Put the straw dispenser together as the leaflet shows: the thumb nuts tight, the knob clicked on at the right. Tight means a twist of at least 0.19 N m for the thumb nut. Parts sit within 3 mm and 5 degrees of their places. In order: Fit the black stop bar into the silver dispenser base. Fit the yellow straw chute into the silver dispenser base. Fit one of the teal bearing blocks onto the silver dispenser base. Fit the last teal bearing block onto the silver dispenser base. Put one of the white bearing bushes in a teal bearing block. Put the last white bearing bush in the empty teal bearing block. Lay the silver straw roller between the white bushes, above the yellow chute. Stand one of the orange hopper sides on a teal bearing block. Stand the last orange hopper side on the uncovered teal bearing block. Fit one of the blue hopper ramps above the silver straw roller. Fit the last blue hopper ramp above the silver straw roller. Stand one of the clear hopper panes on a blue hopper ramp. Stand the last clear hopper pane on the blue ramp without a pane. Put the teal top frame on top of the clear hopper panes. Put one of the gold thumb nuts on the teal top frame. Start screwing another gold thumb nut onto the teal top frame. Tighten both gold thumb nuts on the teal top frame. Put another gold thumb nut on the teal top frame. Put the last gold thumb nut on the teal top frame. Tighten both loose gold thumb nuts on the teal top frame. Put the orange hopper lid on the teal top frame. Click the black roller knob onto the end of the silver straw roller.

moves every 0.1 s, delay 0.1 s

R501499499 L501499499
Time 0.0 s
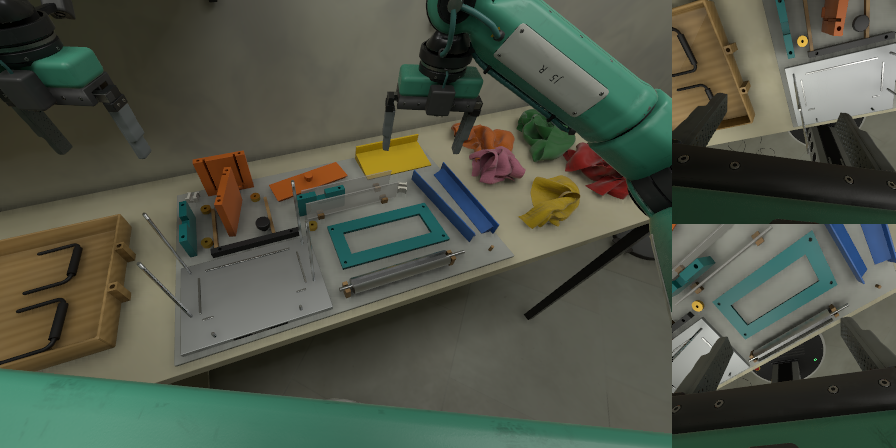C551 R540578357500600500600500491110e614561317 L419564337500600500600500492110e352550287 E505551

E509497
E532489
E565477
E599464
E626455
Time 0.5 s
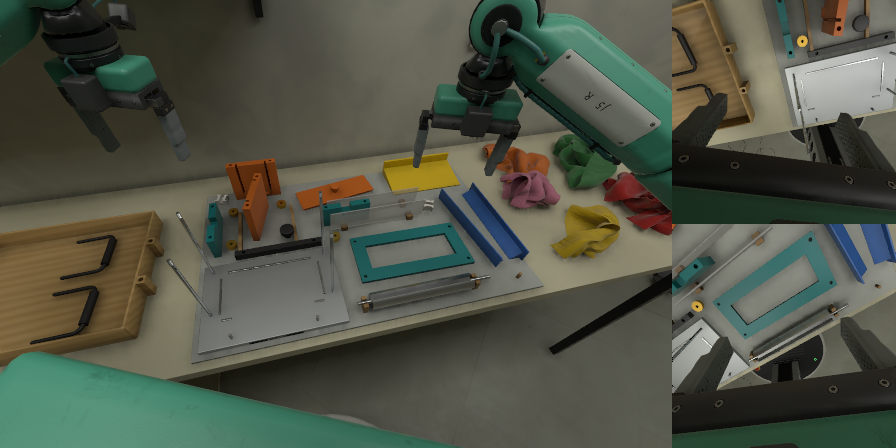C547 R559579349500600500597499475110e626562298 L436565348500600500597500477110e362551309 E514547

E639450
E638451
E622456
E594466
E558479
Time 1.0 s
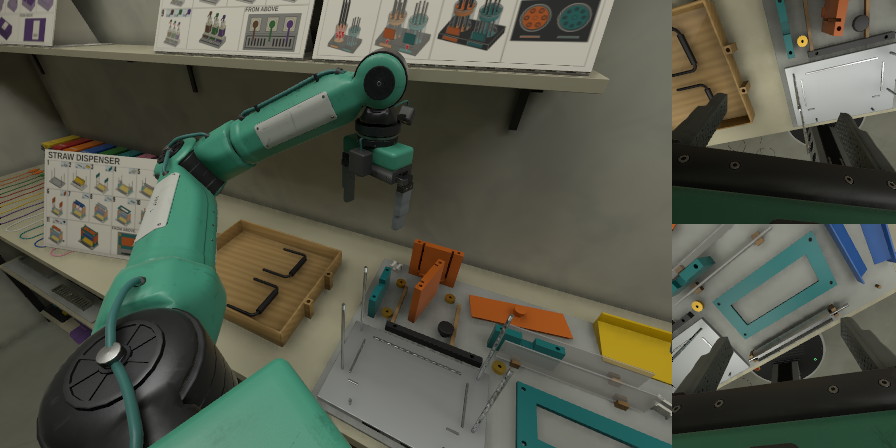C533 R621584283500600499559499420110e640567201 L525570360500600500560500420110e443556377 E553533

hold
hold
hold
hold
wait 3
Le499493499
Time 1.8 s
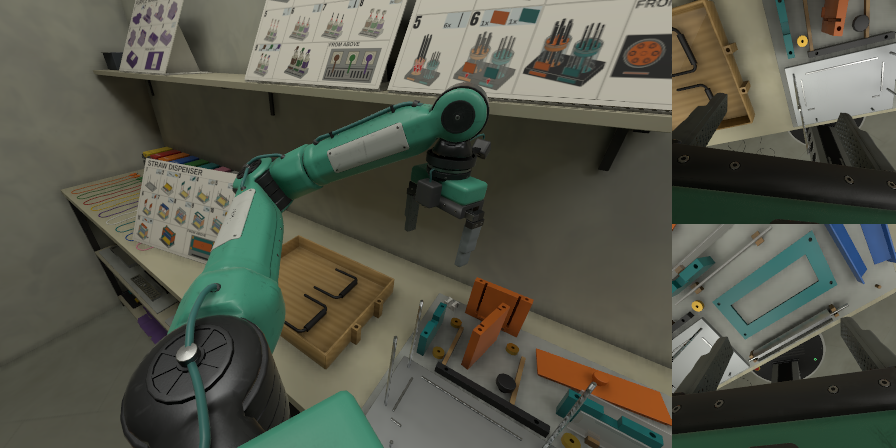C530 R628585265500600499547499412110e635568181 L544571355500600500548500412110e466557384 E561530

Le494489499
Le494486498
Le495486498
Le495487498
Le495485497
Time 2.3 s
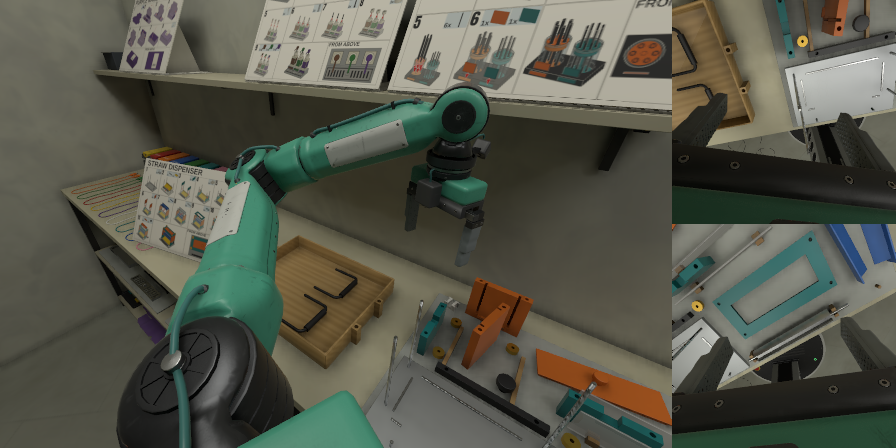C530 R628585265500600499547499412110e635568181 L544571355500600500548500412110e463552383 E561530

Le495485497
Le495486497
Le497487497
Le497488497
L499498499
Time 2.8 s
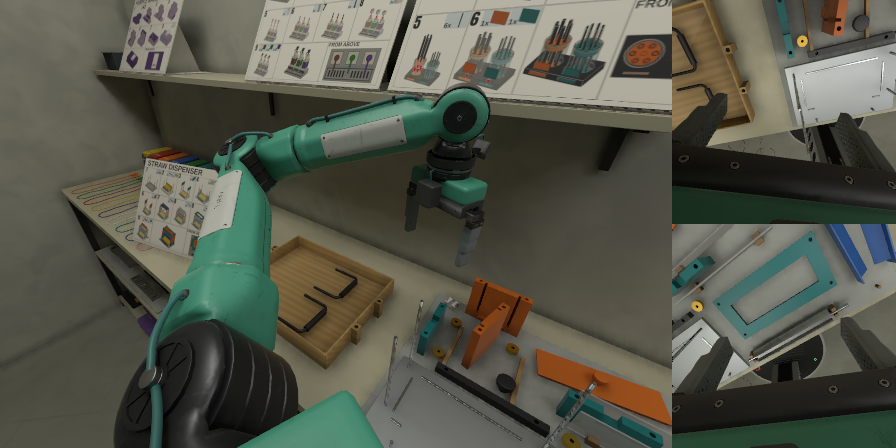C530 R628585265500600499547499412110e635568181 L544571355500600500548500412110e460545381 E561530

hold
hold
hold
Re500494498
hold
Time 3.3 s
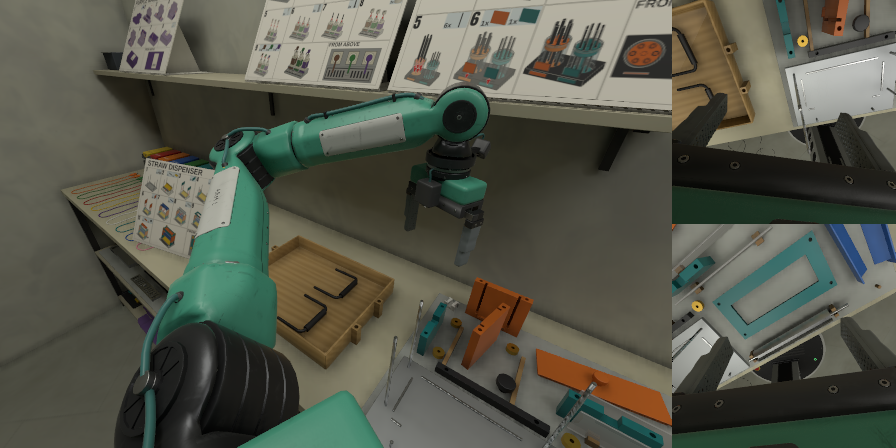C530 R628586265500600499547499412110e635568181 L544572355500600500548500412110e459543381 E561530

Re501465487 Le501497499
Re500455483
Re497455486
Re495460491
Re494463493
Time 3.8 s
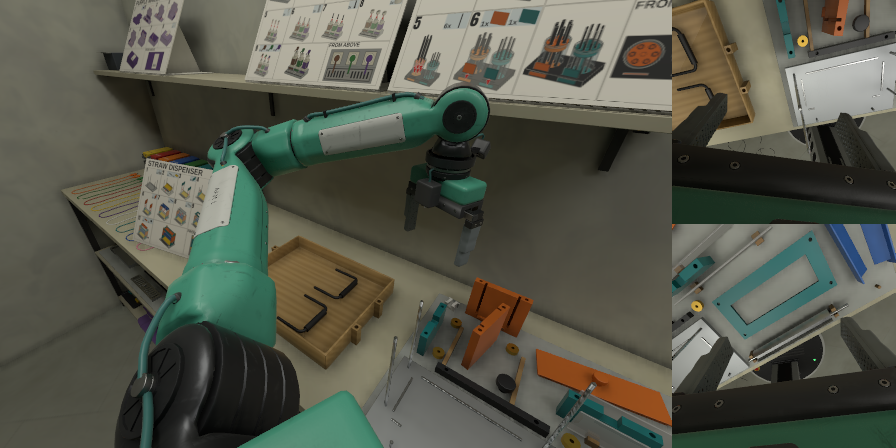C530 R628585265500600499547499412110e635552176 L544571355500600500548500412110e458542381 E561530

Re493464494
Re491463496
Re490465498
Re492475500
hold
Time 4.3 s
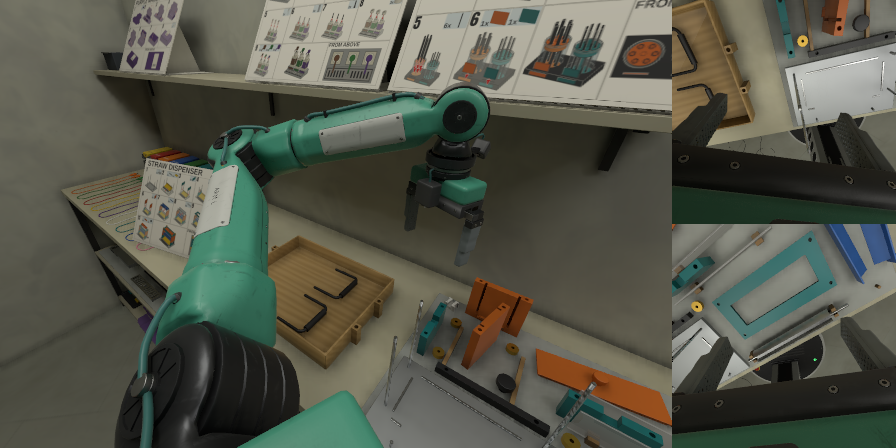C530 R628586265500600499547499412110e630533172 L544571355500600500548500412110e458542381 E561530

hold
hold
B500499503
B501495514
B502490530
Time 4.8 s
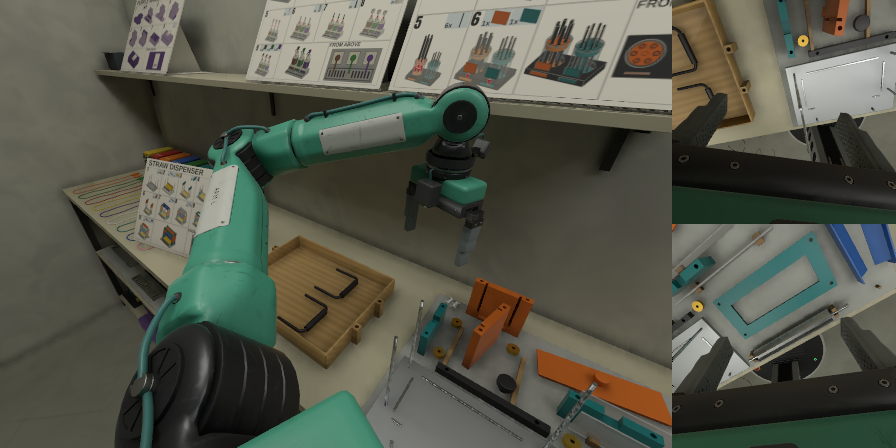C530 R628585265500600499547500412110e629530172 L544571355500600500548500412110e459542381 E561530

L500499498 B503485546
B504481558
B504478566
B505477570
B505477570
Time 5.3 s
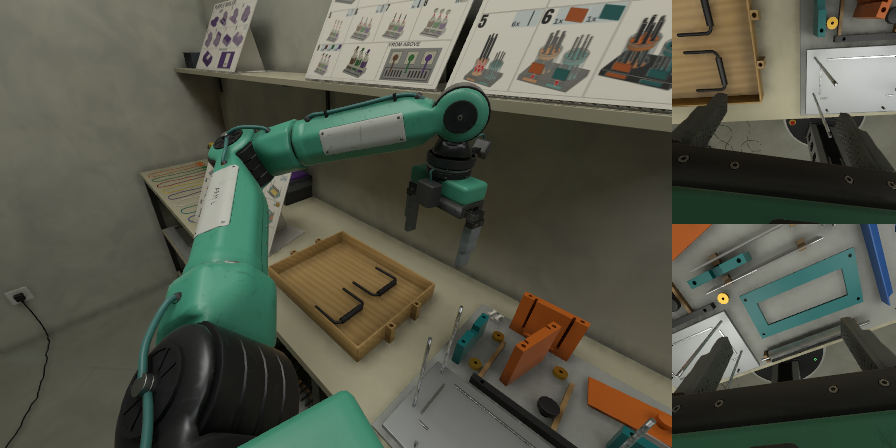C530 R628586265500600499547500412110e627530170 L544571355500600500548500412110e462542382 E561530

B504479565
B503482554
B503487541
B502492525
hold
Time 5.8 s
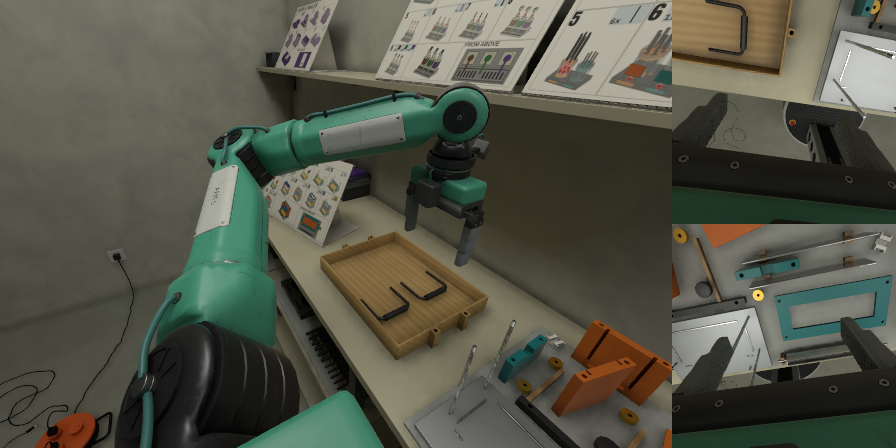C530 R628585265500600499547500412110e629530172 L544571355500600500548500412110e460542382 E561530

hold
hold
hold
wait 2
E488504
E464511
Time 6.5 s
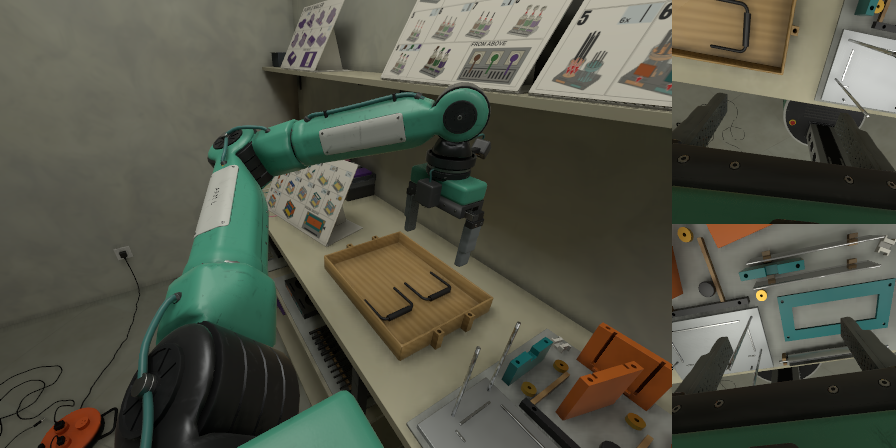C530 R628585265500600499547500412110e629530172 L544571355500600500548500412110e458542381 E561530

E431521
E398531
E372539
E355543
E349545
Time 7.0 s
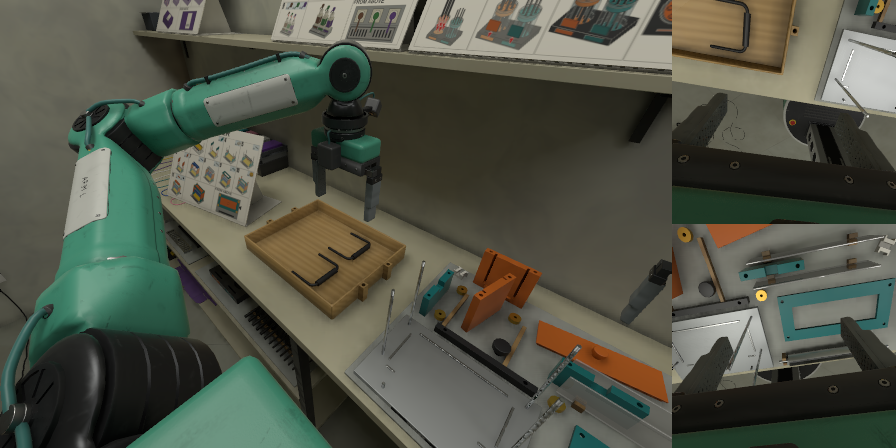C537 R606583308500600499576500435110e641527222 L496569363500600500576500435110e407540356 E540537

E357543
E376537
E406528
E442517
hold
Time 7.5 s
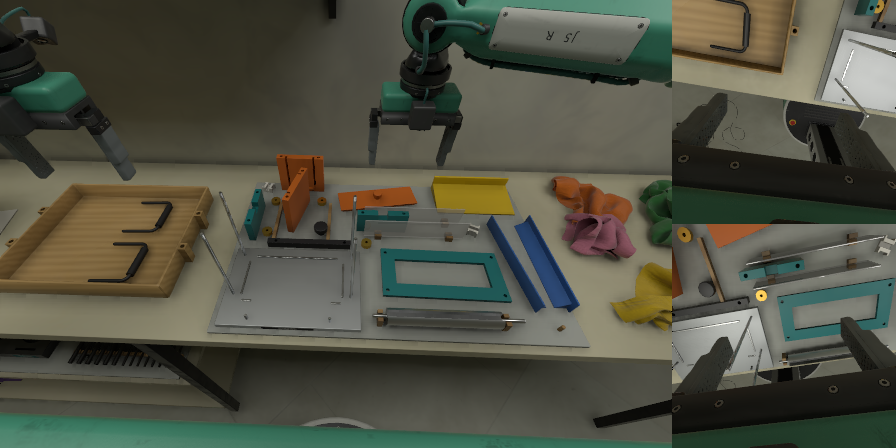C549 R528579360500600500600500500110e611523318 L409565328500600500600500501110e346535265 E499549

hold
hold
hold
hold
hold
R512498498500502500500 L510503503500506500460
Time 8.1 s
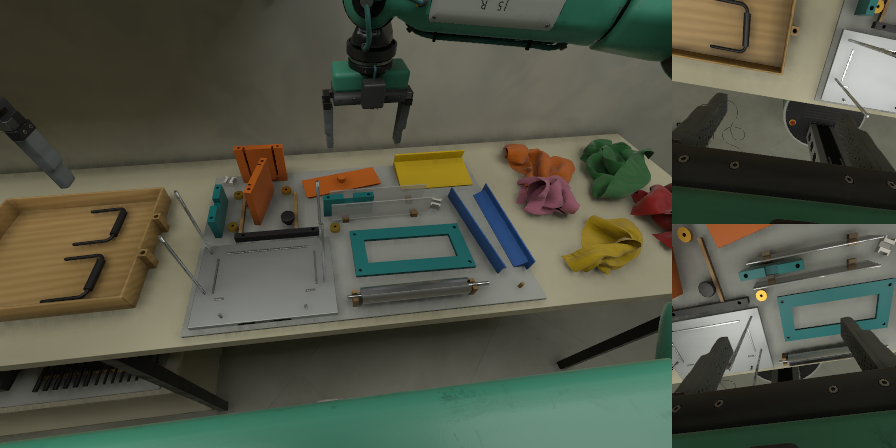C551 R515578362500600500599500510110e602522328 L400564319500600500599500511110e344535249 E494551

R524497496500504500500 L521507509500513500460
R538497495500507500500 L534510515500520500460
R547497495500508500500 L542513518500526500460
R552496494500509500500e540504477 L546516521500529500460e518488542
R553495494500510500500e540504474 L546517522501530500474e521489543
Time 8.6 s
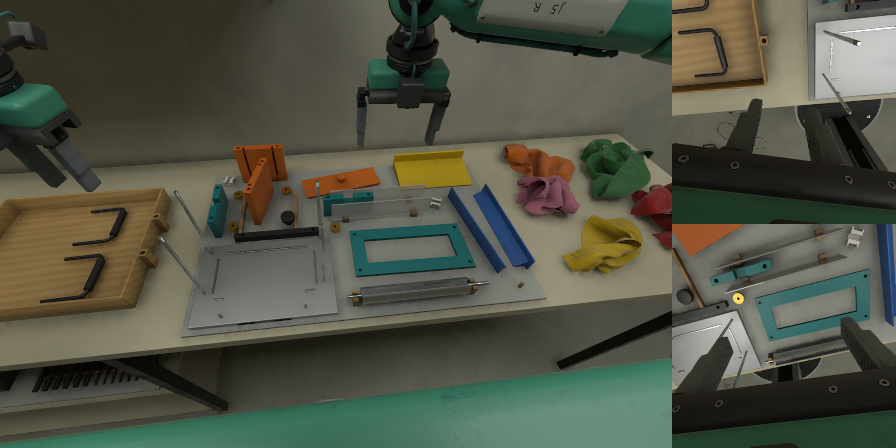C551 R531577360500600500600500500110e613524323 L414570326500600500598500479033e348532260 E494551

R553494493500510500500e539505472 L546517521501530500500e524492544
R553495493500510500500e537508471 L546516521500530500500e526496545
R553495493500510500500e534510471 L546516522500530500500e529498545
R554495494500510500500e532511470 L547517522501530499500e531501544
R553496493500510499500e529512470 L546518522501530499500e532504542
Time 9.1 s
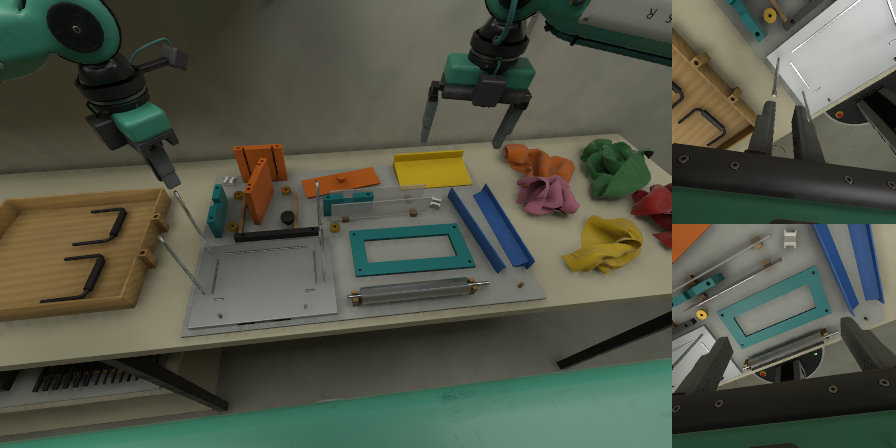C551 R559575357500600500598500482110e634527307 L438579338499600499572500431017e360527283 E494551

R552495493500509499500e526512470 L545518521501530500500e534506541
R552495493499509500500e525513470 L543522520501529500500e534510538
R552495494500510500500 L540527519500526499500e533512534
R549495494500510499500 L532532516500522499500
R544495494500509499500 L525536512501517500500
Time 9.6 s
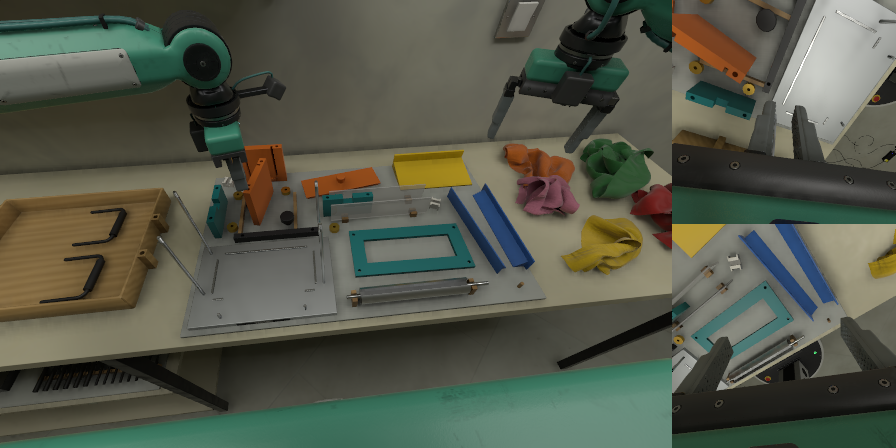C551 R586573354500600500594500465110e648534289 L461591349500600499529499404017e377531304 E494551

R533495495500506500500 L517538508501512500500
R522497496500504500500 L511540505501509499500
R510498497500502499500 L506540503501505499500
L503539501501502500500e506518507
L501532500
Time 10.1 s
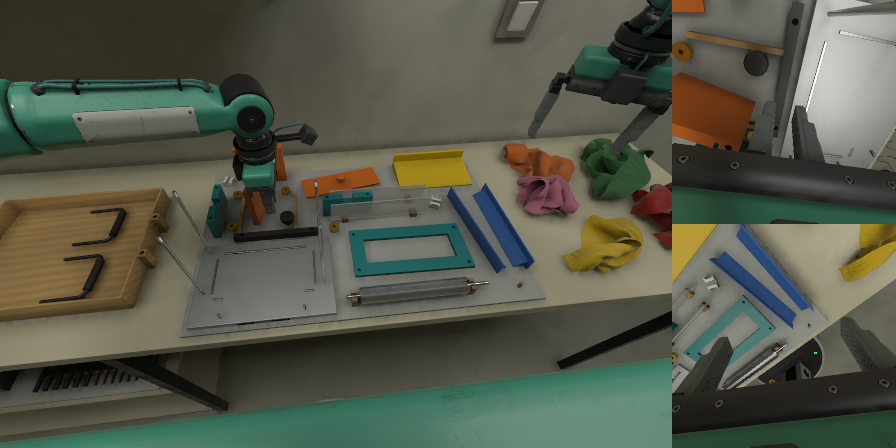C551 R600572352500600500590500457110e654540280 L468612353500600500511500401017e385542312 E494551

L500522499
L499511499
hold
hold
hold
hold
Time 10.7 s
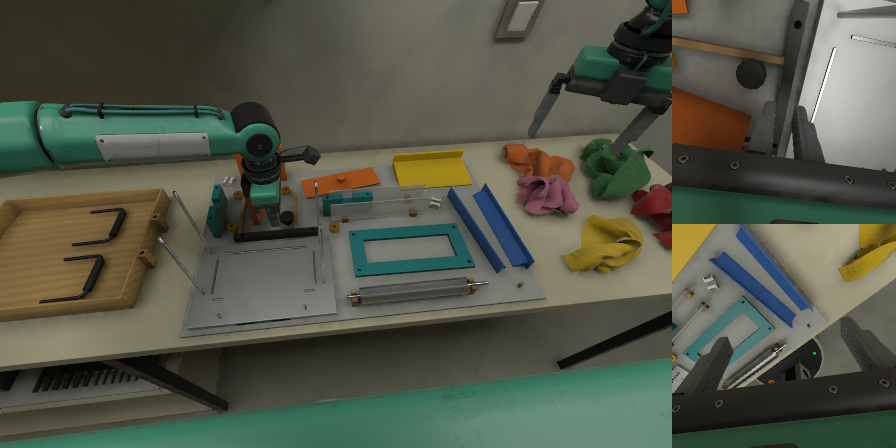C551 R600572352500600500590500457110e654539280 L469620353500600500511501401017e387547314 E494551

hold
R499498499 L498499498
R498497499 L498498498
hold
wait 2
L499510499
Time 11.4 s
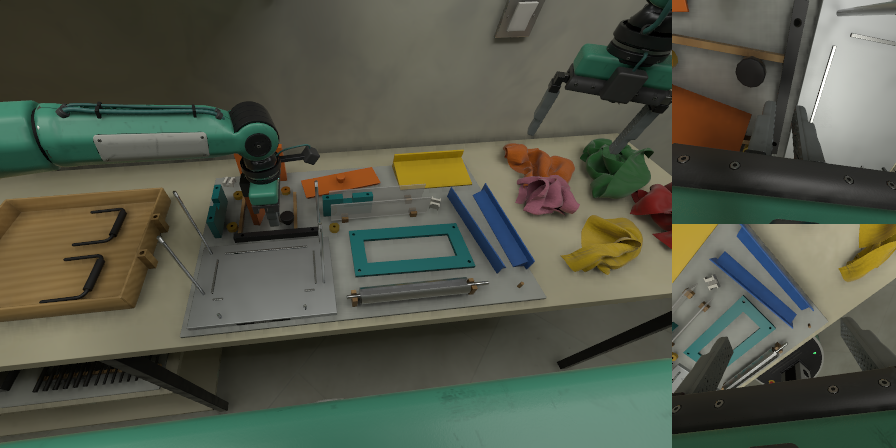C551 R599571352500600500590500457110e654539281 L468620353500600501511501401017e386547313 E494551

R499499498 L498521499
L498525498
L499520499500500499500
L500512499
hold
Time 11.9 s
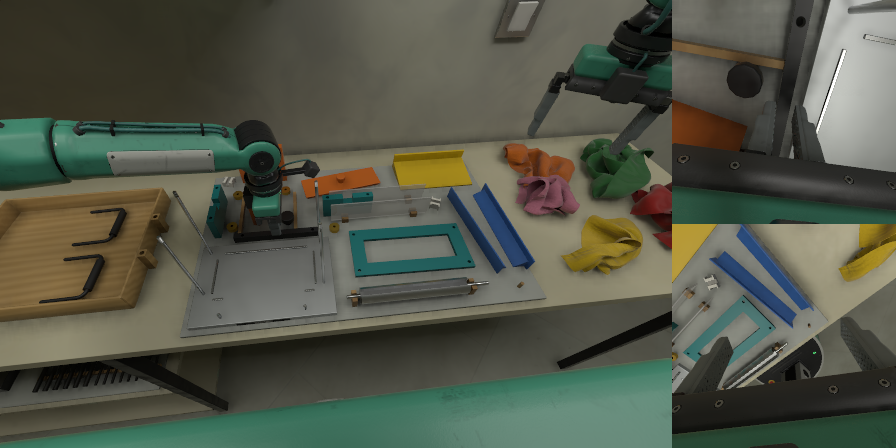C551 R599572352500600500590500457110e654539281 L468629353500600500511500401017e387552314 E494551

hold
hold
L499500499
L499503499e502499501
L499505499
L499505499
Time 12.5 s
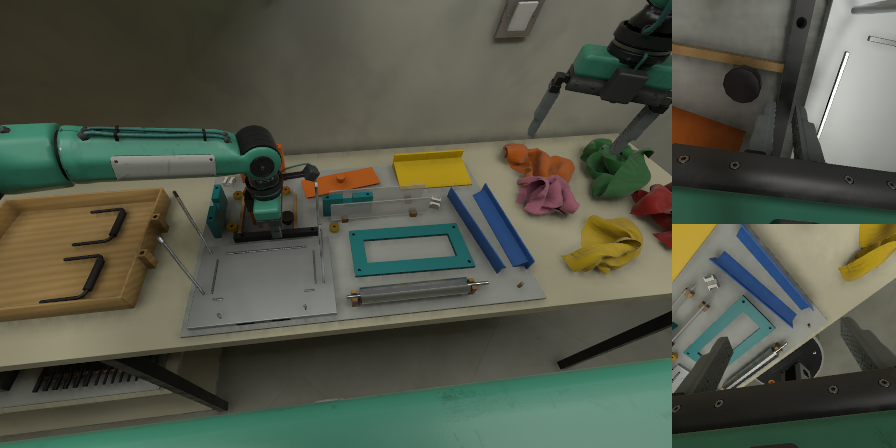C551 R599571352500600500590500457110e654539281 L468631353500600500511500401017e387552314 E494551

L499505499
L499505499
L499504499
hold
hold
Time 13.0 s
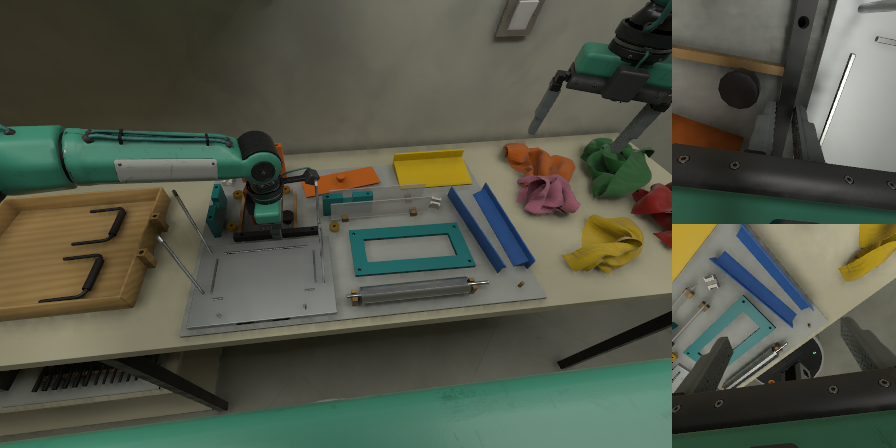C551 R599571352500600500590500457110e654539281 L468633353500600500511500401017e387553314 E494551

hold
L500499499500500500482
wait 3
L499499499
hold
hold
L499489499
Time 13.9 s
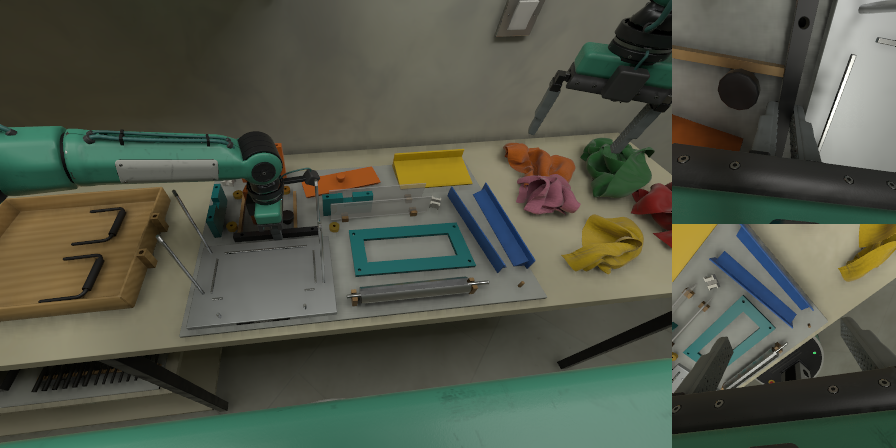C551 R599571352500600500590500457110e654539281 L468634353500600500511500401013e387553314 E494551

L498478497
L493468489
L488466479
L490474466e483485487
L495488456e486489489
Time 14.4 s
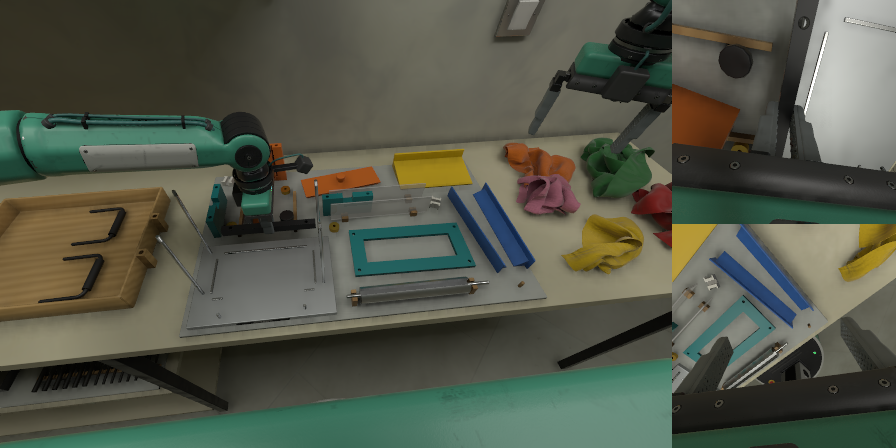C551 R599571352500600500590500457110e654539281 L465621347500600501511501401013e383548311 E494551

L500497450e491494492
L503502448
L503503448
L503503448
L503503451
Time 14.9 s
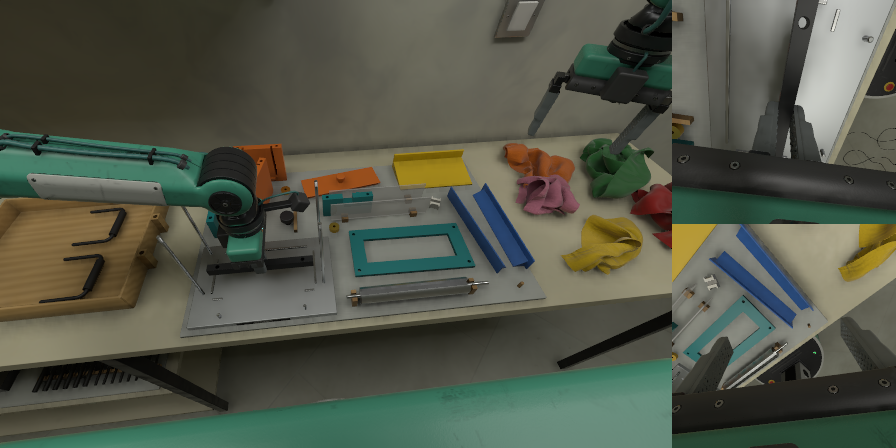C551 R599571352500600500590500457110e654539281 L466621321500600501511501401013e377545306 E494551

L503504457e503501502
L502508471
L501510484
L500508493
hold
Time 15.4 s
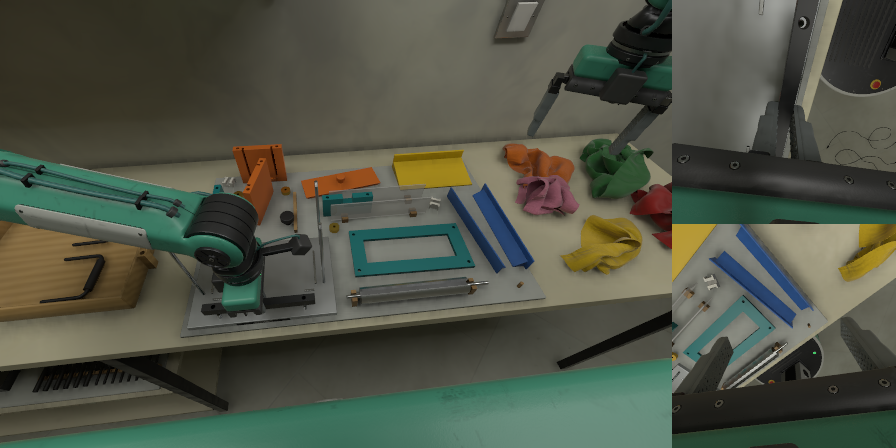C551 R599572352500600500590500457110e654539281 L467625305500600500511500401013e377548307 E494551

hold
L499499499
hold
L499502499
L499504499
L499505499
L499505499499500500500
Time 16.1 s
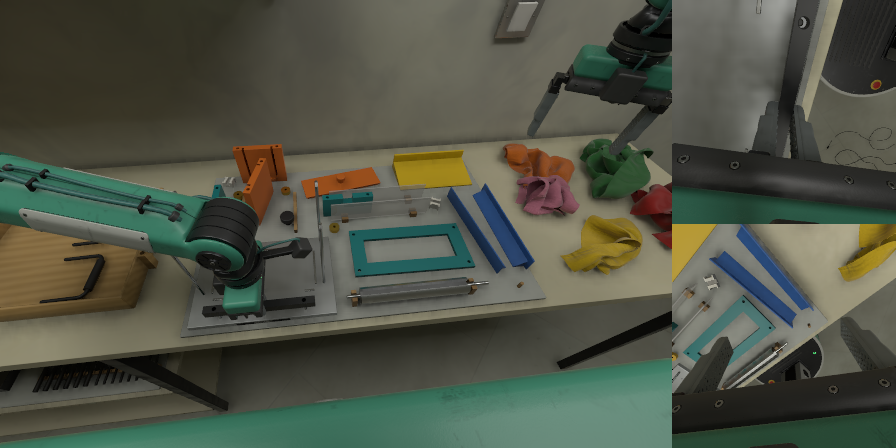C551 R599572352500600500590500457110e654539281 L467626306500600500511500401013e377549307 E494551

L499506499
L499506499
L499505499
L499505499
L500505499
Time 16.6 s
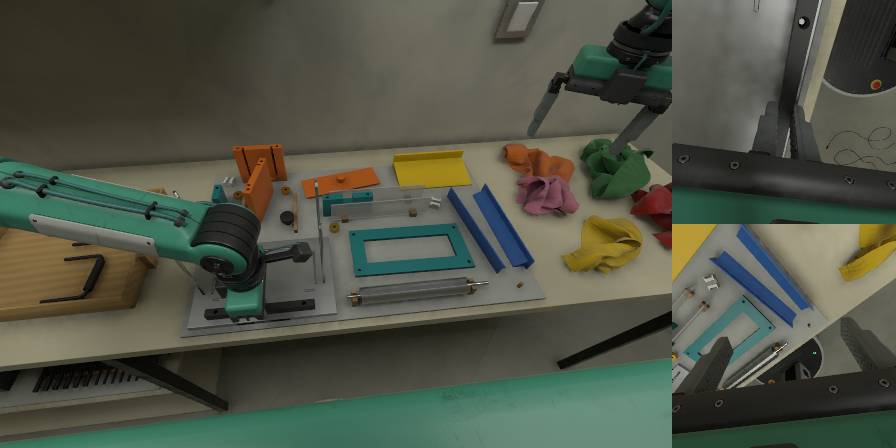C551 R599572352500600500590500457110e654539281 L467630305500600499511499401013e378551308 E494551

L500505499
hold
hold
L499499499
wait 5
L499500499500500500515
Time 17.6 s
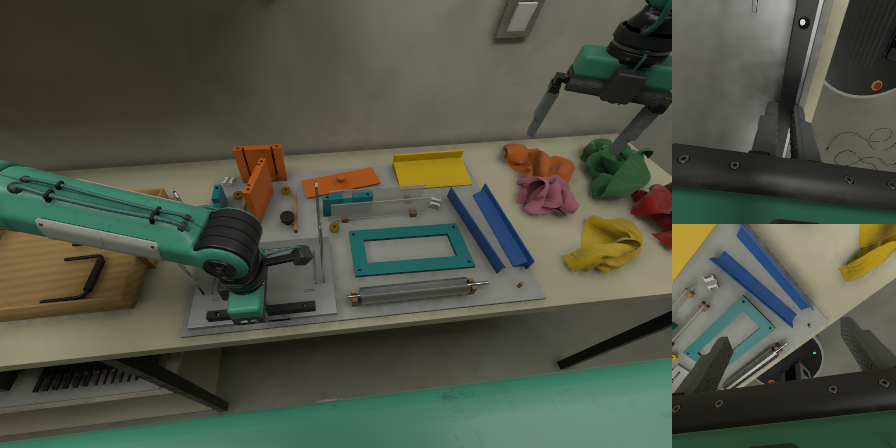C551 R599572352500600500590500457110e654539281 L467631305500600499511499401013e378552308 E494551

L499500499501500500510
hold
L499499499500500500500
hold
hold
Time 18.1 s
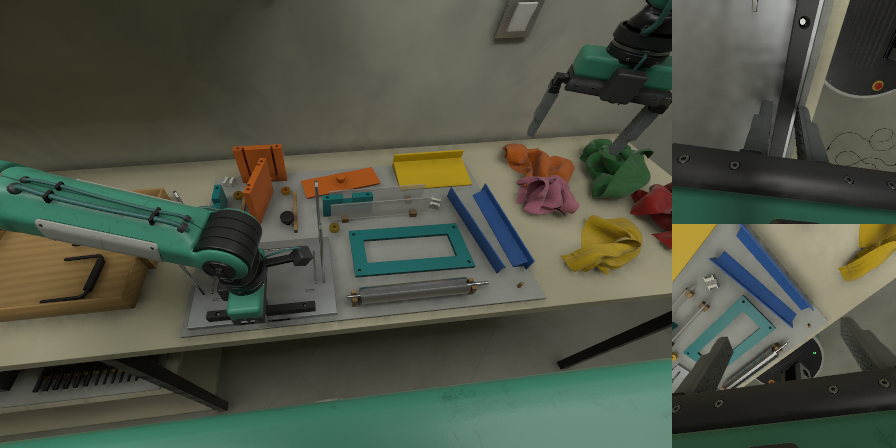C551 R599572352500600500590500457110e654539281 L467632306500600500511500401023e378552308 E494551

hold
hold
hold
L500500499
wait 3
R495504507500504500460 L499488499
R491509516500508500460 L499474499
R486515527500512500460 L500460499
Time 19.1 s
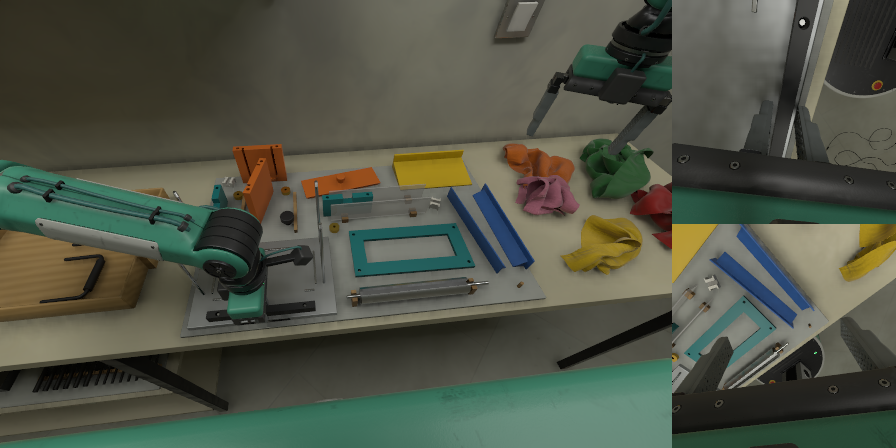C551 R599572353500600500589500455106e653539282 L467630306500600500511500401023e378551308 E494551

R482519534500515500460 L500451499
R480522537501517500460 L499445499e495465490
R480523538501518500476e478495533 L496444499500499500500
R480523539501518500500e475494534 L491444500500497500500
R479522539501518500500 L484447503500494500500
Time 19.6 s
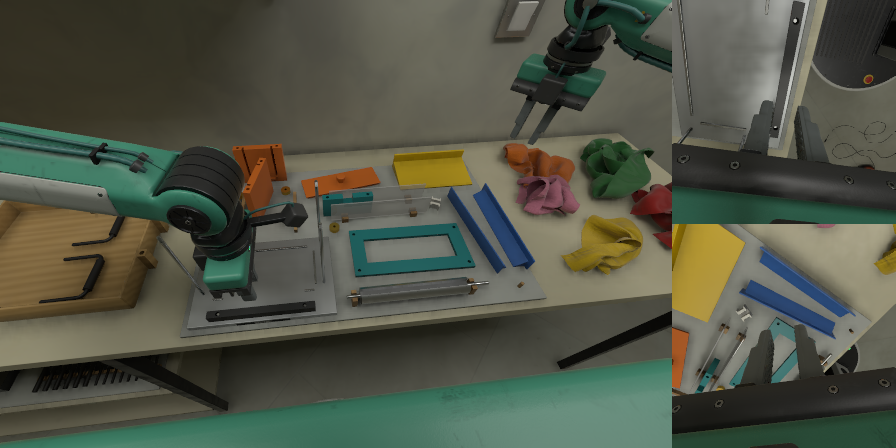C551 R591583371500600499574499432022e645536296 L467605305500600500511500401023e375535303 E494551

R479523539501519500500 L472453507500490500500
R480523539501519500500 L463461509499486500500
R480523540501518500500 L455471511499483500500
R479522540501518500500 L452480512500481500500
R479523540501518500500 L451487512500481500500e471508460
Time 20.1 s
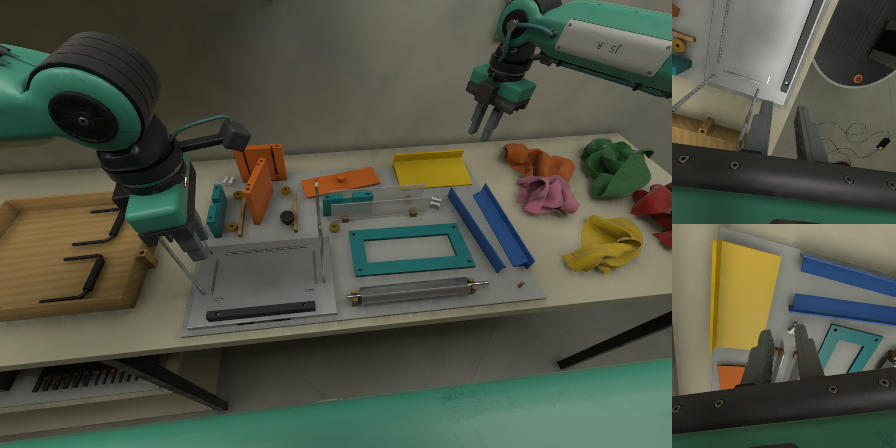C551 R581595392500600499548499412022e630537314 L452582309500600500531499405023e362528286 E494551

R480523539501518500500 L451491512500481501500e475508462
R482521537501517500500 L451493512500481501500e479510465
R483519534501516500500 L452493512500481501500
R487515526501513500500 L451493512500481501500
R491510517501508500500 L452494512501482501500
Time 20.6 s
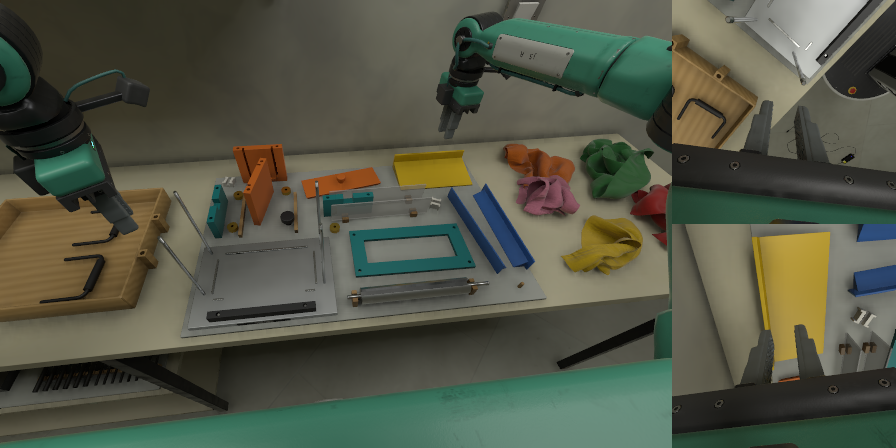C551 R571608412500600499518499402022e611543329 L426577316501600500562499421023e349534266 E494551

R496504509501504500500 L453493512501482501500
L453493512500481501500
L452493512500481500500e494506481
L452493512501482500500e496504484
L455492512501483501500
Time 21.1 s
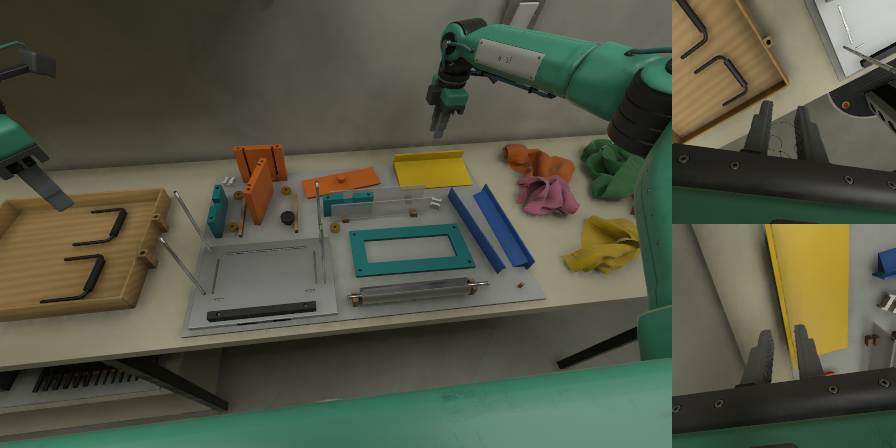C551 R569611417500600499510499401022e605545332 L401574323501600500585499447023e344540252 E494551

L458493511500483501500
L468495509500487501500
L479496506500491501500
L490497502
hold
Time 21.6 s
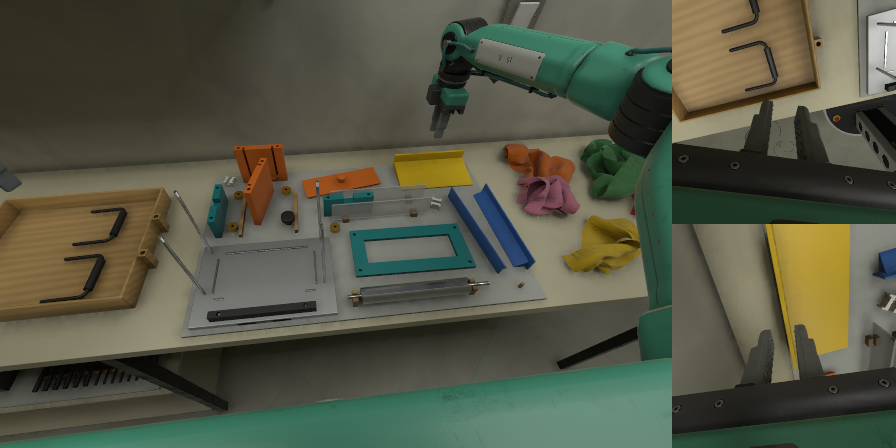C551 R569611417500600499510499401022e605545332 L382572328501600500595499470023e342542248 E494551

hold
hold
L501499500
hold
R502499498
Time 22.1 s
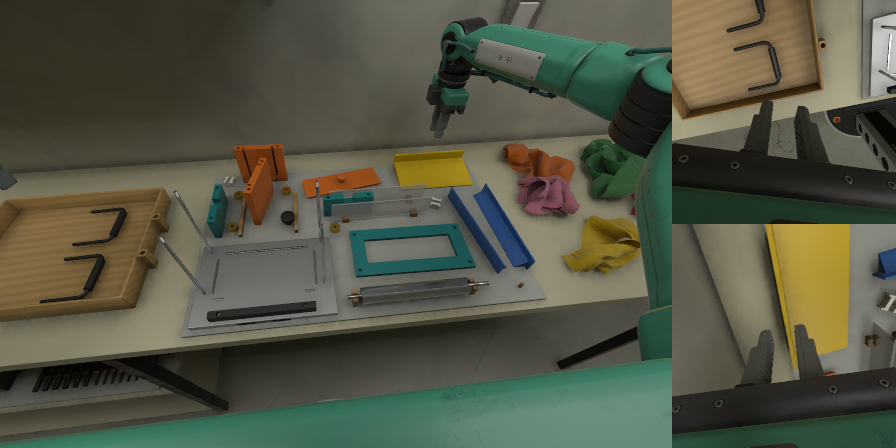C551 R569611417500600499510499401022e605545332 L380571329500600500596500471023e342542247 E494551

hold
R502499499
hold
hold
R500509498
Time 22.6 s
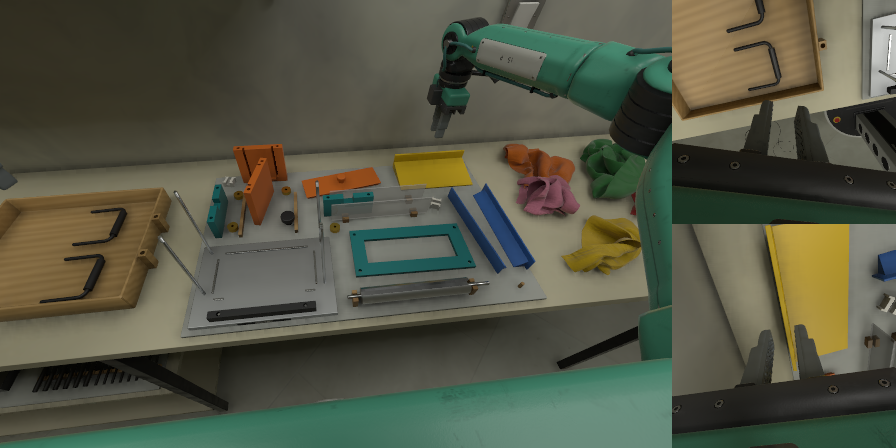C551 R569611417500600499510499401022e606545332 L381571329500600500596500471023e342542248 E494551

R500518498500500499500
R501526498
R501529499
R501530499e495513502
R501527498
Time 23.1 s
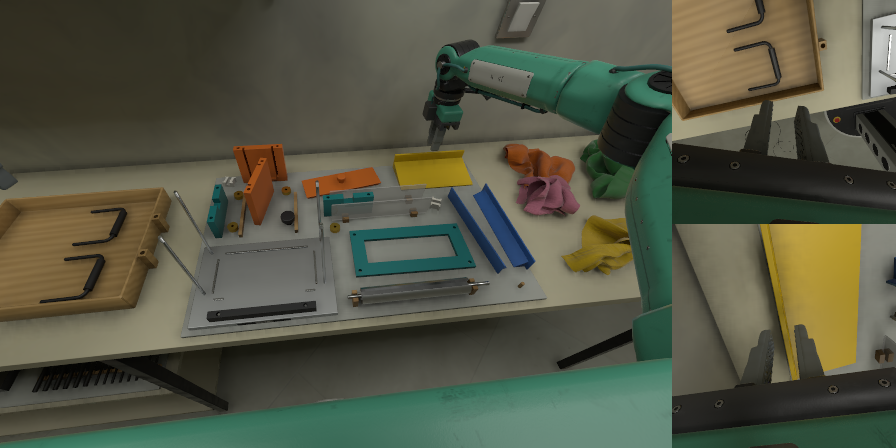C551 R569622417501600499510499401022e605550333 L381571329500600500596500471023e342542248 E494551

R500520499
R500515499
hold
R501502498
hold
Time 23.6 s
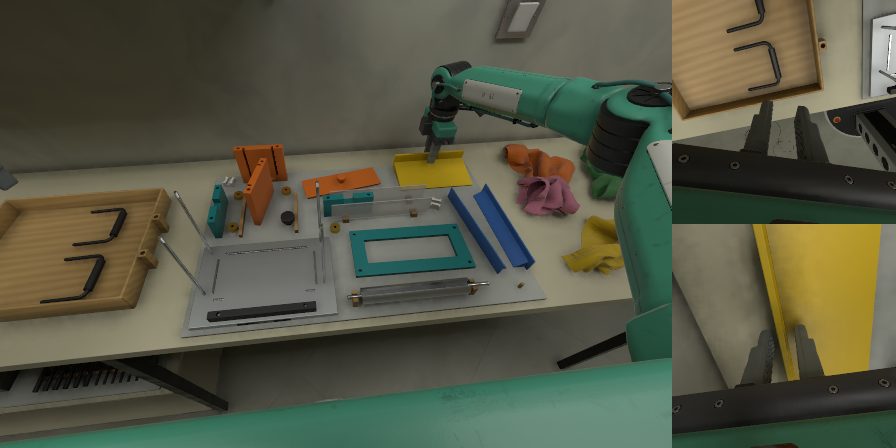C551 R569631417501600499510499401022e604554333 L381572328500600500596500471023e342542247 E494551

R501499499500500500478
hold
hold
hold
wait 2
R500487498
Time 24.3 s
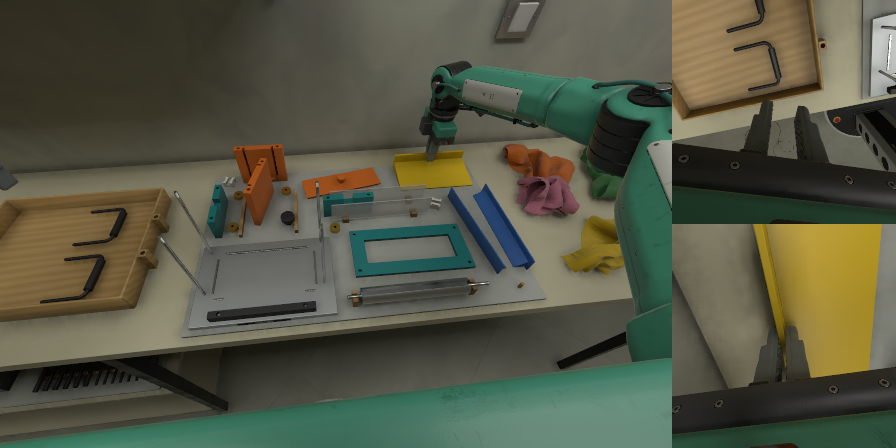C551 R569631417501600499510499401005e604554333 L381572329500600500596500471023e342542248 E494551

R500473495
R500458487
R499452477
R497448472
R496448470
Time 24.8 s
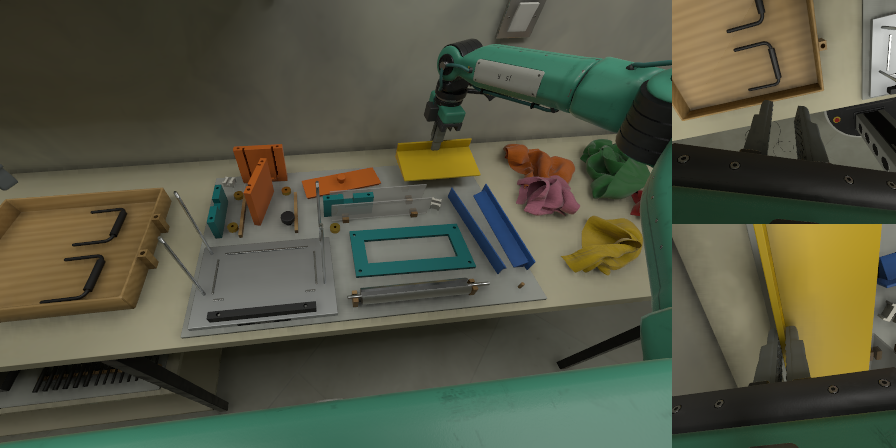C551 R569616412501600500510500401005e610546330 L381572328500600500596500471023e342542247 E494551

R495448469e516473485
R493449468e513472485
R485453466
R476458465
R466468466
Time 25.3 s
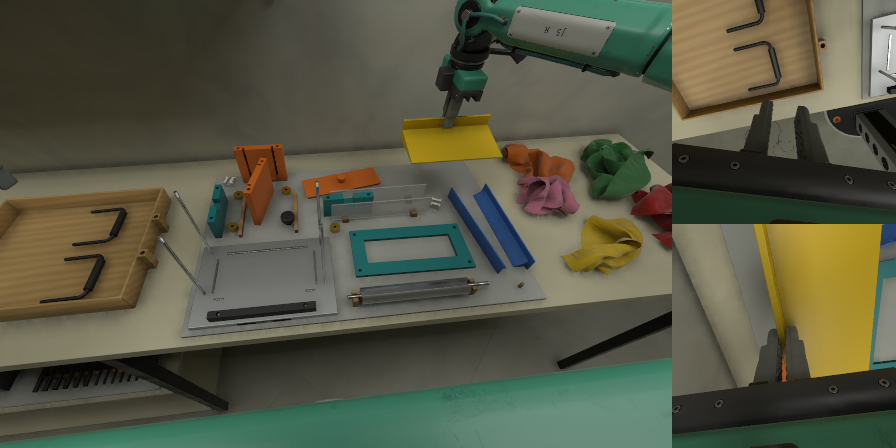C551 R564590396501600500510500401005e619532321 L380571329500600500596500471023e342542248 E494551

R458478468
R452486469
R449490470e478488510
R448493470e474488511
R448493470e473489511
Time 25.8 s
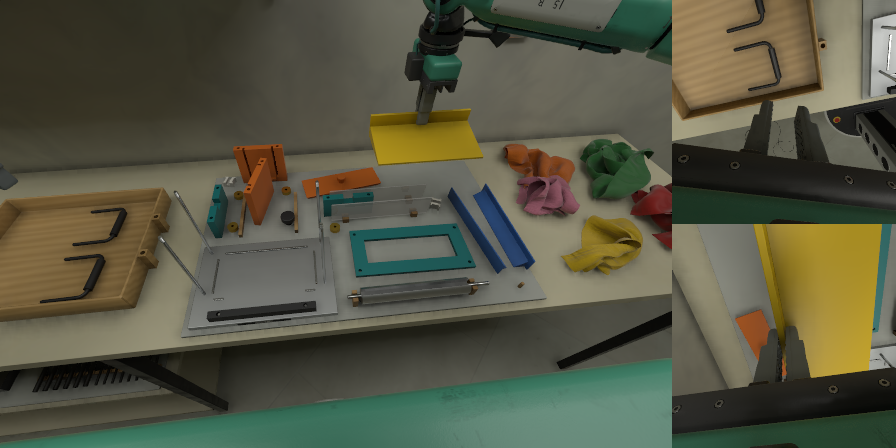C551 R542580380501600500510500400005e614525322 L381572329500600500596500471023e342542248 E494551

R449493471e470490512
R448493471e467489512
R449494471
R449493471
R450493471
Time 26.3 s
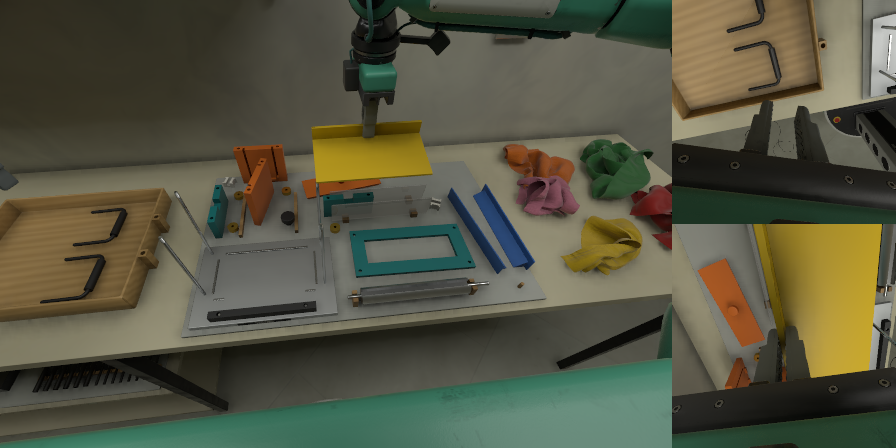C551 R515577366501600500510500400005e599519328 L381572329500600500596500471023e342542248 E494551

R450494471
R449493471e456489505
R450493471
R450495471
R451500472
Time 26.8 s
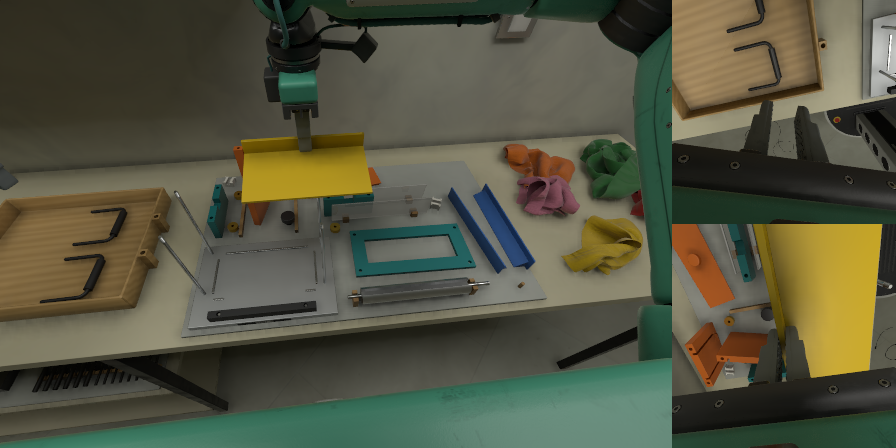C551 R487573351501600500510500401005e577513331 L381572329500600500596500471023e343542248 E494551

R456512475
R465525480
R478536487
R490542492e484516506
R497545496e490519507
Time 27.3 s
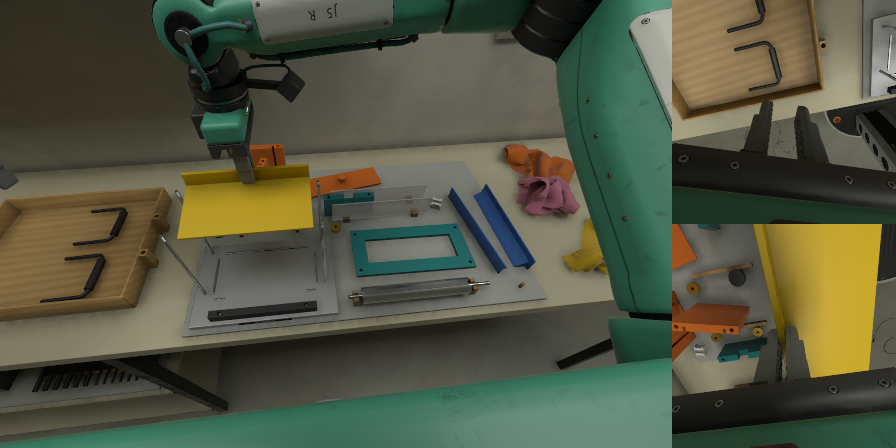C551 R467583340501600500510500400005e558516333 L381572329500600500596500471023e343542248 E494551

R501546498
R502546499
R502545499501500500500
R501545499
R501543499
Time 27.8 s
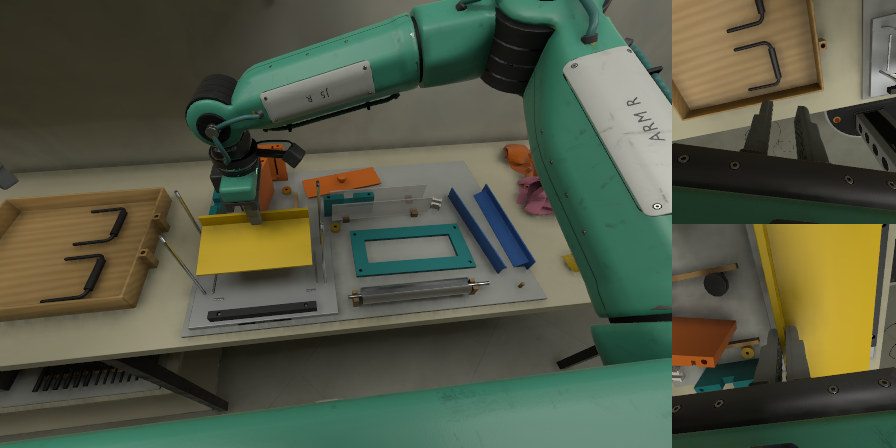C551 R465608339501600500510500400005e554527337 L381572329500600500596500471023e343542248 E494551

R502535500
R502525500
R501513499
hold
hold
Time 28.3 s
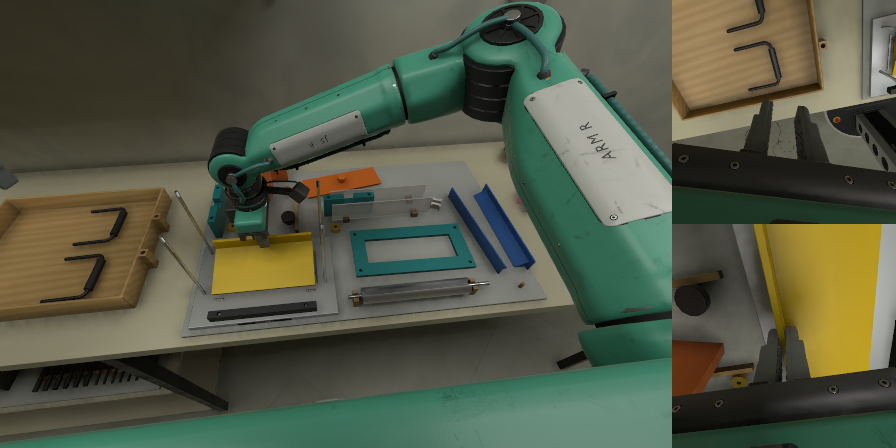C551 R466624339501600500510500400005e552536339 L381572329500600500596500471023e343542248 E494551

hold
R502500499
R502502499499500500500
R502504499
R502504499
R501504499
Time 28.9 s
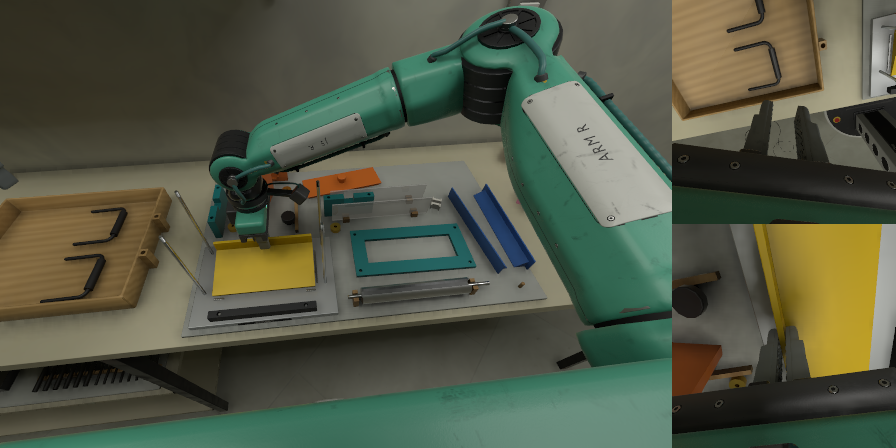C551 R466626339501600500510499400005e552537339 L381572329500600500596500471023e343542248 E494551

R501504499
R501503499
hold
R501499499
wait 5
R501499499500500500514
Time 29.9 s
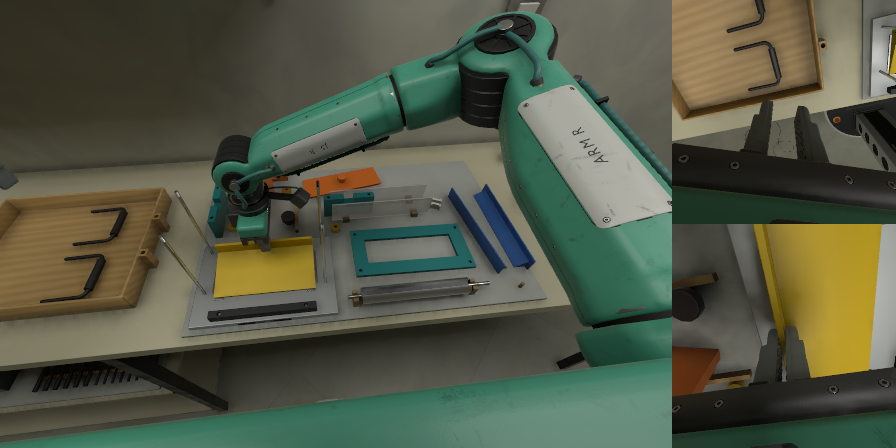C551 R466628339501600500510500400005e552538340 L381572329500600500596500471023e343542248 E494551

R501499499500500500510
hold
hold
hold
hold
R501489499
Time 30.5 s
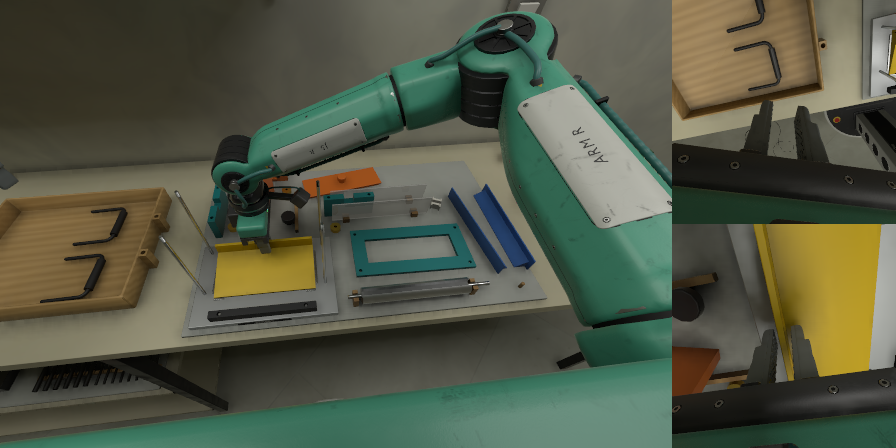C551 R466628339501600500510499400015e552538340 L381572329500600500596500471023e343542248 E494551

R502479500
R506474506
R511477514
R518485527
R524492536500500500515
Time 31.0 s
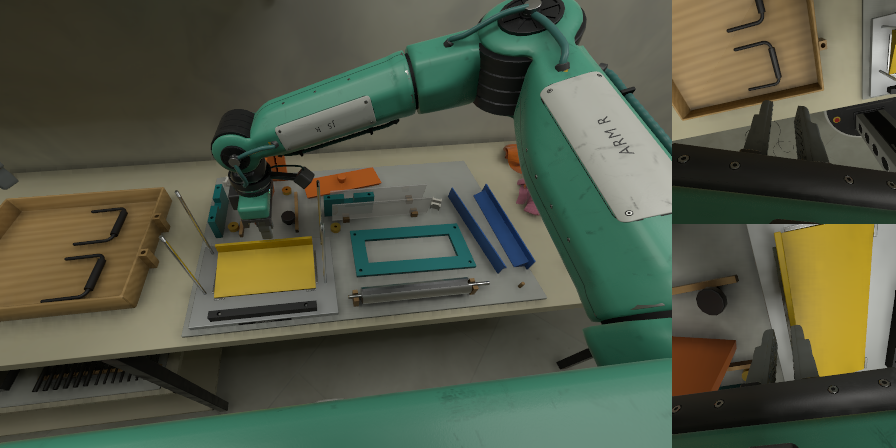C551 R469618344501600500510500400015e555534339 L381572329500600500596500471023e343542248 E494551

R530495539
R533494536
R538491528
R541490519
R536491516501500501500e529495496
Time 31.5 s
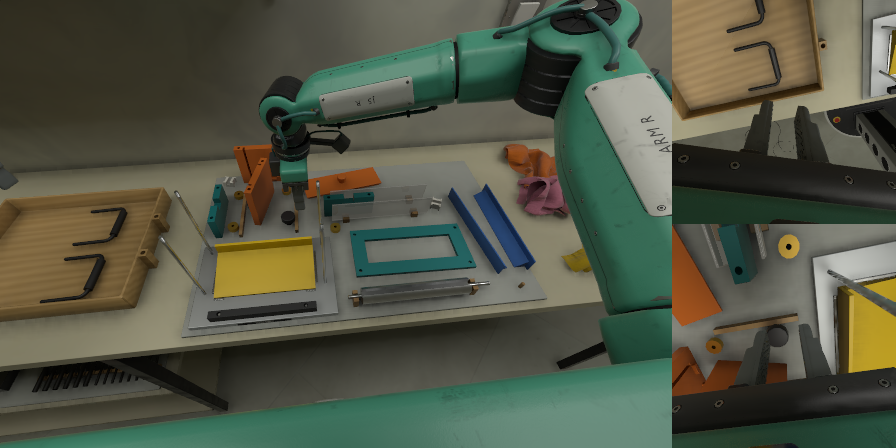C551 R486615361501600499510499400030e570534339 L381572329500600500596500471023e343542248 E494551

R528495517
R518498516
R512500515
R506500509
hold
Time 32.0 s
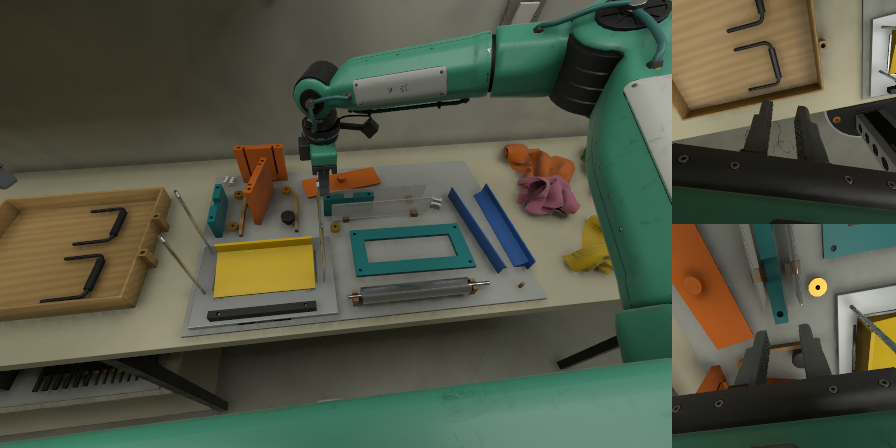C551 R497613370500600500510500400030e580533338 L381571329500600500596500471023e343542248 E494551

hold
hold
R501507499
R501516499500501500500
R501523499
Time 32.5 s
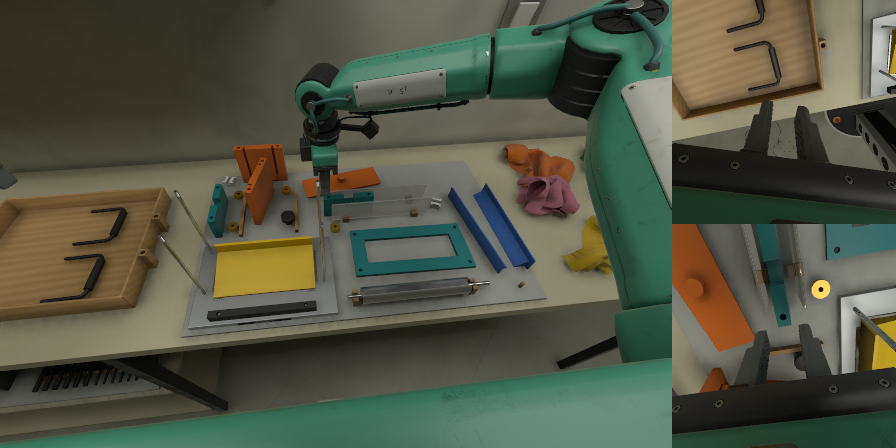C551 R497615370500600500510500400030e580534338 L381571329500600500596500471023e343542248 E494551

R501525499
R501525498
R501522499
R501518499
R501513499
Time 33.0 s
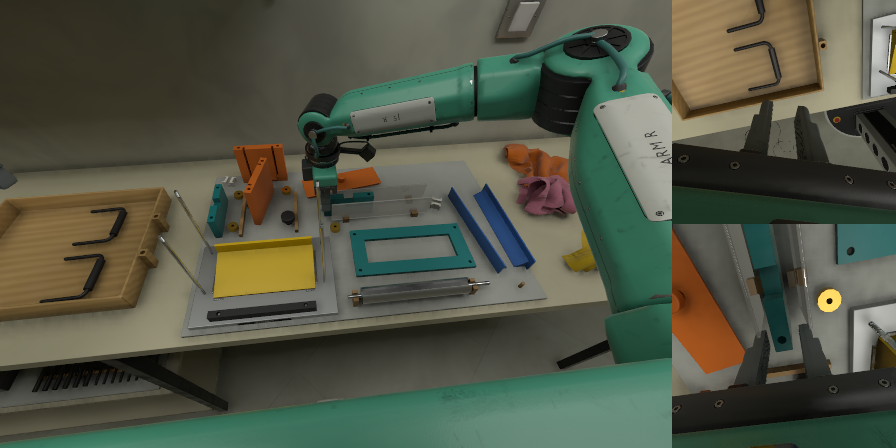C551 R497628370501600500509500400030e579541340 L381571329500600500596500471023e343542248 E494551

R501506499
hold
hold
R501499499500500500470
hold
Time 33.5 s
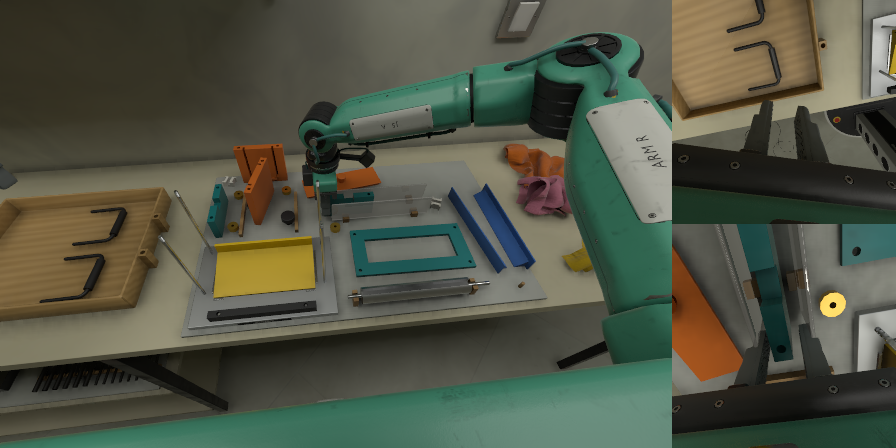C551 R497630370501600500509500400028e578543340 L381571329500600500596500471023e343542248 E494551

hold
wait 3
R496498498
R490497497
R484497497
R481497497e480500502
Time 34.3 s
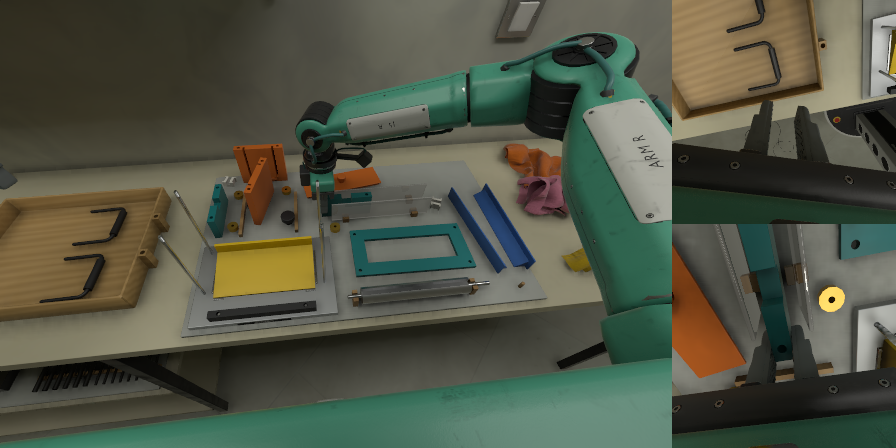C551 R494630369500600500509500400015e577543340 L381571329500600500596500471023e342542248 E494551

R482498497e480501502
R486499497e485500501
R491501498
R495501498
hold
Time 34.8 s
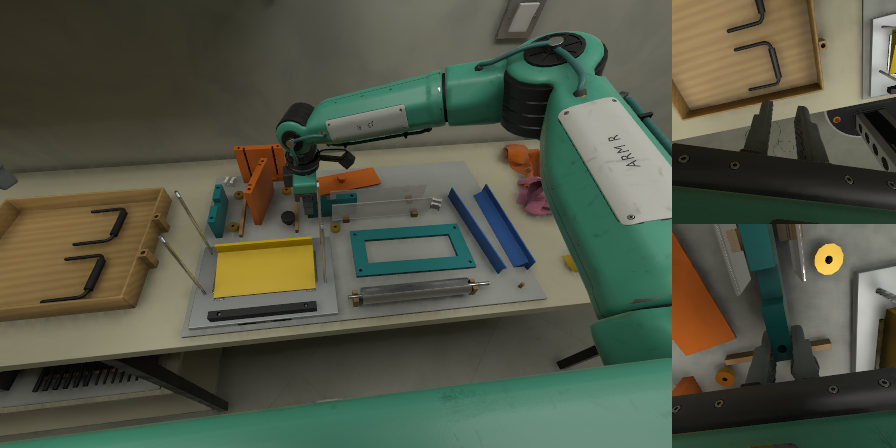C551 R486630368501600500509500400015e569543341 L381572329500600500596500471023e343542248 E494551

R500499499
hold
hold
R501499499500500500516
hold
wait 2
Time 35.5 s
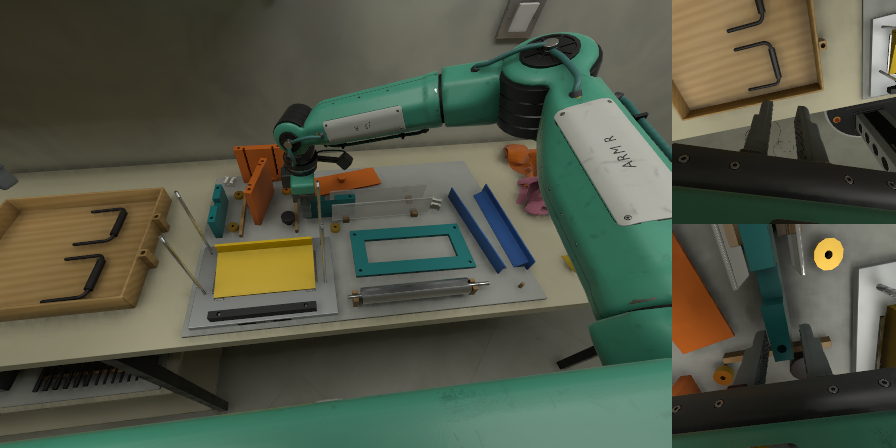C551 R485631368501600500509500400031e568543341 L381572329500600500596500471023e343542248 E494551

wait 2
R507497500500500502500
R513494501500500504500
R518491501499500506500
R518491501499500506500
R516492501500500505500
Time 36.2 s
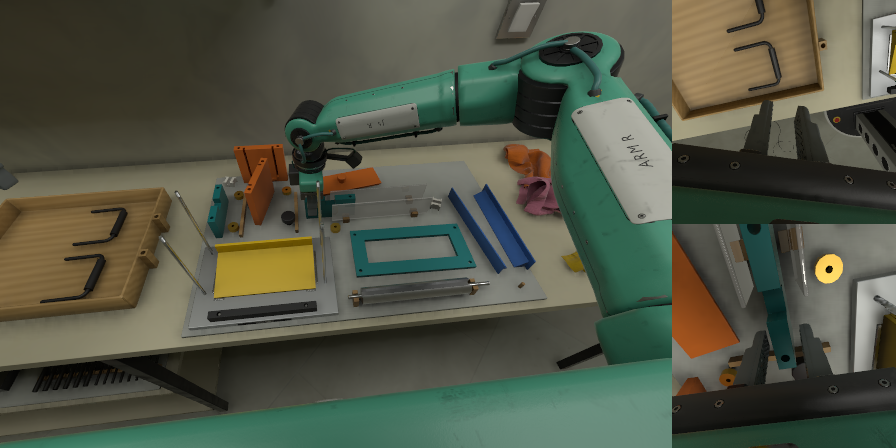C551 R490629369496600499509500400031e575543340 L381572329500600500596500471023e343542248 E494551

R513493500500499504500
hold
R503498499500500501500
R501499499
hold
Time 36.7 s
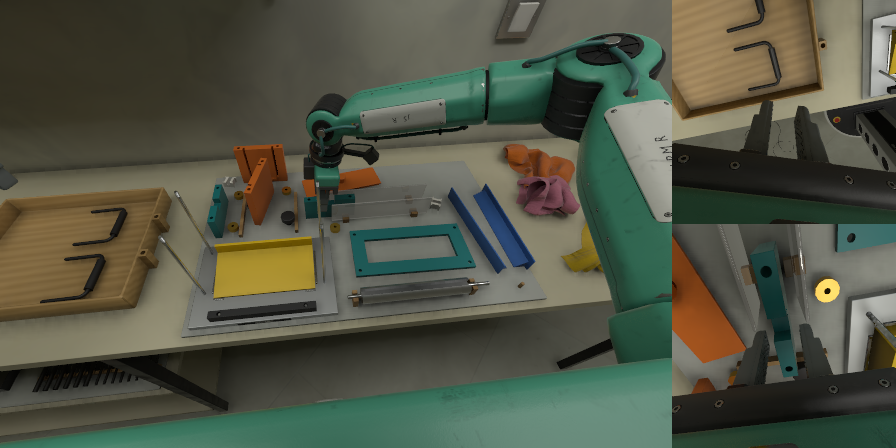C551 R495626369490599499510500400031e583543339 L381572329500600500596500471023e342542248 E494551

R501499499500500500468
hold
hold
hold
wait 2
R501488499
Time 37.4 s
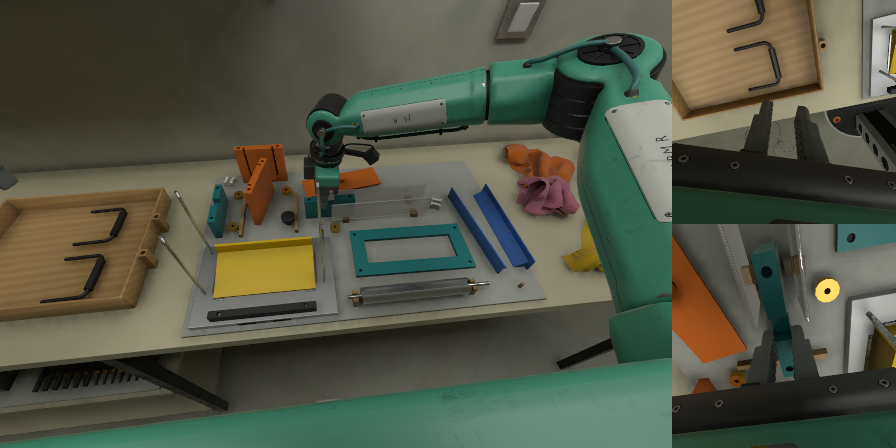C551 R495626369490599499510500400015e583543339 L381572329500600500596500471023e342542248 E494551

R499474499
R493458499500499500500
R489450496500496500500
R489448488500486500500
R492451480500475500500e496480496
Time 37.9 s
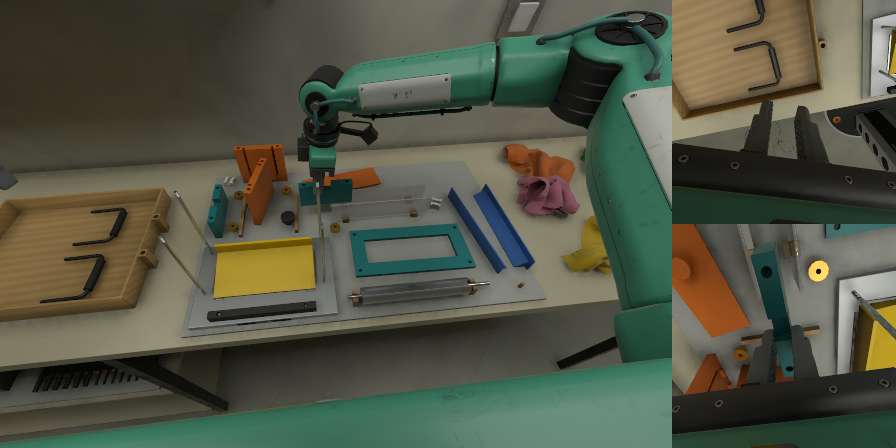C551 R492611369490599499512500401015e583536338 L381572329500600500596500471023e342542248 E494551

R496456476500468500500e499481495
R499461475500466500500
R501464475499466500500
R500464475499466500500
R500464474500465500500
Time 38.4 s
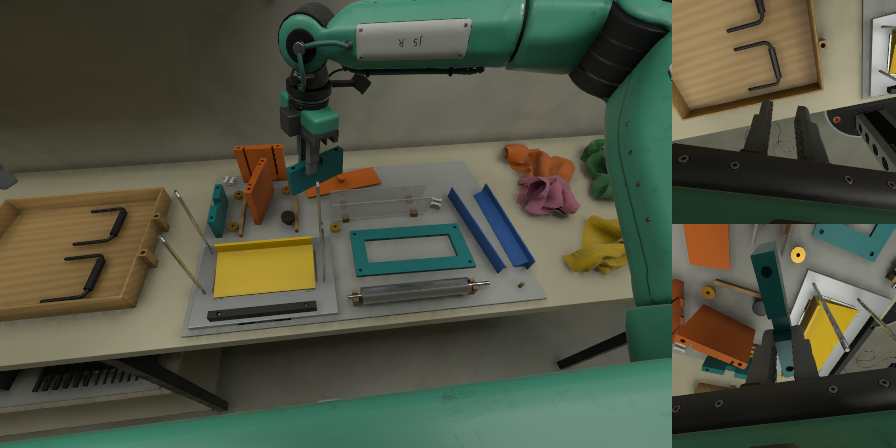C551 R489589357492599494562500421015e583527336 L381571329500600500596500471023e343542248 E494551

R500464474500465500500
R500463475500466500500e494488497
R501465474500466500500e494488497
R504470473500467500500e496490497
R507479472500471500500
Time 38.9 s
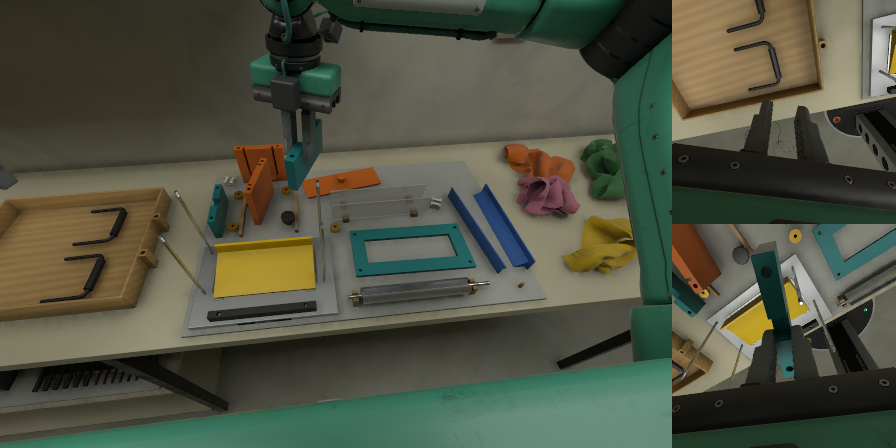C551 R489570344497599490596500474015e582521334 L381572329500600500596500471023e343542248 E494551

R513496471499478500500
R518511471499485500500
R518518476500492500500
R513516484
R507508492
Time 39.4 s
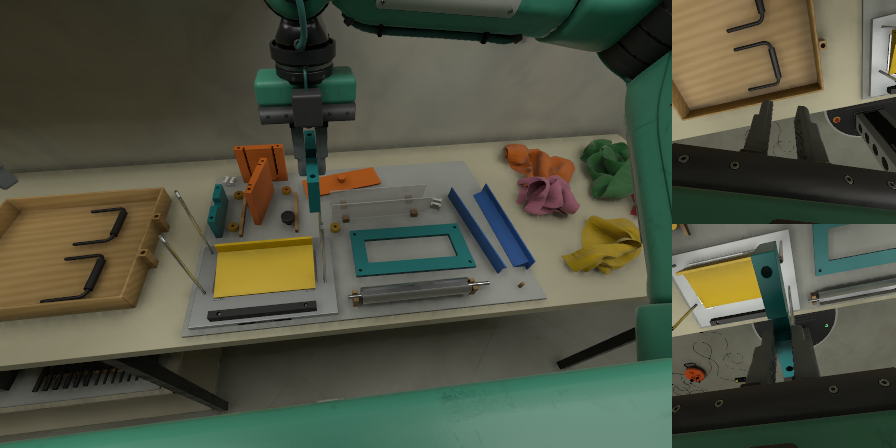C551 R495570330501599490600500510015e587522333 L381571329500600500596500471023e342542248 E494551

hold
R501499499
hold
R501500499
R501502499
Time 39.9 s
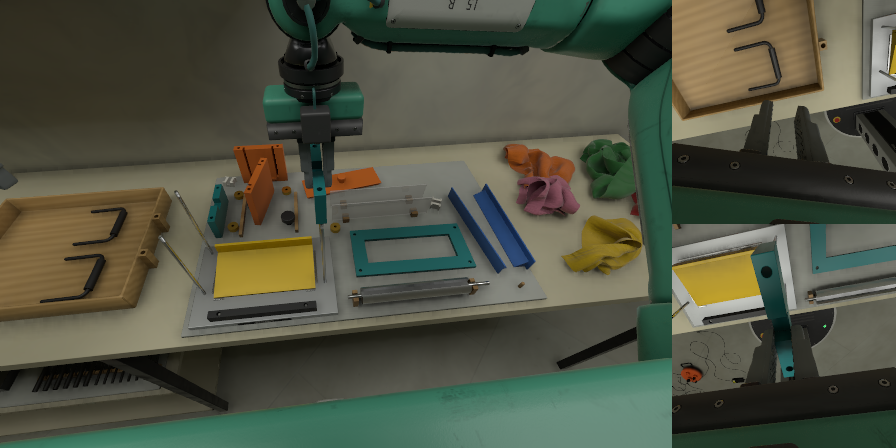C551 R496572329501599490600500510015e588523333 L381572329500600500596500471023e343542248 E494551

R501504499500500499500
R502505499
R501505500
R501505500
R501505499e500502501
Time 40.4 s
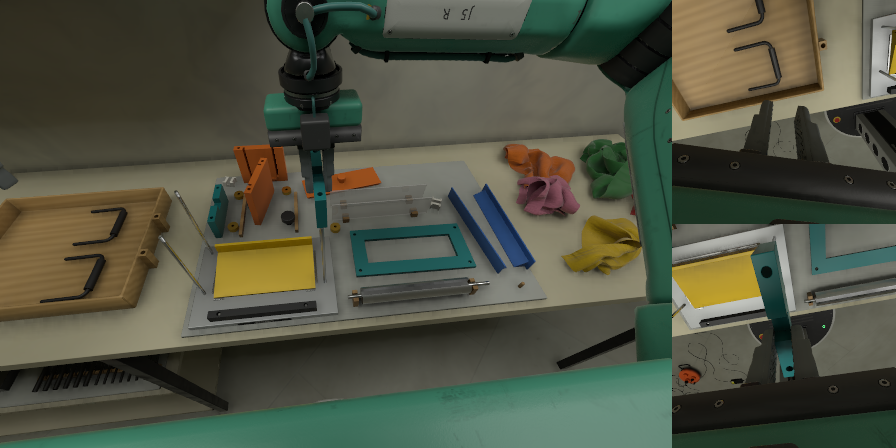C551 R496575329502599489600499510015e588524334 L381572329500600500596500471023e343542248 E494551

R502505499
R502504499
R501503499
hold
hold
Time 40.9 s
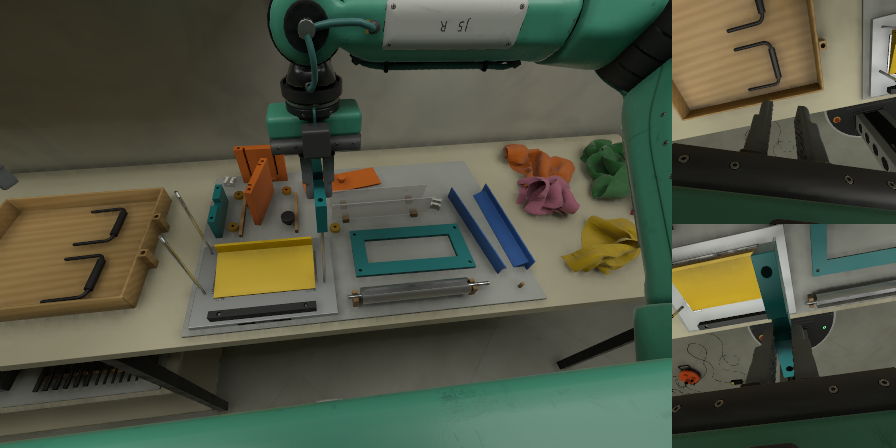C551 R496578329502599489600499510015e588525334 L381572329500600500596500471023e342542248 E494551

R502501499
R502509499
R501520499
R501528499e499513504
R501531499e499514504
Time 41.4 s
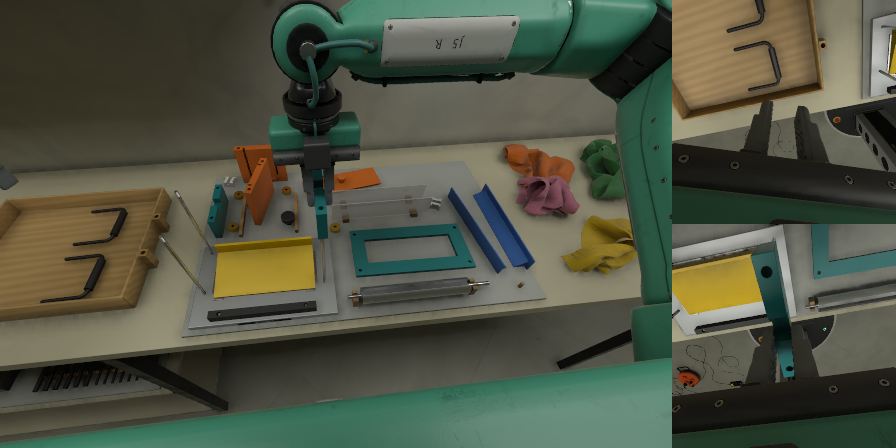C551 R496584329502599489600499510015e588528335 L381572329500600500596500471023e342542248 E494551

R501531499e500517505
R501531498e499518505
R501532499e499516504
R501532499
R501531499500501501500
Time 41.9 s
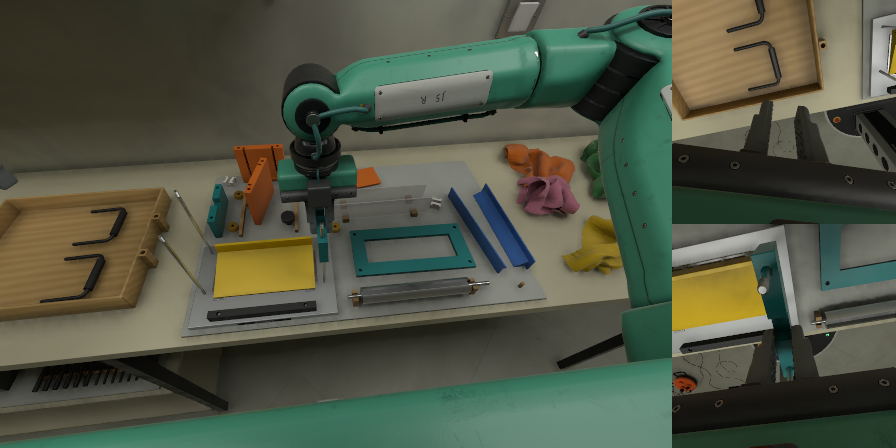C551 R496601329502599489600499510015e588535337 L381571329500600500596500471023e342541248 E494551

R501531499
R502531499
R501529499
R501524499
R501518499
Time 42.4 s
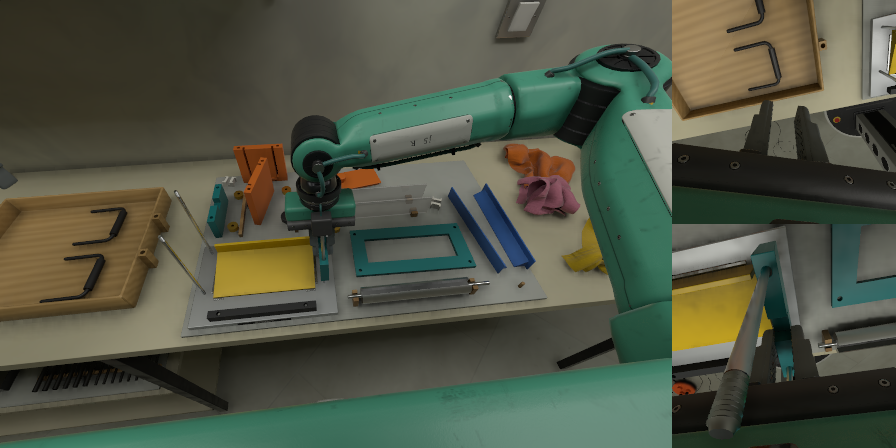C551 R496617329501599489600500509015e587545339 L381571329500600500596500471023e343542248 E494551

R501513499
R501509499
R501504499
hold
hold
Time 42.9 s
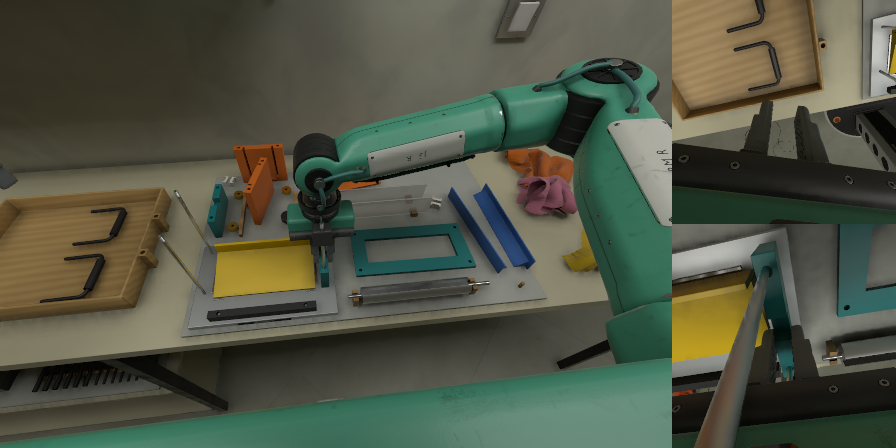C551 R497623328501599489600500509015e587549339 L381571329500600500596500471023e343542248 E494551

R501500499500500500514
R501500499500500500509
hold
hold
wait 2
R501487499e500491499 L509505504500498500509
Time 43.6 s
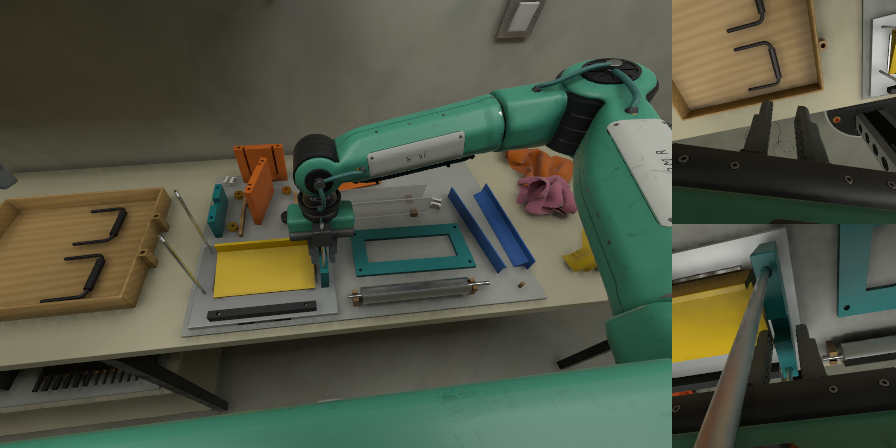C551 R497623328501599489600500509024e586549339 L381571329500600500596500471023e343542248 E494551

R502474500e502483498 L517511509499496500500
R507462501500501500500 L526518515498495501500
R514455502500503500500 L532523519499493501500
R526457505501507500500 L536527521499492501500
R537463508501510500500 L537527522498492500500
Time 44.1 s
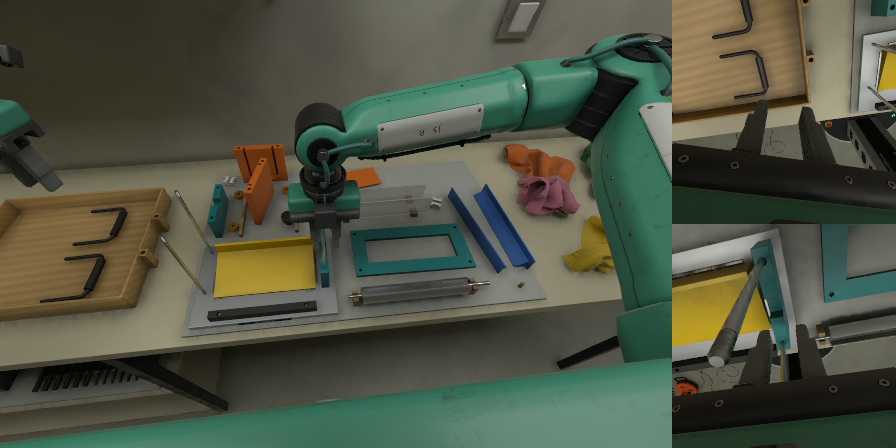C551 R499609329501599490600500507024e591541337 L390579335499600498598500478032e345540257 E494551

R547472510501512500500e546487479 L538528523498492500500e516496539
R551480511501513500500e548492476 L538528522499491500500
R553483511501514499500e549495473 L538528522499491500500
R553484511501514499500e547498471 L537528522498492500500
R553484512502514499500e544500469 L537528522498492500500
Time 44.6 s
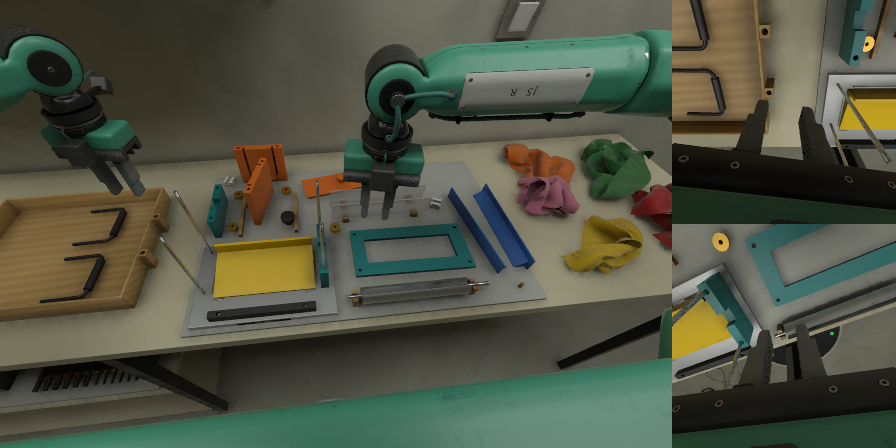C551 R522595334499600492599500485024e614535325 L409594347500600494600500494032e353539276 E494551

R553484512502514499500e543501467 L537528523499492500500
R553484511501514499500e538503467 L535526521499492500500
R552484511501514499500e533504468 L532523519499493500500
R553483512501514499500e531505467 L525518514499494500500
R552483512502513499500e527504468 L516512510500496499500
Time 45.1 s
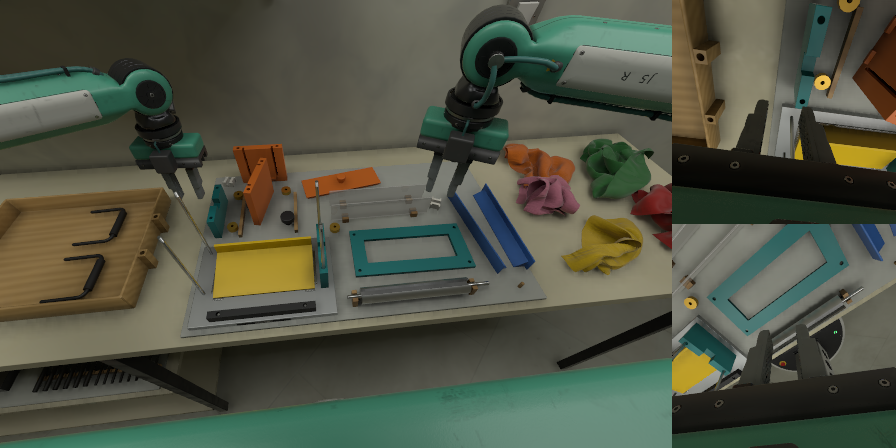C551 R550587341498600495592500460024e636535307 L428609359500600490600501508032e366542295 E494551

R552483511502514499500 L507506504
R552483511502514498500
R551483511501514498500 L500499499
R551484512501514498500 L500499499500500500500
R550484512501513498500
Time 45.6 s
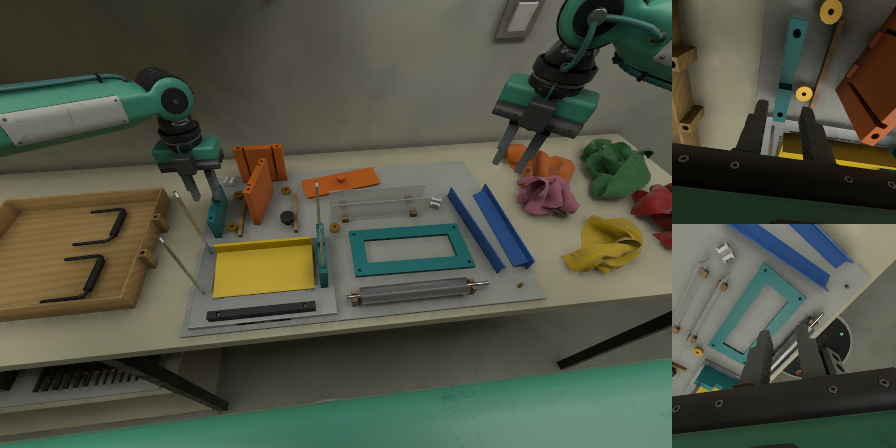C551 R577578347498600498579500439024e649539291 L432612362501599490599500512032e369544299 E494551

R546485510501512498500
R535488507501509499500e505500489
R524492505501506499500
R512495502501503499500
hold
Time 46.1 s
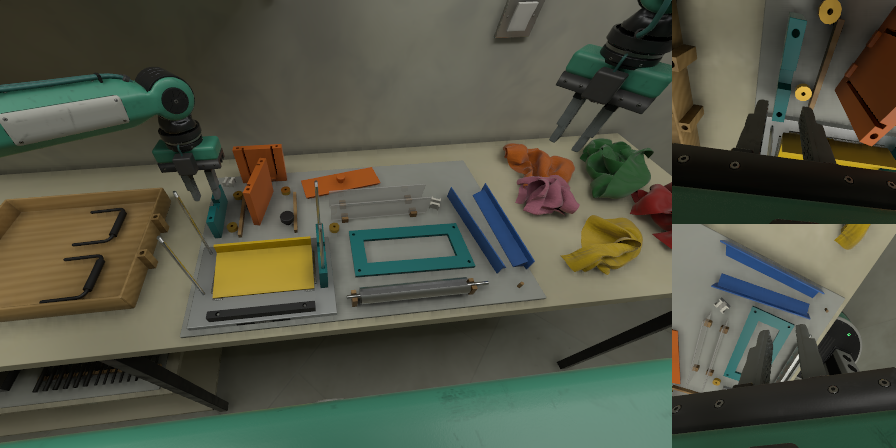C551 R599572352499600499566500425024e654541282 L432612362501599490599500512032e369544300 E494551

hold
hold
hold
hold
R498499499
R497498499
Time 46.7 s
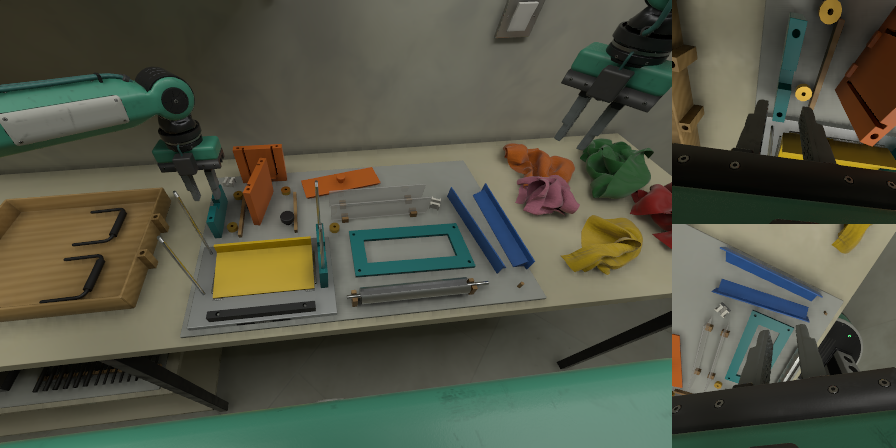C551 R600572352500600499565500424024e654541281 L432612362501599490599500512032e369544299 E494551

hold
R499499499
hold
L499501499
L499508499
L499517498
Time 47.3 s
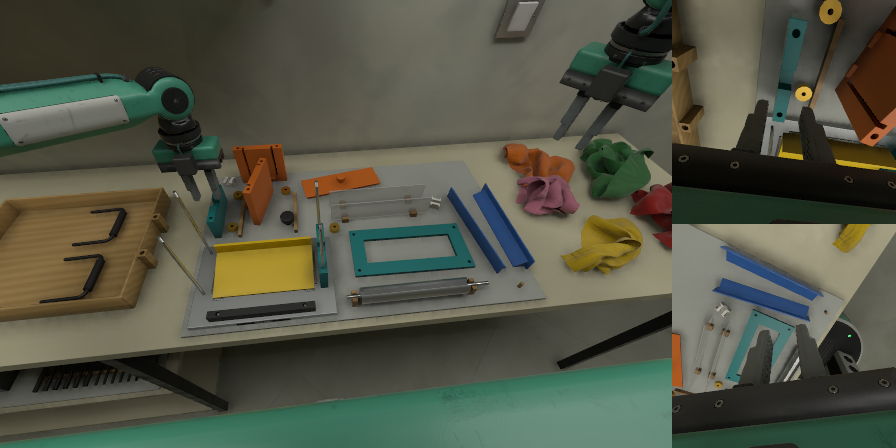C551 R599572352500600499565500424024e654541282 L432613362501599490599500512032e369544299 E494551

L499523498
L499523498
L500519499
L500514499
L499508499
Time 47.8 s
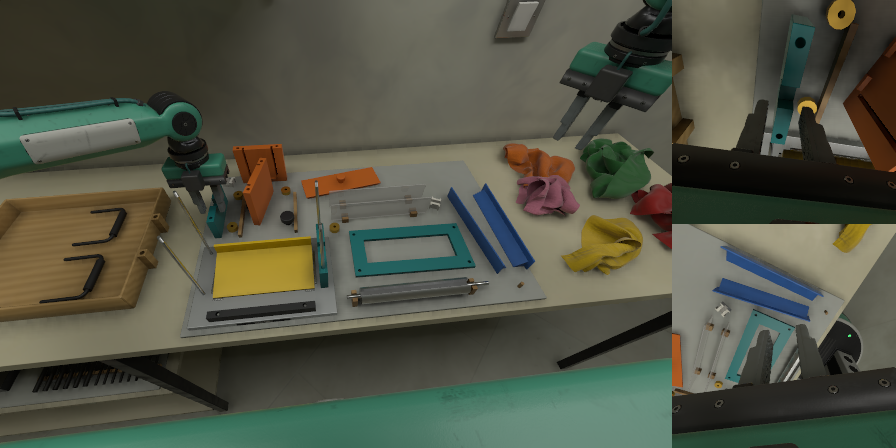C551 R599572352500600499565499424024e654541282 L432623362501599489599500512032e370549300 E494551

hold
hold
L500499499500500500468
hold
hold
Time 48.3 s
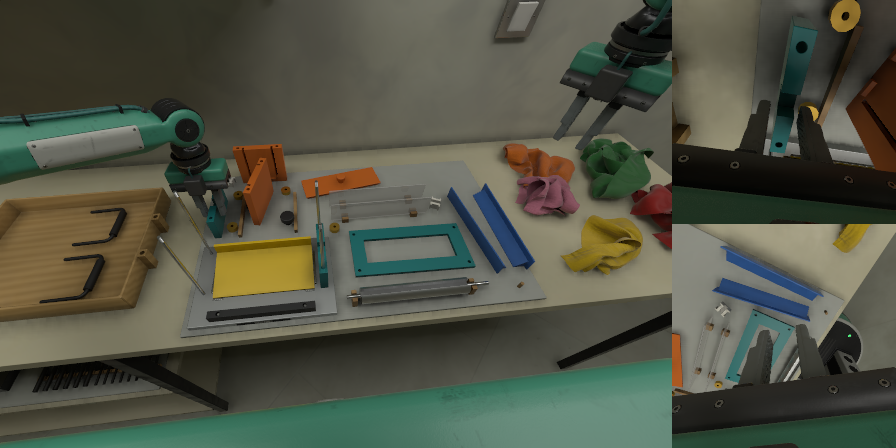C551 R599572352500600499565500424024e654541282 L432625362501599490599500512017e370551301 E494551

hold
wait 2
L499488498
L498475496
L492463490e492483490
L485458481e486478482
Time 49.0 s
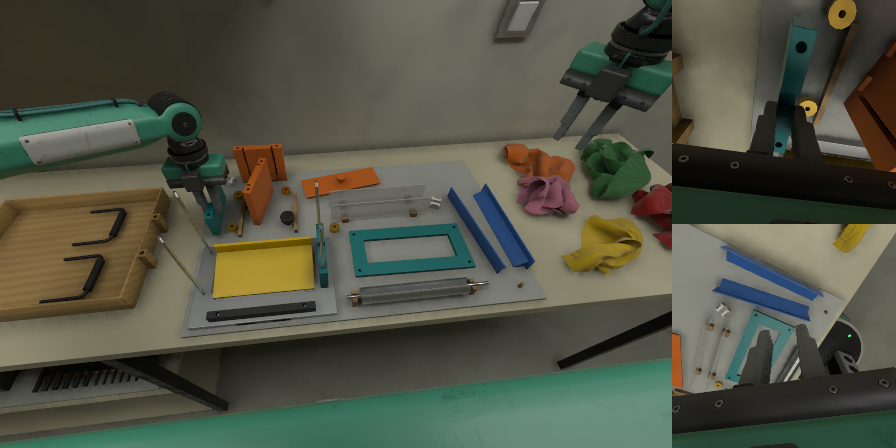C551 R599572352500600499565499424024e654541282 L432621361501599490599500512015e369549299 E494551

L481455475
L481455473
L485454471
L491454469
L499454467
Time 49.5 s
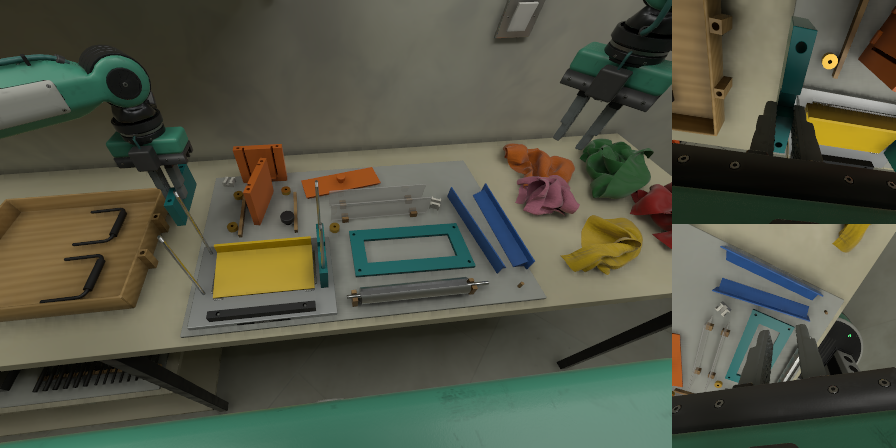C551 R599572352500600499565499424024e654541282 L424598349501599490599500512015e360539287 E494551

L506456466e494482484
L512459465e498481488
R500499499 L517460465e500482491
L519468467
L519477471500501500500
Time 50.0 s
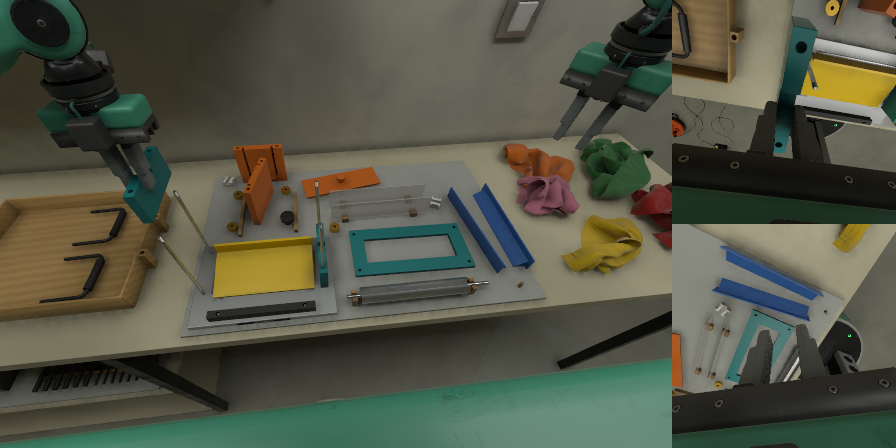C551 R599572352500600499565499424024e654541282 L427576332501600490599500512015e356530278 E494551

L518491478
L515502485
L509505492
hold
L500500498
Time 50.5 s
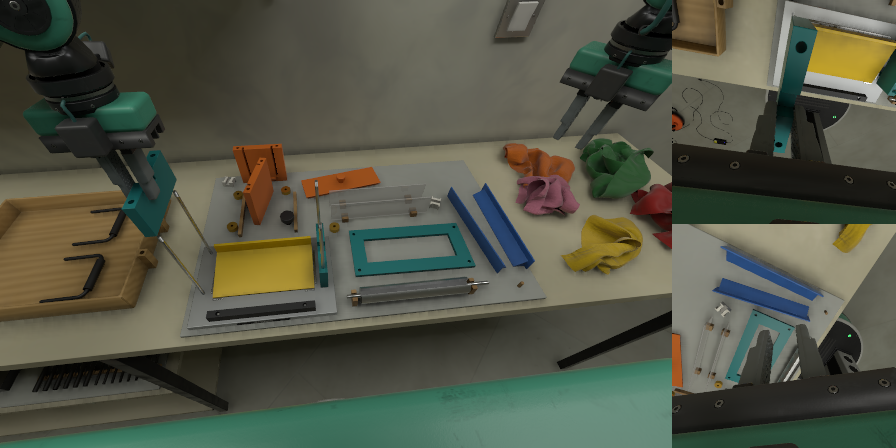C551 R599572353500600499565499424024e654541282 L435572322501600490599500511015e357527278 E494551

hold
hold
L499501499
L499504499500500499500
L499505499
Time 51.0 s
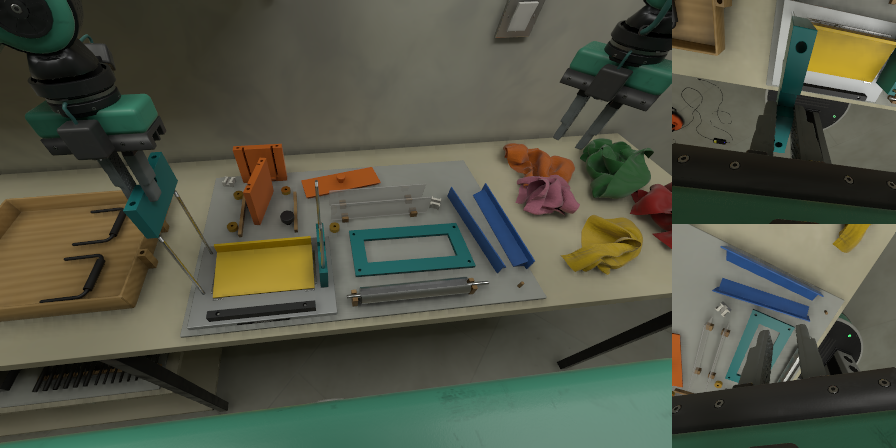C551 R599572352500600499565499424024e654541282 L435572322501599490599500511015e357527278 E494551

L499505499
L499505499
L500505499
L500505499
L500505499
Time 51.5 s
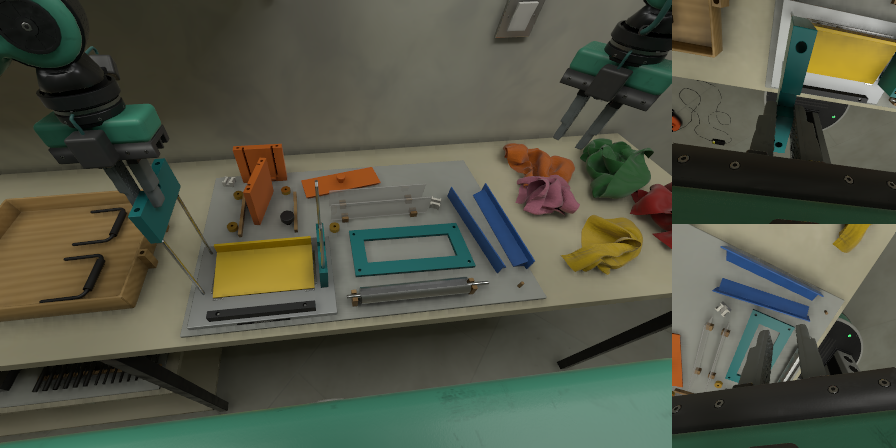C551 R599572352500600499565499424024e654541282 L435575322502599490599499511015e356529278 E494551

L499503499
hold
hold
L500501499
L500510499
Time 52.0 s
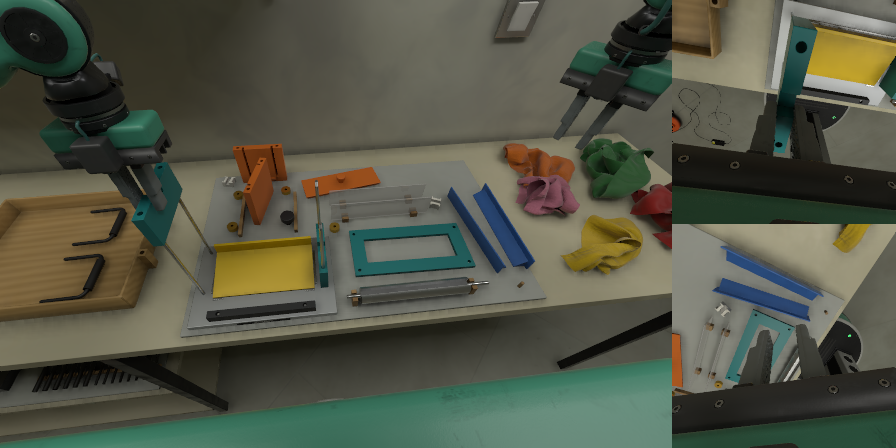C551 R599572352500600499565499424024e654541282 L435577322502599490599499511015e356530278 E494551

L500520499e499506502
L499527499e498509502
L500530498e498512503
L500532498e499513504
L500532499500500500500e499513504
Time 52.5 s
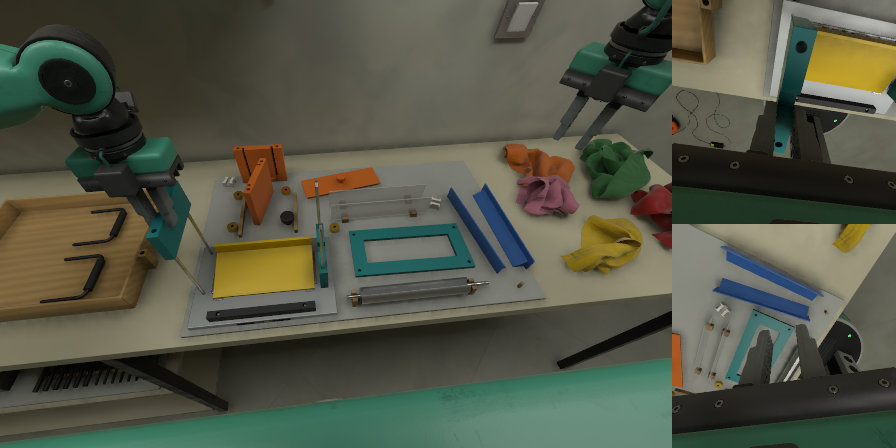C551 R599572352500600499565499424024e654541282 L435588322502599490599499511015e355534279 E494551

L500532499e500513505
L500532499e500514505
L500532499e500513505
L500531499e499515504
L500531498e501513505
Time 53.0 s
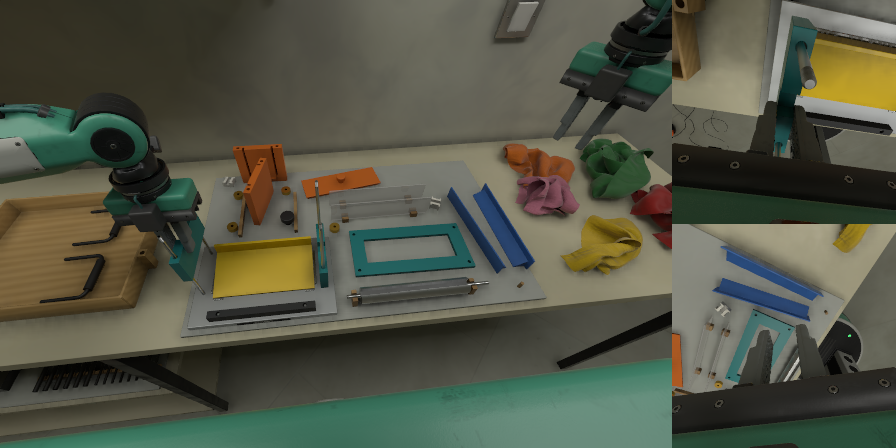C551 R599572352500600499565499424024e654541282 L435606322502599489599500511015e355541281 E494551

L500530498e500513504
L500524499e501510504
L500518499e502507504
L500513499
L500509499
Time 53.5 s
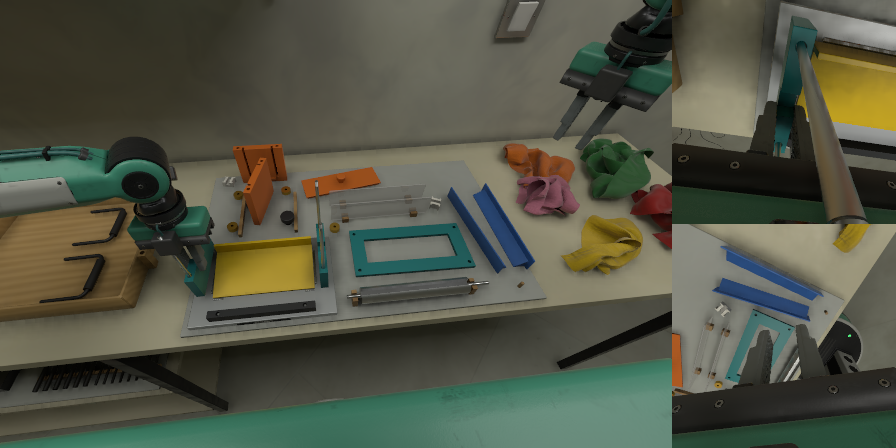C551 R599572352500600499565499424024e654541282 L436620322501599489599500511015e356546283 E494551

L500504499
L500501499
hold
hold
L500500499500500499515
L500500499500500499510
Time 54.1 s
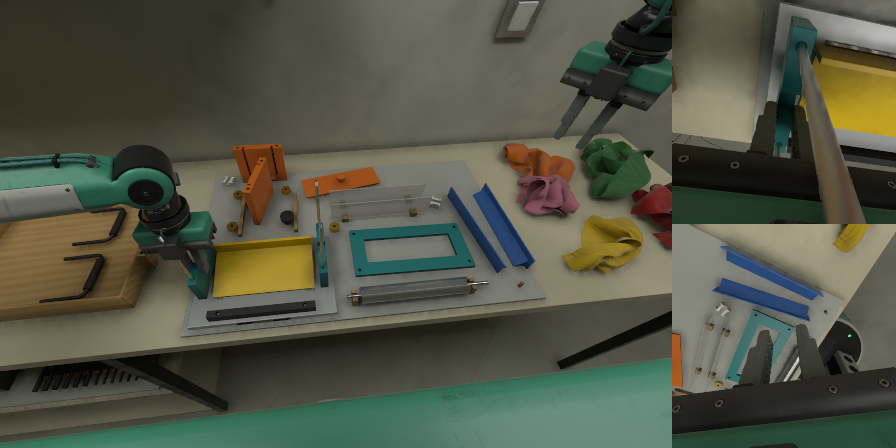C551 R599572352500600499565500424024e654541282 L435622322501599490599500511015e356547284 E494551

hold
hold
hold
hold
L499487499
L499474499
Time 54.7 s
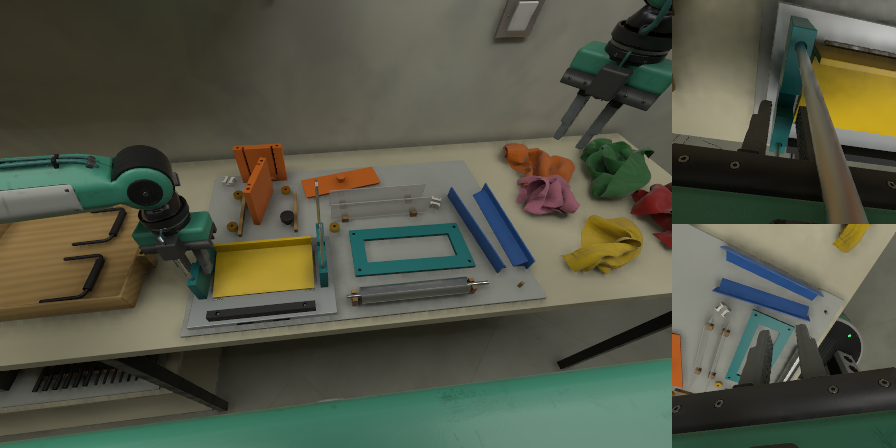C551 R599572352500600499565499424024e654541282 L436622322502599489599499511025e356547283 E494551

L500459499
L500450499
L500444500e502476496
L500443502499499500500e503474497
L499444509500495500500e506476500
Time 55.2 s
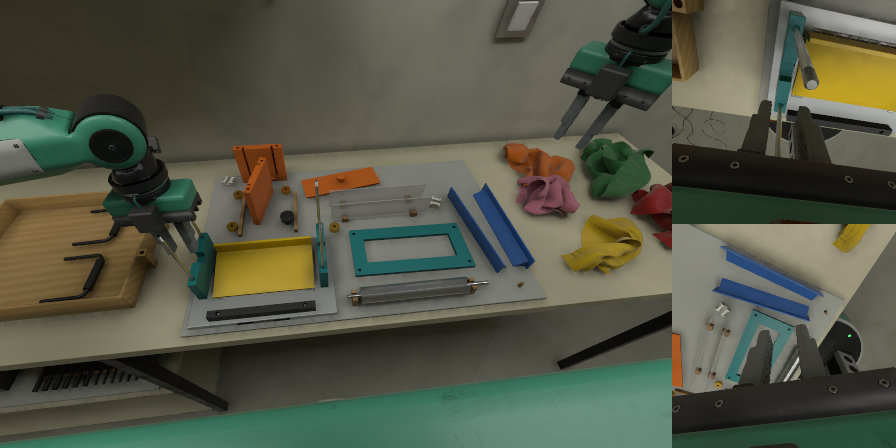C551 R599572352500600499565499424024e654541282 L435601322502599490599499511025e355539280 E494551

L499450517500491501514e508479504
L498465526501486501500
L498481533501483501500
L497496537501481501500
L497505537502481501500
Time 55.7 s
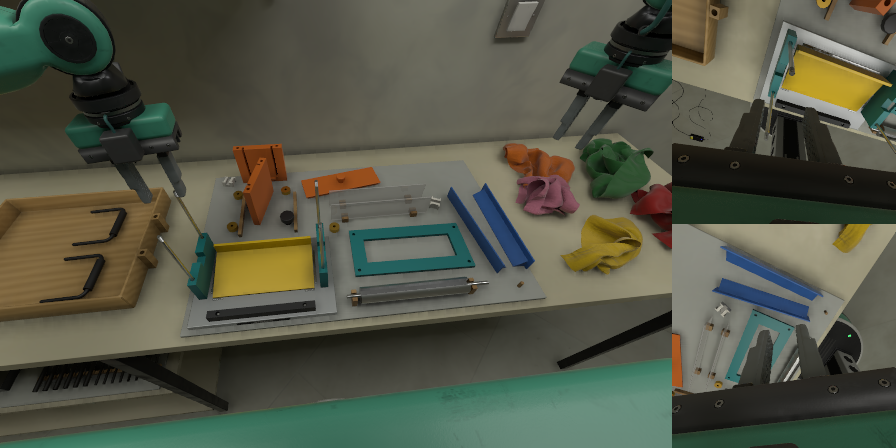C551 R599572353500600499565500424024e654541282 L435580333503600491596500530039e359530283 E494551

L497511536502481501500e511499515
L497514536502481501500
L497515537502481501500
L497516536502481501500
L497516536502481501500
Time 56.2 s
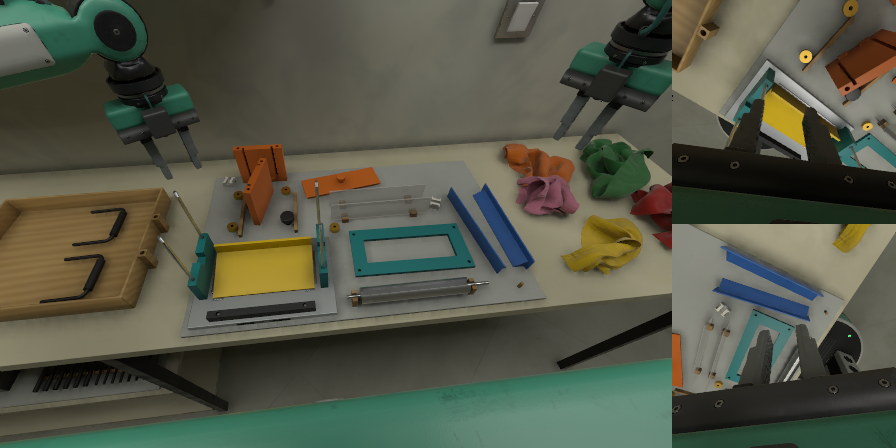C551 R599572352500600499565500424024e654541282 L434585353504600494580500561039e365530291 E494551

L497516536502481501500
L497516537502481501500e518505520
L497516536502481502500e520503520
L497516536502481502500
L497516536501481502500
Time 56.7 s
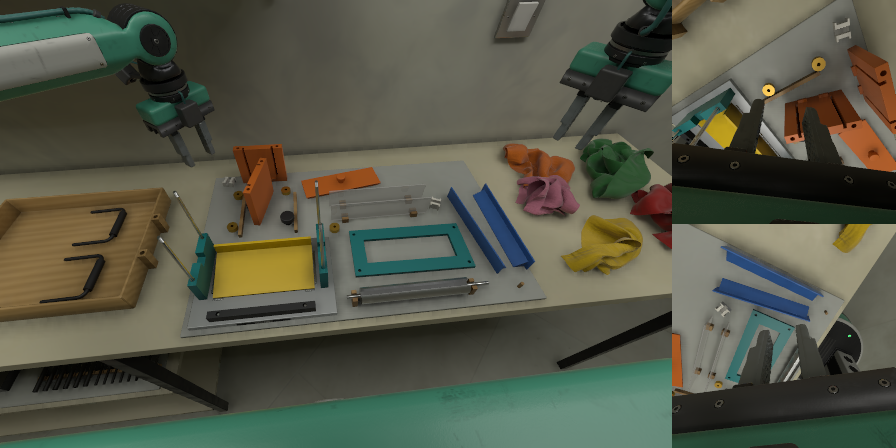C551 R599572352500600499565499424024e654541282 L432594373503600497554500584039e374533301 E494551

L496518536501481501500
L497521535502482501500
L497528533502483502500e525516521
L497535529501485502500e526517520
L498541520501489501500
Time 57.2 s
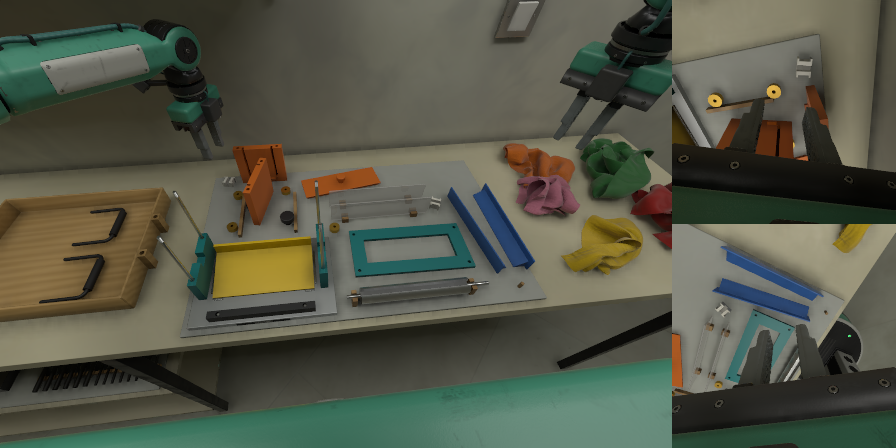C551 R599572352500600499565499424024e654541282 L431604391501600499523501597039e385539311 E494551

L499542511501494500500
L499536503501497500500
L499525500
L499513499
hold
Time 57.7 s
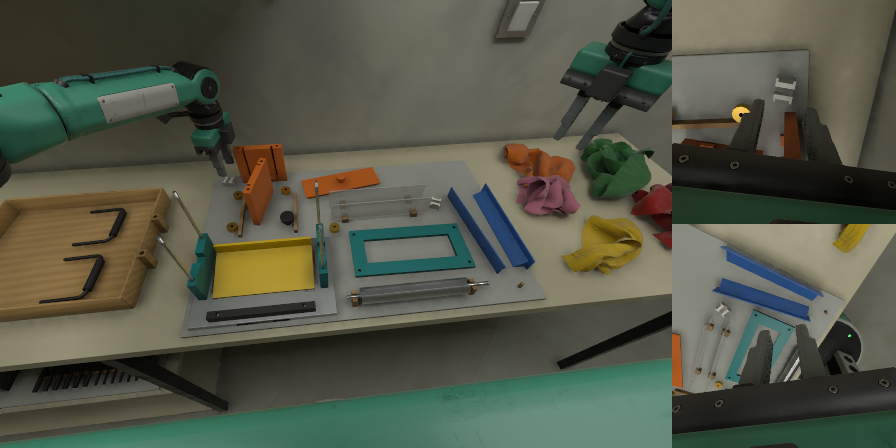C551 R599572352500600499565499424024e654541281 L431623398500600500511500599039e391549316 E494551

hold
hold
hold
L499506498
L499514497
L499519497
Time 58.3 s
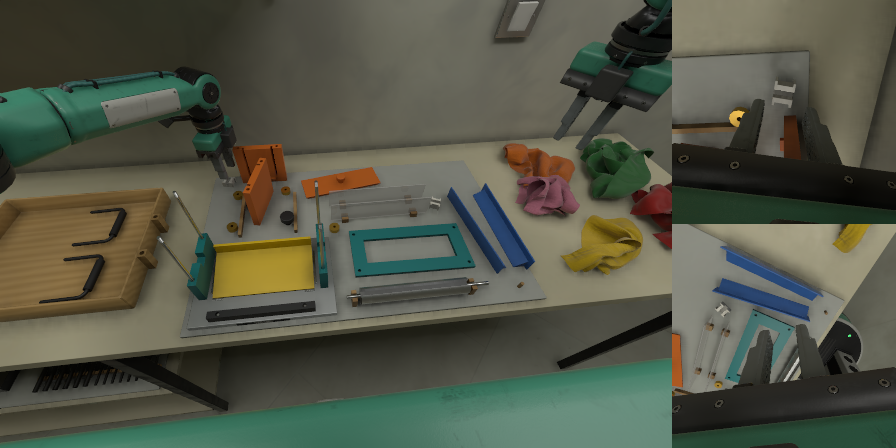C551 R599572352500600499565500424024e654541282 L431626398500600500511500599039e391550316 E494551

L499518498e504508502
L500515499
L500511499
hold
hold
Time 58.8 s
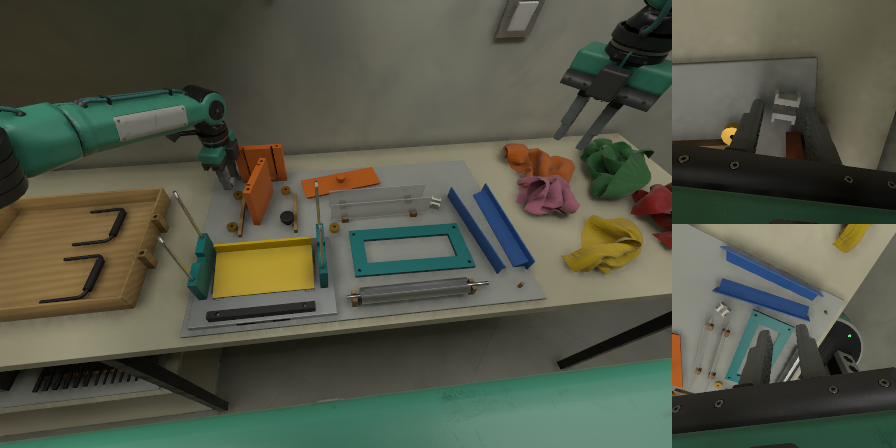C551 R599572352500600499565500424024e654541282 L431634397500600500512500599039e391554317 E494551

L499499499
L499500499500501500461
hold
L499499499500500500500
hold
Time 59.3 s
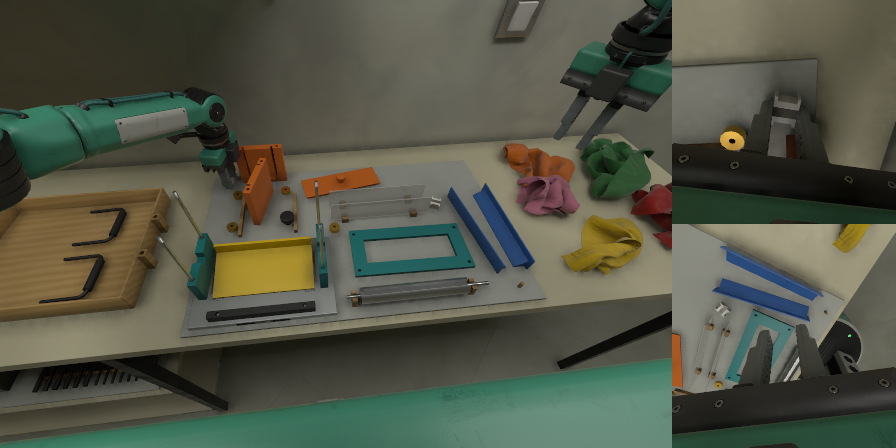C551 R599572352500600499565500424024e654541282 L431635397500600500512500599022e392554317 E494551

hold
hold
L499487499
L500473498
L500458494500503500500
L501450487500506500500e491474493
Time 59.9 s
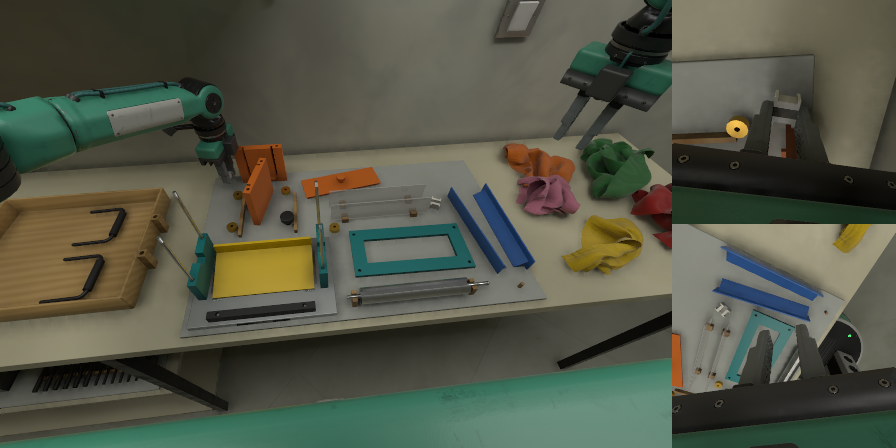C551 R599572352500600499565499424024e654541281 L431628397500600500512500599022e391552316 E494551

L500448478500511500500e485469487
L501453470500515500500
L501463465499517500500
L501469464499519499500
L501475463499520499500
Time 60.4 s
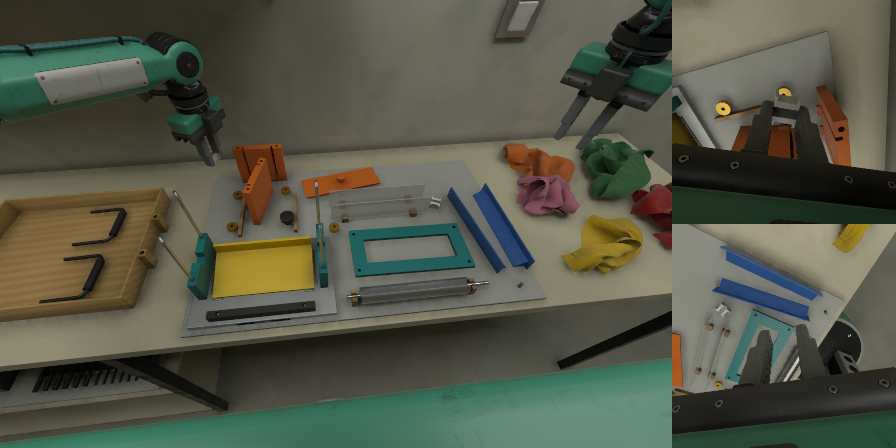C551 R599572352500600499565500424024e654541282 L432605384500600501536500593022e381538308 E494551

L501477462499520500500e482488482
L501479462499519500500e484488482
L502478463499519500500
L502478462499520500500
L502478463499520500500
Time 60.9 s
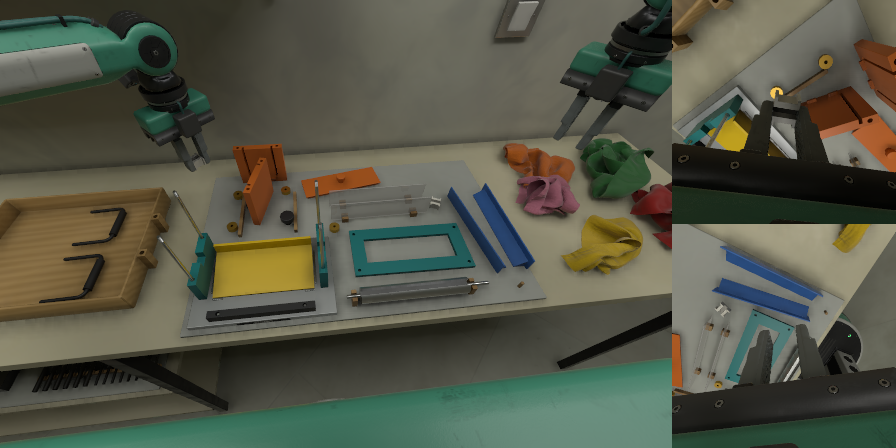C551 R599572352500600499565500424024e654541282 L433593365500600500566500575022e371531297 E494551

L501478463499519499500
L501478463500519499500e487493482
L501479462500519500500e488492482
L502480462499519500500e489494483
L502484463499519500500e489498484
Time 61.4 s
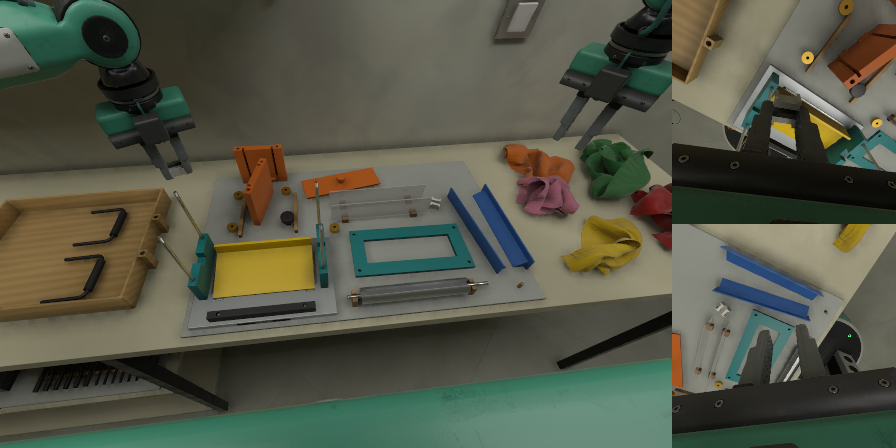C551 R599572352500600499565500424024e654541282 L434582346500600501588500547022e363528287 E494551

L502489463499519500500e490500485
L502500465499518500500e490504487
L501511469499516500500e490507489
L501525476500513499500
L501537483500509499500
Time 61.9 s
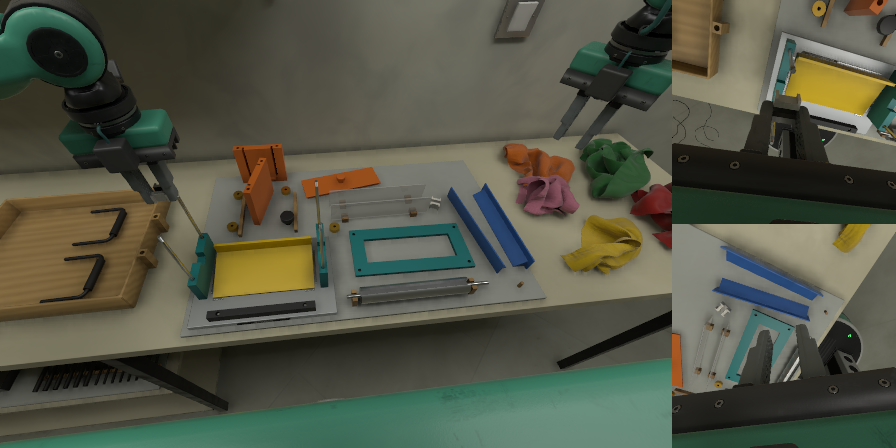C551 R599572353500600499565500424024e654541282 L435582329500600500599500517022e357528279 E494551

L500545490500505500500
L500545496
L500545498e499518506
L500543498e500516506
L500536498e501513506
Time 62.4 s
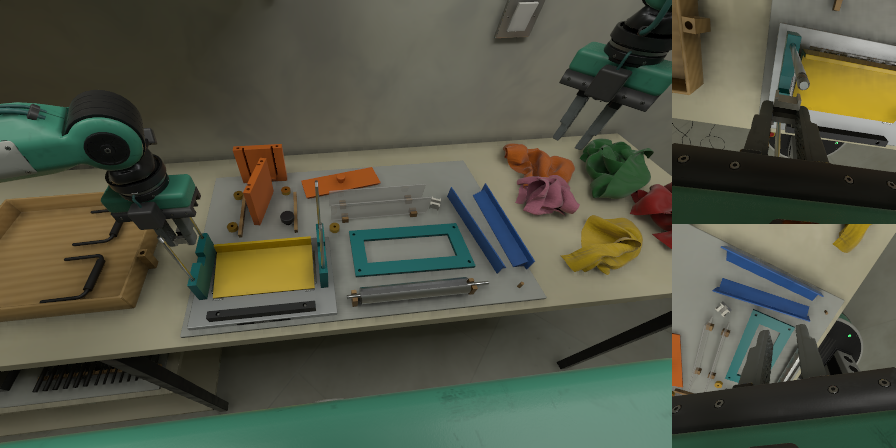C551 R599572352500600499565499424024e654541282 L435605325500600500599500511022e355538280 E494551

L500525499
L500513499
hold
hold
hold
hold
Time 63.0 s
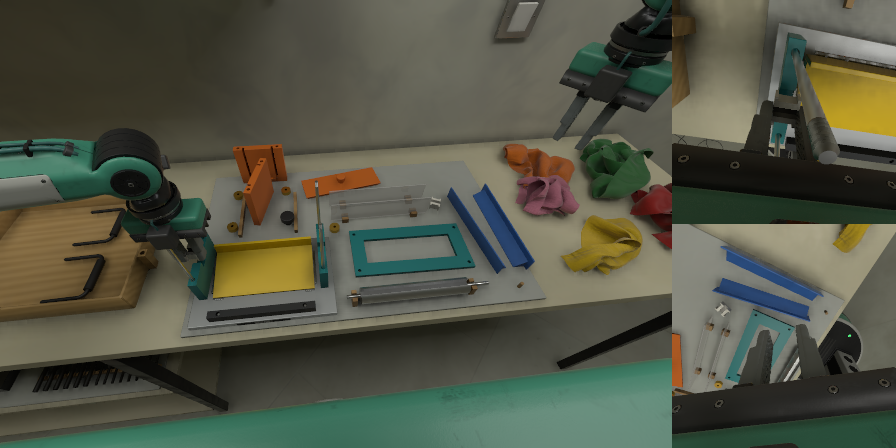C551 R599572352500600499565499424024e654541282 L435615325500600500599500511022e355543281 E494551

hold
L499502499
L500504499
L500505499
L500505499
L500505499500500499500
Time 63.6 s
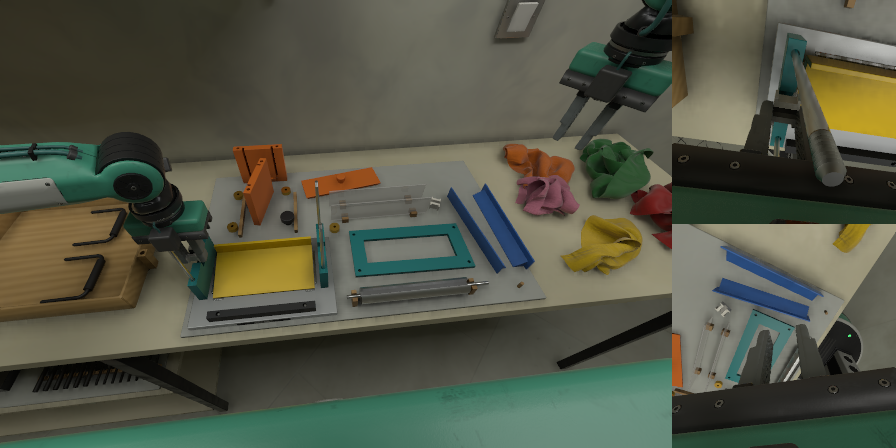C551 R599572352500600499565499424024e654541282 L435616325500600500599500511022e355543282 E494551

L500505499
L499505499
L499505499
L500505499
L500506499
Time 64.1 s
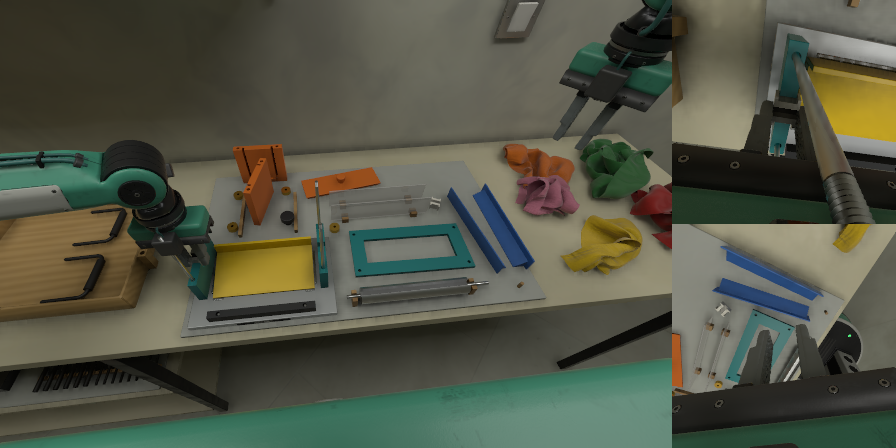C551 R599572352500600499565499424024e654541282 L435619325501600500599499511022e355545282 E494551

L500506499
L499505499
hold
L500499499
hold
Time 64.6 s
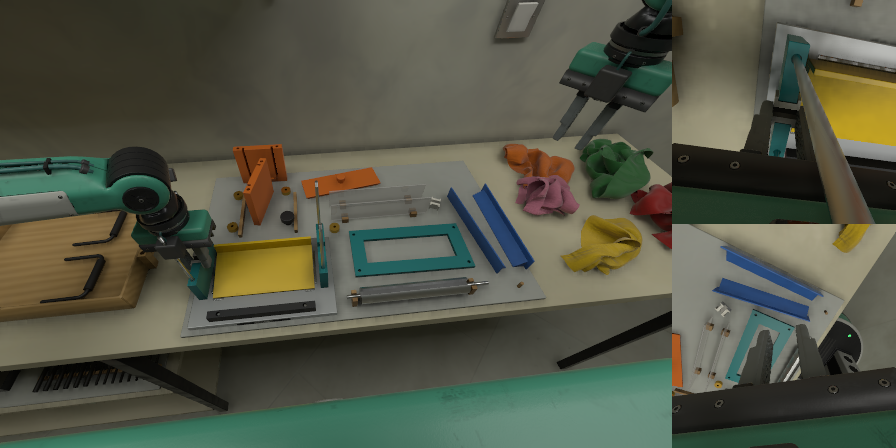C551 R599572352500600499565500424024e654541282 L435622325501600500599499511022e355546282 E494551

hold
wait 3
L499499499500500500514
L499500499500500500510
hold
hold
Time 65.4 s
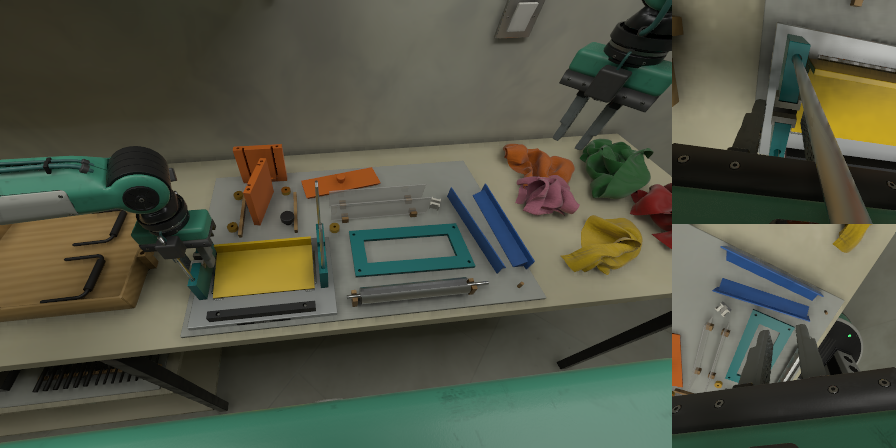C551 R599572352500600499565499424024e654541282 L435622325501600500599499511036e355546282 E494551

L500499499
hold
hold
hold
R494508503500498500506 L499488499
R487519507500496500500 L498475499500499500500
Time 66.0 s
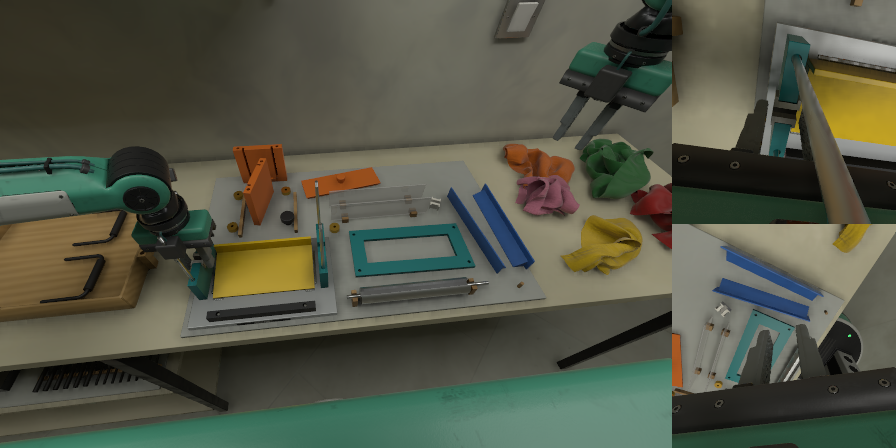C551 R599572352500600499565499424024e654541282 L435622325501600500599499511032e355546282 E494551

R480530512500493500500 L492463500500497500500
R475537516500491500500 L483457500500494500500
R472542518500490500500 L470458501500490500500
R471543518501490500500e485503526 L460463502500487500500e485491467
R471543518501490500500e484504527 L455467502500485501500
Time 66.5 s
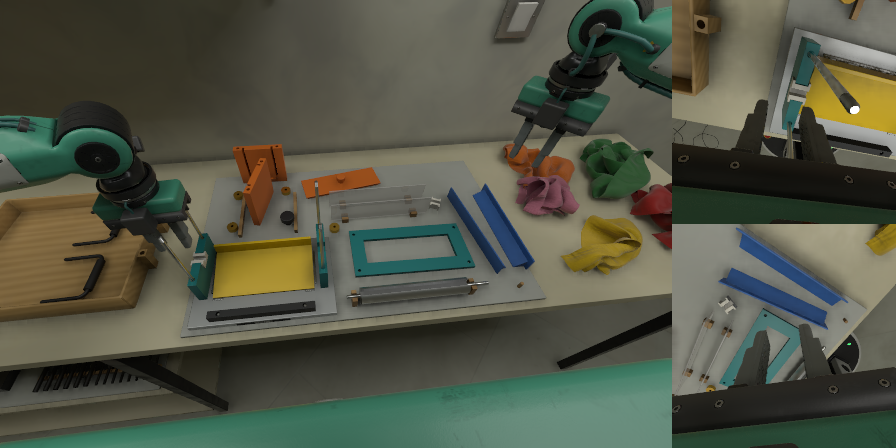C551 R589588360500600499574499433030e649543291 L428604326501600500598499519032e351541274 E494551

R471543518501490500500e482505528 L454469502500484501500
R472543518501490500500 L454470502500484500500
R472543518501490500500 L453469502499484500500
R473541517500491501500 L453469502500485501500
R476539516500492501500 L454469502500485501500
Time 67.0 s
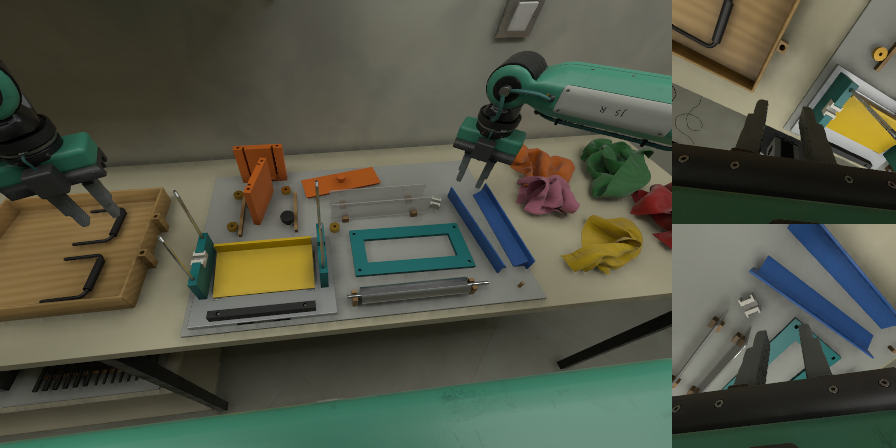C551 R574611370501600499585499448030e640546306 L405587327501600500589499546032e344540256 E494551

R482530513501493500500 L456471501500485501500
R487519508501495500500 L460473501500486501500e498497489
R493509504 L470478501500489501500e499495493
L479484500500492501500
L490492500
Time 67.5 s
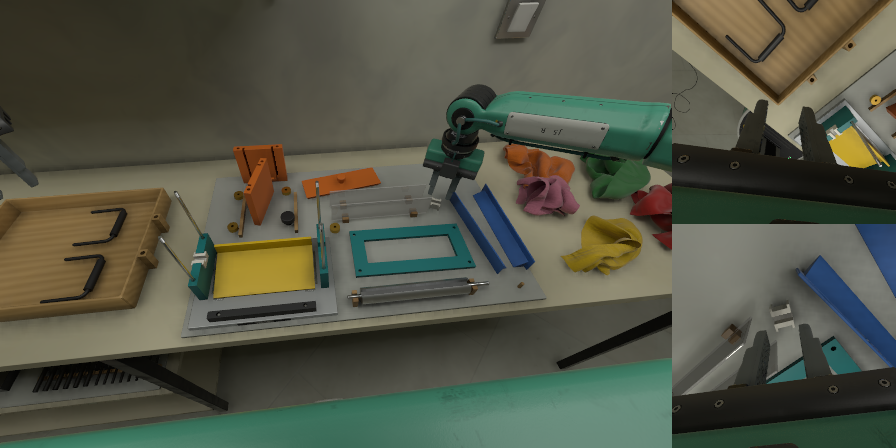C551 R566626376501600499590499457030e633551315 L383573328501600500574499567032e342541247 E494551

hold
hold
hold
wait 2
R502499499 L502499499
hold
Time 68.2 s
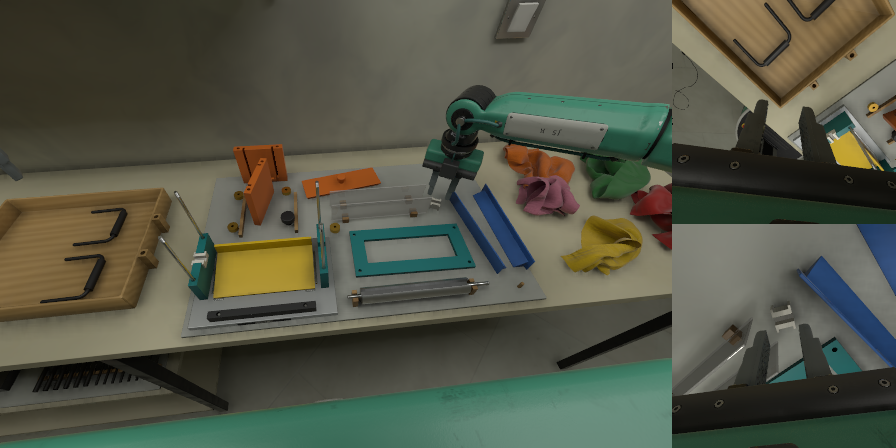C551 R566626376500600499590499457030e632552315 L380572328500600500572500569032e342540247 E494551

hold
L501499499
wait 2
R500506499500496500500
R500513499500492500500
R500518499500493500500
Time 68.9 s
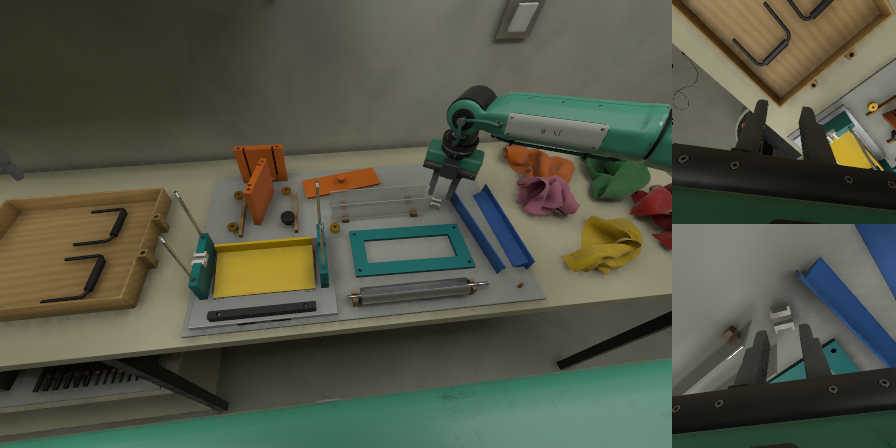C551 R566627376500600499591499459030e633552314 L381571328500600500572500569032e342540247 E494551

R500518499
R500516499
R500512499
R501506499
hold
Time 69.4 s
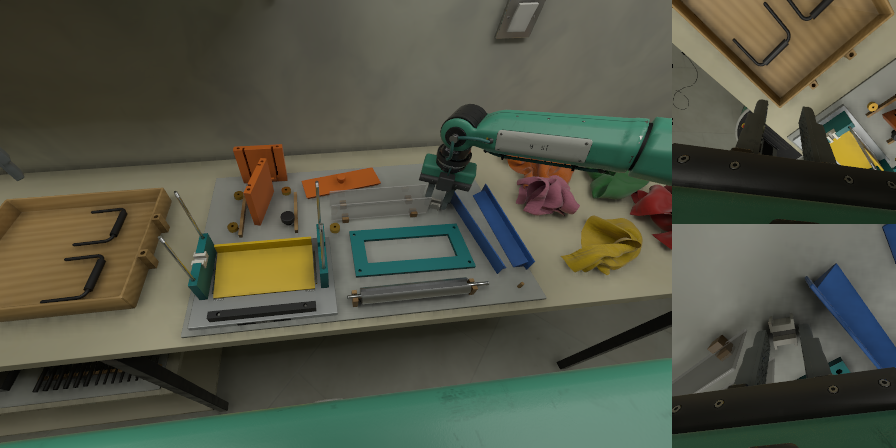C551 R566635376500600499594499465030e632556315 L381572328500600500572500569032e342540247 E494551

hold
R500499499500500500470
hold
hold
R501499499
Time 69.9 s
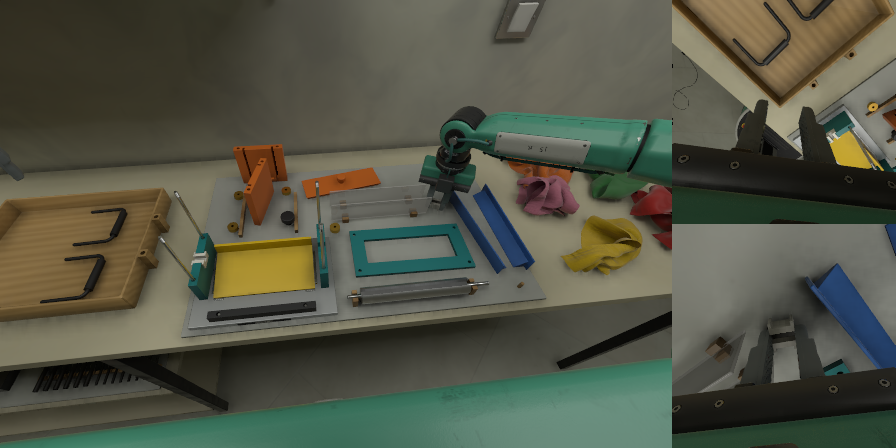C551 R566636376501600499594499465022e631556316 L381572328500600500572500569032e342540247 E494551

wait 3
R500488499
R500475499
R496462497500499500500e499483500
R490456493500498500500e499481500
R480456487500496500500e495482503
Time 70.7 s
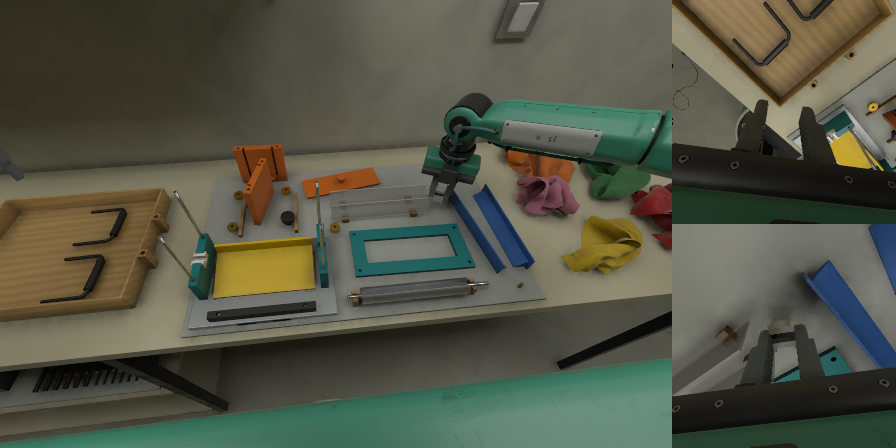C551 R565627375500600499594499465022e632552315 L381571328500600500572500569032e342540247 E494551

R471462481500495500500e490484507
R463473475500493500500e487488510
R458481472500492500500e483489513
R455488470499491500500
R455491470499492500500
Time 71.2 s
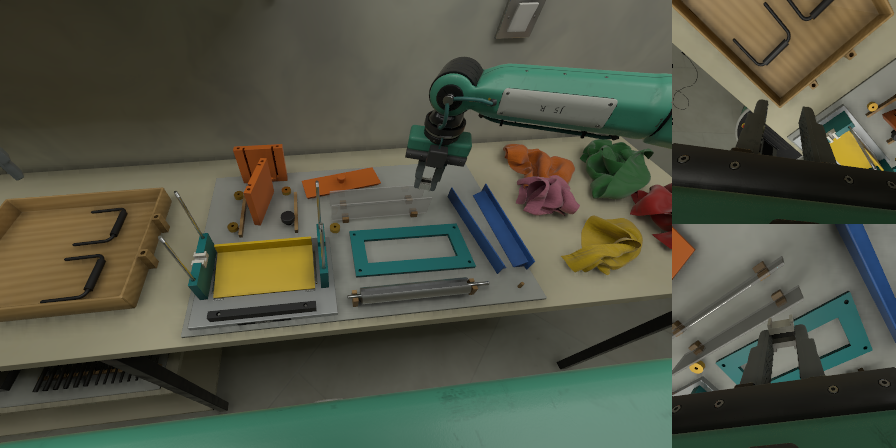C551 R549610365501600500597499475022e628544318 L381571329500600500572500569032e342540247 E494551

R456491470500492501500
R456491470500491501500
R455491470500491501500
R455491470500491500500e464491519
R456491470500492500500e461490518
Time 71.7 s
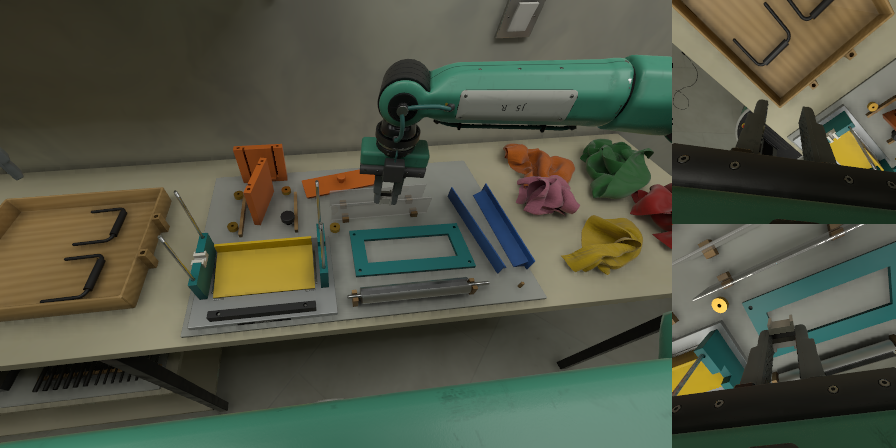C551 R525605350501600500600499491022e614541327 L381571328500600500572500569032e342540247 E494551

R455491469500492500500e460491517
R456496470500492501500e457496516
R458502472500492501500e459498514
R469516478499494501500
R481528485499496501500
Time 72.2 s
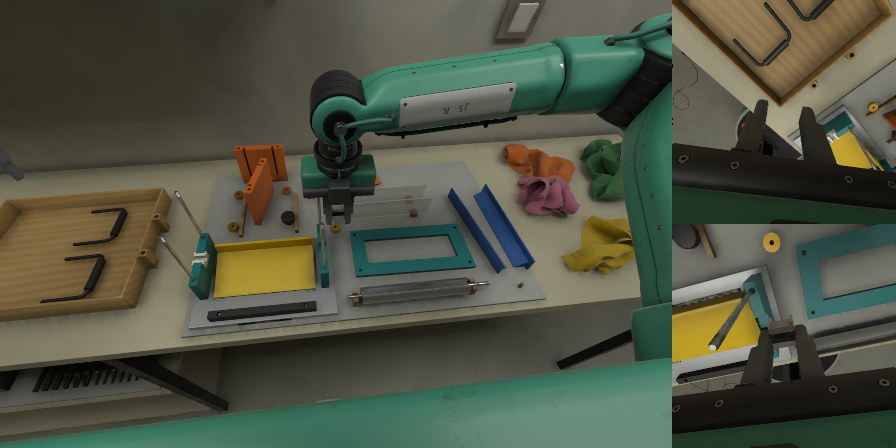C551 R502603335501600500600499505022e593536336 L381572328500600500572500569032e343540247 E494551

R493529494500498501500
R499522498
R501511499
hold
hold
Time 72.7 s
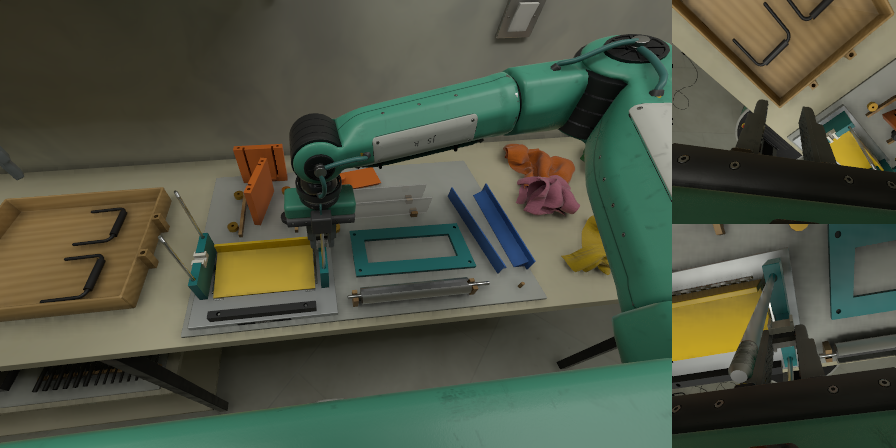C551 R496615332500600500600500509022e587543338 L381571328500600500572500569032e343540247 E494551

hold
R501500499
R501502499
R501504499
R501505500
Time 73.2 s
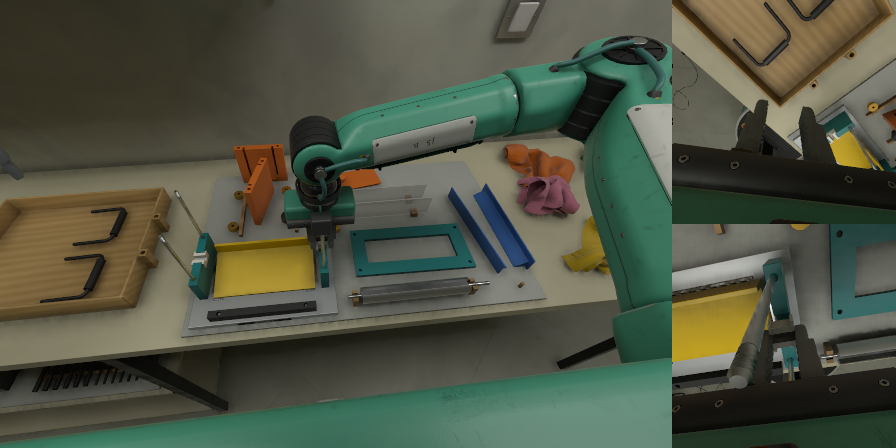C551 R496615332500600500600500509022e587543339 L381571328500600500572500569032e343540247 E494551

R501505500
R501505499
R501505499
R501505499
R501505499
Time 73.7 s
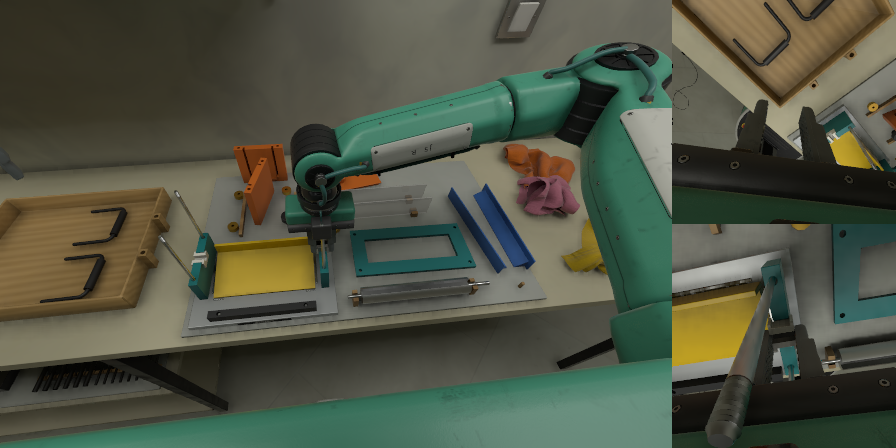C551 R496618332500600500600500509022e587545339 L381571328500600500572500569032e343540247 E494551

R501506499
R501506499
R501505499
R501503499
hold
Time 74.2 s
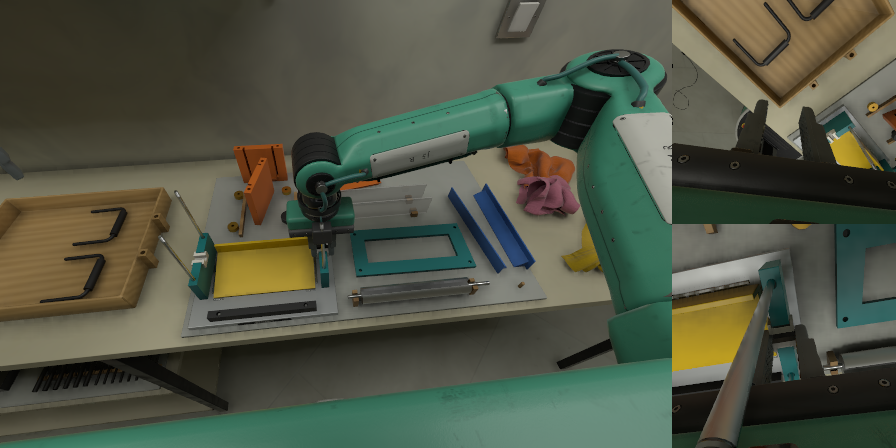C551 R496622332500600500600500509022e586547339 L381571328500600500572500569032e343540247 E494551

hold
hold
R501500499500500500514
R501500499500500500510
hold
hold
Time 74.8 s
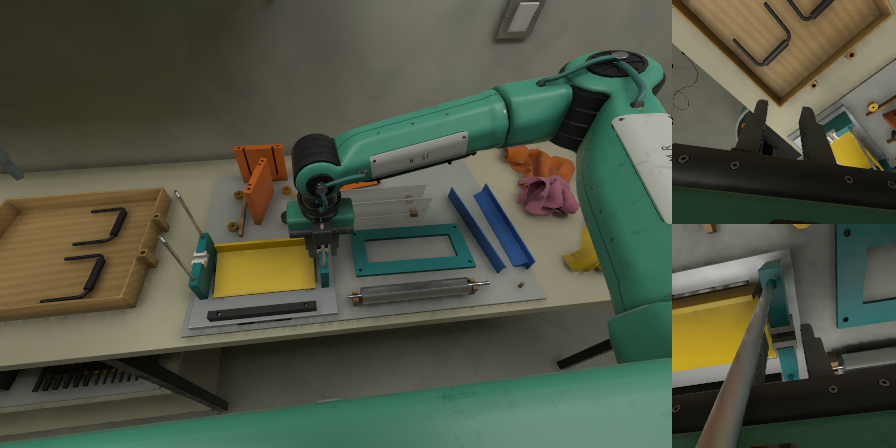C551 R496622332500600500600500509032e586547339 L381571328500600500572500569032e343540247 E494551

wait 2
R501488499 L514500498500505500516
R502475500 L528501497500510500500
R506460501500501500500e506475495 L542501496500516500500
R512453501500503500500e512471492 L552502495500520500500
R523452503500506500500e524475489 L558502494500523500500e510486527
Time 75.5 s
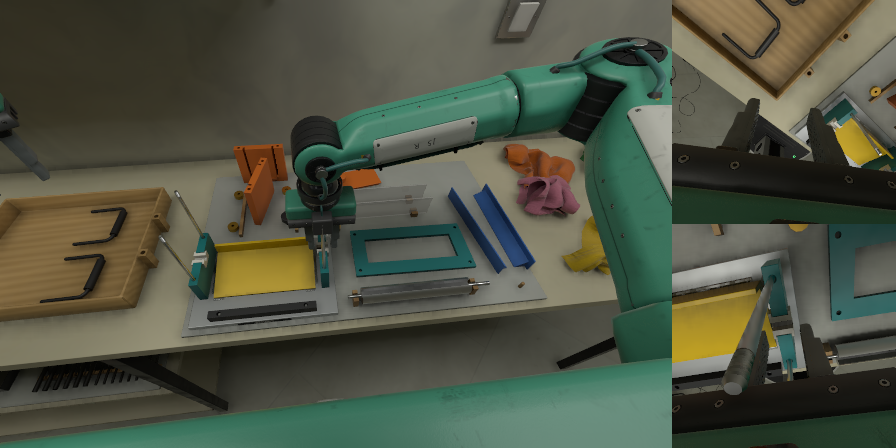C551 R497613332500600500600500509032e588542338 L391572328500600500581500559048e344539251 E494551

R534458505500509500500 L560503494500523500500e512485530
R544467508500512500500 L560503495500523499500e516484534
R551477509500514499500 L560503494500523499500
R554482510500515499500 L560503494500523500500
R554485510500515500500 L560504494500524500500
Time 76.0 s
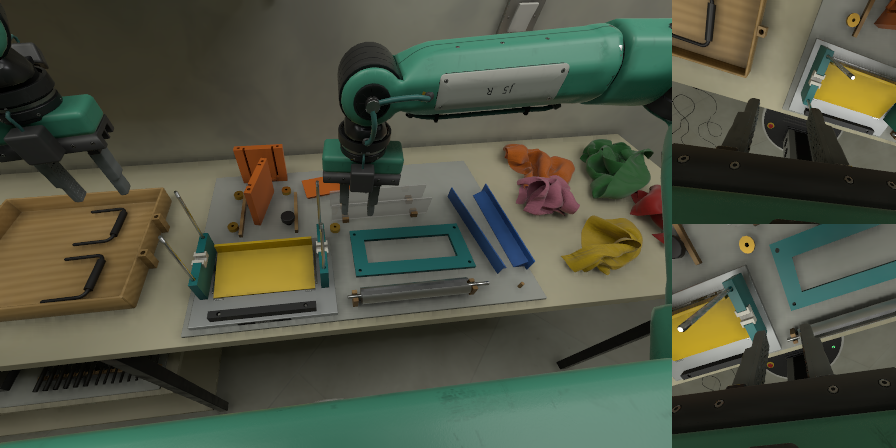C551 R515593335500600500600500491032e607532329 L421574325500600500598500521048e350531267 E494551

R554486511500515500500e545501470 L559503495500523499500e528486541
R554486510500515500500e542501468 L558503495500523499500e532486541
R553486509500514500500e539503467 L558503494500523499500e536488542
R554486510500514499500e535506468 L558503494500523499500
R554486510500515499500e532508468 L559503495500523500500
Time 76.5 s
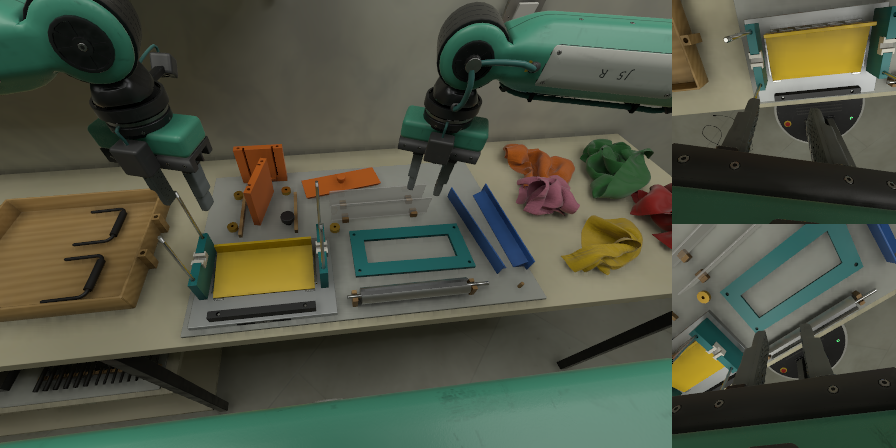C551 R543586341500600500594500465032e631533312 L451576323500600500598500478048e366524288 E494551

R554486510500515499500e529507468 L559504495500523500500
R554486510500515500500e526507468 L559504494500523499500
R553485510500515500500e522507470 L557503494500523499500
R552485510500515499500 L557503494500523499500
R552485510500515499500 L557503495500523499500
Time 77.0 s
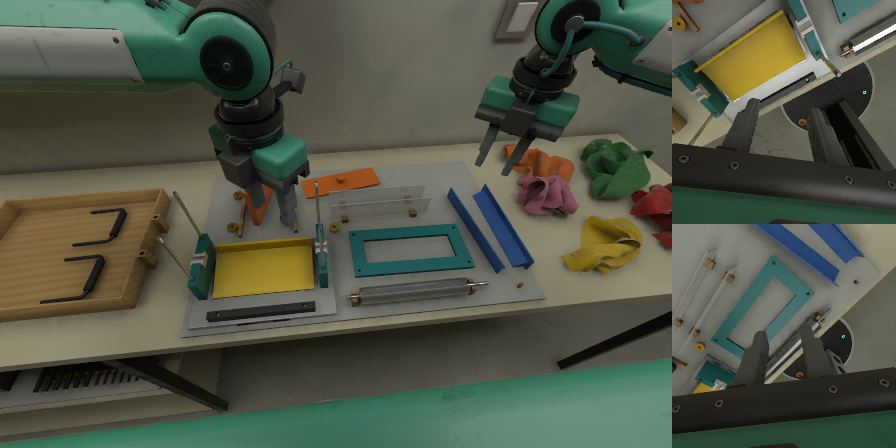C551 R571579347500600500580500441032e646537294 L482579320499600500580500440048e391520309 E494551

R550486510500514499500 L557504495500523499500
R547487508500513499500 L558504494501523500500e558503521
R535490506500510499500 L557503494501523500500e558502516
R524492504501507499500 L557504494500523499500e557506513
R511495502501504499500 L555509495500522499500e555512511
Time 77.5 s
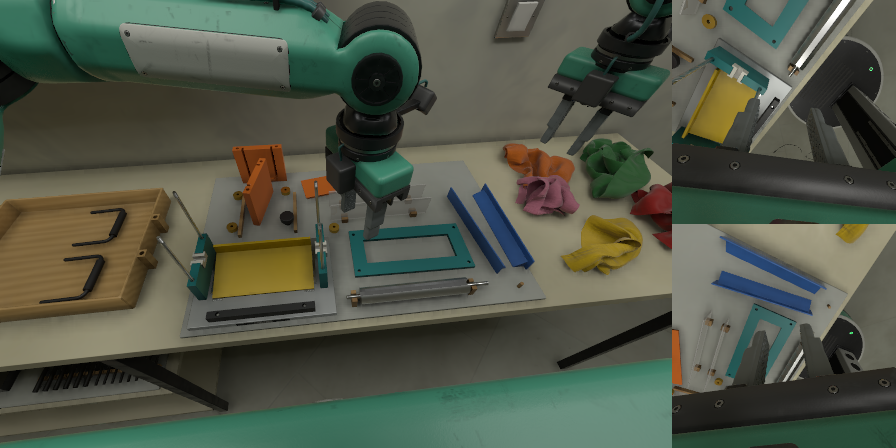C551 R596573351500600499564499423032e653541283 L513581318499600500548501412048e421522321 E494551

L551516495501521499500e553515508
L542525496501518499500e544518506
L531534497500513499500e533522505
L518540498500508499500
L509542499501504499500
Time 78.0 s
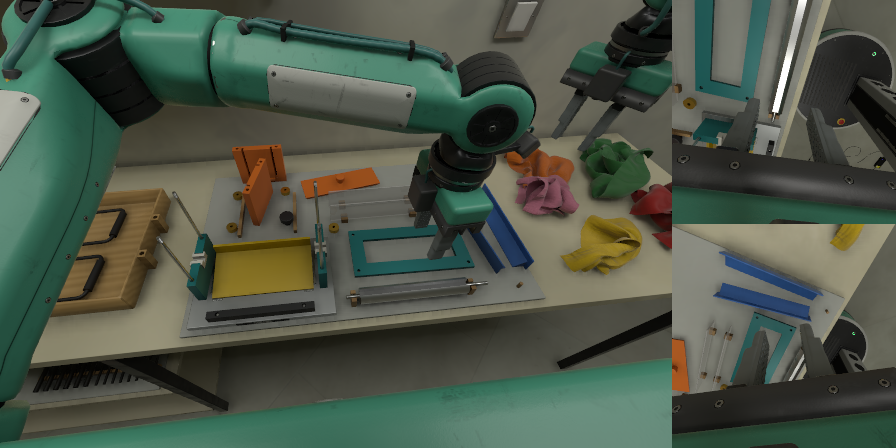C551 R599572352501600500561499421032e653542282 L538591316499600500515500401048e446529325 E494551

L503535499
L500525499
L499513499
L498505499500500500500
hold
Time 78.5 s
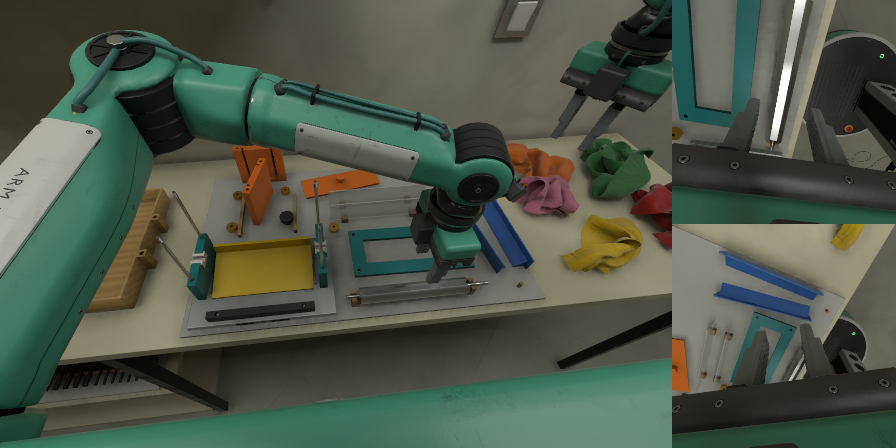C551 R599572352501600500561499421032e653541282 L541608316500600501512501401048e450538326 E494551

hold
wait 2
L499498499
R498499499 L498498499
hold
hold
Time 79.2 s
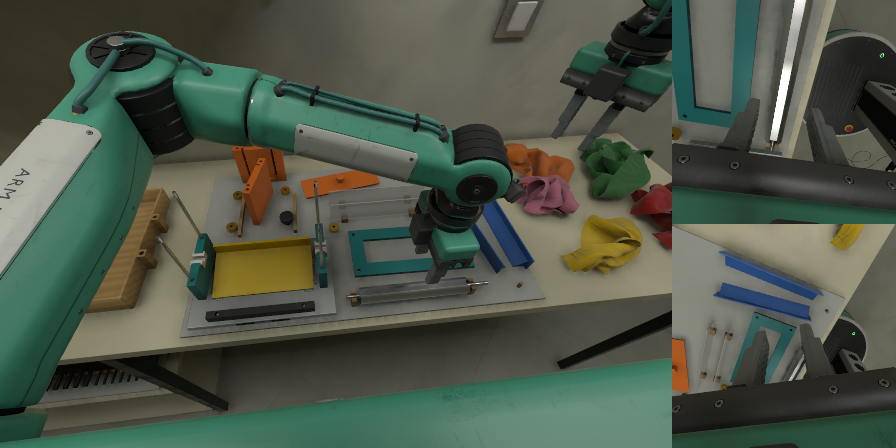C551 R599572352501600500561499421032e653541282 L540608316500600500512500401048e449538327 E494551

hold
L499508499
L499518498501500500500e503507501
L498526498e505510501
L499528499
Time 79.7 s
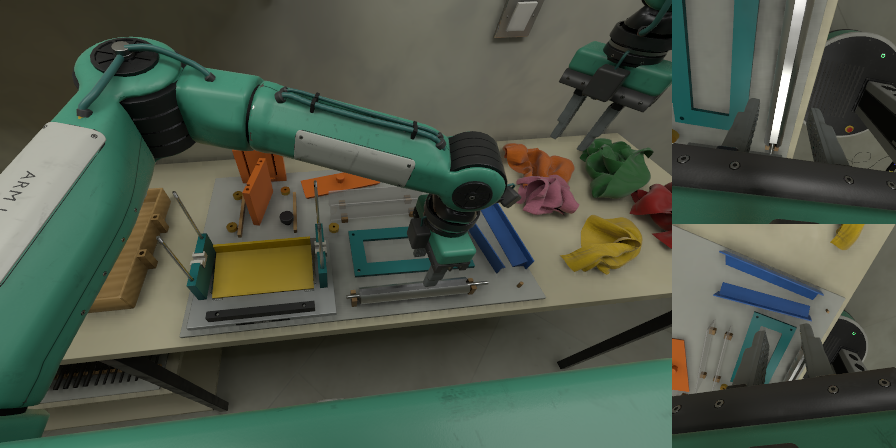C551 R599572352501600500561499421032e653541282 L540611316500600501512501401048e450540327 E494551

L499530499
L499530499
L499528499
L499524499
L499520499
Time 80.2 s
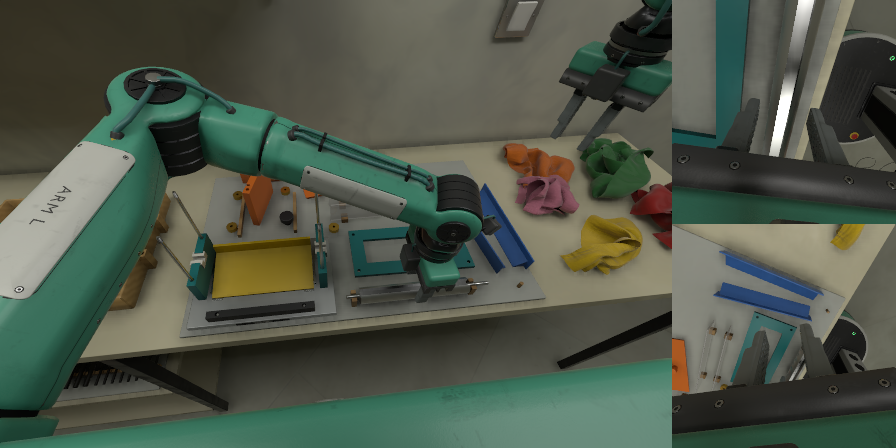C551 R599572352501600500561499421032e653541282 L540627316500600501512501401048e451548327 E494551

L499514499
L500507499
hold
L499499499
L499499499500500500460
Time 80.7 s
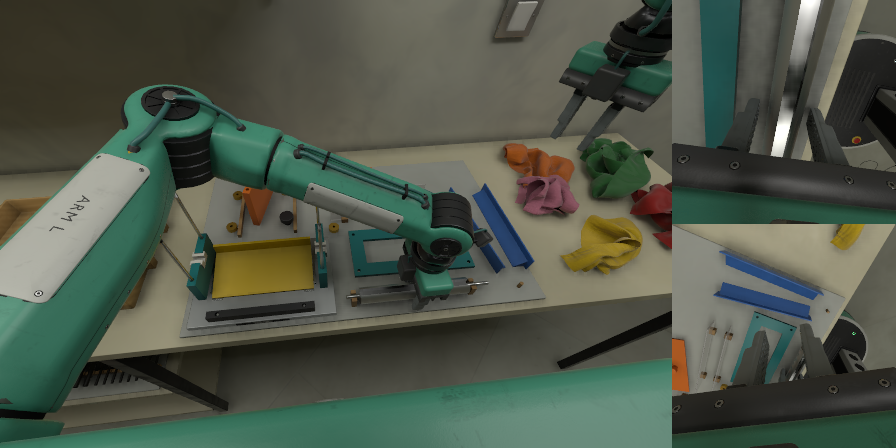C551 R599572352501600500561499421032e653541282 L540634316500600501512501401048e452552328 E494551

L499499499500500500460
L499499499500500500460
L499499499500500500469
hold
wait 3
L499488499
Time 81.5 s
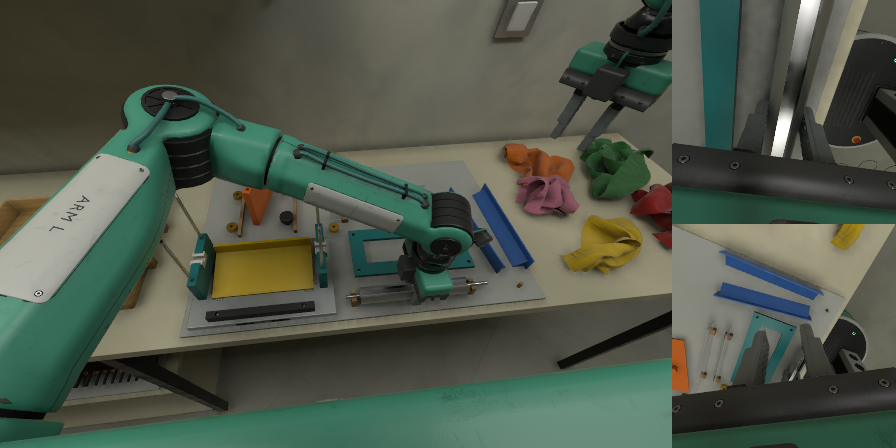C551 R599572352501600500561499421032e653541282 L540634316500600501512501401031e452552328 E494551

L499475500e499484499
L497464505
R499498498 L494458512
L489459525
L484464534
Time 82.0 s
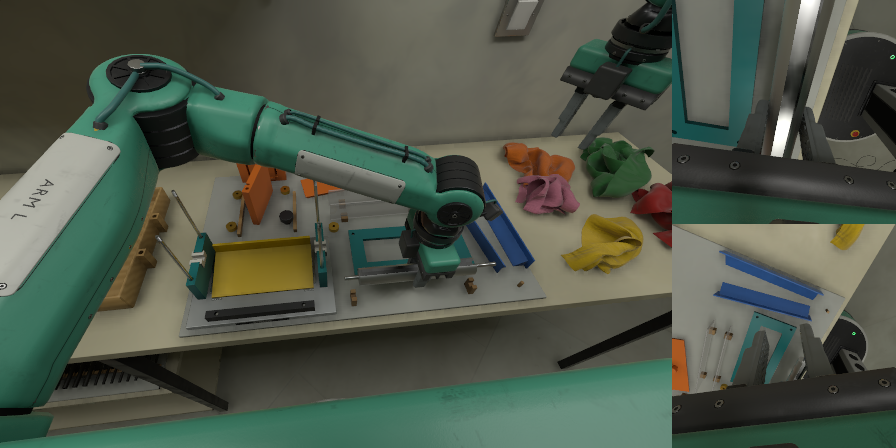C551 R599571352501600500561499421032e653541282 L538618320500600501511501401031e449544327 E494551

L478467537e476484499
L471468533
L462472522
L455477511
L449481501
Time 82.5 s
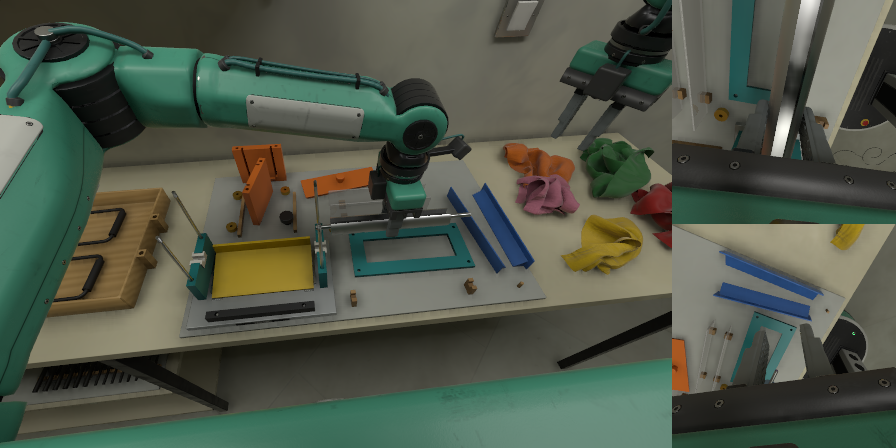C551 R599572352501600500561499421032e653541282 L524603335500600501511501401031e434537327 E494551

L447484495e450490490
L447487491e450491487
L447487490e450493484
L447487490e452497482
L447488491e451498479
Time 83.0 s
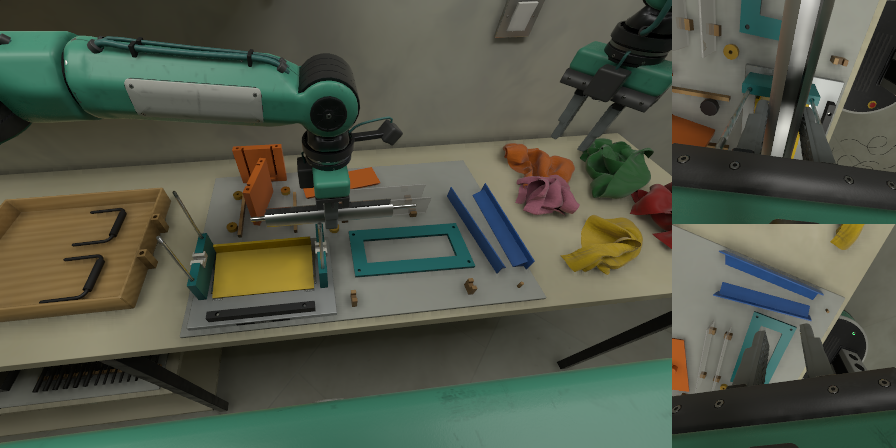C551 R599572352501600500561499421032e654541282 L496595333500600501511501401031e407532321 E494551

L446495491e450501476
L448503492499500500500e453505475
L456515494
R499499499 L465525497
L476533499
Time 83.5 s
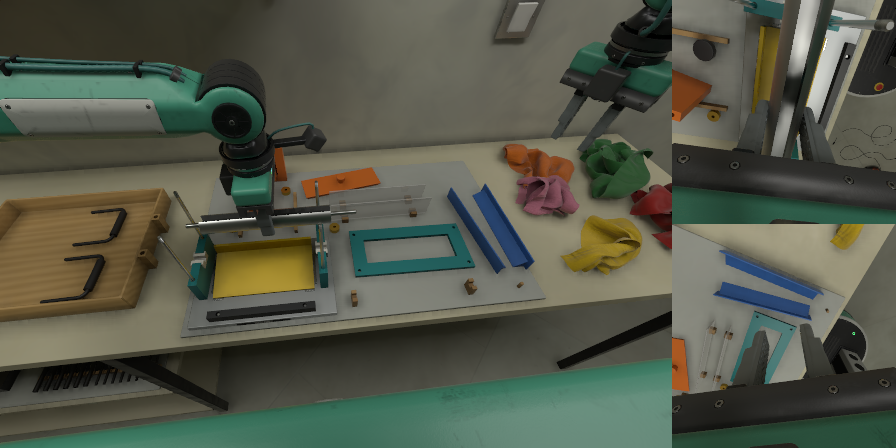C551 R599572352501600500561499421032e654542282 L471598330500600501511501401031e383534309 E494551

L483537500
L490531500
L495522500
L498510499
L499503499
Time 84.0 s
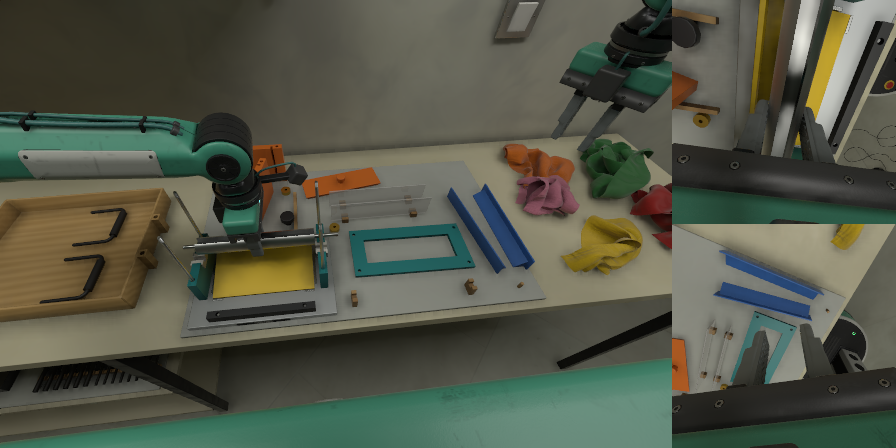C551 R599572352501600500561499421032e654542282 L465613330500600500511500401031e377544306 E494551

L499499499
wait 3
L499500499
L499502499
L499504499e502499501
L500505499
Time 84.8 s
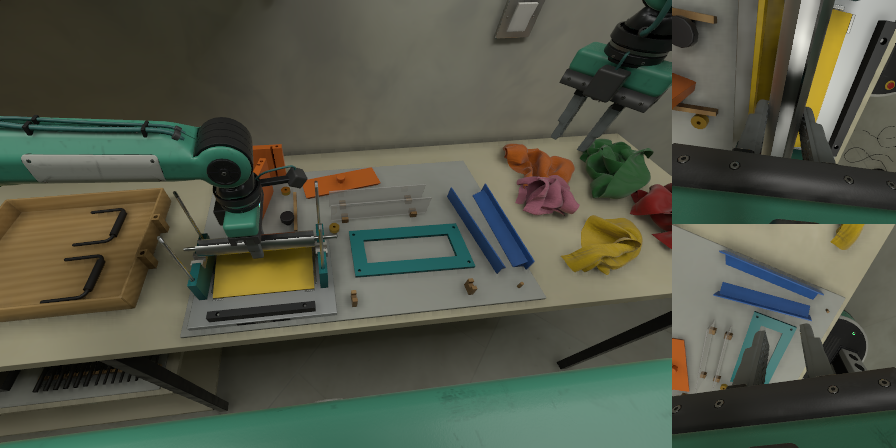C551 R599572352501600500561499421032e654542282 L465614330500600500511500401031e376545306 E494551

L500504499
L499505498
L499505498
L499505499
L499504499
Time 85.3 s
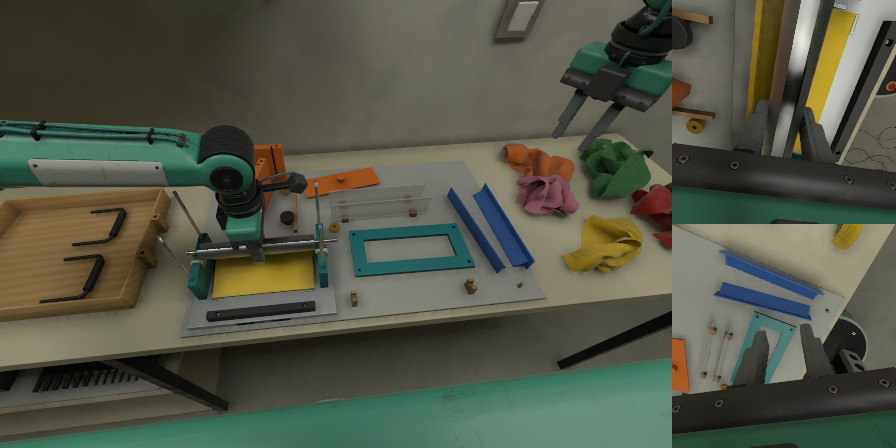C551 R599572352501600500561499421032e654542282 L465617330500600500512500401031e377545306 E494551

L499504499
L500505499
L500505499
L499505499
L499504499
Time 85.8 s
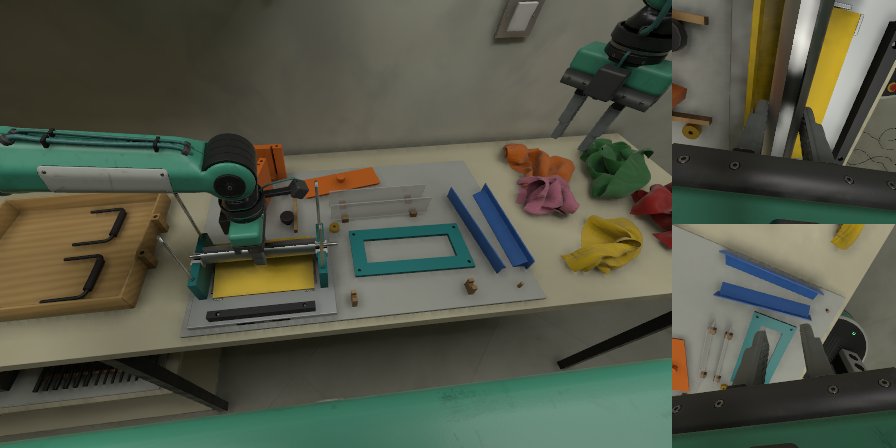C551 R599572352501600500561499421032e654542282 L465620330500600500511500401031e377547307 E494551

L499504499
L499503499
hold
hold
hold
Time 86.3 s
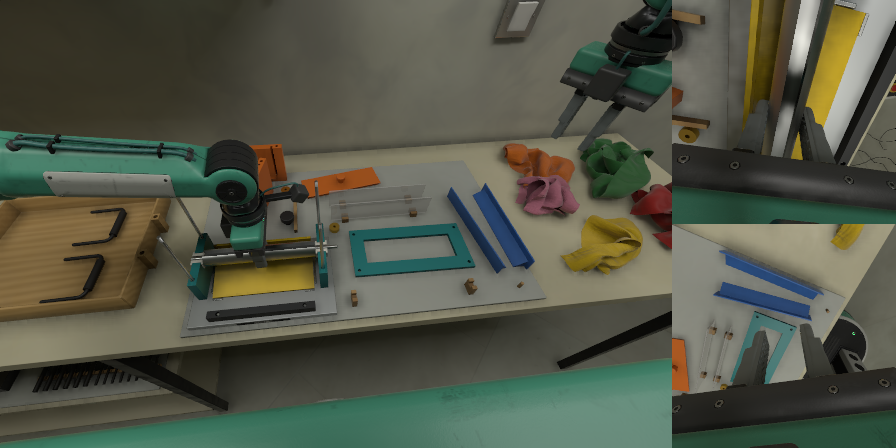C551 R599572352501600500561499421032e654542282 L465622330500600500511500401031e377548307 E494551

hold
hold
hold
L500500499
hold
hold
L499500498500500500515
L499500498500500500510
L499500499
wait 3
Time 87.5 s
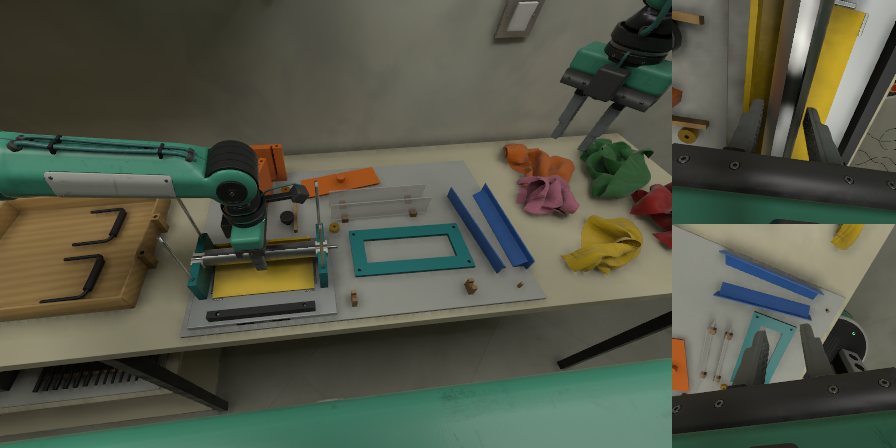C551 R599572352501600500561499421032e654542282 L465623330500600500511500401041e377548307 E494551

L499488499
L499476500500500500491
L499463504
L498459510e501477497
L495465526
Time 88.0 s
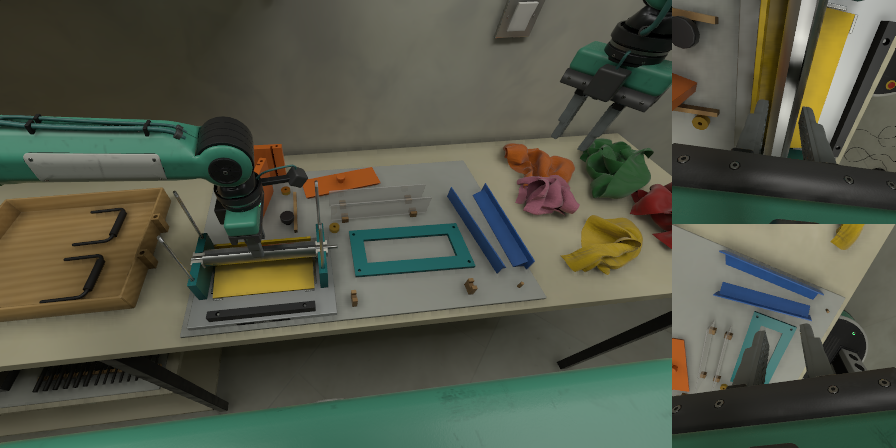C551 R599572352501600500561499421032e654542282 L465612331500600500511500401032e377544306 E494551

L492478541
L490489549
L490494552501501500500
L490496552e515500511
L491496552
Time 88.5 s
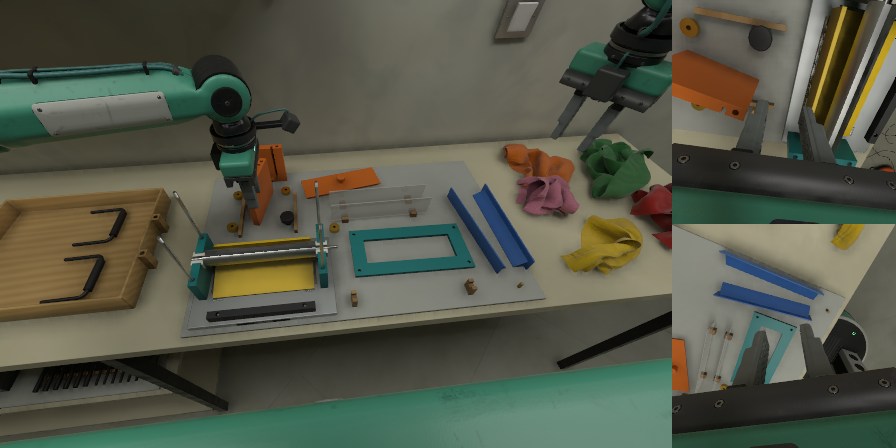C551 R599572352501600500561499421032e654542282 L461603355500600500511500401032e380541308 E494551

L491495552
L490496553
L489496553501501500500e525505516
L490496552e528503516
L491496549e531504517
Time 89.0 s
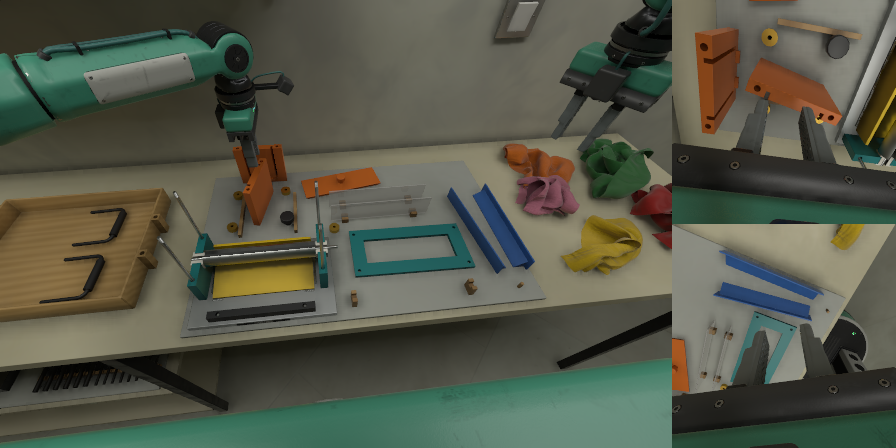C551 R599572352501600500561499421032e654542282 L456601383500600500510500400032e390542315 E494551

L492497544e531505515
L494498534e527505512
L495498523e521504509
L497498511
hold
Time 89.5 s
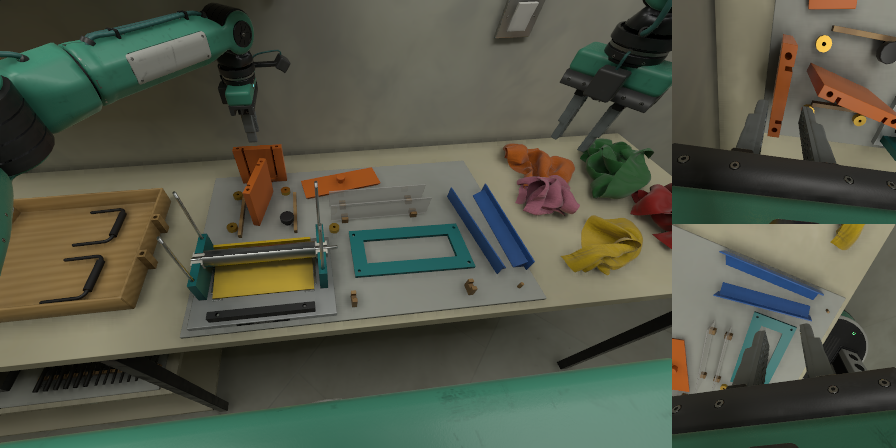C551 R599572352501600500561499421032e654541281 L453599401500600500510500400032e403543321 E494551

hold
L499499499
L499501500
L499510499
L500521498
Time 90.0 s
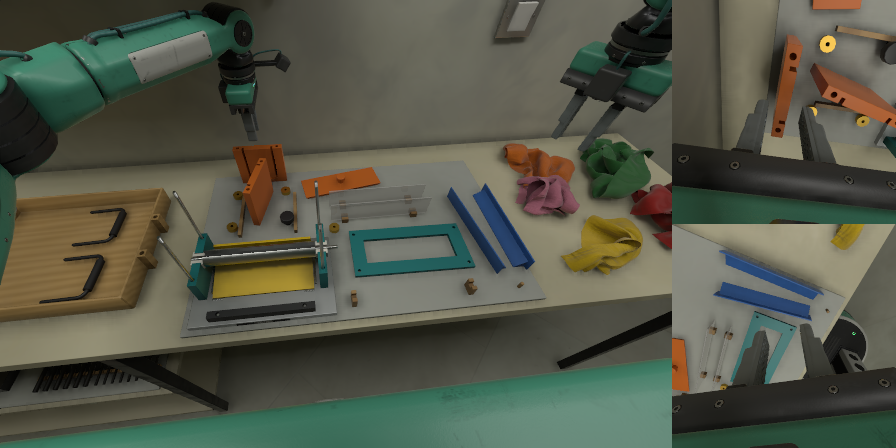C551 R599572352501600500561499421032e654542282 L453600402500600501510501400032e404543321 E494551

L499529498
L499531499
L499526499
L500518499e504509502
L499509499e504504502
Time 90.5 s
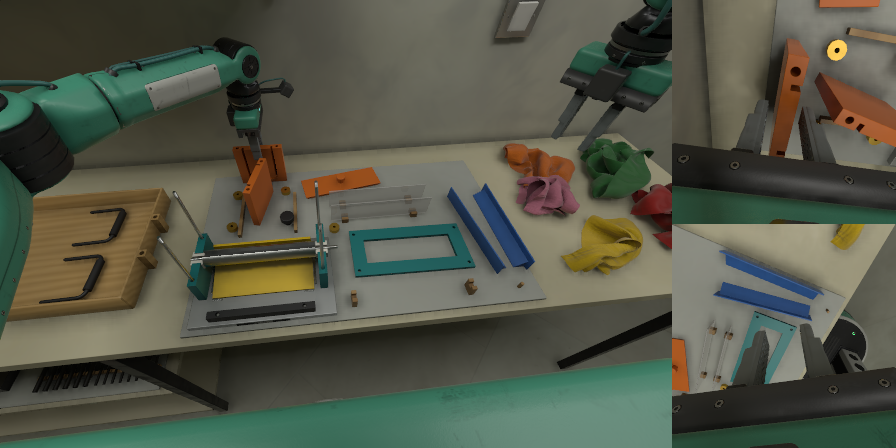C551 R599572352501600500561499421032e654542282 L453614402500600501510501400032e404551322 E494551

Le504502502
hold
hold
hold
L500499498500501500468
hold
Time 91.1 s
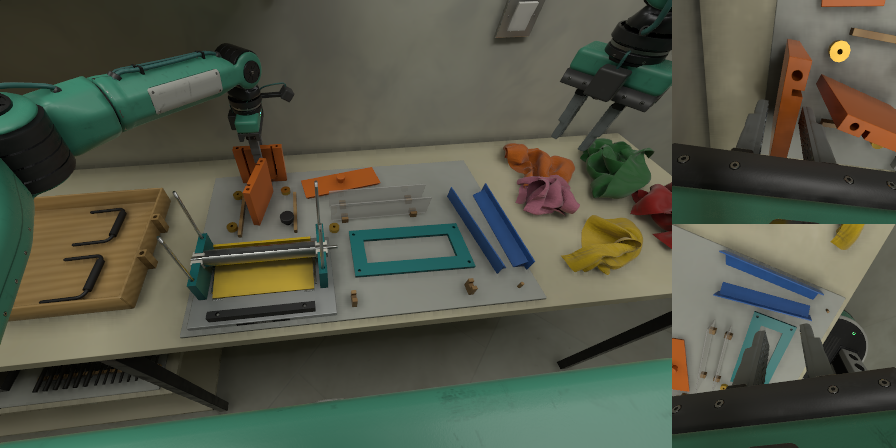C551 R599572352501600500561499421032e654541282 L453616402500600501510501400032e404551322 E494551

L499499499
hold
L499499499
hold
hold
L496489496500497500500
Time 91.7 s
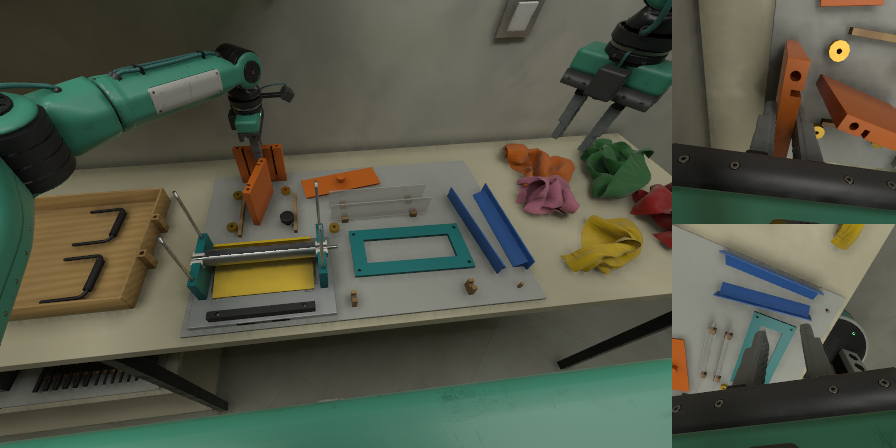C551 R599572352501600500561499421032e654542282 L453616402500600501509501400015e404551322 E494551

L491480491500493501500
L485474486500488501500
L482476481500484501500
L479476479500482502500e479482488
L479478478500482502500
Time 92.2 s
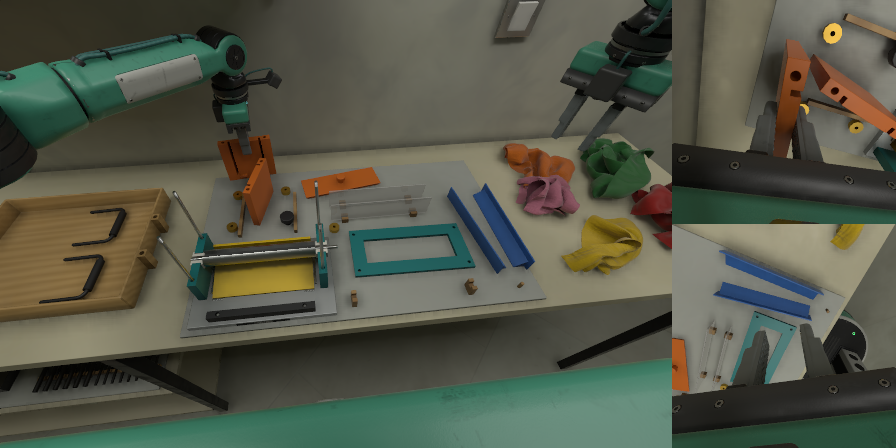C551 R599572352501600500561499421032e654542282 L447606396498600501528501404015e397546319 E494551

L480478478499482501500
L480481476499483501500
L481484473499485501500
L483486470499487501500
L483487469499487501500
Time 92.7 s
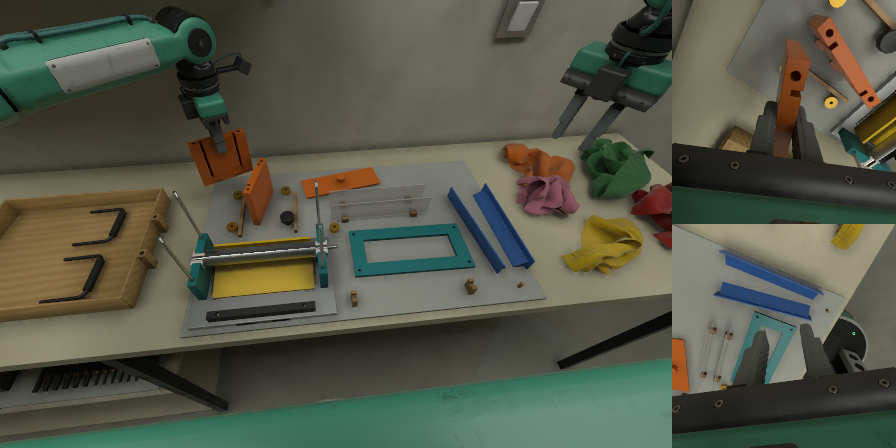C551 R599572352501600500561499421032e654542282 L437597383495600499555502417015e384539311 E494551

L483487469499487501500e479492482
L483488469498487501500e480491481
L483488469498487500500e481494482
L484488470499488500500e481495481
L485487470499488501500
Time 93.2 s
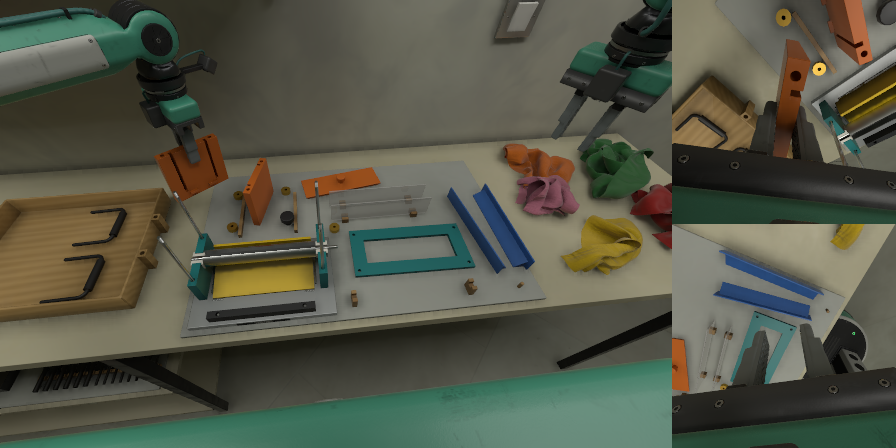C551 R599572352501600500561499421032e654542282 L428591368495600496573501432015e372535300 E494551

L488484470499486501500
L493482470499484500500
L498479471500483499500
L501478471500483500500
L502476471500483500500e492488484
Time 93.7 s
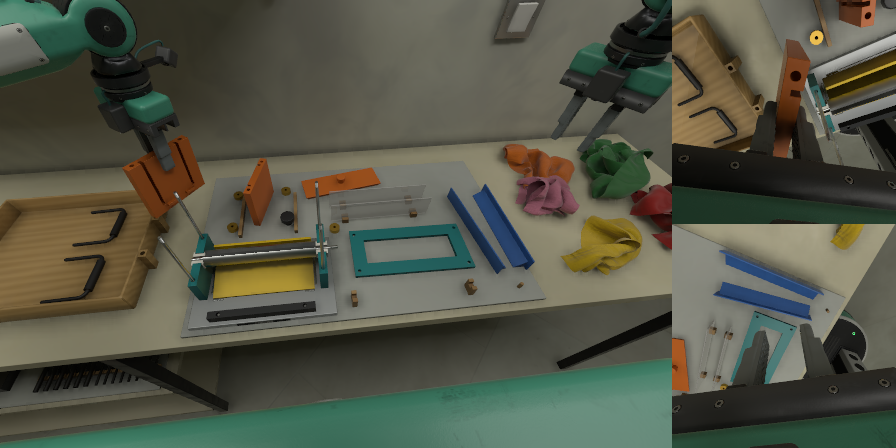C551 R599572352501600500561499421032e654542282 L424583352496600494589501455015e363532289 E494551

L502477471500482500500
L502477471500482499500
L502477471500483499500
L502477472500483499500
L503478473500483500500
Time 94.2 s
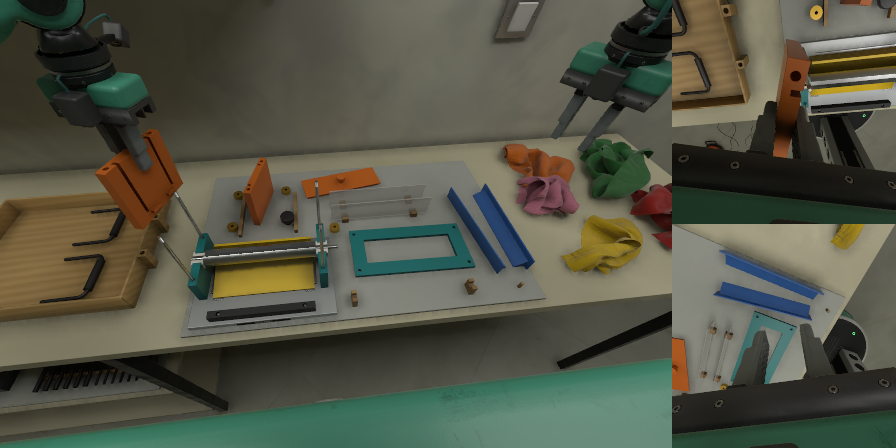C551 R599572352501600500561499421032e654542282 L426571338498600494599501485015e358527280 E494551

L508480475502484500500e497489488
L515483478503486500500e500487492
L519489484504490499500
L520494491504494499500
L512497496503497500500
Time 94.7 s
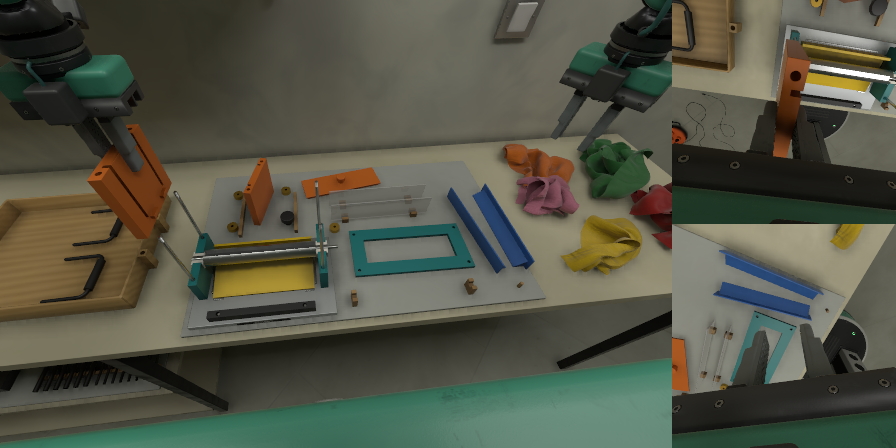C551 R599572352501600500561499421032e654542282 L432563327500600498600500509015e357522275 E494551

hold
L500499499
hold
hold
L500501499
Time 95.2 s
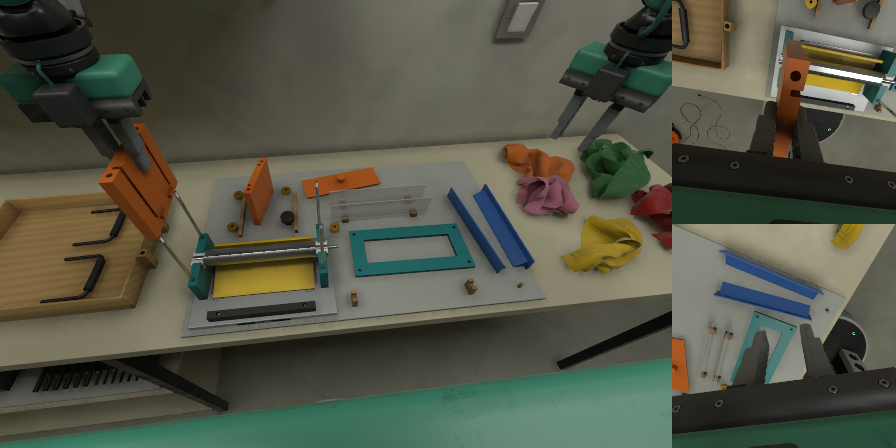C551 R599572352501600500561499421032e654542282 L435563327500600500599500511015e358521276 E494551

L500504499
L499505499
L499505499
L500504499
L500504499
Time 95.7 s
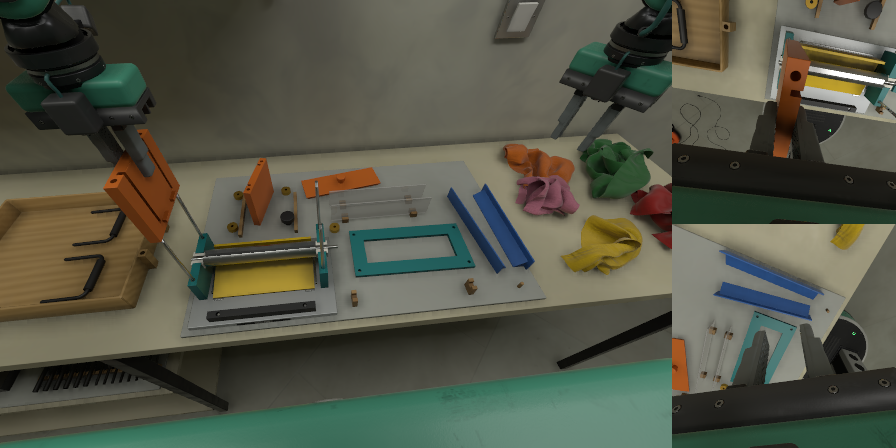C551 R599572352501600500561499421032e654542282 L435566327500600500599500511015e358522276 E494551

L500505499
L499505499
hold
hold
L500499499499501500500
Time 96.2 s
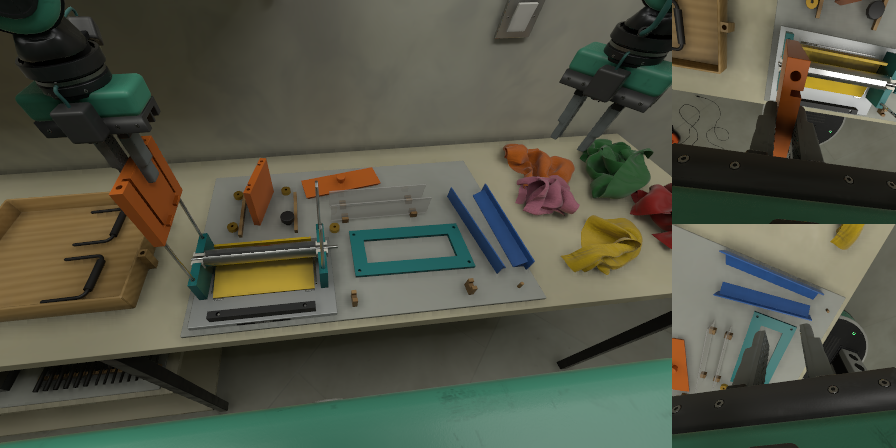C551 R599572352501600500561499421032e654542282 L434568327500600500599500511015e357523276 E494551

hold
L500499499500500500500
hold
hold
L500509498
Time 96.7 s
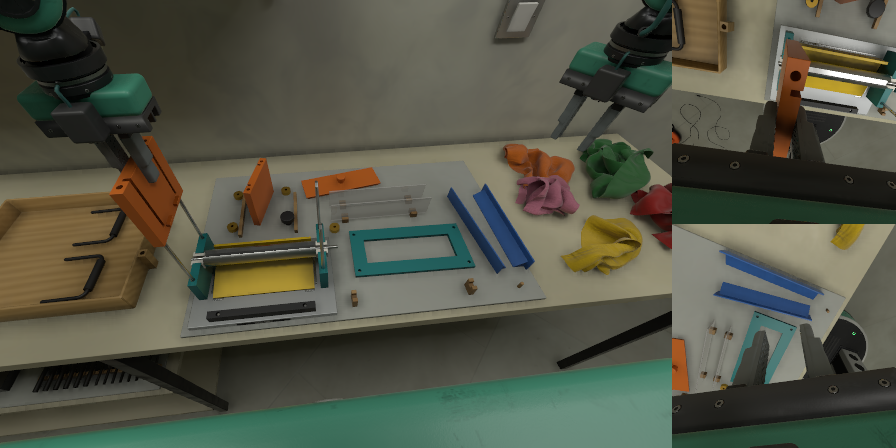C551 R599572352501600500561499421032e654542282 L435568327500600500599500511015e358523277 E494551

L500520499
L499527499e498509502
L499529499e498509502
L500530498e498512504
L500530498e498514505
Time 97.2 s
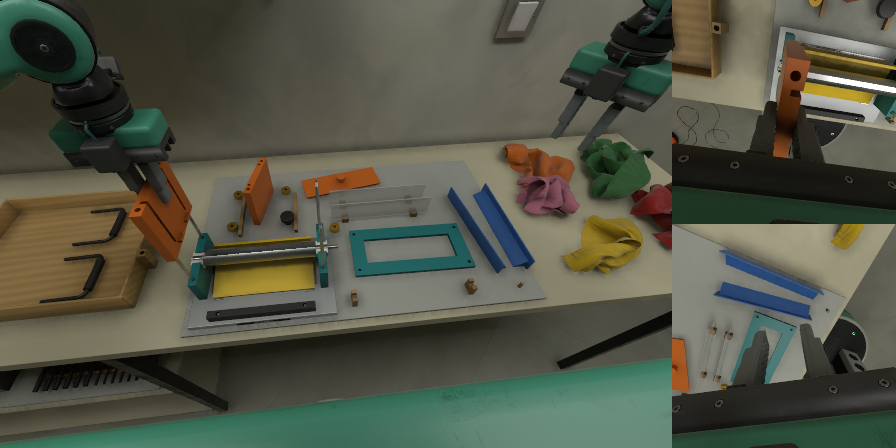C551 R599572352501600500561499421032e654542282 L435580327500600500599500511015e357527277 E494551

L499530499e498513504
L499529499e498511503
L500523498e499509503
L500516498e500507503
L500511499e500505503
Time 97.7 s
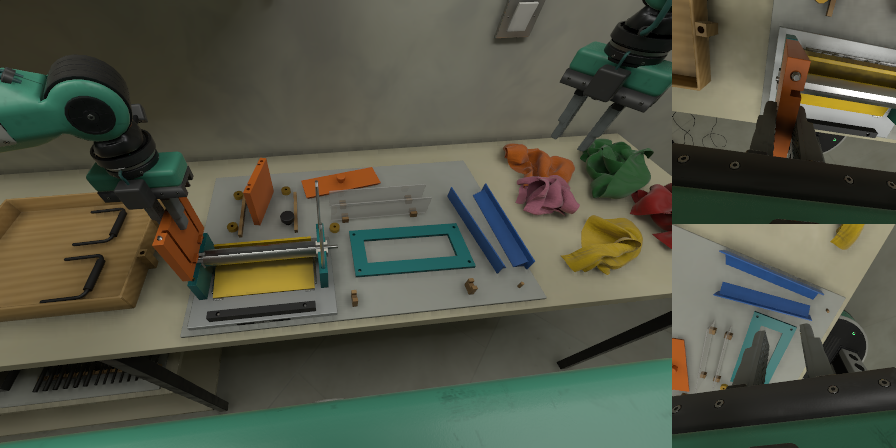C551 R599572352501600500561499421032e654542282 L435595327500600500599500511015e356533279 E494551

L500508499e499505502
L500504499e499502501
hold
hold
L499500499500500500515
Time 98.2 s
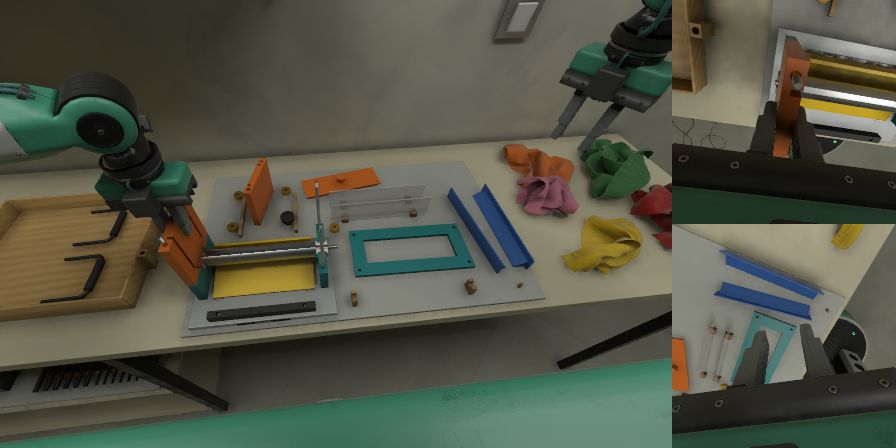C551 R599572352501600500561499421032e654542282 L435598327500600500599500511015e356534280 E494551

L499500499500500500509
hold
hold
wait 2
L500488499
L500475499
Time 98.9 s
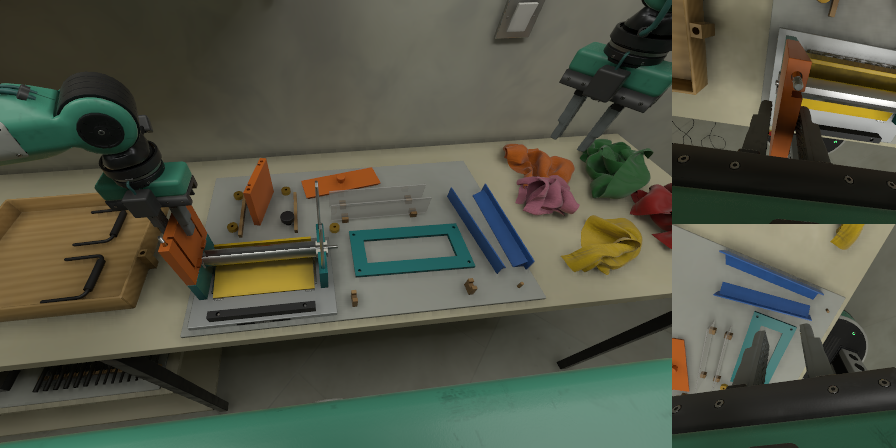C551 R599572352501600500561499421032e654542282 L435598327500600500599500511024e355535280 E494551

L501462502
L503457507500501500507e507481502
L509465521500503500500
L515481534500505500500
L518499543500506500500
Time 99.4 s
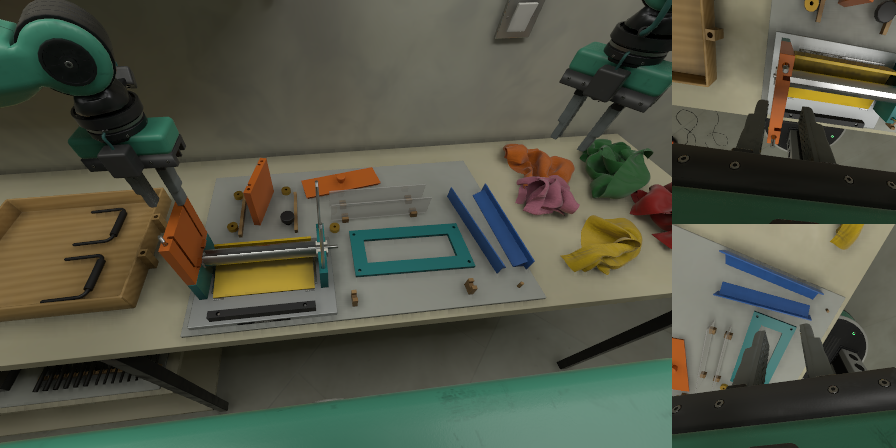C550 R599572352501600500561499421032e654542282 L436581332500600500600500509031e359527281 E494551

L520512546501507500500
L520518546501507500500e530505536
L520519545501507500500e531505534
L520519546501507500500e532508533
L519520545501506500500e533512532
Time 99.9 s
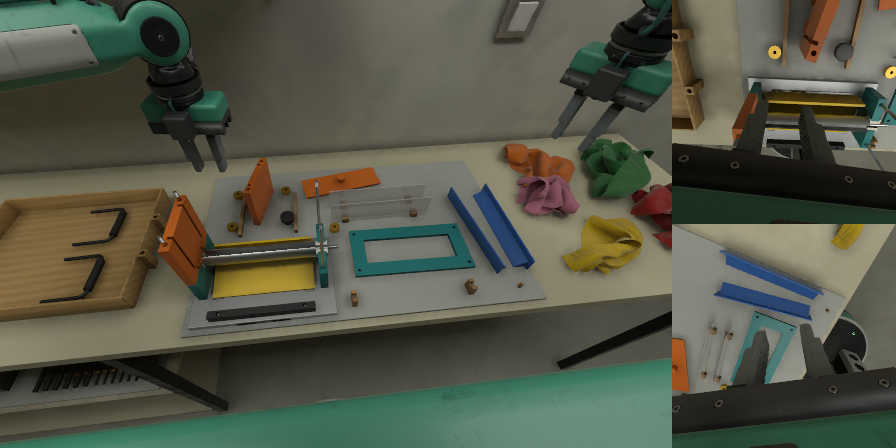C551 R599572352501600500561499421032e654542282 L447586355500600500600500497031e373528299 E494551

L518520542501506500500e532514529
L516521537501505500500e530514525
L510521524501504500500
L504519510
L499511502
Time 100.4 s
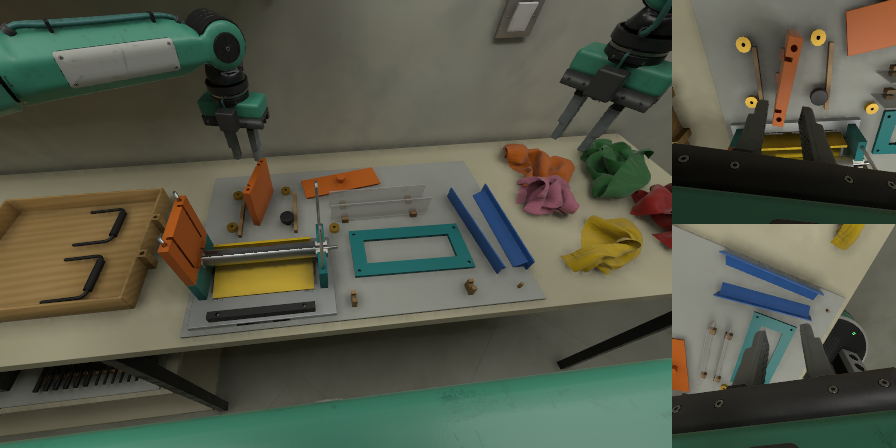C551 R599572352501600500561499421032e654542281 L456597375500600499599500487031e388534312 E494551

L499504499
hold
hold
L499510499
L499522499
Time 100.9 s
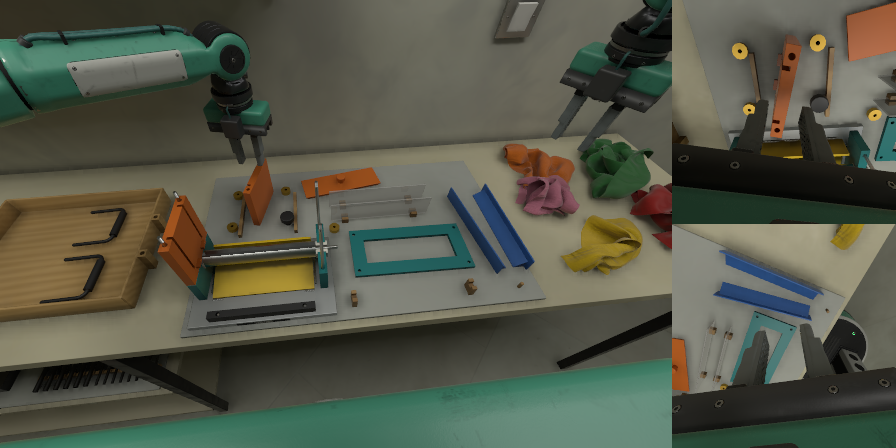C551 R599572352501600500561499421032e654542282 L456600376500600500599500487031e389536313 E494551

L499530499
L499531499e502515504
L499526498e502511503
L499518499
L500509499
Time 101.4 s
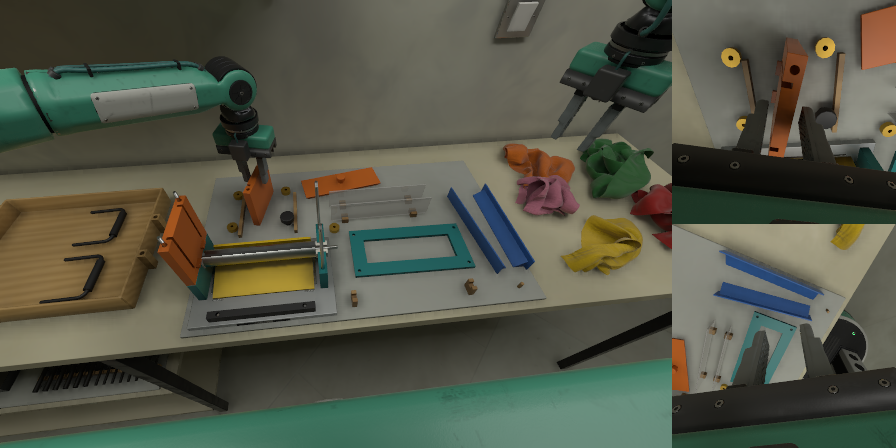C551 R599572352501600500561499421032e654542282 L456614376500600500599500487031e389542314 E494551

hold
hold
L499498499500500499468
hold
hold
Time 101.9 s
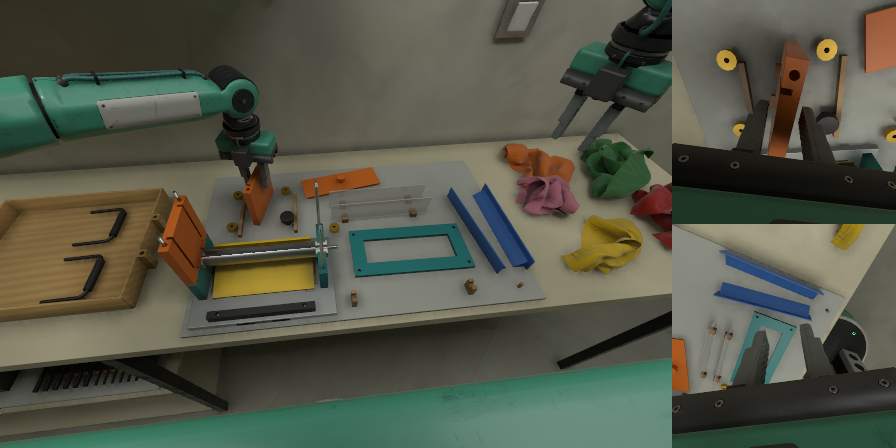C551 R599572352501600500561499421032e654542282 L456616376500600500599500486025e389543314 E494551

hold
hold
hold
L500489498
L501477496
L507467489
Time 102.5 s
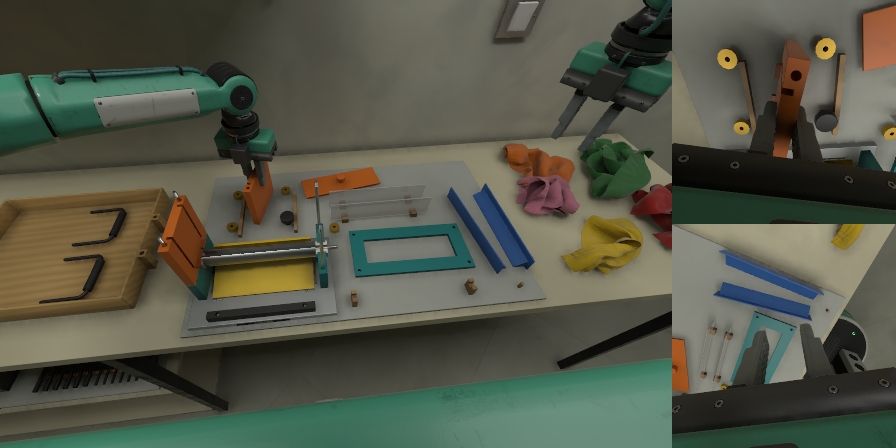C551 R599572352501600500561499421032e654542282 L456613376501600500599499487015e389543314 E494551

L514462479e500480496
L519460472500499500500e502476496
L522461470500498500500e504476496
L524462469500496500500
L524463469500494500500
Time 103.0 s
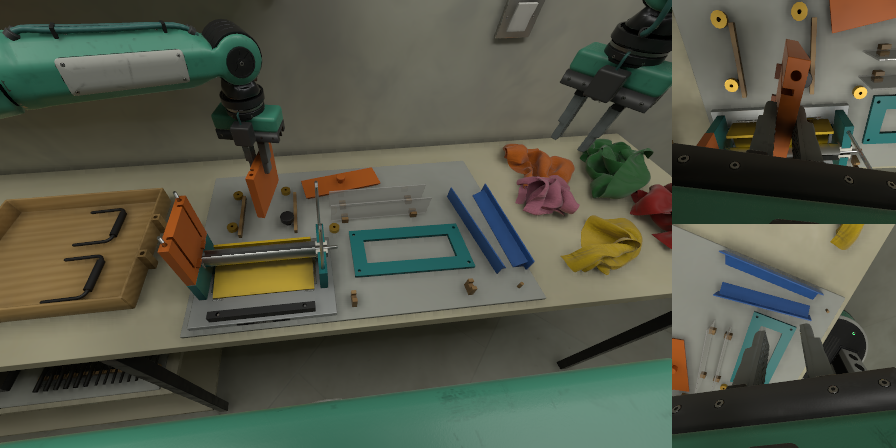C551 R599572352501600500561499421032e654541282 L465594364501600501599500489015e388532312 E494551

L524463469500493500500
L525464469500493500500
L525463469500493500500e513476498
L525463468499493500500e515475497
L524464469499493500500e515475496
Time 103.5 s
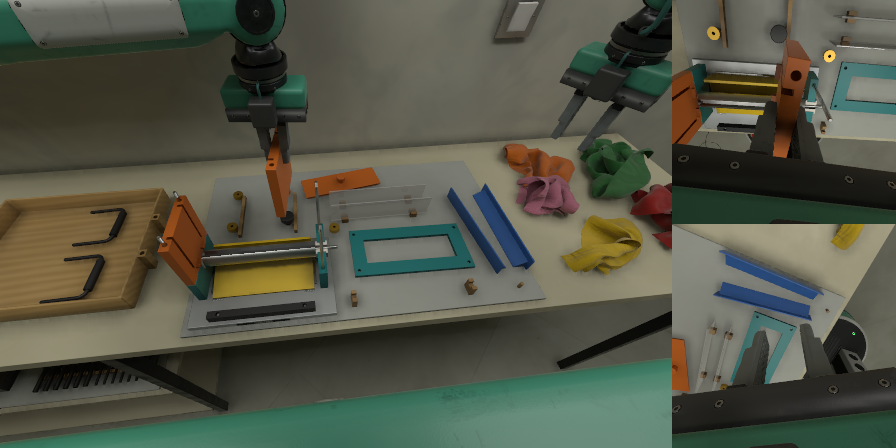C551 R599572352501600500561499421032e654542282 L479576348500600501600500501015e393520310 E494551

L524466470500493500500
L522473475500494499500
L520482479500496499500
L517492485
L516498488
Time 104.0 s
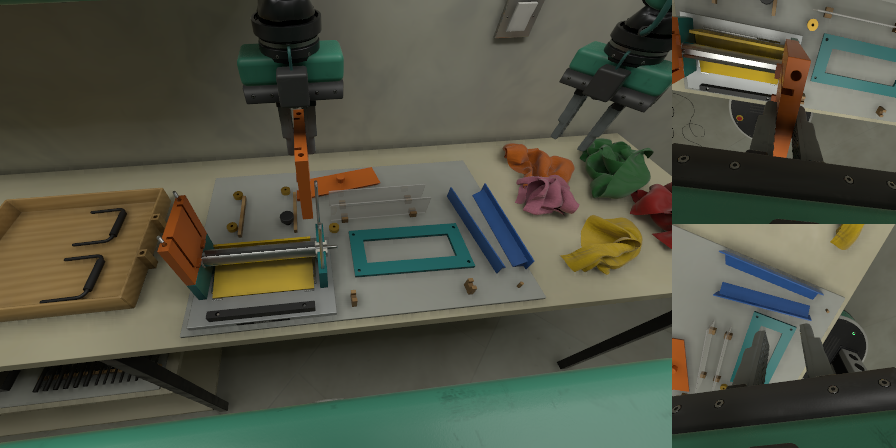C551 R599572352501600500561499421032e654542282 L490562335500600500599500511015e401509308 E494551

L509500493
hold
L499499499
hold
hold
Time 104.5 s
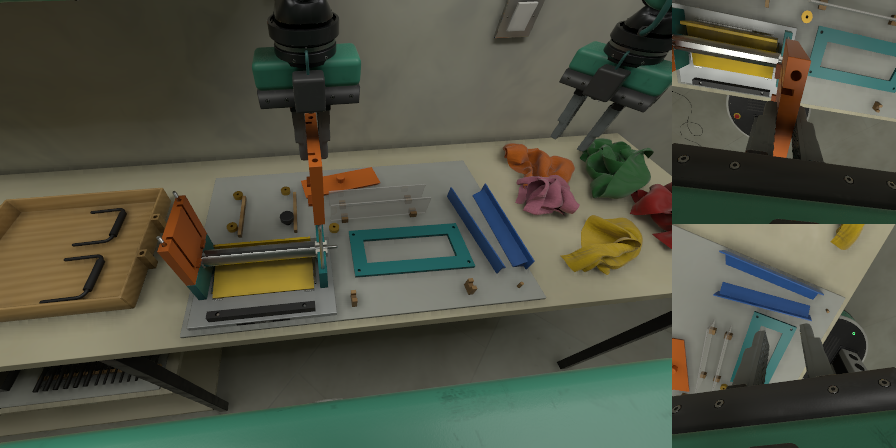C551 R599572352501600500561499421032e654541282 L494563333501600500599499511015e404508309 E494551

L499501499
L499503499
L499505499
L499505499
L499505499
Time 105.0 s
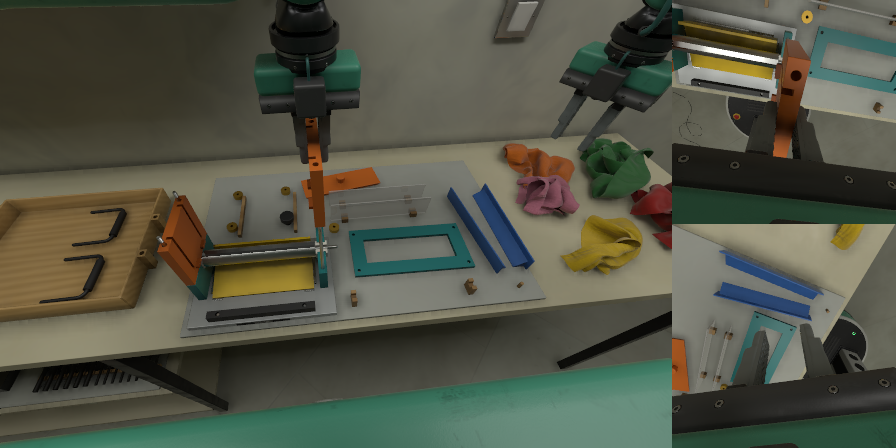C551 R599572352501600500561499421032e654541282 L494565333501600500599499511015e404509310 E494551

L499504499
L499504498
L499504498
hold
L499500499499500500500
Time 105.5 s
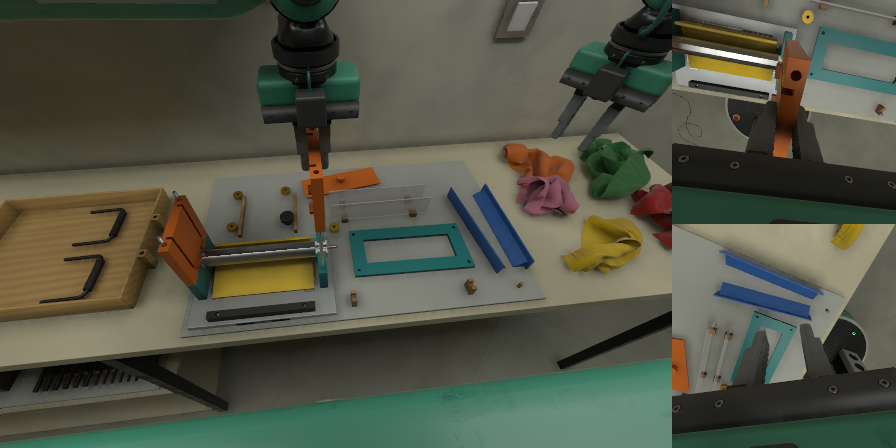C551 R599572352501600500561499421032e654541282 L494567333501600500599499511015e404510310 E494551

hold
hold
L499509498e501502502
L499520498e501506504
L499527499
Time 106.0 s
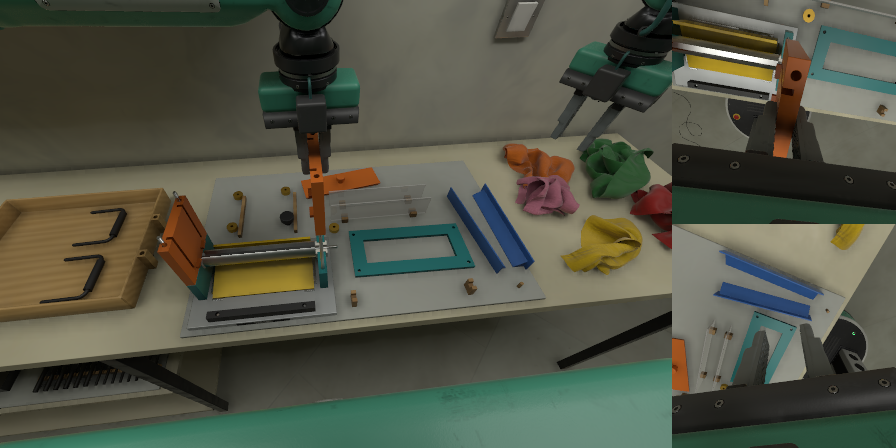C551 R599572352501600500561499421032e654542282 L494571333500600500599500511015e404511311 E494551

L499529499
L499530499
L499530499
L499530499
L499529498e502513506
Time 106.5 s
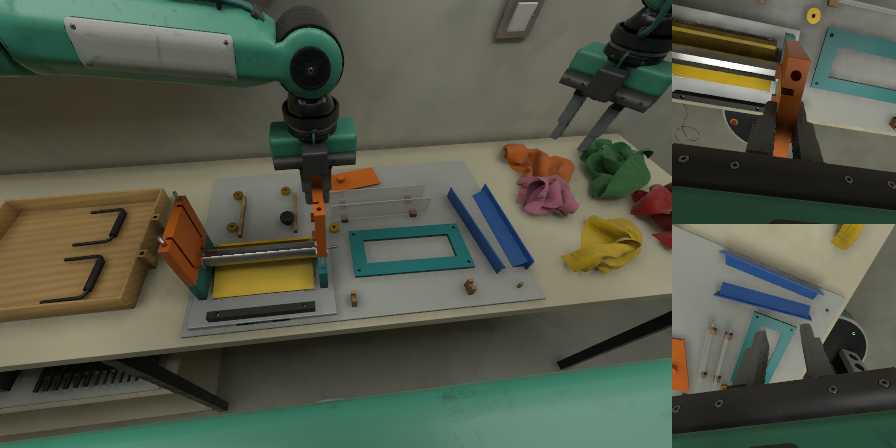C551 R599572352501600500561499421032e654542282 L494587334500600499599500511015e404518314 E494551

L499523498e502508504
L499517499501500500500e502508504
L499511499e502508504
L499509499e501506503
hold
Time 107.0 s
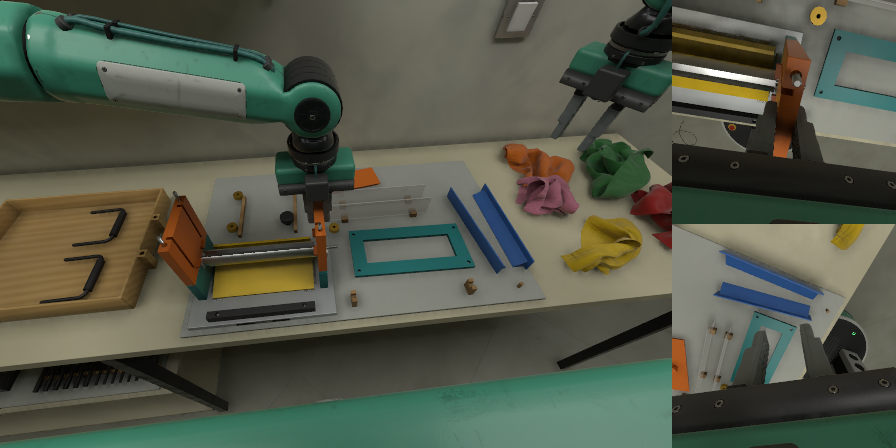C551 R599572352501600500561499421032e654542282 L494597334500600500599500511015e405523317 E494551

hold
hold
L499500499500500500514
L499500499500500500509
hold
hold
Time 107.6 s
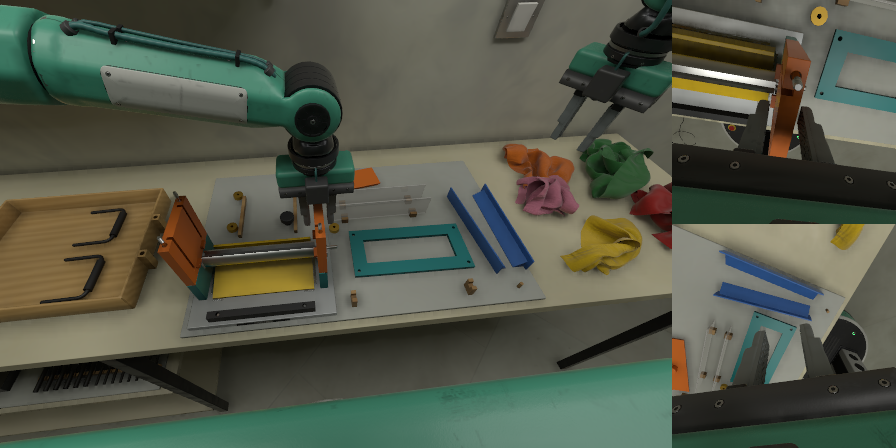C551 R599572352501600500561499421032e654542282 L494598334500600500599500511026e405524317 E494551

hold
hold
R499503499500507500487 L499487498
R500509500500515500500 L498474499
R500514501500522500500 L494461499500499500500
R500518502500528500500 L486456499500497500500e487479485
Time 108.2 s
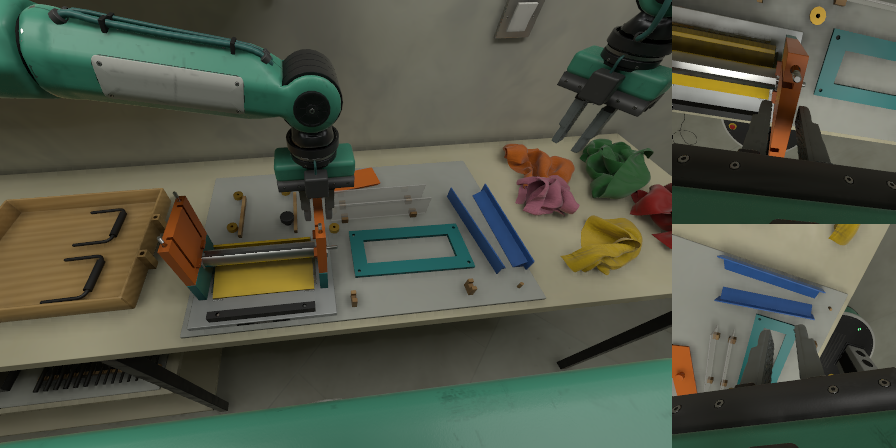C551 R599574352501600499553499415019e654542282 L494593334500600500599500511024e404521316 E494551

R500521503500532500500 L468464498500493500500
R501521503500533500500e501502499 L453478497500489500500
R500520502501533500500 L444489496500486500500
R500521502501534500500 L442493497500486500500
R501522502500534500500 L442496496500486500500
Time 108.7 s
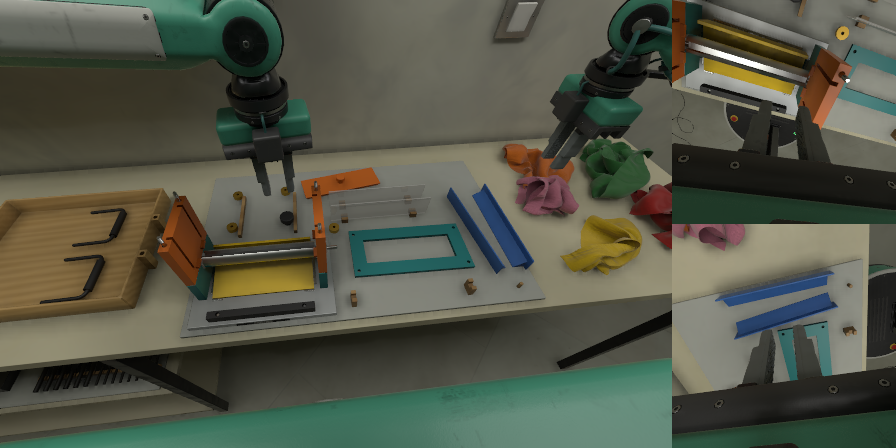C551 R600585354500600499500499400019e654544281 L476579333500600500597499526024e388515304 E494551

R502521503500534500500 L442496496500486500500e458507465
R502521503500533500500 L442496497500486500500e460507463
R501521503501533500500 L443495497500486501500e464510464
R500521502500533500500 L443495496499486501500e467512464
R500521502500533500500 L443495496499486500500e469513462
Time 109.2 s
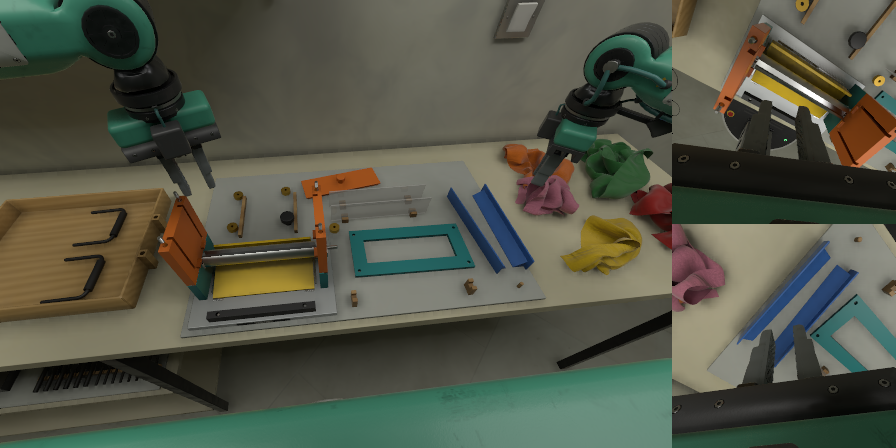C551 R601597356500600499442499419019e655547281 L446577332501600501587499549024e365520286 E494551

R501521503500533499500 L442495497500487500500e472514462
R501521503500533499500 L442495497500487501500
R501520503501532500500 L443496497500486501500
R501519503501529500500e499502503 L443496497500486501500
R501514501500522500500e498499504 L443495497500486501500
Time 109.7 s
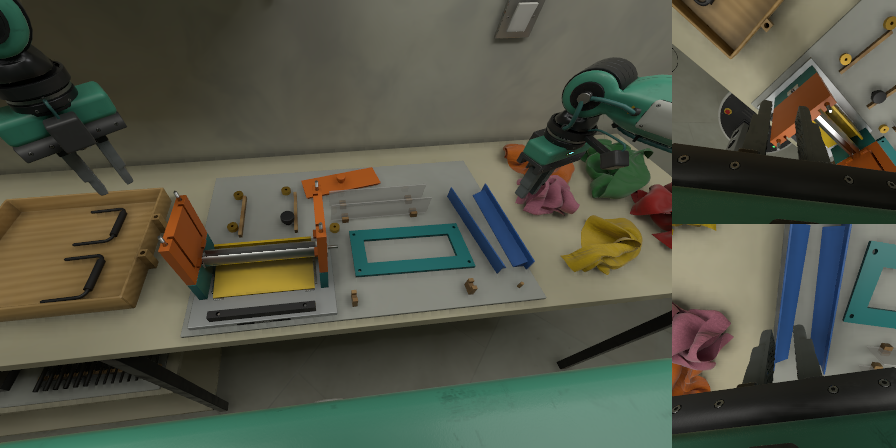C551 R602608358500600499406500466019e655549283 L416574330501600500572499570024e350528265 E494551

R501509500500516500500 L443495496500486500500
R500504500 L445496497500487500500
L450496497500488501500e492511478
R500499499500500500500 L462496498500491501500e496505486
L474497498500494501500
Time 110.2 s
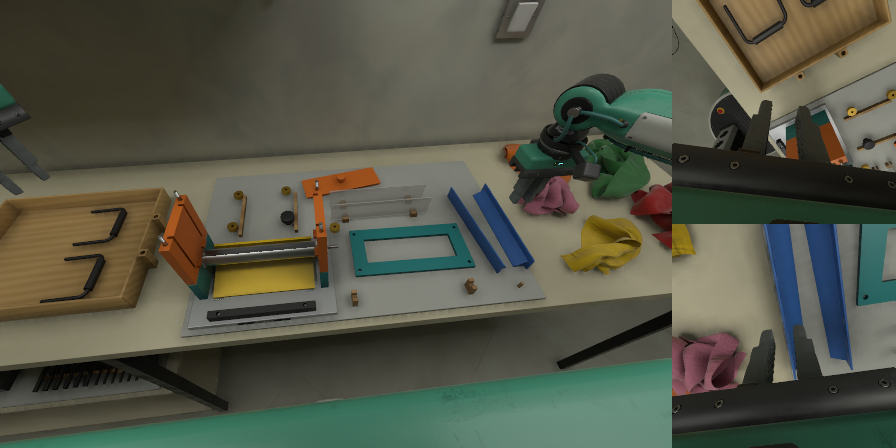C551 R602613359500600499400500490019e655549283 L388572329501600500553499585024e343536249 E494551

L487498499500497501500
hold
hold
hold
hold
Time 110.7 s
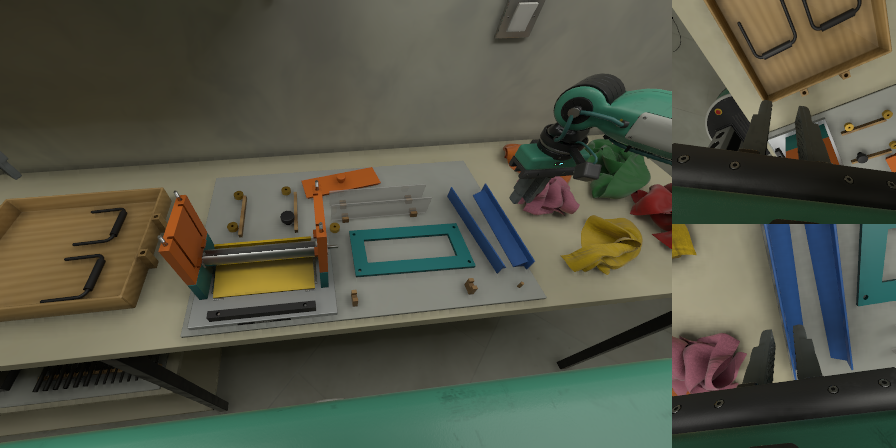C551 R602613359500600499400500490019e654549283 L380572329501600500548500588024e342537246 E494551

hold
hold
R501499499 L501499499
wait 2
L500499499
R500500499
R500507500501500500500
R500516500
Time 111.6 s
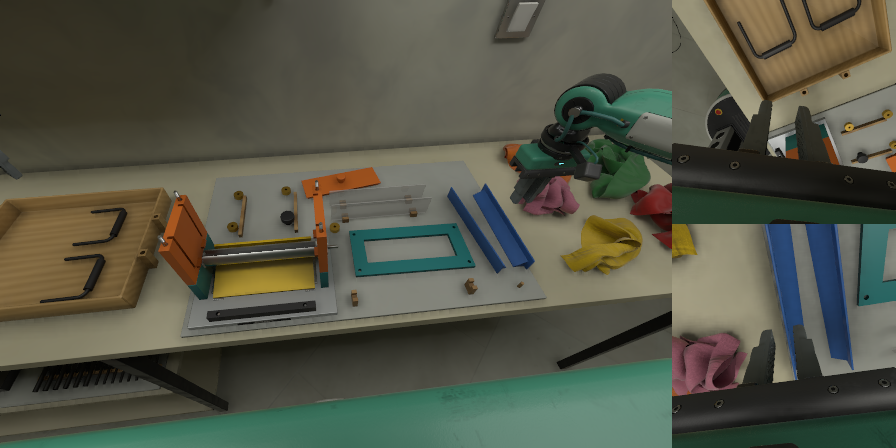C551 R602613359500600499400500490019e655549283 L381572329501600500548500588024e342537247 E494551

R501523499
R501527499
R500526499
R500523499
R500517499
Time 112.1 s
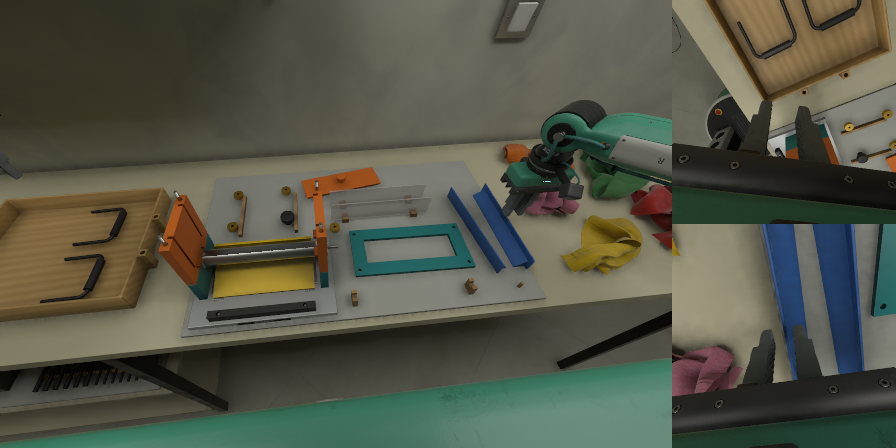C551 R602625359500600500400500490019e654552284 L381572329501600500548500588024e342537247 E494551

R500512499501501500500
R500507499
hold
hold
R500499499500500500481
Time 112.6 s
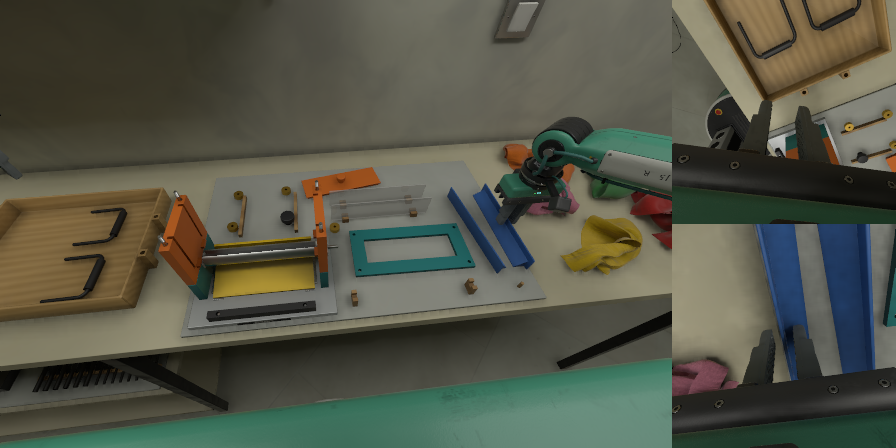C551 R602631359500600500400500491019e654553285 L381572329501600500548500588024e342537247 E494551

hold
hold
hold
hold
hold
R499487499
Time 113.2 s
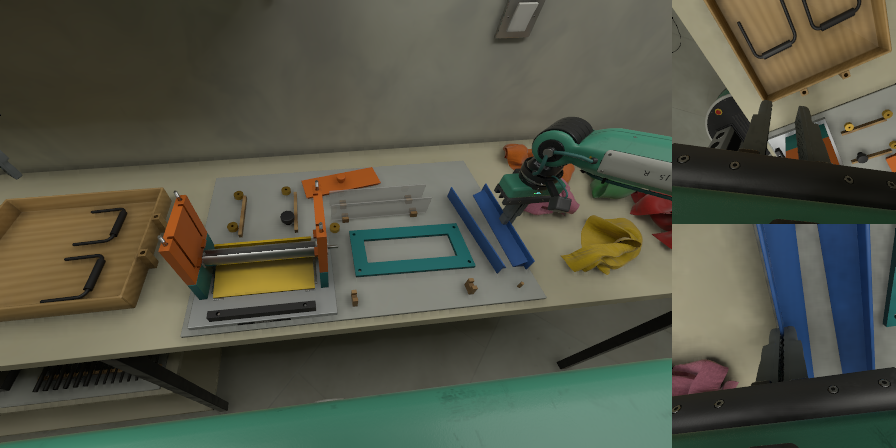C551 R602631359500600500400500491002e654553285 L381572329501600500548500588024e342537247 E494551

R497474499
R489461498e499488501
R480455496
R473451496
R470452496500499500500
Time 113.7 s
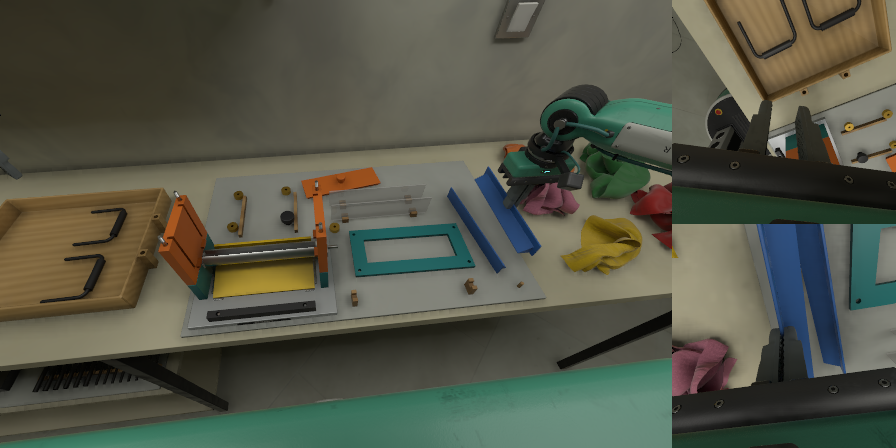C551 R596614359500600501400500491002e654550285 L381572329501600500548500588024e342537247 E494551

R466454496500497500500
R461457494500494500500
R457464493500489500500e483481524
R453471492499485500500e479478527
R452478492499483500500
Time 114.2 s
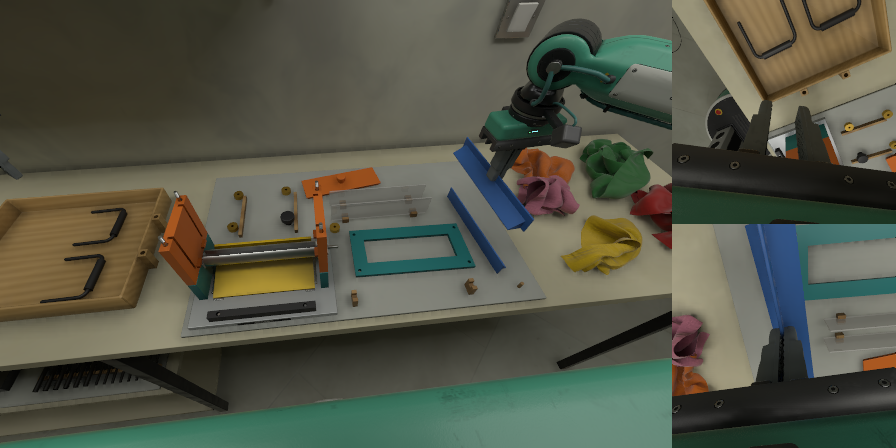C551 R577593356500600501402500479002e648542294 L381572329501600500548500588024e342537247 E494551

R453485492500482500500
R454489492500482501500
R454490491500481501500
R455490491500481500500
R456490492500481500500e470487525
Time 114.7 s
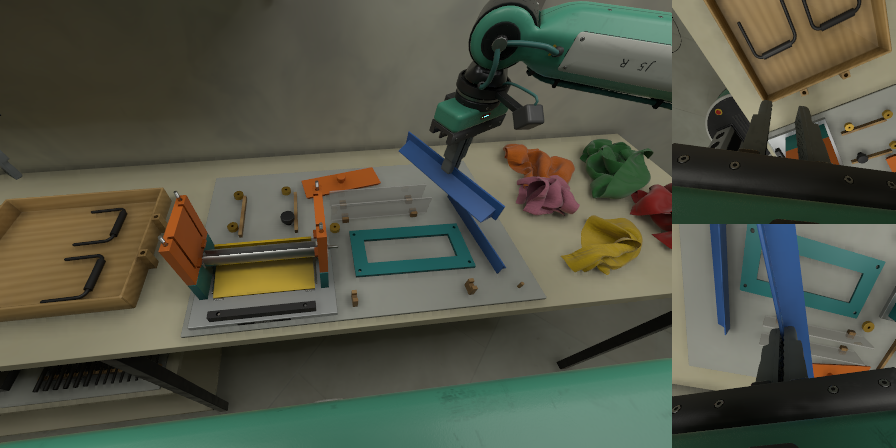C551 R552586352500600500414500448002e635534308 L381572329501600500548500588024e343537246 E494551

R455489492500481501500e468487524
R455489492500482501500e468489523
R456490492500482500500e465491523
R456490492500481500500e463491522
R456490492500481500500e463491520
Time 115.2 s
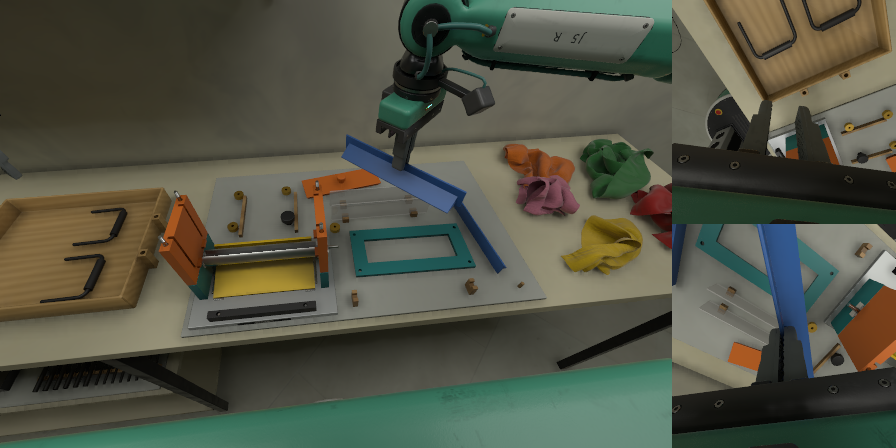C551 R528581349501600500437500422002e618528321 L381572329501600500548500588024e343537246 E494551

R455490491500481501500
R456490492500481501500
R456490492500481500500
R455489492500482500500
R456490492500482501500
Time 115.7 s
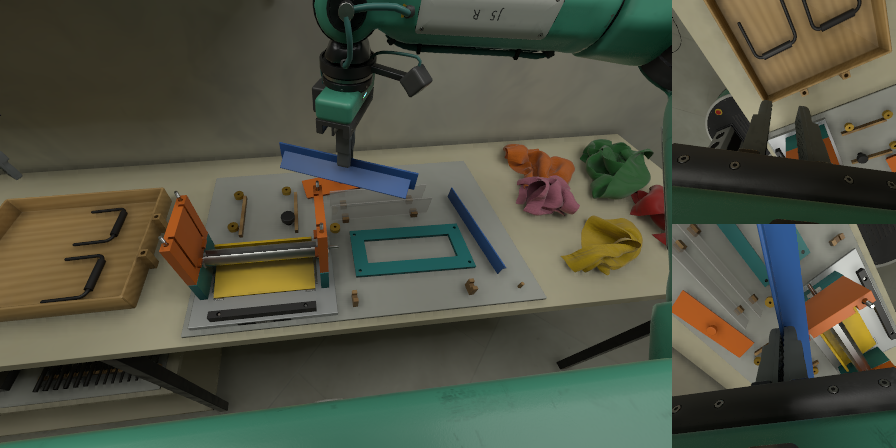C551 R504576345501600500467500405002e598524330 L381572329501600500548500588024e343537246 E494551

R457490492500481501500
R457491492500481500500e456495507
R454496491500482500500
R453503491501484501500
R457514492501488501500
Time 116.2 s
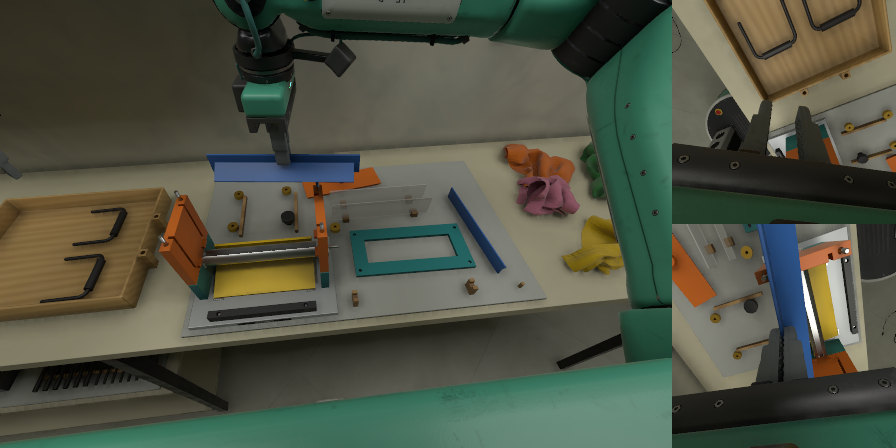C551 R480573342501600499500499400002e574521335 L381572329501600500548500588024e343537246 E494551

R466522493500493501500
R477522495
R486517496
R493510497
hold
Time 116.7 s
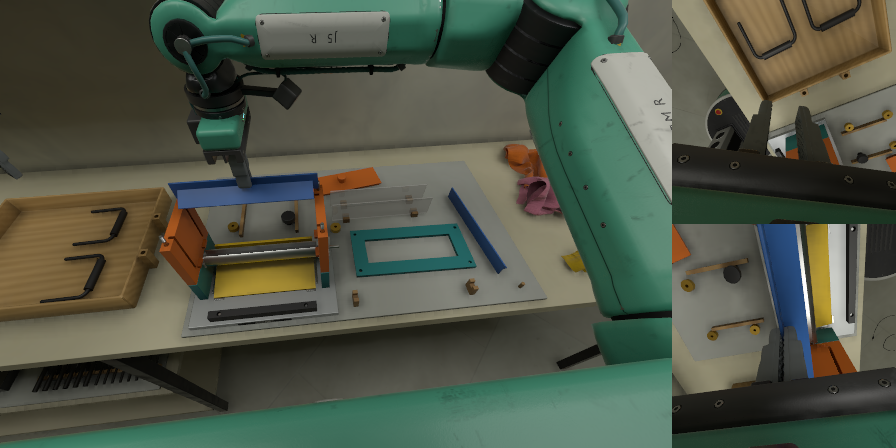C551 R465582339500600499509499400002e559527337 L381572329501600500548500588024e343537246 E494551

hold
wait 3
R503499500
hold
R502499499
hold
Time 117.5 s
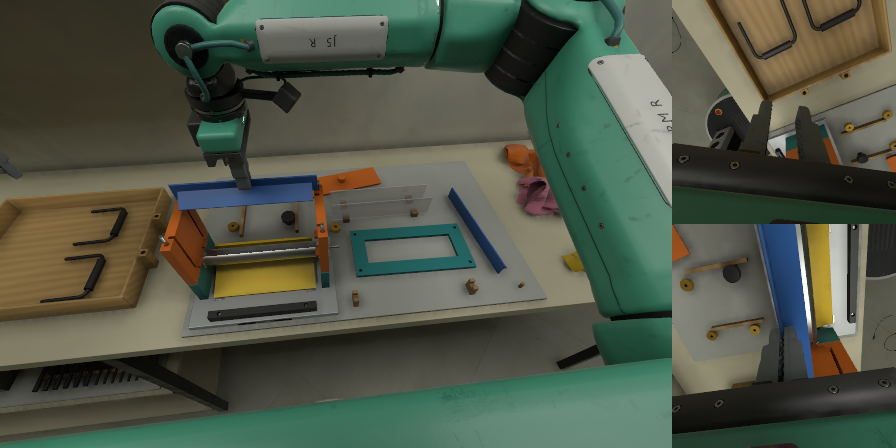C551 R465583339500600500509500400002e558527338 L381572329501600500548500588024e343537246 E494551

hold
hold
R501501499500499500500
R501503499
R501505499
R502505499
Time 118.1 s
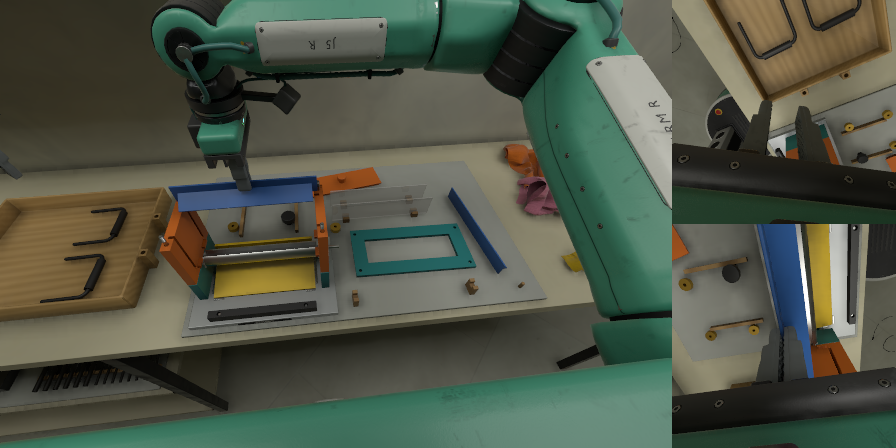C551 R465584339500600500510500401002e558528338 L381572329501600500548500588024e343537246 E494551

R502505499500499501500
R501505499
R501505499
R501504499
R501502499
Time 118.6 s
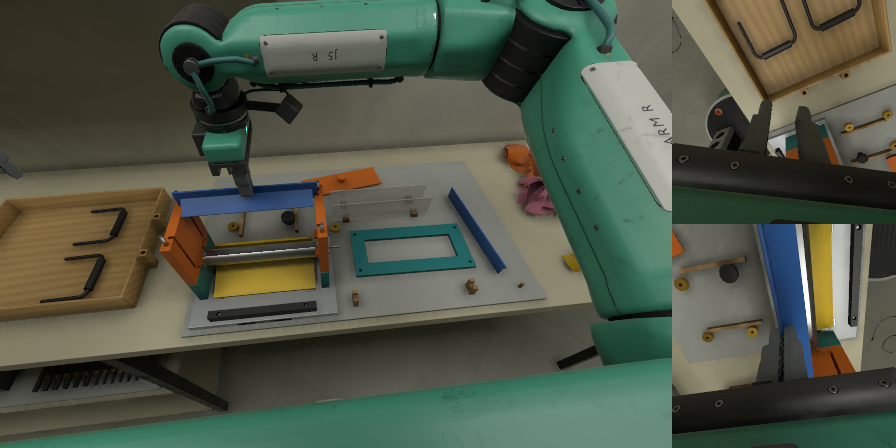C551 R465587339499600500511500401002e558530338 L381572329501600500548500588024e343537246 E494551

hold
hold
R501508499
R502518499
R502526499
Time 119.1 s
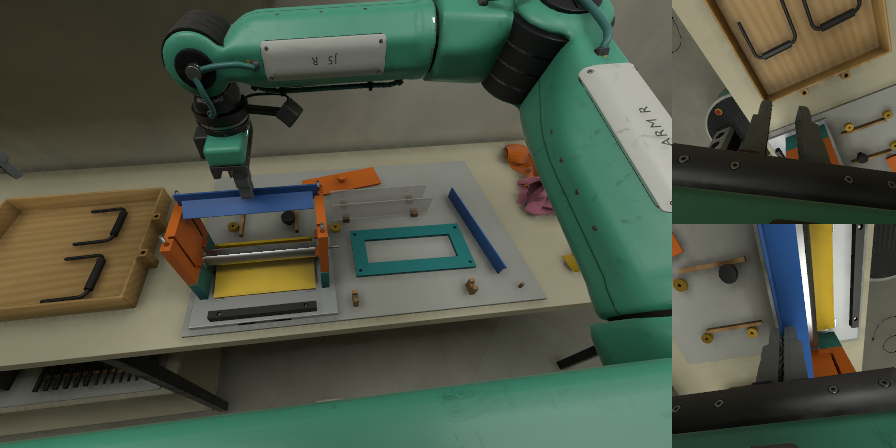C551 R465589339499600500511500401002e558531339 L381572329501600500548500588024e343537247 E494551

R501528499
R501528499
R501526499501501500500
R502520499e496507501
R501514499500500500500
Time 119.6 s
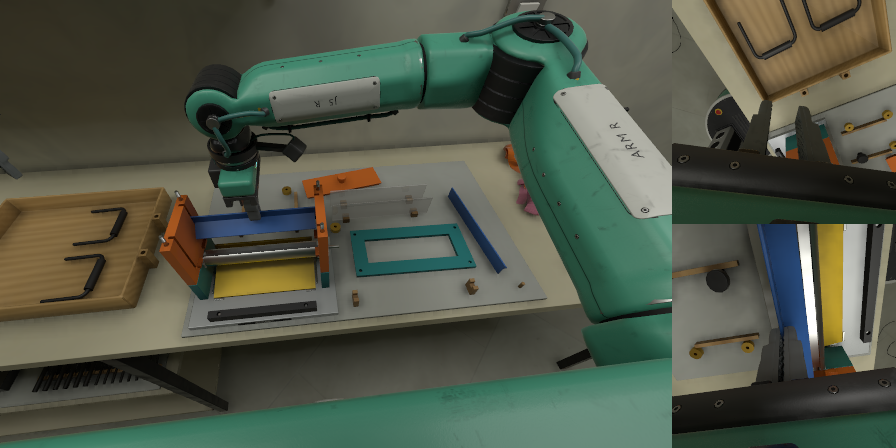C551 R466603339500600500511500401002e558538340 L381572329501600500548500588024e343537246 E494551

R501509499
R501507499
R501504500
hold
R501499499
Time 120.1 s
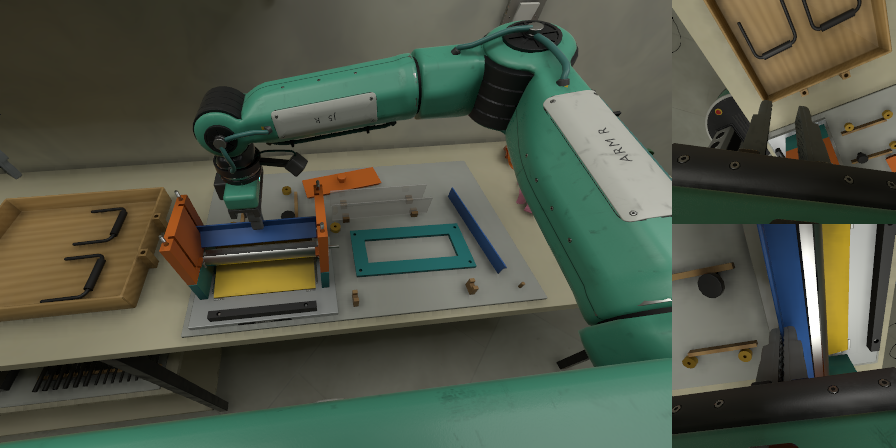C551 R465609339500600500511500401002e557540340 L381572329501600500548500588024e343537246 E494551

hold
R501499499500500500514
R501499499500500500512
hold
hold
hold
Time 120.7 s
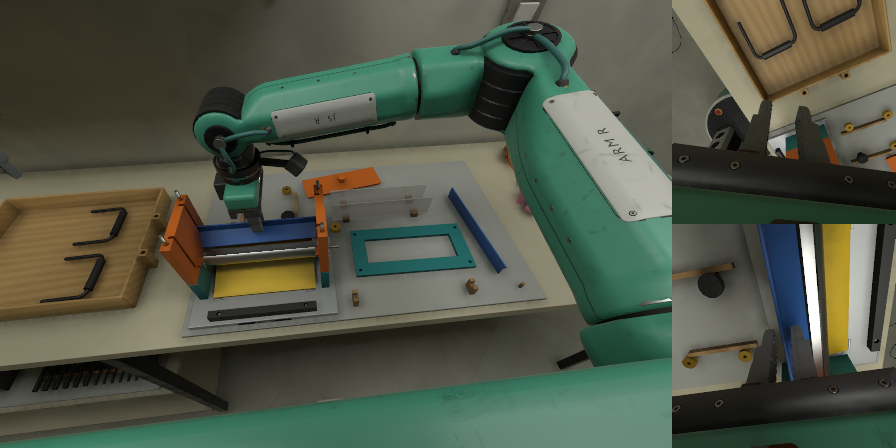C551 R465609339500600500511500401014e557540340 L381572329501600500548500588024e343537246 E494551

hold
R502487499
R506474498
R520466495
R535465491
R545465490500501500500
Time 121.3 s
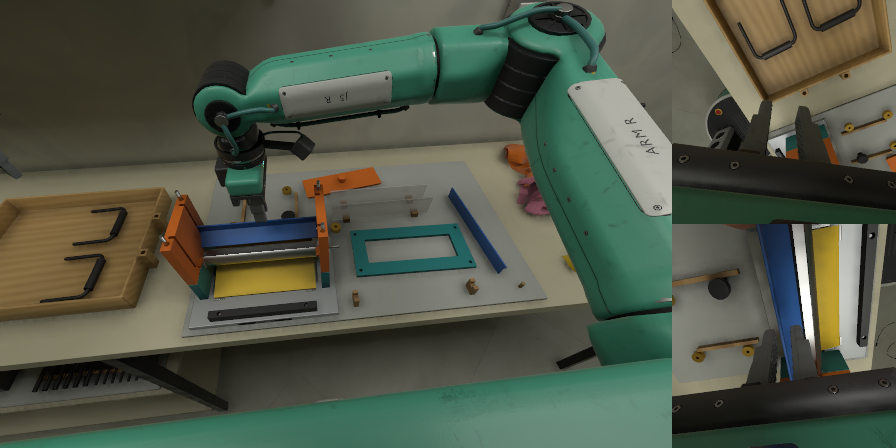C551 R471599338500600500511500401014e562535340 L381572329501600500548499588024e344537246 E494551

R550469490500502500505
R553475493500506500500
R556483497500511500500
R554493501499516499500e552495486
R550501505499518499500
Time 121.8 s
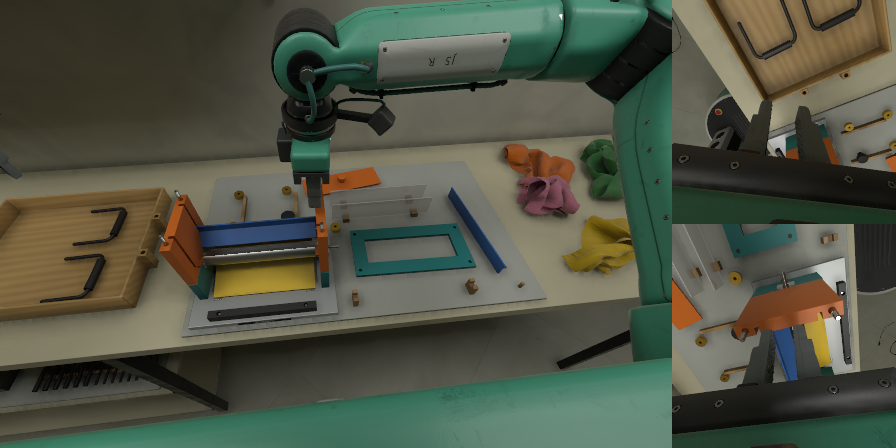C551 R497586335499600501499501400019e587528335 L381572329501600500548499588024e343537247 E494551

R545506508500520499500
R541510508500520500500
R540511509500520500500
R540511509500519500500
R539511509500519500500
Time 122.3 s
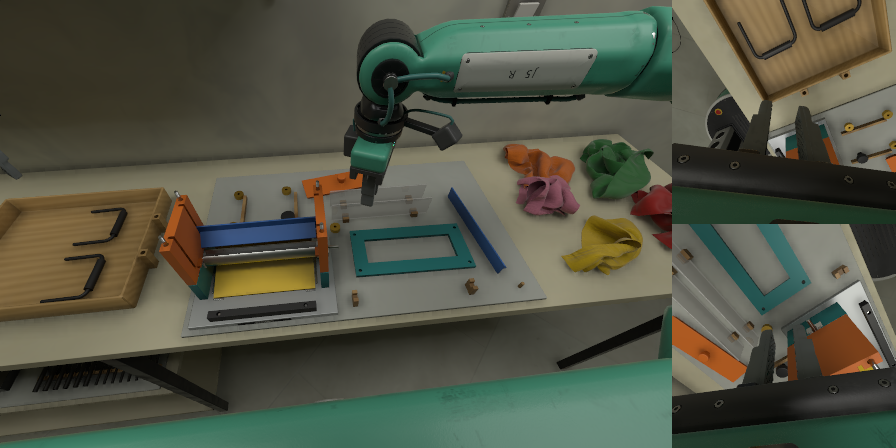C551 R519591339499600500464500407019e609531327 L381572329501600500548500588024e343537246 E494551

R538511509500520500500e529507483
R538511509500520499500e528506482
R538510509500519499500e527509482
R538511509500519500500e526510481
R539511510500520500500e527509479
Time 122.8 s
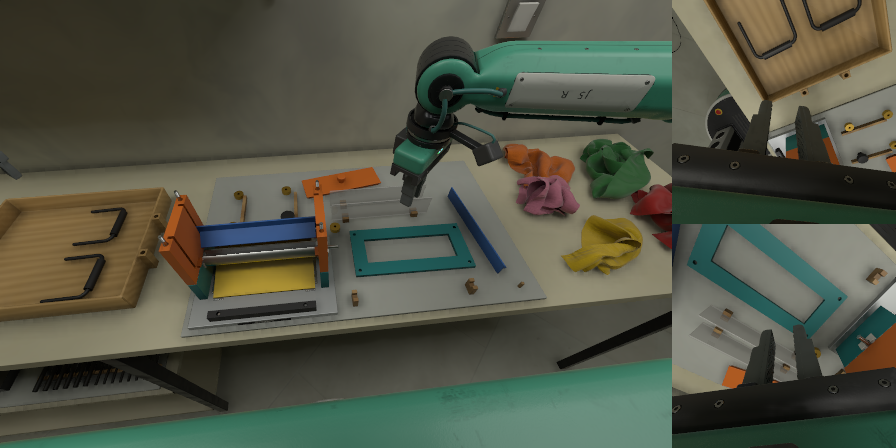C551 R539597344500600500434500425019e626535318 L381572329501600500548500588024e343537246 E494551

R539511509500520500500e524509479
R538511509500519500500
R538511509500519500500
R538511509500519500500
R538511509500519499500
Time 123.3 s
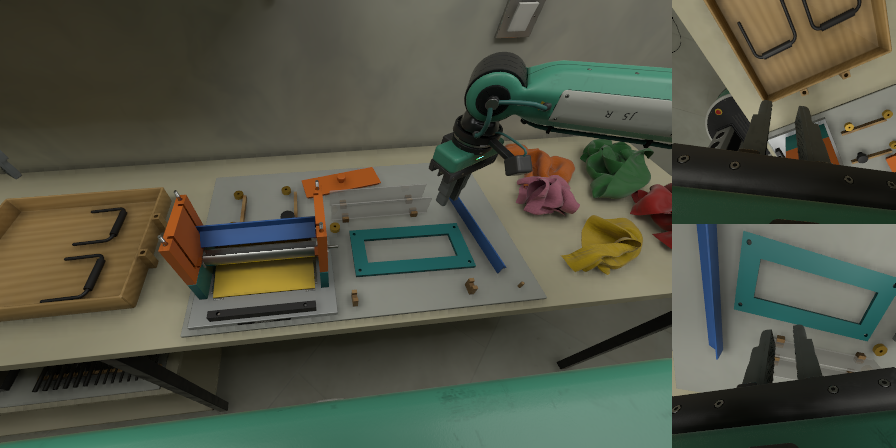C551 R559603349499600500412499453019e639540306 L381572329501600500548500588024e343537246 E494551

R539512509500519499500
R539514510500516500500
R540517511501512500500e514509481
R533516509501506500500e510504485
R524513506e505504492
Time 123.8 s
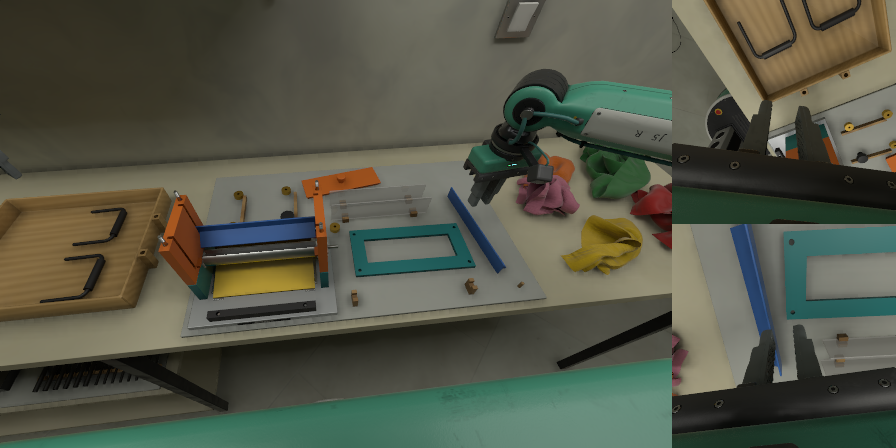C551 R579611355500600500402500479019e648546295 L381572329501600500548500588024e343537246 E494551

R511506503
hold
R500500499
hold
hold
hold
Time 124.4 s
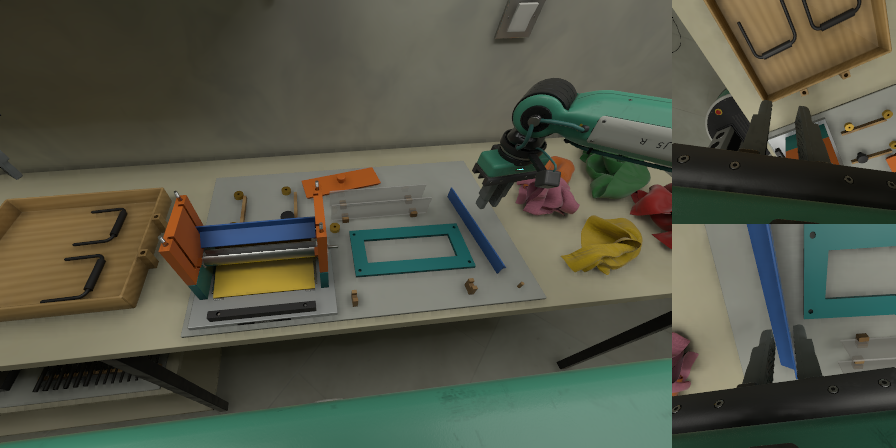C551 R583614356500600500402500479019e650547292 L381572329501600500548500588024e342537247 E494551

hold
R499499499
hold
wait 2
R500507500
R500516500
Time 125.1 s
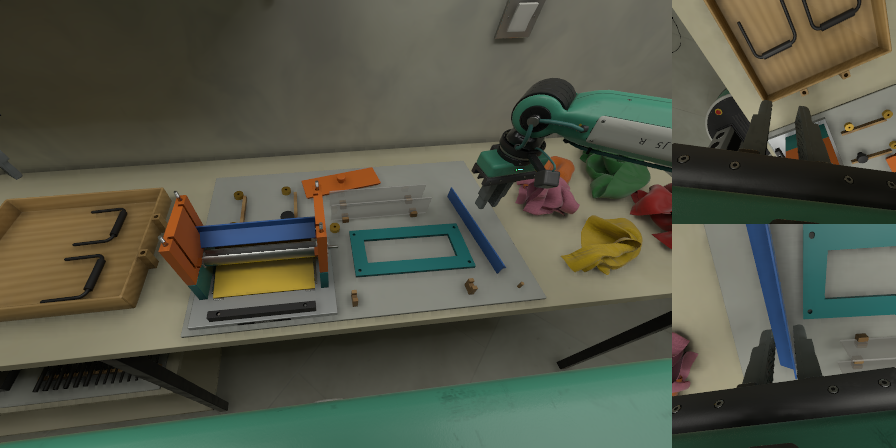C551 R583614356500600500402500479019e650547292 L381572329501600500548500588024e343537247 E494551

R501523499
R501526499500501500500
R501526499
R500523499
R500518499
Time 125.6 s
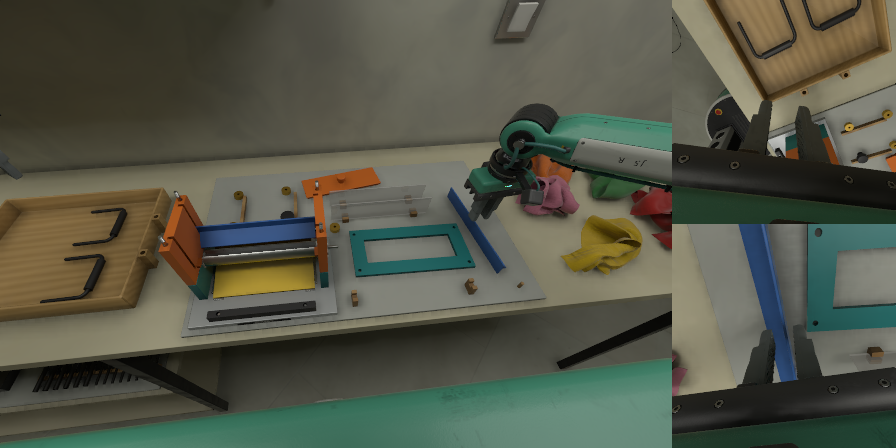C551 R583625356500600500402500480019e649551294 L381572329501600500548500588024e342537247 E494551

R500513499
R500506499
hold
hold
R500499499500500500481
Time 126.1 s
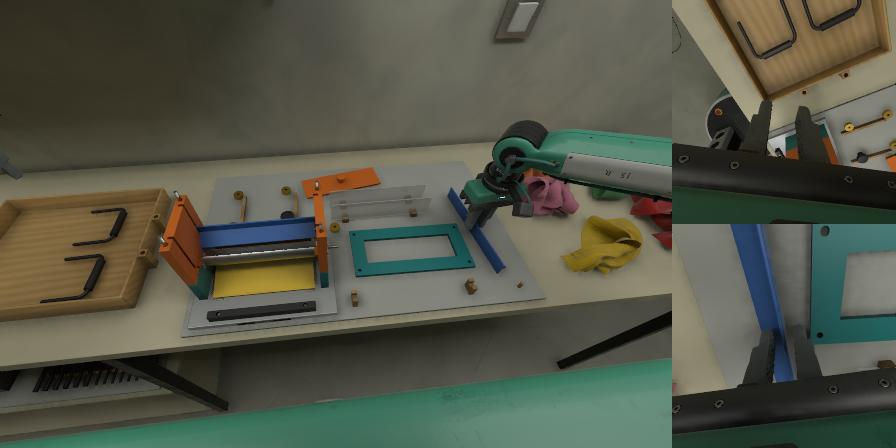C551 R583631356500600500402500480019e648553295 L381572329501600500548500588024e343537246 E494551

hold
hold
hold
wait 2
R499487499
R497475497e500489499
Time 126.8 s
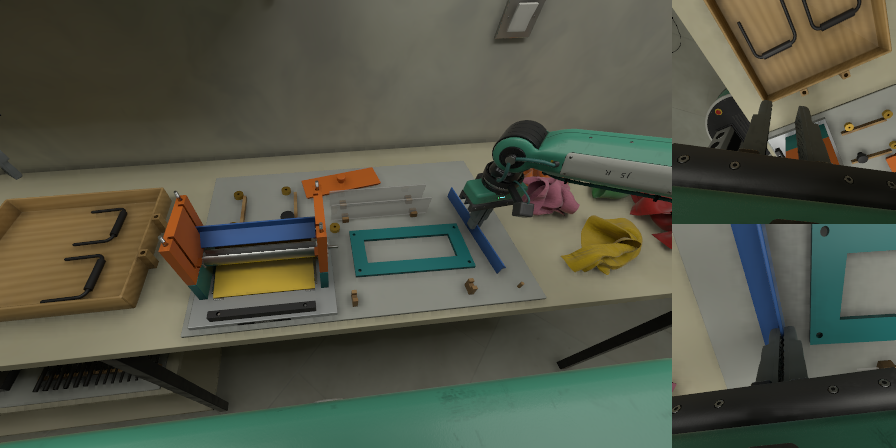C551 R583631356500600500402500480002e648553295 L381572329501600500548500588024e343537246 E494551

R486466491e498487502
R475462485
R468460481
R466459480
R465460479
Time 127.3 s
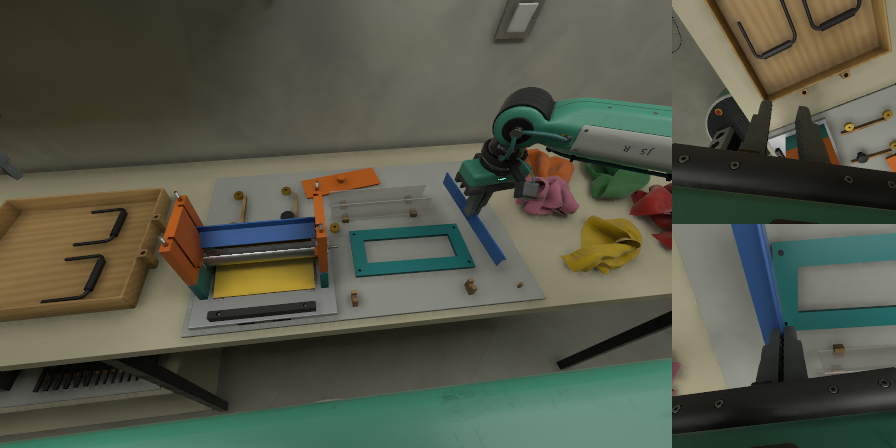C551 R572613350500600500402500480002e647547296 L381572329501600500548500588024e343537247 E494551

R465460479e485480516
R464460479e481476518
R463461480499498500500
R460464481499494500500
R457468483500490500500
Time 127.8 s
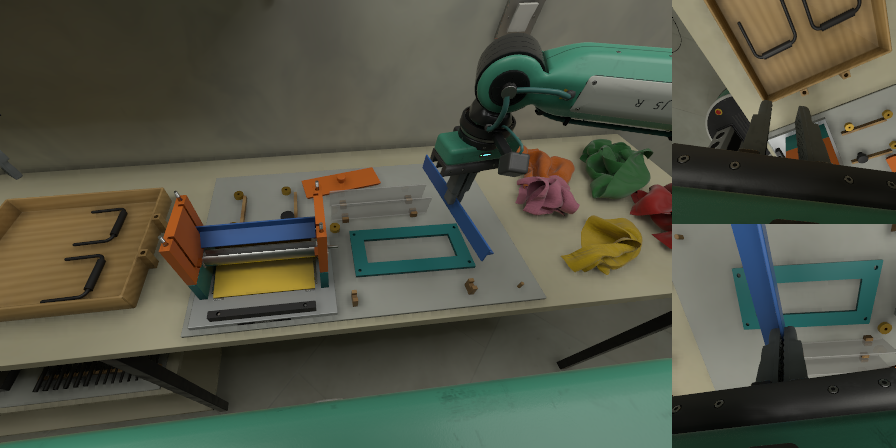C551 R553592340500600500402500478002e640536304 L381572329501600500548500588024e343537247 E494551

R453473485500486501500
R450476487500481501500e460478528
R449482490500477500500
R446486492500473500500
R445491494500471501500
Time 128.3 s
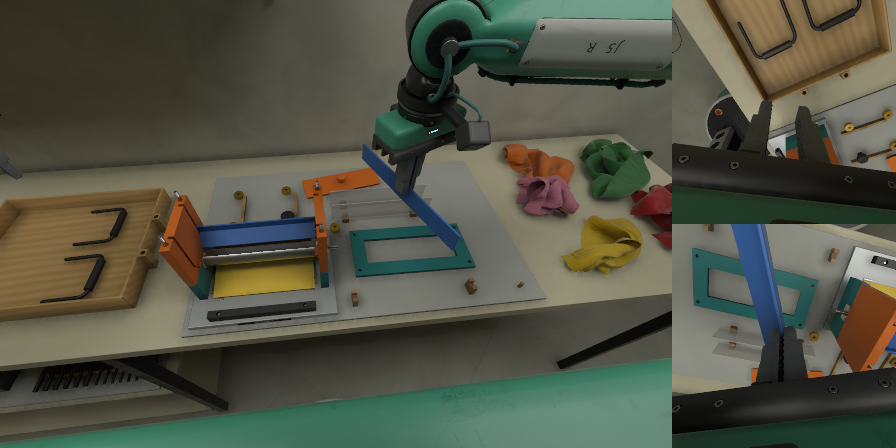C551 R527580334501600500415501448002e621525318 L381572329501600500548500588024e343537247 E494551

R445493496500468501500
R446494497500468501500e447497523
R445494497500468501500e445497520
R445495496500468501500e445500517
R446495496500467501500
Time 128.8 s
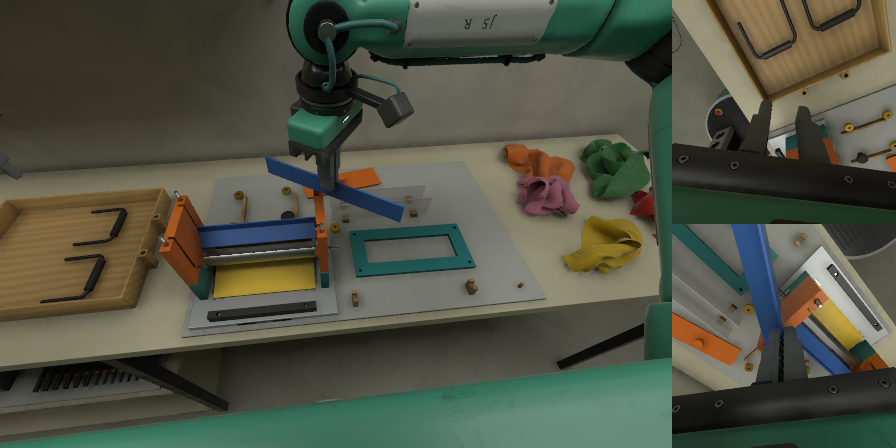C551 R497577332500600499457500410002e593522332 L381572329501600500548500588024e343537246 E494551

R446496495501467501500
R448499493501470501500
R457508485500478500500
R469516479500487500500
R483518479500494501500
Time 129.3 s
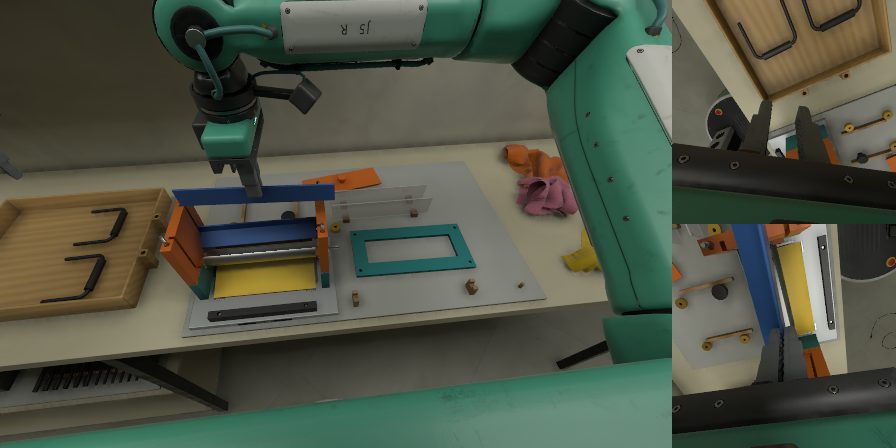C551 R471578328501600499506499400002e565524337 L381572329501600500548500588024e343537246 E494551

R492515483500498501500
R498508491
hold
hold
hold
hold
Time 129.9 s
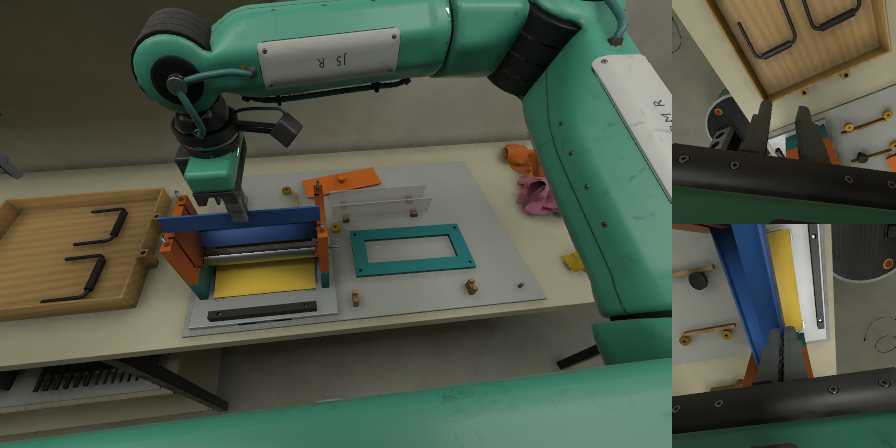C551 R467583322500600499510499400002e558527338 L381572329501600500548500588024e343537246 E494551

hold
R502499499
hold
R502499499
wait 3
R501501498
R501503498500499500500
R501505498
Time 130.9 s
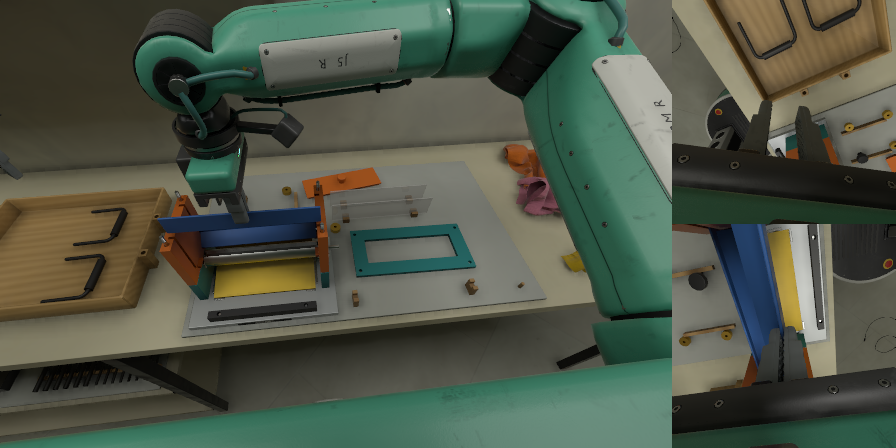C551 R467584322500600499510499400002e559527338 L381572329501600500548500588024e343537246 E494551

R501505499
R501504499
R501504499
R501504499
R501504499
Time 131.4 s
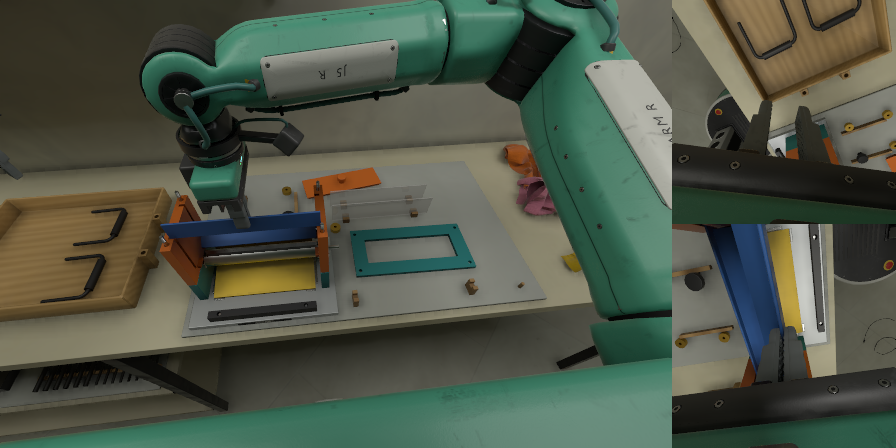C551 R467587322500600499510499401002e558529338 L381572329501600500548500588024e343537246 E494551

hold
hold
R502499499
hold
R501501499
R501509499
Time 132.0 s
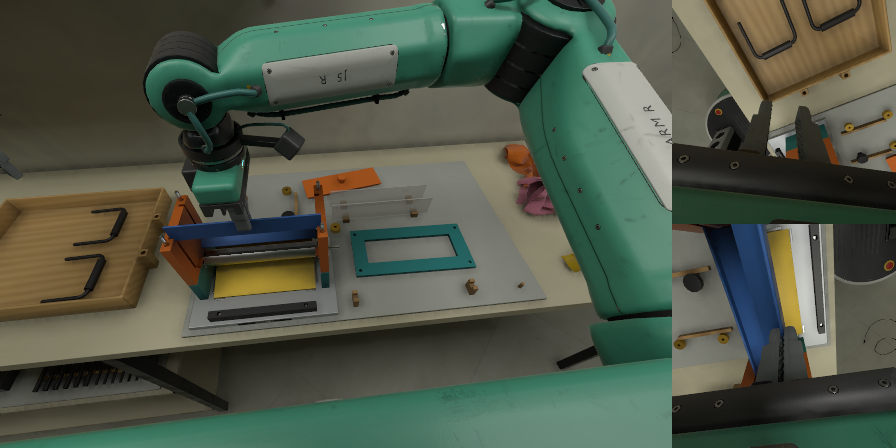C551 R467588322500600499510499401002e558530338 L381572329501600500548500588024e343537246 E494551

R501518499
R501524499
R501527499
R501527499
R501526499e497511502
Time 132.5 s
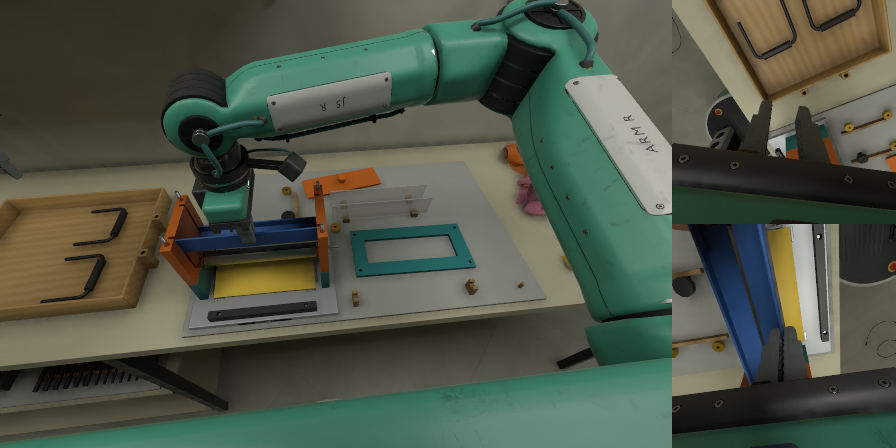C551 R467598322501600499510499401002e558535340 L381572329501600500548500588024e343537246 E494551

R501521499e497507501
R501514499e498507501
R501510499e501508502
R501507499
R501504499
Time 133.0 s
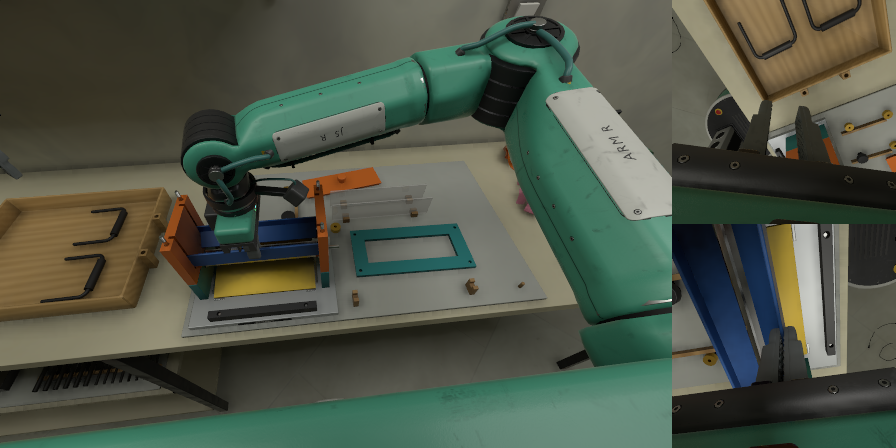C551 R467608322500600499510499401002e557539340 L381572329501600500548499588024e343537246 E494551

hold
hold
hold
R502499499500500500514
R502499499500500500512
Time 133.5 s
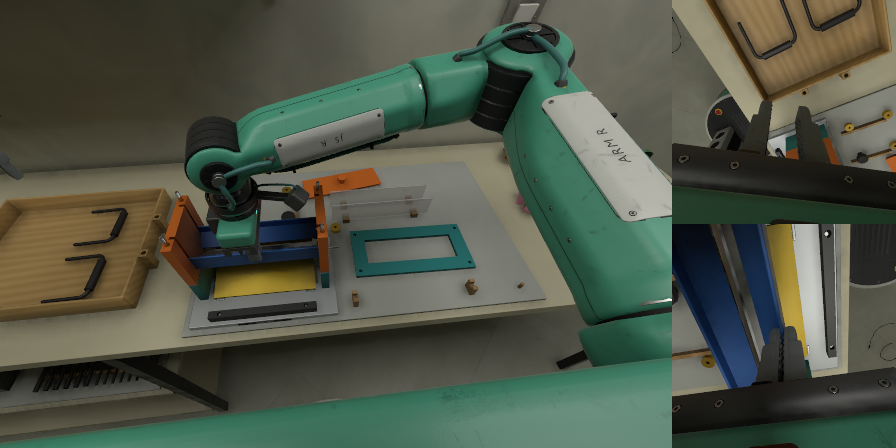C551 R467610322500600499510499401003e557540341 L381572329501600500548500588024e343537246 E494551

hold
hold
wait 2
R501487499 L513501503500505500494
R502474500 L526504507500512500500
R507460501501501501500 L540508512500519501500
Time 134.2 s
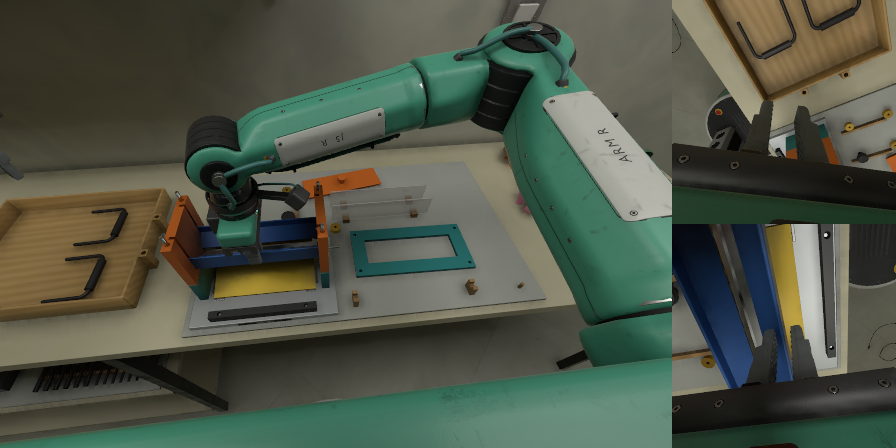C551 R467608322500600499510499401014e557539341 L383572329501600500550499587018e344537247 E494551

R514453502500503500500 L549510515500523501500
R527455505500506500500 L554511517500526500500e516485539
R539463508500509500500 L555511517500527500500e520485542
R549475510500512500500 L556511518500527500500e523487544
R554485511500513500500 L556511518500527500500e526490546
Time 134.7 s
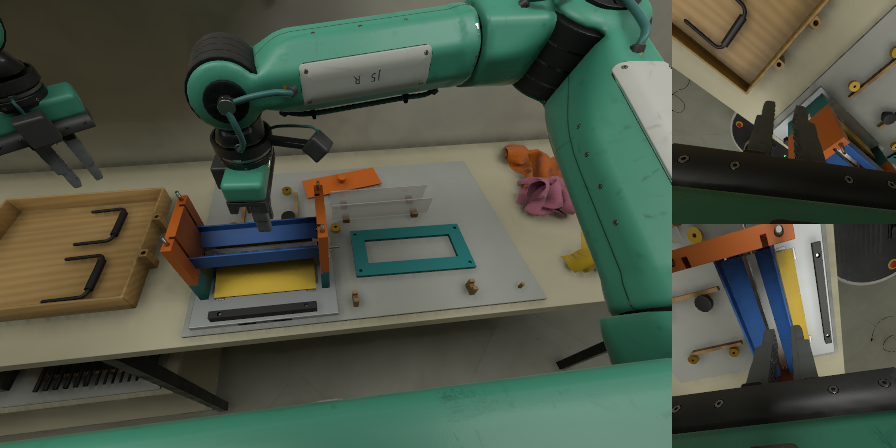C551 R478587324500600500502500400014e570528338 L407578338500600499581501559018e351530265 E494551

R556491512500514500500 L556512518500527500500e528493546
R556493512500514500500 L555512517500527500500e531496546
R556494512500513499500 L555512517500527500500e534497545
R557494512500513499500 L555511517501527501500e536500544
R557494512500513499500 L555512518501527500500e539501542
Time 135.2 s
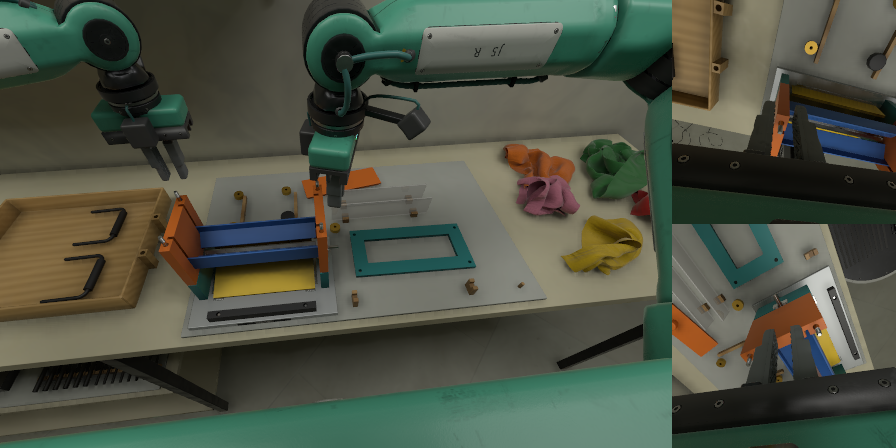C551 R506581330499600500478500402014e598527331 L435584347498600499599502513018e365526288 E494551

R557494512500514500500 L555512518501527500500e541503540
R556494511500514500500 L555511517501526500500e543505538
R556493512500514500500 L554511517501526500500e546507536
R555493512500513499500 L553512518501527500500e547509533
R554494512500513499500 L553512518501527500500e548510530
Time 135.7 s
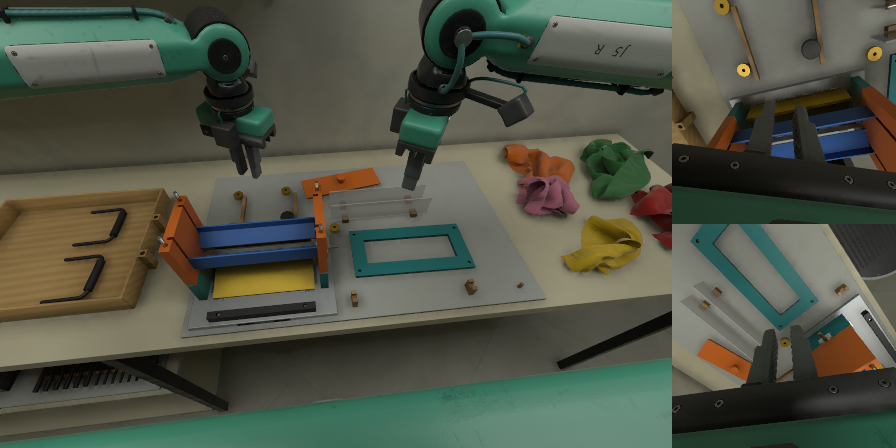C551 R535579337499600500454500411014e626531316 L464591357497600501593503465018e387527309 E494551

R555494512500513499500 L554512518501527500500e550512528
R555493511500513499500 L554511517501527500500e552513525
R555493511500514500500 L554512517501527500500e552514521
R555493512500514500500 L554511518501527500500e553515518
R555493512500514499500 L553512518501527500500e555515515
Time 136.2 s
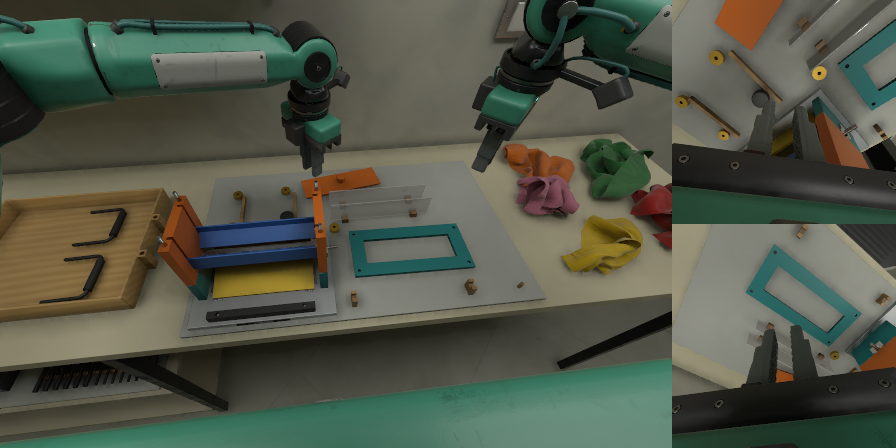C551 R564576343499600500434499425014e644536298 L492598367497600503565504424018e412532322 E494551

R554493512500513499500 L553511518502526500500
R552494511500513499500 L551512518502525500500
R547494510500512499500 L547510516502524500500
R537495508501509499500 L536508512501519499500
R524496505501506499500 L523504508501513499500
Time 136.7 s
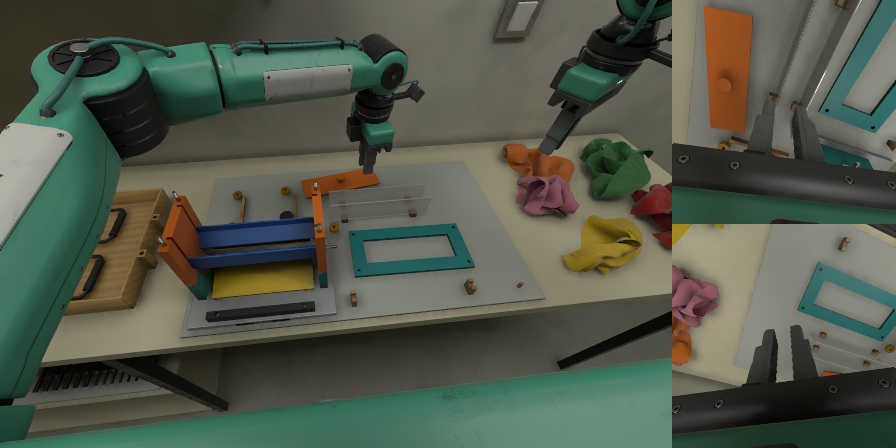C551 R592573350499600500418499443014e652542284 L520604377498600505523505403018e441541327 E494551

R511497502 L510501505
L502500501501502500500
R499498499
R499498499500500500500 L499499499
L499500499
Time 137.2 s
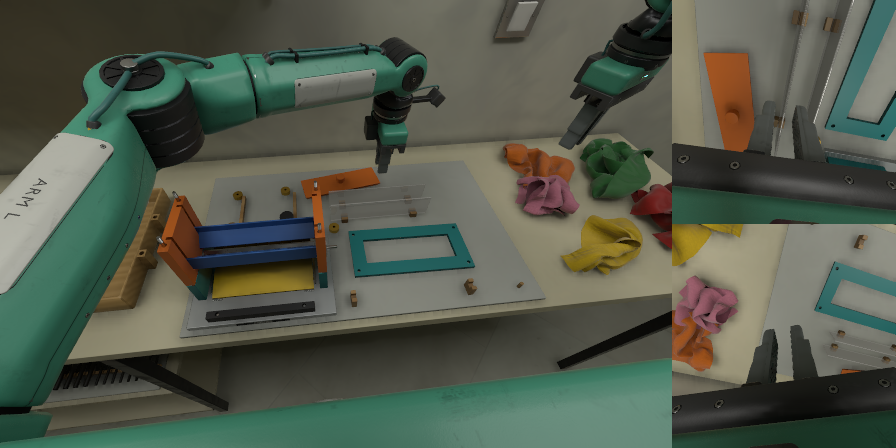C551 R599572351500600500415500447014e654543281 L527606379499600506511506401018e448544327 E494551

L499508499501500500500e503502500
L499518499502500500500
L499525499
L499530499
L499530499
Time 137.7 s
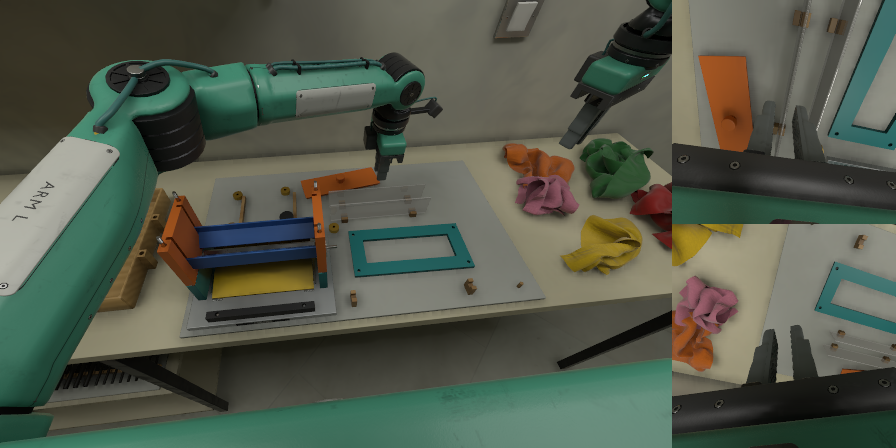C551 R599572352500600500415500447014e654543281 L527613379499600507511507401018e448547328 E494551

L500527498
R499499498 L500521498e506510500
L499514499e506506500
L499506499e504505500
L498502499
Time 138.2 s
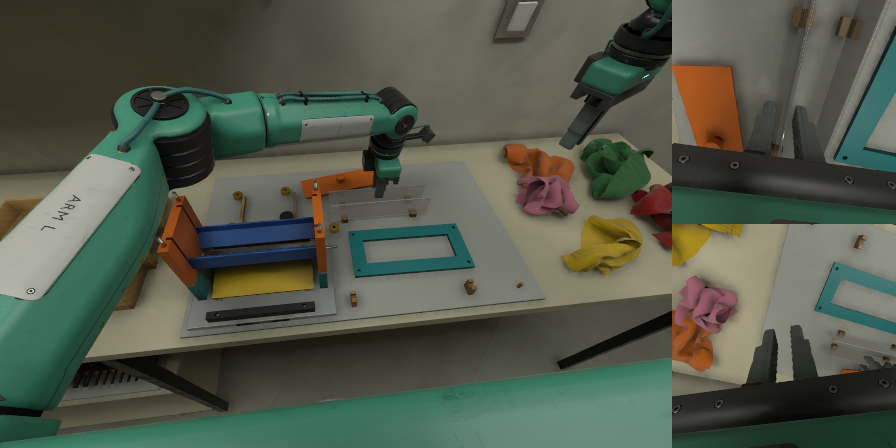C551 R599572351500600500415500447014e654544281 L527626379499600507511507401018e449553328 E494551

hold
hold
L500499498500500500481
hold
L499499499
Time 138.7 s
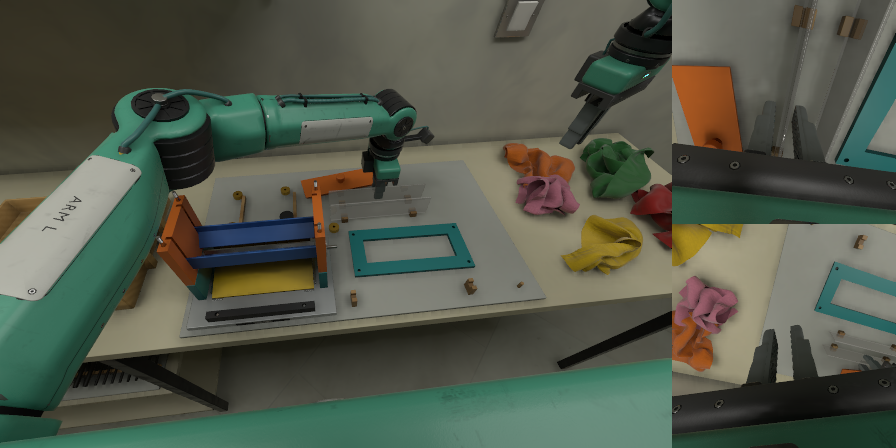C551 R599572351500600500415500447014e654543281 L527626379499600507511507401008e449553328 E494551

hold
hold
hold
L499487500
L498474500
L496460499
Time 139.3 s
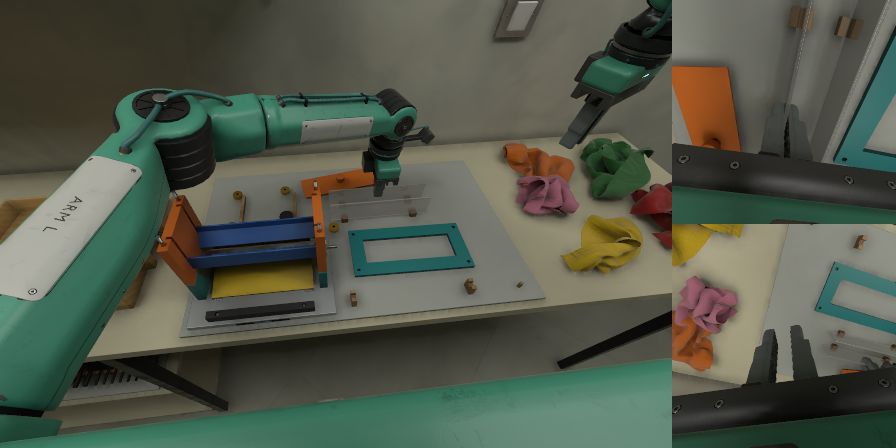C551 R599572351500600500415500447014e654543281 L527625379499600507511507401002e449553328 E494551

L493453495
L483453487499500499500e479474499
L471458481e466473498
L462464476498500500500e458476496
L458469474498500500500e456480494
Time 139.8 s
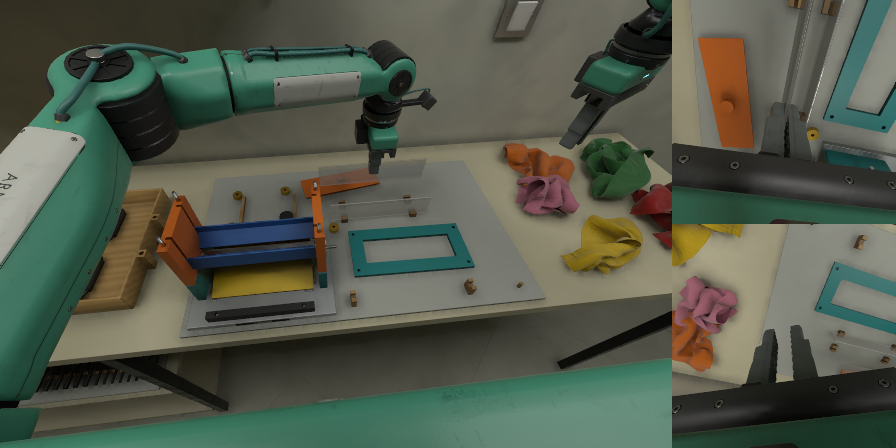C551 R599572351500600500415500447014e654543281 L520604375500600507511507401002e438540327 E494551

L459472473498500500500e456482491
L459471473498500500500e457484489
L458470472e457485487
L458471473498500500500e459486485
L458472473e460487483
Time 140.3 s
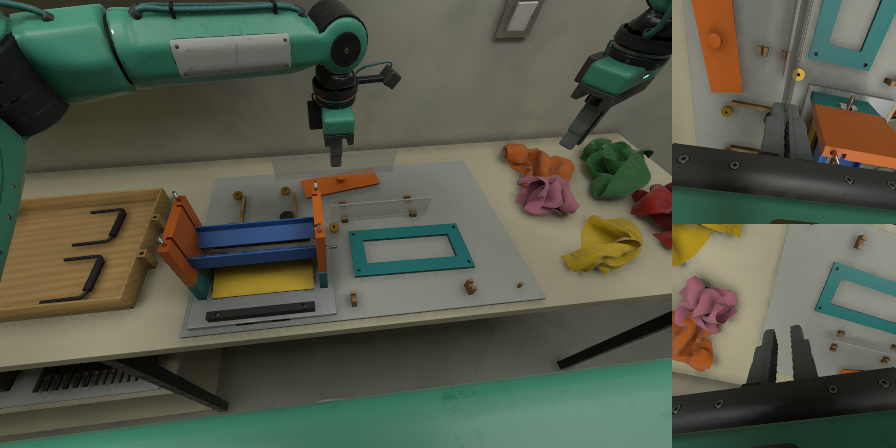C551 R599572351500600500415500447014e654544281 L499588361500600505511505401002e414530322 E494551

L458471473498500500500e460488480
Re499497501 L458471472498500500500e460489478
L459471473498500500500e462490477
L458473473498499500500e463493476
L460481474e466496476
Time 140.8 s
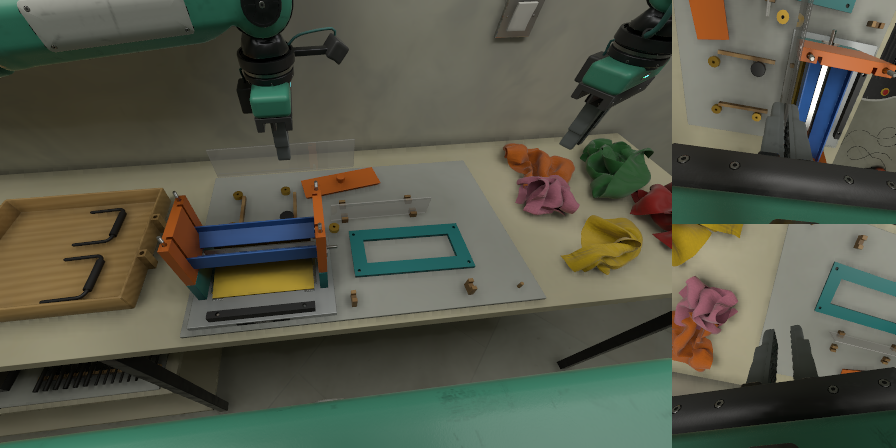C551 R599572351500600500415500447014e654543281 L478573348501600503511503401002e392523311 E494551

L468500479498500500500
L478518485
L488526492
L495522497
L499512499
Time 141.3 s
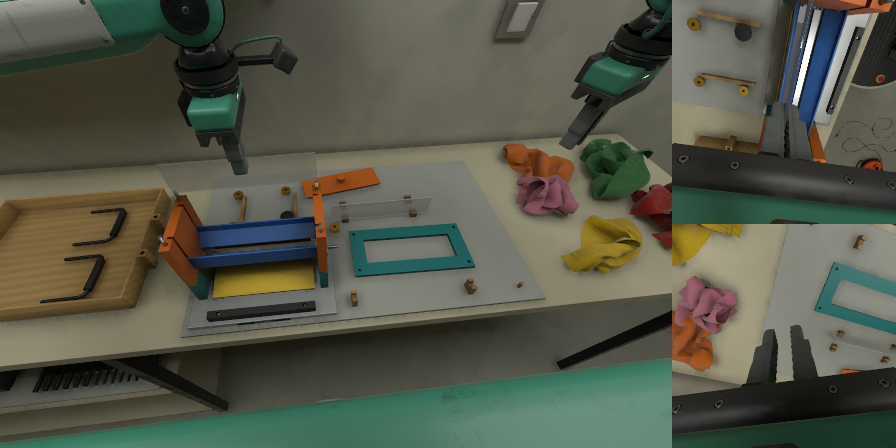C551 R600572352500600500415500447014e654543281 L464576339501600501512501401002e379526303 E494551

hold
hold
hold
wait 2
L498499499
hold
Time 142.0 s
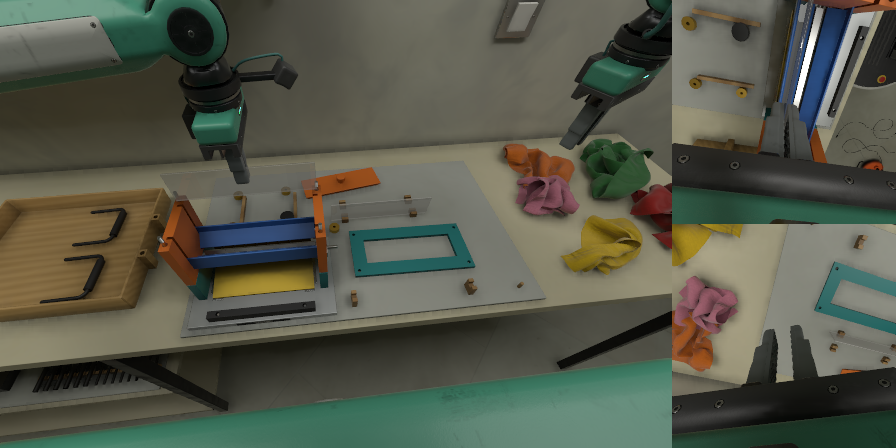C551 R600572352500600500415500447014e654543281 L464579339501600501512501401002e378528303 E494551

hold
hold
L499501499
L499503498
L499505498
L499505498500500501500
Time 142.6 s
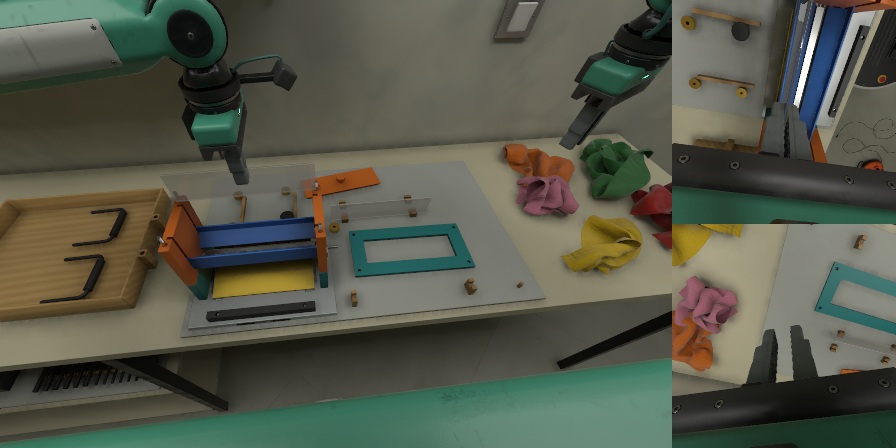C551 R600572352500600500415500447014e654543281 L464580339500600501512500401002e378528303 E494551

L499505499
L499505499
L499505499
L499505498e500500500
L499504498
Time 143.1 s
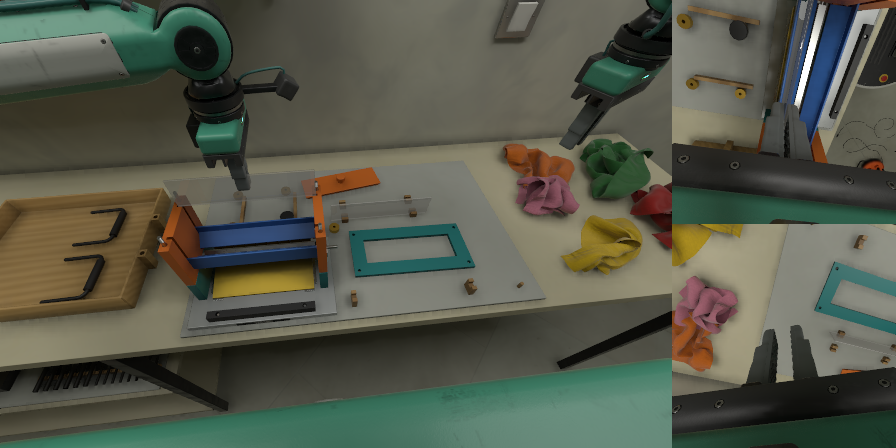C551 R600572352500600500415500447014e654543281 L464583339499600500512500401002e378529304 E494551

hold
hold
hold
L499511499
L499522499
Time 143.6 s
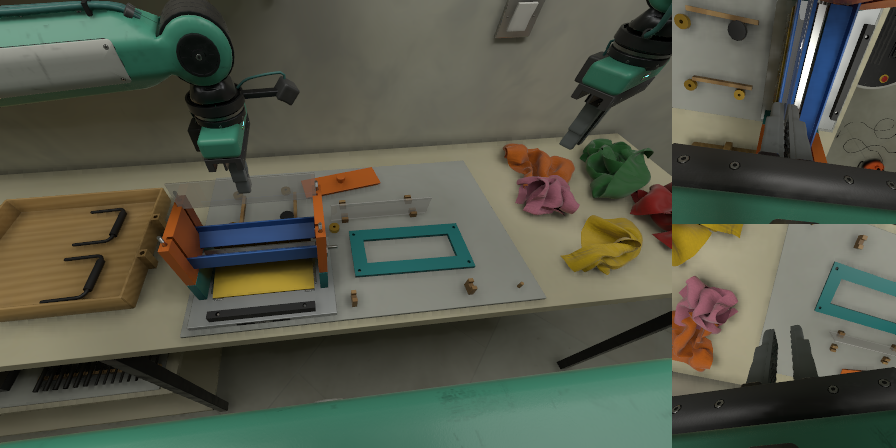C551 R600572352500600500415500447014e654543281 L464584339500600501512501401002e378529303 E494551

L499525500
L499520500
L499516499
L499511498
L500505498
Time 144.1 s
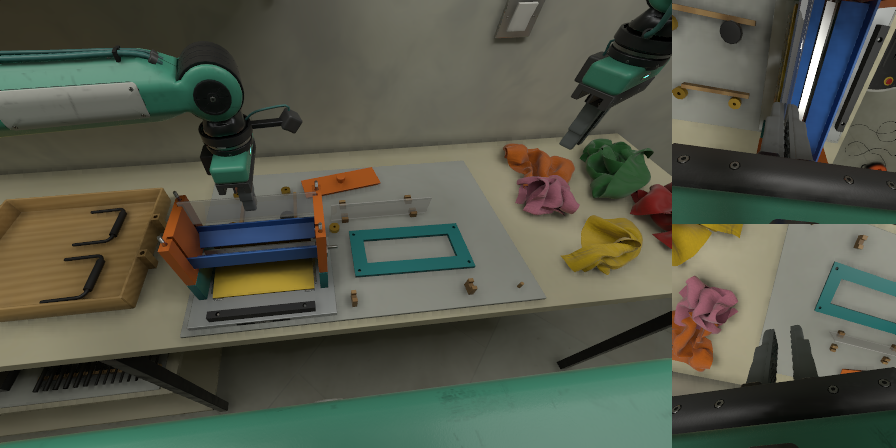C551 R600572352500600500415500447014e654543281 L464595339499600500512500401002e378535305 E494551

L500501499
hold
L499499499
L499499499500500500514
L499499499500500500512
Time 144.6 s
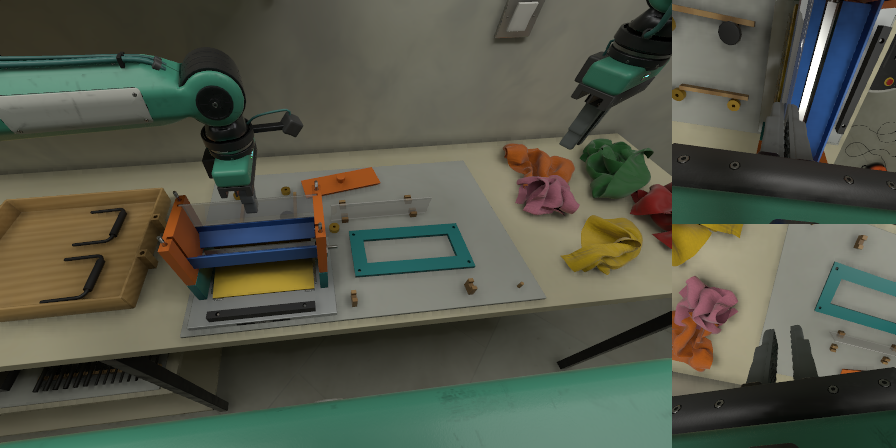C551 R600572352500600500415500447014e654543281 L464596339499600500512500401002e378536305 E494551

hold
hold
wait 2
L499488499
L500477500e502487498
L507473506
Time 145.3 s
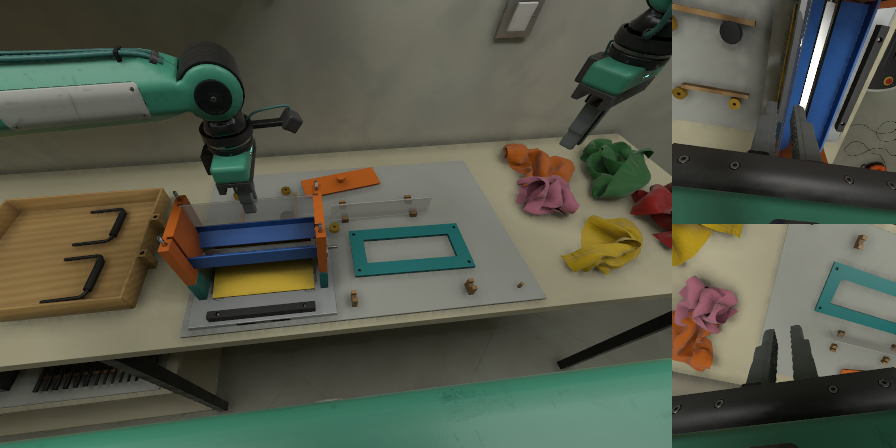C551 R600572352500600500415500447014e654543281 L464593339500600500512500401014e378535305 E494551

L516477514
L527485525
L537494532501500500505
L542504530e545500526
L545511526e548503525
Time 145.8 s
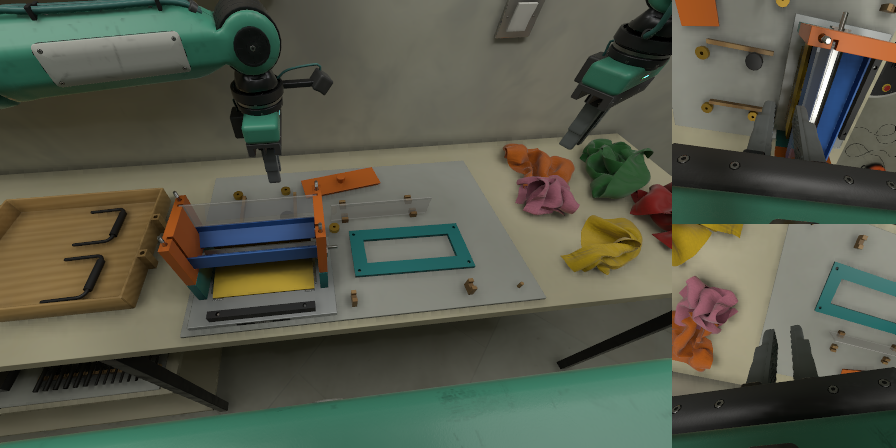C551 R600572352500600500415500447014e654543281 L477586351499600501512501401019e390530312 E494551

L546515522502500500500e547506522
L547518522503500499500
L547518522
L547518521502500500500
L548517521503500500500e552512512
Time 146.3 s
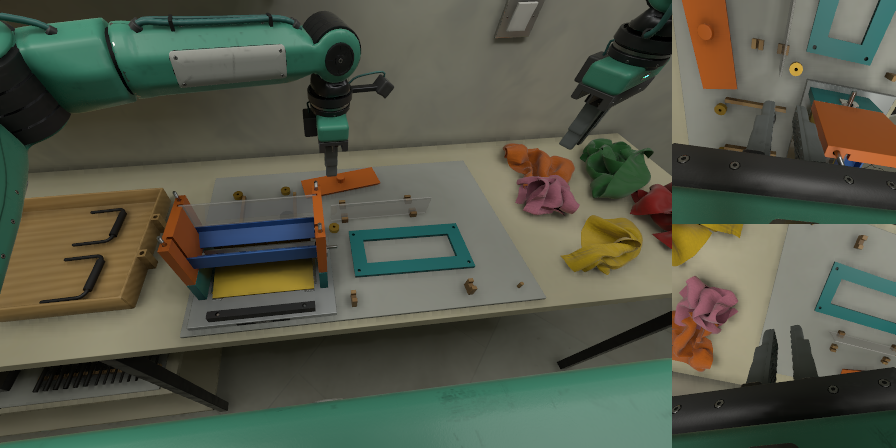C551 R599572351500600500415500447014e654543281 L502594363499600502512502401019e415534323 E494551

L547518520e553512509
L544518512503500500500e548513506
L539519503e542514504
L528516495e529511502
L518511491
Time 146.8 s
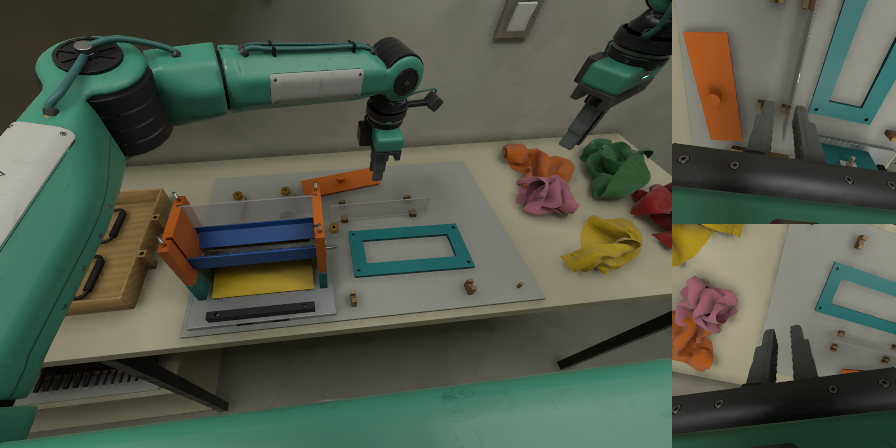C551 R599572351500600500415500447014e654543281 L524604370498600505512505401019e440540327 E494551

L508505492
L502501496
hold
hold
L499509499501501499500
L500519499
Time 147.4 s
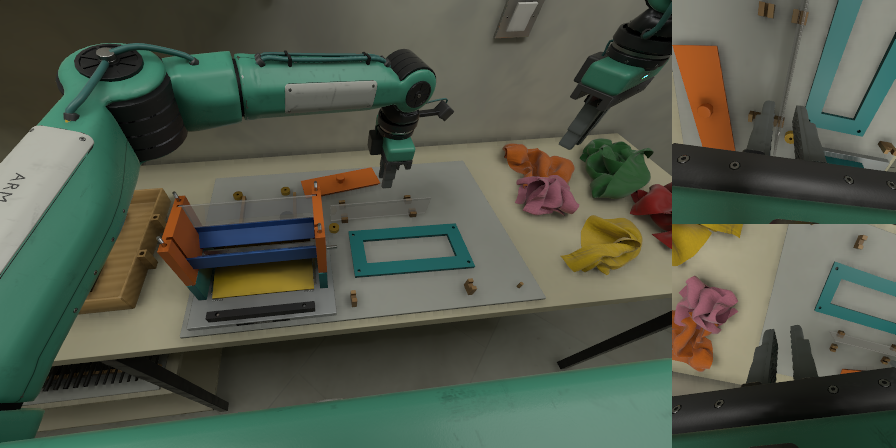C551 R599572351500600500415500447014e654543281 L528606368499600506512506401019e444541327 E494551

L499526499
L500529499
L499529499e504515501
L499526498
L499519499
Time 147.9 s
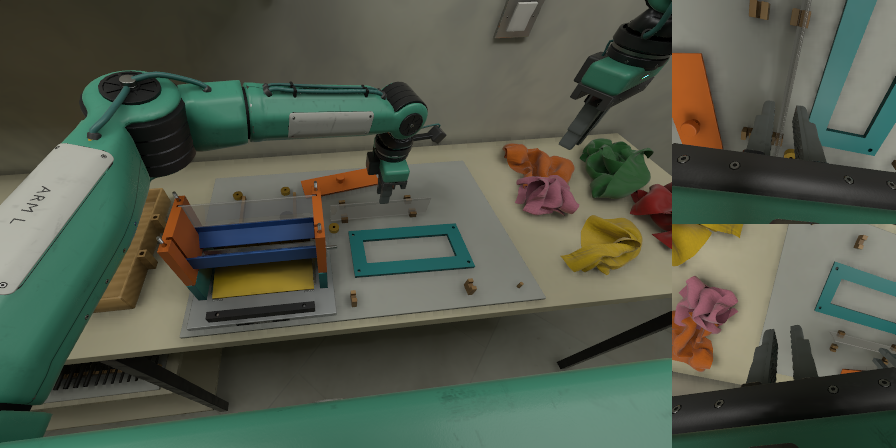C551 R599572351500600500415500447014e654543281 L528620368500600506511506401019e444549328 E494551

L499515499
L499508499
hold
hold
L499498499501500500481
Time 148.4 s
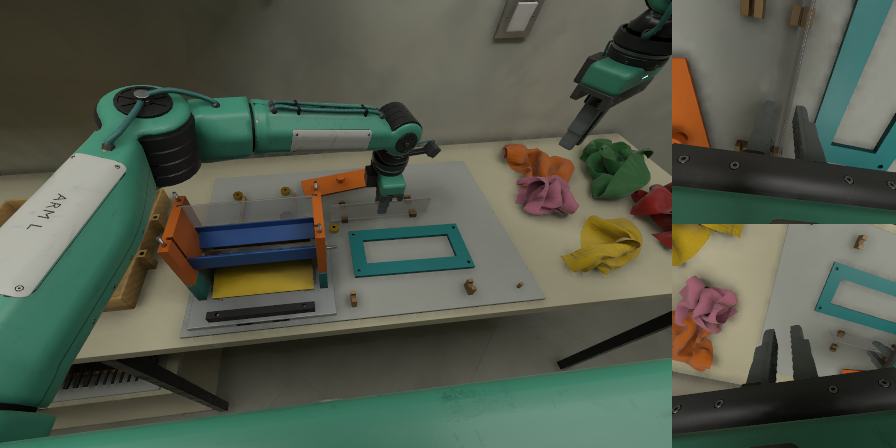C551 R599572351500600500415500447014e654543281 L528627368500600506511506401019e444553328 E494551

hold
L499499499500500500500
hold
hold
hold
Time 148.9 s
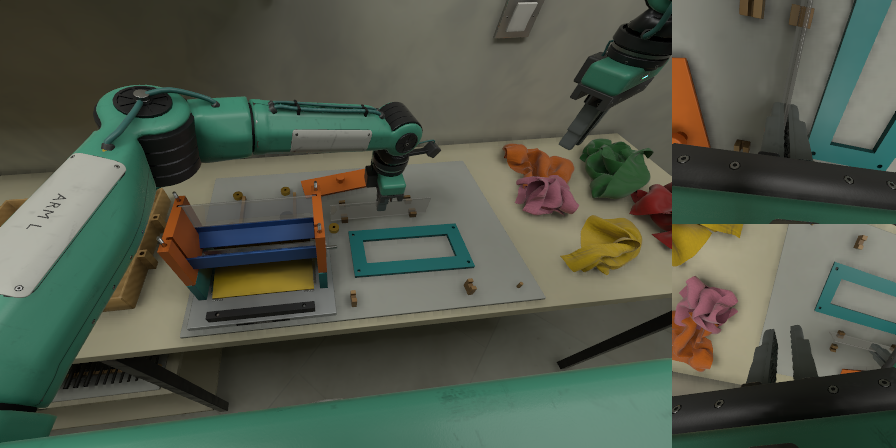C551 R599572351500600500415500447014e654543281 L528627368500600507511507401002e444553328 E494551

L499487499
L498474499
L494466495e494480499
L487464490e484478498
L474463486499500499500e472478498
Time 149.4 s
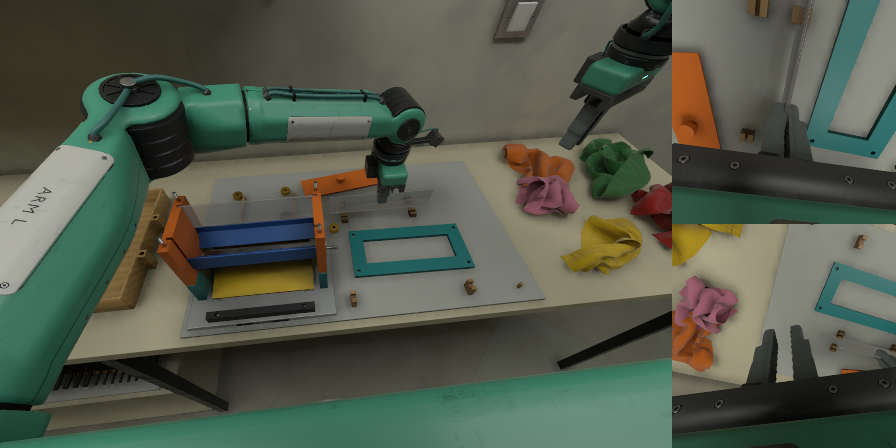C551 R599572351500600500415500447014e654543281 L527618367500600507511507401002e442548328 E494551

L464464483e461480496
L458464483498500500500e457479493
L457462483e459480491
L458461485498500500500e460481489
L458461484497500500500e461482487
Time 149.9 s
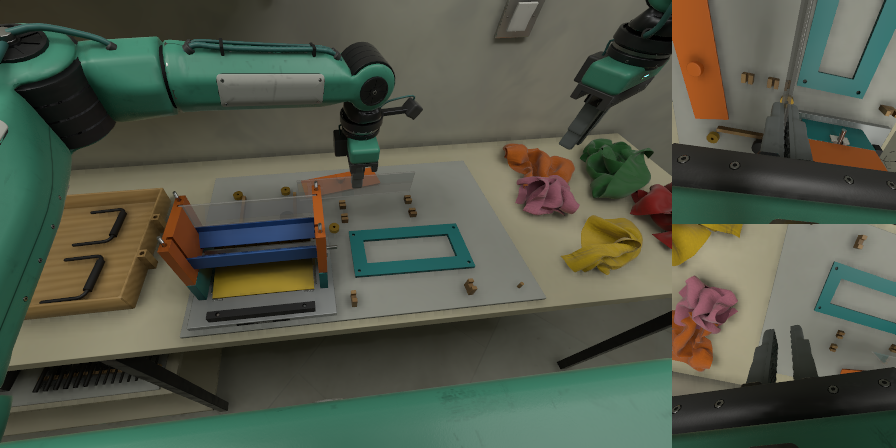C551 R599572351500600500415500447014e654543281 L510599360500600506511506401002e423535325 E494551

L458461485e463482485
L458462485498500500500e463484483
L458461484498500500500e463485481
L458464482498500500500e465487480
L461474475498500500500e466491480
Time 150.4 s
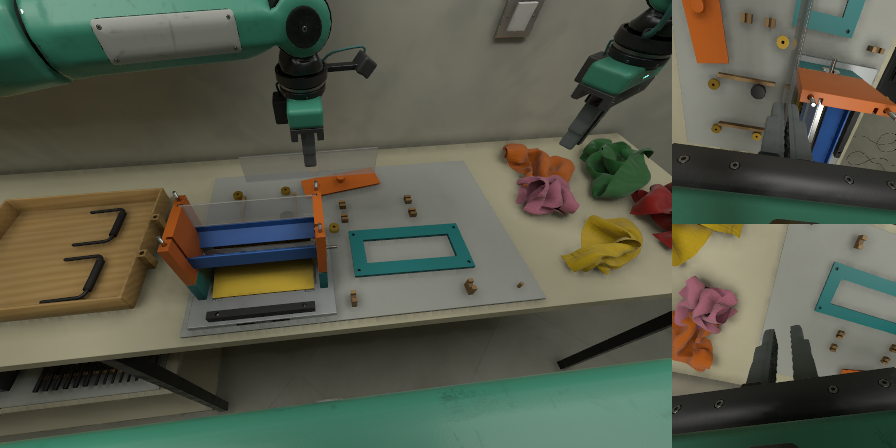C551 R599572351500600500415500447014e654543281 L488579352501600503511503401002e401526316 E494551

L465486468e466496480
L472499463e470501482
L477508461e473504483
L480513460e475506484
L481513461e478506485
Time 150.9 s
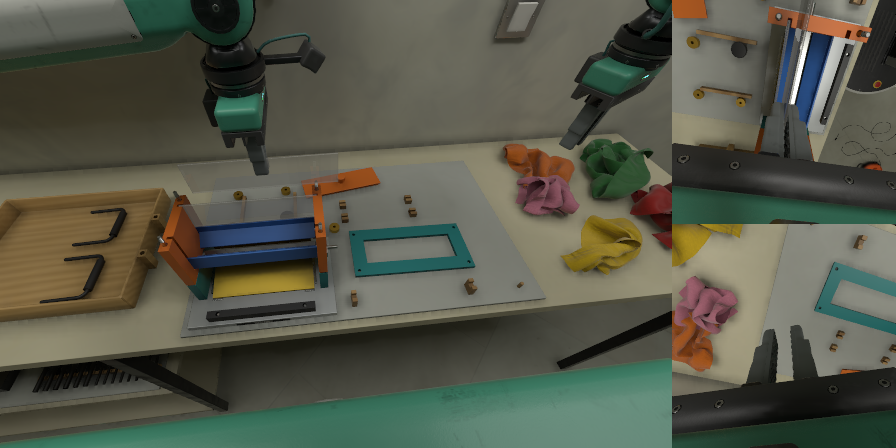C551 R600572352500600500415500447014e654543281 L472574336501600502511502401002e384523306 E494551

L483511467
L488507476499500500500
L493504487
hold
hold
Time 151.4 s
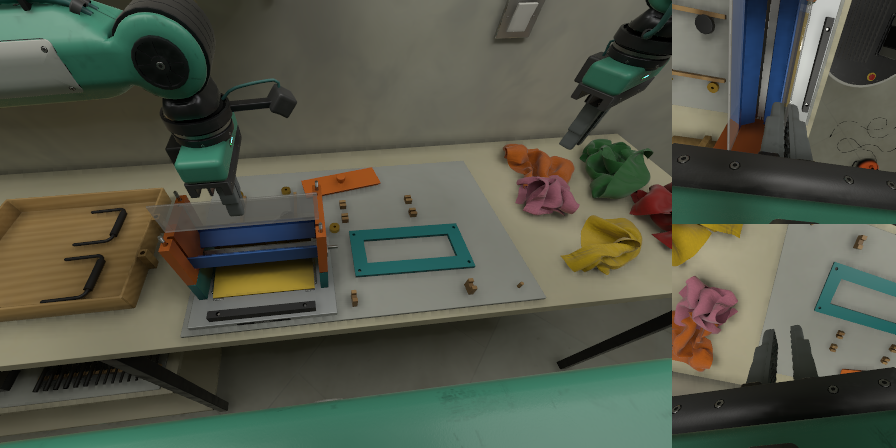C551 R600572352500600500415500447014e654543281 L465579322501600501511501401002e375526299 E494551

hold
hold
L499501498
L500504498499500500500
L500505499
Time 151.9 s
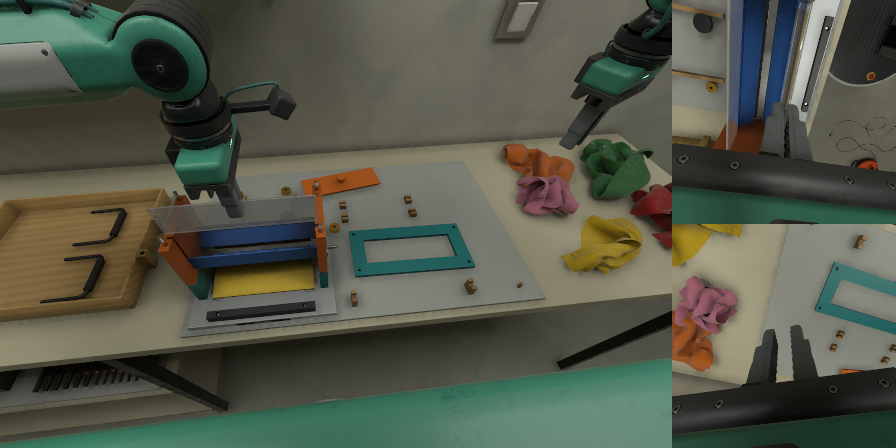C551 R600572352500600500415500447014e654543281 L465580322501600501511500401002e375526299 E494551

L499505499
L499505499
L499505499
L499505499
L499504499
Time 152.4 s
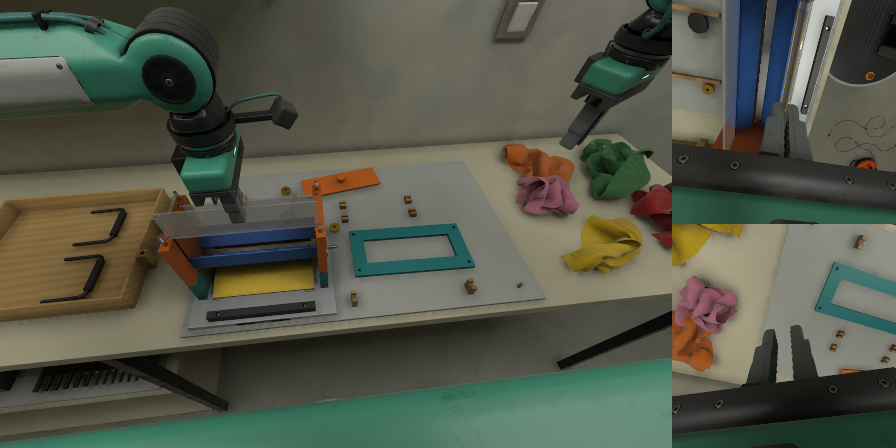C551 R600572352500600500415500447014e654543281 L465583322501600499511499401002e375528300 E494551

L499502499
hold
hold
L500508499500500500500
L500516499
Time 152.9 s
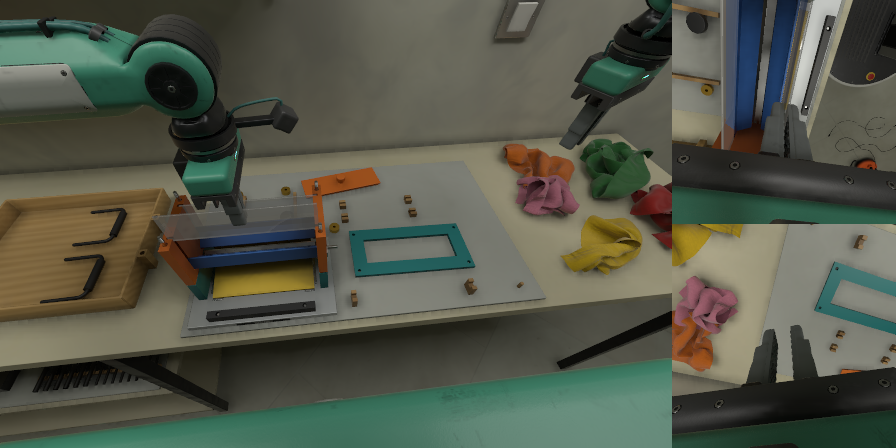C551 R600572352500600500415500447014e654543281 L465584322501600500511500401002e375529300 E494551

L499521499
L499521498e501508503
L499517498
L499511498
L499508499
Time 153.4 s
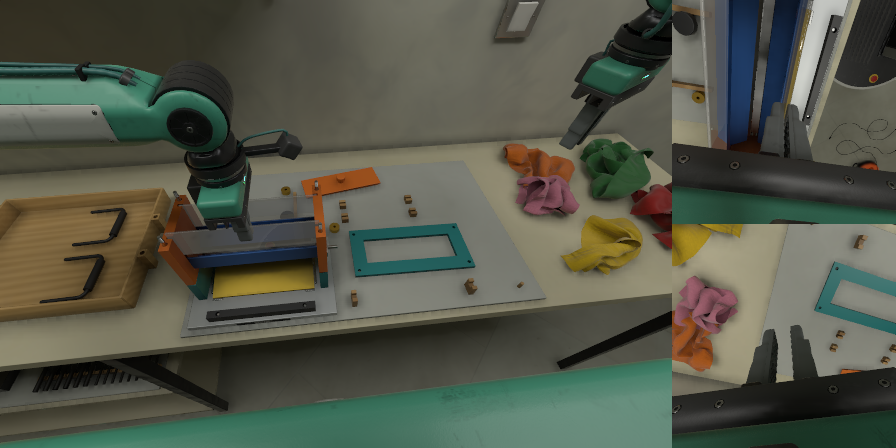C551 R600572352500600500415500447014e654543281 L465594322500600499511499401002e375532302 E494551

L499507499
hold
hold
hold
L499500499500499500515
L499500499500500500512
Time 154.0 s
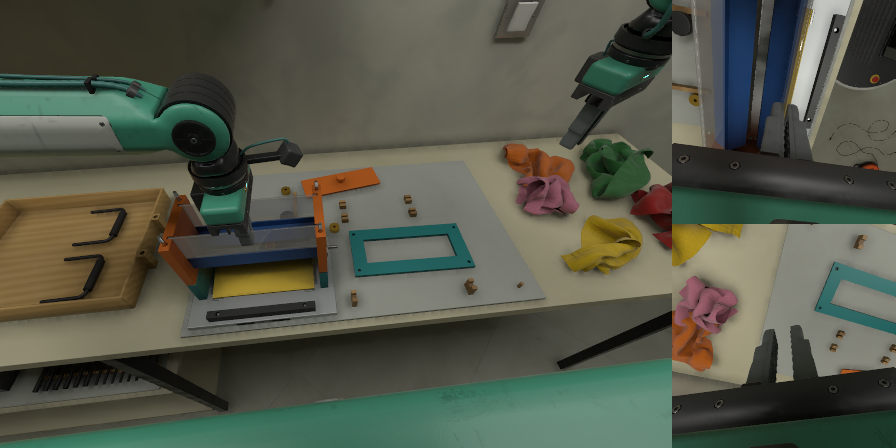C551 R600572352500600500415500447014e654543281 L465597322500600499511499401002e375534302 E494551

L499500499500500500500
hold
hold
hold
L500487499
L501475500
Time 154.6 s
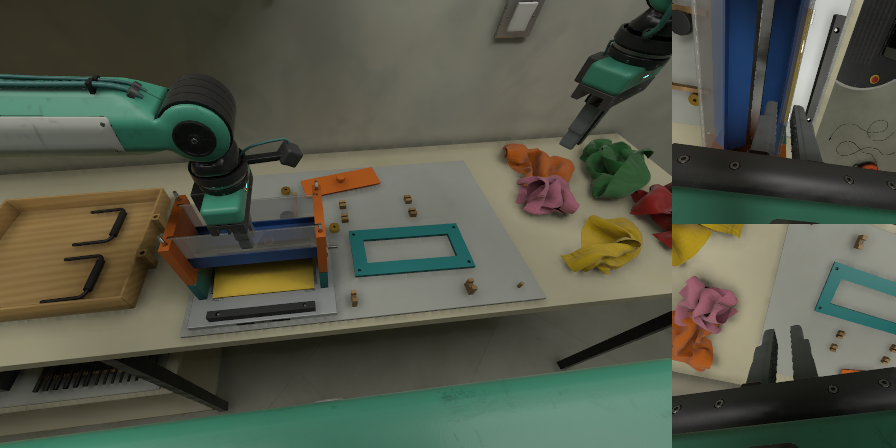C551 R600572352500600500415500447014e654543281 L465597322500600499512499401014e375534302 E494551

L511470503
L524474506
L539480511e539484523
L549486514e548485527
L554490515e553488527
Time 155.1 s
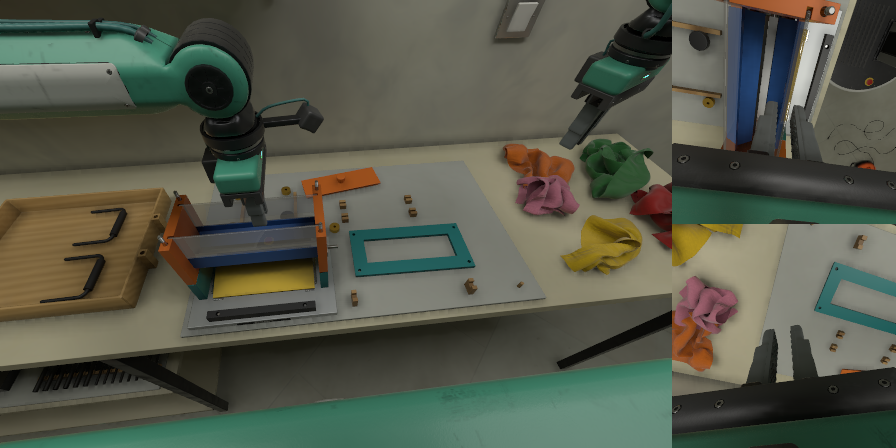C551 R600572352500600500415500447014e654543281 L475584325500600499512499401014e384527307 E494551

L554494514500500500531
L553504509
L552514503
L550523499501501499500e550509517
L549527497502501499500
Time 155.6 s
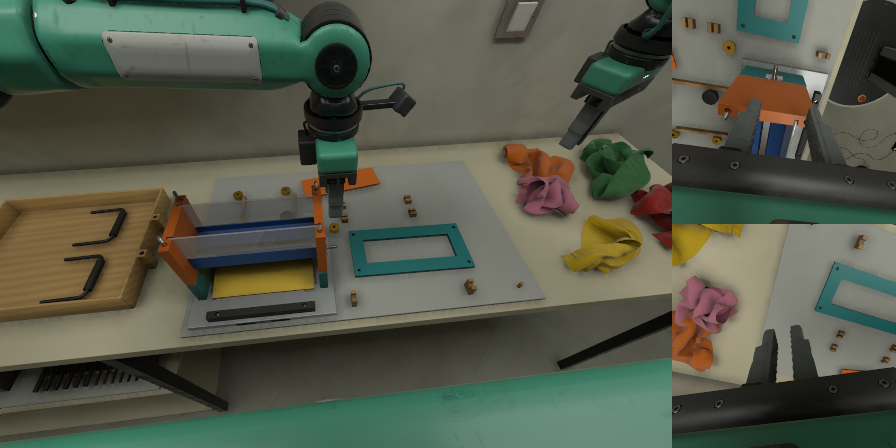C551 R599572352500600500415500447014e654543281 L503585331499600498512498401045e412525320 E494551

L548529496
L549529496501501500500
L549530496e552518508
L547531497501501499500e549519505
L539534501e541522503
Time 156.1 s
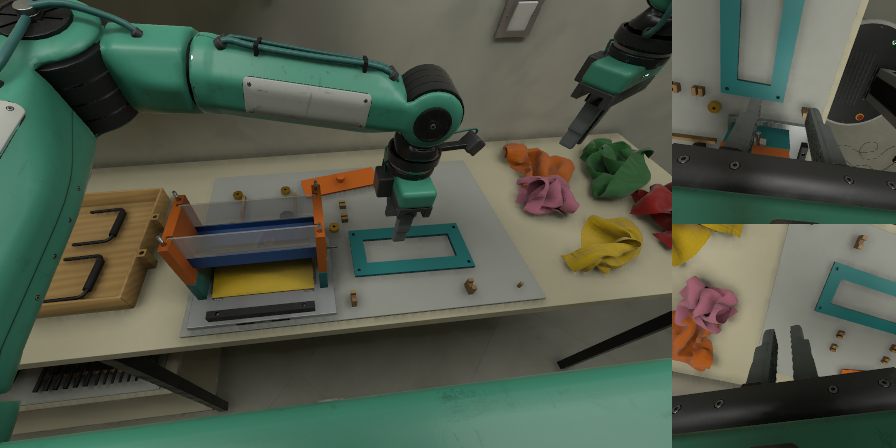C551 R599572352500600500415500447014e654543281 L529599330499600499510500401045e438532326 E494551

L528536505e531524502
L516531506e521520501
L508524505
L502513503
L500504501
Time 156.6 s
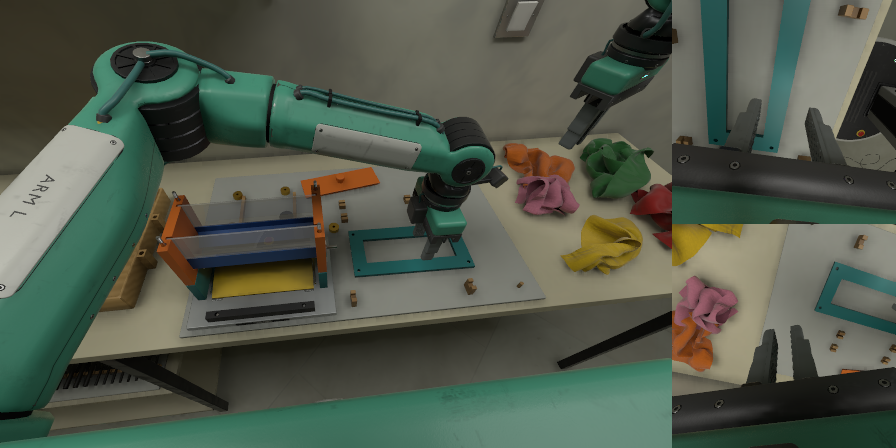C551 R599572351500600500415500447014e654543281 L543616332499600500510500400045e453541326 E494551

hold
hold
L499507499
L499516499
L499524499
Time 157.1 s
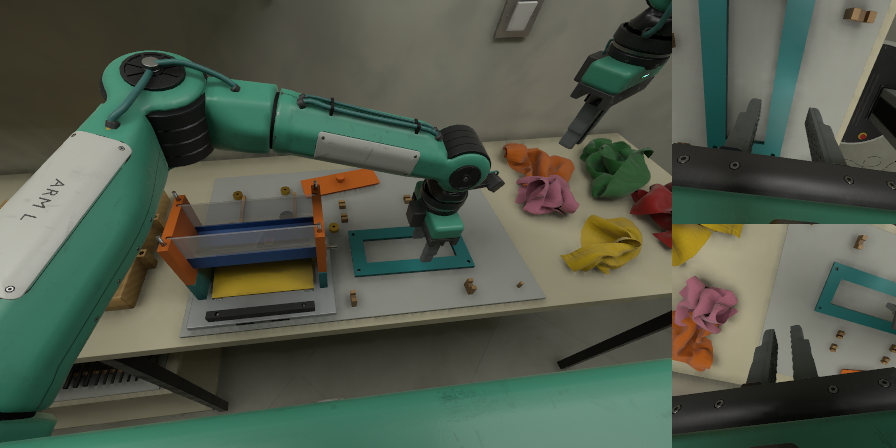C551 R599572352500600500415500447014e654543281 L544619332500600500510500400045e453543327 E494551

L499527500
L500527499
L500524499e506513500
L499519499
L499513499
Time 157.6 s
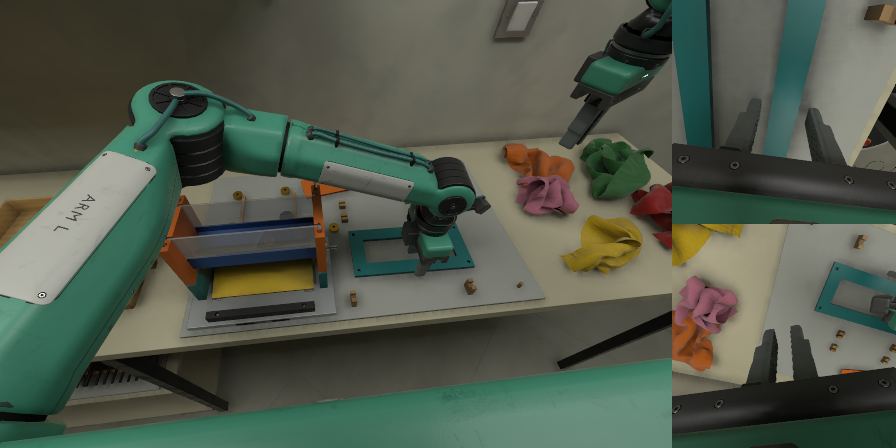C551 R599572351500600500415500447014e654543281 L544633333500600500510500400045e455551327 E494551

L499507499
L499502499
hold
hold
L499499499500500500460
L499499499500500500460
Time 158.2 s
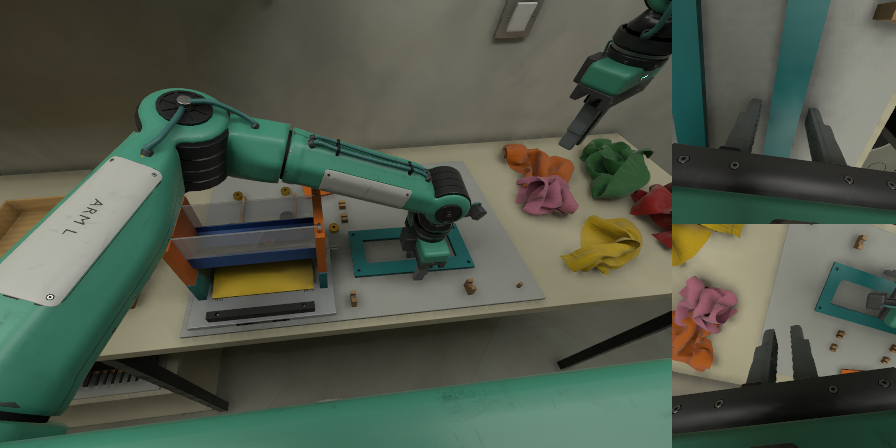C551 R599572352500600500415500447014e654543281 L544636333500600500510500400045e455553327 E494551

L499499499500500500463
hold
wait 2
L499487499
L499474499
L500459500
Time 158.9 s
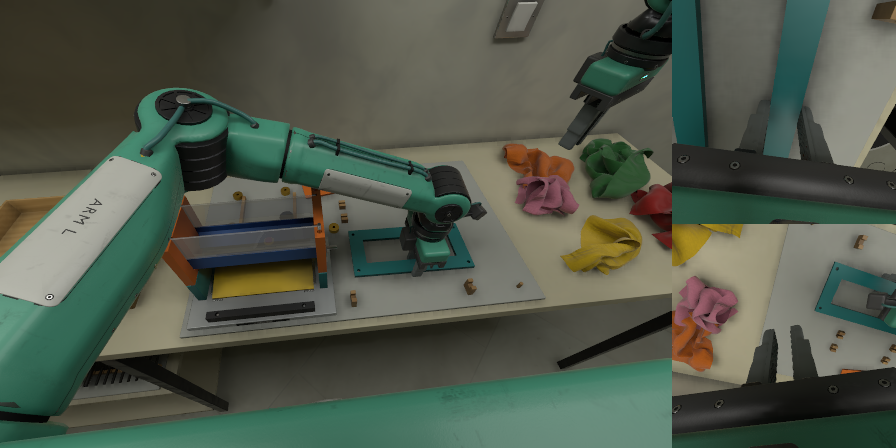C551 R599572352500600500415500447014e654543281 L544635332500600500510500400028e455553327 E494551

L500450499e498473498
L499444499e498469497
L499444499e497471496
L498443499e497472495
L495444498e495471494
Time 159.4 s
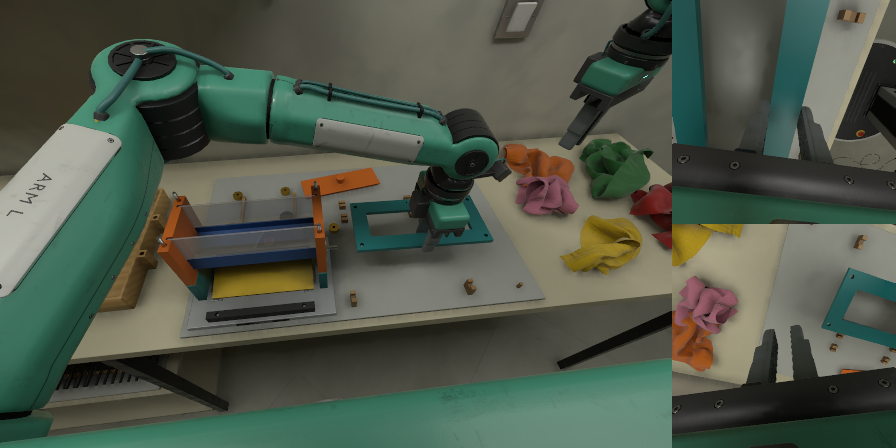C551 R599572351500600500415500447014e654543281 L544609333500600500510500400028e452539326 E494551

L486445497
L476450495
L464461493
L454472491
L447486490e451492496
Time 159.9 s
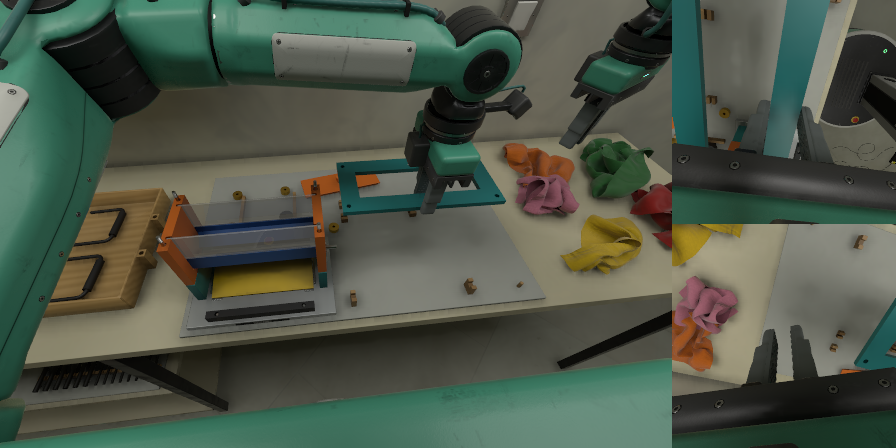C551 R599572352500600500415500447014e654543281 L534583331500600500510500400028e442525324 E494551

L444495490500499501500e448495494
L444501489e448499492
L443503489e446502489
L443503489e445504486
L443503490e446508484
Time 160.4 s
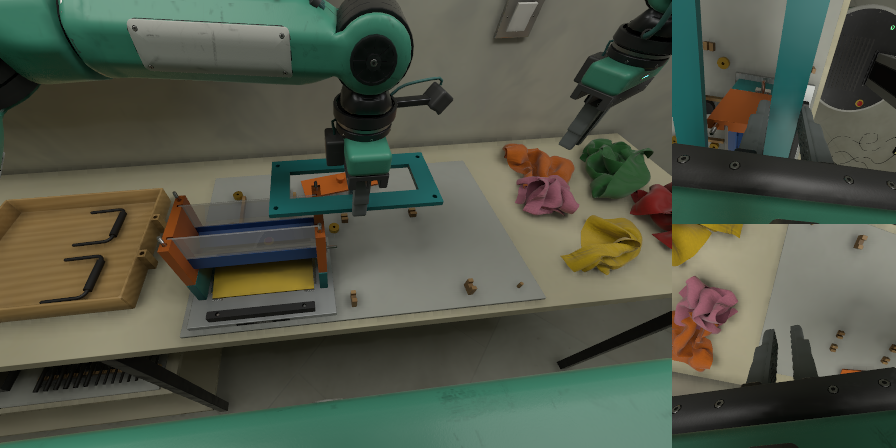C551 R599572352500600500415500447014e654543281 L507580326500600501510501401028e414522320 E494551

L443503490e447508480
L443504489e447508476
L446503489500499500500e450509474
L451503490e455510474
L461502493e466507477
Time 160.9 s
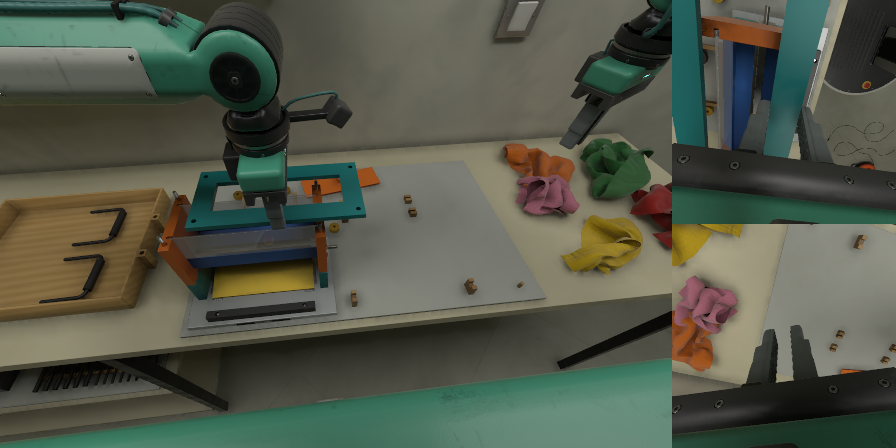C551 R599572352500600500415500447014e654543281 L478582321500600501511501401028e386526308 E494551

L472502495
L486500497
hold
hold
hold
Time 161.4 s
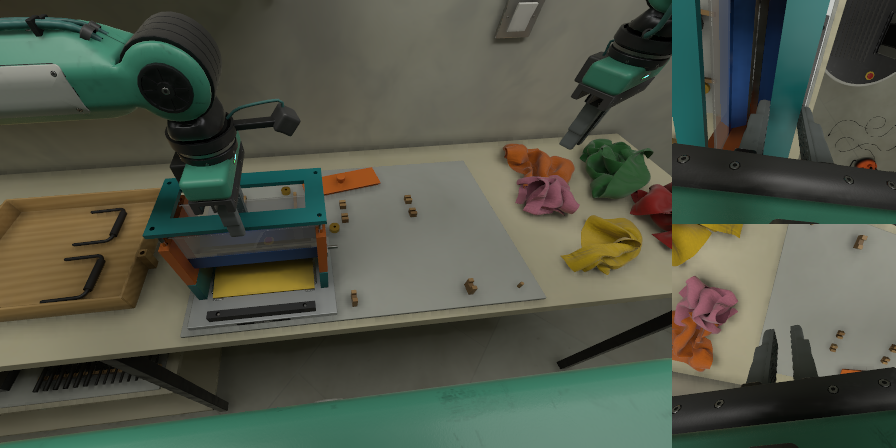C551 R600572352500600500415500447014e654543281 L466583319500600500511500401028e375528301 E494551

hold
L499500499
L499503499
L499505499
L499505499
L499505499
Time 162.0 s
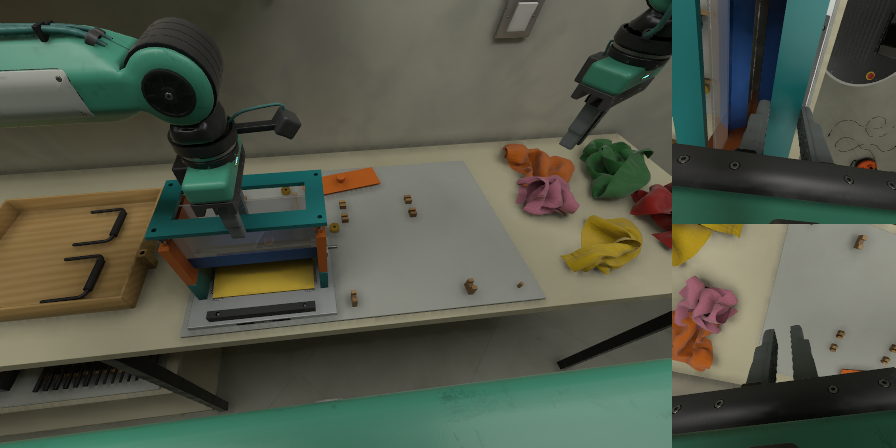C551 R600572352500600500415500447014e654543281 L466584319500600500511500401028e375529301 E494551

L499505498
L499505498
L499505499
L499505499
L499504499
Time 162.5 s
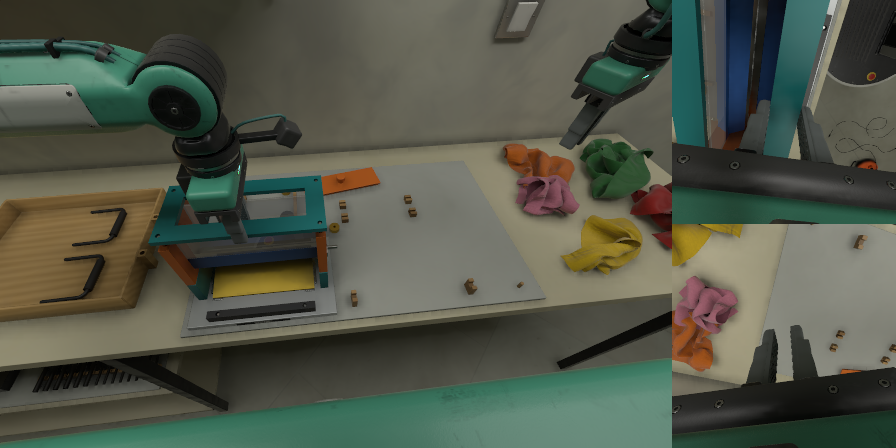C551 R600572352500600500415500447014e654543281 L466587319500600500511500401028e375531301 E494551

L499504499
L499505499
L499505499
L499504499
hold
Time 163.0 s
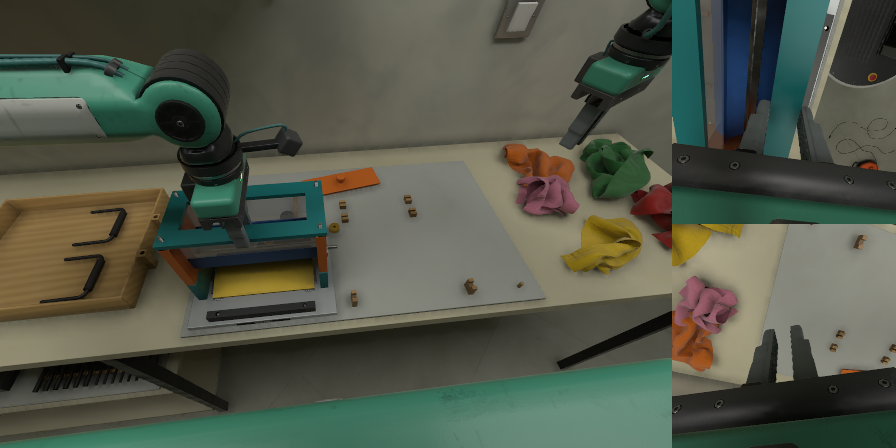C551 R600572352500600500415500447014e654543281 L466590319500600500511500401028e375532302 E494551

hold
L499501498500500500515
L499501498500500500510
hold
hold
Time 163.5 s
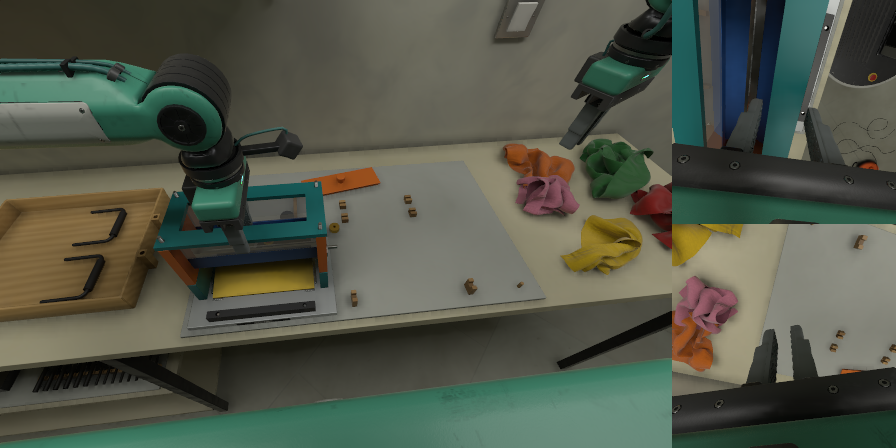C551 R600572352500600500415500447014e654543281 L466591319500600500511500401038e375533302 E494551

L500499499
hold
hold
hold
L499487499
L500475500500499500497
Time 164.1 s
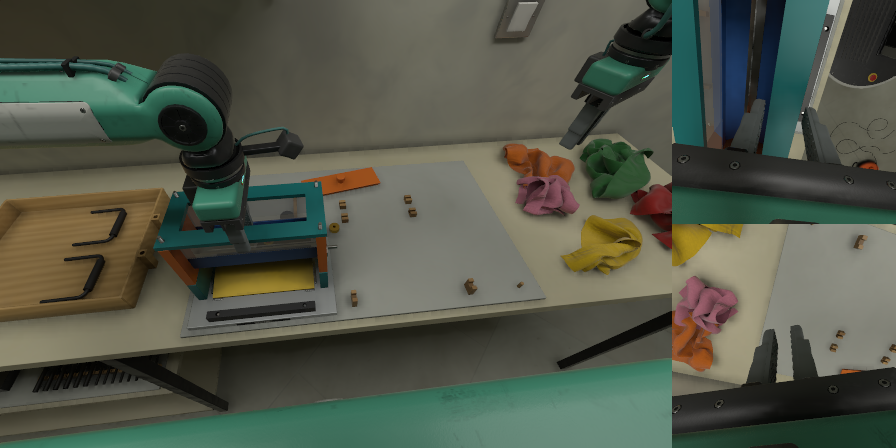C551 R600572352500600500415500447014e654543281 L466591319500600500511500401038e375533302 E494551

L505465505500493501500
L510463512500485502500e518475505
L517475520499476503500e526476511
L522492525498470504500e533485518
L524503529498467504500e536492521
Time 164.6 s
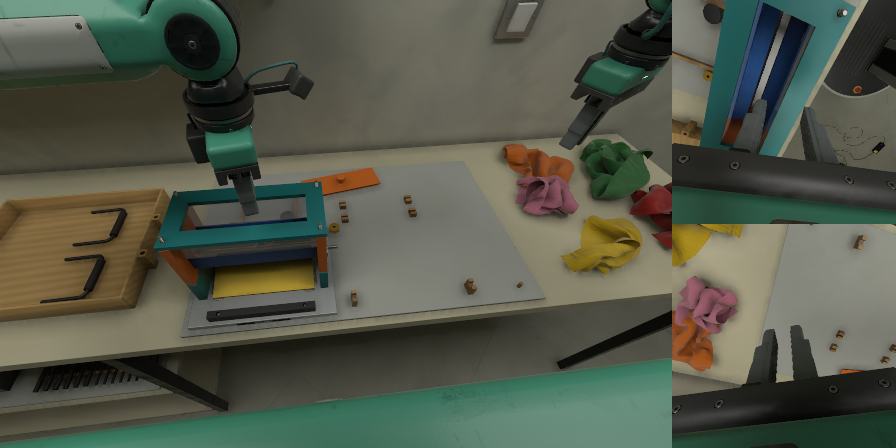C551 R600572352500600500415500447014e654543281 L471576326497600499537500407035e381523304 E494551

L524507529498466504500e536495520
L524509528498466503500e535496518
L525509527498466503500
L525508528497466502500
L525509528497466502500
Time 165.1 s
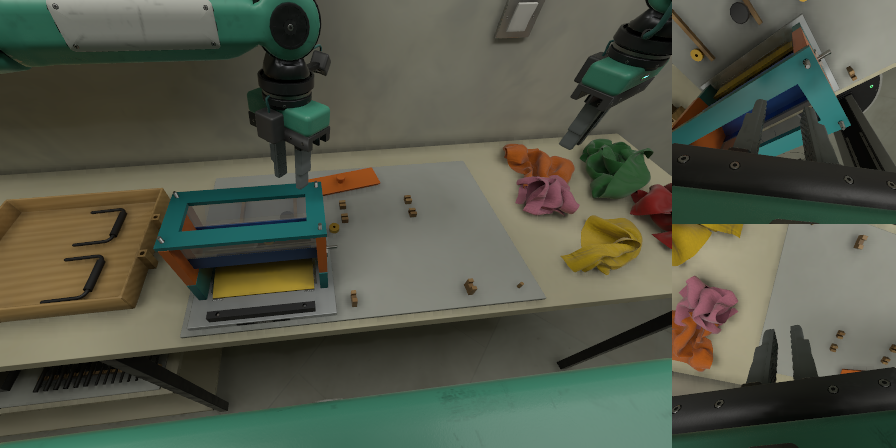C551 R599572352500600500415500447014e654543281 L485580341493599490584500445035e400520313 E494551

L525511528497466501500e533506514
L525514527497468501500e532508513
L523521524497471500500e528514513
L519530520497475499500e523520513
L511539512498484499500e514524511
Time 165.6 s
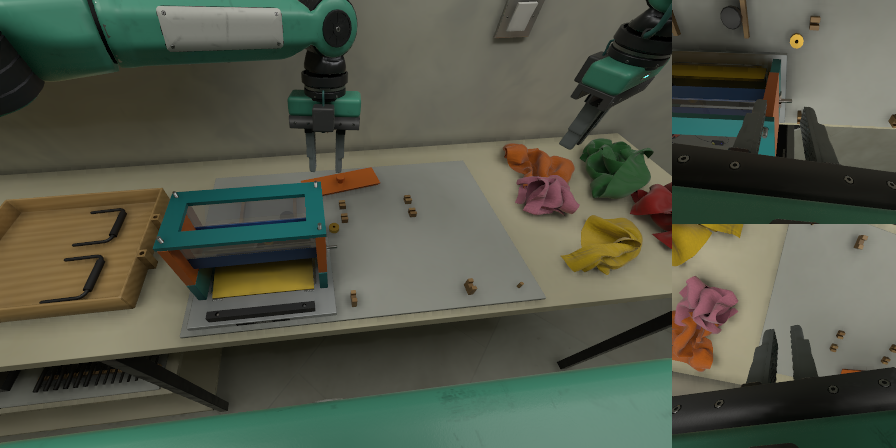C551 R599572351500600500415500447014e654543281 L498588355500598480600501501035e416523320 E494551

L504543505500493499500e506523508
L500545500
L500544499
L500545498
L500543499500500500500e505524505
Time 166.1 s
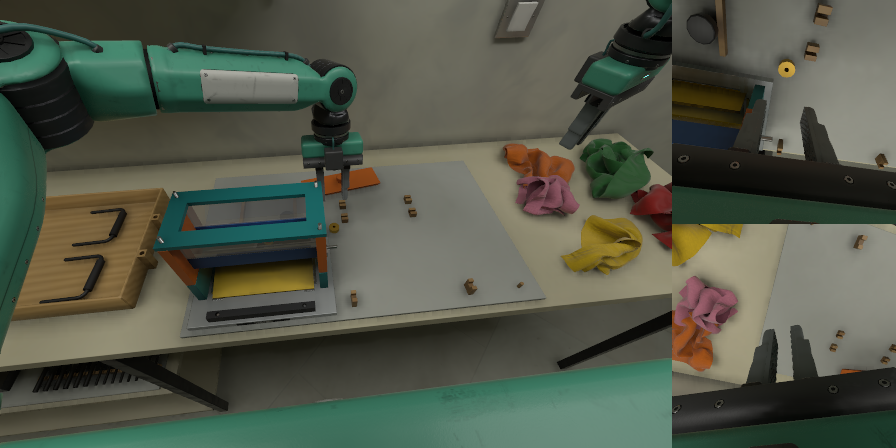C551 R599572351500600500415500447014e654543281 L500611358503598479599500511035e420535325 E494551

L499534498e506518504
L499524499
L499513499
hold
hold
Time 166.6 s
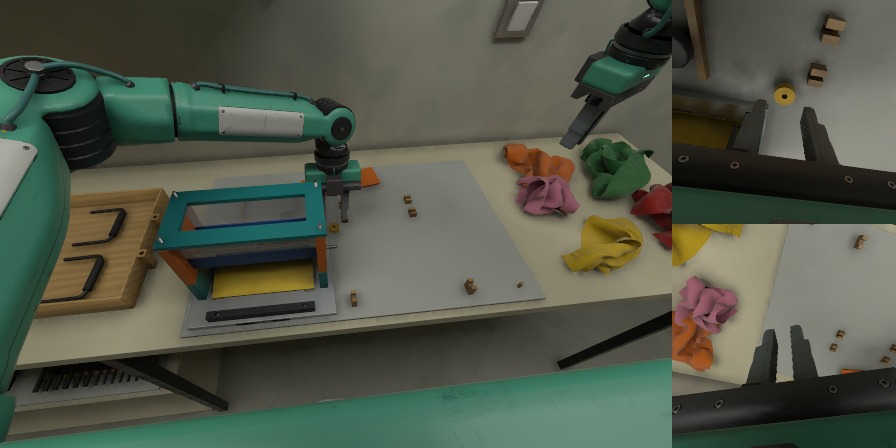C551 R599572351500600500415500447014e654543281 L500625358502598479599500511035e421544326 E494551

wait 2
L499505498
L499512498
L499517498
L499516499501500500500
L499513499
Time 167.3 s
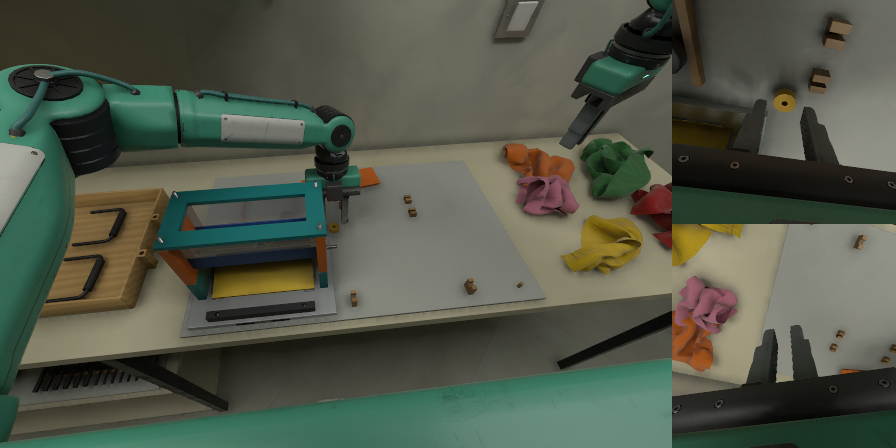C551 R599572351500600500415500447014e654543281 L500630358502598479599500511035e422547327 E494551

L499510499
L499506499
hold
hold
L500499499500500500465
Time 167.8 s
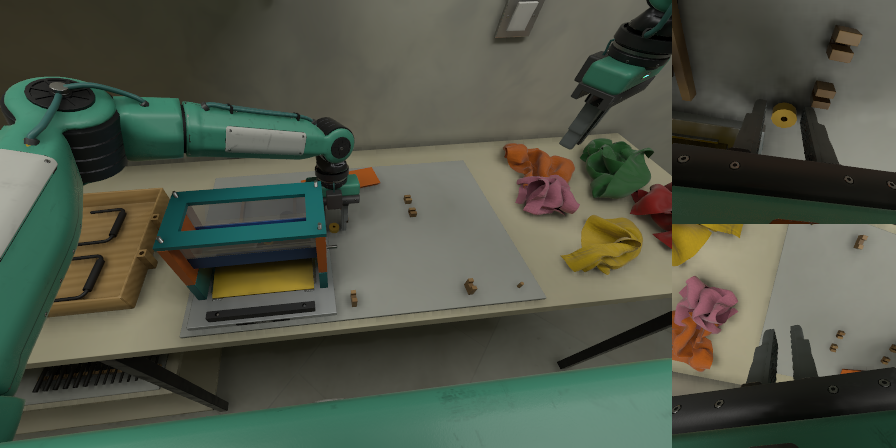C551 R599572351500600500415500447014e654543281 L500635358502598480599500511035e422550327 E494551

hold
hold
L499499499
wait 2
L499486499e500490499
L499473499
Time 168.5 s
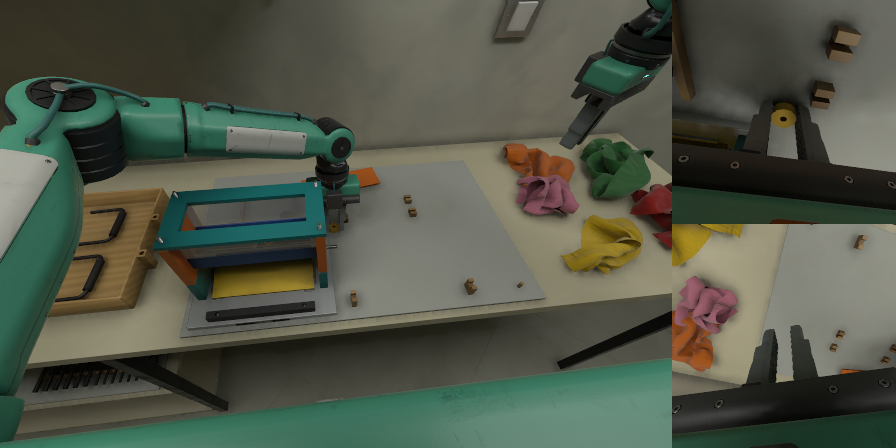C551 R599572351500600500415500447014e654543281 L500635358502598480599500511023e422550327 E494551

L499457499
L499449499
L499442500e496471494
L499443498e499471494
L499441498e500470493
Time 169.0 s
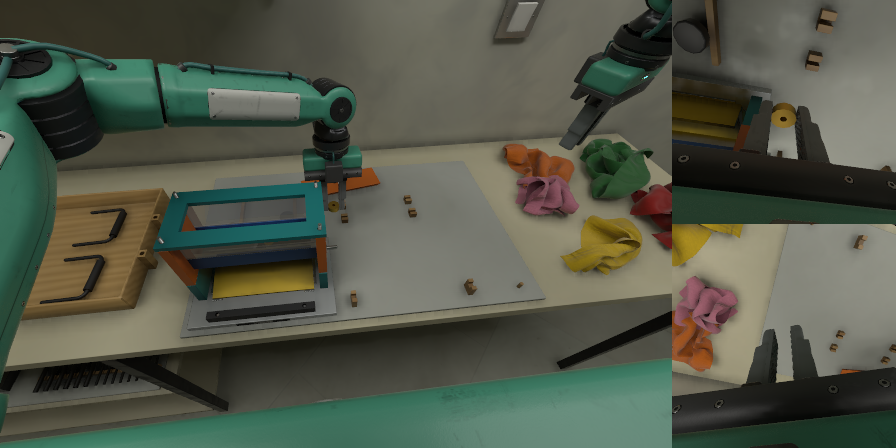C551 R599572351500600500415500447014e654543281 L500613358502598480599500511023e420538325 E494551

L498441496e499472492
L492445488e491473490
L486452479e483474487
L483462473
L483476473
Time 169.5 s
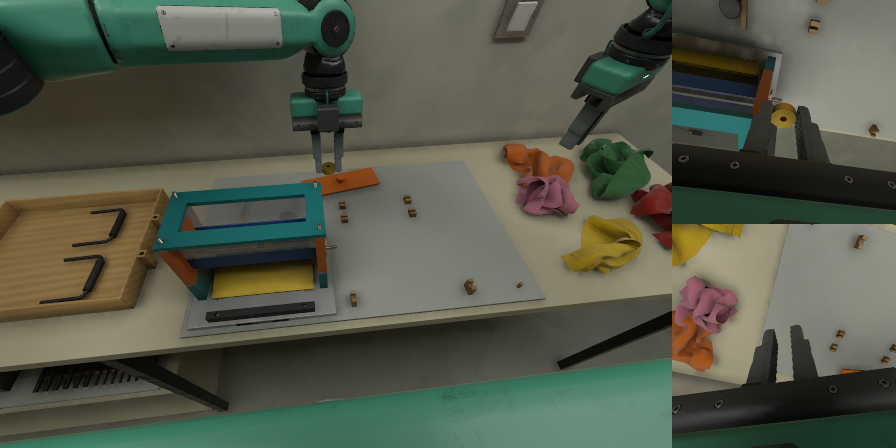C551 R599572351500600500415500447014e654543281 L497585353502598480599500511023e415522319 E494551

L488494481
L494507490
L498510496
hold
hold
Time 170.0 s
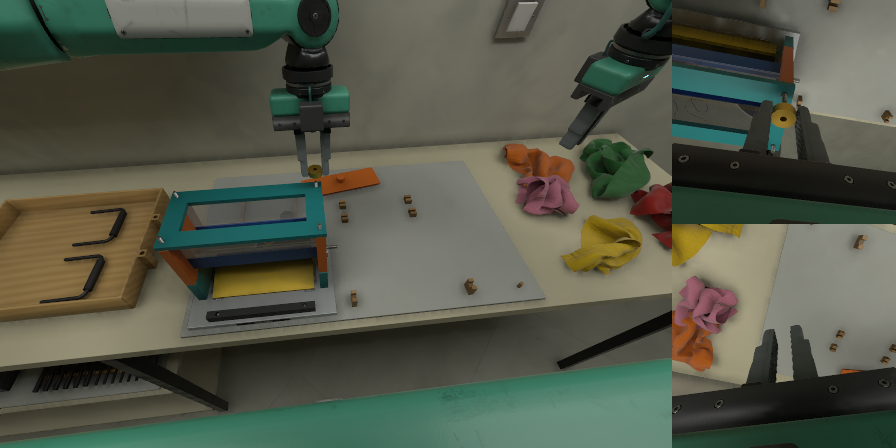C551 R599572352500600500415500447014e654543281 L493581345502598480599500511023e408519316 E494551

hold
hold
hold
L499502499
L499504498500500499500
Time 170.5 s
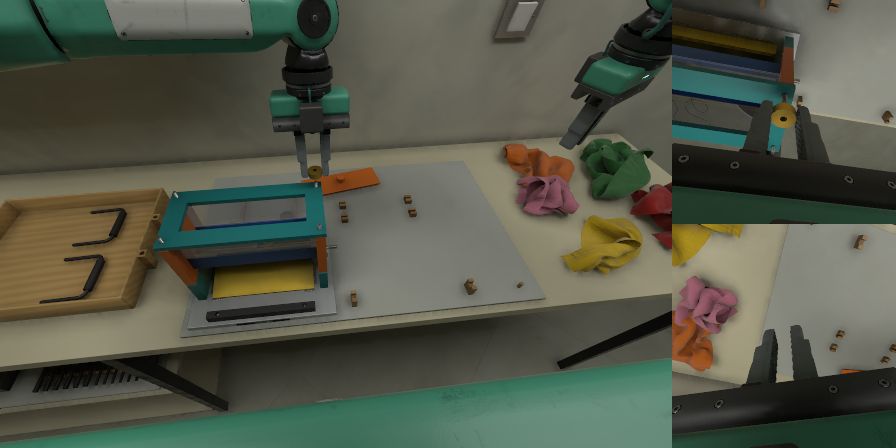C551 R599572351500600500415500447014e654543281 L493582345502598480599500511023e408519316 E494551

L499505498
L499505499
L499505499
L499505499
L499505499
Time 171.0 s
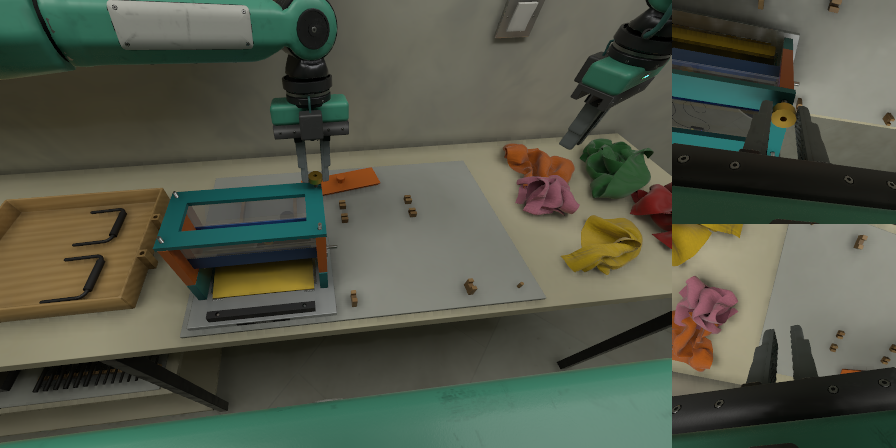C551 R599572351500600500415500447014e654543281 L493585345503598480599499511023e408521317 E494551

L499505499
L499503499
hold
L499499499
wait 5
L499499498500500500515
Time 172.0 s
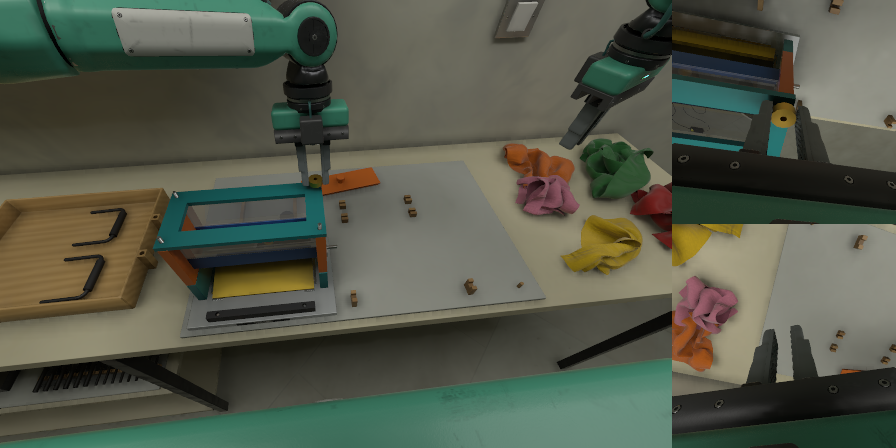C551 R599572352500600500415500447014e654543281 L493586345503598480599500511023e408522317 E494551

L499499498500500500510
hold
L499499499
hold
hold
L498488499500499500500
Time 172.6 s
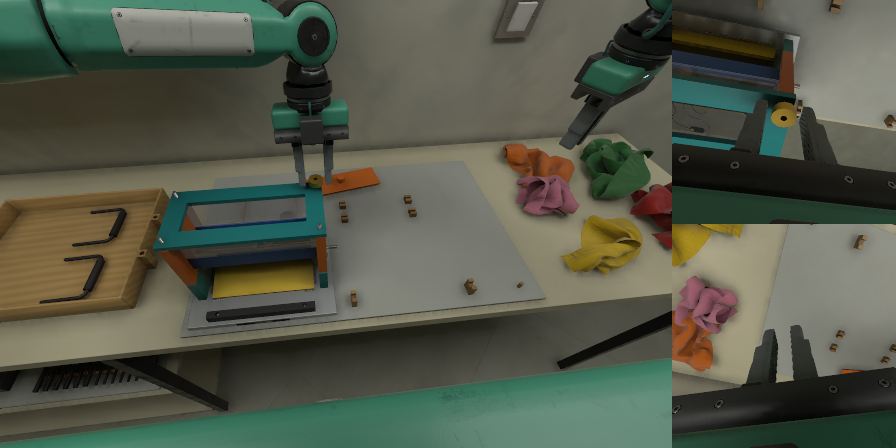C551 R599572351500600500415500447014e654543281 L493586345503598479599500511033e408522317 E494551

L495478500501496500507
L485479502502487500500
L474489505503478500500
L465498508504471501500e470492483
L461503508504468502500e470492481
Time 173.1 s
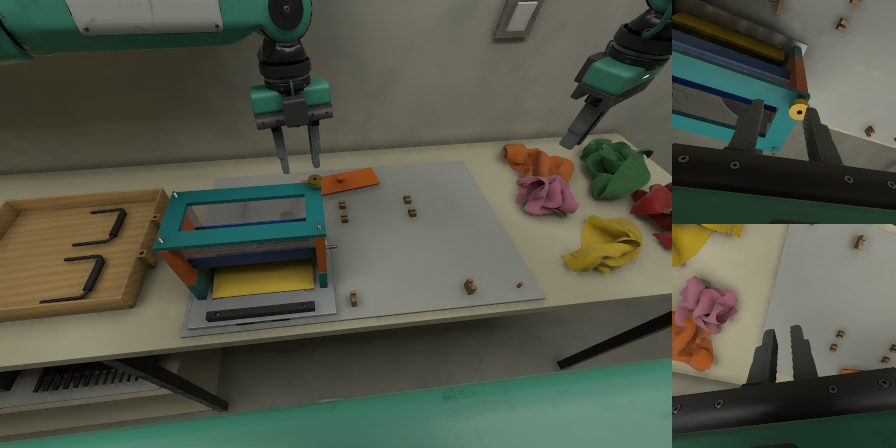C551 R599572351500600500415500447014e654543281 L485579347507598484594499534040e401518313 E494551

L460504508503467502500e472493481
L460504509503466503500
L460504509503466503500
L459506508503466504500
L459509508502467504500e482496484
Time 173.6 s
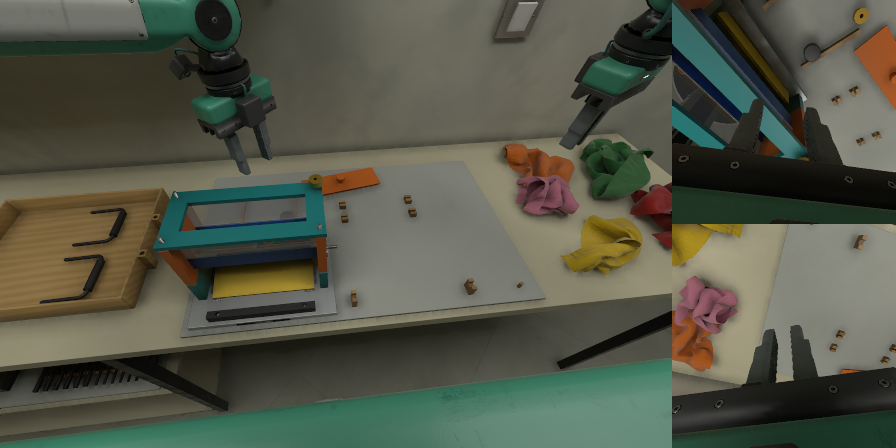C551 R599572352500600500415500447014e654543281 L465582352509599494557500582040e386515303 E494551

L459513508502467504500e485497486
L460521508502468505500e487501490
L464528507501470504500e490506495
L470535506500476503500e493510500
L478540504500482503500
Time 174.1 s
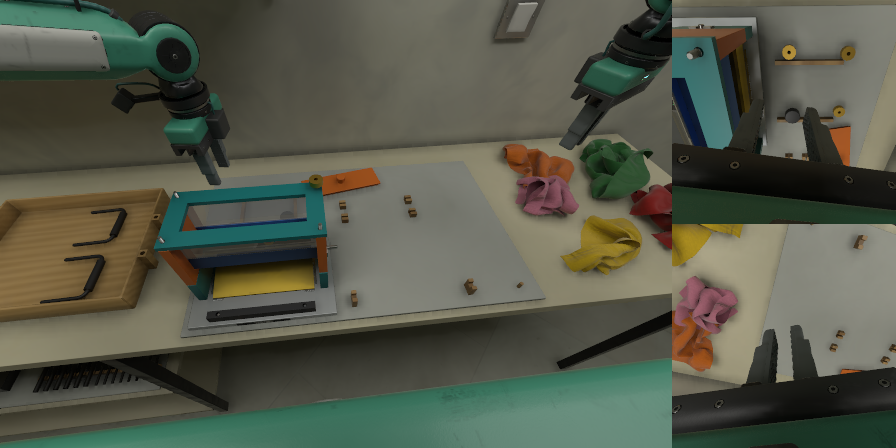C551 R600572352500600500415500447014e654543281 L445593357503600500503500600040e378514296 E494551

L487542502501489502500
L493544500501495501500
L496544499500498500500e503519512
L499542499
L500535499
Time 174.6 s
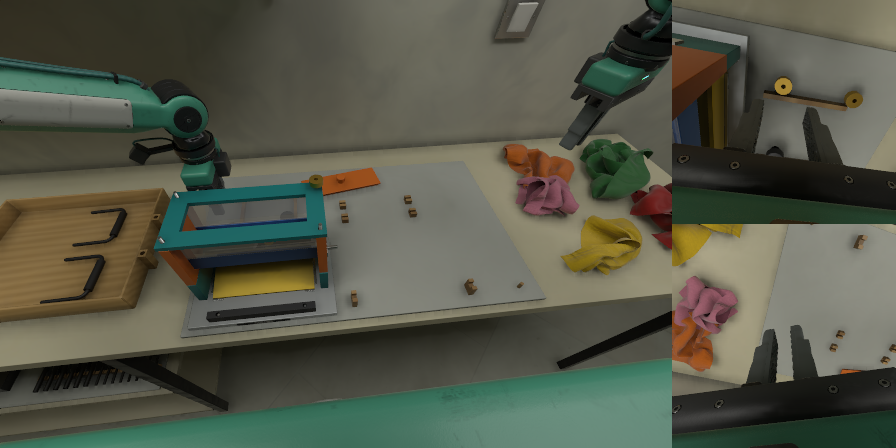C551 R600572352500600500415500447014e654543281 L440616358501600500488500599040e377523300 E494551

L500524499
L499512499
hold
hold
L500499499
hold
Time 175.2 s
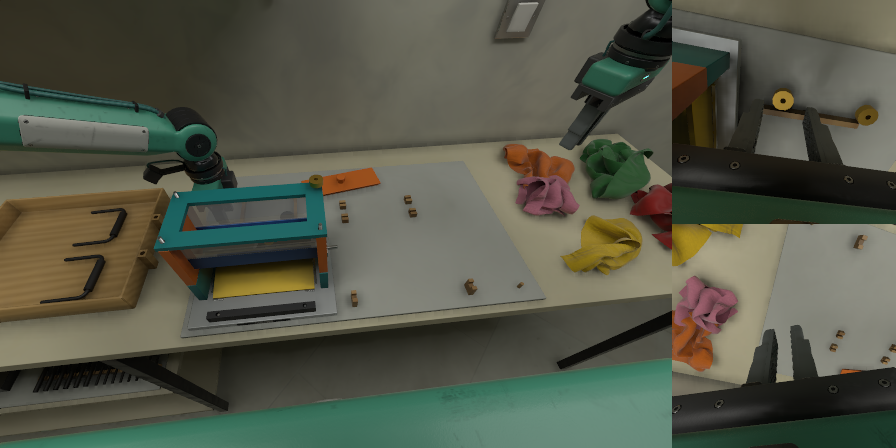C551 R600572352500600500415500447014e654543281 L440625358501600500488500599040e378529303 E494551

hold
L500506499e500510503
L500514498e497520504
L499519498
L499517499
L500514499
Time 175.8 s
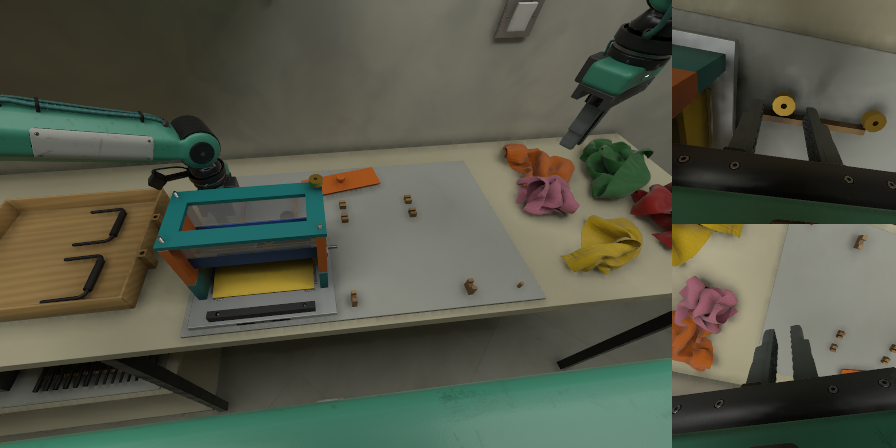C551 R600572352500600500415500447014e654543281 L440630358501600500488500599040e377534304 E494551

L500512499
hold
hold
L499499499
L499500499500500501460
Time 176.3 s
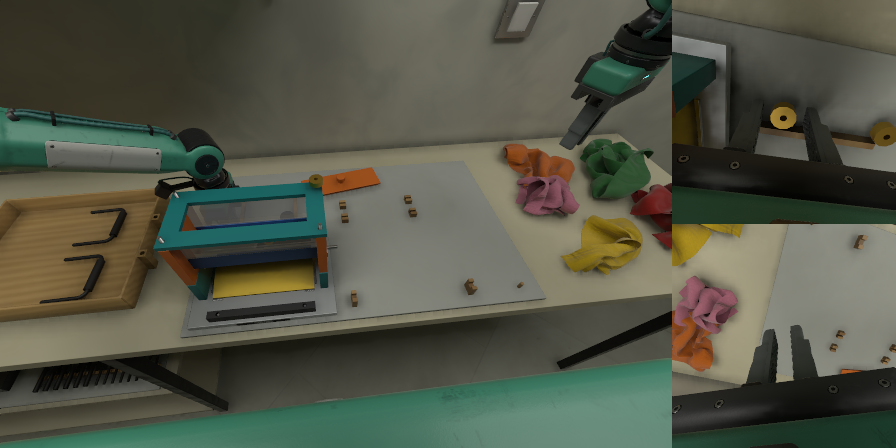C551 R600572352500600500415500447014e654543281 L440635358501600500488500599040e377537305 E494551

hold
hold
hold
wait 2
L500487499
L500474499
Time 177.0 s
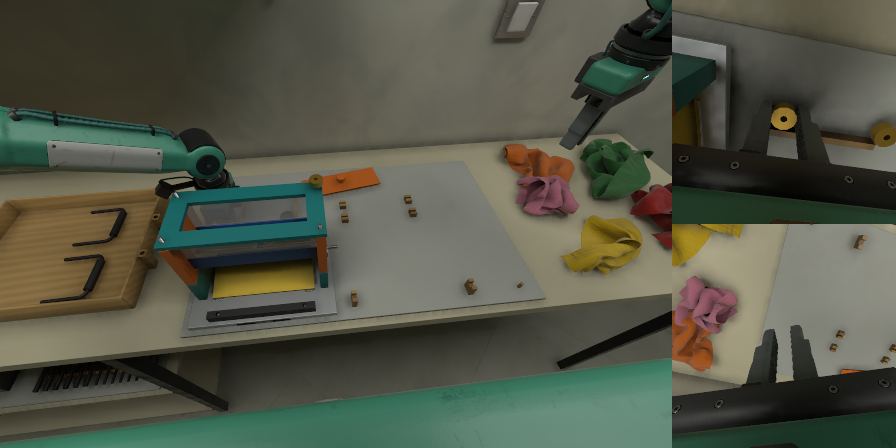C551 R600572352500600500415500447014e654543281 L440635358500600500489500599023e378537305 E494551

L499460499
L499452499e496477489
L499445499e498475489
L499443499e498475488
L499444498e499477488
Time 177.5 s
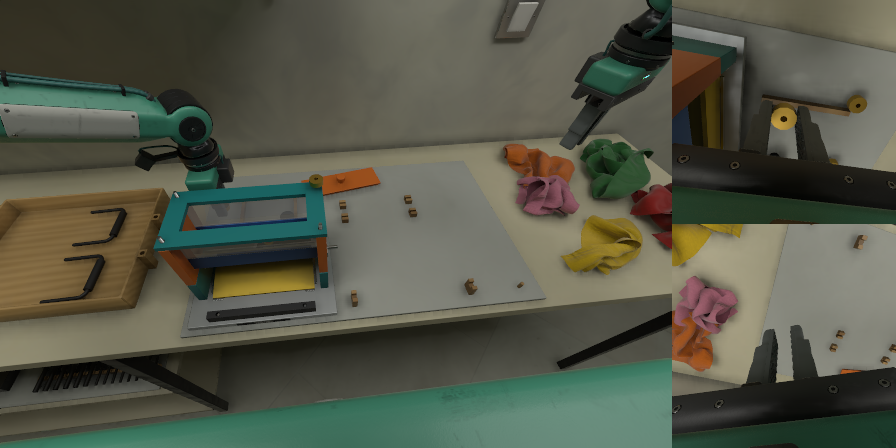C551 R600572351500600500415500447014e654543281 L440615358500600501489499599023e375527300 E494551

L499445495e499477487
L498447487500501500500e495479483
L497451477e491481479
L495461463500502500500e485485474
L494475453e481490471
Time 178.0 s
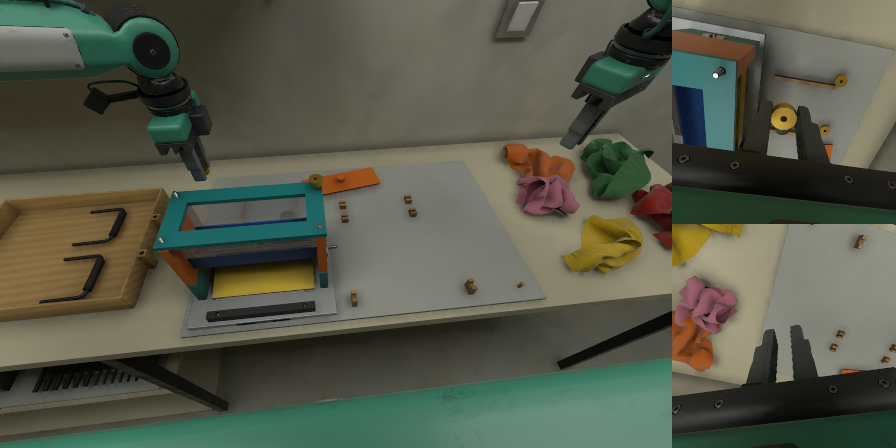C551 R600572352500600500415500447014e654543281 L440586353500600501490499599023e372514290 E494551

L494488447500502500500e479497470
L494498445499503500500e478502471
L494503446e479505472
L494505450499502500500e481507474
L495505461e485507480
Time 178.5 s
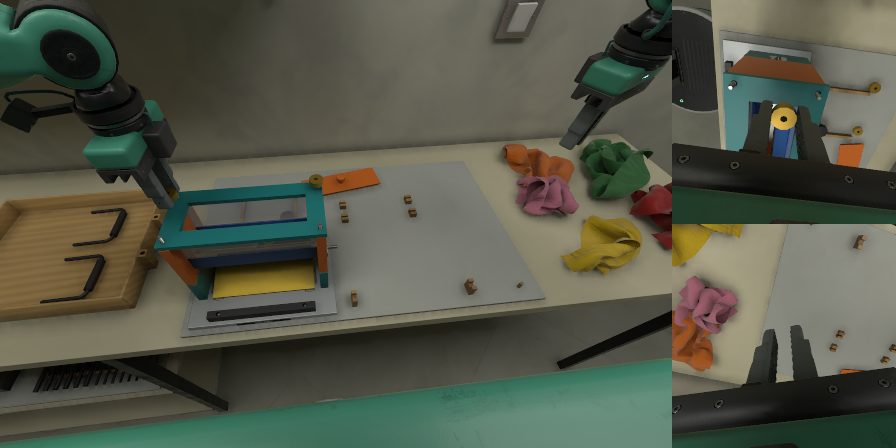C551 R600572352500600500415500447014e654543281 L437581327500600501494499600023e361513274 E494551

L497503473e491505488
L499501486e496502495
L500500495500501500500e499501499
L500500498
hold
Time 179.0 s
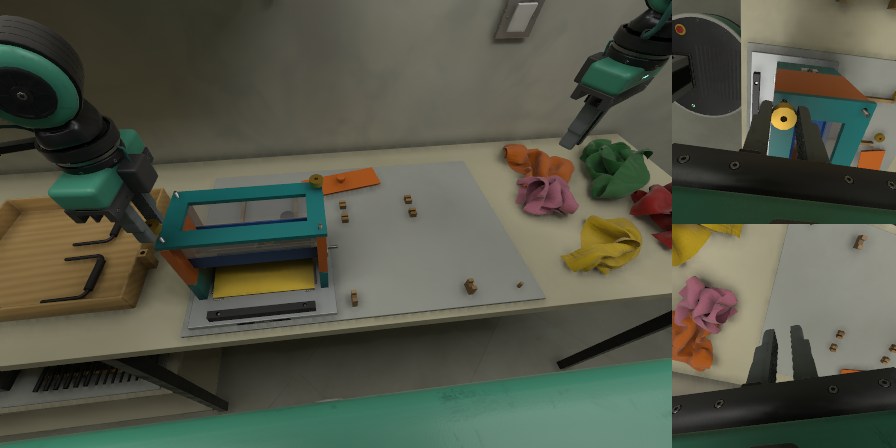C551 R600572352500600500415500447014e654543281 L436582315500600501495499600023e357515268 E494551

hold
L500502499
L500504499500499499500
L500505499
L500505499
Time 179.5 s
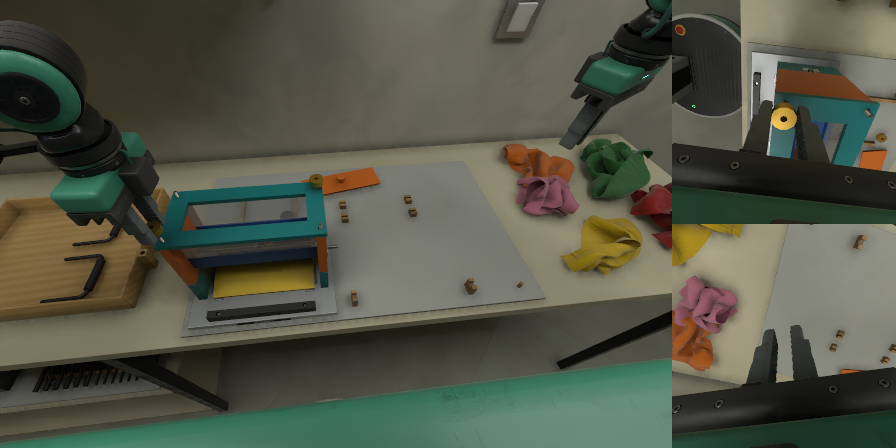C551 R600572352500600500415500447014e654543281 L436583315500600501495499600023e356515268 E494551

L500506499
L499506499
L499505499499500500500
L499505499
L500504499
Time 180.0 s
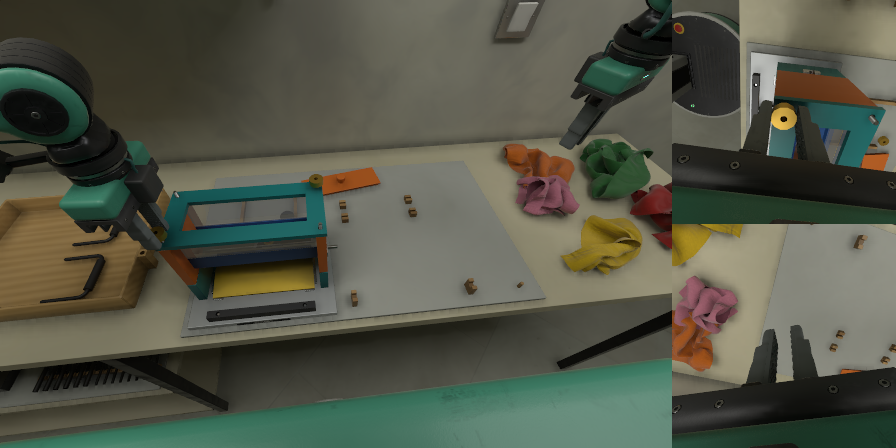C551 R600572352500600500415500447014e654543281 L436586315500600500495500600023e356517269 E494551

hold
L499499499
hold
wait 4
R492499498500493500524
R484500498500485500500
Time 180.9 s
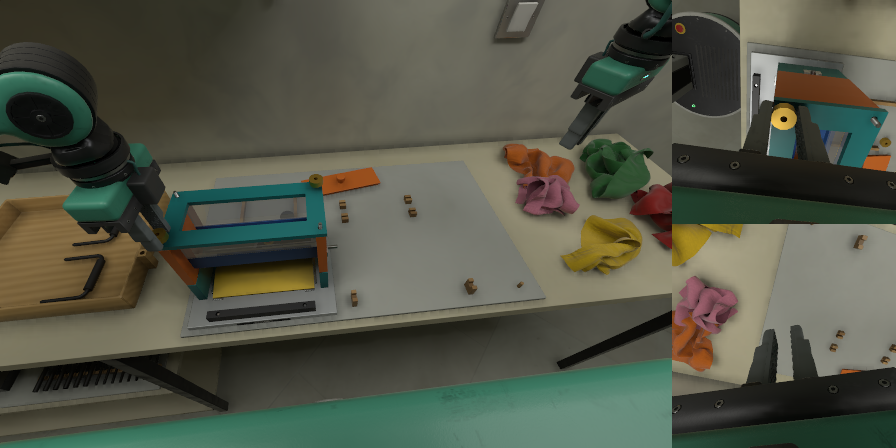C551 R600572352500600500415500447014e654543281 L436587315500600500495500600023e356517269 E494551

R476500497500477500500
R471501497501471500500
R468501497501468500500
R466501497500467500500
R466501497500466500500e487491520
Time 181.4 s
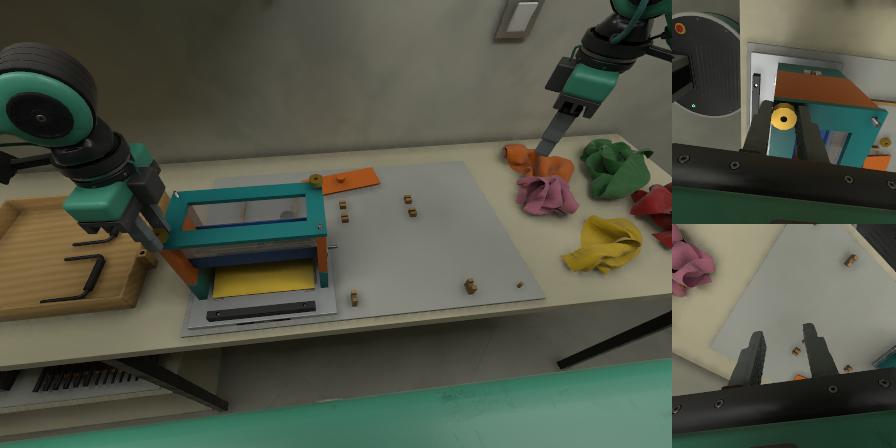C551 R587573351500600501445500417038e651541288 L436587315500600500495500600023e356517269 E494551

R466501496500466500500
R466501496500466500500
R466501496500467500500
R466501497500467500500
R466501497500467500500
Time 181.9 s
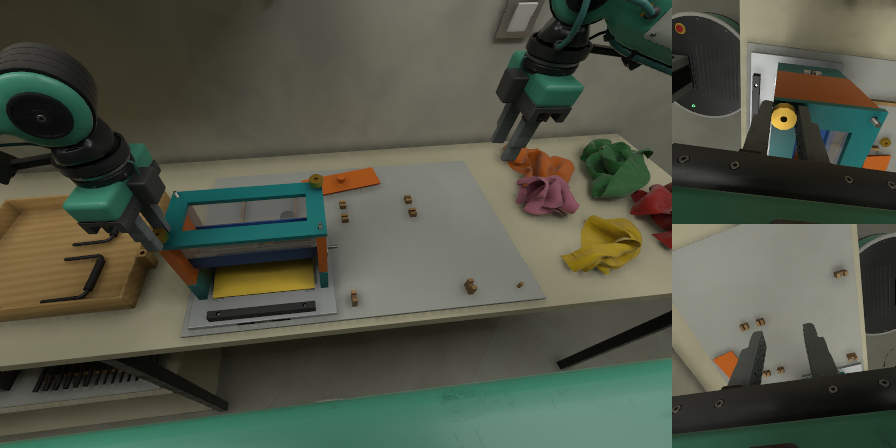C551 R570574350500600500503500400038e644538298 L436587315500600500495500600023e356517269 E494551

R466501496500466501500e481493521
R466501496500466501500
R466501496500466500500
R466502497500467500500
R466501497500466500500
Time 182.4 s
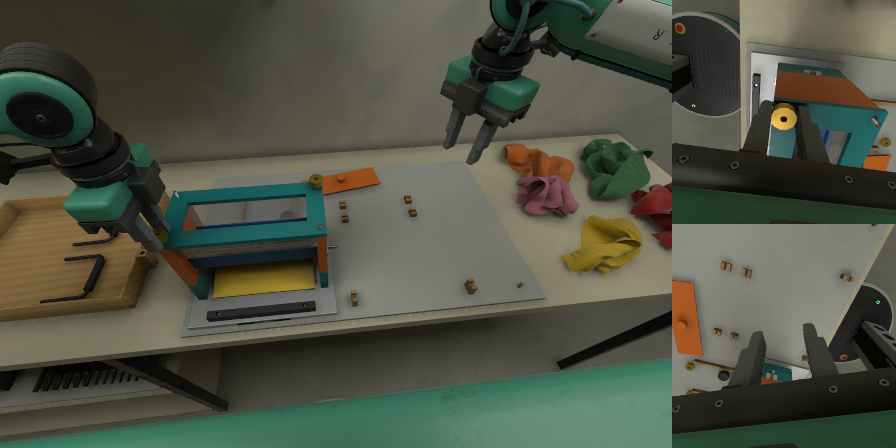C551 R552575349500600500561500421038e634536309 L436587315500600500495500600023e356517269 E494551

R467501497501467500500
R467501496501467500500e476498520
R467501496500467500500e475497519
R467501496500466500500
R466502497500466501500
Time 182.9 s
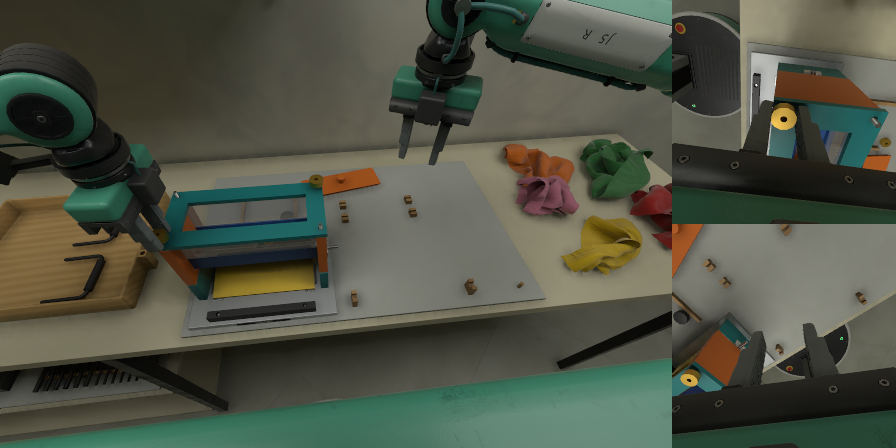C551 R535576348500600500595500470038e622535320 L436587315500600500495500600023e356517269 E494551

R467501497500467501500
R467501497500467500500
R467501496500466500500e470500516
R467501496501466500500
R467501496501467500500
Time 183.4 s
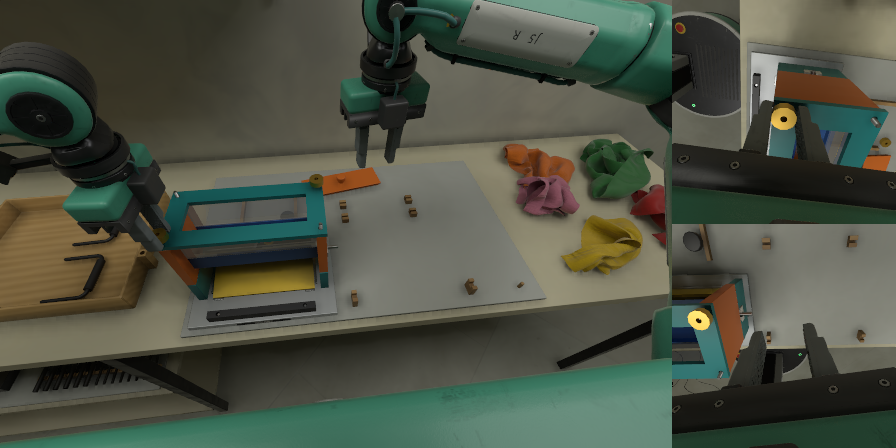C551 R517577346500600499595500531038e607536330 L436587315500600500495500600023e357517269 E494551

R466502497500467500500
R467502497500467500500
R468503497500468500500
R474509497501473500500
R480517497500479500500
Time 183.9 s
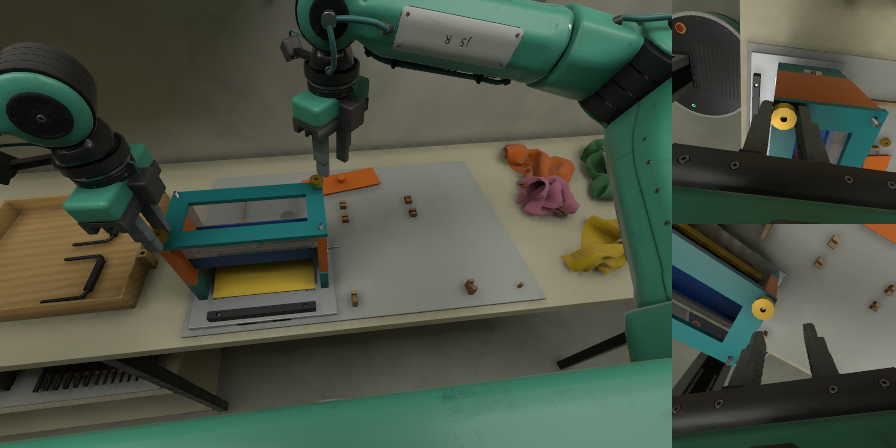C551 R500578345500600500560500580038e590538337 L436587315501600500495500600023e357517269 E494551

R490520498500488501500
R497519499e498510502
R500512499e502503500
Re500501500
hold
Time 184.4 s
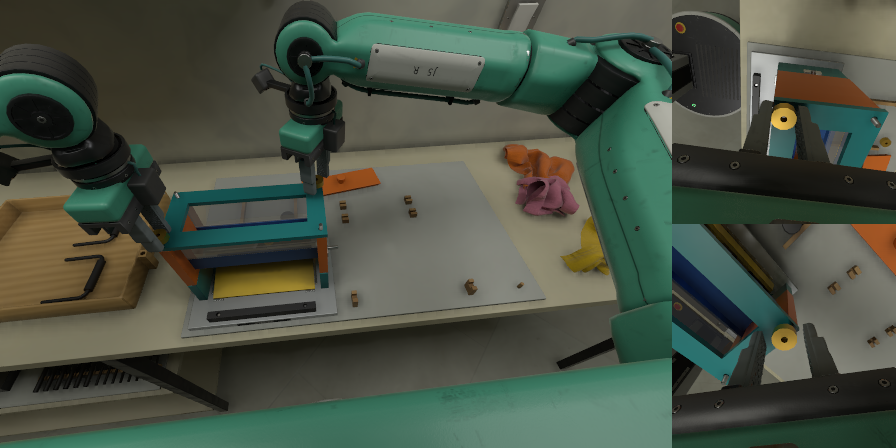C551 R494588345500600500543500590038e586542338 L436587315501600500495500600023e356517269 E494551

hold
hold
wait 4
R500499499500500500462
hold
hold
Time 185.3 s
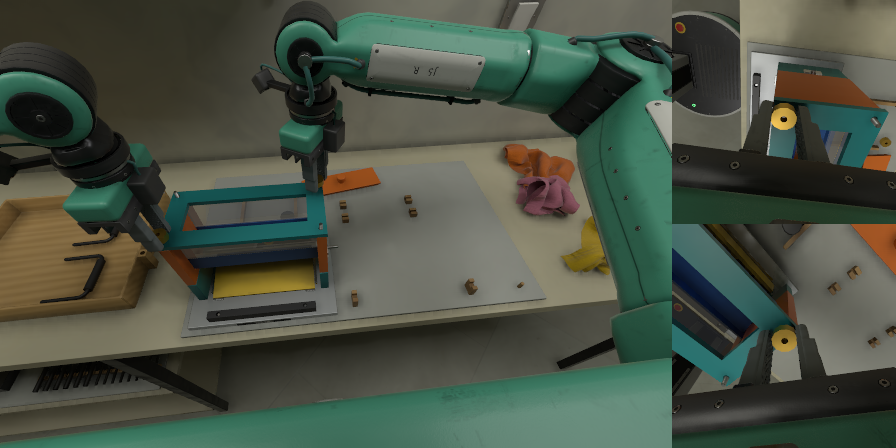C551 R494587345500600500544500590022e586542338 L436587315501600500495500600023e357517269 E494551

hold
R499500498500512500500 L500499499501513500500
R499500498500535499500 L500499499501535500500
R499500499500552499500 L500499499501552500500e498509503
R499500499500558500500 L500499498501557500500
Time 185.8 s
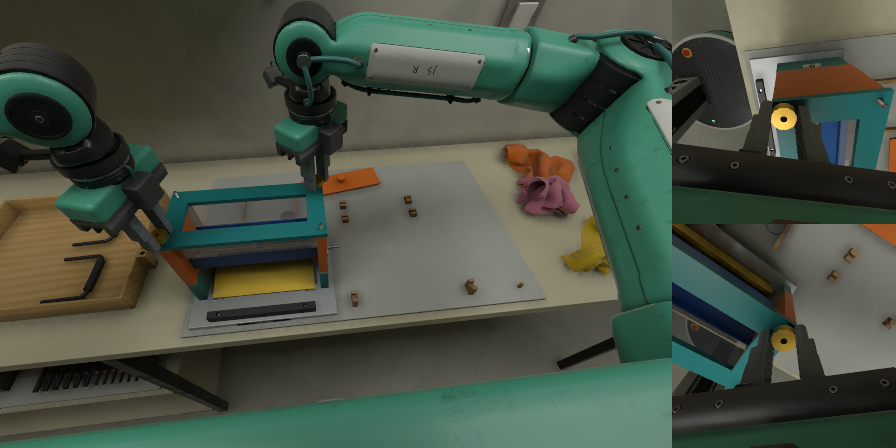C551 R494587345501600500570500572022e586541338 L436587315501600500527500596023e356519269 E494551

R499500499501559500500 L500499498501558500500
R499500499501558500500e499490499 L500499498500558500500e498509504
R499500499501558500500 L500499498500558500500
R499500499501559500500 L500500498500558500500e498507503
R499500499501559500500 L499500498500559500500
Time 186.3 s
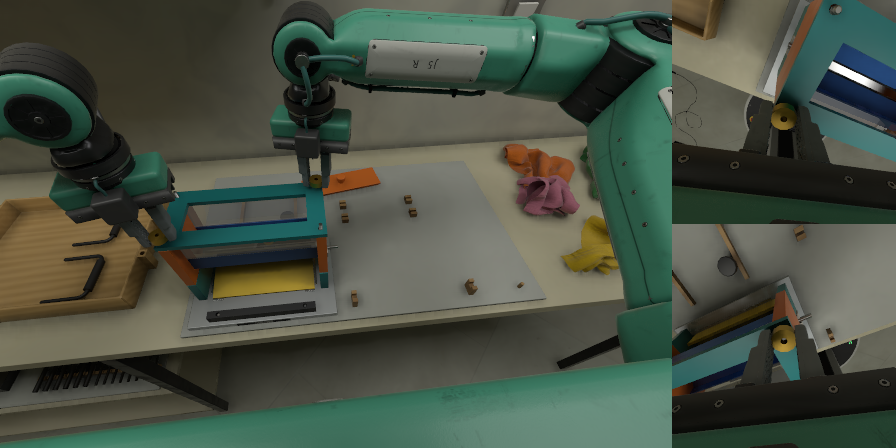C551 R494588345501600500597499475022e586537338 L436587315501600501597499523023e355523271 E494551

R499500499501558500500 L499500497500558500500
R499500499501558500500e500490498 L499500497500558500500e499508503
R500500499501558500500 L499500497500557500500
R500500499501558500500 L498500498500558501500
R500500499501557500500e499489497 L498500498500558501500e499507503
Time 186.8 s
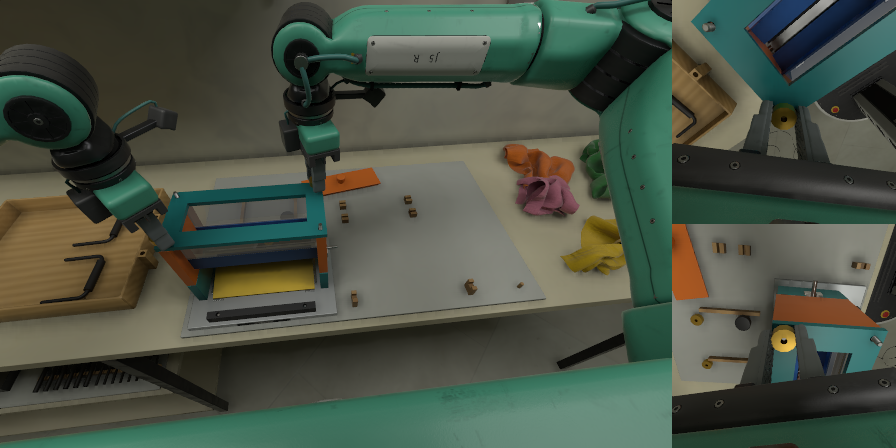C551 R494588345501600500525500403022e585532336 L436587315501600501568500427023e354528272 E494551

R500500499501558500500 L498500498500558501500
R500500499501559500500 L498500498501558501500e499507502
R500500499501558500500 L498500498501558501500
R499500499501558500500 L498500499501558501500e499506502
R499500499501559500500 L498500499500559501500
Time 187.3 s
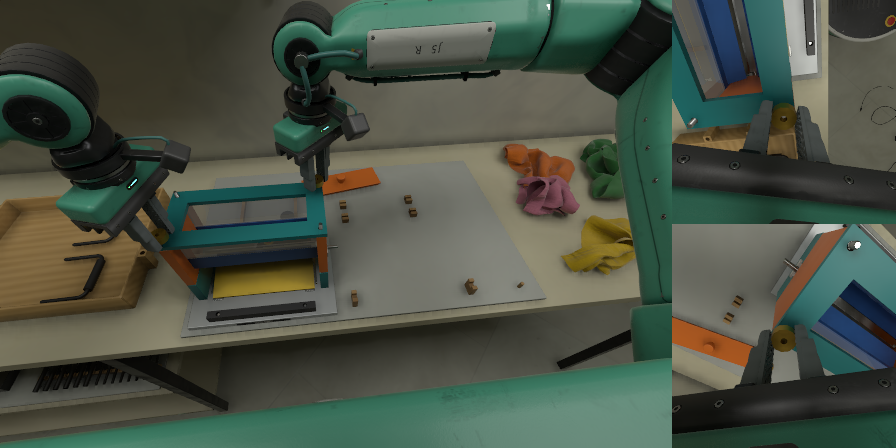C551 R494588345500600500428500430022e585526335 L436587315501600501470501405023e353531273 E494551

R499500499501559500500e496485495 L498500499501559500500e499506502
R500500498500558500500 L498500499501558500500
R499500498500557500500 L498500499501557500500
R499500498500558500500 L499500500501558500500e500506502
R499500498500558500500 L499500500501558500500
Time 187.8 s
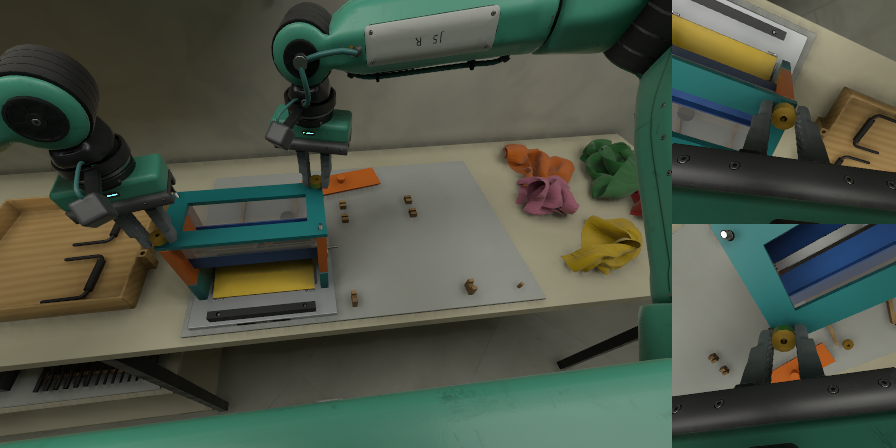C551 R494588345500600500404500528022e584519332 L436587315501600500402501479023e352535274 E494551

R499500499500558500500e493482493 L499500500501558500500
R499500499500558500500 L499500500501558500500
R499500499501545500500 L499500500501545500500e500504501
R499500499500523500500 L500500500500523500500
R499500499500506500500
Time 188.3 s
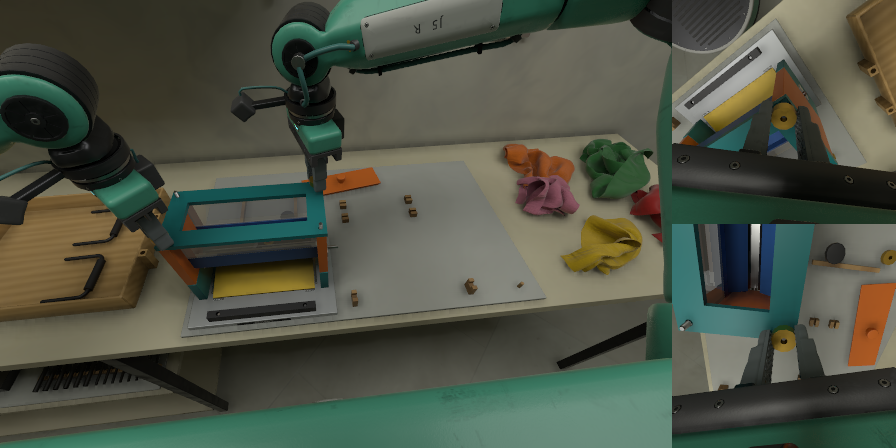C551 R494588345501600500465500594022e582510329 L436587315501600500425500566023e352538275 E494551

hold
L500500499501500500500
hold
hold
R500499499500500500500
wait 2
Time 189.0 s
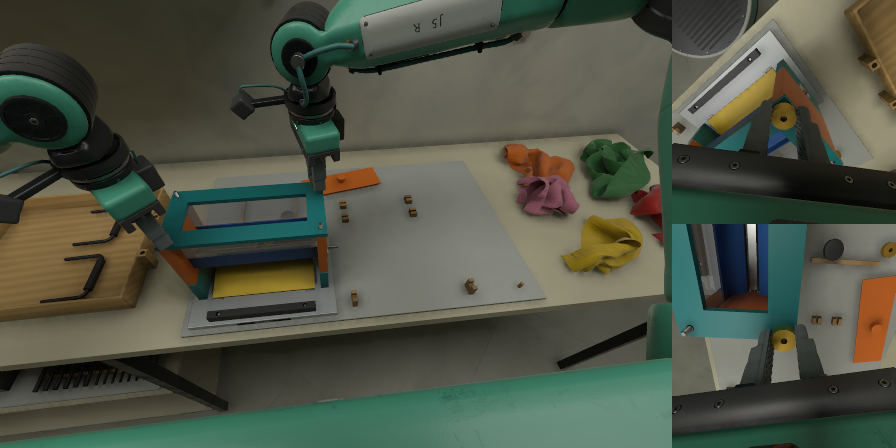C551 R494588345501600500468500595022e582510329 L436587315501600501426500567023e352538275 E494551

hold
R500499499500500500500
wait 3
R500499499500500500515 L500500499500500501514
R500499499500500500509 L500500499500500501507
L500499500500500500500
L501499499
R502499499500494500500 L501499499500495500500
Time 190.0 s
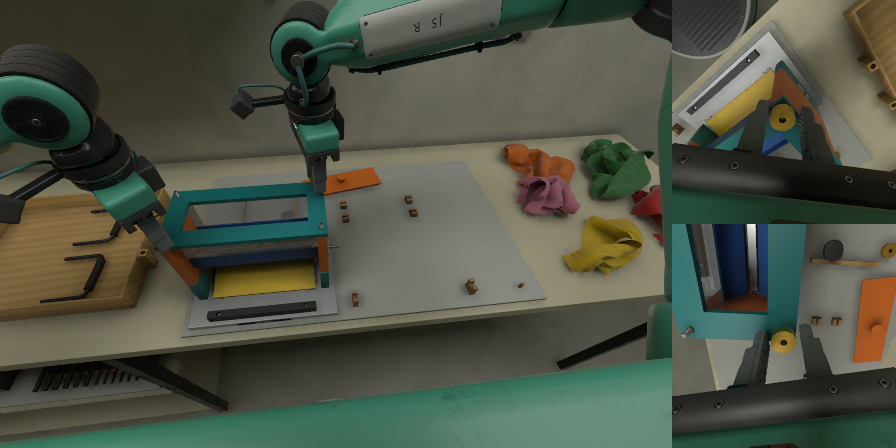C551 R494587345501600500468500595031e582509328 L436587315500600500426500567030e353537275 E494551

R501500499500473500500 L502499499500474500500
R500501499500453500500 L502499499500454500500e501495500
R500500499500444500500 L501499499500444500500
R501499499500442500500 L501499499500442500500
R501499499500442500500 L501499499499442500500e502493500
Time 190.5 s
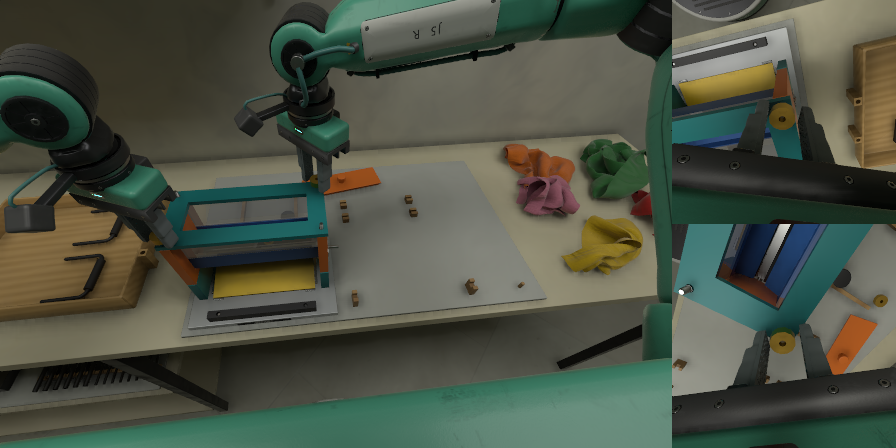C551 R494588345501600500422501562031e583515331 L436587315501600501402501518030e353536274 E494551

R501500499499442500500 L501499499499442500500
R501500499500442500500e502514505 L501499499500442500500
R501500499500442500500 L501499499500442501500
R501499499500442500500 L501499499500442501500e501492500
R501499499499442500500 L501499499500442500500
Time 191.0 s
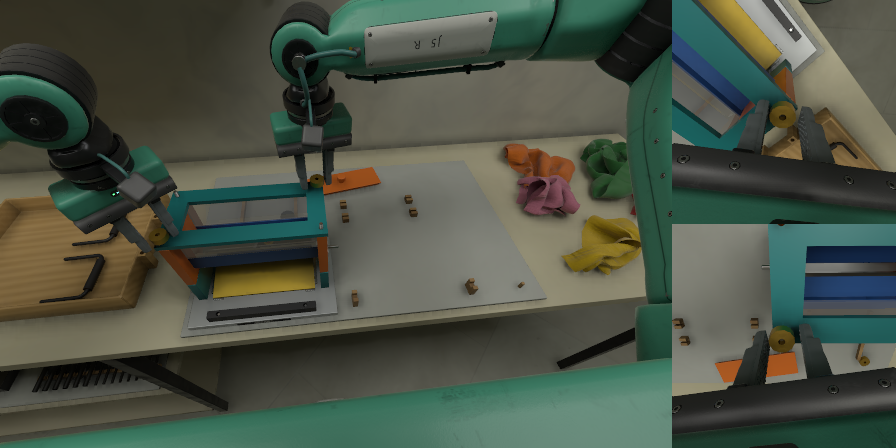C551 R494588345501600500407501463031e585522334 L436587315501600501436501423030e353533273 E494551

R502499499499443500500 L501499499500442500500e501491498
R501499499500443500500 L501499499499442500500
R501499499500442501500e501511503 L501499499500443500500
R501500499500442500500 L501499499500442500500
R501500499500442500500 L501499499500442500500e502492499
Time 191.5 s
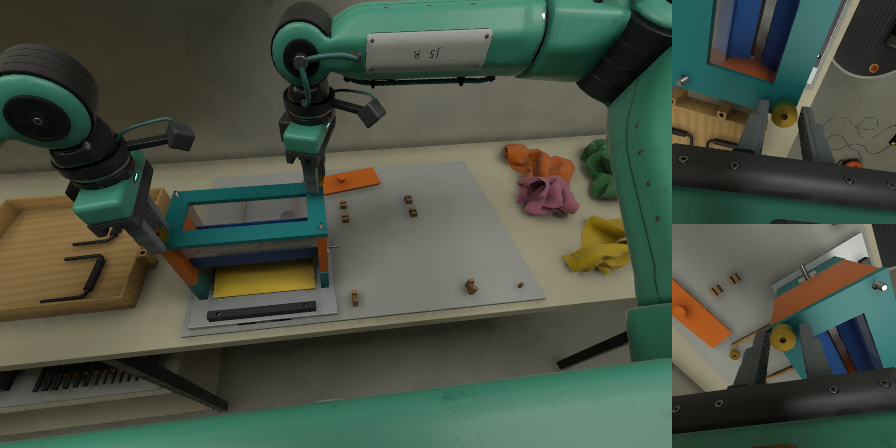C551 R494588345501600500487500401031e586529336 L436587315500600500535500406030e354529272 E494551

R500500498500442500500 L501499499500442500500
R501499499500442500500 L501499499500442500500
R501499499499443500500 L501499499499443500500e502492499
R501499499499442500500e499508502 L501499499499442500500
R501500499500442500500 L501498499500442500500
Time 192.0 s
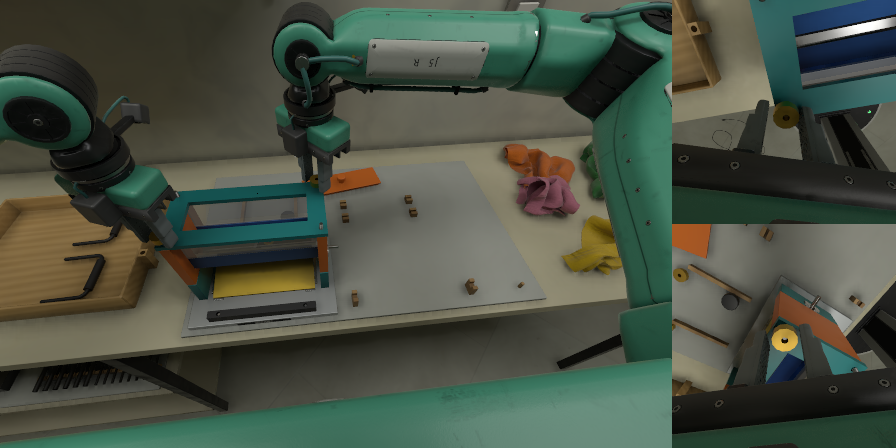C551 R494588345500600500580500440031e586535337 L436587315500600500599500485030e354525271 E494551

R501499499500442500500 L501499499500442500500
R501499499500442500500 L501500499500442500500e503492499
R501499499500442500500 L501499500500442500500
R501499499500442500500 L501498499500442500500
R501500499500442500500e498506501 L501499499500442500500e503490498
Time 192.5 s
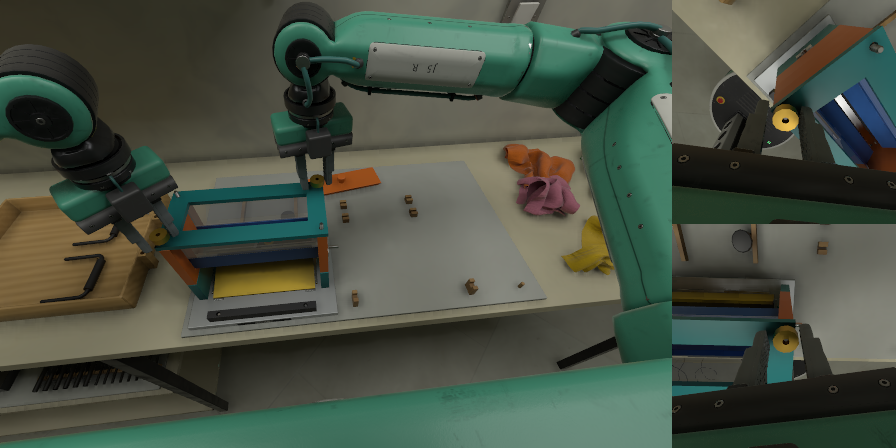C551 R494588345500600500592500540031e586540338 L436587315500600500561500579030e356521270 E494551

R501500499500447500500 L501499499500447500500
R501499499500468500500 L501499499500468500500
L501499499
hold
hold
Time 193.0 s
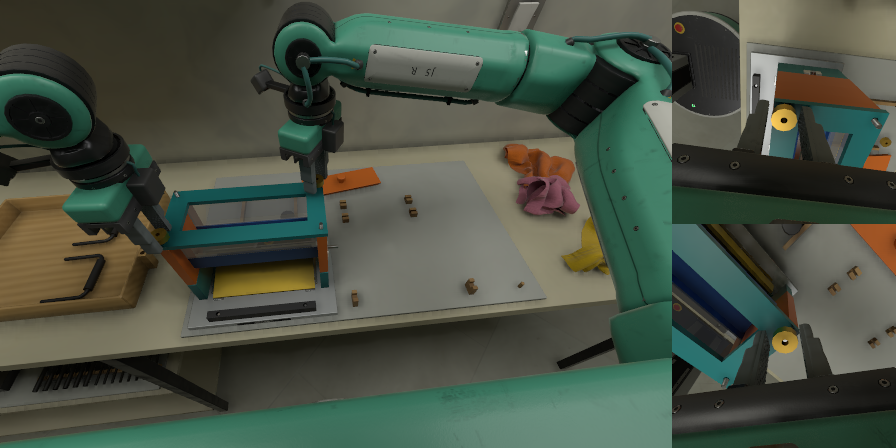C551 R494588345501600500543500590031e585542339 L436587315501600500495500600030e356518269 E494551

hold
hold
L502499499
L503499499
hold
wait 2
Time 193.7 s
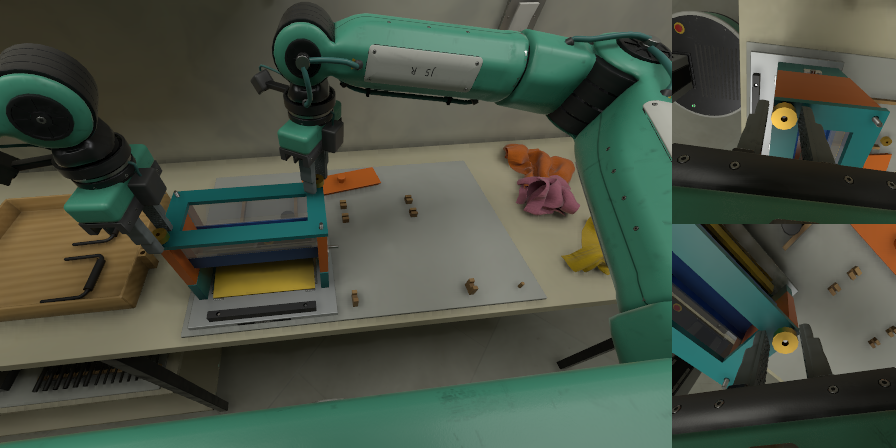C551 R494588345501600500544500590031e586542339 L437587315501600500496500600030e357517269 E494551

R501499499500500500469 L501499499500500500469
hold
hold
hold
R501499498500503500500 L501499499500503501500
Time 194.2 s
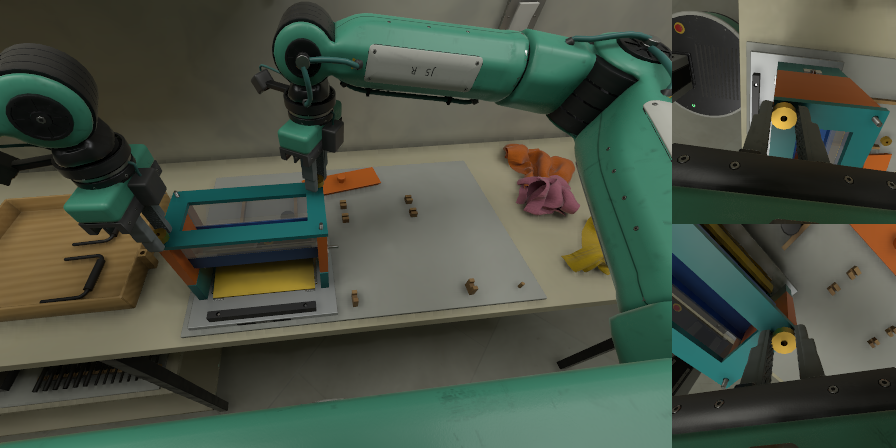C551 R494588345501600500544500590022e586542338 L436587315501600500496500600023e357517269 E494551

R501499498500523500500 L501499499500523501500
R501499498500545500500 L501499499501545500500e499506503
R501499498500556500500 L501499499500556500500
R501499498501558500500 L501499499500558500500
R501499497501558500500e500491498 L501499499500558500500e497510504
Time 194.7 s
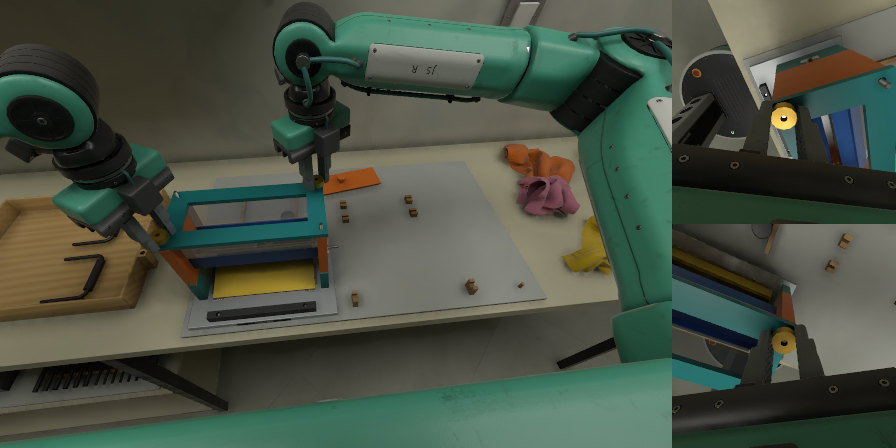C551 R494588345501600500583500555022e586541338 L436587315500600500548500588023e356519270 E494551

R500499497500559500500 L501499499500558500500
R500499497500558500500 L501499499500557500500e498507503
R500499497500558500500 L501499499500558500500
R500499497500558501500 L501499499500558500500
R499499497500559501500e499490498 L501499499500558500500e499508504
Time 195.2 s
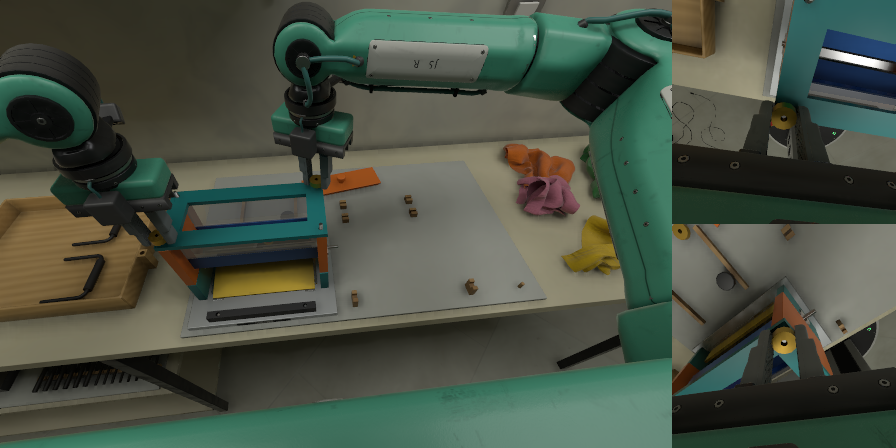C551 R494588345501600500589499455022e586536337 L436587315500600500600500502023e355524271 E494551

R499499498500559500500 L501499499500558500500
R499499498501559500500 L501499499500558500500
R499499498501558500500 L501499499500558500500e499507503
R499499498501559501500 L501499499500558500500
R499499499501559501500e498488497 L501499499500558500500e500506503
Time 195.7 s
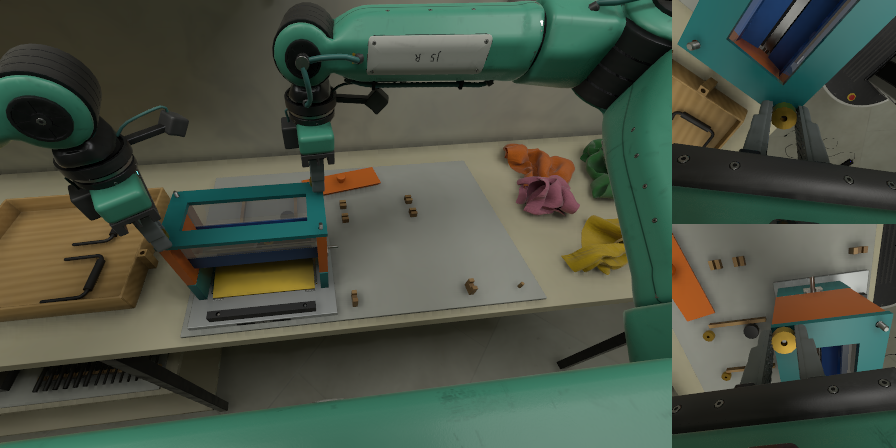C551 R495588345501600500505500400022e586531336 L436587315500600500551500414023e354529273 E494551

R499499499501558501500 L501499499500558500500
R499499499501558501500 L501499499500557500500e499506503
R499499499501559500500 L501499499500558500500
R499499500501559500500 L501499499500558500500
R499499500501559500500e496485495 L501499499500558500500e499506503
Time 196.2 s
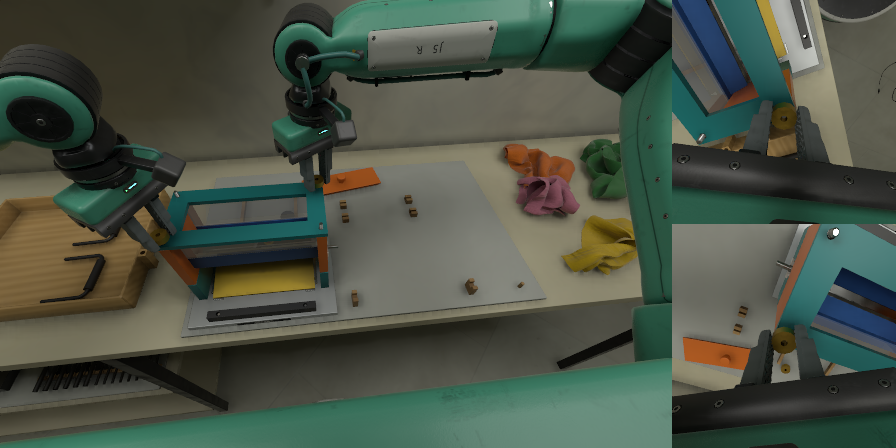C551 R495588345501600500415500447022e586525334 L436588315500600501450500413023e353532274 E494551

R499499500501559500500 L501499499500558500500
R500499500501559500500 L501499499500559500500e500505502
R500499500501558500500 L501499499500558500500
R500499500501558500500 L501499499500558500500
R501499500501559500500e494482493 L501499499500558500500e500506503
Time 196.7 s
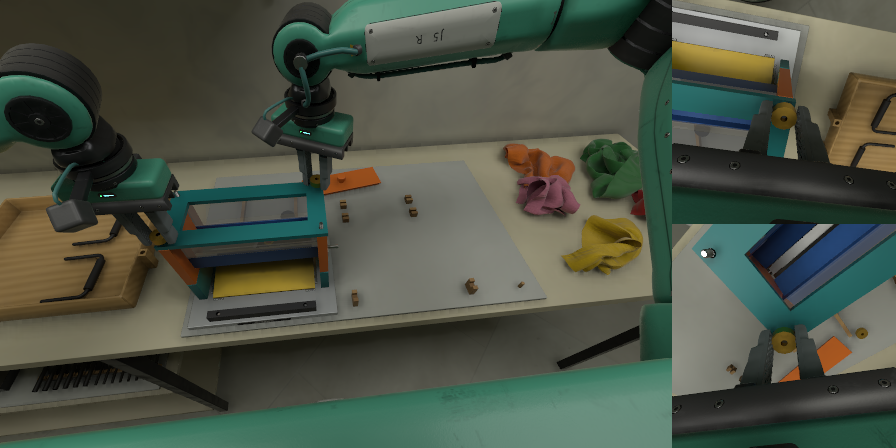C551 R494588345500600500412501547022e584517332 L436587315500600501400500501023e353535275 E494551

R501499500501556500500 L501499499500554500500
R501499500501535500500 L501499499500534500500
L501499499500513500500
R501499499500502500500
hold
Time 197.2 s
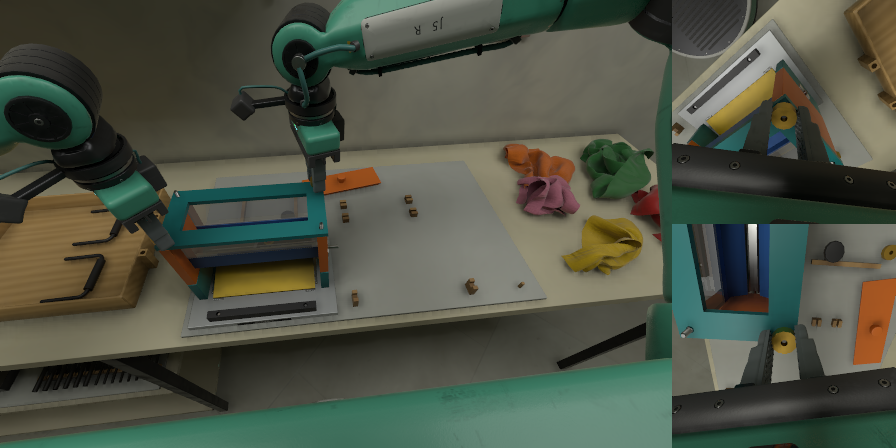C551 R494588345500600500467500594022e583511329 L436587315500600500426500567023e353538275 E494551

L501499499500500500500
R501499499500500500515 L501499499500500500515
R501499499500500500509 L502499499500500500507
hold
L501499499
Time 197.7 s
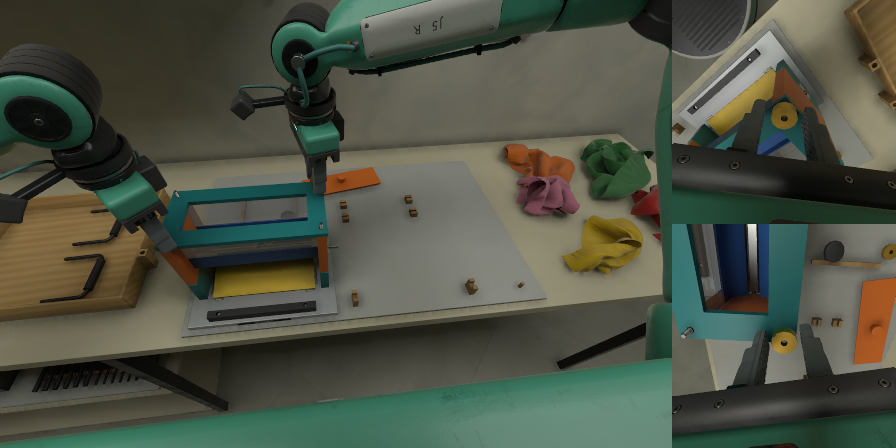C551 R494588345500600500467500594031e583511329 L437587315500600500426500567030e353538276 E494551

R502500499500496500500 L501499499500496500500
R501500499500476500500 L501499499500476500500e501496500
R501499499500455500500 L501499499500455500500
R501499500500444500500 L501499499500444500500
R501499499500443500500 L501499499500443500500e501493499
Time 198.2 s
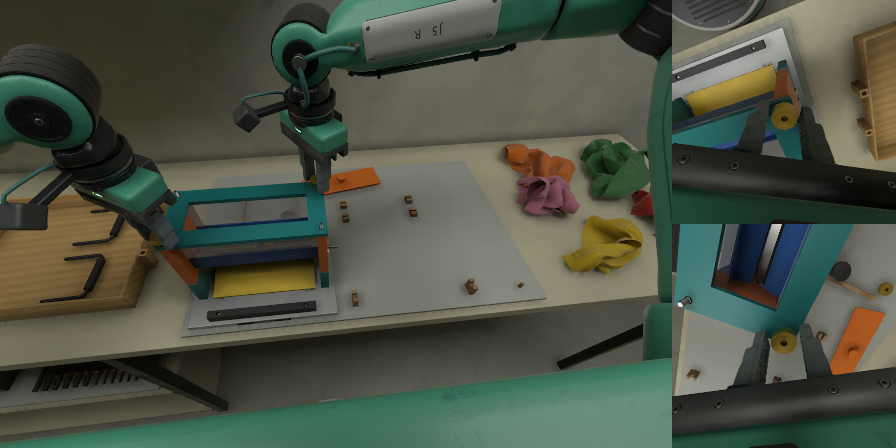C551 R494588345501600500431501572031e583514330 L437587315500600500405500530030e353537275 E494551

R501499499500441500500 L501499499500441500500
R501499499500442500500e503514505 L501499499500442501500
R501500499500442500500 L501499499500442500500e503493500
R501499499500442501500 L501499499500442500500
R501499499500442500500 L501499499500442500500
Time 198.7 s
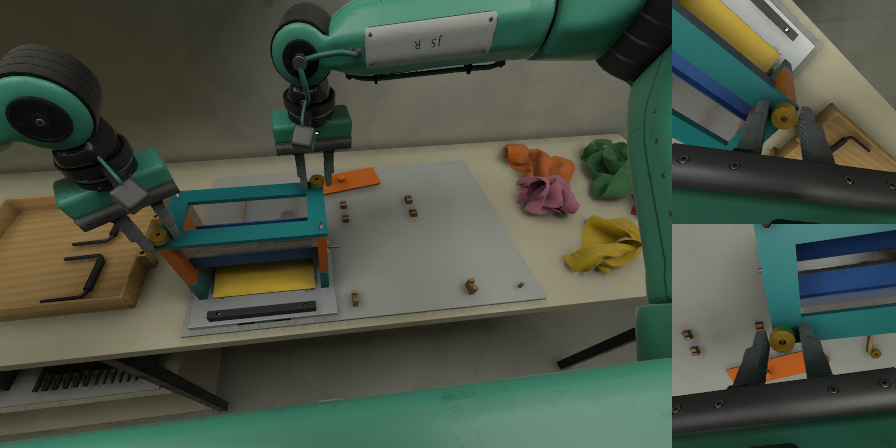C551 R494588345501600500403501474031e585521333 L437587315500600501427501432030e353533274 E494551

R501499499500442500500 L501499499500442500500e502493500
R501500499500442500500 L501499499500442500500
R501500499500442500500e501512503 L501499499500442500500e502492499
R501500499500442500500 L501499499500442500500
R501499499500442500500 L501498499500442500500e502492499
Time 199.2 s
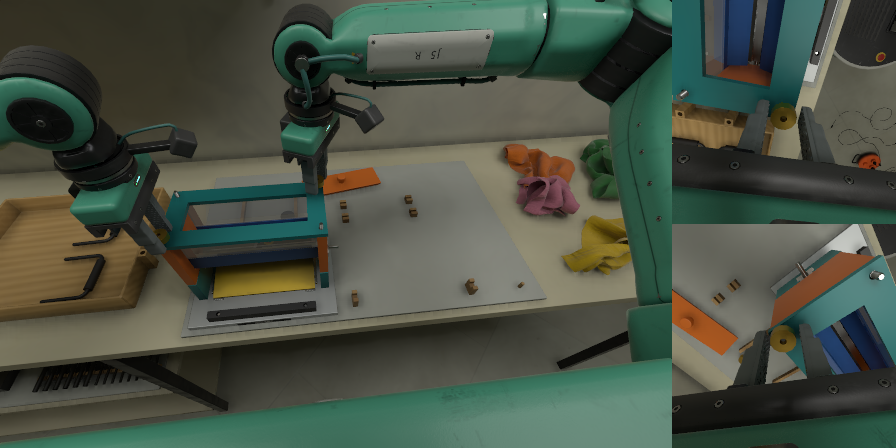C551 R494588345501600500474501403031e586529336 L437588315500600501523501403030e354530273 E494551

R501499499499442500500 L501499499500442500500
R501499499499442500500 L501499499500442500500e502491499
R501499499500442500500 L501499499500442500500
R501499499500442500500e500508502 L501499499500442500500
R501499498500442500500 L501500499500442500500
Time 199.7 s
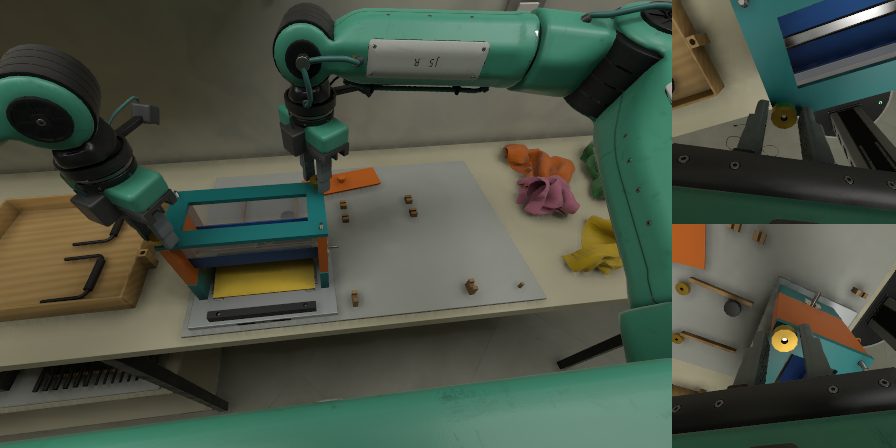C551 R494588345501600500572500430031e586535337 L437588315500600501596500473030e355526272 E494551

R501500499500442500500 L501499499500442500500e503491499
R501500499500443500500 L501499499500443499500
R501499499500443500500 L501498499500443500500e502491498
R501499499500442500500 L501499499500442500500
R501499499500442500500e498506502 L501499499500442500500e504490499
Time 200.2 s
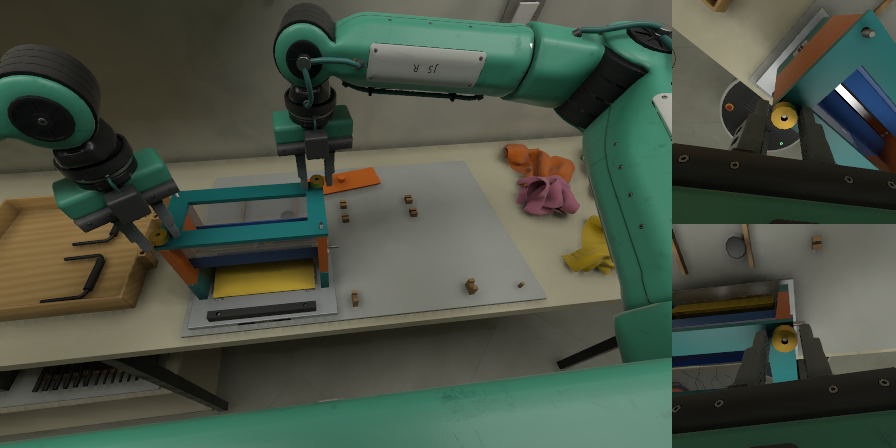C551 R494588345500600500596500528031e586540338 L437587315500600500571500570030e356522271 E494551

R501500499500442500500 L501499499500442500500
R501499499500446500500 L501498499500446500500
R501499499500466500500 L501499499500466500500
R500499499500487500500 L500499499501487500500
hold
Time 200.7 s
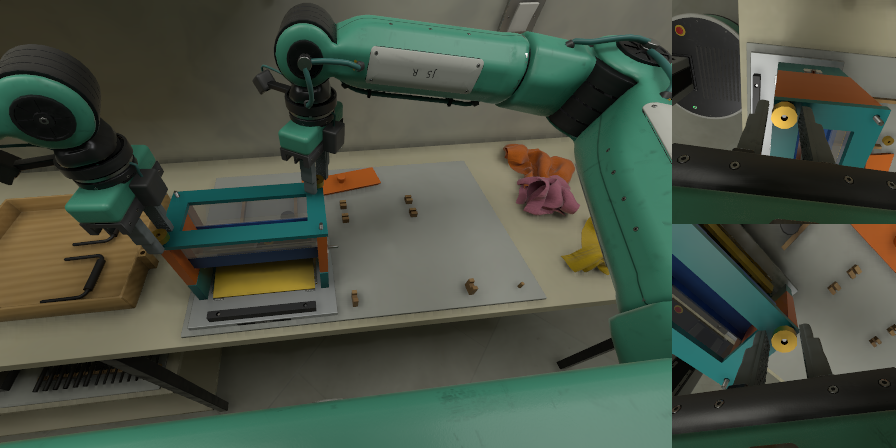C551 R494588345500600500544500590031e586543339 L437588315500600500496500600030e357518270 E494551

L501499499500500500500
R501499499500500500469 L502499499500500500469
hold
hold
hold
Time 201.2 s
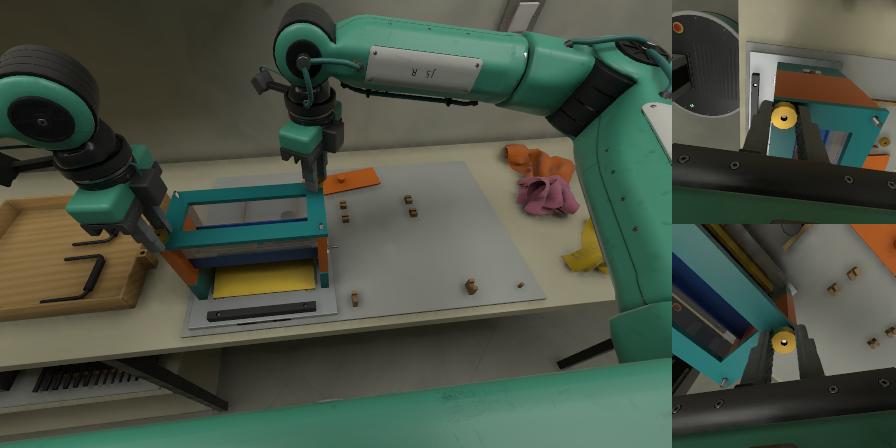C551 R494588345500600500543500590022e586543339 L437588315500600501495499600023e357518270 E494551

R501499498500504500500 L501499499500504500500
R501499498500523500500 L501499499500524500500e502501503
R501499498500545500500 L501499499499545500500
R501499498500556500500e499492499 L501499499499555500500
R501500498500558500500 L501499499500557500500
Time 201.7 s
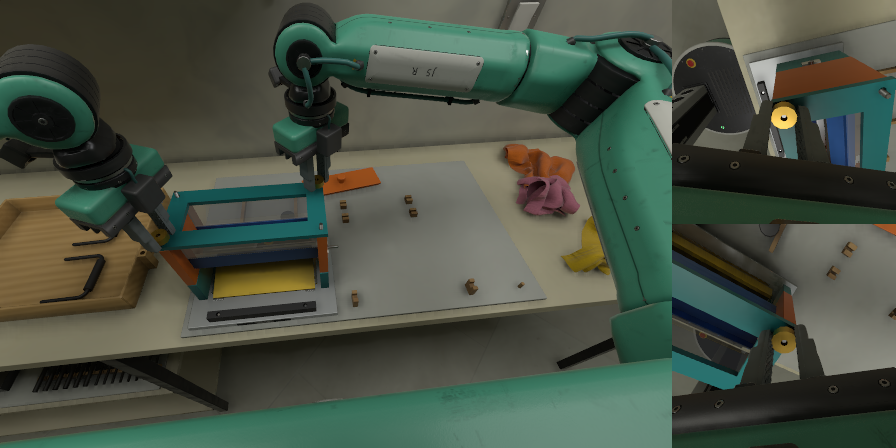C551 R494588345500600500576500564022e586542338 L437588315500600500537500593023e356519270 E494551

R501500498500559500500 L501499499500559500500e499508504
R501500498500559500500 L501499499500558500500
R501500498500559500500e499489498 L501500499500557500500
R500500498500558500500 L501500499500557500500
R500500498500558500500 L501500499500558499500e500508504
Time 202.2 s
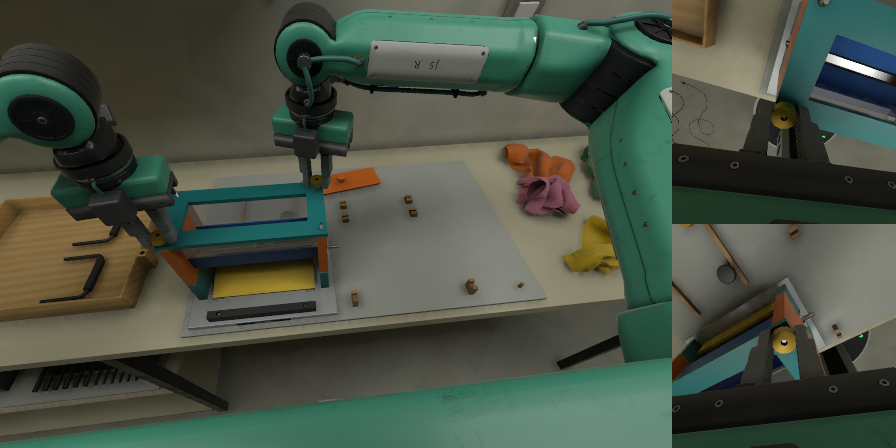C551 R495588345500600500594500465022e586537337 L436588315500600500599500514023e355524272 E494551

R500500498500559500500 L501500499500559499500
R500500498500558500500 L501500499500558499500
R499500498500559500500 L501500499500558499500e499508503
R499500498500559500500 L501500499500558500500
R499500498500559500500e498487497 L501500499500558500500
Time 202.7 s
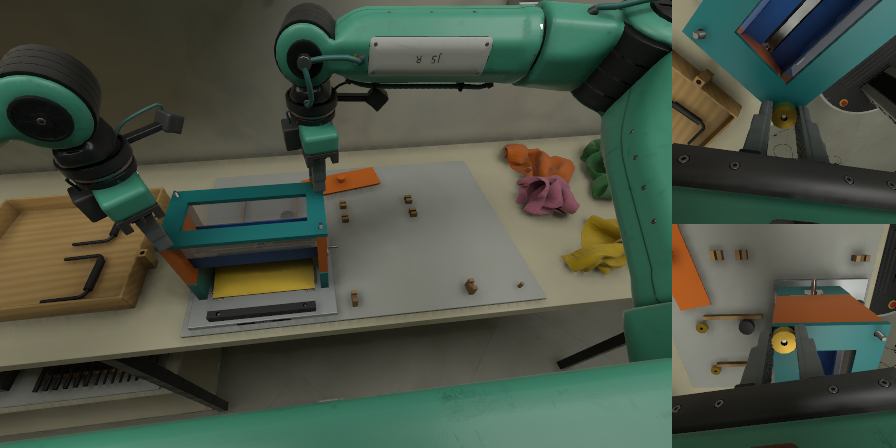C551 R495588345500600500516500401022e586533336 L436588315500600500561500420023e354528273 E494551

R499500499500559500500 L502500499500559499500
R499500499501559500500 L502500499500558499500e500506503
R499500499501559500500 L502500499500557499500
R499500500501559500500 L502500499500558500500
R500500500501559500500 L501500499500559500500e499507503
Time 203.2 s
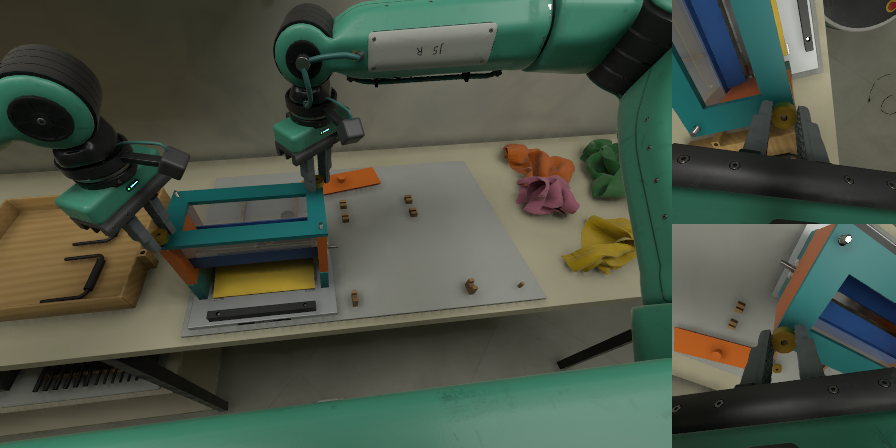C551 R495588345501600500421500438022e586526335 L436588315500600500460500408023e354532274 E494551

R500500500501558500500 L501500499500558499500
R500500500501559500500 L501500499500558499500
R500500500501559500500e495484495 L501500499500558500500e500506503
R500500500501559500500 L501500499500558500500
R501500500501559500500 L501500499500558499500
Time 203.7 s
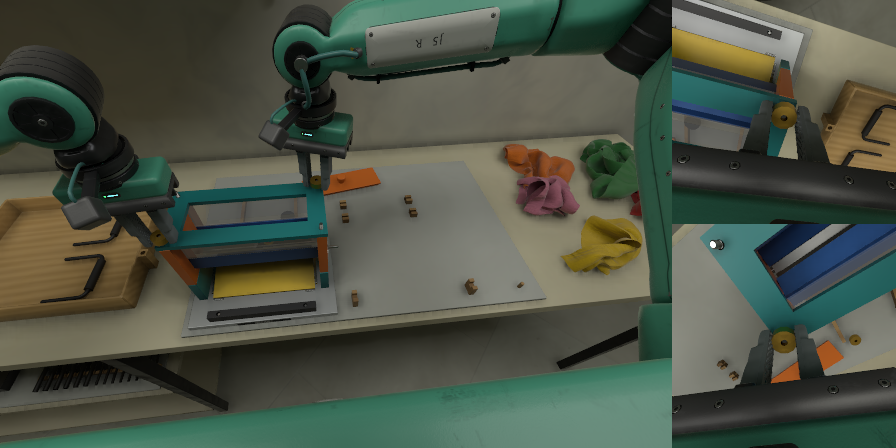C551 R494588345500600500408500538022e585519333 L436588315500600500401500490023e353536275 E494551

R501500500501558500500 L501500499500558499500e501506502
R501500500501555500500 L501500499500555500500
R501500500500535500500 L501500499500535500500
R502500500500513500500 L501500499500513500500
hold
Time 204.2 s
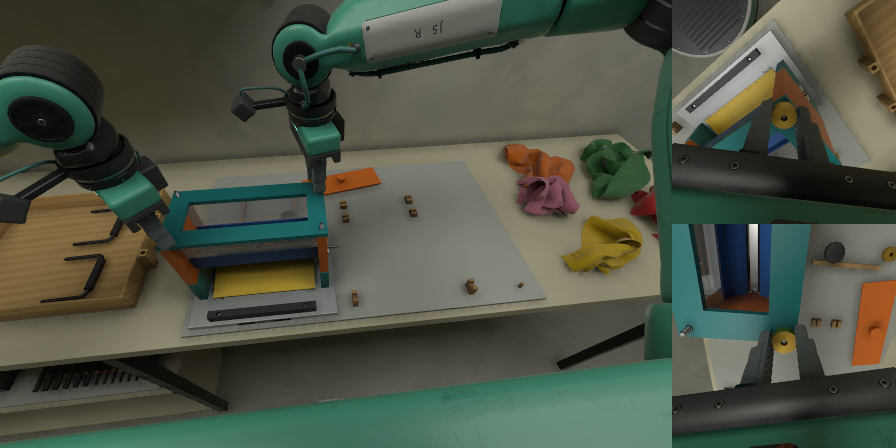C551 R494588345500600500467500594022e583512330 L436588315500600500426500567023e353538276 E494551

hold
R501499499
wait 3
R501499499500500500515 L501500499500499500515
R501499499500500500509 L501500499500499500507
hold
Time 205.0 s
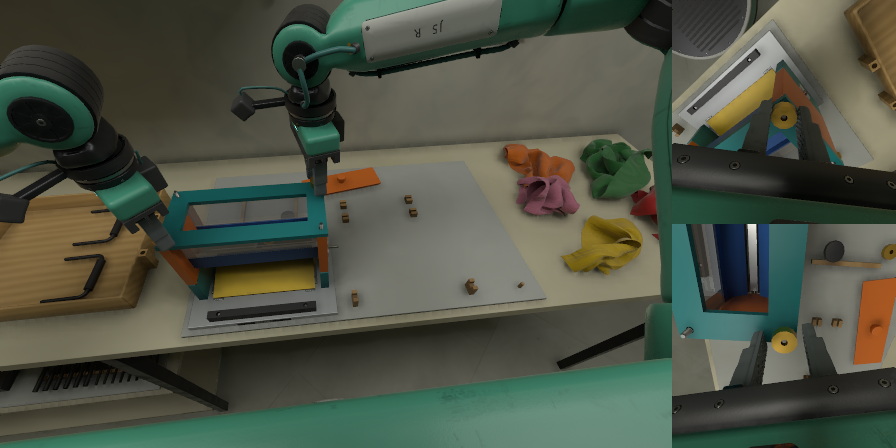C551 R494588345500600500467500594037e583512330 L436588315500600500426500567035e353538276 E494551

L501499499500500500500
R501499499500498500500 L501499499500499500500
R502500499500481500500 L501499499500481500500
R502500499500459500500 L501499499500459500500
R502500500500445500500 L502499499500445500500e501493499
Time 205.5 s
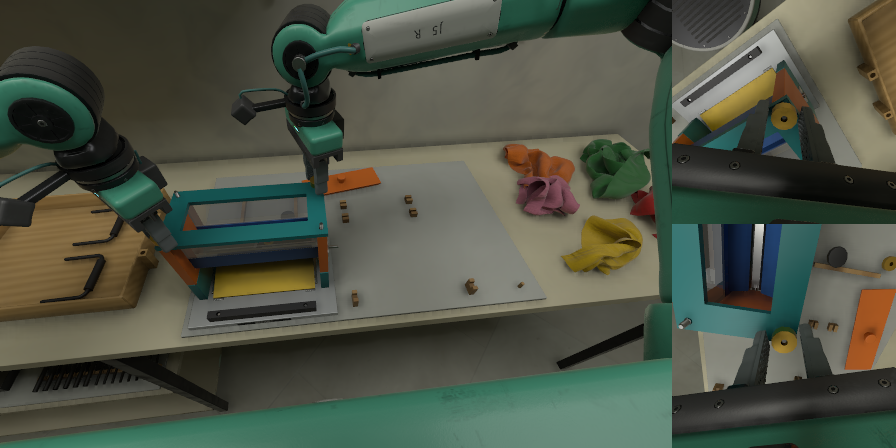C551 R494588345501600500450500587031e583513330 L436588315500600500415500553030e353538276 E494551

R501500499500442500500 L502499499500442501500
R501499499500442500500 L501499499500442501500
R501499499500442500500e501514505 L501499499500442500500e501494499
R501500499500442500500 L501499499500442500500
R501499499500442500500 L501498499500442500500
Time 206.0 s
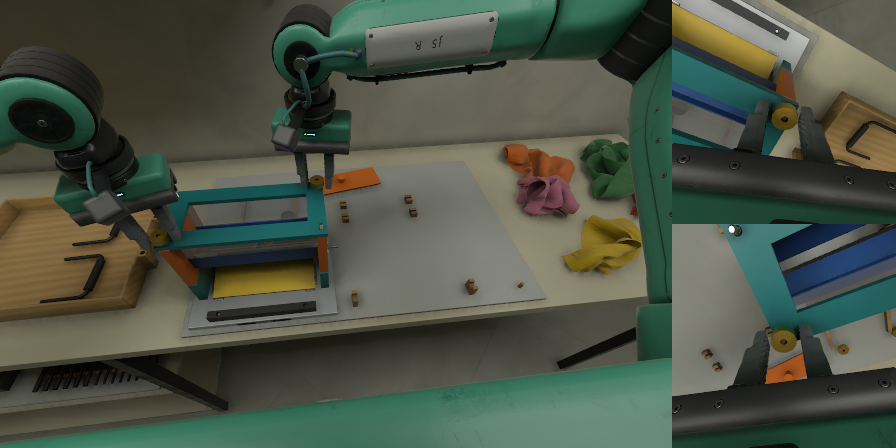C551 R494588345501600500400501499031e585521333 L437588315500600500412500452030e353535275 E494551

R501500499500443500500 L501499499500443500500e503493500
R501499499500442500500 L501499499500442501500
R501499499500442500500 L501499499500442501500
R501500499499442500500e500511503 L501499499500442500500e502493499
R500500499499442500500 L501499499500442500500
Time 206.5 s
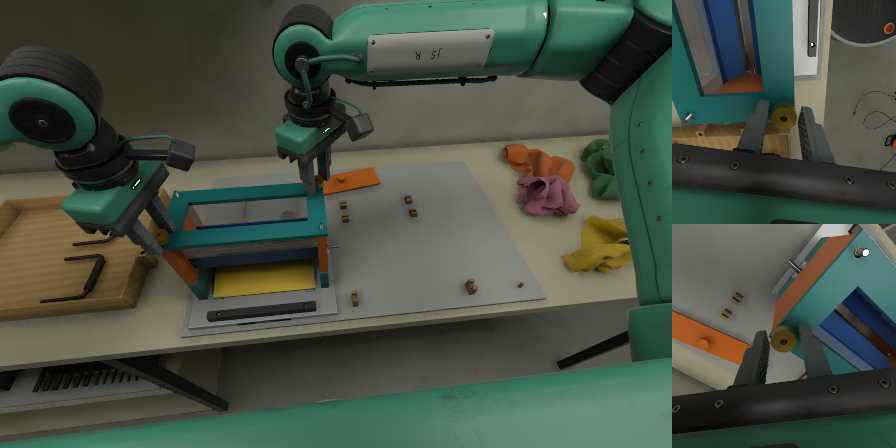C551 R494588345501600500451501413031e586528336 L437588315500600500498500400030e354532274 E494551

R501499498500442500500 L501499499500442500500
R501499499500443500500 L501499499500443500500e502493500
R501499499500443500500 L501499499500443500500
R501499499499442500500 L501499499500442500500e503491499
R501500499499442500500 L501499499499442500500
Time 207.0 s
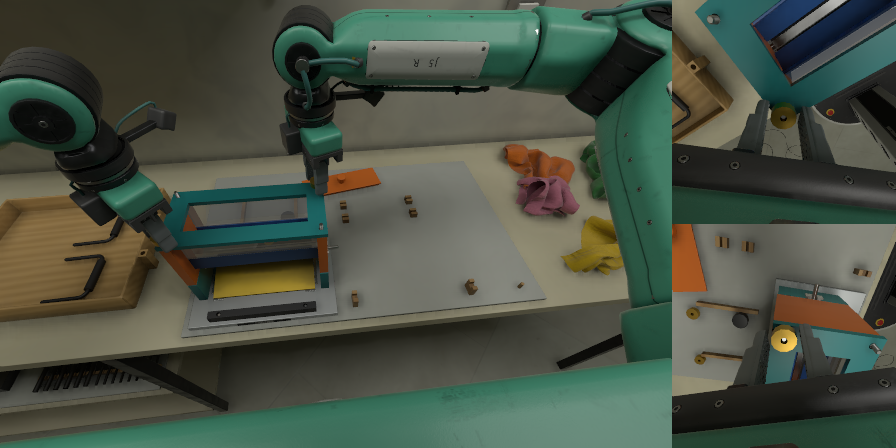C551 R494588345501600500551500414031e586534337 L437588315500600500586500449030e354528273 E494551

R501500499500442500500e500509502 L501499499499442500500
R501499499500442500500 L501499499500442500500
R501499499500442500500 L501499499500442501500e502491499
R501500499499442500500 L500499499500442501500
R501499499499442500500 L501499499500442500500e503491498
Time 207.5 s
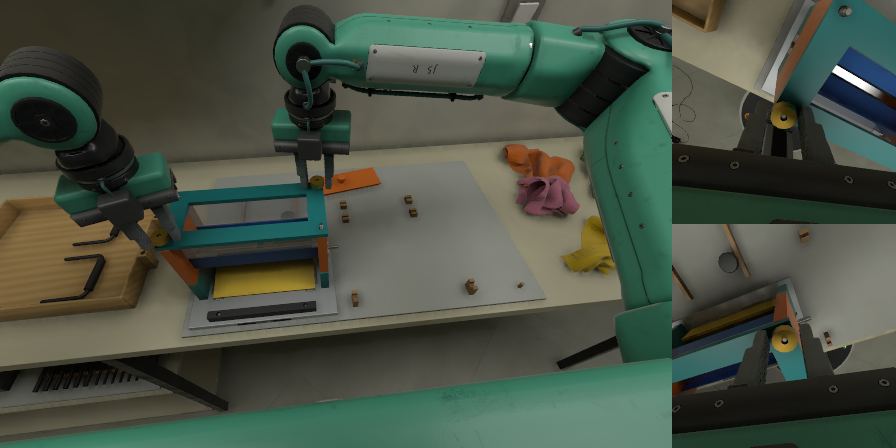C551 R494588345501600500600499503031e586539338 L437588315500600500586500550030e355524272 E494551

R500499499500442500500 L501499499500442500500
R501500499500442500500e499505501 L501499499500442500500
R501499499500444500500 L501499499500444500500
R501499499500461500500 L501499499500461501500e503492500
R501499499500483500500 L501499499500483501500
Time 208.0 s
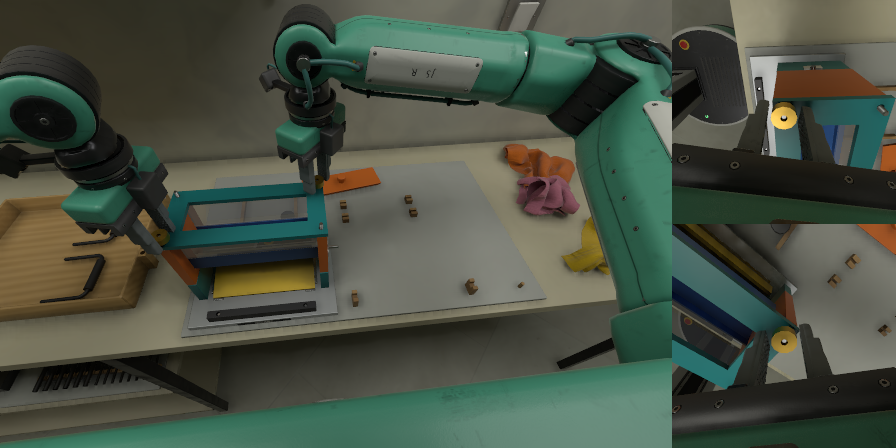C551 R494588345501600500550500587031e586542339 L437588315501600500502500600030e356520271 E494551

hold
R501499499
hold
hold
R501499499500500500469 L501499499500500500469
hold
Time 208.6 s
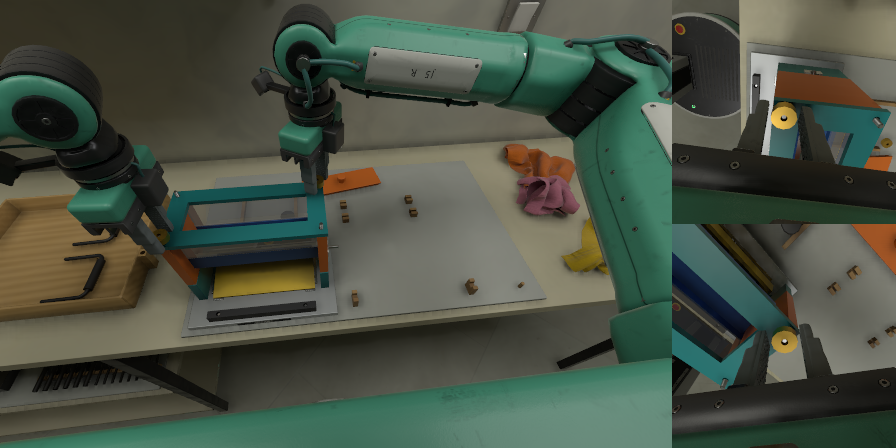C551 R494588345501600500543500590031e586543339 L437588315500600500495500600030e357518270 E494551

hold
hold
R501499499500509501500 L501499499501509500500
R501499499500530501500 L501499499501530499500
R501500499500549500500 L501499499501549499500e498508502
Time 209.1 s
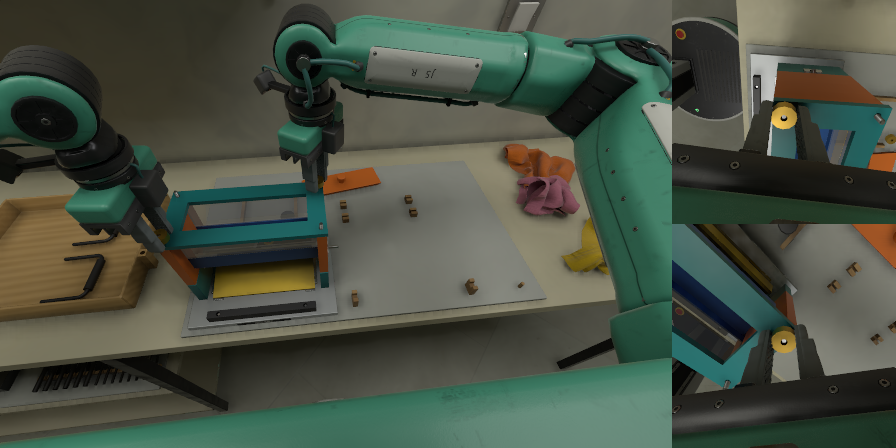C551 R494588345501600500552500585022e586543339 L437588315500600500505500600023e357519270 E494551

R501500499500557500500 L501499499501557500500
R501500498500558500500 L501499499501559500500
R501500498500558500500e500492499 L501499499500559500500e498509503
R501500498500558500500 L501499499500557500500
R500500498501559500500 L501499499500558500500
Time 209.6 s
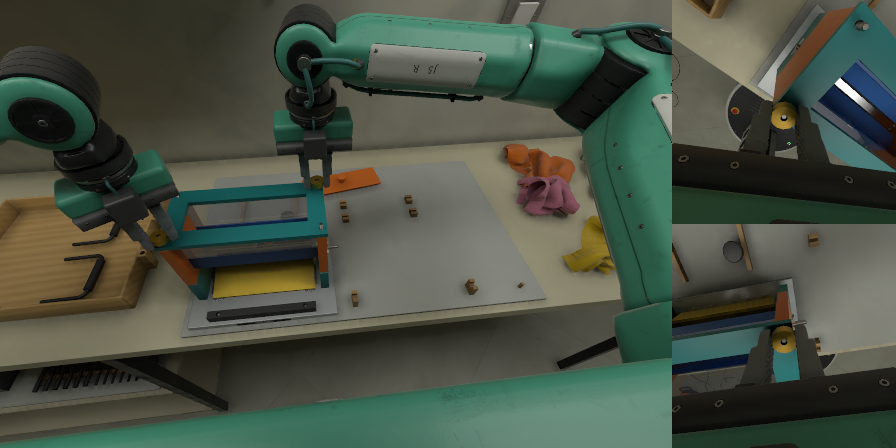C551 R494588345500600500600500500022e586540338 L437588315500600500588500547023e355523271 E494551

R500500498501558500500 L501499499500558500500e499508504
R500500498500558500500 L501499499500558500500
R500500498500558500500e499490498 L501499499500559500500e498507503
R500500499500557500500 L501499499500558500500
R500500499500558500500 L501499499500557500500e499506503
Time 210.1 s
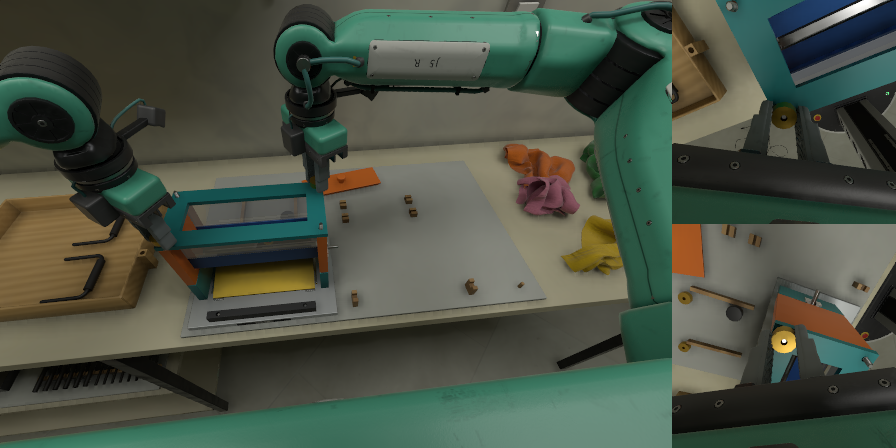C551 R494588345501600500549500413022e586535337 L436588315500600500584500446023e354528272 E494551

R500500499500558500500 L501499499501558499500
R500500499500558500500 L501499499500558499500e499507502
R500500499500558500500 L501499499500558500500
R500500499501558500500 L501499499501558500500e500507503
R500500499501558500500 L501499499501559500500
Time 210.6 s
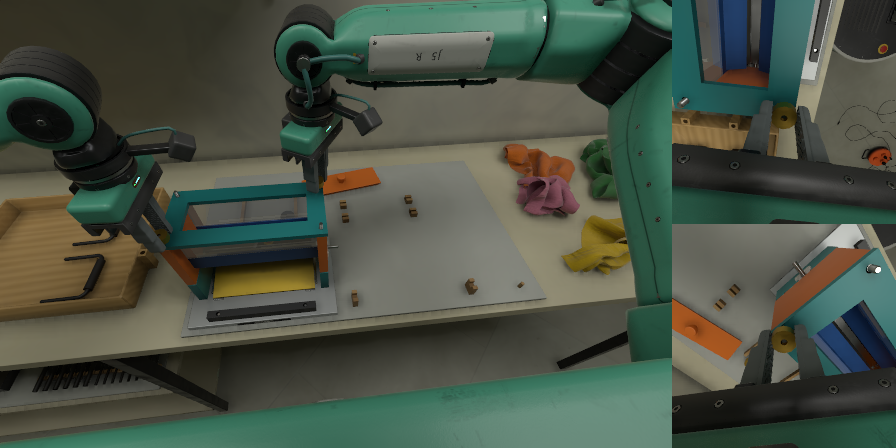C551 R494588345500600500448500415022e586530336 L436588315500600500495500400023e353531273 E494551

R500500499500558500500e497486496 L501499499501559500500e500506503
R500500499500558500500 L501499499500558500500
R500500499501558500500 L501499499500557500500e500505503
R500500499500558500500 L501499499501557500500
R500500499500559500500 L501499499501559500500
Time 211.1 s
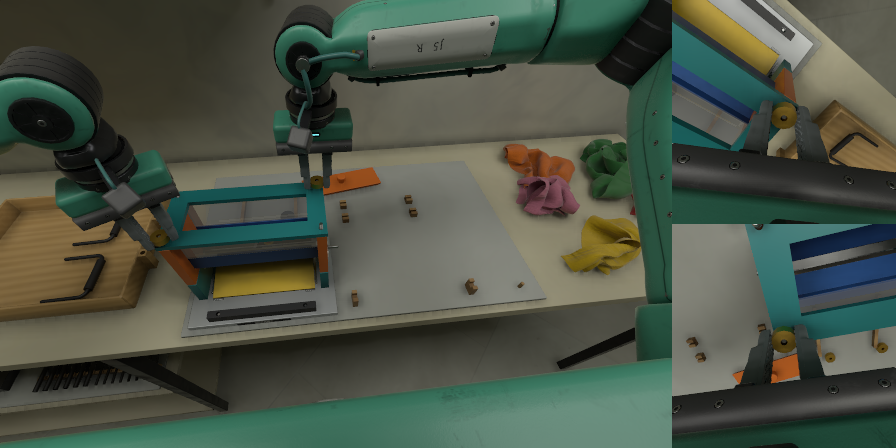C551 R494588345500600500400500503022e586523334 L436588315500600500411500455023e353535274 E494551

R501500499500558499500 L501499499500559500500e499506502
R501500499500558499500 L501500499500558500500
R501500499500558500500e494484494 L501500499500557500500e500505502
R501500499500549500500 L501500499500549500500
R501500499500527500500 L501500499500527500500
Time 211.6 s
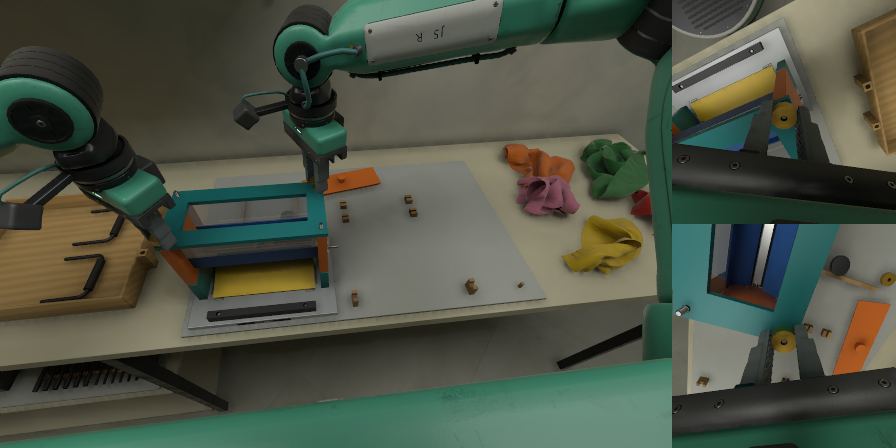C551 R494588345500600500454500589022e584515331 L436588315500600500417500555023e353538275 E494551

L501499499500509500500
hold
hold
R501500499500500499514 L501499499500500500515
R501500499500500499509 L501499499500500500508
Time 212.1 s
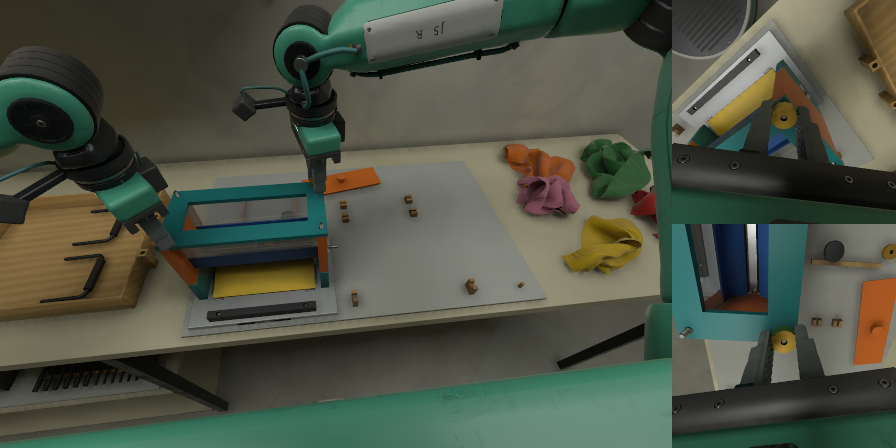C551 R494588345500600500467500594022e584513330 L436588315500600500426500568023e353539276 E494551

R501499500500499500500
R501499500
R501499499500491500500 L501499499500491500500
R501499499500470500500 L501499499500469500500
R501499499500451500500 L501499499500451500500e500495499
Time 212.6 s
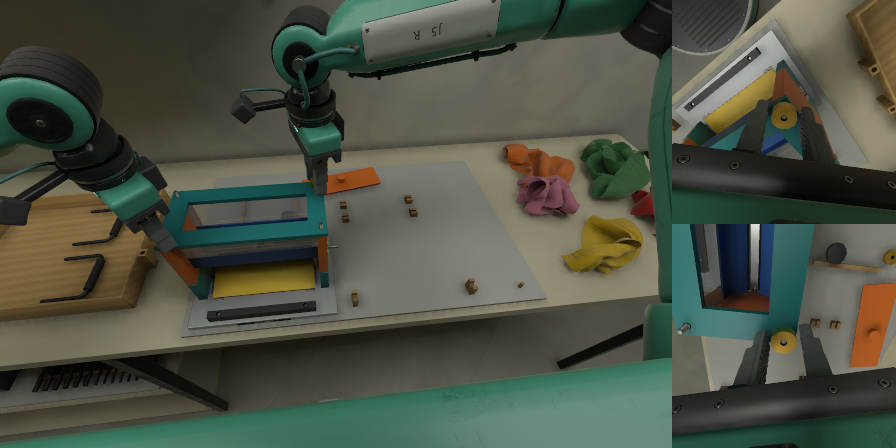C551 R494588345501600500457501590031e583513330 L436588315500600500420500560031e353539276 E494551

R501499499500444501500 L502499499500444500500
R501499499500442501500 L502500499500442500500e501492499
R501500499500442500500 L501499499500442500500
R501500499500442500500 L500499499500442500500
R501499499500442500500e502513504 L501499499500442500500e501494500
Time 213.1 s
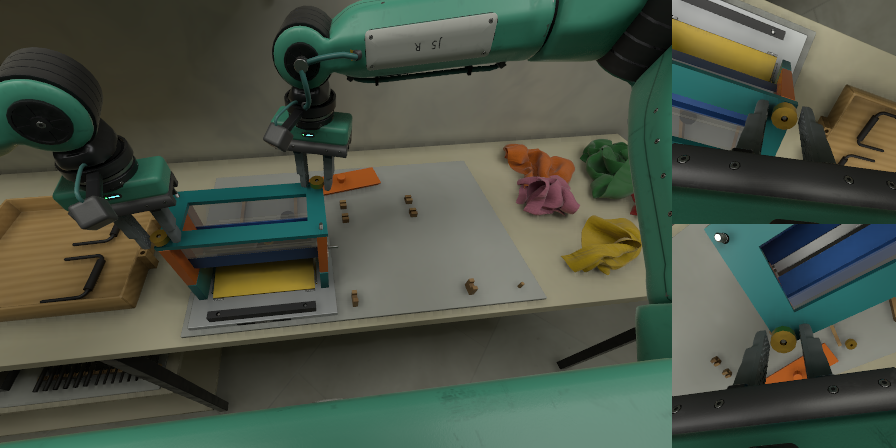C551 R494589345501600500401501511031e585521333 L436588315501600501407501463031e353536274 E494551

R501499499500441500500 L501499499499441500500
R501499499500442500500 L501499499499442500500e502493500
R501500499500442501500 L501499499500442500500
R501499499500442501500 L501499499500442500500e502492499
R501499499500442500500 L501499499499442500500
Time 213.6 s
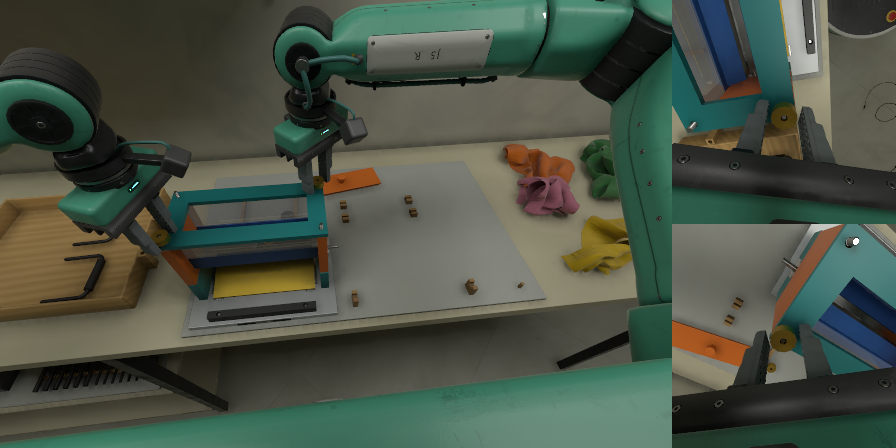C551 R494589345500600500442500418031e586528335 L437588315501600501488501401031e353533274 E494551

R501499499500443500500e498510503 L501499499499443500500
R501500499500443500500 L501499499500443500500
R501500499500441500500 L501499499500441501500e503491500
R501500498500442500500 L501499499499442500500
R501499499500442500500e500509502 L501499499500442500500
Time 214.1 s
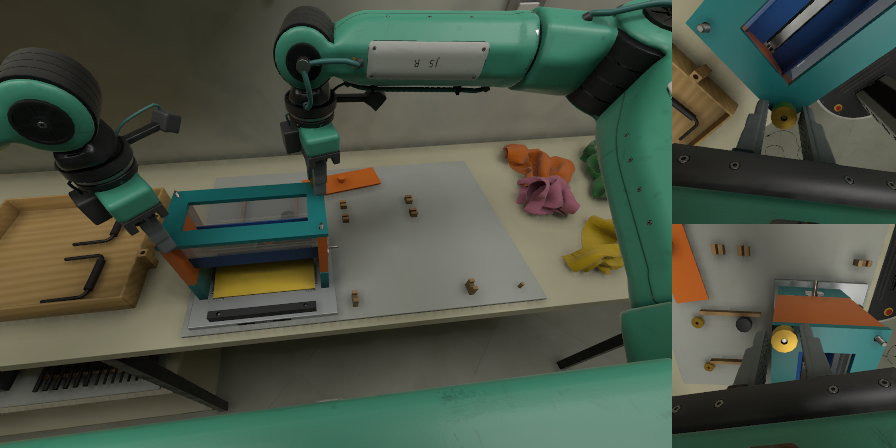C551 R494589345501600500542500409031e586534337 L437588315500600500580500440031e354529273 E494551

R501499499500442500500 L501499499500442500500
R501499499500442500500 L501499499500442500500e503491500
R501499499500442500500 L501499499499442500500
R501499499500442500500 L501499499500442500500e503491499
R501500499500443500500 L501500499500443500500
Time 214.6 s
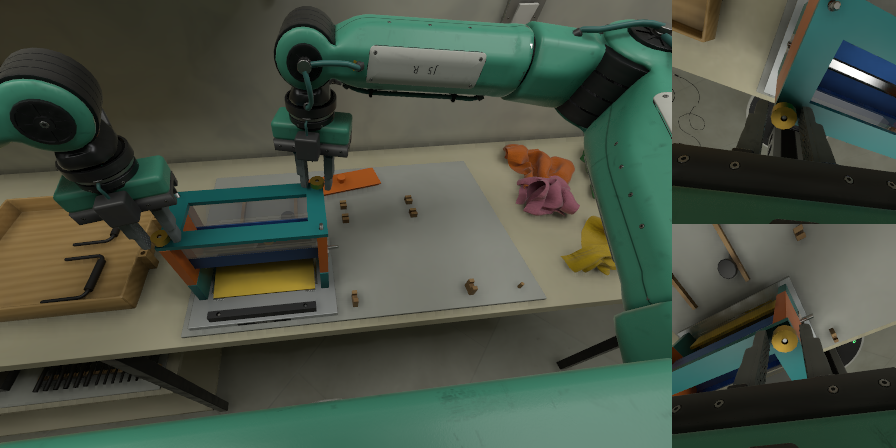C551 R494589345500600500600500492031e586539338 L437588315500600500591499541031e355525272 E494551

R501499499500442500500 L501499499500442500500e502491498
R501499499500442500500 L501499499500442500500
R501499499500442500500e498505501 L501498499500442500500e503490498
R501500499500451500500 L501499499500451500500
R501500499500473500500 L501499499500473500500
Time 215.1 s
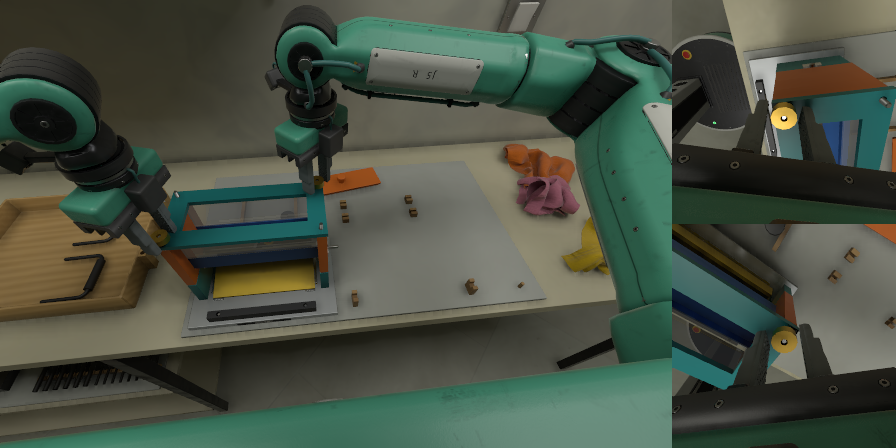C551 R494589345500600500556500583031e586543339 L437588315501600500510500599031e356520270 E494551

hold
R501499499500499500500 L501499499500499500500
hold
hold
R501499499500500500469 L501499499500500500469
hold
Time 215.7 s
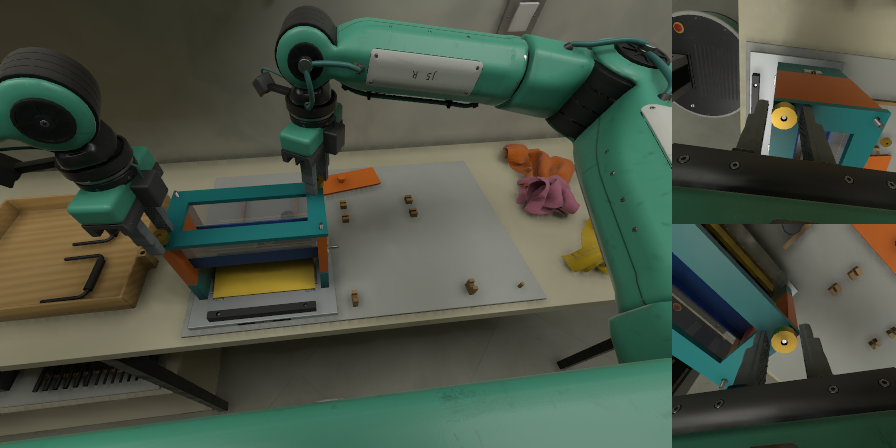C551 R494589345500600500543500590031e586544339 L437588315501600500495500600031e356519270 E494551

hold
hold
R500499499500508500500 L501499499500509500500
R500499499500528500500 L501499499500528500500
R500499499500545500500 L501499499500545500500e498506503
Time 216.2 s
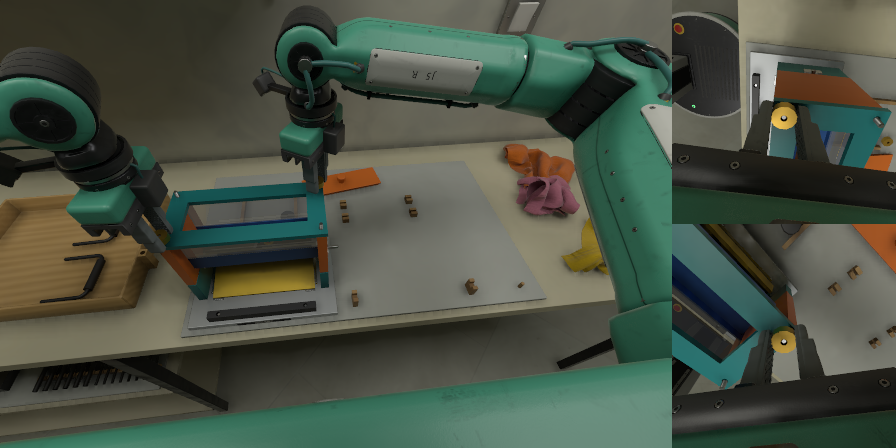C551 R494589345500600500547500588022e586544339 L437588315501600500500500600023e356519270 E494551

R500499499500552500500 L501499499500551500500
R501499499500553500500 L501499499501553500500
R501499499500554500500e499491499 L501499499501553500500e499507503
R500499499500554500500 L501499499500553500500
R500499499500553500500 L501499499500553500500
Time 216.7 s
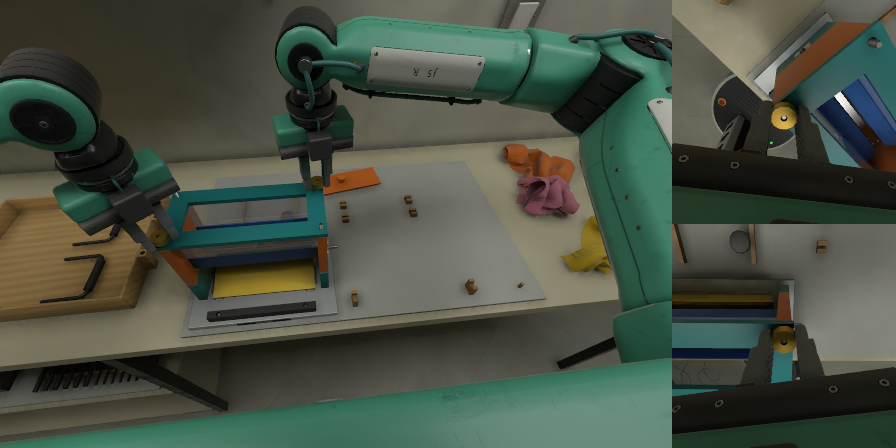C551 R494589345500600500598500518022e586541338 L437588315500600500578499563023e355523271 E494551

R500499499500553499500 L501499499500554500500e499507503
R500499499500553499500 L501499499500553500500
R500499499500553500500 L501499499500553500500
R500499499501553500500e499490498 L501499499500553500500e498507503
R500499499501553500500 L501499499500553500500
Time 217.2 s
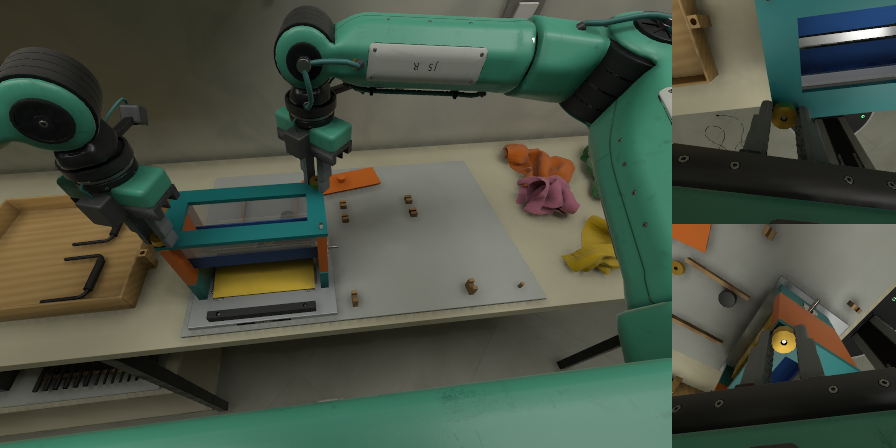C551 R494589345500600500571499430022e586537337 L436588315500600500596500472023e354527272 E494551

R500499499501553500500 L501499499500553500500e499506503
R500499499500546500500 L501499499500546500500
R500499499500526500500 L501499499500526499500
hold
L501499499500501500500
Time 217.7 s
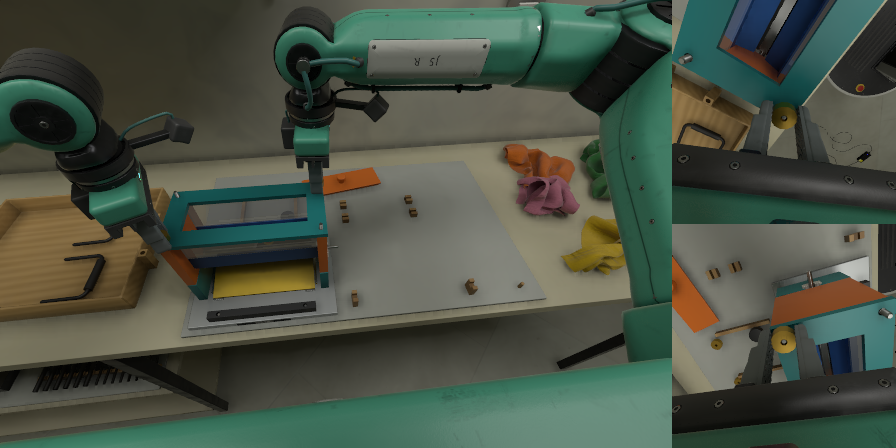C551 R494589345501600500499500400022e586533337 L436588315500600500547500412023e354530273 E494551

hold
L501499499500502500500
L501499499500508500500
L501499499500513500500
L501499499500516500500
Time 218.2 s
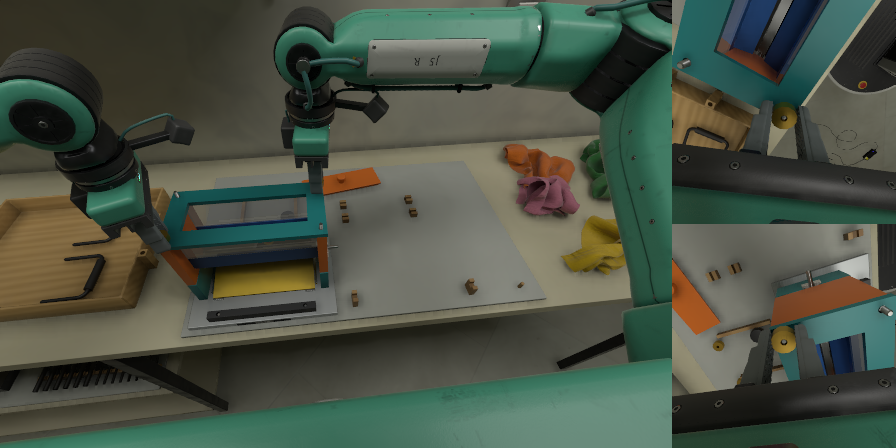C551 R494589345501600500498500400022e586533337 L436588315500600500542500409023e354531273 E494551

L501499499500516500500e501499501
L501499499500516500500
L501499499500516500500
L501499499500516500500
L501499499500515500500
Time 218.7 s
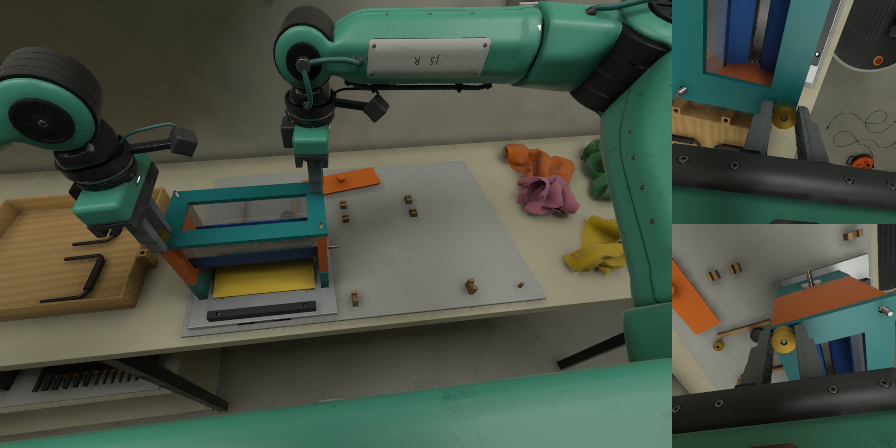C551 R494589345501600500498500400022e586533337 L436588315500600500515500401023e354531273 E494551

L501499499500515500500
L501499499500516500500
L501499499500516500500
L501499499500515500500
L501499499500511500500e501498501
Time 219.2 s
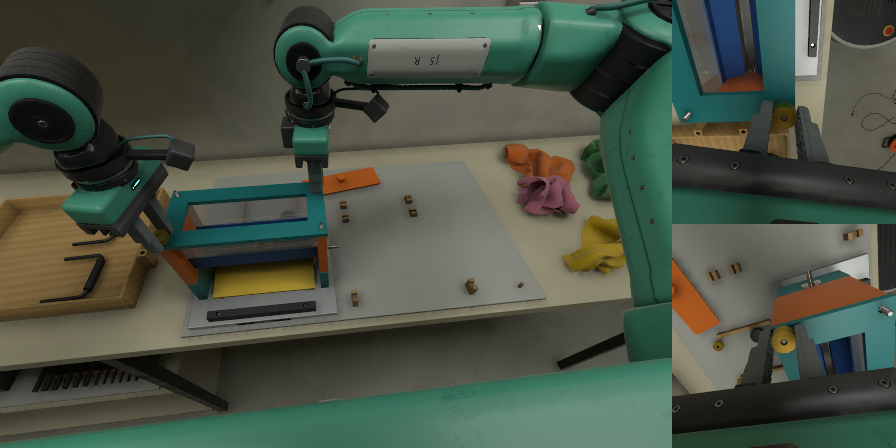C551 R494589345501600500498500400022e586533337 L436588315500600500487500401023e353532274 E494551

L501499499500507500500
L501499499500506500500
L501499499500506500500
L501499499500506500500
L501499499500506500500
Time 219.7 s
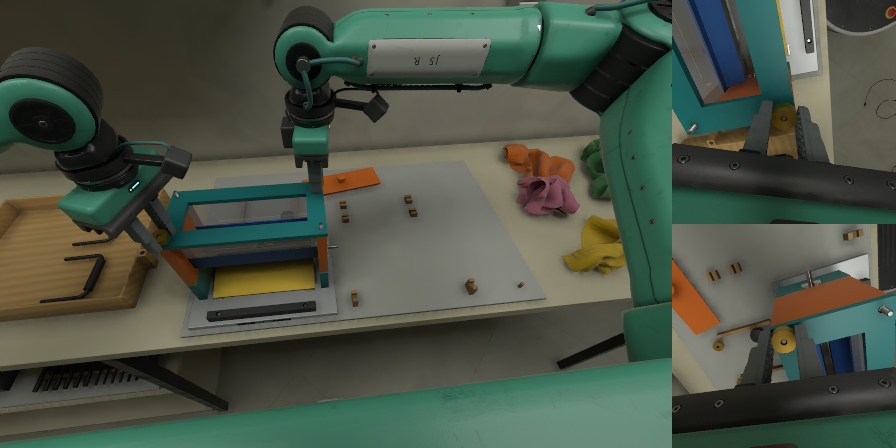C551 R494589345501600500498500400022e586533337 L436588315500600500474500403023e353532274 E494551

L501499499500506500500
L500499499501506500500
L500499499501506500500
L500499499500506500500
L501499499500506500500
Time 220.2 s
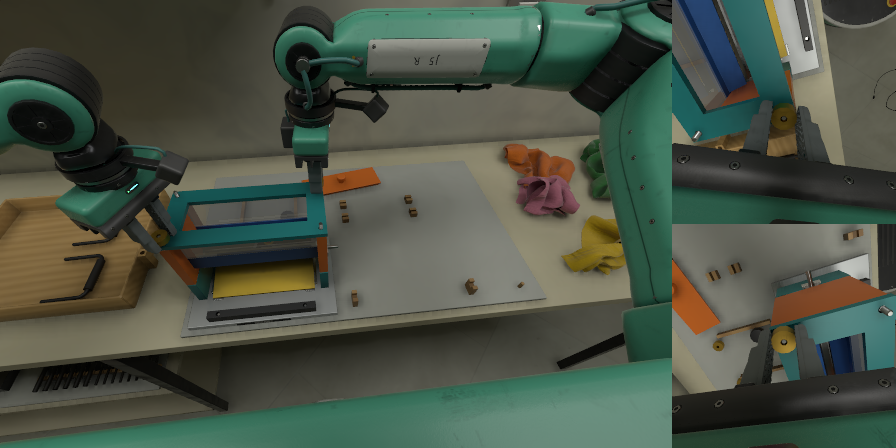C551 R494589345501600500498500400022e586533337 L436588315500600501465501406023e353533274 E494551

L501499499500508500500
L501499499500511500500
L501499499500514500500
L500499499500516500500
L500499500500516500500
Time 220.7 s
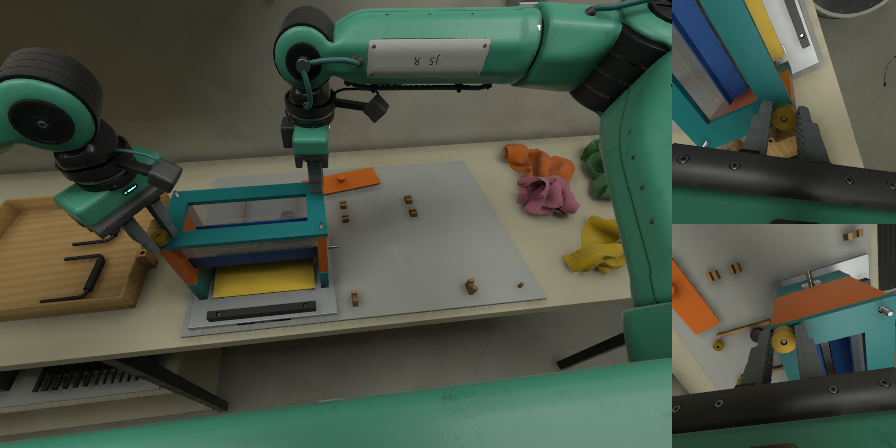C551 R494589345501600500499500400022e586533337 L437588315500600500450500413023e353534274 E494551

L501499500500516500500e500499501
L501499499501516500500
L501499499501515500500
L501499500500515500500
L501499499500516500500
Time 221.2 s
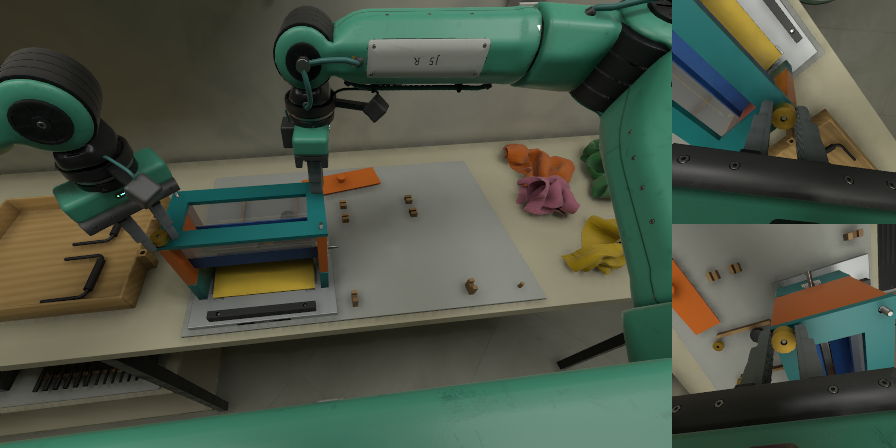C551 R494589345501600500499500400022e586533337 L436588315500600500428501431022e353534274 E494551

L501499499500515500500
R501499499500500500500 L501499499500495500500
hold
hold
hold
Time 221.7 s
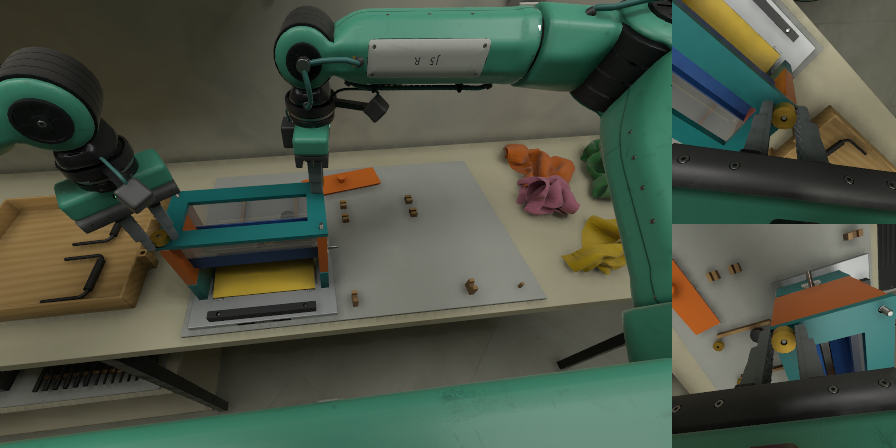C551 R495589345501600500498500400022e586533337 L436588315500600500423500437022e353535275 E494551

hold
R501499499500506500500
R501499499500513500500
R501499499500516500500
R501499499500516500500
R501499499500516500500
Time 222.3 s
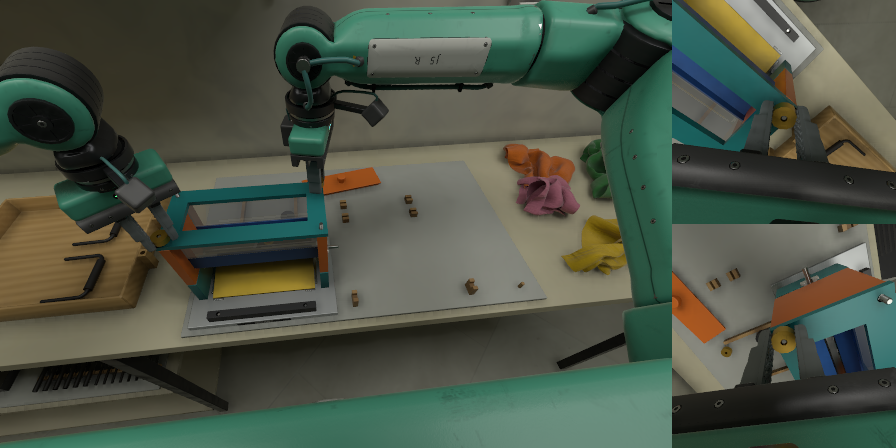C551 R495589345501600499484500401022e586532336 L436588315500600500423500436022e353535274 E494551

R501499499500516500500
R501499499500515500500
R501499499500515500500
R501499499500516500500
R501499499500515500500
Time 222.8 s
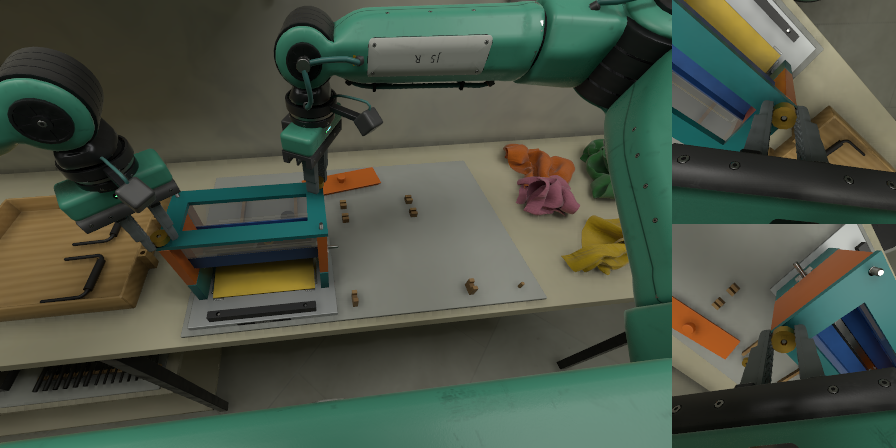C551 R494589345500600499457500410022e586531336 L436588315500600500423500436022e353535275 E494551

R501499499500512500500
R501499499500508500500
R501499499500506500500
R501499499500506500500
R501499499500506500500
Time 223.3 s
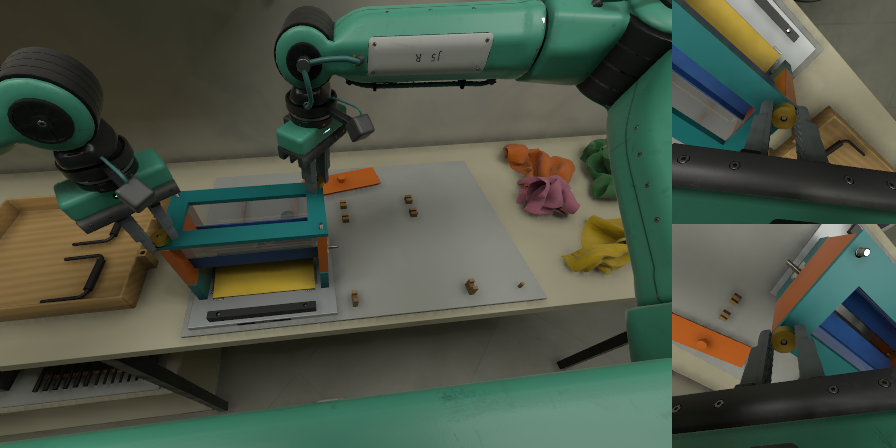C551 R494589345500600499441500419022e586530336 L436588315500600500423500436022e353535274 E494551

R501499499500506500500
R501499499500506500500
R501499499500506500500
R501499499500506500500
R501499499500506500500
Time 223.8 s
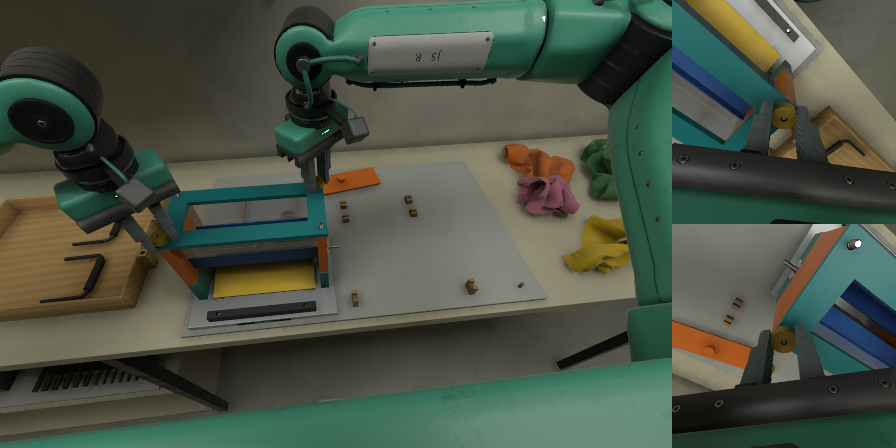C551 R494589345500600499434500425022e586530336 L436588315500600500423500436022e353535274 E494551

R501499499501506500500
R501499499501506500500
R501499499500506500500
R501499499500506500500
R501499499500500500500
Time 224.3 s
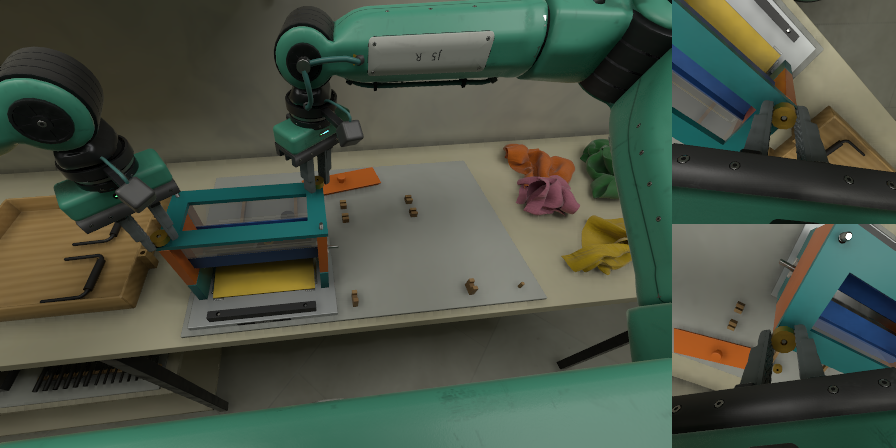C551 R494589345500600500427500432022e586529336 L436588315500600500423500436022e353535275 E494551

hold
hold
hold
hold
R501499499500499500515 L501499499500500500515
R501499499500499500513 L501499499500500500513
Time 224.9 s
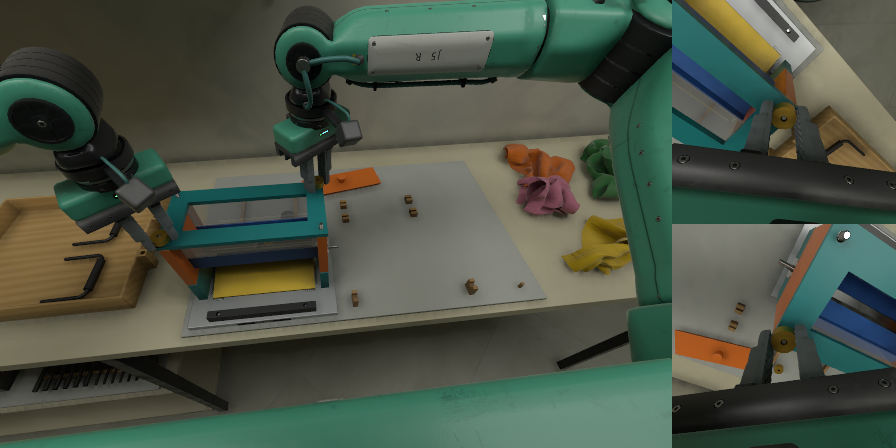C551 R494589345501600500427500432022e586529336 L436588315500600500423500436022e353535275 E494551

hold
hold
hold
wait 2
R501488499 L501487499
R504477499 L501475500500498500500
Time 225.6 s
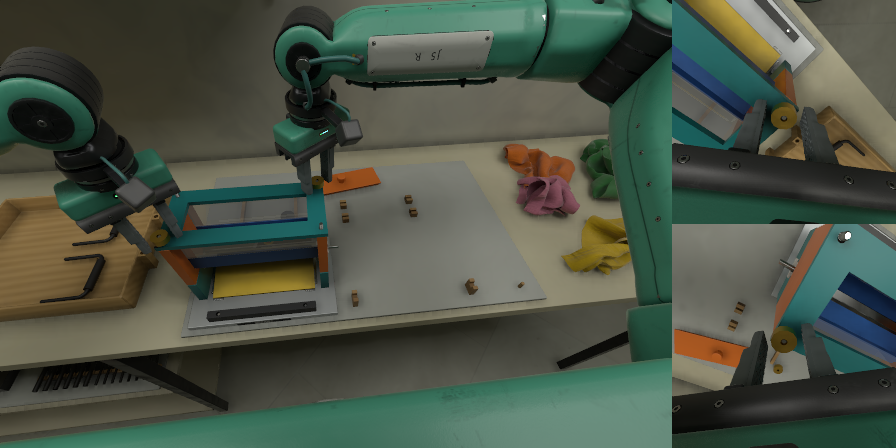C551 R495588345501600499427500431035e586529336 L436588315500600500423500436035e353535274 E494551

R518474500500504500500 L501467505500490500500
R534480501500507500500 L502467511500482500505
R548487503500510501500 L502476517500474501500e509484507
R554492503500512500500 L503488521500469501500e509487509
R556495503500512500500 L502498522500466501500e508492510
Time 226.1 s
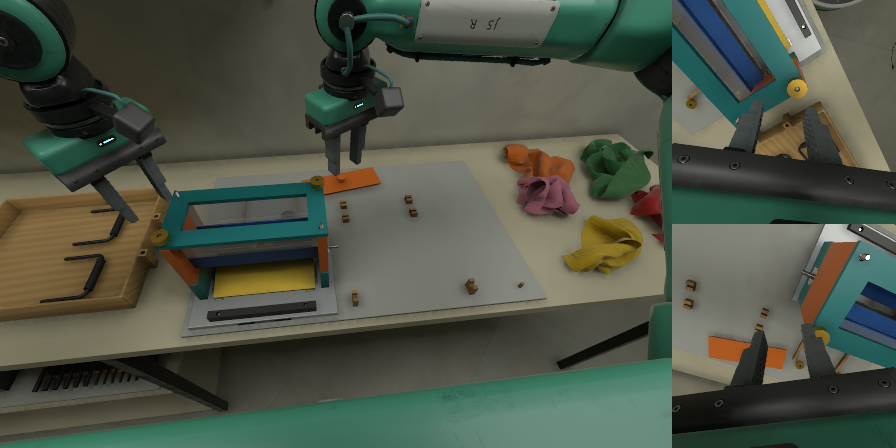C551 R509578346500600500420500440035e598525331 L437574321500600500445500416040e355528276 E494551

R556495503500512500500 L501504522500466500500e508496511
R556495503500512500500 L500507522501466500500
R556495503500512499500 L501508522501467501500
R556495503500513499500e541506470 L501509522500466501500
R556495503500513500500e538508469 L501510522500467500500
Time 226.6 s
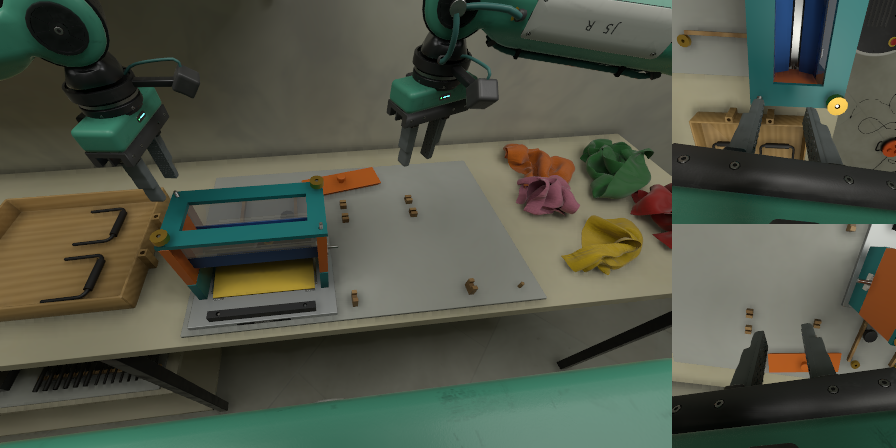C551 R539576348500600500409500459035e623529318 L437577333500600500505500400040e359526281 E494551

R555495503500512500500e536509468 L501510521501467500500
R556496503500512499500 L501509521501466500500
R555495503500512499500 L500509521500466500500e510497512
R555495503500512500500 L500509522500466500500e511496512
R556495503500512500500 L500509522501466500500
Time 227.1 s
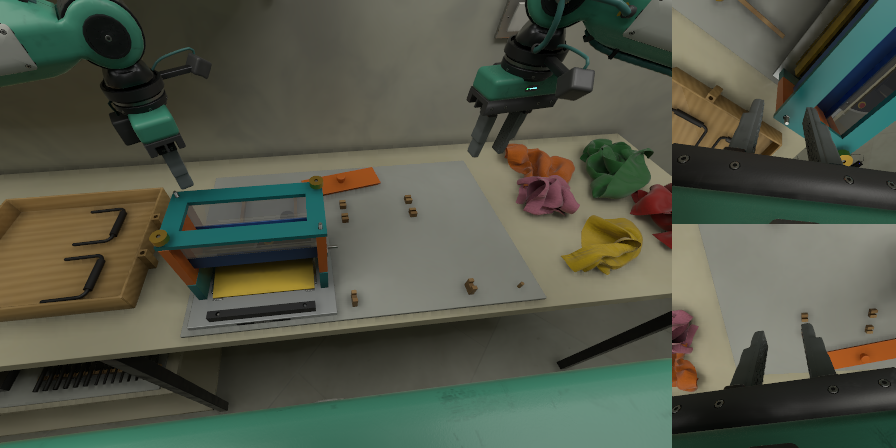C551 R568574350499600500402499481035e642534300 L437582345500600499562500421040e364525287 E494551

R556495503500512499500 L501509521501467500500
R552495503500512499500 L501509521500467500500
R547495503500511499500 L500509522500467500500e513499514
R537496502500508499500 L499510522500466500500e513498513
R524497500501505500500 L500509521501466500500e513499513
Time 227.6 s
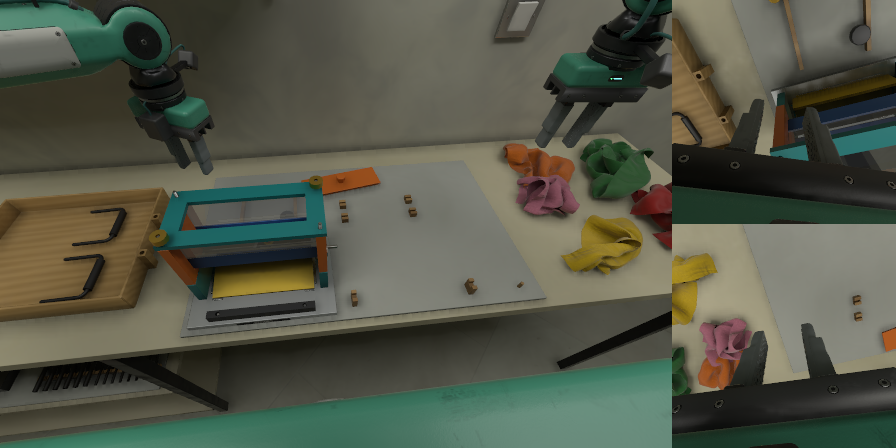C551 R595572352499600500400499502035e653541284 L437587357500600500596500472040e369524293 E494551

R512498500501503500500 L500510521501467500500e513500513
L500509521501467500500
L499510522500466500500
L500511522500467500500
L500513521501466500500
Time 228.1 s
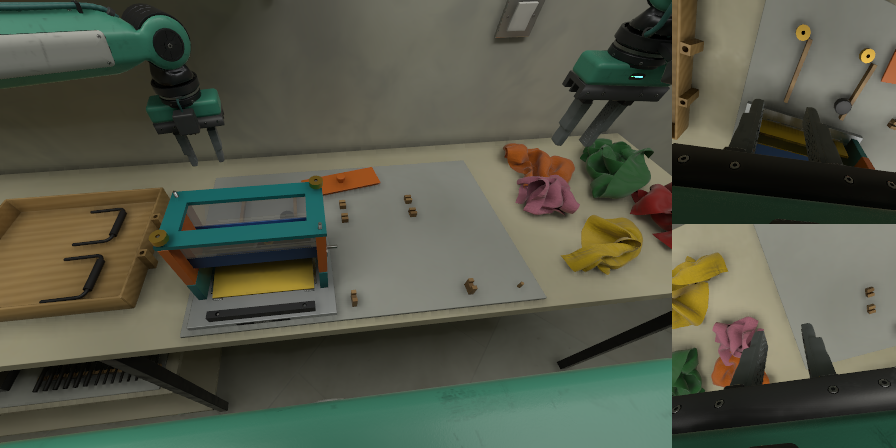C551 R600572352499600500400499505035e654542281 L438593369500600499594500533040e376524299 E494551

L500515521501466500500e515504514
R499498498 L500518520501468500500e516504514
L500522519501470500500e516508515
L500529518501472500500
L500536516500475500500
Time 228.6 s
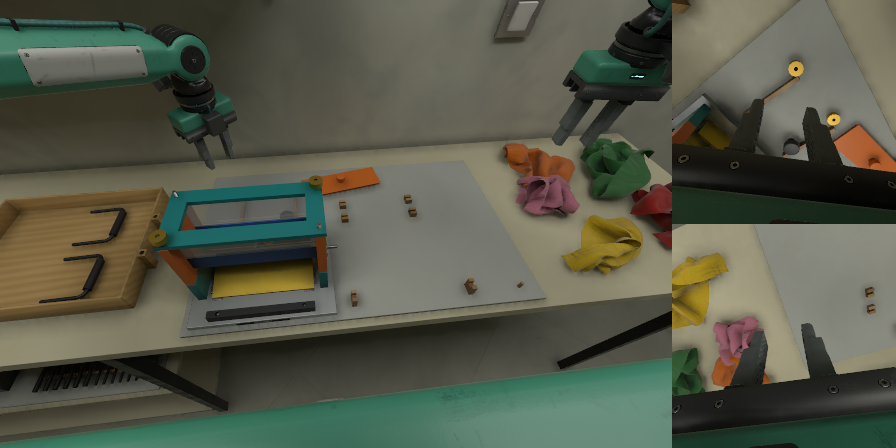C551 R600572352499600500400499505035e654542281 L438603380500600500560500580040e383527306 E494551

L499541511500482500500
L499541506501489500500e508520511
L499533502e506516508
L500523499e504511505
L500512498e502508503
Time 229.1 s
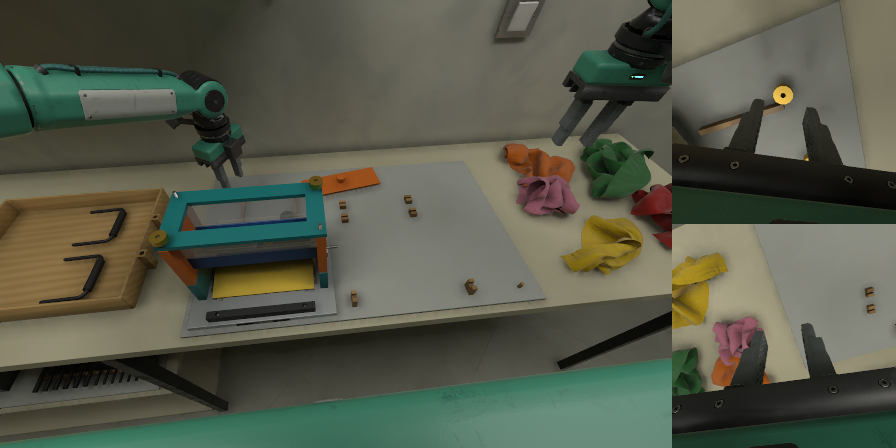C551 R600572352499600500400499505035e654542281 L438623385500600500540500592040e388536312 E494551

hold
L499500499
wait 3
R498499499 L498499499
L497499499
R498498499
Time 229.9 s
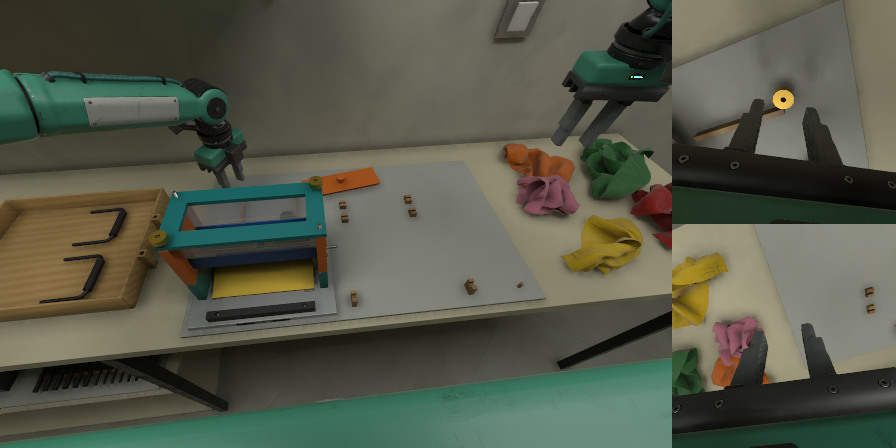C551 R600572352499600500400499505035e654542281 L438625385500600500540500592040e388538313 E494551

hold
hold
hold
L500507499
L500514499499499500500
L499519499
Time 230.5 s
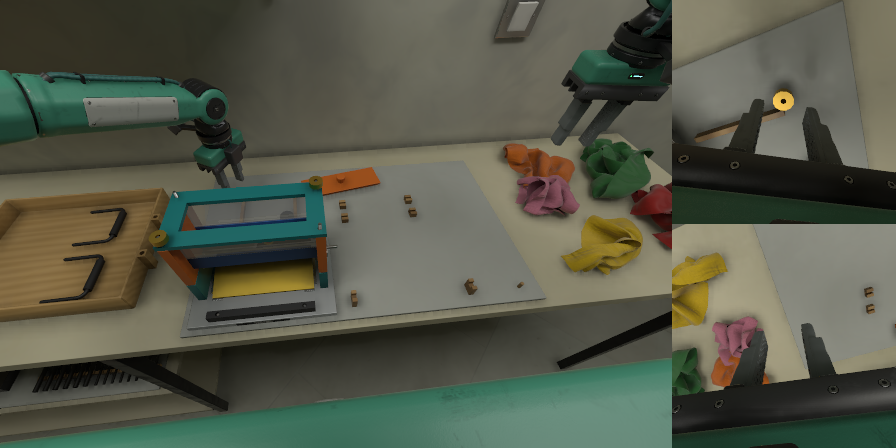C551 R599572352499600500400499505035e654542281 L438626385500600500540500592040e388539313 E494551

L499518499
L499515498
L499511499
R499499498 L499506499
hold
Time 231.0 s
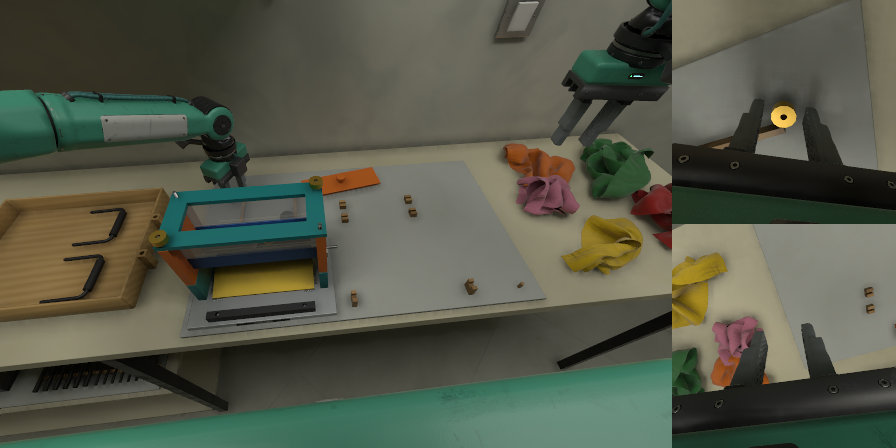C551 R599572352499600500400499505035e654542281 L438635385500600499539501592040e389544314 E494551

hold
L499499499500500500460
hold
hold
hold
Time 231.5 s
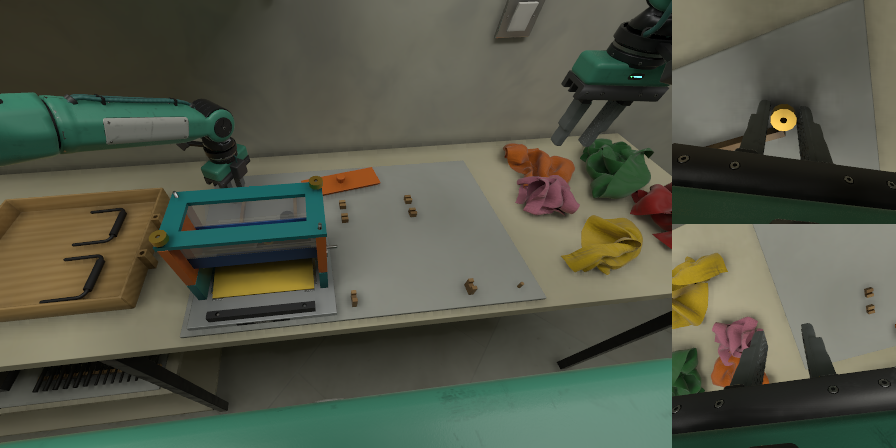C551 R599572352499600500400499505035e654542281 L438635385500600499539501592024e389544314 E494551

hold
hold
L499488499
L499476499e500487498
L499462497500499500500e498479495
L499454494500498500500e496475492
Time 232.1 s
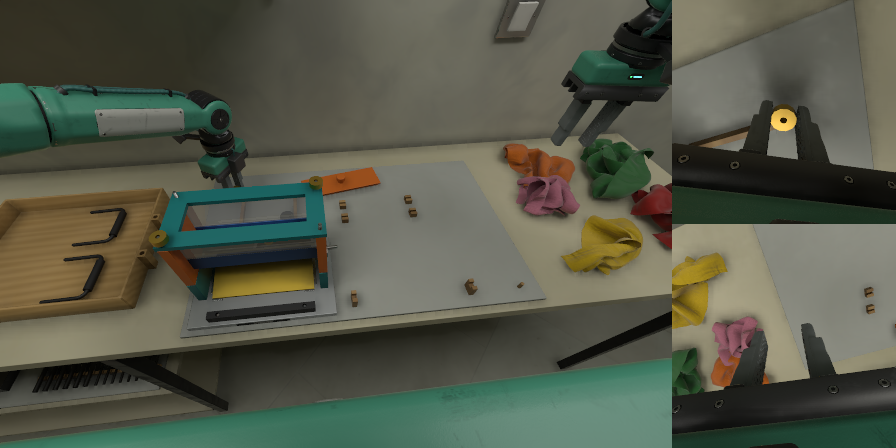C551 R599572352499600500400499505035e654542281 L438629385500600499539501592023e388542314 E494551

L498450489500496500500
L497450482500493500500
L496453474499491500500
L496456469499489500500e484473478
L495462463500487500500e483474475
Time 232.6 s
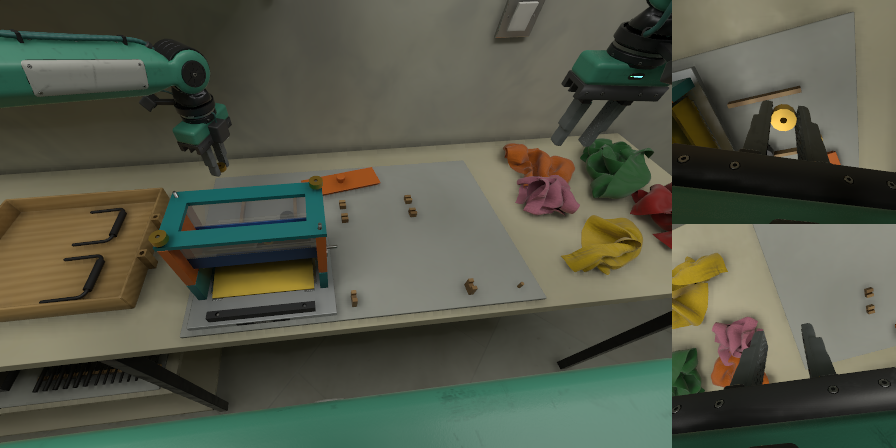C551 R599572352499600500400499505035e654542281 L437604376500600500529500596023e382528306 E494551

L495466458500485500500e481476472
L495469456500484500500
L495469455500483499500
L495470455499483499500
L495472456499484500500e484485470
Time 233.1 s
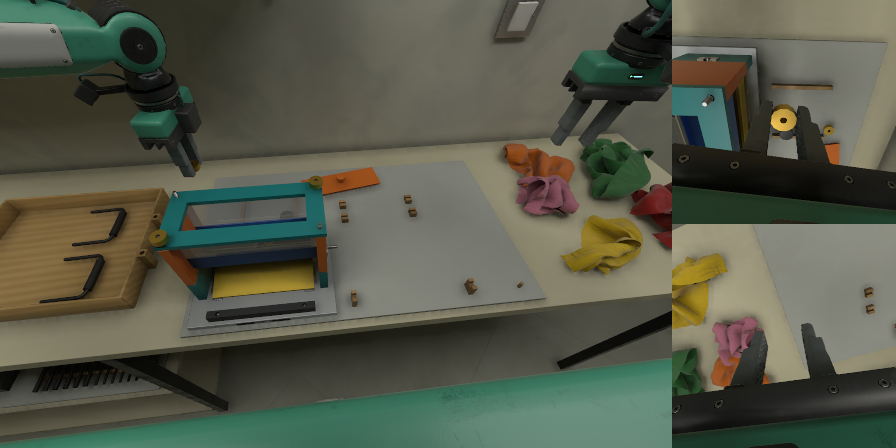C551 R599572352499600500400499505035e654542281 L434587354501600501501499600023e371515290 E494551

L496477462499486500500e488487474
L497484469500489500500
L498498480500493500500
L498509490
L499509496499499500500
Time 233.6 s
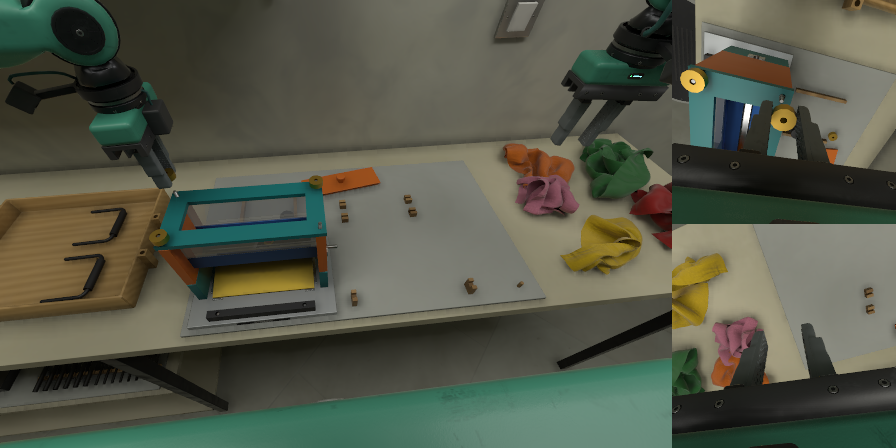C550 R599572352499600500400499505035e654542282 L433580339500600501481499598023e365510278 E494551

hold
hold
hold
L499501499
L499503500
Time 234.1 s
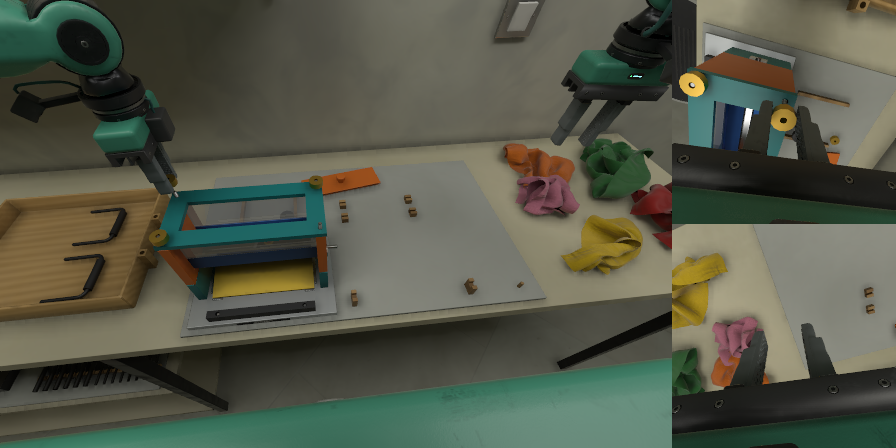C551 R599572352499600500400499505035e654542281 L433582339500600500481500598023e364511278 E494551

L499505499
L499505499
L499505498
L500505498
L500505499
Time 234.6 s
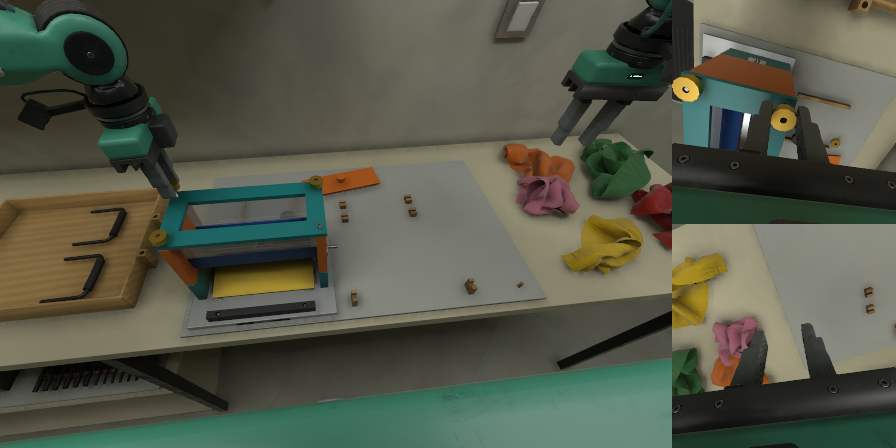C551 R599572352499600500400499505035e654542281 L433584339500600500481500598023e364512279 E494551

L499505499
L499505499
L499504499
hold
L500500499
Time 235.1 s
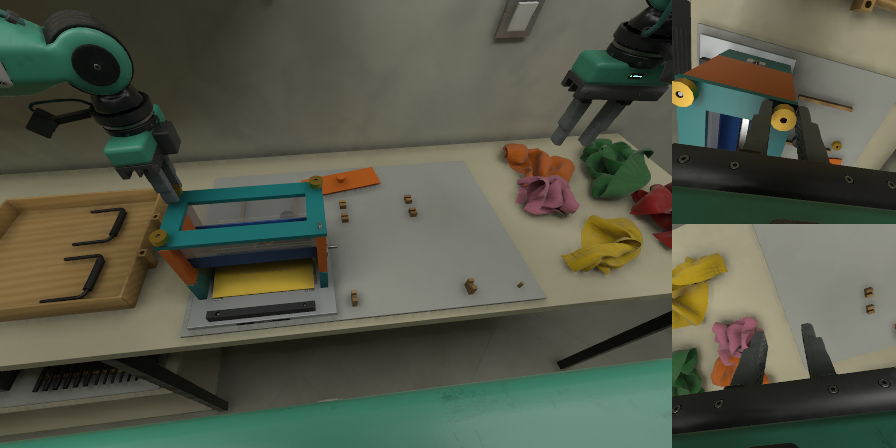C551 R599572352499600500400499505035e654542281 L433587339500600500481500598023e364513279 E494551

hold
L500500499501500500515
L500500499501500500510
L500500499500500500500
hold
hold
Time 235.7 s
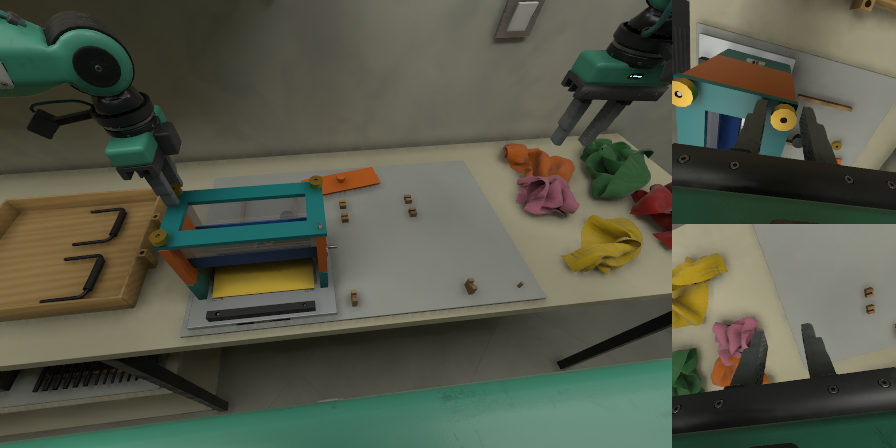C551 R599572352499600500400499505035e654542281 L433587339500600500481500598033e364513279 E494551

L499499499
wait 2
L499487499
L501475501500500500507e504490497
L507474510e511488506
L515484520500501500500e519490518
L522503531500502500500e526496531
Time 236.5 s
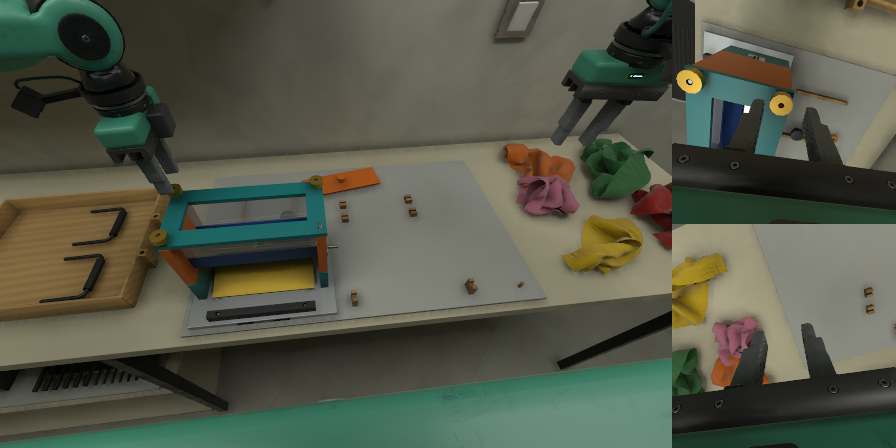C551 R599572352500600500400499505035e654542282 L434580341500600500481500598040e366510279 E494551

L527520537
L529529540501502500500
L528530540501502500500
L528529540501502499500
L529529540501502499500e538518537
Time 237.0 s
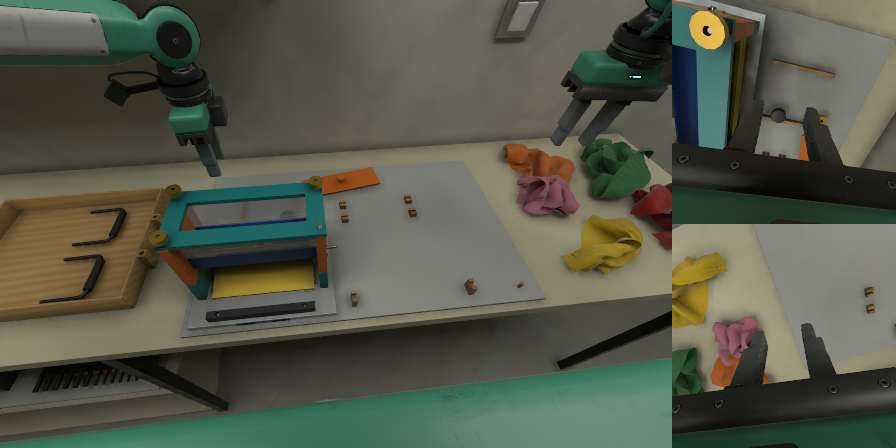C551 R599572352500600500400499505035e654542281 L448589360500600500484500599040e381513298 E494551

L529529540501502500500
L529530540501502500500
L527533538
L524536534501501500500
L517540525501501500500e531530521
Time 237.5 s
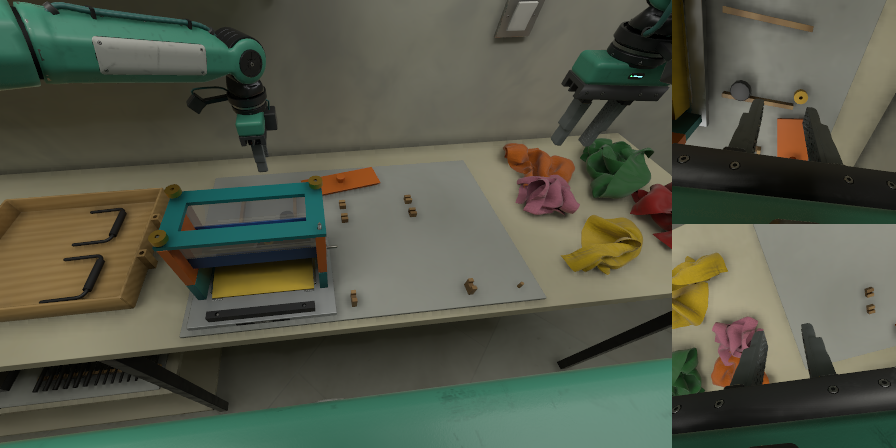C551 R599572352499600500400499505035e654542281 L463605381500600499487501599040e401524316 E494551

L510540515e521527514
L504535506e512522509
L501526501
L499514499
L499505499
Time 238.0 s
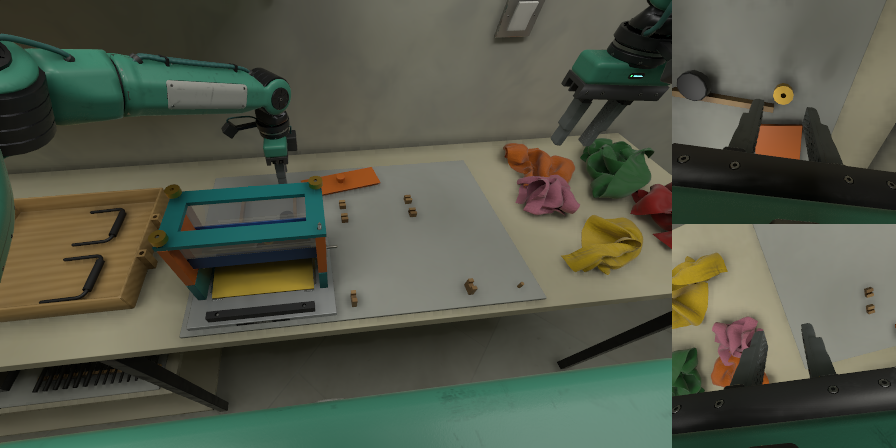C551 R599572352499600500400499505035e654542281 L469623389500600500488500599040e411537323 E494551

hold
hold
L499506498500501500500
L499514498
L499518498
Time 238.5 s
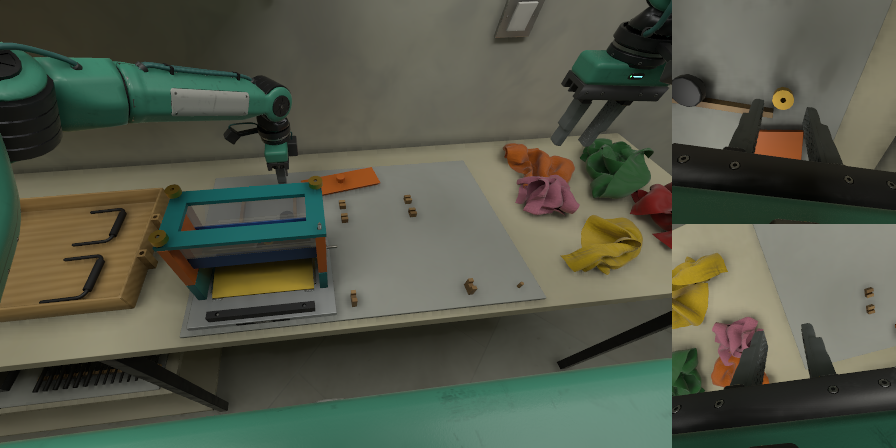C551 R599572352499600500400499505035e654542281 L468627389500600500489500599040e411538323 E494551

L499517499
L499515499
L499511499
L499506499
hold
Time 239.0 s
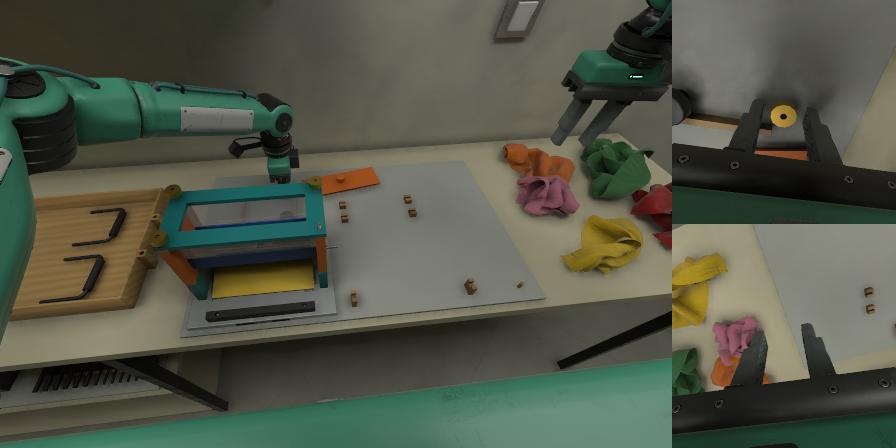C551 R599572352499600500400499505035e654542281 L468635389500600500489500599040e412543324 E494551

hold
L499499499500500500460
hold
hold
hold
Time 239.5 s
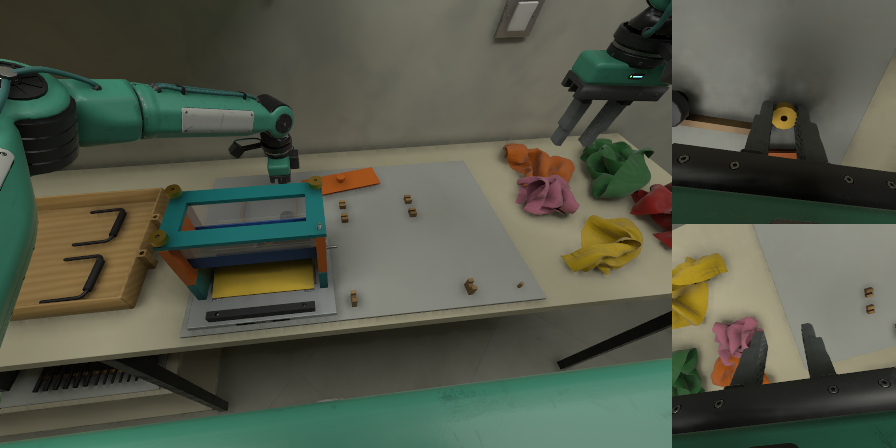C551 R599572352499600500400499505035e654542281 L468635389500600500489500599022e412544324 E494551

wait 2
L500487499e501494499
L500473499e501485498
L499458499e498479496
L499450497e497475494
L501445493500501500500e496472492
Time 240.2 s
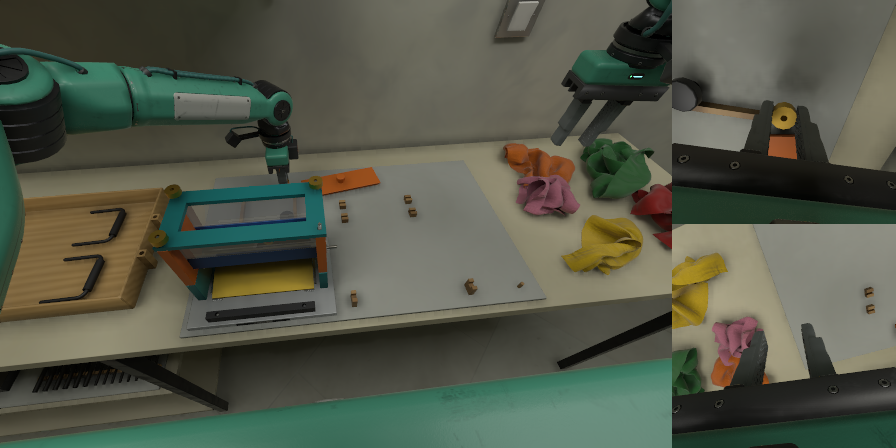C551 R599572352499600500400499505035e654542281 L468626389500600500489500599022e411538323 E494551

L504446488500502500500e496472491
L508448479500503500500e494471489
L510452471500505500500e493470487
L513460462500506500500e493473487
L516467457499506499500e493476487
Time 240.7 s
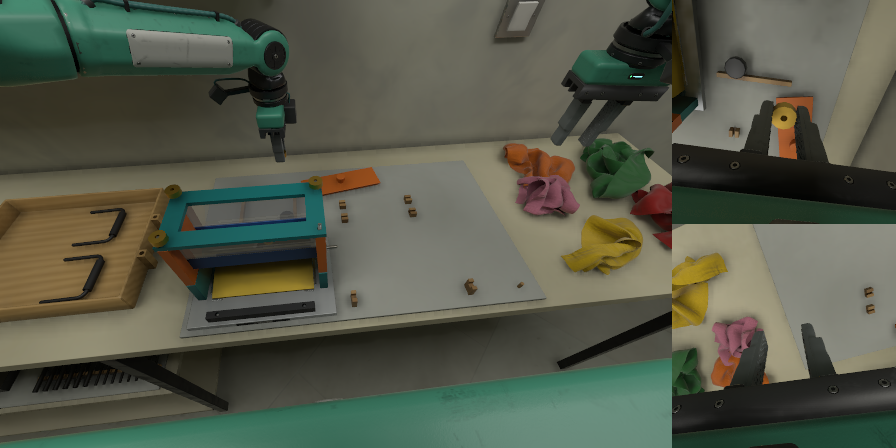C551 R599572352499600500400499505035e654542281 L472598381500600501494499600022e407521317 E494551

L517474453499507500500
L518478450499508500500
L519480449500507500500
L519480449500507499500e499482489
L520481448499508500500e502481489
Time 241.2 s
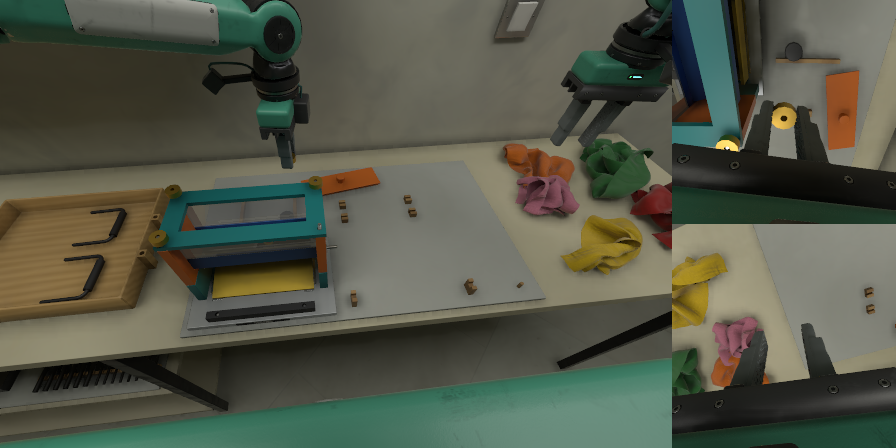C551 R599572352499600500400499505035e654542281 L481585357500600501506499600022e403509309 E494551

L520481448499508500500e504482490
L519481448499508500500e505484491
L519483450499507499500e506485492
L516494456499506499500
L513506465500505500500
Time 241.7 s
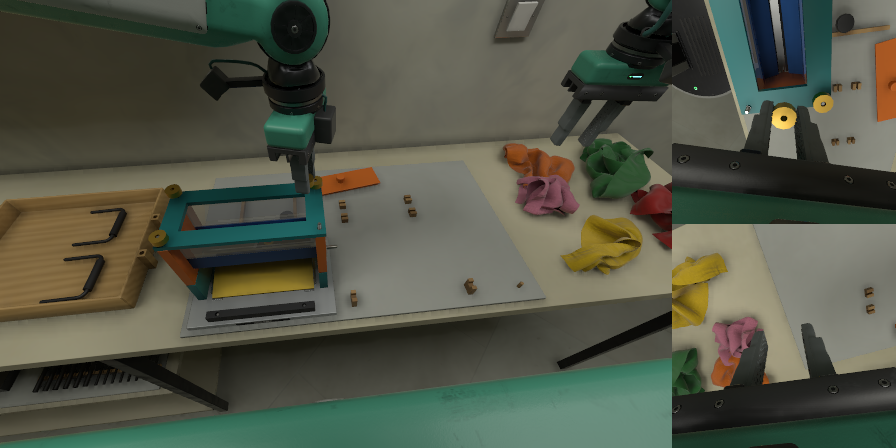C551 R599572352499600500400499505035e654542281 L491575331501600501520499598022e404499303 E494551

L508516479500503500500
L503518491
L500512497
L499504499
hold
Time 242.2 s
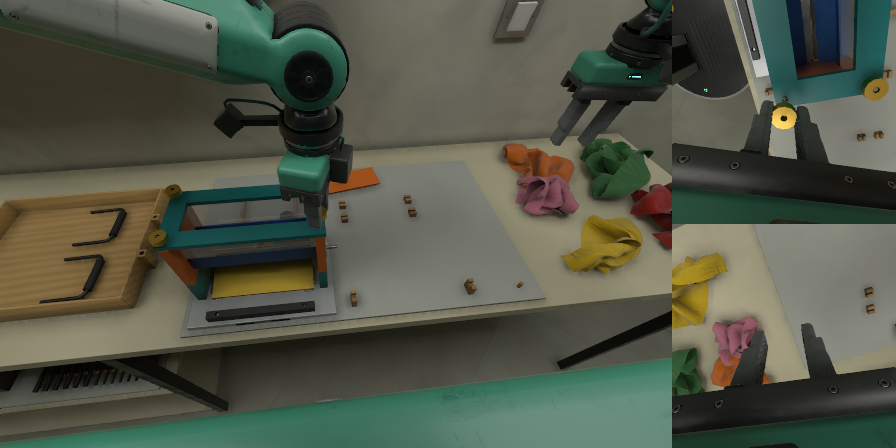C551 R599572352499600500400499505035e654542281 L495581321500600500525499597022e408499305 E494551

hold
hold
L499502499
L499504499
L499505499
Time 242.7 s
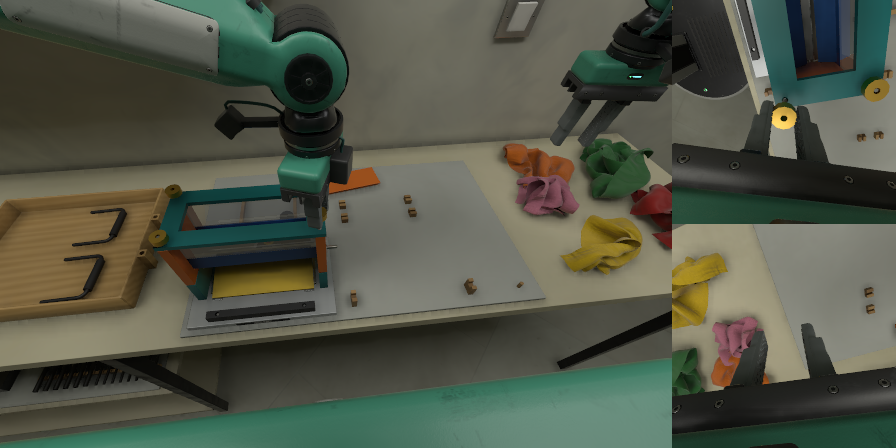C551 R599572352499600500400499505035e654542281 L495582321501600501525499597022e408500305 E494551

L499505499
L499505499
L499505499
L499505499
L499505499
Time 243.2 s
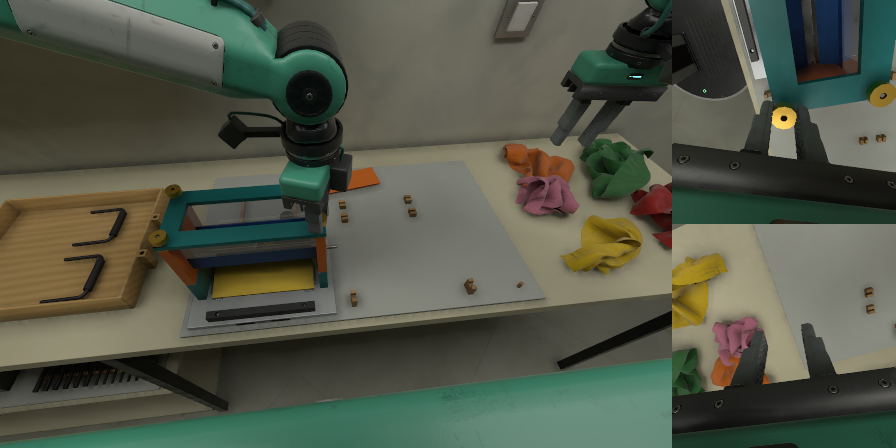C551 R599572352499600500400499505035e654542281 L495585321501600500525499597022e408501306 E494551

L499505499
hold
L499499499
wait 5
L499499498500500500514
L499499498500500500511
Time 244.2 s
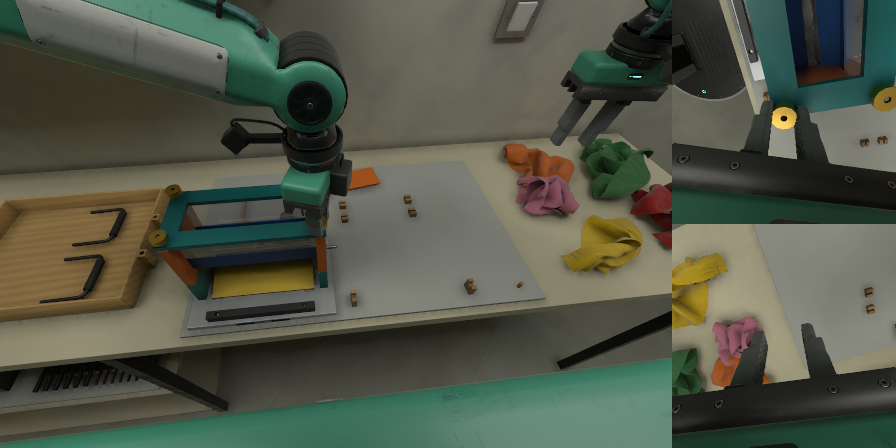C551 R599572352499600500400499505035e654542281 L495587321501600500525499597022e408502307 E494551

hold
hold
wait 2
R493499497500493500503 L498488499
R487500495500485500500 L495477500500499500505
R480500493500476500500 L481476504500496500500
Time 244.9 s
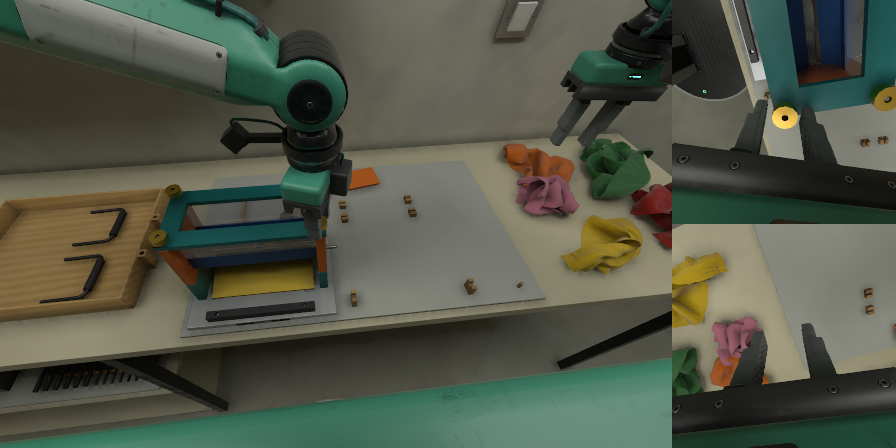C551 R598572352499600500400499502038e654542282 L495585321500600500525500597033e408501306 E494551

R476500491500470500500 L465484508500493500500
R472500491500467499500 L452492512500490500500
R471500491500466500500 L446497514500487500500e458506479
R472500491500466500500 L444499515500487500500e459507477
R473501490501466500500 L445499514500487500500e461510476
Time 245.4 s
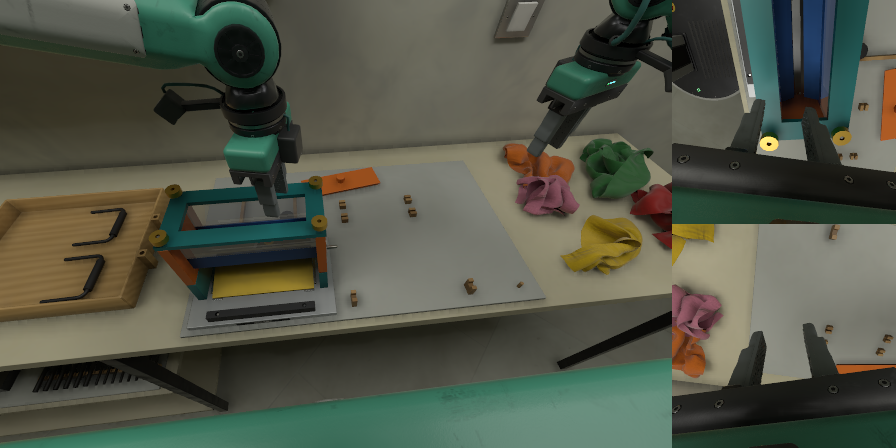C551 R586573348500600500413500451038e651541287 L477578326501600500510500599038e391501297 E494551

R473501490501466500500e492494513 L445499514500487500500e463512476
R473501491500466500500e491493514 L445499514500487501500e466513476
R472500491500466500500 L444499514500487501500e469513476
R472501490500466500500 L445501514500488501500e472514478
R472501490500466500500 L454508512500490500500e479513484
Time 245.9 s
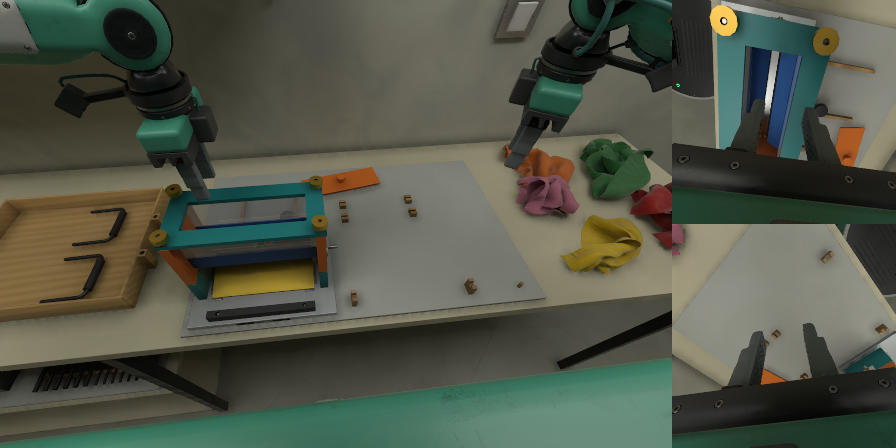C551 R572574344500600500459500409038e647538293 L448578335501600500487500599038e371507284 E494551

R473501491500466500500 L466516509500492500500
R473501491500466500500 L482520505
R473501491500466500500 L494519501500498501500
R473501491499466500500 L500512499
R474501490499467500500e484496518
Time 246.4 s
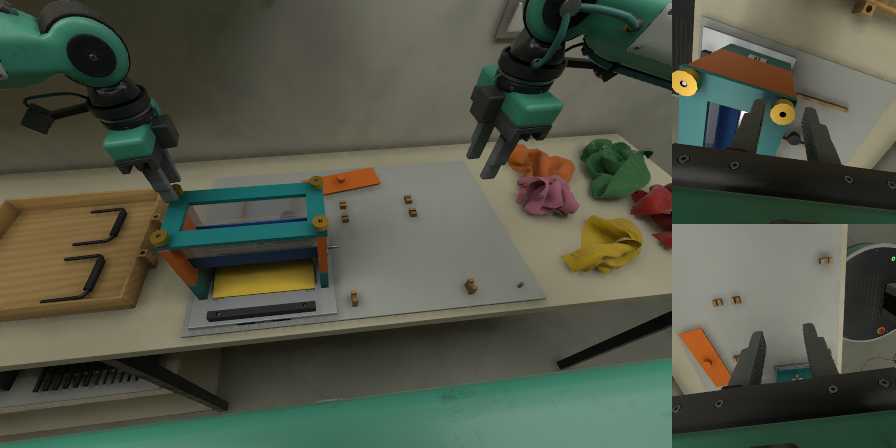C551 R558575340500600501520500402038e641536302 L433586339501600500475501597038e364514279 E494551

R473501490500466501500e484496517
R473501490501466501500
R473501491500466500500
R473501491500466500500 L500500499
R473500491500466500500
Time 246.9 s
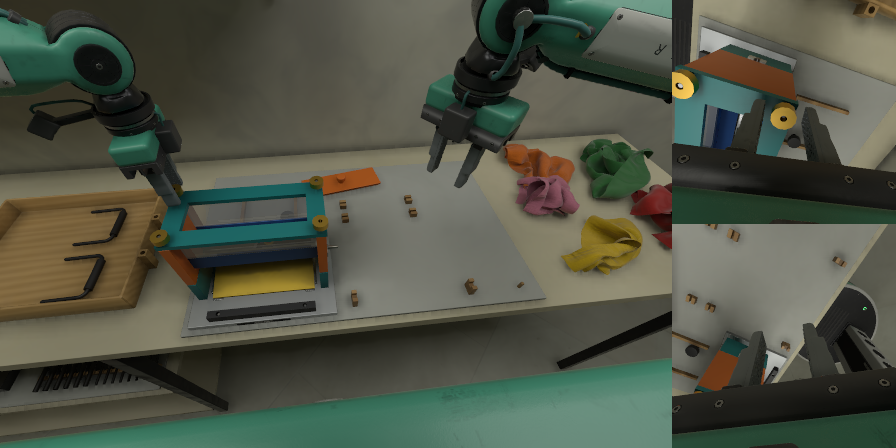C551 R544576336500600500574500433038e632535312 L433587339500600500475500597038e364514280 E494551

R474501491500466500500e478498518
R473501491500466500500e477498518
R473501490500466500500e476500518
R473501490500466500500e476502518
R474501491500466500500e475503517
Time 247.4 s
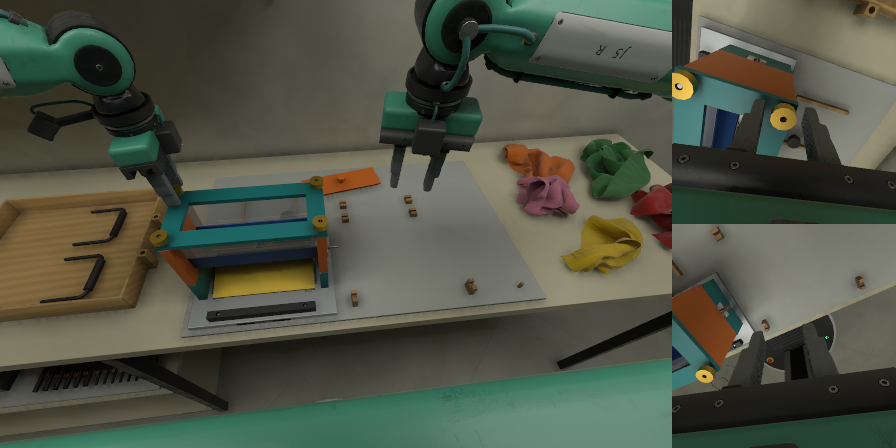C551 R529576331500600500599500489038e620534321 L433587339501600500475500597038e364514280 E494551

R473501491500466500500e474503517 L500499499
R473501491500466500500e474503516
R474501491500466501500e474503514
R474501491500466501500
R474501491500466500500
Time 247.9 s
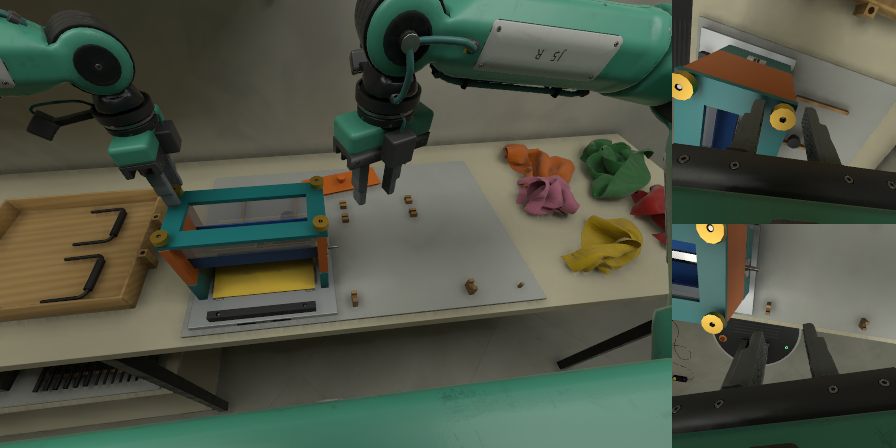C551 R515577327500600500587500550038e607535330 L433587339501600500475500597038e364514279 E494551

R474501490500466500500
R474502491500467500500
R475503491501467500500
R478509492500471500500e476509509
R483516493500477500500e483511507
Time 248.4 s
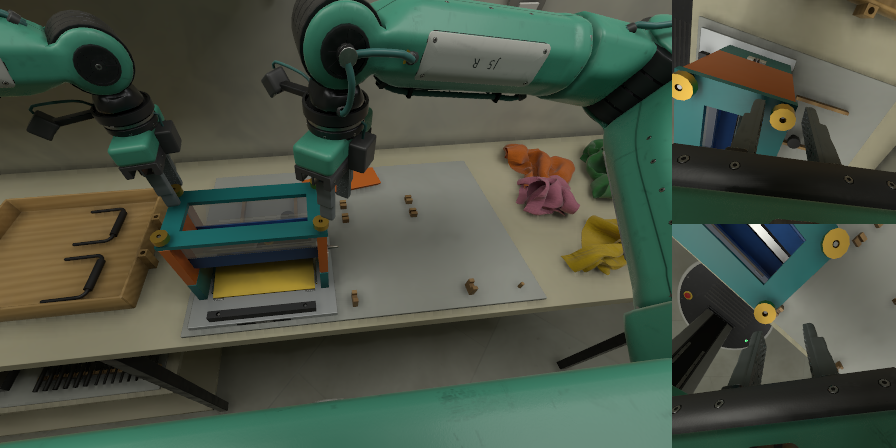C551 R501578323501600500542500591038e591538336 L433587339501600500475500597038e364514279 E494551

R491520496500487501500e491513504
R497520498
R501512499
R502504499
hold
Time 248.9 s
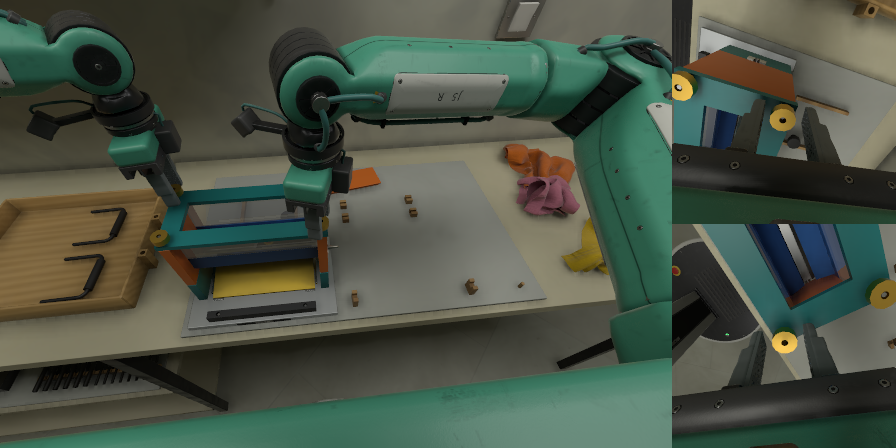C551 R496587321500600500521500598038e586543338 L433587339501600500475500597038e364514279 E494551

hold
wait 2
R502500499 L502499499
R503500499
L502499499
hold
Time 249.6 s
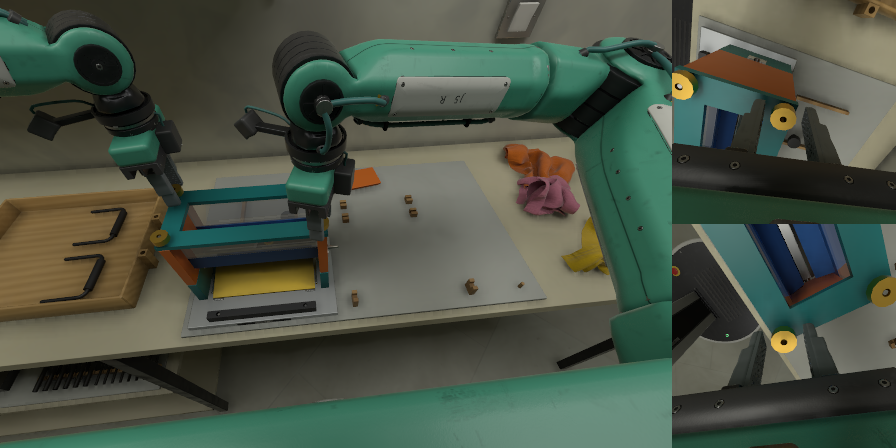C551 R497588321500600500521500598038e587544338 L434587339501600500475500597038e364514280 E494551

hold
hold
R501499499500500500462 L501499499500500500462
hold
hold
hold
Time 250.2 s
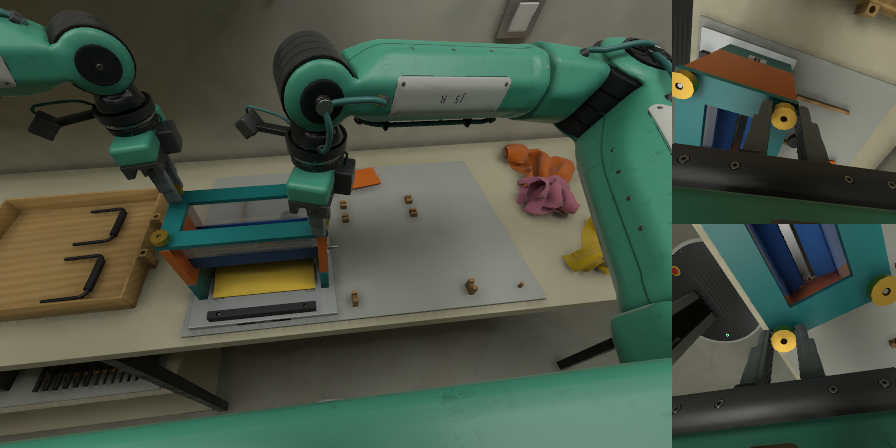C551 R497588321500600500521500598022e587544338 L434587339501600500475501597023e365514280 E494551

R500499499501510500500 L501499500501511500500
R500500500501533500500 L501499500501533500500
R500500500500550500500 L501499500501550500500e497509503
R500500500500558500500 L501499499501558500500
R500500500501558500500e501488498 L501499499500558500500
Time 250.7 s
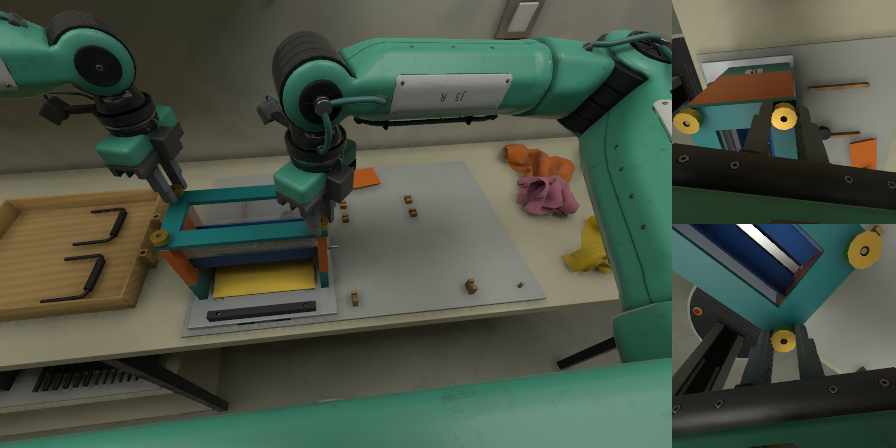C551 R497588322500600500567500575022e587542338 L434587339500600500526500597023e363516280 E494551

R500500500501558500500 L501499499500558500500
R500500500501559500500e501486497 L501499499500559500500e498510504
R501500500501559500500 L501499499500558500500
R501500500501558500500 L501499499500557500500e498508503
R501500500501558500500 L501499499500558500500
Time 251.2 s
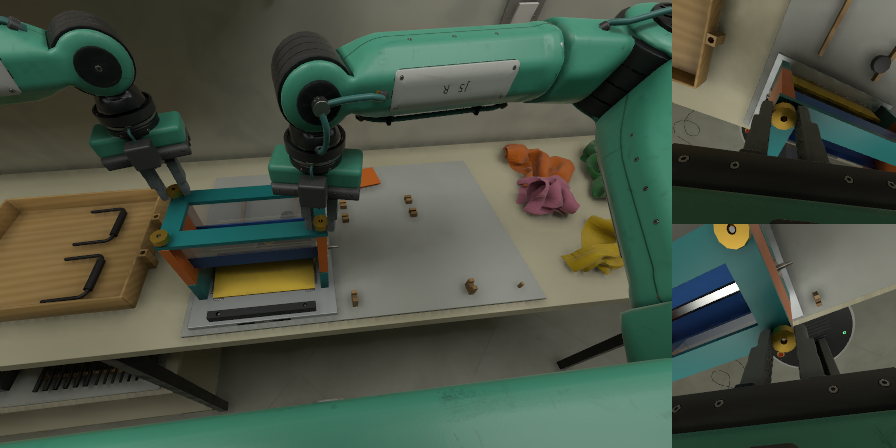C551 R497588321501600500598499478022e587535337 L434587339500600500597500525023e362522281 E494551

R501500500501558500500e501486496 L501499499500558500500e498508503
R501500500501558500500 L501499499500558500500
R501500500501559500500 L501499499500558500500e499508503
R501500500501559500500 L501499499500558500500
R501500500501559500500e500485495 L500499499500558500500e498507502
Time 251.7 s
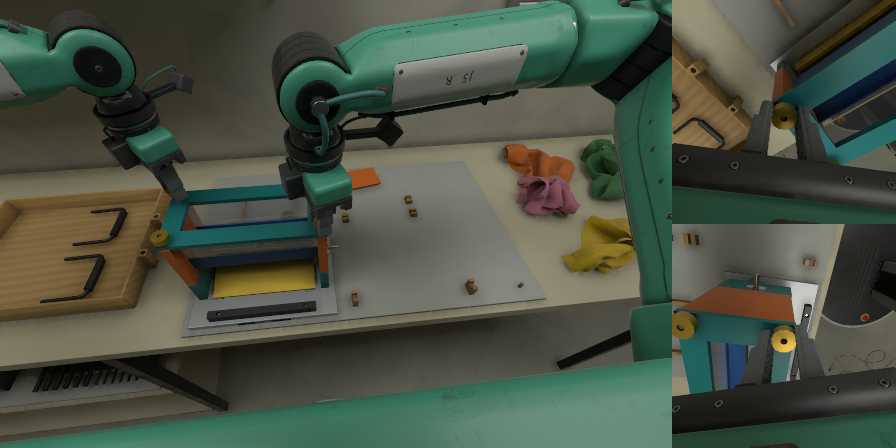C551 R497588321501600500530500404022e588528335 L434587339500600500569500428023e360526283 E494551

R501500500501558500500 L500499499500558500500
R501500500501558500500 L501499499501558500500
R501500500501558500500e498483494 L501499499501558500500e499508502
R501500500501559500500 L501499499500559500500
R501500500501558500500 L501499499500558500500e499506502
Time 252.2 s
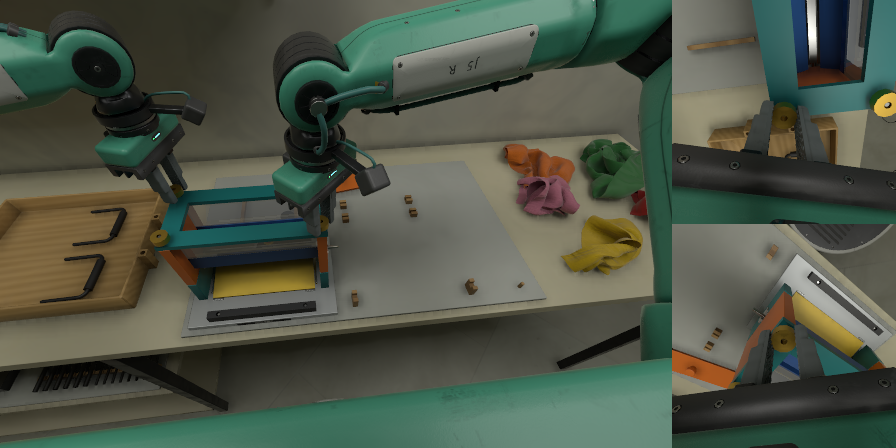C551 R497588321500600500431500427022e588520332 L434587339500600500471500404022e359531283 E494551

R501500500501558500500 L501499499501558499500
R501500500501558500500 L501499499501558500500e500506502
R501500500501558500500e495480491 L501499499500558500500
R501500500501558499500 L501499499500558500500
R501500500501559499500 L501499499500559500500e499507502
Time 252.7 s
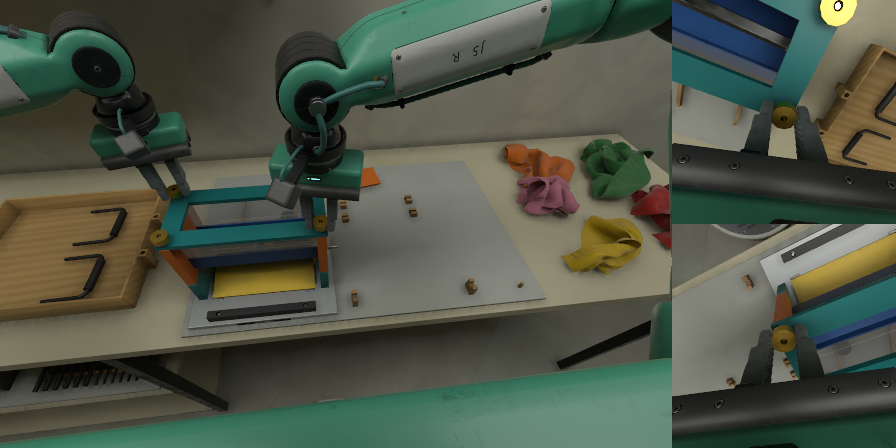C551 R497588322500600500403500524022e587511328 L434587339500600500402500478022e359534284 E494551

R501500500501558500500 L501499499500558500500
R501500500501547500500 L501499499500547500500
R501500500501525500500 L501499499500525499500
L501499499500508500500
hold
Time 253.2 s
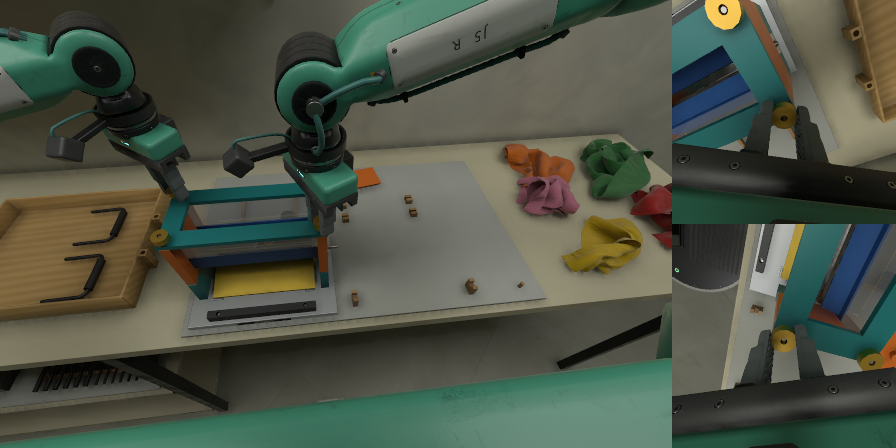C551 R497588322500600500446500584022e584503324 L434587339501600500414500551022e359537285 E494551

L501499499500500500500
R501499499500500500500
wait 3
R501499499500500500514 L501499499500500500514
R501499499500500500509 L501499499500500500509
hold
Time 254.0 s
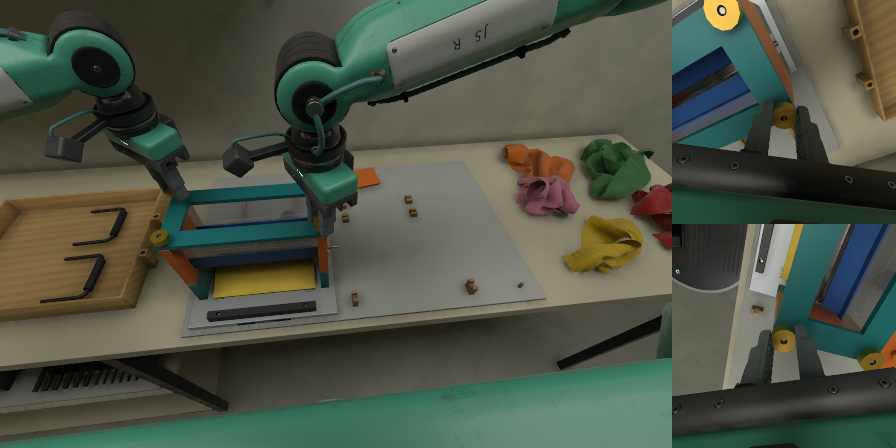C551 R497588321500600500446500584022e584502324 L434587339500600500414500551026e359537285 E494551

hold
R501500499501493500500 L501499499500493500500
R501500499501471500500 L501499499500472500500
R500500500500452500500 L501499499500452500500e501496500
R500500500500444500500 L501499499500444500500
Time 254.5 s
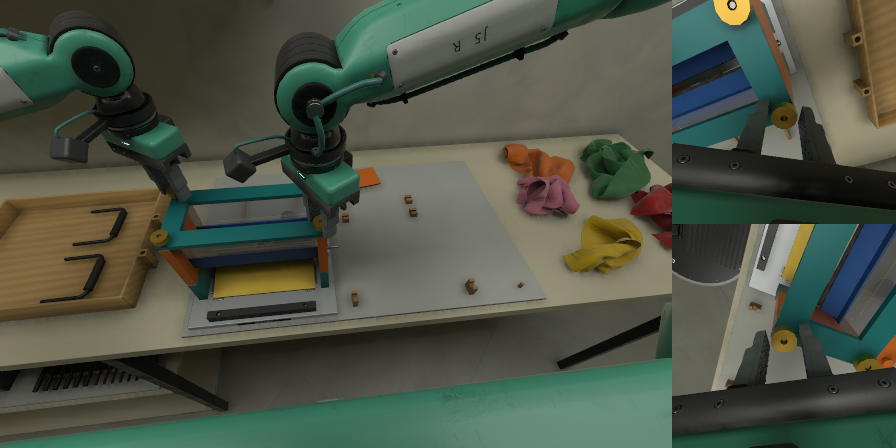C551 R497588321501600501432500574031e585504325 L434587339501600500406501535031e359537285 E494551

R501500499500442500500 L501499499500442500500e502493500
R501500499500441500500 L501499499500441500500
R501499499500442500500 L501499499500442500500e502493500
R501499499500442500500 L501499499499443500500
R501500499500442500500e501516506 L501498499499442500500
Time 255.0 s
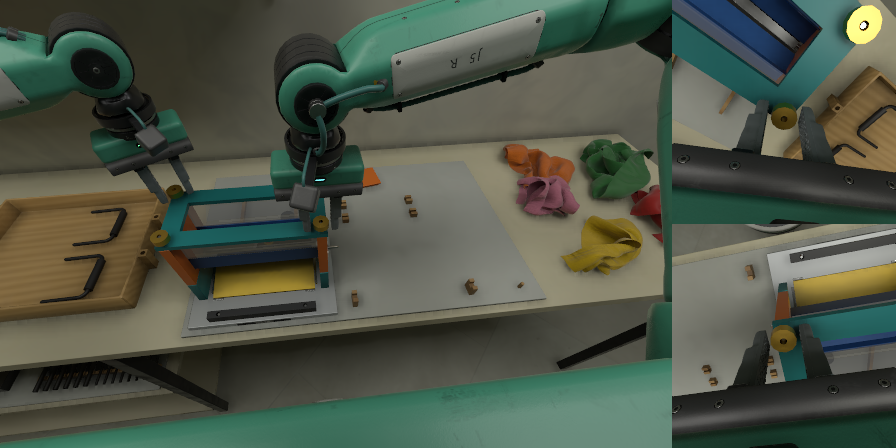C551 R497588322500600500402500479031e587515330 L434588339501600501422501437031e359534284 E494551

R501500499500442499500 L501499499499441501500e503492501
R501499499500442500500 L500499499500441501500
R501499499500442500500 L501499499500442500500
R501500499500442500500 L501499499500442500500e502493500
R500500499500442500500 L501499499500443500500
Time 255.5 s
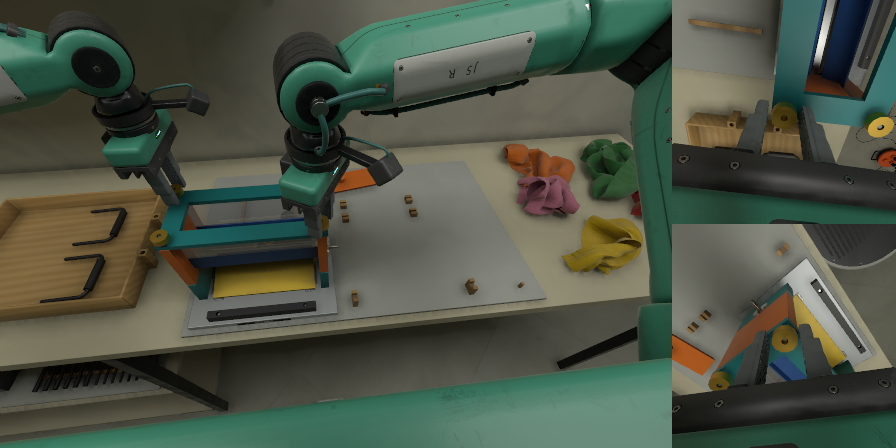C551 R497588322501600501471501404031e588524333 L434587339501600500517500401031e359531283 E494551

R501499499500442500500 L501498499500443500500e503491500
R501499499500442500500 L501499499499442500500
R501499499500443500500e499512503 L501499499499442500500e503492500
R501500499500442499500 L500499499500441500500
R501499499500442499500 L500498499500442500500e503491499
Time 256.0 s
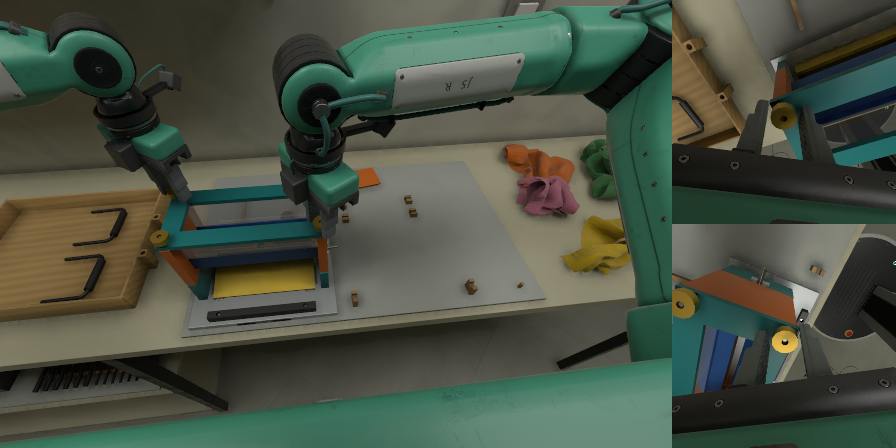C551 R497588322500600501569500427031e588532336 L434588339501600500594499466031e360527282 E494551

R501500498499442500500 L501499499500442500500
R501499499499442500500 L501499499500442500500
R501500499500442500500e499511502 L501499499500443500500e504491500
R500499499500443500500 L501499499500443500500
R501499498500442500500 L501499499500442500500e505489500
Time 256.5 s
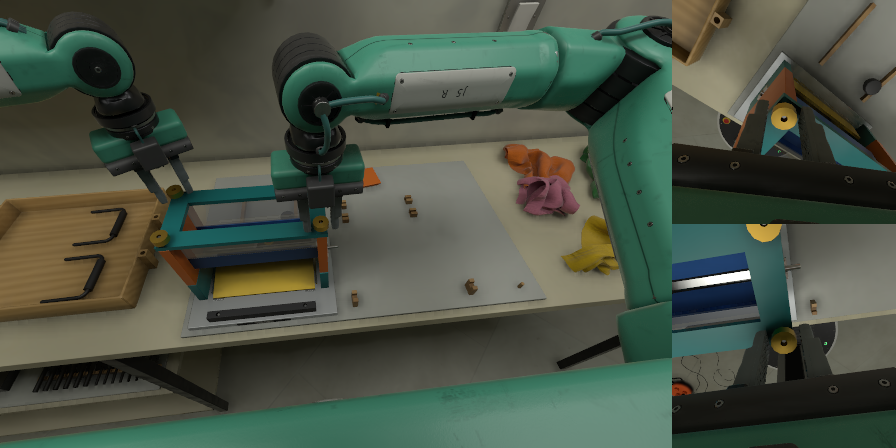C551 R497588322500600500597500524031e587538337 L434588339501600500576499565031e361522281 E494551

R501499499500442500500 L501499499500442500500
R501500499500441500500 L501499500500441500500e505489499
R501500500500449499500 L501499499500449500500
R501499499500470500500 L501499499500470500500
L501498499500490500500
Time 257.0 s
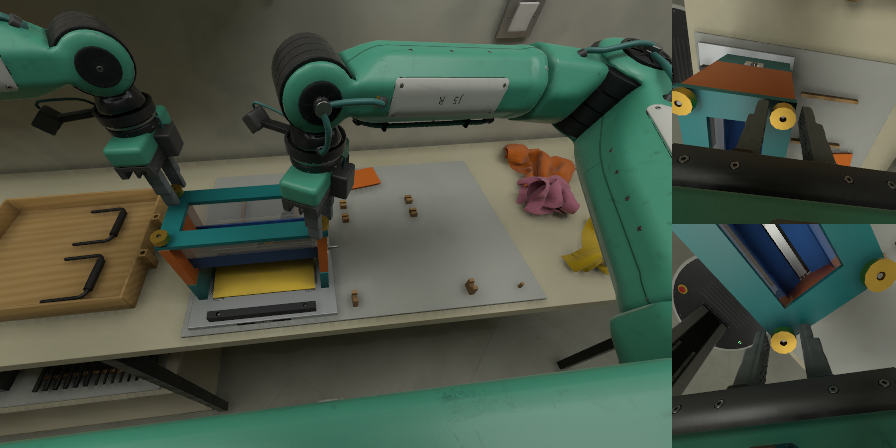C551 R497588322501600500530500595031e586544339 L434587339501600500484500599031e363516280 E494551

R501499499501499500500
L501499499
hold
R500500499500500500469 L500499499500500500469
hold
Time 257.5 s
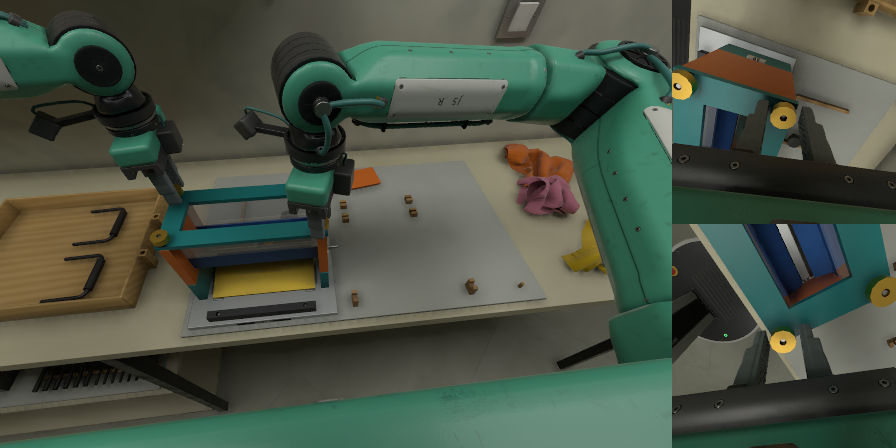C551 R497588322501600501521499598031e586544339 L434587339501600500475500597031e364516280 E494551

L501499499
hold
R501499499500507500500 L501499499500507500500
R501499499500528500500e502493499 L501499499500528500500
R500499499500548500500 L501499499501548500500
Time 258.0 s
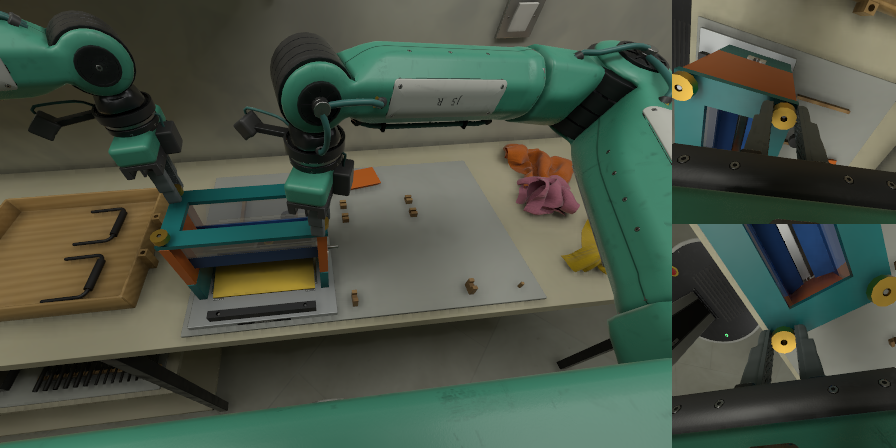C551 R497588322501600500525499597022e586544339 L434587339501600500479500598022e363516280 E494551

R500499499500556500500 L501499499501556500500e498509503
R500499499500557501500 L501499499500557500500
R500499499500559501500e503488497 L501499499500559500500
R500499499500558500500 L501499499501558500500e498509503
R500499499500558500500 L501499499501558500500
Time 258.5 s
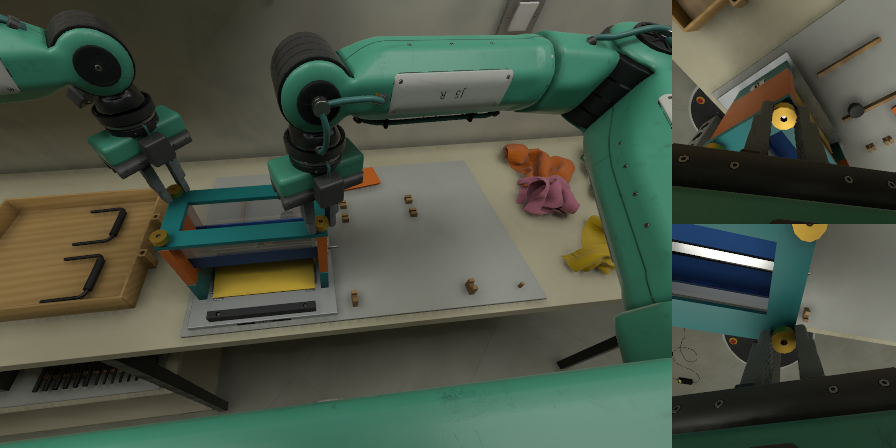C551 R497588321501600500594499535022e587539338 L434587339500600500568500573022e362521281 E494551

R500499499501558500500 L501499499500558500500
R500499499501559500500 L501499499500559500500e498509503
R500500499501558500500 L501499499500558500500
R500500499501558500500e501486496 L501499499500558500500e498507503
R500500499500558500500 L501499499500558499500
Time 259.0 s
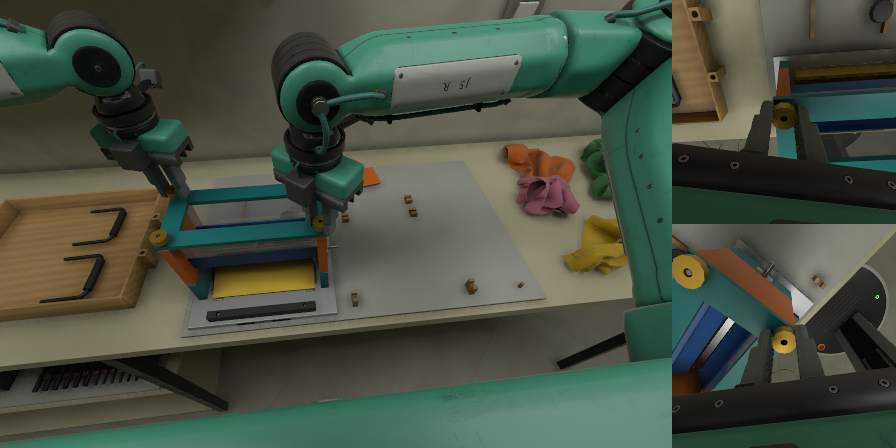C551 R497588321501600500576499435022e587532336 L434587339500600500597500476022e360526282 E494551

R500500499500559500500 L500499499500558500500e499508503
R500500499501558500500 L500499499501558500500
R500500499501558500500e499484495 L500499499501559500500e499507502
R500500499501558500500 L500499499500558500500
R500500499501558500500 L500499499500558500500e500507503
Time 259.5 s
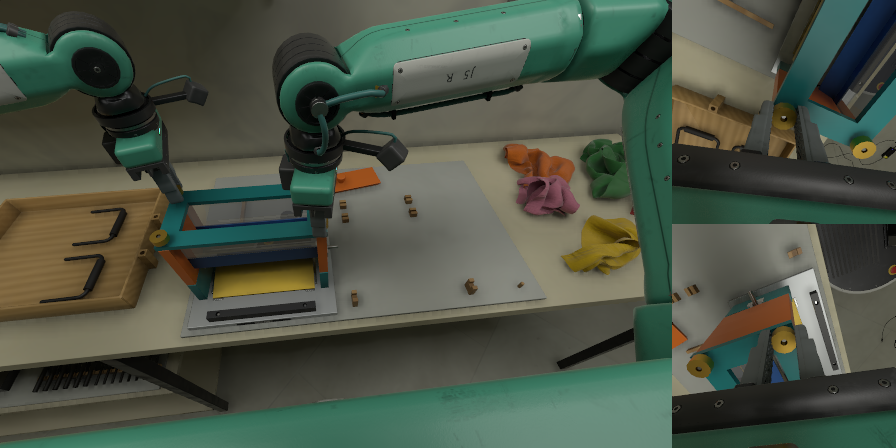C551 R497588321500600499481500402022e588525334 L434587339501600500527500404022e359530283 E494551

R500500500501558500500 L500499499501558500500
R500500500501558500500e498483494 L500500499501558500500e500506502
R500500500500559500500 L500500499500559500500
R500500500501558500500 L500500499500558500500e499507502
R500500500501558499500 L501500499501558500500
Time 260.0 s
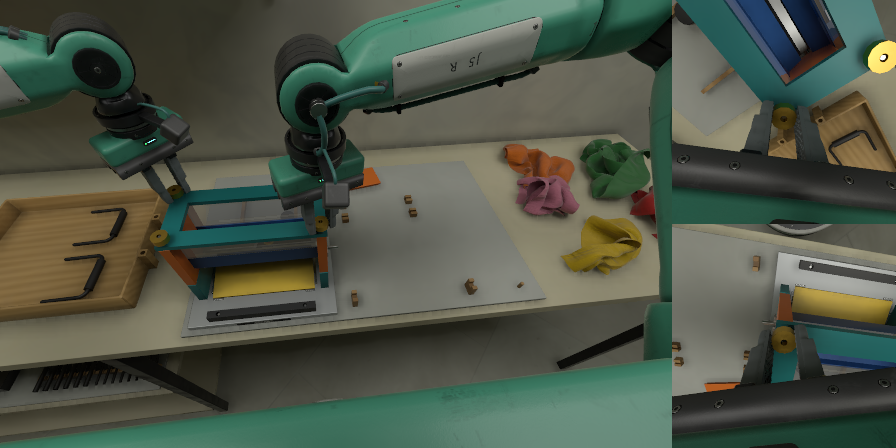C551 R497588321500600499405500468022e587516331 L434588339500600500429500429022e359534284 E494551

R500500500500558499500e495480491 L501500499501558500500e500505502
R500500500500559500500 L501500499500559499500
R500500500501558500500 L501500499500558499500
R501500500501551500500 L501500499500551499500e500506502
R501500500500530500500 L501500499500530499500
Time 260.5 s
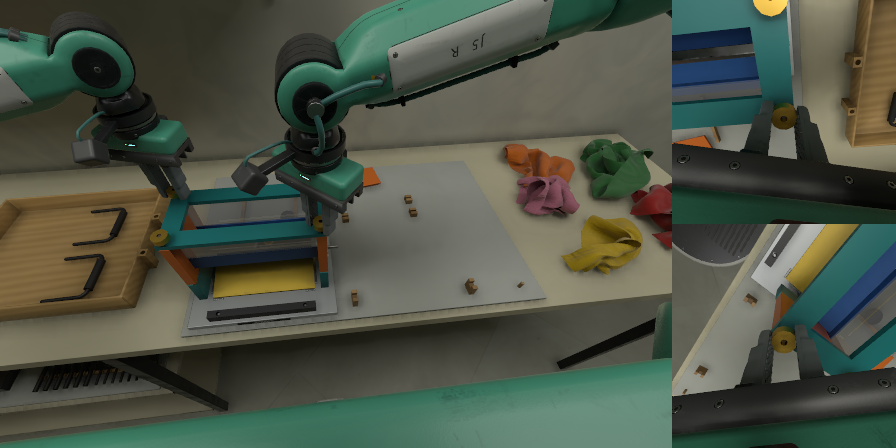C551 R497588322500600500426500567022e585506326 L434587339500600500404500526022e358537285 E494551

L501500499500511500500
hold
R501500500500500500500
hold
hold
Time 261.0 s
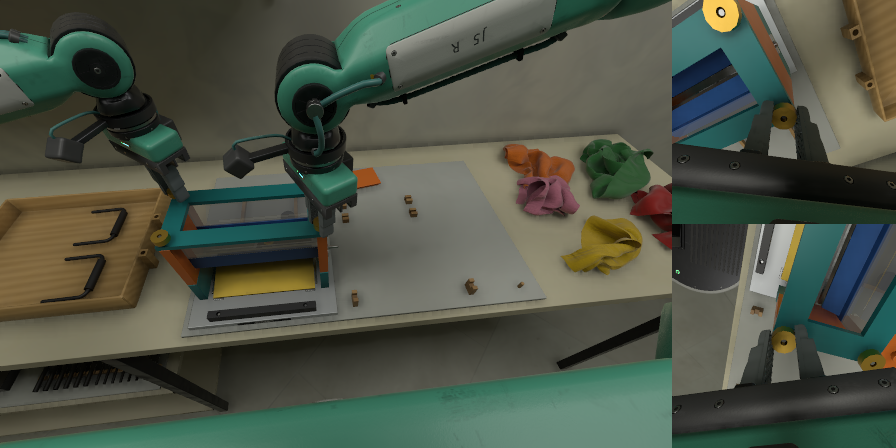C551 R497588322500600500446500584022e584503324 L434588339500600500414500551022e359538285 E494551

R501499499500500500500
hold
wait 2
R501499499500499500515 L501500499500499500514
R501499499500500500509 L501500499500499500509
R501500499500500500500
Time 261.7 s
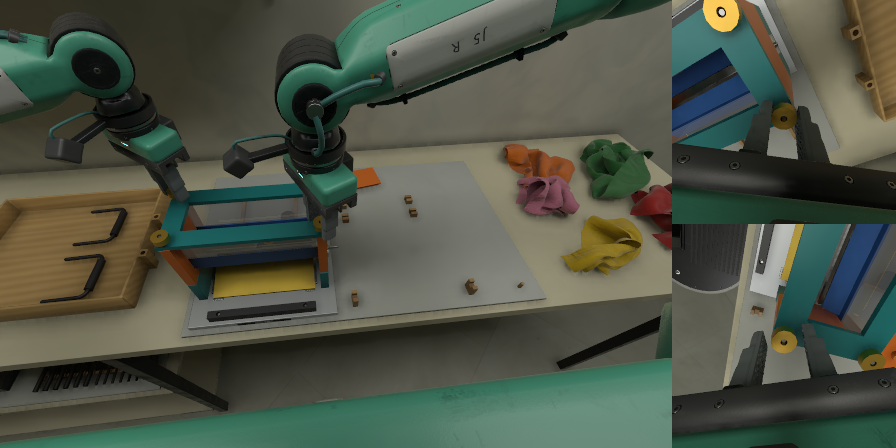C551 R497588321500600500446500584037e584503324 L434588339500600500414500551034e359538285 E494551

hold
R501499499500496500500 L501498499500497500500
R501499499500476500500 L501498499500477500500
R501500500500455500500 L501499500500456500500
R501500500500444500500 L501499500500444500500e502493500
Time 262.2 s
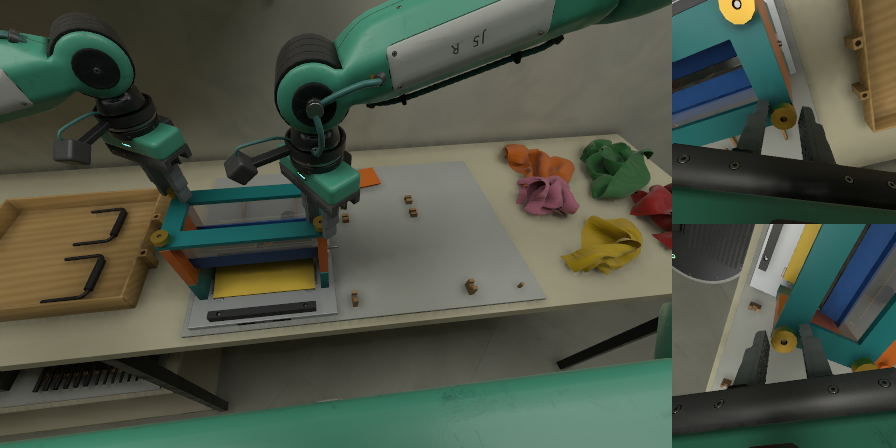C551 R497588321500600499429501570031e585505325 L434588339501600500405501531031e359538285 E494551

R501500499500442500500 L501499499500442500500
R501499499500442500500e503518509 L501498498500442500500
R501499498500442500500 L501499498500442500500
R500499499500442501500 L501499499500442500500e503493501
R501500499500442501500 L501500500499442500500
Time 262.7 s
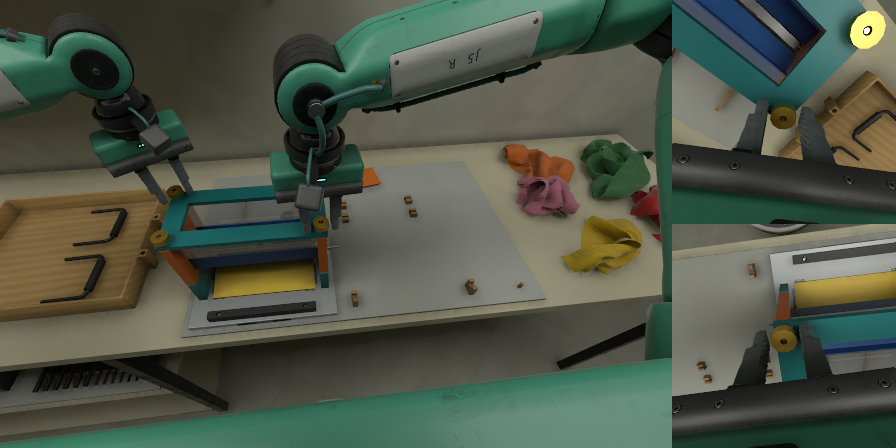C551 R497588321501600500404501473031e587515330 L434588339501600501426501433031e359535284 E494551

R501500499500442500500 L501499500499442500500e503493501
R501500499500442500500e501516506 L501499499499442500500
R500499499500442500500 L501498498500442500500
R501499499500443500500 L501499499500443500500e502493500
R501500499500442500500 L501499499499442500500
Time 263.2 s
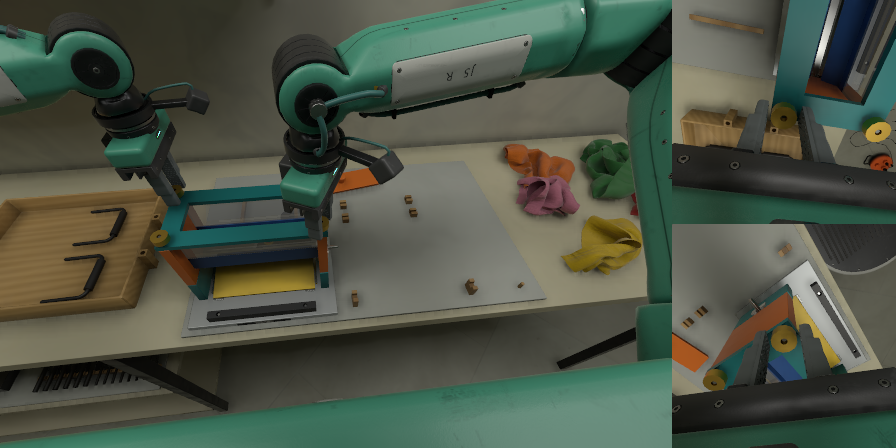C551 R497588321501600500477500403031e587524334 L434588339501600501522500403031e359531283 E494551

R501500499500442500500 L501499499499442500500
R501499499499442500500e501514504 L501499499500442501500e502493500
R501499499499443500500 L501499499500442501500
R501499499500442501500 L501498499500442500500e503492500
R501500499500442501500 L500499499500443499500
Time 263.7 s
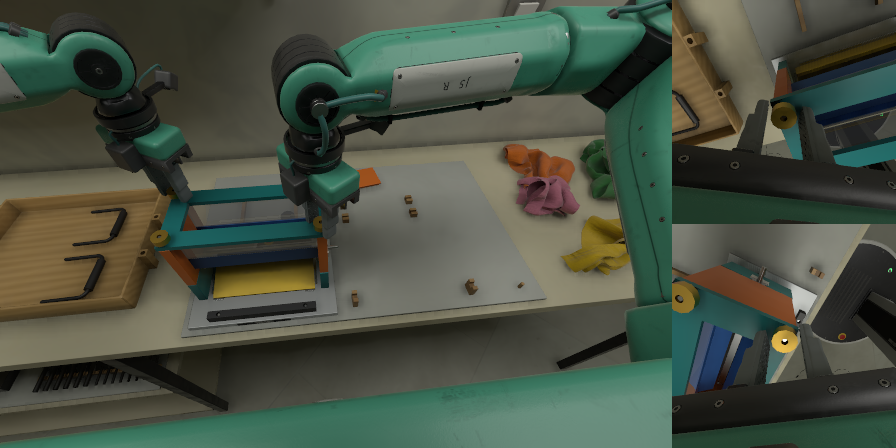C551 R497588321501600500573499431031e587532336 L434588339500600500596500471031e360527283 E494551

R501500499500442500500e499513503 L500499499500442500500e503490499
R501499499500442500500 L501500499499441500500
R501499499500443500500 L501499499500442500500e504490500
R501499499500442500500 L501499499500442500500
R500500499500442500500 L501498499500442500500e503491499
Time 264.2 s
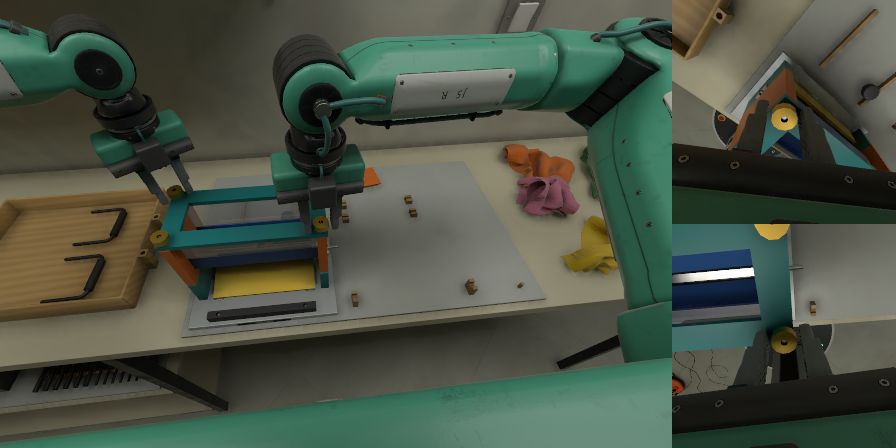C551 R497588321500600500596500530031e587539337 L434588339500600501572499570031e361523281 E494551

R501500499500442500500e499511502 L501499499500442500500
R501499499500442500500 L501499499500443500500
R501499499500446500500 L501499499500447500500e504491499
R500500499500465500500 L501499499500465500500
hold
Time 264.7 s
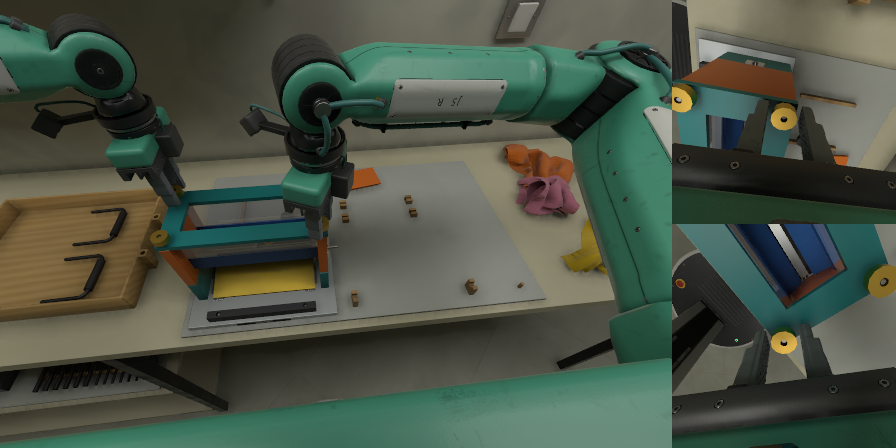C551 R497588322500600499526500597031e586544339 L434588339500600500481500598031e363518280 E494551

L501499499500498500500
hold
R501499498500500500469 L500499499500500500469
hold
R501499499 L501499499
hold
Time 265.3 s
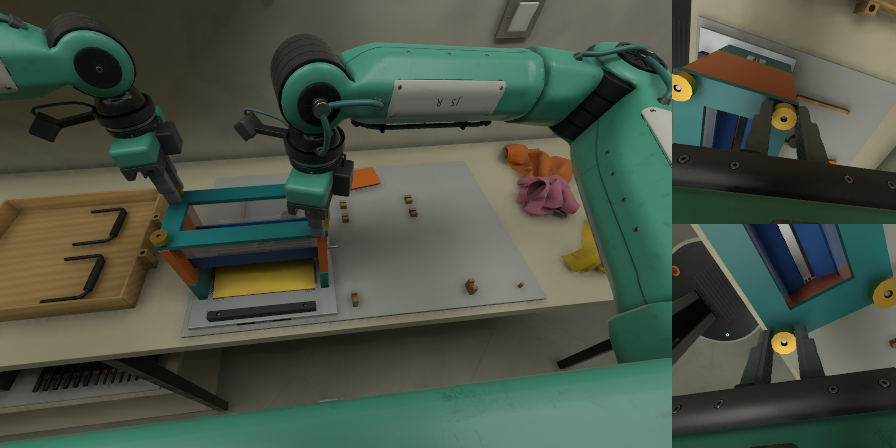C551 R497588321501600500522500598022e586545339 L434588339501600500476500597022e363517280 E494551

R501499499500504500500 L501499499500504500500
R501499499500523500500 L501499499500524500500
R501499499501545500500e503490498 L501498499501545500500e498508503
R501499499501556500500 L501498499501556500500
R501499499501558500500 L501498499501558500500e498509503
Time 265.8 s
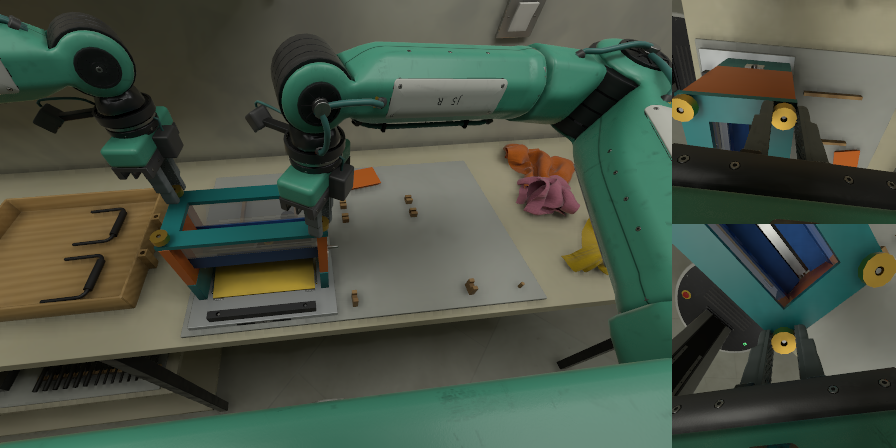C551 R497588321501600500552500585022e587543338 L434588339501600500509500600022e362519280 E494551

R501499498501558500500 L501498499501558500500
R501499498501558500500e502488497 L501498499501558500500e497509503
R501499498500558500500 L501499499501558500500
R501499498500558500500 L501499499501558500500e498508503
R500499498500559500500 L501499498500559500500
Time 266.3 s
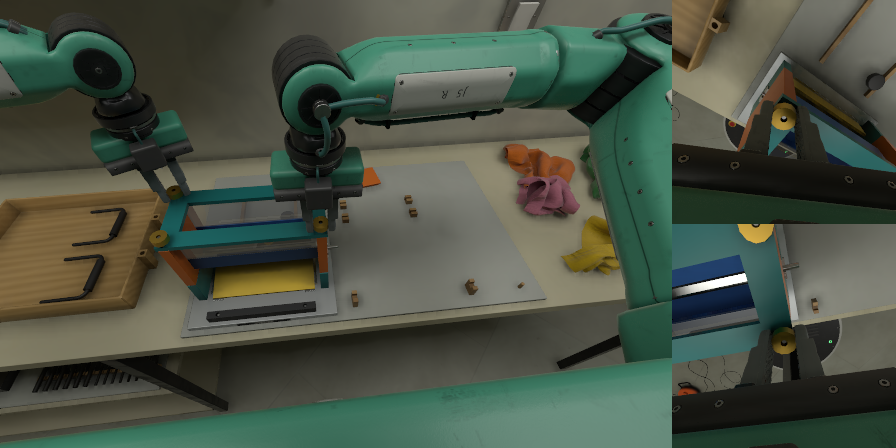C551 R497588321500600500600500497022e587537337 L434588339500600500591499542022e361524281 E494551

R500499498500558500500e501487497 L501499498500558500500
R500499498500558500500 L501499498500558500500e499508503
R500499498500558500500 L501499498500558500500
R500499499500558500500 L501499498500558500500e498508502
R500499499500558500500 L501499499500558500500
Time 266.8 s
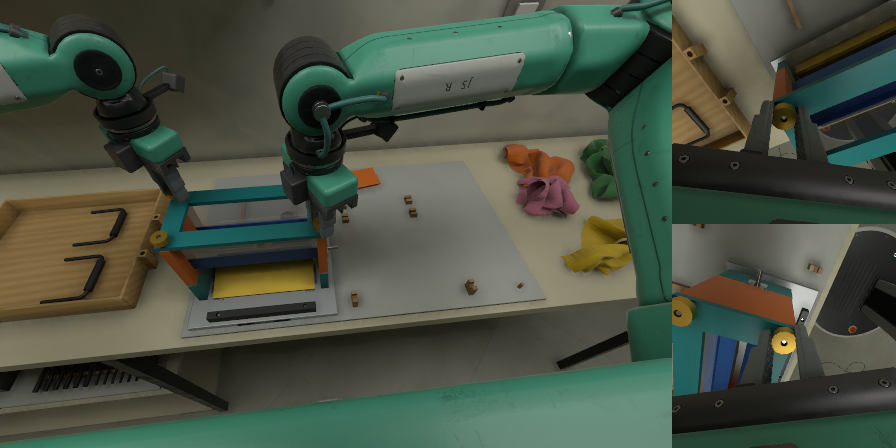C551 R497589321500600500546500411022e588530335 L434588339500600500581500441022e360529282 E494551

R500499499500558500500e499485495 L500499499501558500500e499507502
R500499499500558500500 L500499499501558500500
R500499499500558500500 L500499499500558500500e499506502
R500499499500558500500 L500499499500558500500
R500499500500558500500 L500499499501558500500
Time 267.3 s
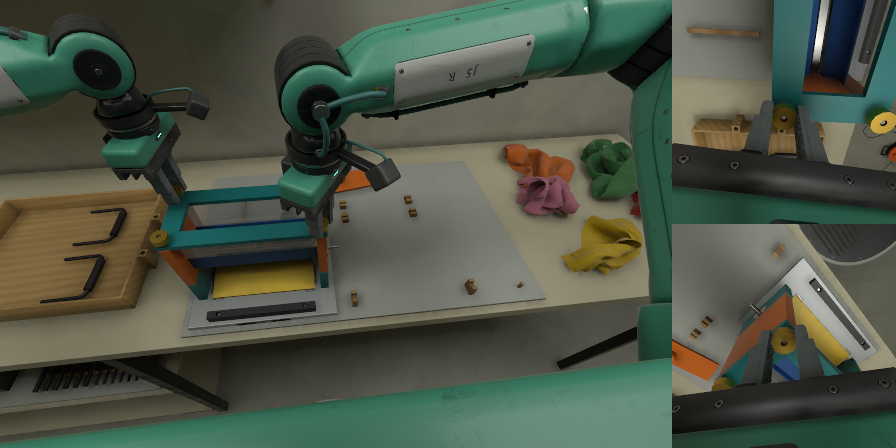C551 R497589321500600500446500416022e588522333 L434588339501600500489500401022e359532283 E494551

R500499500500558500500e497483494 L500499499501558500500e501506501
R500499500500558500500 L500499499501558500500
R500499500500558500500 L501499499501557500500
R501499500500558500500 L501499499501557500500e500506502
R501499500500557500500 L501499499500558500500
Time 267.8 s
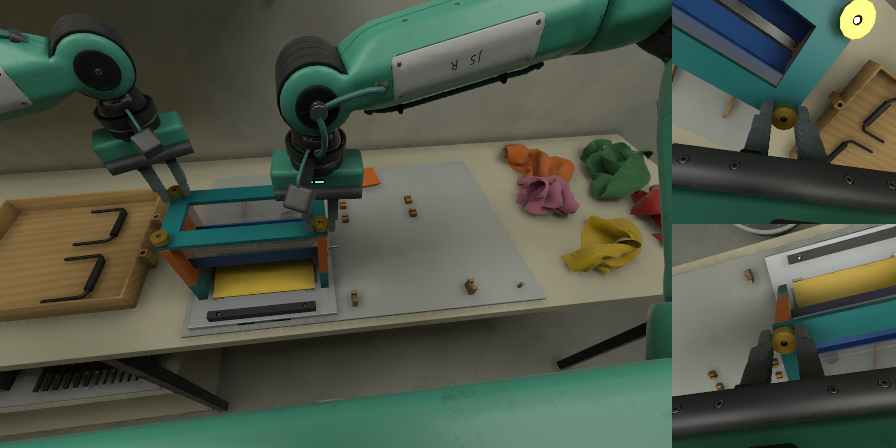C551 R497589321500600500400500507022e587514330 L434588339500600500408500461022e359536284 E494551

R501499500500558499500e493479490 L501499499500559500500e500505501
R501499500500555499500 L501499499500555500500
R501499500500535500500 L501499499500535499500
R501499500501514500500 L501499499500514499500
hold
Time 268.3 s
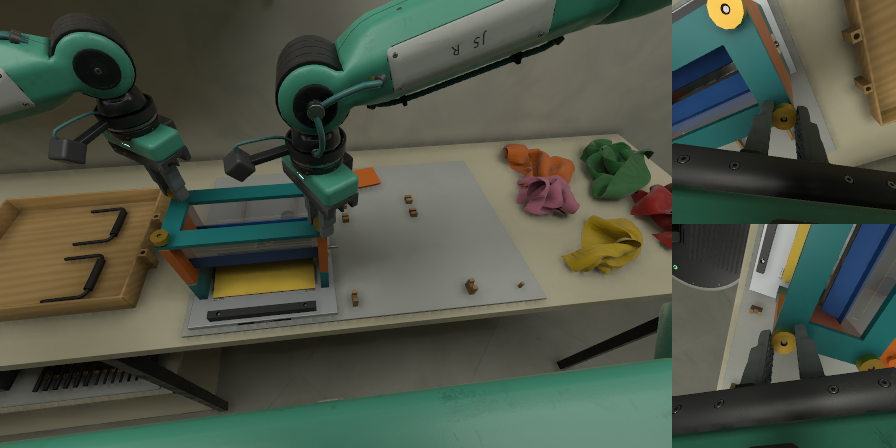C551 R497588321500600500445500583022e585504325 L434588339500600500413500550022e359538285 E494551

hold
R501499500500500500514 L501499499500500500514
R501499500500500500509 L501499499500500500509
hold
hold
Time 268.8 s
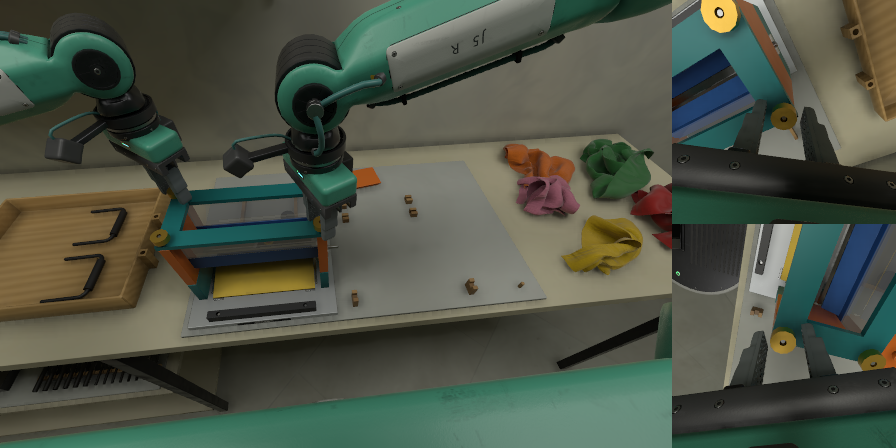C551 R497588322500600499447500585031e585504325 L434588339500600500415500552031e359539285 E494551

R501499498501495500500 L501499499500496500500
R501499499501476500500 L501499499500476500500e501495500
R501500499500456500500 L501499499500455500500
R501500499500444500500 L501498500500444500500
R501500499500442500500 L501499499500443500500e501495500
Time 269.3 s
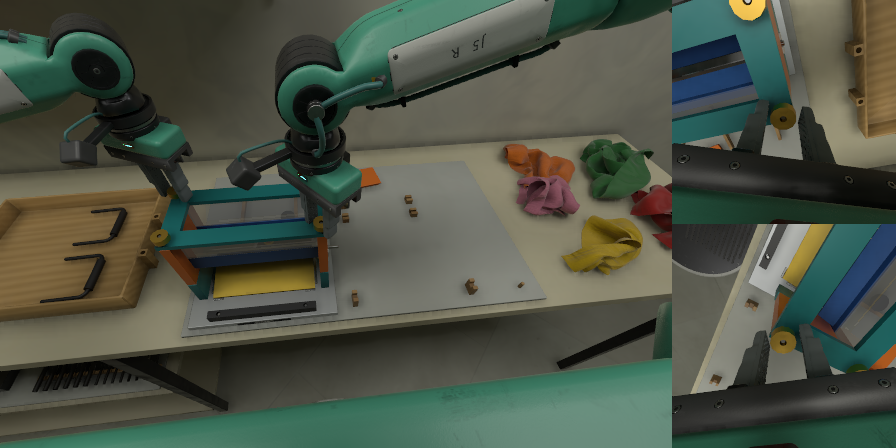C551 R497588321500600500422500563031e585507327 L434588339501600500402501521031e359537284 E494551

R501499499500442500500 L501499499500442500500
R501499499500442500500 L501499499500442500500e502493500
R501499499500442500500e502517507 L501499499499442500500
R501499499500442500500 L501498499499442500500
R501499499500442500500 L501499499500442500500
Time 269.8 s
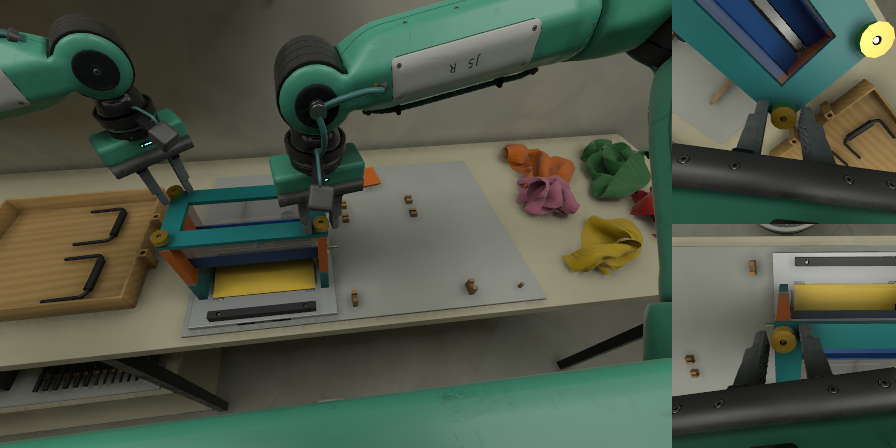C551 R497588321500600500407500463031e587518331 L434588339501600500433501426031e359534284 E494551

R501500499500443500500 L501500499500443500500e502494500
R501500499500442500500 L501499499500442500500
R501500499500442500500e501514504 L501498499499442500500e503491501
R501499499500442501500 L501499498499442500500
R501499499500442501500 L501499499500442500500
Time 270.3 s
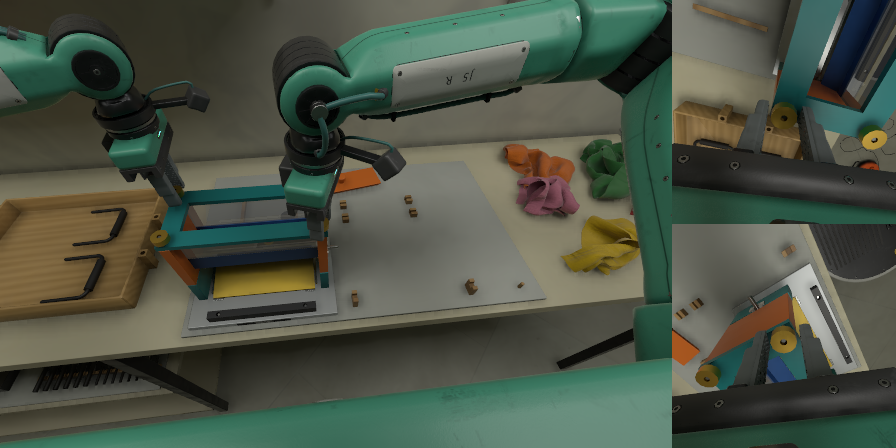C551 R497589321501600500486500401031e588526334 L434588339501600500531500405031e359531283 E494551

R501500499500442500500 L501499499500442500500e503492500
R501500499500442500500 L501499499499442500500
R501499499500442500500e499512503 L501498499499442500500
R501499499500442500500 L501499499500441500500
R500499499500442500500 L500499499500442500500e503491499
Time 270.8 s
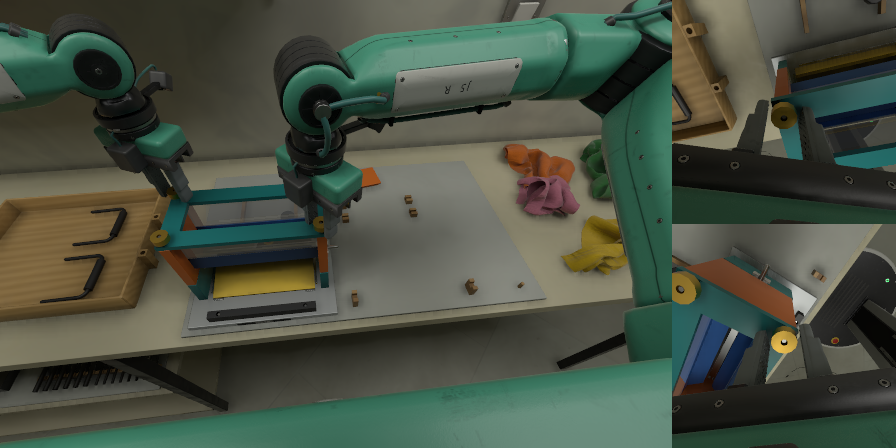C551 R497588321500600500579500439031e588534336 L434588339501600500598499481031e360527282 E494551

R500499498500442500500 L500499499500443500500
R501499499500442500500e500512503 L501499499500442500500
R501500499500442500500 L501499499500442500500
R501500499500442500500 L501499499500442500500e504491500
R501500499500442500500 L501499499500442500500
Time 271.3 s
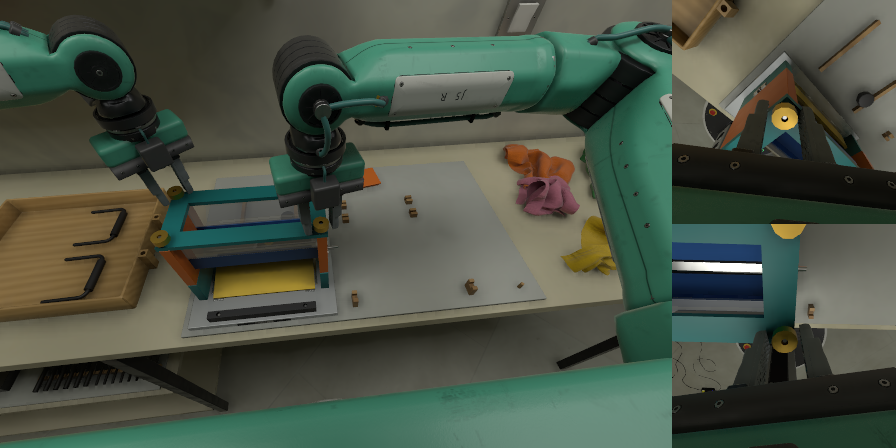C551 R497589321500600500592500540031e587540338 L434588339501600501565499576031e361523281 E494551

R501499499501442500500e499509501 L501499499500442500500e505489500
R501499499501446500500 L501499499500446500500
R501499499500465500500 L501499499500465500500
L501499499
hold
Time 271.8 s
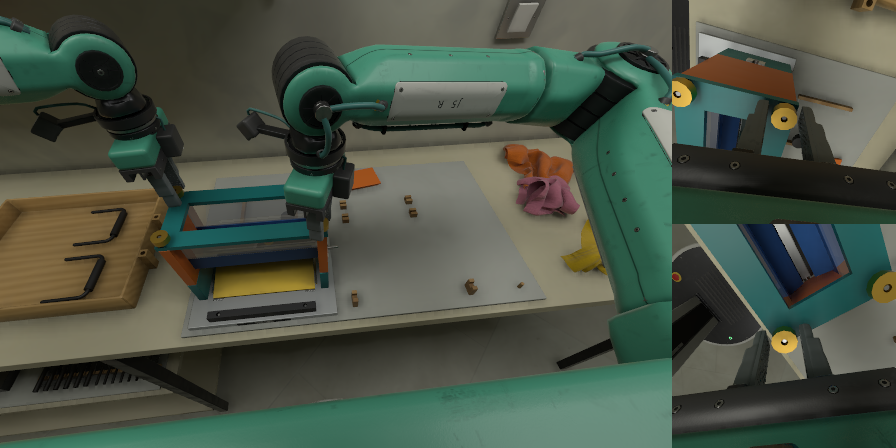C551 R497589321500600500523500597031e586545339 L434588339500600500478500598031e363518281 E494551

L501499499500500500500
hold
R501499498500500500469 L501499499500500500469
hold
hold
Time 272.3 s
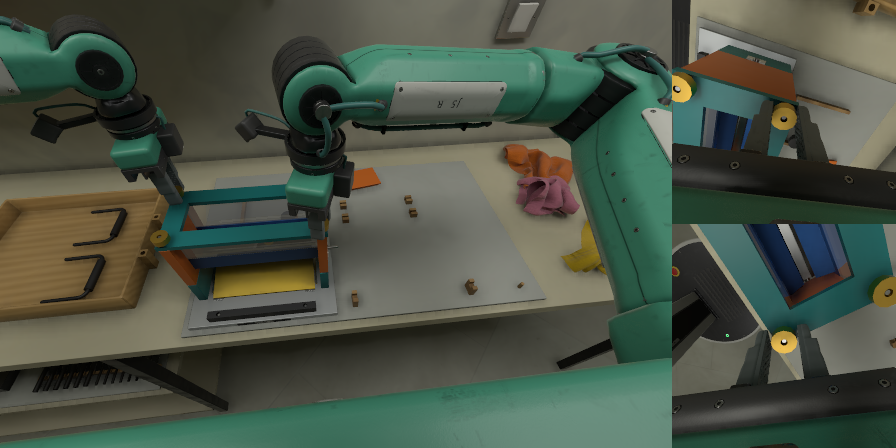C551 R497589321500600500522500598022e586545339 L434588339501600500476500597022e363518281 E494551

hold
R500499499500504500500 L501499499500504500500
R500499499500523500500 L501498499500524500500e500503502
R500499499500545500500 L501498499500545500500
R501499499500556500500e502489498 L501498499500555500500e498509503
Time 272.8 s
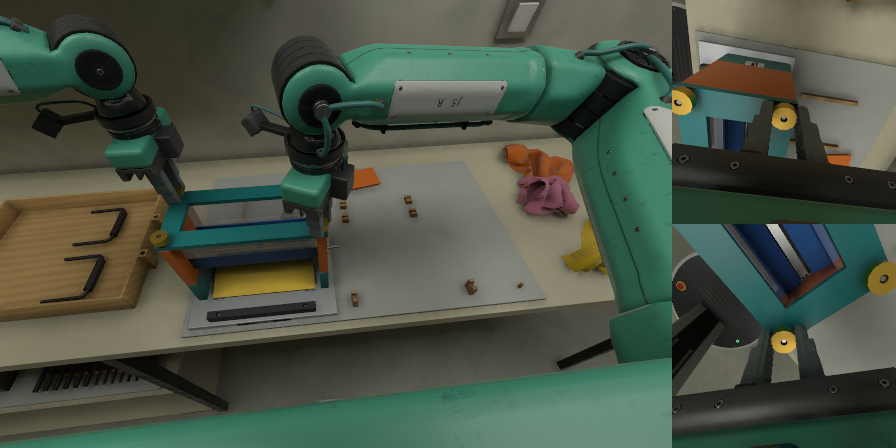C551 R497588321501600500543500590022e586544339 L434588339500600500499500600022e363518280 E494551

R501499499500558500500 L501498499501558500500
R501499499501558500500 L501498499501558500500e498509503
R501499499501558500500 L501498499500558500500
R500499499500558500500 L501498498500558500500e498509503
R500499499500558500500 L501498498500558499500
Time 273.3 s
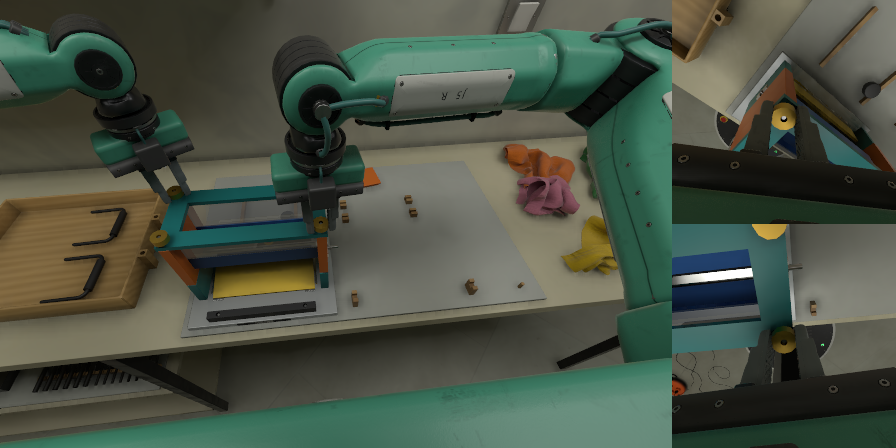C551 R497588321500600500600500508022e587539337 L434588339500600500586500551022e361523281 E494551

R500499499500558500500e501487497 L501498498500558499500e499508503
R500499499501558500500 L501498498501558500500
R501499499501558500500 L501498498501558500500
R500499499500558500500e500487497 L501499498500558500500e499508503
R500499499500558500500 L501499498500558500500
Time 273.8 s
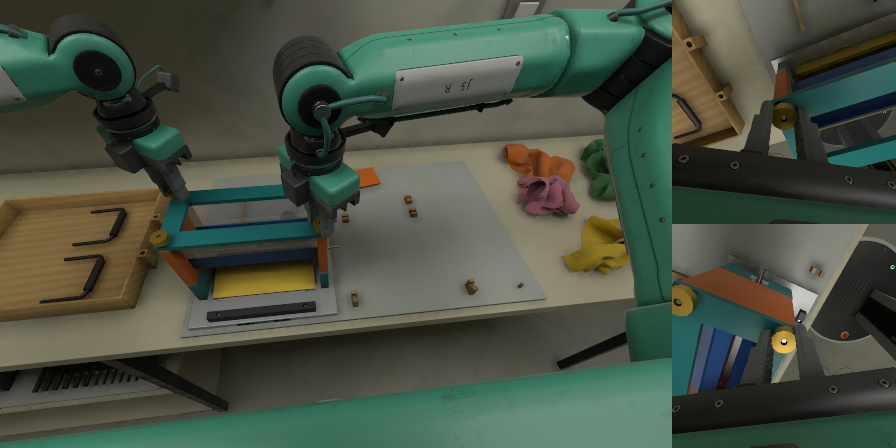C551 R497589321500600500555500417022e588532336 L434588339501600501586500450022e360528282 E494551

R500500499500558500500 L501499498500558500500e499506502
R500500499500558500500 L501499498500558500500
R500500499500558500500e499485495 L501499499500558500500
R500500499500558500500 L501499499500558500500e499506502
R500500499500559500500 L501499499501559500500
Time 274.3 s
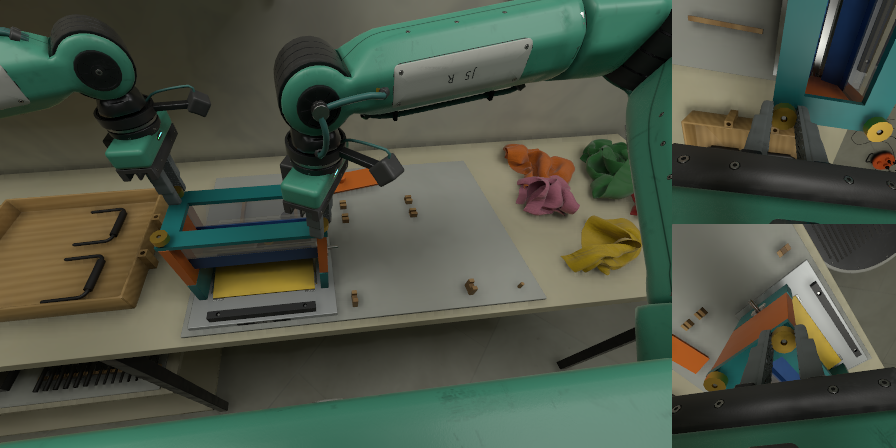C551 R497589321500600500455500411022e588525334 L434588339501600500499500400022e359532283 E494551

R500500499500558500500 L501499499501558500500
R500500499500558500500 L501499499501558499500e499506501
R500500499500558500500 L501499499501558499500
R501500499500558500500 L501499499501558500500
R501500499500557500500e495481492 L501499499501558500500e500507502
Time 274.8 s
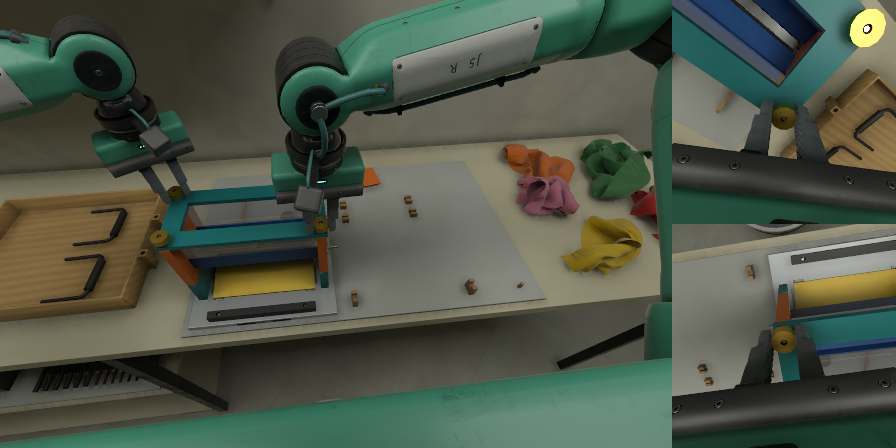C551 R497589321500600500400500496022e587516331 L434588339501600500413501452022e359535284 E494551

R501500499500558500500 L501499499501558500500
R501500499500558500500 L501499499501558499500e500505501
R501500499500554500500 L501499499500554499500
R501500499500535500500 L501499499500534500500
L501499499500514500500
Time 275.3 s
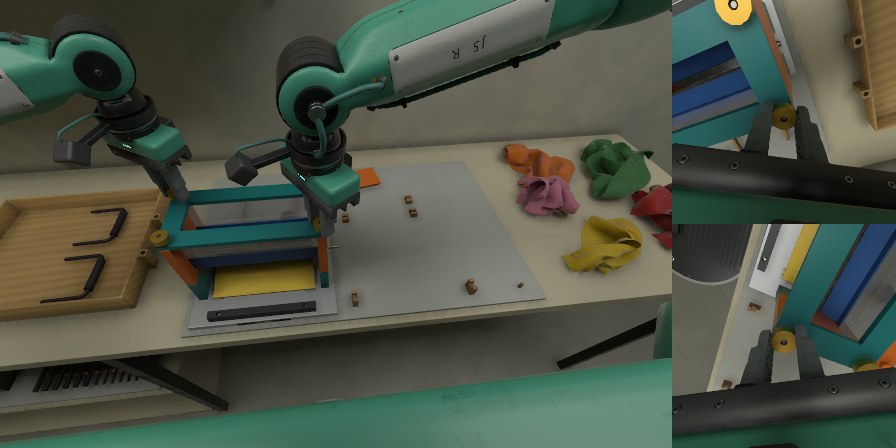C551 R497589321500600500442500582022e585506326 L434588339500600500412500548022e359538285 E494551

hold
hold
R501500499500500500515 L501499499500499500514
R501500499500500500509 L501499499500499500509
hold
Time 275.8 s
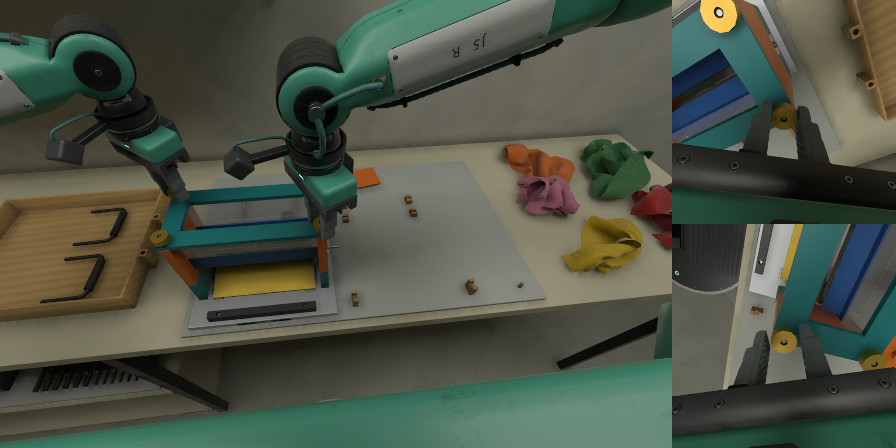C551 R497589321500600500447500585037e585505325 L434588339500600500415500552032e359539285 E494551

hold
R501499499500496500500 L501499499500497500500
R501499499500476500500 L501499499500477500500
R501499499500455500500 L501499499500456500500e501495500
R501499500500444500500 L501499499500444500500
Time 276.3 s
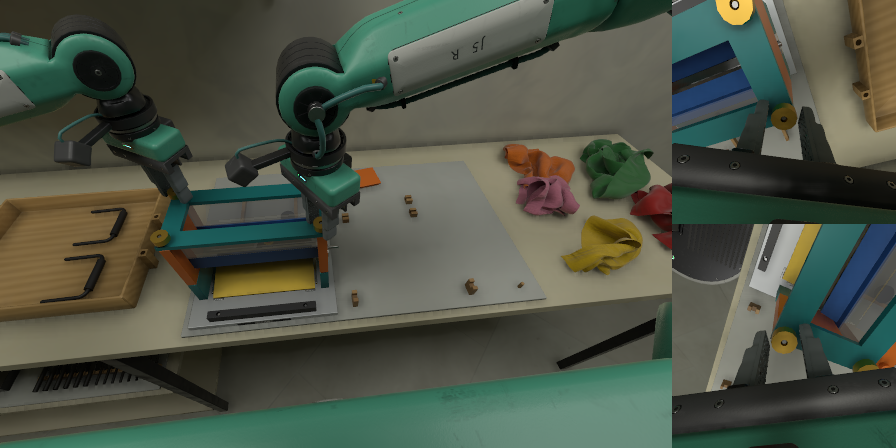C551 R497589321500600500429500571031e585507326 L434588339501600500405501532031e359539285 E494551

R501499500500442500500e503518509 L501498499500442500500e502493499
R501500499500442500500 L501499499500442500500
R500499498501442500500 L501499499500442500500e502493500
R501499498500442500500 L501500499499443500500
R501499499500441500500 L501499499499442500500
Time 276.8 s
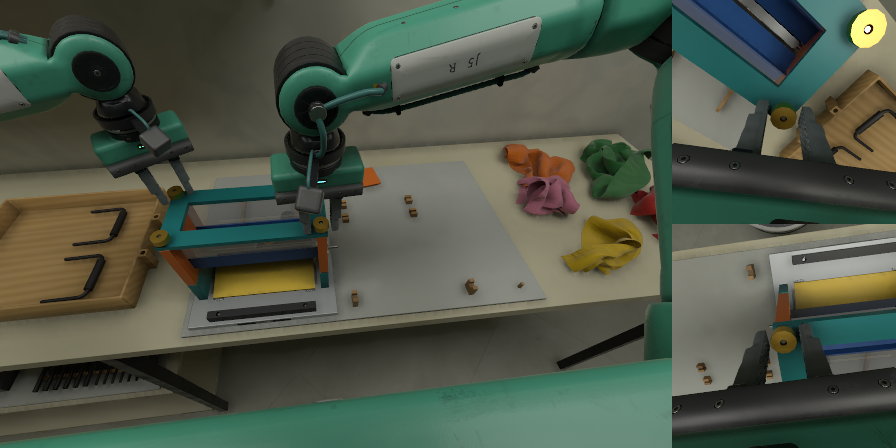C551 R497589321500600500404501473031e587516331 L434588339501600501425501434031e359535284 E494551

R501500500500442500500e502517506 L501499499499442500500e502493501
R501500499500442500500 L501498499500441500500
R501499498500443500500 L501498499500442500500
R501500499500443500500e501516505 L501499499500443500500e503493501
R501500500500442500500 L501499499499443500500
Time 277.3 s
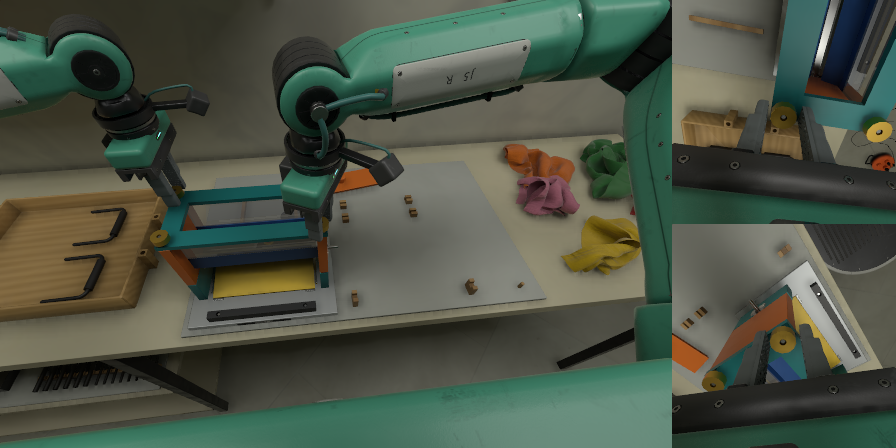C551 R497589321501600500476500403031e588525334 L434588339501600501521500402031e359532283 E494551

R501499499500442500500 L501499499499442500500e503493501
R501499499499442500500 L501499499499442500500
R500499499499442500500e500514504 L501499499500442500500e503491500
R501500499500442500500 L501499499500442500500
R501499498500442501500 L501499499499442500500
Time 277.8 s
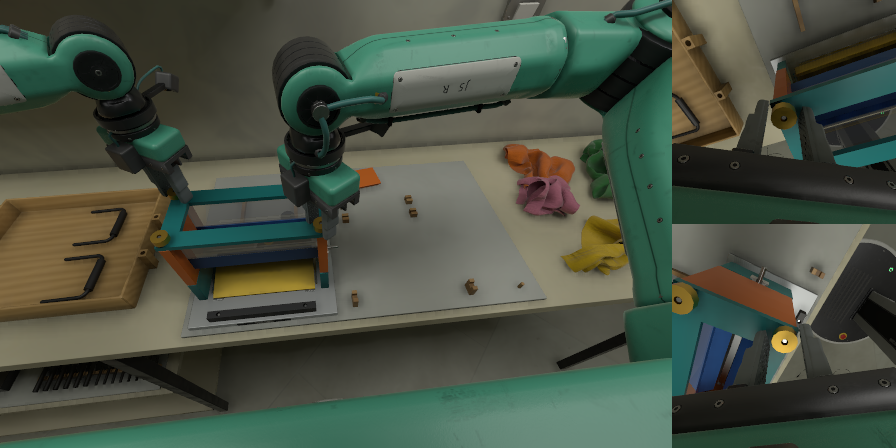C551 R497589321501600500573499431031e588533336 L434588339501600501595499470031e360528282 E494551

R501500499500442500500e500513503 L501499499499442500500e503492500
R501500500500443500500 L501499499500442500500
R501499499500442500500 L500499499500442500500e503489498
R501499498500442500500 L500499499500442500500
R501499499500441500500e498510502 L501498499499441500500
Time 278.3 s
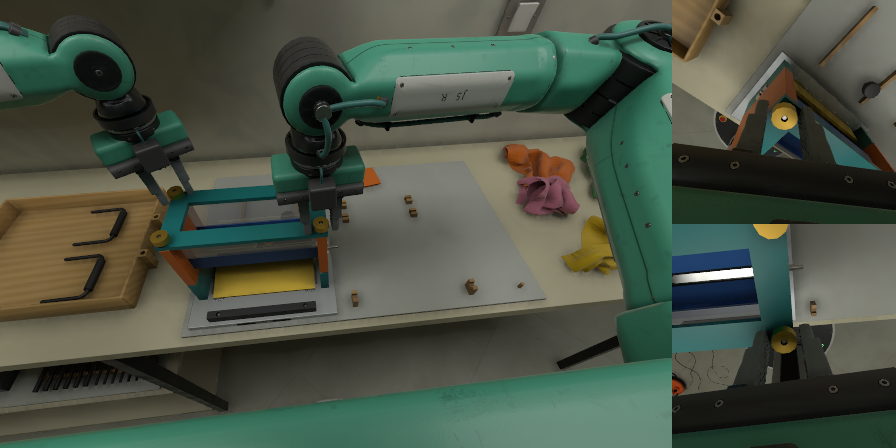C551 R497589321500600500596500529031e587539338 L434588339501600500573499568031e361524281 E494551

R501500499500441500500 L501499499499442500500
R500499499500442500500 L501499499500442500500e504492500
R501500499500447500500 L501499499500446500500
R501499499500466500500 L501499499500466500500
L501499499500487500500
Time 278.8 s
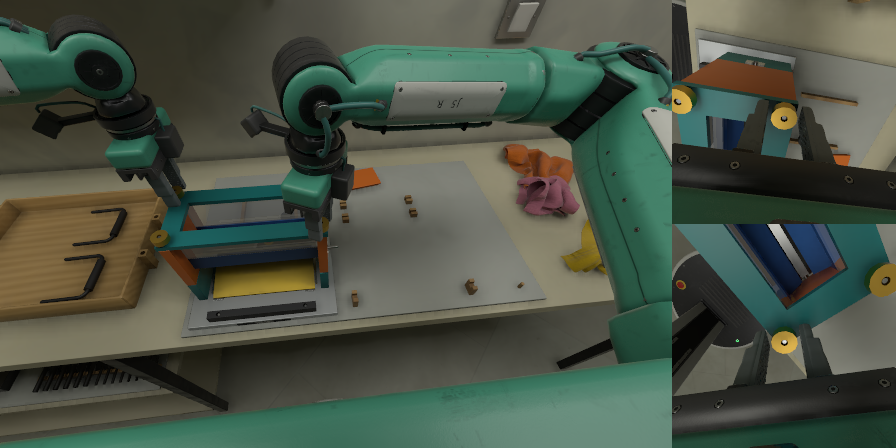C551 R497589321500600499527500596031e587545339 L434588339501600500482500598031e362519281 E494551

R500499499501498500500
L501499499500500500500
hold
R501499499500500500469 L501499499500500500469
hold
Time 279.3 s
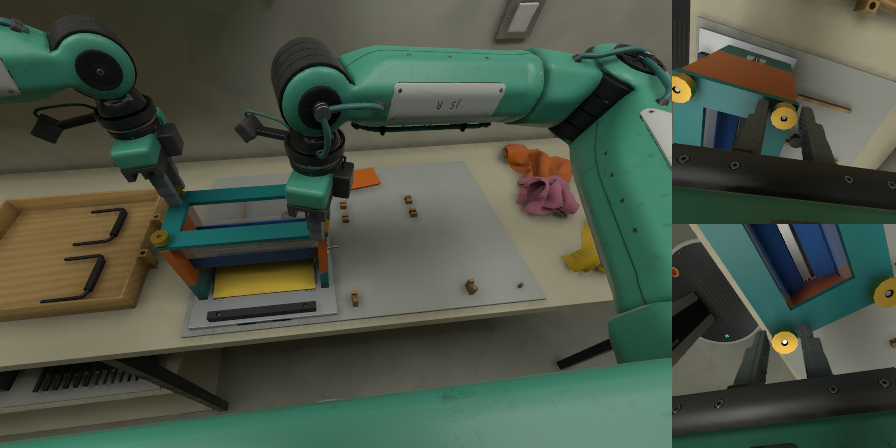C551 R497589321500600500522500597029e586545339 L434588339501600500477500597030e363519281 E494551

hold
hold
R501499499500503500500 L500499499500504500500
R501499499500521500500 L500499499500521501500e501501502
R501499499500541500500e503493499 L500499499501540501500
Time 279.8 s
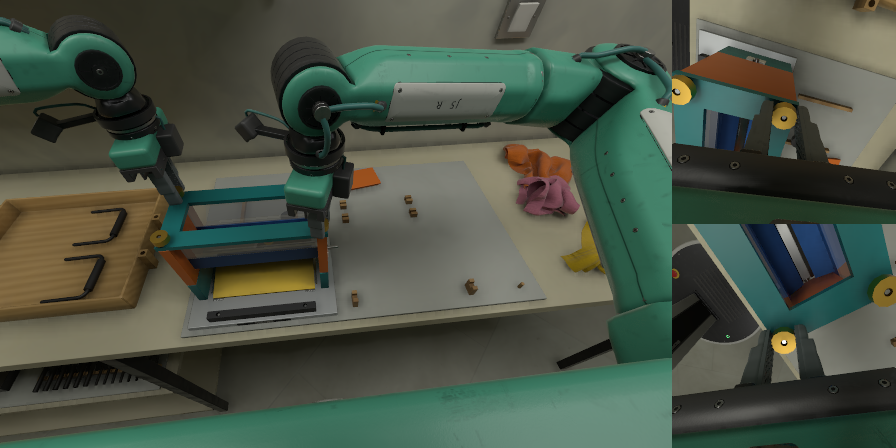C551 R497589321501600500527500596022e586545339 L434588339501600500482500598022e362519280 E494551

R501499499500551500500 L501499499501551501500
R501499498500552500500 L501499499501553500500
R501499498500553500500e503490498 L501499499500553500500e498509503
R501499498500553500500 L501499499500553500500
R501499498500552500500 L501499499501552500500
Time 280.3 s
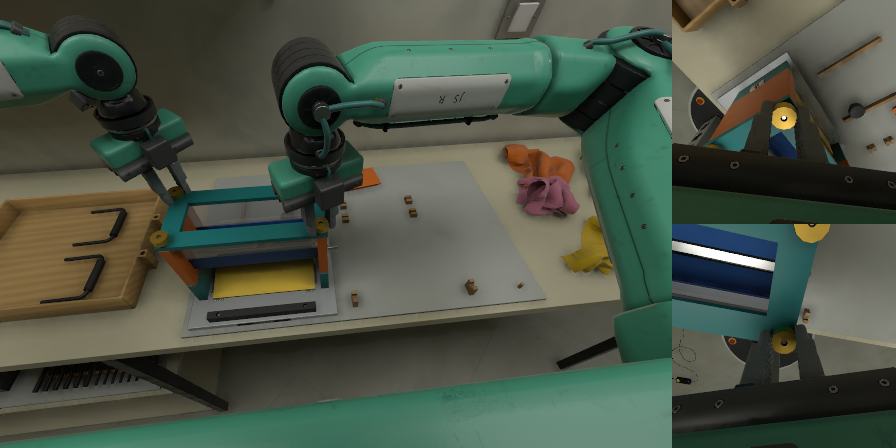C551 R497589321501600500593499537022e587541338 L434588339500600500567500574022e361522281 E494551

R501499498500553500500e502490498 L501499499501553500500e500507503
R501500498500552500500 L501499499500552500500
R500500498500553500500 L501499499500553500500
R500500498500552500500e500489497 L501499499500552500500e498508503
R500500498500553500500 L501499499500553500500
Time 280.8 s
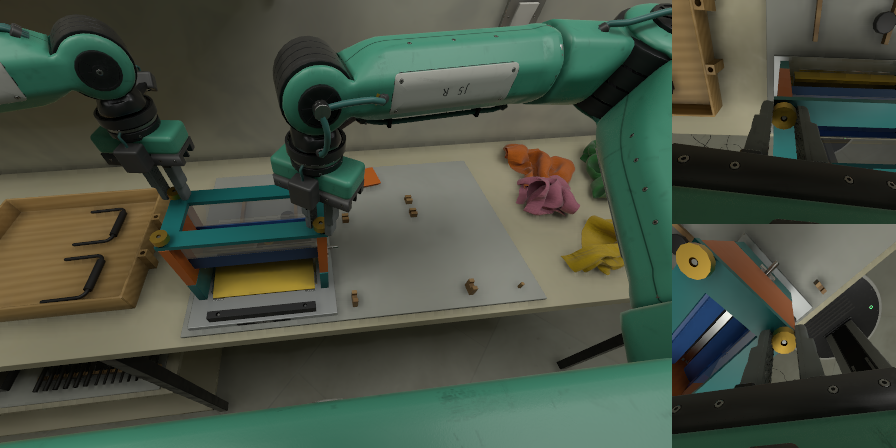C551 R497589321500600500584500445022e588535337 L434588339500600500599500487022e360527282 E494551

R500500498500552500500 L501499499500553500500e499505502
R500500498500549500500 L501499499500549500500
R500500499500531500500 L501499499500531500500
R500500499500512500500
hold
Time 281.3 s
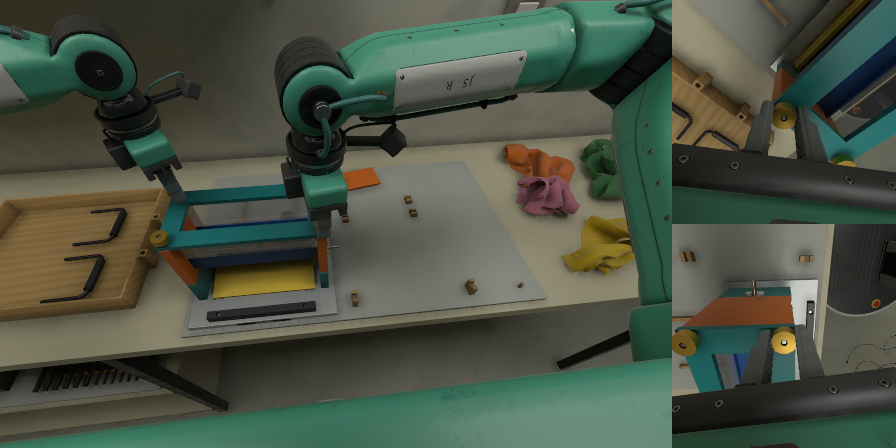C551 R497589321500600500523500403022e588530335 L434588339500600500563500423022e360530283 E494551

hold
L501499499500506500500
L501499499500513500500
L501499499500515500500
L501499499500515500500
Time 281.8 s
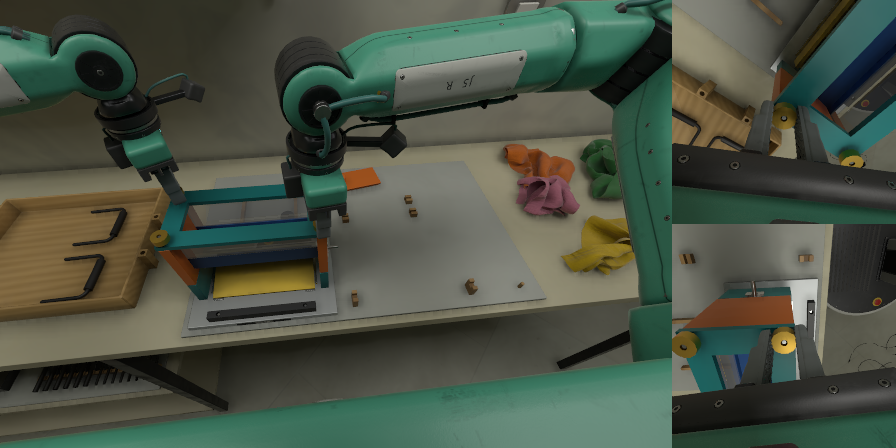C551 R497589321500600500523500403022e588530335 L434588339500600500554500416022e360530283 E494551

L501499499500515500500
L501499499500516500500e499500500
L501499499500516500500
L501499499500515500500
L501499499500515499500
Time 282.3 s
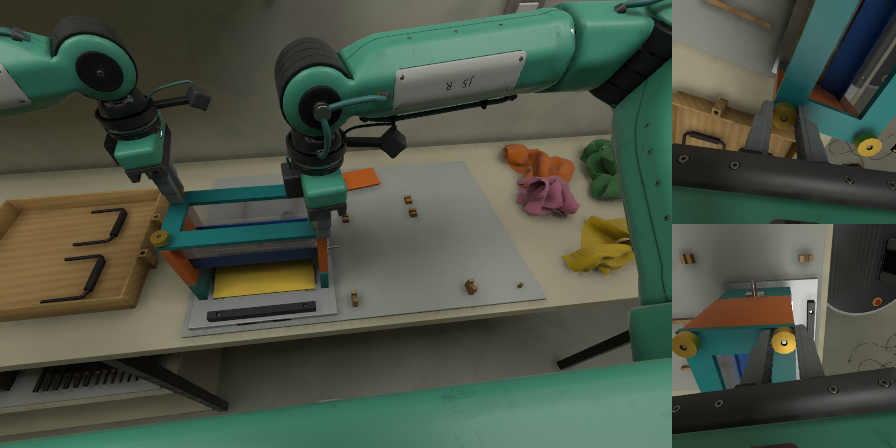C551 R497589321500600500523500403022e588530335 L434588339500600500528500404022e359531283 E494551

L501499499500515499500
L501499499500512500500
L501499499500508500500
L501499499500506500500
L501499499500506500500
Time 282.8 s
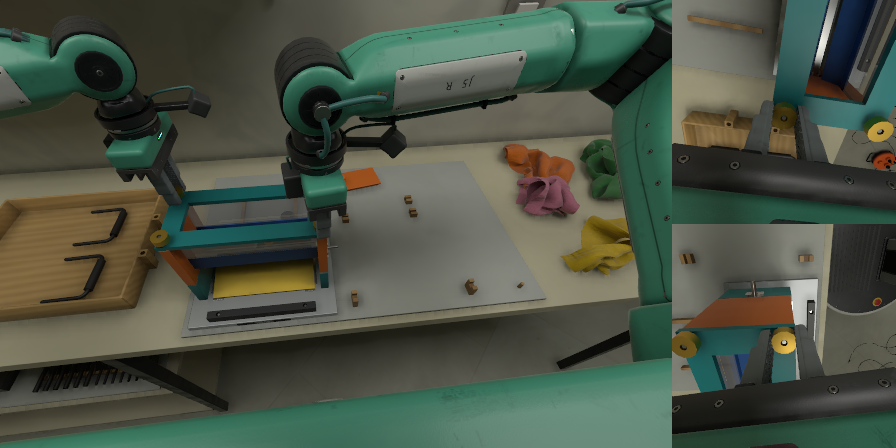C551 R497589321500600500523500403022e588530335 L434588339500600500509500400022e359532284 E494551

L501499499500506500500
R501499499500500500500 L501499499500500500500
hold
hold
hold
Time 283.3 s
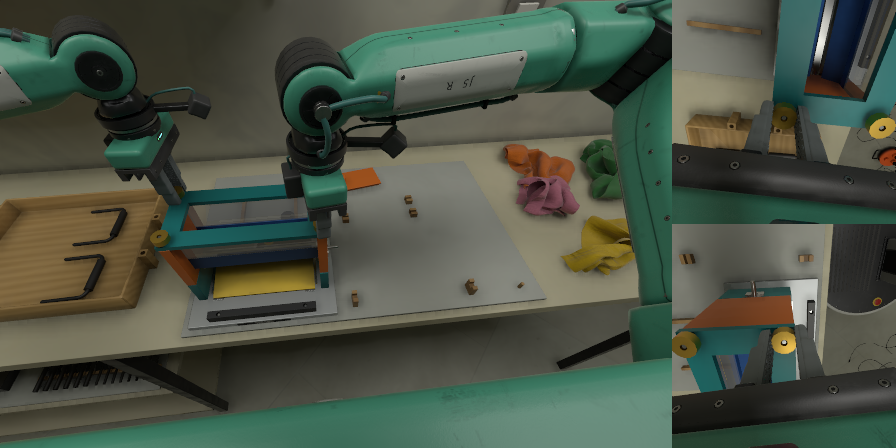C551 R497589321500600500523500403022e588530335 L434588339500600500505500400022e359533284 E494551

hold
R501499499500501500500
R501499499500506500500
R501499499500512500500
R501499499500515500500
R501499499500516500500
R501499499500516500500
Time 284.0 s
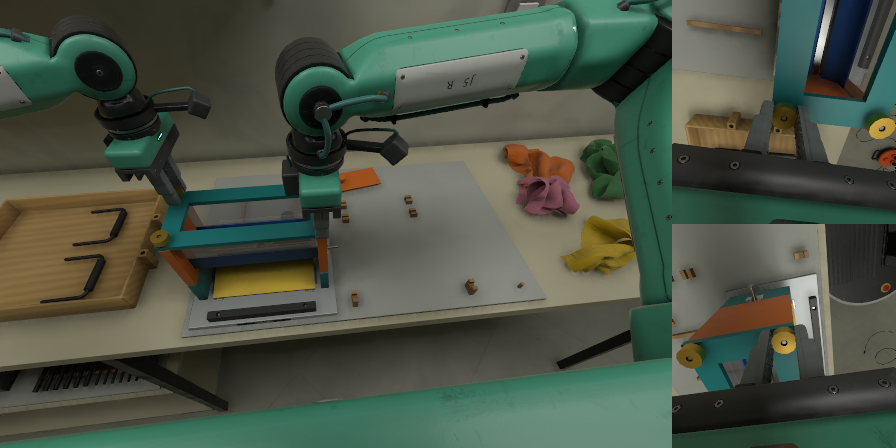C551 R497589321500600500506500400022e588529335 L434588339500600500506500400022e359533284 E494551

R501499499500515500500
R501499499500515500500
R501499499500515500500
R501499499500515500500
R501499499500515500500
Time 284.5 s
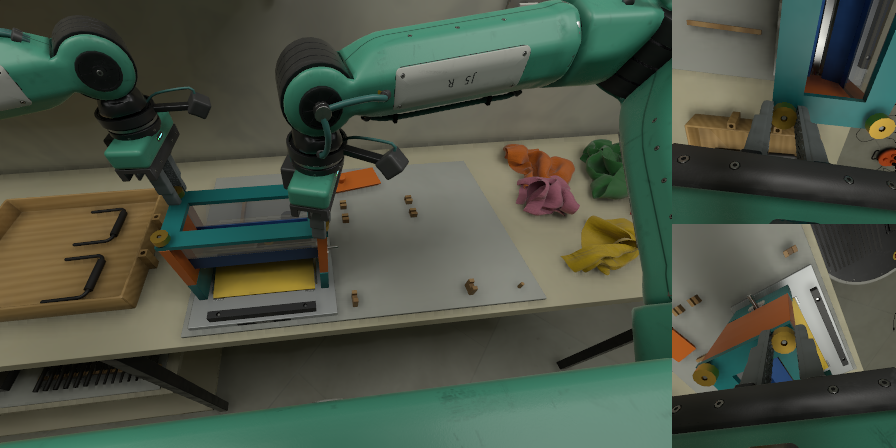C551 R497589321500600500478500403022e588527335 L434588339500600500506500400022e359533284 E494551

R501499499500516500500
R501499500500516500500e499494498
R501499500500515500500
R501499500500516500500
R501499500500516500500
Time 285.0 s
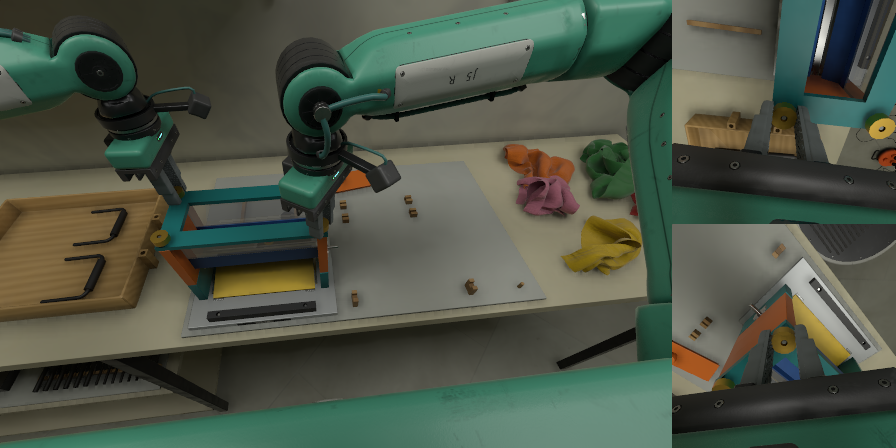C551 R497589321500600500452500412022e588525334 L434588339500600500506500400022e359533284 E494551

R501499500500515500500
R501499500500512500500
R501499500500508500500
R501499500500506500500
R501499500500506500500
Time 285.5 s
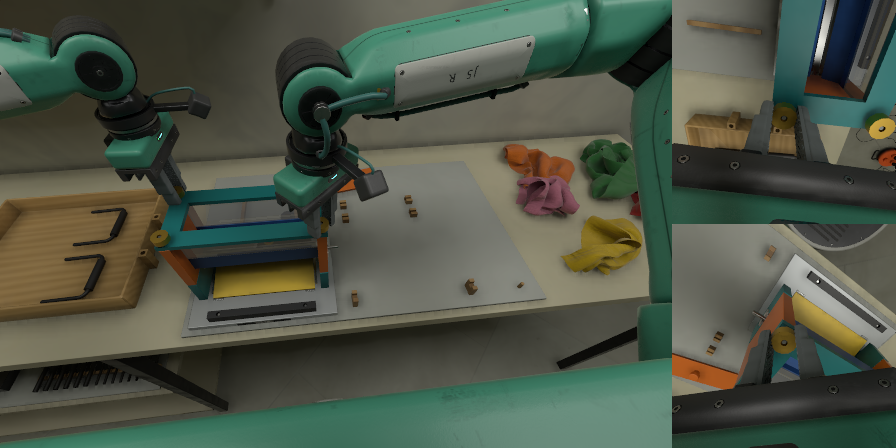C551 R497589321500600500435500424022e588523333 L434588339500600500506500400022e359533284 E494551

R501499500500506500500
R501499500500506500500
R501499499500500500500
hold
hold
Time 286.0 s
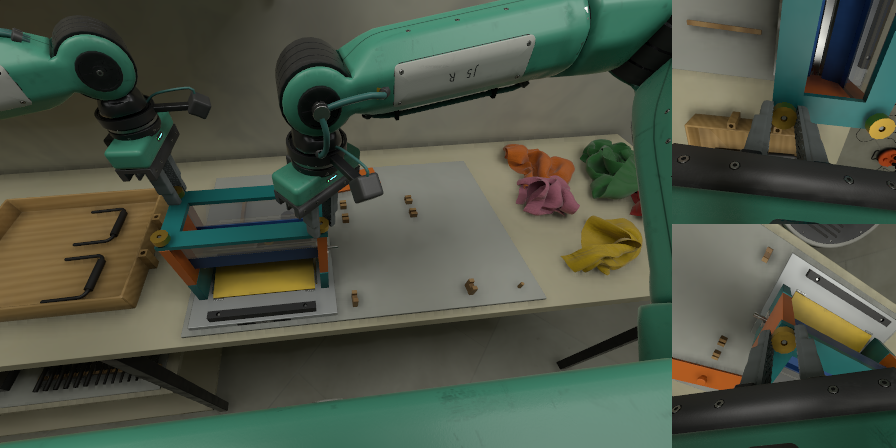C551 R497589321500600499431500428022e588523333 L434588339500600500506500400022e359533284 E494551

hold
hold
R501499499500499500515 L501499499500500500514
R501499499500499500513 L501499499500500500513
hold
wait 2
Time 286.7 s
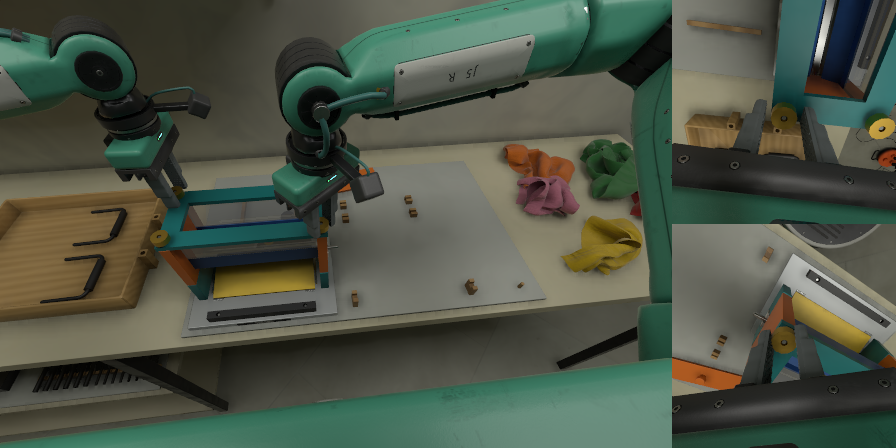C551 R497589321500600499431500428022e588523333 L434588339501600500506500400035e359533284 E494551

hold
hold
hold
R501488499 L501488499
R504477500500501500500 L502477500500500500504
R518475504500505500500 L510472506500499500500
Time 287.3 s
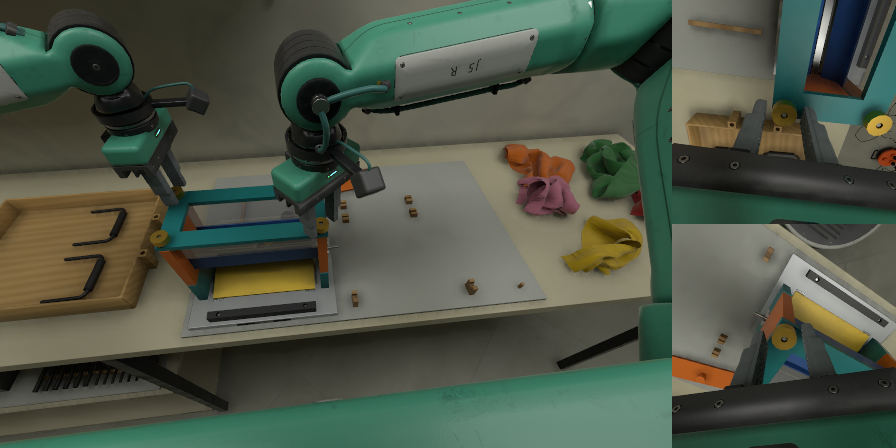C551 R497586321500600499431500427035e588522333 L434585339501600500506500400035e359532283 E494551

R533481508500509500500 L519477513500498500500
R547487514500513501500 L530492522500498501500
R553493516500515500500e552504478 L537509528500497501500e532495535
R555496516500515500500e552506475 L540519531500496500500e535500537
R553495515500515500500e549508473 L538521531501496500500e536504536
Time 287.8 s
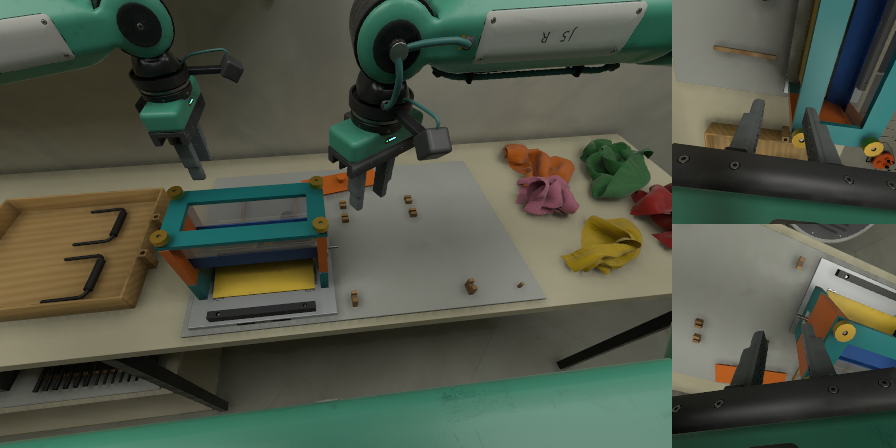C551 R517578327500600499418499442035e607521325 L447581349500600499510499400039e369527294 E494551

R554494515500516499500 L538522531501497500500e538508535
R554495515500516499500 L539522530501497500500e539510533
R554495516501516499500 L539522531501496500500e541511531
R554496516501516499500 L539522531501496500500e543512529
R554495515500516499500 L538522531501496500500e543514526
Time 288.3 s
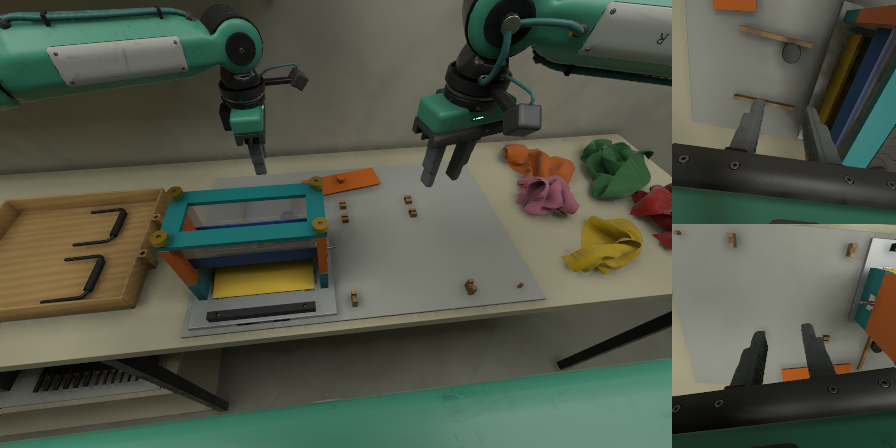C551 R546576336500600500405499468035e631526309 L467593366500600500516500401039e389531311 E494551

R553494515500515500500 L538521531501497500500e545515524
R554495516500516500500 L538522531501497499500e548517523
R553496515500516499500 L537522531501496500500e549518519
R553495515500516499500 L537522532501496500500e552521517
R552494516501515499500 L537522531501497500500e554523514
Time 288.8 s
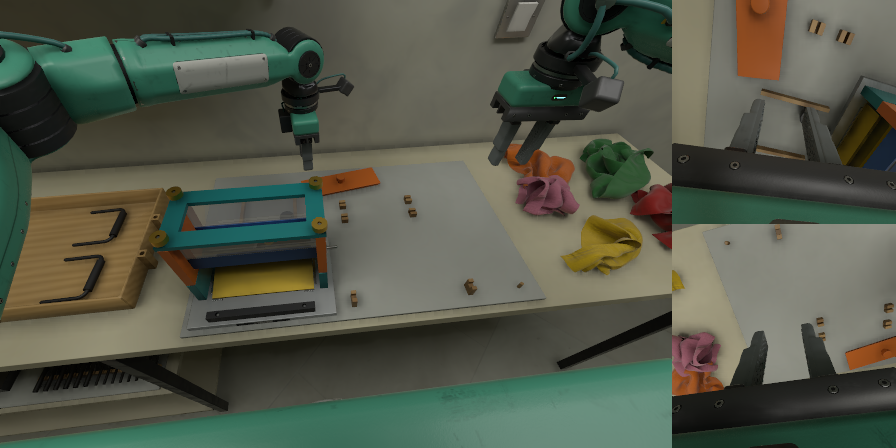C551 R574574344499600499400499497035e647534292 L487604383499600500523500403039e413538323 E494551

R550494515501515499500 L536520530501497500500e557523511
R546495513500514499500 L533519527501497500500e555522506
R535496510500511499500 L525514520501497499500e545516503
R524497507500507499500 L516510514e534513501
R511497503 L506504507
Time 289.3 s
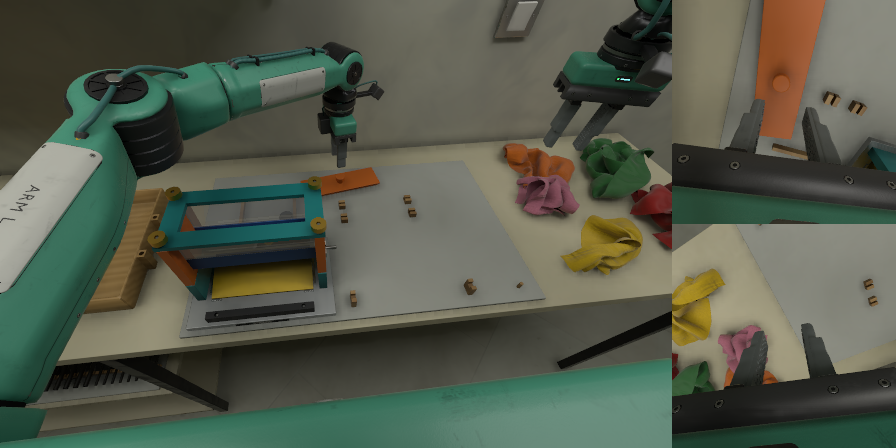C551 R597573351499600499402500521035e653539281 L504614396500600499528499404039e439548328 E494551

R502498500501501500500
hold
hold
R499499499500500499500
hold
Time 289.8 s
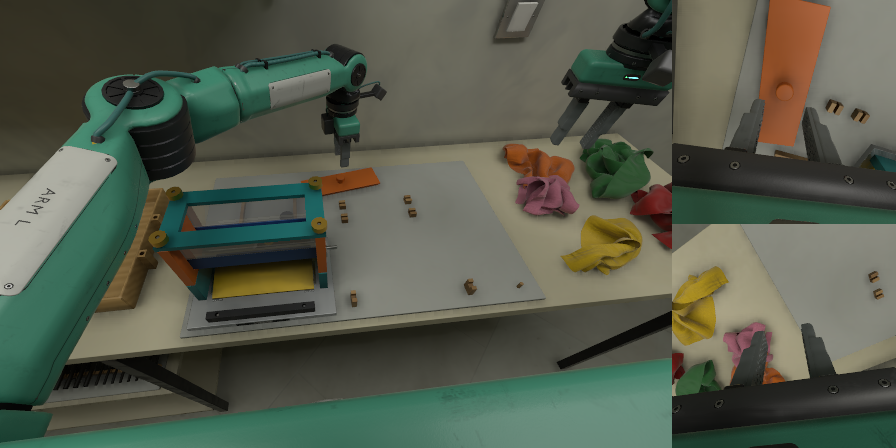C551 R599573352499600500403499522035e654540280 L505615398500600500528500404039e443550328 E494551

L498499499
hold
hold
hold
L498507498
L498516497
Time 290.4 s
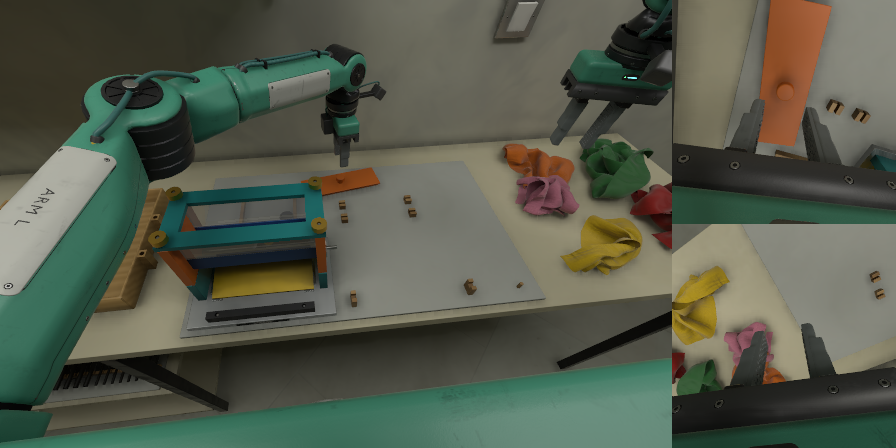C551 R599573352500600500403500522035e654540280 L505615398500600500528500404039e443550328 E494551

L498524497500499500500
L499526498
L500525499
L499522499
L499517498
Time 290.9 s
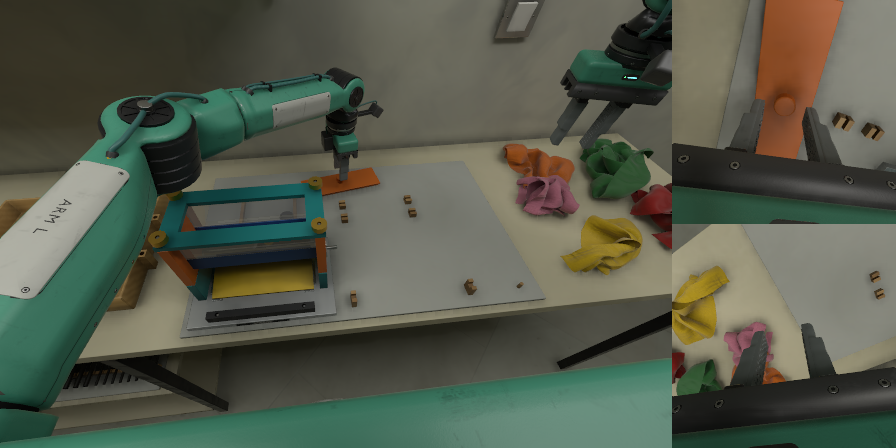C551 R599573352500600500403500522035e654540280 L505627398500600500529500404039e444557328 E494551

L499513498
hold
L499501499
L499499499
L499499498501500500461
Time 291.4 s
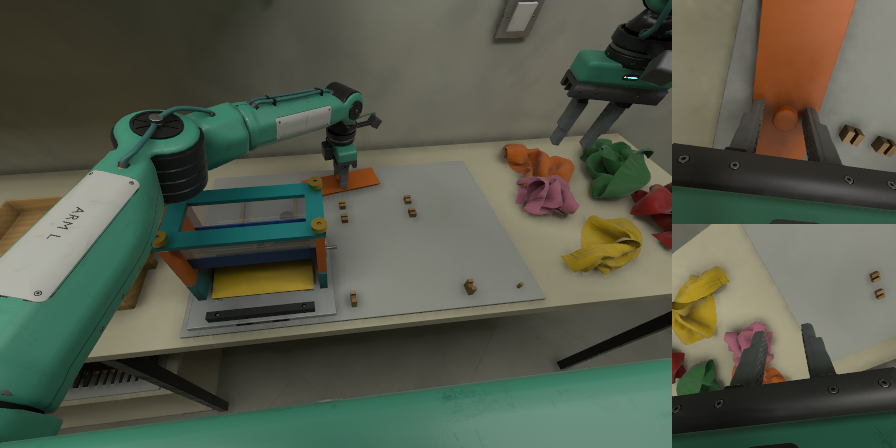C551 R599573352500600500403500522035e654540280 L504633398500600500529500404039e444560328 E494551

hold
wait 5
L499499499
hold
hold
L498488499e502493500
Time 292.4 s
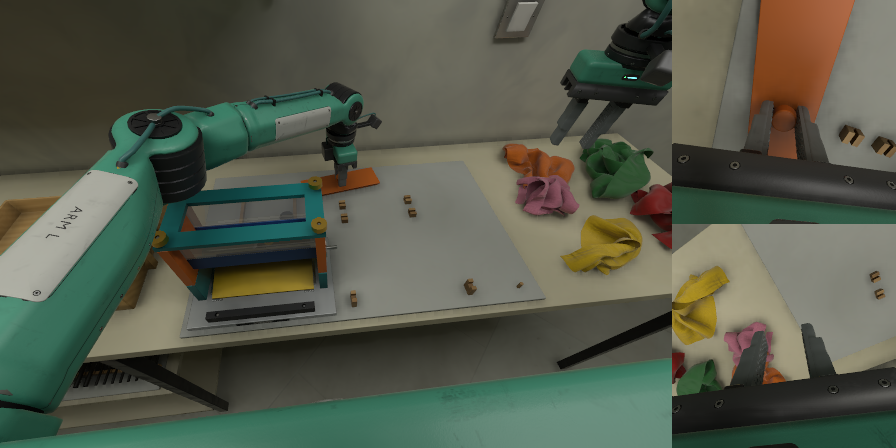C551 R599573352500600500403500522035e654540280 L504633398500600501529501404022e444560328 E494551

L495476498e497485501
L484465493e480479501
L472462487e464475499
L464461483e455474496
L463462480e456474493
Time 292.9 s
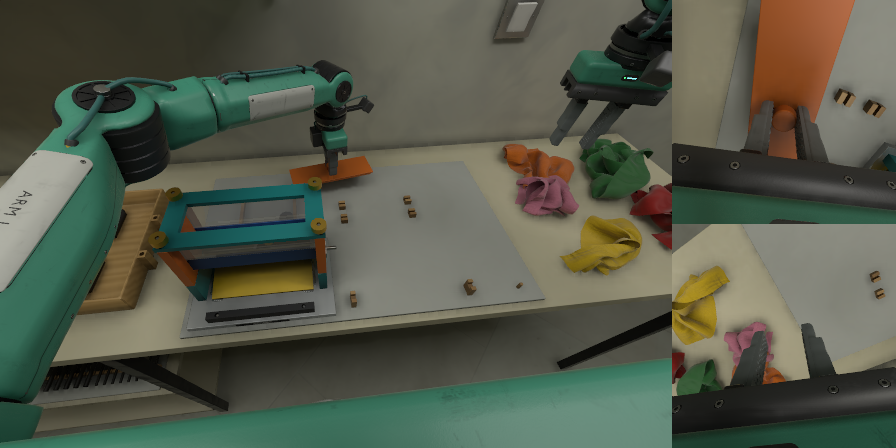C551 R599573352500600500403500522035e654540280 L497619394500600502529501404022e434551328 E494551

L466461476499501500500
L470461471499502501500
L476462464499503500500
L482462460499504500500e467476485
L485463458499505500500e471475484
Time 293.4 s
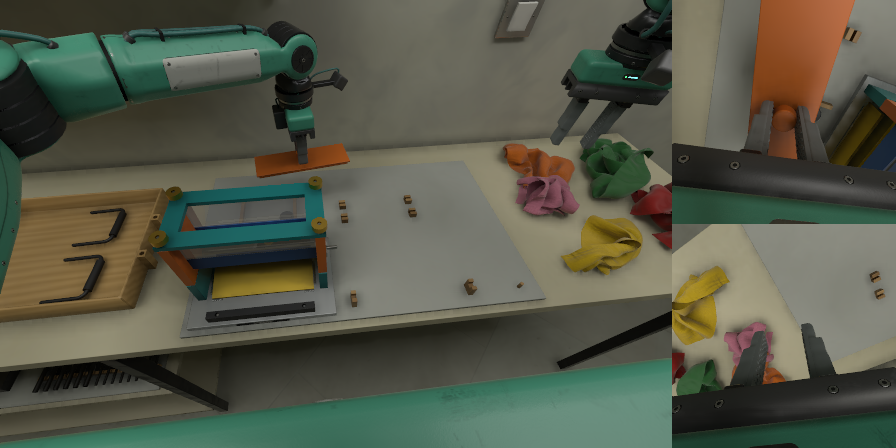C551 R599573352500600500403500522035e654540280 L482600380500600501526501403022e411537323 E494551

L487464457499505500500
L488464456499505500500
L488464456499505500500
L488465456499504500500e478481482
L487469455499504500500e479482481
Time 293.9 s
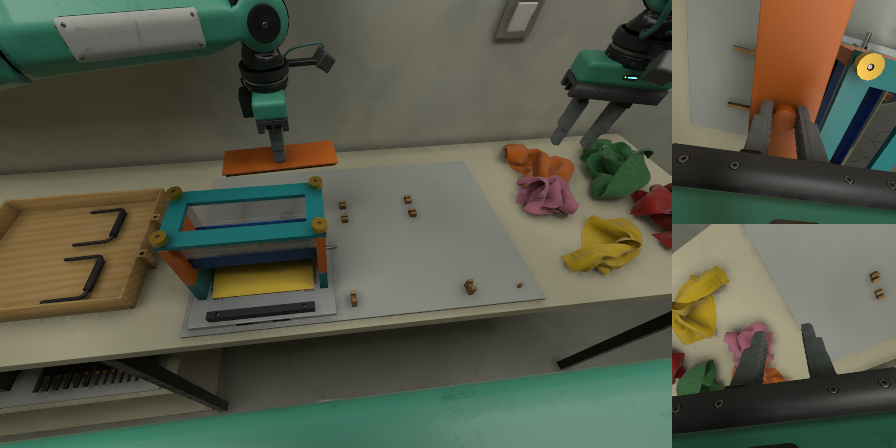C551 R599573352500600500403500522035e654540280 L475581358500600501517501401022e395526313 E494551

L486479455500504500500e477488481
L483492455500503500500e475496481
L482507460499502500500e476503484
L483517465
L487519474
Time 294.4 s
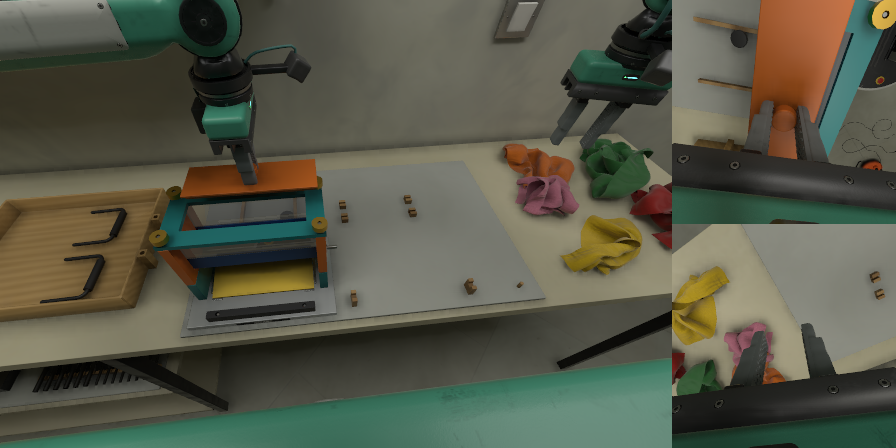C551 R600572352500600500403500522035e654540281 L467577336500600501512501401022e382520303 E494551

L491515482
L495508490
hold
hold
hold
L499500499
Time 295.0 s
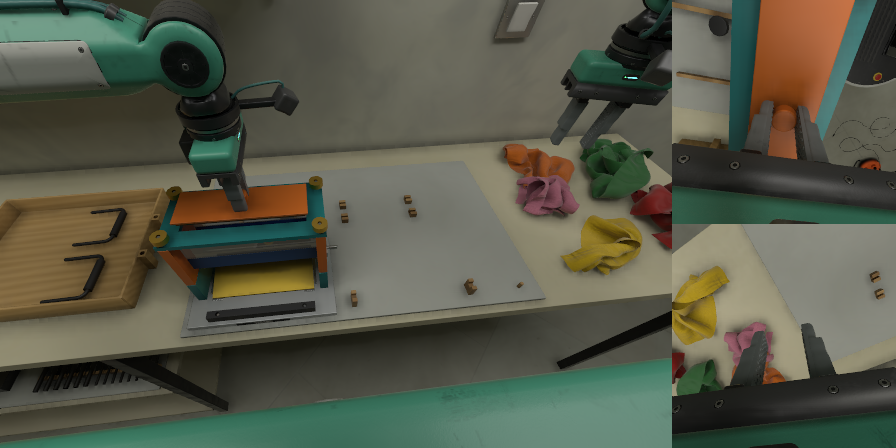C551 R600573352500600500403500522035e654540281 L464583330500600500512500401022e377524300 E494551

L499502499
L499504499
L499505499501500500500
L499505499
L499505499
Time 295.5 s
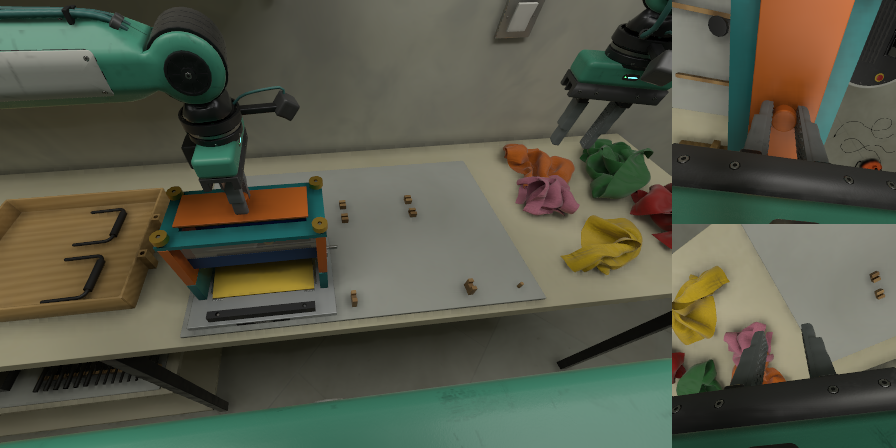C551 R600573352500600500403500522035e654540281 L464585330499600501512501401022e377525300 E494551

L499505499
L499505498
L499504498
L499502499
hold
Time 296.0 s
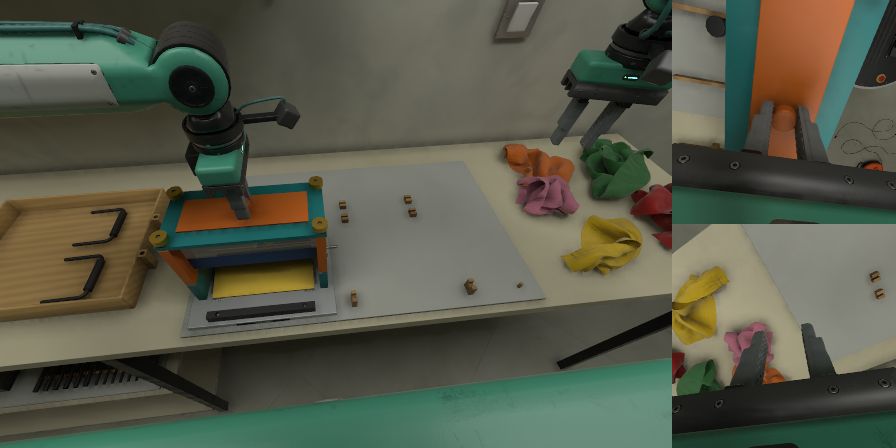C551 R600573352500600500403500522035e654540281 L464587330500600501512501401022e377526301 E494551

hold
L499501499500500500515
L499501499500500500510
hold
hold
hold
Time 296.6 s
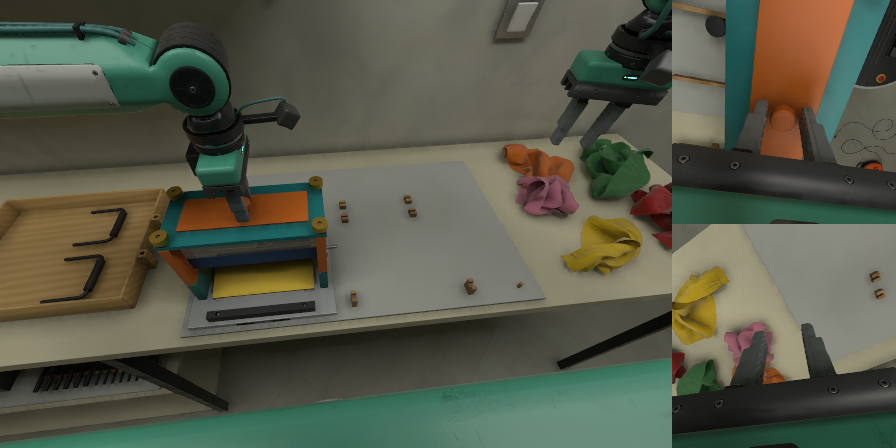C551 R600573352500600500403500522035e654540281 L464588330500600501512501401032e377526301 E494551

hold
R488504500 L499488499
R476510502 L496476499e499488494
R462516503499502501500 L484472499500496500500e489487485
R453519503497504501513 L469476498500491499500
R447521503495508501500 L454485498500487499500
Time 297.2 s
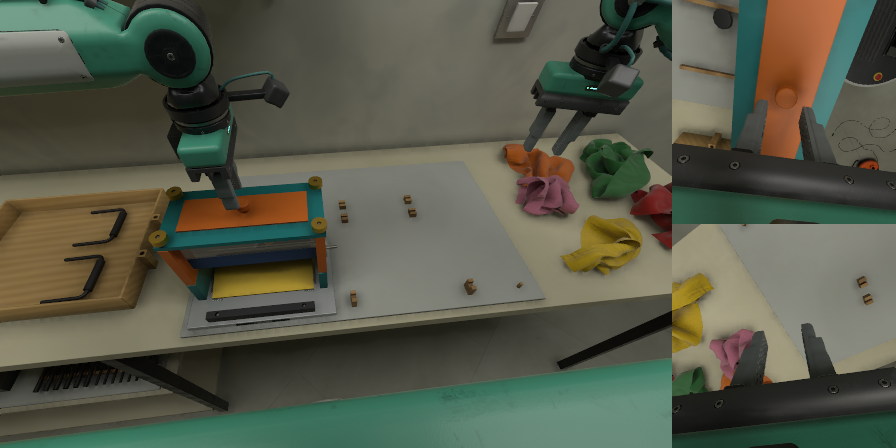C551 R588578354499600499403500525035e651539286 L460579330500600501515501401032e375523298 E494551

R445521504494511502500 L445492498500485500500
R448519504492514504500e474494536 L441496498500484501500e466510461
R453516503491516505500e475495532 L443496497500484500500e470510460
R457514501491517505500 L443495497500484500500e471513460
R460513501492516505500 L443496497500484500500e475515462
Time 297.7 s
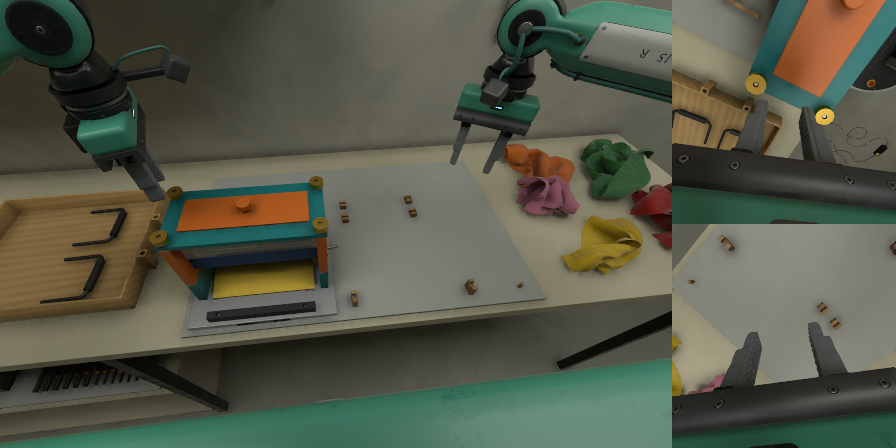C551 R562588356493599486411500546048e639535304 L432575330501600501542501409032e357527278 E494551

R461512502492516506500 L443495498500484501500e479514464
R461512503492516506500 L442495498500484501500e482514465
R461512503492516507500 L443496498499484500500e485514468
R461511503493516508500 L444496498499484500500e487514470
R461511503493516508500 L445495498500484501500e490513474
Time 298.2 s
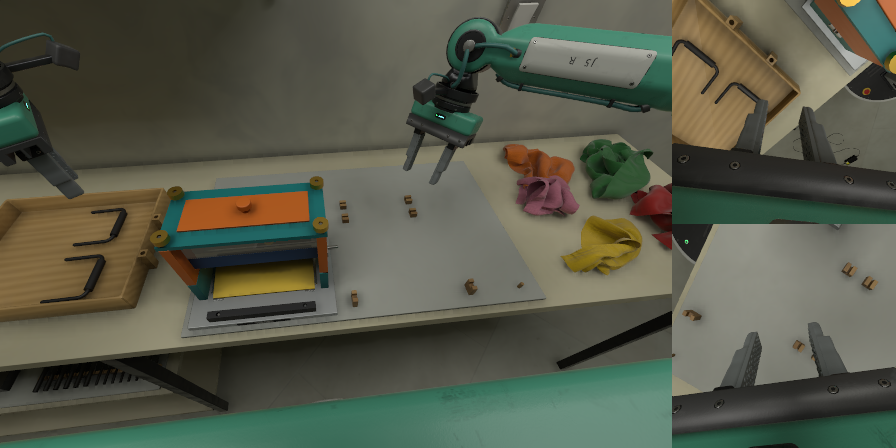C551 R541595358476594475429501570048e629537315 L402574329501600500567499425032e346535258 E494551

R461511503494516508500 L450495498500486501500e493510479
R461511504494516509500 L461497498500489500500
R460512504495517509500 L473498499500492501500
R461511505495517509500 L488498500
R461511505496516510500 L497498499500499501500
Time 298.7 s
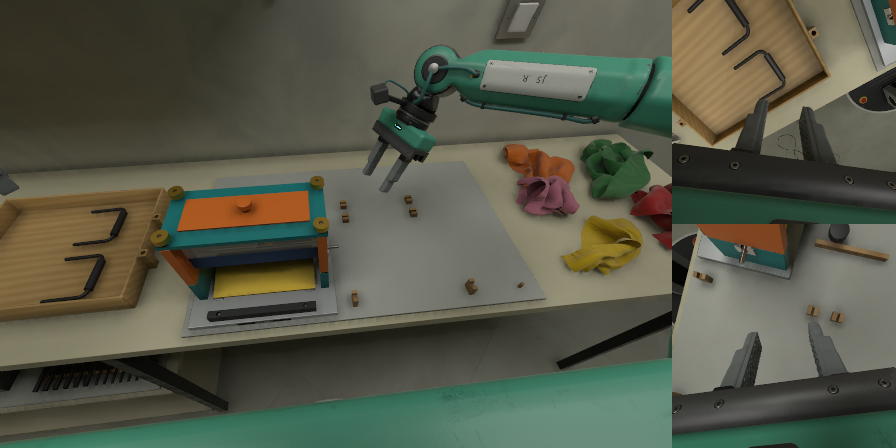C551 R520602360456586476453501588048e622542322 L381572329501600500580499441032e342540247 E494551

R462511505497516511500
R460511505497516510500
R457513506498516510500
R455515505499515510500
R456517502499512508500
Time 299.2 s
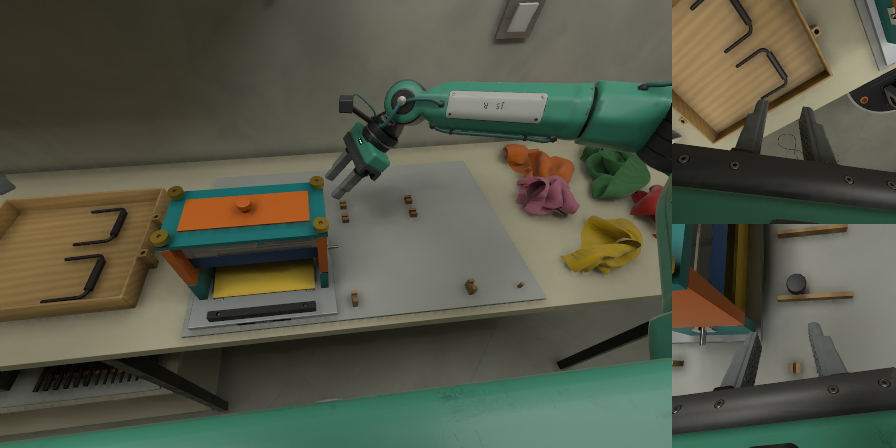C551 R498609364436576486480501598048e615549328 L380572328500600500581500441032e342540247 E494551

R458519500500508505500
R459520498501504503500
R462520497
R469516496
R479511497
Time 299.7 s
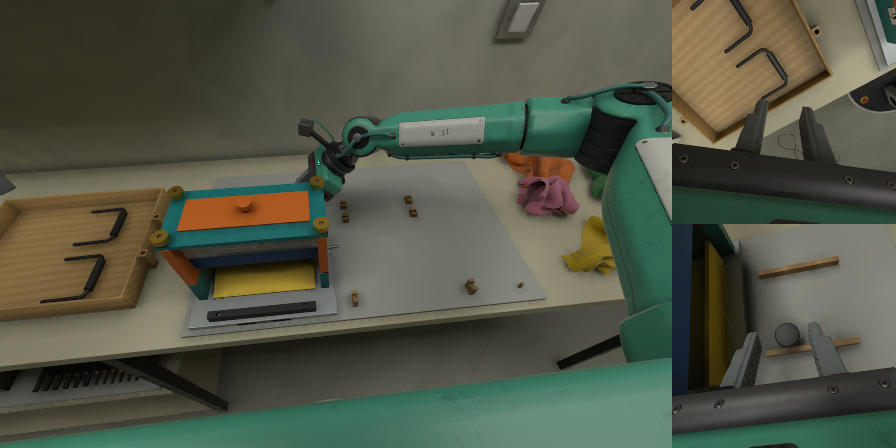C551 R476619364430571492490501599048e600554335 L380572328500600500581500441032e342540247 E494551

R490506498
hold
R501499499
hold
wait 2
L502499499
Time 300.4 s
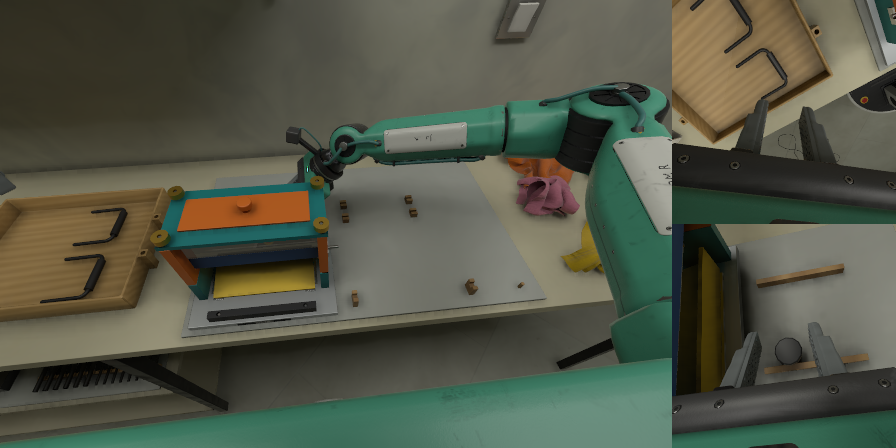C551 R472622363430571493490500599048e594556337 L380572328500600500581500441032e342540247 E494551

L503498499
hold
hold
hold
R501507499
R502516499500501501500
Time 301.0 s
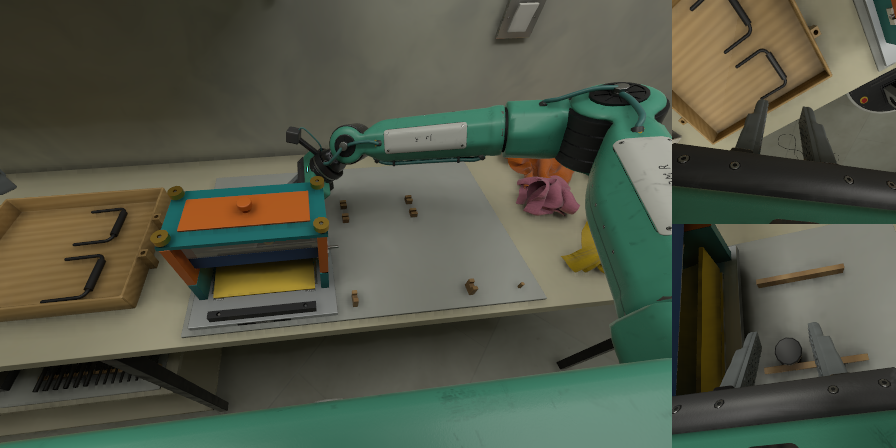C551 R472621363430571493490500599048e594556337 L381572328500600500581500441032e343540247 E494551

R502522498
R501522499
R501518499
R501514499 L501499499
R501506499500500500500
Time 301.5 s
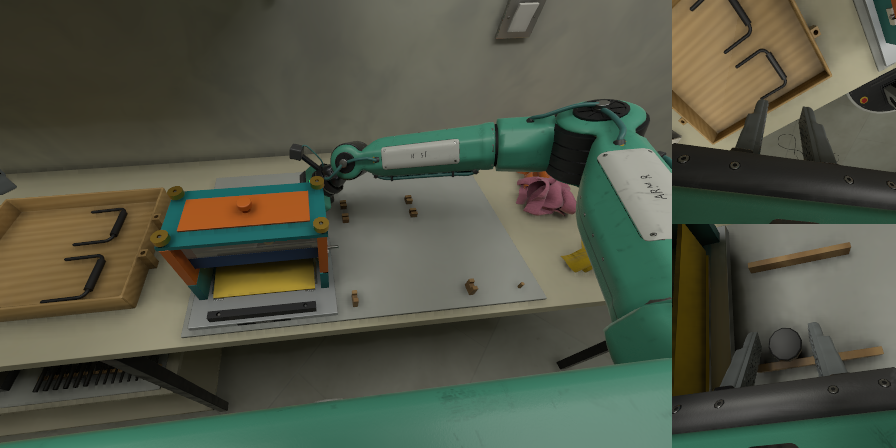C551 R472632363429571493490500600048e594562337 L381572328500600500581500441032e343540247 E494551

hold
R501499499
R501499499500500500460
R501499499500500500460
R501499499500500500460
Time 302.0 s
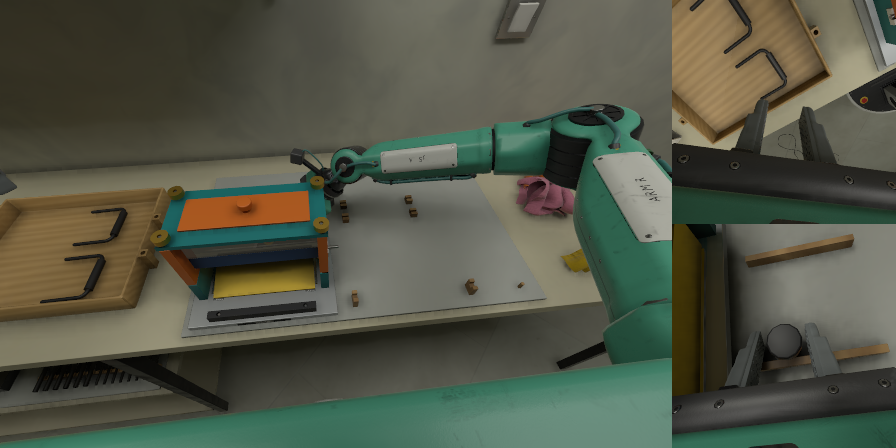C551 R472634363430571493490500600033e593563337 L381572328500600500581500441032e343540247 E494551

R501499499500500500490
R501499499500500500490
R501499499500500500490
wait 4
R501487499
R502475500
R513470506
R525474510500498500500
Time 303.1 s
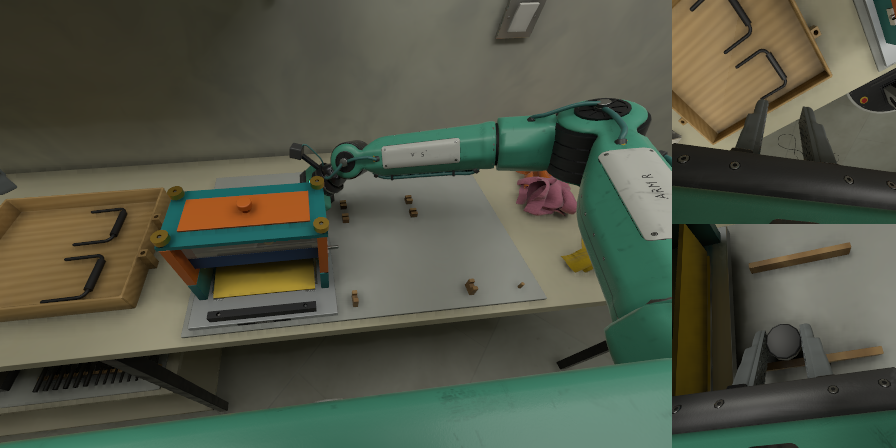C551 R472629363430571493490501600032e594560337 L381572328500600500581500441032e343540247 E494551

R533481509501490496500
R535490503502481491500
R532494497504474487500
R526496492505471486500
R522497489507469486500
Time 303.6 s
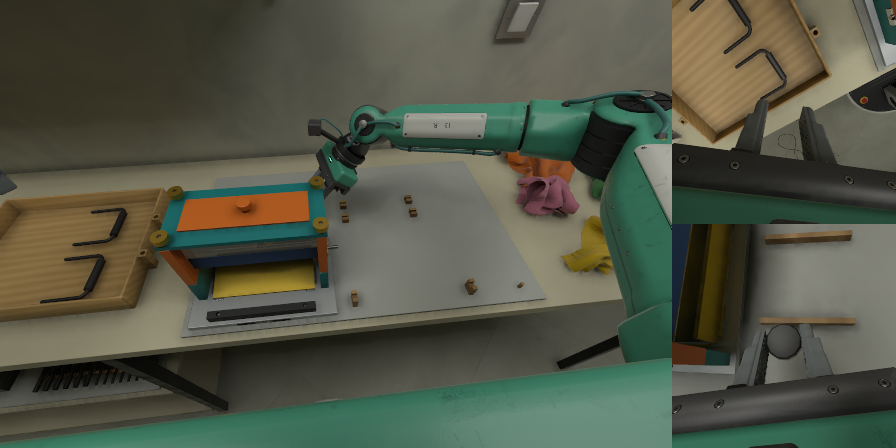C551 R488621366441578480468500595032e600557335 L381572328500600500581500441032e342540247 E494551

R521498490509468486500 L501499499
R521498490510468487500e482482505
R521497492512469489500e486480503
R520496492513468490500
R519496493514468491500
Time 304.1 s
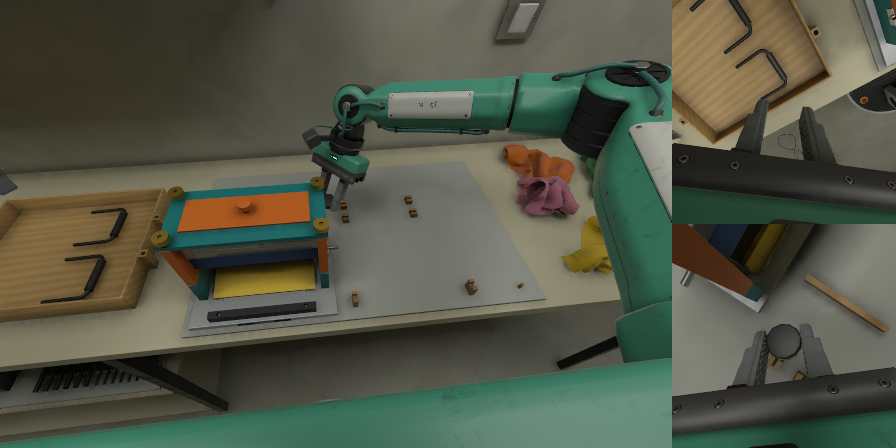C551 R499620362476592471422499562032e593548337 L381572329500600500581500441032e343540247 E494551

R519496494515469493500
R519497495515469495500
R518496495515469498500
R516495496515469499500
R516495495516469501500
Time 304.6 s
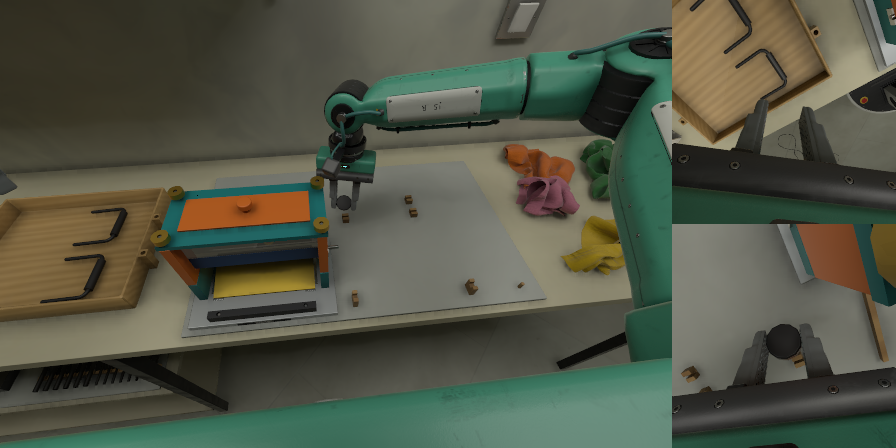C551 R508618359499599490400500509032e594540336 L381572329500600500581500441032e343540247 E494551

R515495495516469503500e522493490
R514495495515470505500e529495487
R513494495514470506500e533499485
R512494494513470508500e535506483
R512494493512469509500e538509480
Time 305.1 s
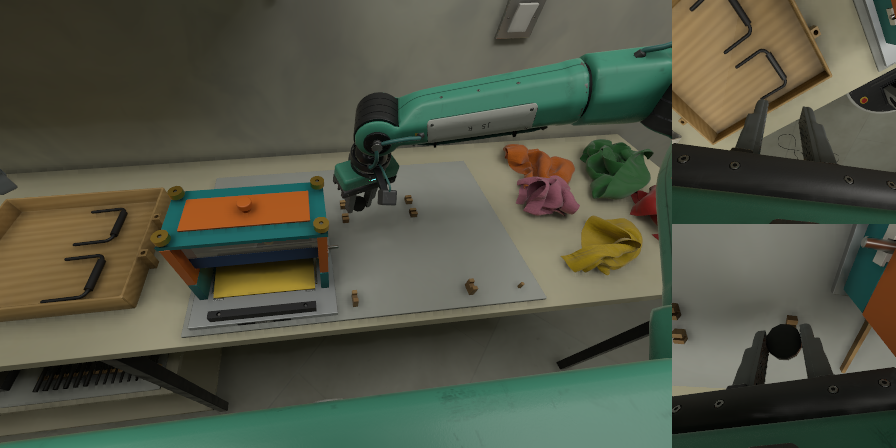C551 R515615357491598516411499454032e608536330 L381572329500600500581500441032e343540247 E494551

R512495492511469511500e541513476
R511494491509469513500e544515472
R509494490508469514500
R508495489507469515500
R506497486505469515500
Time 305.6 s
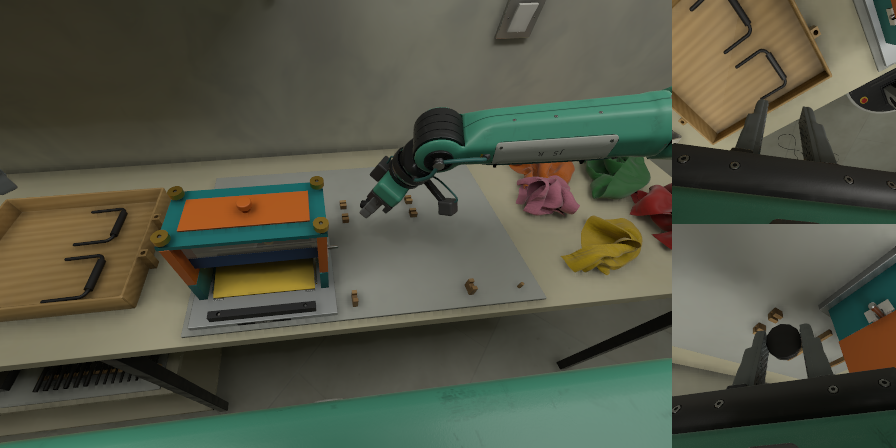C551 R520613353460589521450498413032e629543316 L381572329500600500581500441032e342540247 E494551

R504498483505470515500
R498503478504470515500
R491509474502473514500
R482516474501482510500e495518506
R475520475501492505500
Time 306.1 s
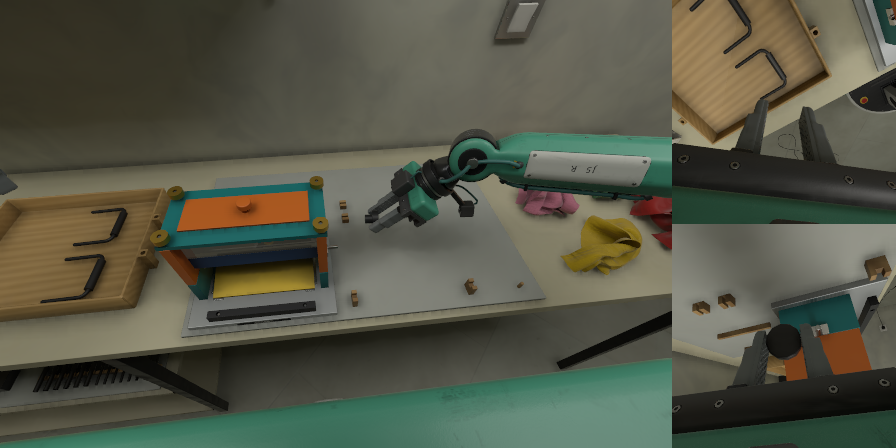C551 R520614343432574497502498400032e640556307 L381572329500600500581500441032e342540247 E494551

R476518479
R482514484500499500500
R491506492
R498502497
hold
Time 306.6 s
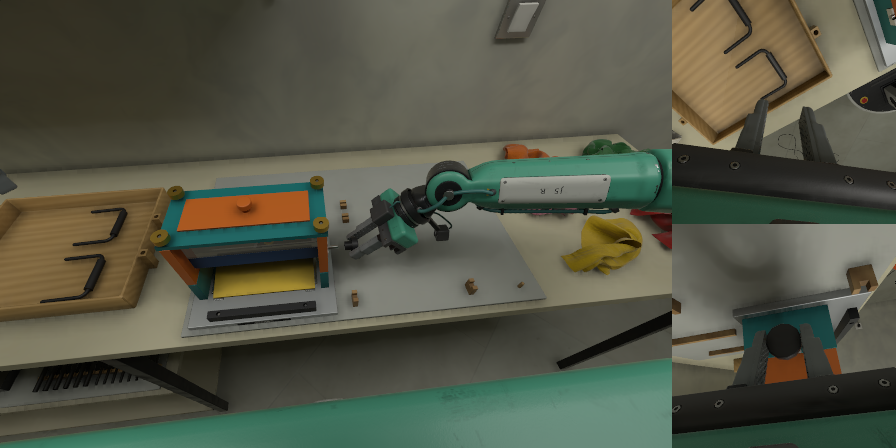C551 R510622334430571492510499400032e635559313 L381572329500600500581500441032e342540247 E494551

hold
R500499499
R498499499
R496499499
R495499499500500499500
R495499499
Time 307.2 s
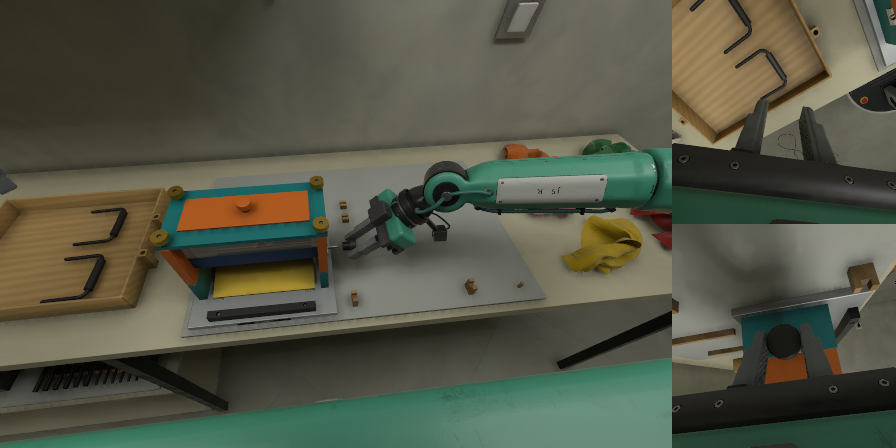C551 R509622334430571492510499400032e634559314 L381572329500600500581500441032e342540247 E494551

R495499499
R495500498
R495499498
R495499498
R495499499
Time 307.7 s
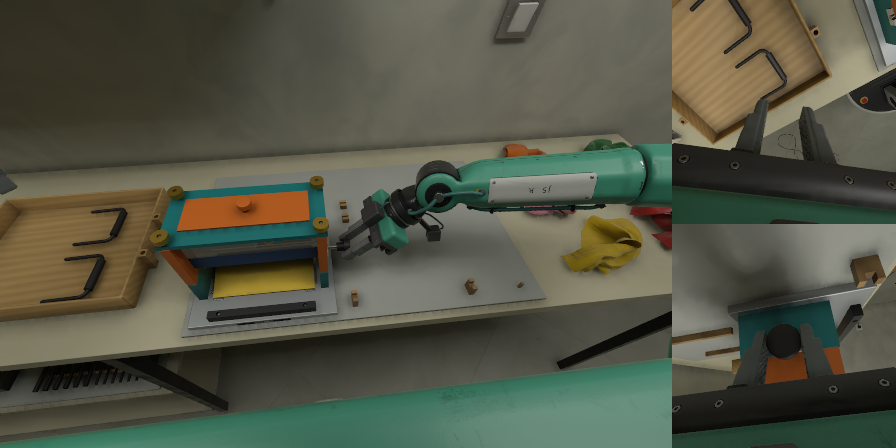C551 R506622334430571492510499400032e631558316 L381572329500600500581500441032e342540247 E494551

R495499499
R495499498
R494499498
R496499498
R501499499
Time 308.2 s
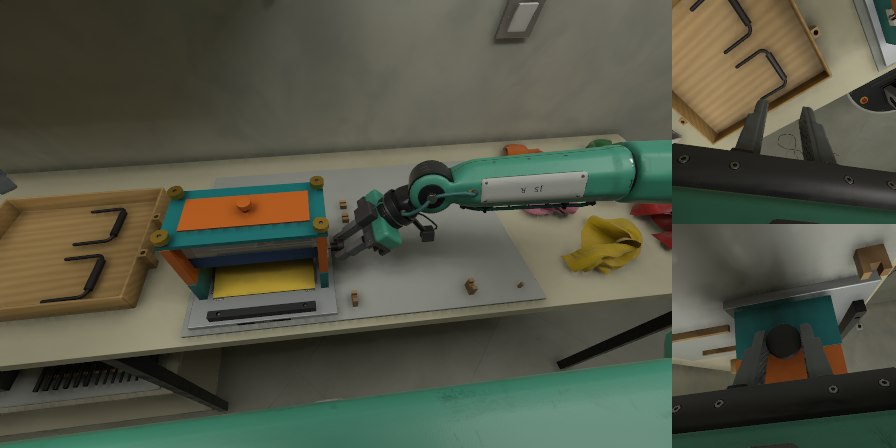C551 R503622334431572492510499400032e629558318 L381572329500600500581500441032e342540247 E494551

hold
hold
hold
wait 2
R503499499
R504499500501499500500
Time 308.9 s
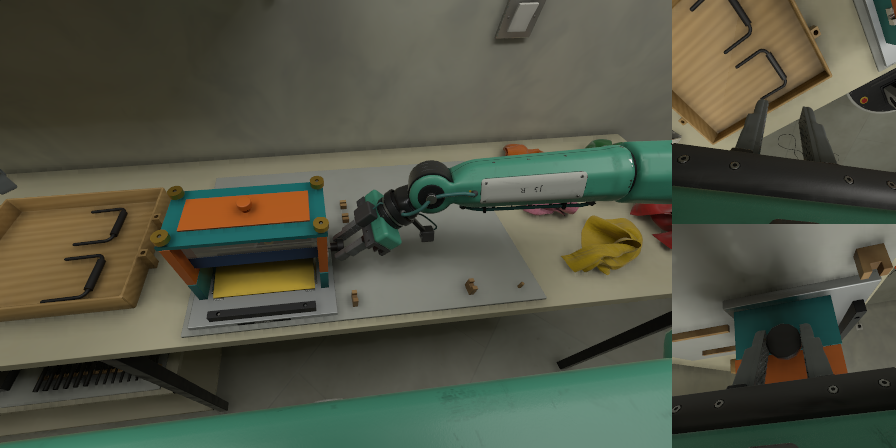C551 R503622334430571492510499400032e629558318 L381572329500600500581500441032e342540247 E494551

hold
R502499499
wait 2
R500499499
R499499499
hold
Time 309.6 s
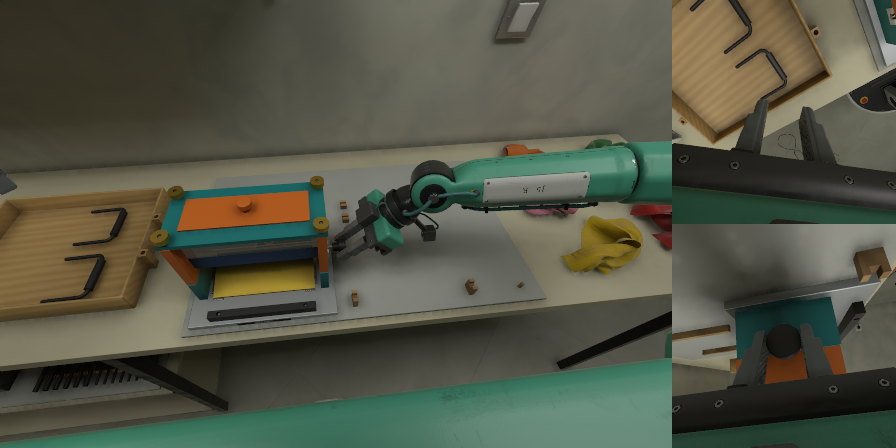C551 R504622334431572492510500401032e629559318 L381572329500600500581500441032e342540247 E494551

hold
hold
R500499499500500501514
hold
R501500499500500500500
hold
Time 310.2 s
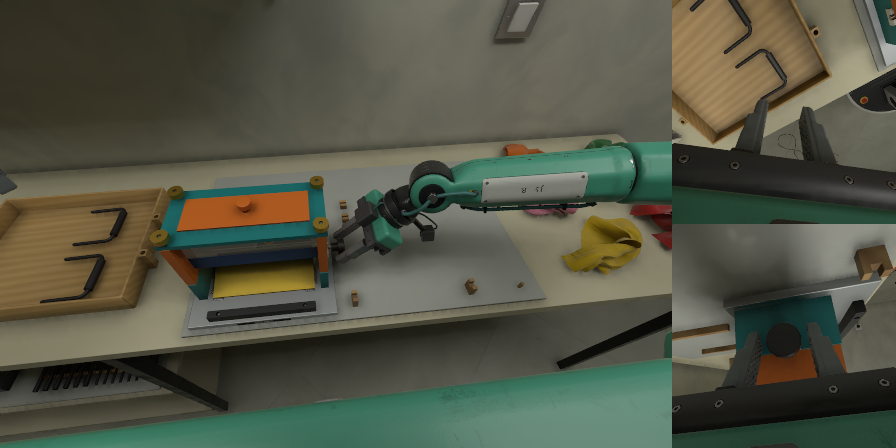C551 R503622334430571492511500401046e629559318 L381572329500600500581500441032e342540247 E494551

hold
hold
R508491500
R516483501
R522477501
R525473502
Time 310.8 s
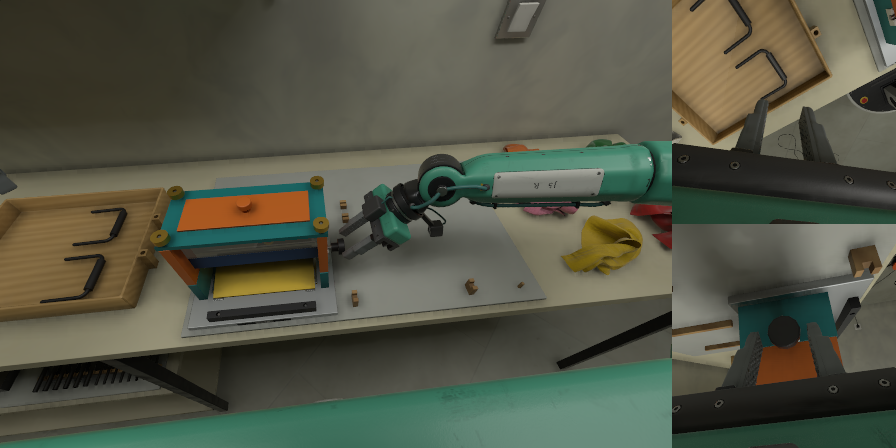C551 R508618334430571492511500401046e632558315 L381572329500600500581500441032e342540247 E494551

R528467502
R531461503
R532459503e520487474
R530460503
R523469502
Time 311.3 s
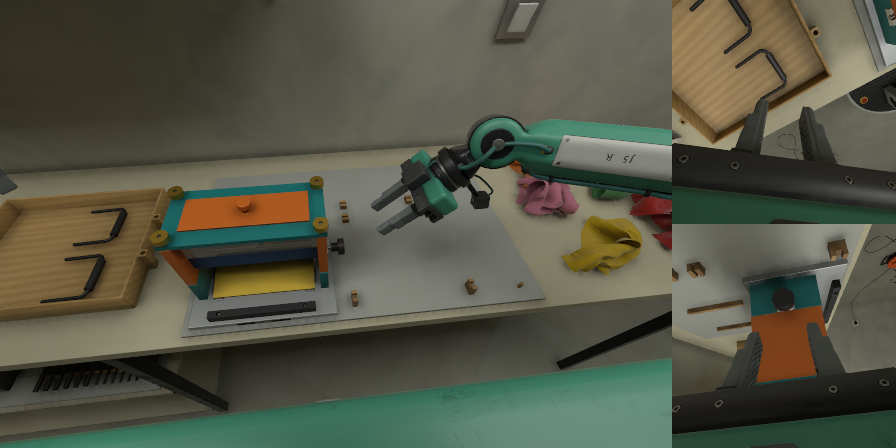C551 R523599336430571493510500401046e644553302 L381572329500600500581500441032e342540247 E494551

R517479501
R509489500
hold
R500499499
hold
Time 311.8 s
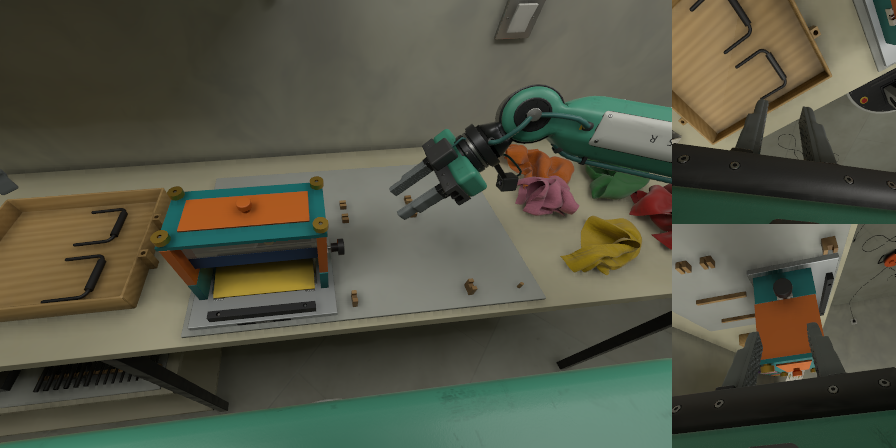C551 R529592337430571492511500401046e648551296 L381572329500600500581500441032e342540247 E494551

hold
hold
hold
hold
hold
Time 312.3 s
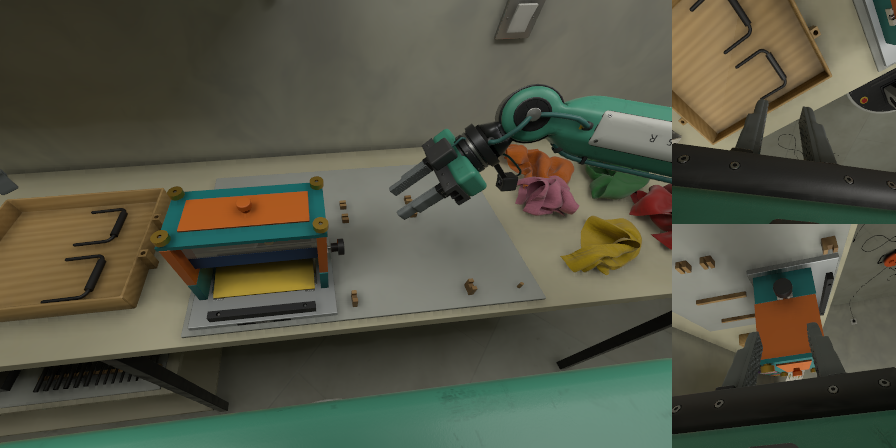C551 R529592337430571492511500401046e648551296 L381572329500600500581500441032e342540247 E494551

hold
hold
hold
hold
hold
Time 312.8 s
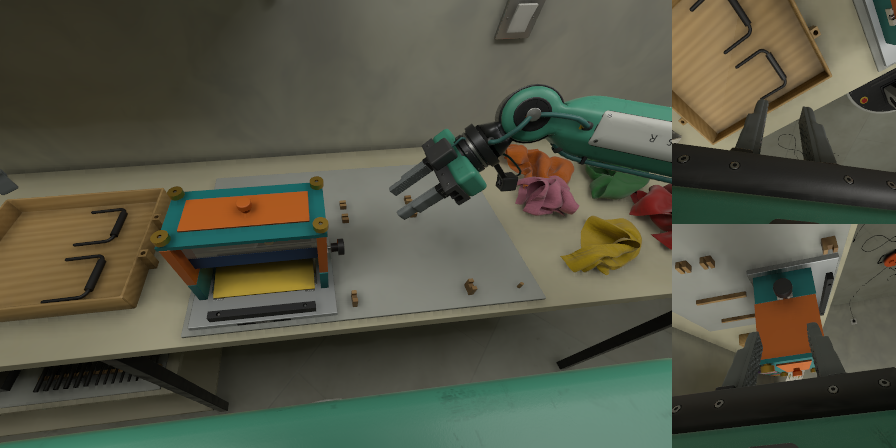C551 R529592337430571492511500401046e648551296 L381572329500600500581500441032e342540247 E494551

done
